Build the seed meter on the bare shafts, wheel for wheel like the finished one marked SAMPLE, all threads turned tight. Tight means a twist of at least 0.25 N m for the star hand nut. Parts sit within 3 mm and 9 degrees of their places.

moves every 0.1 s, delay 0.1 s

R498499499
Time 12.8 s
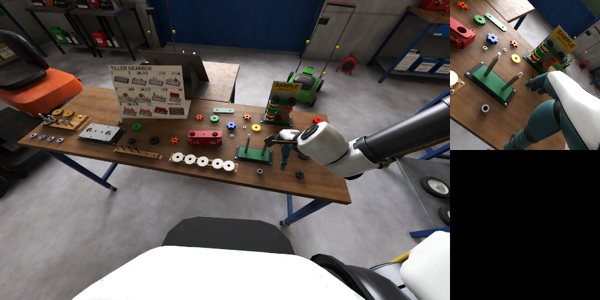C555 R550614327500600500505500600096t515488623i521606624m504606625r487607622l472604602e593502281

B501503499
B502510498
R498498500 B504520496
B506531495
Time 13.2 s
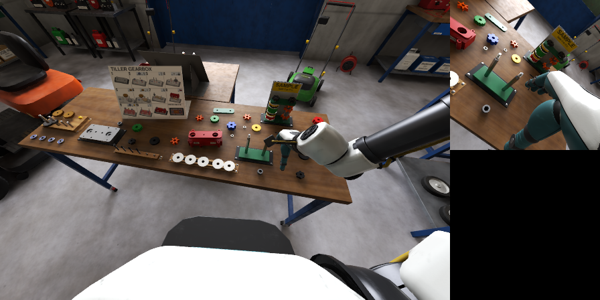C555 R550615327499600500505500600096t515488623i521606624m504606625r487607622l472604602e592502282

R494498501 B508541493
B510550491
B512556489
B514562488
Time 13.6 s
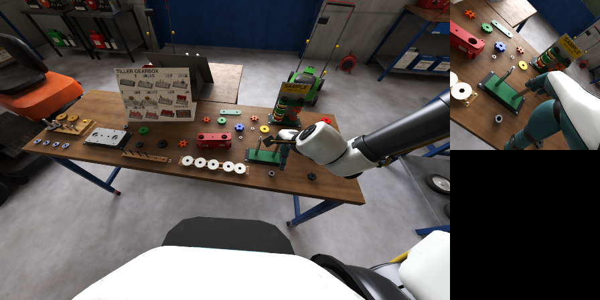C555 R549614327500600500505500600096t515488623i521606624m504606625r487607622l472604602e593501282

B514566488
B515570487
B515570487
B514569487
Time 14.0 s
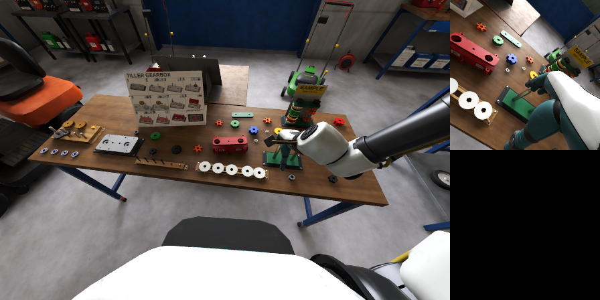C555 R550614327500600500505500600096t515488623i521606624m504606625r487607622l472604602e596502281

B514567488
B513564488
B512558489
B510551490
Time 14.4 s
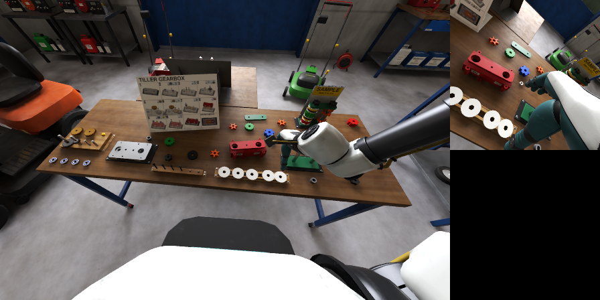C555 R551614327500600500505500600096t515488623i521606624m504606625r487607622l472604602e598502281

B509543492
B507534494
B505525495
B503514497
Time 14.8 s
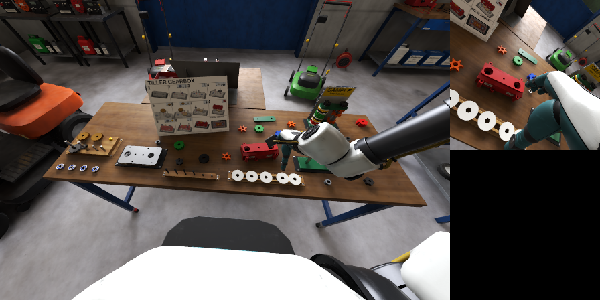C555 R551614327500600500505500600096t515488623i521606624m504606625r487607622l472604602e597503280

hold
hold
hold
hold
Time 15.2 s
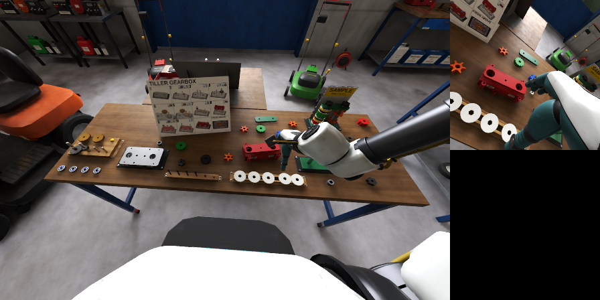C555 R551614327500600500505500600096t515488623i521606624m504606625r487607622l472604602e594502281

hold
hold
hold
hold
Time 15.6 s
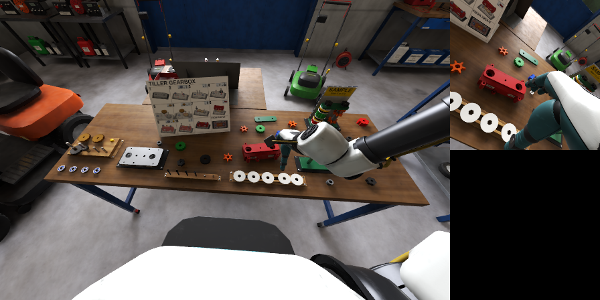C555 R550614327500600500505500600096t515488623i521606624m504606625r487607622l472604602e593502281

hold
hold
R498503499e502506499
R498511500e502514500
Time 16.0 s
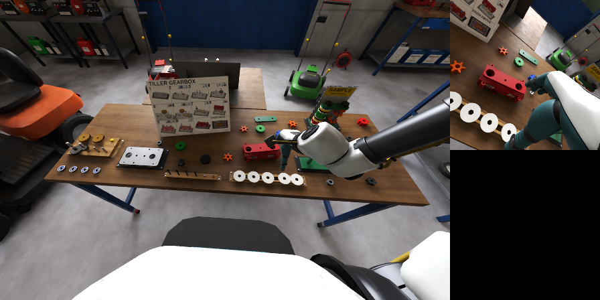C555 R550614327500600500505500600096t515488623i521606624m504606625r487607622l472604602e593502281

R498520500e504523500
R499521500e505525498
R499516499e505521496
R498507499e504512496
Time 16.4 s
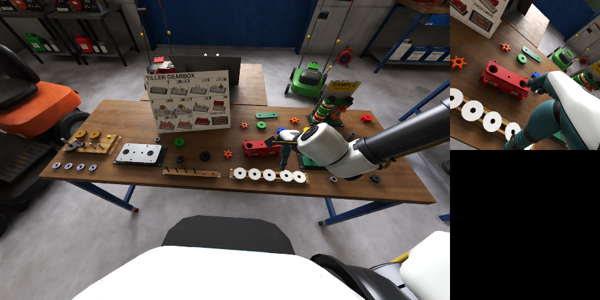C555 R551615326500600500505500600096t515488623i521606624m504606625r487607622l472604602e594502281

R498499500
hold
hold
hold
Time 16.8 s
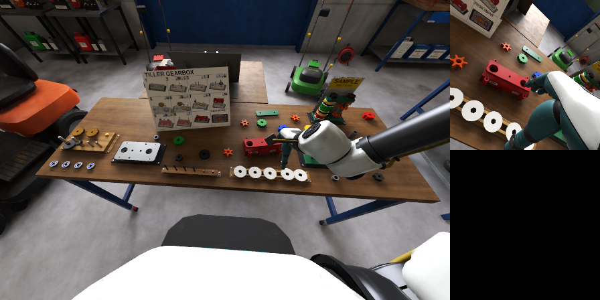C555 R550613326500600500505500600096t515488623i521606624m504606625r487607622l472604602e594501280

hold
hold
Ri498500500m500487500r500495501
Ri496500500m500461491r500472499l501485506
Ri495500500m501444468r501440477l505454502
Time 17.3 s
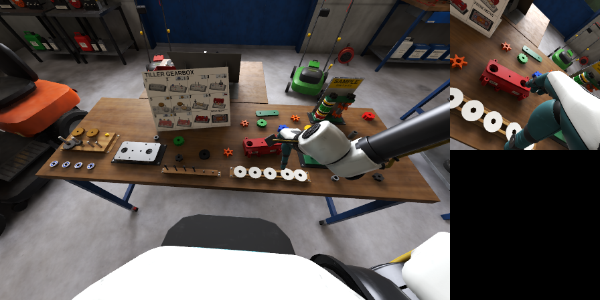C555 R550614326500600500505500600096t515488623i520606624m504597625r487603622l472604603e594502280

Rm502455454r502443452l507438477
Ri498500500m502479461r505469448l506455454
Rm501495481r502494470l504484459
Rr500500493
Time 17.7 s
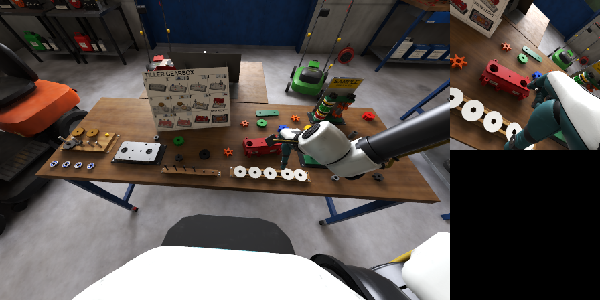C555 R550614326500600500505500600071t515488623i516605624m506544577r490540571l478538572e594502280

Rm500500498r500500498l501500497
Rm500500499r500500498l501500498
R500498500
R503496503501501500500
R507494506l500500499
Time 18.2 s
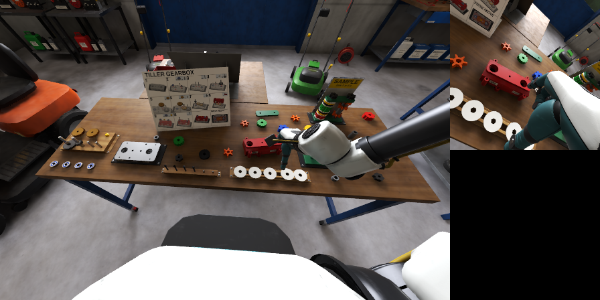C555 R551614326500600500505500600072t515488623i515606624m506544574r490540567l479539561e594502280

R511492509502502500500
R514489511503503500500
R518487513503504500500
R521485514503504500500
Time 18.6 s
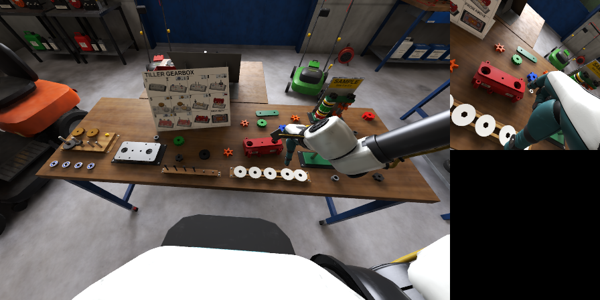C555 R555611330499600503508497600072t515488623i515606624m506543574r490540566l479539560e599503276

R525484515503505500500
R527484515504505501500
R529484515504505502500
R531484513503505503500
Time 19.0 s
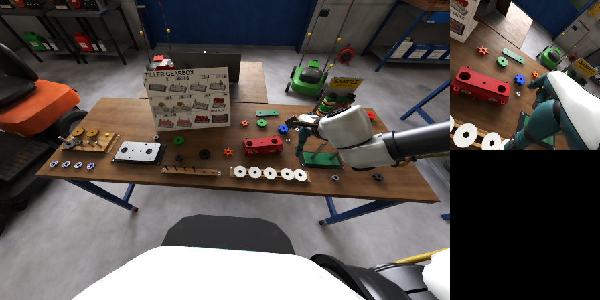C555 R565605336499600507514493599072t515488623i515606624m506543574r490540566l479539560e608507266

R532484512503505504500
R531485510503504505500
R530487509504503506500
R528490508504502507500
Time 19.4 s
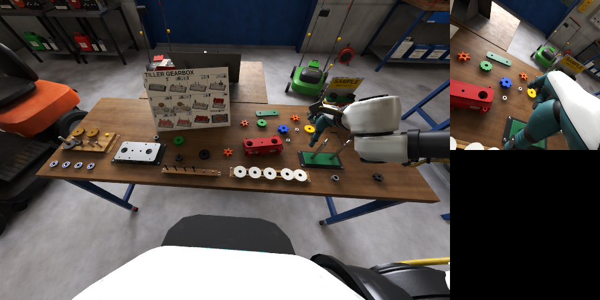C555 R578600342493599511521490597072t515488623i515606624m506543574r490540566l479539560e619516254

R526493507504502508500
R523495506504501508500
R519497506504500509500
R515498506505498510500
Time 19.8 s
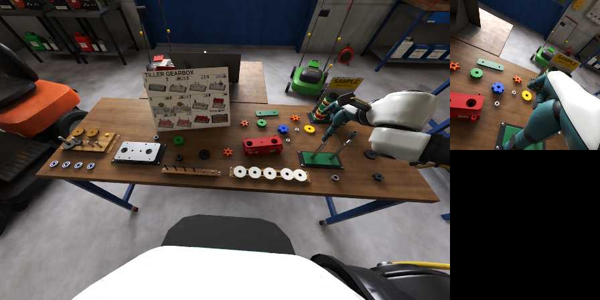C555 R588597345483597517524488596072t515488623i515606624m506543574r490540566l479539560e626533242

R510500506505498510500
R506502507506497510500
R503502508506497510500
R500502508507496510500e497547495
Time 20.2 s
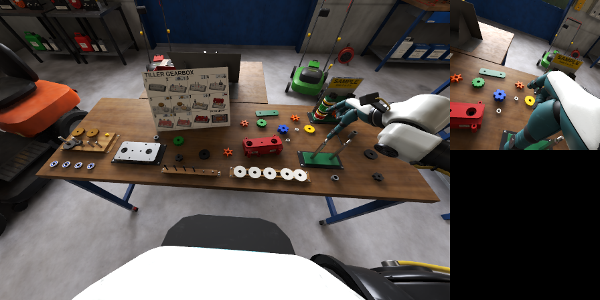C555 R593597347469592522523485596072t515488623i515606624m506543574r490540566l479539560e629551236

R497502508507496509500e495545498
R495502509507496508500e492542499
R493502509506496507500
R493501508506496507500
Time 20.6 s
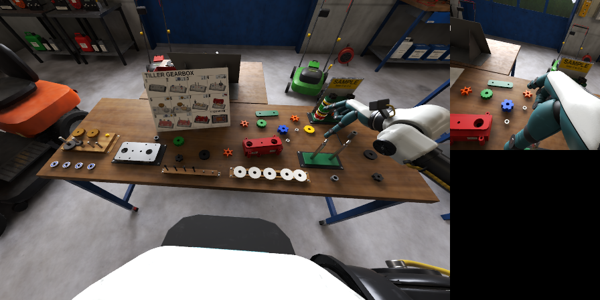C555 R592598351455585528520479596072t515488623i515606624m506543574r490540566l479539560e626569234

R492500507505497506500
R494499506505498505500
R494499505504498504500
R495499504
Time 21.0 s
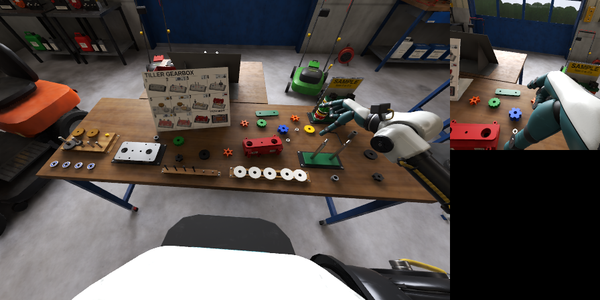C555 R589598354447578532518473595072t515488623i515606624m506543574r490540566l479539560e623579236

R496499502501499501500
hold
hold
hold
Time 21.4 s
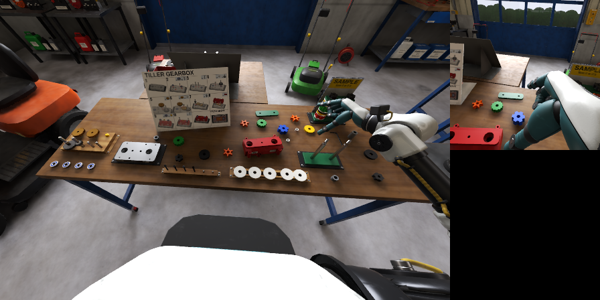C555 R589598355445576533517472594072t515488623i515606624m506543574r490540566l479539560e622582236

hold
R498498500
R497497500
hold
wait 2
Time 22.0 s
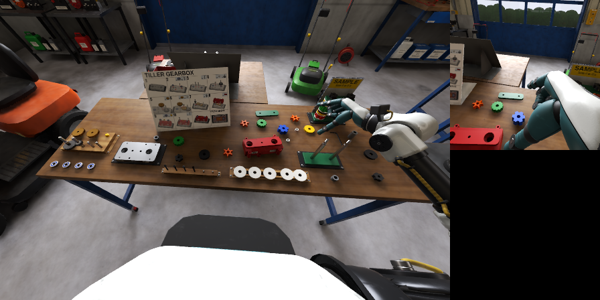C555 R588598354445576533517472594072t515488623i515606624m506543574r490540566l479539560e622582236

R490491501502499498500t500506502i500494502
R479487500503497495500t500512502i500489502
R465496497501496493500t500511501i500488501
R456512493498496492500t500511500i500489500
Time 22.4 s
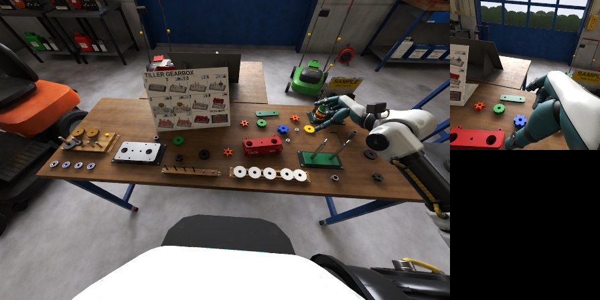C555 R583595354447578534514469594058t515497625i515596626m506543574r490540566l479539560e621585238

R452526490495497493500t500501500i500499500
R454532488493498494500t500515500i500486500m500500498r500500498l500501498
R456535486492499495500t500504500i500495500m500500499r500500499l500500499
R457536484490499496500t501517499i501483499m500500498r500500498l500500498
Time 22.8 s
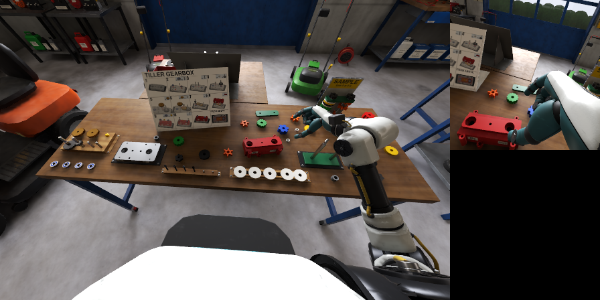C555 R566606350453584526508474596041t515508625i515584626m506544573r490540565l479539559e602611244

R458537483489500497500t500496499i500506499m500500501r500500501l500500501
R461536483487501497500
R466533483487501498500i499510500
R474525486489500499500
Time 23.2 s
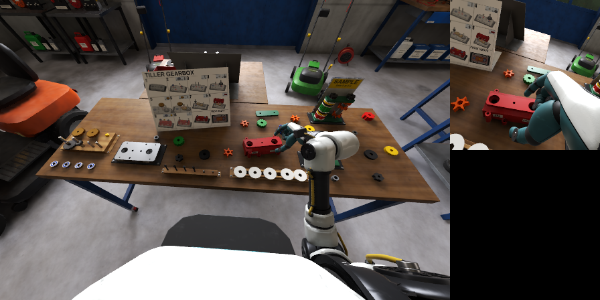C555 R551622342457589513508489599043t515508624i515587625m506543574r490540566l478539559e568629248

R484516490492499499500
R492507495
R497501499498500499500
hold
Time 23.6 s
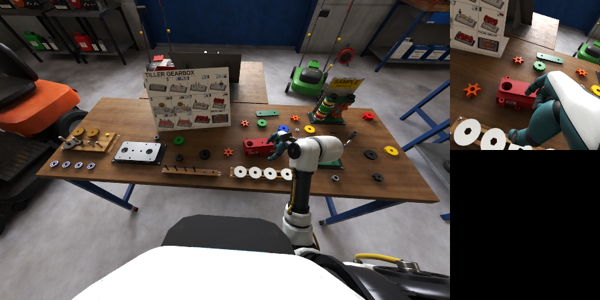C555 R546628338458591505507498600045t515506624i515588626m506544574r490540566l478539559e552632249

R499498500
R499499499500500500500
R502505495
R505514490
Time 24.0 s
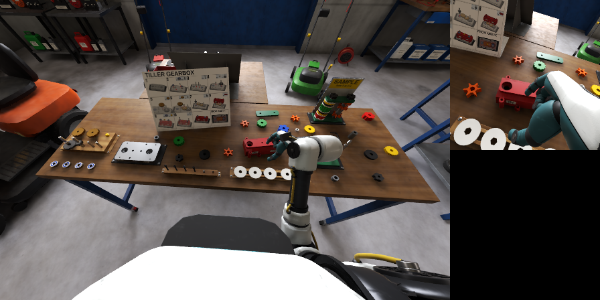C555 R546628338458591504507499600045t515506624i515588626m506544574r490540566l478539559e551632249

R510525482
R513534476
R513535475
R510527481500501501500
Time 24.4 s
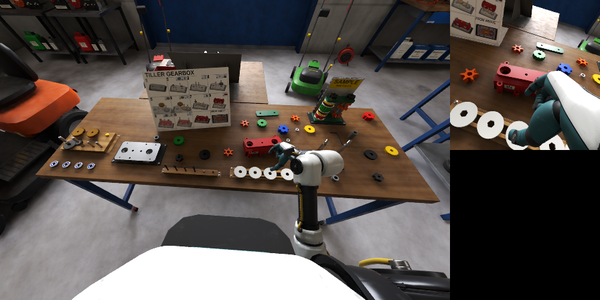C555 R550639331458591504507499600045t515506624i515588626m506544574r490540566l478539559e560632236

R505516489
R501506496
hold
hold
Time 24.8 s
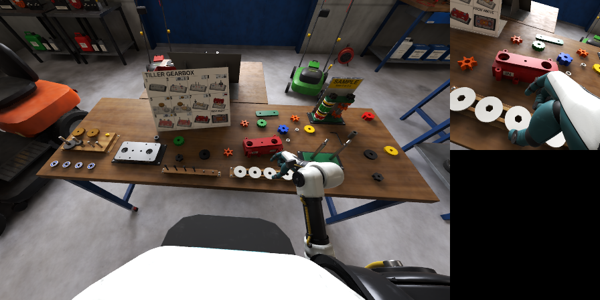C555 R552645327457590505508499600045t515506624i515588626m506544574r490540566l478539559e566631226

R499508500500500499500
R499518500
R498524500
R498523500
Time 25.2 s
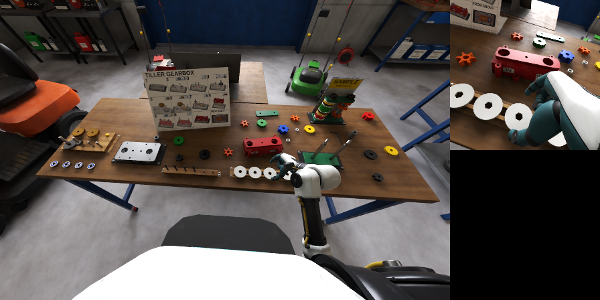C555 R553650327458591504508499600045t515506624i515588626m506544574r490540566l478539559e564631225

R499520500500501500500
R499517500
R499510500
hold
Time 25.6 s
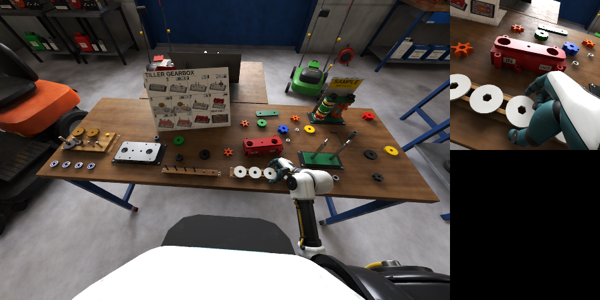C555 R552658327458591505509499600045t515506624i515588626m506544574r490540566l478539559e562631223

hold
R499500501
hold
R499499501t498500501
R499496501
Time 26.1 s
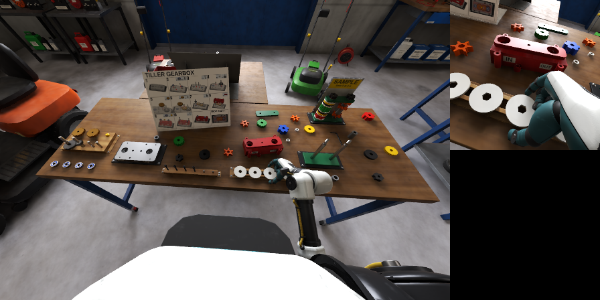C555 R553658327458591505509499600046t516505624i515588626m506544574r490540566l478539559e561631223

R499495501t498500500
R499495501
Rt500500499
R499497500t501500500
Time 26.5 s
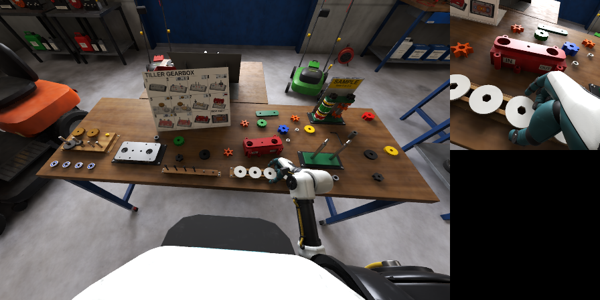C555 R553657327458591505509499600046t514505625i515588626m506544574r490540566l478539559e562631223

R499498500
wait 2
Rt500504500i500496500
hold
Rt500504500i500496500
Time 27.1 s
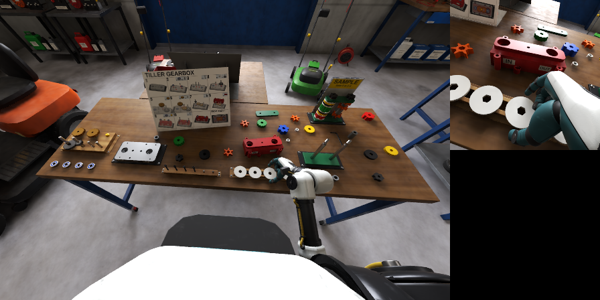C555 R553657327458591505509499600044t515506625i515587626m506544574r490540566l478539559e562631223

R499499500t500504500i500496500
Ri500496500
Rt500503500i500495500
R499499500t500503500i500495500
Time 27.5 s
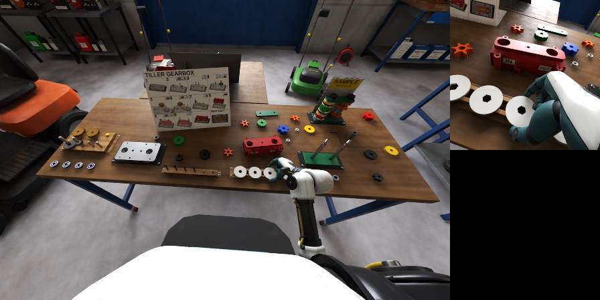C555 R553657327458591505509499600037t515511624i515582626m506544574r490540566l478539559e562631223

Rt500502500i500497500
Rt501508499i501492499m500500498r500500498l501500498
Rt501514498i502487498m500500497r500500497
Rm500500497l501500497
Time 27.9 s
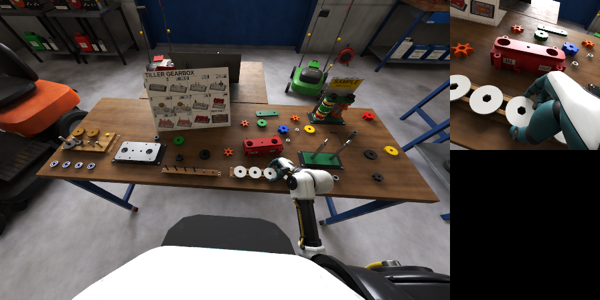C555 R553657327458591505509499600035t515511624i515580626m506544574r490540566l479539559e562631223

Rt500516498i501485498m500500497r500500497
R499497500m500500497r500500497l500500498
R500488500m500500497r500500497l500500498
R502477500500502500500m500500497r500500497l500500498
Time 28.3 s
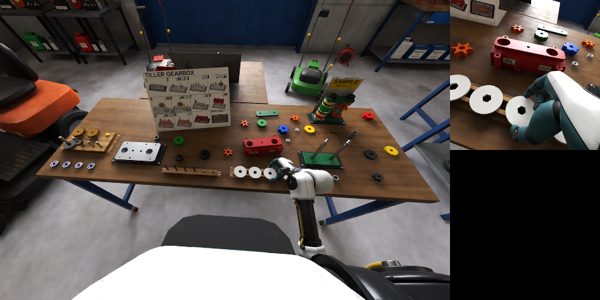C555 R553657327458591505509499600034t515513624i515579625m506544569r491540562l479539556e562631223

R508469498500507500500
R515468495500513500500m500500497r500501497l500501498
R520472493500517500500
R522476494500519500500m500500497l500501498
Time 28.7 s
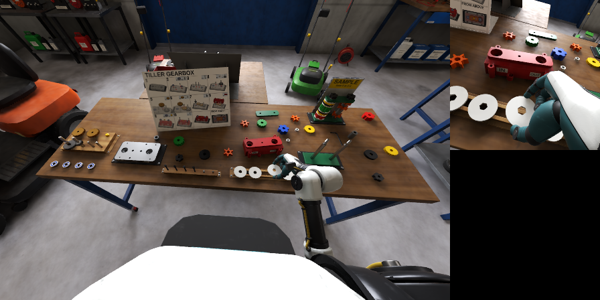C555 R556647326459591509518499598034t515513624i515579625m506544566r491540559l479540553e566630222

R522479495500520499500m500501498r499501499
R522481497500520499500
R522481498500520500500
R523481500500519500500t501516498r500502499l500501499
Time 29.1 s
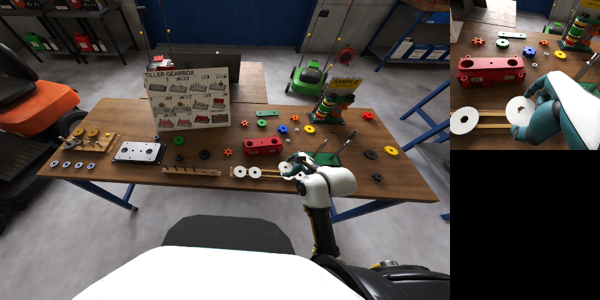C555 R565638325463591520543498590034t515513624i515579625m506544563r490541557l478541552e571629220

R523481502500519500500
R523480504500519499500
R522480506499520499500
R522481508499520500500
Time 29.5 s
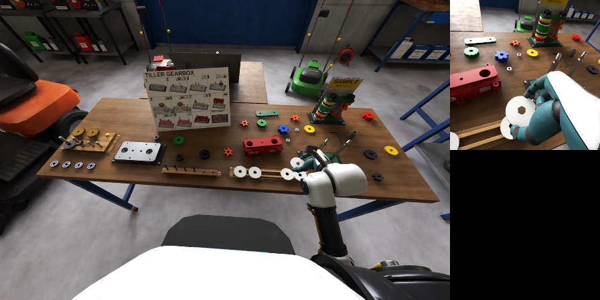C555 R575631325469590529566498575034t515513624i515579625m506545563r490543556l478542551e575627222

R522481510500519500500
R523481511500519499500
R523480513500519499500
R522480516499520500500
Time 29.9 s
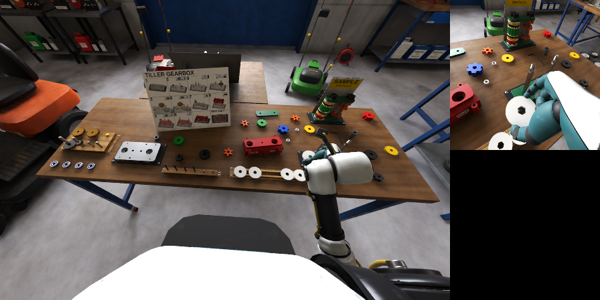C555 R585623329478590536584498555034t515513624i515579625m506545563r490543556l478542551e575628233

R522480519499520500500
R522480521500519499500
R523481523500519499500
R523482524500519499500
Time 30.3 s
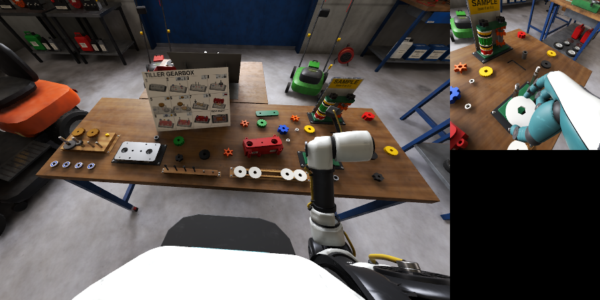C555 R595616336488591541595499530034t515513624i515579625m506545563r490543556l478542551e572627250

R522488524500519500500
R519496521500517500500
R512508513500511499500
R506515506500506499500
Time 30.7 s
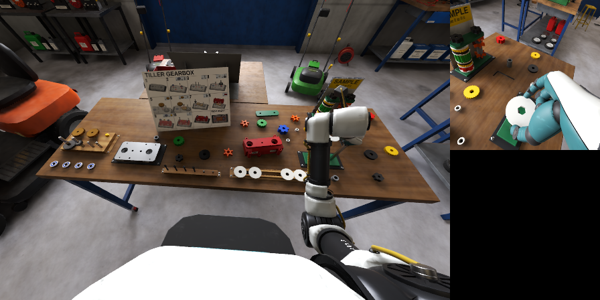C555 R605612346498591542600499505034t515513624i515579625m506545563r490543556l478542551e569623266

R501513500
hold
hold
hold
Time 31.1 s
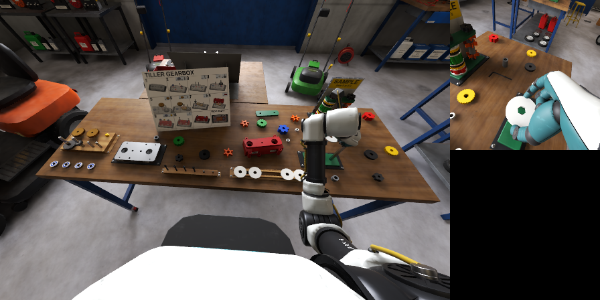C555 R607616347501591542600499500034t515513624i515579625m506545563r490543556l478542551e568623265

hold
R497502499500498500500
R497505498500496501500
R497507498
R499505499
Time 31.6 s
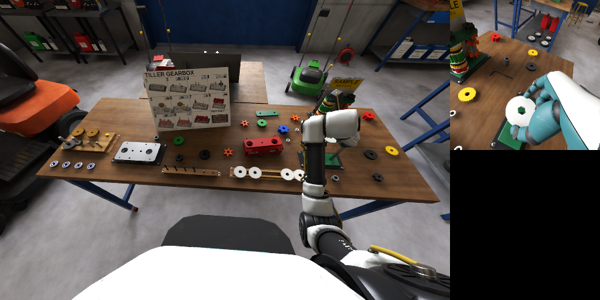C555 R606618347500591542600499503034t515513624i515579625m506545563r490543556l478542551e569624264

R499505499
R499504499
hold
hold
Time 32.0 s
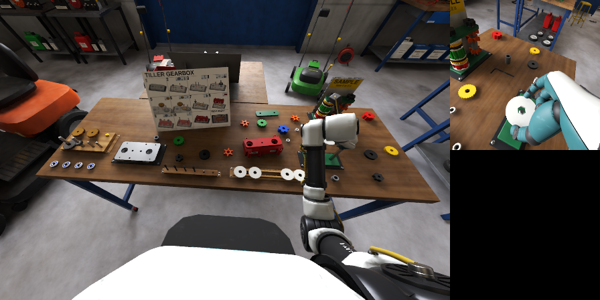C555 R606620347499591542600499504034t515513624i515579625m506545563r490543556l478542551e569625262

hold
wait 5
R499504499
R499511499
R499514499
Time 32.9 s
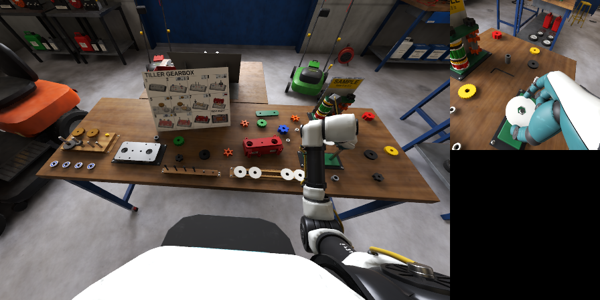C555 R606621347499591542600499504034t515513624i515579625m506545563r490543556l478542551e569625261

R499513499
R499510499
R498507499
R498503500
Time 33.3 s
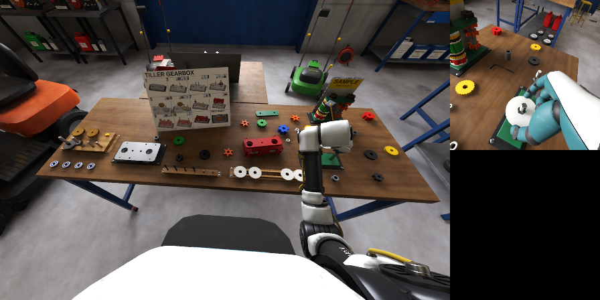C555 R606627347499591542600499504034t515513624i515579625m506545563r490543556l478542551e568626258

hold
hold
hold
R499507499
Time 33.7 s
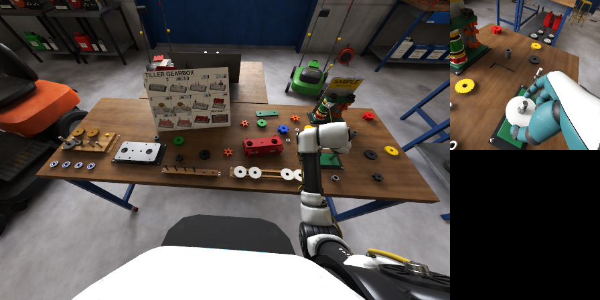C555 R606628347499591542600499504034t515513624i515579625m506545563r490543556l478542551e568626258

R499518500
R499528500
R499531500
R499534499
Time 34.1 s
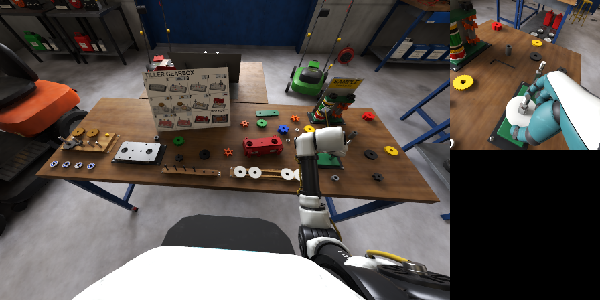C555 R606635347499591542600499504034t515513624i515579625m506545563r490543556l478542551e567628255

R499533499
R499530499
R499525500
R499518500
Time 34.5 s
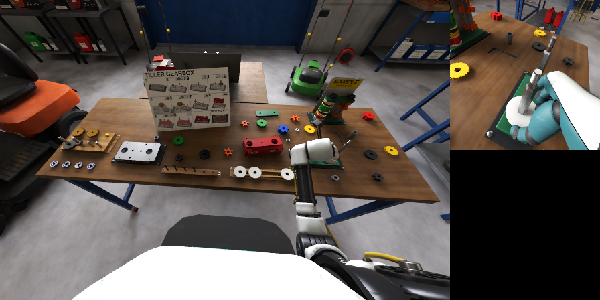C555 R606648347499591542600499504034t515513624i515579625m506545563r490543556l478542551e565629250

R499511500
R499504499
hold
hold
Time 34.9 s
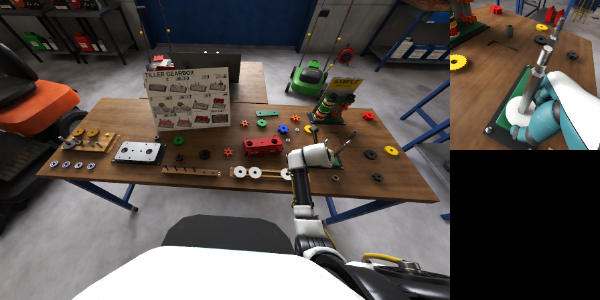C555 R606654347499591542600499504034t515513624i515579625m506545563r490543556l478542551e564630249

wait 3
R500499500
hold
hold
Rt501512499i501489499
Rt500504500i500496500
Rt500499500i500501500
Rt500497500i500503500
Rt500495500i500505500
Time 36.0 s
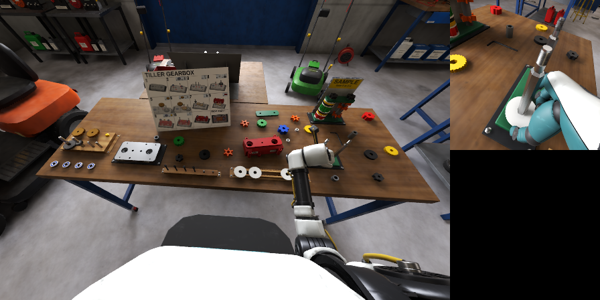C555 R606654347499591542600499504037t515511624i515580625m506545563r490543556l478542551e564630249

Rt500493500i500509500m500499505r500498504l500498504
Rt500496500i500510500m500498507r500499504l500499503
R499499500i500508500m500499507r500498507l501498506
R499497500m500500506l501500503
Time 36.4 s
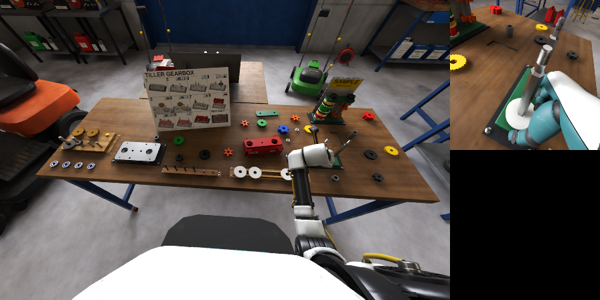C555 R606654347499591542600499504047t515505624i515590625m506543569r490542560l478540554e564630249

R499486500r500499505l500500503
R499473500i500498500m500501503r500500502l500500502
R499458500i500497500r500500502l500499503
R499449500i500497500m500500501l500500501
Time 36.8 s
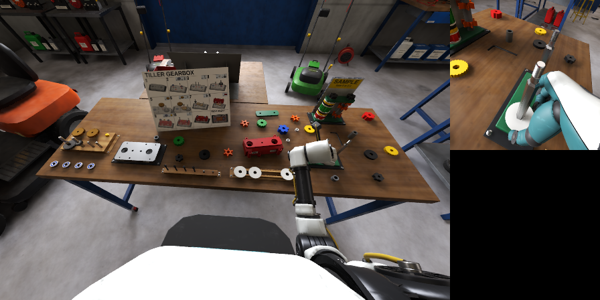C555 R606648347499591542600499504048t515505624i515591625m506544574r490540565l478540558e564629250

R499444500i500498500l501500501
R500444500
R503445502500499500500
R509448505
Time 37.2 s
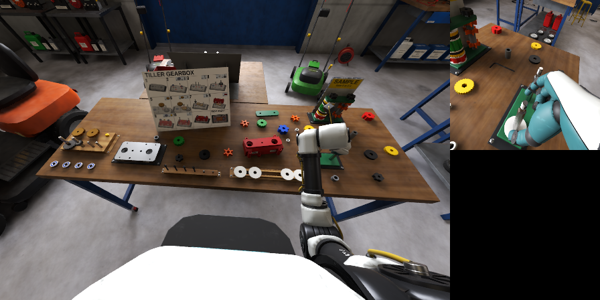C555 R607627347499591542600499504046t515505624i515589625m506543574r490540566l479539559e568627257

R525460513500499500500
R540476520500499500500
R550491524500498500500
R552500524500498500500
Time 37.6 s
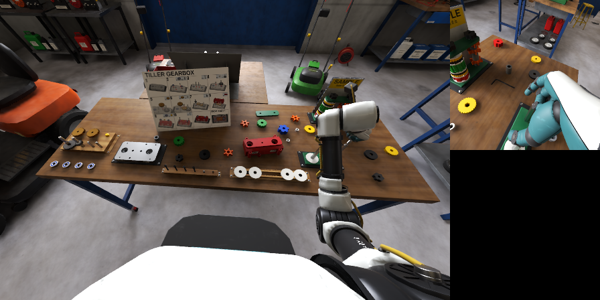C555 R618613353498591542600500505046t515505624i515589625m506543574r490540566l479539559e579619266

R550511524500498500500
R547520523
R544528522501498499500
R542533520501498499500
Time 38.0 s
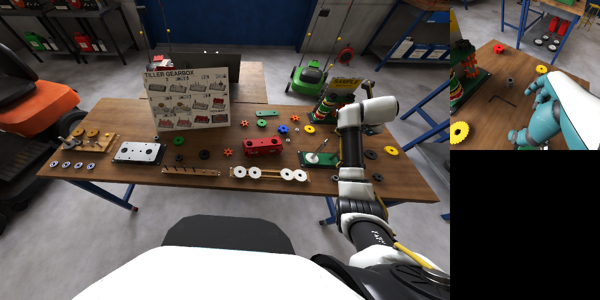C555 R638619363496591541600500508046t515505624i515589625m506543574r490540566l479539559e589610271

R539537518
R536539517501499500500
R528534514
R519525510501499499500
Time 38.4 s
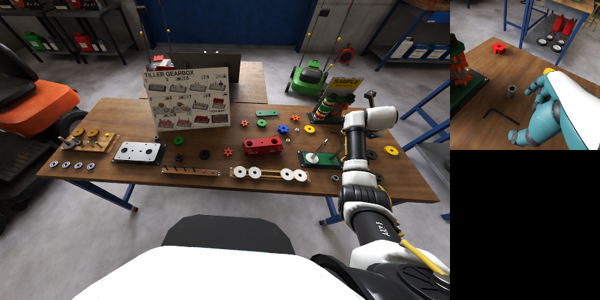C555 R654634371495591542599501510046t515505624i515589625m506543574r490540566l479539560e590604277

R508513504
R501505501
hold
hold
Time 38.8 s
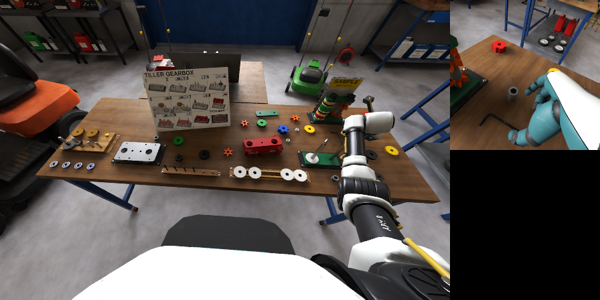C555 R658639373495591542599500511046t515505624i515589625m506543574r490540566l479539560e590601282

hold
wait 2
R499497498
hold
hold
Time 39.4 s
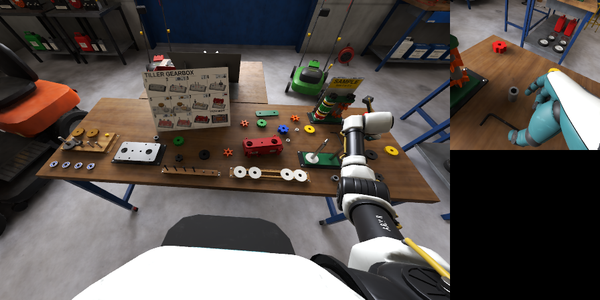C555 R658639373495591542599500511046t515505624i515589625m506543574r490540566l479539560e590601282

R498498498
hold
hold
B500499500
B500496502
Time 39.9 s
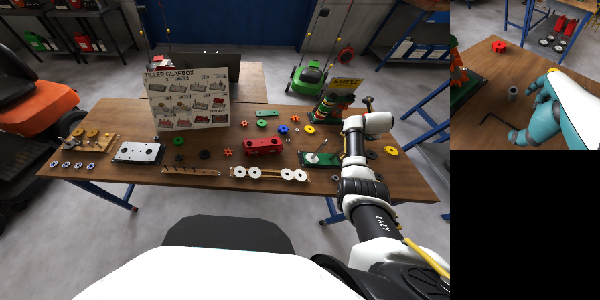C555 R657639373495591542599500511046t515505624i515589625m506543574r490540566l479539560e590601281

B499491504
B499486506
B499480508
B498476510
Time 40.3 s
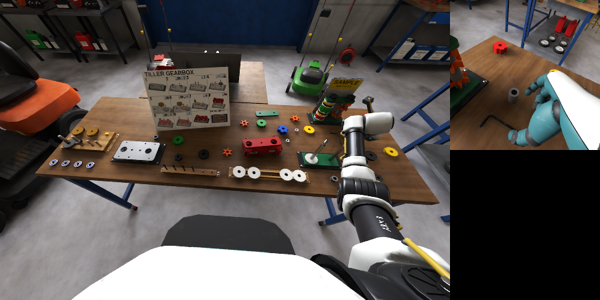C555 R658639373496591542599500511046t515505624i515589625m506543574r490540566l479539560e591601281

B498471513
B498467514
B498463516
B497461517
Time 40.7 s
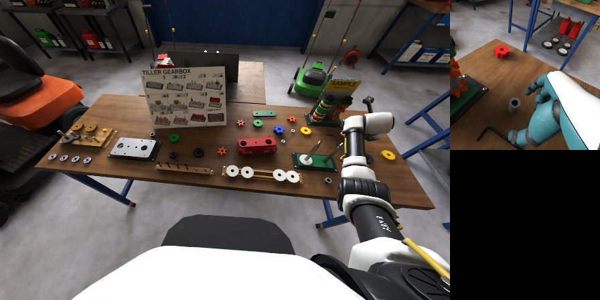C555 R658639373496590542599500511046t515505624i515589625m506543574r490540566l479539560e591601281

B497456519
B497454520
B497451521
B497450521
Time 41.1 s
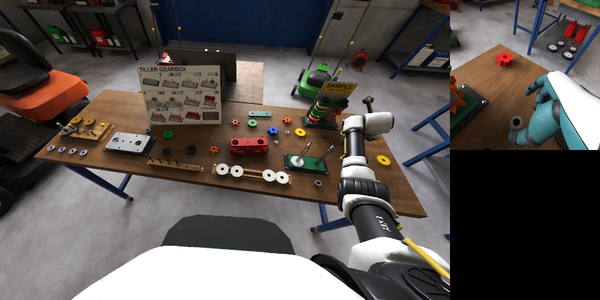C555 R658639373496591542599500511046t515505624i515589625m506543574r490540566l479539560e590601281

B497447522
B497446523
B497447523
B497447523
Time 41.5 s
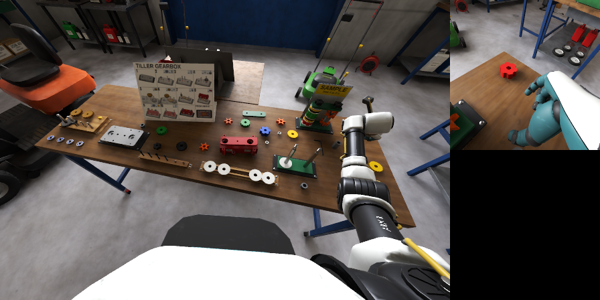C555 R658639373495591542599500511046t515505624i515589625m506543574r490540566l479539560e590601282

B497447523
B497449522
B497449522
B497452521
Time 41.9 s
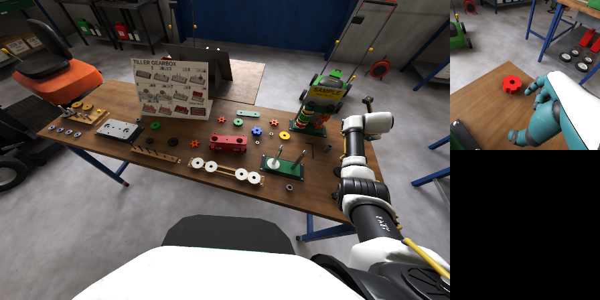C555 R657639373496591542599500511046t515505624i515589625m506543574r490540566l479539560e590601281

B497454520
B497457518
B498460517
B498464516
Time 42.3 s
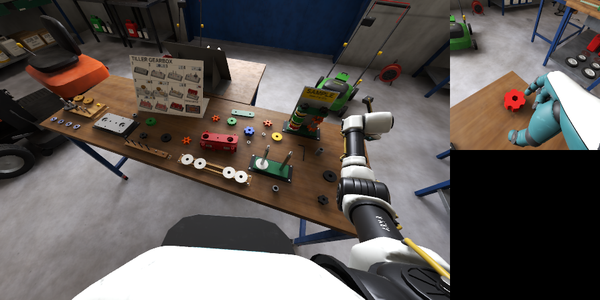C555 R657639373495591542599500511046t515505624i515589625m506543574r490540566l479539560e589601281

B498467514
B498472512
B498476510
B499481508
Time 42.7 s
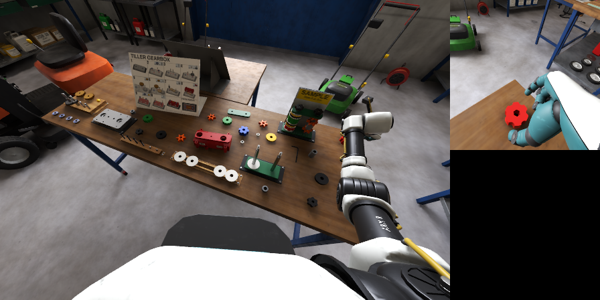C555 R657639373495591542599500511046t515505624i515589625m506543574r490540566l479539560e589601281

B499486506
B499491504
hold
hold
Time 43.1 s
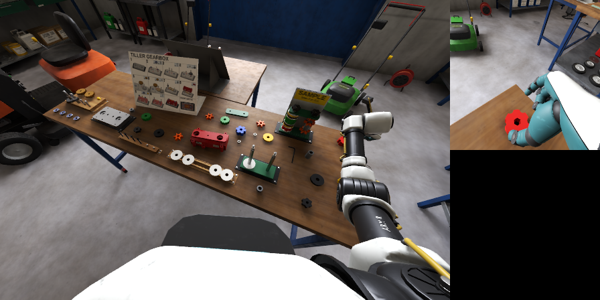C555 R657639373495591542599500511046t515505624i515589625m506543574r490540566l479539560e589601281

hold
R498504498
R499511498
R499515497
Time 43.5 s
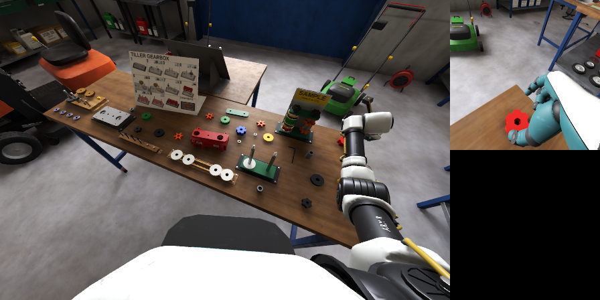C555 R657639373496591542599500511046t515505624i515589625m506543574r490540566l479539560e590601281

R499513497500501500500
R498507498
hold
hold
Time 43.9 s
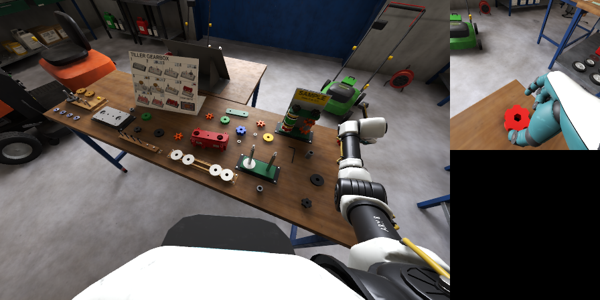C555 R657646372496591542599500510046t515505624i515589625m506543574r490540566l479539560e588602281

hold
R498505499500497500500
R498513500500495500500
R498518499500495500500
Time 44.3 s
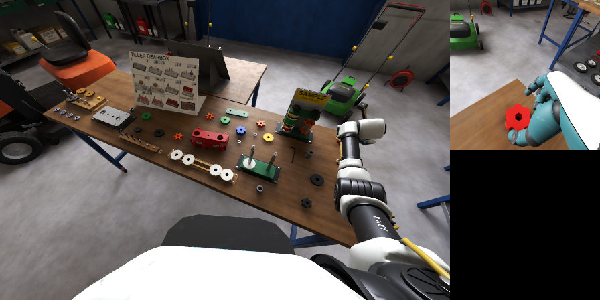C555 R657647372495591542599500513046t515505624i515589625m506543574r490540566l479539560e588602281

R498518499500496500500
R498517499
R499514499
R499506499
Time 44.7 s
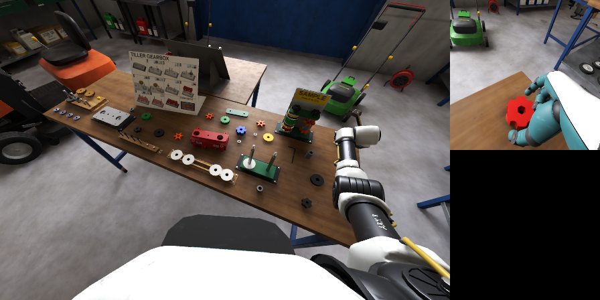C555 R656655373492591541599500517046t515505624i515589625m506543574r490540566l479539560e587601283

hold
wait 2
R499498498
Rt500505500i500495500
hold
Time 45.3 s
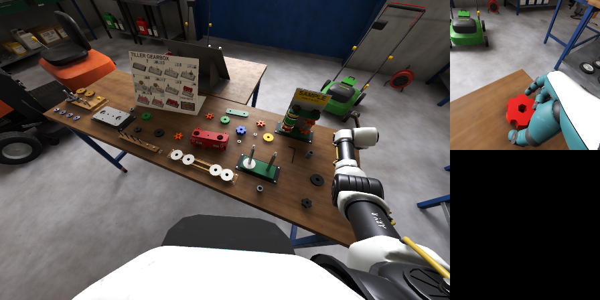C555 R657657372493591541599500517046t515505624i515588625m506543574r490540566l479539560e587601284

Rt500505500i500495500
Rt500504500i500495500
R499498498t500504500i500495500
Rt500504500i500495500
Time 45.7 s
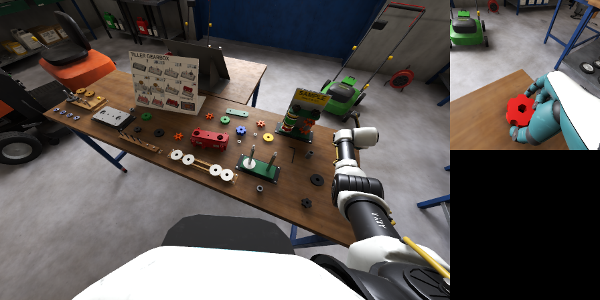C555 R657657372493591542599500517036t515511624i515581625m506543574r490540566l479539560e587601284

Rt500504500i500495500
Rt500504500i500495500
Rt501515499i502485498m500500497r500500498l500500498
Rt502526495i503475494r500500497
Rt502529494i503472493m500500497r500500497l500500497
Rt502531493i503471492m500500497r500500497
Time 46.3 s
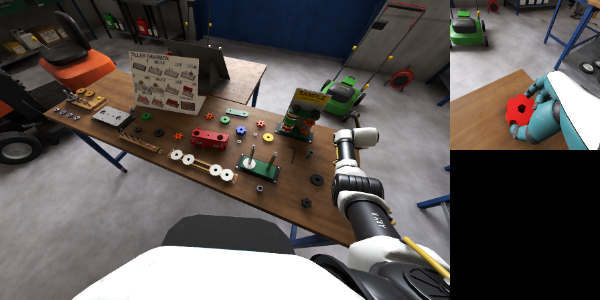C555 R657657372493591541599500517031t515514624i516577625m506544572r490540564l479539558e587601284

R498495499t502530493m500500497r500500497l501500498
R498486499m500500497r500500497l501501498
R496476498m500500497r500500497l500501498
R487468495500502500500
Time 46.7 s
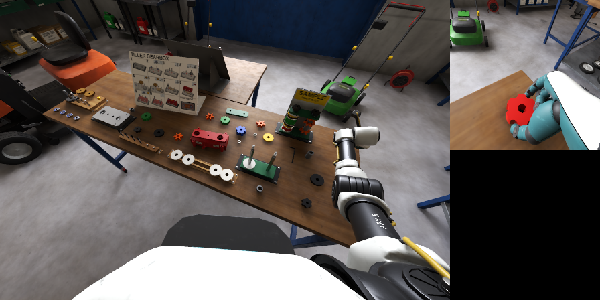C555 R657654372493591541599500517031t515515624i515577625m506544568r490540560l479540555e587601283

R476467492500504500500m500500497r500501497l500500498
R464467489500506500500
R457470487500507500500m500500497l500501498
R452471486500508500500
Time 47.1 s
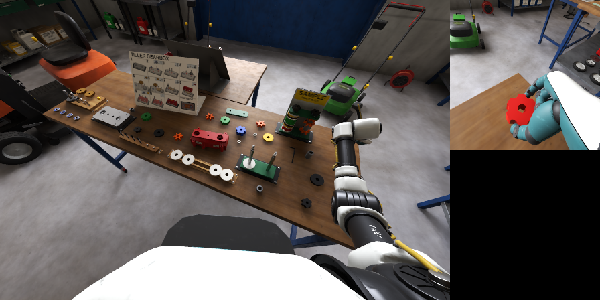C555 R647642369496591542599500511031t515515624i515577625m506544565r491541557l479540553e587608275

R452471486500508500500m500501499r499501499l500501499
R451471486500508501500
R452472486500508501500
R452472486500508501500m500501499r500502499
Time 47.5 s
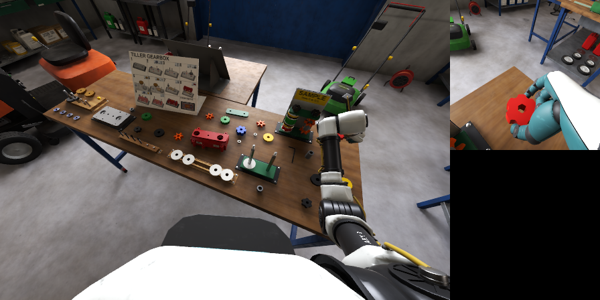C555 R629631363500591542600500500031t515515624i515577625m506544563r490542556l478542551e581615271

R452472487500508500500
R452471487500508500500
R451471487499509500500
R452471486499509500500
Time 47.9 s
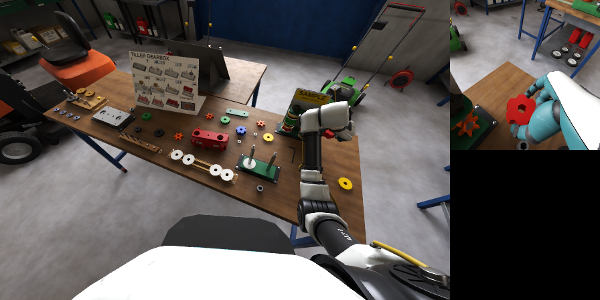C555 R610621358505590543599500488032t515515624i515577625m506545562r490543556l478542551e567620273

R453472487500508501500
R460476489500506501500
R469481491500505500500
R482489495
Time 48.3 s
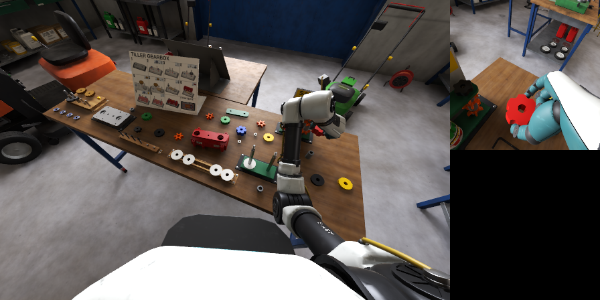C555 R594611353509591541598501478032t515515624i515577625m506545562r490543556l478542551e550619279

hold
hold
R499498499
hold
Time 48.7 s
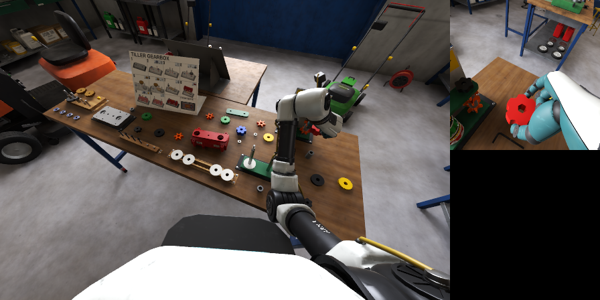C555 R591610352510591541597500476032t515515624i515577625m506545562r490543556l478542551e545618280

hold
B498507500
B495517500
B492527500
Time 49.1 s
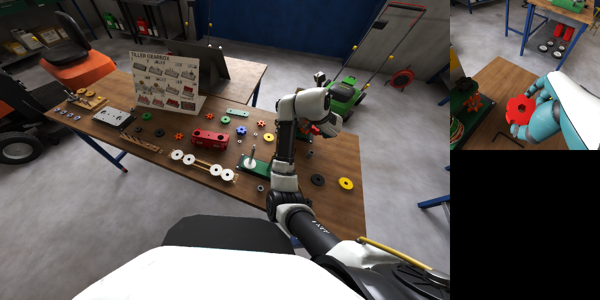C555 R591610352509591541597501477032t515515624i515577625m506545562r490543556l478542551e544618280

B490536500
B487544500
B485550500
B485553501
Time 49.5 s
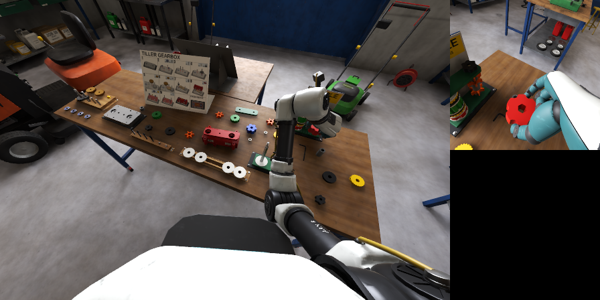C555 R590609352510591541597500477032t515515624i515577625m506545562r490543556l478542551e546618280

B485555501
B484555500
B485553500
B486549500
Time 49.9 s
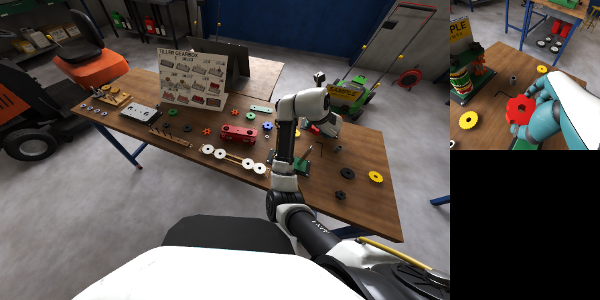C555 R591610352510591541597500477032t515515624i515577625m506545562r490543556l478542551e548618280

B488542500
B490535500
B493526500
B495515500
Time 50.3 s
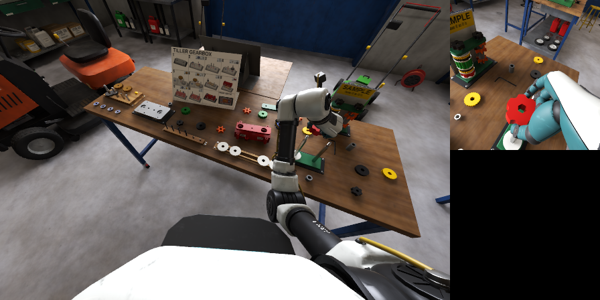C555 R592609352510590541597500476032t515515624i515577625m506545562r490543556l478542551e548618281

hold
hold
hold
hold
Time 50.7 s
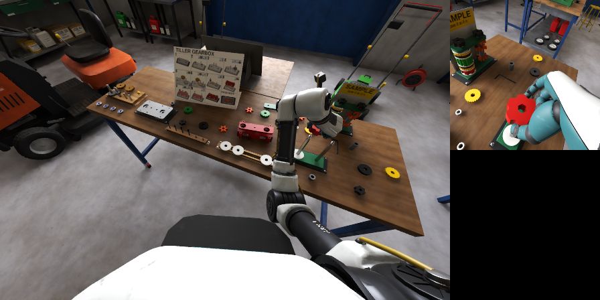C555 R592610352510591541597500477032t515515624i515577625m506545562r490543556l478542551e546618280

hold
hold
hold
hold
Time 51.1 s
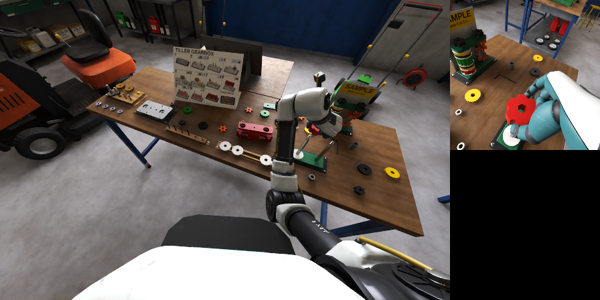C555 R591609352510591541597500477032t515515624i515577625m506545562r490543556l478542551e545618280

hold
R498504499
R495509499
R494512499
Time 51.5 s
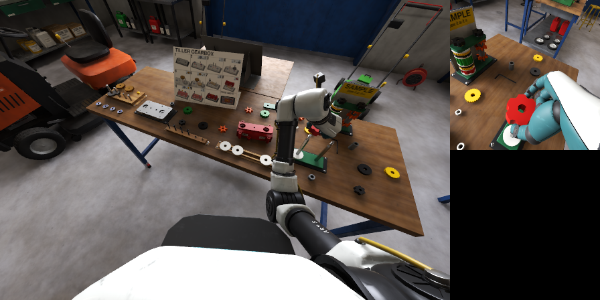C555 R591611352510591541597500477032t515515624i515577625m506545562r490543556l478542551e545619280

R495510500500499500500
R497508500
R498505499
R499507499
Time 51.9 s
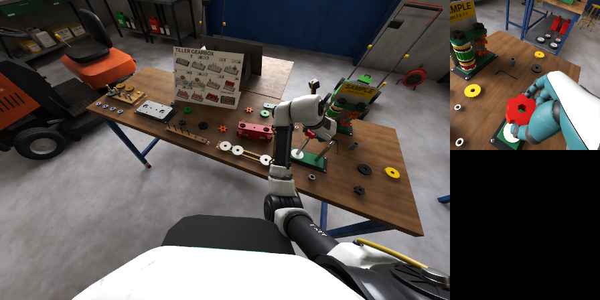C555 R590615352509591541597500477032t515515624i515577625m506545562r490543556l478542551e544620277

R499511499
R499517499
R499519499
R498521499
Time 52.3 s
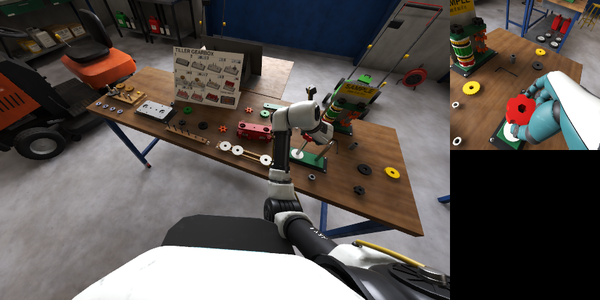C555 R590621352509591541597500477032t515515624i515577625m506545562r490543556l478542551e543622274

R498522499
R499527499
R499533499
R499537499
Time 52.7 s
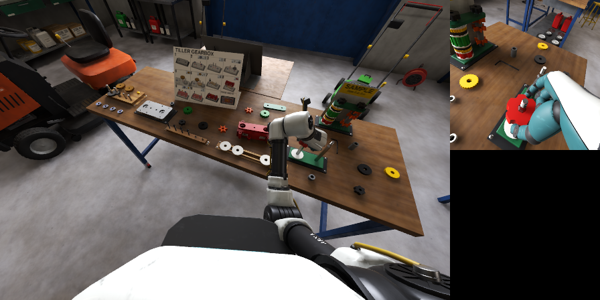C555 R590632352509591541597500477032t515515624i515577625m506545562r490543556l478542551e543624270

R499536499
R499533499
R499529499
R499521499t503530493
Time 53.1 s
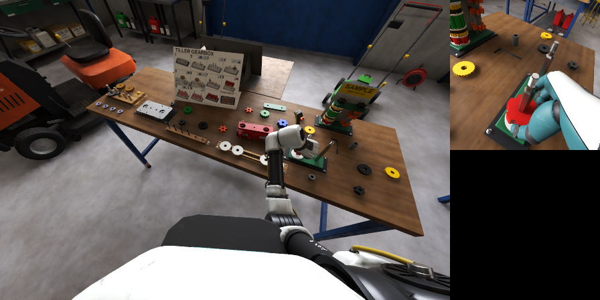C555 R590647352509591541597500477032t515515624i515577625m506545562r490543556l478542551e543627264

R499512499
R499505499
hold
hold
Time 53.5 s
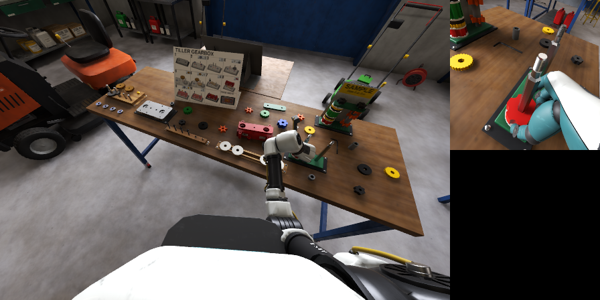C555 R590652352509591541597500477032t516515625i515577625m506545562r490543556l478542551e543628262

Rt502523496i502478496
Rt500508499i500492499
Rt500499500i500501500
Rt500497500i500503500
Rt500495500i500505500
Rt499490500i500511500m500499505r500498504l500499501
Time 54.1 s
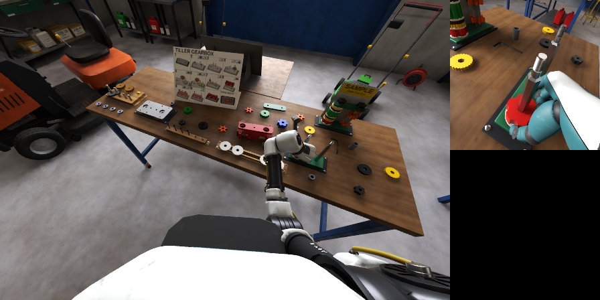C555 R590652352509591541597500477036t516512625i515580625m506545562r490543556l478542551e543628262

Rt499493500i500508500m500499506r500499503l501498505
Rt500497500i500504500m500500506r500498507l500499504
R499496499m500500506r500499504l500499502
R499487498t500501500m500499505r500500504l500500502
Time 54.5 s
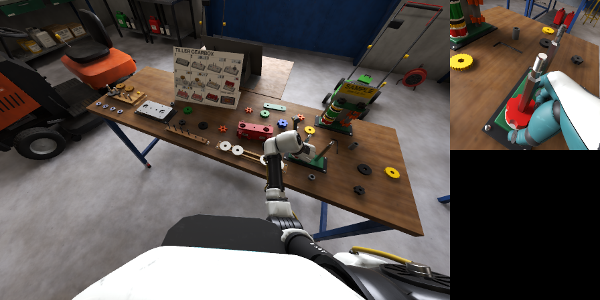C555 R590652352509591541597500477047t515504625i515589626m506545569r490541561l478540555e543628262

R498475494m500499504r500500502
R495465483r500500502
R492461473r500500502l500500502
R491458469500496500500m500500501r500500502
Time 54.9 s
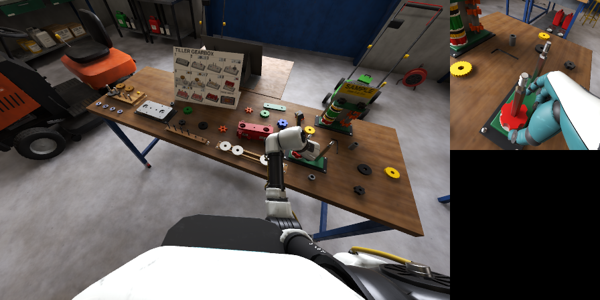C555 R589642348509591541597500478046t515505625i515589626m506543574r490541564l478540557e542628262

R492458472500492500500r500499501
R494467482500486500500l501500501
R494477492500482500500
R492486498500480499500
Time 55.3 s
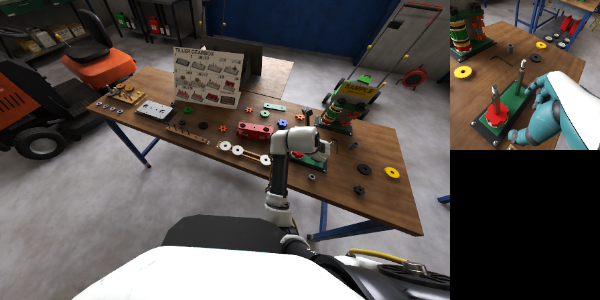C555 R586628339503590543600501491046t515505625i515589626m506543574r490540566l479540559e540629258

R489491500500480499500l500499501
R486494500500480500500
R485495499500480500500
R485496499500480500500
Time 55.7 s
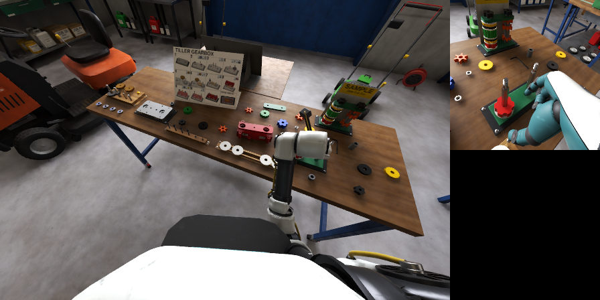C555 R581625339492591542598500519046t515505625i515589626m506543574r490540566l479539560e541630254

R485497500500480499500
R485498500501480500500
R484499500501480500500
R484500500500480500500
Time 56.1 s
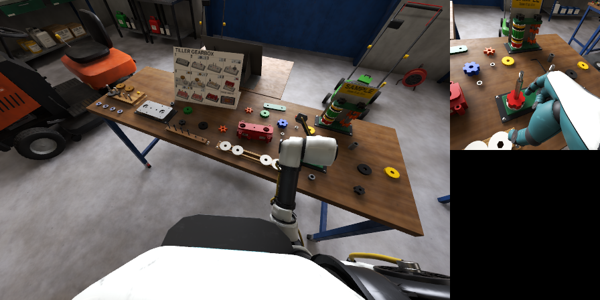C555 R575624339481590538589500545046t515505625i515589626m506543574r490540566l479539560e542631250

R484502500500480500500
R485504500500480500500
R486507500500480500500
R487511501500480500500
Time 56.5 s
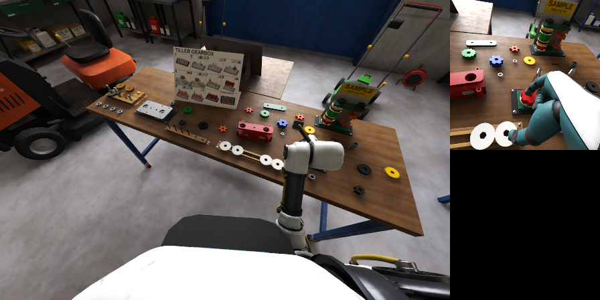C555 R569626339472591531573499568046t515505625i515589626m506543574r490540566l479539560e546632246

R487516501501480500500
R490527500501480500500
R493536500501481500500
R497537500500485500500
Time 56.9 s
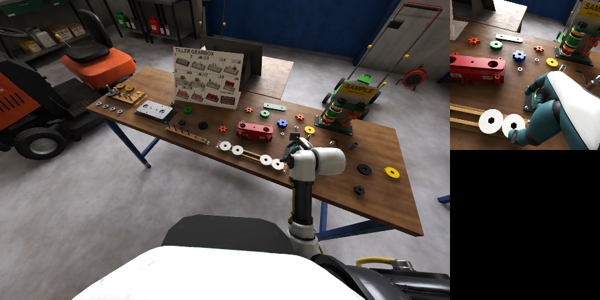C555 R564635339465591523551499586046t515505625i515589626m506543574r490540566l479539560e555633240

R498531501500490500500
R499518501500495500500
hold
hold
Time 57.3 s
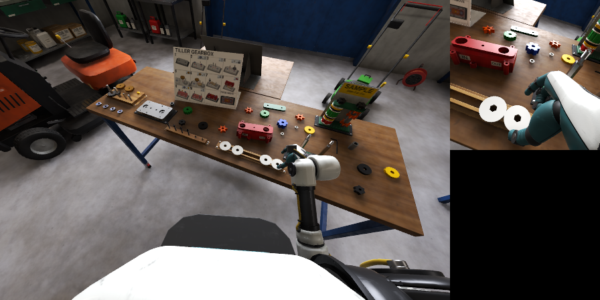C555 R564646339462591518540499592046t515505625i515589626m506543574r490540566l479539560e562632234

hold
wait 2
R500499501
hold
hold
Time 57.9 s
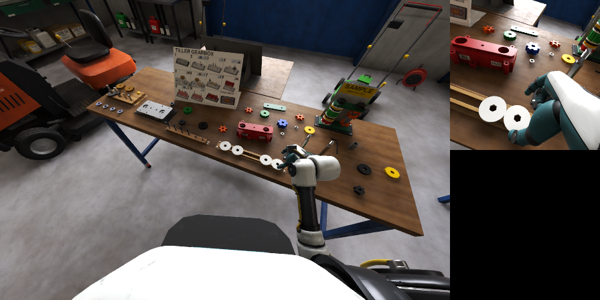C555 R564646339462591518540499592046t515505625i515589626m506543574r490540566l479539560e562632233

hold
R498506500
R498514500
R498520500
R498520500
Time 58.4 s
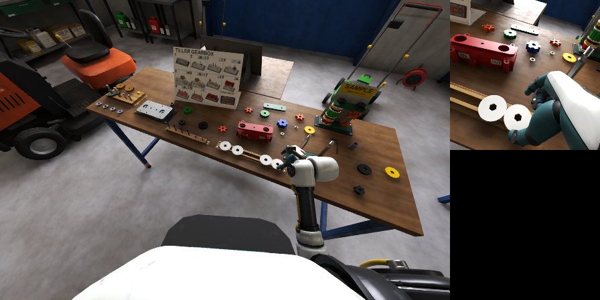C555 R564649339462591518540499592046t515505625i515589626m506543574r490540566l479539560e561632233

R498518500
R498514500
R499508500500501500500
hold
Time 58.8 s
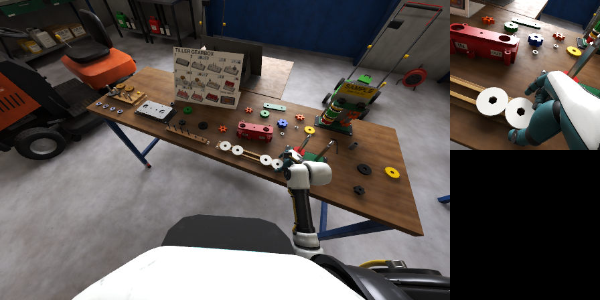C555 R564656339462591518540499592046t515505625i515589626m506543574r490540566l479539560e559632231

hold
hold
Rt500504500i500496500
hold
Ri500496500
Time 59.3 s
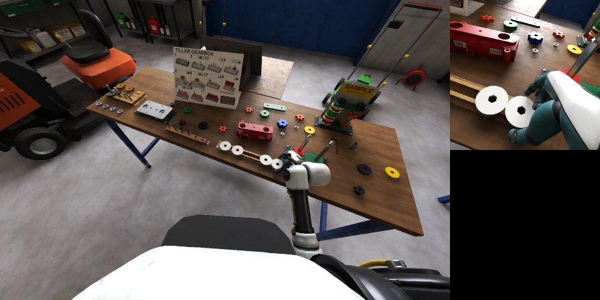C555 R564657339462591518541499591043t515507625i515587626m506543574r490540566l479539560e559632231

Rt500503500i500496500
Rt500503500i500496500
Rt500503500i500495500
Rt500503500i500495500
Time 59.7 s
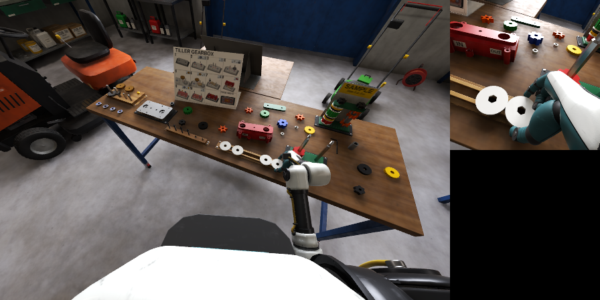C555 R564657339462591518541499591037t515511625i515582626m506543574r490540566l479539560e559632231

Rt500499500i500499500
Rt500504500i500496500m500500499l500500499
Rt501510499i501490499m500500497r500500497l501500497
Rt501515498i501486498
Rm500500497r500500497l501501497
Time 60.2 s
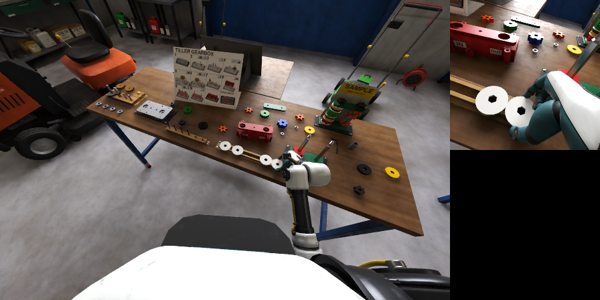C555 R564657339462591518541499591035t515512625i515579626m506543573r490540565l479539559e559632231

Rt500516498i501484498m500500497r500500497l501501497
Rm500500497r500500497
R499493500m500500497r500500497l500500498
R499482500t501516498m500500497r500500497l500500498
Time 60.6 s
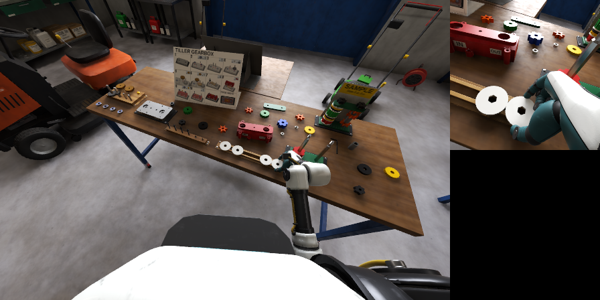C555 R564657339462591518541499591033t515513624i515579626m506544569r490540561l479540555e559632231

R502469501500503500500
R505459503500507500500m500500497r500501498l500501498
R509454505500512500500
R511452507500516500500
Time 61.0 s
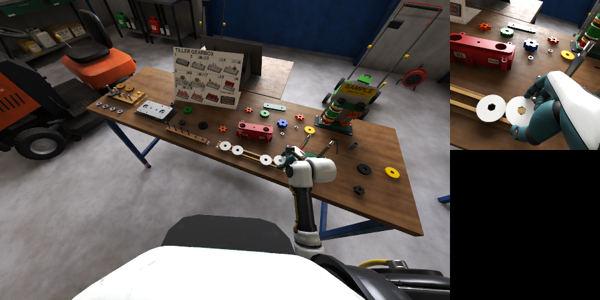C555 R565647339463591520545499589033t515513624i515579626m506544566r491540558l479540553e560632233

R512454507500519500500m500501498r499501499l500501499
R512456507500520500500
R513460507500519500500
R513463507499519500500r500502499
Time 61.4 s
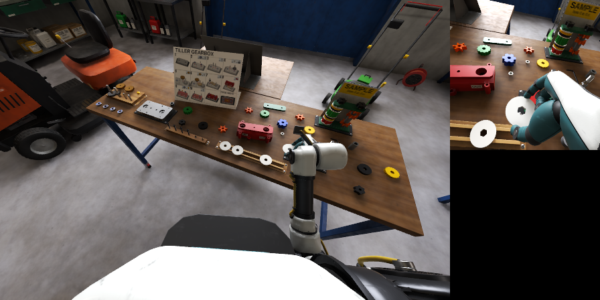C555 R570629342468590529565499576034t515513624i515579626m506544563r490541557l478541551e556632245

R513467508499519499500
R512471508499519499500
R512476507500519499500
R513478507500520500500
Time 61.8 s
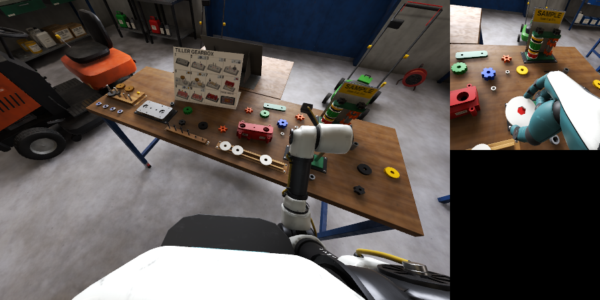C555 R576616345477591535583499556034t515513624i515579626m506545563r490543556l478542551e551629259

R512483507500519500500
R513486507500520500500
R512491507500519499500
R512495507500519499500
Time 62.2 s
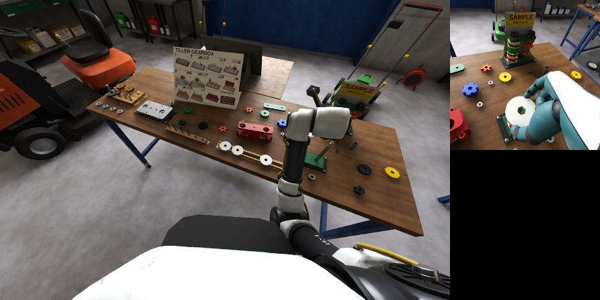C555 R582609349487590541595499532034t515513624i515579626m506545563r490543556l478542551e548625270

R512502507500519499500
R512509507500518500500
R509516505500514500500
R505520503500508500500
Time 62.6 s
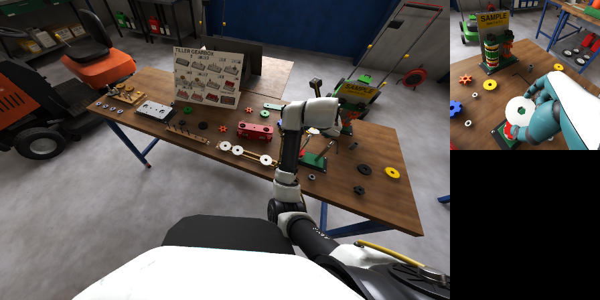C555 R588610352498591542600499506034t515513624i515579626m506545563r490543556l478542551e546622274

R501517500
R499508499500501499500
hold
hold
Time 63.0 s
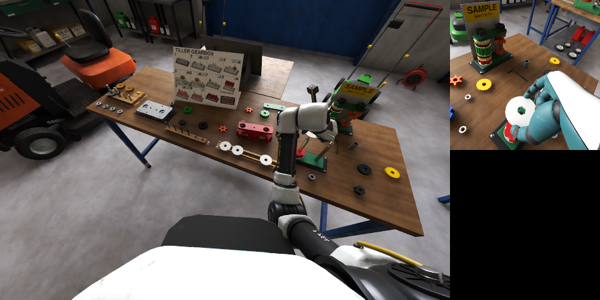C555 R590616353502591542600499499034t515513624i515579626m506545563r490543556l478542551e546623272

hold
R499499499
R500500499500500501500
R500503499500501501500
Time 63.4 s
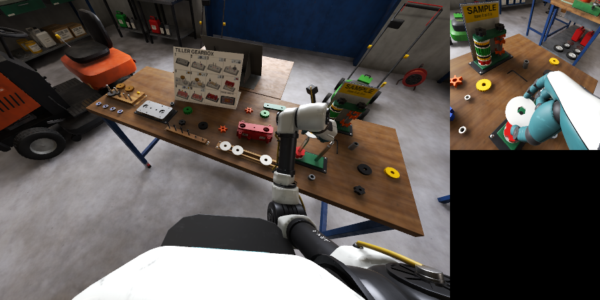C555 R590617353502591542600498499034t515513624i515579626m506545563r490543556l478542551e546623272

R500507499
R499511499500501500500
R499514499
R499519499
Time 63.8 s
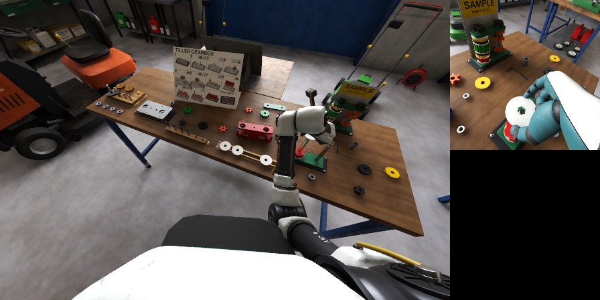C555 R590620353502591542600499497034t515513624i515579626m506545563r490543556l478542551e547624271

R499522499
R499524499
R499526499
R498533499
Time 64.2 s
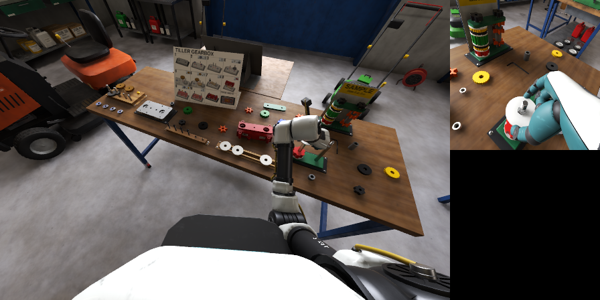C555 R590630353502591542600499497034t514513624i514579626m506545563r490543556l478542551e546626266

R499537500
R499537500
R499530499
R498521499
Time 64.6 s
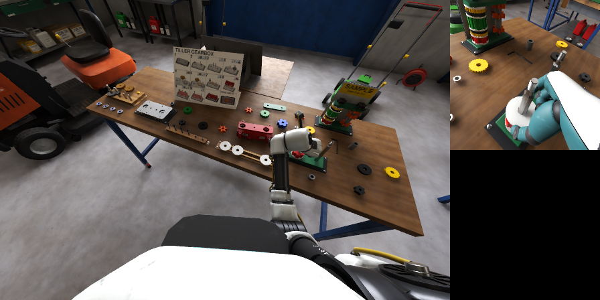C555 R590645353502591542600499497034t514513624i514579626m506545563r490543556l478542551e546629260

R499510499
R499503500
hold
hold
Rt501508499i501492499
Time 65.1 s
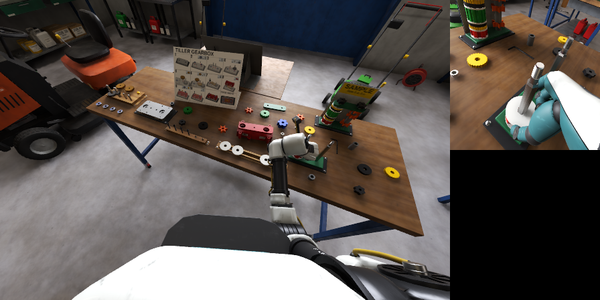C555 R590649353502591542600499497035t515512624i515579626m506545563r490543556l478542551e546629258

Rt500499500i500499500
Rt500498500i500502500
Rt500496500i500504500
Rt500492500i500510500m500499503r500499502l500499501
Ri500508500m500500506r500497503l501497503
Rt500497500i500504500m500500506r500498506l500498505
Rm500500506r500499504l500499503
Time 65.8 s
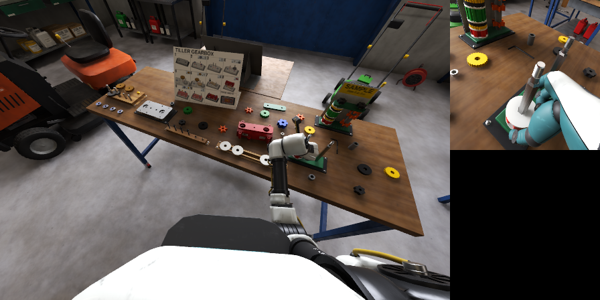C555 R590649353502591542600499497046t514505624i514588626m506544566r490541558l478540552e546629258

R499492498m500499505l500500502
R499482495t501501500m500500504r500500502l501500502
R499476484
R501477467m500500501r500500502
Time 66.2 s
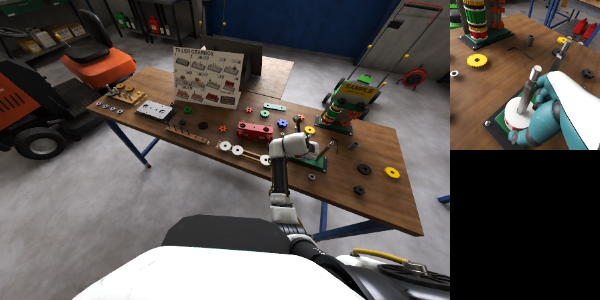C555 R590647352502591542600499497046t515505624i515589626m506543573r490540562l478539556e546629258

R511484457r500500502l500500502
R527490459r500500502
R541497466500499500500r500500502l500500502
R548501472
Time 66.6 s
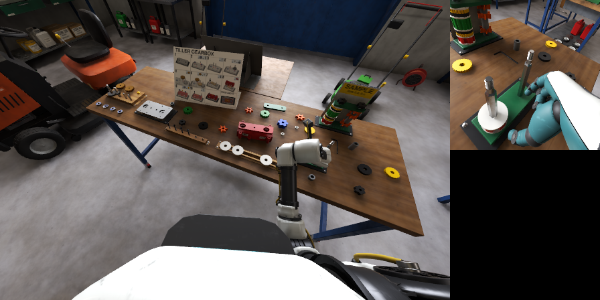C555 R595640338502590543600499497046t515505624i515589626m506544574r490540565l479539559e553632248

R551503475
R553503477500499500500
R551502479
R551502481
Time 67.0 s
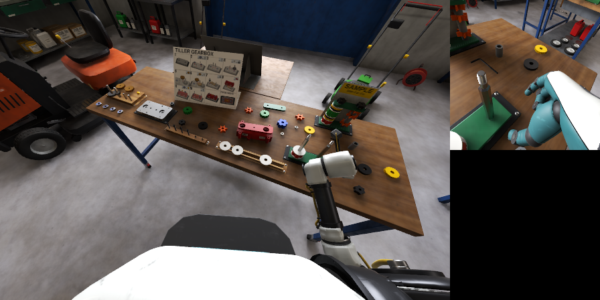C555 R615642328501590543600500499046t515505624i515589626m506544574r490540566l479539560e583625231

R552502485500499500500
R554502489
R556502492499499500500
R556502496
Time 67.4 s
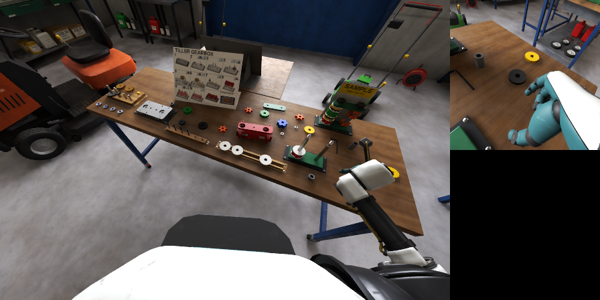C555 R636643322500590543600500500046t515505624i515589626m506544574r490540566l479539560e612598220

R557502500500499500500
R557502504
R557502507500499499500
R556503510500499499500
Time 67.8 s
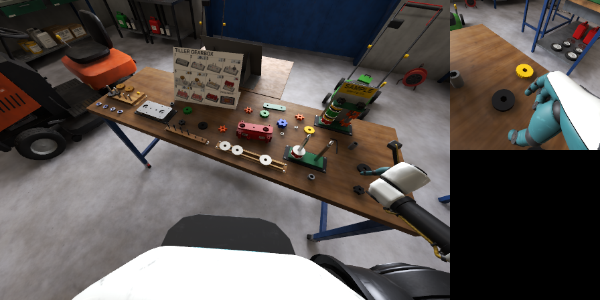C555 R659645322499591543600501502046t515505624i515589626m506544574r490540566l479539560e622581223

R554503511
R552503512500499499500
R546503512
R537503510500499499500
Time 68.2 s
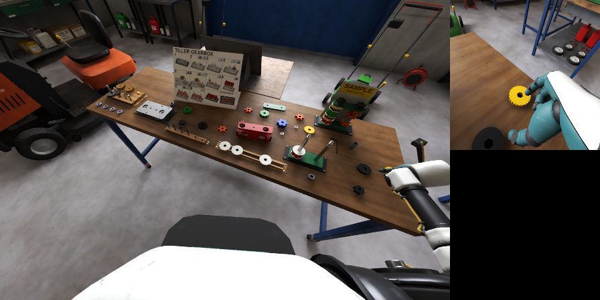C555 R682646326498590543600501503046t515505624i515589626m506543574r490540566l479539560e616594234

R524502508
R510501504499499499500
hold
hold
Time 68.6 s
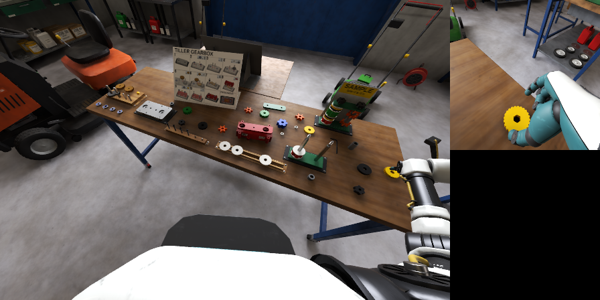C555 R694648329498590543600501504046t515505624i515589626m506543574r490540566l479539560e613597248

hold
hold
hold
hold
R497497499
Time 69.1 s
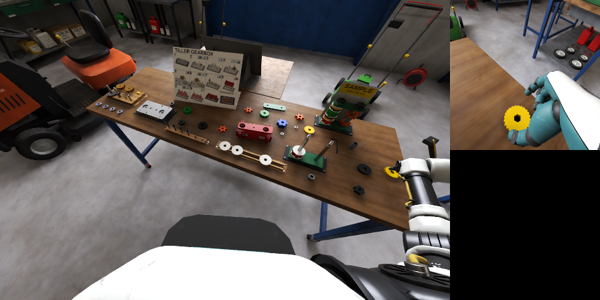C555 R694648329498591542600500504046t515505624i515589626m506543574r490540566l479539560e612597249

hold
hold
hold
R498501500500503500500
R498504500500506500500
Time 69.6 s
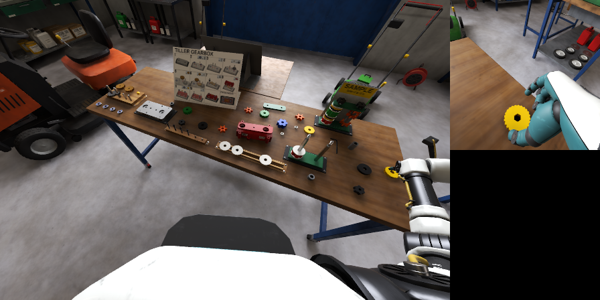C555 R693648329498591542600500504046t515505624i515589626m506543574r490540566l479539560e612597248

R497509500500510500500
R496512500500512500500
R496515501500512500500
R497516501500510500500
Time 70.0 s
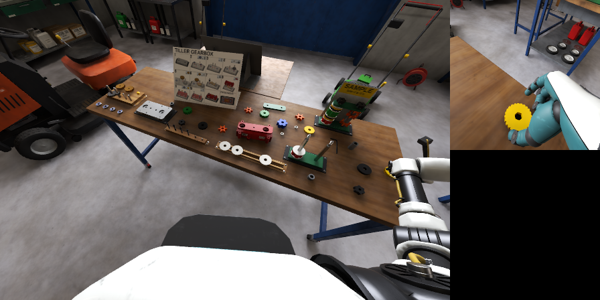C555 R693652329503591542600500492046t515505624i515589626m506543574r490540566l479539560e609600252

R498515500
R498513499
R498507499
hold
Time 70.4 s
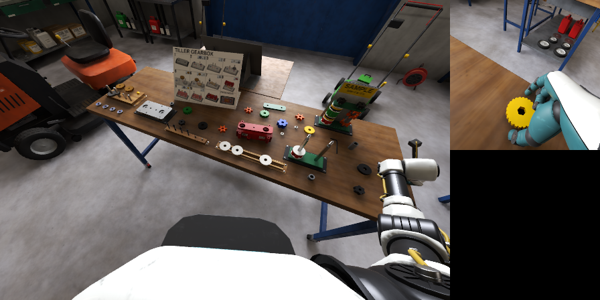C555 R693658329507591542599500484046t515505624i515588626m506543574r490540566l479539560e606602259

hold
Rt499499500
hold
Rt499506501i500496500
R497503498t499506500
Rt499505500
Ri500496500
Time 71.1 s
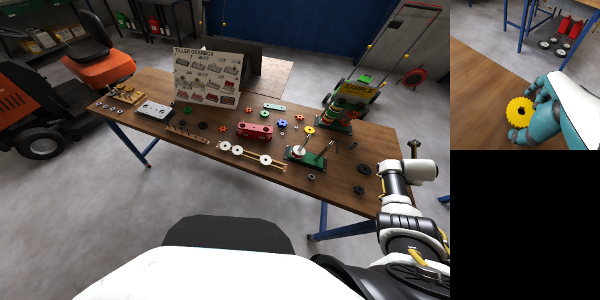C555 R694658330507591542599500484044t516506625i515587626m506543574r490540566l479539560e606602259

Rt499505500
hold
Ri500495500
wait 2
Ri499500500
Rt499505500i500495500
Rt500516499i501483499m500500498r500500498l500501498
Rt500527496i502472496m500500497r500500497l501500497
Rt501530494i503471494m500500497r500500497l501500497
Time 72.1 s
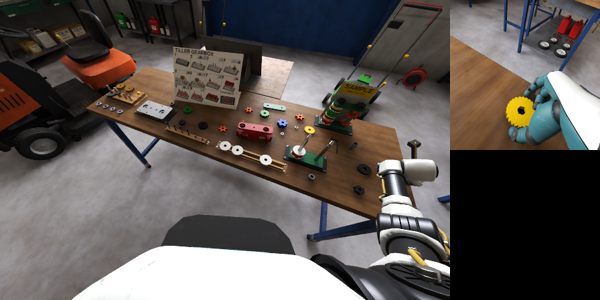C555 R694658330507591542599500484036t517512624i516582625m506544573r490540565l478539559e606602259

Rt500529493i502471493m500500497r500500497l501501497
Rm500500497r500500497l501500498
Ri502471493m500500497r500500497l500500498
Rm500500497r500500497l500500498
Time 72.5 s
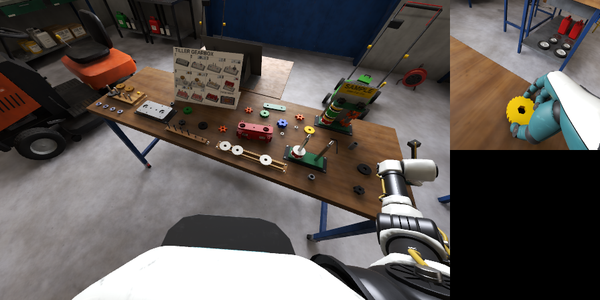C555 R694658330507590542599500484030t516516624i515579625m506544569r490540561l479540555e606602259

R497496498500501501500
R496485499m500500497r500501497l500501498
R490472501500501500500
R478463503500501500500
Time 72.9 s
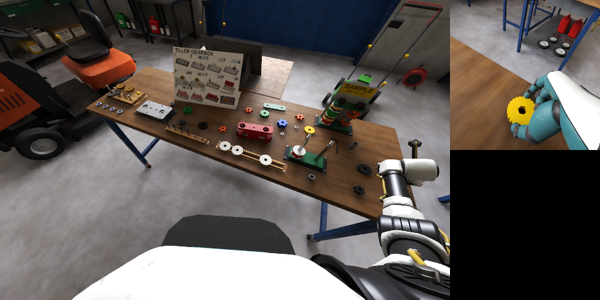C555 R693657329507591542599501483030t515516624i514579625m506544566r490540558l479540553e606602257

R464463505500502500500t503528494m500501498r499501499l500501499
R454464507500503500500
R449467508500503500500
R449467509500503501500t502528493r500502499
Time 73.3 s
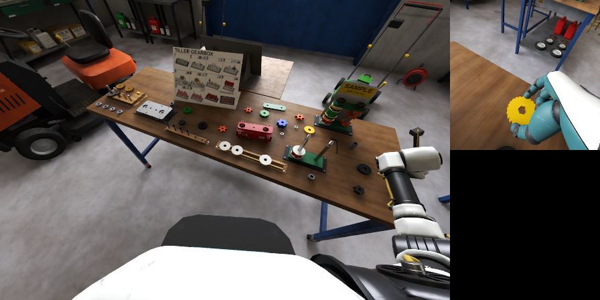C555 R681643332509590542598500480031t516516624i514579625m506545563r490542557l478541551e609602246

R448467509500503501500
R448468510500504501500
R448468510499504500500
R448468510499503500500
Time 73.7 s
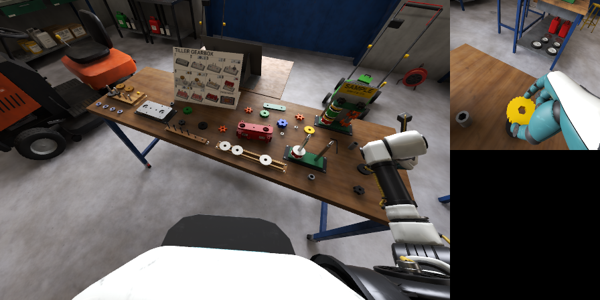C555 R661631335511590542597500475031t516516624i514579625m506545563r490543556l478542551e608604244

R446469510500503501500
R446471511500504501500
R446473513500505500500
R445476514499506500500
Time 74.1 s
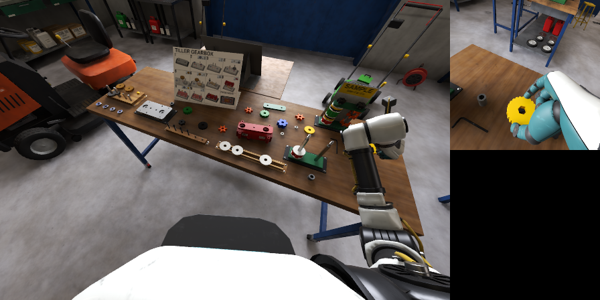C555 R641619338513590541595500470031t516516624i514579625m506545563r490543556l478542551e597612255

R443480515499506500500
R442484517500507500500
R442489518500508500500
R444494518500508500500
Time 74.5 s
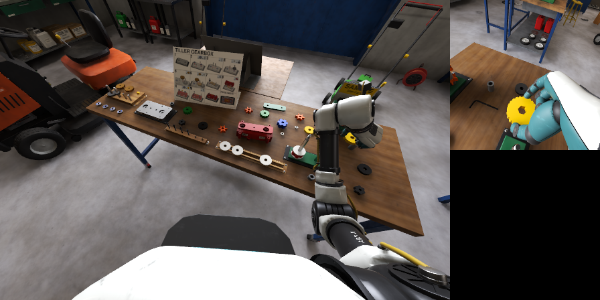C555 R619611344517590539592500461031t516516624i514579625m506545563r490543556l478542551e573618273

R447500516500507500500
R452505514500505500500
R459507510
R467508507
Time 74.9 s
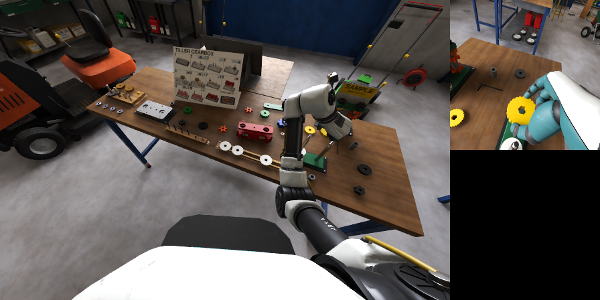C555 R599611350521591537588499453031t516516624i514579625m506545563r490543556l478542551e550616283

R477506504
R488502502
hold
hold
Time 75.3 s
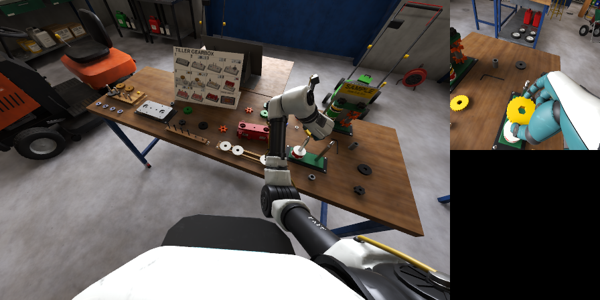C555 R589614353521591537588499452031t516516624i514579625m506545563r490543556l478542551e541616283

hold
Rt500528493
hold
R500499498
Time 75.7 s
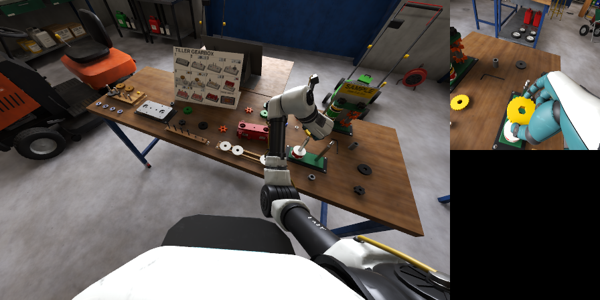C555 R589614353520591537588500452031t515516624i514579625m506545563r490543556l478542551e541616283

hold
hold
Rt503528494
hold
hold
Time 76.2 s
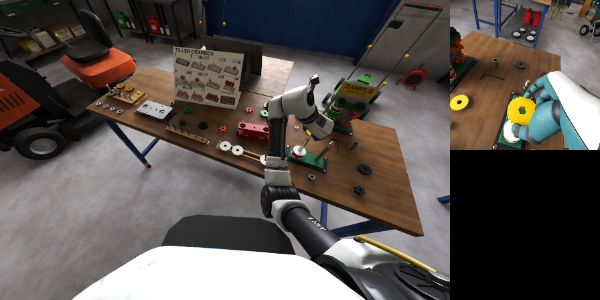C555 R589614352520591537588500452031t514516624i514579625m506545563r490543556l478542551e541616283

R499498499500496500500
R499498499500491500500
R500499498500486500500
R500499498500482500500
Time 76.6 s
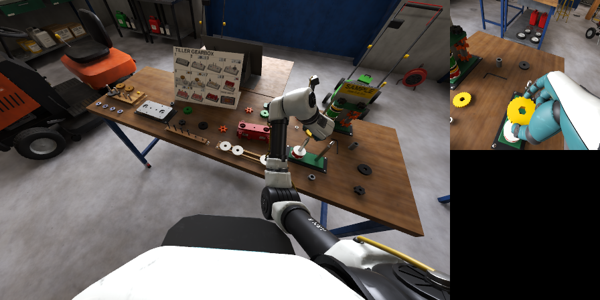C555 R589615352517591538591500459031t514516624i514579625m506545563r490543556l478542551e541617281

R500499499501480500500
R500499499501480500500
R500500499500480500500
R500500499500480500500
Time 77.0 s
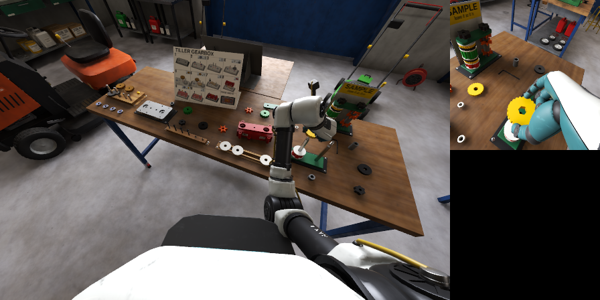C555 R589615353506591542599500485031t514516624i514579625m506545563r490543556l478542551e544621276

R501499499500479500500t504528493
R500499499501479500500
R500499499501480500500
R500500499500480500500
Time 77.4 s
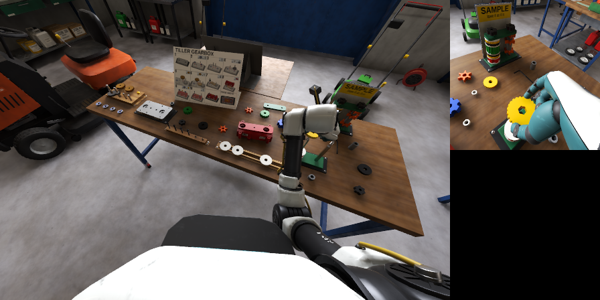C555 R589616353494590542599500514031t516516624i514579625m506545563r490543556l478542551e550624271

R501499500500480500500
R500499500500480500500
R500499500500484500500
R499500499500488500500
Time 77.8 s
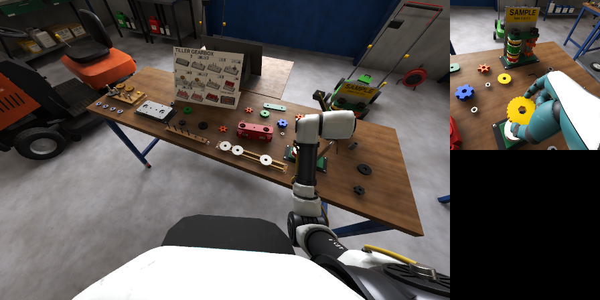C555 R589616353483591538591500541031t516516624i514579625m506545563r490543556l478542551e560625265

R499504499
R499509499501498500500
R499516500
R499521500
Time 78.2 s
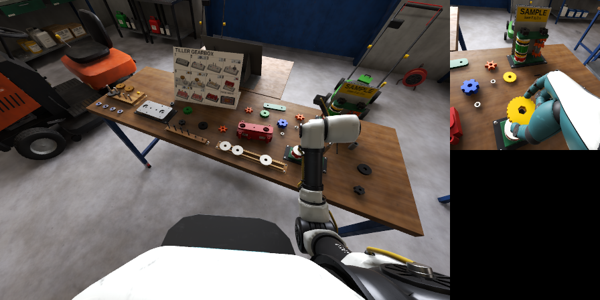C555 R589619353480590537588500548031t516516624i514579625m506545563r490543556l478542551e565626261

R499523499
R499523499500500500500
R499528499
R498534499
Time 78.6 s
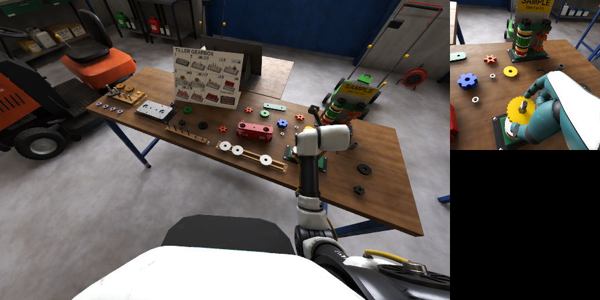C555 R589629353479590537588500548031t516516624i514579625m506545563r490543556l478542551e564628256

R498536499
R498534499
R498525499t501528493
R498516499
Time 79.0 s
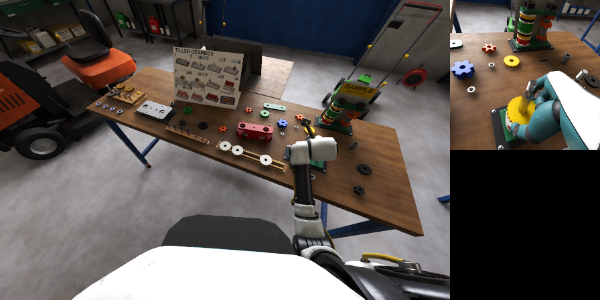C555 R589643353480591537588500548031t516516624i514579625m506545563r490543556l478542551e562630250

hold
R499501499
hold
hold
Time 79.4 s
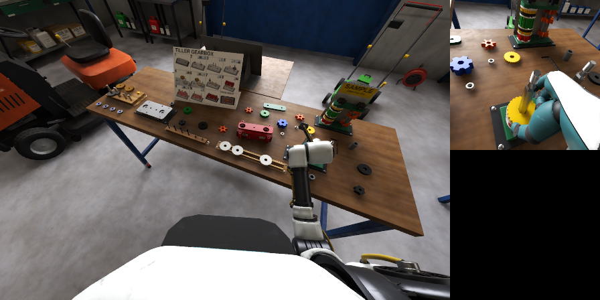C555 R589646353479590537588500548031t515516624i514579625m506545563r490543556l478542551e561630248

Rt501514498i502485498
Rt500499500i500499500
Rt500498500i500502500
Rt500496500i500504500
Rt500489500i500509500m500499503r500499502l500499501
Ri500509500m500500506r500496504l500499504
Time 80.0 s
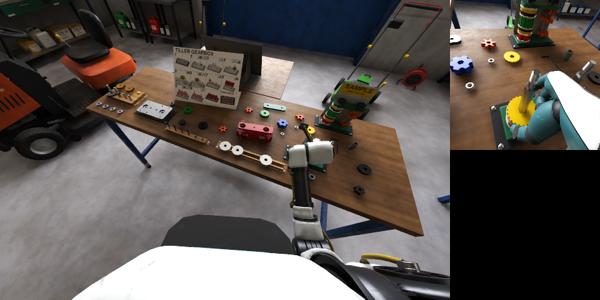C555 R589646353479590537588500548037t515513624i515584625m506545563r490543556l478542551e562630248

Rt500494500i500503500m500500506r500499505l500499503
Rt500499500m500500506r500499503l501499505
R499492500m500499505r500501504
R499480500m500499504l501499504
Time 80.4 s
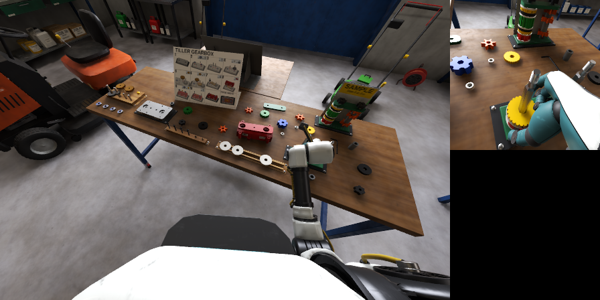C555 R589646353479590537588500548047t515505624i515589625m506544571r490541561l478540556e562630248

R499465500r500500503l500500502
R499453500
R500445500r500500502l500500501
R502444500r500499501
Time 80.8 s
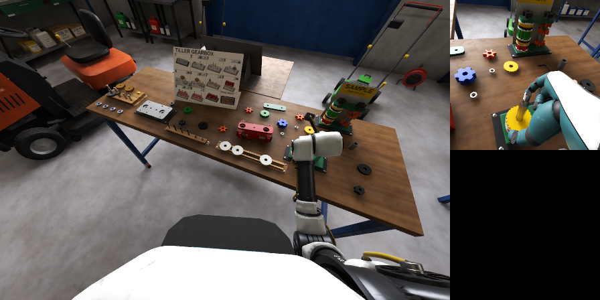C555 R589632353480590538588500548046t515505624i515589625m506543574r490541565l478539559e563629253

R511448502r500499501
R526456505
R541464506499501500500
R550472506
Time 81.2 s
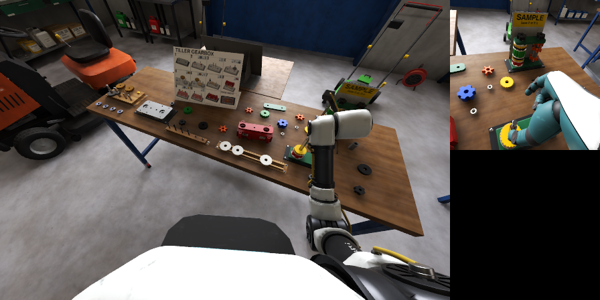C555 R597613354480590537588500548046t515505624i515589625m506543574r490540566l479539560e573623262

R553480504500502500500
R555487501
R555496496501502500500
R555506491
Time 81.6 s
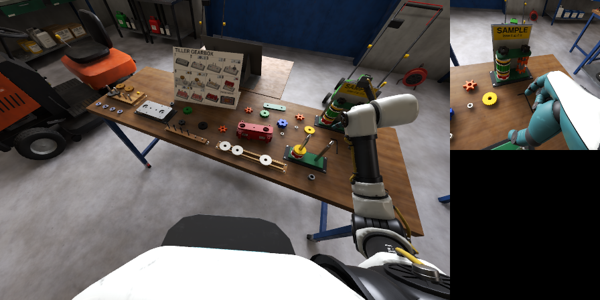C555 R618606356480591537589501546046t515505624i515589625m506543574r490540566l479539560e596610260

R551518485
R546527481500501499500
R540535477500502499500
R534539476
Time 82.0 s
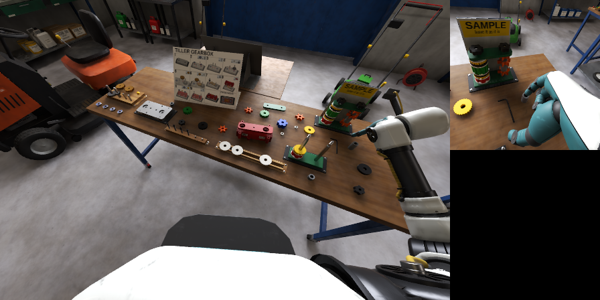C555 R638615351481591538590500544046t515505624i515589625m506543574r490540566l479539560e613597245

R531542475
R530542475500501500500
R531542474
R530541475500501500500
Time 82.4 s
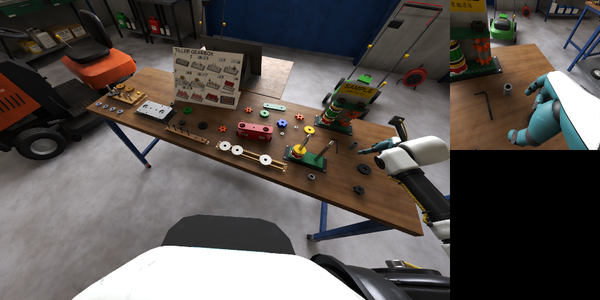C555 R652632341482591538590500543046t515505624i515589625m506543574r490540566l479539560e620587233

R527538477
R520530482501501500500
R512518488
R505507494500501499500
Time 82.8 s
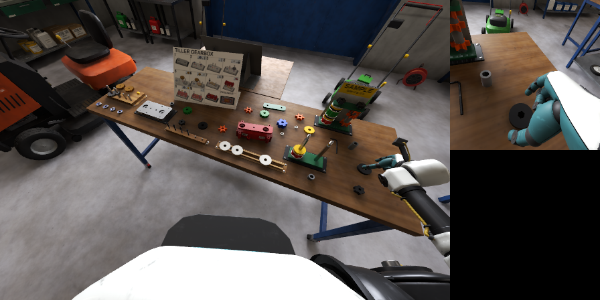C555 R662646333481590539591501542046t515505624i515589625m506543574r490540566l479539560e619589229

hold
hold
hold
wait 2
R498498501
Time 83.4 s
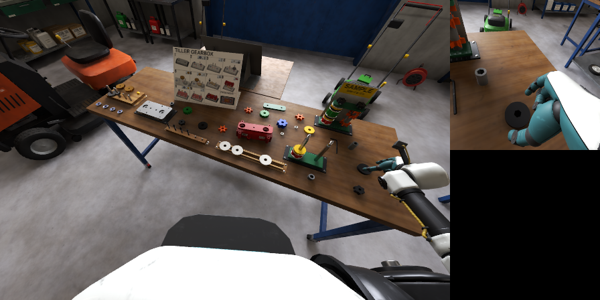C555 R663648332482591539591500541046t515505624i515589625m506543574r490540566l479539560e618590228

hold
hold
R499498500
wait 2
R501506501
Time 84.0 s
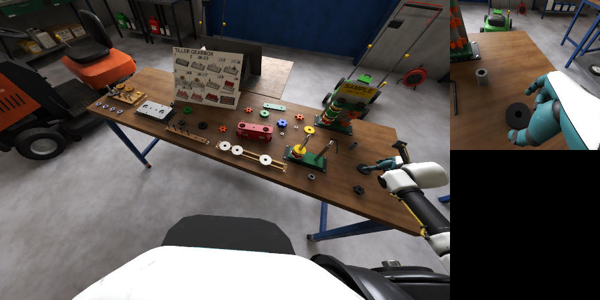C555 R663647333482591539591500541046t515505624i515589625m506543574r490540566l479539560e618590229

R502513503
R502519503
R501519503
R500518502
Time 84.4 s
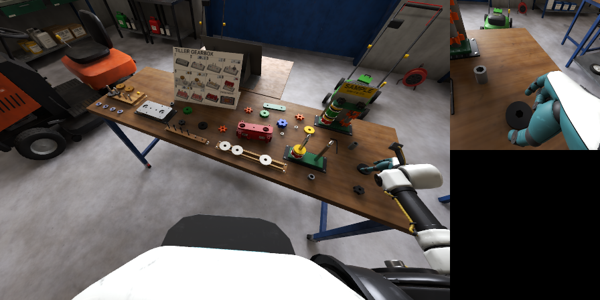C555 R664652334482591539591500542046t515505624i515589625m506543574r490540566l479539560e615596231

R499514501
R499507500
hold
hold
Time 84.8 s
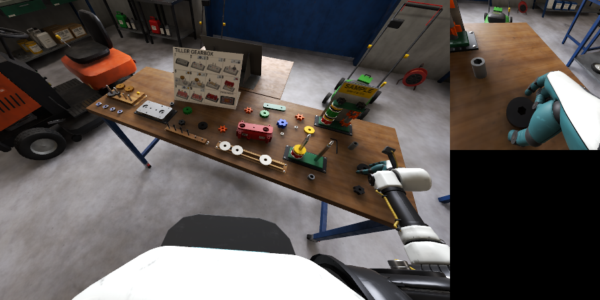C555 R664658334482591539591500542046t515504624i515589625m506543574r490540566l479539560e611601234

Rt499505500i500495500
hold
Ri500495500
R499501498t499505500i500495500
Ri500495500
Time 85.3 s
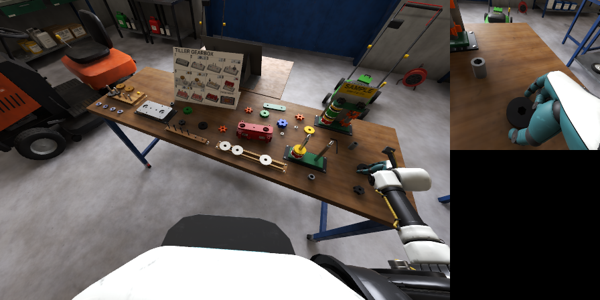C555 R665658334482590539591500542042t515507624i515584625m506543574r490540566l479539560e611601235

Rt499505500i500495500
Rt499505500i500495500
Ri500495500
Rt499505500i500495500
Rt499500500i500495500
Rt499499500i500495500
R498501499t499505500
Rt500517499i501486498m500500498r500500498l500500498
Rt501528496i503476495m500500497r500500497l501500497
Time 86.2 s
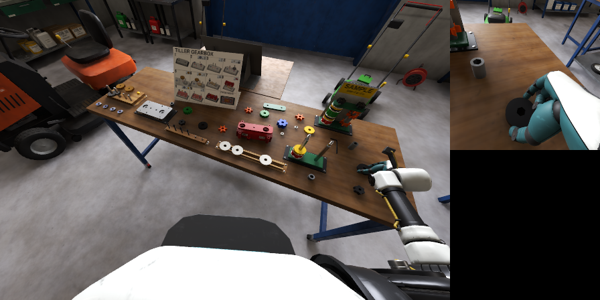C555 R665658334483590539591499542035t516510624i515578626m506543574r490540566l479539560e611601234

Rt501530494i503473493m500500497r500500497
Rt501531493i503471492m500500497r500500497l501501497
Rt501531493m500500497r500500497
Rm500500497r500500497l500500498
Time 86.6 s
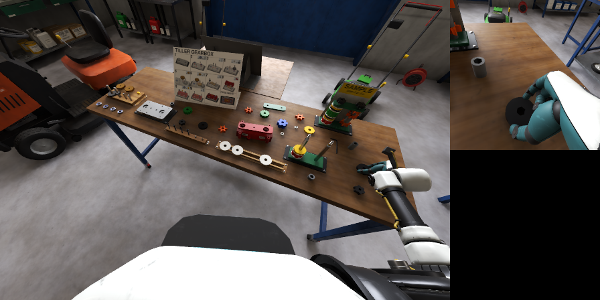C555 R665658334482590539591500542032t516513624i516576625m506543570r490540562l479540556e611601234

R499499499m500500497r500500497l500500498
R499489500
R497476501m500500497r500501498l500501498
R488461503500502500500
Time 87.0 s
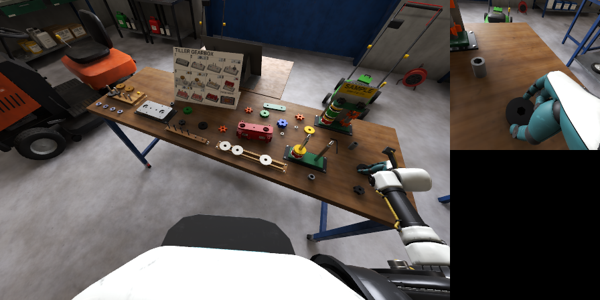C555 R664657334482591539591500541031t516513624i515576625m506543566r490540559l479540554e612601234

R478454504500504500500
R469451507500506500500m500501498r499501499l500501498
R464451509500507500500
R461453510500507500500
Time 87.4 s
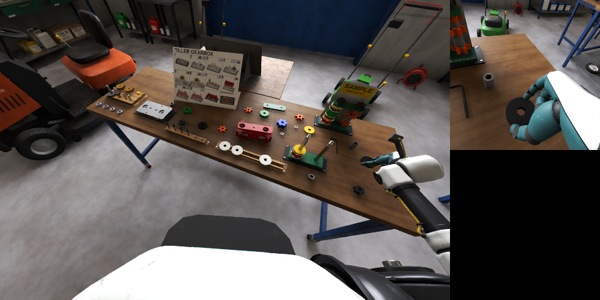C555 R657641336485591540593500537031t516513624i515576625m506544564r490541557l478541552e619589229

R460454511500507500500m500501500r500501499
R457458511499508501500
R454461512500509501500
R452467513500509500500
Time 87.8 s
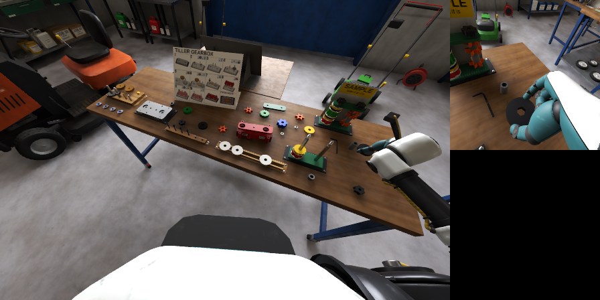C555 R642624340489591541596499527032t516513624i515576625m506545563r490542556l478542551e621586231

R451471514500509500500
R449478514499509500500
R449484514499509500500
R447490514500509500500
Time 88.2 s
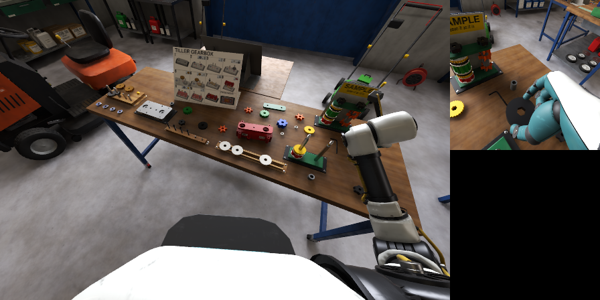C555 R624612344494590543599499514032t516513624i515576625m506545563r490542556l478542551e600611250

R446496514500509500500
R446501513499508500500
R450505512499505500500
R457507510500503500500
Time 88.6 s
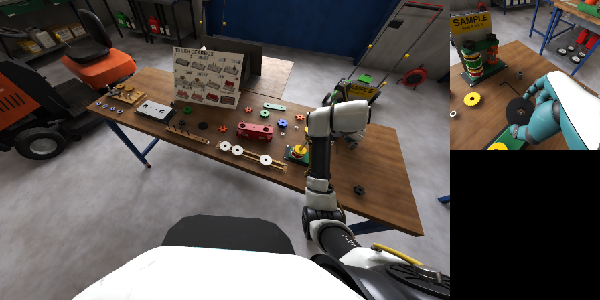C555 R604611349499590543600500502032t516513624i515576625m506545563r490542556l478542551e566622270

R466508508
R476506505
R488502502
R496500500
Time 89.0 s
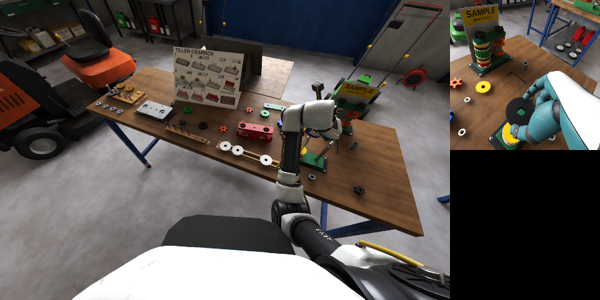C555 R591614352501591543600500499032t516513624i515576625m506545563r490542556l478542551e548623273

hold
hold
hold
hold
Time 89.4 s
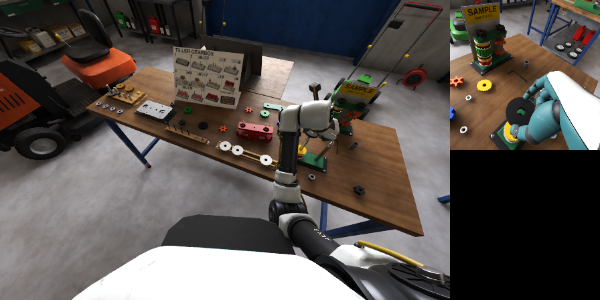C555 R590614353501591542600500499032t516513624i515576625m506545563r490542556l478542551e547623273

R498498499
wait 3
R500502499500501500500
R500505499
R500509499500501500500
R499510499
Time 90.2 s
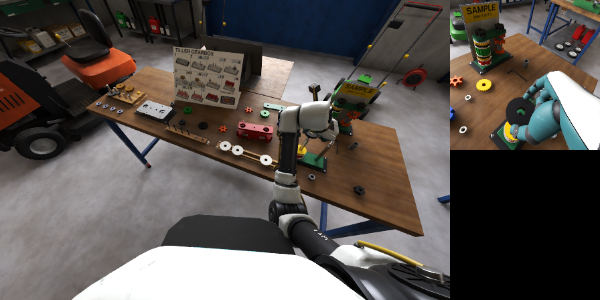C555 R590616353501591542600500498032t516513624i515576625m506545563r490542556l478542551e547623273

R499515498
R499520499
R499521499
R499519499
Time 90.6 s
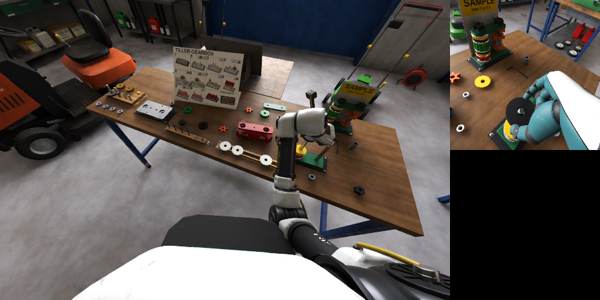C555 R590622353501591542600500498032t516513624i515576625m506545563r490542556l478542551e547625269

R498524499
R498532499
R499533499
R499530499
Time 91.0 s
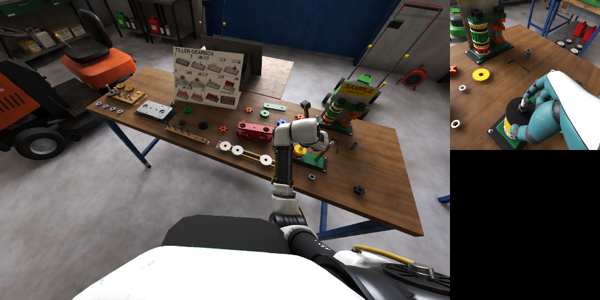C555 R590633353501591542600500498032t516514624i515576625m506545563r490542556l478542551e547627264

R499521499
R499514499
R499506499
hold
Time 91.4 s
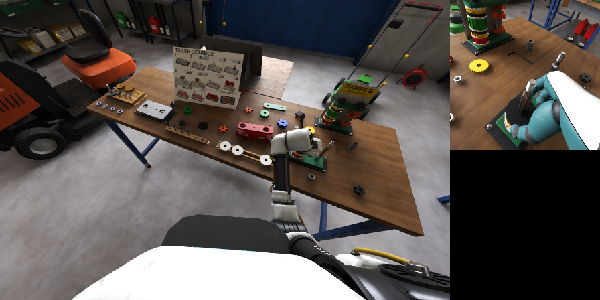C555 R590643353501591542600500498032t516514624i515576625m506545563r490542556l478542551e547629259

hold
Rt502523496i503478495r500501500
Rt501508499i501492499r500501500
Rt500499500i500501500r500499500
Rt500497500i500503500r500499500
Rt500495500i500504500
Rt500491500i500511500m500499505r500499504l500499503
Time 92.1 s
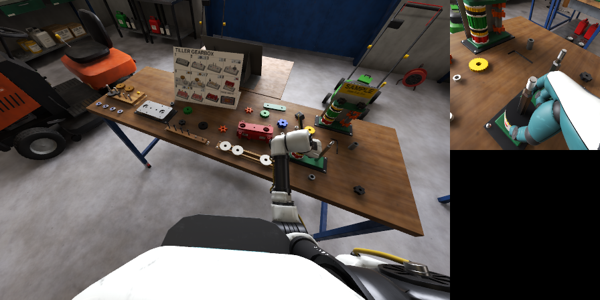C555 R590644352501591542600500498037t516511624i515579625m506545563r490542556l478542551e547629259

Rt499494500i500509500m500500506
Rt499497500i500505500m500500506r500499507l501498506
R499496499t499501500m500500506l500499503
R499487497m500499505r500500504
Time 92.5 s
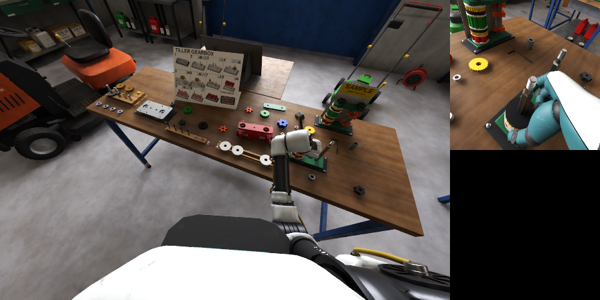C555 R590644352501591542600500498047t515504625i515589625m506545570r490540562l479540556e547629259

R498478492r500500502l500500502
R497476477500498500500r500500502
R495481463500496500500
R491489464500490500500l501500502
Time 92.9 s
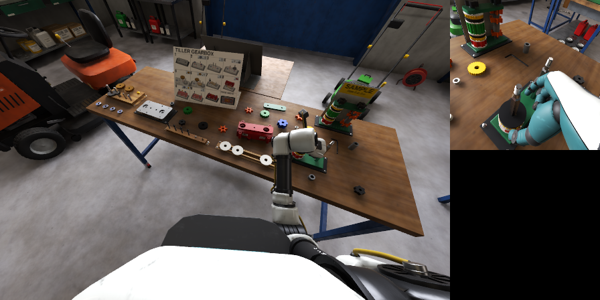C555 R589637346500591542600500500046t515505625i515588626m506544574r490540566l478540558e546629258

R488495474500484500500
R486500484500481499500
R486503490500480499500
R485504494500480500500
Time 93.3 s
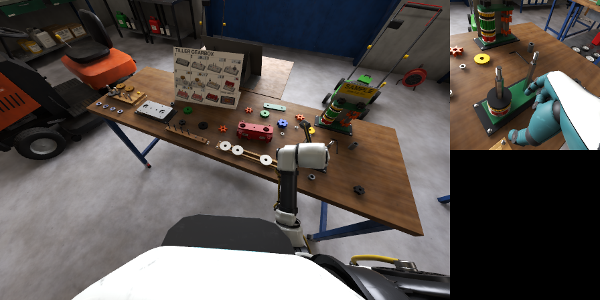C555 R585635337492590542598499521046t515505625i515588626m506544574r490540566l479539559e547632246

R486504495500480500500
R486504494500481500500
R486504494501481500500
R486504495501481500500
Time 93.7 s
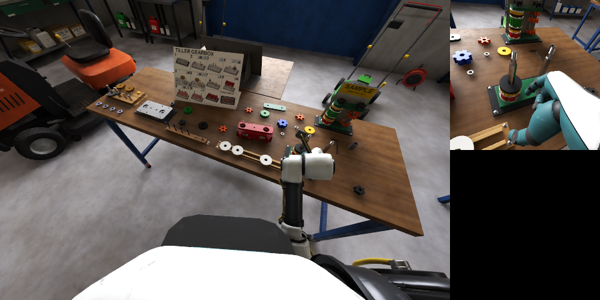C555 R579638335481591538589499546046t515505625i515588626m506544574r490540566l479539559e549633237

R486504495500480500500
R486504496500480500500
R485504496500480500500
R485504496500481500500
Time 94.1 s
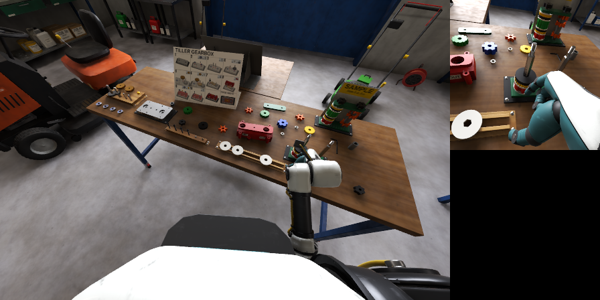C555 R573640332472591532572499569046t515505625i515588626m506544574r490540566l479539559e556633230

R485504495500481500500
R486504495500481500500
R486504495500480500500
R486504496500480501500
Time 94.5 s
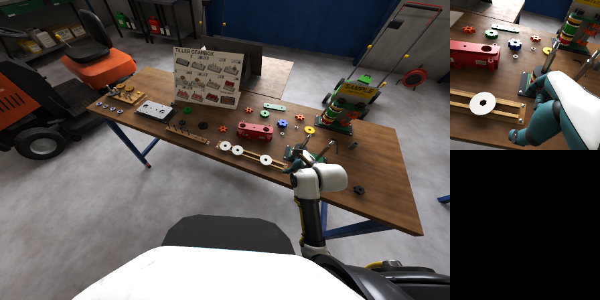C555 R568642330465591523552499586046t515505625i515588626m506544574r490540566l479539559e563631225

R485504496500480501500
R485504496500481500500
R485504496500482500500
R488503498500485500500
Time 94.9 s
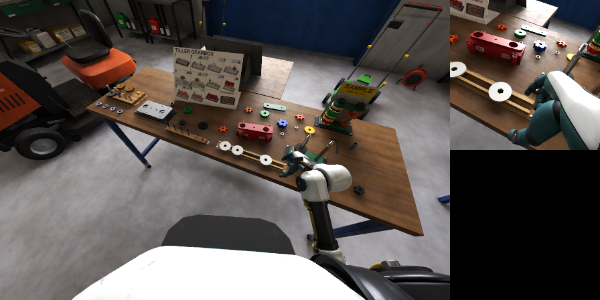C555 R562644328460591512527499596046t515505625i515588626m506544574r490540566l479539559e571629223

R491502498500489500500
R495500500501494500500
hold
R499499500500499500500
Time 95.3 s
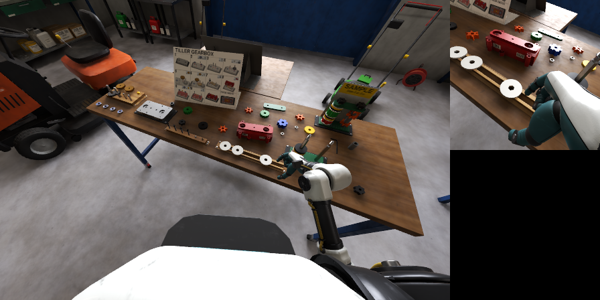C555 R559645327458591507514498599046t515505625i515588626m506544574r490540566l479539559e575628223

hold
hold
B501502499
B504509495
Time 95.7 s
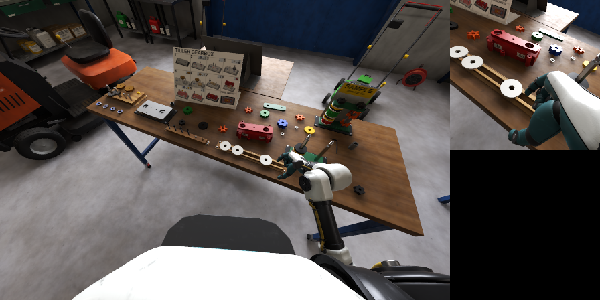C555 R559645327458591507513499599046t515505625i515588626m506544574r490540566l479539559e576627223

B509518489
B514528482
B519536477
B524545472
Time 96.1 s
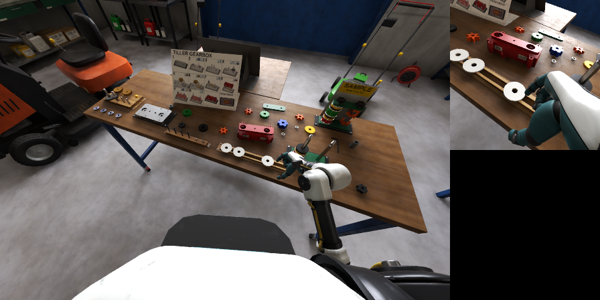C555 R558645327458590507513498599046t515505625i515588626m506544574r490540566l479539559e575628224

B528551468
B530557464
B532560462
B534563460
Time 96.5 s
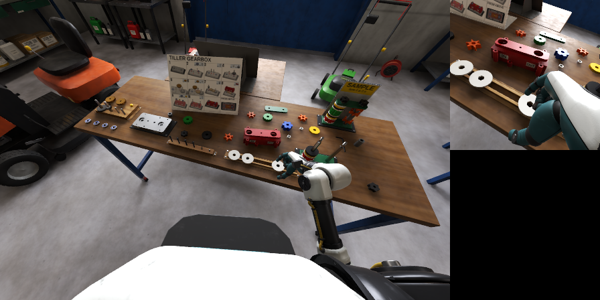C555 R558645327458591507513499599046t515505625i515588626m506544574r490540566l479539559e578628223

B534563460
B533562461
B532559463
B530555465
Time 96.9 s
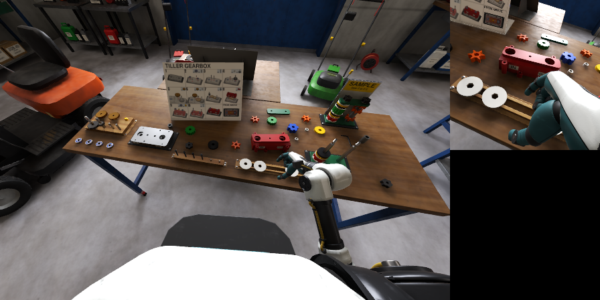C555 R559645327458591507513498599046t515505625i515588626m506544574r490540566l479539559e580627222

B527550468
B522542473
B518535478
B514526483
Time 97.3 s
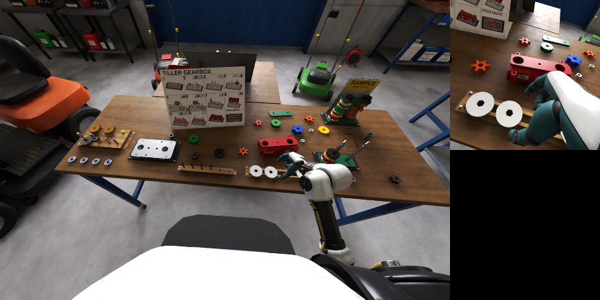C555 R560645326458591507513499599046t515505625i515588626m506544574r490540566l479539559e580627222

B509517489
hold
hold
hold
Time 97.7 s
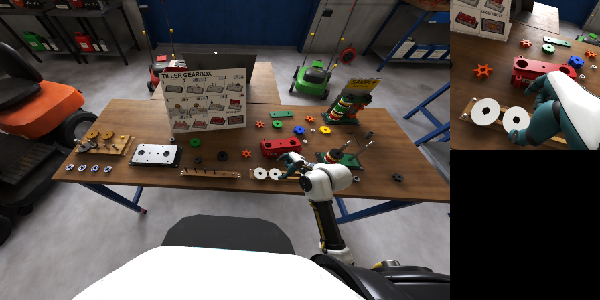C555 R560645326458591507513499599046t515505625i515588626m506544574r490540566l479539559e578627222

hold
hold
hold
hold
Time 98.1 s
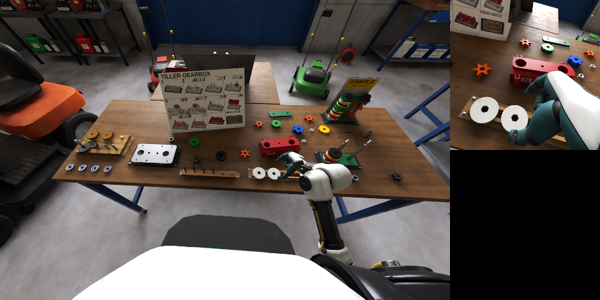C555 R559645327458591507513499599046t515505625i515588626m506544574r490540566l479539559e575627223

hold
hold
hold
hold
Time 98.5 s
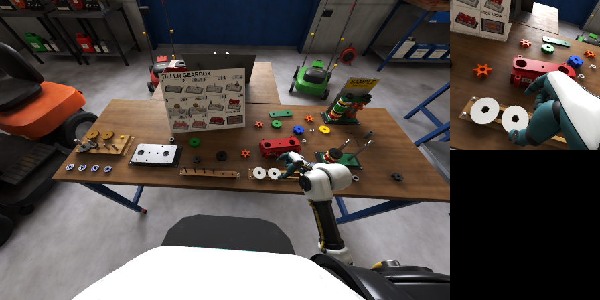C555 R559645327458591507513498599046t515505625i515588626m506544574r490540566l479539559e576627223

R497506500
R495514500
R495520500
R495521501
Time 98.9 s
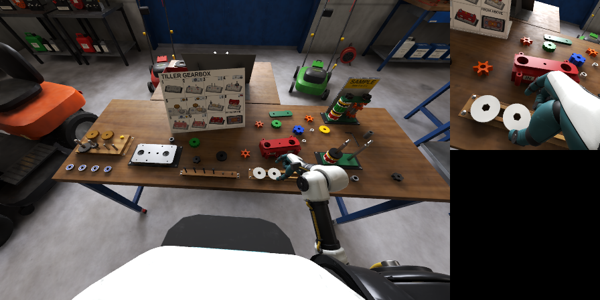C555 R558649327458591507513499599046t515505625i515588626m506544574r490540566l479539559e573628222

R497519500
R498515500500501500500
R499509500
hold
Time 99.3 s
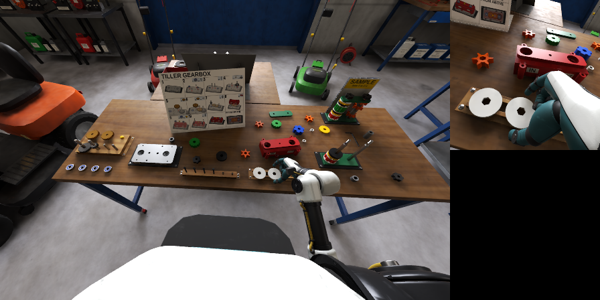C555 R557656327458590507514499599046t515505625i515588626m506544574r490540566l479539559e568629221

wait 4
R500499501
hold
hold
R499499501
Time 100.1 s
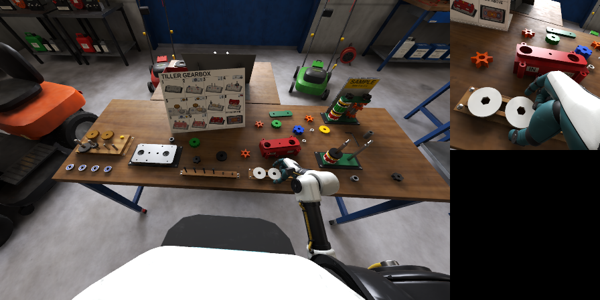C555 R558657327458591507514499599046t515505625i515588626m506544574r490540566l479539559e568630221

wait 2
Rt500504500i500496500
R499499500
Ri500496500
Rt500503500i500495500
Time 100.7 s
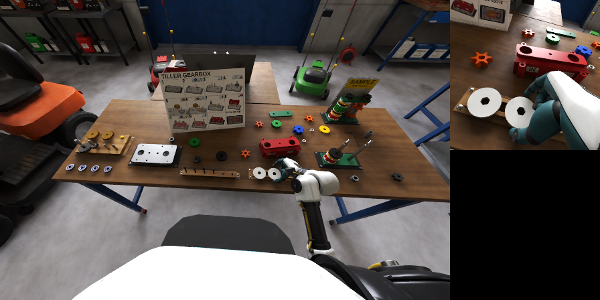C555 R558657327458591507514499599041t515509625i515585626m506544574r490540566l479539559e568630221

Rt500503500
Rt500503500i500495500
Rt500503500i500495500
Rt500499500i500499500
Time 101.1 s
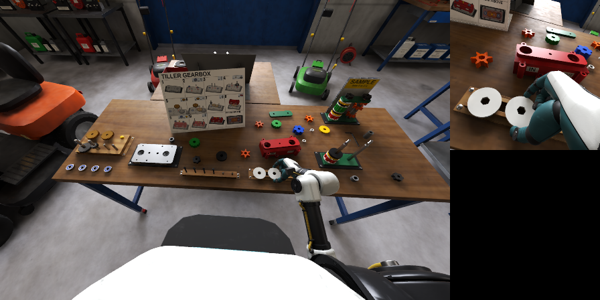C555 R558657327458591507514499599036t515511625i515580626m506544574r490540566l479539559e568630221

Rt501505500i501495500r500500499l500500499
Rt501512499i501490499m500500497r500500497l500500497
Rt501515498i501487498
Ri501487498m500500497r500500497l501500497
Rt501516498i501484497m500500497r500500497
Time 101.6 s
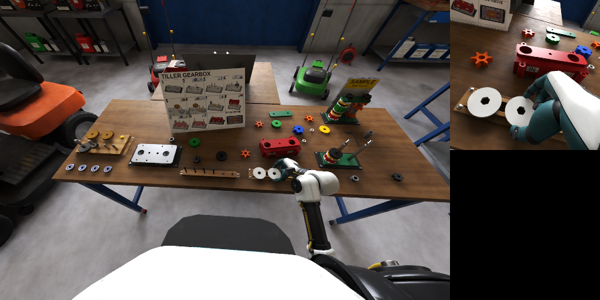C555 R558657327458591507514499599034t515512624i515579626m506544571r490540564l479540557e568630221

Rm500500497r500500497l500501498
R499493500i501485498m500500497r500500497l500500498
R500482500m500500497r500500497l500500498
R506472499500505500500
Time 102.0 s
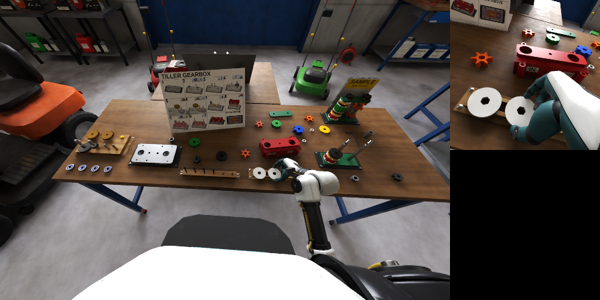C555 R558656327458591507514499599034t515512624i515578625m506544568r490540560l479540554e568630221

R515468496500511500500t500516498m500500497r500501498l500501498
R522471494500516500500
R525476493500519500500
R526480494500520500500m500501498r499501499l500501499
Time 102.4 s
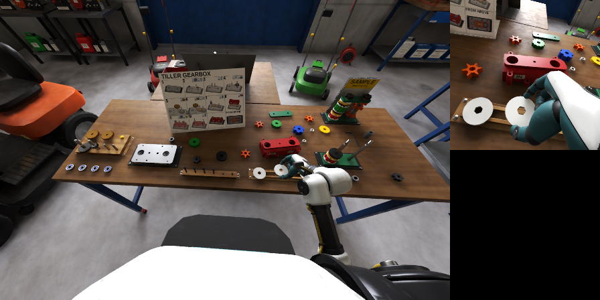C555 R563645326459591512526499596034t514513624i515578625m506544564r490541558l479541552e576626219

R526483494500520500500
R527483496500520499500
R527483498500520499500r500501499
R527482499499520500500
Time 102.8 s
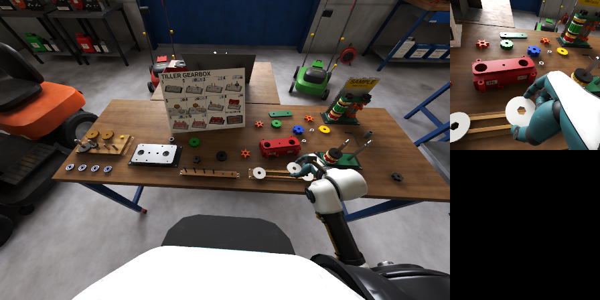C555 R574638324464590523552498586034t514513624i515579625m506545562r490542557l478542551e586621215

R527482500499519500500
R527482502500520500500
R527482504500520499500
R526482507500520500500
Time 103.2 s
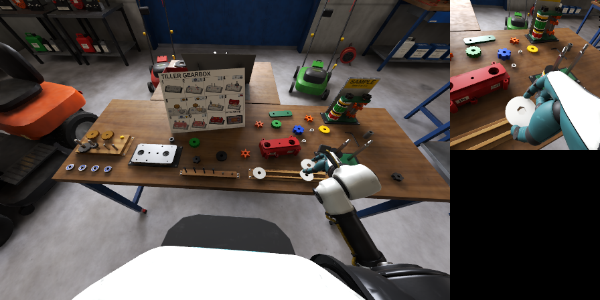C555 R586631324472590532573499568034t514513624i515579625m506545562r490542556l478542551e596614216

R526483508499520500500
R526483510500520500500
R527482512500520499500
R527482514500520499500
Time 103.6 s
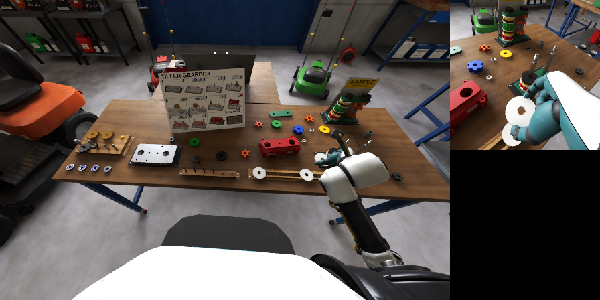C555 R597625327481590538589499546034t514513624i515579625m506545562r490542556l478542551e599614224

R527482516499520499500
R527483518499520499500
R527482521500520499500
R527482523500520500500
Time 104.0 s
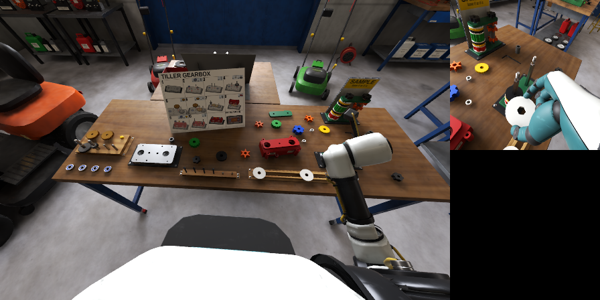C555 R609618333493591542598499519034t514513624i515579625m506545562r490542556l478542551e593618240

R527482523500519500500
R527486522500519499500
R525493521500519499500
R519503516500515499500
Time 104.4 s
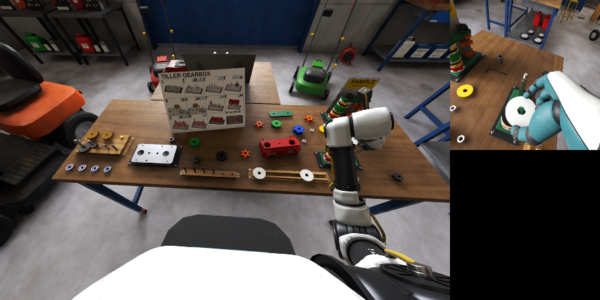C555 R621612342504591542600499492034t514513624i515579625m506545562r490542556l478542551e587617260

R511514509500508499500t502515499r500501500
R504516502500503499500
R500509499
hold
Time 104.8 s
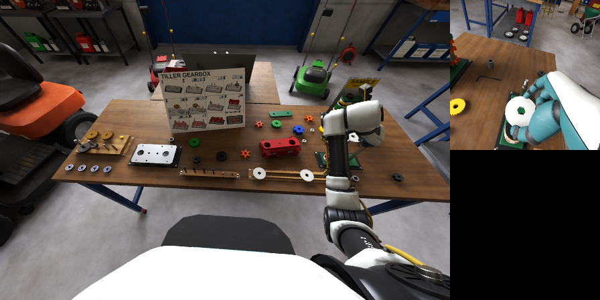C555 R627616347510591541598499479034t515513624i515578625m506545562r490543556l478542551e583617266

hold
hold
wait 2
R498497499
hold
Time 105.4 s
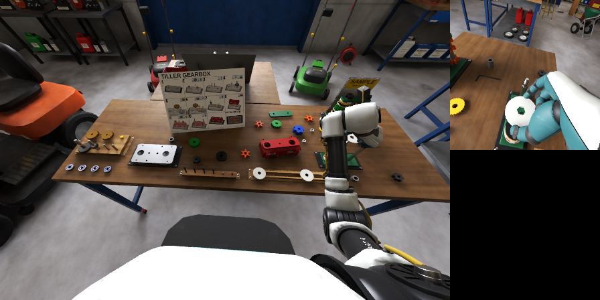C555 R627617347511591541598498479034t515513625i515578625m506545562r490543556l478542551e583617266

hold
hold
R500501498
R500505497501500501500
R500508497
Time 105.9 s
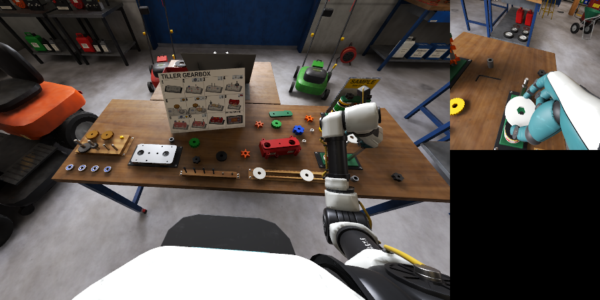C555 R627617346511591541598498478034t515513625i515578625m506545562r490543556l478542551e583617266

R499510499
R499514499
R498519500
R499519499
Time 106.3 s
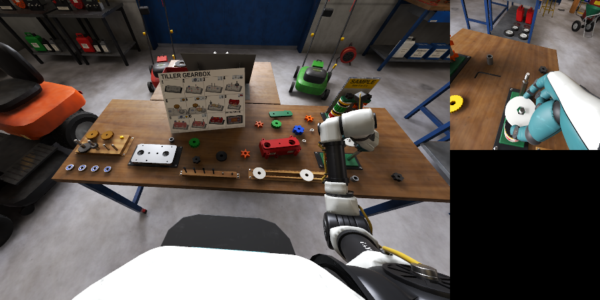C555 R628623346510590542598499479034t515513625i515578625m506545562r490543556l478542551e583618263

R499517499
R499521499
R499528500
R499530500
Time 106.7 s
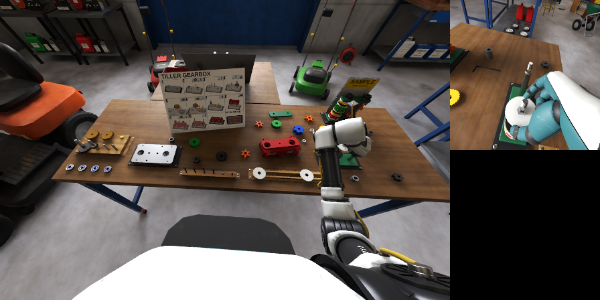C555 R627632346510590542598499479034t515513625i515578625m506545562r490543556l478542551e581620260

R499527500
R498520499
R499512499
R499505500
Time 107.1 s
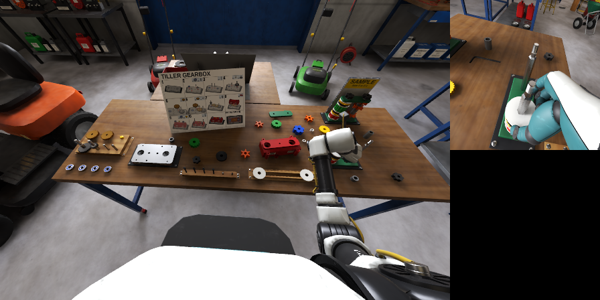C555 R627642346510590542598500479034t515513625i515578625m506545562r490543556l478542551e579623257

hold
Rt500516498
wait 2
Rt500508499i501492499
Rt501500500i500499500
Rt500498500i500502500
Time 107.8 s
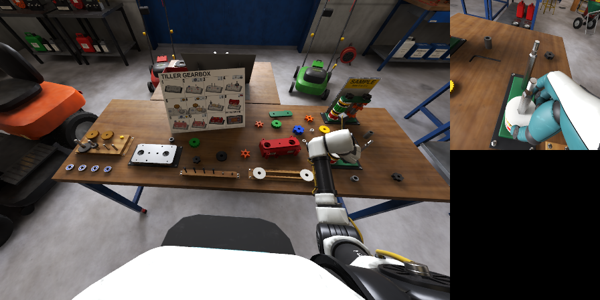C555 R628643346510590542598499479035t515512624i515579625m506545562r490543556l478542551e578623257

Rt500496500i500504500
Rt500492500i500509500m500499503r500499502l500499501
Rt500494500m500499507r500500504l501497503
Rt500497500m500498507r500499504l501498505
Ri500501500m500500506l500499503
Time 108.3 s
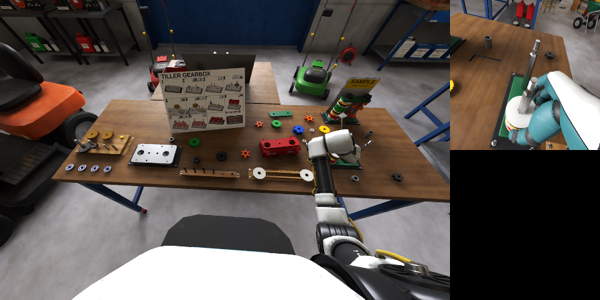C555 R627643346510590542598499479046t515505625i515588625m506544566r490542558l478540552e578623256

R499491499m500500505r500497504l500500502
R499480499r500498504l500500502
R499466500m500500502r500499504
R499455500l500500502
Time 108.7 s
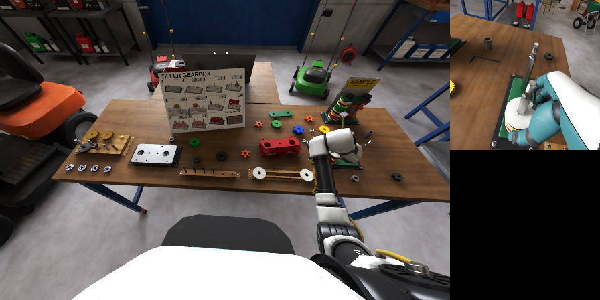C555 R627640346510590542598499478046t515505624i515589625m506543573r490540563l478539556e579623257

R497448502500499500500r500500502
R494448505500497500500m500500501l501500502
R486456515500494500500
R475474528500489500500
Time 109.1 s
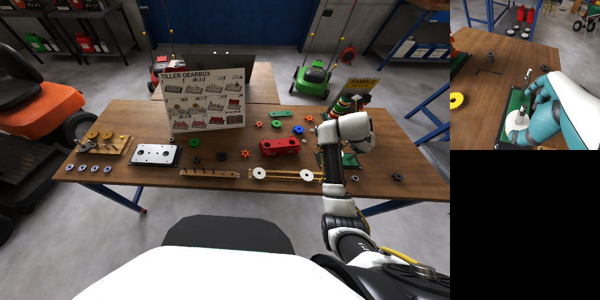C555 R627622347509590542598499480046t515505625i515589625m506543574r490540566l478539558e582619263

R466491539499486500500
R462500543500485500500
R462504543500484500500
R463508541501484500500
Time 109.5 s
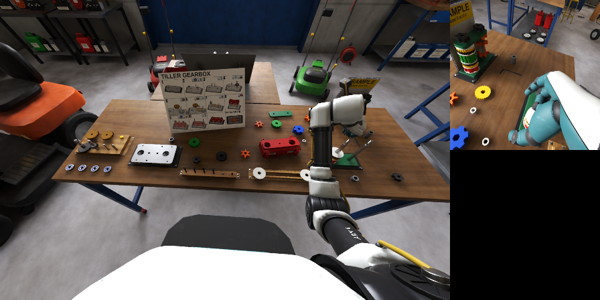C555 R615616361502591542600500497046t515505625i515589625m506543574r490540566l479539559e571617276

R464512540501485500500
R465516540501485500500
R465520539500485500500
R467524538500486500500
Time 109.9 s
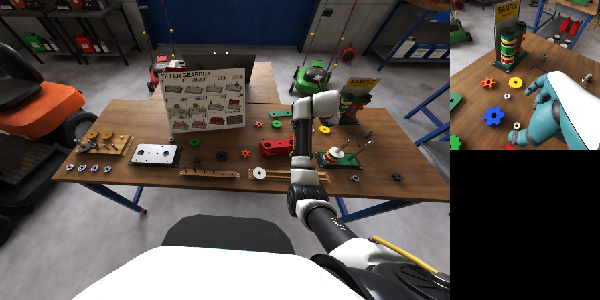C555 R600621377492591541598500518046t515505625i515589625m506543574r490540566l479539559e559615283

R468528537501486500500
R469531535501487500500
R469532534501487500500
R470533533501488501500
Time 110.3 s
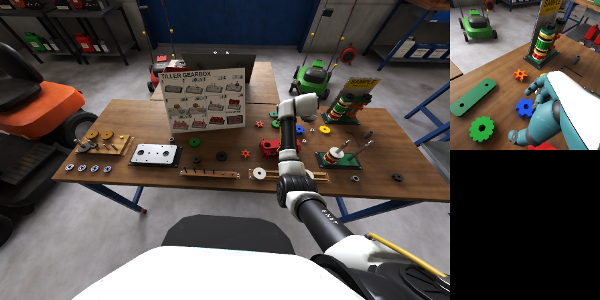C555 R587632392485591539593500537046t515505625i515589625m506543574r490540566l479539559e552611289

R474530529501489501500
R480523522501492500500
R487514513501495500500
R494506505
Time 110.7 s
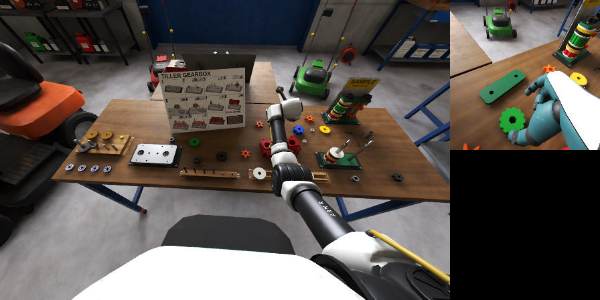C555 R576644404478591536586500551046t515505625i515589625m506543574r490540566l479539559e548605295

R498501500500499500500
hold
hold
R500498499
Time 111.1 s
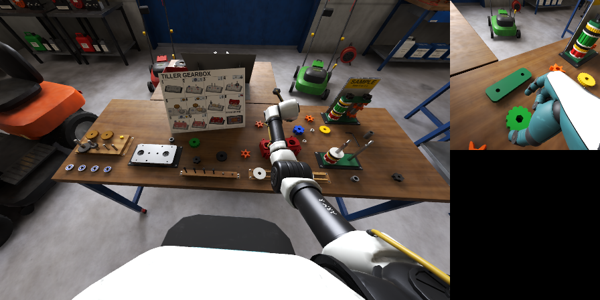C555 R575647406478591536585500553046t515505625i515589625m506543574r490540566l479539559e548603296

hold
hold
R501498499
hold
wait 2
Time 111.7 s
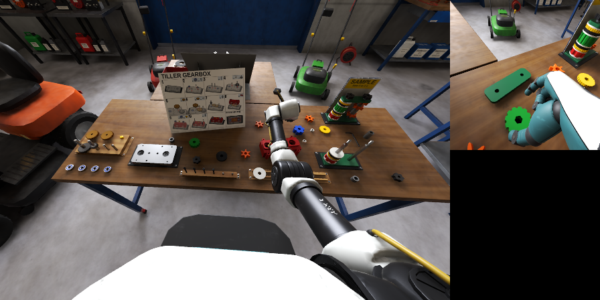C555 R575647406478591536585500553046t515505625i515589625m506543574r490540566l479539559e548603296

R497505498
R497513497
R496519496
R498519497
R498517498501500500500
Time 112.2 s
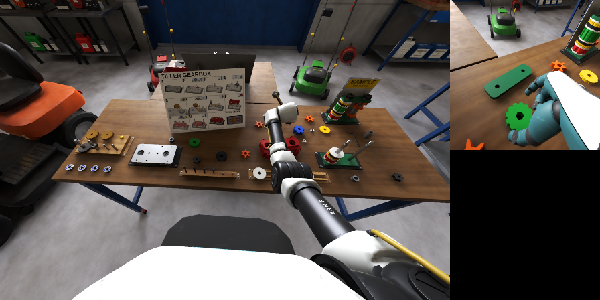C555 R575651405478591536585500553046t515505625i515589625m506543574r490540566l479539559e548604296

R499513499
R499507499
hold
hold
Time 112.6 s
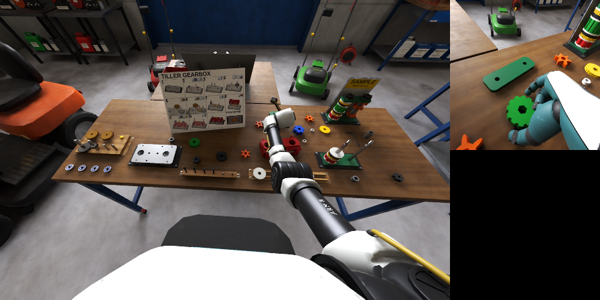C555 R575658405477590536585500553046t515505625i515589625m506543574r490540566l479539559e548603296

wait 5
Rt500504500i500495500
R498498498
Rt500504500i500495500
R499499499t500504500i500495500
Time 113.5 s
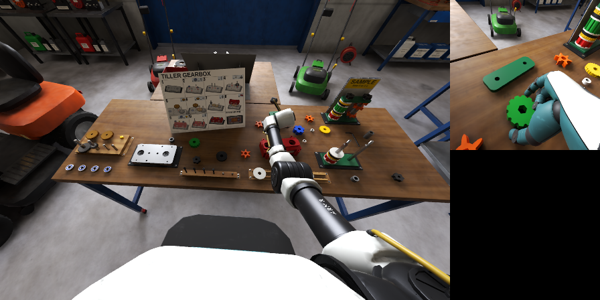C555 R575658405477590536585500553042t515507625i515585625m506543574r490540566l479539559e548603296

Ri500495500
Rt500503500i500495500
Rt500503500i500495500
Rt501500500i500499500
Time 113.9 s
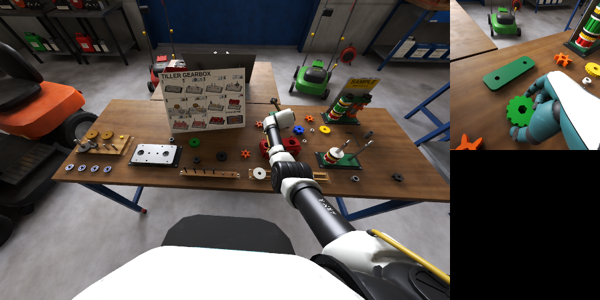C555 R574658405477590536585500553036t515511625i515580625m506543574r490540566l479539559e548603296

Rt501511499i501489499m500500498r500501498l500500499
Rt501522497i502479496m500500497r500500497l500500497
Rt502529494i504472493m500500497r500500497
Ri503473493m500500497r500500497l501500497
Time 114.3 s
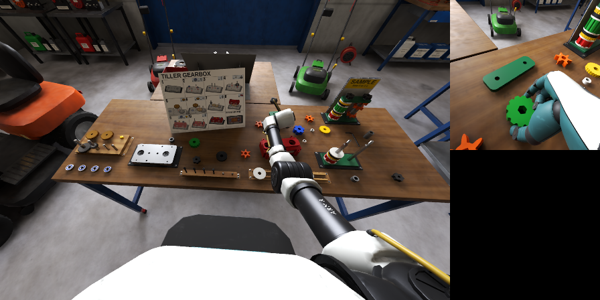C555 R575658405477590536585500553033t515512624i515577625m506543573r490540565l479539558e548603296

Rt502531493i503470492m500500497r500500497
Rt502530494m500500497r500500497l501501498
R499491498m500500497r500500497l500500498
R499481498
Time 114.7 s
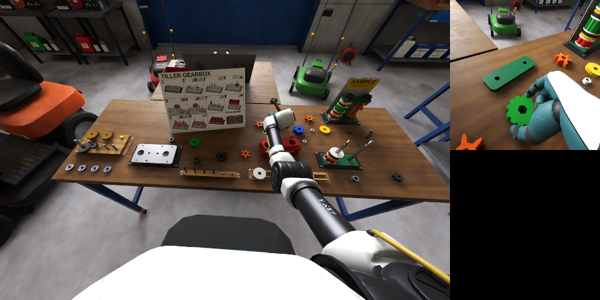C555 R575658405477590536585500553032t515513624i514577625m506543569r490540561l479540555e548603296

R504470492m500500497r500501497l500500498
R513465483500501500500
R522464473t501531493m500500497
R528466466500501500500m500501498r499501499l500501499
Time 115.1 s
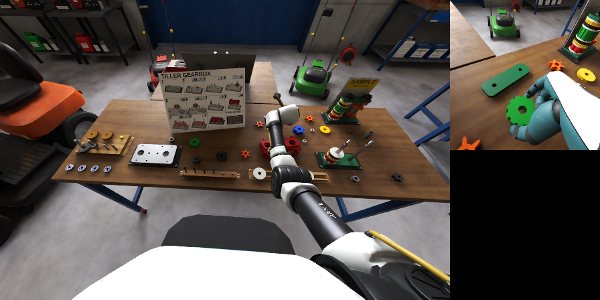C555 R577648402478590537585500552032t515513624i514577625m506543565r491541558l479540552e549607292

R531468463500501500500
R532470462
R532470462499501500500m500501499r500501499l500501499
R532470462499502500500
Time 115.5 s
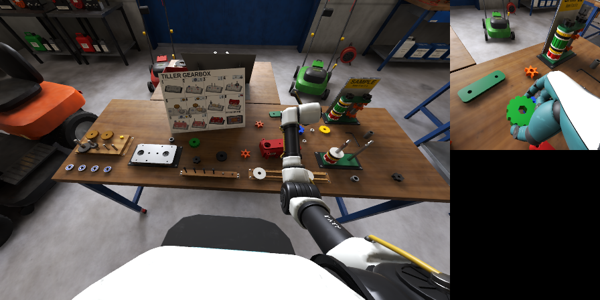C555 R589636389478590538586499551032t515513624i514577625m506544563r490541557l478541552e557615283

R532469462
R532469462500501500500
R532469462500501500500
R533469462500502500500
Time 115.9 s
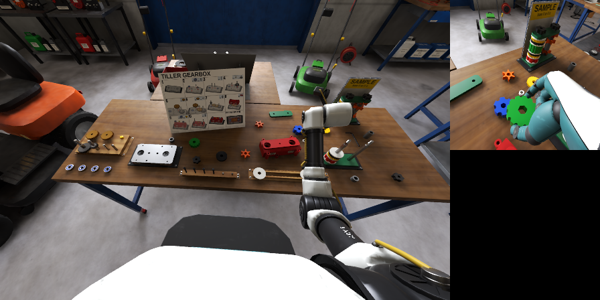C555 R602625374479590538587500549033t515513624i514577625m506545563r490542556l478542551e571618274

R532472462
R532475462
R530483464500501500500
R529491466
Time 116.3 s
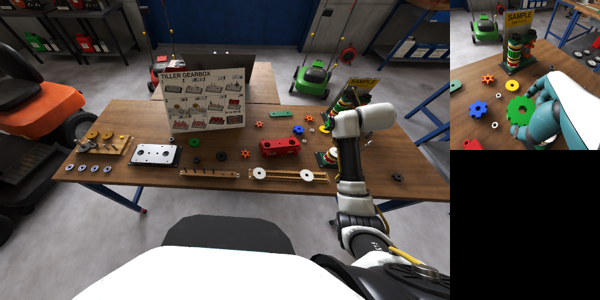C555 R615614360480590538588499548033t515513624i514577625m506545563r490542556l478542551e593613260

R524499470
R519503476
R512504484
R505502493t500530493r500501499
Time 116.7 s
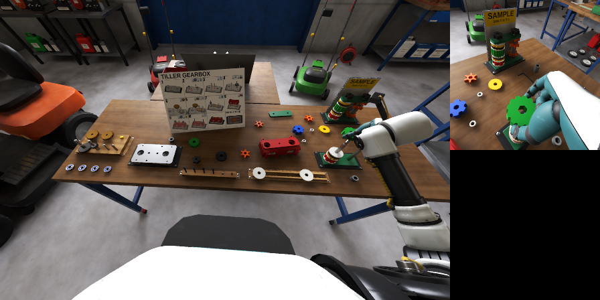C555 R625613348480590539588499547033t515513624i514577625m506545563r490542556l478542551e614597240

hold
R498498501499500500500
hold
R499499500
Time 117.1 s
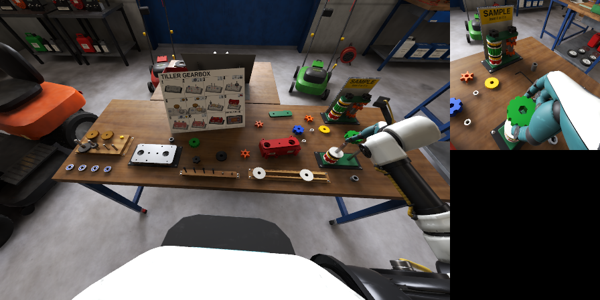C555 R627614346480590538588500547033t513513624i514577625m506545563r490543556l478542551e618591236

hold
hold
hold
R499499501
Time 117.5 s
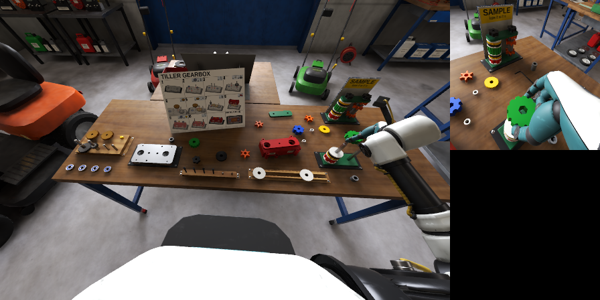C555 R627614346480590538588500547033t513513624i514577625m506545563r490543555l478542551e618592237

hold
hold
hold
R499501502500498500500t503530494
R500504503501496500500
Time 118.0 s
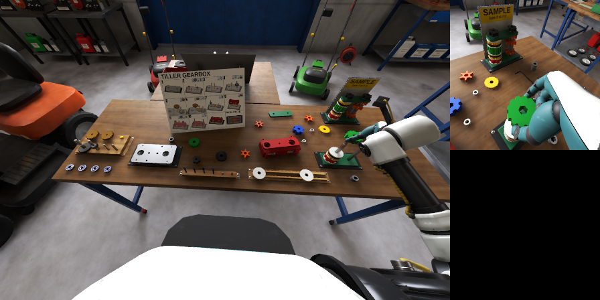C555 R627615346480590538588500547033t513513624i514577625m506545563r490543555l478542551e617592237

R500505503
R499505501
R498508501
R499513500
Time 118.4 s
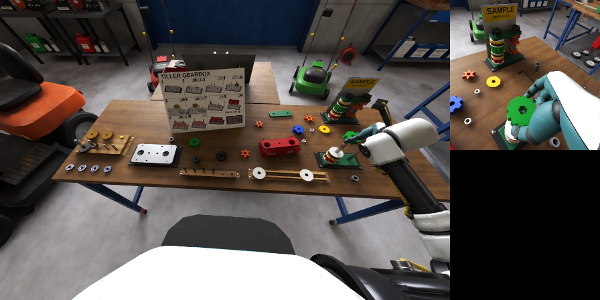C555 R627617347478590538587500550033t514513624i514577625m506545563r490543555l478542551e617593237

R499517500
R499520500
R498523500
R498527500
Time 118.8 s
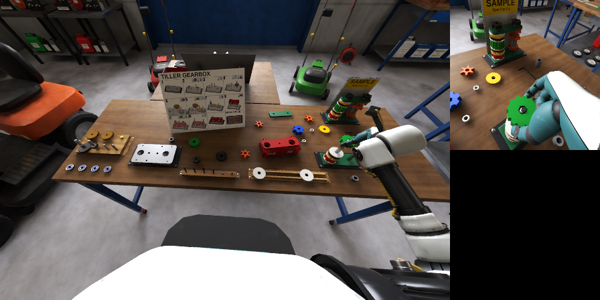C555 R627624347479590538587500550033t514513624i514577625m506545563r490543555l478542551e613599237

R498530500
R499531500
R499524500
R499515500500500500500
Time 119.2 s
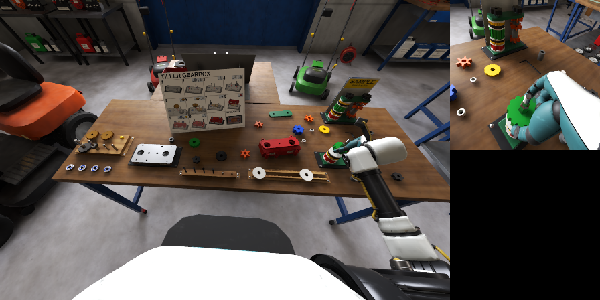C555 R627636347478590538587500550033t514513624i514577625m506545563r490543555l478542551e606607237

R499506500
hold
hold
Rt502523496i504477495
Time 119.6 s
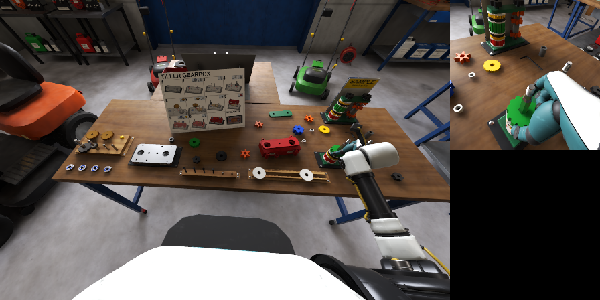C555 R627640347478590538586500550033t514513624i514577625m506545563r490543555l478542551e604609237

Rt500508499i501492499
Rt500499500i500501500
R498499501t500497500i499503500
Rt500495500i500504500
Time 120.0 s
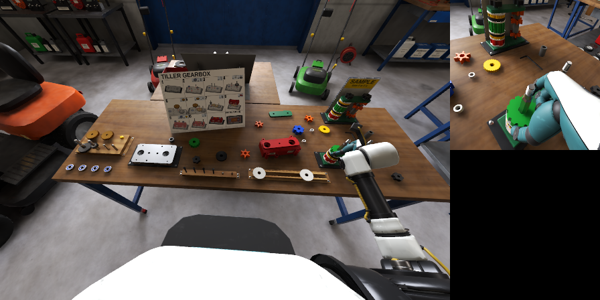C555 R627640347478590538586500550036t514511624i514579625m506545563r490543555l478542551e604609237

Rt501491500i500511500m500499505r500498504l500499504
Rt501494500i501509500m500498507r500499503l500499503
Rt501498500i501505500m500498508r500498506l501498505
R499496500m500500506l500500503
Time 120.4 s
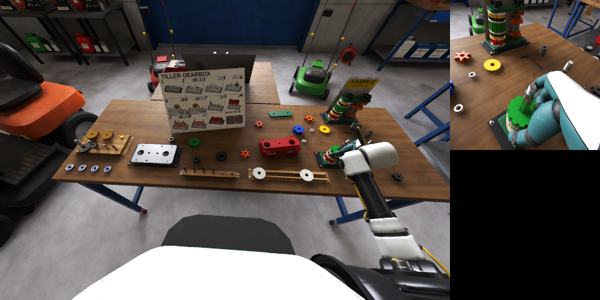C555 R627640347478590538587500550047t515504624i515589625m506543568r490542559l478540554e604610237

R499487500t500501500m500501504l500500503
R499475500t500501500r500500502l500500503
R499461500i500499500m500500502r500500502l500500502
R498452500500499500500r500500502
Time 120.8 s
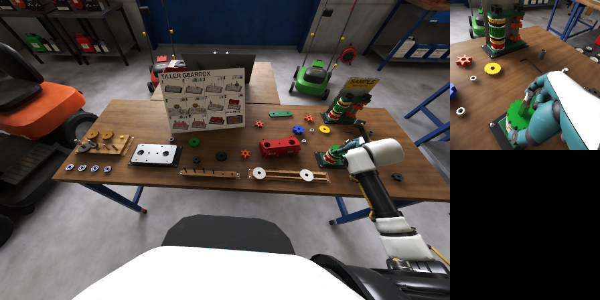C555 R627634347478590538587500550047t515505624i515589625m506544573r490540563l478540558e606607237

R492450502500496500500r500500502l501500501
R483457505499492500500r500500502
R471472510499487500500
R462488514500483500500l500499501
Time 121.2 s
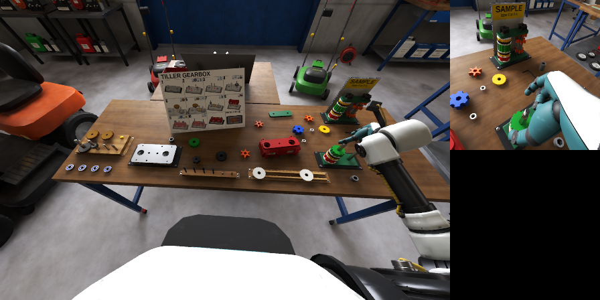C555 R623617348476590536583500556046t515505624i515588625m506543575r490540566l479540559e615596238

R458499516500481500500
R458503516500480500500
R458504516500480500500
R458506515500481500500
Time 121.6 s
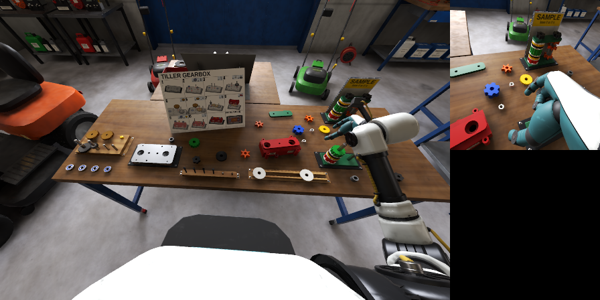C555 R607617354467590528565500576046t515505624i515588625m506543575r490540566l479539560e607605246

R457507515500481500500
R458508515501481500500
R459509515501481500500
R460510514500481500500
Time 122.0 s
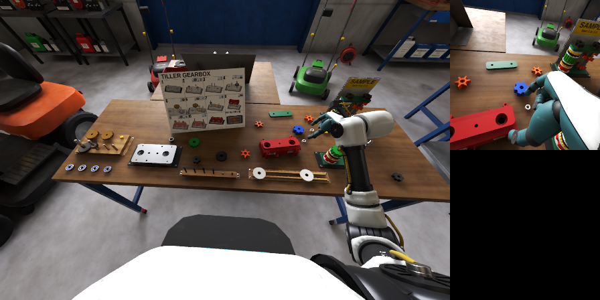C555 R590620360461590519543500590046t515505624i515588625m506543575r490540566l479539560e594614256

R466508511500484500500
R475506508500489499500
R487502504500494500500
R495500501500498500500
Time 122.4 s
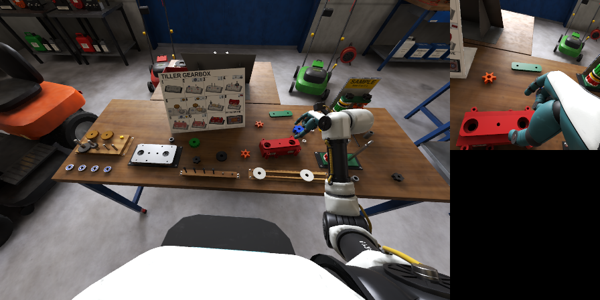C555 R578624363459591511524500597046t515505624i515588625m506543575r490540566l479539560e583618263

hold
hold
hold
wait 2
R499497499
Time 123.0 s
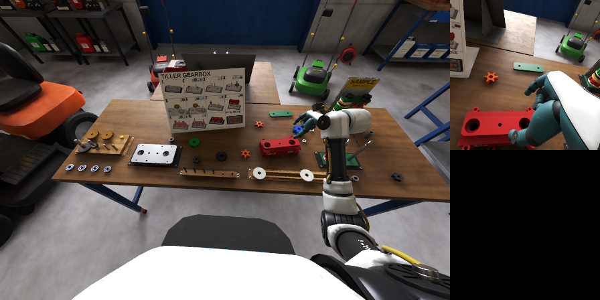C555 R578624364459590510524500597046t515505624i515588625m506543575r490540566l479539560e582618264

hold
hold
hold
hold
R498499499 B498506500
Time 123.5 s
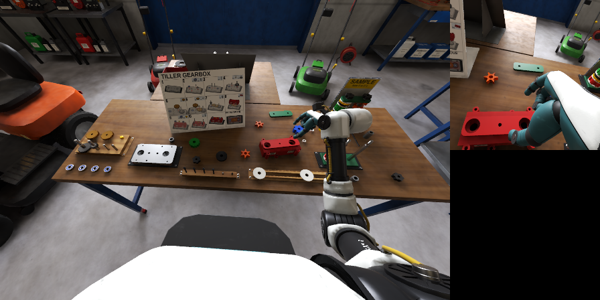C555 R578624364459590510524500597046t515505624i515588625m506543575r490540566l479539560e582618264

B496516500
B493528501
B490539501
B487548501
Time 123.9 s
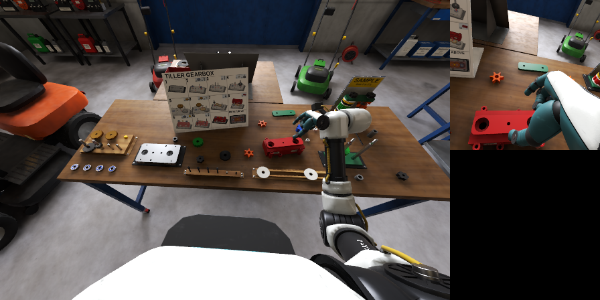C555 R576624363458590510524500597046t515505624i515588625m506543575r490540566l479539560e581619264

B486553501
B485555501
B485554501
B486551501
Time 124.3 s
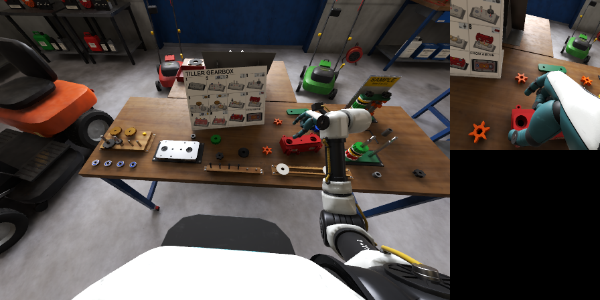C555 R577624363459590510524500597046t515505624i515588625m506543575r490540566l479539560e584619265

B488545501
B490538501
B493527501
B496515501
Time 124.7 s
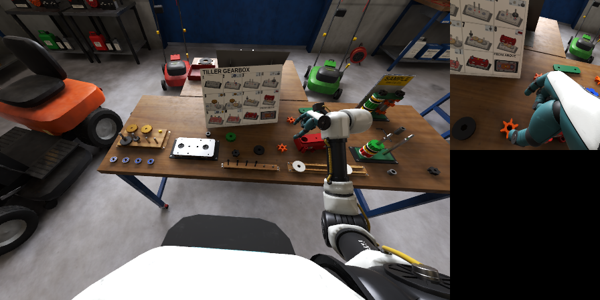C555 R579624364459590510524500597046t515505624i515588625m506543575r490540566l479539560e585618265

R502499500
hold
hold
hold
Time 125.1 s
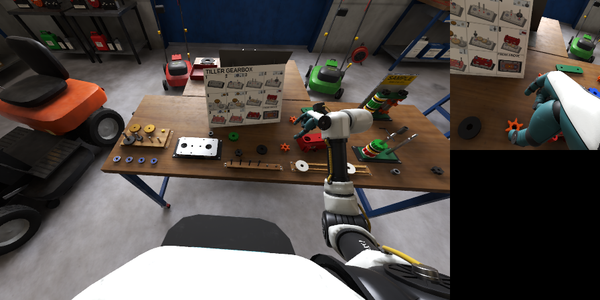C555 R578624363458590510524500597046t515505624i515588625m506543575r490540566l479539560e582618264

hold
hold
hold
hold
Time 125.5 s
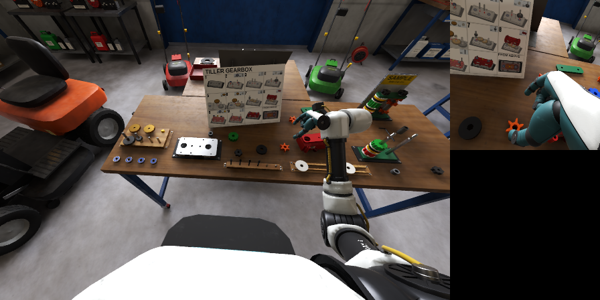C555 R578624364459590510524500597046t515505624i515588625m506543575r490540566l479539560e582618264

hold
R490501502500497500500
R478505506500493500500
R464509510500488500500
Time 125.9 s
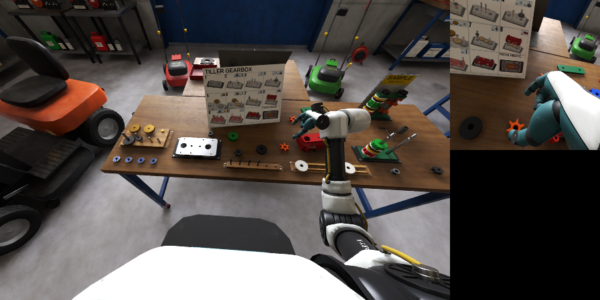C555 R575624364458590509521500598046t515505624i515588625m506543575r490540566l479539560e581619265

R457513513500486499500
R452514515500484500500
R452515515500484500500
R452514514501483500500
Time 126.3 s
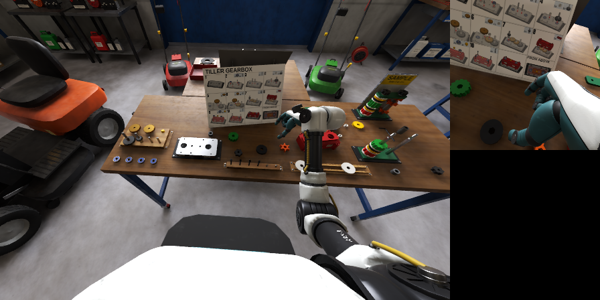C555 R559630369457590500502500600046t515505624i515588625m506543575r490540566l479539560e567620272

R452515514501483500500
R451515514500483500500
R451515514500484499500
R452514514501484499500
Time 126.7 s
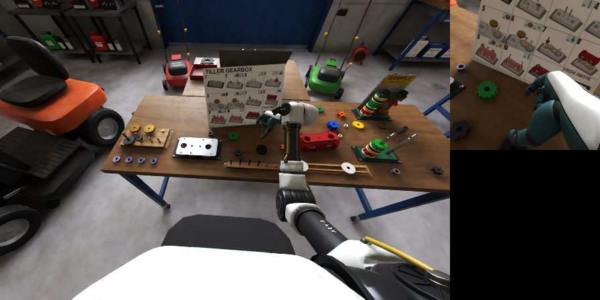C555 R540637374458590490478500598046t515505624i515588625m506543575r490540566l479539560e553618280

R451514515501484500500
R452514515500484500500
R454513513500484500500
R463510510501487500500
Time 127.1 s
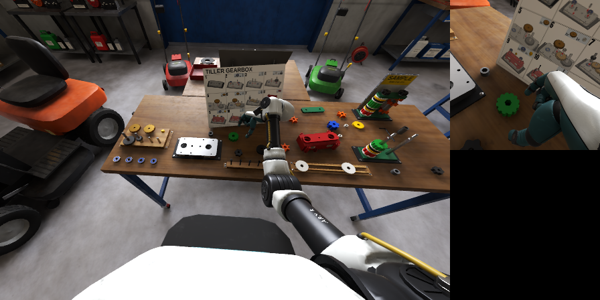C555 R521644380462590481457501590046t515505624i515588625m506543575r490540566l479539560e542611289

R473507507501491500500
R486503503
hold
hold
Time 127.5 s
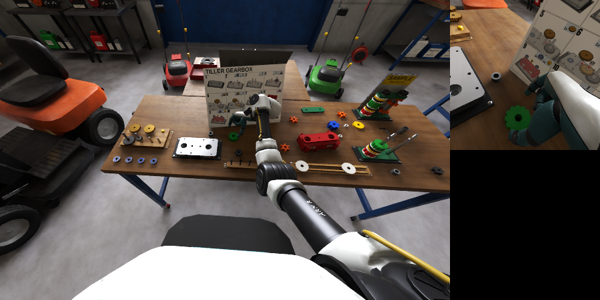C555 R512647382464591477447500585046t515505624i515588625m506543575r490540566l479539560e537604295

R499498499
hold
R499503499
R500510499
R500517498
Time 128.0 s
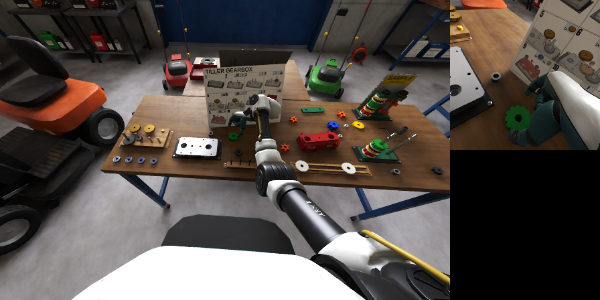C555 R512647383464591478447500585046t515505624i515588625m506543575r490540566l479539560e537604295

R500518498500499499500
R500518498
R500515499
R499511499
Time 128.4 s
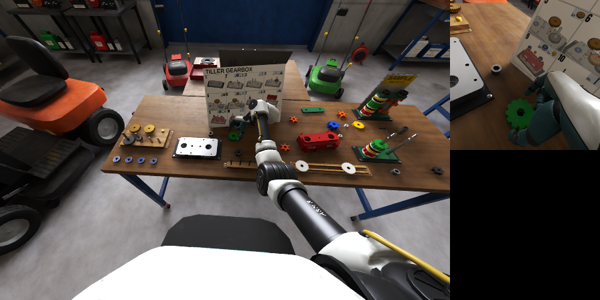C555 R512654382465591477446500584046t515505624i515588625m506543575r490540566l479539560e537604295

R499504499
hold
hold
hold
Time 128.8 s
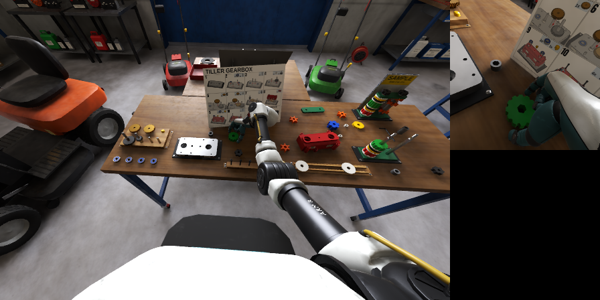C555 R512658382465591477446500584046t515505624i515588625m506543575r490540566l479539560e538604295

Rt500505500i500495500
hold
Rt500505500i500495500
Rt500504500i500495500
Rt500504500i500495500
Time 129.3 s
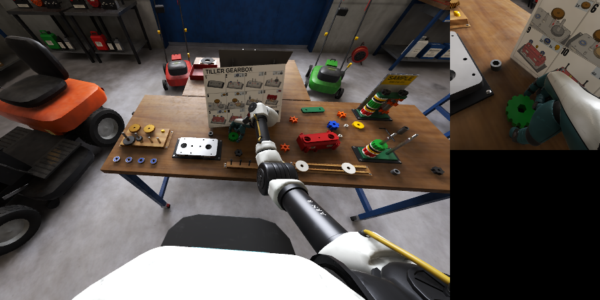C555 R512658382465591477446500584039t515510624i515583625m506543575r490540566l479539560e538604295

Rt500504500i500495500
Rt500499500i499500500
Rt501509499i501490499m500500499r500500499l500500499
Rt501521497i502480496m500500497r500500497l501500497
Rt502529494i503472493
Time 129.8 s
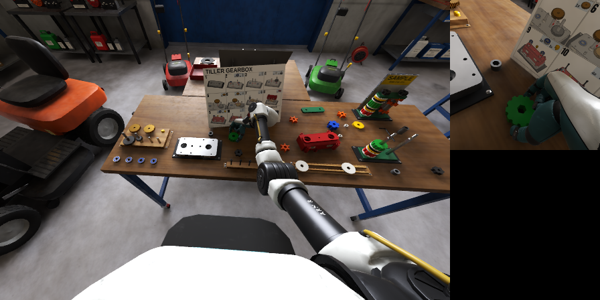C555 R512658382465591477446500584034t515512624i515579625m506544574r490540566l479539560e538604295

Rm500500497r500500497l501501497
Rt502530494i503471493m500500497r500500497l501500497
R499492499500501500500m500500497r500500497l500500498
R501481499m500500497r500500497l500500498
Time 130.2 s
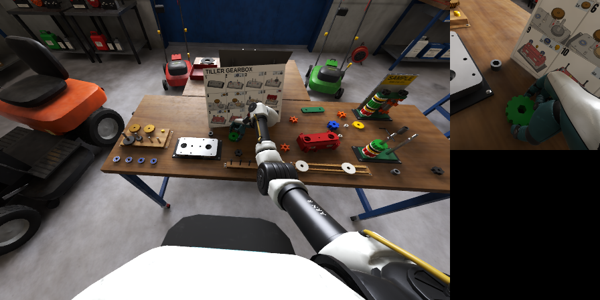C555 R512658382465591477446500584031t515514624i515577625m506544570r490540561l479539555e538604295

R510473497500504500500
R525471495500510500500t503530493m500500497r500501497l500501498
R538475492500515500500
R545480490500518500500m500500497l500501498
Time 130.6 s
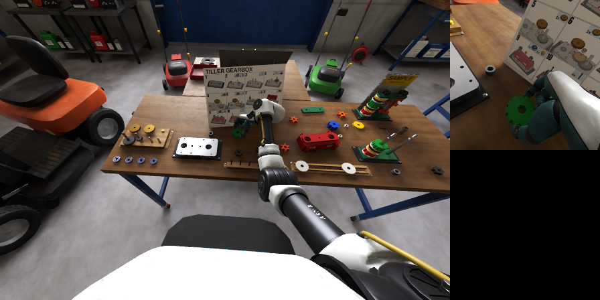C555 R519648381463591481455500589031t515514624i515577625m506544566r491541558l479540553e539608292

R549484490500519500500r499501499
R549486489500520500500
R548486490500520500500m500501498r499501499l500501499
R547486490500520500500
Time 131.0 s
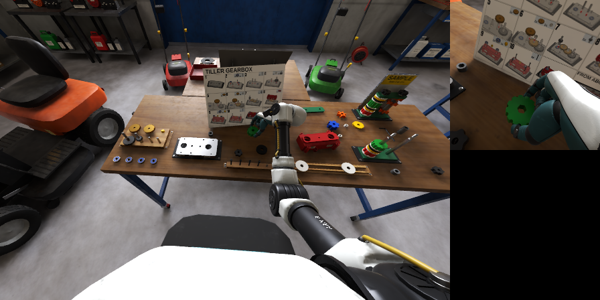C555 R538642378459591492480500598031t515514624i515577625m506544564r490542557l478541552e547616283

R548485490500519500500
R548485490499519500500r500501499
R548486490499519500500
R548486490500520500500
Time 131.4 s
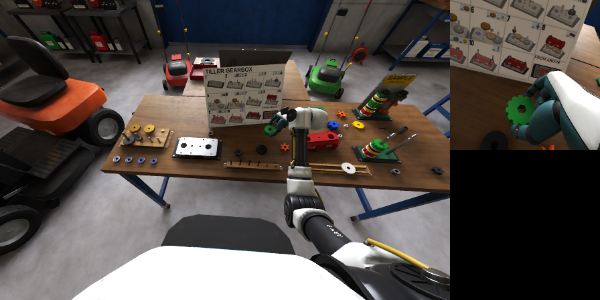C555 R558637375458591503508500600032t515515624i515577625m506545562r490542556l478542551e559620276

R548485489500520500500
R548485489500520500500
R548485490500520499500
R547486490500520499500
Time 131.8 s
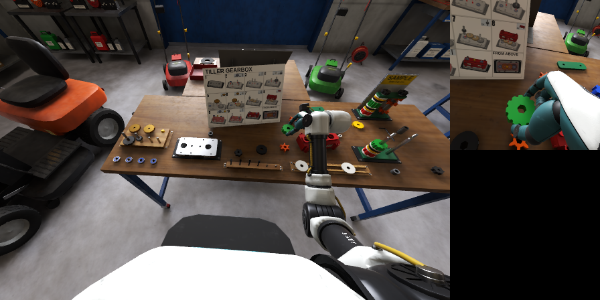C555 R578632372460591514535500594032t515515624i515577625m506545562r490543556l478542551e571620270

R547485490500520500500
R547486490500519500500
R548485490500520499500
R547486490500520499500
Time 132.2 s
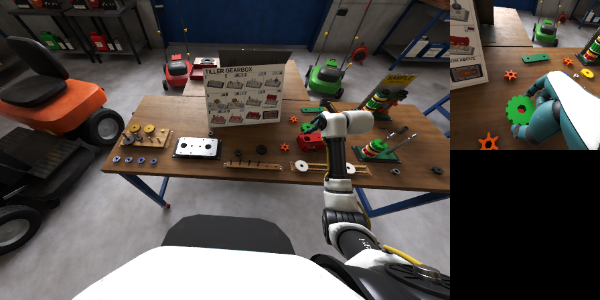C555 R597627369466591525559500581032t515515624i515577625m506545562r490543556l478542551e582617265

R547485490500520500500
R547485490500520500500
R547485490500520500500
R547486490500520499500
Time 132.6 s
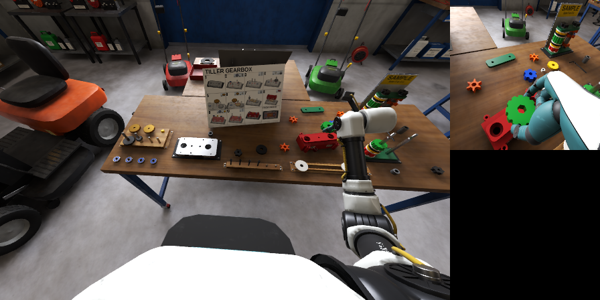C555 R617622366474591533579500561032t515515624i515577625m506545562r490543556l478542551e592613262

R547485490500520499500
R546485491500520499500
R546485491500519500500t502529493
R547485491499520500500
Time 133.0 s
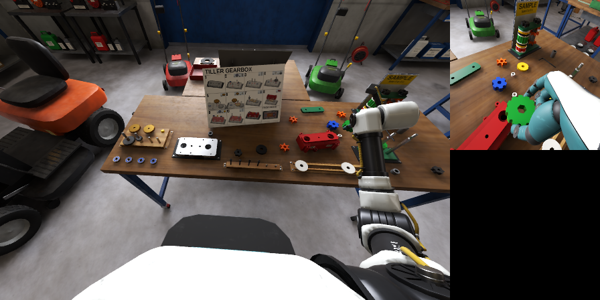C555 R637616363484591539593500537032t515515624i515577625m506545562r490543556l478542551e599607263

R547485490499520499500
R547484491500520499500
R546485491500520499500
R546485491500520499500
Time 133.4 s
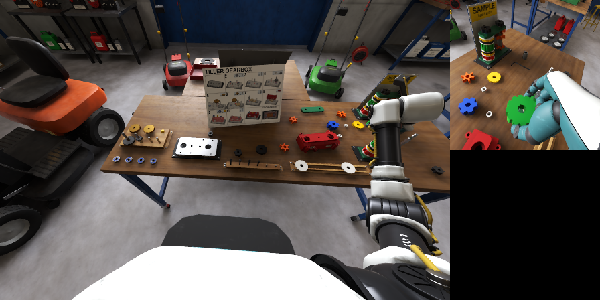C555 R657611360495591542599500511031t515515624i515578625m506545562r490543556l478542551e602600267

R544489491500519499500
R541496492500518499500
R531507494500514500500
R516516496500508500500
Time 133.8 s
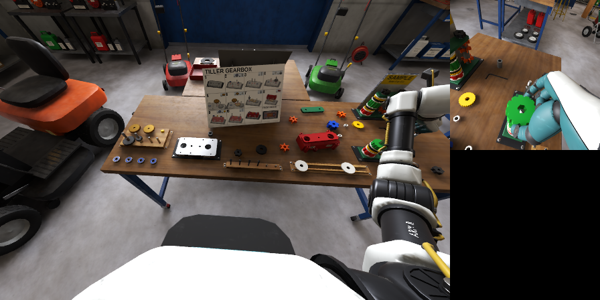C555 R675609357506591541599500485031t515515624i515578625m506545562r490543556l478542551e602592276

R504516498500503499500
R499508499
hold
hold
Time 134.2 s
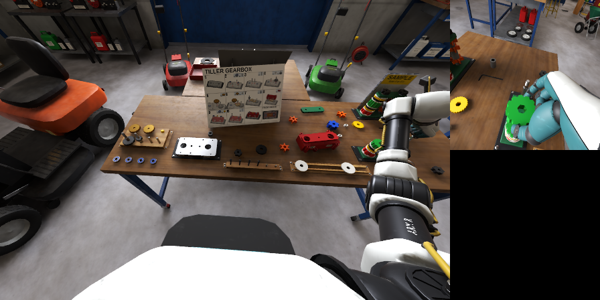C555 R678614356508591541598500481031t515515624i515578625m506545562r490543556l478542551e601592278

hold
R499502497500501500500
R499505496500502500500
R499509496500502500500
R498510498
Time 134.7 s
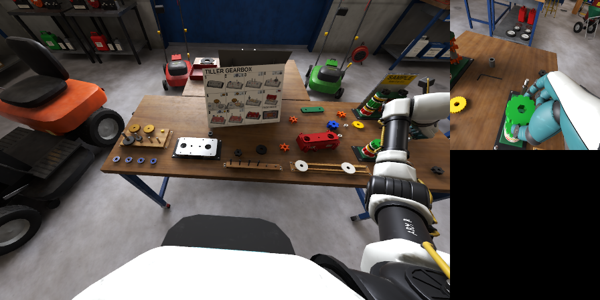C555 R678616356509591541598500479031t515515624i515578625m506545562r490543556l478542551e601592278

R498515499
R498519499
R499520499
R499519498
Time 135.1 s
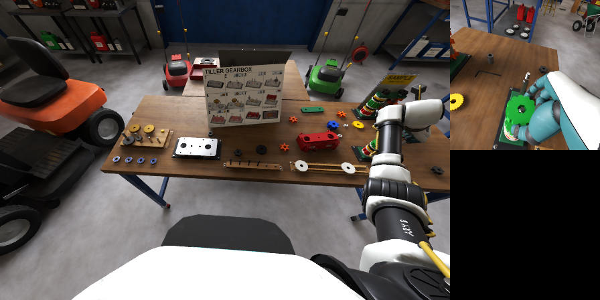C555 R678622356509591541598500479031t515515624i515578625m506545562r490543556l478542551e600594278

R499520498
R498524499
R498520499
R498513499
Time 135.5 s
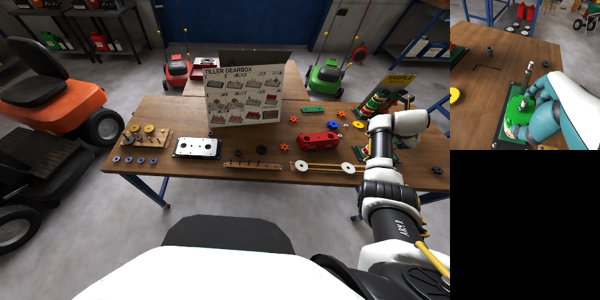C555 R678632355509591541598500479031t514515624i514578625m506545562r490543556l478542551e598596278

R498504499
R498500499
hold
hold
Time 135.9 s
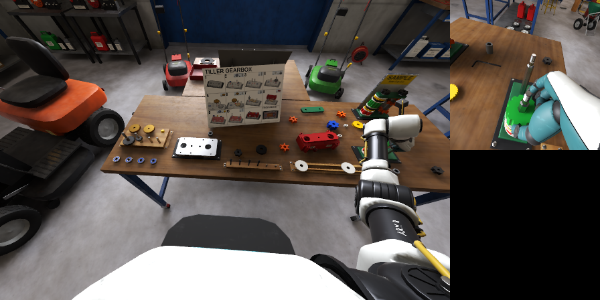C555 R678635356509591541598500479031t514515624i515578625m506545562r490543556l478542551e598597278

Rt501515498i502484498
Rt501500500i500499500
Rt500498500i500502500
Rt500496500i500504500
Rt500490500i500509500m500499503r500499502l500499501
Ri500510500m500499507r500498506l501497503
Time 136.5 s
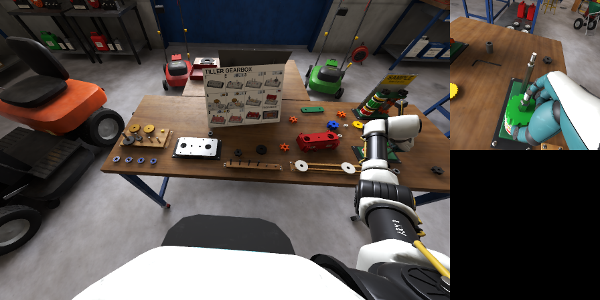C555 R678636356509591541598500479037t514511624i515582626m506545562r490543556l478542551e597597278

Rt500495500i500505500m500498507r500499505l501498505
Rm500500506
R499491498m500500505r500500502l500500502
R499480499t501501500m500501504r500500502l500500502
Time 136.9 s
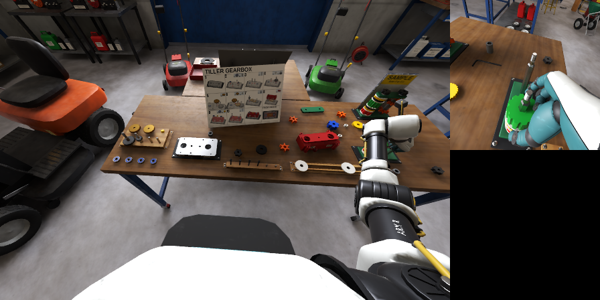C555 R678636356509591541598500479047t514504624i515589626m506543571r490541561l479539556e597597278

R499467499r500500502
R498455499i500499500r500500502l500500502
R491452500500496500500r500500502
R481456502500489500500r500500502l501500502
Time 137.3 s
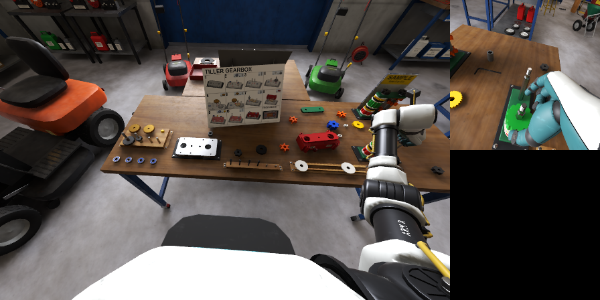C555 R678622356509591541598500479046t515505624i515589626m506544574r490541564l478539558e599595277

R472466504500484500500
R467475505500481500500r500499501
R466482506500481501500
R465486506500480501500
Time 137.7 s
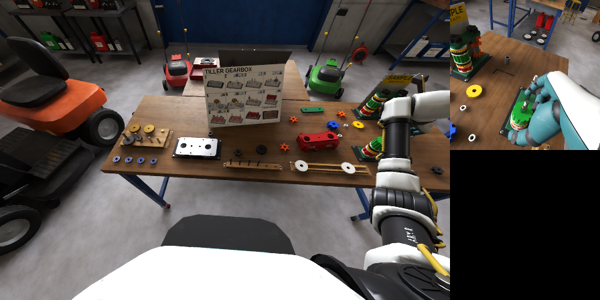C555 R667610358500591542600499500046t515505624i515588626m506544574r490540566l479539559e603596272

R466487505500480500500
R465488504500480500500
R466490503501480501500
R465493502501480501500
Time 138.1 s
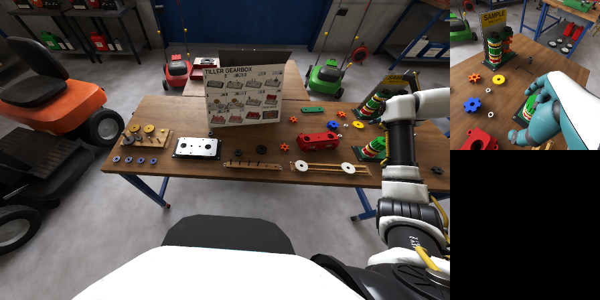C555 R653606360489591540596500527046t515505624i515588626m506544574r490540566l479539559e605597266

R465497500500481500500
R465499498500481500500
R465503496500480500500
R466506495500480501500
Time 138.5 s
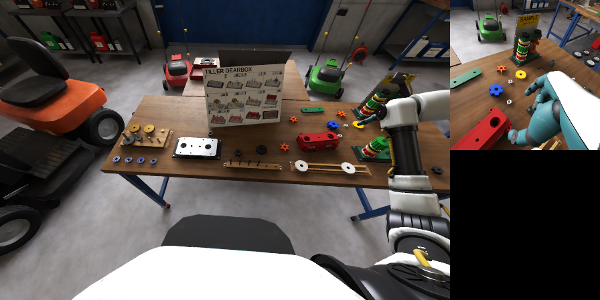C555 R639606360479591536586499552046t515505624i515588626m506544574r490540566l479539559e609598259

R465511493500480501500
R465515490501481501500
R464521487501481500500
R465526485500481500500
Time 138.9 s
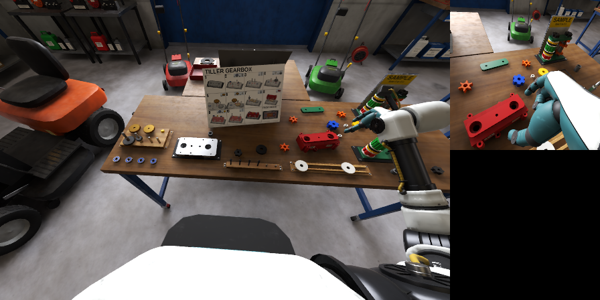C555 R625611356470591529569499573046t515505624i515588626m506544574r490540566l479539559e613596249

R464532482500480500500
R464535481500480500500
R464536480500481501500
R464537480500481501500
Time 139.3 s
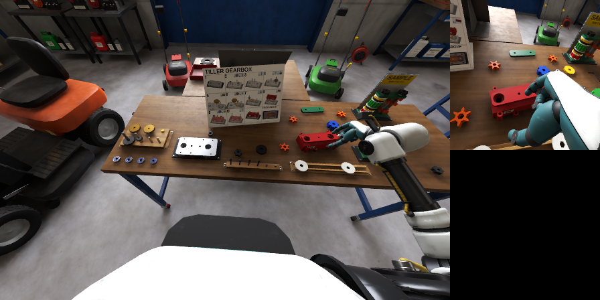C555 R611624349464591520547499588046t515505624i515588626m506544574r490540566l479539559e616595238

R464536480501481500500
R464536480501481500500
R468532483500483500500
R474525487500486500500
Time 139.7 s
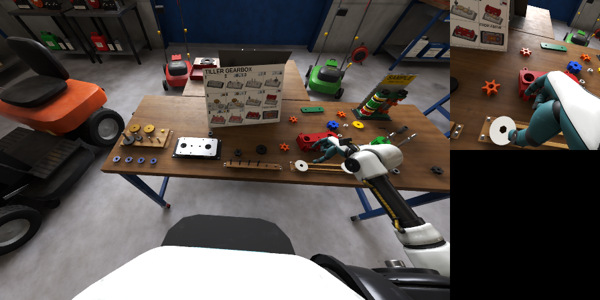C555 R597639340459591511522498598046t515505624i515588626m506544574r490540566l479539559e613599231

R483515492500491500500
R492506496
hold
R500499500
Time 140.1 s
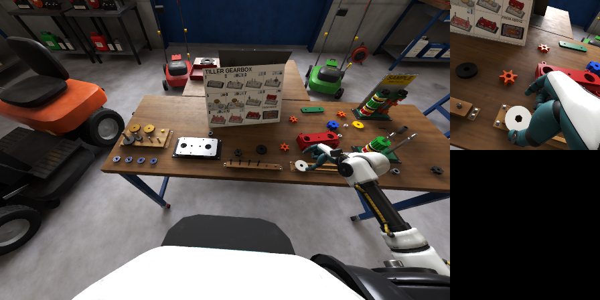C555 R591645337458591506512498599046t515505624i515588626m506544574r490540566l479539559e609604229

hold
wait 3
R499499501
hold
hold
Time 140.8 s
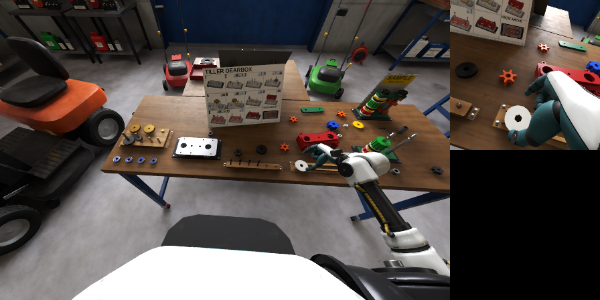C555 R591645337458591506512498599046t515505624i515588626m506544574r490540566l479539559e609604229

hold
R498506500500502500500
R498513500500505500500
R498520499499506500500
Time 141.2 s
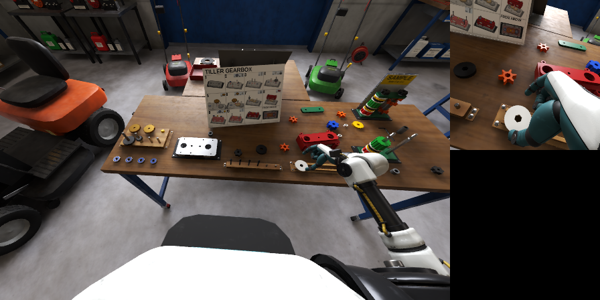C555 R591647338458591507513498599046t515505624i515588626m506544574r490540566l479539559e608605229

R499520499500505500500
R499518500
R499514500
R499508500
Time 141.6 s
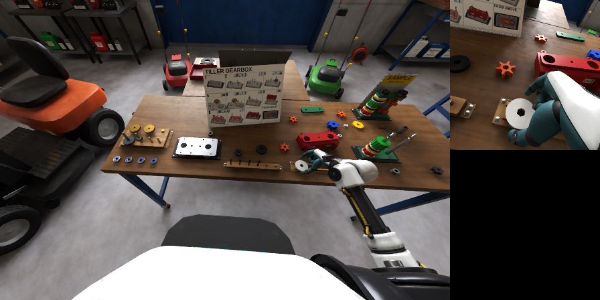C555 R591655338458590509519499598046t515505624i515588626m506544574r490540566l479539559e602612228

hold
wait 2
Rt500506500i501496500
hold
Ri500496500
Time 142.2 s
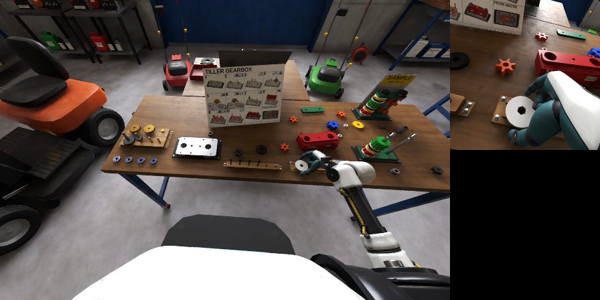C555 R591657337459591509519499598044t515506624i515587626m506544574r490540566l479539559e600613228

Rt500505500i500496500
Ri500496500
Rt500504500i500496500
Rt500501500i500498500
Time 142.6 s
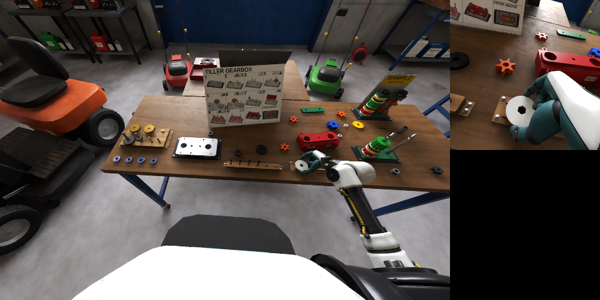C555 R591657337459591509519499598036t515512624i515582626m506544574r490540566l479539559e600613228

Rt500506500i500493500m500500499r500500499l500500499
Rt501512499i501488499m500500497r500500497l500500497
Rt501514498i501486498
Rt501516498i501485498m500500497r500500497l501501497
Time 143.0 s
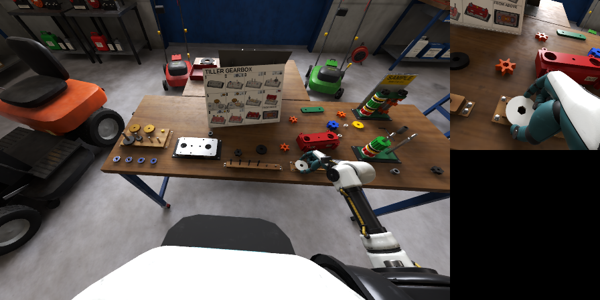C555 R591657337459591509519499598033t515514624i515580626m506544572r490540564l479539557e600613228

Ri501485498m500500497r500500497
R499493500m500500497l501501498
R500482500500501500500m500500497r500500497l500500498
R507472502500504500500
R520468504499508499500m500500497r500501497l500500498
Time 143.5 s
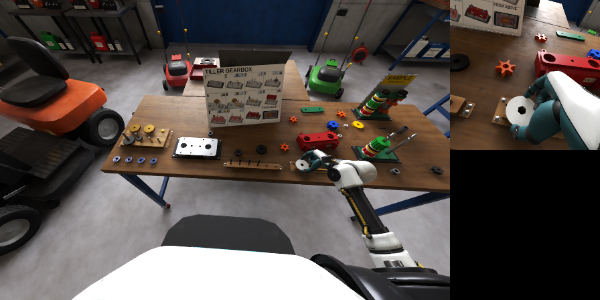C555 R591654337458590510519499598033t515514624i515580625m506544568r490540560l479540554e602611228

R532469506499513500500
R541472508500516500500m500500497r500501498l500501498
R545474509500518500500
R547475509500519500500
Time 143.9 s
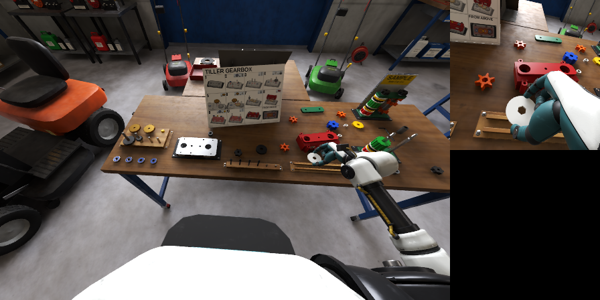C555 R603642340461591515535499594033t515514624i515580625m506544565r490541557l479540552e613599228

R546475509500519500500m500501499r500501499l500501499
R546476509501519499500
R546475509501520499500
R546476508500520500500r499501499
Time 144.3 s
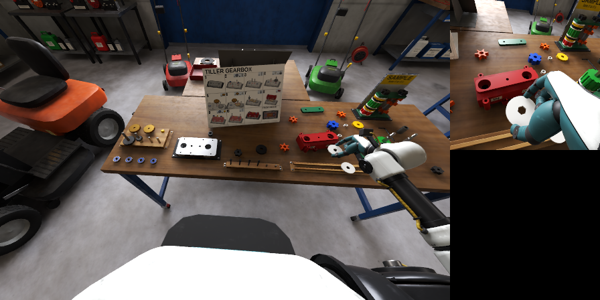C555 R622633344466591525558499582034t515514624i515580625m506545563r490542556l478542551e619588230

R546475509500519500500
R546476509500519499500
R545476509500519499500
R545476509500519499500
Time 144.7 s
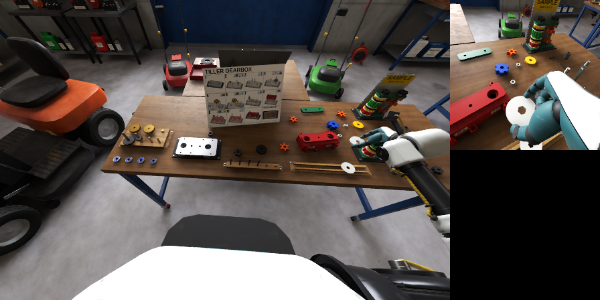C555 R642623348474590534578499563034t515514624i515580625m506545563r490542555l478542551e620587236

R545477510500518499500
R545481510500517499500
R542488509500513500500
R540496508500509499500
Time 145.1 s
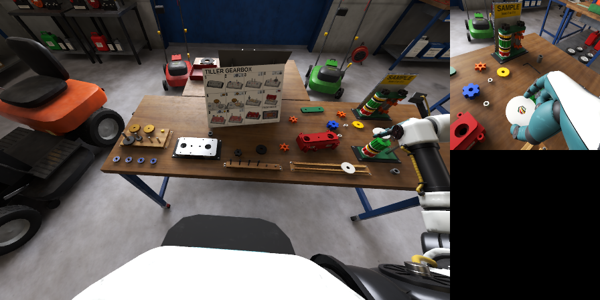C555 R661615352483590539591499542034t515514624i515580625m506545563r490543555l478542551e616592249

R535502507500505499500
R527506506
R517505504
R507502502
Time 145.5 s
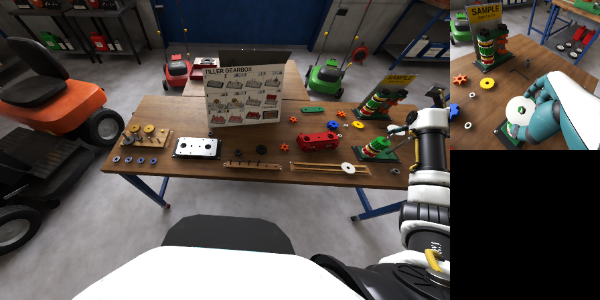C555 R676615355486590541594499534034t515514624i515580625m506545563r490543555l478542551e611591263

hold
hold
hold
hold
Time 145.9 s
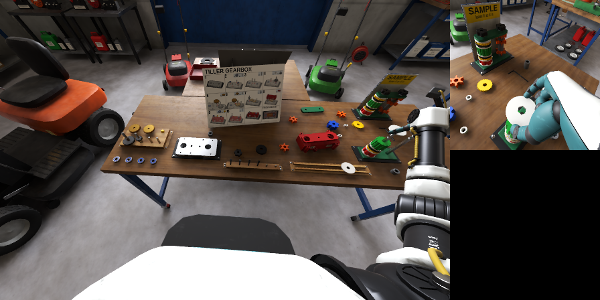C555 R678616356487590541594499534034t515514624i515580625m506545563r490543555l478542551e610590266

hold
R498498498
R498498497
hold
hold
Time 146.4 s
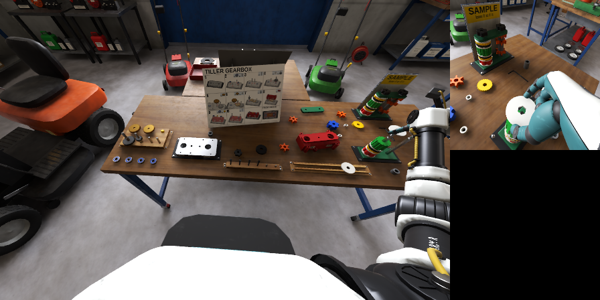C555 R678616356487590541594498534034t515514624i515580625m506545563r490543555l478542551e611590265

hold
R499501499
R499504499499501501500
R498507499
R498508499
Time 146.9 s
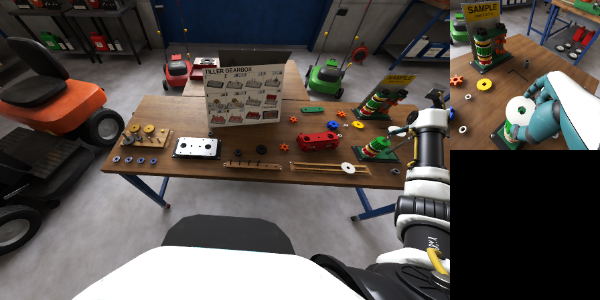C555 R678618356487591540594499533034t515514624i515580625m506545563r490543555l478542551e610590266

R498513499
R499517498
R498517499
R498515499
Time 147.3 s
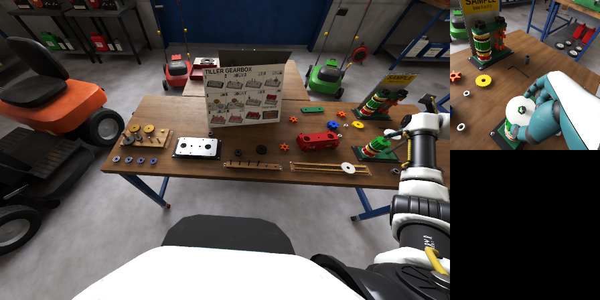C555 R678623356486591540594500533034t515514624i515580625m506545563r490543555l478542551e609592266

R498514499501500499500
R499514498
R498513499
R498509500
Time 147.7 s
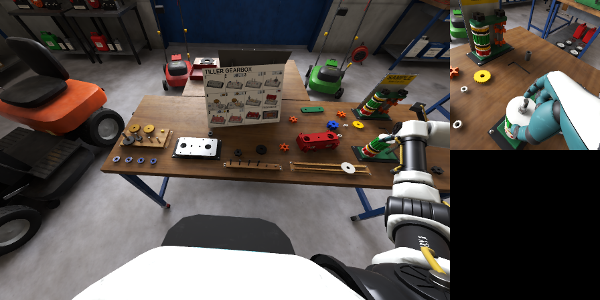C555 R678630356487591540594499533033t515514624i515580625m506545563r490543555l478542551e608594266

R498504499
hold
hold
hold
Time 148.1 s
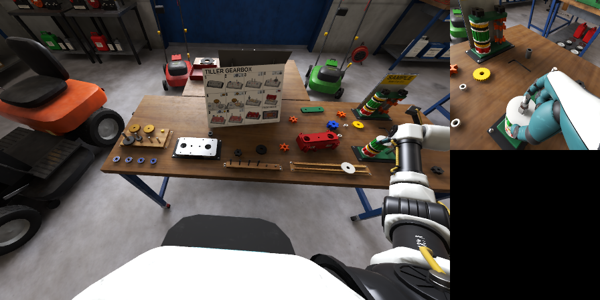C555 R678633356487590541594499533035t515513624i515582626m506545563r490543555l478542551e607595266

Rt500508499i501492499
Rt500501500i500500501
Rt500498500i500502500
Rt500496500i500504500
Rt500492500i500507499m500499503r500499502l500499501
Ri500507500m500499507r500498506l501498505
R499497499500500500500i500503500m500498507r500499505l500499504
Rm500500506l501498504
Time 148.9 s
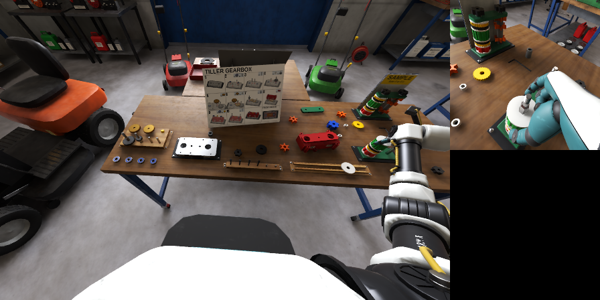C555 R678633356487590541594499533046t515506624i515589625m506544568r490541559l478540554e607595266

R498491499m500500504r500500502l501499504
R498479499m500501503r500500502l501499504
R496464500500499500500m500500502r500500502
R491454502500497500500r500500502
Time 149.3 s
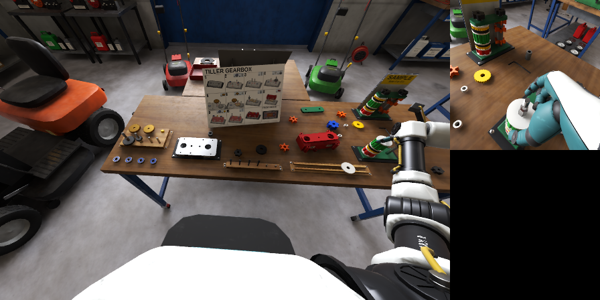C555 R678628356487590541594499533046t515505624i515588625m506544573r490541563l479539558e608594266

R479458508500492500500r500500502l500500501
R463473515500486500500r500500502
R451489521500482500500
R447497523500480500500r500499501
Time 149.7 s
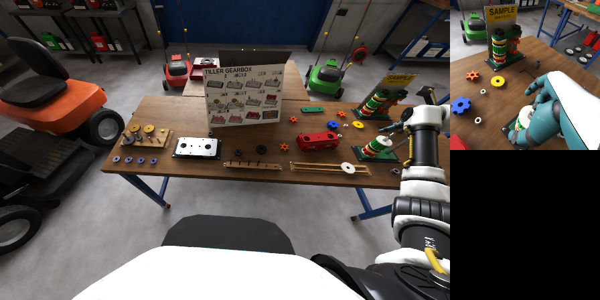C555 R668615360482591538589499545046t515505624i515588625m506543574r490541565l478539560e610592265

R445500522500479501500
R444501519500479501500
R442503516500480500500
R442506513500482500500
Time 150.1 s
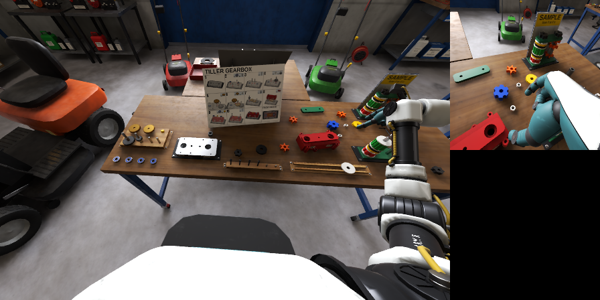C555 R646616369472591531573499568046t515505624i515588625m506543574r490540566l478539560e606596267

R442508509500483500500
R443510506500484501500
R442512503500485501500
R443514499500486500500
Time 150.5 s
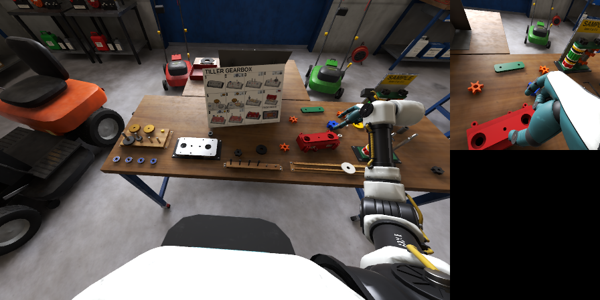C555 R623620372465591524555499583046t515505624i515588625m506543574r490540566l478539560e600603268

R443516496500487500500
R443518493500488500500
R444518492500489501500
R444518492499489501500
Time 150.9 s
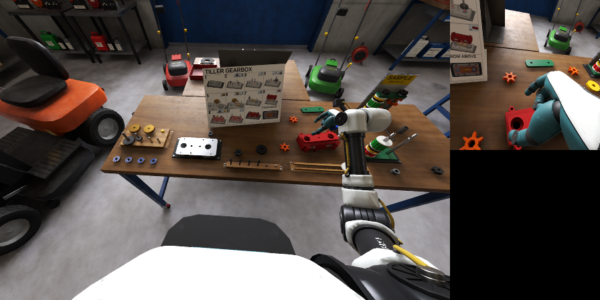C555 R600628370462591518540499592046t515505624i515588625m506543574r490540566l478539560e591611266

R444519492499489500500
R444519492500489500500
R445519492500489500500
R444518492500489501500
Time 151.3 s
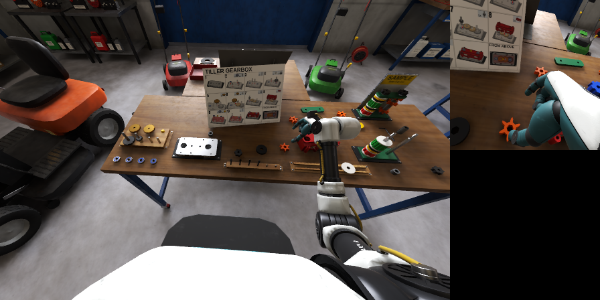C555 R578636367460591511526500597046t515505624i515588625m506543574r490540566l478539560e579620264

R444518492500489500500
R444518492500489500500
R450516493500490500500
R460513494500492500500
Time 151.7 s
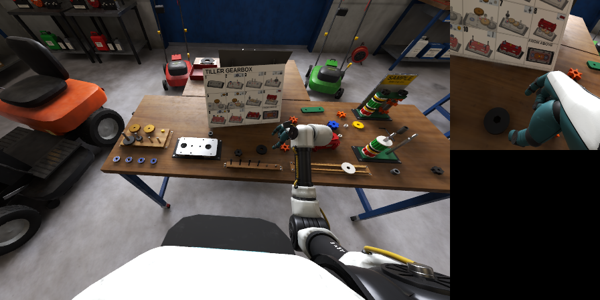C555 R556644363458591505511500599046t515505624i515588625m506543574r490540566l478539560e561626263

R475507496500495500500
R488503497
hold
hold
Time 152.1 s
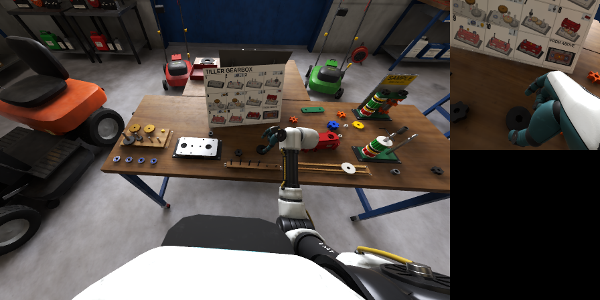C555 R548647362458591502505500600046t515505624i515588625m506543574r490540566l478539560e552628262

hold
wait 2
R499506500
R499514499
R499520498
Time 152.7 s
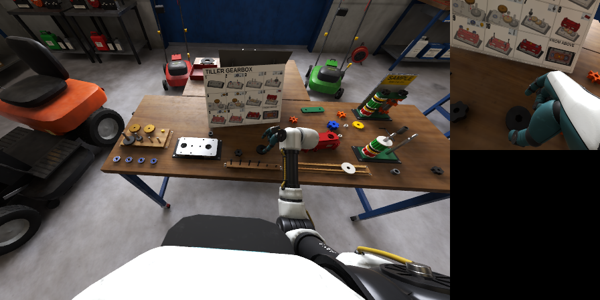C555 R548648362458591502505500600046t515505624i515588625m506543574r490540566l478539560e552628262

R499520499
R499517499
R499513499
R499507499
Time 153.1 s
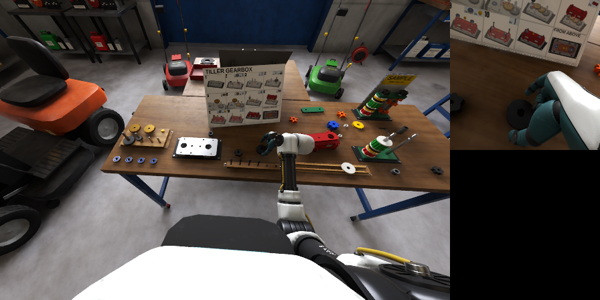C555 R548656362458591502505500600046t515505624i515588625m506543574r490540566l478539560e552629260

hold
hold
Rt500505500i500495500
hold
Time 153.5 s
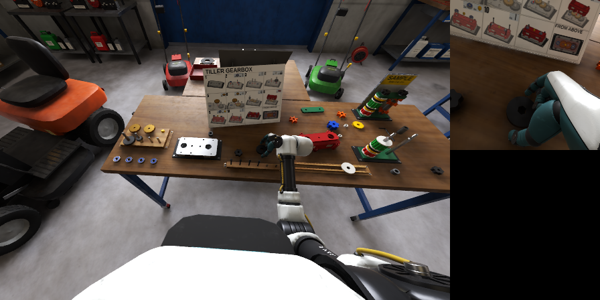C555 R548658362458591502505500600046t515505624i515588625m506543574r490540566l478539560e552629259

R499499500t500505500i500495500
Rt500505500i500495500
Ri500495500
Rt500504500i500495500
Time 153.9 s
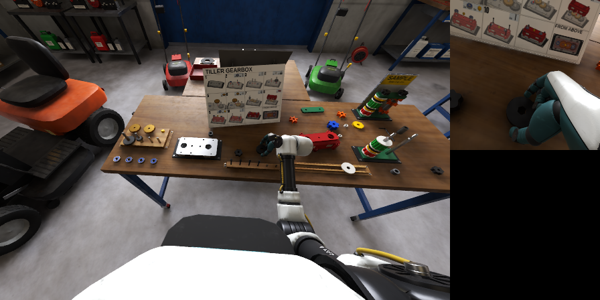C555 R548658362458591502505500600038t515510624i515582625m506543574r490540566l478539560e552629260

Rt499504500i500495500
Ri500495500
Rt500504500
Rt501515499i502485498m500500498r500501498l501501498
Rt502526495i503475494m500500497r500500497
Rt502529494i503472493m500500497r500500497l501500497
Rt502531493i503471492m500500497r500500497l500500498
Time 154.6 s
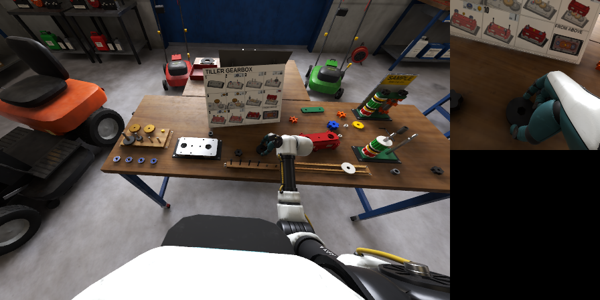C555 R548658362458591502505500600032t516513624i515577625m506543572r490540564l479540558e552629260

Rm500500497r500500497l500500498
Rm500500497r500500497l500500498
Rm500500497r500500497l501501498
R499498500
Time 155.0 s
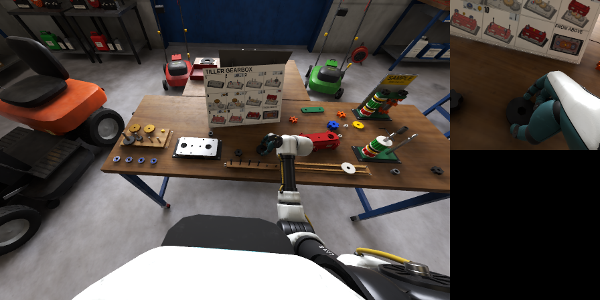C555 R548658362458591502505500600031t516514624i515577625m506544568r490540560l479540555e552629260

R500488499m500500497r500501497l500501498
R503477499500501500500
R517469499500505500500
R531470497500509500500m500501498r500501499l500501498
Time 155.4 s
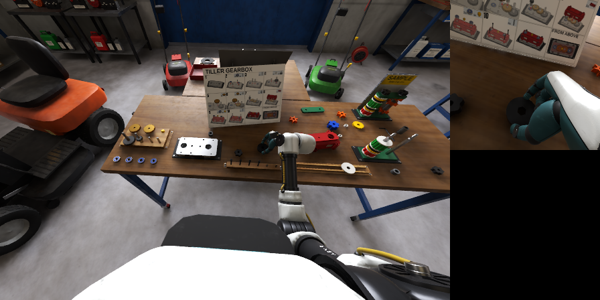C555 R549653361458591502506500600031t516514624i514577625m506544565r490541557l478541552e552629260

R545473496500513500500
R551477495500515500500
R553480495500516500500t501530493r500501499
R552481495500516500500
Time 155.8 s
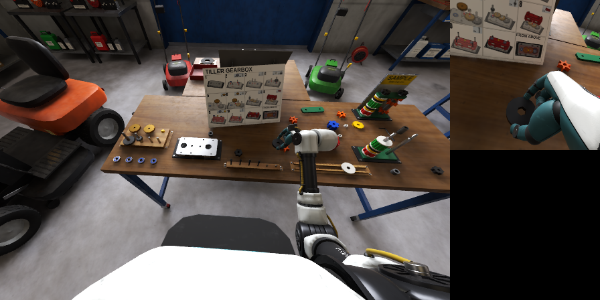C555 R568643361459591510524500597032t516514624i514577625m506545563r490542556l478542551e565627258

R552480496500516500500
R552480496500516500500
R552480496500516499500
R553481495500516499500
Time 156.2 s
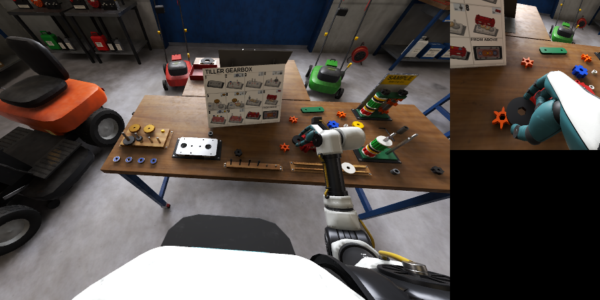C555 R589636360462590519545501589032t515514624i514577625m506545563r490542556l478542551e583622254

R553480495500515499500
R553480495500516500500
R552480496500516500500
R552480496500516500500
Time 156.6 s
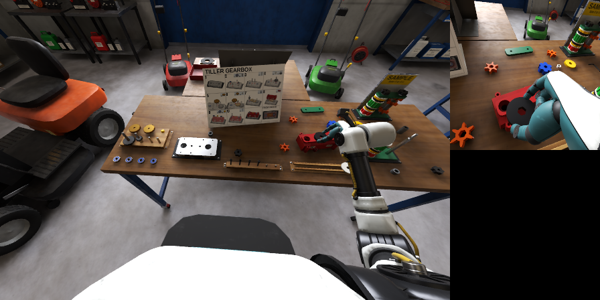C555 R611629359467591527564501577032t515514624i514577625m506545563r490542556l478542551e597613251

R552480496500515499500
R552481496500516499500
R552480496500516499500
R553480496500516499500
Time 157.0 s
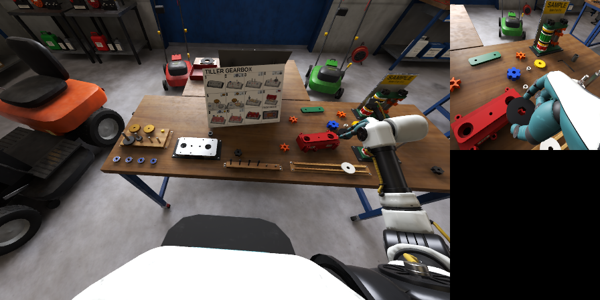C555 R632621358474591533579500561032t515514624i514577625m506545563r490542556l478542551e607603250

R552480496500516499500
R552481496500516500500
R551483496500515500500
R549487496500513499500
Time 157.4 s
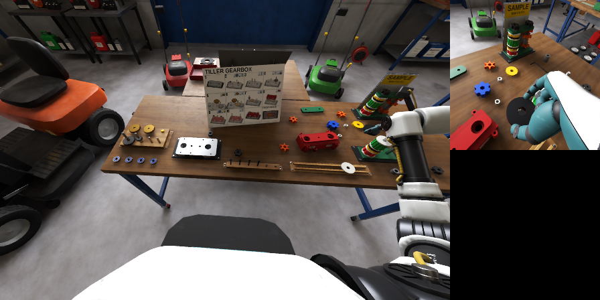C555 R654614357481591538590501543032t515514624i514577625m506545563r490542556l478542551e611596254

R545494497500509499500
R540500497500506499500
R533504497
R524506498
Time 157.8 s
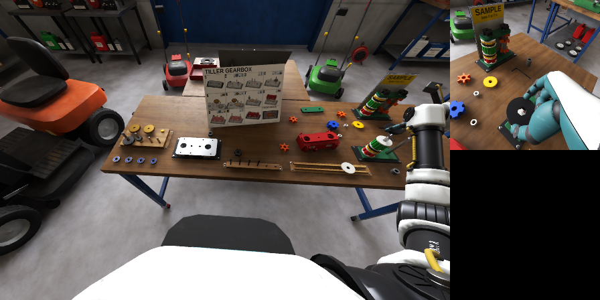C555 R673613356486591540595501532032t515514624i514577625m506545563r490542556l478542551e611591263

R512504499
hold
R499498498
hold
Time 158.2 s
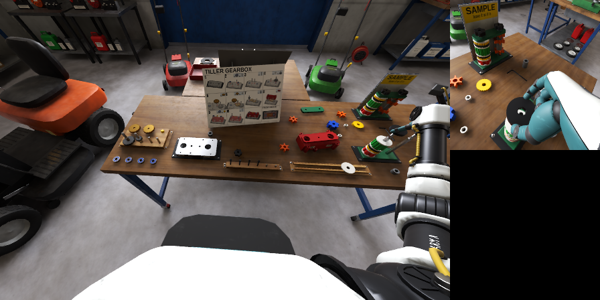C555 R678615356486591540595500532032t515514624i514577625m506545563r490542556l478542551e610589266

hold
hold
R499501500500501500500
R499505501
R499506501500501500500
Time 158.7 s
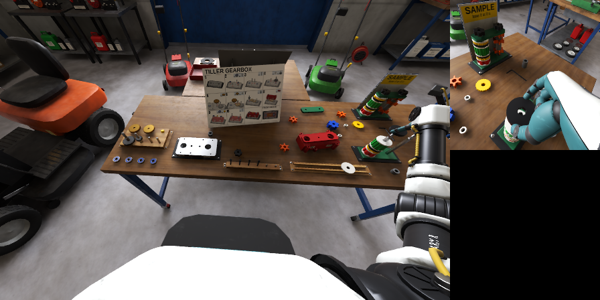C555 R678616356487591540595500531032t515514624i514577625m506545563r490542556l478542551e610589267

R499504499
R499503498
R499503498
R498502499
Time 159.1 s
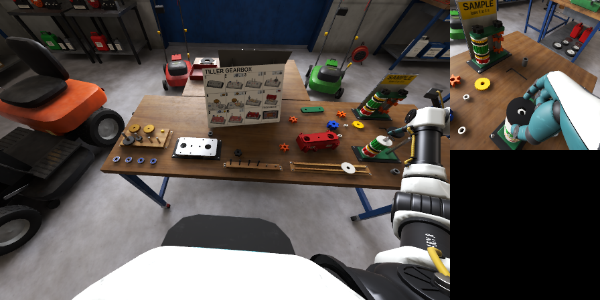C555 R679618356487591540595500531032t515514624i514577625m506545563r490542556l478542551e610590267

hold
R498498499
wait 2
R499504498
R499510498
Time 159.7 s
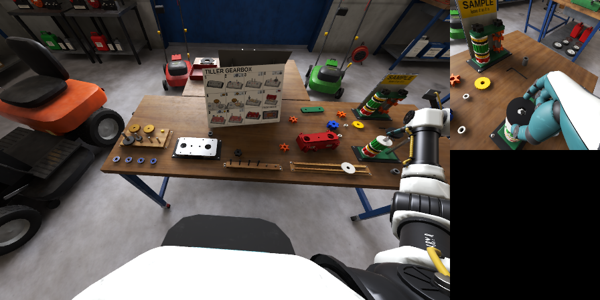C555 R678619356487591540595500531032t515514624i514577625m506545563r490542556l478542551e609591267

R498514499
R498512499
R498509499
R499506498t503530493i504471493r499501500
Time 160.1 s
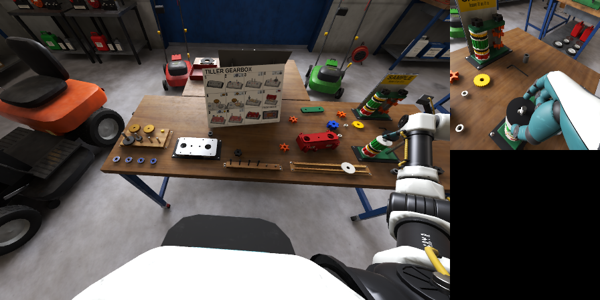C555 R678624356487591540595500531032t515514624i514577625m506545563r490542556l478542551e608592267

R498503499
hold
hold
hold
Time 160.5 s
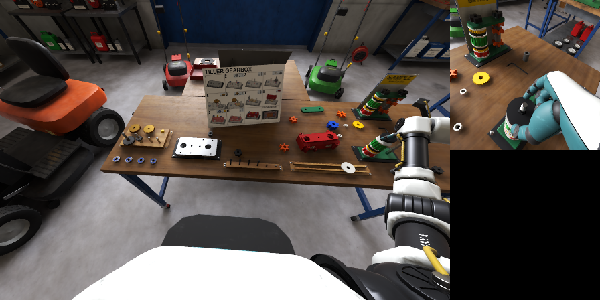C555 R679627356487591540595500531031t515514624i515577625m506545563r490543556l478542551e608593268

R499502500
R498507499
R498508499
R498507500
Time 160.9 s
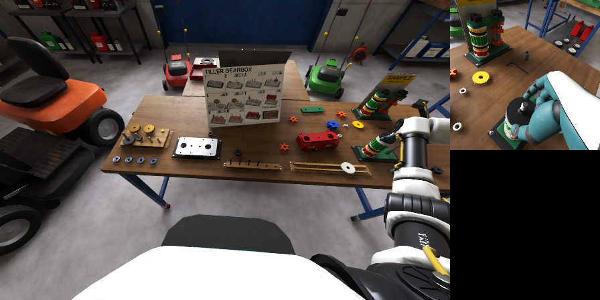C555 R679628356487591540595500531032t514514624i515577625m506545563r490543556l478542551e608593268

R499503500
hold
hold
hold
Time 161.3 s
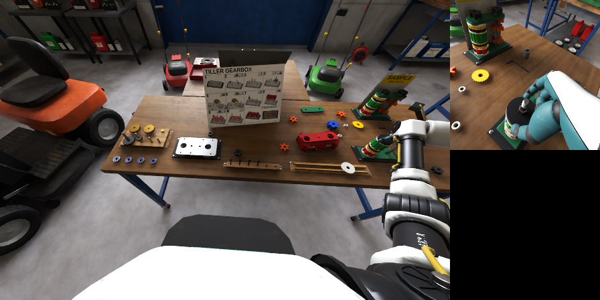C555 R679630356487591540595500531031t515514624i515577625m506545563r490543556l478542551e607594268

Rt502515498i501485498
Rt500501500i500500501
Rt500498500i500502500
Rt500496500i500504500
Rt500491499i500509499m500499503r500499502l500499501
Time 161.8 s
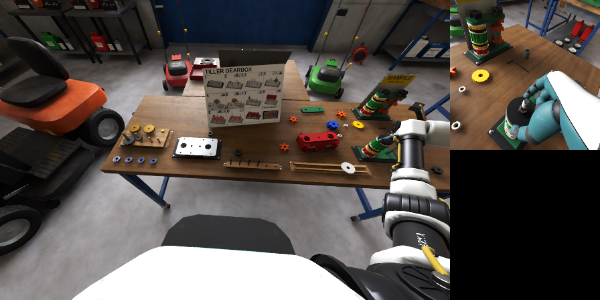C555 R679630356487591540595500531034t514513624i514579626m506545563r490543556l478542551e607593268

Rt500491500i500510500m500500506r500500504l501497503
Rt501495500i501505500m500500506r500499505l500499504
Rt501499500m500500506r500499503l500499503
R498492498t500501500i500499500m500499505r501497504l501500505
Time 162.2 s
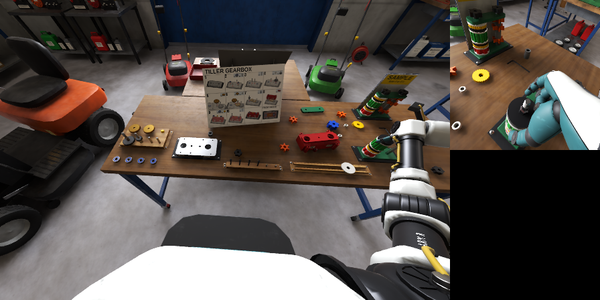C555 R678631356487591540595500531048t515504624i515589626m506544568r490542560l478540554e607594268

R498482498t500501500m500500504
R496469501r500499503l501500504
R492459505m500500501r500500502
R481464514500501500500
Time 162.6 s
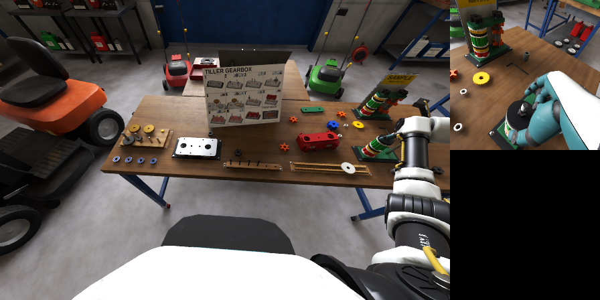C555 R678625356487591540595500531046t515505624i515588626m506544574r490540564l479539559e608592267

R468480523500502500500r500501501
R457497529500502500500
R453506528500502500500
R452510525
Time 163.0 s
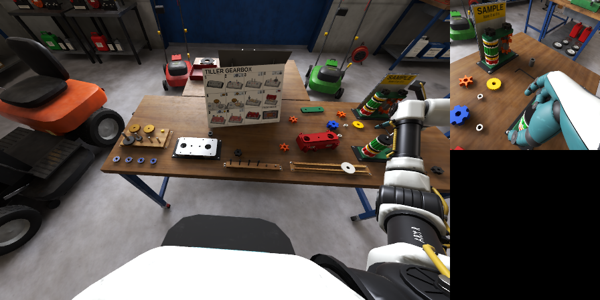C555 R667616365488591540596500528046t515505624i515588626m506543574r490540565l479539560e604594273

R451513522500501500500
R451515519500501500500
R450517517
R450519515500501500500
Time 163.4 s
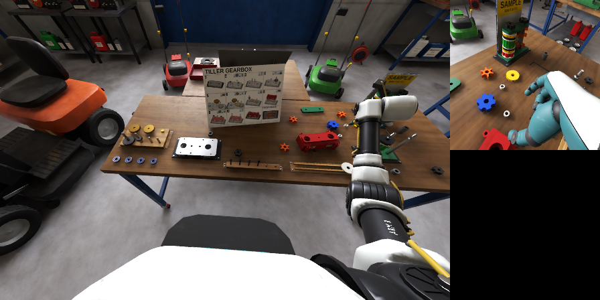C555 R648622374489591540596500527046t515505624i515588626m506543574r490541566l479539560e592601279

R450520515500501500500
R451520514
R451520514501501500500
R451520513
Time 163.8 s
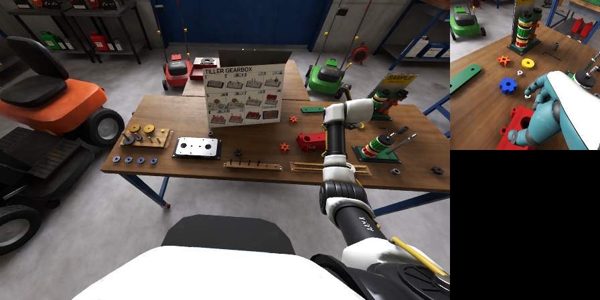C555 R629630380489591540597500525046t515505624i515588626m506543574r490541566l479539560e579608282

R451520513500501500500
R457517511
R466513509
R479507505
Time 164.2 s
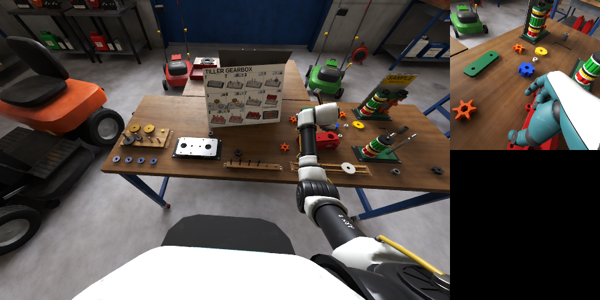C555 R610639385490591541597500524046t515505624i515588626m506543574r490541566l479539560e565612284

R490502502
hold
hold
hold
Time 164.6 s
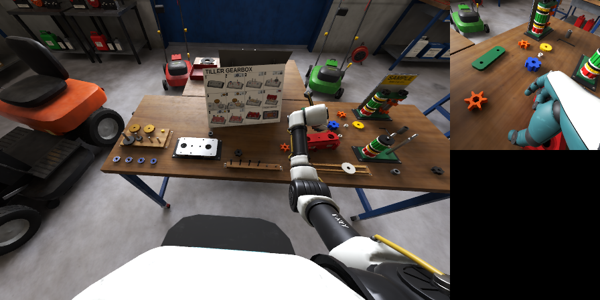C555 R605641387490591541597500524046t515505624i515588626m506543574r490541566l479539560e562613285

B501498500
B502491500
B505482500
B508471500
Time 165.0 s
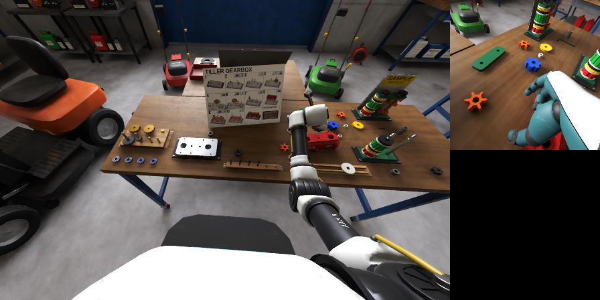C555 R606641387490591541597500524046t515505624i515588626m506543574r490541566l479539560e563613285

B510462500
B512454500
B514447500
B516441500
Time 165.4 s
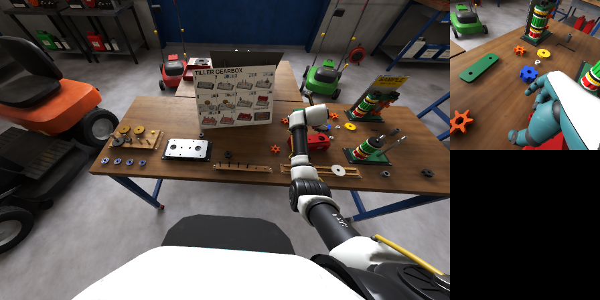C555 R606641387490591541597500524046t515505624i515588626m506543574r490541566l479539560e563612285

B517437500
B518435500
B518435500
R498498499 B517436500
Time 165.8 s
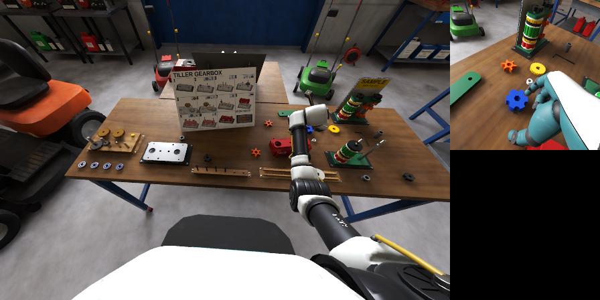C555 R606641387490591541597500524046t515505624i515588626m506543574r490541566l479539560e562612285

B516438500
B515442500
B514448500
B512455500
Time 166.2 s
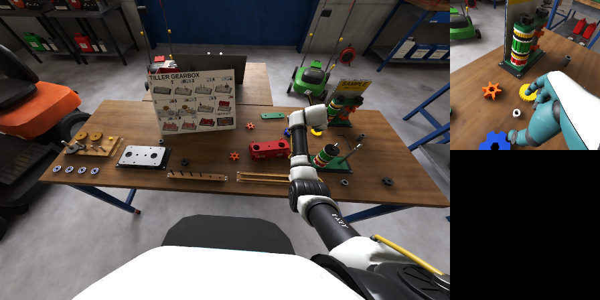C555 R605641387490591541597500524046t515505624i515588626m506543574r490541566l479539560e561613285

B510463500
B507473500
B505483500
hold
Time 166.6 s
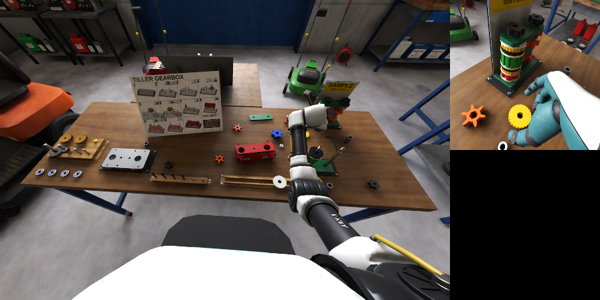C555 R604641387490591541597500524046t515505624i515588626m506543574r490541566l479539560e560613284

hold
hold
hold
hold
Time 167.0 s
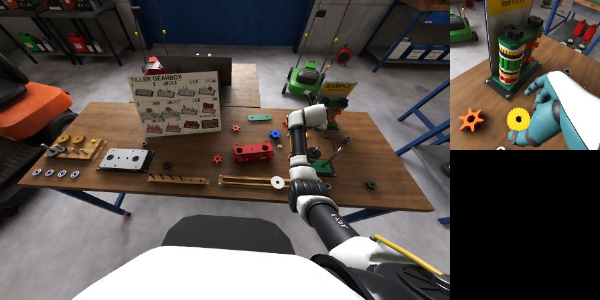C555 R605641387490591541597500524046t515505624i515588626m506543574r490541566l479539560e561613285

hold
hold
hold
hold
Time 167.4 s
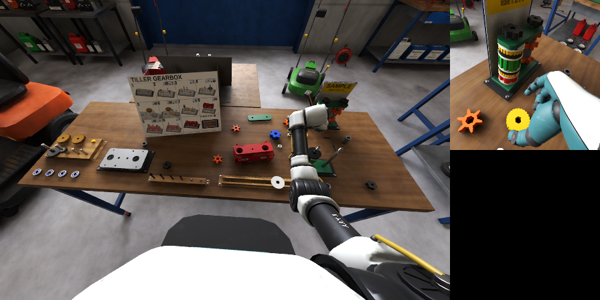C555 R605641387490591541597500524046t515505624i515588626m506543574r490541566l479539560e562612285

hold
hold
R501504499
R502510499
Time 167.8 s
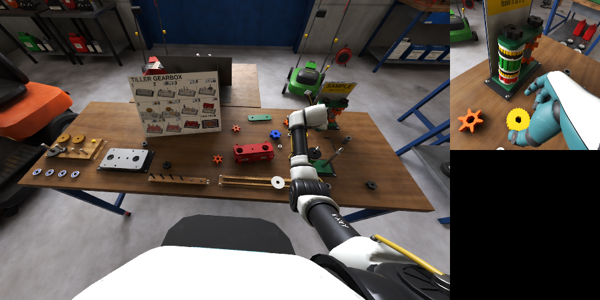C555 R605641387490591541597500524046t515505624i515588626m506543574r490541566l479539560e562613285

R503514499
R502513499
R501507499
hold
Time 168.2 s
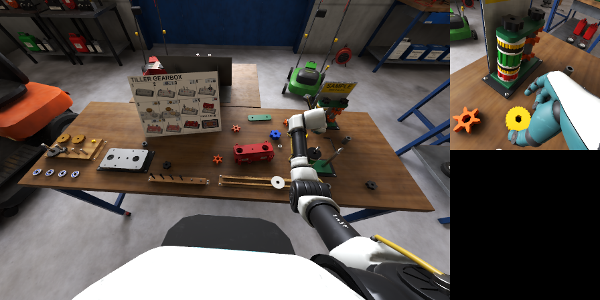C555 R607646387490591541597500524046t515505624i515588626m506543574r490541566l479539560e562613285

hold
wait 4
R500497500
hold
hold
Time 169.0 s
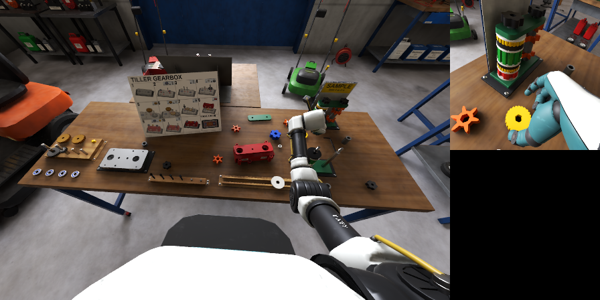C555 R607647387490591541597500524046t515505624i515588626m506543574r490541566l479539560e562613284

hold
R498506498
R498514498
R498521498
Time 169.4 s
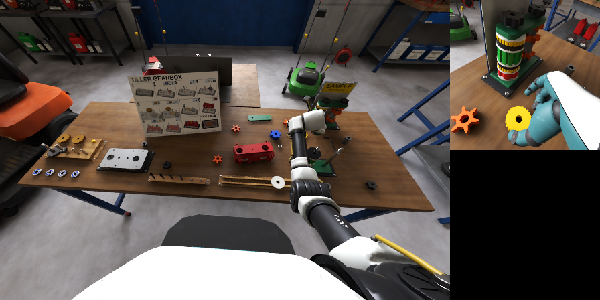C555 R607649387490591541597500524046t515505624i515588626m506543574r490541566l479539560e562613285

R499519498501500500500
R499517498
R498513499
R498507499
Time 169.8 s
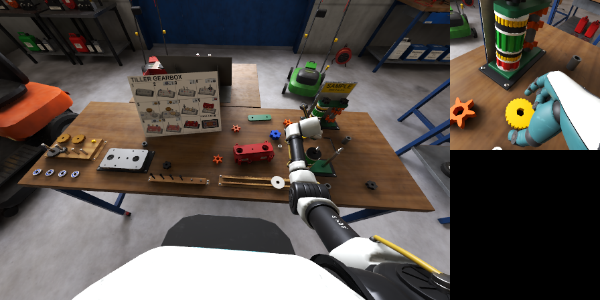C555 R607657387490591541597500524046t515505624i515588626m506543574r490541566l479539560e562614284

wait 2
Rt499505500i500496500
hold
Rt499505500
Rt500505500i500496500
R500500499i500496500
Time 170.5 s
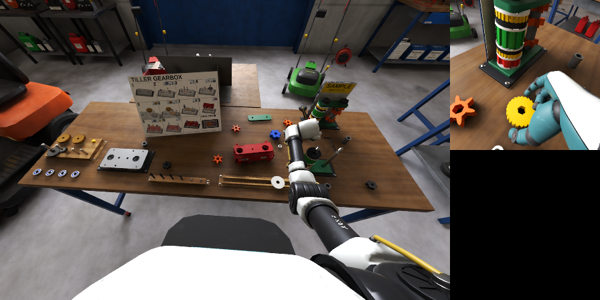C555 R607658387490590542597500524042t516508624i515586626m506543574r490541566l479539560e562614284

Rt499505500i500496500
R499500499t499505500i500495500
hold
Ri500495500
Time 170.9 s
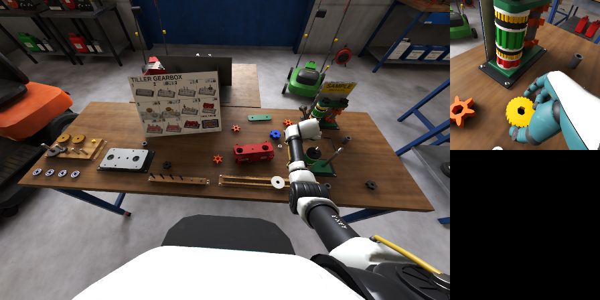C555 R607658387490590542597500524037t516511624i515583626m506543574r490541566l479539560e562614284

Rt500504500i500495500
hold
hold
Rt500515498i501485498m500500498r500500498l500500498
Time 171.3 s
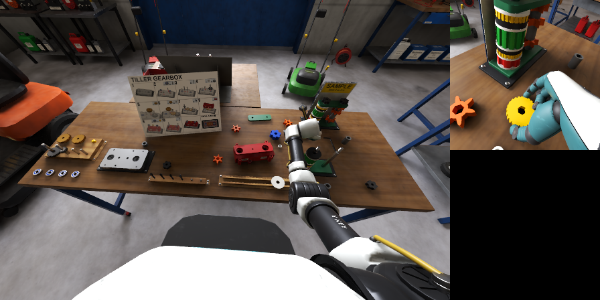C555 R607658387490590542597500524034t516513624i515581626m506543574r490541566l479539560e562614284

Rt501525496i502475495m500500497r500500497
Rt501528494i503472493m500500497l501500497
Rt501530493i503470493m500500497r500500497
Rm500500497r500500497l501500498
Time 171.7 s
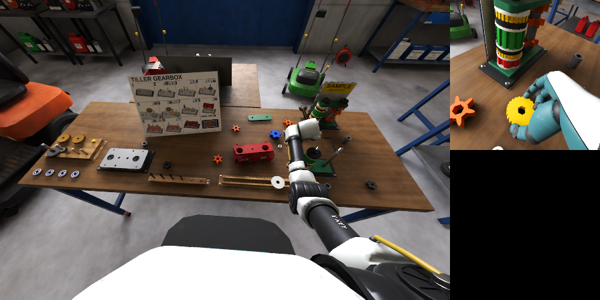C555 R607658387490590542597500524031t516515624i515578625m506544571r490540563l479539558e562614284

Rm500500497r500500497l500500498
R499494498m500500497r500500497l500500498
R499483497
R497470493500501500500m500500497r500501497l500501498
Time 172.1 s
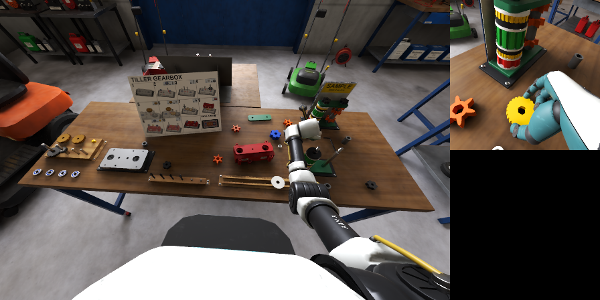C555 R607658387490591541597500524031t516515624i515578625m506544567r491540560l479540555e562614284

R495460484500503500500
R491456473500504500500
R489456466500506500500m500501498r499501499l500501498
R488457461500506500500
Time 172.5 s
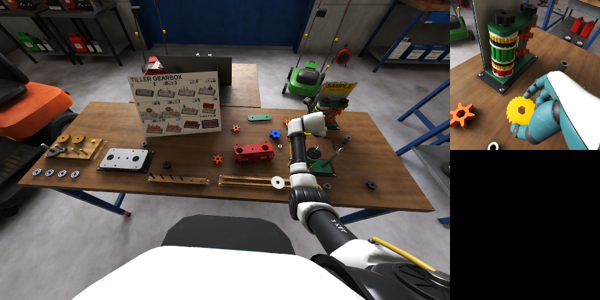C555 R605644381491590542598500521031t516515624i515579625m506544565r491541557l479541553e562617279

R488458460500506500500
R488458460500506500500r500502499
R487457461499507500500
R487459460499506500500
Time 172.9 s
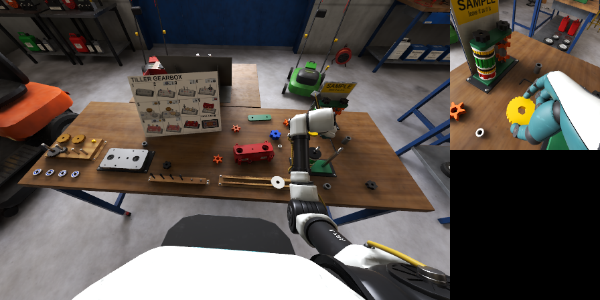C555 R601628366495590543599500512031t516515624i515579625m506545563r490542556l478541551e560622272

R487462459499506500500
R487472459500505500500
R487484458
R489496462499502500500
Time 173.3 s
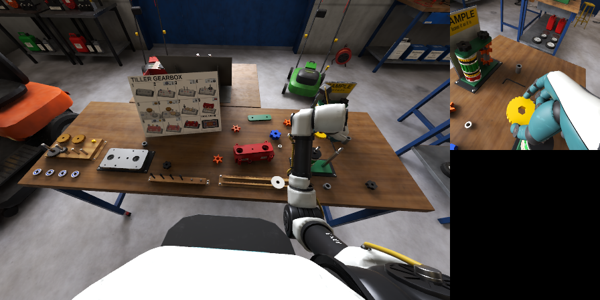C555 R597614350498590543600500504031t516515624i515579625m506545563r490543556l478541551e557624269

R491503468
R493504479
hold
R498500498
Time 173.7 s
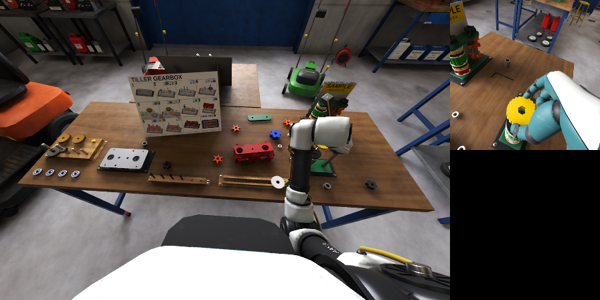C555 R593614338499590543600500502031t516515624i515579625m506545563r490543556l478541551e555628261

hold
hold
hold
hold
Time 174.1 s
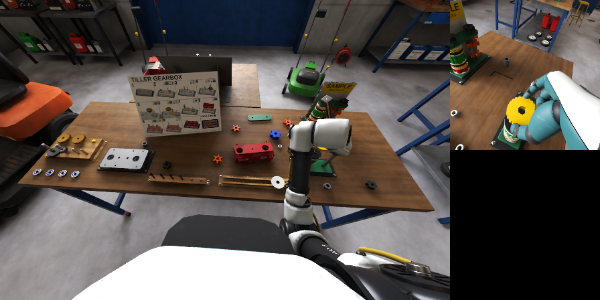C555 R593615337499590543600500502031t516515624i515579625m506545563r490543556l478541551e554628261

R499501500500497500500
R499505500500494500500
R500508499501495500500
R499510499
R498515499500499500500
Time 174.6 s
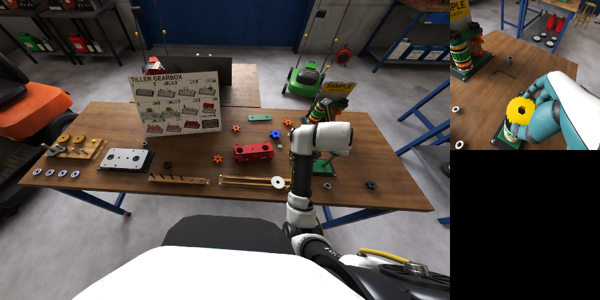C555 R593617337497590543600500508031t516515624i515579625m506545563r490543556l478541551e556629258

R498519500
R499517500500500500500
R499513500
R499509500
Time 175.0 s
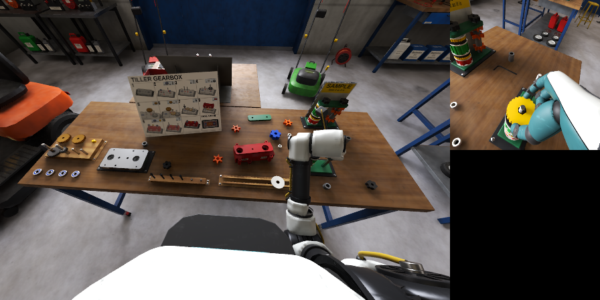C555 R593624337496590543600500509031t516515624i515579625m506545563r490543556l478541551e556630253

R499508499
R499505499
hold
hold
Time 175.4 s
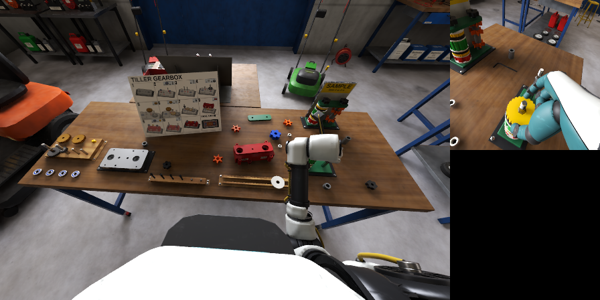C555 R593628337496590543600500508031t516515624i515579625m506545563r490543556l478541551e556631250

Rt500522496i502477496
Rt500508499i501492499
Rt500499500i500501500
Rt500497500i500503500
Rt500495500i500505500
Rt499489500i500510500m500499505r500498504l500500503
Rt499492500i500507500m500498507r500499503l500499503
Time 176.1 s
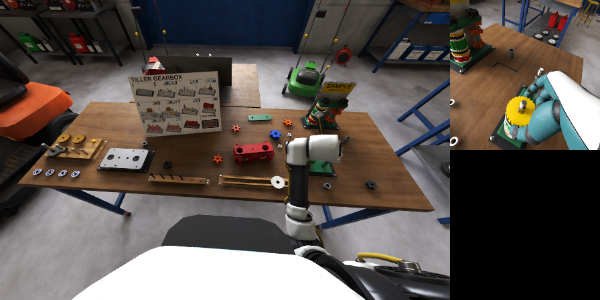C555 R593628337496590543600500508037t516512624i515582625m506545563r490543556l478541551e556631250

Rt499496500i500503500m500499507r500498506l501498506
R498496500m500500506r500499504l500499503
R498487500t500501500i500499500r500500504l500500503
R498475500500499500500m500501503r500500502l500500502
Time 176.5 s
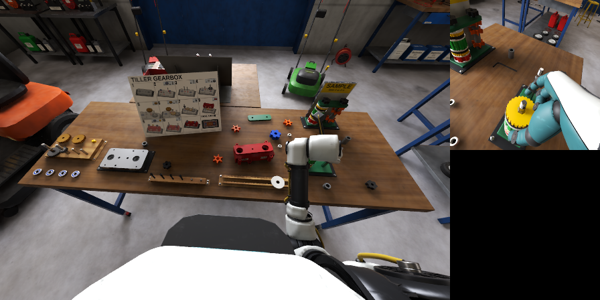C555 R593628337496590543600500508047t515504624i515589625m506543571r490541562l479540556e555631250

R495466502500494500500r500500502
R491465504500488500500r500500502l500500501
R487472506500483500500r500500502l500500501
R485483506500481499500r500499501
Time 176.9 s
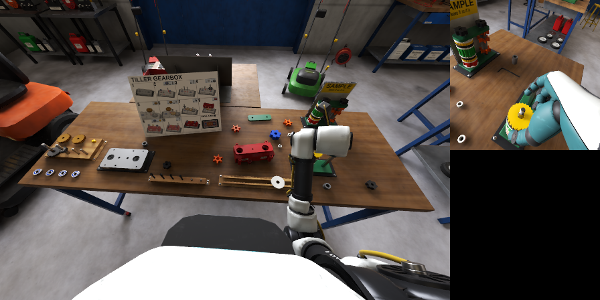C555 R591617338493590543599500516046t515505624i515588625m506544574r490541565l478540558e557629257

R484491506500480499500r500499501
R484494504500481500500l501499501
R484497502500481500500
R484500500501480500500
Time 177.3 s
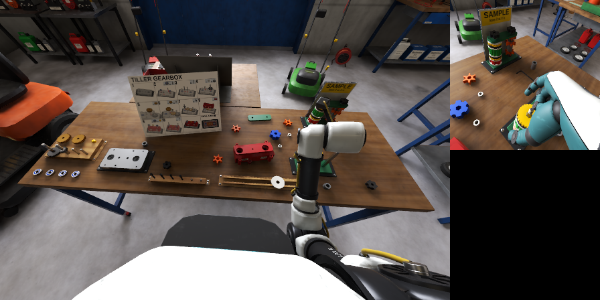C555 R585612340483590539591500541046t515505624i515588625m506544574r490540566l478539559e560628258

R484504498501480500500
R484506495500481500500
R483509493500481500500
R483512491500481500500
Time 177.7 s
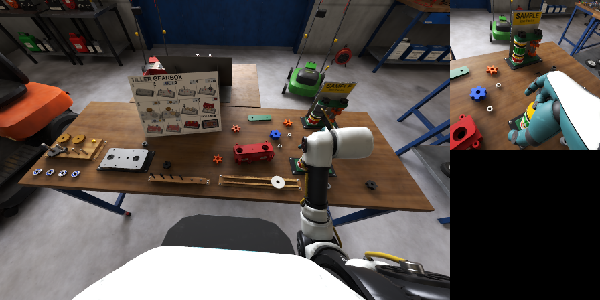C555 R579614339473590533577499564046t515505624i515588625m506544574r490540566l479539560e566629252

R483516489500481500500
R482519486500480500500
R482522483501480500500
R482526481501481500500
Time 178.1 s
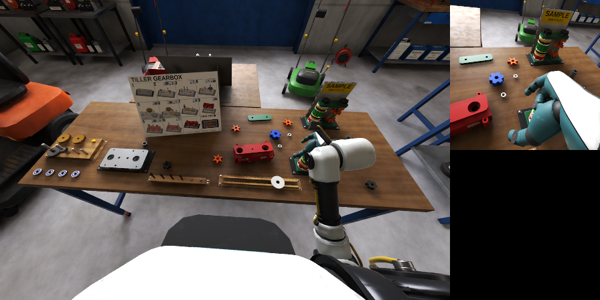C555 R572621335466591525557499582046t515505624i515588625m506544574r490540566l479539560e575628239

R482531478500481500500
R482534476500481501500
R482535475500481500500
R482533476500482500500
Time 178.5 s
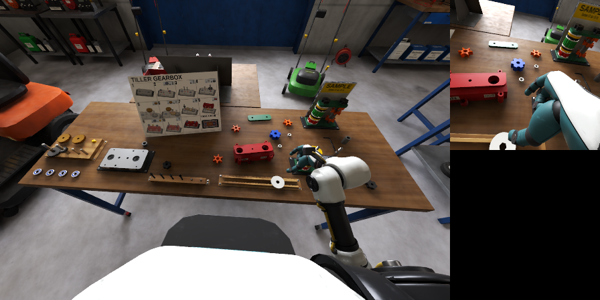C555 R565633326461591515532499595046t515505624i515588625m506544574r490540566l479539560e584623222

R485527481500485500500
R489520486500489500500
R494511493500494500500
hold
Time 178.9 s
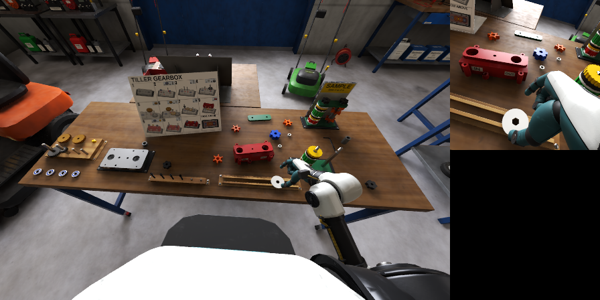C555 R560644317459591506512498599046t515505624i515588625m506544574r490540566l479539560e585620212

hold
R499499501500500500500
hold
hold
R498506501
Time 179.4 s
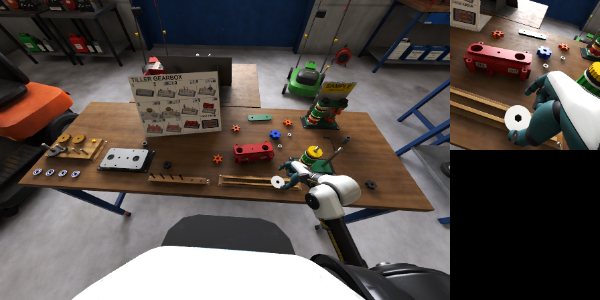C555 R559646316458591506510498600046t515505624i515588625m506544574r490540566l479539560e586620211

R498514501
R498520501
R499521501
R499518501
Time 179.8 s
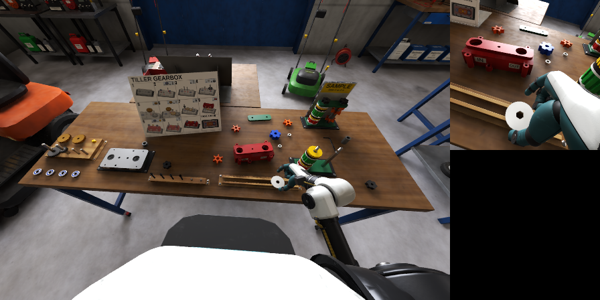C555 R559652316458591505510498600046t515505624i515588625m506544574r490540566l479539560e582622211

R499514500
R499508500
hold
hold
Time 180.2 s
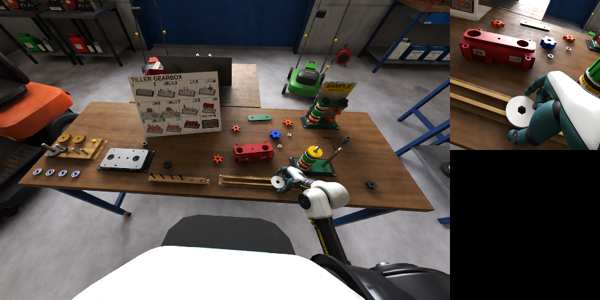C555 R559657316458591506510498600046t515505624i515588625m506544574r490540566l479539560e578624210

hold
hold
hold
R499500502
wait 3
Rt500504500i500495500
hold
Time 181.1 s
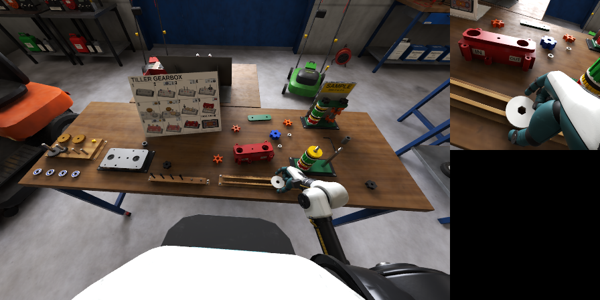C555 R559657317458591506510498600046t515505624i515588625m506544574r490540566l479539560e577624210

R499498501t500504500i500495500
Rt500504500i500495500
Rt500504500i500495500
R499499500t500504500i500495500
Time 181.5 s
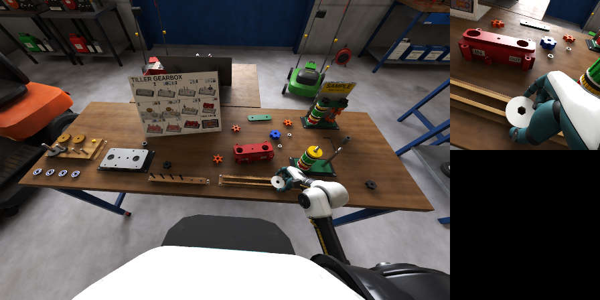C555 R559657317458591506510498600038t515509624i515582625m506544574r490540566l479539560e577624210

Rt500499500i500499500
Rt500505500i500495500m500500499r500500499l500500499
Rt501511499i501490499m500500497r500500497l500500498
Rt501515499i501486498l501500497
Rm500500497r500500497
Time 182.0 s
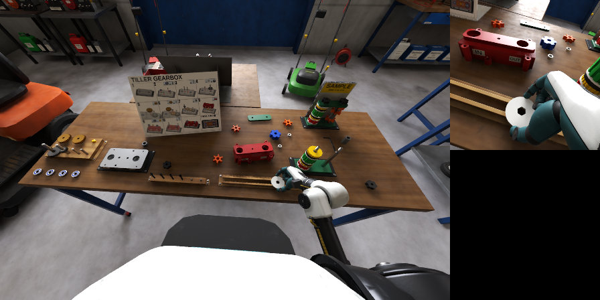C555 R559657317458591506510498600035t515512624i515579626m506544573r490540565l479539559e577624210

Rt501516498i502484497m500500497r500500497l501501497
R499497501m500500497r500500497
R498488501m500500497r500500497l500500498
R498477502500499500500i501485498m500500497r500500497l500500498
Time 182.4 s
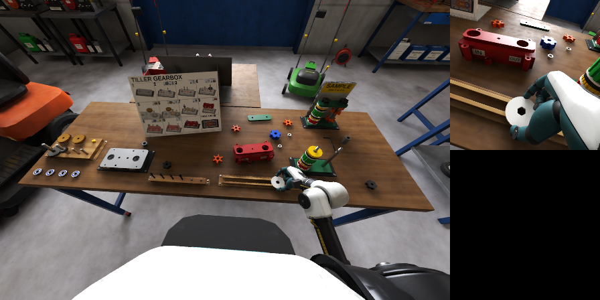C555 R559657317458591506510498600034t515512624i515578625m506544569r490540561l479540555e577624210

R494467506500494500500
R492462511500488500500m500500497r500501498l500501498
R491462515500484500500
R494465516500481500500
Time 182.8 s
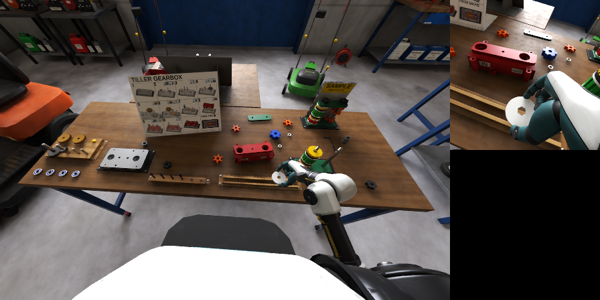C555 R558646319458591503502498600034t515512624i515578625m507544566r491540558l479540553e585622215

R500467516500480500500m500501498r499501499l500501499
R508468516500481500500
R516467515500481500500
R524467514500481500500r500501499l500501499
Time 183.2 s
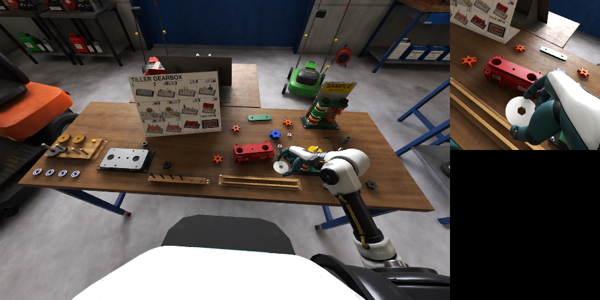C555 R558632324459591492476498597034t515512624i515578625m507545563r490541557l478541552e600614229

R532467514500481500500
R538469513500481501500
R542472513500483501500
R543477514500486501500
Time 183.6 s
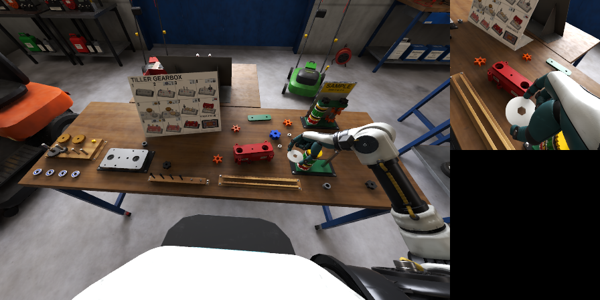C555 R570620329463591481451499587034t515512624i515578625m507545563r490542556l478542551e614597241

R540488515500490500500
R536497516500494500500
R529504515500497500500
R521506513
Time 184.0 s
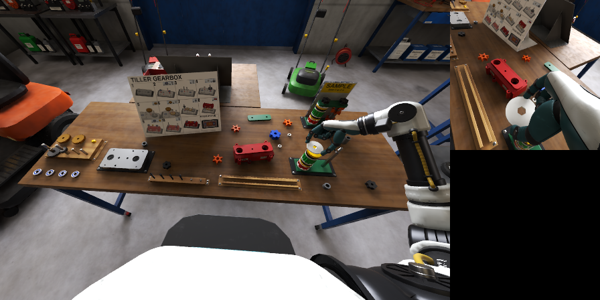C555 R587615335465591476439498579034t515512624i515578625m507545563r490542556l478542551e613594252

R511504507
R503501502500500499500
hold
hold
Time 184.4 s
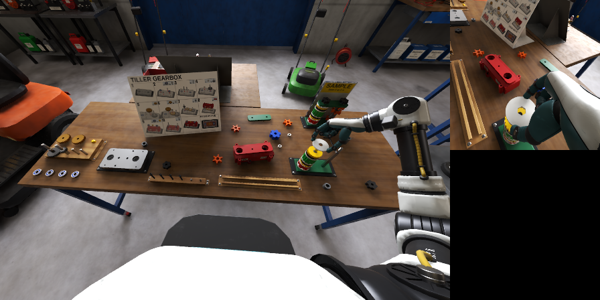C555 R593617338465591475438498578034t515512624i515578625m507545563r490542556l478542551e611595257

hold
hold
R499498499
R499498498
hold
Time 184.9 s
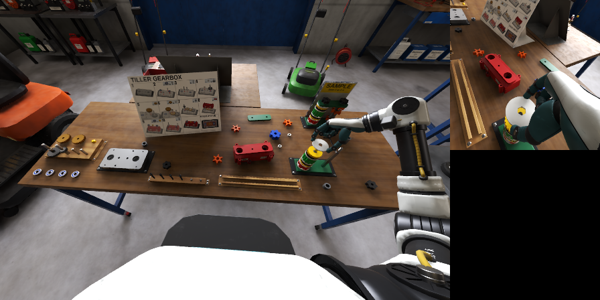C555 R593617338466591475438498578034t515512624i515578625m507545563r490542556l478542551e611596257

hold
hold
R498501500500499500500
R498504500500498500500
R498508500
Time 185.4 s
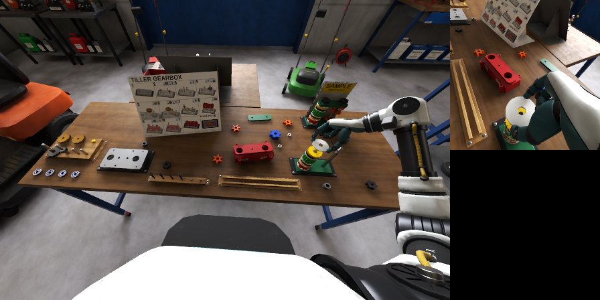C555 R593617338466591475438498578034t515512624i515578625m507545563r490542556l478542551e611596257

R498511499
R499515499
R499517499
R499516499
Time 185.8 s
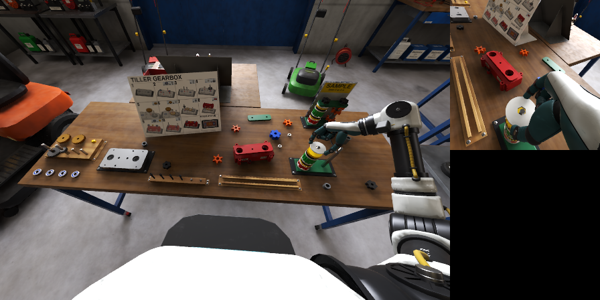C555 R593622338466591475437498577034t515512624i515578625m507545563r490542556l478542551e609598258

R498511499
R499504499
hold
hold
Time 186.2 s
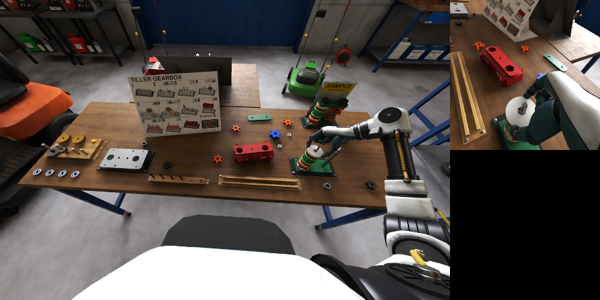C555 R593627338466591475437498577034t515512624i515578625m507545563r490542556l478542551e608600257

Rt500512499i501488499r500501500
Rt500504500i500496500
Rt500499500i500501500r500499500
Rt500497500i500503500r500499500
Rt500495500i500505500
Rt500492500i500509500m500499505r500499504l500498504
Rt500495500i500507500m500498507l500499503
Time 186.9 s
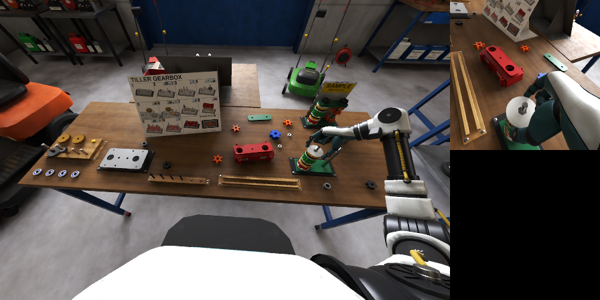C555 R593627338466591475437498577041t515508624i515583626m507545563r490542556l478542551e608600257

Rt500498500m500498507r500499507l501498506
R499497500t500501500m500500506l500500503
R499488500m500500504r500500504l500500503
R497477500500501500500m500501503l500500502
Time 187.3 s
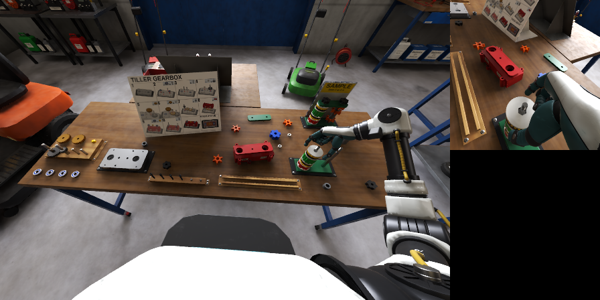C555 R593627338466591475437498577046t515505624i515589626m507543572r490540564l478540557e608600257

R490468501500505500500r500500502
R482467503500511500500
R475475505500516500500l500500501
R472485507500518500500
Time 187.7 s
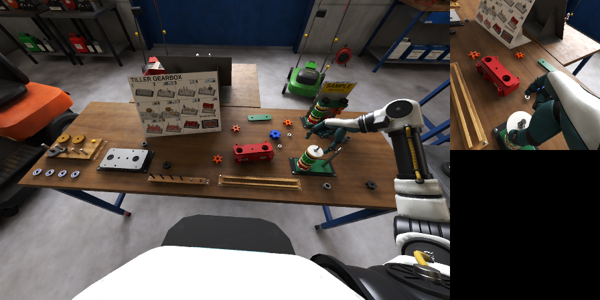C555 R588616339464591478445498583046t515505624i515589626m507544574r490540566l478540558e611597256

R470492507500518500500l501499501
R470493508500518500500
R470494508500518500500
R470494507500519500500
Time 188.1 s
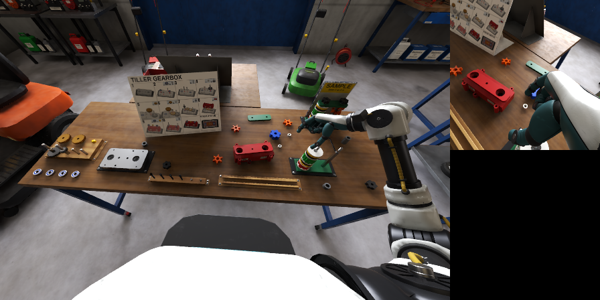C555 R577612343460591488467498594046t515505624i515589626m507544574r490540566l479539560e609600253

R470494507500519500500
R470493507500518500500
R470493508500518500500
R471493507500517500500
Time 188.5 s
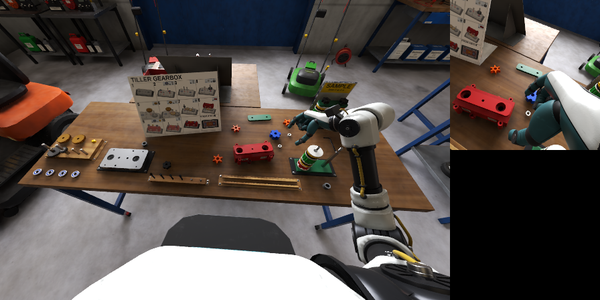C555 R565611346458591498492498600046t515505624i515589626m507544574r490540566l479539560e596612256

R476495506500515500500
R483496504499510500500
R491497502499505499500
R496498500
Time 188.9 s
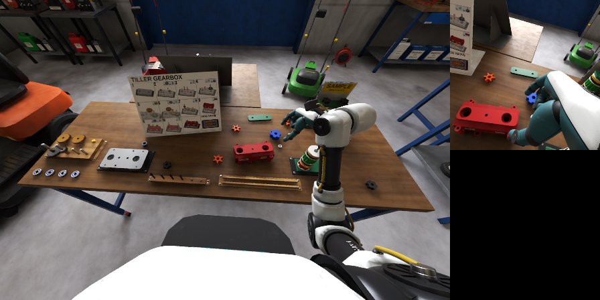C555 R557609349457590506511499599046t515505624i515589626m507544574r490540566l479539560e574622264

hold
R499499499500500500500
hold
hold
B500502503
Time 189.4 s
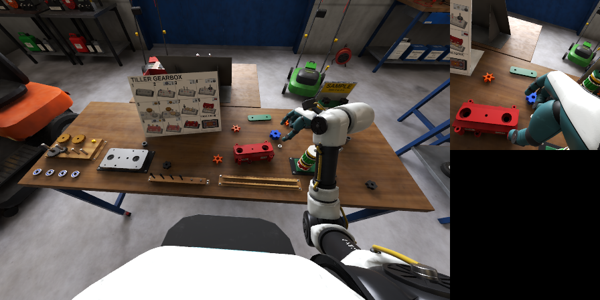C555 R557609349458590506511499599046t515505624i515589626m507544574r490540566l479539560e571623265

B499508510
B497518522
B496528534
B494537545
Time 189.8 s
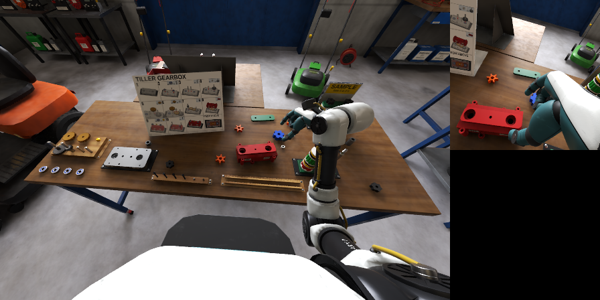C555 R556609349457590506511499599046t515505624i515589626m507544574r490540566l479539560e568623265

B493544555
B491551564
B490557571
B488561576
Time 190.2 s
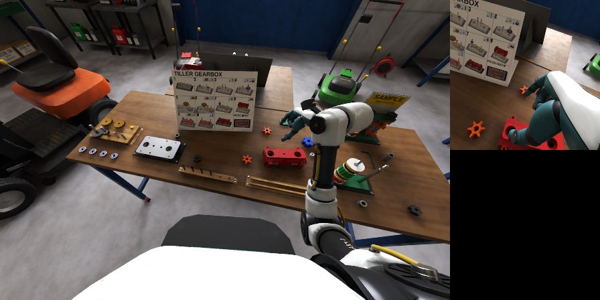C555 R556609348458590506511499599046t515505624i515589626m507544574r490540566l479539560e569623265

B488562578
B488562579
B488562578
B488560576
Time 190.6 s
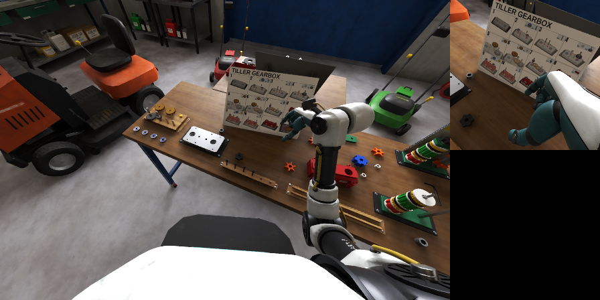C555 R557609348458591506511499599046t515505624i515589626m507544574r490540566l479539560e571623265

B489555570
B491550563
B493544555
B494536544
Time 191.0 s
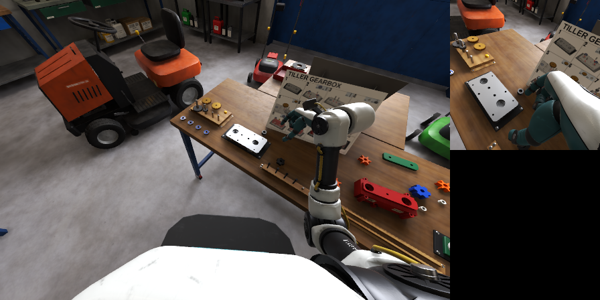C555 R558609348458591506511499599046t515505624i515589626m507544574r490540566l479539560e573623264

B496527533
B497518522
B499508511
hold
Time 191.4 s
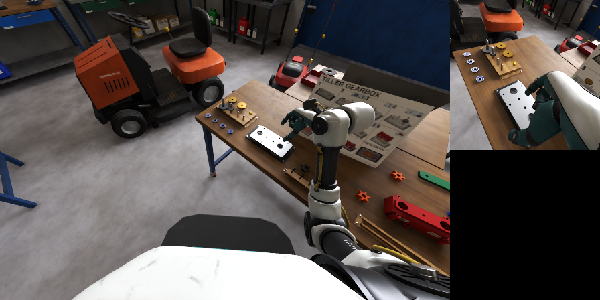C555 R558609349458591506511499599046t515505624i515589626m507544574r490540566l479539560e573623265

hold
hold
hold
hold
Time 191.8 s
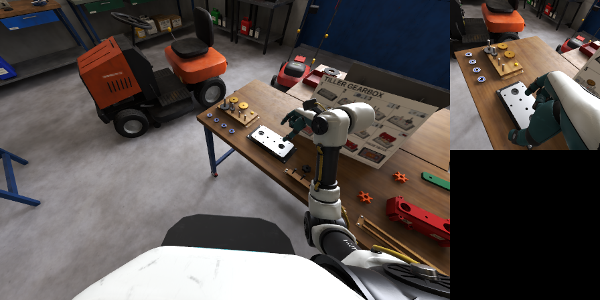C555 R557609349458590506511499599046t515505624i515589626m507544574r490540566l479539560e571623265

hold
hold
hold
hold
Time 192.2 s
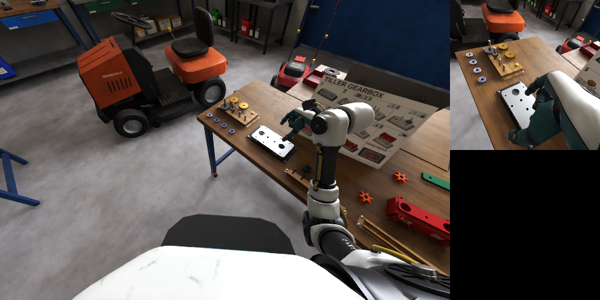C555 R557609349458591506511499599046t515505624i515589626m507544574r490540566l479539560e571623265

R498502499e502503499
R498509500e502510499
R498517500e503518499
R499524500e504524498
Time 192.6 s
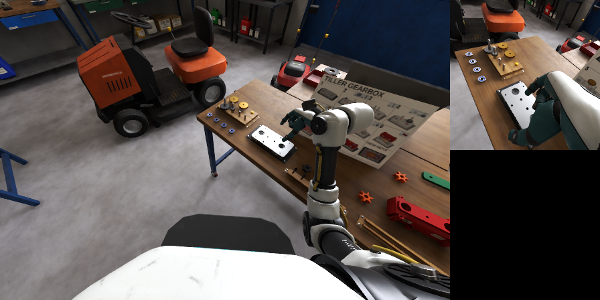C555 R557609348458591506511499599046t515505624i515589626m507544574r490540566l479539560e571623265

R499527499e504526497
R499525499e505525499
R499522500500500500500e505524500
R498520500e505523501
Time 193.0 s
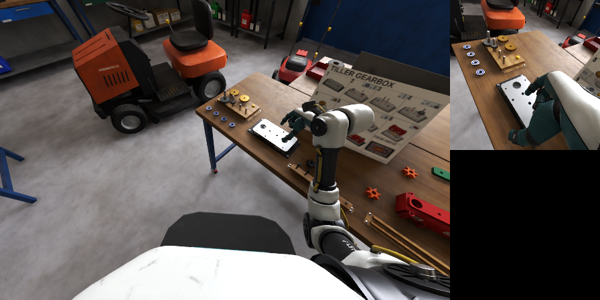C556 R557611346458591505511499599046t515505624i515589626m507544574r490540566l479539560e571623262

R498520499e505523500
R499520499e506523500
R499520499e507523501
R499520500e507523501
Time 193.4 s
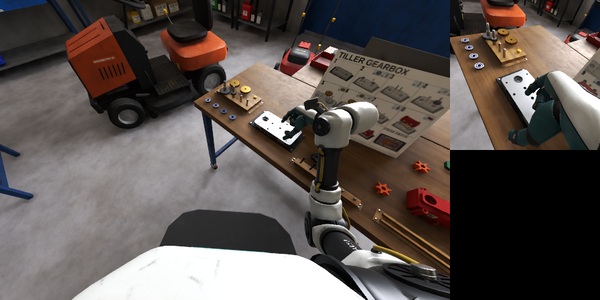C558 R557610343458591505511499599046t515505624i515589626m507544574r490540566l479539560e572623259

R499518500e508522501
R499513499e509520504
Re508512504
R498499499
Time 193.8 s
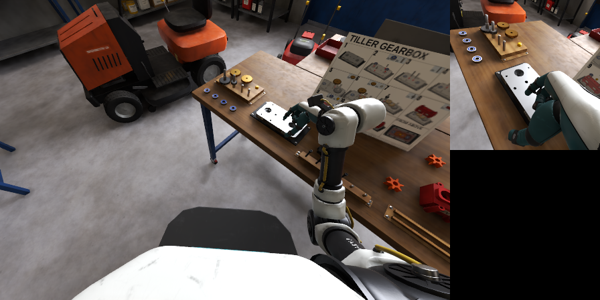C560 R557608340458591505511499599046t515505624i515589626m507544574r490540566l479539560e574622257

hold
hold
R499500499
hold
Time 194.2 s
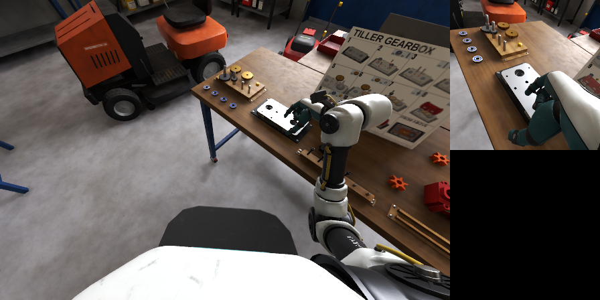C560 R556606339458591505511499599046t515505624i515589626m507544574r490540566l479539560e574622257

R501500501500502500500
R506501506500505500500
R512503512500510500500
R519504519500515500500
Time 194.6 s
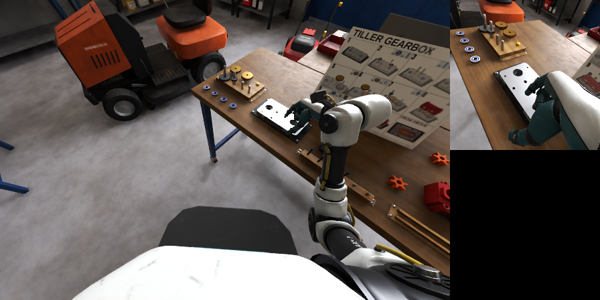C560 R558606340458590507514499599046t515505624i515589626m507544574r490540566l479539560e574622257

R524506523500518500500
R525506524500519500500
R526506524500520499500
R526506525500520499500
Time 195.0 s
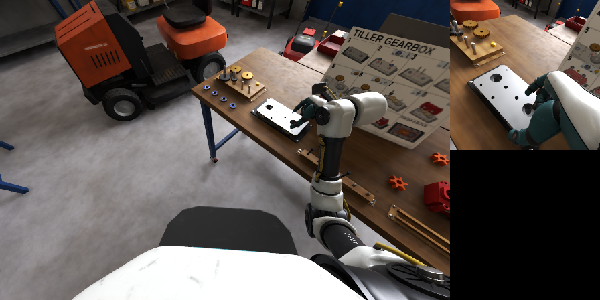C560 R567609349460590515536500593046t515505624i515589626m507544574r490540566l479539560e572621261

R525506525500520499500
R525506525500520499500
R525505525501520500500
R525506525500520500500
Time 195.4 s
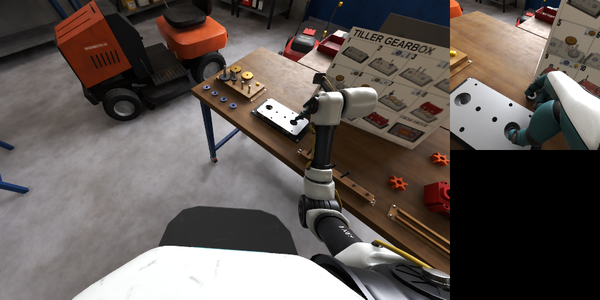C560 R578612360466591525560500580046t515505624i515589626m507544574r490540566l479539560e567619267

R523505523500519499500
R518504519500516499500
R512502512501511499500
R505500505
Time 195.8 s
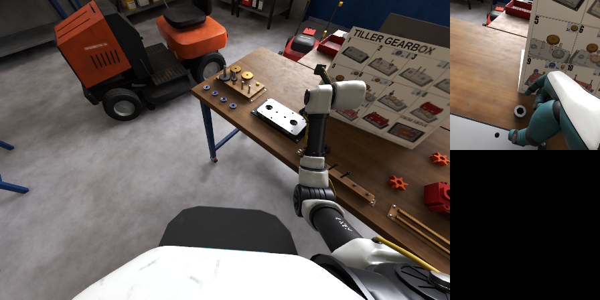C560 R587614370473591533578500563046t515505624i515589626m507544574r490540566l479539560e564616273

hold
hold
R499506500t500503500i500498500
R499514500499500500500t500511500i500489500
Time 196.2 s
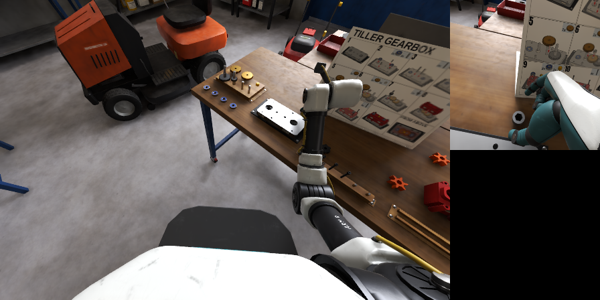C560 R589615371475590535580499559046t515505624i515589626m507544574r490540566l479539560e564616274

R499519499t500511500
R499518499t500509500i500490500
R499517499t500504500i501497500r500500499
R499514499t500501500i500498500r499500500
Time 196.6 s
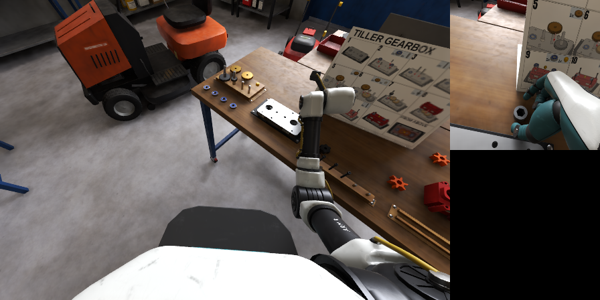C560 R589623372475591534580500560028t515517625i515577626m507544574r490540566l479539560e563617272

R499508499i500496499
Rt501506499i501490499m500500498r500500498l500500498
Rt499500500i500499500m500500501r501500500l500501500
Rt499500500i500503500m500500501r500500501l500500501
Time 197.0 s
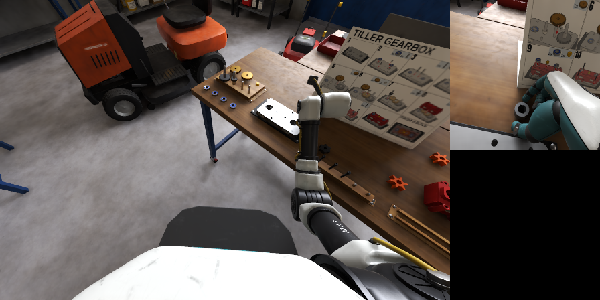C560 R589626372475591534580500560023t516519624i516570625m507544573r490540565l479539559e563618271

Ri499506500r500500501l500500501
Rt499504500i499496500
Ri500496500
Rt499505500
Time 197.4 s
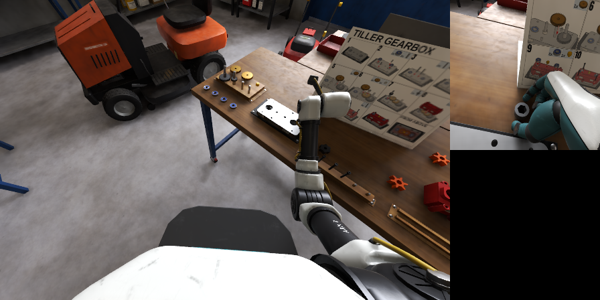C560 R589625372475591534580500560023t516520624i515573625m507544574r490540566l479539560e563618271

Rt499505500i500495500
hold
Rt499505500i500496500
Rt499505500i500495500
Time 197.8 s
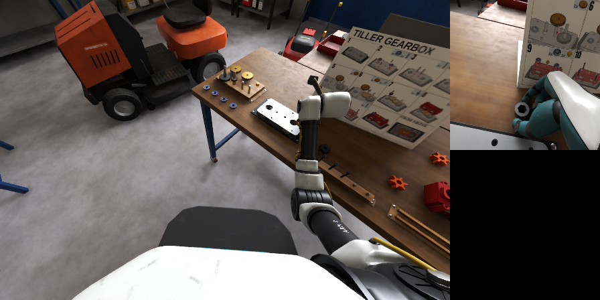C560 R589625372475591534580500560017t516524625i515568625m507544574r490540566l479539560e563618271

Rt499505500i500495500
Rt499506499i500495500
Rt499507499i501495500
Rt499506499i500496499
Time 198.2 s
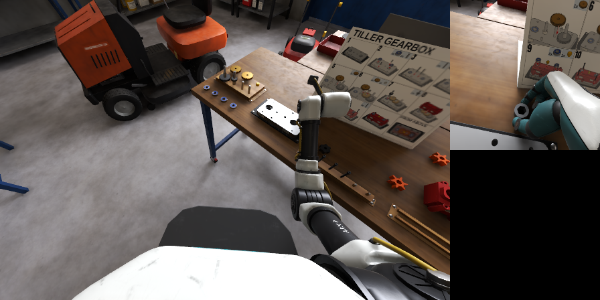C560 R589625372475591534580500560013t516526625i515563626m507544574r490540566l479539560e563618271

Rt500512497i502490497m500500498r500500498l500500498
Rt501518495i503485495m500500497r500500497l501500497
Rt501520494i503484494m500500497r500500497
Ri502483494m500500497r500500497l501501497
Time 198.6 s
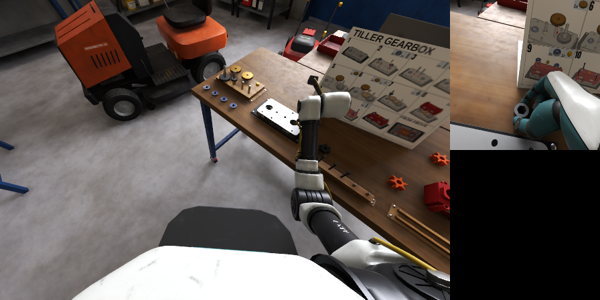C560 R589626372475591534580500560011t516527625i516562626m507544572r490540564l479539557e563618271

Rm500500497r500500497
Rm500500497r500500497l500500498
Rm500500497r500500497l500500498
R499494499
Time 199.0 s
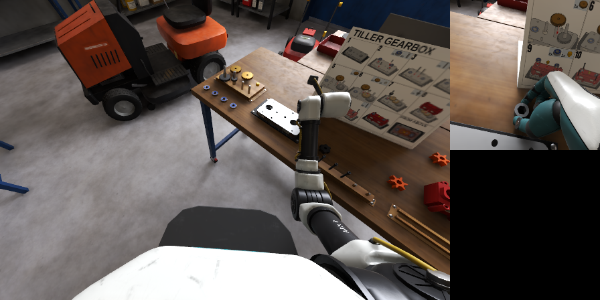C560 R589626372475591534580500560011t516527624i515562625m507544568r490540560l479540554e563618271

R499484498m500500497r500501497l500501498
R498472496501496500500t501516496i503485495m500500497l500501498
R496465490500489500500t500511497i501490497m500500497
R495466486500484500500t500509498i501492498m500501498r499501499l500501499
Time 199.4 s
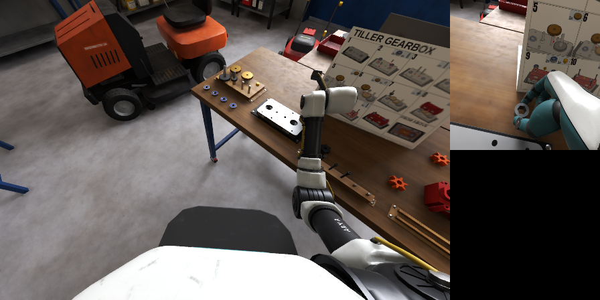C560 R589619371474590533578500562011t516528625i516562625m507544565r490541557l478541552e564617271

R494470484500482500500t501510498i501491497r499502499
R494476483500481500500t501512497i502489496
R493477483500480500500t501514497i502487496
R493478483500480500500t501515496i502485496
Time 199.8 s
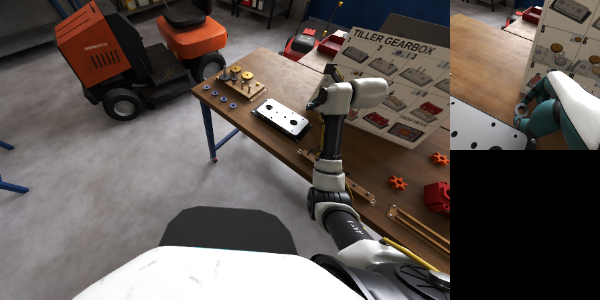C560 R586608364467591526561500580012t515527625i515562625m507545563r490542556l478542551e574615270

R493478483500480500500t502517495i503484495
R493478483500480500500t502518495i503482494
R493478483500480501500m500500499
R493477484500480501500
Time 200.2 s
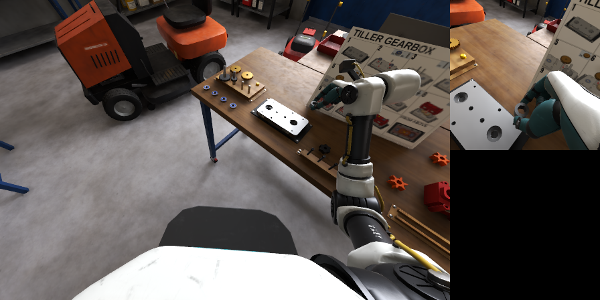C560 R583600357461591516537500593011t516528624i516563626m507545563r490542556l478542551e587610266

R493477484500480500500
R493477483500481500500
R492477483500481501500
R493477484500481501500
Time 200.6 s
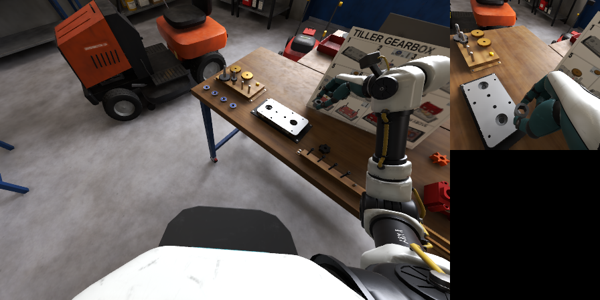C560 R581592350459591505511500599011t516528625i515563626m507545562r490542556l478542551e600602263

R493477484500480501500
R493478484500481500500
R492478484500481500500
R493480486500483500500t502515496i503484495
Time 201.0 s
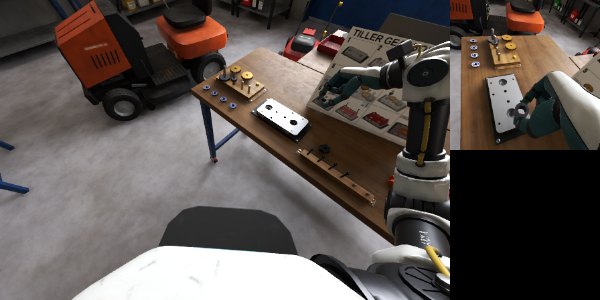C560 R578584344459591493484500599011t516528625i515563626m507545562r490542556l478542551e608593262

R494484489500486501500t502510498i502489497r500501499
R496489493500492501500t501508498i501491497
R498494496500496500500m500500501
Rr500500501
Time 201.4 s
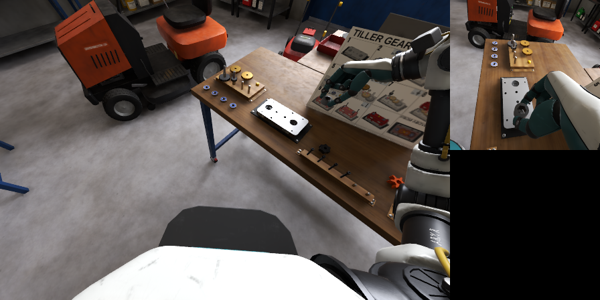C560 R577579340460591487468500595012t516527625i515563625m507545562r490543556l478542551e610588263

R499499499500500500500
hold
hold
hold
B500498498
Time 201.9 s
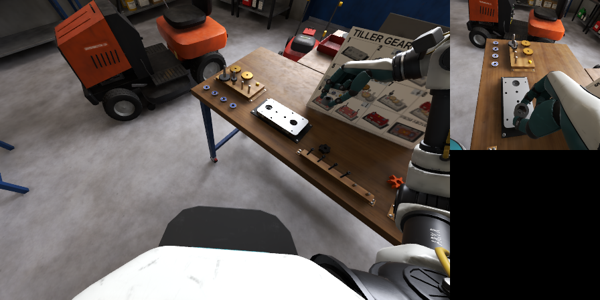C560 R577579340460591486467500594012t516527625i515563625m507545563r490543557l478542551e610588263

B499493494
R499498499 B498488489
B498483485
B497478481
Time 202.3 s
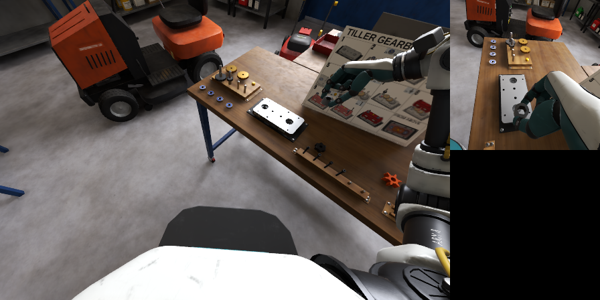C560 R577579339460591486467500595012t516527625i515563625m507545563r490543557l478542551e610588264

B496473477
B495469472
B495465468
R499498499 B494461465
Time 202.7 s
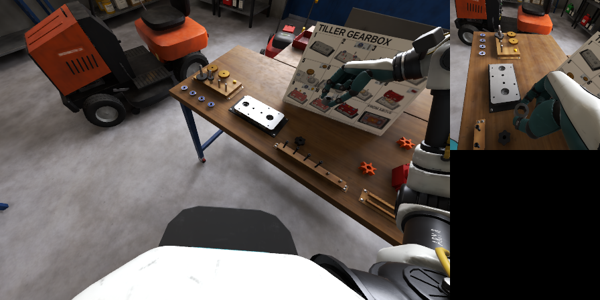C560 R577579339460591486467500595012t516527625i515563625m507545563r490543557l478542551e608588264

B493457462
B493454460
B492452457
B492450455
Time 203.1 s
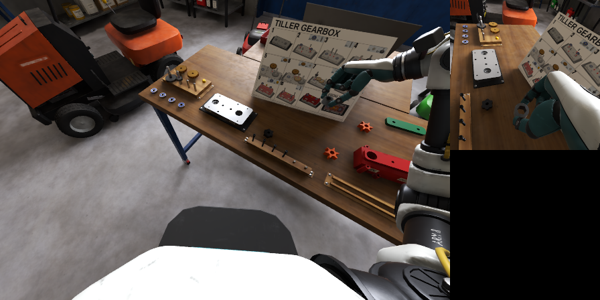C560 R577579340460591486467500595012t516527625i515563625m507545563r490543557l478542551e607588265

B491448454
B491446452
B491447452
B491446451
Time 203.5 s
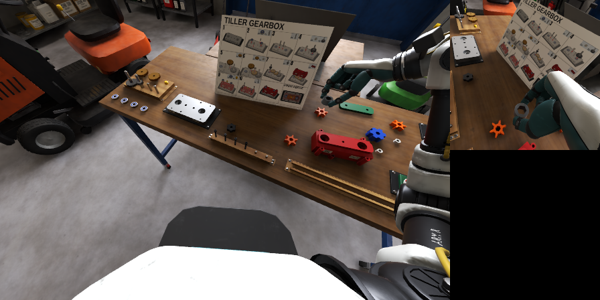C560 R577579339460591486467500595012t516527625i515563625m507545563r490543557l478542551e607588265

B491446452
B491447453
B491448454
B492450456
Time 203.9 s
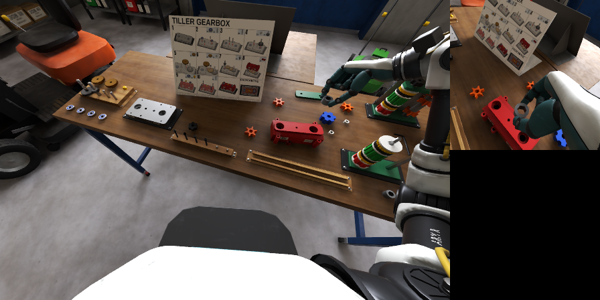C560 R577579339460591486467500595012t516527625i515563625m507545563r490543557l478542551e606588265

B492452457
B493455459
B493458462
B494462466
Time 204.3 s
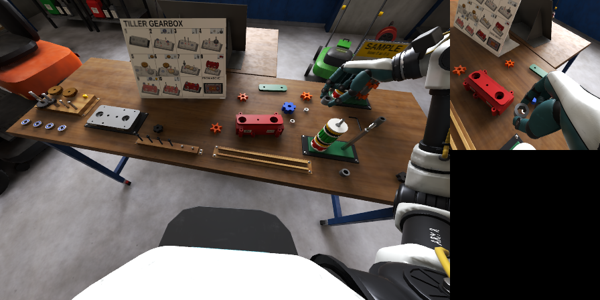C560 R576579340460591486467500595012t516527625i515563625m507545563r490543557l478542551e607588265

B495465469
B496469473
B496473476
B497479481
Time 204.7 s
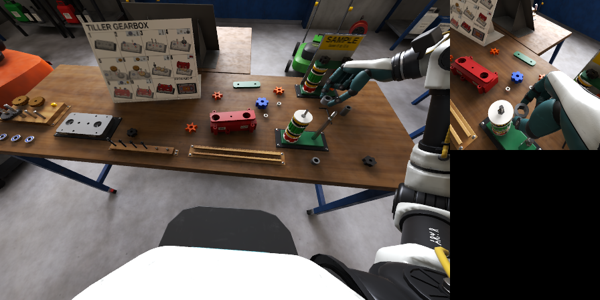C560 R576579340460591486467500595012t516527625i515563625m507545563r490543557l478542551e607588265

B498483485
B498488490
B499493494
hold
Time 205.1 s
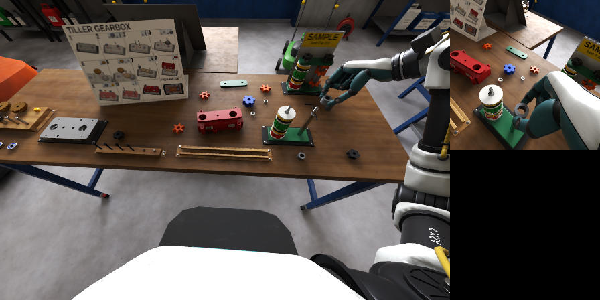C560 R576579340460591486467500595012t516527625i515563625m507545563r490543557l478542551e609588264

hold
hold
hold
hold
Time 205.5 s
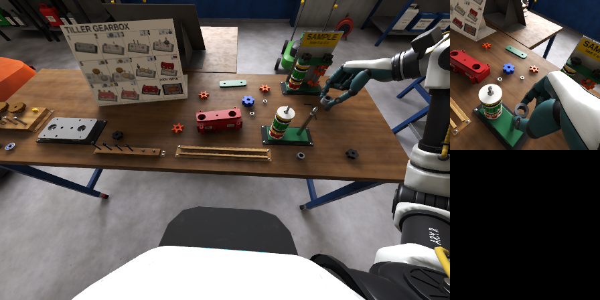C560 R577579340460591486467500595012t516527625i515563625m507545563r490543557l478542551e610588264

hold
hold
hold
R496503501
R493508502
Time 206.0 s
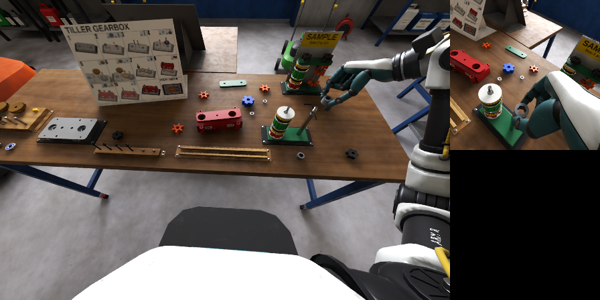C560 R577579340460591486467500595012t516527625i515563625m507545563r490543557l478542551e610588263

R491511503
R492510503500501499500
R494507502
R497505500
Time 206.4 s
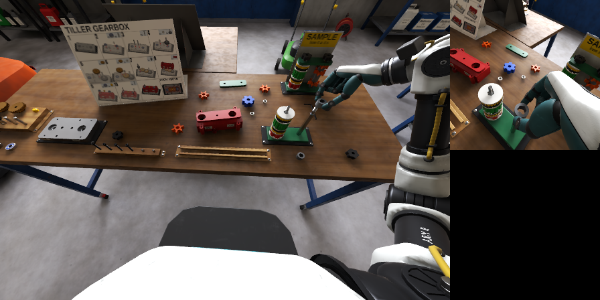C560 R574583341460591486468500595012t516527625i515563625m507545563r490543557l478542551e607592264

R499508499
R499512499
R499516499
R499519499
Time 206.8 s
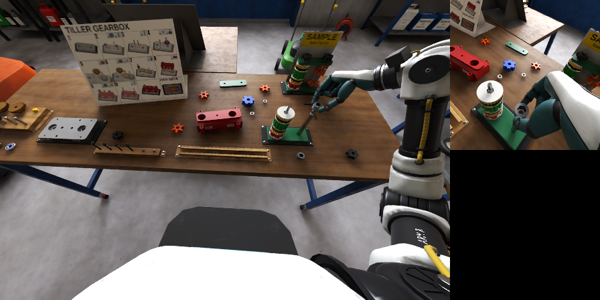C560 R574587341461591487468500595012t516527625i515563625m507545563r490543557l478542551e606594263

R499522499
R499524499
R498529499
R499534499
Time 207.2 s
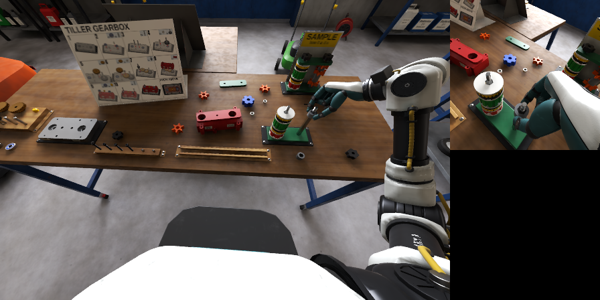C560 R574596341461591487468500595012t516527625i515563625m507545563r490543557l478542551e606598259

R499537499
R499537499
R498534499
R499530499500500500500
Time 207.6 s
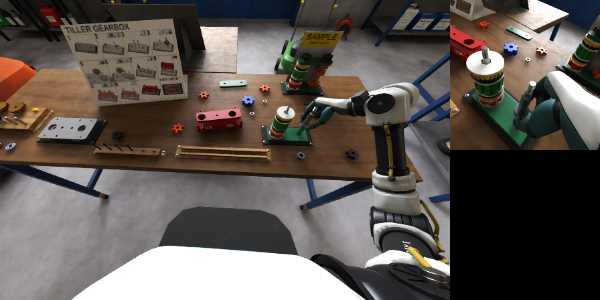C560 R574611341460591486468500595012t516527625i515563625m507545563r490543557l478542551e603604254

R499522499
R499514499
hold
R499501499
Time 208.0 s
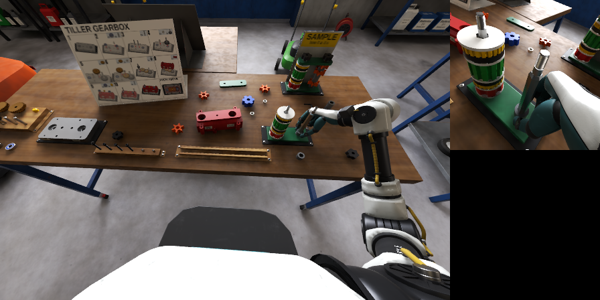C560 R574621341460591486468500595012t516527625i515563625m507545563r490543557l478542551e600608251

Rt500510498i501490497
Rt500509498
Rt501510498i502489497
Rt500505499i501494499
Rt499500500i500501500
Rt500498500i500502500
Rt500496500i500504500
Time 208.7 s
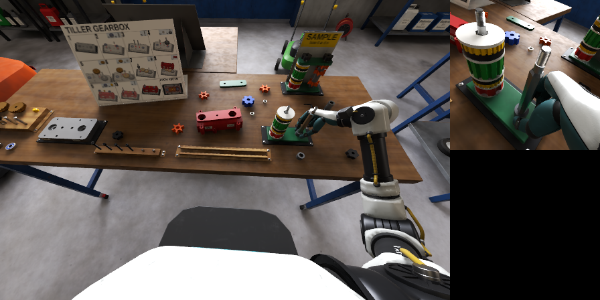C560 R574622341460591486468500595012t516527625i515563626m507545563r490543557l478542551e600608251

Rt500490500i500511500m500500502r500499502l500499501
Rt499486500i500515500m500499506r500498503l500500503
Rt498487499i499515499m499498508r500499503l500499503
Rt498491499i500511499m499499507r500497504l501497504
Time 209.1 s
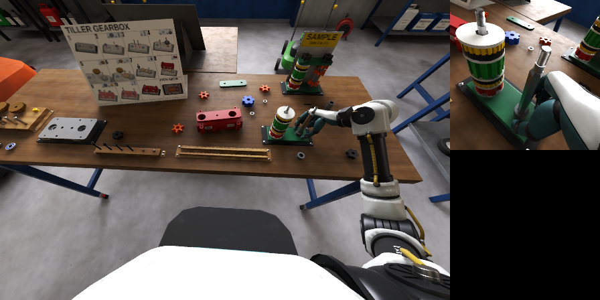C560 R574622341460591486468500595026t517518625i516573625m507545566r490542558l478541552e600608251

Rt498495499i500506499m500500505r500498504l501498504
Rt499499500i500499500l501499503
Rt500505501i500495501r500500502
Rt501506501i500494501r500500502l500500502
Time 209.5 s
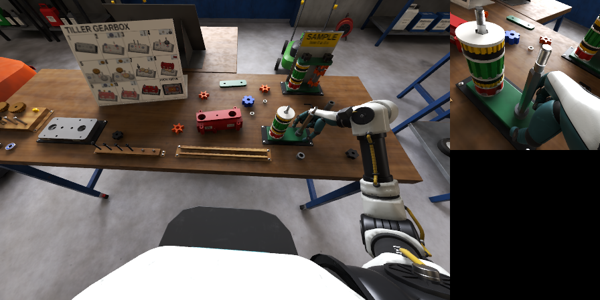C560 R574622341460591486468500595039t515510624i515583624m507544574r490539563l479539557e600608251

Rt500505500
Rt500505500i500495500r500501501
Rt500512499i501488499m500500497r500501499l500501498
Rt501519497i502482497r500500497l501501497
R500493500m500500497r500500497
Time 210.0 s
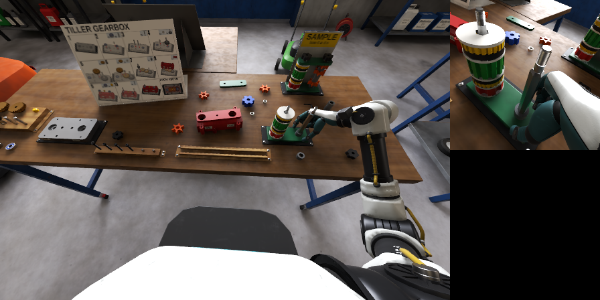C560 R574622341460591487468500595035t515512625i515580625m507544572r490540564l478539558e600608251

R502483501m500500497r500500497l501501498
R512475506t499499500i499510502m499500503r500501503l500499503
R526475511500501500500t499489502i498515503l500499503
R529472518500505500500t499489502i498512502m500500504
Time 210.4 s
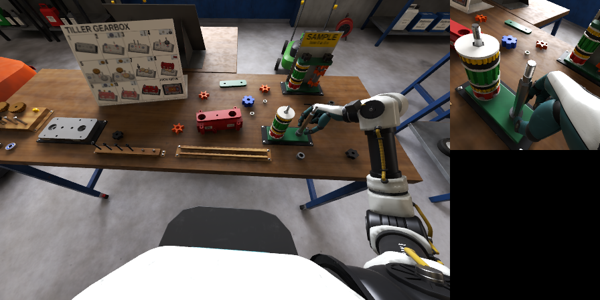C560 R578616343460591487468500595020t516523623i516571625m506544572r490540564l479539558e602605253

R517466525500511500500t499496501i499503500r500500501l500500501
R499461529500516500500t500499500
R487460530500518499500
R481460531500519499500
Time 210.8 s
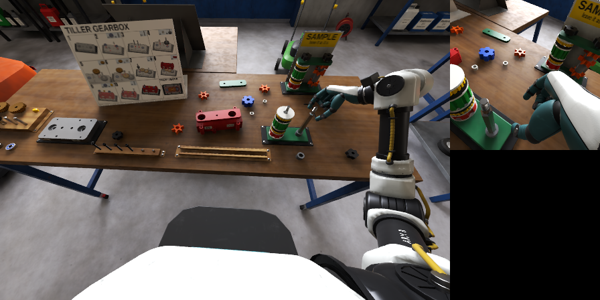C560 R582603353458591493484500599030t515516625i515578625m506544574r490540566l479539559e601601263

R480462530501519500500
R481465530501520500500
R481469530500520499500
R480476530500520499500
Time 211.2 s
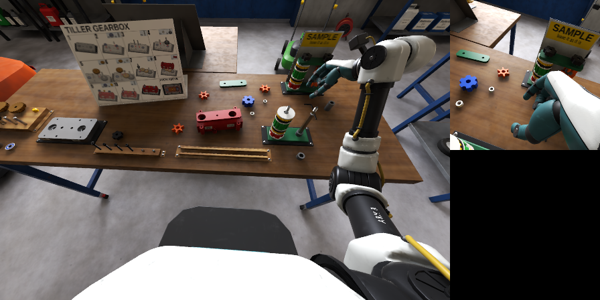C560 R576589366458590505511500599030t515516624i515578625m506544574r490540566l479539559e585601280

R480482530500519500500
R481488529500519500500
R481493530500520499500
R480499530500520499500
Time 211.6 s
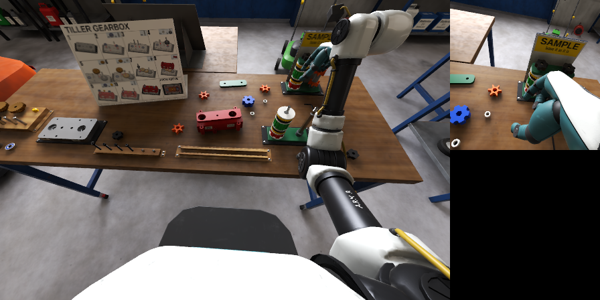C560 R569582379460590515536501593030t515516624i515578625m506544574r490540566l479539559e565596293

R479504530500519499500
R480510530501519499500
R480515530501520499500
R480520530500520499500
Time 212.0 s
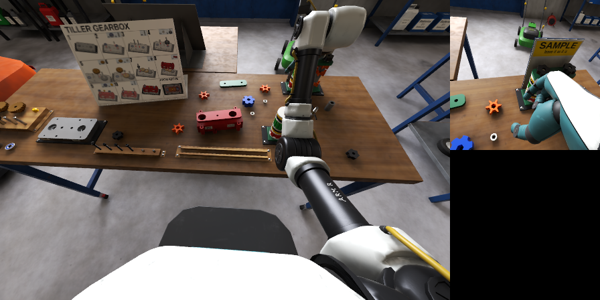C560 R561585391466591525560501580030t515516624i515578625m506544574r490540566l479539559e549592299

R480523530500520499500
R480528530501520499500
R480530531501520499500
R482534527501517500500
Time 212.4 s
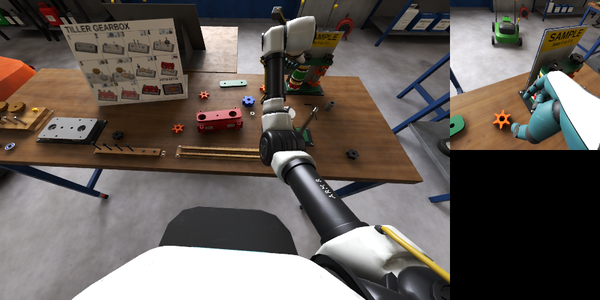C560 R554595404474591533579500561030t515516624i515578625m506544574r490540566l479539559e537588301

R486539521501513500500
R492541512501508500500
R496536504500504500500
R499523500
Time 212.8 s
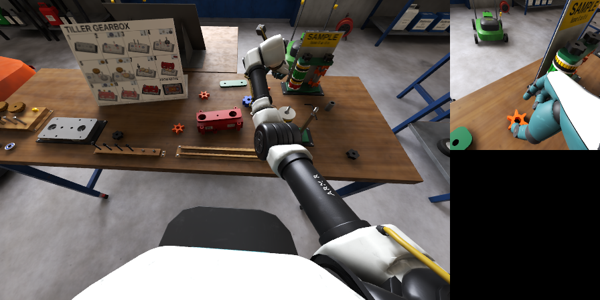C560 R550610412480591537588500547030t515516624i515578625m506544574r490540566l479539559e533582303

R499511498
hold
R499499498
hold
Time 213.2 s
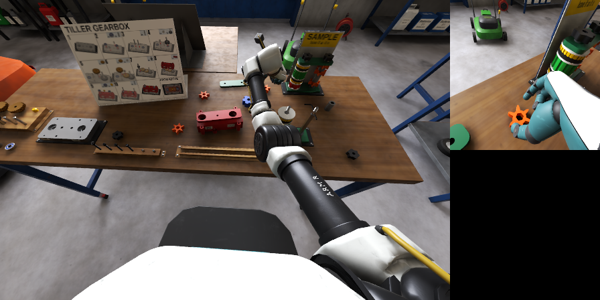C560 R550615412480591537588500547030t515516624i515578625m506544574r490540566l479539559e533584302

hold
hold
hold
R500498498
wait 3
R499505499
R499513499501501499500
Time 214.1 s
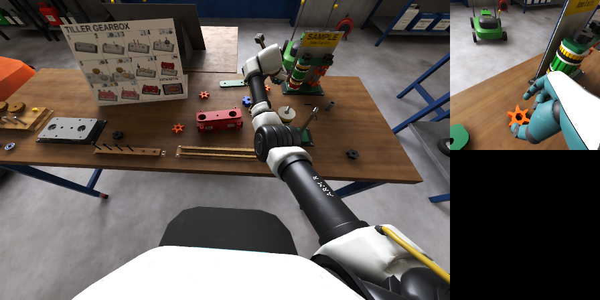C560 R550615412480591537588500547030t515516624i515578625m506544574r490540566l479539559e533584302

R500519499
R499518499
R499516499
R499514498
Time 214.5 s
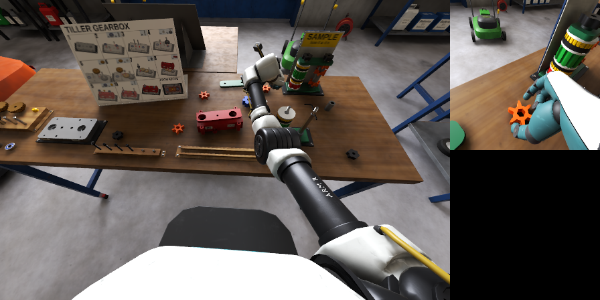C560 R550622412481591538589500546030t515516624i515578625m506544574r490540566l479539559e533585301

R500508499
hold
Rt500501500
hold
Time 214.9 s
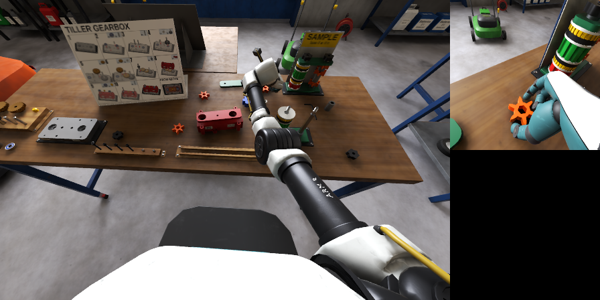C560 R550625412481590538589500546030t515515624i515578625m506544574r490540566l479539559e534586301

hold
Rt500505500i500495500
R498499498
Rt500505500i501495500
Rt499505500i500495500
Ri500495500
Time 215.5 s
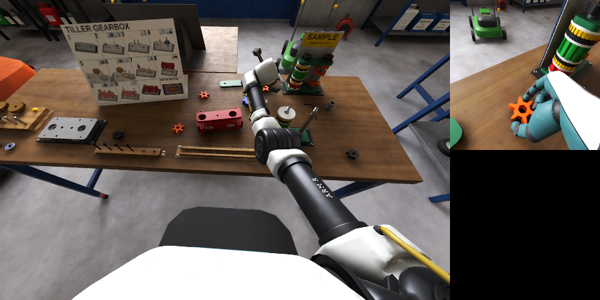C560 R550625412481591538589500546025t516519624i515573625m506544574r490540566l479539559e534586301

Rt499505500i500495500
Rt499505500i500494500
Rt499506500i500495500
Rt499506500i500494500
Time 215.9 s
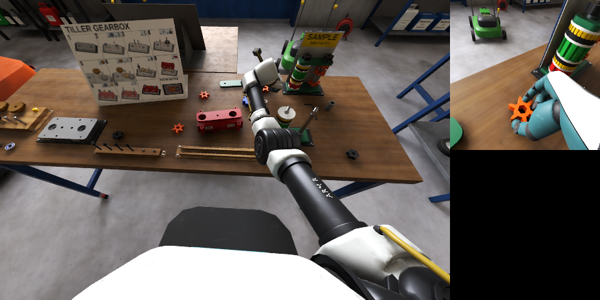C560 R550625412481591538589500546018t516522625i515567626m506544574r490540566l479539559e534586301

Rt499507500i500494500
Rt500507498i501494498
Rt500515495i502486495m500500497r500500498l500500498
Rt501524492i504479491r500500497l501500497
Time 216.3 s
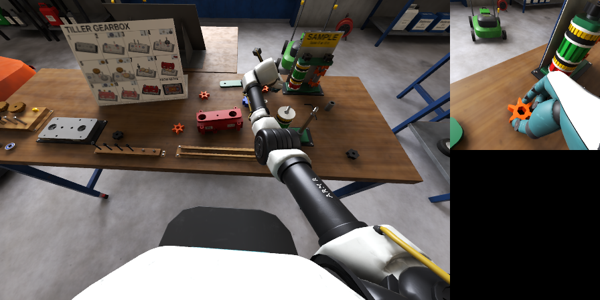C560 R550625412481591538589500546014t516524625i515563626m506544574r490540566l479539559e534586301

Rt501525493i504479492m500500497r500500497
Rt501524493i504479492m500500497r500500497l501501497
Rm500500497r500500497
Rm500500497r500500497l500500498
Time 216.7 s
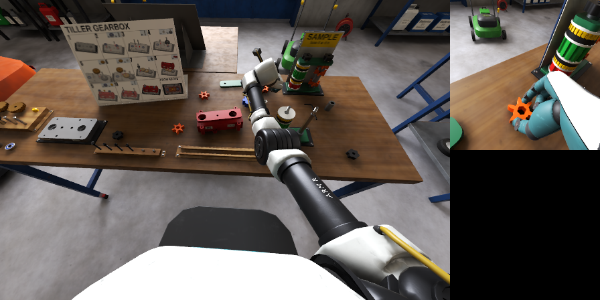C560 R550626412481591538589500546013t516525624i517562625m507544570r490540562l479540555e534586301

Rm500500497r500500497l500500498
R500493499
R500482498500499500500m500500497r500501498l500501498
R502472493500497500500t502521494i501482493m500500497r500501498
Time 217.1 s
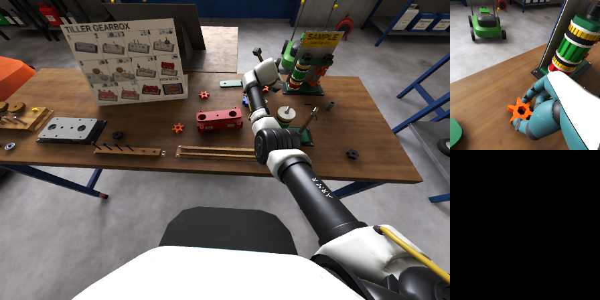C560 R550625412481591538589500546013t515526624i517562625m507544566r490540558l479540553e533586301

R504469484500493500500t503514497i500488496m500500497l500501498
R507470475500490500500t503511497i500491497m500501498r499501499
R511471468500487500500t502514497i501488497l500501499
R512472463500485500500t501516496i502486496r499501499
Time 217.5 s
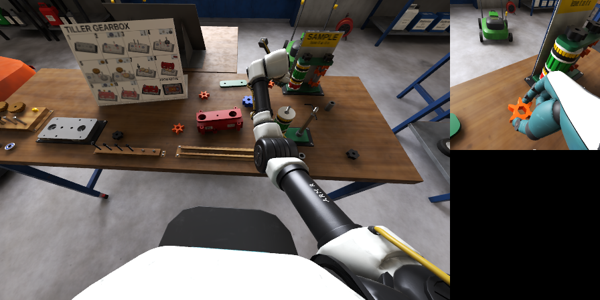C560 R552613405477590536584500555013t517525624i516563625m507545563r490542557l478541551e534592298

R514473459500483500500t501518495i503483494r500502499
R515471456500481500500t501519495i503480493
R515470454500480500500t501522494i503478492
R515469453500480500500t502523493i504477491
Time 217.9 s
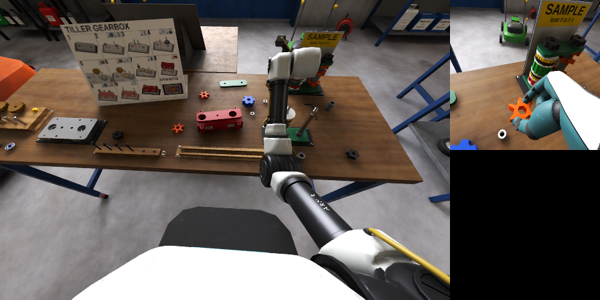C560 R558603388469590530568499573013t517526624i515563625m507545563r490543556l478542551e539602291

R515470453499480500500
R516469453499480500500
R516469453499480500500
R516469454500480500500
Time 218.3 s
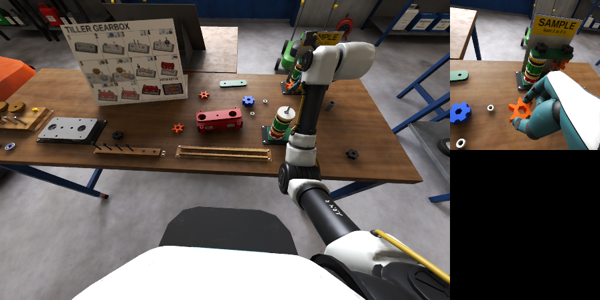C560 R564591370463590521547499588013t517526624i515563625m507545563r490543556l478542551e553607287

R516469455500480500500
R515470456499481500500
R513475458499482501500
R512483461499483501500
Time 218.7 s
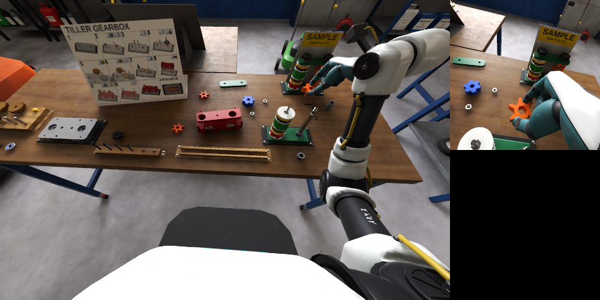C560 R570580352460591510522498598013t517526624i515563625m507545563r490543556l478542551e580605279

R510491467499486501500
R506504479499491501500
R501512490
R499511498500499502500t500519494i503481493
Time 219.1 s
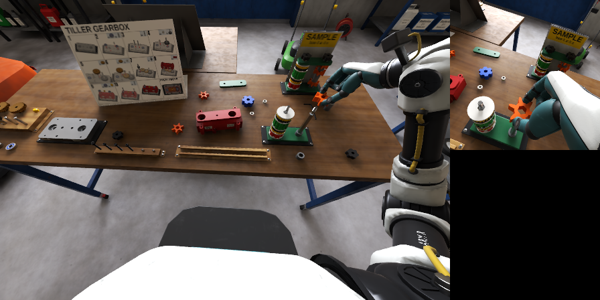C560 R574580341459591503505499600013t517526624i515563625m507545563r490543556l478542551e607594262

Rt500512497i502487496
Rt500510498i502489497
hold
Ri501489497
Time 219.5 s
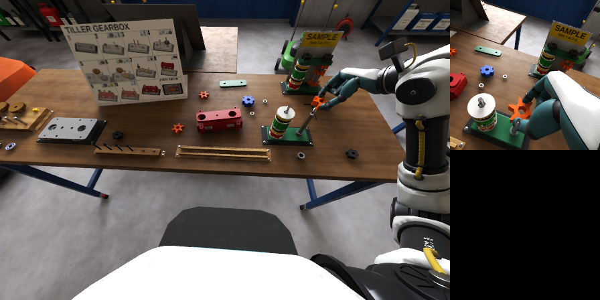C560 R574582340458591503505499600014t516525625i516563625m507545563r490543556l478542551e610594257

hold
hold
R498498500
hold
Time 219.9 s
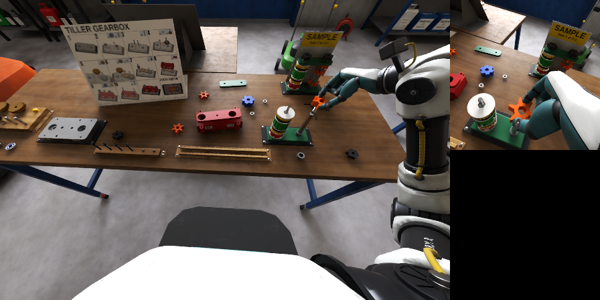C560 R574582340458591503505499600014t516525625i515563625m507545563r490543556l478542551e610594257

R498498500
hold
hold
R498502501500498499500
R498506502500496499500
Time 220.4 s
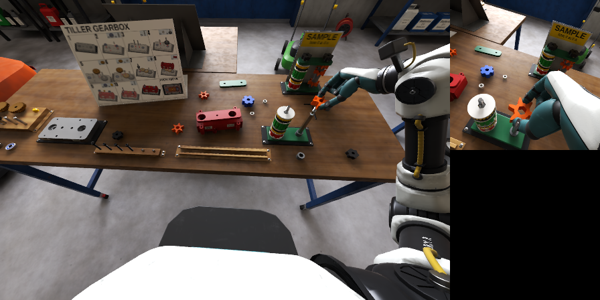C560 R574582341458590503505499600014t516525625i515563626m507545563r490543556l478542551e609594258

R498509502
R499510500
R499515499
R499519499
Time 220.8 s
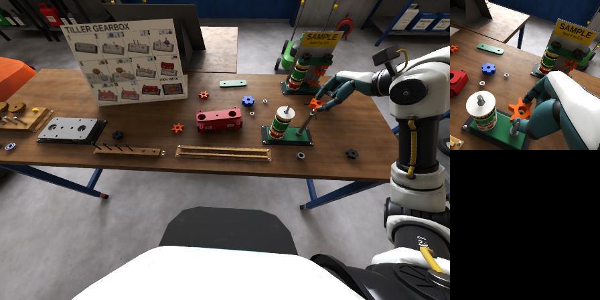C560 R574586341458591501501499600014t516525625i515563626m507545563r490543556l478542551e608596257

R499519500
R499518500
R499523500
R498531499
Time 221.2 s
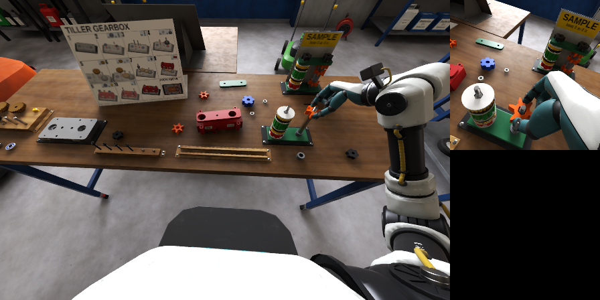C560 R574594342458591501501499600014t516525625i515563625m507545563r490543556l478542551e607599253

R498536499
R499536499
R499533500
R499529500
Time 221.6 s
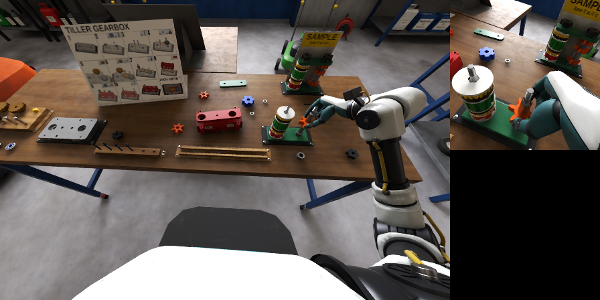C560 R574607341458591501501499600014t516525625i515563625m507545563r490543556l478542551e604605248

R498521499500500500500
R499514499
hold
R499501500
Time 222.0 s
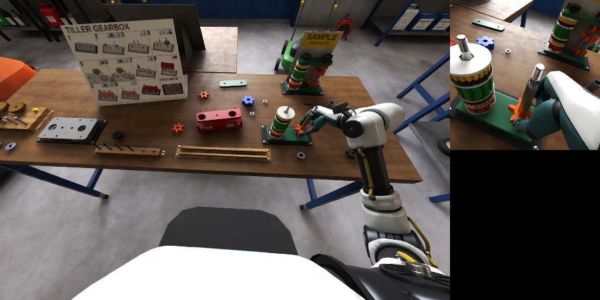C560 R574617341458591501501500600014t516525625i515563625m507545563r490543556l478542551e600610244

Rt501513497
hold
R499499499t500515496i502486495
Rt500508498i501493498
Rt500499500i500500501
Rt500497500i500502500
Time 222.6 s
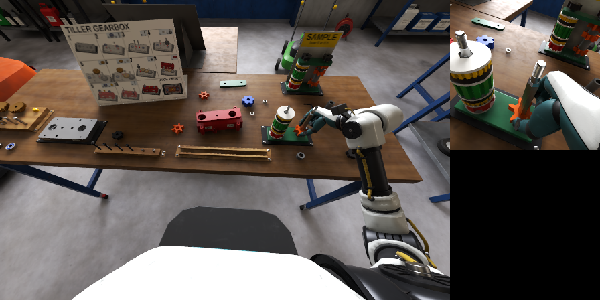C560 R574618342458591501501499600014t516525625i515563625m507545563r490543556l478542551e600610244

Rt500496500i500504500
Rt500491500i500512499m500500502r500499502l500499501
Ri500513500m500497504r500496504l501498505
Rt499496500i500509500m500498507r500499505l500499504
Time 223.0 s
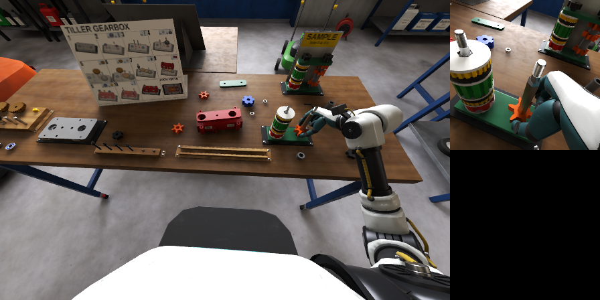C560 R574618341458591501501500600025t516518625i515572625m507545564r490543557l478541551e600610244

Ri500503500m500499507r500499503l501498504
Rm500501506r500501504l500499504
Rm500501504l501499504
R500492500r500500503
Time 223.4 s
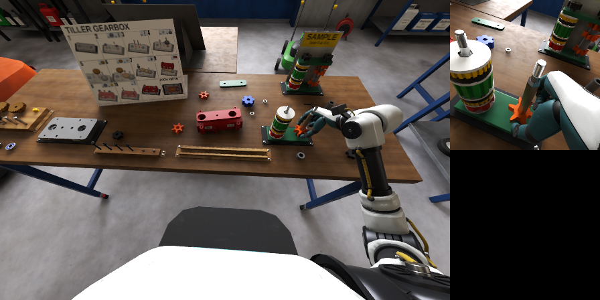C560 R574618341458591501501500600030t515516625i515578625m507543572r490541563l478539557e600610244

R503482499r500500502
R514475500m500500501
R530476500r500499501
R542482507500501500500
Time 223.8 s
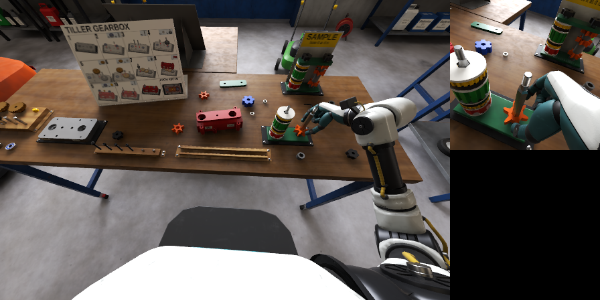C560 R578611342458591501501500600030t515516625i515578625m507544574r490541565l479539559e605605245

R544488519500503500500r500499501
R540493533500504500500
R535497541500504500500
R534499545500504500500
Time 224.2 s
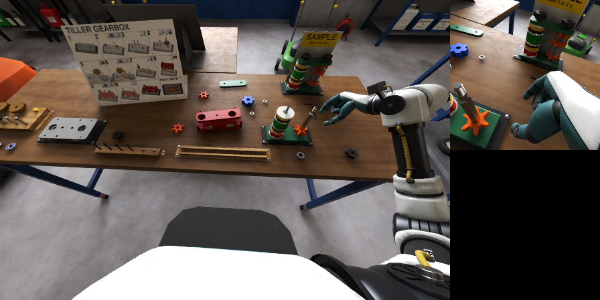C560 R595607351458591502505500600030t515516625i515578625m507544574r490540566l479539559e610597250

R534500545500505499500
R532501543500505499500
R531504540500505499500
R527507536501504499500
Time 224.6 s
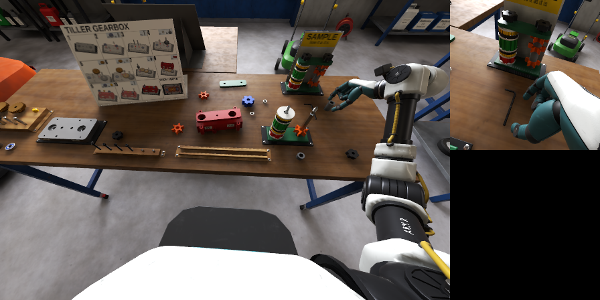C560 R609608369457590504511500599030t515516625i515578625m507544574r490540566l479539559e600596271

R521509529501504499500
R513508520
hold
R500500502
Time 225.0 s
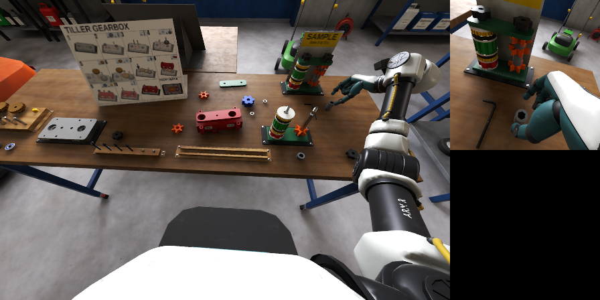C560 R617612379457590506515500599030t515516625i515578625m507544574r490540566l479539559e594586285

hold
R499498499500500499500
hold
hold
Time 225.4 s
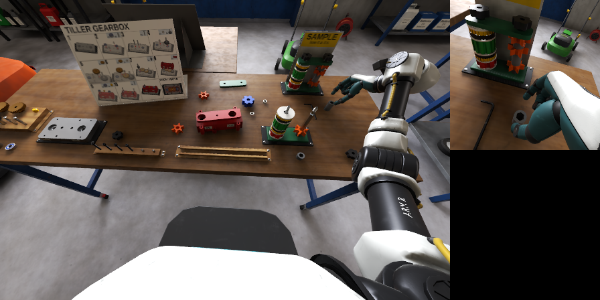C560 R617612380458591507515500599030t515516625i515578625m507544574r490540566l479539559e593585286

hold
hold
R498498498
R498498497
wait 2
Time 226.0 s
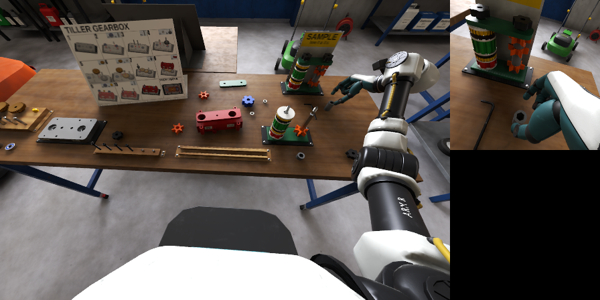C560 R617612380458591507515500599030t515516625i515578625m507544574r490540566l479539559e593586285

hold
R499505498
R499513498
R499518498
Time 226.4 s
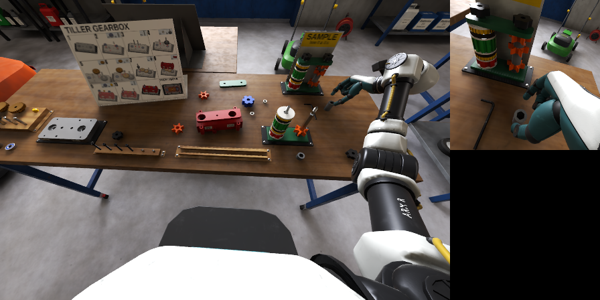C560 R617614379458591507515500599030t515516625i515578625m507544574r490540566l479539559e593586285

R499517499
R499517498
R499515498
R499509498
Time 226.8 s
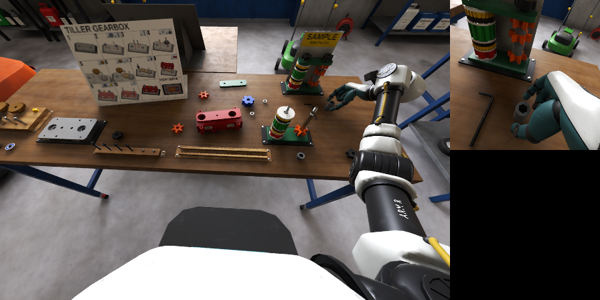C560 R617621379458591506515500599030t515516625i515578625m507544574r490540566l479539559e593588284

hold
hold
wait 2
Rt500505500i500495500
hold
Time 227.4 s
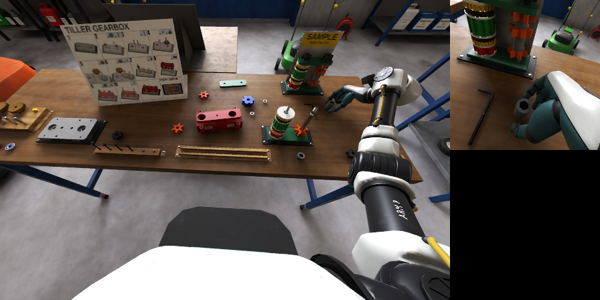C560 R617623379458591507515500599029t515516625i515577625m507544574r490540566l479539559e592589284

R499498499t500505500i500495500
Rt500505500i500495500
Rt500505500i500495500
Rt500505500i500495500
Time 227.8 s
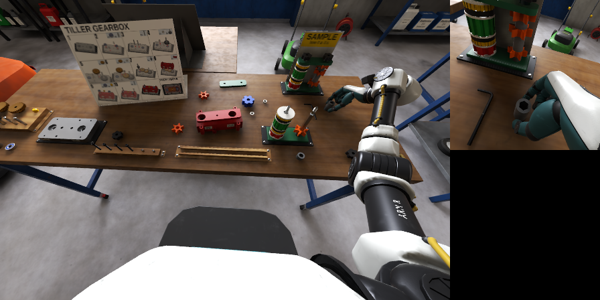C560 R618623379458591507515500599019t515523625i515571626m507544574r490540566l479539559e592589284

Rt500505500i500495500
Rt500505500i500495500
Rt500505500i500494500
Rt500503499i500497499
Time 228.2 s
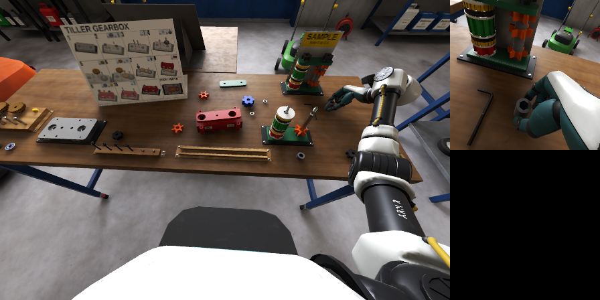C560 R617623379458591507515500599012t515528625i515566626m507544574r490540566l479539559e592589284

R498498499t500508498i501492498m500500498r500500499l500501499
Rt501513496i502487496m500500497r500500497l500500498
Rt501515495i502486495m500500497l501500497
Rt501516495i502485495m500500497r500500497l501500497
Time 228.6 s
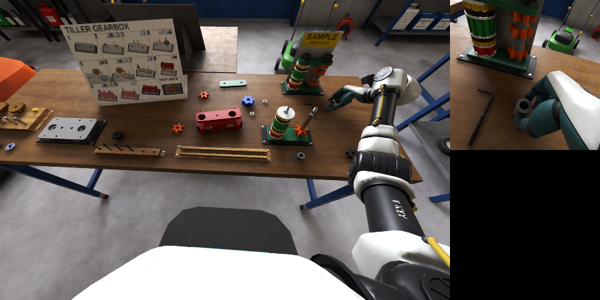C560 R617624379458591507515500599010t515529624i515564626m507544572r490540564l479539558e592589284

R499496499t501515496m500500497r500500497
R499487498m500500497r500500497l500500498
R497476497m500500497r500500497l500500498
R491466492500501500500
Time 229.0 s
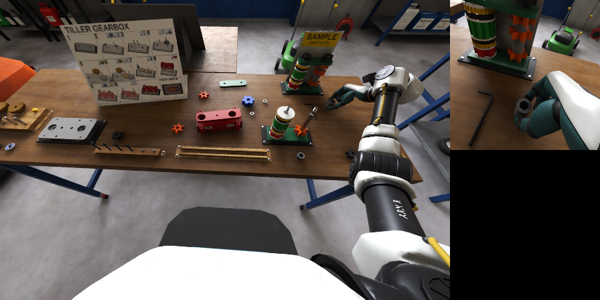C560 R617621379458591507515500599010t515529624i515564625m507544568r490540561l479539555e592588284

R484462485m500500497r500501497l500501498
R477461478500502500500
R472463474m500500497
R468464472500501500500r499501499l500501499
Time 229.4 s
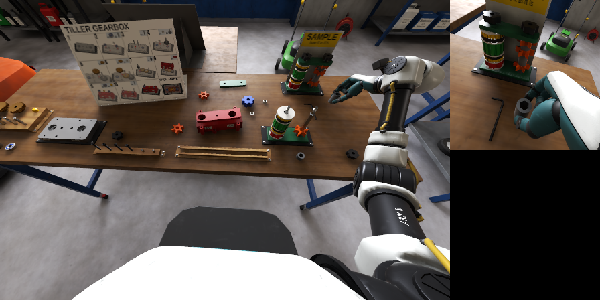C560 R611607373459591508517499598010t515529624i515564625m507544565r491541558l479540552e595592279

R467464472500501501500
R468463472499502501500m499501499r500501499l500501499
R468463472499502501500
R469463472
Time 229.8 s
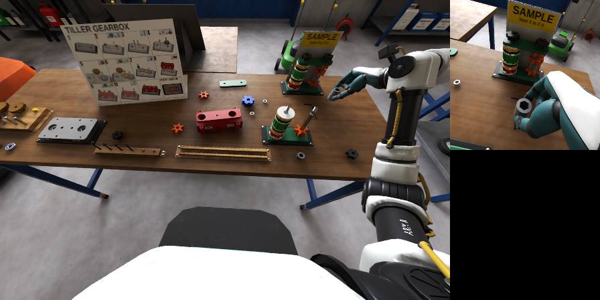C560 R598593362459591509520499598010t515529624i515564625m506545563r490542557l478541551e600596270

R468465472500501500500r499501499
R468468472500502500500
R467474472
R468485473
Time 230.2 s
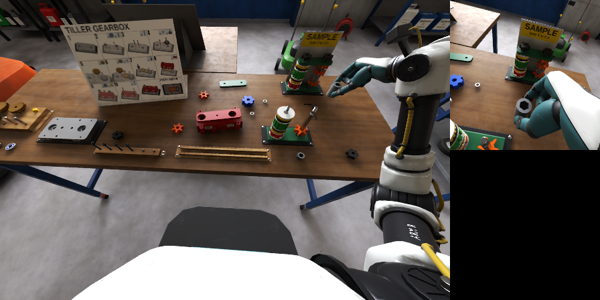C560 R586580351460591511523499597010t515529624i515564625m506545563r490542556l478541551e603595267

R470495474
R474502478
R480504483
R488503490
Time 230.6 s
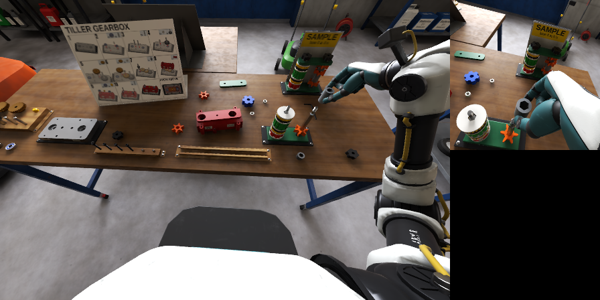C560 R576579342460591510523499597010t515529624i515564625m506545563r490542556l478541551e605597263

hold
hold
hold
hold
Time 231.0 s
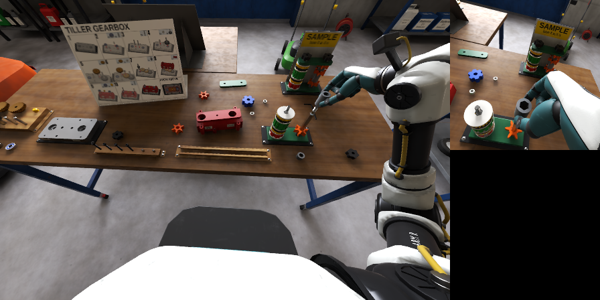C560 R574580340459591510522499597010t515529624i515564625m506545563r490542556l478541551e605598261

hold
R498498501
hold
hold
hold
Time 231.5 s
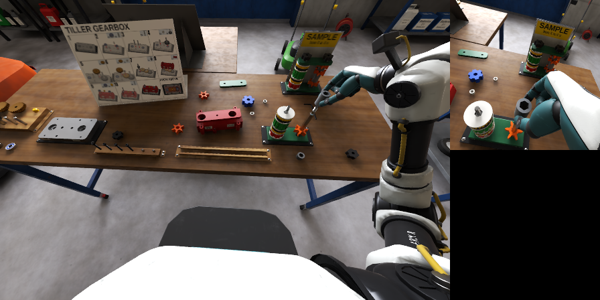C560 R574580341459591510522499597010t515529624i515564625m506545563r490542556l478541551e604598262

R499502499500502500500
R499505499500503500500
R498509499
R498511500500501499500
R499517500
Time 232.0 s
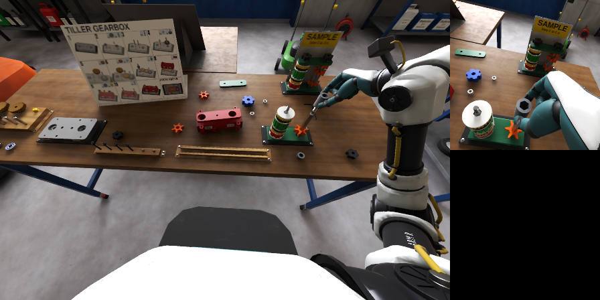C560 R574582341459591511525500597010t515529624i515564625m506545563r490542556l478541551e603600260

R499521500
R499522499
R498522499
R498528499
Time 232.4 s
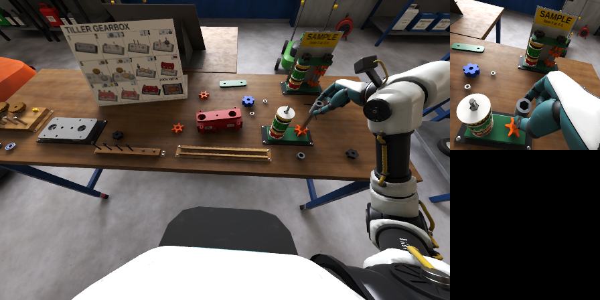C560 R574591341460591511525500597010t515529624i515564625m506545563r490542556l478541551e602604256

R498535500
R499537500
R499532499
R499524499
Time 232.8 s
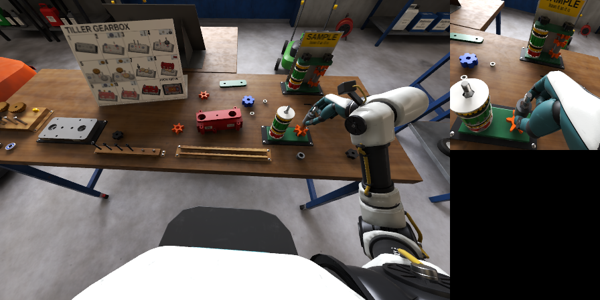C560 R574604341460591511525500597010t515529624i515564625m506545563r490542556l478541551e598610249

R499515499
R499506500
R499501499
hold
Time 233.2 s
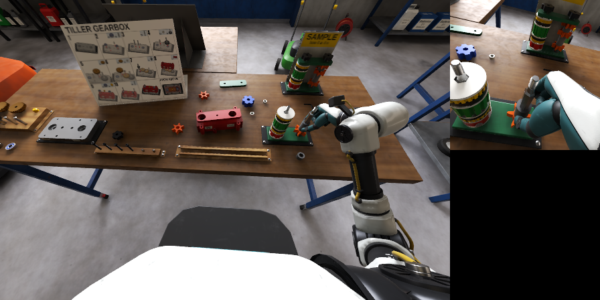C560 R574612341460591511525500597010t515529624i515564625m506545563r490542556l478541551e596613245

hold
Rt501508498i501493498
Rt500499500i500499500
Rt500498500i500502500
Rt500496500i500504500
Rt500490500i500510500m500500502r500499502l500499502
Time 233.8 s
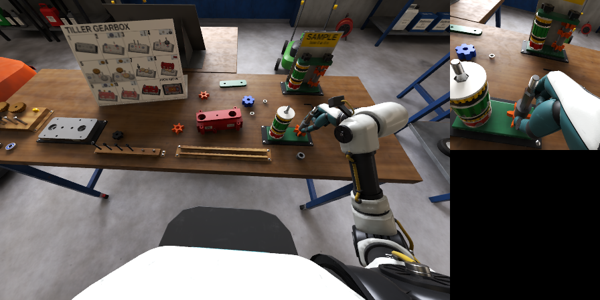C560 R574612341460591511525499597014t515527624i515566625m506545563r490542556l478541551e596613245

Rt500489500i500511500m500500504r501497503l501497503
Rt500492500m500500506r500499506l501498505
Rt500497500m500500506r500499504
Rm500500505r500500503l500500502
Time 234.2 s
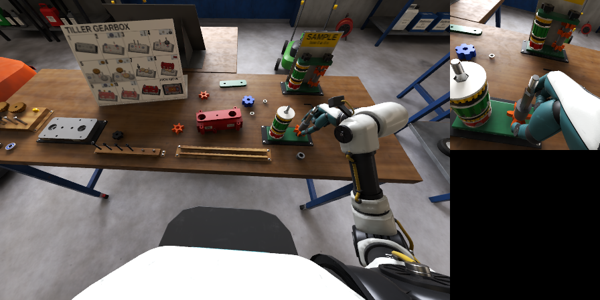C560 R574612341460591511525499597030t515516624i515577625m506545568r490540561l479539555e596613245

Rm500499505r500500502l500500502
R500493499r500500502
R502483499r500500502
R509478497r500500502l501500502
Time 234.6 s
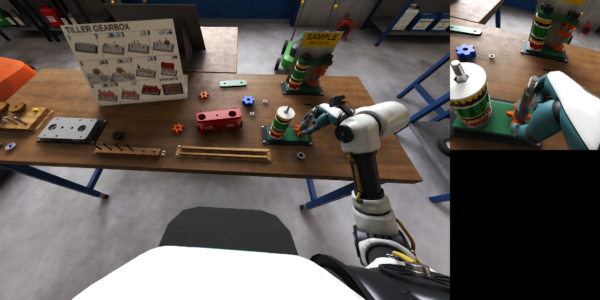C560 R575610341460591511525499597030t515516624i515577625m506544574r490540564l478539558e596613245

R518480495500501500500r500500502
R526486493
R530488495500503501500
R533492501500509501500
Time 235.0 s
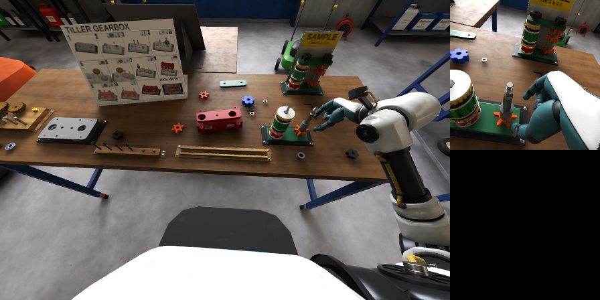C560 R583604339461591511526500596029t515516624i515577625m506544574r490540566l479539559e612598240

R531496506501515500500
R523500508501518500500
R511502504500519500500
R499503497500519500500
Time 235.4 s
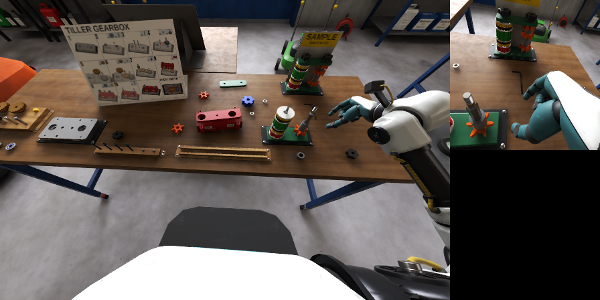C560 R594603341463591519545499589030t515516624i515577625m506544574r490540566l479539559e620586235

R489503488500520499500
R480503481500519499500
R474502478500518500500
R473501477500515500500
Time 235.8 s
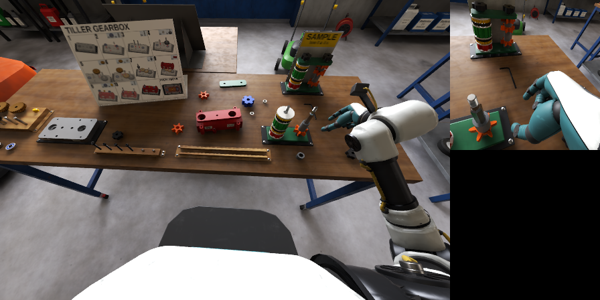C560 R590605337469591529567499574030t515516624i515577625m506544574r490540566l479539559e608603237

R472501478500512500500
R473501478499511499500
R473501479499510500500
R475501480499508500500
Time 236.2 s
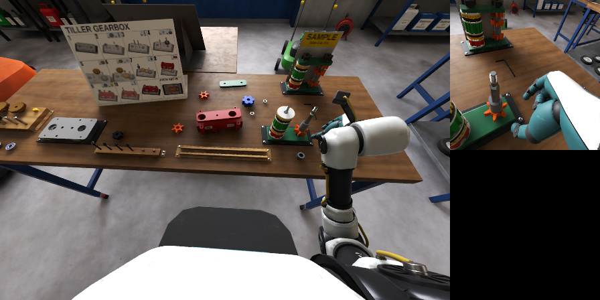C560 R581606328475591534579499561030t515516624i515577625m506544574r490540566l479539559e579623245

R483500486499505500500
hold
R498499498
hold
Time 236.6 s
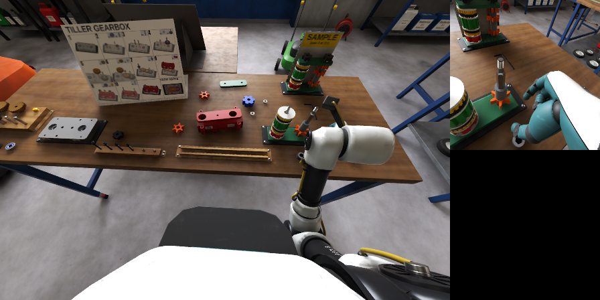C560 R576606324476591535583500556030t515516624i515577625m506544574r490540566l479539559e557629249

hold
hold
hold
B499503500
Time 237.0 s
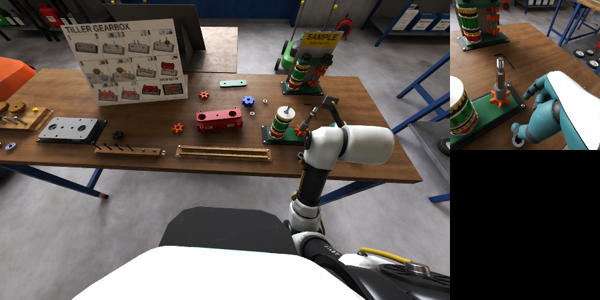C560 R576606324476591535582500557030t515516624i515577625m506544574r490540566l479539559e556629249

B498508500
B497515500
B495522500
B494529501
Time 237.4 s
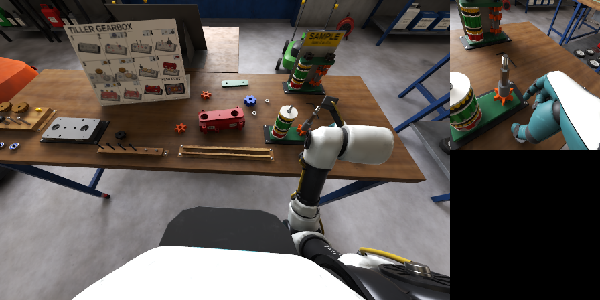C560 R575606324476591535582500557030t515516624i515577625m506544574r490540566l479539559e555629250

B492535501
B491541501
B490546501
B489551501
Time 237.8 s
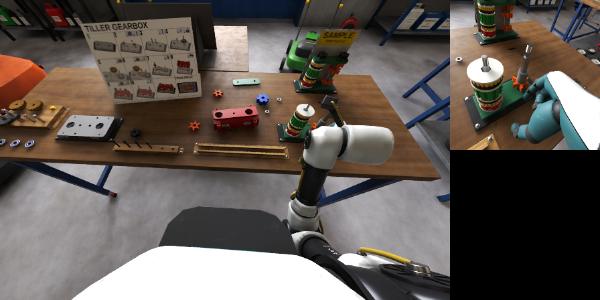C560 R575606324476591535582500557030t515516624i515577625m506544574r490540566l479539559e557629250

B487555501
B486559501
B486562501
B486565501
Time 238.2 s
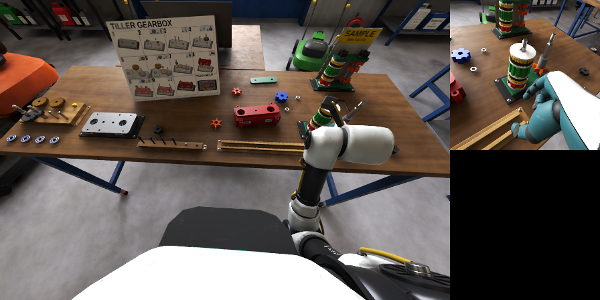C560 R575606324476591535582500557030t515516624i515577625m506544574r490540566l479539559e558629250

B486565501
B485566501
B485566501
B485565501
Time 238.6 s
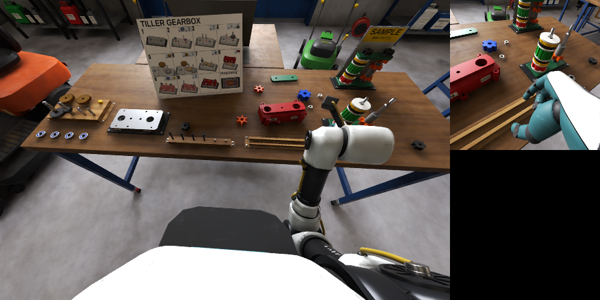C560 R576606324476591535582500557030t515516624i515577625m506544574r490540566l479539559e559629250

B486563502
B487561502
B488557501
B488553500
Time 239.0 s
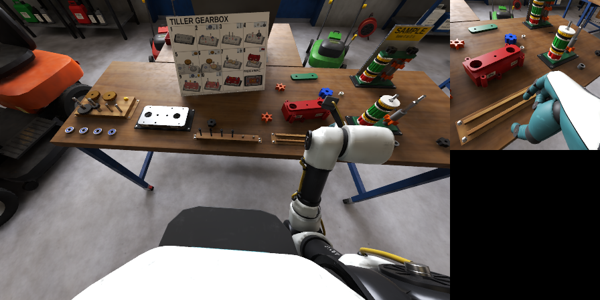C560 R576606324476591535582500557030t515516624i515577625m506544574r490540566l479539559e560629250

B489548501
B490542501
B491538501
B493532500
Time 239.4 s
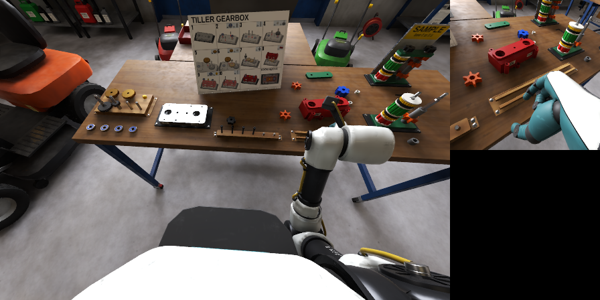C560 R576606324476591535582500557030t515516624i515577625m506544574r490540566l479539559e559629250

B495525500
B496518500
B497511501
hold
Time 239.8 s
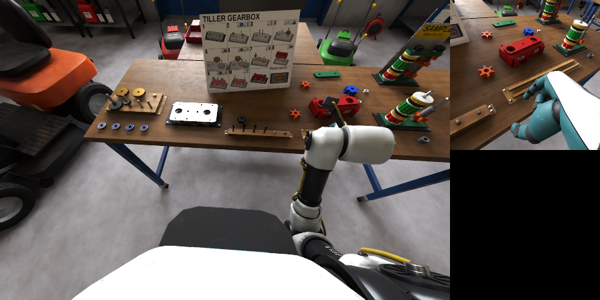C560 R576606324477591535582499557030t515516624i515577625m506544574r490540566l479539559e558629249

hold
hold
hold
hold
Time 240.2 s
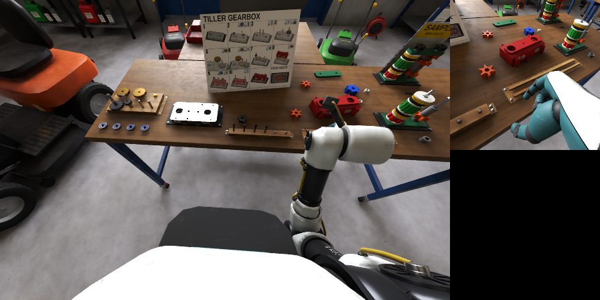C560 R576606324476591535582500557030t515516624i515577625m506544574r490540566l479539559e556629249

hold
hold
hold
R500496509500504500500
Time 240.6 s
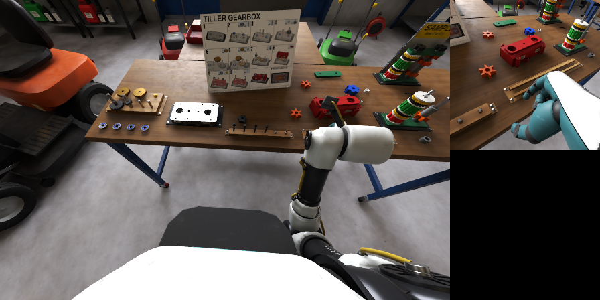C560 R576606324476591535582500557030t515516624i515577625m506544574r490540566l479539559e556629250

R500493520500509500500
R499492533500515500500
R499494539500518500500
R500497543500520500500
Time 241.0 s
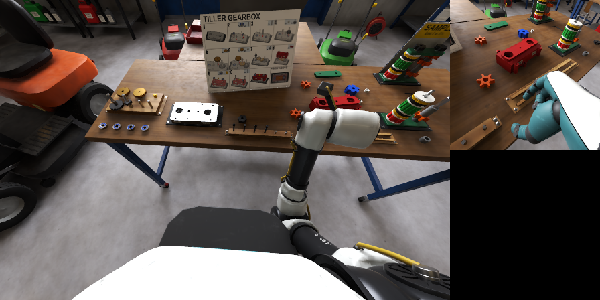C560 R576604333481591538590500544029t515516624i515577625m506544574r490540566l479539559e547626259

R501501544500521499500
R501506545500521499500
R501510544501520499500
R501514544501520500500
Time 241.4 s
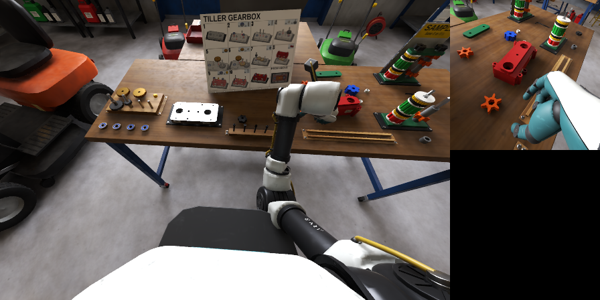C560 R577606351493591541598500517029t515516624i515577625m506544574r490540566l479539559e538619272

R501518543501520500500
R501517536500517500500
R500514525500512500500
R500507512
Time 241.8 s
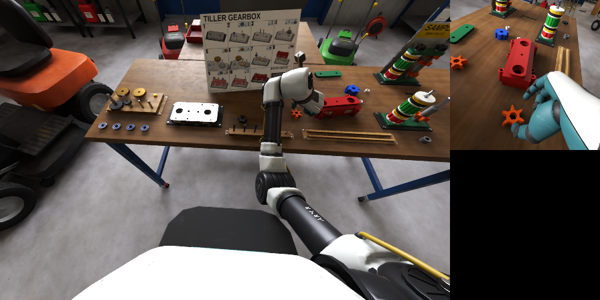C560 R579613367503591541600500492029t515516624i515577625m506544574r490540566l479539559e536612281

R499502503501502500500
hold
hold
hold
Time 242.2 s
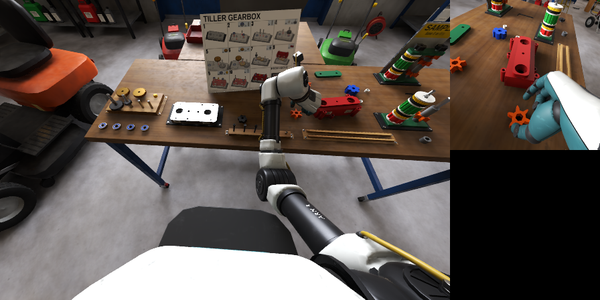C560 R579615369505591542599500489029t515516624i515577625m506544574r490540566l479539559e537610283

R499507500
R499515500
R499520499
R500517499
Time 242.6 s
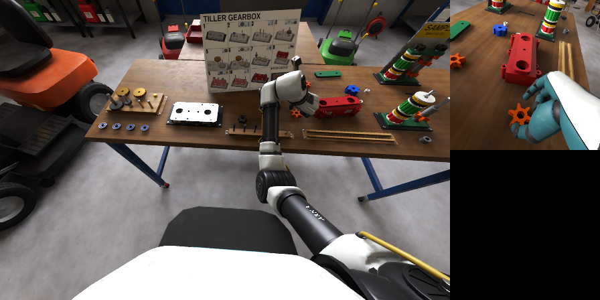C560 R579619370505591542599500489029t515516624i515577625m506544574r490540566l479539559e537611282

R500516499
R499514499
R499508499
hold
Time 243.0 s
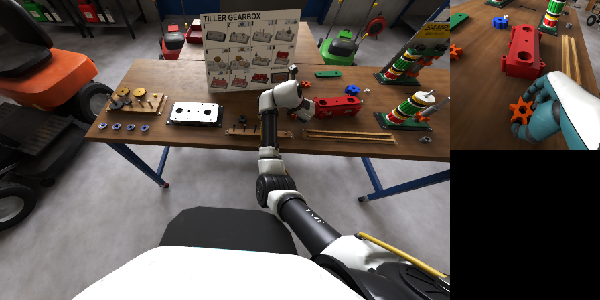C560 R579625370505591542599500489030t515516624i515577625m506544574r490540566l479539559e537613280

hold
R499500499
hold
Rt500505500i500495500
hold
Ri500495500
Rt499505500i500495500
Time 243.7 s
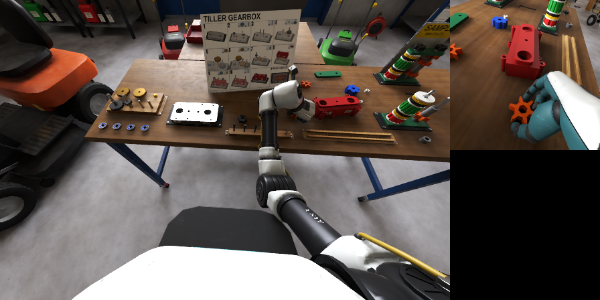C560 R579626370504590542599500489026t516518625i515574625m506544574r490540566l479539559e537614279

Ri500495500
Rt499505500i500495500
Rt499506500i500495500
Ri500495500
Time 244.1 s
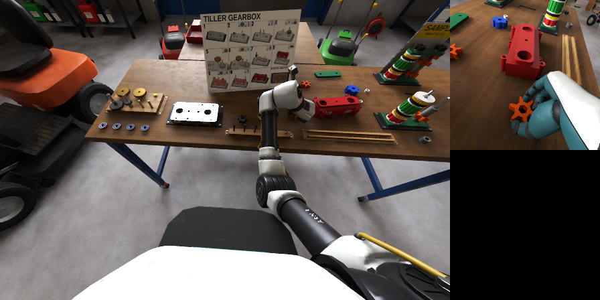C560 R579625370504590542599500489021t516521625i516570626m506544574r490540566l479539559e537614279

Rt499507500i500495500
Rt499507499i500494500
Rt499505499i500496500
Rt500510497i501491497m500500499r500500499
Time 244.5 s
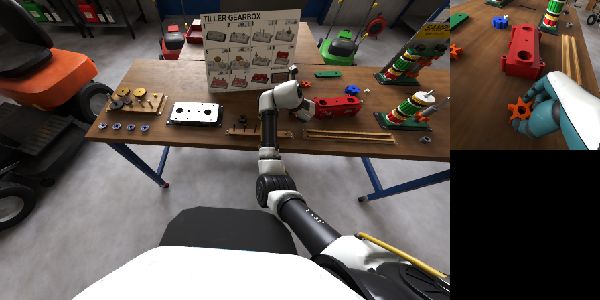C560 R579625370504590542599500489015t516525625i516565626m506544574r490540566l479539559e537614280

Rt501518495i502483494m500500497r500500497l500500498
Rt501525492i503477491
Rm500500497r500500497l501500497
R499500498m500500497r500500497
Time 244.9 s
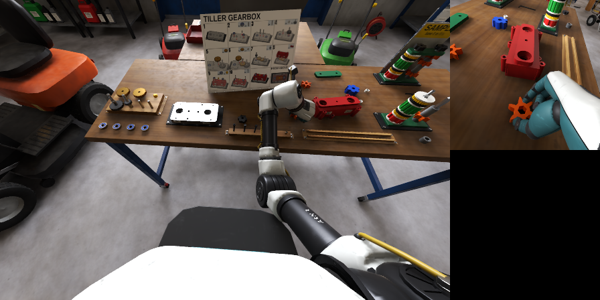C560 R579626370505590542599500489012t516527624i515564625m506544572r490540563l479539558e537614279

Rm500500497l501501497
Rm500500497r500500497
R499494499
R499483499m500500497r500501497l500500498
R505470498500499500500t501520494i503481493m500500497l500500498
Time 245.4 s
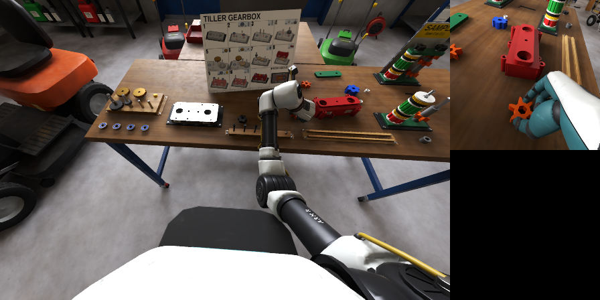C560 R579625369505591542599500489012t516527624i515564625m506544567r490540559l479540554e537614279

R514460494500497500500t501513497i502487496m500500497
R524457491500494500500t501511498i502489497m500501497r499501498l500501499
R531456488500492500500l500501499
R535457487500492500500t501512497r500501499
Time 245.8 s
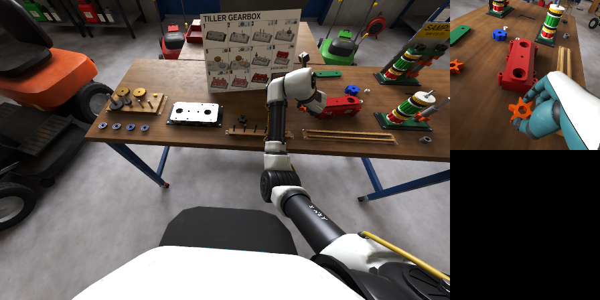C560 R584612368503591542600500493013t515526625i515564625m506544563r490541557l479540552e542611283

R537457486500491499500r500502499l500501499
R539459487500491499500
R540462486500491500500
R544465486500492500500
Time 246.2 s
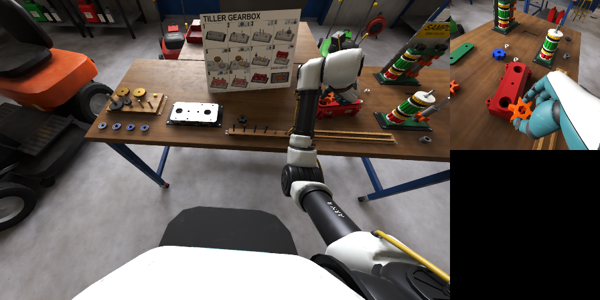C560 R599596363498591542600500505013t515526625i515564625m506545562r490543556l478542551e558608285

R546468486500492500500
R548473486500492500500
R550477486500492500500
R552482487500492500500t502513497
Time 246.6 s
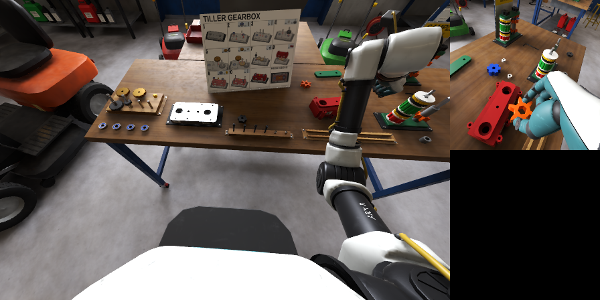C560 R617584358493591542599500517013t515526625i515564625m506545562r490543556l478542551e581601283

R553487487500492500500t502515496i502486495
R553491487501493500500t502518495i502484494
R555495488501494500500t502520495i503482494
R555497489501494500500t502522493i504480493
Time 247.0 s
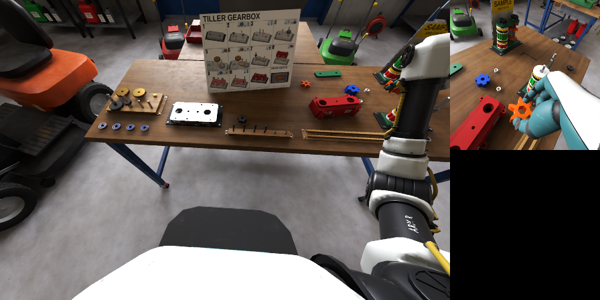C560 R638579354488591540596500527013t516526625i515564625m506545562r490543556l478542551e603591271

R554498489500494500500t502524492i504478492
R555498489501494499500
R555498489501494499500i503477491
R554498489501494499500i503477492
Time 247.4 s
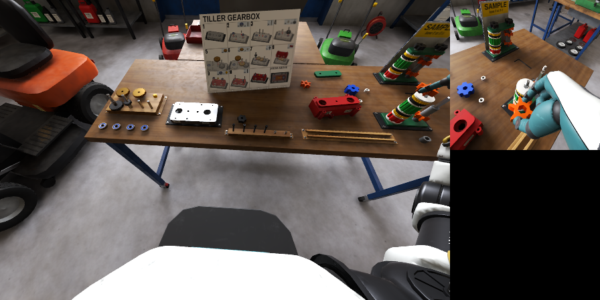C560 R660578350484591539593501536012t516528624i516564625m506545562r490543556l478542551e615581261

R554498489501494500500
R548498491500495499500
R538499493500496499500
R521500496t503522493
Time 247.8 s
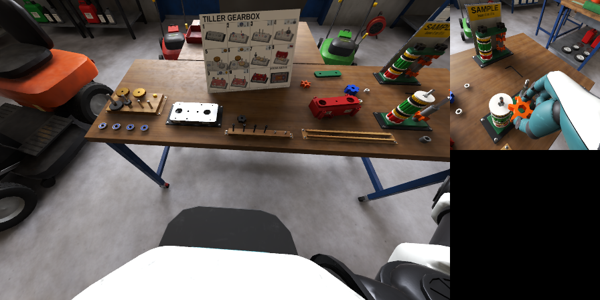C560 R682578345481590538590501543012t516528624i518565626m506545562r490543556l478542551e616571266

R508500498500499499500
hold
Rt503515496i500483494
Rt503509498i499489497
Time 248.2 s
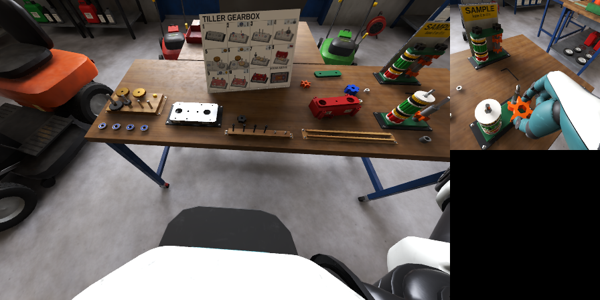C560 R688578345480590538589501546012t516528624i518564626m506545562r490543556l478542551e615565270

Ri499488496
Rt501511498
R497498498i501489497
R497498497
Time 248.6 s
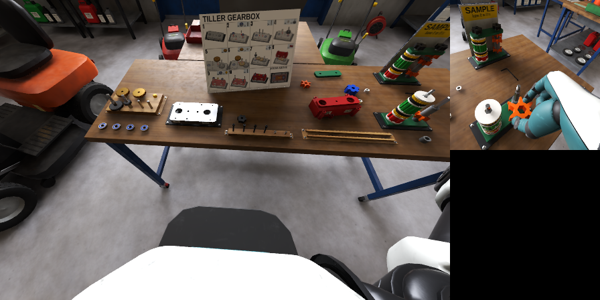C560 R688578345480591538589500545013t518526625i515564625m506545562r490543556l478542551e615565270

hold
hold
hold
B501499500
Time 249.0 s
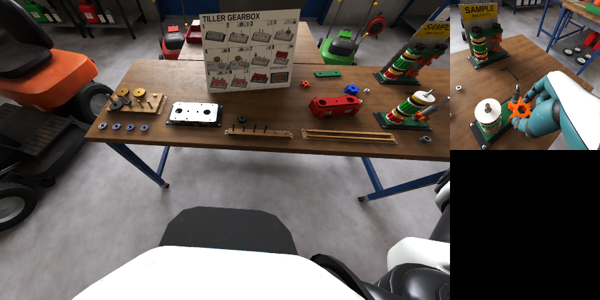C560 R688579344481591538589500545013t518527625i515564625m506545562r490543556l478542551e615566270

Rt499511497 B507495500
B517488499
B528481498
B533476497
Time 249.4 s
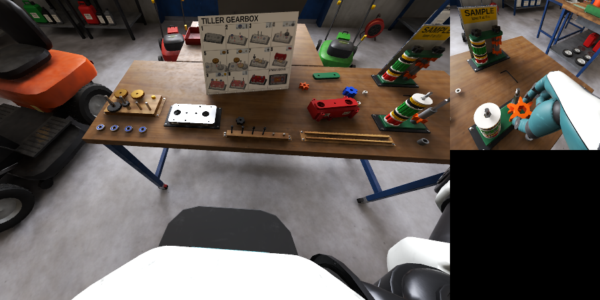C560 R689578345481590538589500545013t517527625i515564625m506545562r490543556l478542551e616566270

B533476498
B525482499
B513491499
hold
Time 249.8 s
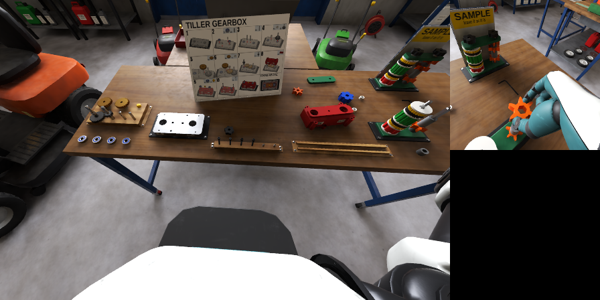C560 R688580344480591537589501545013t517527625i515564625m506545562r490543556l478542551e613565267

hold
hold
hold
hold
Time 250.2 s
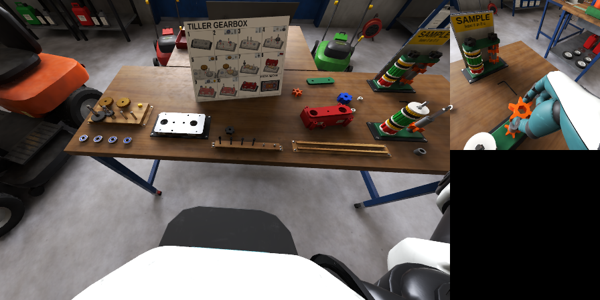C560 R688577344481591538589500545013t517527625i515564625m506545562r490543556l478542551e617566270

R499500501
hold
hold
hold
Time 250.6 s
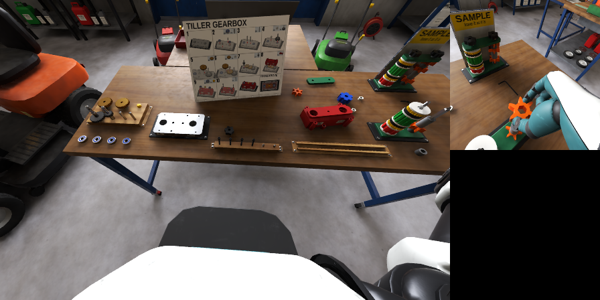C560 R688579344480591538589500545013t517527625i515564625m506545562r490543556l478542551e615566269

Rt499511497
R498501499
R498505500500498500500
R499509500500497500500
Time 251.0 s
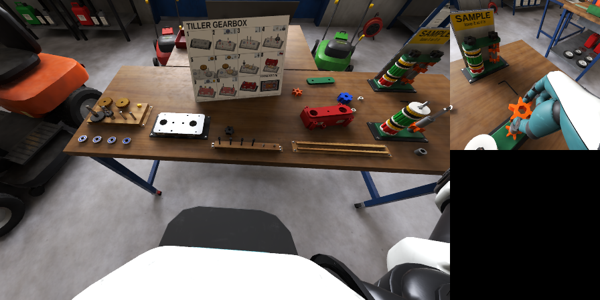C560 R688579345480591537589500546013t516527625i515564625m506545562r490543556l478542551e616566269

R499511500500496500500
R499510499
R498506499
R498505498
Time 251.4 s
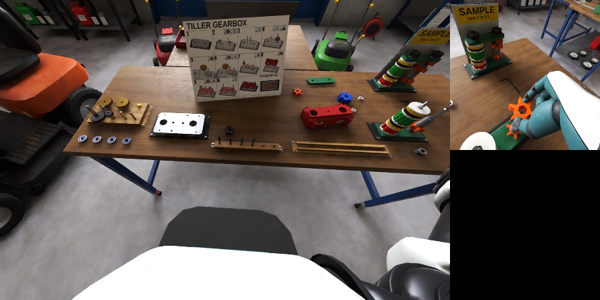C560 R688584345479591536587501549013t516527624i515564625m506545562r490543556l478542551e615566270

R498507498
R498512498
R498516498
R498519498
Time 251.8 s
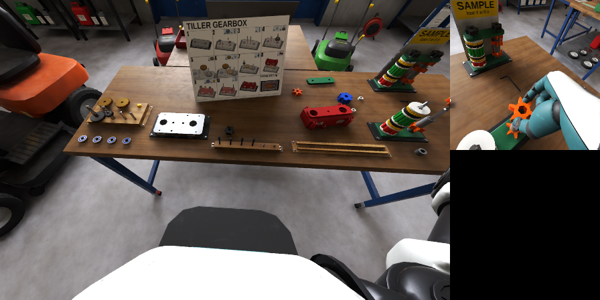C560 R688588345479591536587501549013t515527624i515564625m506545562r490543556l478542551e616568268

R498519498
R498520499
R498522498
R498522498
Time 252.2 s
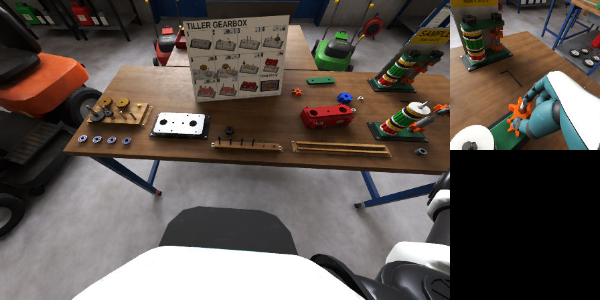C560 R689597345479591536587501549013t515526624i515564625m506545562r490543556l478542551e616572266

R498517498
R498510498
hold
Rt501512497i502488496
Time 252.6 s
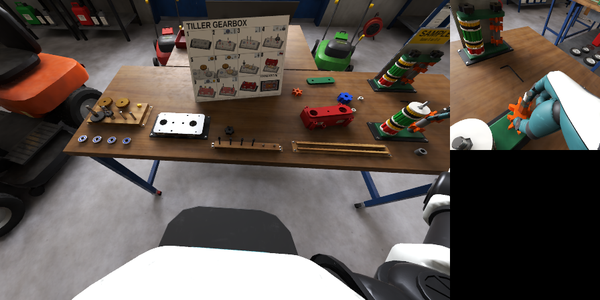C560 R689604345479591537587500549013t516526624i515564625m506545562r490543556l478542551e615575264

Rt501514496i502485495
Rt501512497i502488496
R498499499500499500500i502489497
Rt500505499i501495499
Rt500499500i500501500
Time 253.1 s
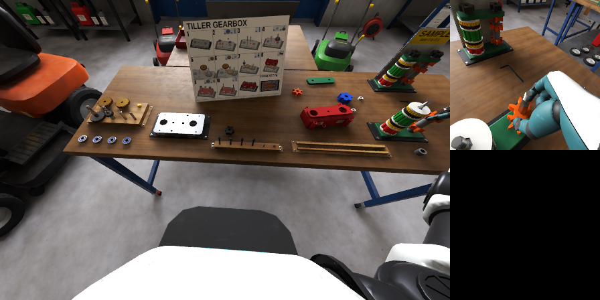C560 R689604345479591536587500550013t516526624i515564625m506545562r490543556l478542551e615575265

Rt500497500i500503500
Rt500496500i500505500
Rt500489500i500512500m500499504r500498504l500499503
Rt499492500m500498507
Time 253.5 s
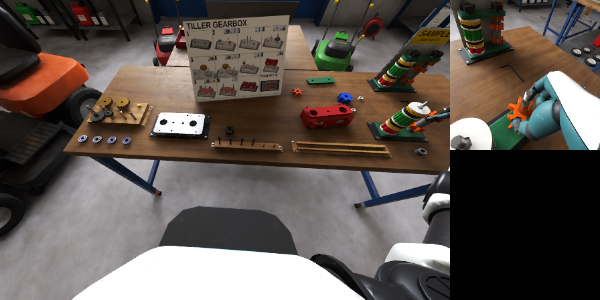C560 R689604345478591536587501550018t516523624i515567625m506545562r490543556l478542551e615575265

Rt499496500m500499508r500498507l501498506
Rm500500506
Rm500500505r500500504l500500503
R498497498m500500503r500500502l500500502
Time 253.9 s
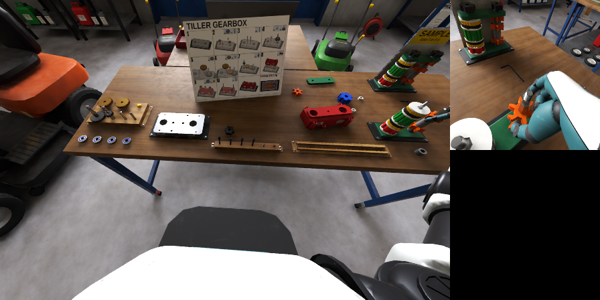C560 R689604345478591536587501550030t515516625i515578625m506543571r490540563l479539557e615575265

R498488498r500500502l500500502
R497476498r500500502
R497460498500501500500
R497452497500502500500
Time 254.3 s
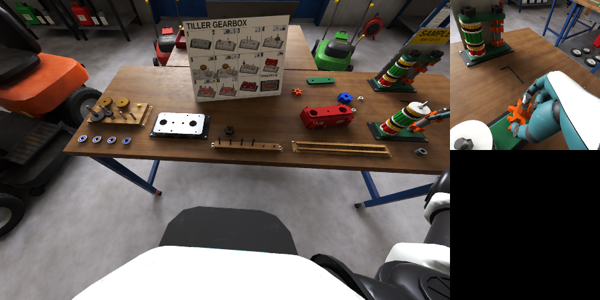C560 R688600345478591536587501550029t515516625i515578625m506543574r490540565l478539559e615574265

R497456492500507500500
R496469486500514500500
R495483482500519500500
R495493482500520500500
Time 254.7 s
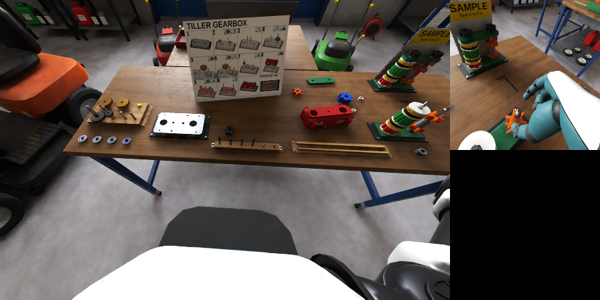C560 R688585343482591538591501541029t515516625i515578625m506543574r490541566l478539559e617571264

R494503482500520500500
R494509483500519500500
R494513483500519500500
R495516483500520500500
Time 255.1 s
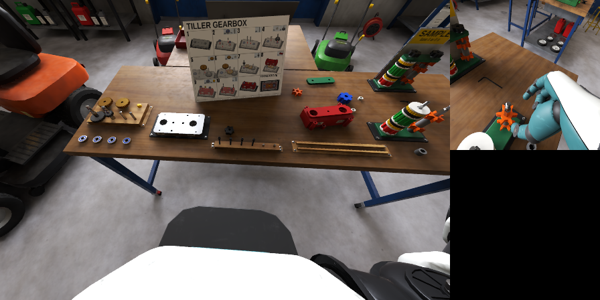C560 R687585337494591542599500514029t515516625i515578625m506543574r490541566l478539559e620576253

R495521483500520500500
R495525483500520500500
R495528483500520500500
R495531483500520500500
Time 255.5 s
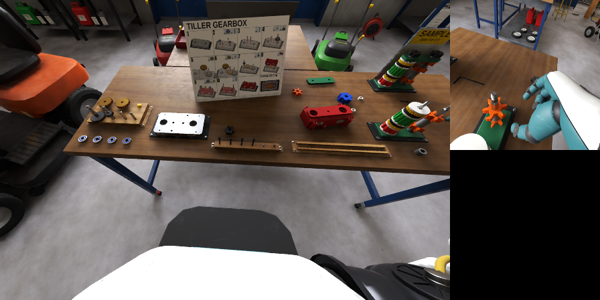C560 R686594330506591542599500487029t515516625i515578625m506543574r490541566l478539559e621579246

R495534483500519500500
R495536484500519500500
R496531486500516500500
R496525489500513500500
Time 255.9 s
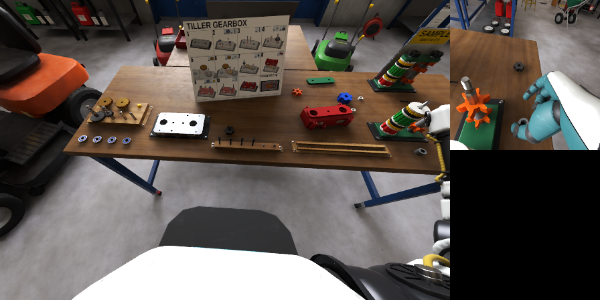C560 R685607324517590539592500461029t515516625i515578625m506543574r490541566l478539559e618586245

R498513493500508500500
hold
hold
hold
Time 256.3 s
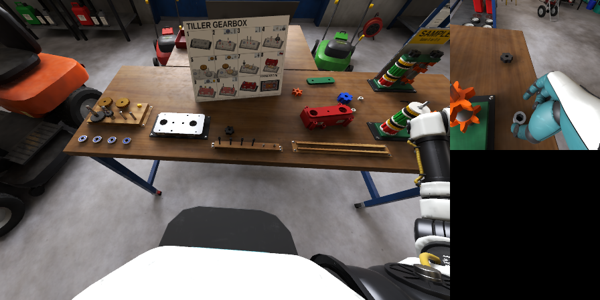C560 R685615321522590537586500449029t515516625i515578625m506543574r490541566l478539559e615591246

R498498499
hold
R498499499500501500500
R499501499500504500500
R498504499500508500500
R498508499500512500500
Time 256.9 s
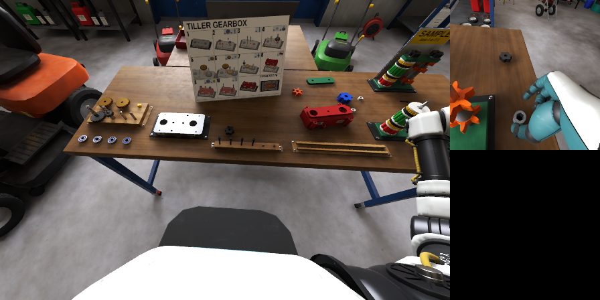C560 R685616321523591536584500447029t515516625i515578625m506543574r490541566l478539559e614592247

R497512499500513500500
R497515499500510500500
R498516499500507500500
R499515499
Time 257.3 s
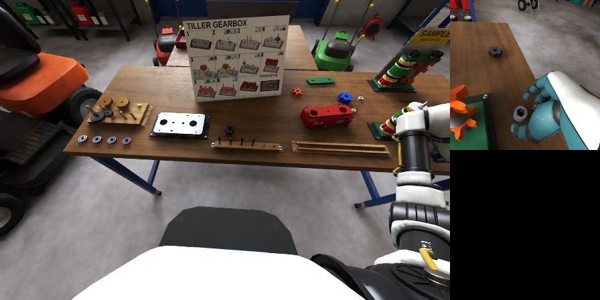C560 R684621321527591532575500434029t515516625i515578625m506543574r490541566l478539559e609596255

R499512499
R499506498
hold
hold
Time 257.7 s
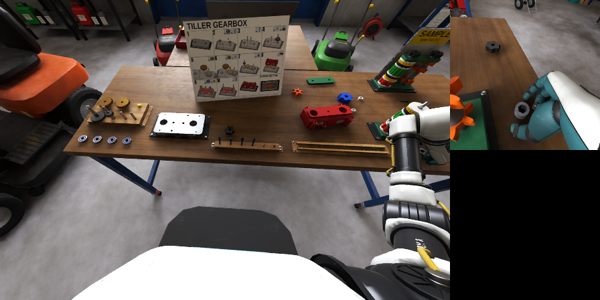C560 R685625321528591532574501433030t516516625i515578625m506543574r490541566l478539559e607597256

Rt499504500i499497500
R499500499499500500500t499505500i499496500
Ri500495500
Rt499505500i500495500
Rt499505500i500495500
Rt499505500i500495500
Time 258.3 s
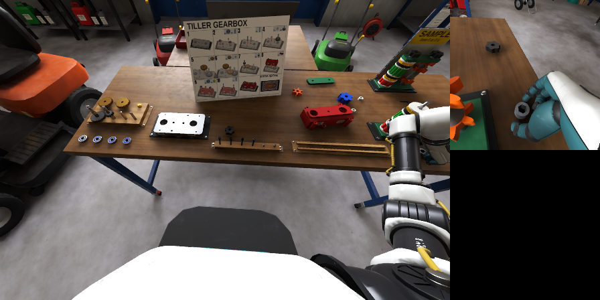C560 R685625321528591531574500433025t516518625i515573625m506543574r490541566l478539559e607597257

Rt499506499i500495500
R500501498t499506499i500495500
Rt499506499i500495500
Rt499504500i500495500
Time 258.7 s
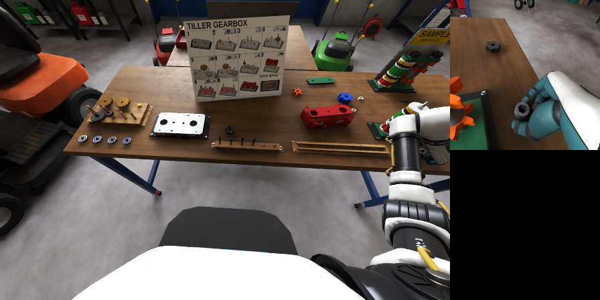C560 R685625321528591531574500433018t516523624i515567625m506543574r490541566l478539559e607597257

R498500499500500500500t499504500i500495500
Rt499504500i500494500
Rt499501500i500497499
Rt500507498i501490497m500500499r500500499l501500499
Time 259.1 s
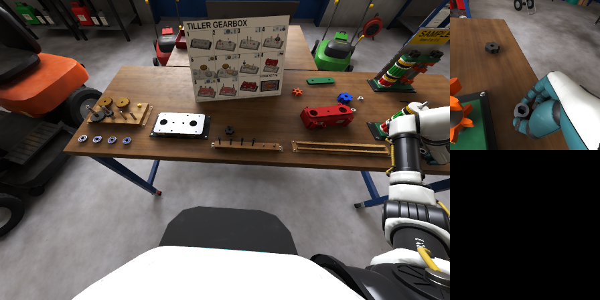C560 R685625321529591531574500433013t515526625i515564626m506543574r490541566l478539559e607597257

Rt501514496i502485494m500500497r500500497l501500497
Rt501517495i503483494
Rm500500497r500500497l501500497
R499500499m500500497r500500497
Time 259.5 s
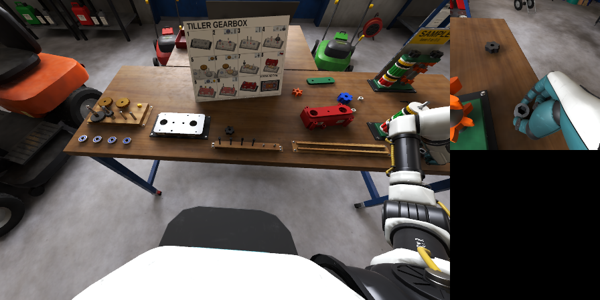C560 R685625321529591531574500433011t516527624i515562625m506544571r490540563l479540557e607597257

Rm500500497l500500498
Rm500500497r500500497l500500498
hold
R499491500m500500497r500501497l500501498
R499479500500499500500
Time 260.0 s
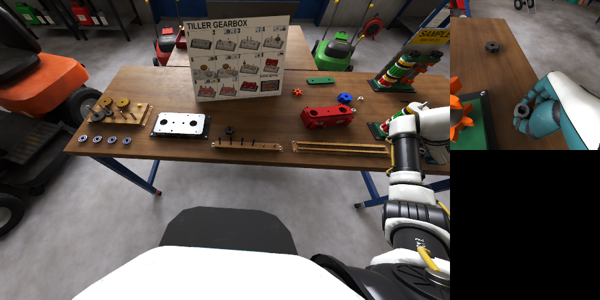C560 R685625321528591531574500433011t516527624i516562625m507544567r490540559l479540554e607597257

R499464502500494500500t501515496i502485495m500500497r500501498l500501498
R499457504500488500500t500510498i501490498
R501455506500483500500t500507498i501493498m500501498r499501499l500501499
R502458508500481500500
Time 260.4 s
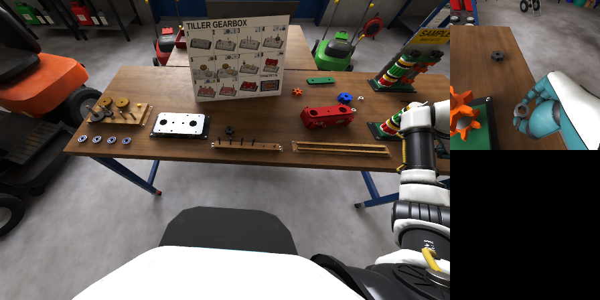C560 R685615322526591533579500439011t516527624i515562625m507544564r490541557l479541551e610593255

R502461509500480500500m500501500r499501499
R502461510501480500500r500501500
R501462509501480500500
R501461509501480500500
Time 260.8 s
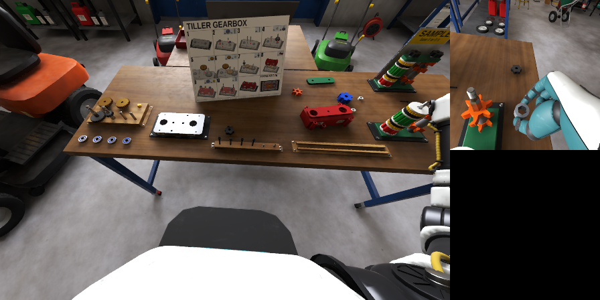C560 R685599326516591539592500462012t516527624i515563625m507545563r490542556l478542551e617585250

R502462510500480500500
R503463513500480500500
R504471521501483500500
R504482529501486500500
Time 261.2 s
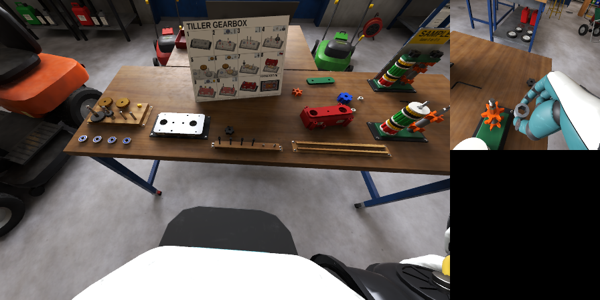C560 R686585331504591542599500489012t516527624i515563625m507545563r490543557l478542551e620577251

R503493533500491500500
R502501529t501510498i502490498
R500503519t501512498i502489497
R499501507t501514497i502487496
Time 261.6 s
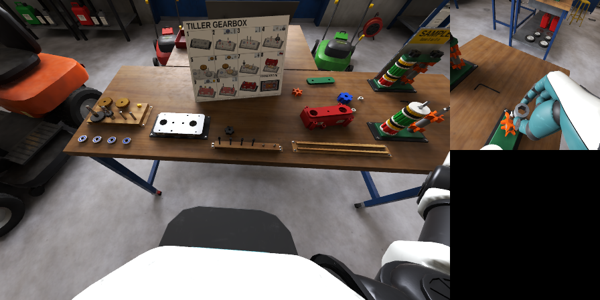C560 R688581343498591542600501503012t516527624i515563625m507545563r490543557l478542551e613574269

Rm500500499r500501499
Rt501508498i501492497
Rt501507498i501493498
R498500500501499500500m500500501
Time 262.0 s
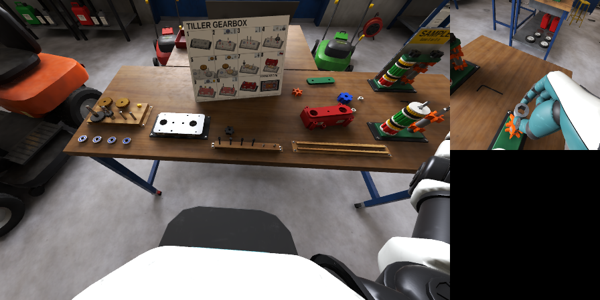C560 R688582345498591542600501502012t516527624i516563625m507545563r490543556l478542551e611574272

R499503500501497500500
R501505498500495500500i501492498r500499500
R500507498
R499510498
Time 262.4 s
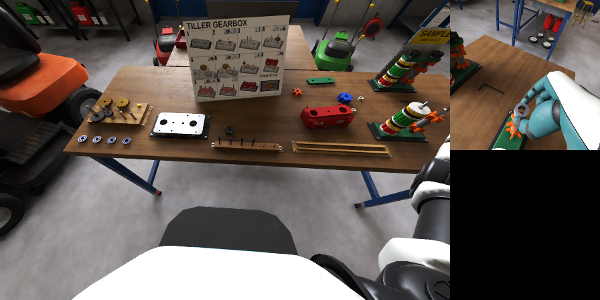C560 R688583345497591542600501506012t516527624i516563625m507545563r490543556l478542551e612574271

R498514499
R499517498
R499517498
R499515498
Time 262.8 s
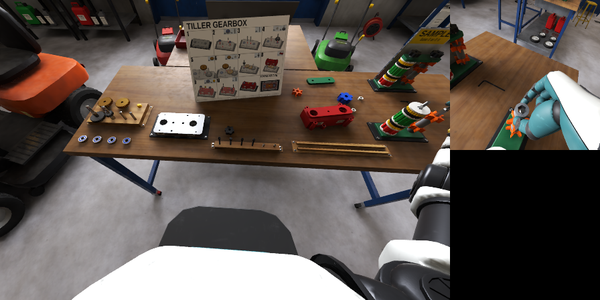C560 R688590345496591542600501507012t516527624i515563625m507545563r490542556l478542551e612577269

R498516499
R498517499
R498514499
R498509499
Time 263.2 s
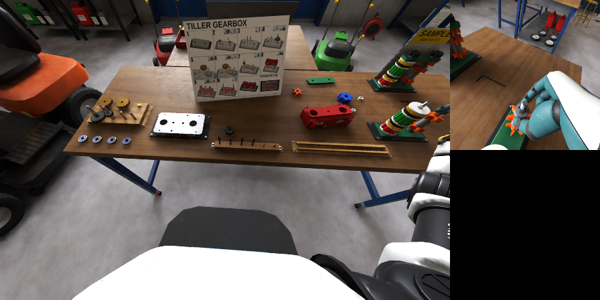C560 R688597345496591542600501507012t516527624i515563625m507545563r490542556l478542551e612580267

R499503499
hold
Rt500509498i501491497
R498499499t500511498i501489497
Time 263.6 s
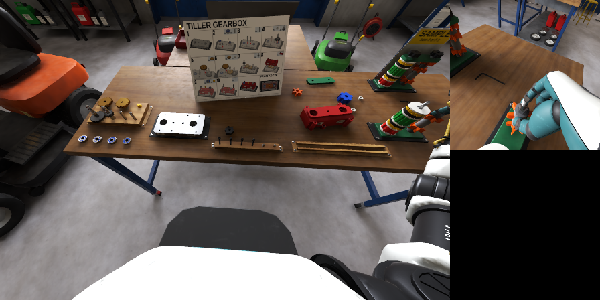C560 R689599345496591542600501507012t516527624i516563625m507545563r490542556l478542551e612581266

Rt501513497i502488496r500501500
Ri502488497
Rt501505499i501494499
Rt500499500i500501500r500499500
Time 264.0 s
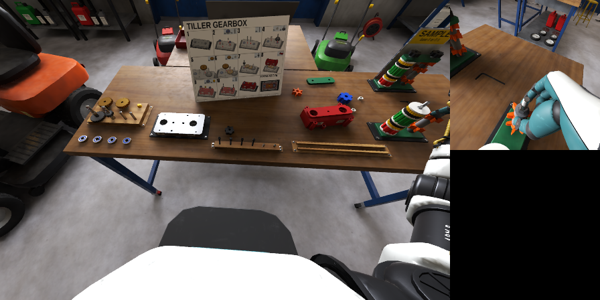C560 R689599345496591542600501507011t515527624i516563625m507545563r490543556l478542551e612581266

Rt500497500i500503500
Rt500495500i500505500
Rt500488500i499514500m500500502r500499502l500499501
Rt500487500i499516500m500499507r500499504l501498505
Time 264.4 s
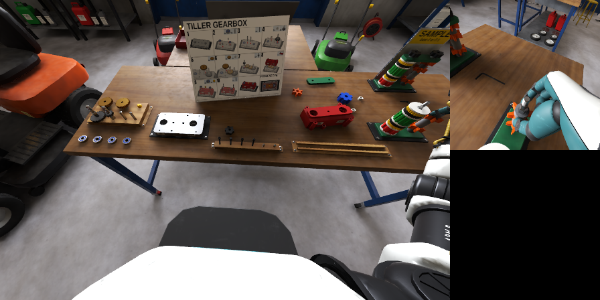C560 R689599345496591542600501507016t515524624i516565625m507545563r490542556l478542551e612581266

Rt500493500i500511500m500498508l500499504
Rt500501500i500502500m499499507r500499506l500499503
Rt500503500i500498500l500500502
Rm500500502r500499504
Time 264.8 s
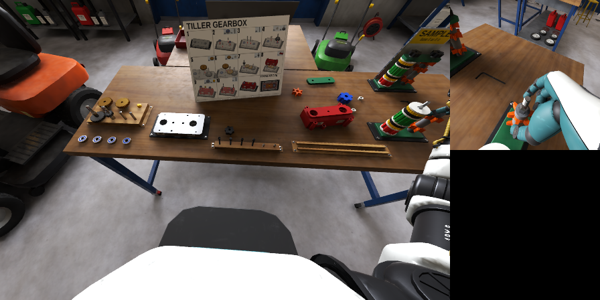C560 R688600345496591542600501507032t515514624i515579625m507543572r490541561l478540555e612582266

R499489498l500500502
R499478499m500500501r500500502
R496464502l500500502
R491455506500499500500l501499502
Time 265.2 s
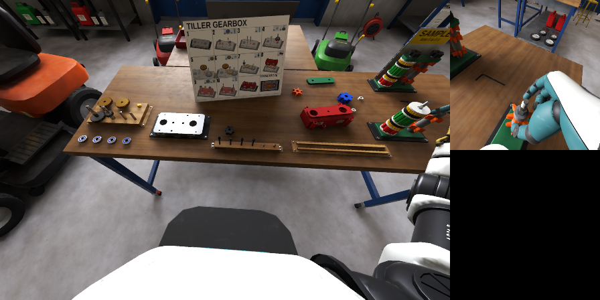C560 R688596345496591542600501507029t515516624i515577625m506543574r490540565l478540558e612580267

R480462516500498500500
R468477528500497500500
R459493537500496500500
R457498538500496499500
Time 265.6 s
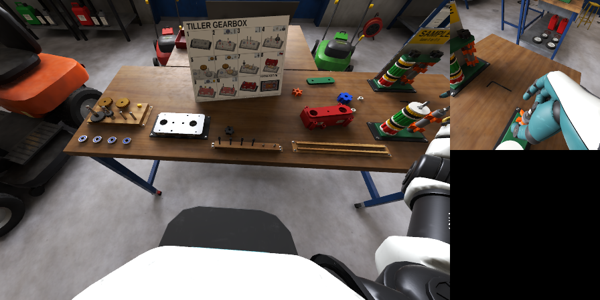C560 R682583352495591542600501509029t515516624i515577625m506543574r490540566l479539560e608575276

R456502536500496499500
R455504535501496500500
R454506533501496500500
R453508532500497500500
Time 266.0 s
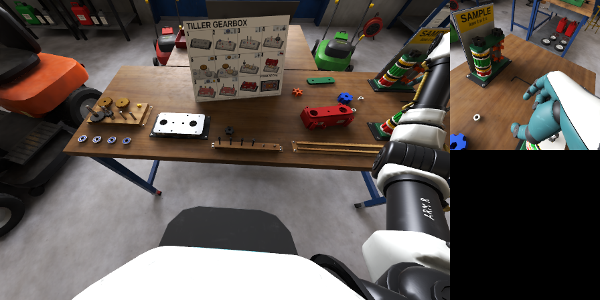C560 R665584366493591542599500515029t515516624i515577625m506543574r490540566l479539560e599578285

R452511530500497500500
R452513528500497500500
R451516526500497500500
R452518524500498500500
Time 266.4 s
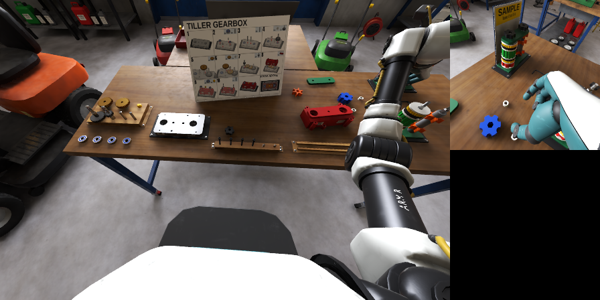C560 R646589379492591541598500519029t515516624i515577625m506543574r490540566l479539560e587582292

R451520522500498500500
R451520521500498500500
R450520521500498500500
R451520521500498500500
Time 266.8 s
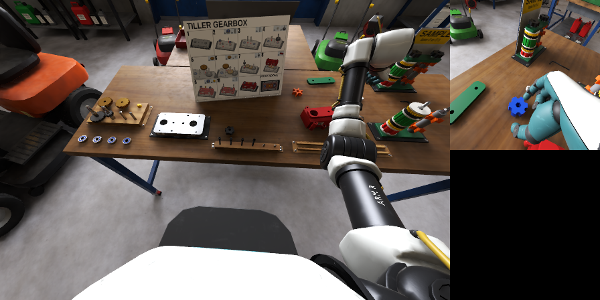C560 R627597388490591541598500522029t515516624i515577625m506543574r490540566l479539560e575587296

R450520521501497500500
R451520521
R452520521500498500500
R452519521500498500500
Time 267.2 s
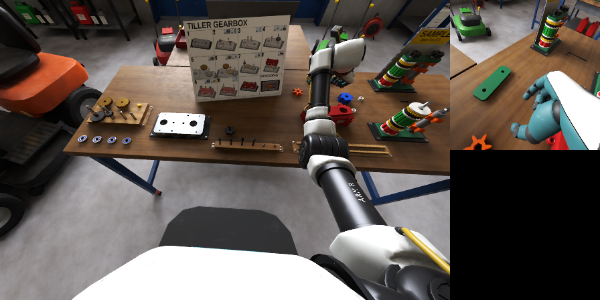C560 R607606397489591541597500525029t515516624i515577625m506543574r490540566l479539560e562590298

R458516517500498500500
R467513513
R481506507501499500500
R491501502
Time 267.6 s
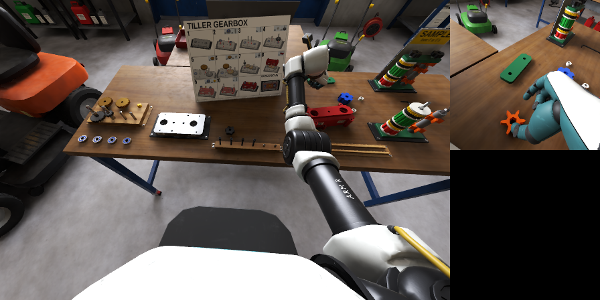C560 R591614404488591540596500527029t515516624i515577625m506543574r490540566l479539560e553588301

R498499499
hold
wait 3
R500497499
R501497499
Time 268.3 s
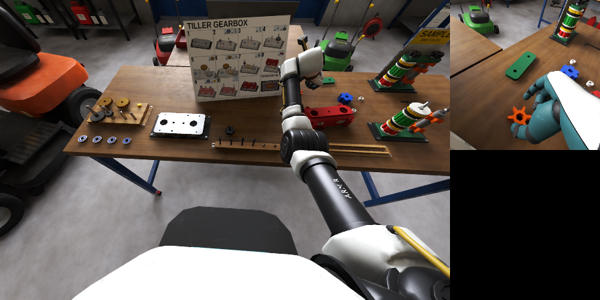C560 R589615405488590541596500528029t515516624i515577625m506543574r490540566l479539560e551588301

hold
hold
hold
R499499499500496499500
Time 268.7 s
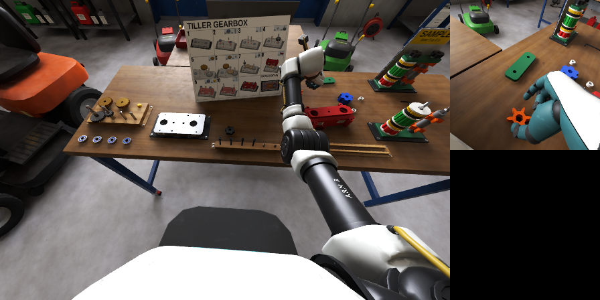C560 R589615405488590541596500528029t515516624i515577625m506543574r490540566l479539560e552587301

R499501499500492499500
R500504499500487500500
R500506499500483500500
R501506499500481500500
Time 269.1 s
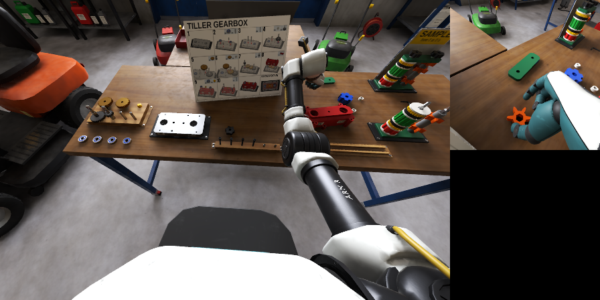C560 R589616405484591539593500537029t515516624i515577625m506543574r490540566l479539560e553589300

R501505499500482500500
R500504499500485500500
R499504499500489500500
R499506499500494500500
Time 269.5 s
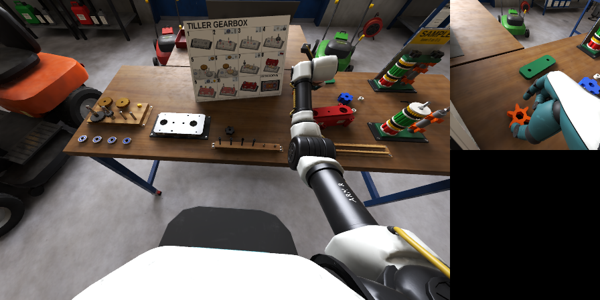C560 R589619405476591534581500558029t515516624i515577625m506543574r490540566l479539560e558592298

R499511499
R499514498
R499513499
R499507499
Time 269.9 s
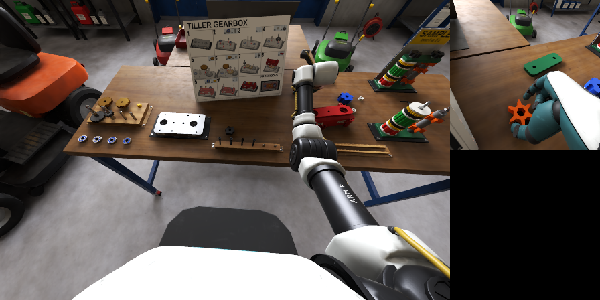C560 R589623405474591533578500563029t515516624i515577625m506543574r490540566l479539560e558593297

R499502499
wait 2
Rt500505500i500495500
hold
R498499498i500495500
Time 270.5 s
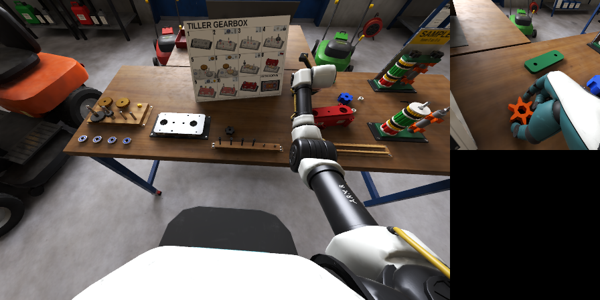C560 R589625406474591533578500563028t515517624i515577625m506543574r490540566l479539560e558593297

Rt499504500i500495500
Rt499504500i500495500
Rt499504500i500495500
Rt499504500i500494500
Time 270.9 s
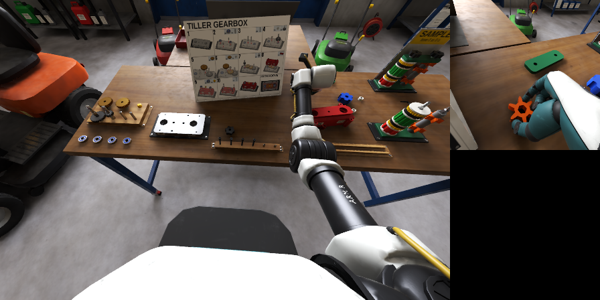C560 R589625405474591533578500563021t516521624i515571626m506543574r490540566l479539560e558593297

Rt499505500i500494500
Rt499505500i500494500
Rt499505500i500494500
Rt500505498i501494498
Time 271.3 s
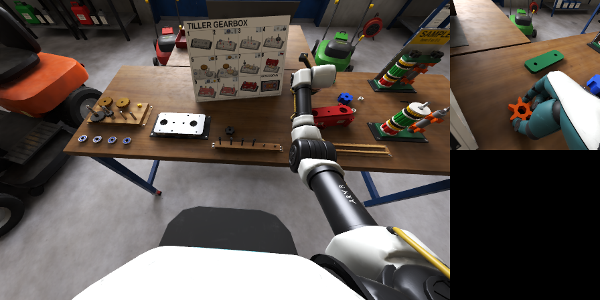C560 R589625405474591533578500563015t516525625i515565626m506543574r490540566l479539560e558593297

Rt501514496i502486495m500500498r500500497l500501498
Rt501522493i503479492m500500497l501500497
Rt501524493i503479492m500500497r500500497l501500497
Rm500500497r500500497l501500497
Rm500500497
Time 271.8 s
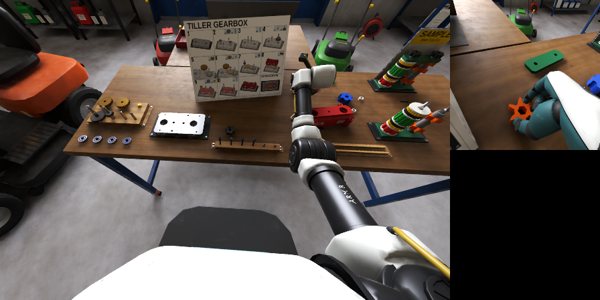C560 R589626405474591533578500563012t516526624i515563625m506543572r491540563l479539557e558593297

Rm500500497r500500497l500500498
Rm500500497r499500497l500500498
R500493499
R501483499m500500497r500501497l500501498
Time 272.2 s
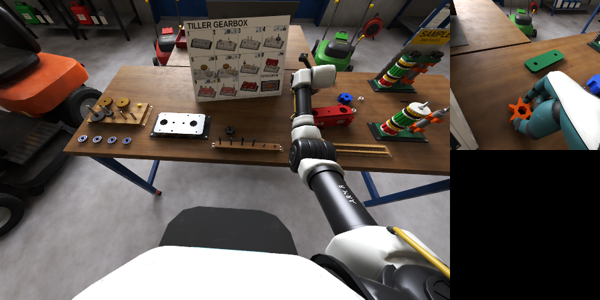C560 R589625405473591532578500563012t516526624i515563625m506544567r490540559l479539554e558593297

R508471495t501520494i503482494m500500497r500501498
R520466486501501500500t501513497i502489497m500500497r500501498
R532468478500502500500t501511498i501491498m500501498r500501499l500501499
R539474474500503500500
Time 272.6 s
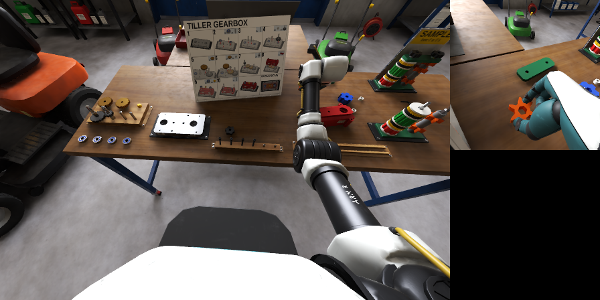C560 R595616402474591533579500562013t515526624i515564625m506544564r490541557l479540552e561593297

R543476472500503500500t501513497i502488496m500501499r500501499l500501499
R543478471500503500500t501510498i502489497r499501499
R544477471500503500500r499501499
R544477471500503500500r499501499
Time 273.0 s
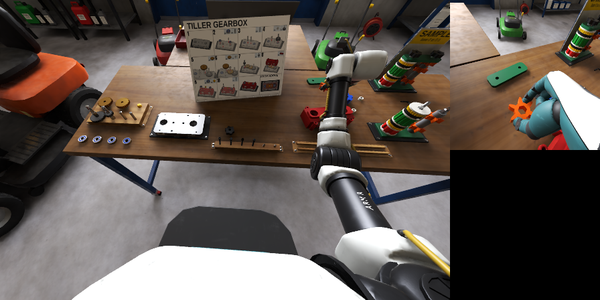C560 R612607391475591534581500558013t515526624i515564625m506545563r490542556l478541551e573595292

R544478471500503500500
R544478471499503500500
R543478471499503500500
R544476471500503500500
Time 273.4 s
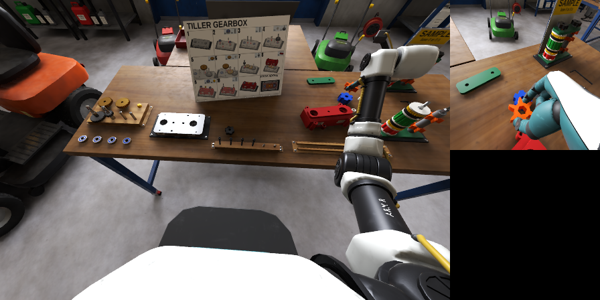C560 R630599381477591535584500555013t515526625i515564626m506545563r489542556l478542551e586593286

R544477471500503500500
R544478471500503500500
R544478471500503499500
R544477471500503499500
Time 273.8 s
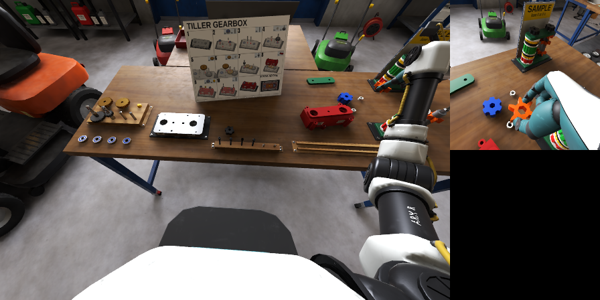C560 R648591370478591536586500551013t515526625i515564626m506545563r489542556l478542551e599587279

R543477471500503500500
R543477471500504500500
R542479471
R542483472500503499500
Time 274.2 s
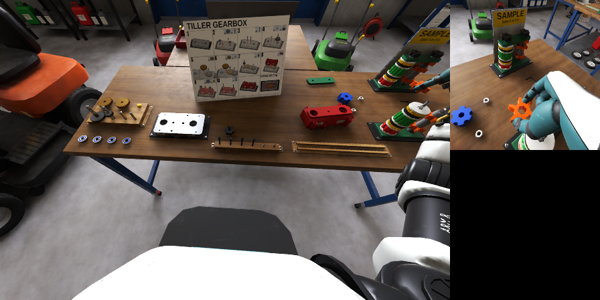C560 R666582359480591537588500547013t515526625i515564626m506545563r489542556l478542551e609579273

R540489473
R536496476500502500500t502512497r500501500
R531502479t502514496i502486496
R524506483t502517495i502484495
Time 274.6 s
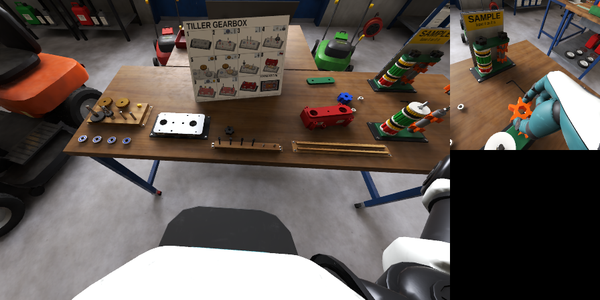C560 R682580349481591537589500545013t516526624i515564626m506545563r490543556l478542551e614570271

R516504487t502518495i503482494
R506501493t501520494i503479493
Rt501513497i502486496
Rt500509498i501490497
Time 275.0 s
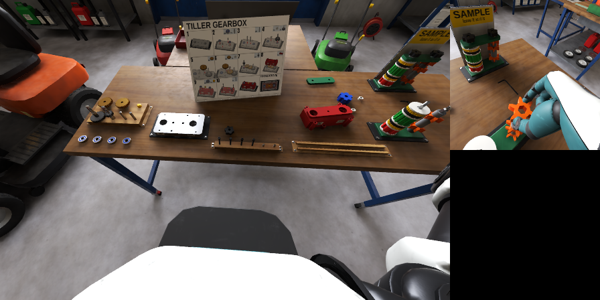C560 R689582345481591537589500545013t516527624i515564626m506545563r490543556l478542551e615566270

hold
hold
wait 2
R497498498
hold
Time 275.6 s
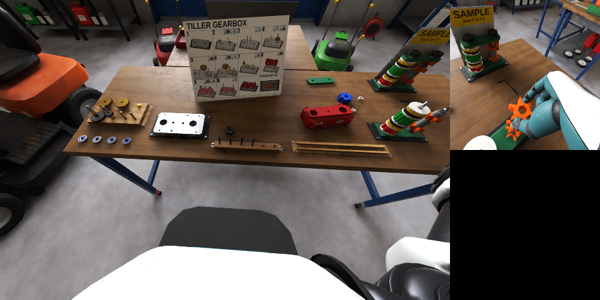C560 R689582345481591537589500545013t516526624i515564625m506545563r490543556l478542551e615567270

hold
hold
R498501498500499500500
R499505498500498500500
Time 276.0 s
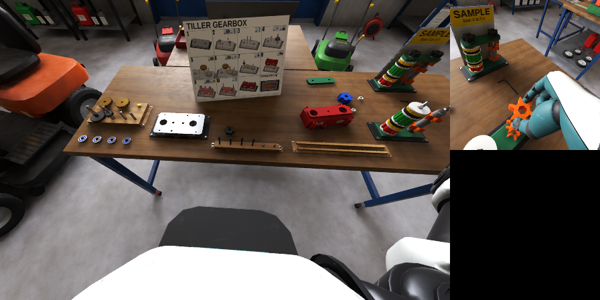C560 R688582345481591537589500545013t516526624i515564625m506545563r490543556l478542551e615567270

R499508498
R498510499
R498514499
R498518498
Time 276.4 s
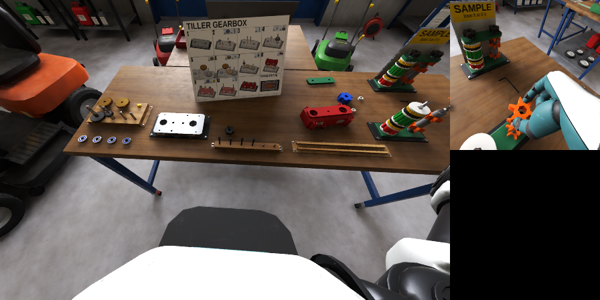C560 R688586346480591537588500547013t516526624i515564625m506545563r490543556l478542551e615568269

R498517498
R498514498
R498511498
R497509498
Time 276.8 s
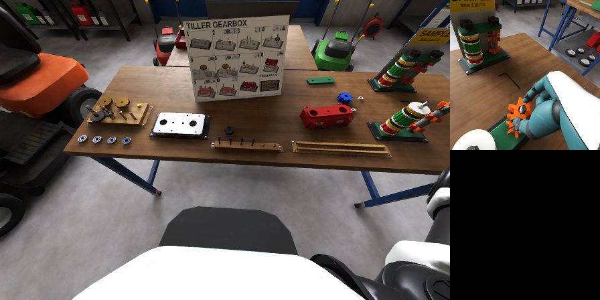C560 R689593345480591537589500547014t516526624i515564625m506545563r490543556l478542551e615572267

R498504499t501511497
hold
hold
hold
Rt500506499i501495499
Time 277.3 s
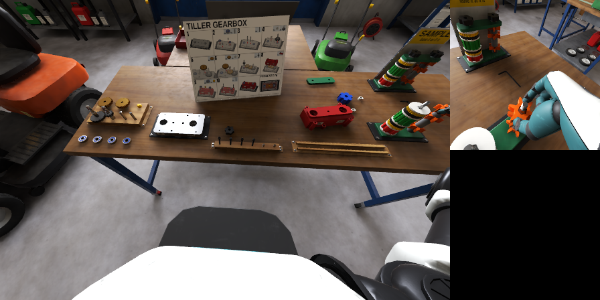C560 R689595346480591537589500547014t516526624i515564625m506545563r490543556l478542551e615573266

R498498498t500500501i500499500
Rt500498500i500502500
Rt500496500i500504500
Rt500490499i500512499m500500502r500499502l500499501
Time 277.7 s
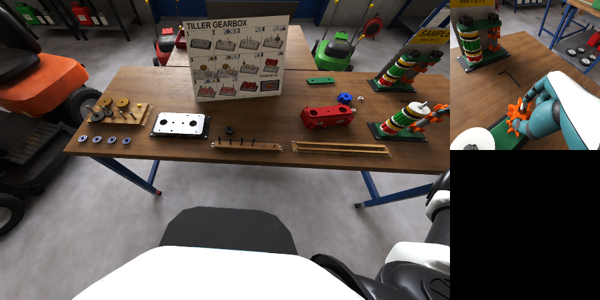C560 R689595345481591537589500547017t515524625i515565625m506545563r490543556l478542551e615573266

Ri500512500m500499507r501497503l501498505
Rt500496500i500508500m500498507r500499505l500499504
Rm500499507r500499503l500499503
R498493498m500500505r500500502l500499504
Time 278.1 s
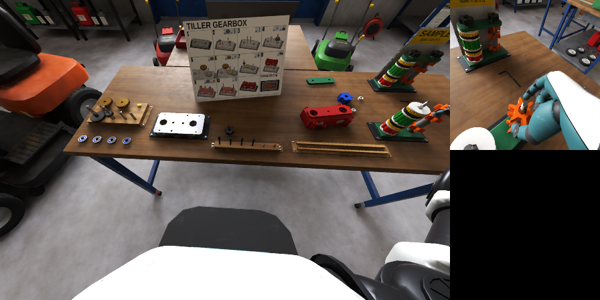C560 R689596345480591537588500547030t515515624i515577625m506543569r490541560l478540555e615573266

R498486498r500500502l501499504
R498475499m500500502r500500502
R498466499r500500502
R497464499r500500502l500500501
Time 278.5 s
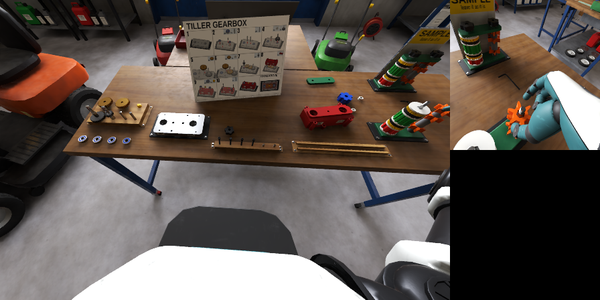C560 R689589346480591537589500546029t515516624i515577625m506543574r490541563l479539559e615571267

R497470498r500500502
R498480498r500500502
R498490498
Rr500499501
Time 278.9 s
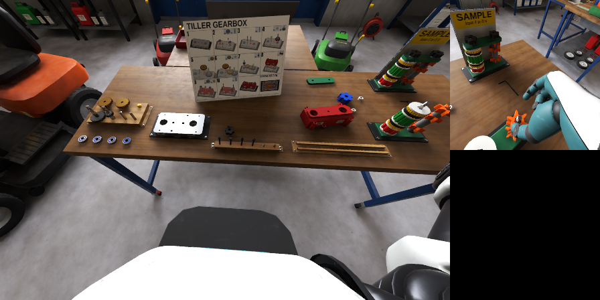C560 R689579345481591537589500547029t515516624i515577625m506543574r490541565l478539560e615565271

hold
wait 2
Rt500497500i501504501m500500504
Rt500489501i503514502m499502521
Rt500479500i505521500m498523542
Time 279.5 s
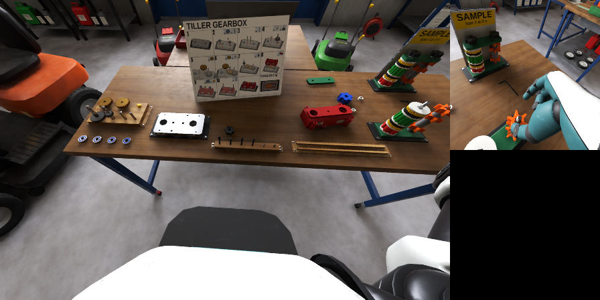C560 R688579345480591537589500547030t515516624i515578626m506543575r490540566l478539560e615565271

Rt500477499i506519499m500555544
Rt500483498i506514498m501553527
Rm502536507
Rm501517499
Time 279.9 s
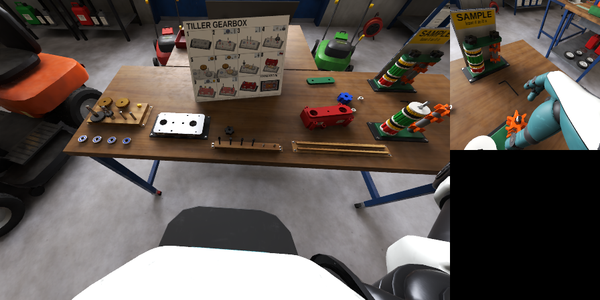C560 R688580345480591537589500547091t515491624i522603625m505590626r490540566l478539560e615565271

Ri500502499m500508499
hold
hold
hold
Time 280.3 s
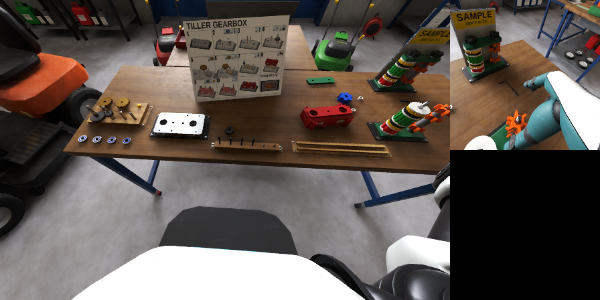C560 R688579345480591537589500547096t515488623i523602625m506606625r490540566l478539560e615565271

R498497498t500502501i500501500m500498500
R498491498t500516501i501490500m500487500
R498484498
R497476498t500512500i500491499m500488500
R497472498i500491499m500488500
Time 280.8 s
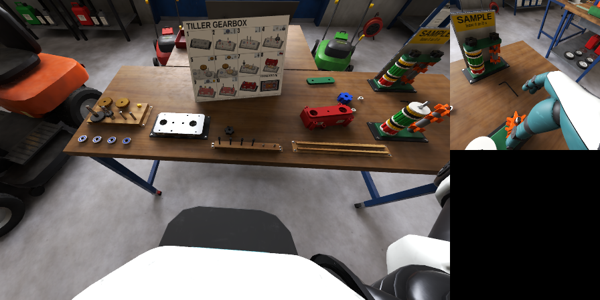C560 R689577345480591537589500546081t515499624i524593626m506596625r490540566l478539560e614563272

R497474498t500501499i500501500m500497500
R498479498t500497499i500496500m500497500r500500499l501500499
R498489498t500501499i500495500m500496500r500501500l501500500
R498495498t500508499i500495500
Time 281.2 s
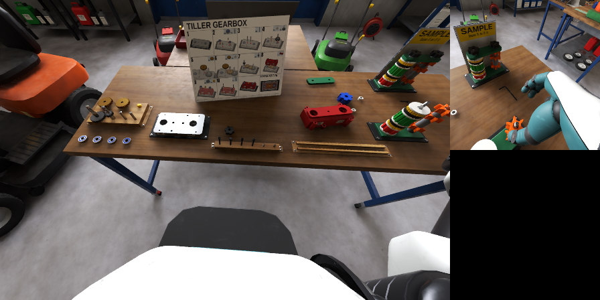C560 R689568345480591537589500547070t515504625i524589625m506588625r490540566l479539559e613555276

Rt500501500m500498500r500500501
Rt500511500i499492500m500493499r500500498l500501498
R497498498t500503500i500498500m500498500r500499500l500501500
Rt501512499i500496500m500496500r500500498l500500499
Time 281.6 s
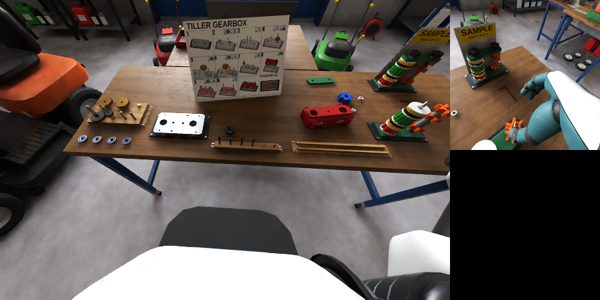C560 R689567345480591537589500547058t515509625i524582626m506582625r490540566l479539559e613554277

Rt500498500i500503500m500503501r500500501l500500501
Ri500502500 B502497504
Rl500500501 B506490517
B513481534
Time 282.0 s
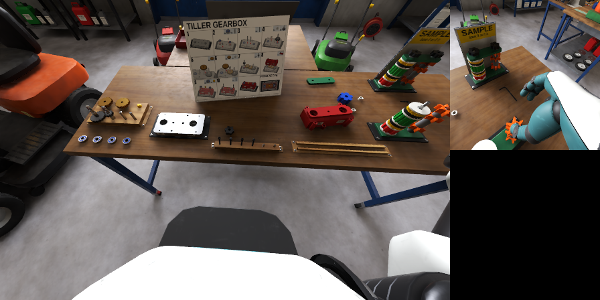C560 R689567345481591537589500546053t515513625i523581625m506582626r490540565l479539559e613555277

R500501502500499500500 B519472550
B524465562
R500501503 B527461568
B527462568
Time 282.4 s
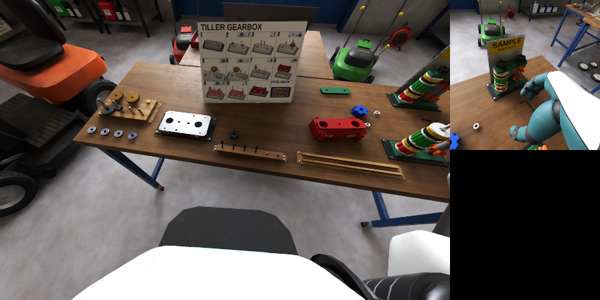C560 R689567346480591537588500547056t515511625i523582625m506582626r490540566l479539559e613554277

B524466561
B519472551
B513481534
B506491517
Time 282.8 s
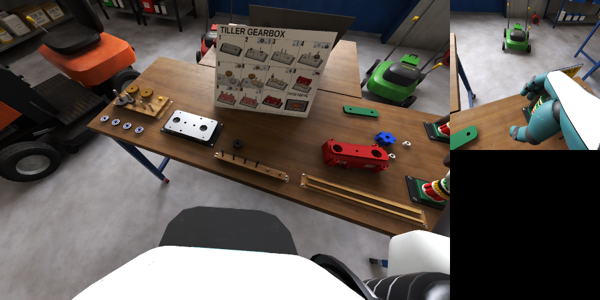C560 R688568346480591536588501547056t515511625i523582625m506582626r490540566l479539559e611555276

hold
hold
hold
hold
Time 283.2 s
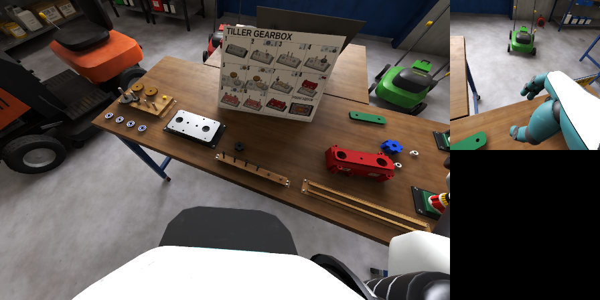C560 R688566345481591537588500547056t515511625i523582625m506582626r490540566l479539559e613555276

hold
hold
hold
hold
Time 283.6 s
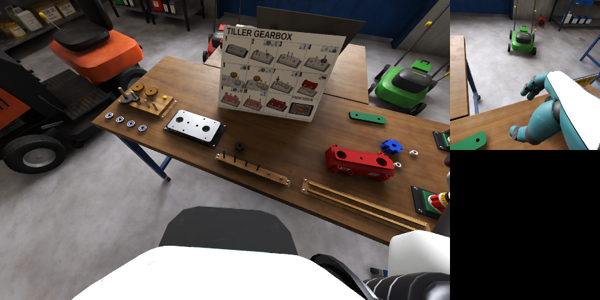C560 R688567346480591537588500547056t515511625i523582625m506582626r490540566l479539559e613554276

hold
hold
R493505501499497499500
R487513505498493497500
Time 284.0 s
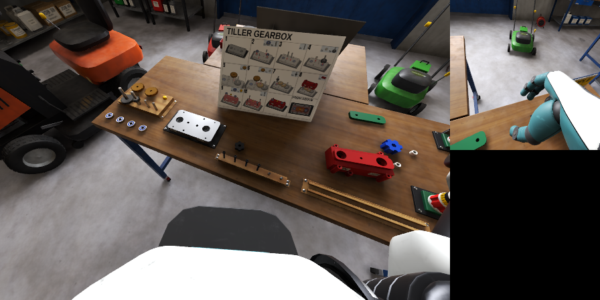C560 R688567345480591537588500547056t515511625i523582625m506582626r490540566l479539559e613554277

R480523509496488495500
R477527512495486494500
R475531513495484493500
R474531514495483493500
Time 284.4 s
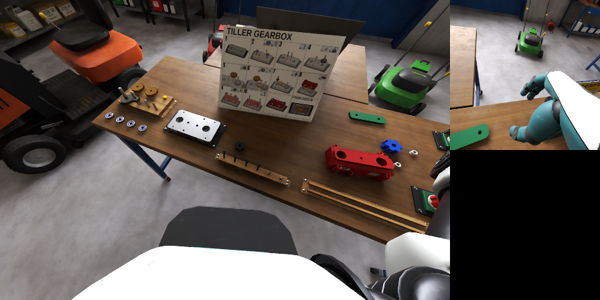C560 R682575349481594529581498559056t515511625i523582625m506582626r490540566l479539559e613563275

R473532513494483493500
R474531514494484493500
R474532514495484493500
R474532514495483493500
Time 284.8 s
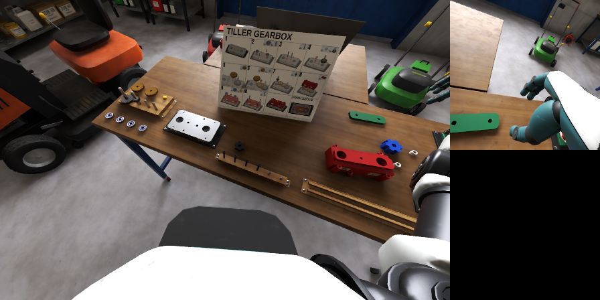C560 R673589354486597518565496576056t515511625i523582625m506582626r490540566l479539559e610572275

R474532513495483493500
R474532513494483493500
R474531513494484493500
R474530513495485494500
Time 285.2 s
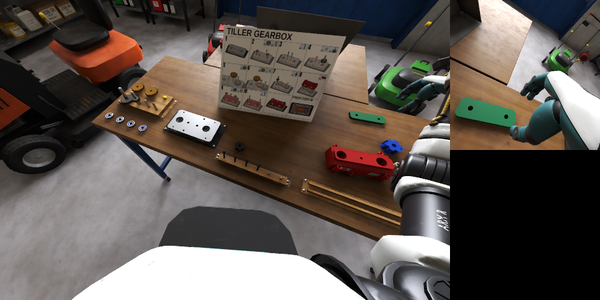C560 R663603360492599508545497589056t515511625i523582625m506582626r490540566l479539559e606579276

R479524510496488495500
R485518507497490496500
R492508503
R496501500
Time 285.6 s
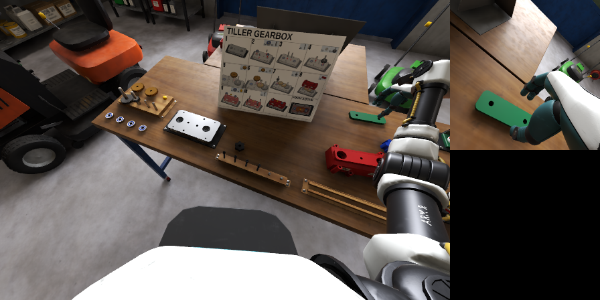C560 R656614364499600500528500596056t515511625i523582625m506582626r490540566l479539559e601582280

hold
R498497498500500500500
hold
R499502499
R499509499
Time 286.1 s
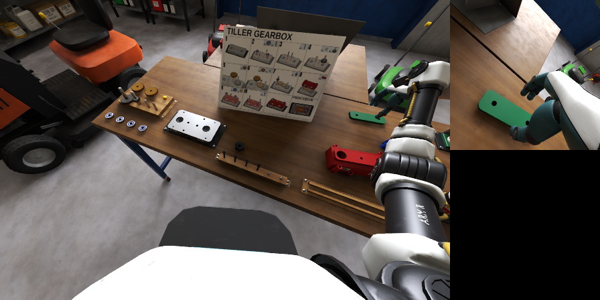C560 R655615365500600500526500596056t515511625i523582625m506582626r490540566l479539559e601583280

R499516499
R498519499
R499518499
R499516498
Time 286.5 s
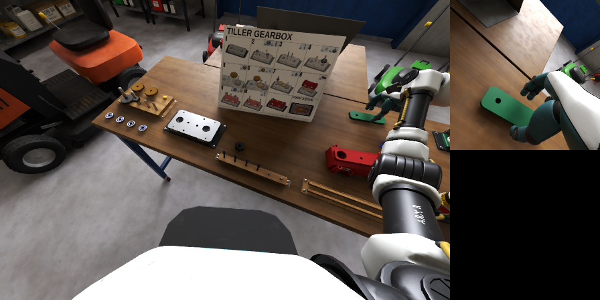C560 R655622365500600500526500596056t515511625i523582625m506582626r490540566l479539559e600584280

R499510498
hold
hold
Rt500506500i500495500m500495500
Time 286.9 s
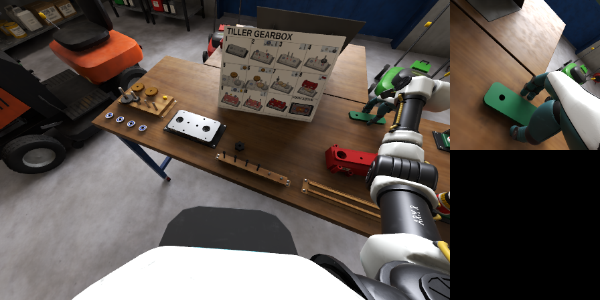C560 R655625365500600500526500596056t515511625i523582625m506582625r490540566l479539559e600586280

hold
Ri500495500
Rt500505500i500495500m500495500
Ri500495500m500495500
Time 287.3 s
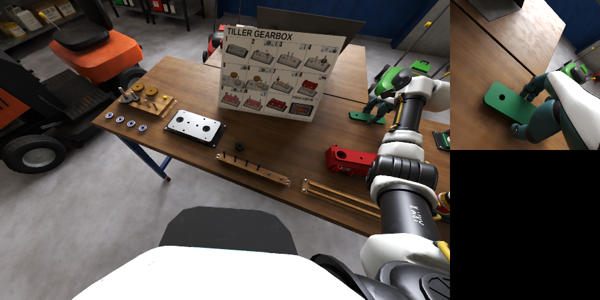C560 R655625365500600500526500596047t515515625i523577626m506578625r490540566l479539559e600585280

Rt500504500i500499500m500495500
Rt500505500i500501500m500495500
Rm501500500
Rt500507499i500496499m500497499
Rt501517496i499490498m500492497r500500498l500500498
Rt502527493i499486497m499486496r500500497l501500497
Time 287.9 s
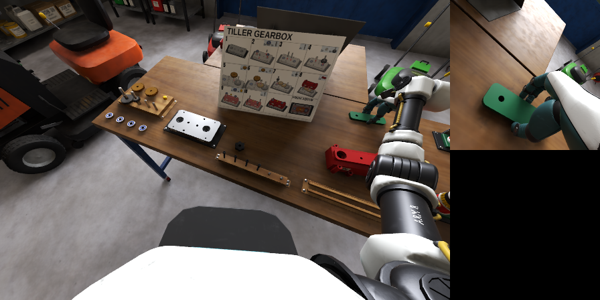C560 R655625365500600500526500596042t515517625i524574625m506574625r490540566l479539559e600585280

Rt502529492i499486497m500486495
Rt502530492i499486497m500486496r500500497l501501497
Rr500500497
Rr500500497l500500498
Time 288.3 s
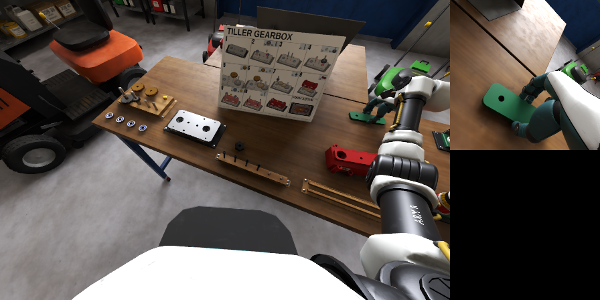C560 R655626365500600500526500596038t515519624i524572625m507572625r490540562l479540556e600585280

Rr500500497l500500498
R498497499
R498488499r500501497l500501498
R497477498
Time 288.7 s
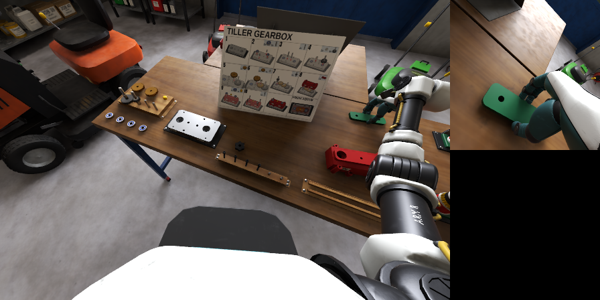C560 R655625365500600500526500596038t515519624i524572625m507572625r491540559l479540553e600585280

R494462494500498499500
R490455489500496499500t503529492i498486497m499485495r499501499l500501499
R485450484500495500500
R482450480500494500500
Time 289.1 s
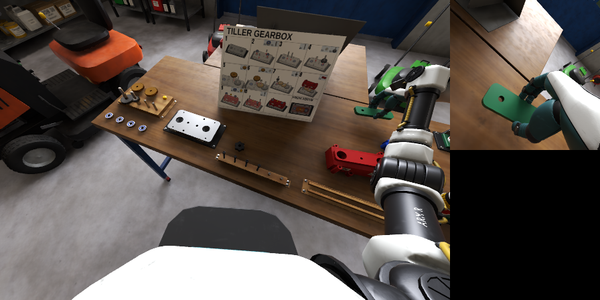C560 R653614363500600500524500597038t515519624i524572625m507572625r490541557l479541552e602585277

R480449479500492500500r500502499
R479450479500492501500
R479450479500492501500
R480452480500493501500
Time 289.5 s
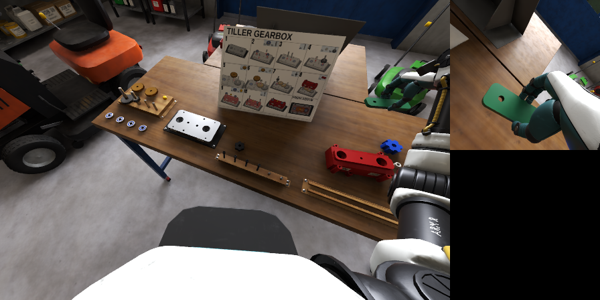C560 R646595356501600500514500599038t515519624i524572625m506572625r490543556l478542551e608584270

R484459483500494501500
R488470488500495501500
R493483493
hold
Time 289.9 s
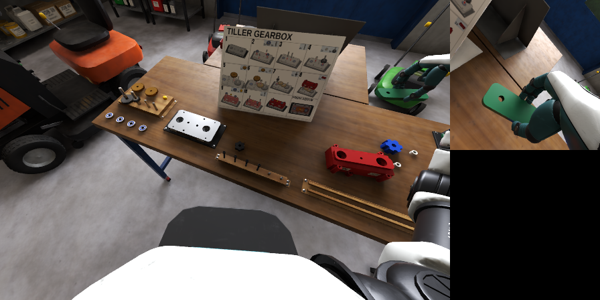C560 R640580349500600500506500600038t515519624i524572625m506572625r490543556l478542551e613579267

hold
hold
hold
B500500499
B495498491
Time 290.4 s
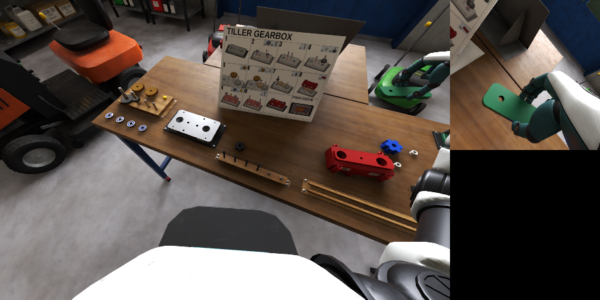C560 R639579349500600500505500600038t515519624i524572625m506572625r490543556l478542551e613578267

B487495475
B477493457
B469491442
B465490434
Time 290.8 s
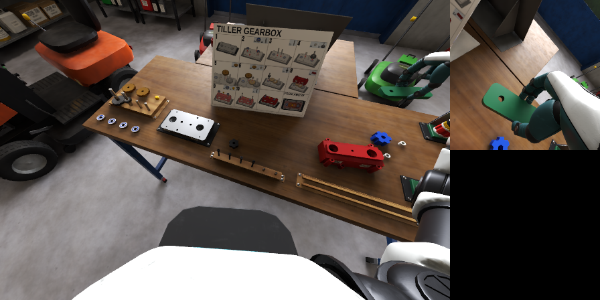C560 R640579348500600500505500600038t515519624i524572625m506572625r490543556l478542551e614578264

B464489431
B466490435
B470491444
B478493458
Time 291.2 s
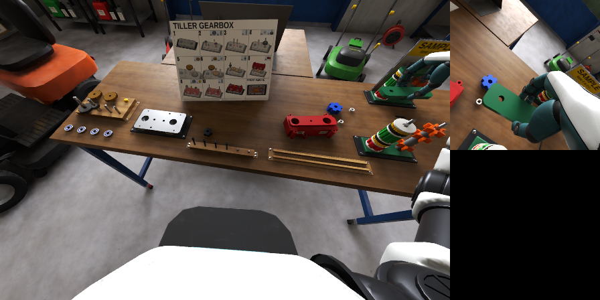C560 R639578349500600500505500600038t515519624i524572625m506572625r490543556l478542551e612578268

B488496476
hold
hold
hold
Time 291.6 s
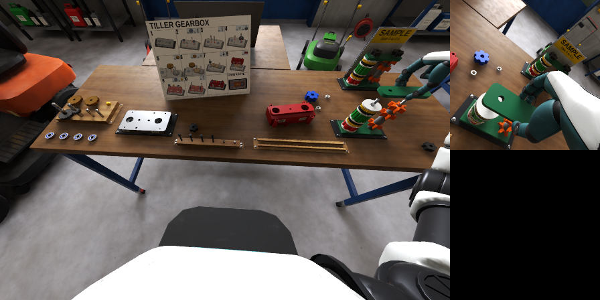C560 R639578349500600501505499600038t515519624i524572625m506572625r490543556l478542551e612579269

hold
hold
hold
hold
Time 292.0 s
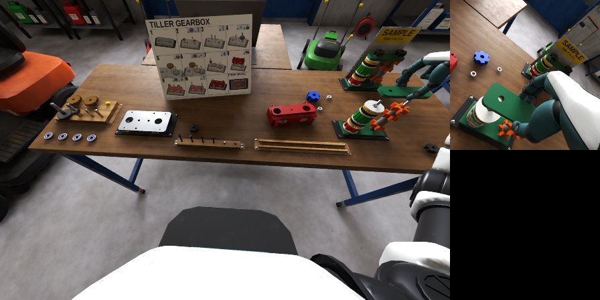C560 R639579349500600500505500600038t515519624i524572625m506572625r490543556l478542551e613578267

hold
R499503500
R499508499500501500500
R500511498
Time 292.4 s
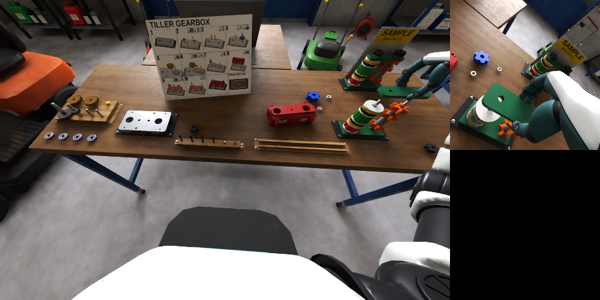C560 R639579349500600500505500600038t515519624i524572625m506572625r490543556l478542551e613579267

R499509498
R499505499
R499502499
hold
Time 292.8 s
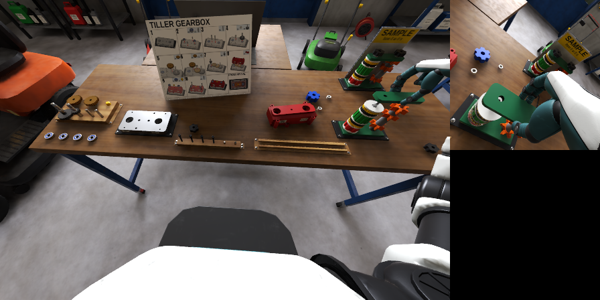C560 R640584349499600500506500600038t515519624i524572625m506572625r490543556l478542551e613580264

hold
hold
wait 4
R499498499501500500500
R499499498
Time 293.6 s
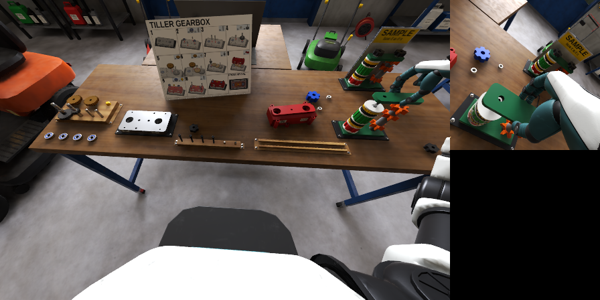C560 R640584349500600500506500600038t515519624i524572625m506572625r490543556l478542551e614580264

R499502498
R499505498
hold
hold
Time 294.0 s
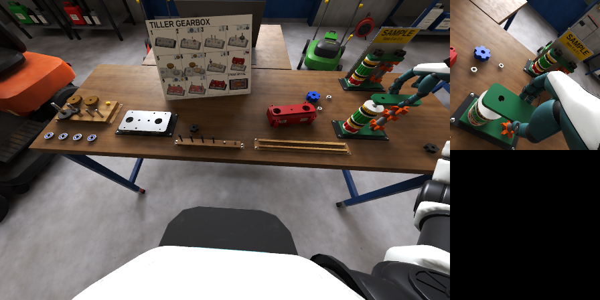C560 R640586349499600501506499600038t515519624i524572625m506572625r490543556l478542551e614581262

hold
R498502499
R498507499
R499509499
R499506499
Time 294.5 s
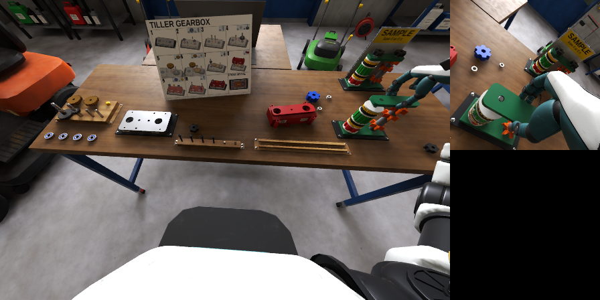C560 R640588349499600501506499600038t515519624i524572625m506572625r490543556l478542551e614582261

R499502499
hold
hold
R499500499
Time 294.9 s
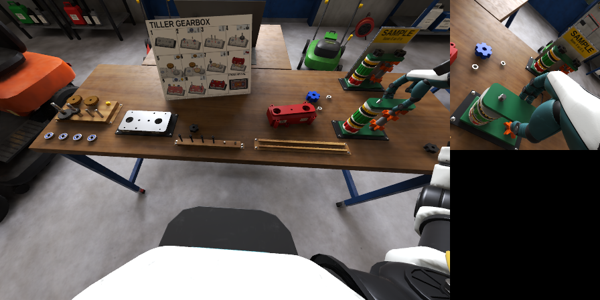C560 R640590349499600501506499600038t515519624i524572625m506572625r490543556l478542551e615583260

R499503499
hold
hold
hold
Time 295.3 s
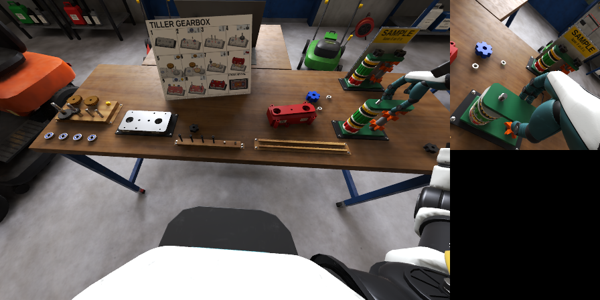C560 R640592349499600501506499600038t515519624i524572625m506572625r490543556l478542551e615583260

R498499499t502522495i499489498m499489497
Rt501508499i500496499m500496499
Rt500499500i500501500m500501500
R499499499t500497500i500503500m500503500
Rt500495500i500505500m500505500
Rt500492500i500510500m500510500r500498504l501498502
Rt500495500i500507500m500507500l500499503
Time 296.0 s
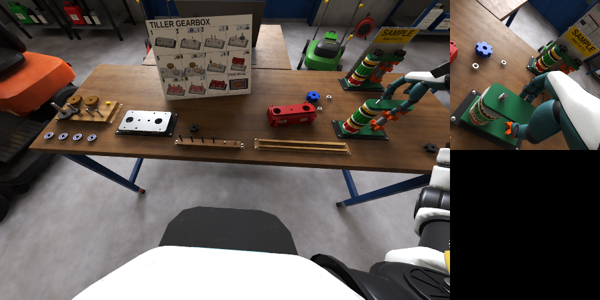C560 R640592349499600501506499600045t515515625i524575625m506576625r490543556l478542551e615583260

Rt500498500r500498507l500498506
R499496499r500500504
R500487498t500501500r500500504l500500503
R503477497501502500500l501500502
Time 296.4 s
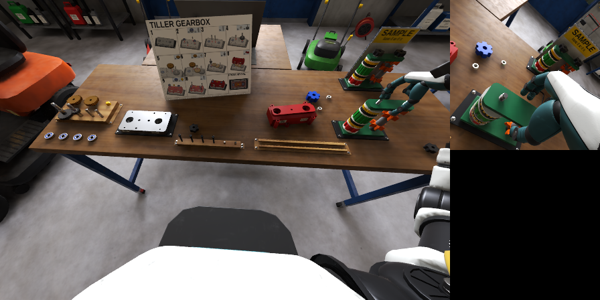C560 R640592349499600501506499600057t515510625i524582625m506582626r490541563l478539557e615583260

R517474491501505500500r500500502
R532480484500509500500
R544491479499511500500r500499501l500500501
R547502477500512500500r500499501
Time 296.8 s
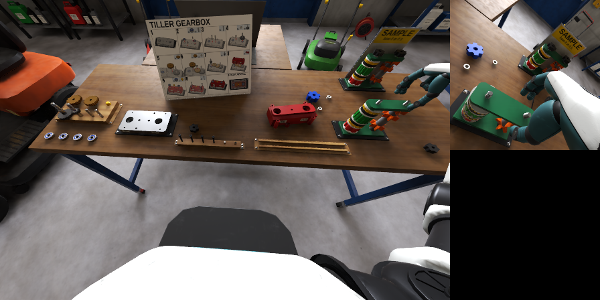C560 R647584346499600501513499599056t515511625i524582625m506582626r490541565l479539559e617578259

R548511477500512499500
R547517477500512499500
R544522479499512499500
R542526480500511499500
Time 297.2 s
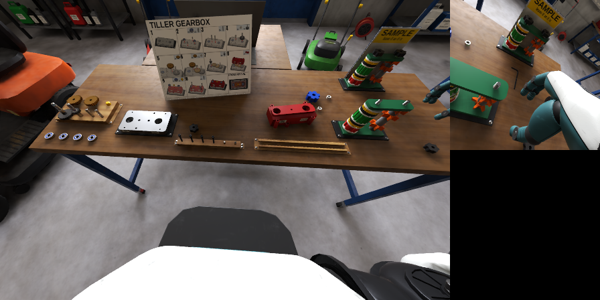C560 R666588338499600501529499596056t515511625i524582625m506582626r490540566l479539559e621573253

R540530481500511499500
R538533481500510500500
R536535483500510500500
R533534484500509499500
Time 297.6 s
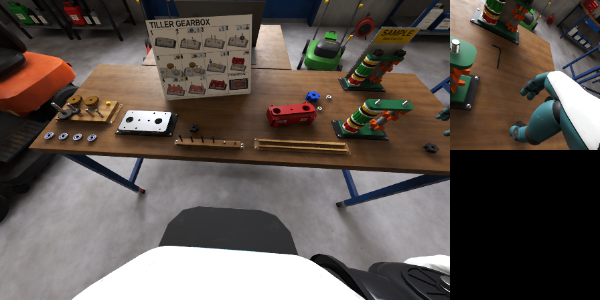C560 R683600330499600501543500590056t515511625i524582625m506582626r490540566l479539559e621573251

R526529487500507499500
R517521491500505499500
R507510495
hold
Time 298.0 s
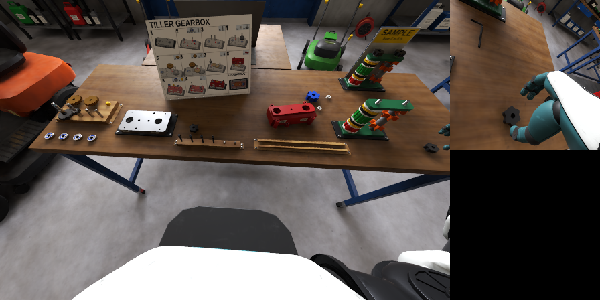C560 R695613325499600501552500586056t515511625i524582625m506582626r490540566l479539559e619574257

R498497498
hold
hold
R497506498
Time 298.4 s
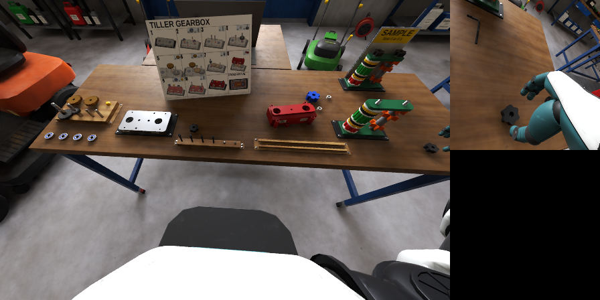C560 R696614325500600501552500585056t515511625i524582625m506582626r490540566l479539559e619574258

R497514498
R497519498
R498517499
R497516498
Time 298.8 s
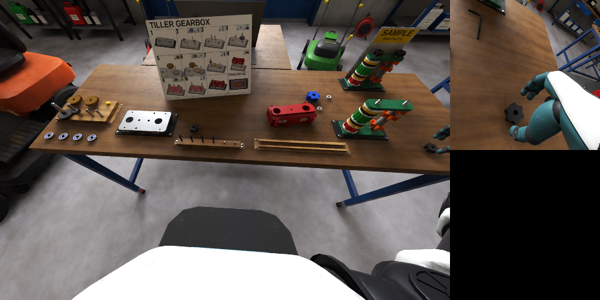C560 R696619325500600500552500585056t515511625i524582625m506582626r490540566l479539559e618576258

R497514498
R497508497
hold
hold
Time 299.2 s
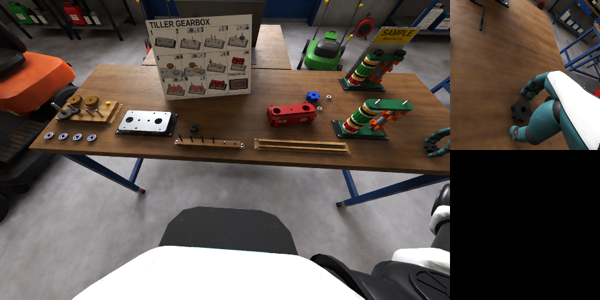C560 R696625325500600501552500585056t515511625i524582625m506582626r490540566l479539559e617577259

hold
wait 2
R496497498
hold
R496497497
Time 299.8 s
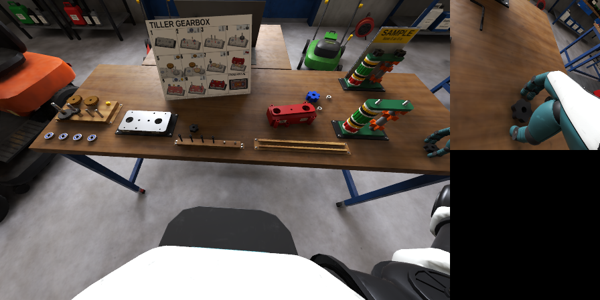C560 R696625325500600501552500585056t515511625i524582625m506582626r490540566l479539559e617577259

hold
hold
hold
Rt500505500i500495500m500495500
hold
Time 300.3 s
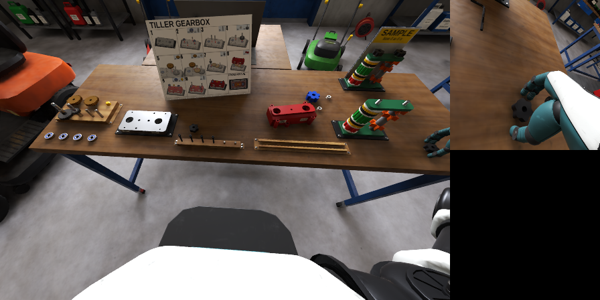C560 R696625325500600501552500585056t515511625i524582625m506582626r490540566l479539559e618578258

R498497498t500505500i500495500m500495500
Rt500504500i500495500m500495500
Rt500504500i500495500m500495500
Rt500504500i500495500m500495500
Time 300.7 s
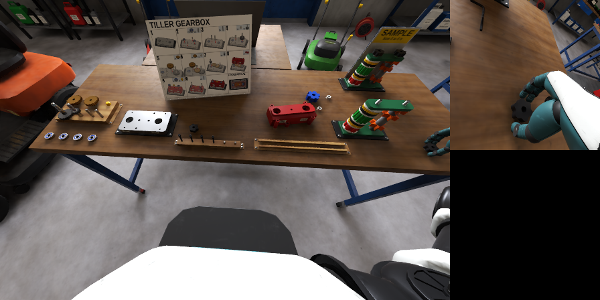C560 R696625325500600501552500585043t515517625i524575625m506575626r490540566l479539559e618577258

Rt500504500i500495500m500495500
Rt500504500i500495500m500494500
Rt500505500i500495500m500494500
Rt500502500i500499500m500499500
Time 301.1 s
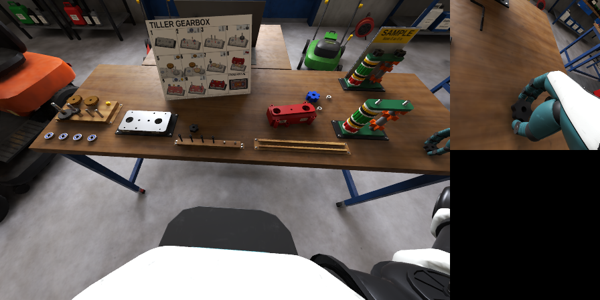C560 R696625325500600501552500585034t515521625i524569626m506569626r490540566l479539559e618577258

Rt500513497i499495498m500495497r500500499l500500499
Rt502523493i499490497m500491495r500500497l500500497
Rt503529490i498486496m500487494l501500497
Rt503528491r500500497
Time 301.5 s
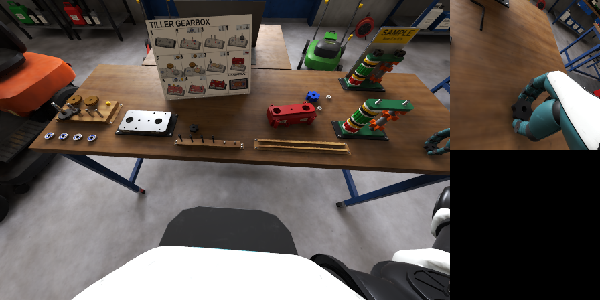C560 R696625325500600500552500585030t515523624i524569625m506569625r490540564l478539558e617577258

Ri498485496m499485495r500500497l501501498
Rl500500498
R497492498r500500497l500500498
R496481498i498486496m500486495l500500498
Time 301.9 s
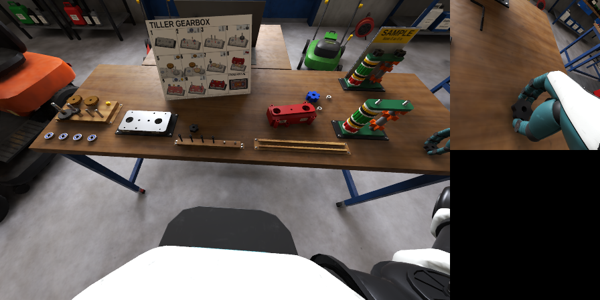C560 R696625325500600500552500585030t515523624i524568625m506568625r490540561l479540555e617577258

R492469501500499500500r500501497l500501498
R483460505500498500500
R474457510500496500500
R467456513500494500500r499501499l500501498
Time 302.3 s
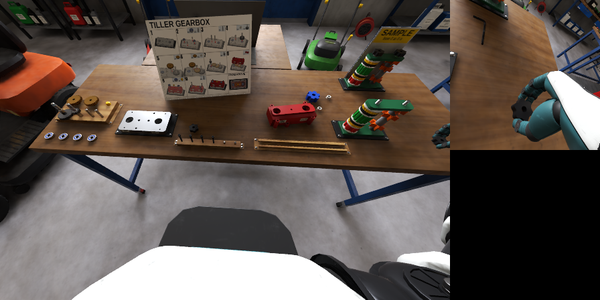C560 R692613327500600500551500586030t515523624i524568625m506568625r490541558l479541553e619576254

R464456516500493500500
R463457517500493500500
R464457517501493501500r500501499
R463457517501493501500
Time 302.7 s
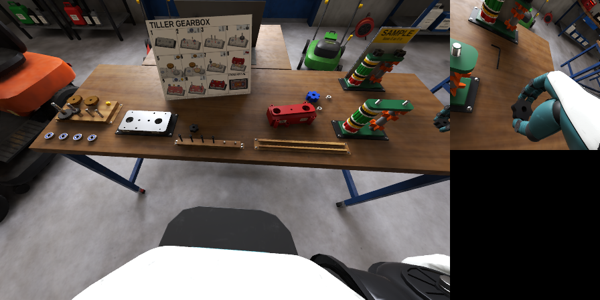C560 R678597333501600500543500590030t515523624i524568625m506568625r490541557l478541551e621575251

R463459517500493500500
R462463517500493500500
R461471518500494500500
R462485518500496501500
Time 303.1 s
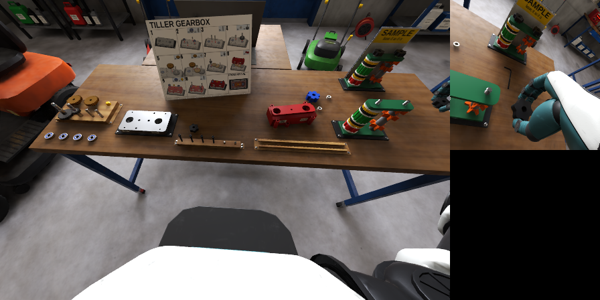C560 R664581341501600501534499594030t515523624i524568625m506568625r490542556l478542551e619574259

R466497516
R472503513
R481504508
R490502503
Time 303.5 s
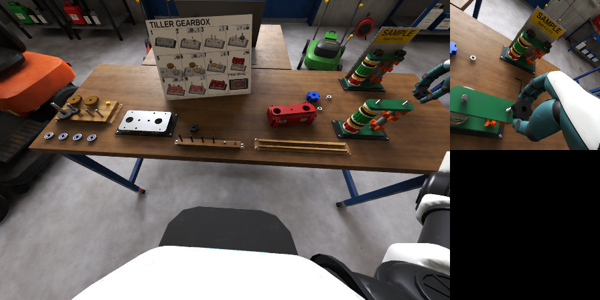C560 R651581347500600501532499595030t515523624i524568625m506568625r490542556l478542551e614578265

hold
hold
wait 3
R499498500
R500498501
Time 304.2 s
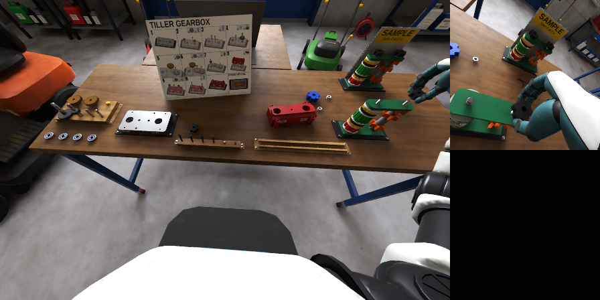C560 R650581347500600501532500595030t515523624i524568625m506568625r490542556l478542551e613579266

hold
hold
hold
R499501498
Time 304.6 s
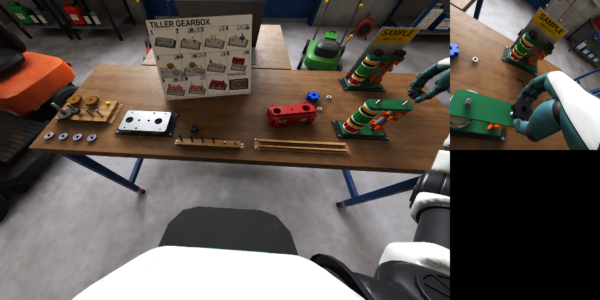C560 R651582348500600501531500595030t515523624i524568625m506568625r490542556l478542551e613579267

R499504498
R499507498
R499508498
R499509499
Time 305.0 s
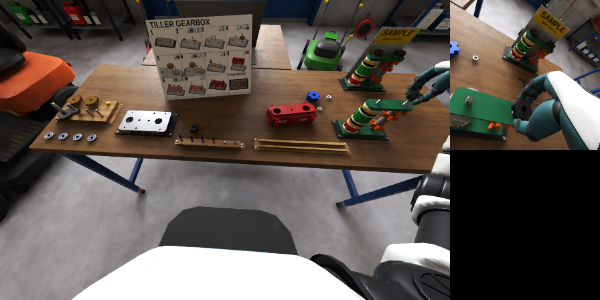C560 R651584348500600500531500595030t515523624i524568625m506568625r490542556l478542551e613580265

R499508499500502500500
R499505499500513500500
R498500499500525500500
R498499499500532500500
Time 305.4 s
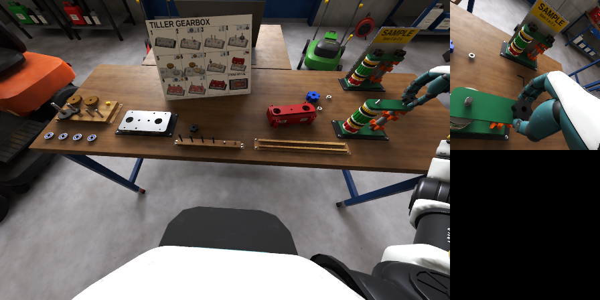C560 R651587348500600501542499591030t515523624i524568625m506568625r490542556l478542551e613582264

R498499499500534500500
R498499499500534499500
R498499499500532499500
R498499499499521500500
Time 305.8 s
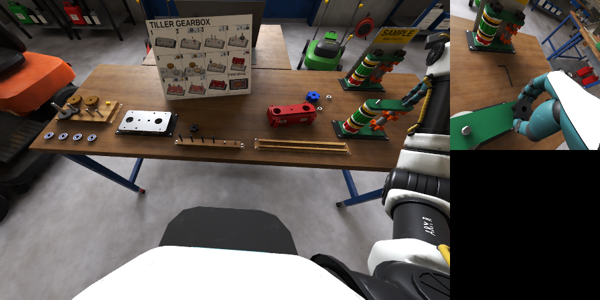C560 R651587348500600501578499563030t515524624i524568625m506569625r490542556l478542551e606587271

R498499499t505528491r500501499
hold
hold
Rt502514497i499493499m500493498
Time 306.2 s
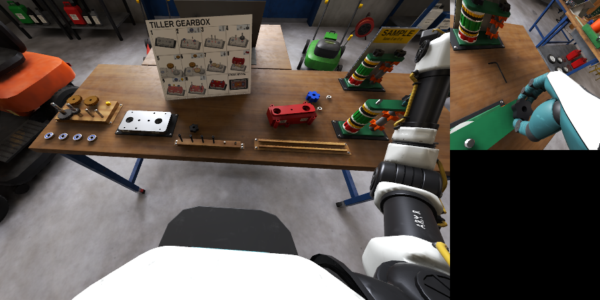C560 R651587348500600501585499553030t515524624i524568625m506569625r490543556l478542551e602587276

Rt499500500i500499500m500499500
Rt499498500i500502500m500502500r500499500
Rt500496500i500504500m500504500
Rt500491500i500510500m500510500r500499502l500499501
Ri499510500m500510500r500499503l501498505
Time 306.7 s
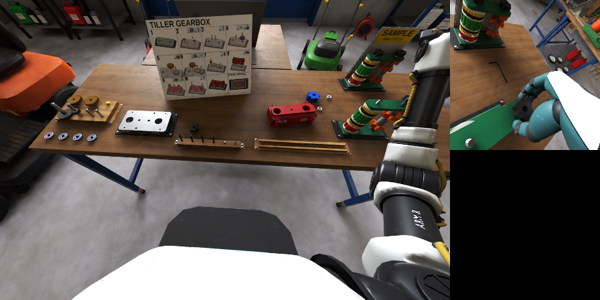C560 R651588348500600500585500553037t514520624i525572626m507573626r490542556l478541551e601587276

Rt500495500i499506500m500505500r500499507l500499504
Rr500499506l500499503
Rt501500500r500500503l500500502
Ri500499500r500500502
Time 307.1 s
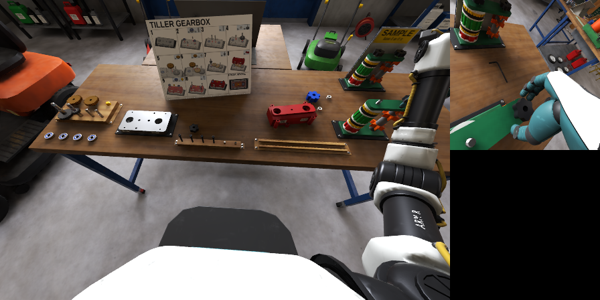C560 R651588348500600500585500553051t514513624i524580626m507580626r490540563l478540555e602587276

Rt500501500r500500502l500500502
hold
Rr500500502l500500502
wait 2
R499500499l501500501
R497500498
R493499496
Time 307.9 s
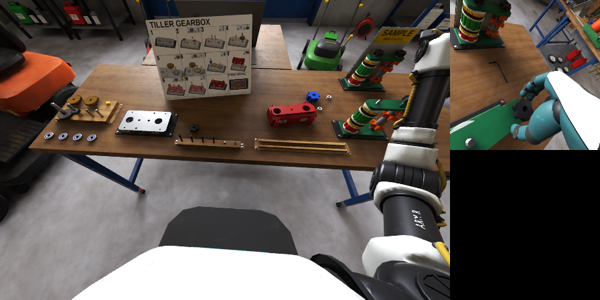C560 R651588348500600500585500553050t515514624i524579626m507580626r490540566l478540559e602587276

R494497489
R500498480
R501498474
R493498473
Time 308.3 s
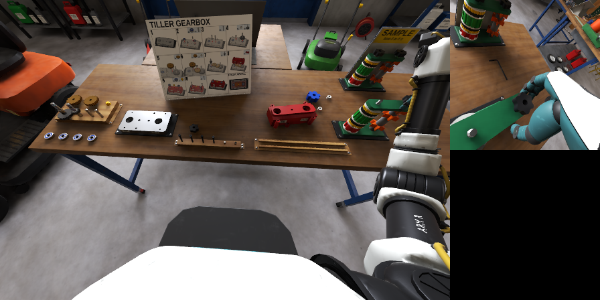C560 R650588344500600501585499553052t515514624i525583626m507580626r490540566l479540559e604589271

R482498478i499494500
R474497487i500493499
R471498500i500492499
R473499513i501494499
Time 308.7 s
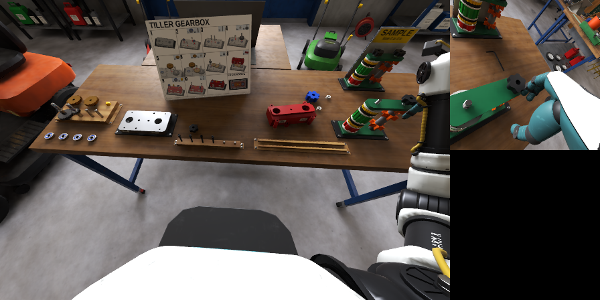C560 R645588336501600501585499552051t515514624i523582625m507580626r490540566l479540559e610590261

R478500522
R485500526i501501501
R494500529i501502501
R505501530i500503500m502510501
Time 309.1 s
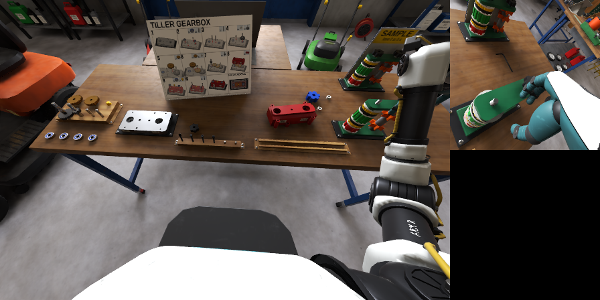C560 R637587342501600501586499552044t515514624i524576625m505571624r490540566l479540559e601594272

R517502523i500502500m502514502
R526502512i500502500m501516502
R528498499500500500500m500509501
R523495487m499505500
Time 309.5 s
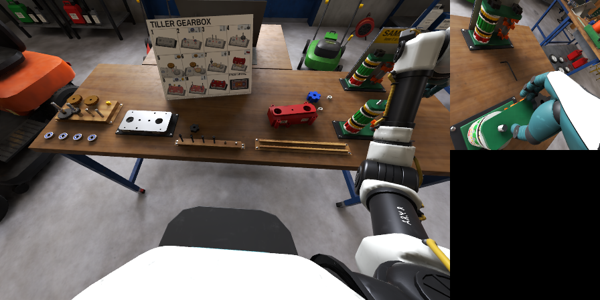C560 R642588350500600500585500553051t515515624i524579625m508581626r490540566l479540559e597590279

R516496479m499497500
R511498475m499494499
R504498474
R494498473i499496500m500497500
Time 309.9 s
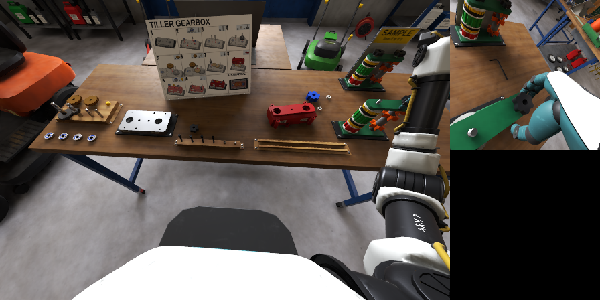C560 R650588344500600500585500553053t515514624i525583625m507582625r490540566l479540559e604589272

R482498478i499494500
R473498487i499492500
R471498499i500491500
R473499512i501493500
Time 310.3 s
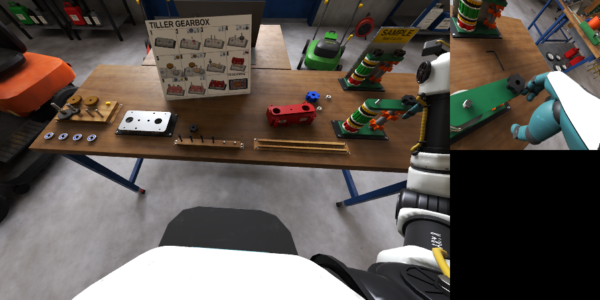C560 R645588336501600500585499552051t515514624i523582625m506579625r490540566l479540559e610590261

R479500522
R486500527i501501500
R494499528i500503500m502505501
R505500528i500504500m502511502
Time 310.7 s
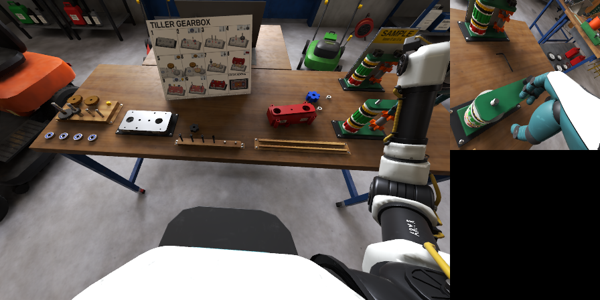C560 R637587342501600501585499552043t515514624i524575625m505570624r490540566l479540559e601594272

R517501523m501515502
R526501513m500516502
R528499499m500510500
R524496487
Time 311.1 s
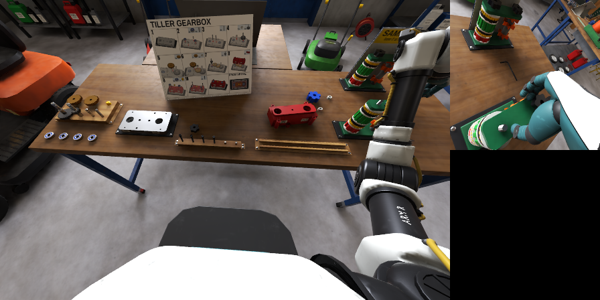C560 R642588350500600500585500553051t515515624i524579625m507582626r490540566l479540559e596590279

R517496478m500497500
R512497475m499494500
R504498474m499494500
R493499474
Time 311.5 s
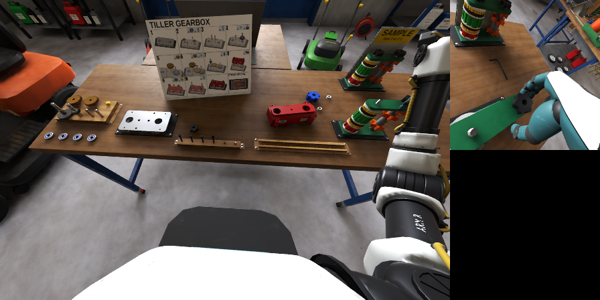C560 R650588344500600500585500553054t515514624i525583626m507583626r490540566l479540559e604589272

R482498479i499494500
R474498486i499492500
R471498499i500491500
R473498512i501493499
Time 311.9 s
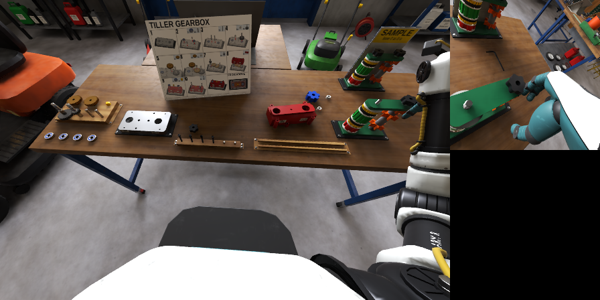C560 R645588336501600500585499552051t515514624i522582626m506580625r490540566l479540559e610590261

R479499522
R486500526i501501500
R494500528i501504501
R505501528m502510502
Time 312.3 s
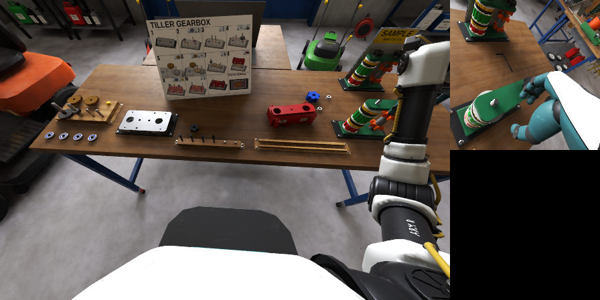C560 R637587342501600501585499552044t515514624i523575625m504571624r490540566l479540559e601594272

R517503523m502513502
R525504513i500501500m502513502
R523501504m500511501
R512496499
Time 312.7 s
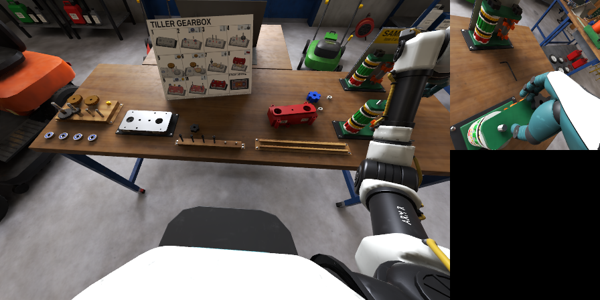C560 R642588350500600500585500553050t515515624i524579626m508581625r490540566l479540559e597590279

Rm499499500
Rm499495500
Rm499495500
Rm500496500
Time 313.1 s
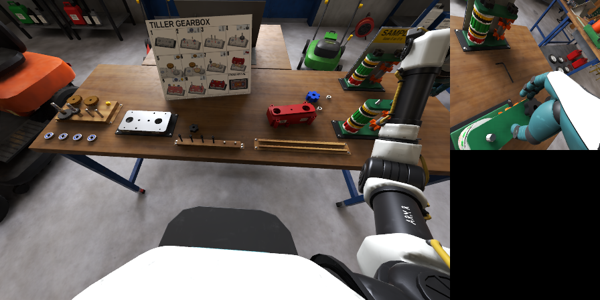C560 R645588350500600500585500553052t515514624i524579626m507583626r490540566l479540559e597589280

Rm500496499
R503498494
R510498486m500497499
R515498478
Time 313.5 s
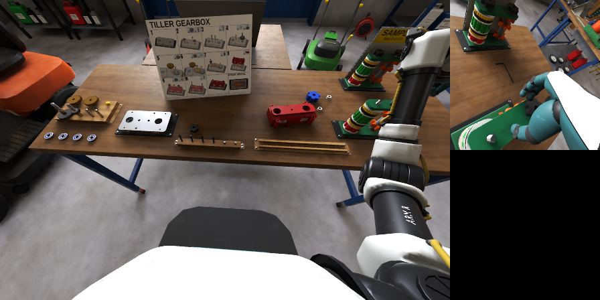C560 R645588350500600500585500553051t515514624i524579626m507581625r490540566l479540559e598589279

R514497472m498495500
R505497471
R493497472m500499500
R482498479i499495499m500501500
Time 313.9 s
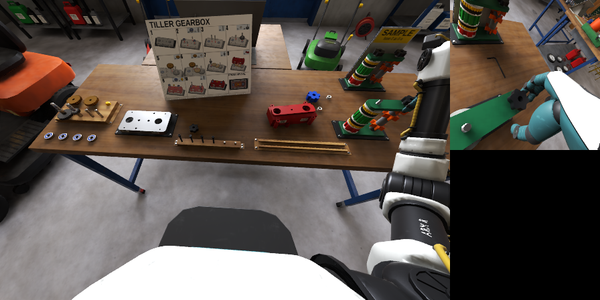C560 R650588341500600500585499553051t515514624i525583626m506577625r490540566l479540559e606589268

R474498487i499492499m501502500
R472498499i500492499
R473498512i501494500m500501500
R479499521
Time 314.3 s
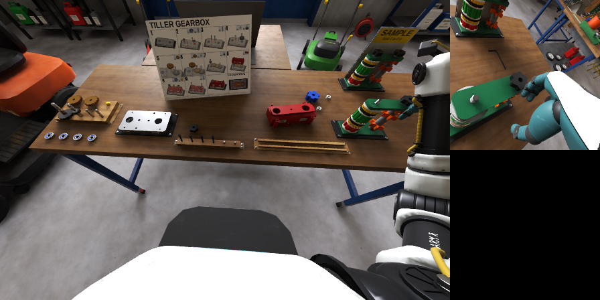C560 R642588336501600501585499552049t515514624i523577625m507579625r490540566l479540559e609591262

R485499526i500501501
R494500528i500503501
R505501528i500503500m502509502
R517503522m502510502
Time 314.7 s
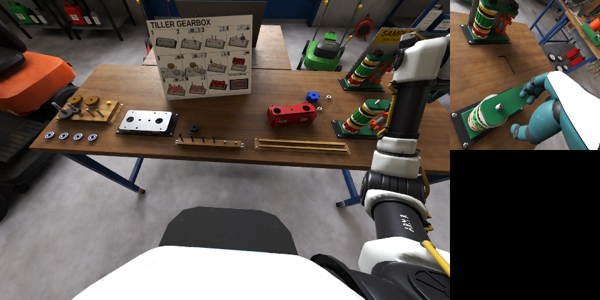C560 R637587345501600501585499552045t515514624i523577626m505572624r490540566l479540559e598594276

R525503513m501511502
R528500499m500509501
R523496487
R517496478m499499500
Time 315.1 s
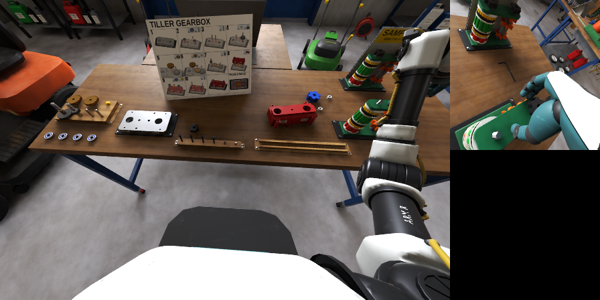C560 R645588350500600500585500553052t515515624i524579625m507583626r490540566l479540559e597589279

R512497474m499496500
R504498473m499496500
R494498473
R482498479i499494500m500498499
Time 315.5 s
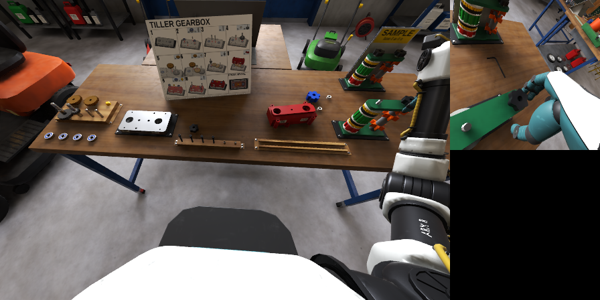C560 R650588341500600500585499553053t515514624i524584625m506581626r490540566l479540559e607589268

R474498487i500492500
R471498499i500493500
R474498512i501496500
R480499521i501499500
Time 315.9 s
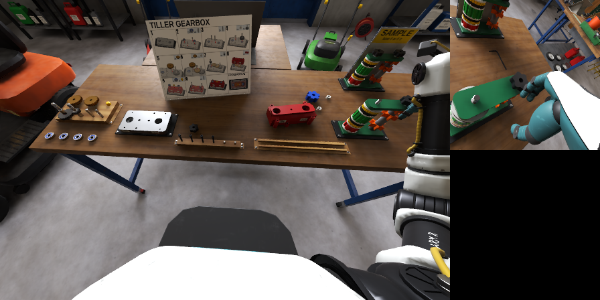C560 R642588336501600501585499553049t515514624i523577625m506579625r490540566l479540559e609591262

R486499525i501502500
R494500527i500503500m502505501
R505501528m502509502
R516502522m502508502
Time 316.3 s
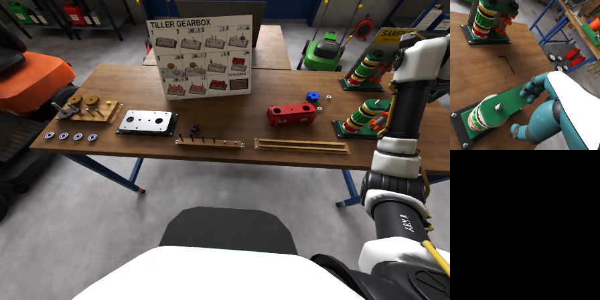C560 R637587345501600501585499552046t515514624i524578625m506574624r490540566l479540559e598594276

R525502512i500501500m501510503
R527500499m500506501
R523496487
R517496478
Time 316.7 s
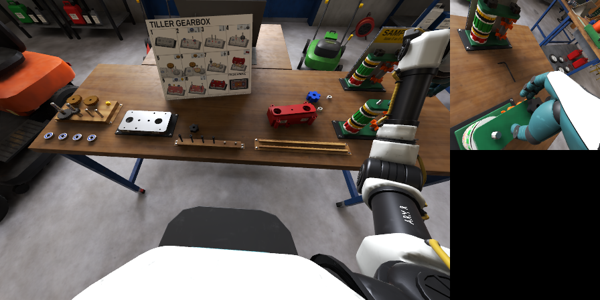C560 R644588350500600500585500553052t515515624i524579625m508583626r490540566l479540559e597589279

R513497474m499497500
R504498473m499496499
R493498474i499496500
R482498478i499494500
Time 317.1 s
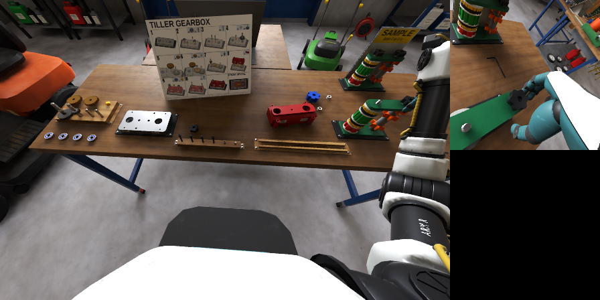C560 R650588341500600500585499553053t515514624i524584625m506581626r490540566l479540559e606589268

R474498487i499492500m500499500
R471498499i500491500
R473498512i501494500
R480499521
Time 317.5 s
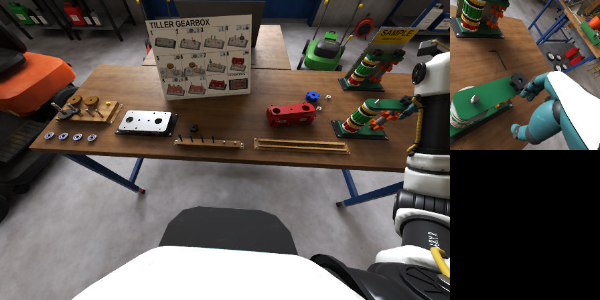C560 R642588336501600500585499552049t515514624i523577625m506580625r490540566l479540559e609591262

R486499525i501502500
R494501527i500503500
R504502527i500503500m502505501
R516502521i500502500m501508502
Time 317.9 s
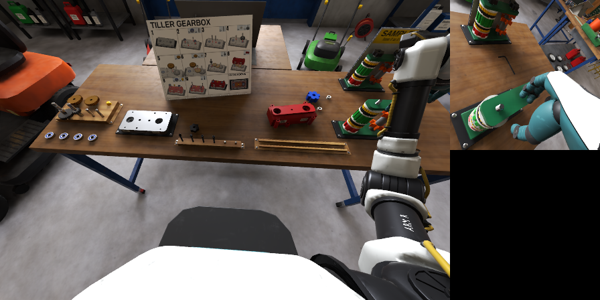C560 R637587345501600501585499552046t515514624i524577625m506574624r490540566l479540559e598594276

R525502512m501509502
R527499499m500506501
R524496487
R518496478m499501500
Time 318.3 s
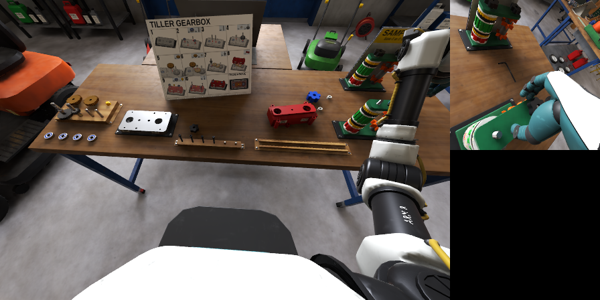C560 R644588350500600500585500553051t515515624i524579625m508582626r490540566l479540559e598589279

R513497474m499499500
R504498473m499497500
R493498474i499496500m500496500
R482498479i499494500m500497499
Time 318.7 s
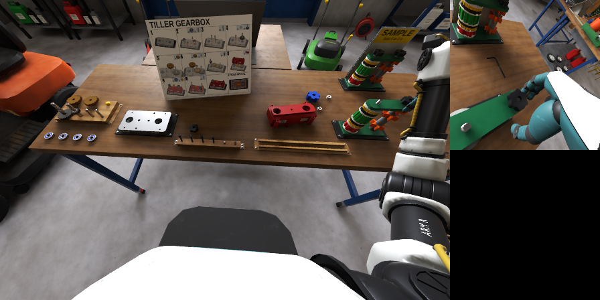C560 R650588341500600500585499553054t515514624i524584626m506582626r490540566l479540559e606589268

R474498487i500493499
R471498499i500492499
R473498512i501494500
R479499521
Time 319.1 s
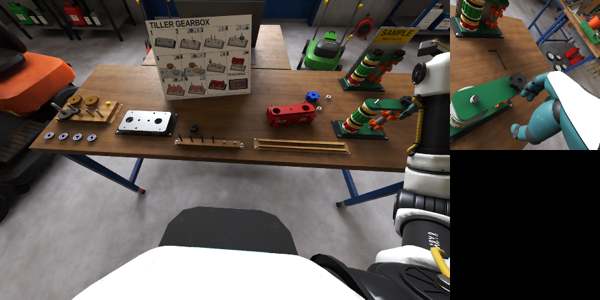C560 R642588336501600501585499552049t515514624i523578625m506579625r490540566l479540559e609591262

R486499525i501501500
R494501526i500503500m501502501
R505502526m501505501
R516502521m501507502
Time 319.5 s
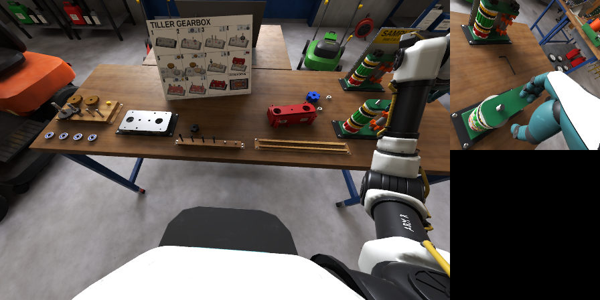C560 R637587345501600501585499552046t515514624i524577625m506574624r490540566l479540559e598594276

R525501512m501508502
R528499499m500506501
R524496487m499504501
R518497485501500498500m499501500
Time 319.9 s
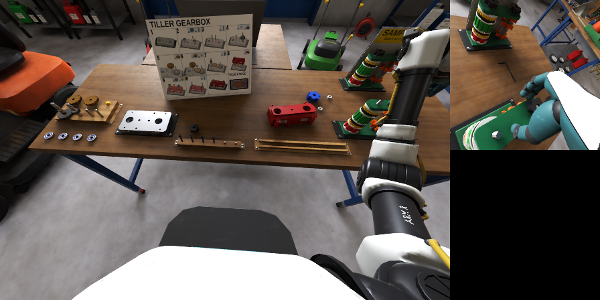C560 R644588350500600500585500553051t515515624i523579625m508582626r490540566l479540559e597589279

R512499492502500497500m499499500
R507501500502490497500m500497499
R503500502501472498500m500497499
R501498500501456499500
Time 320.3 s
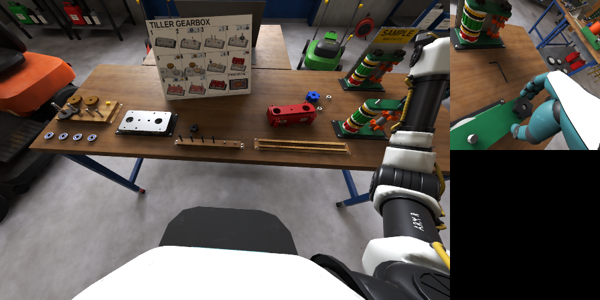C560 R650589348502600502583497556051t515514624i523579625m506582626r490540566l479540559e603589274

R500497498501450500500
R499497498501460500500m500499500
R499497499501478500500
hold
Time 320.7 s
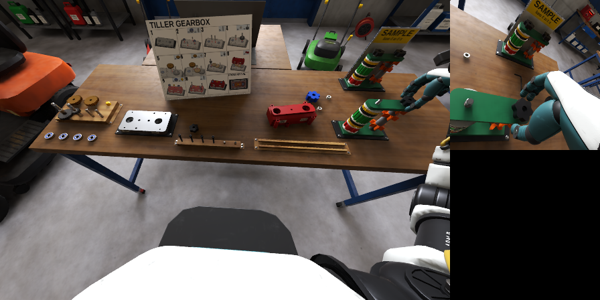C560 R651589348502600503537496593050t515514624i523579625m506580625r490540566l479540559e614583261

hold
hold
hold
hold
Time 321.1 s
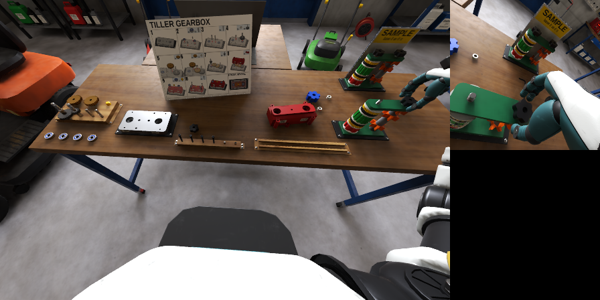C560 R651589348502600504531496595050t515514624i523579625m506579625r490540566l479540559e615582259

R499498498
hold
hold
hold
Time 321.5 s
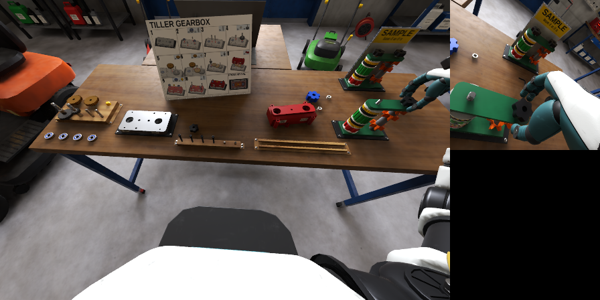C560 R651589348502600504531496595050t515514624i523579625m506579625r490540566l479540559e615582259

Rt500505500i500495500m500495500
hold
Ri500495500m500495500
Rt500504500i500496500m500495500
Rt500504500i500496500m500495500
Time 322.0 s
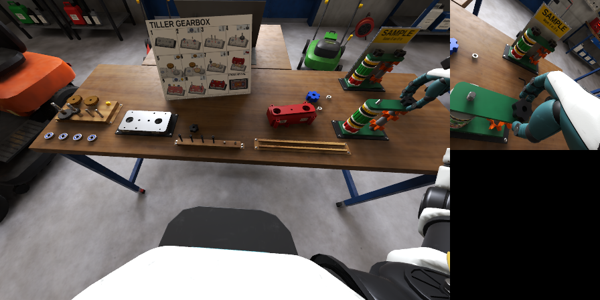C560 R651589348502600504531496595039t515519624i523573625m506574625r490540566l479540559e615582259

Rt500504500i500496500m500495500
Rt500504500i500496500m500495500
Rt501506499i500498499m500498499
Rt502520495i499492498m500492497r500500498l500500498
Rt503532489i498485496m499486494r500500497
Rt504535486i498483495m499483493l501500497
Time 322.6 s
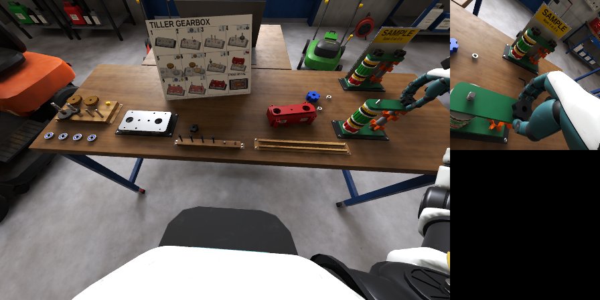C560 R651589348502600504531496595032t515523624i524570625m506569625r490540566l479540559e615582259

R499498499500500500500t504535487i498481495m499482493r500500497
Rr500500497l501500498
Rr500500497l500500498
Rt505535486r500500497l500500498
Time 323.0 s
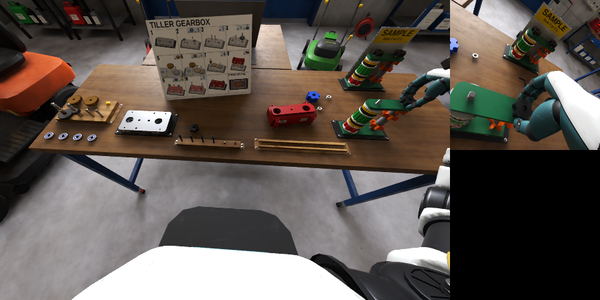C560 R651589348502600504531496595029t514524624i524569625m506568625r490540561l479540555e615582259

hold
R498498499500503500500r500501497l500501498
R498498499500508500500
R498499500500511500500
R499499500500513500500r499501499l500501499
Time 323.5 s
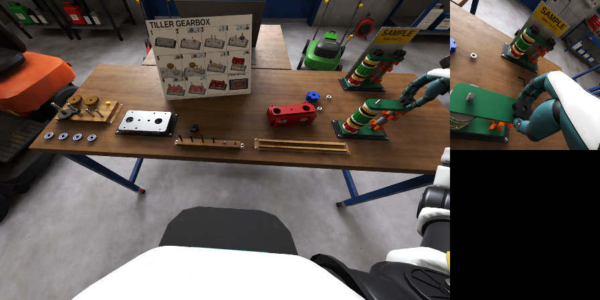C560 R651589348502600503535496593029t514524624i524569625m506569625r491541558l479541552e615582260

R499498499500514500500
R499499499500514500500
R499499499500513500500t507535486i497482494r500501499
R498498499500513500500
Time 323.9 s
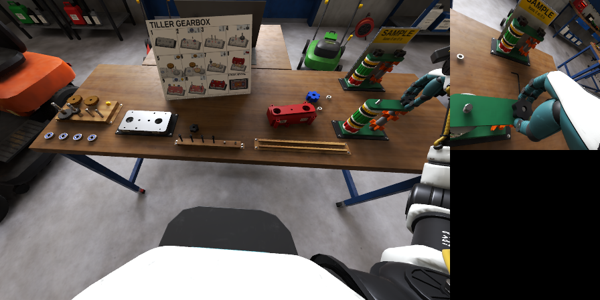C560 R651589348502600503552496585029t513524624i524568625m506569625r490542557l478541552e612585262

R499498499500511500500
hold
R499498499
hold
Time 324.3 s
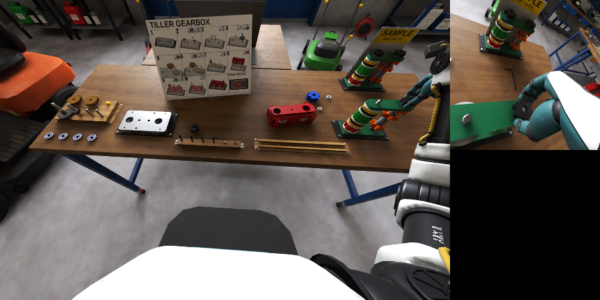C560 R651589348502600503563496578029t513524624i523568625m506568625r490542556l478542551e610587265

hold
R499499499500506500500
R499499499500511500500
R498498499499514500500
R498498499499515500500
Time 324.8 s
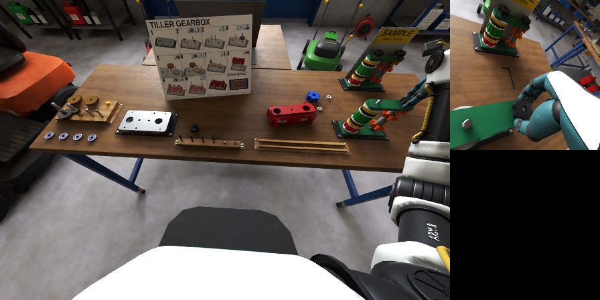C560 R651589348502600503570496572029t513524624i523568625m506568625r490542556l478542551e608587267

R499498499500515500500
R499498499500514499500
R499498499500509499500
Rt509535486l500500499
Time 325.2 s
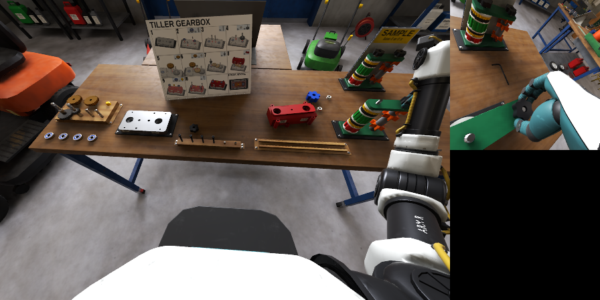C560 R651589348503600502582496557029t513524624i523568625m506569625r490542556l478542551e604589272

hold
hold
R499498499500505500500
R499498499500510500500
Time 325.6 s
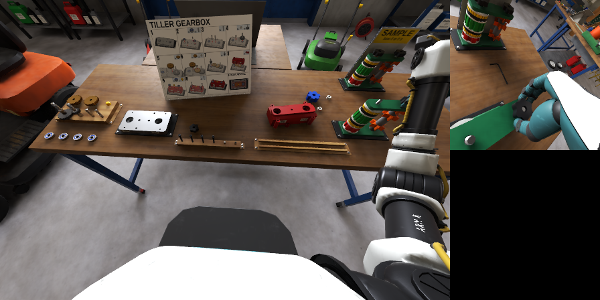C560 R651589348503600502583496556029t514524624i523568625m506568625r490543556l478542551e603589273

R499499499500513500500
R499498499500513500500
R499498499500513500500
R499498499500512500500
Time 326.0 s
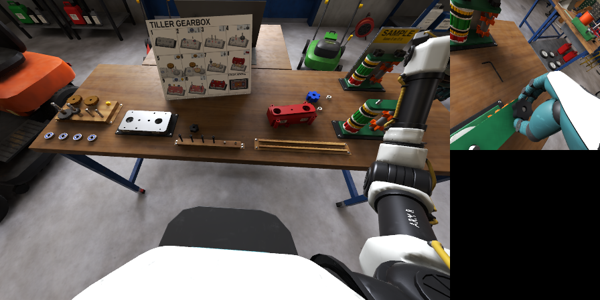C560 R651589347503600502591496542029t514524624i523568625m506568625r490543556l478542551e600589277

R499498499500508500500
hold
hold
R499498498500506500500
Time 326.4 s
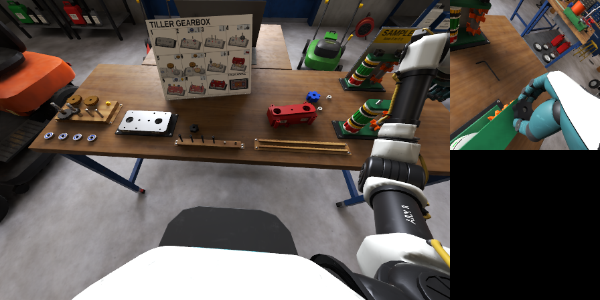C560 R651589348503600501594497534029t515524624i523568625m506569625r490543556l478542551e597588280

R499498498500510500500
R499498498500513500500
R499498498500512499500
R499498498500508499500
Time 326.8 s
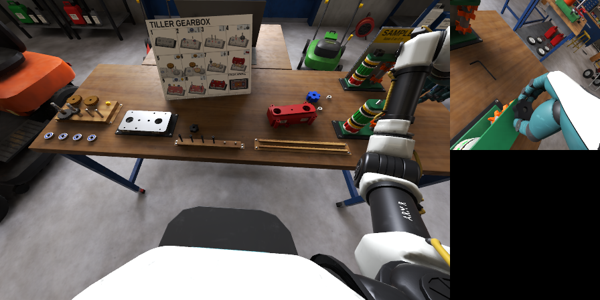C560 R651589348503600501597497522029t514524624i524567625m506569625r490543556l478542551e595588282

hold
R499498497499502500500
hold
hold
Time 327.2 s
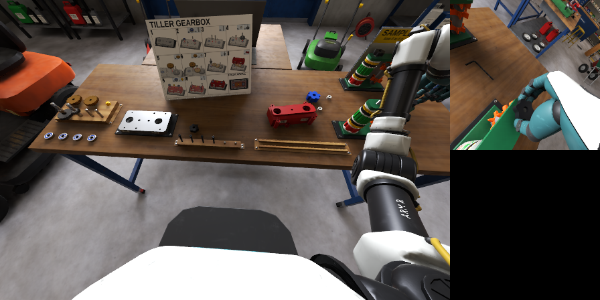C560 R651589348504600501598496518029t513525624i524567625m506570625r490543556l478542551e593587284

Rt510535486m499481492
R499498497500504500500
R500498497500508500500
R499498497500512500500
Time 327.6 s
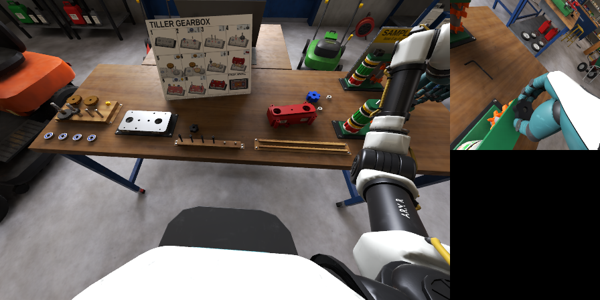C560 R651589348504600500599496516029t514525624i524567625m506570625r490543556l478542551e593587285

R499498497500513500500
R499498497500511500500
R499498497500507500500
hold
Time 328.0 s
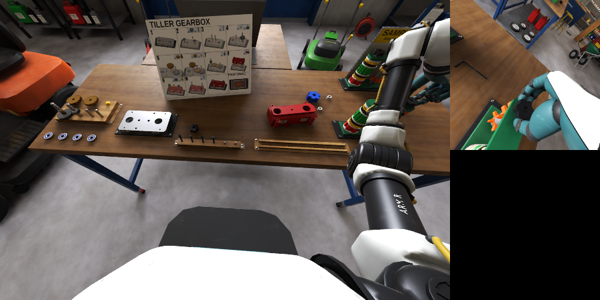C560 R651589348504600500600496502029t514525624i524567625m506570625r490543556l478542551e591585288

hold
R499498497500506500500
R499498497500511500500
R499498497500514500500
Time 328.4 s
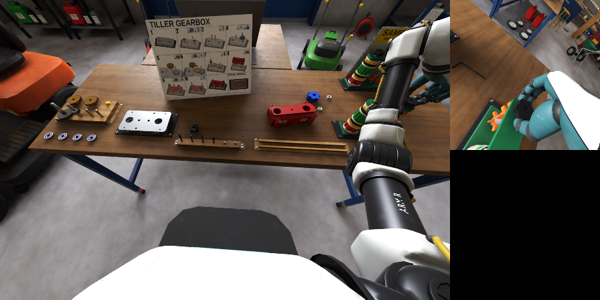C560 R651589348503600500600497497029t514525624i524567625m506570625r490543556l478542551e590584288

R499498497500513500500
R499498497500509500500
Rt512535486m499480492
hold
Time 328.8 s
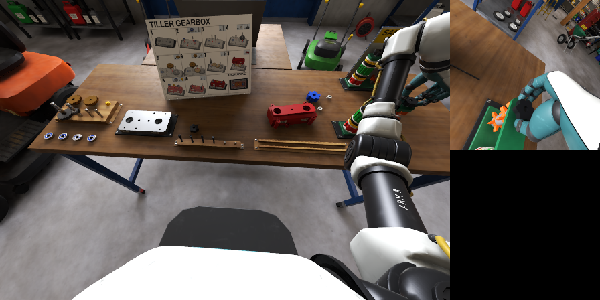C560 R651589348503600500599497484028t512525624i524567625m506570625r490543556l478542551e588581291

hold
Rt506519496i498491498m500490497
Rt499500500i500499500m501500500
Rt499498500i500502500m500502500
Rt500497500i500504500m500504500
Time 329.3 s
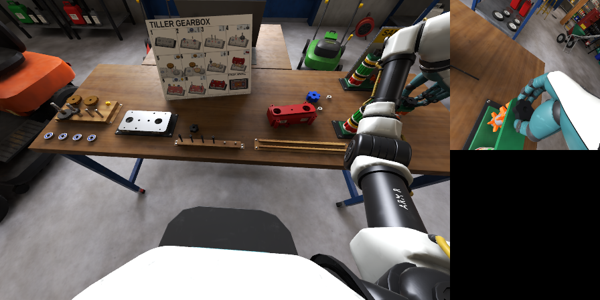C560 R651589348503600500599497483031t512523624i525568625m506570625r490543556l478542551e588581292

Rt501490500i500510500m500510500r500499502l500499501
Rt502489500i499512500m500508500r500497503l501498505
Rt502494500i499507500r500498506l500499504
Rt501499500r500499504l500499503
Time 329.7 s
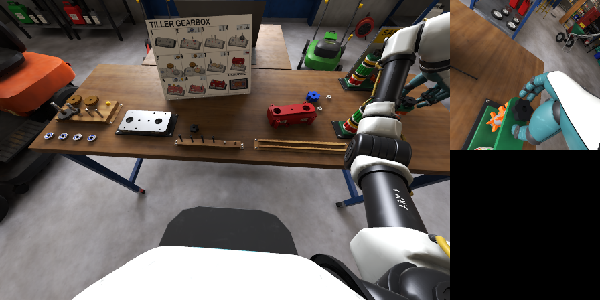C560 R651589347503600500598497483051t514513624i524579625m506579625r490540559l478540554e588581292

Rt501502500r500500503l501499504
Rr500500502l501499504
Rm501500500r500500502
Rr500500502
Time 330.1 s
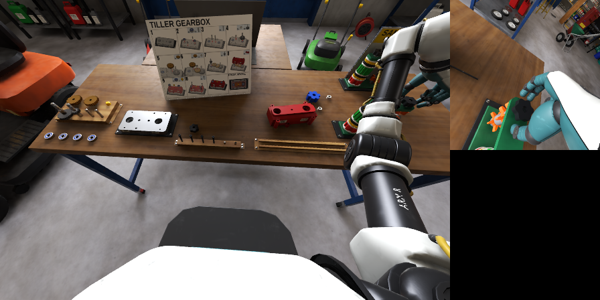C560 R651589348503600500598497483050t515514624i524580625m506580625r490540563l479539558e588581292

R499497498500497500500r500500502l500500501
R499497498500490501500r500500502
R499496498500485502500
R499496499500483502500
R499496499500479502500
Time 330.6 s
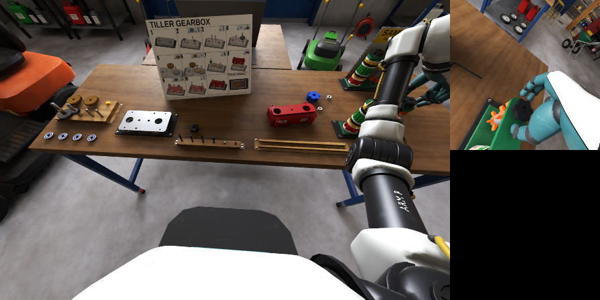C560 R651588347502600500600498494050t515514624i524580625m507580625r490540566l479539559e590583290

R499498499500472501500
R499498498500467501500
R499498498500465500500
R499498499501472499500
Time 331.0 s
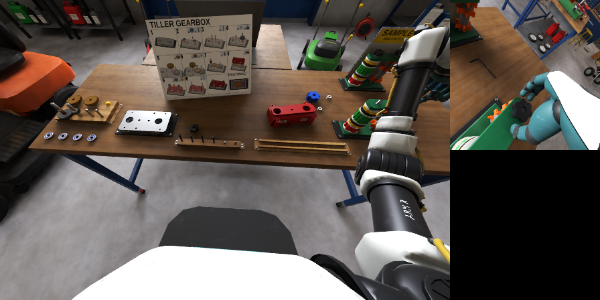C560 R651588347500600499595500530050t515514624i524580625m507580625r490540566l479539559e596586282

R498500499502485498500
R498501499503485498500
R499500499502471499500
R500498498501457500500
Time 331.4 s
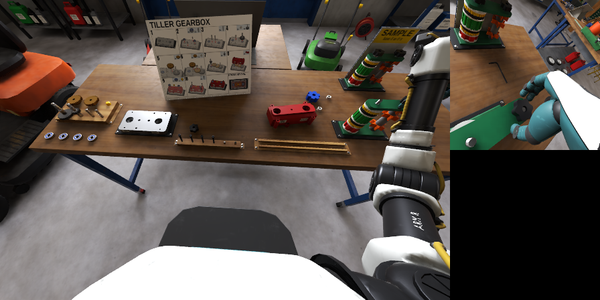C560 R651589348502600501582497557050t515514624i524580625m507580625r490540566l479539559e603589274

R500498498500451500500
R499497498501460500500
R499497499501478500500
hold
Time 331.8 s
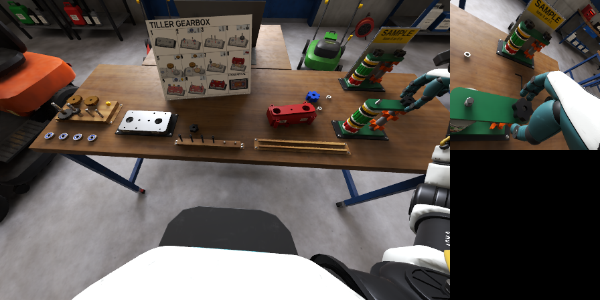C560 R651589348502600502537497593050t515514624i524580625m507580625r490540566l479539559e614583261

hold
hold
Rt500505500i500495500m500495500
hold
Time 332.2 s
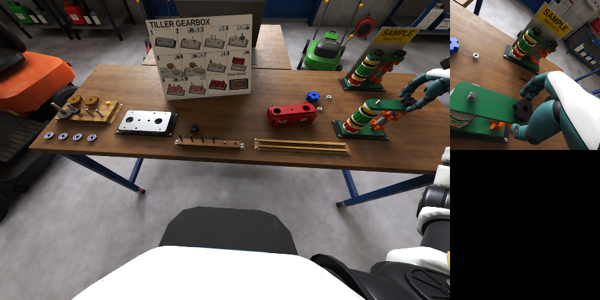C560 R651589348502600503531497595050t515514624i524580625m507580625r490540566l479539559e615582260

Ri500495500m500495500
Rt500504500i500495500m500495500
Ri500495500m500495500
Rt500504500i500495500m500495500
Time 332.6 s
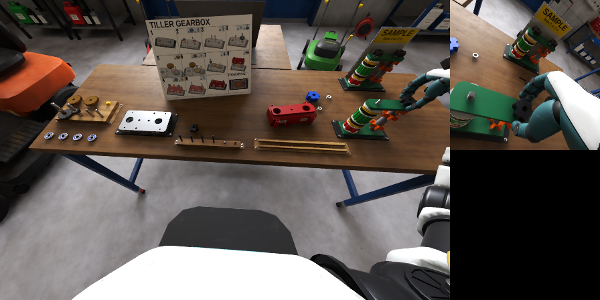C560 R651589348502600503531497595039t515520624i524573625m507573625r490540566l479539559e615582260

Rt500504500i500495500m500495500
Rt499500500i500499500m500499500
Rt501514497i499494498m499494497r500501499l500501499
Rt502527492i498487497m499487495r500500497l501500497
Rt504536487i498483495m499483493l501500497
Rt504534487i498483495r500500497l501501497
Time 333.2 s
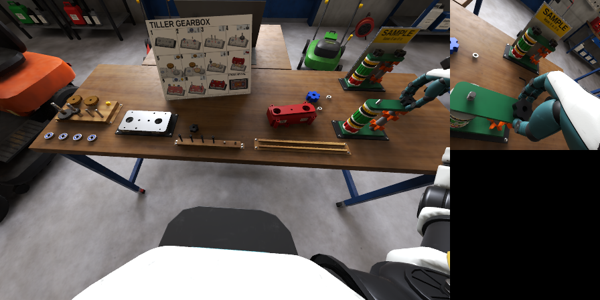C560 R651589348501600503531497595031t515523624i524569625m506569625r490540565l479539558e615582260

Rt504535487i497481494m499482493r500500497l501500497
Ri497481494r500500497l500500498
Rr500500497l500500498
hold
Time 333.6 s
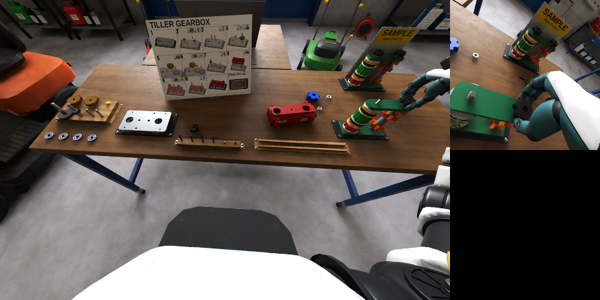C560 R651589348502600503531497595029t514524624i523569625m505568625r490540561l479539555e615582259

R499497499501501500500r500501497l500501498
R499498499500506500500
R499498499500510500500
R499498499500513500500t506536486r499501499l500501499
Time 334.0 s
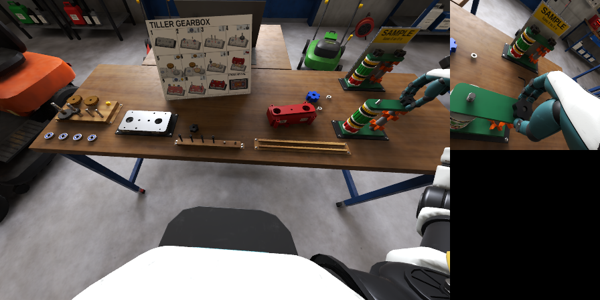C560 R651589348501600503535497593029t513524624i524568625m505568625r490541557l479540552e615582260

R500498499500513500500
R500498499500514500500
R500498498500514500500t508536486r500502499l500501499
R500498498500514500500
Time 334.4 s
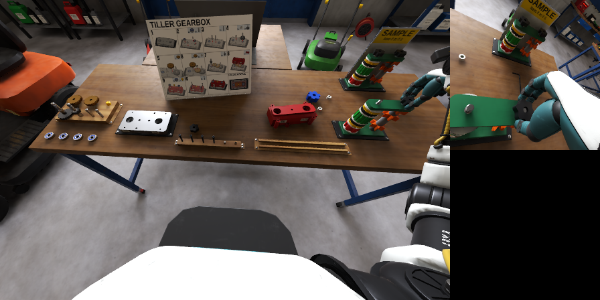C560 R651589348501600503551497586029t511524624i524566625m506569625r490542557l478541551e613584262

R501498498500513500500t511536486i497484495m500481492
R501498498500510499500
hold
R500498498
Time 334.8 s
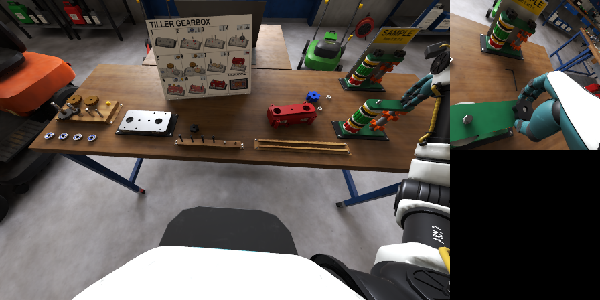C560 R651589348502600503563496578029t512524624i524567625m506569625r490543556l478542551e610587265

hold
hold
R500498498500506500500
R500498498500511500500t511536486i497482494
R500498499500514500500
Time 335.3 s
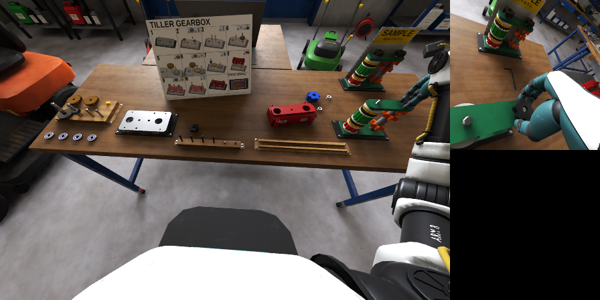C560 R651589348502600503566496575029t513524624i524567625m506569625r490543556l478542551e609587266

R499498499500515500500
R499498499500515500500
R499498499500514500500
R499498498500509499500
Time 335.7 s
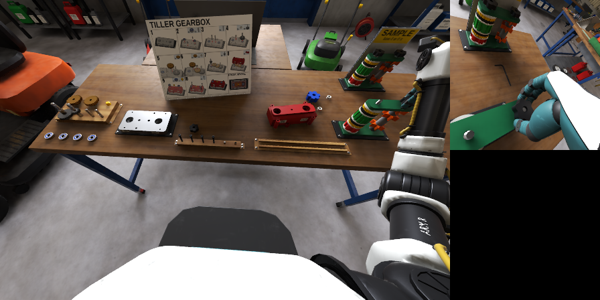C560 R651589348502600503579497561029t514524624i525567625m506569625r490543556l478542551e605589271

hold
hold
R500498499500507500500t511536485
R500498499500513500500
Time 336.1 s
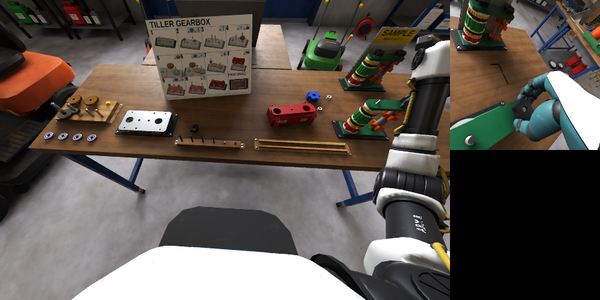C560 R651589348503600502583496556029t514524624i525567625m506569625r490543556l478542551e603589273

R499498499500516500500
R499498499500515500500
R499498499500510500500
hold
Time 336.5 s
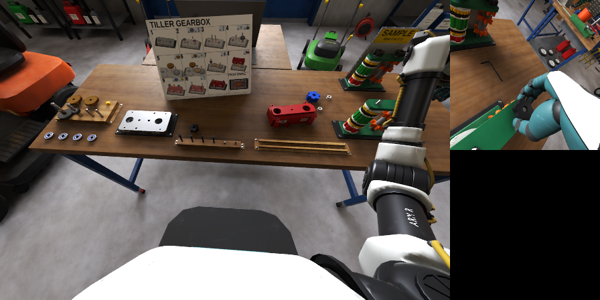C560 R651589348503600502592497539028t516524624i525567625m506569625r490543556l478542551e599589278

R499497498500502499500
hold
hold
hold
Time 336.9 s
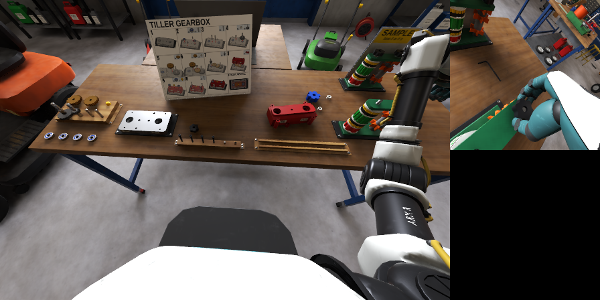C560 R651589348503600502593496538028t517524624i525567625m506569625r490543556l478542551e598589279

R500498499500505500500
R500498499500510500500
R499497499500513500500
R499498499500514500500
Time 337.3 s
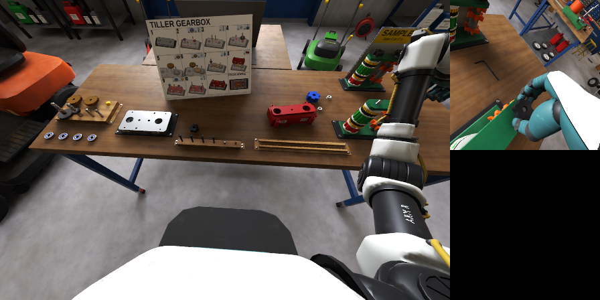C560 R651589348503600501595497530028t516524624i525567625m506569625r490543556l478542551e597588280

R500498498500514500500
R499497498500512500500
R499497498500508500500
hold
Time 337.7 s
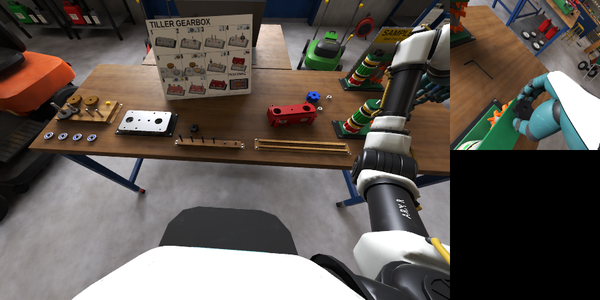C560 R651589347503600501599497515028t515524624i525566625m507569625r490543556l478542551e594587284

Ri495482493
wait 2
R499497498500506500500
R499497498500511500500
R499497498500514499500
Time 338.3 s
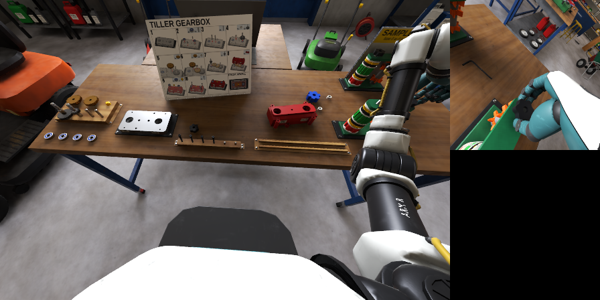C560 R651589348503600501599497512029t514524624i524567625m507569625r490543556l478542551e593586285

R499497497500513499500
R499497496500509500500
Rt515536485i497483494
hold
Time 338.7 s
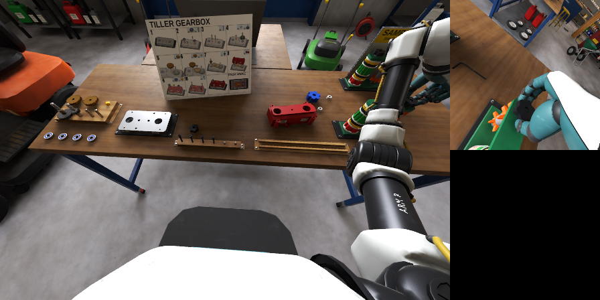C560 R651589348503600501600497498029t511524624i524566625m507570625r490543556l478542551e590584288

hold
Rt509519495i498491497m499490496
Rt499500500i499500500m500499500
Rt500498500i500502500m500502500
Rt500496500i499504500m500504500
Rt501491500i500509500m500511500r500499502l500499501
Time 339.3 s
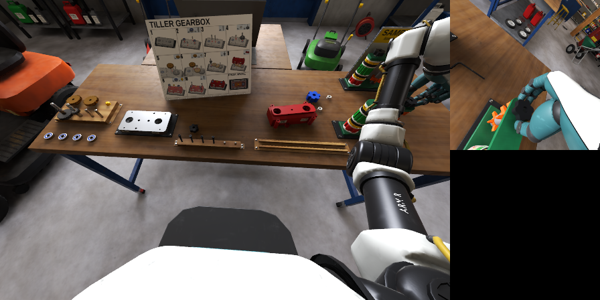C560 R651589347503600500600497497033t512522624i524569625m507570625r490543556l478542551e590584288

Rt502489500i499512500m500508500r500497504l501497503
Rt503494500i500507500r500499505l500498504
Rt502499500r500499503l500500505
R499495499t501502500m499500500r500500502l501499505
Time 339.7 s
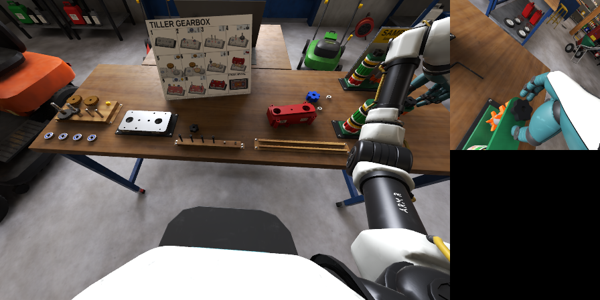C560 R651589347503600500600497496053t513512624i524580625m507579625r490541560l478540553e590584289

R499488499r500500502l501499504
R499480499r500500502
R499473499r500500502l500500502
R498472499r500500502l500500501
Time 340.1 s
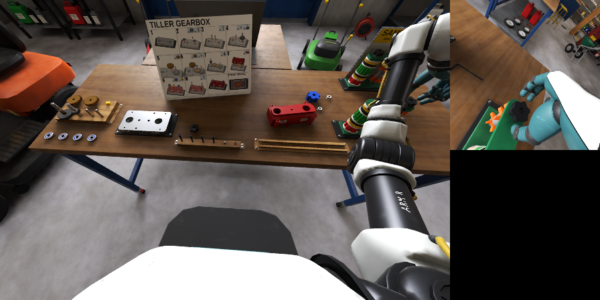C560 R651585347503600500600497496051t514514624i524580625m506579625r490541563l479539559e590582290

R498476499r500500502
R499485499r500500502
hold
R499496498
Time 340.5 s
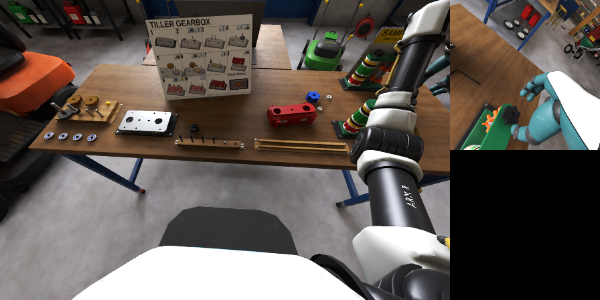C560 R651577348503600500600497496051t514514624i524580625m506579625r490541565l478539560e590576293

hold
hold
B500501501
B498508509
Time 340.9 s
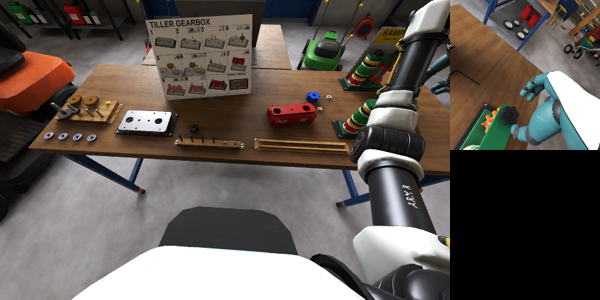C560 R651576347503600500600497496051t514514624i524580625m506579625r490541566l478539560e590576293

B496521525
B492535543
Rt501500500 B489547557
B487554566
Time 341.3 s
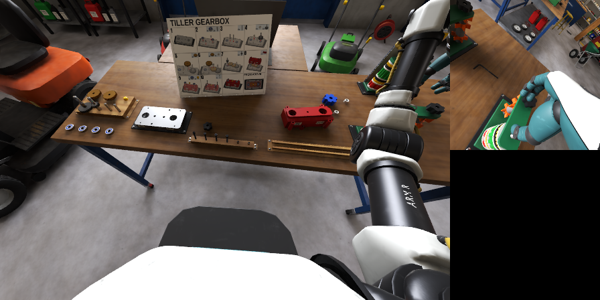C560 R649577347503600500600497496051t514514624i524580625m506579625r490541566l478539560e591576292

B487556568
B487554565
B489546556
B492535544
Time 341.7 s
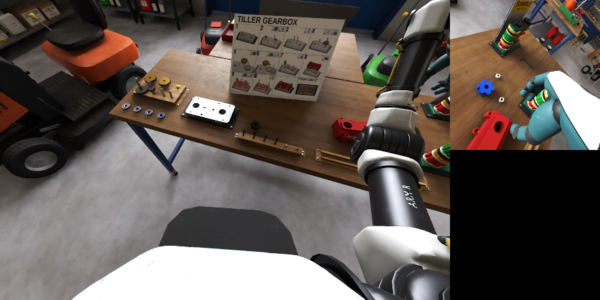C560 R651576347503600500600497496051t515514624i524580625m506579625r490541566l478539560e595576291

B496521526
hold
hold
hold
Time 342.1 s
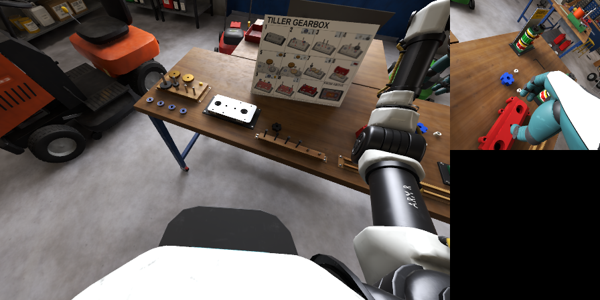C560 R652576347503600500600497496051t515514624i524580625m506579625r490541566l478539560e591576293

R499498499500500500500
hold
hold
hold
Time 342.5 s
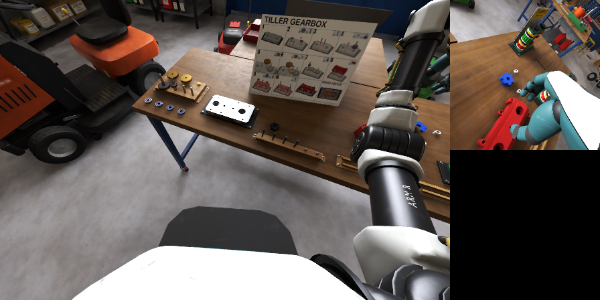C560 R651576347503600500600497496051t515514624i524580625m506579625r490541566l478539560e590576293

hold
R500499499
hold
R497498499
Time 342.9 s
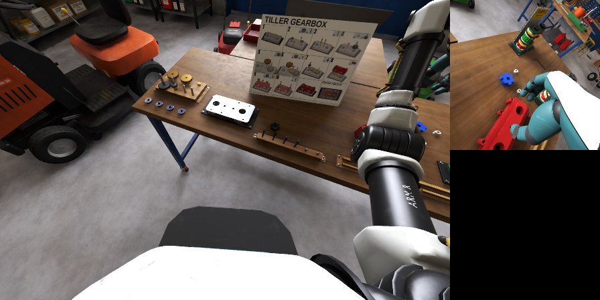C560 R651576347503600500600497496051t515514624i524580625m506579625r490541566l478539560e590576293

R491500499500496500500
R484503499500492500500
R475507499500486500500
R468510500500482500500
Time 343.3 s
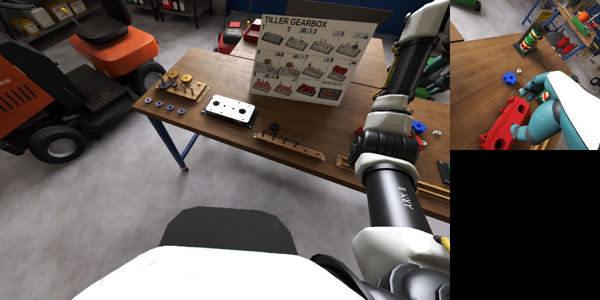C560 R647578347503600500600497503051t515514624i524580625m506579625r490541566l478539560e589578292

R465512500500480500500
R464511500499480501500
R464511501499480501500
R464511501500480501500
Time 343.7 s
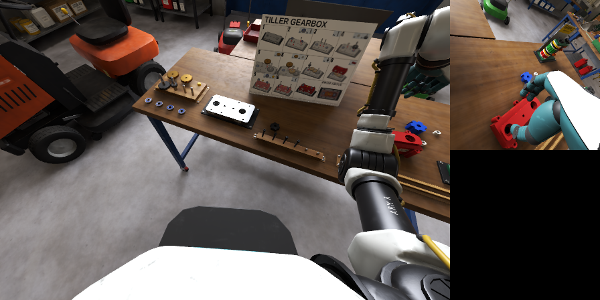C560 R634583348503600501595497530051t515514624i524580625m506579625r490541566l478539560e588590287

R463512500500480500500
R464511500500480500500
R464511501499480501500
R464511501499480501500
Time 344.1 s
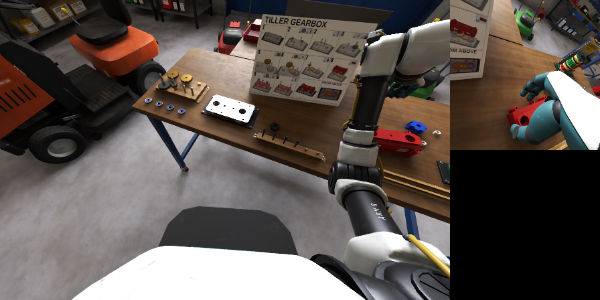C560 R620588348503600501584497555051t515514624i524580625m506579625r490541566l478539560e584598283

R463512501500480501500
R464512500500480501500
R464511500500480501500
R464511500500480500500
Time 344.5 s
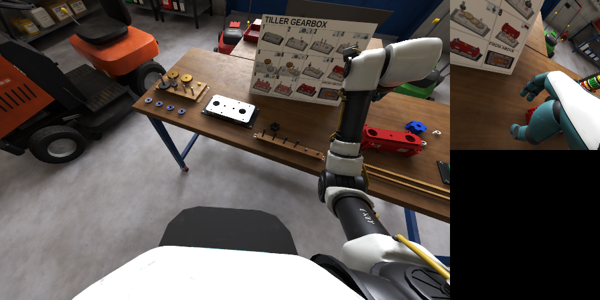C560 R606594349502600501565498576051t515514624i524580625m506579625r490541566l478539560e579605279

R464511501500480500500
R463512501500480500500
R464511501500481501500
R464511501499480501500
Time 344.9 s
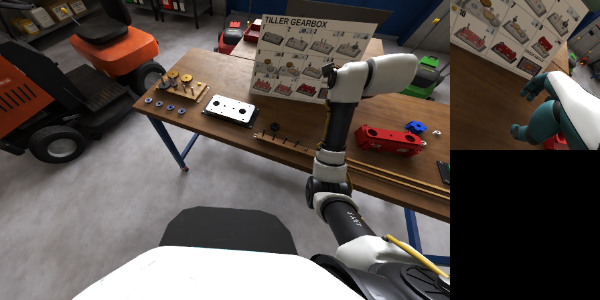C560 R592599349502600501542498591051t515514624i524580625m506579625r490541566l478539560e572611277

R464511500499480501500
R464512500500480500500
R464511501500480500500
R463512501500480501500
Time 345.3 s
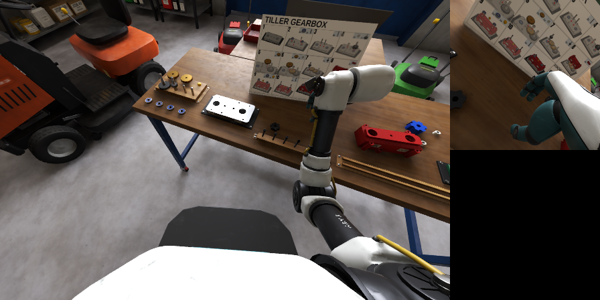C560 R578604350501600501515499599051t515514624i524580625m506579625r490541566l478539560e564615275

R464511501500480501500
R464512500500480501500
R464511500500480500500
R465511501500481500500
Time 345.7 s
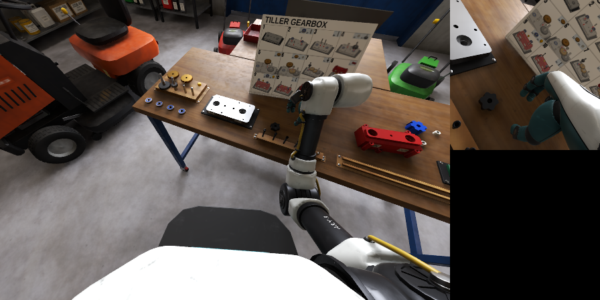C560 R563609350500600500487500599051t515514624i524580625m506579625r490541566l478539560e555618274

R470509501500484500500
R478506500500488500500
R487503499500493500500
hold
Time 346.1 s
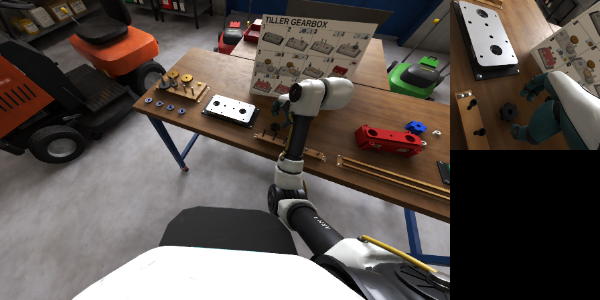C560 R553613350501600500467500594051t515514624i524580625m506579625r490541566l478539560e546618274

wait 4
R499498500
hold
R499498500
hold
hold
R499506499
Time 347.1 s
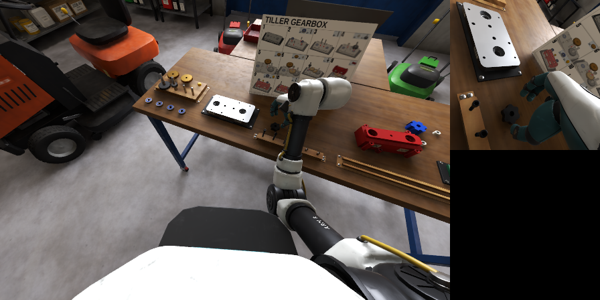C560 R552614351500600500466500594051t515514624i524580625m506579625r490541566l478539560e545618274

R498514499
R498520499
R498519499500500501500
R499517499
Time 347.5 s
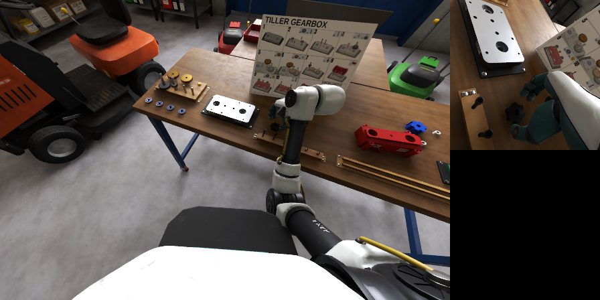C560 R552620351500600500466500594051t515514624i524580625m506579625r490541566l478539560e545620271

R500514499500500500500
R499508499
hold
hold
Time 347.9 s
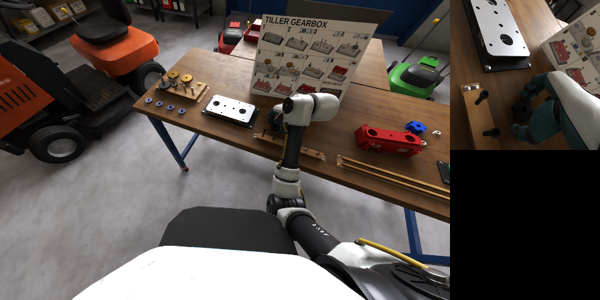C560 R552625351500600500466500594051t515514624i524580625m506579625r490541566l478539560e545622267

hold
Rt500505500i500495500m500495500
hold
Rt500505500i500495500m500495500
R500498499t500504500i500495500m500495500
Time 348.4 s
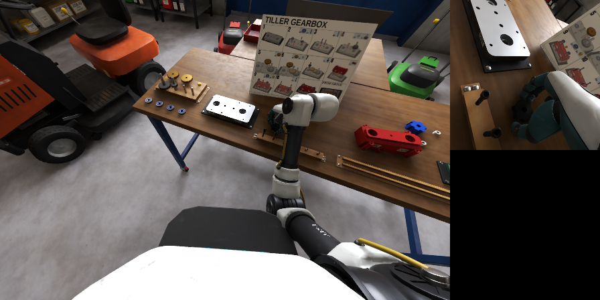C560 R552625351500600500466500594042t515518624i524575625m506575625r490541566l478539560e545622267

Rt500503500i500496500m500495500
Rt500503500i500496500m500495500
Rt500504500i500496500m500495500
Rt500499500i500496500m500499500
Ri500498500
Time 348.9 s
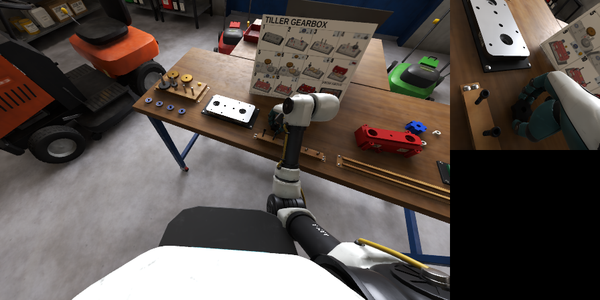C560 R552625350500600500466500594034t515521624i524570625m506569626r490541566l478539560e545622267

Rt500511498i499496499m500494498r500500499l501500499
Rt501522495i499493498m500489496r500500497l501500497
Rt502522495i499492498
Ri499491498m500489496r500500497l501500497
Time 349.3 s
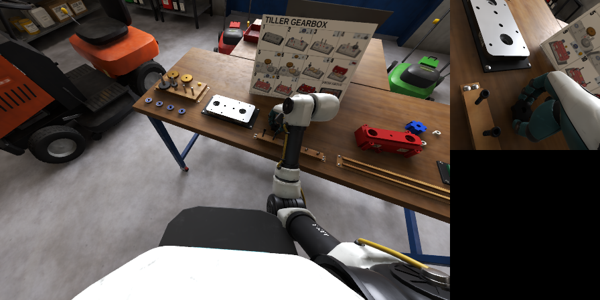C560 R552625350500600500466500594031t515522624i524568625m506568625r490541564l479539558e545622267

Rt502520495r500500497l501500497
R499496500t502521495i498490498m500488496
R500487500t502522494i498490497r500500497l500500498
R503476499l500500498
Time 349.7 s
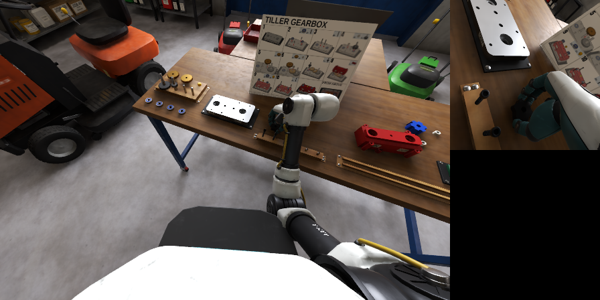C560 R552625351500600500466500594030t515523624i524568625m506568625r490541561l480539555e545622267

R516469498500501500500t502523494r500501497l500501498
R531468498500503500500t502524493m499488495
R545472497500504500500t502525493i498489497m499487495l500501499
R551475497500505500500t502526492r499501499l500501499
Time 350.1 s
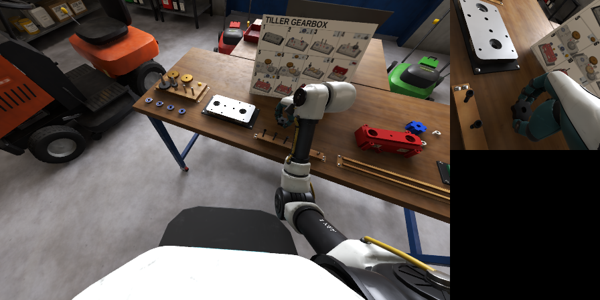C560 R559615350500600500468500595030t515523624i524568625m506568625r490541558l479540552e555619272

R553478496500505500500t503527492i498488497m500486495r499501499
R553477497500505500500t503528491i498487496l500501499
R554478497500505500500r500501499
R553477497500505500500
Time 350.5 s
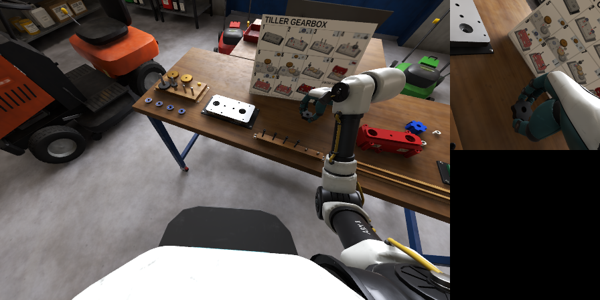C560 R580606350500600500474500597030t516523624i524568625m506568625r490542557l478541551e582611269

R553478496500504500500
R553478497501504500500
R554477497501505500500
R552478497501505500500
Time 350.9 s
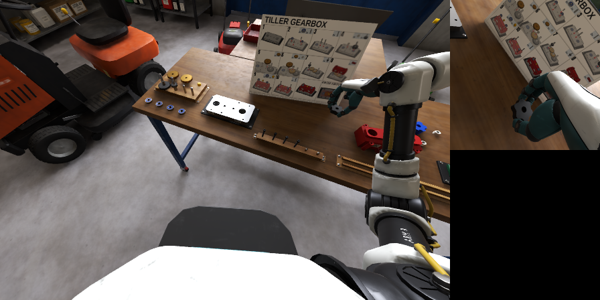C560 R601598349500600500480500598029t516523624i523568625m506568625r490543556l478541551e604598263

R553477497500505500500
R553478497500505500500
R553478497500505499500
R553478497500505499500
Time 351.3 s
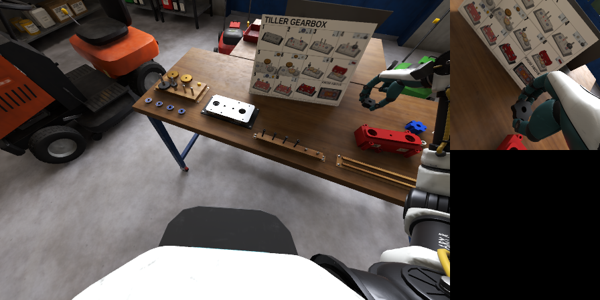C560 R623589348499600500487500599029t516523624i523568625m506568625r490543556l478541551e613585260

R552477497500505499500
R551478497501505500500
R541482497
R530486497500503499500
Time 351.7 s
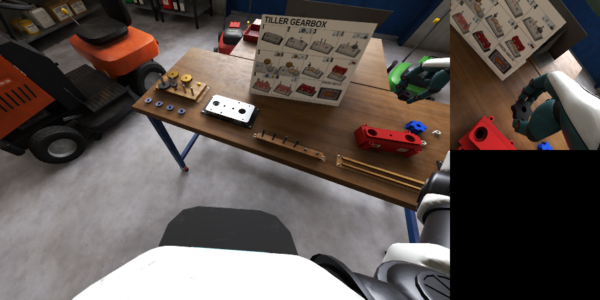C560 R645581348499600500494500600029t516523624i523568625m506568625r490543556l478541551e614576266

R514492498
hold
hold
R498498499
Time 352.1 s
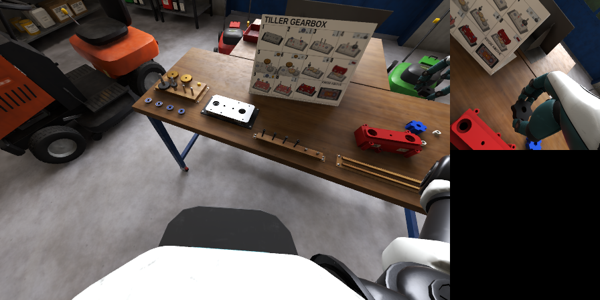C560 R653578347499600500497500600029t516523624i523568625m506568625r490543556l478541551e613571271

hold
B501499496
B504495483
Rt501527491i499487496 B509489466
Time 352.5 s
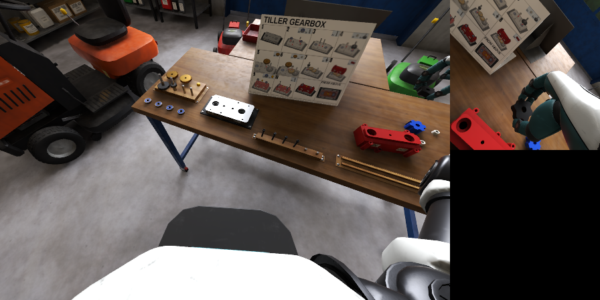C560 R653578347500600500496500600029t516523624i523568625m506568625r490543556l478541551e613571271

B513483450
B516479438
B517477431
B517478431
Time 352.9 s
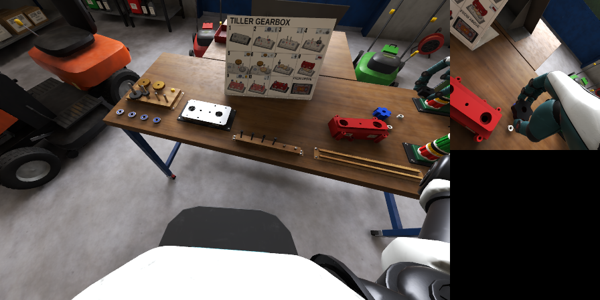C560 R654578347500600500497500600029t514524624i525568625m506568626r490543556l478541551e611571273

B516480437
Rt504527492m500485494 B513484449
B509488464
B504494481
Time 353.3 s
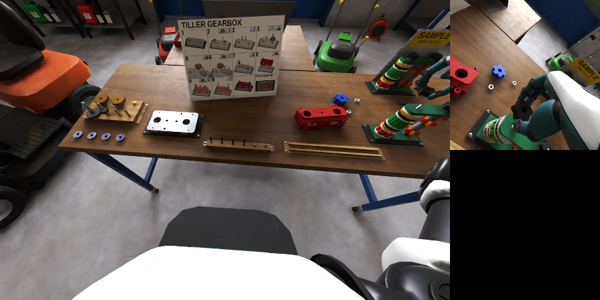C560 R653578347500600500496500600029t514523624i525567625m506568625r490543556l478541551e611571271

hold
hold
hold
hold
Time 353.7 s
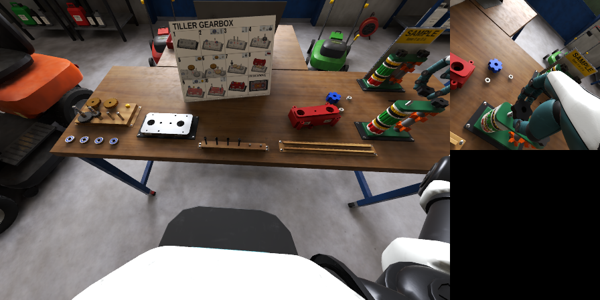C560 R653578347500600500496500600029t515523624i525567625m507568625r490543556l478541551e614571271

hold
hold
hold
Rt504528491m499485494
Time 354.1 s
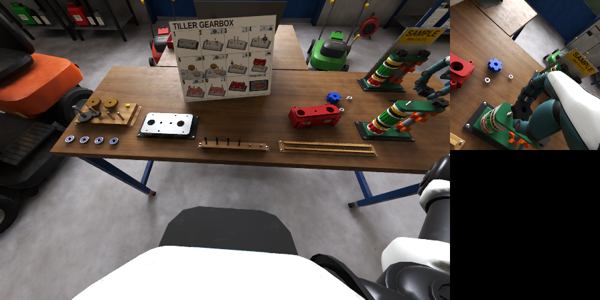C560 R653578347500600500497500600029t515523624i525567625m507568625r490543556l478541551e613571271

hold
hold
R499503499
R499508499
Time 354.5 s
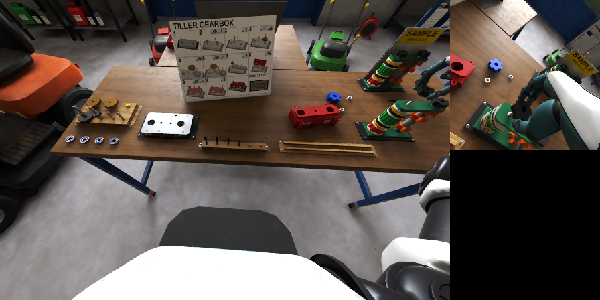C560 R653578347500600500497500600029t516523624i525568625m506568625r490543556l478541551e613571271

R499511499
R499511499
R499510499501500499500
R499509498
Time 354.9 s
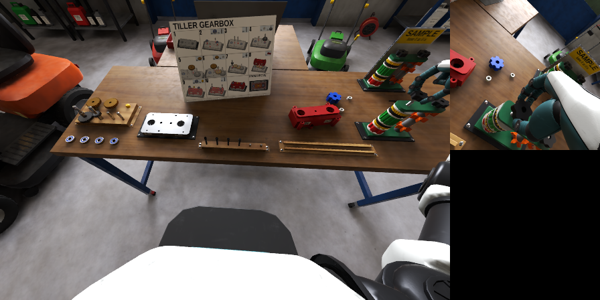C560 R653583348500600500496500600029t516523624i525568625m506568625r490543556l478541551e614573269

R499508498
R498508499500502500500
R498504499500513500500
R499501499500525500500
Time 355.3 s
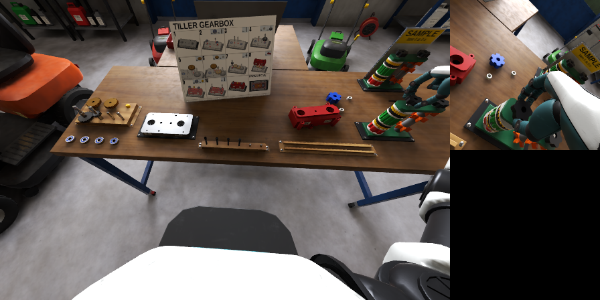C560 R653587347501600500499500600029t516523624i525567625m506567625r490543556l478541551e614576266

R499500499500532500500
R499500499500533500500
R498500499500534500500
R498500499500532500500
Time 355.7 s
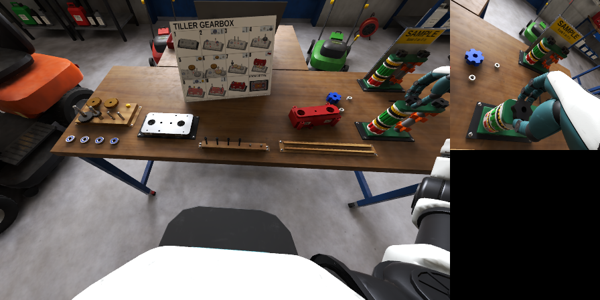C560 R654587347501600500540499592029t515523624i525567625m506567625r490543556l478541551e614581264

R498500499500521500500
hold
hold
hold
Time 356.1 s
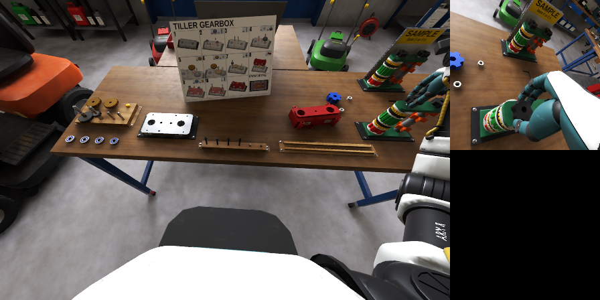C560 R653587347501600501561499579029t515523624i525567625m506567625r490543556l478541551e610584268

Rt502515497i498494499m500493498
Rt499500500i500499500m500499500
Rt500498500i500502500m500502500
Rt500496500i500504500m500504500
Rt501491500i500511500m500511500r500499502l500499501
R499498499500501500500m500511500r500497503l501497503
Rt500495500i499506500m500506500r500498506l500498505
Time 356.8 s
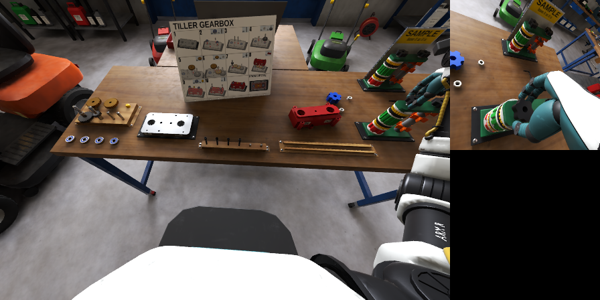C560 R653588347500600500561499579041t515518624i525573625m506574626r490542556l478541551e610584267

Rt500499500r500499504
Rt500501500l500500502
Rr500500502l501500502
Rr500500502
Rr500500502l501500502
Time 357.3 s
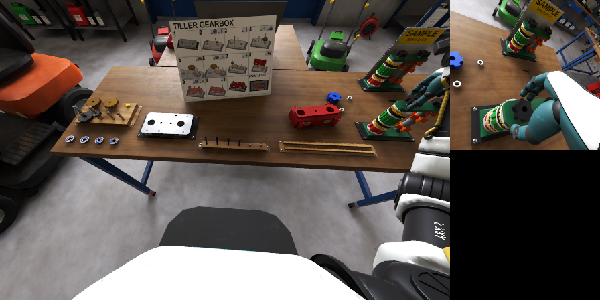C560 R653588347500600500562500579051t515514624i524579625m506580626r490540563l479539557e610584268

R498498499500495500500r500500502l500500502
R498499499500487500500r500500502
R499499499500482500500r500500502
R499499498500480500500l500500501
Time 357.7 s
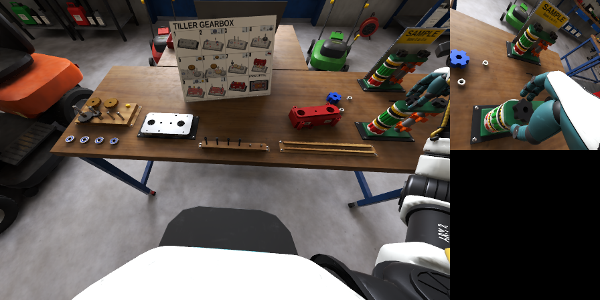C560 R653588347500600500552500585051t515514624i524579625m506580626r490540565l478539559e611584266

R498499499500475500500
R498499498500467500500
R499498499500461501500
R500497499500458501500
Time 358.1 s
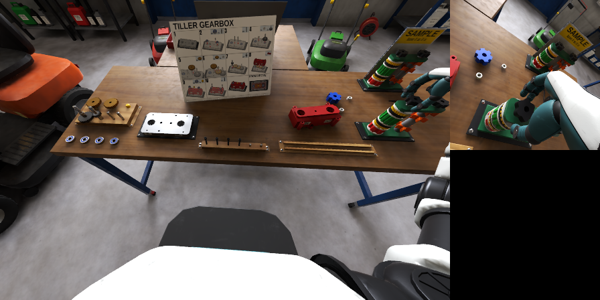C560 R653588347500600499516500599051t515514624i524579625m506580626r490540566l478539560e614580264

R499497497501467500500
R499497493501482500500
R506497490
R517497492
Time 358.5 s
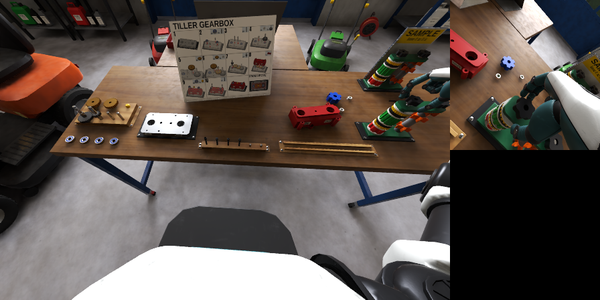C560 R654588346500600500479500598050t515514624i524579625m506580626r490540566l478539560e614573268

R521498491
R519498485
R513498476i500495500
R505498470
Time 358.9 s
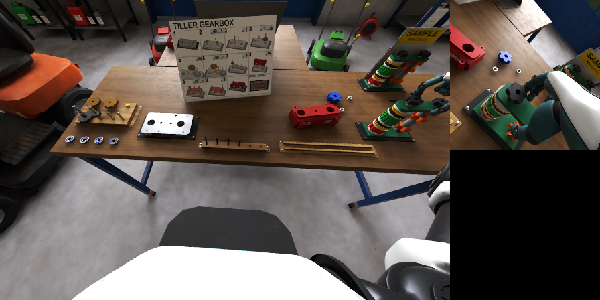C560 R661588342499600500479500598054t515514624i524585625m506580626r490540566l478539560e615569269

R492498470500500499500i500490500
R479498477i501491500
R471498487
R469499495i501501500
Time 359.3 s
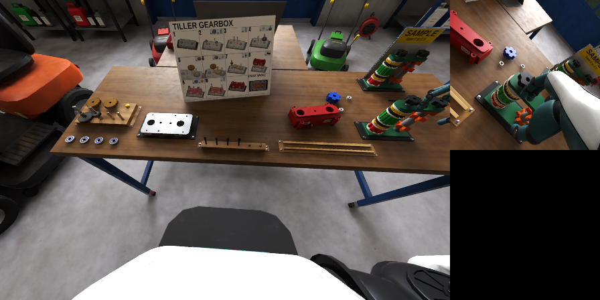C560 R658588333501600500479500598048t515514624i523575625m505579626r490540566l478539560e622570251

R469500505i500504500
R471501515i500504500m502508501
R481501525m502513502
R494502531m502517502
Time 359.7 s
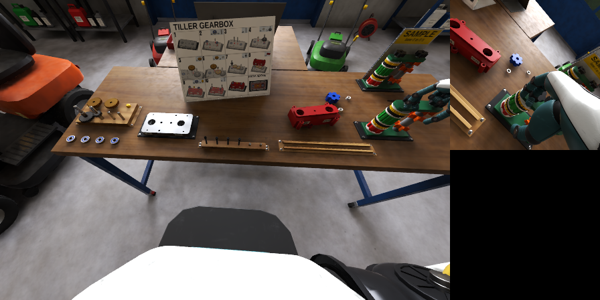C560 R648587336501600501479499598044t515514624i523579625m506568623r490540566l478539560e625567244

R508502529m501515501
R518500521m500510500
R523498511m499504500
R524497503m498496500
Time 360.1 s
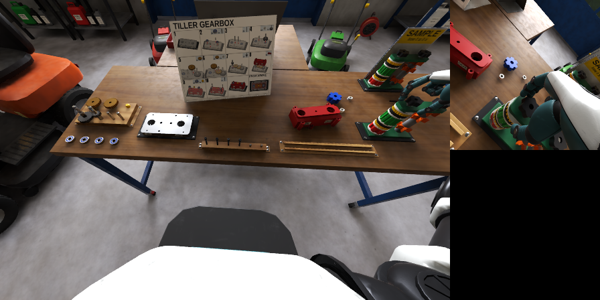C560 R652588344499600500479500598054t515514624i524579625m508587625r490540566l478539560e617574262

R523496494m499493500
R520497484
R513499476i500497500m500497500
R504499470i500494500
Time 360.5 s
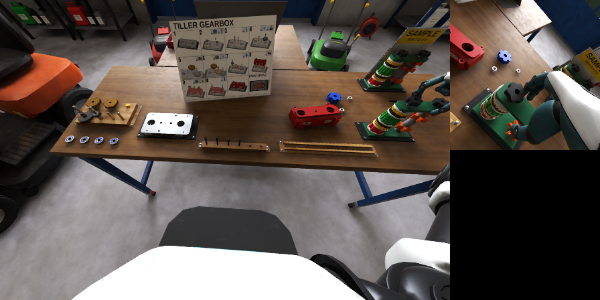C560 R662588342500600500479500598053t515514624i523584625m507580625r490540566l478539560e615569269

R491498471i501492500
R479497477i501492500
R470499487i502496500
R468499495i501500500
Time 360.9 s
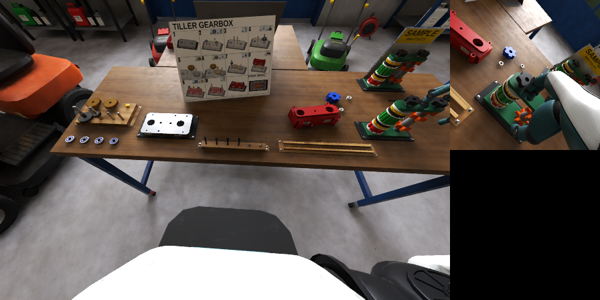C560 R658587333501600500479500598048t515514624i523576625m506579625r490540566l478539560e622569252

R468500505i500503500
R471501516m502508501
R481501525i500503500m502512502
R494502531m501516503
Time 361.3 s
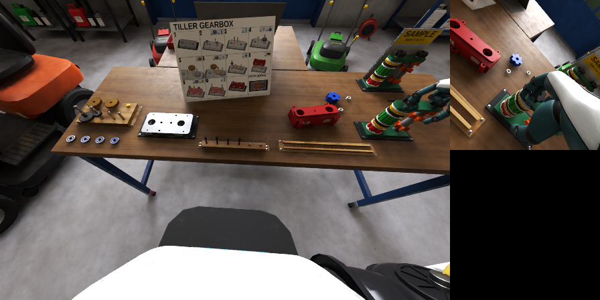C560 R648587336501600501479499598045t515514624i524578625m507571623r490540566l478539560e625567244

R508503528m500512502
R518500521m499508501
R523498511m498503500
R524496503m499497500
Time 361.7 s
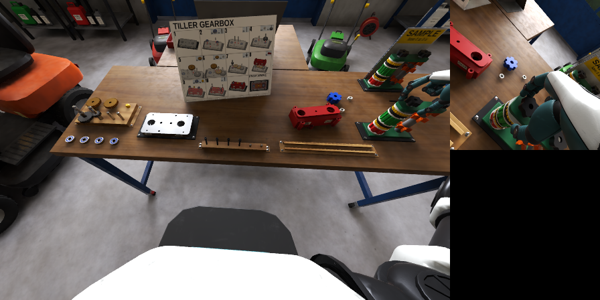C560 R653588344500600500479500598053t515514624i524579625m507586626r490540566l478539560e617574262

R522496494m499494499
R518497484
R512499476i499496500
R504499470m500499500
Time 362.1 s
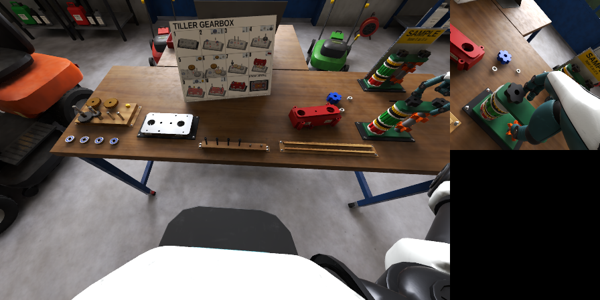C560 R662588342500600500479500598054t515514624i524585625m506580625r490540566l478539560e615569269

R492498471i500491500
R479497477i501492499
R470498487i502496499
R468499495i501500500
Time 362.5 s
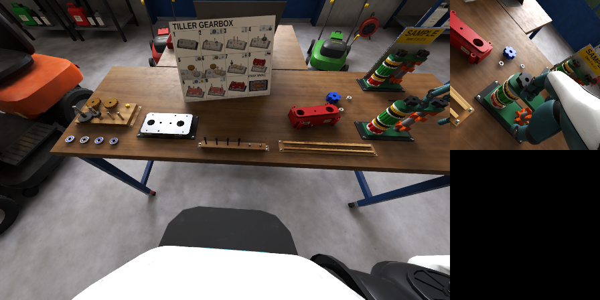C560 R658587333501600500479500598048t515514624i523576625m505579625r490540566l478539560e622569251

R469500505i501503501
R473501516i500504501m502508502
R481502519m502512502
R490503514m501513502
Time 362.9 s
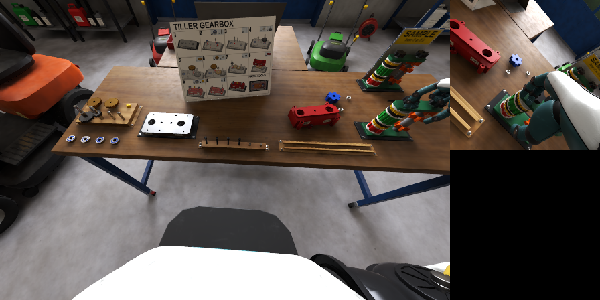C560 R649587336501600501479499598046t515514624i524579626m506573624r490540566l478539560e625567244

Rm500511502
Rm500503501
hold
R499497499m499498500
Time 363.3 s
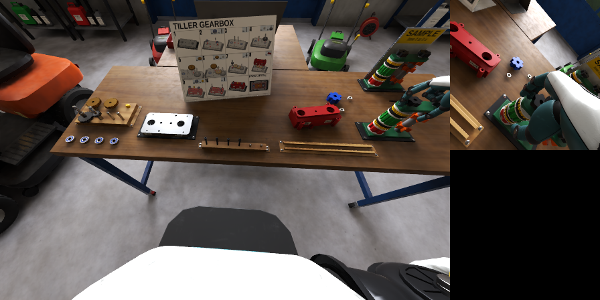C560 R647588337500600500479500598053t515514624i524579626m507584626r490540566l478539560e623571248

R502498509m499497499
R505499519m499496499
R513498522m498497499
R521498516m498497499
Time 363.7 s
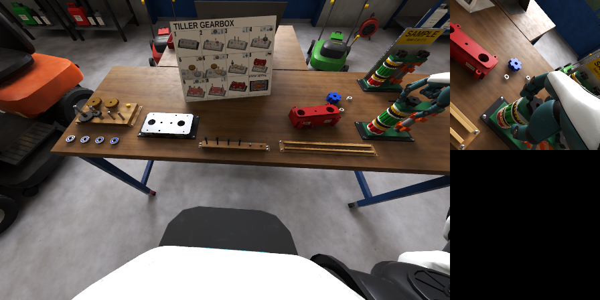C560 R649588342500600500478500598051t515514624i524579626m508582626r490540566l478539560e620574256

R526498507m498496499
R525498499
R521497488m500499500
R516498480i500497499m501500500
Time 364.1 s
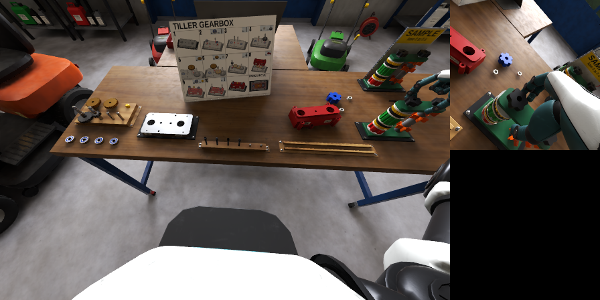C560 R659588345499600500479500598051t515514624i524582626m505579625r490540566l478539560e614570269

R508498473i500495499
R498498470i500492499m500501500
R485497474i501492500
R474497482i501495500
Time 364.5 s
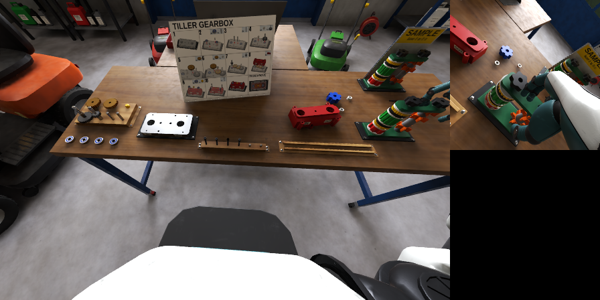C560 R662588335500600500479500598050t515514624i523579625m506579625r490540566l478539560e619570259

R469498491
R469500499i500502500
R471502510m502504501
R477503520i500503500m502509502
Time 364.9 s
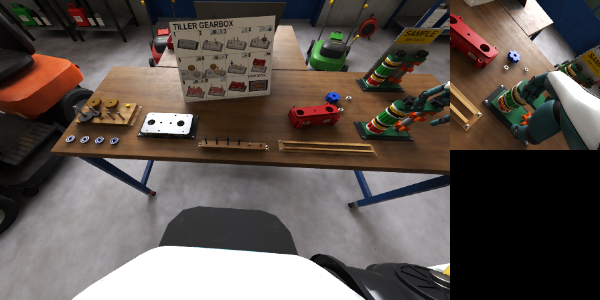C560 R652587333501600501480500598046t515514624i524577625m505572623r490540566l478539560e626566243

R488503527m502509502
R500503529m501512503
R513502525m500510502
R522500517m499506501
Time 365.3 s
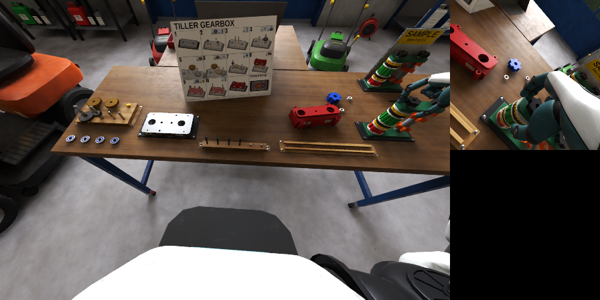C560 R649588342500600501478499598051t515514624i524579625m508582626r490540566l478539560e621574255

R524498507m498501500
R524496499m499497500
R521496488m499495499
R516497480
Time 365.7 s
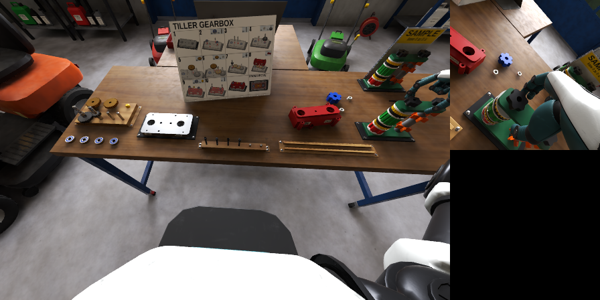C560 R659588345500600500479500598053t515514624i524582625m507583626r490540566l478539560e614571269

R508499473i500495500
R498499470i500492501m500499500
R485498474i501492501
R474497482i501495500
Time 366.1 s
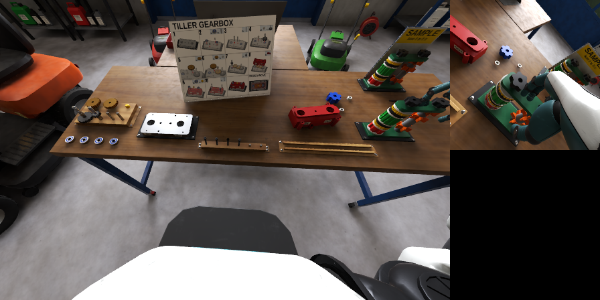C560 R662588335500600500479500598050t515514624i523579626m506580625r490540566l478539560e619570259

R469498491
R469499499i500501500
R471501510i500503500
R478503520m502507501
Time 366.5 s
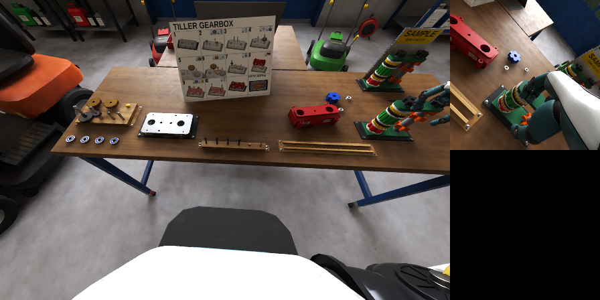C560 R651587333501600501479500598047t515514624i524577626m506574624r490540566l478539560e626566243

R490503527m501508502
R501502529m500510502
R513501524m499509502
R522499516
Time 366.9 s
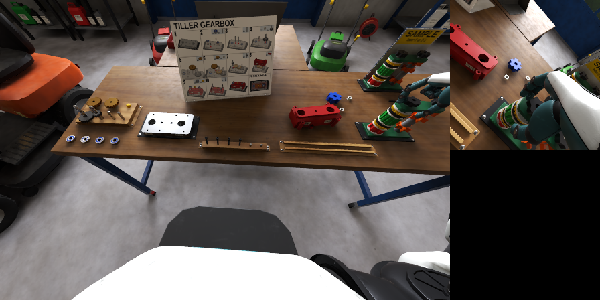C560 R649588342500600501478499598051t515514624i524579625m508582626r490540566l478539560e621574255

R525498507m499501500
R524497499m499497499
R521496489m500496499
R516497480m500496499
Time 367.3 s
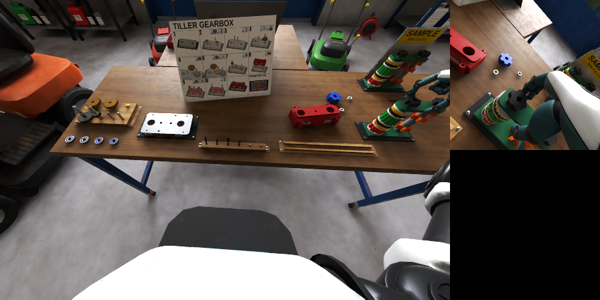C560 R659588344500600500479500598053t515514624i524582626m506583626r490540566l478539560e615571269

R507498473i500495500
R499499469i500492500
R485498474i501491499
R474497482
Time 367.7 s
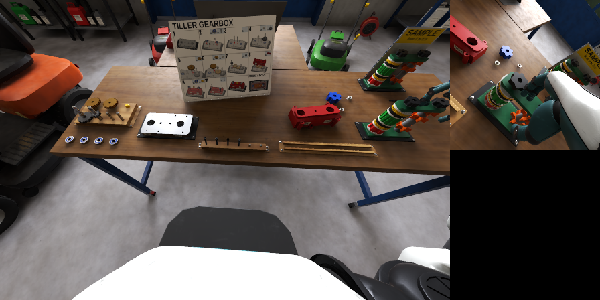C560 R662588335500600500479500598050t515514624i523579625m506580625r490540566l478539560e619570259

R469498492i501500500
R469499499i500503500
R472502509i500503501m501502501
R479502518m501506502
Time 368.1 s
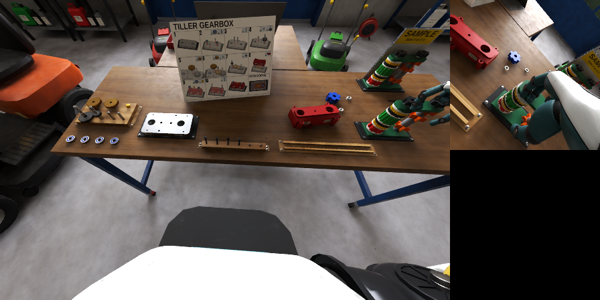C560 R652587333501600500479500598047t515514624i524578625m506575624r490540566l478539560e626566243

R489502526m501507502
R500502529m500510502
R513502525m499510502
R523500518m499507501
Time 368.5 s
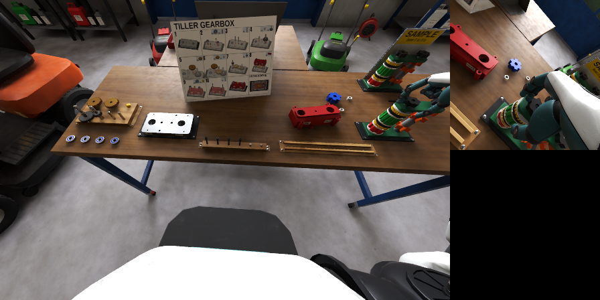C560 R649587342500600501478499598051t515514624i524579626m508581626r490540566l478539560e621574255

R526498507m498502500
R524497499m499498500
R520496488m500496499
R515497480m500496499
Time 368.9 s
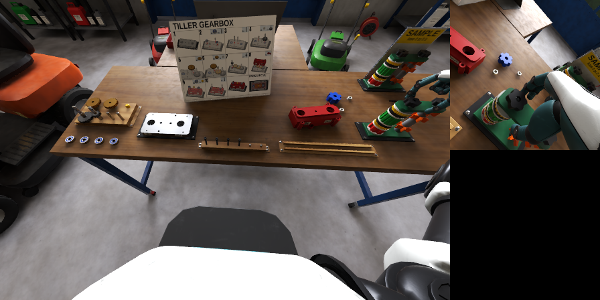C560 R659588344499600500479500598053t515514624i524582626m506583626r490540566l478539560e614570269

R508498473i500495499m500497499
R499498470i500492499
R485498474i501491499
R474497482
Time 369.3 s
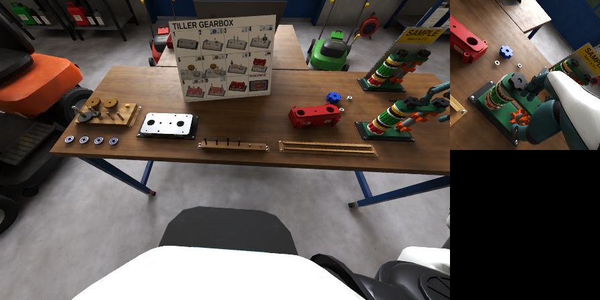C560 R662588335500600500479500598050t515514624i523578625m506579625r490540566l478539560e619570259

R469498491i500500501
R469499499i500503500
R472502509i500503500m501502501
R479502519m501505502
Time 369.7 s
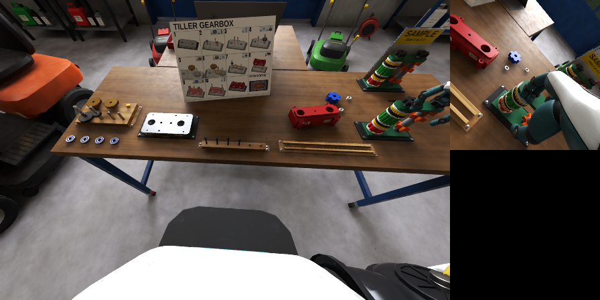C560 R652587333501600500479500598047t515514624i524578625m506575624r490540566l478539560e626566243

R489502527m501507502
R500501529m500510502
R513502526m500516503
R521503520m498518503
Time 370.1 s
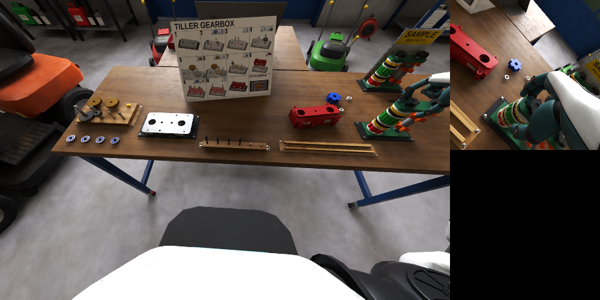C560 R648587342500600500478499597044t515514624i524579625m509567622r490540566l478539560e621574256

R522505517501502499500m496522504
R512508514502503501500m495510501
R499500508503510500500m499498500
R494495500502517499500m500492499
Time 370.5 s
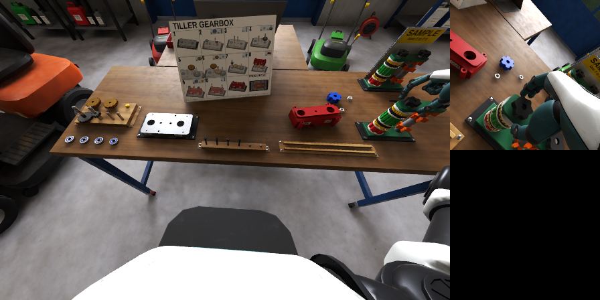C560 R654590347498600502480497598055t515514624i524580625m505589626r490540566l478539560e614573266

R494494497501514499500m501492499
Rm501495499
R499499500500502500500
Rm500499500
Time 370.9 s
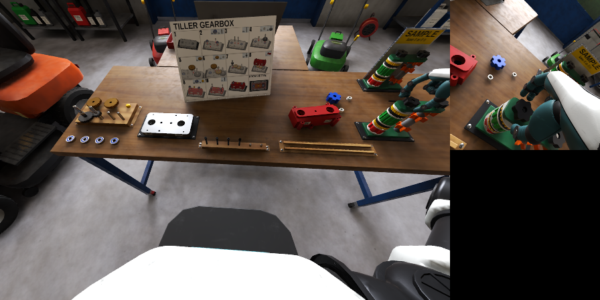C560 R653588347500600504496496600051t515514624i524580625m507580625r490540566l478539560e617576262

hold
hold
hold
hold
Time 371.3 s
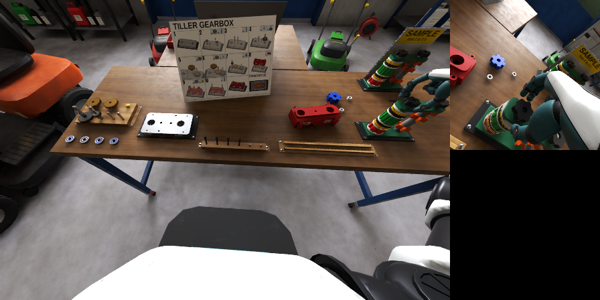C560 R653589347500600504496496600050t515514624i524580625m506580625r490540566l478539560e616577262

R499498498
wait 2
Rt500505500i500495500m500495500
hold
Ri500495500m500495500
Rt500504500i500496500m500495500
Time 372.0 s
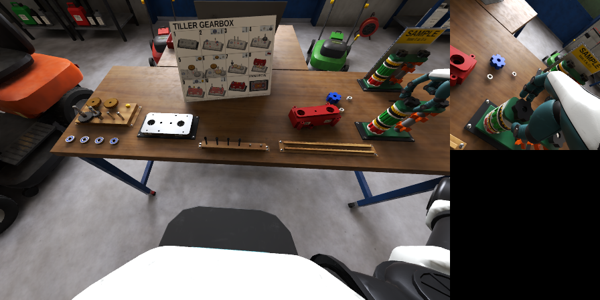C560 R653588347500600504496496600043t515518624i524576625m506576625r490540566l478539560e616576262

Rt500504500i500496500m500495500
Rt500504500i500496500m500495500
Rt500504500i500496500m500499500
Rt500499500i500496500
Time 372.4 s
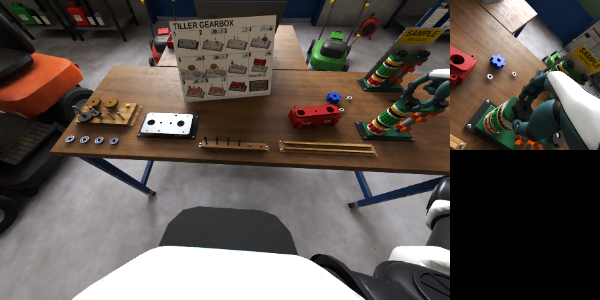C560 R653588347500600504496496600034t515522624i524571625m506571625r490540566l478539560e616576262

Rt500501500i500501501m500499500
Rt501514497i499495499m500492498r500500499l501500499
Rt502527492i498488496m499486495r500500497l501500497
Rt503532489i498485495m499484494
Rr500500497l501500497
Rt503532489i498485496m500483494r500500497l501501497
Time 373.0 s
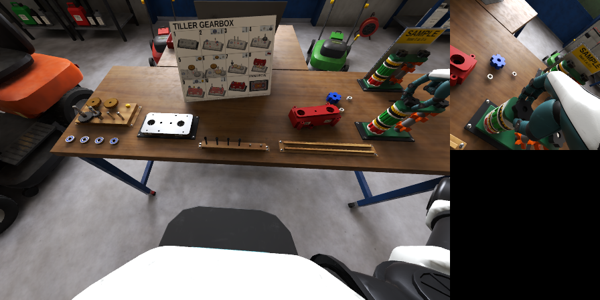C560 R653589347500600504496496600029t515524624i524568625m506569625r490540564l479539557e616576262

Rt503532488r500500497
Rt503533487i498484495m500483493r500500497l500500498
Rt503534487r500500497l500500498
Ri498483495m500482493l500500498
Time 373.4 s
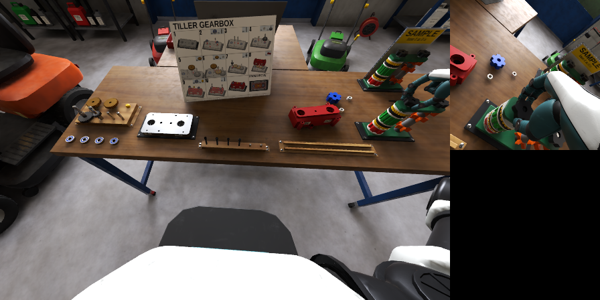C560 R653589347500600503496497600029t515525624i524568625m506569625r490540560l479540554e616576262

R498498499500502500500t503535487r500501498l500501498
R498498499500507500500
R499498499500511500500
R499498499500513500500t504535486r499501499l500501499
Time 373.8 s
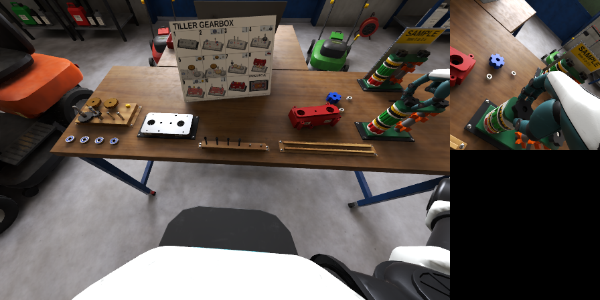C560 R653589347500600503500497600029t515525624i524568625m506569625r490541558l479540552e616577261

R499498499500514500500
R499498499500514500500
R500498499500514499500t509535486m499481492r500502499l500501500
R500498498500514499500
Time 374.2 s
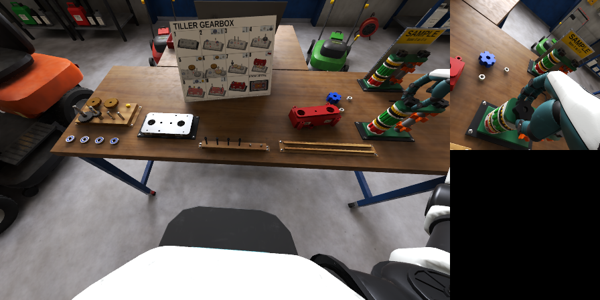C560 R653589347500600503518497598028t510525624i525567625m507570626r490541557l478541551e617579260

R501498498500511500500
R501498498500506500500t514535486m498480491
R501498498
Rt516535486
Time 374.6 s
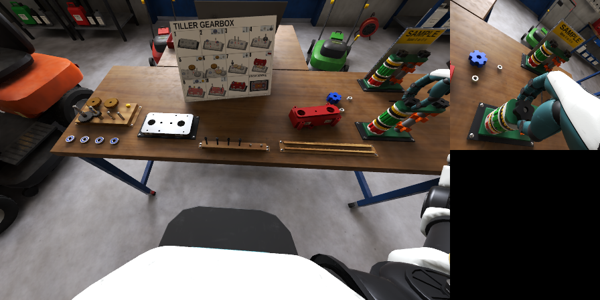C560 R653589347501600504531496595028t507525623i526566625m508570625r490543556l478542551e616581259

Rt517535486
R501498498500502500500
R501498498500506500500t517536486
R500498498500509500500
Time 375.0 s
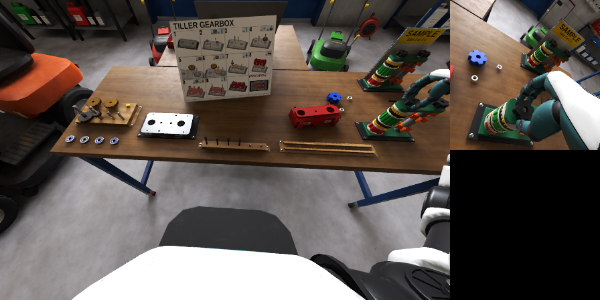C560 R653589347501600504531496595028t510525624i526566625m507570625r490543556l478542551e616581259

R500498498500511499500
R500498498500511499500t518536485i495484495
R501498498
R501498498500505500500
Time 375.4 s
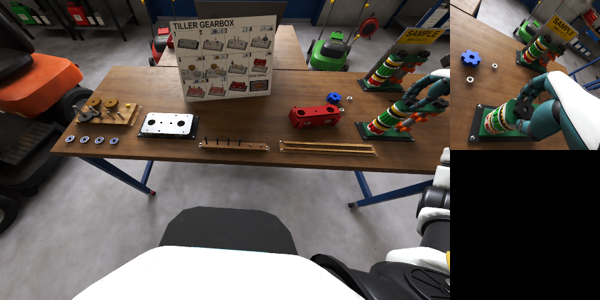C560 R653589347502600504541496591028t509525624i526566625m507570625r490543556l478542551e615582260

Rt520537484m498479491
hold
hold
Rt496512497i499494498m500490497
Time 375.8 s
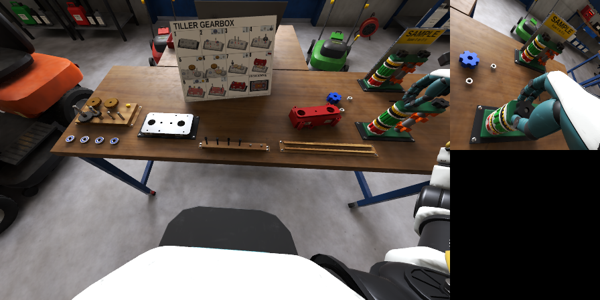C560 R652589348501600504543496590019t528533622i524564625m506569625r490543556l478542551e615583260

Rt485478508i502504501m501503501
Rt490468512i502507501m501507501
Rt490466511i502508501m501508501
Rt487461508i501512500m501512500r500499502l500499501
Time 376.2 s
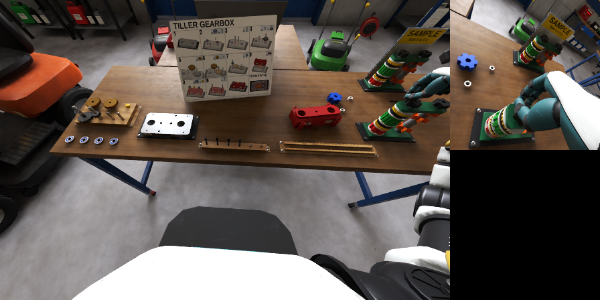C560 R652587348501600505544495589003t531549615i525565625m506569625r490543556l478542551e615582260

Rt484459505i500512500m500511500r500500504l501498505
R502503499499500500500t486479500i499509500m500507500r500499504l500499503
Rt495498500i498504500m499500500r500497504l501498505
R496491500t500507501r500498504l500499504
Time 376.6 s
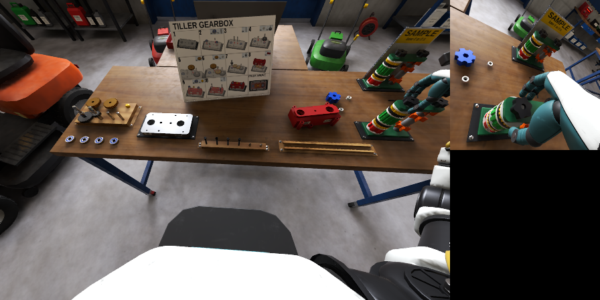C560 R653589347501600504545496589059t515506624i525578625m507582625r490542560l478540554e614583260

R497482499t502508501r500499505
R498472495m500499500
R499464489t501502500l501500501
R498461482l501500501
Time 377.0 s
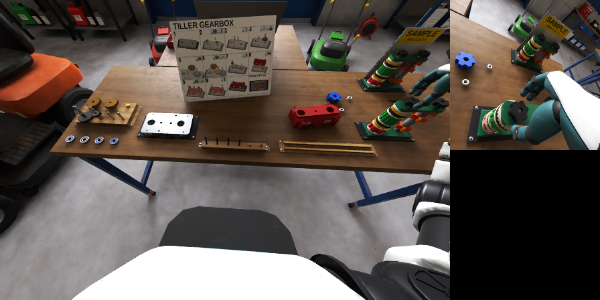C560 R653583347501600503545496589052t514513624i524580625m506580625r490540565l478539558e614581262

R498462475
R497469473
R498476476
R498485485
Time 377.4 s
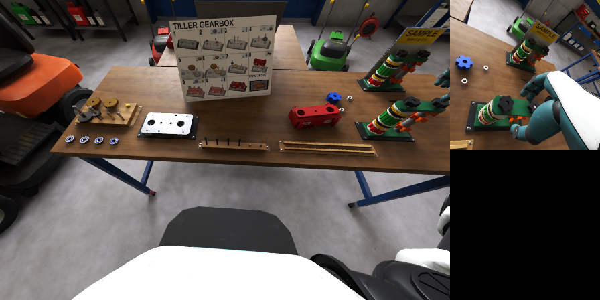C560 R653570338502600503545496589051t515514624i523580625m506580625r490540566l479539559e620573257

R498492493
hold
hold
hold
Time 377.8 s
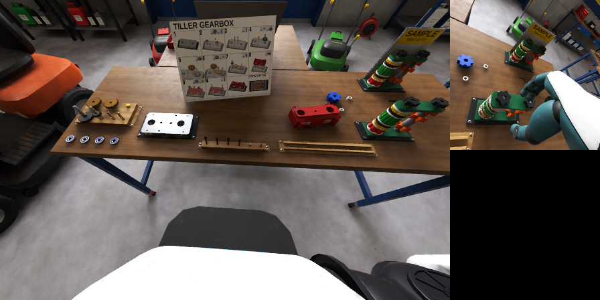C560 R652566335502600503545496589051t515514624i523580625m506580625r490540566l479539559e622570252

hold
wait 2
R500498500
hold
hold
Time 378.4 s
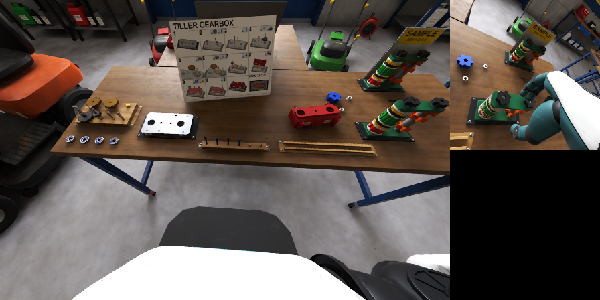C560 R653566335502600503545496589051t515514624i523580625m506580625r490540566l479539559e622570252

hold
hold
hold
hold
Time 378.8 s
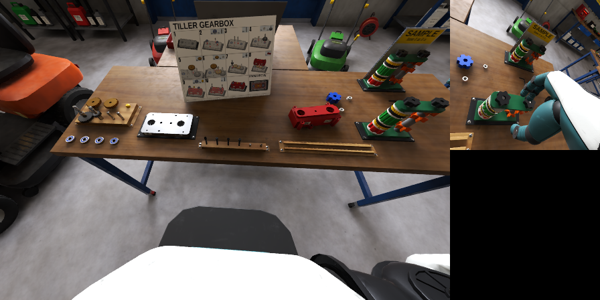C560 R653566335502600503545496589051t515514624i523580625m506580625r490540566l479539559e622570253

hold
hold
hold
hold
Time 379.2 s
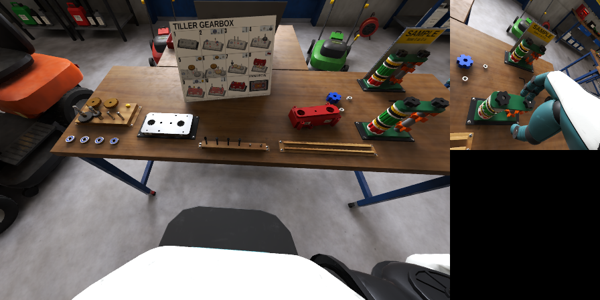C560 R653566335502600503545496589051t515514624i523580625m506580625r490540566l479539559e622570253

done
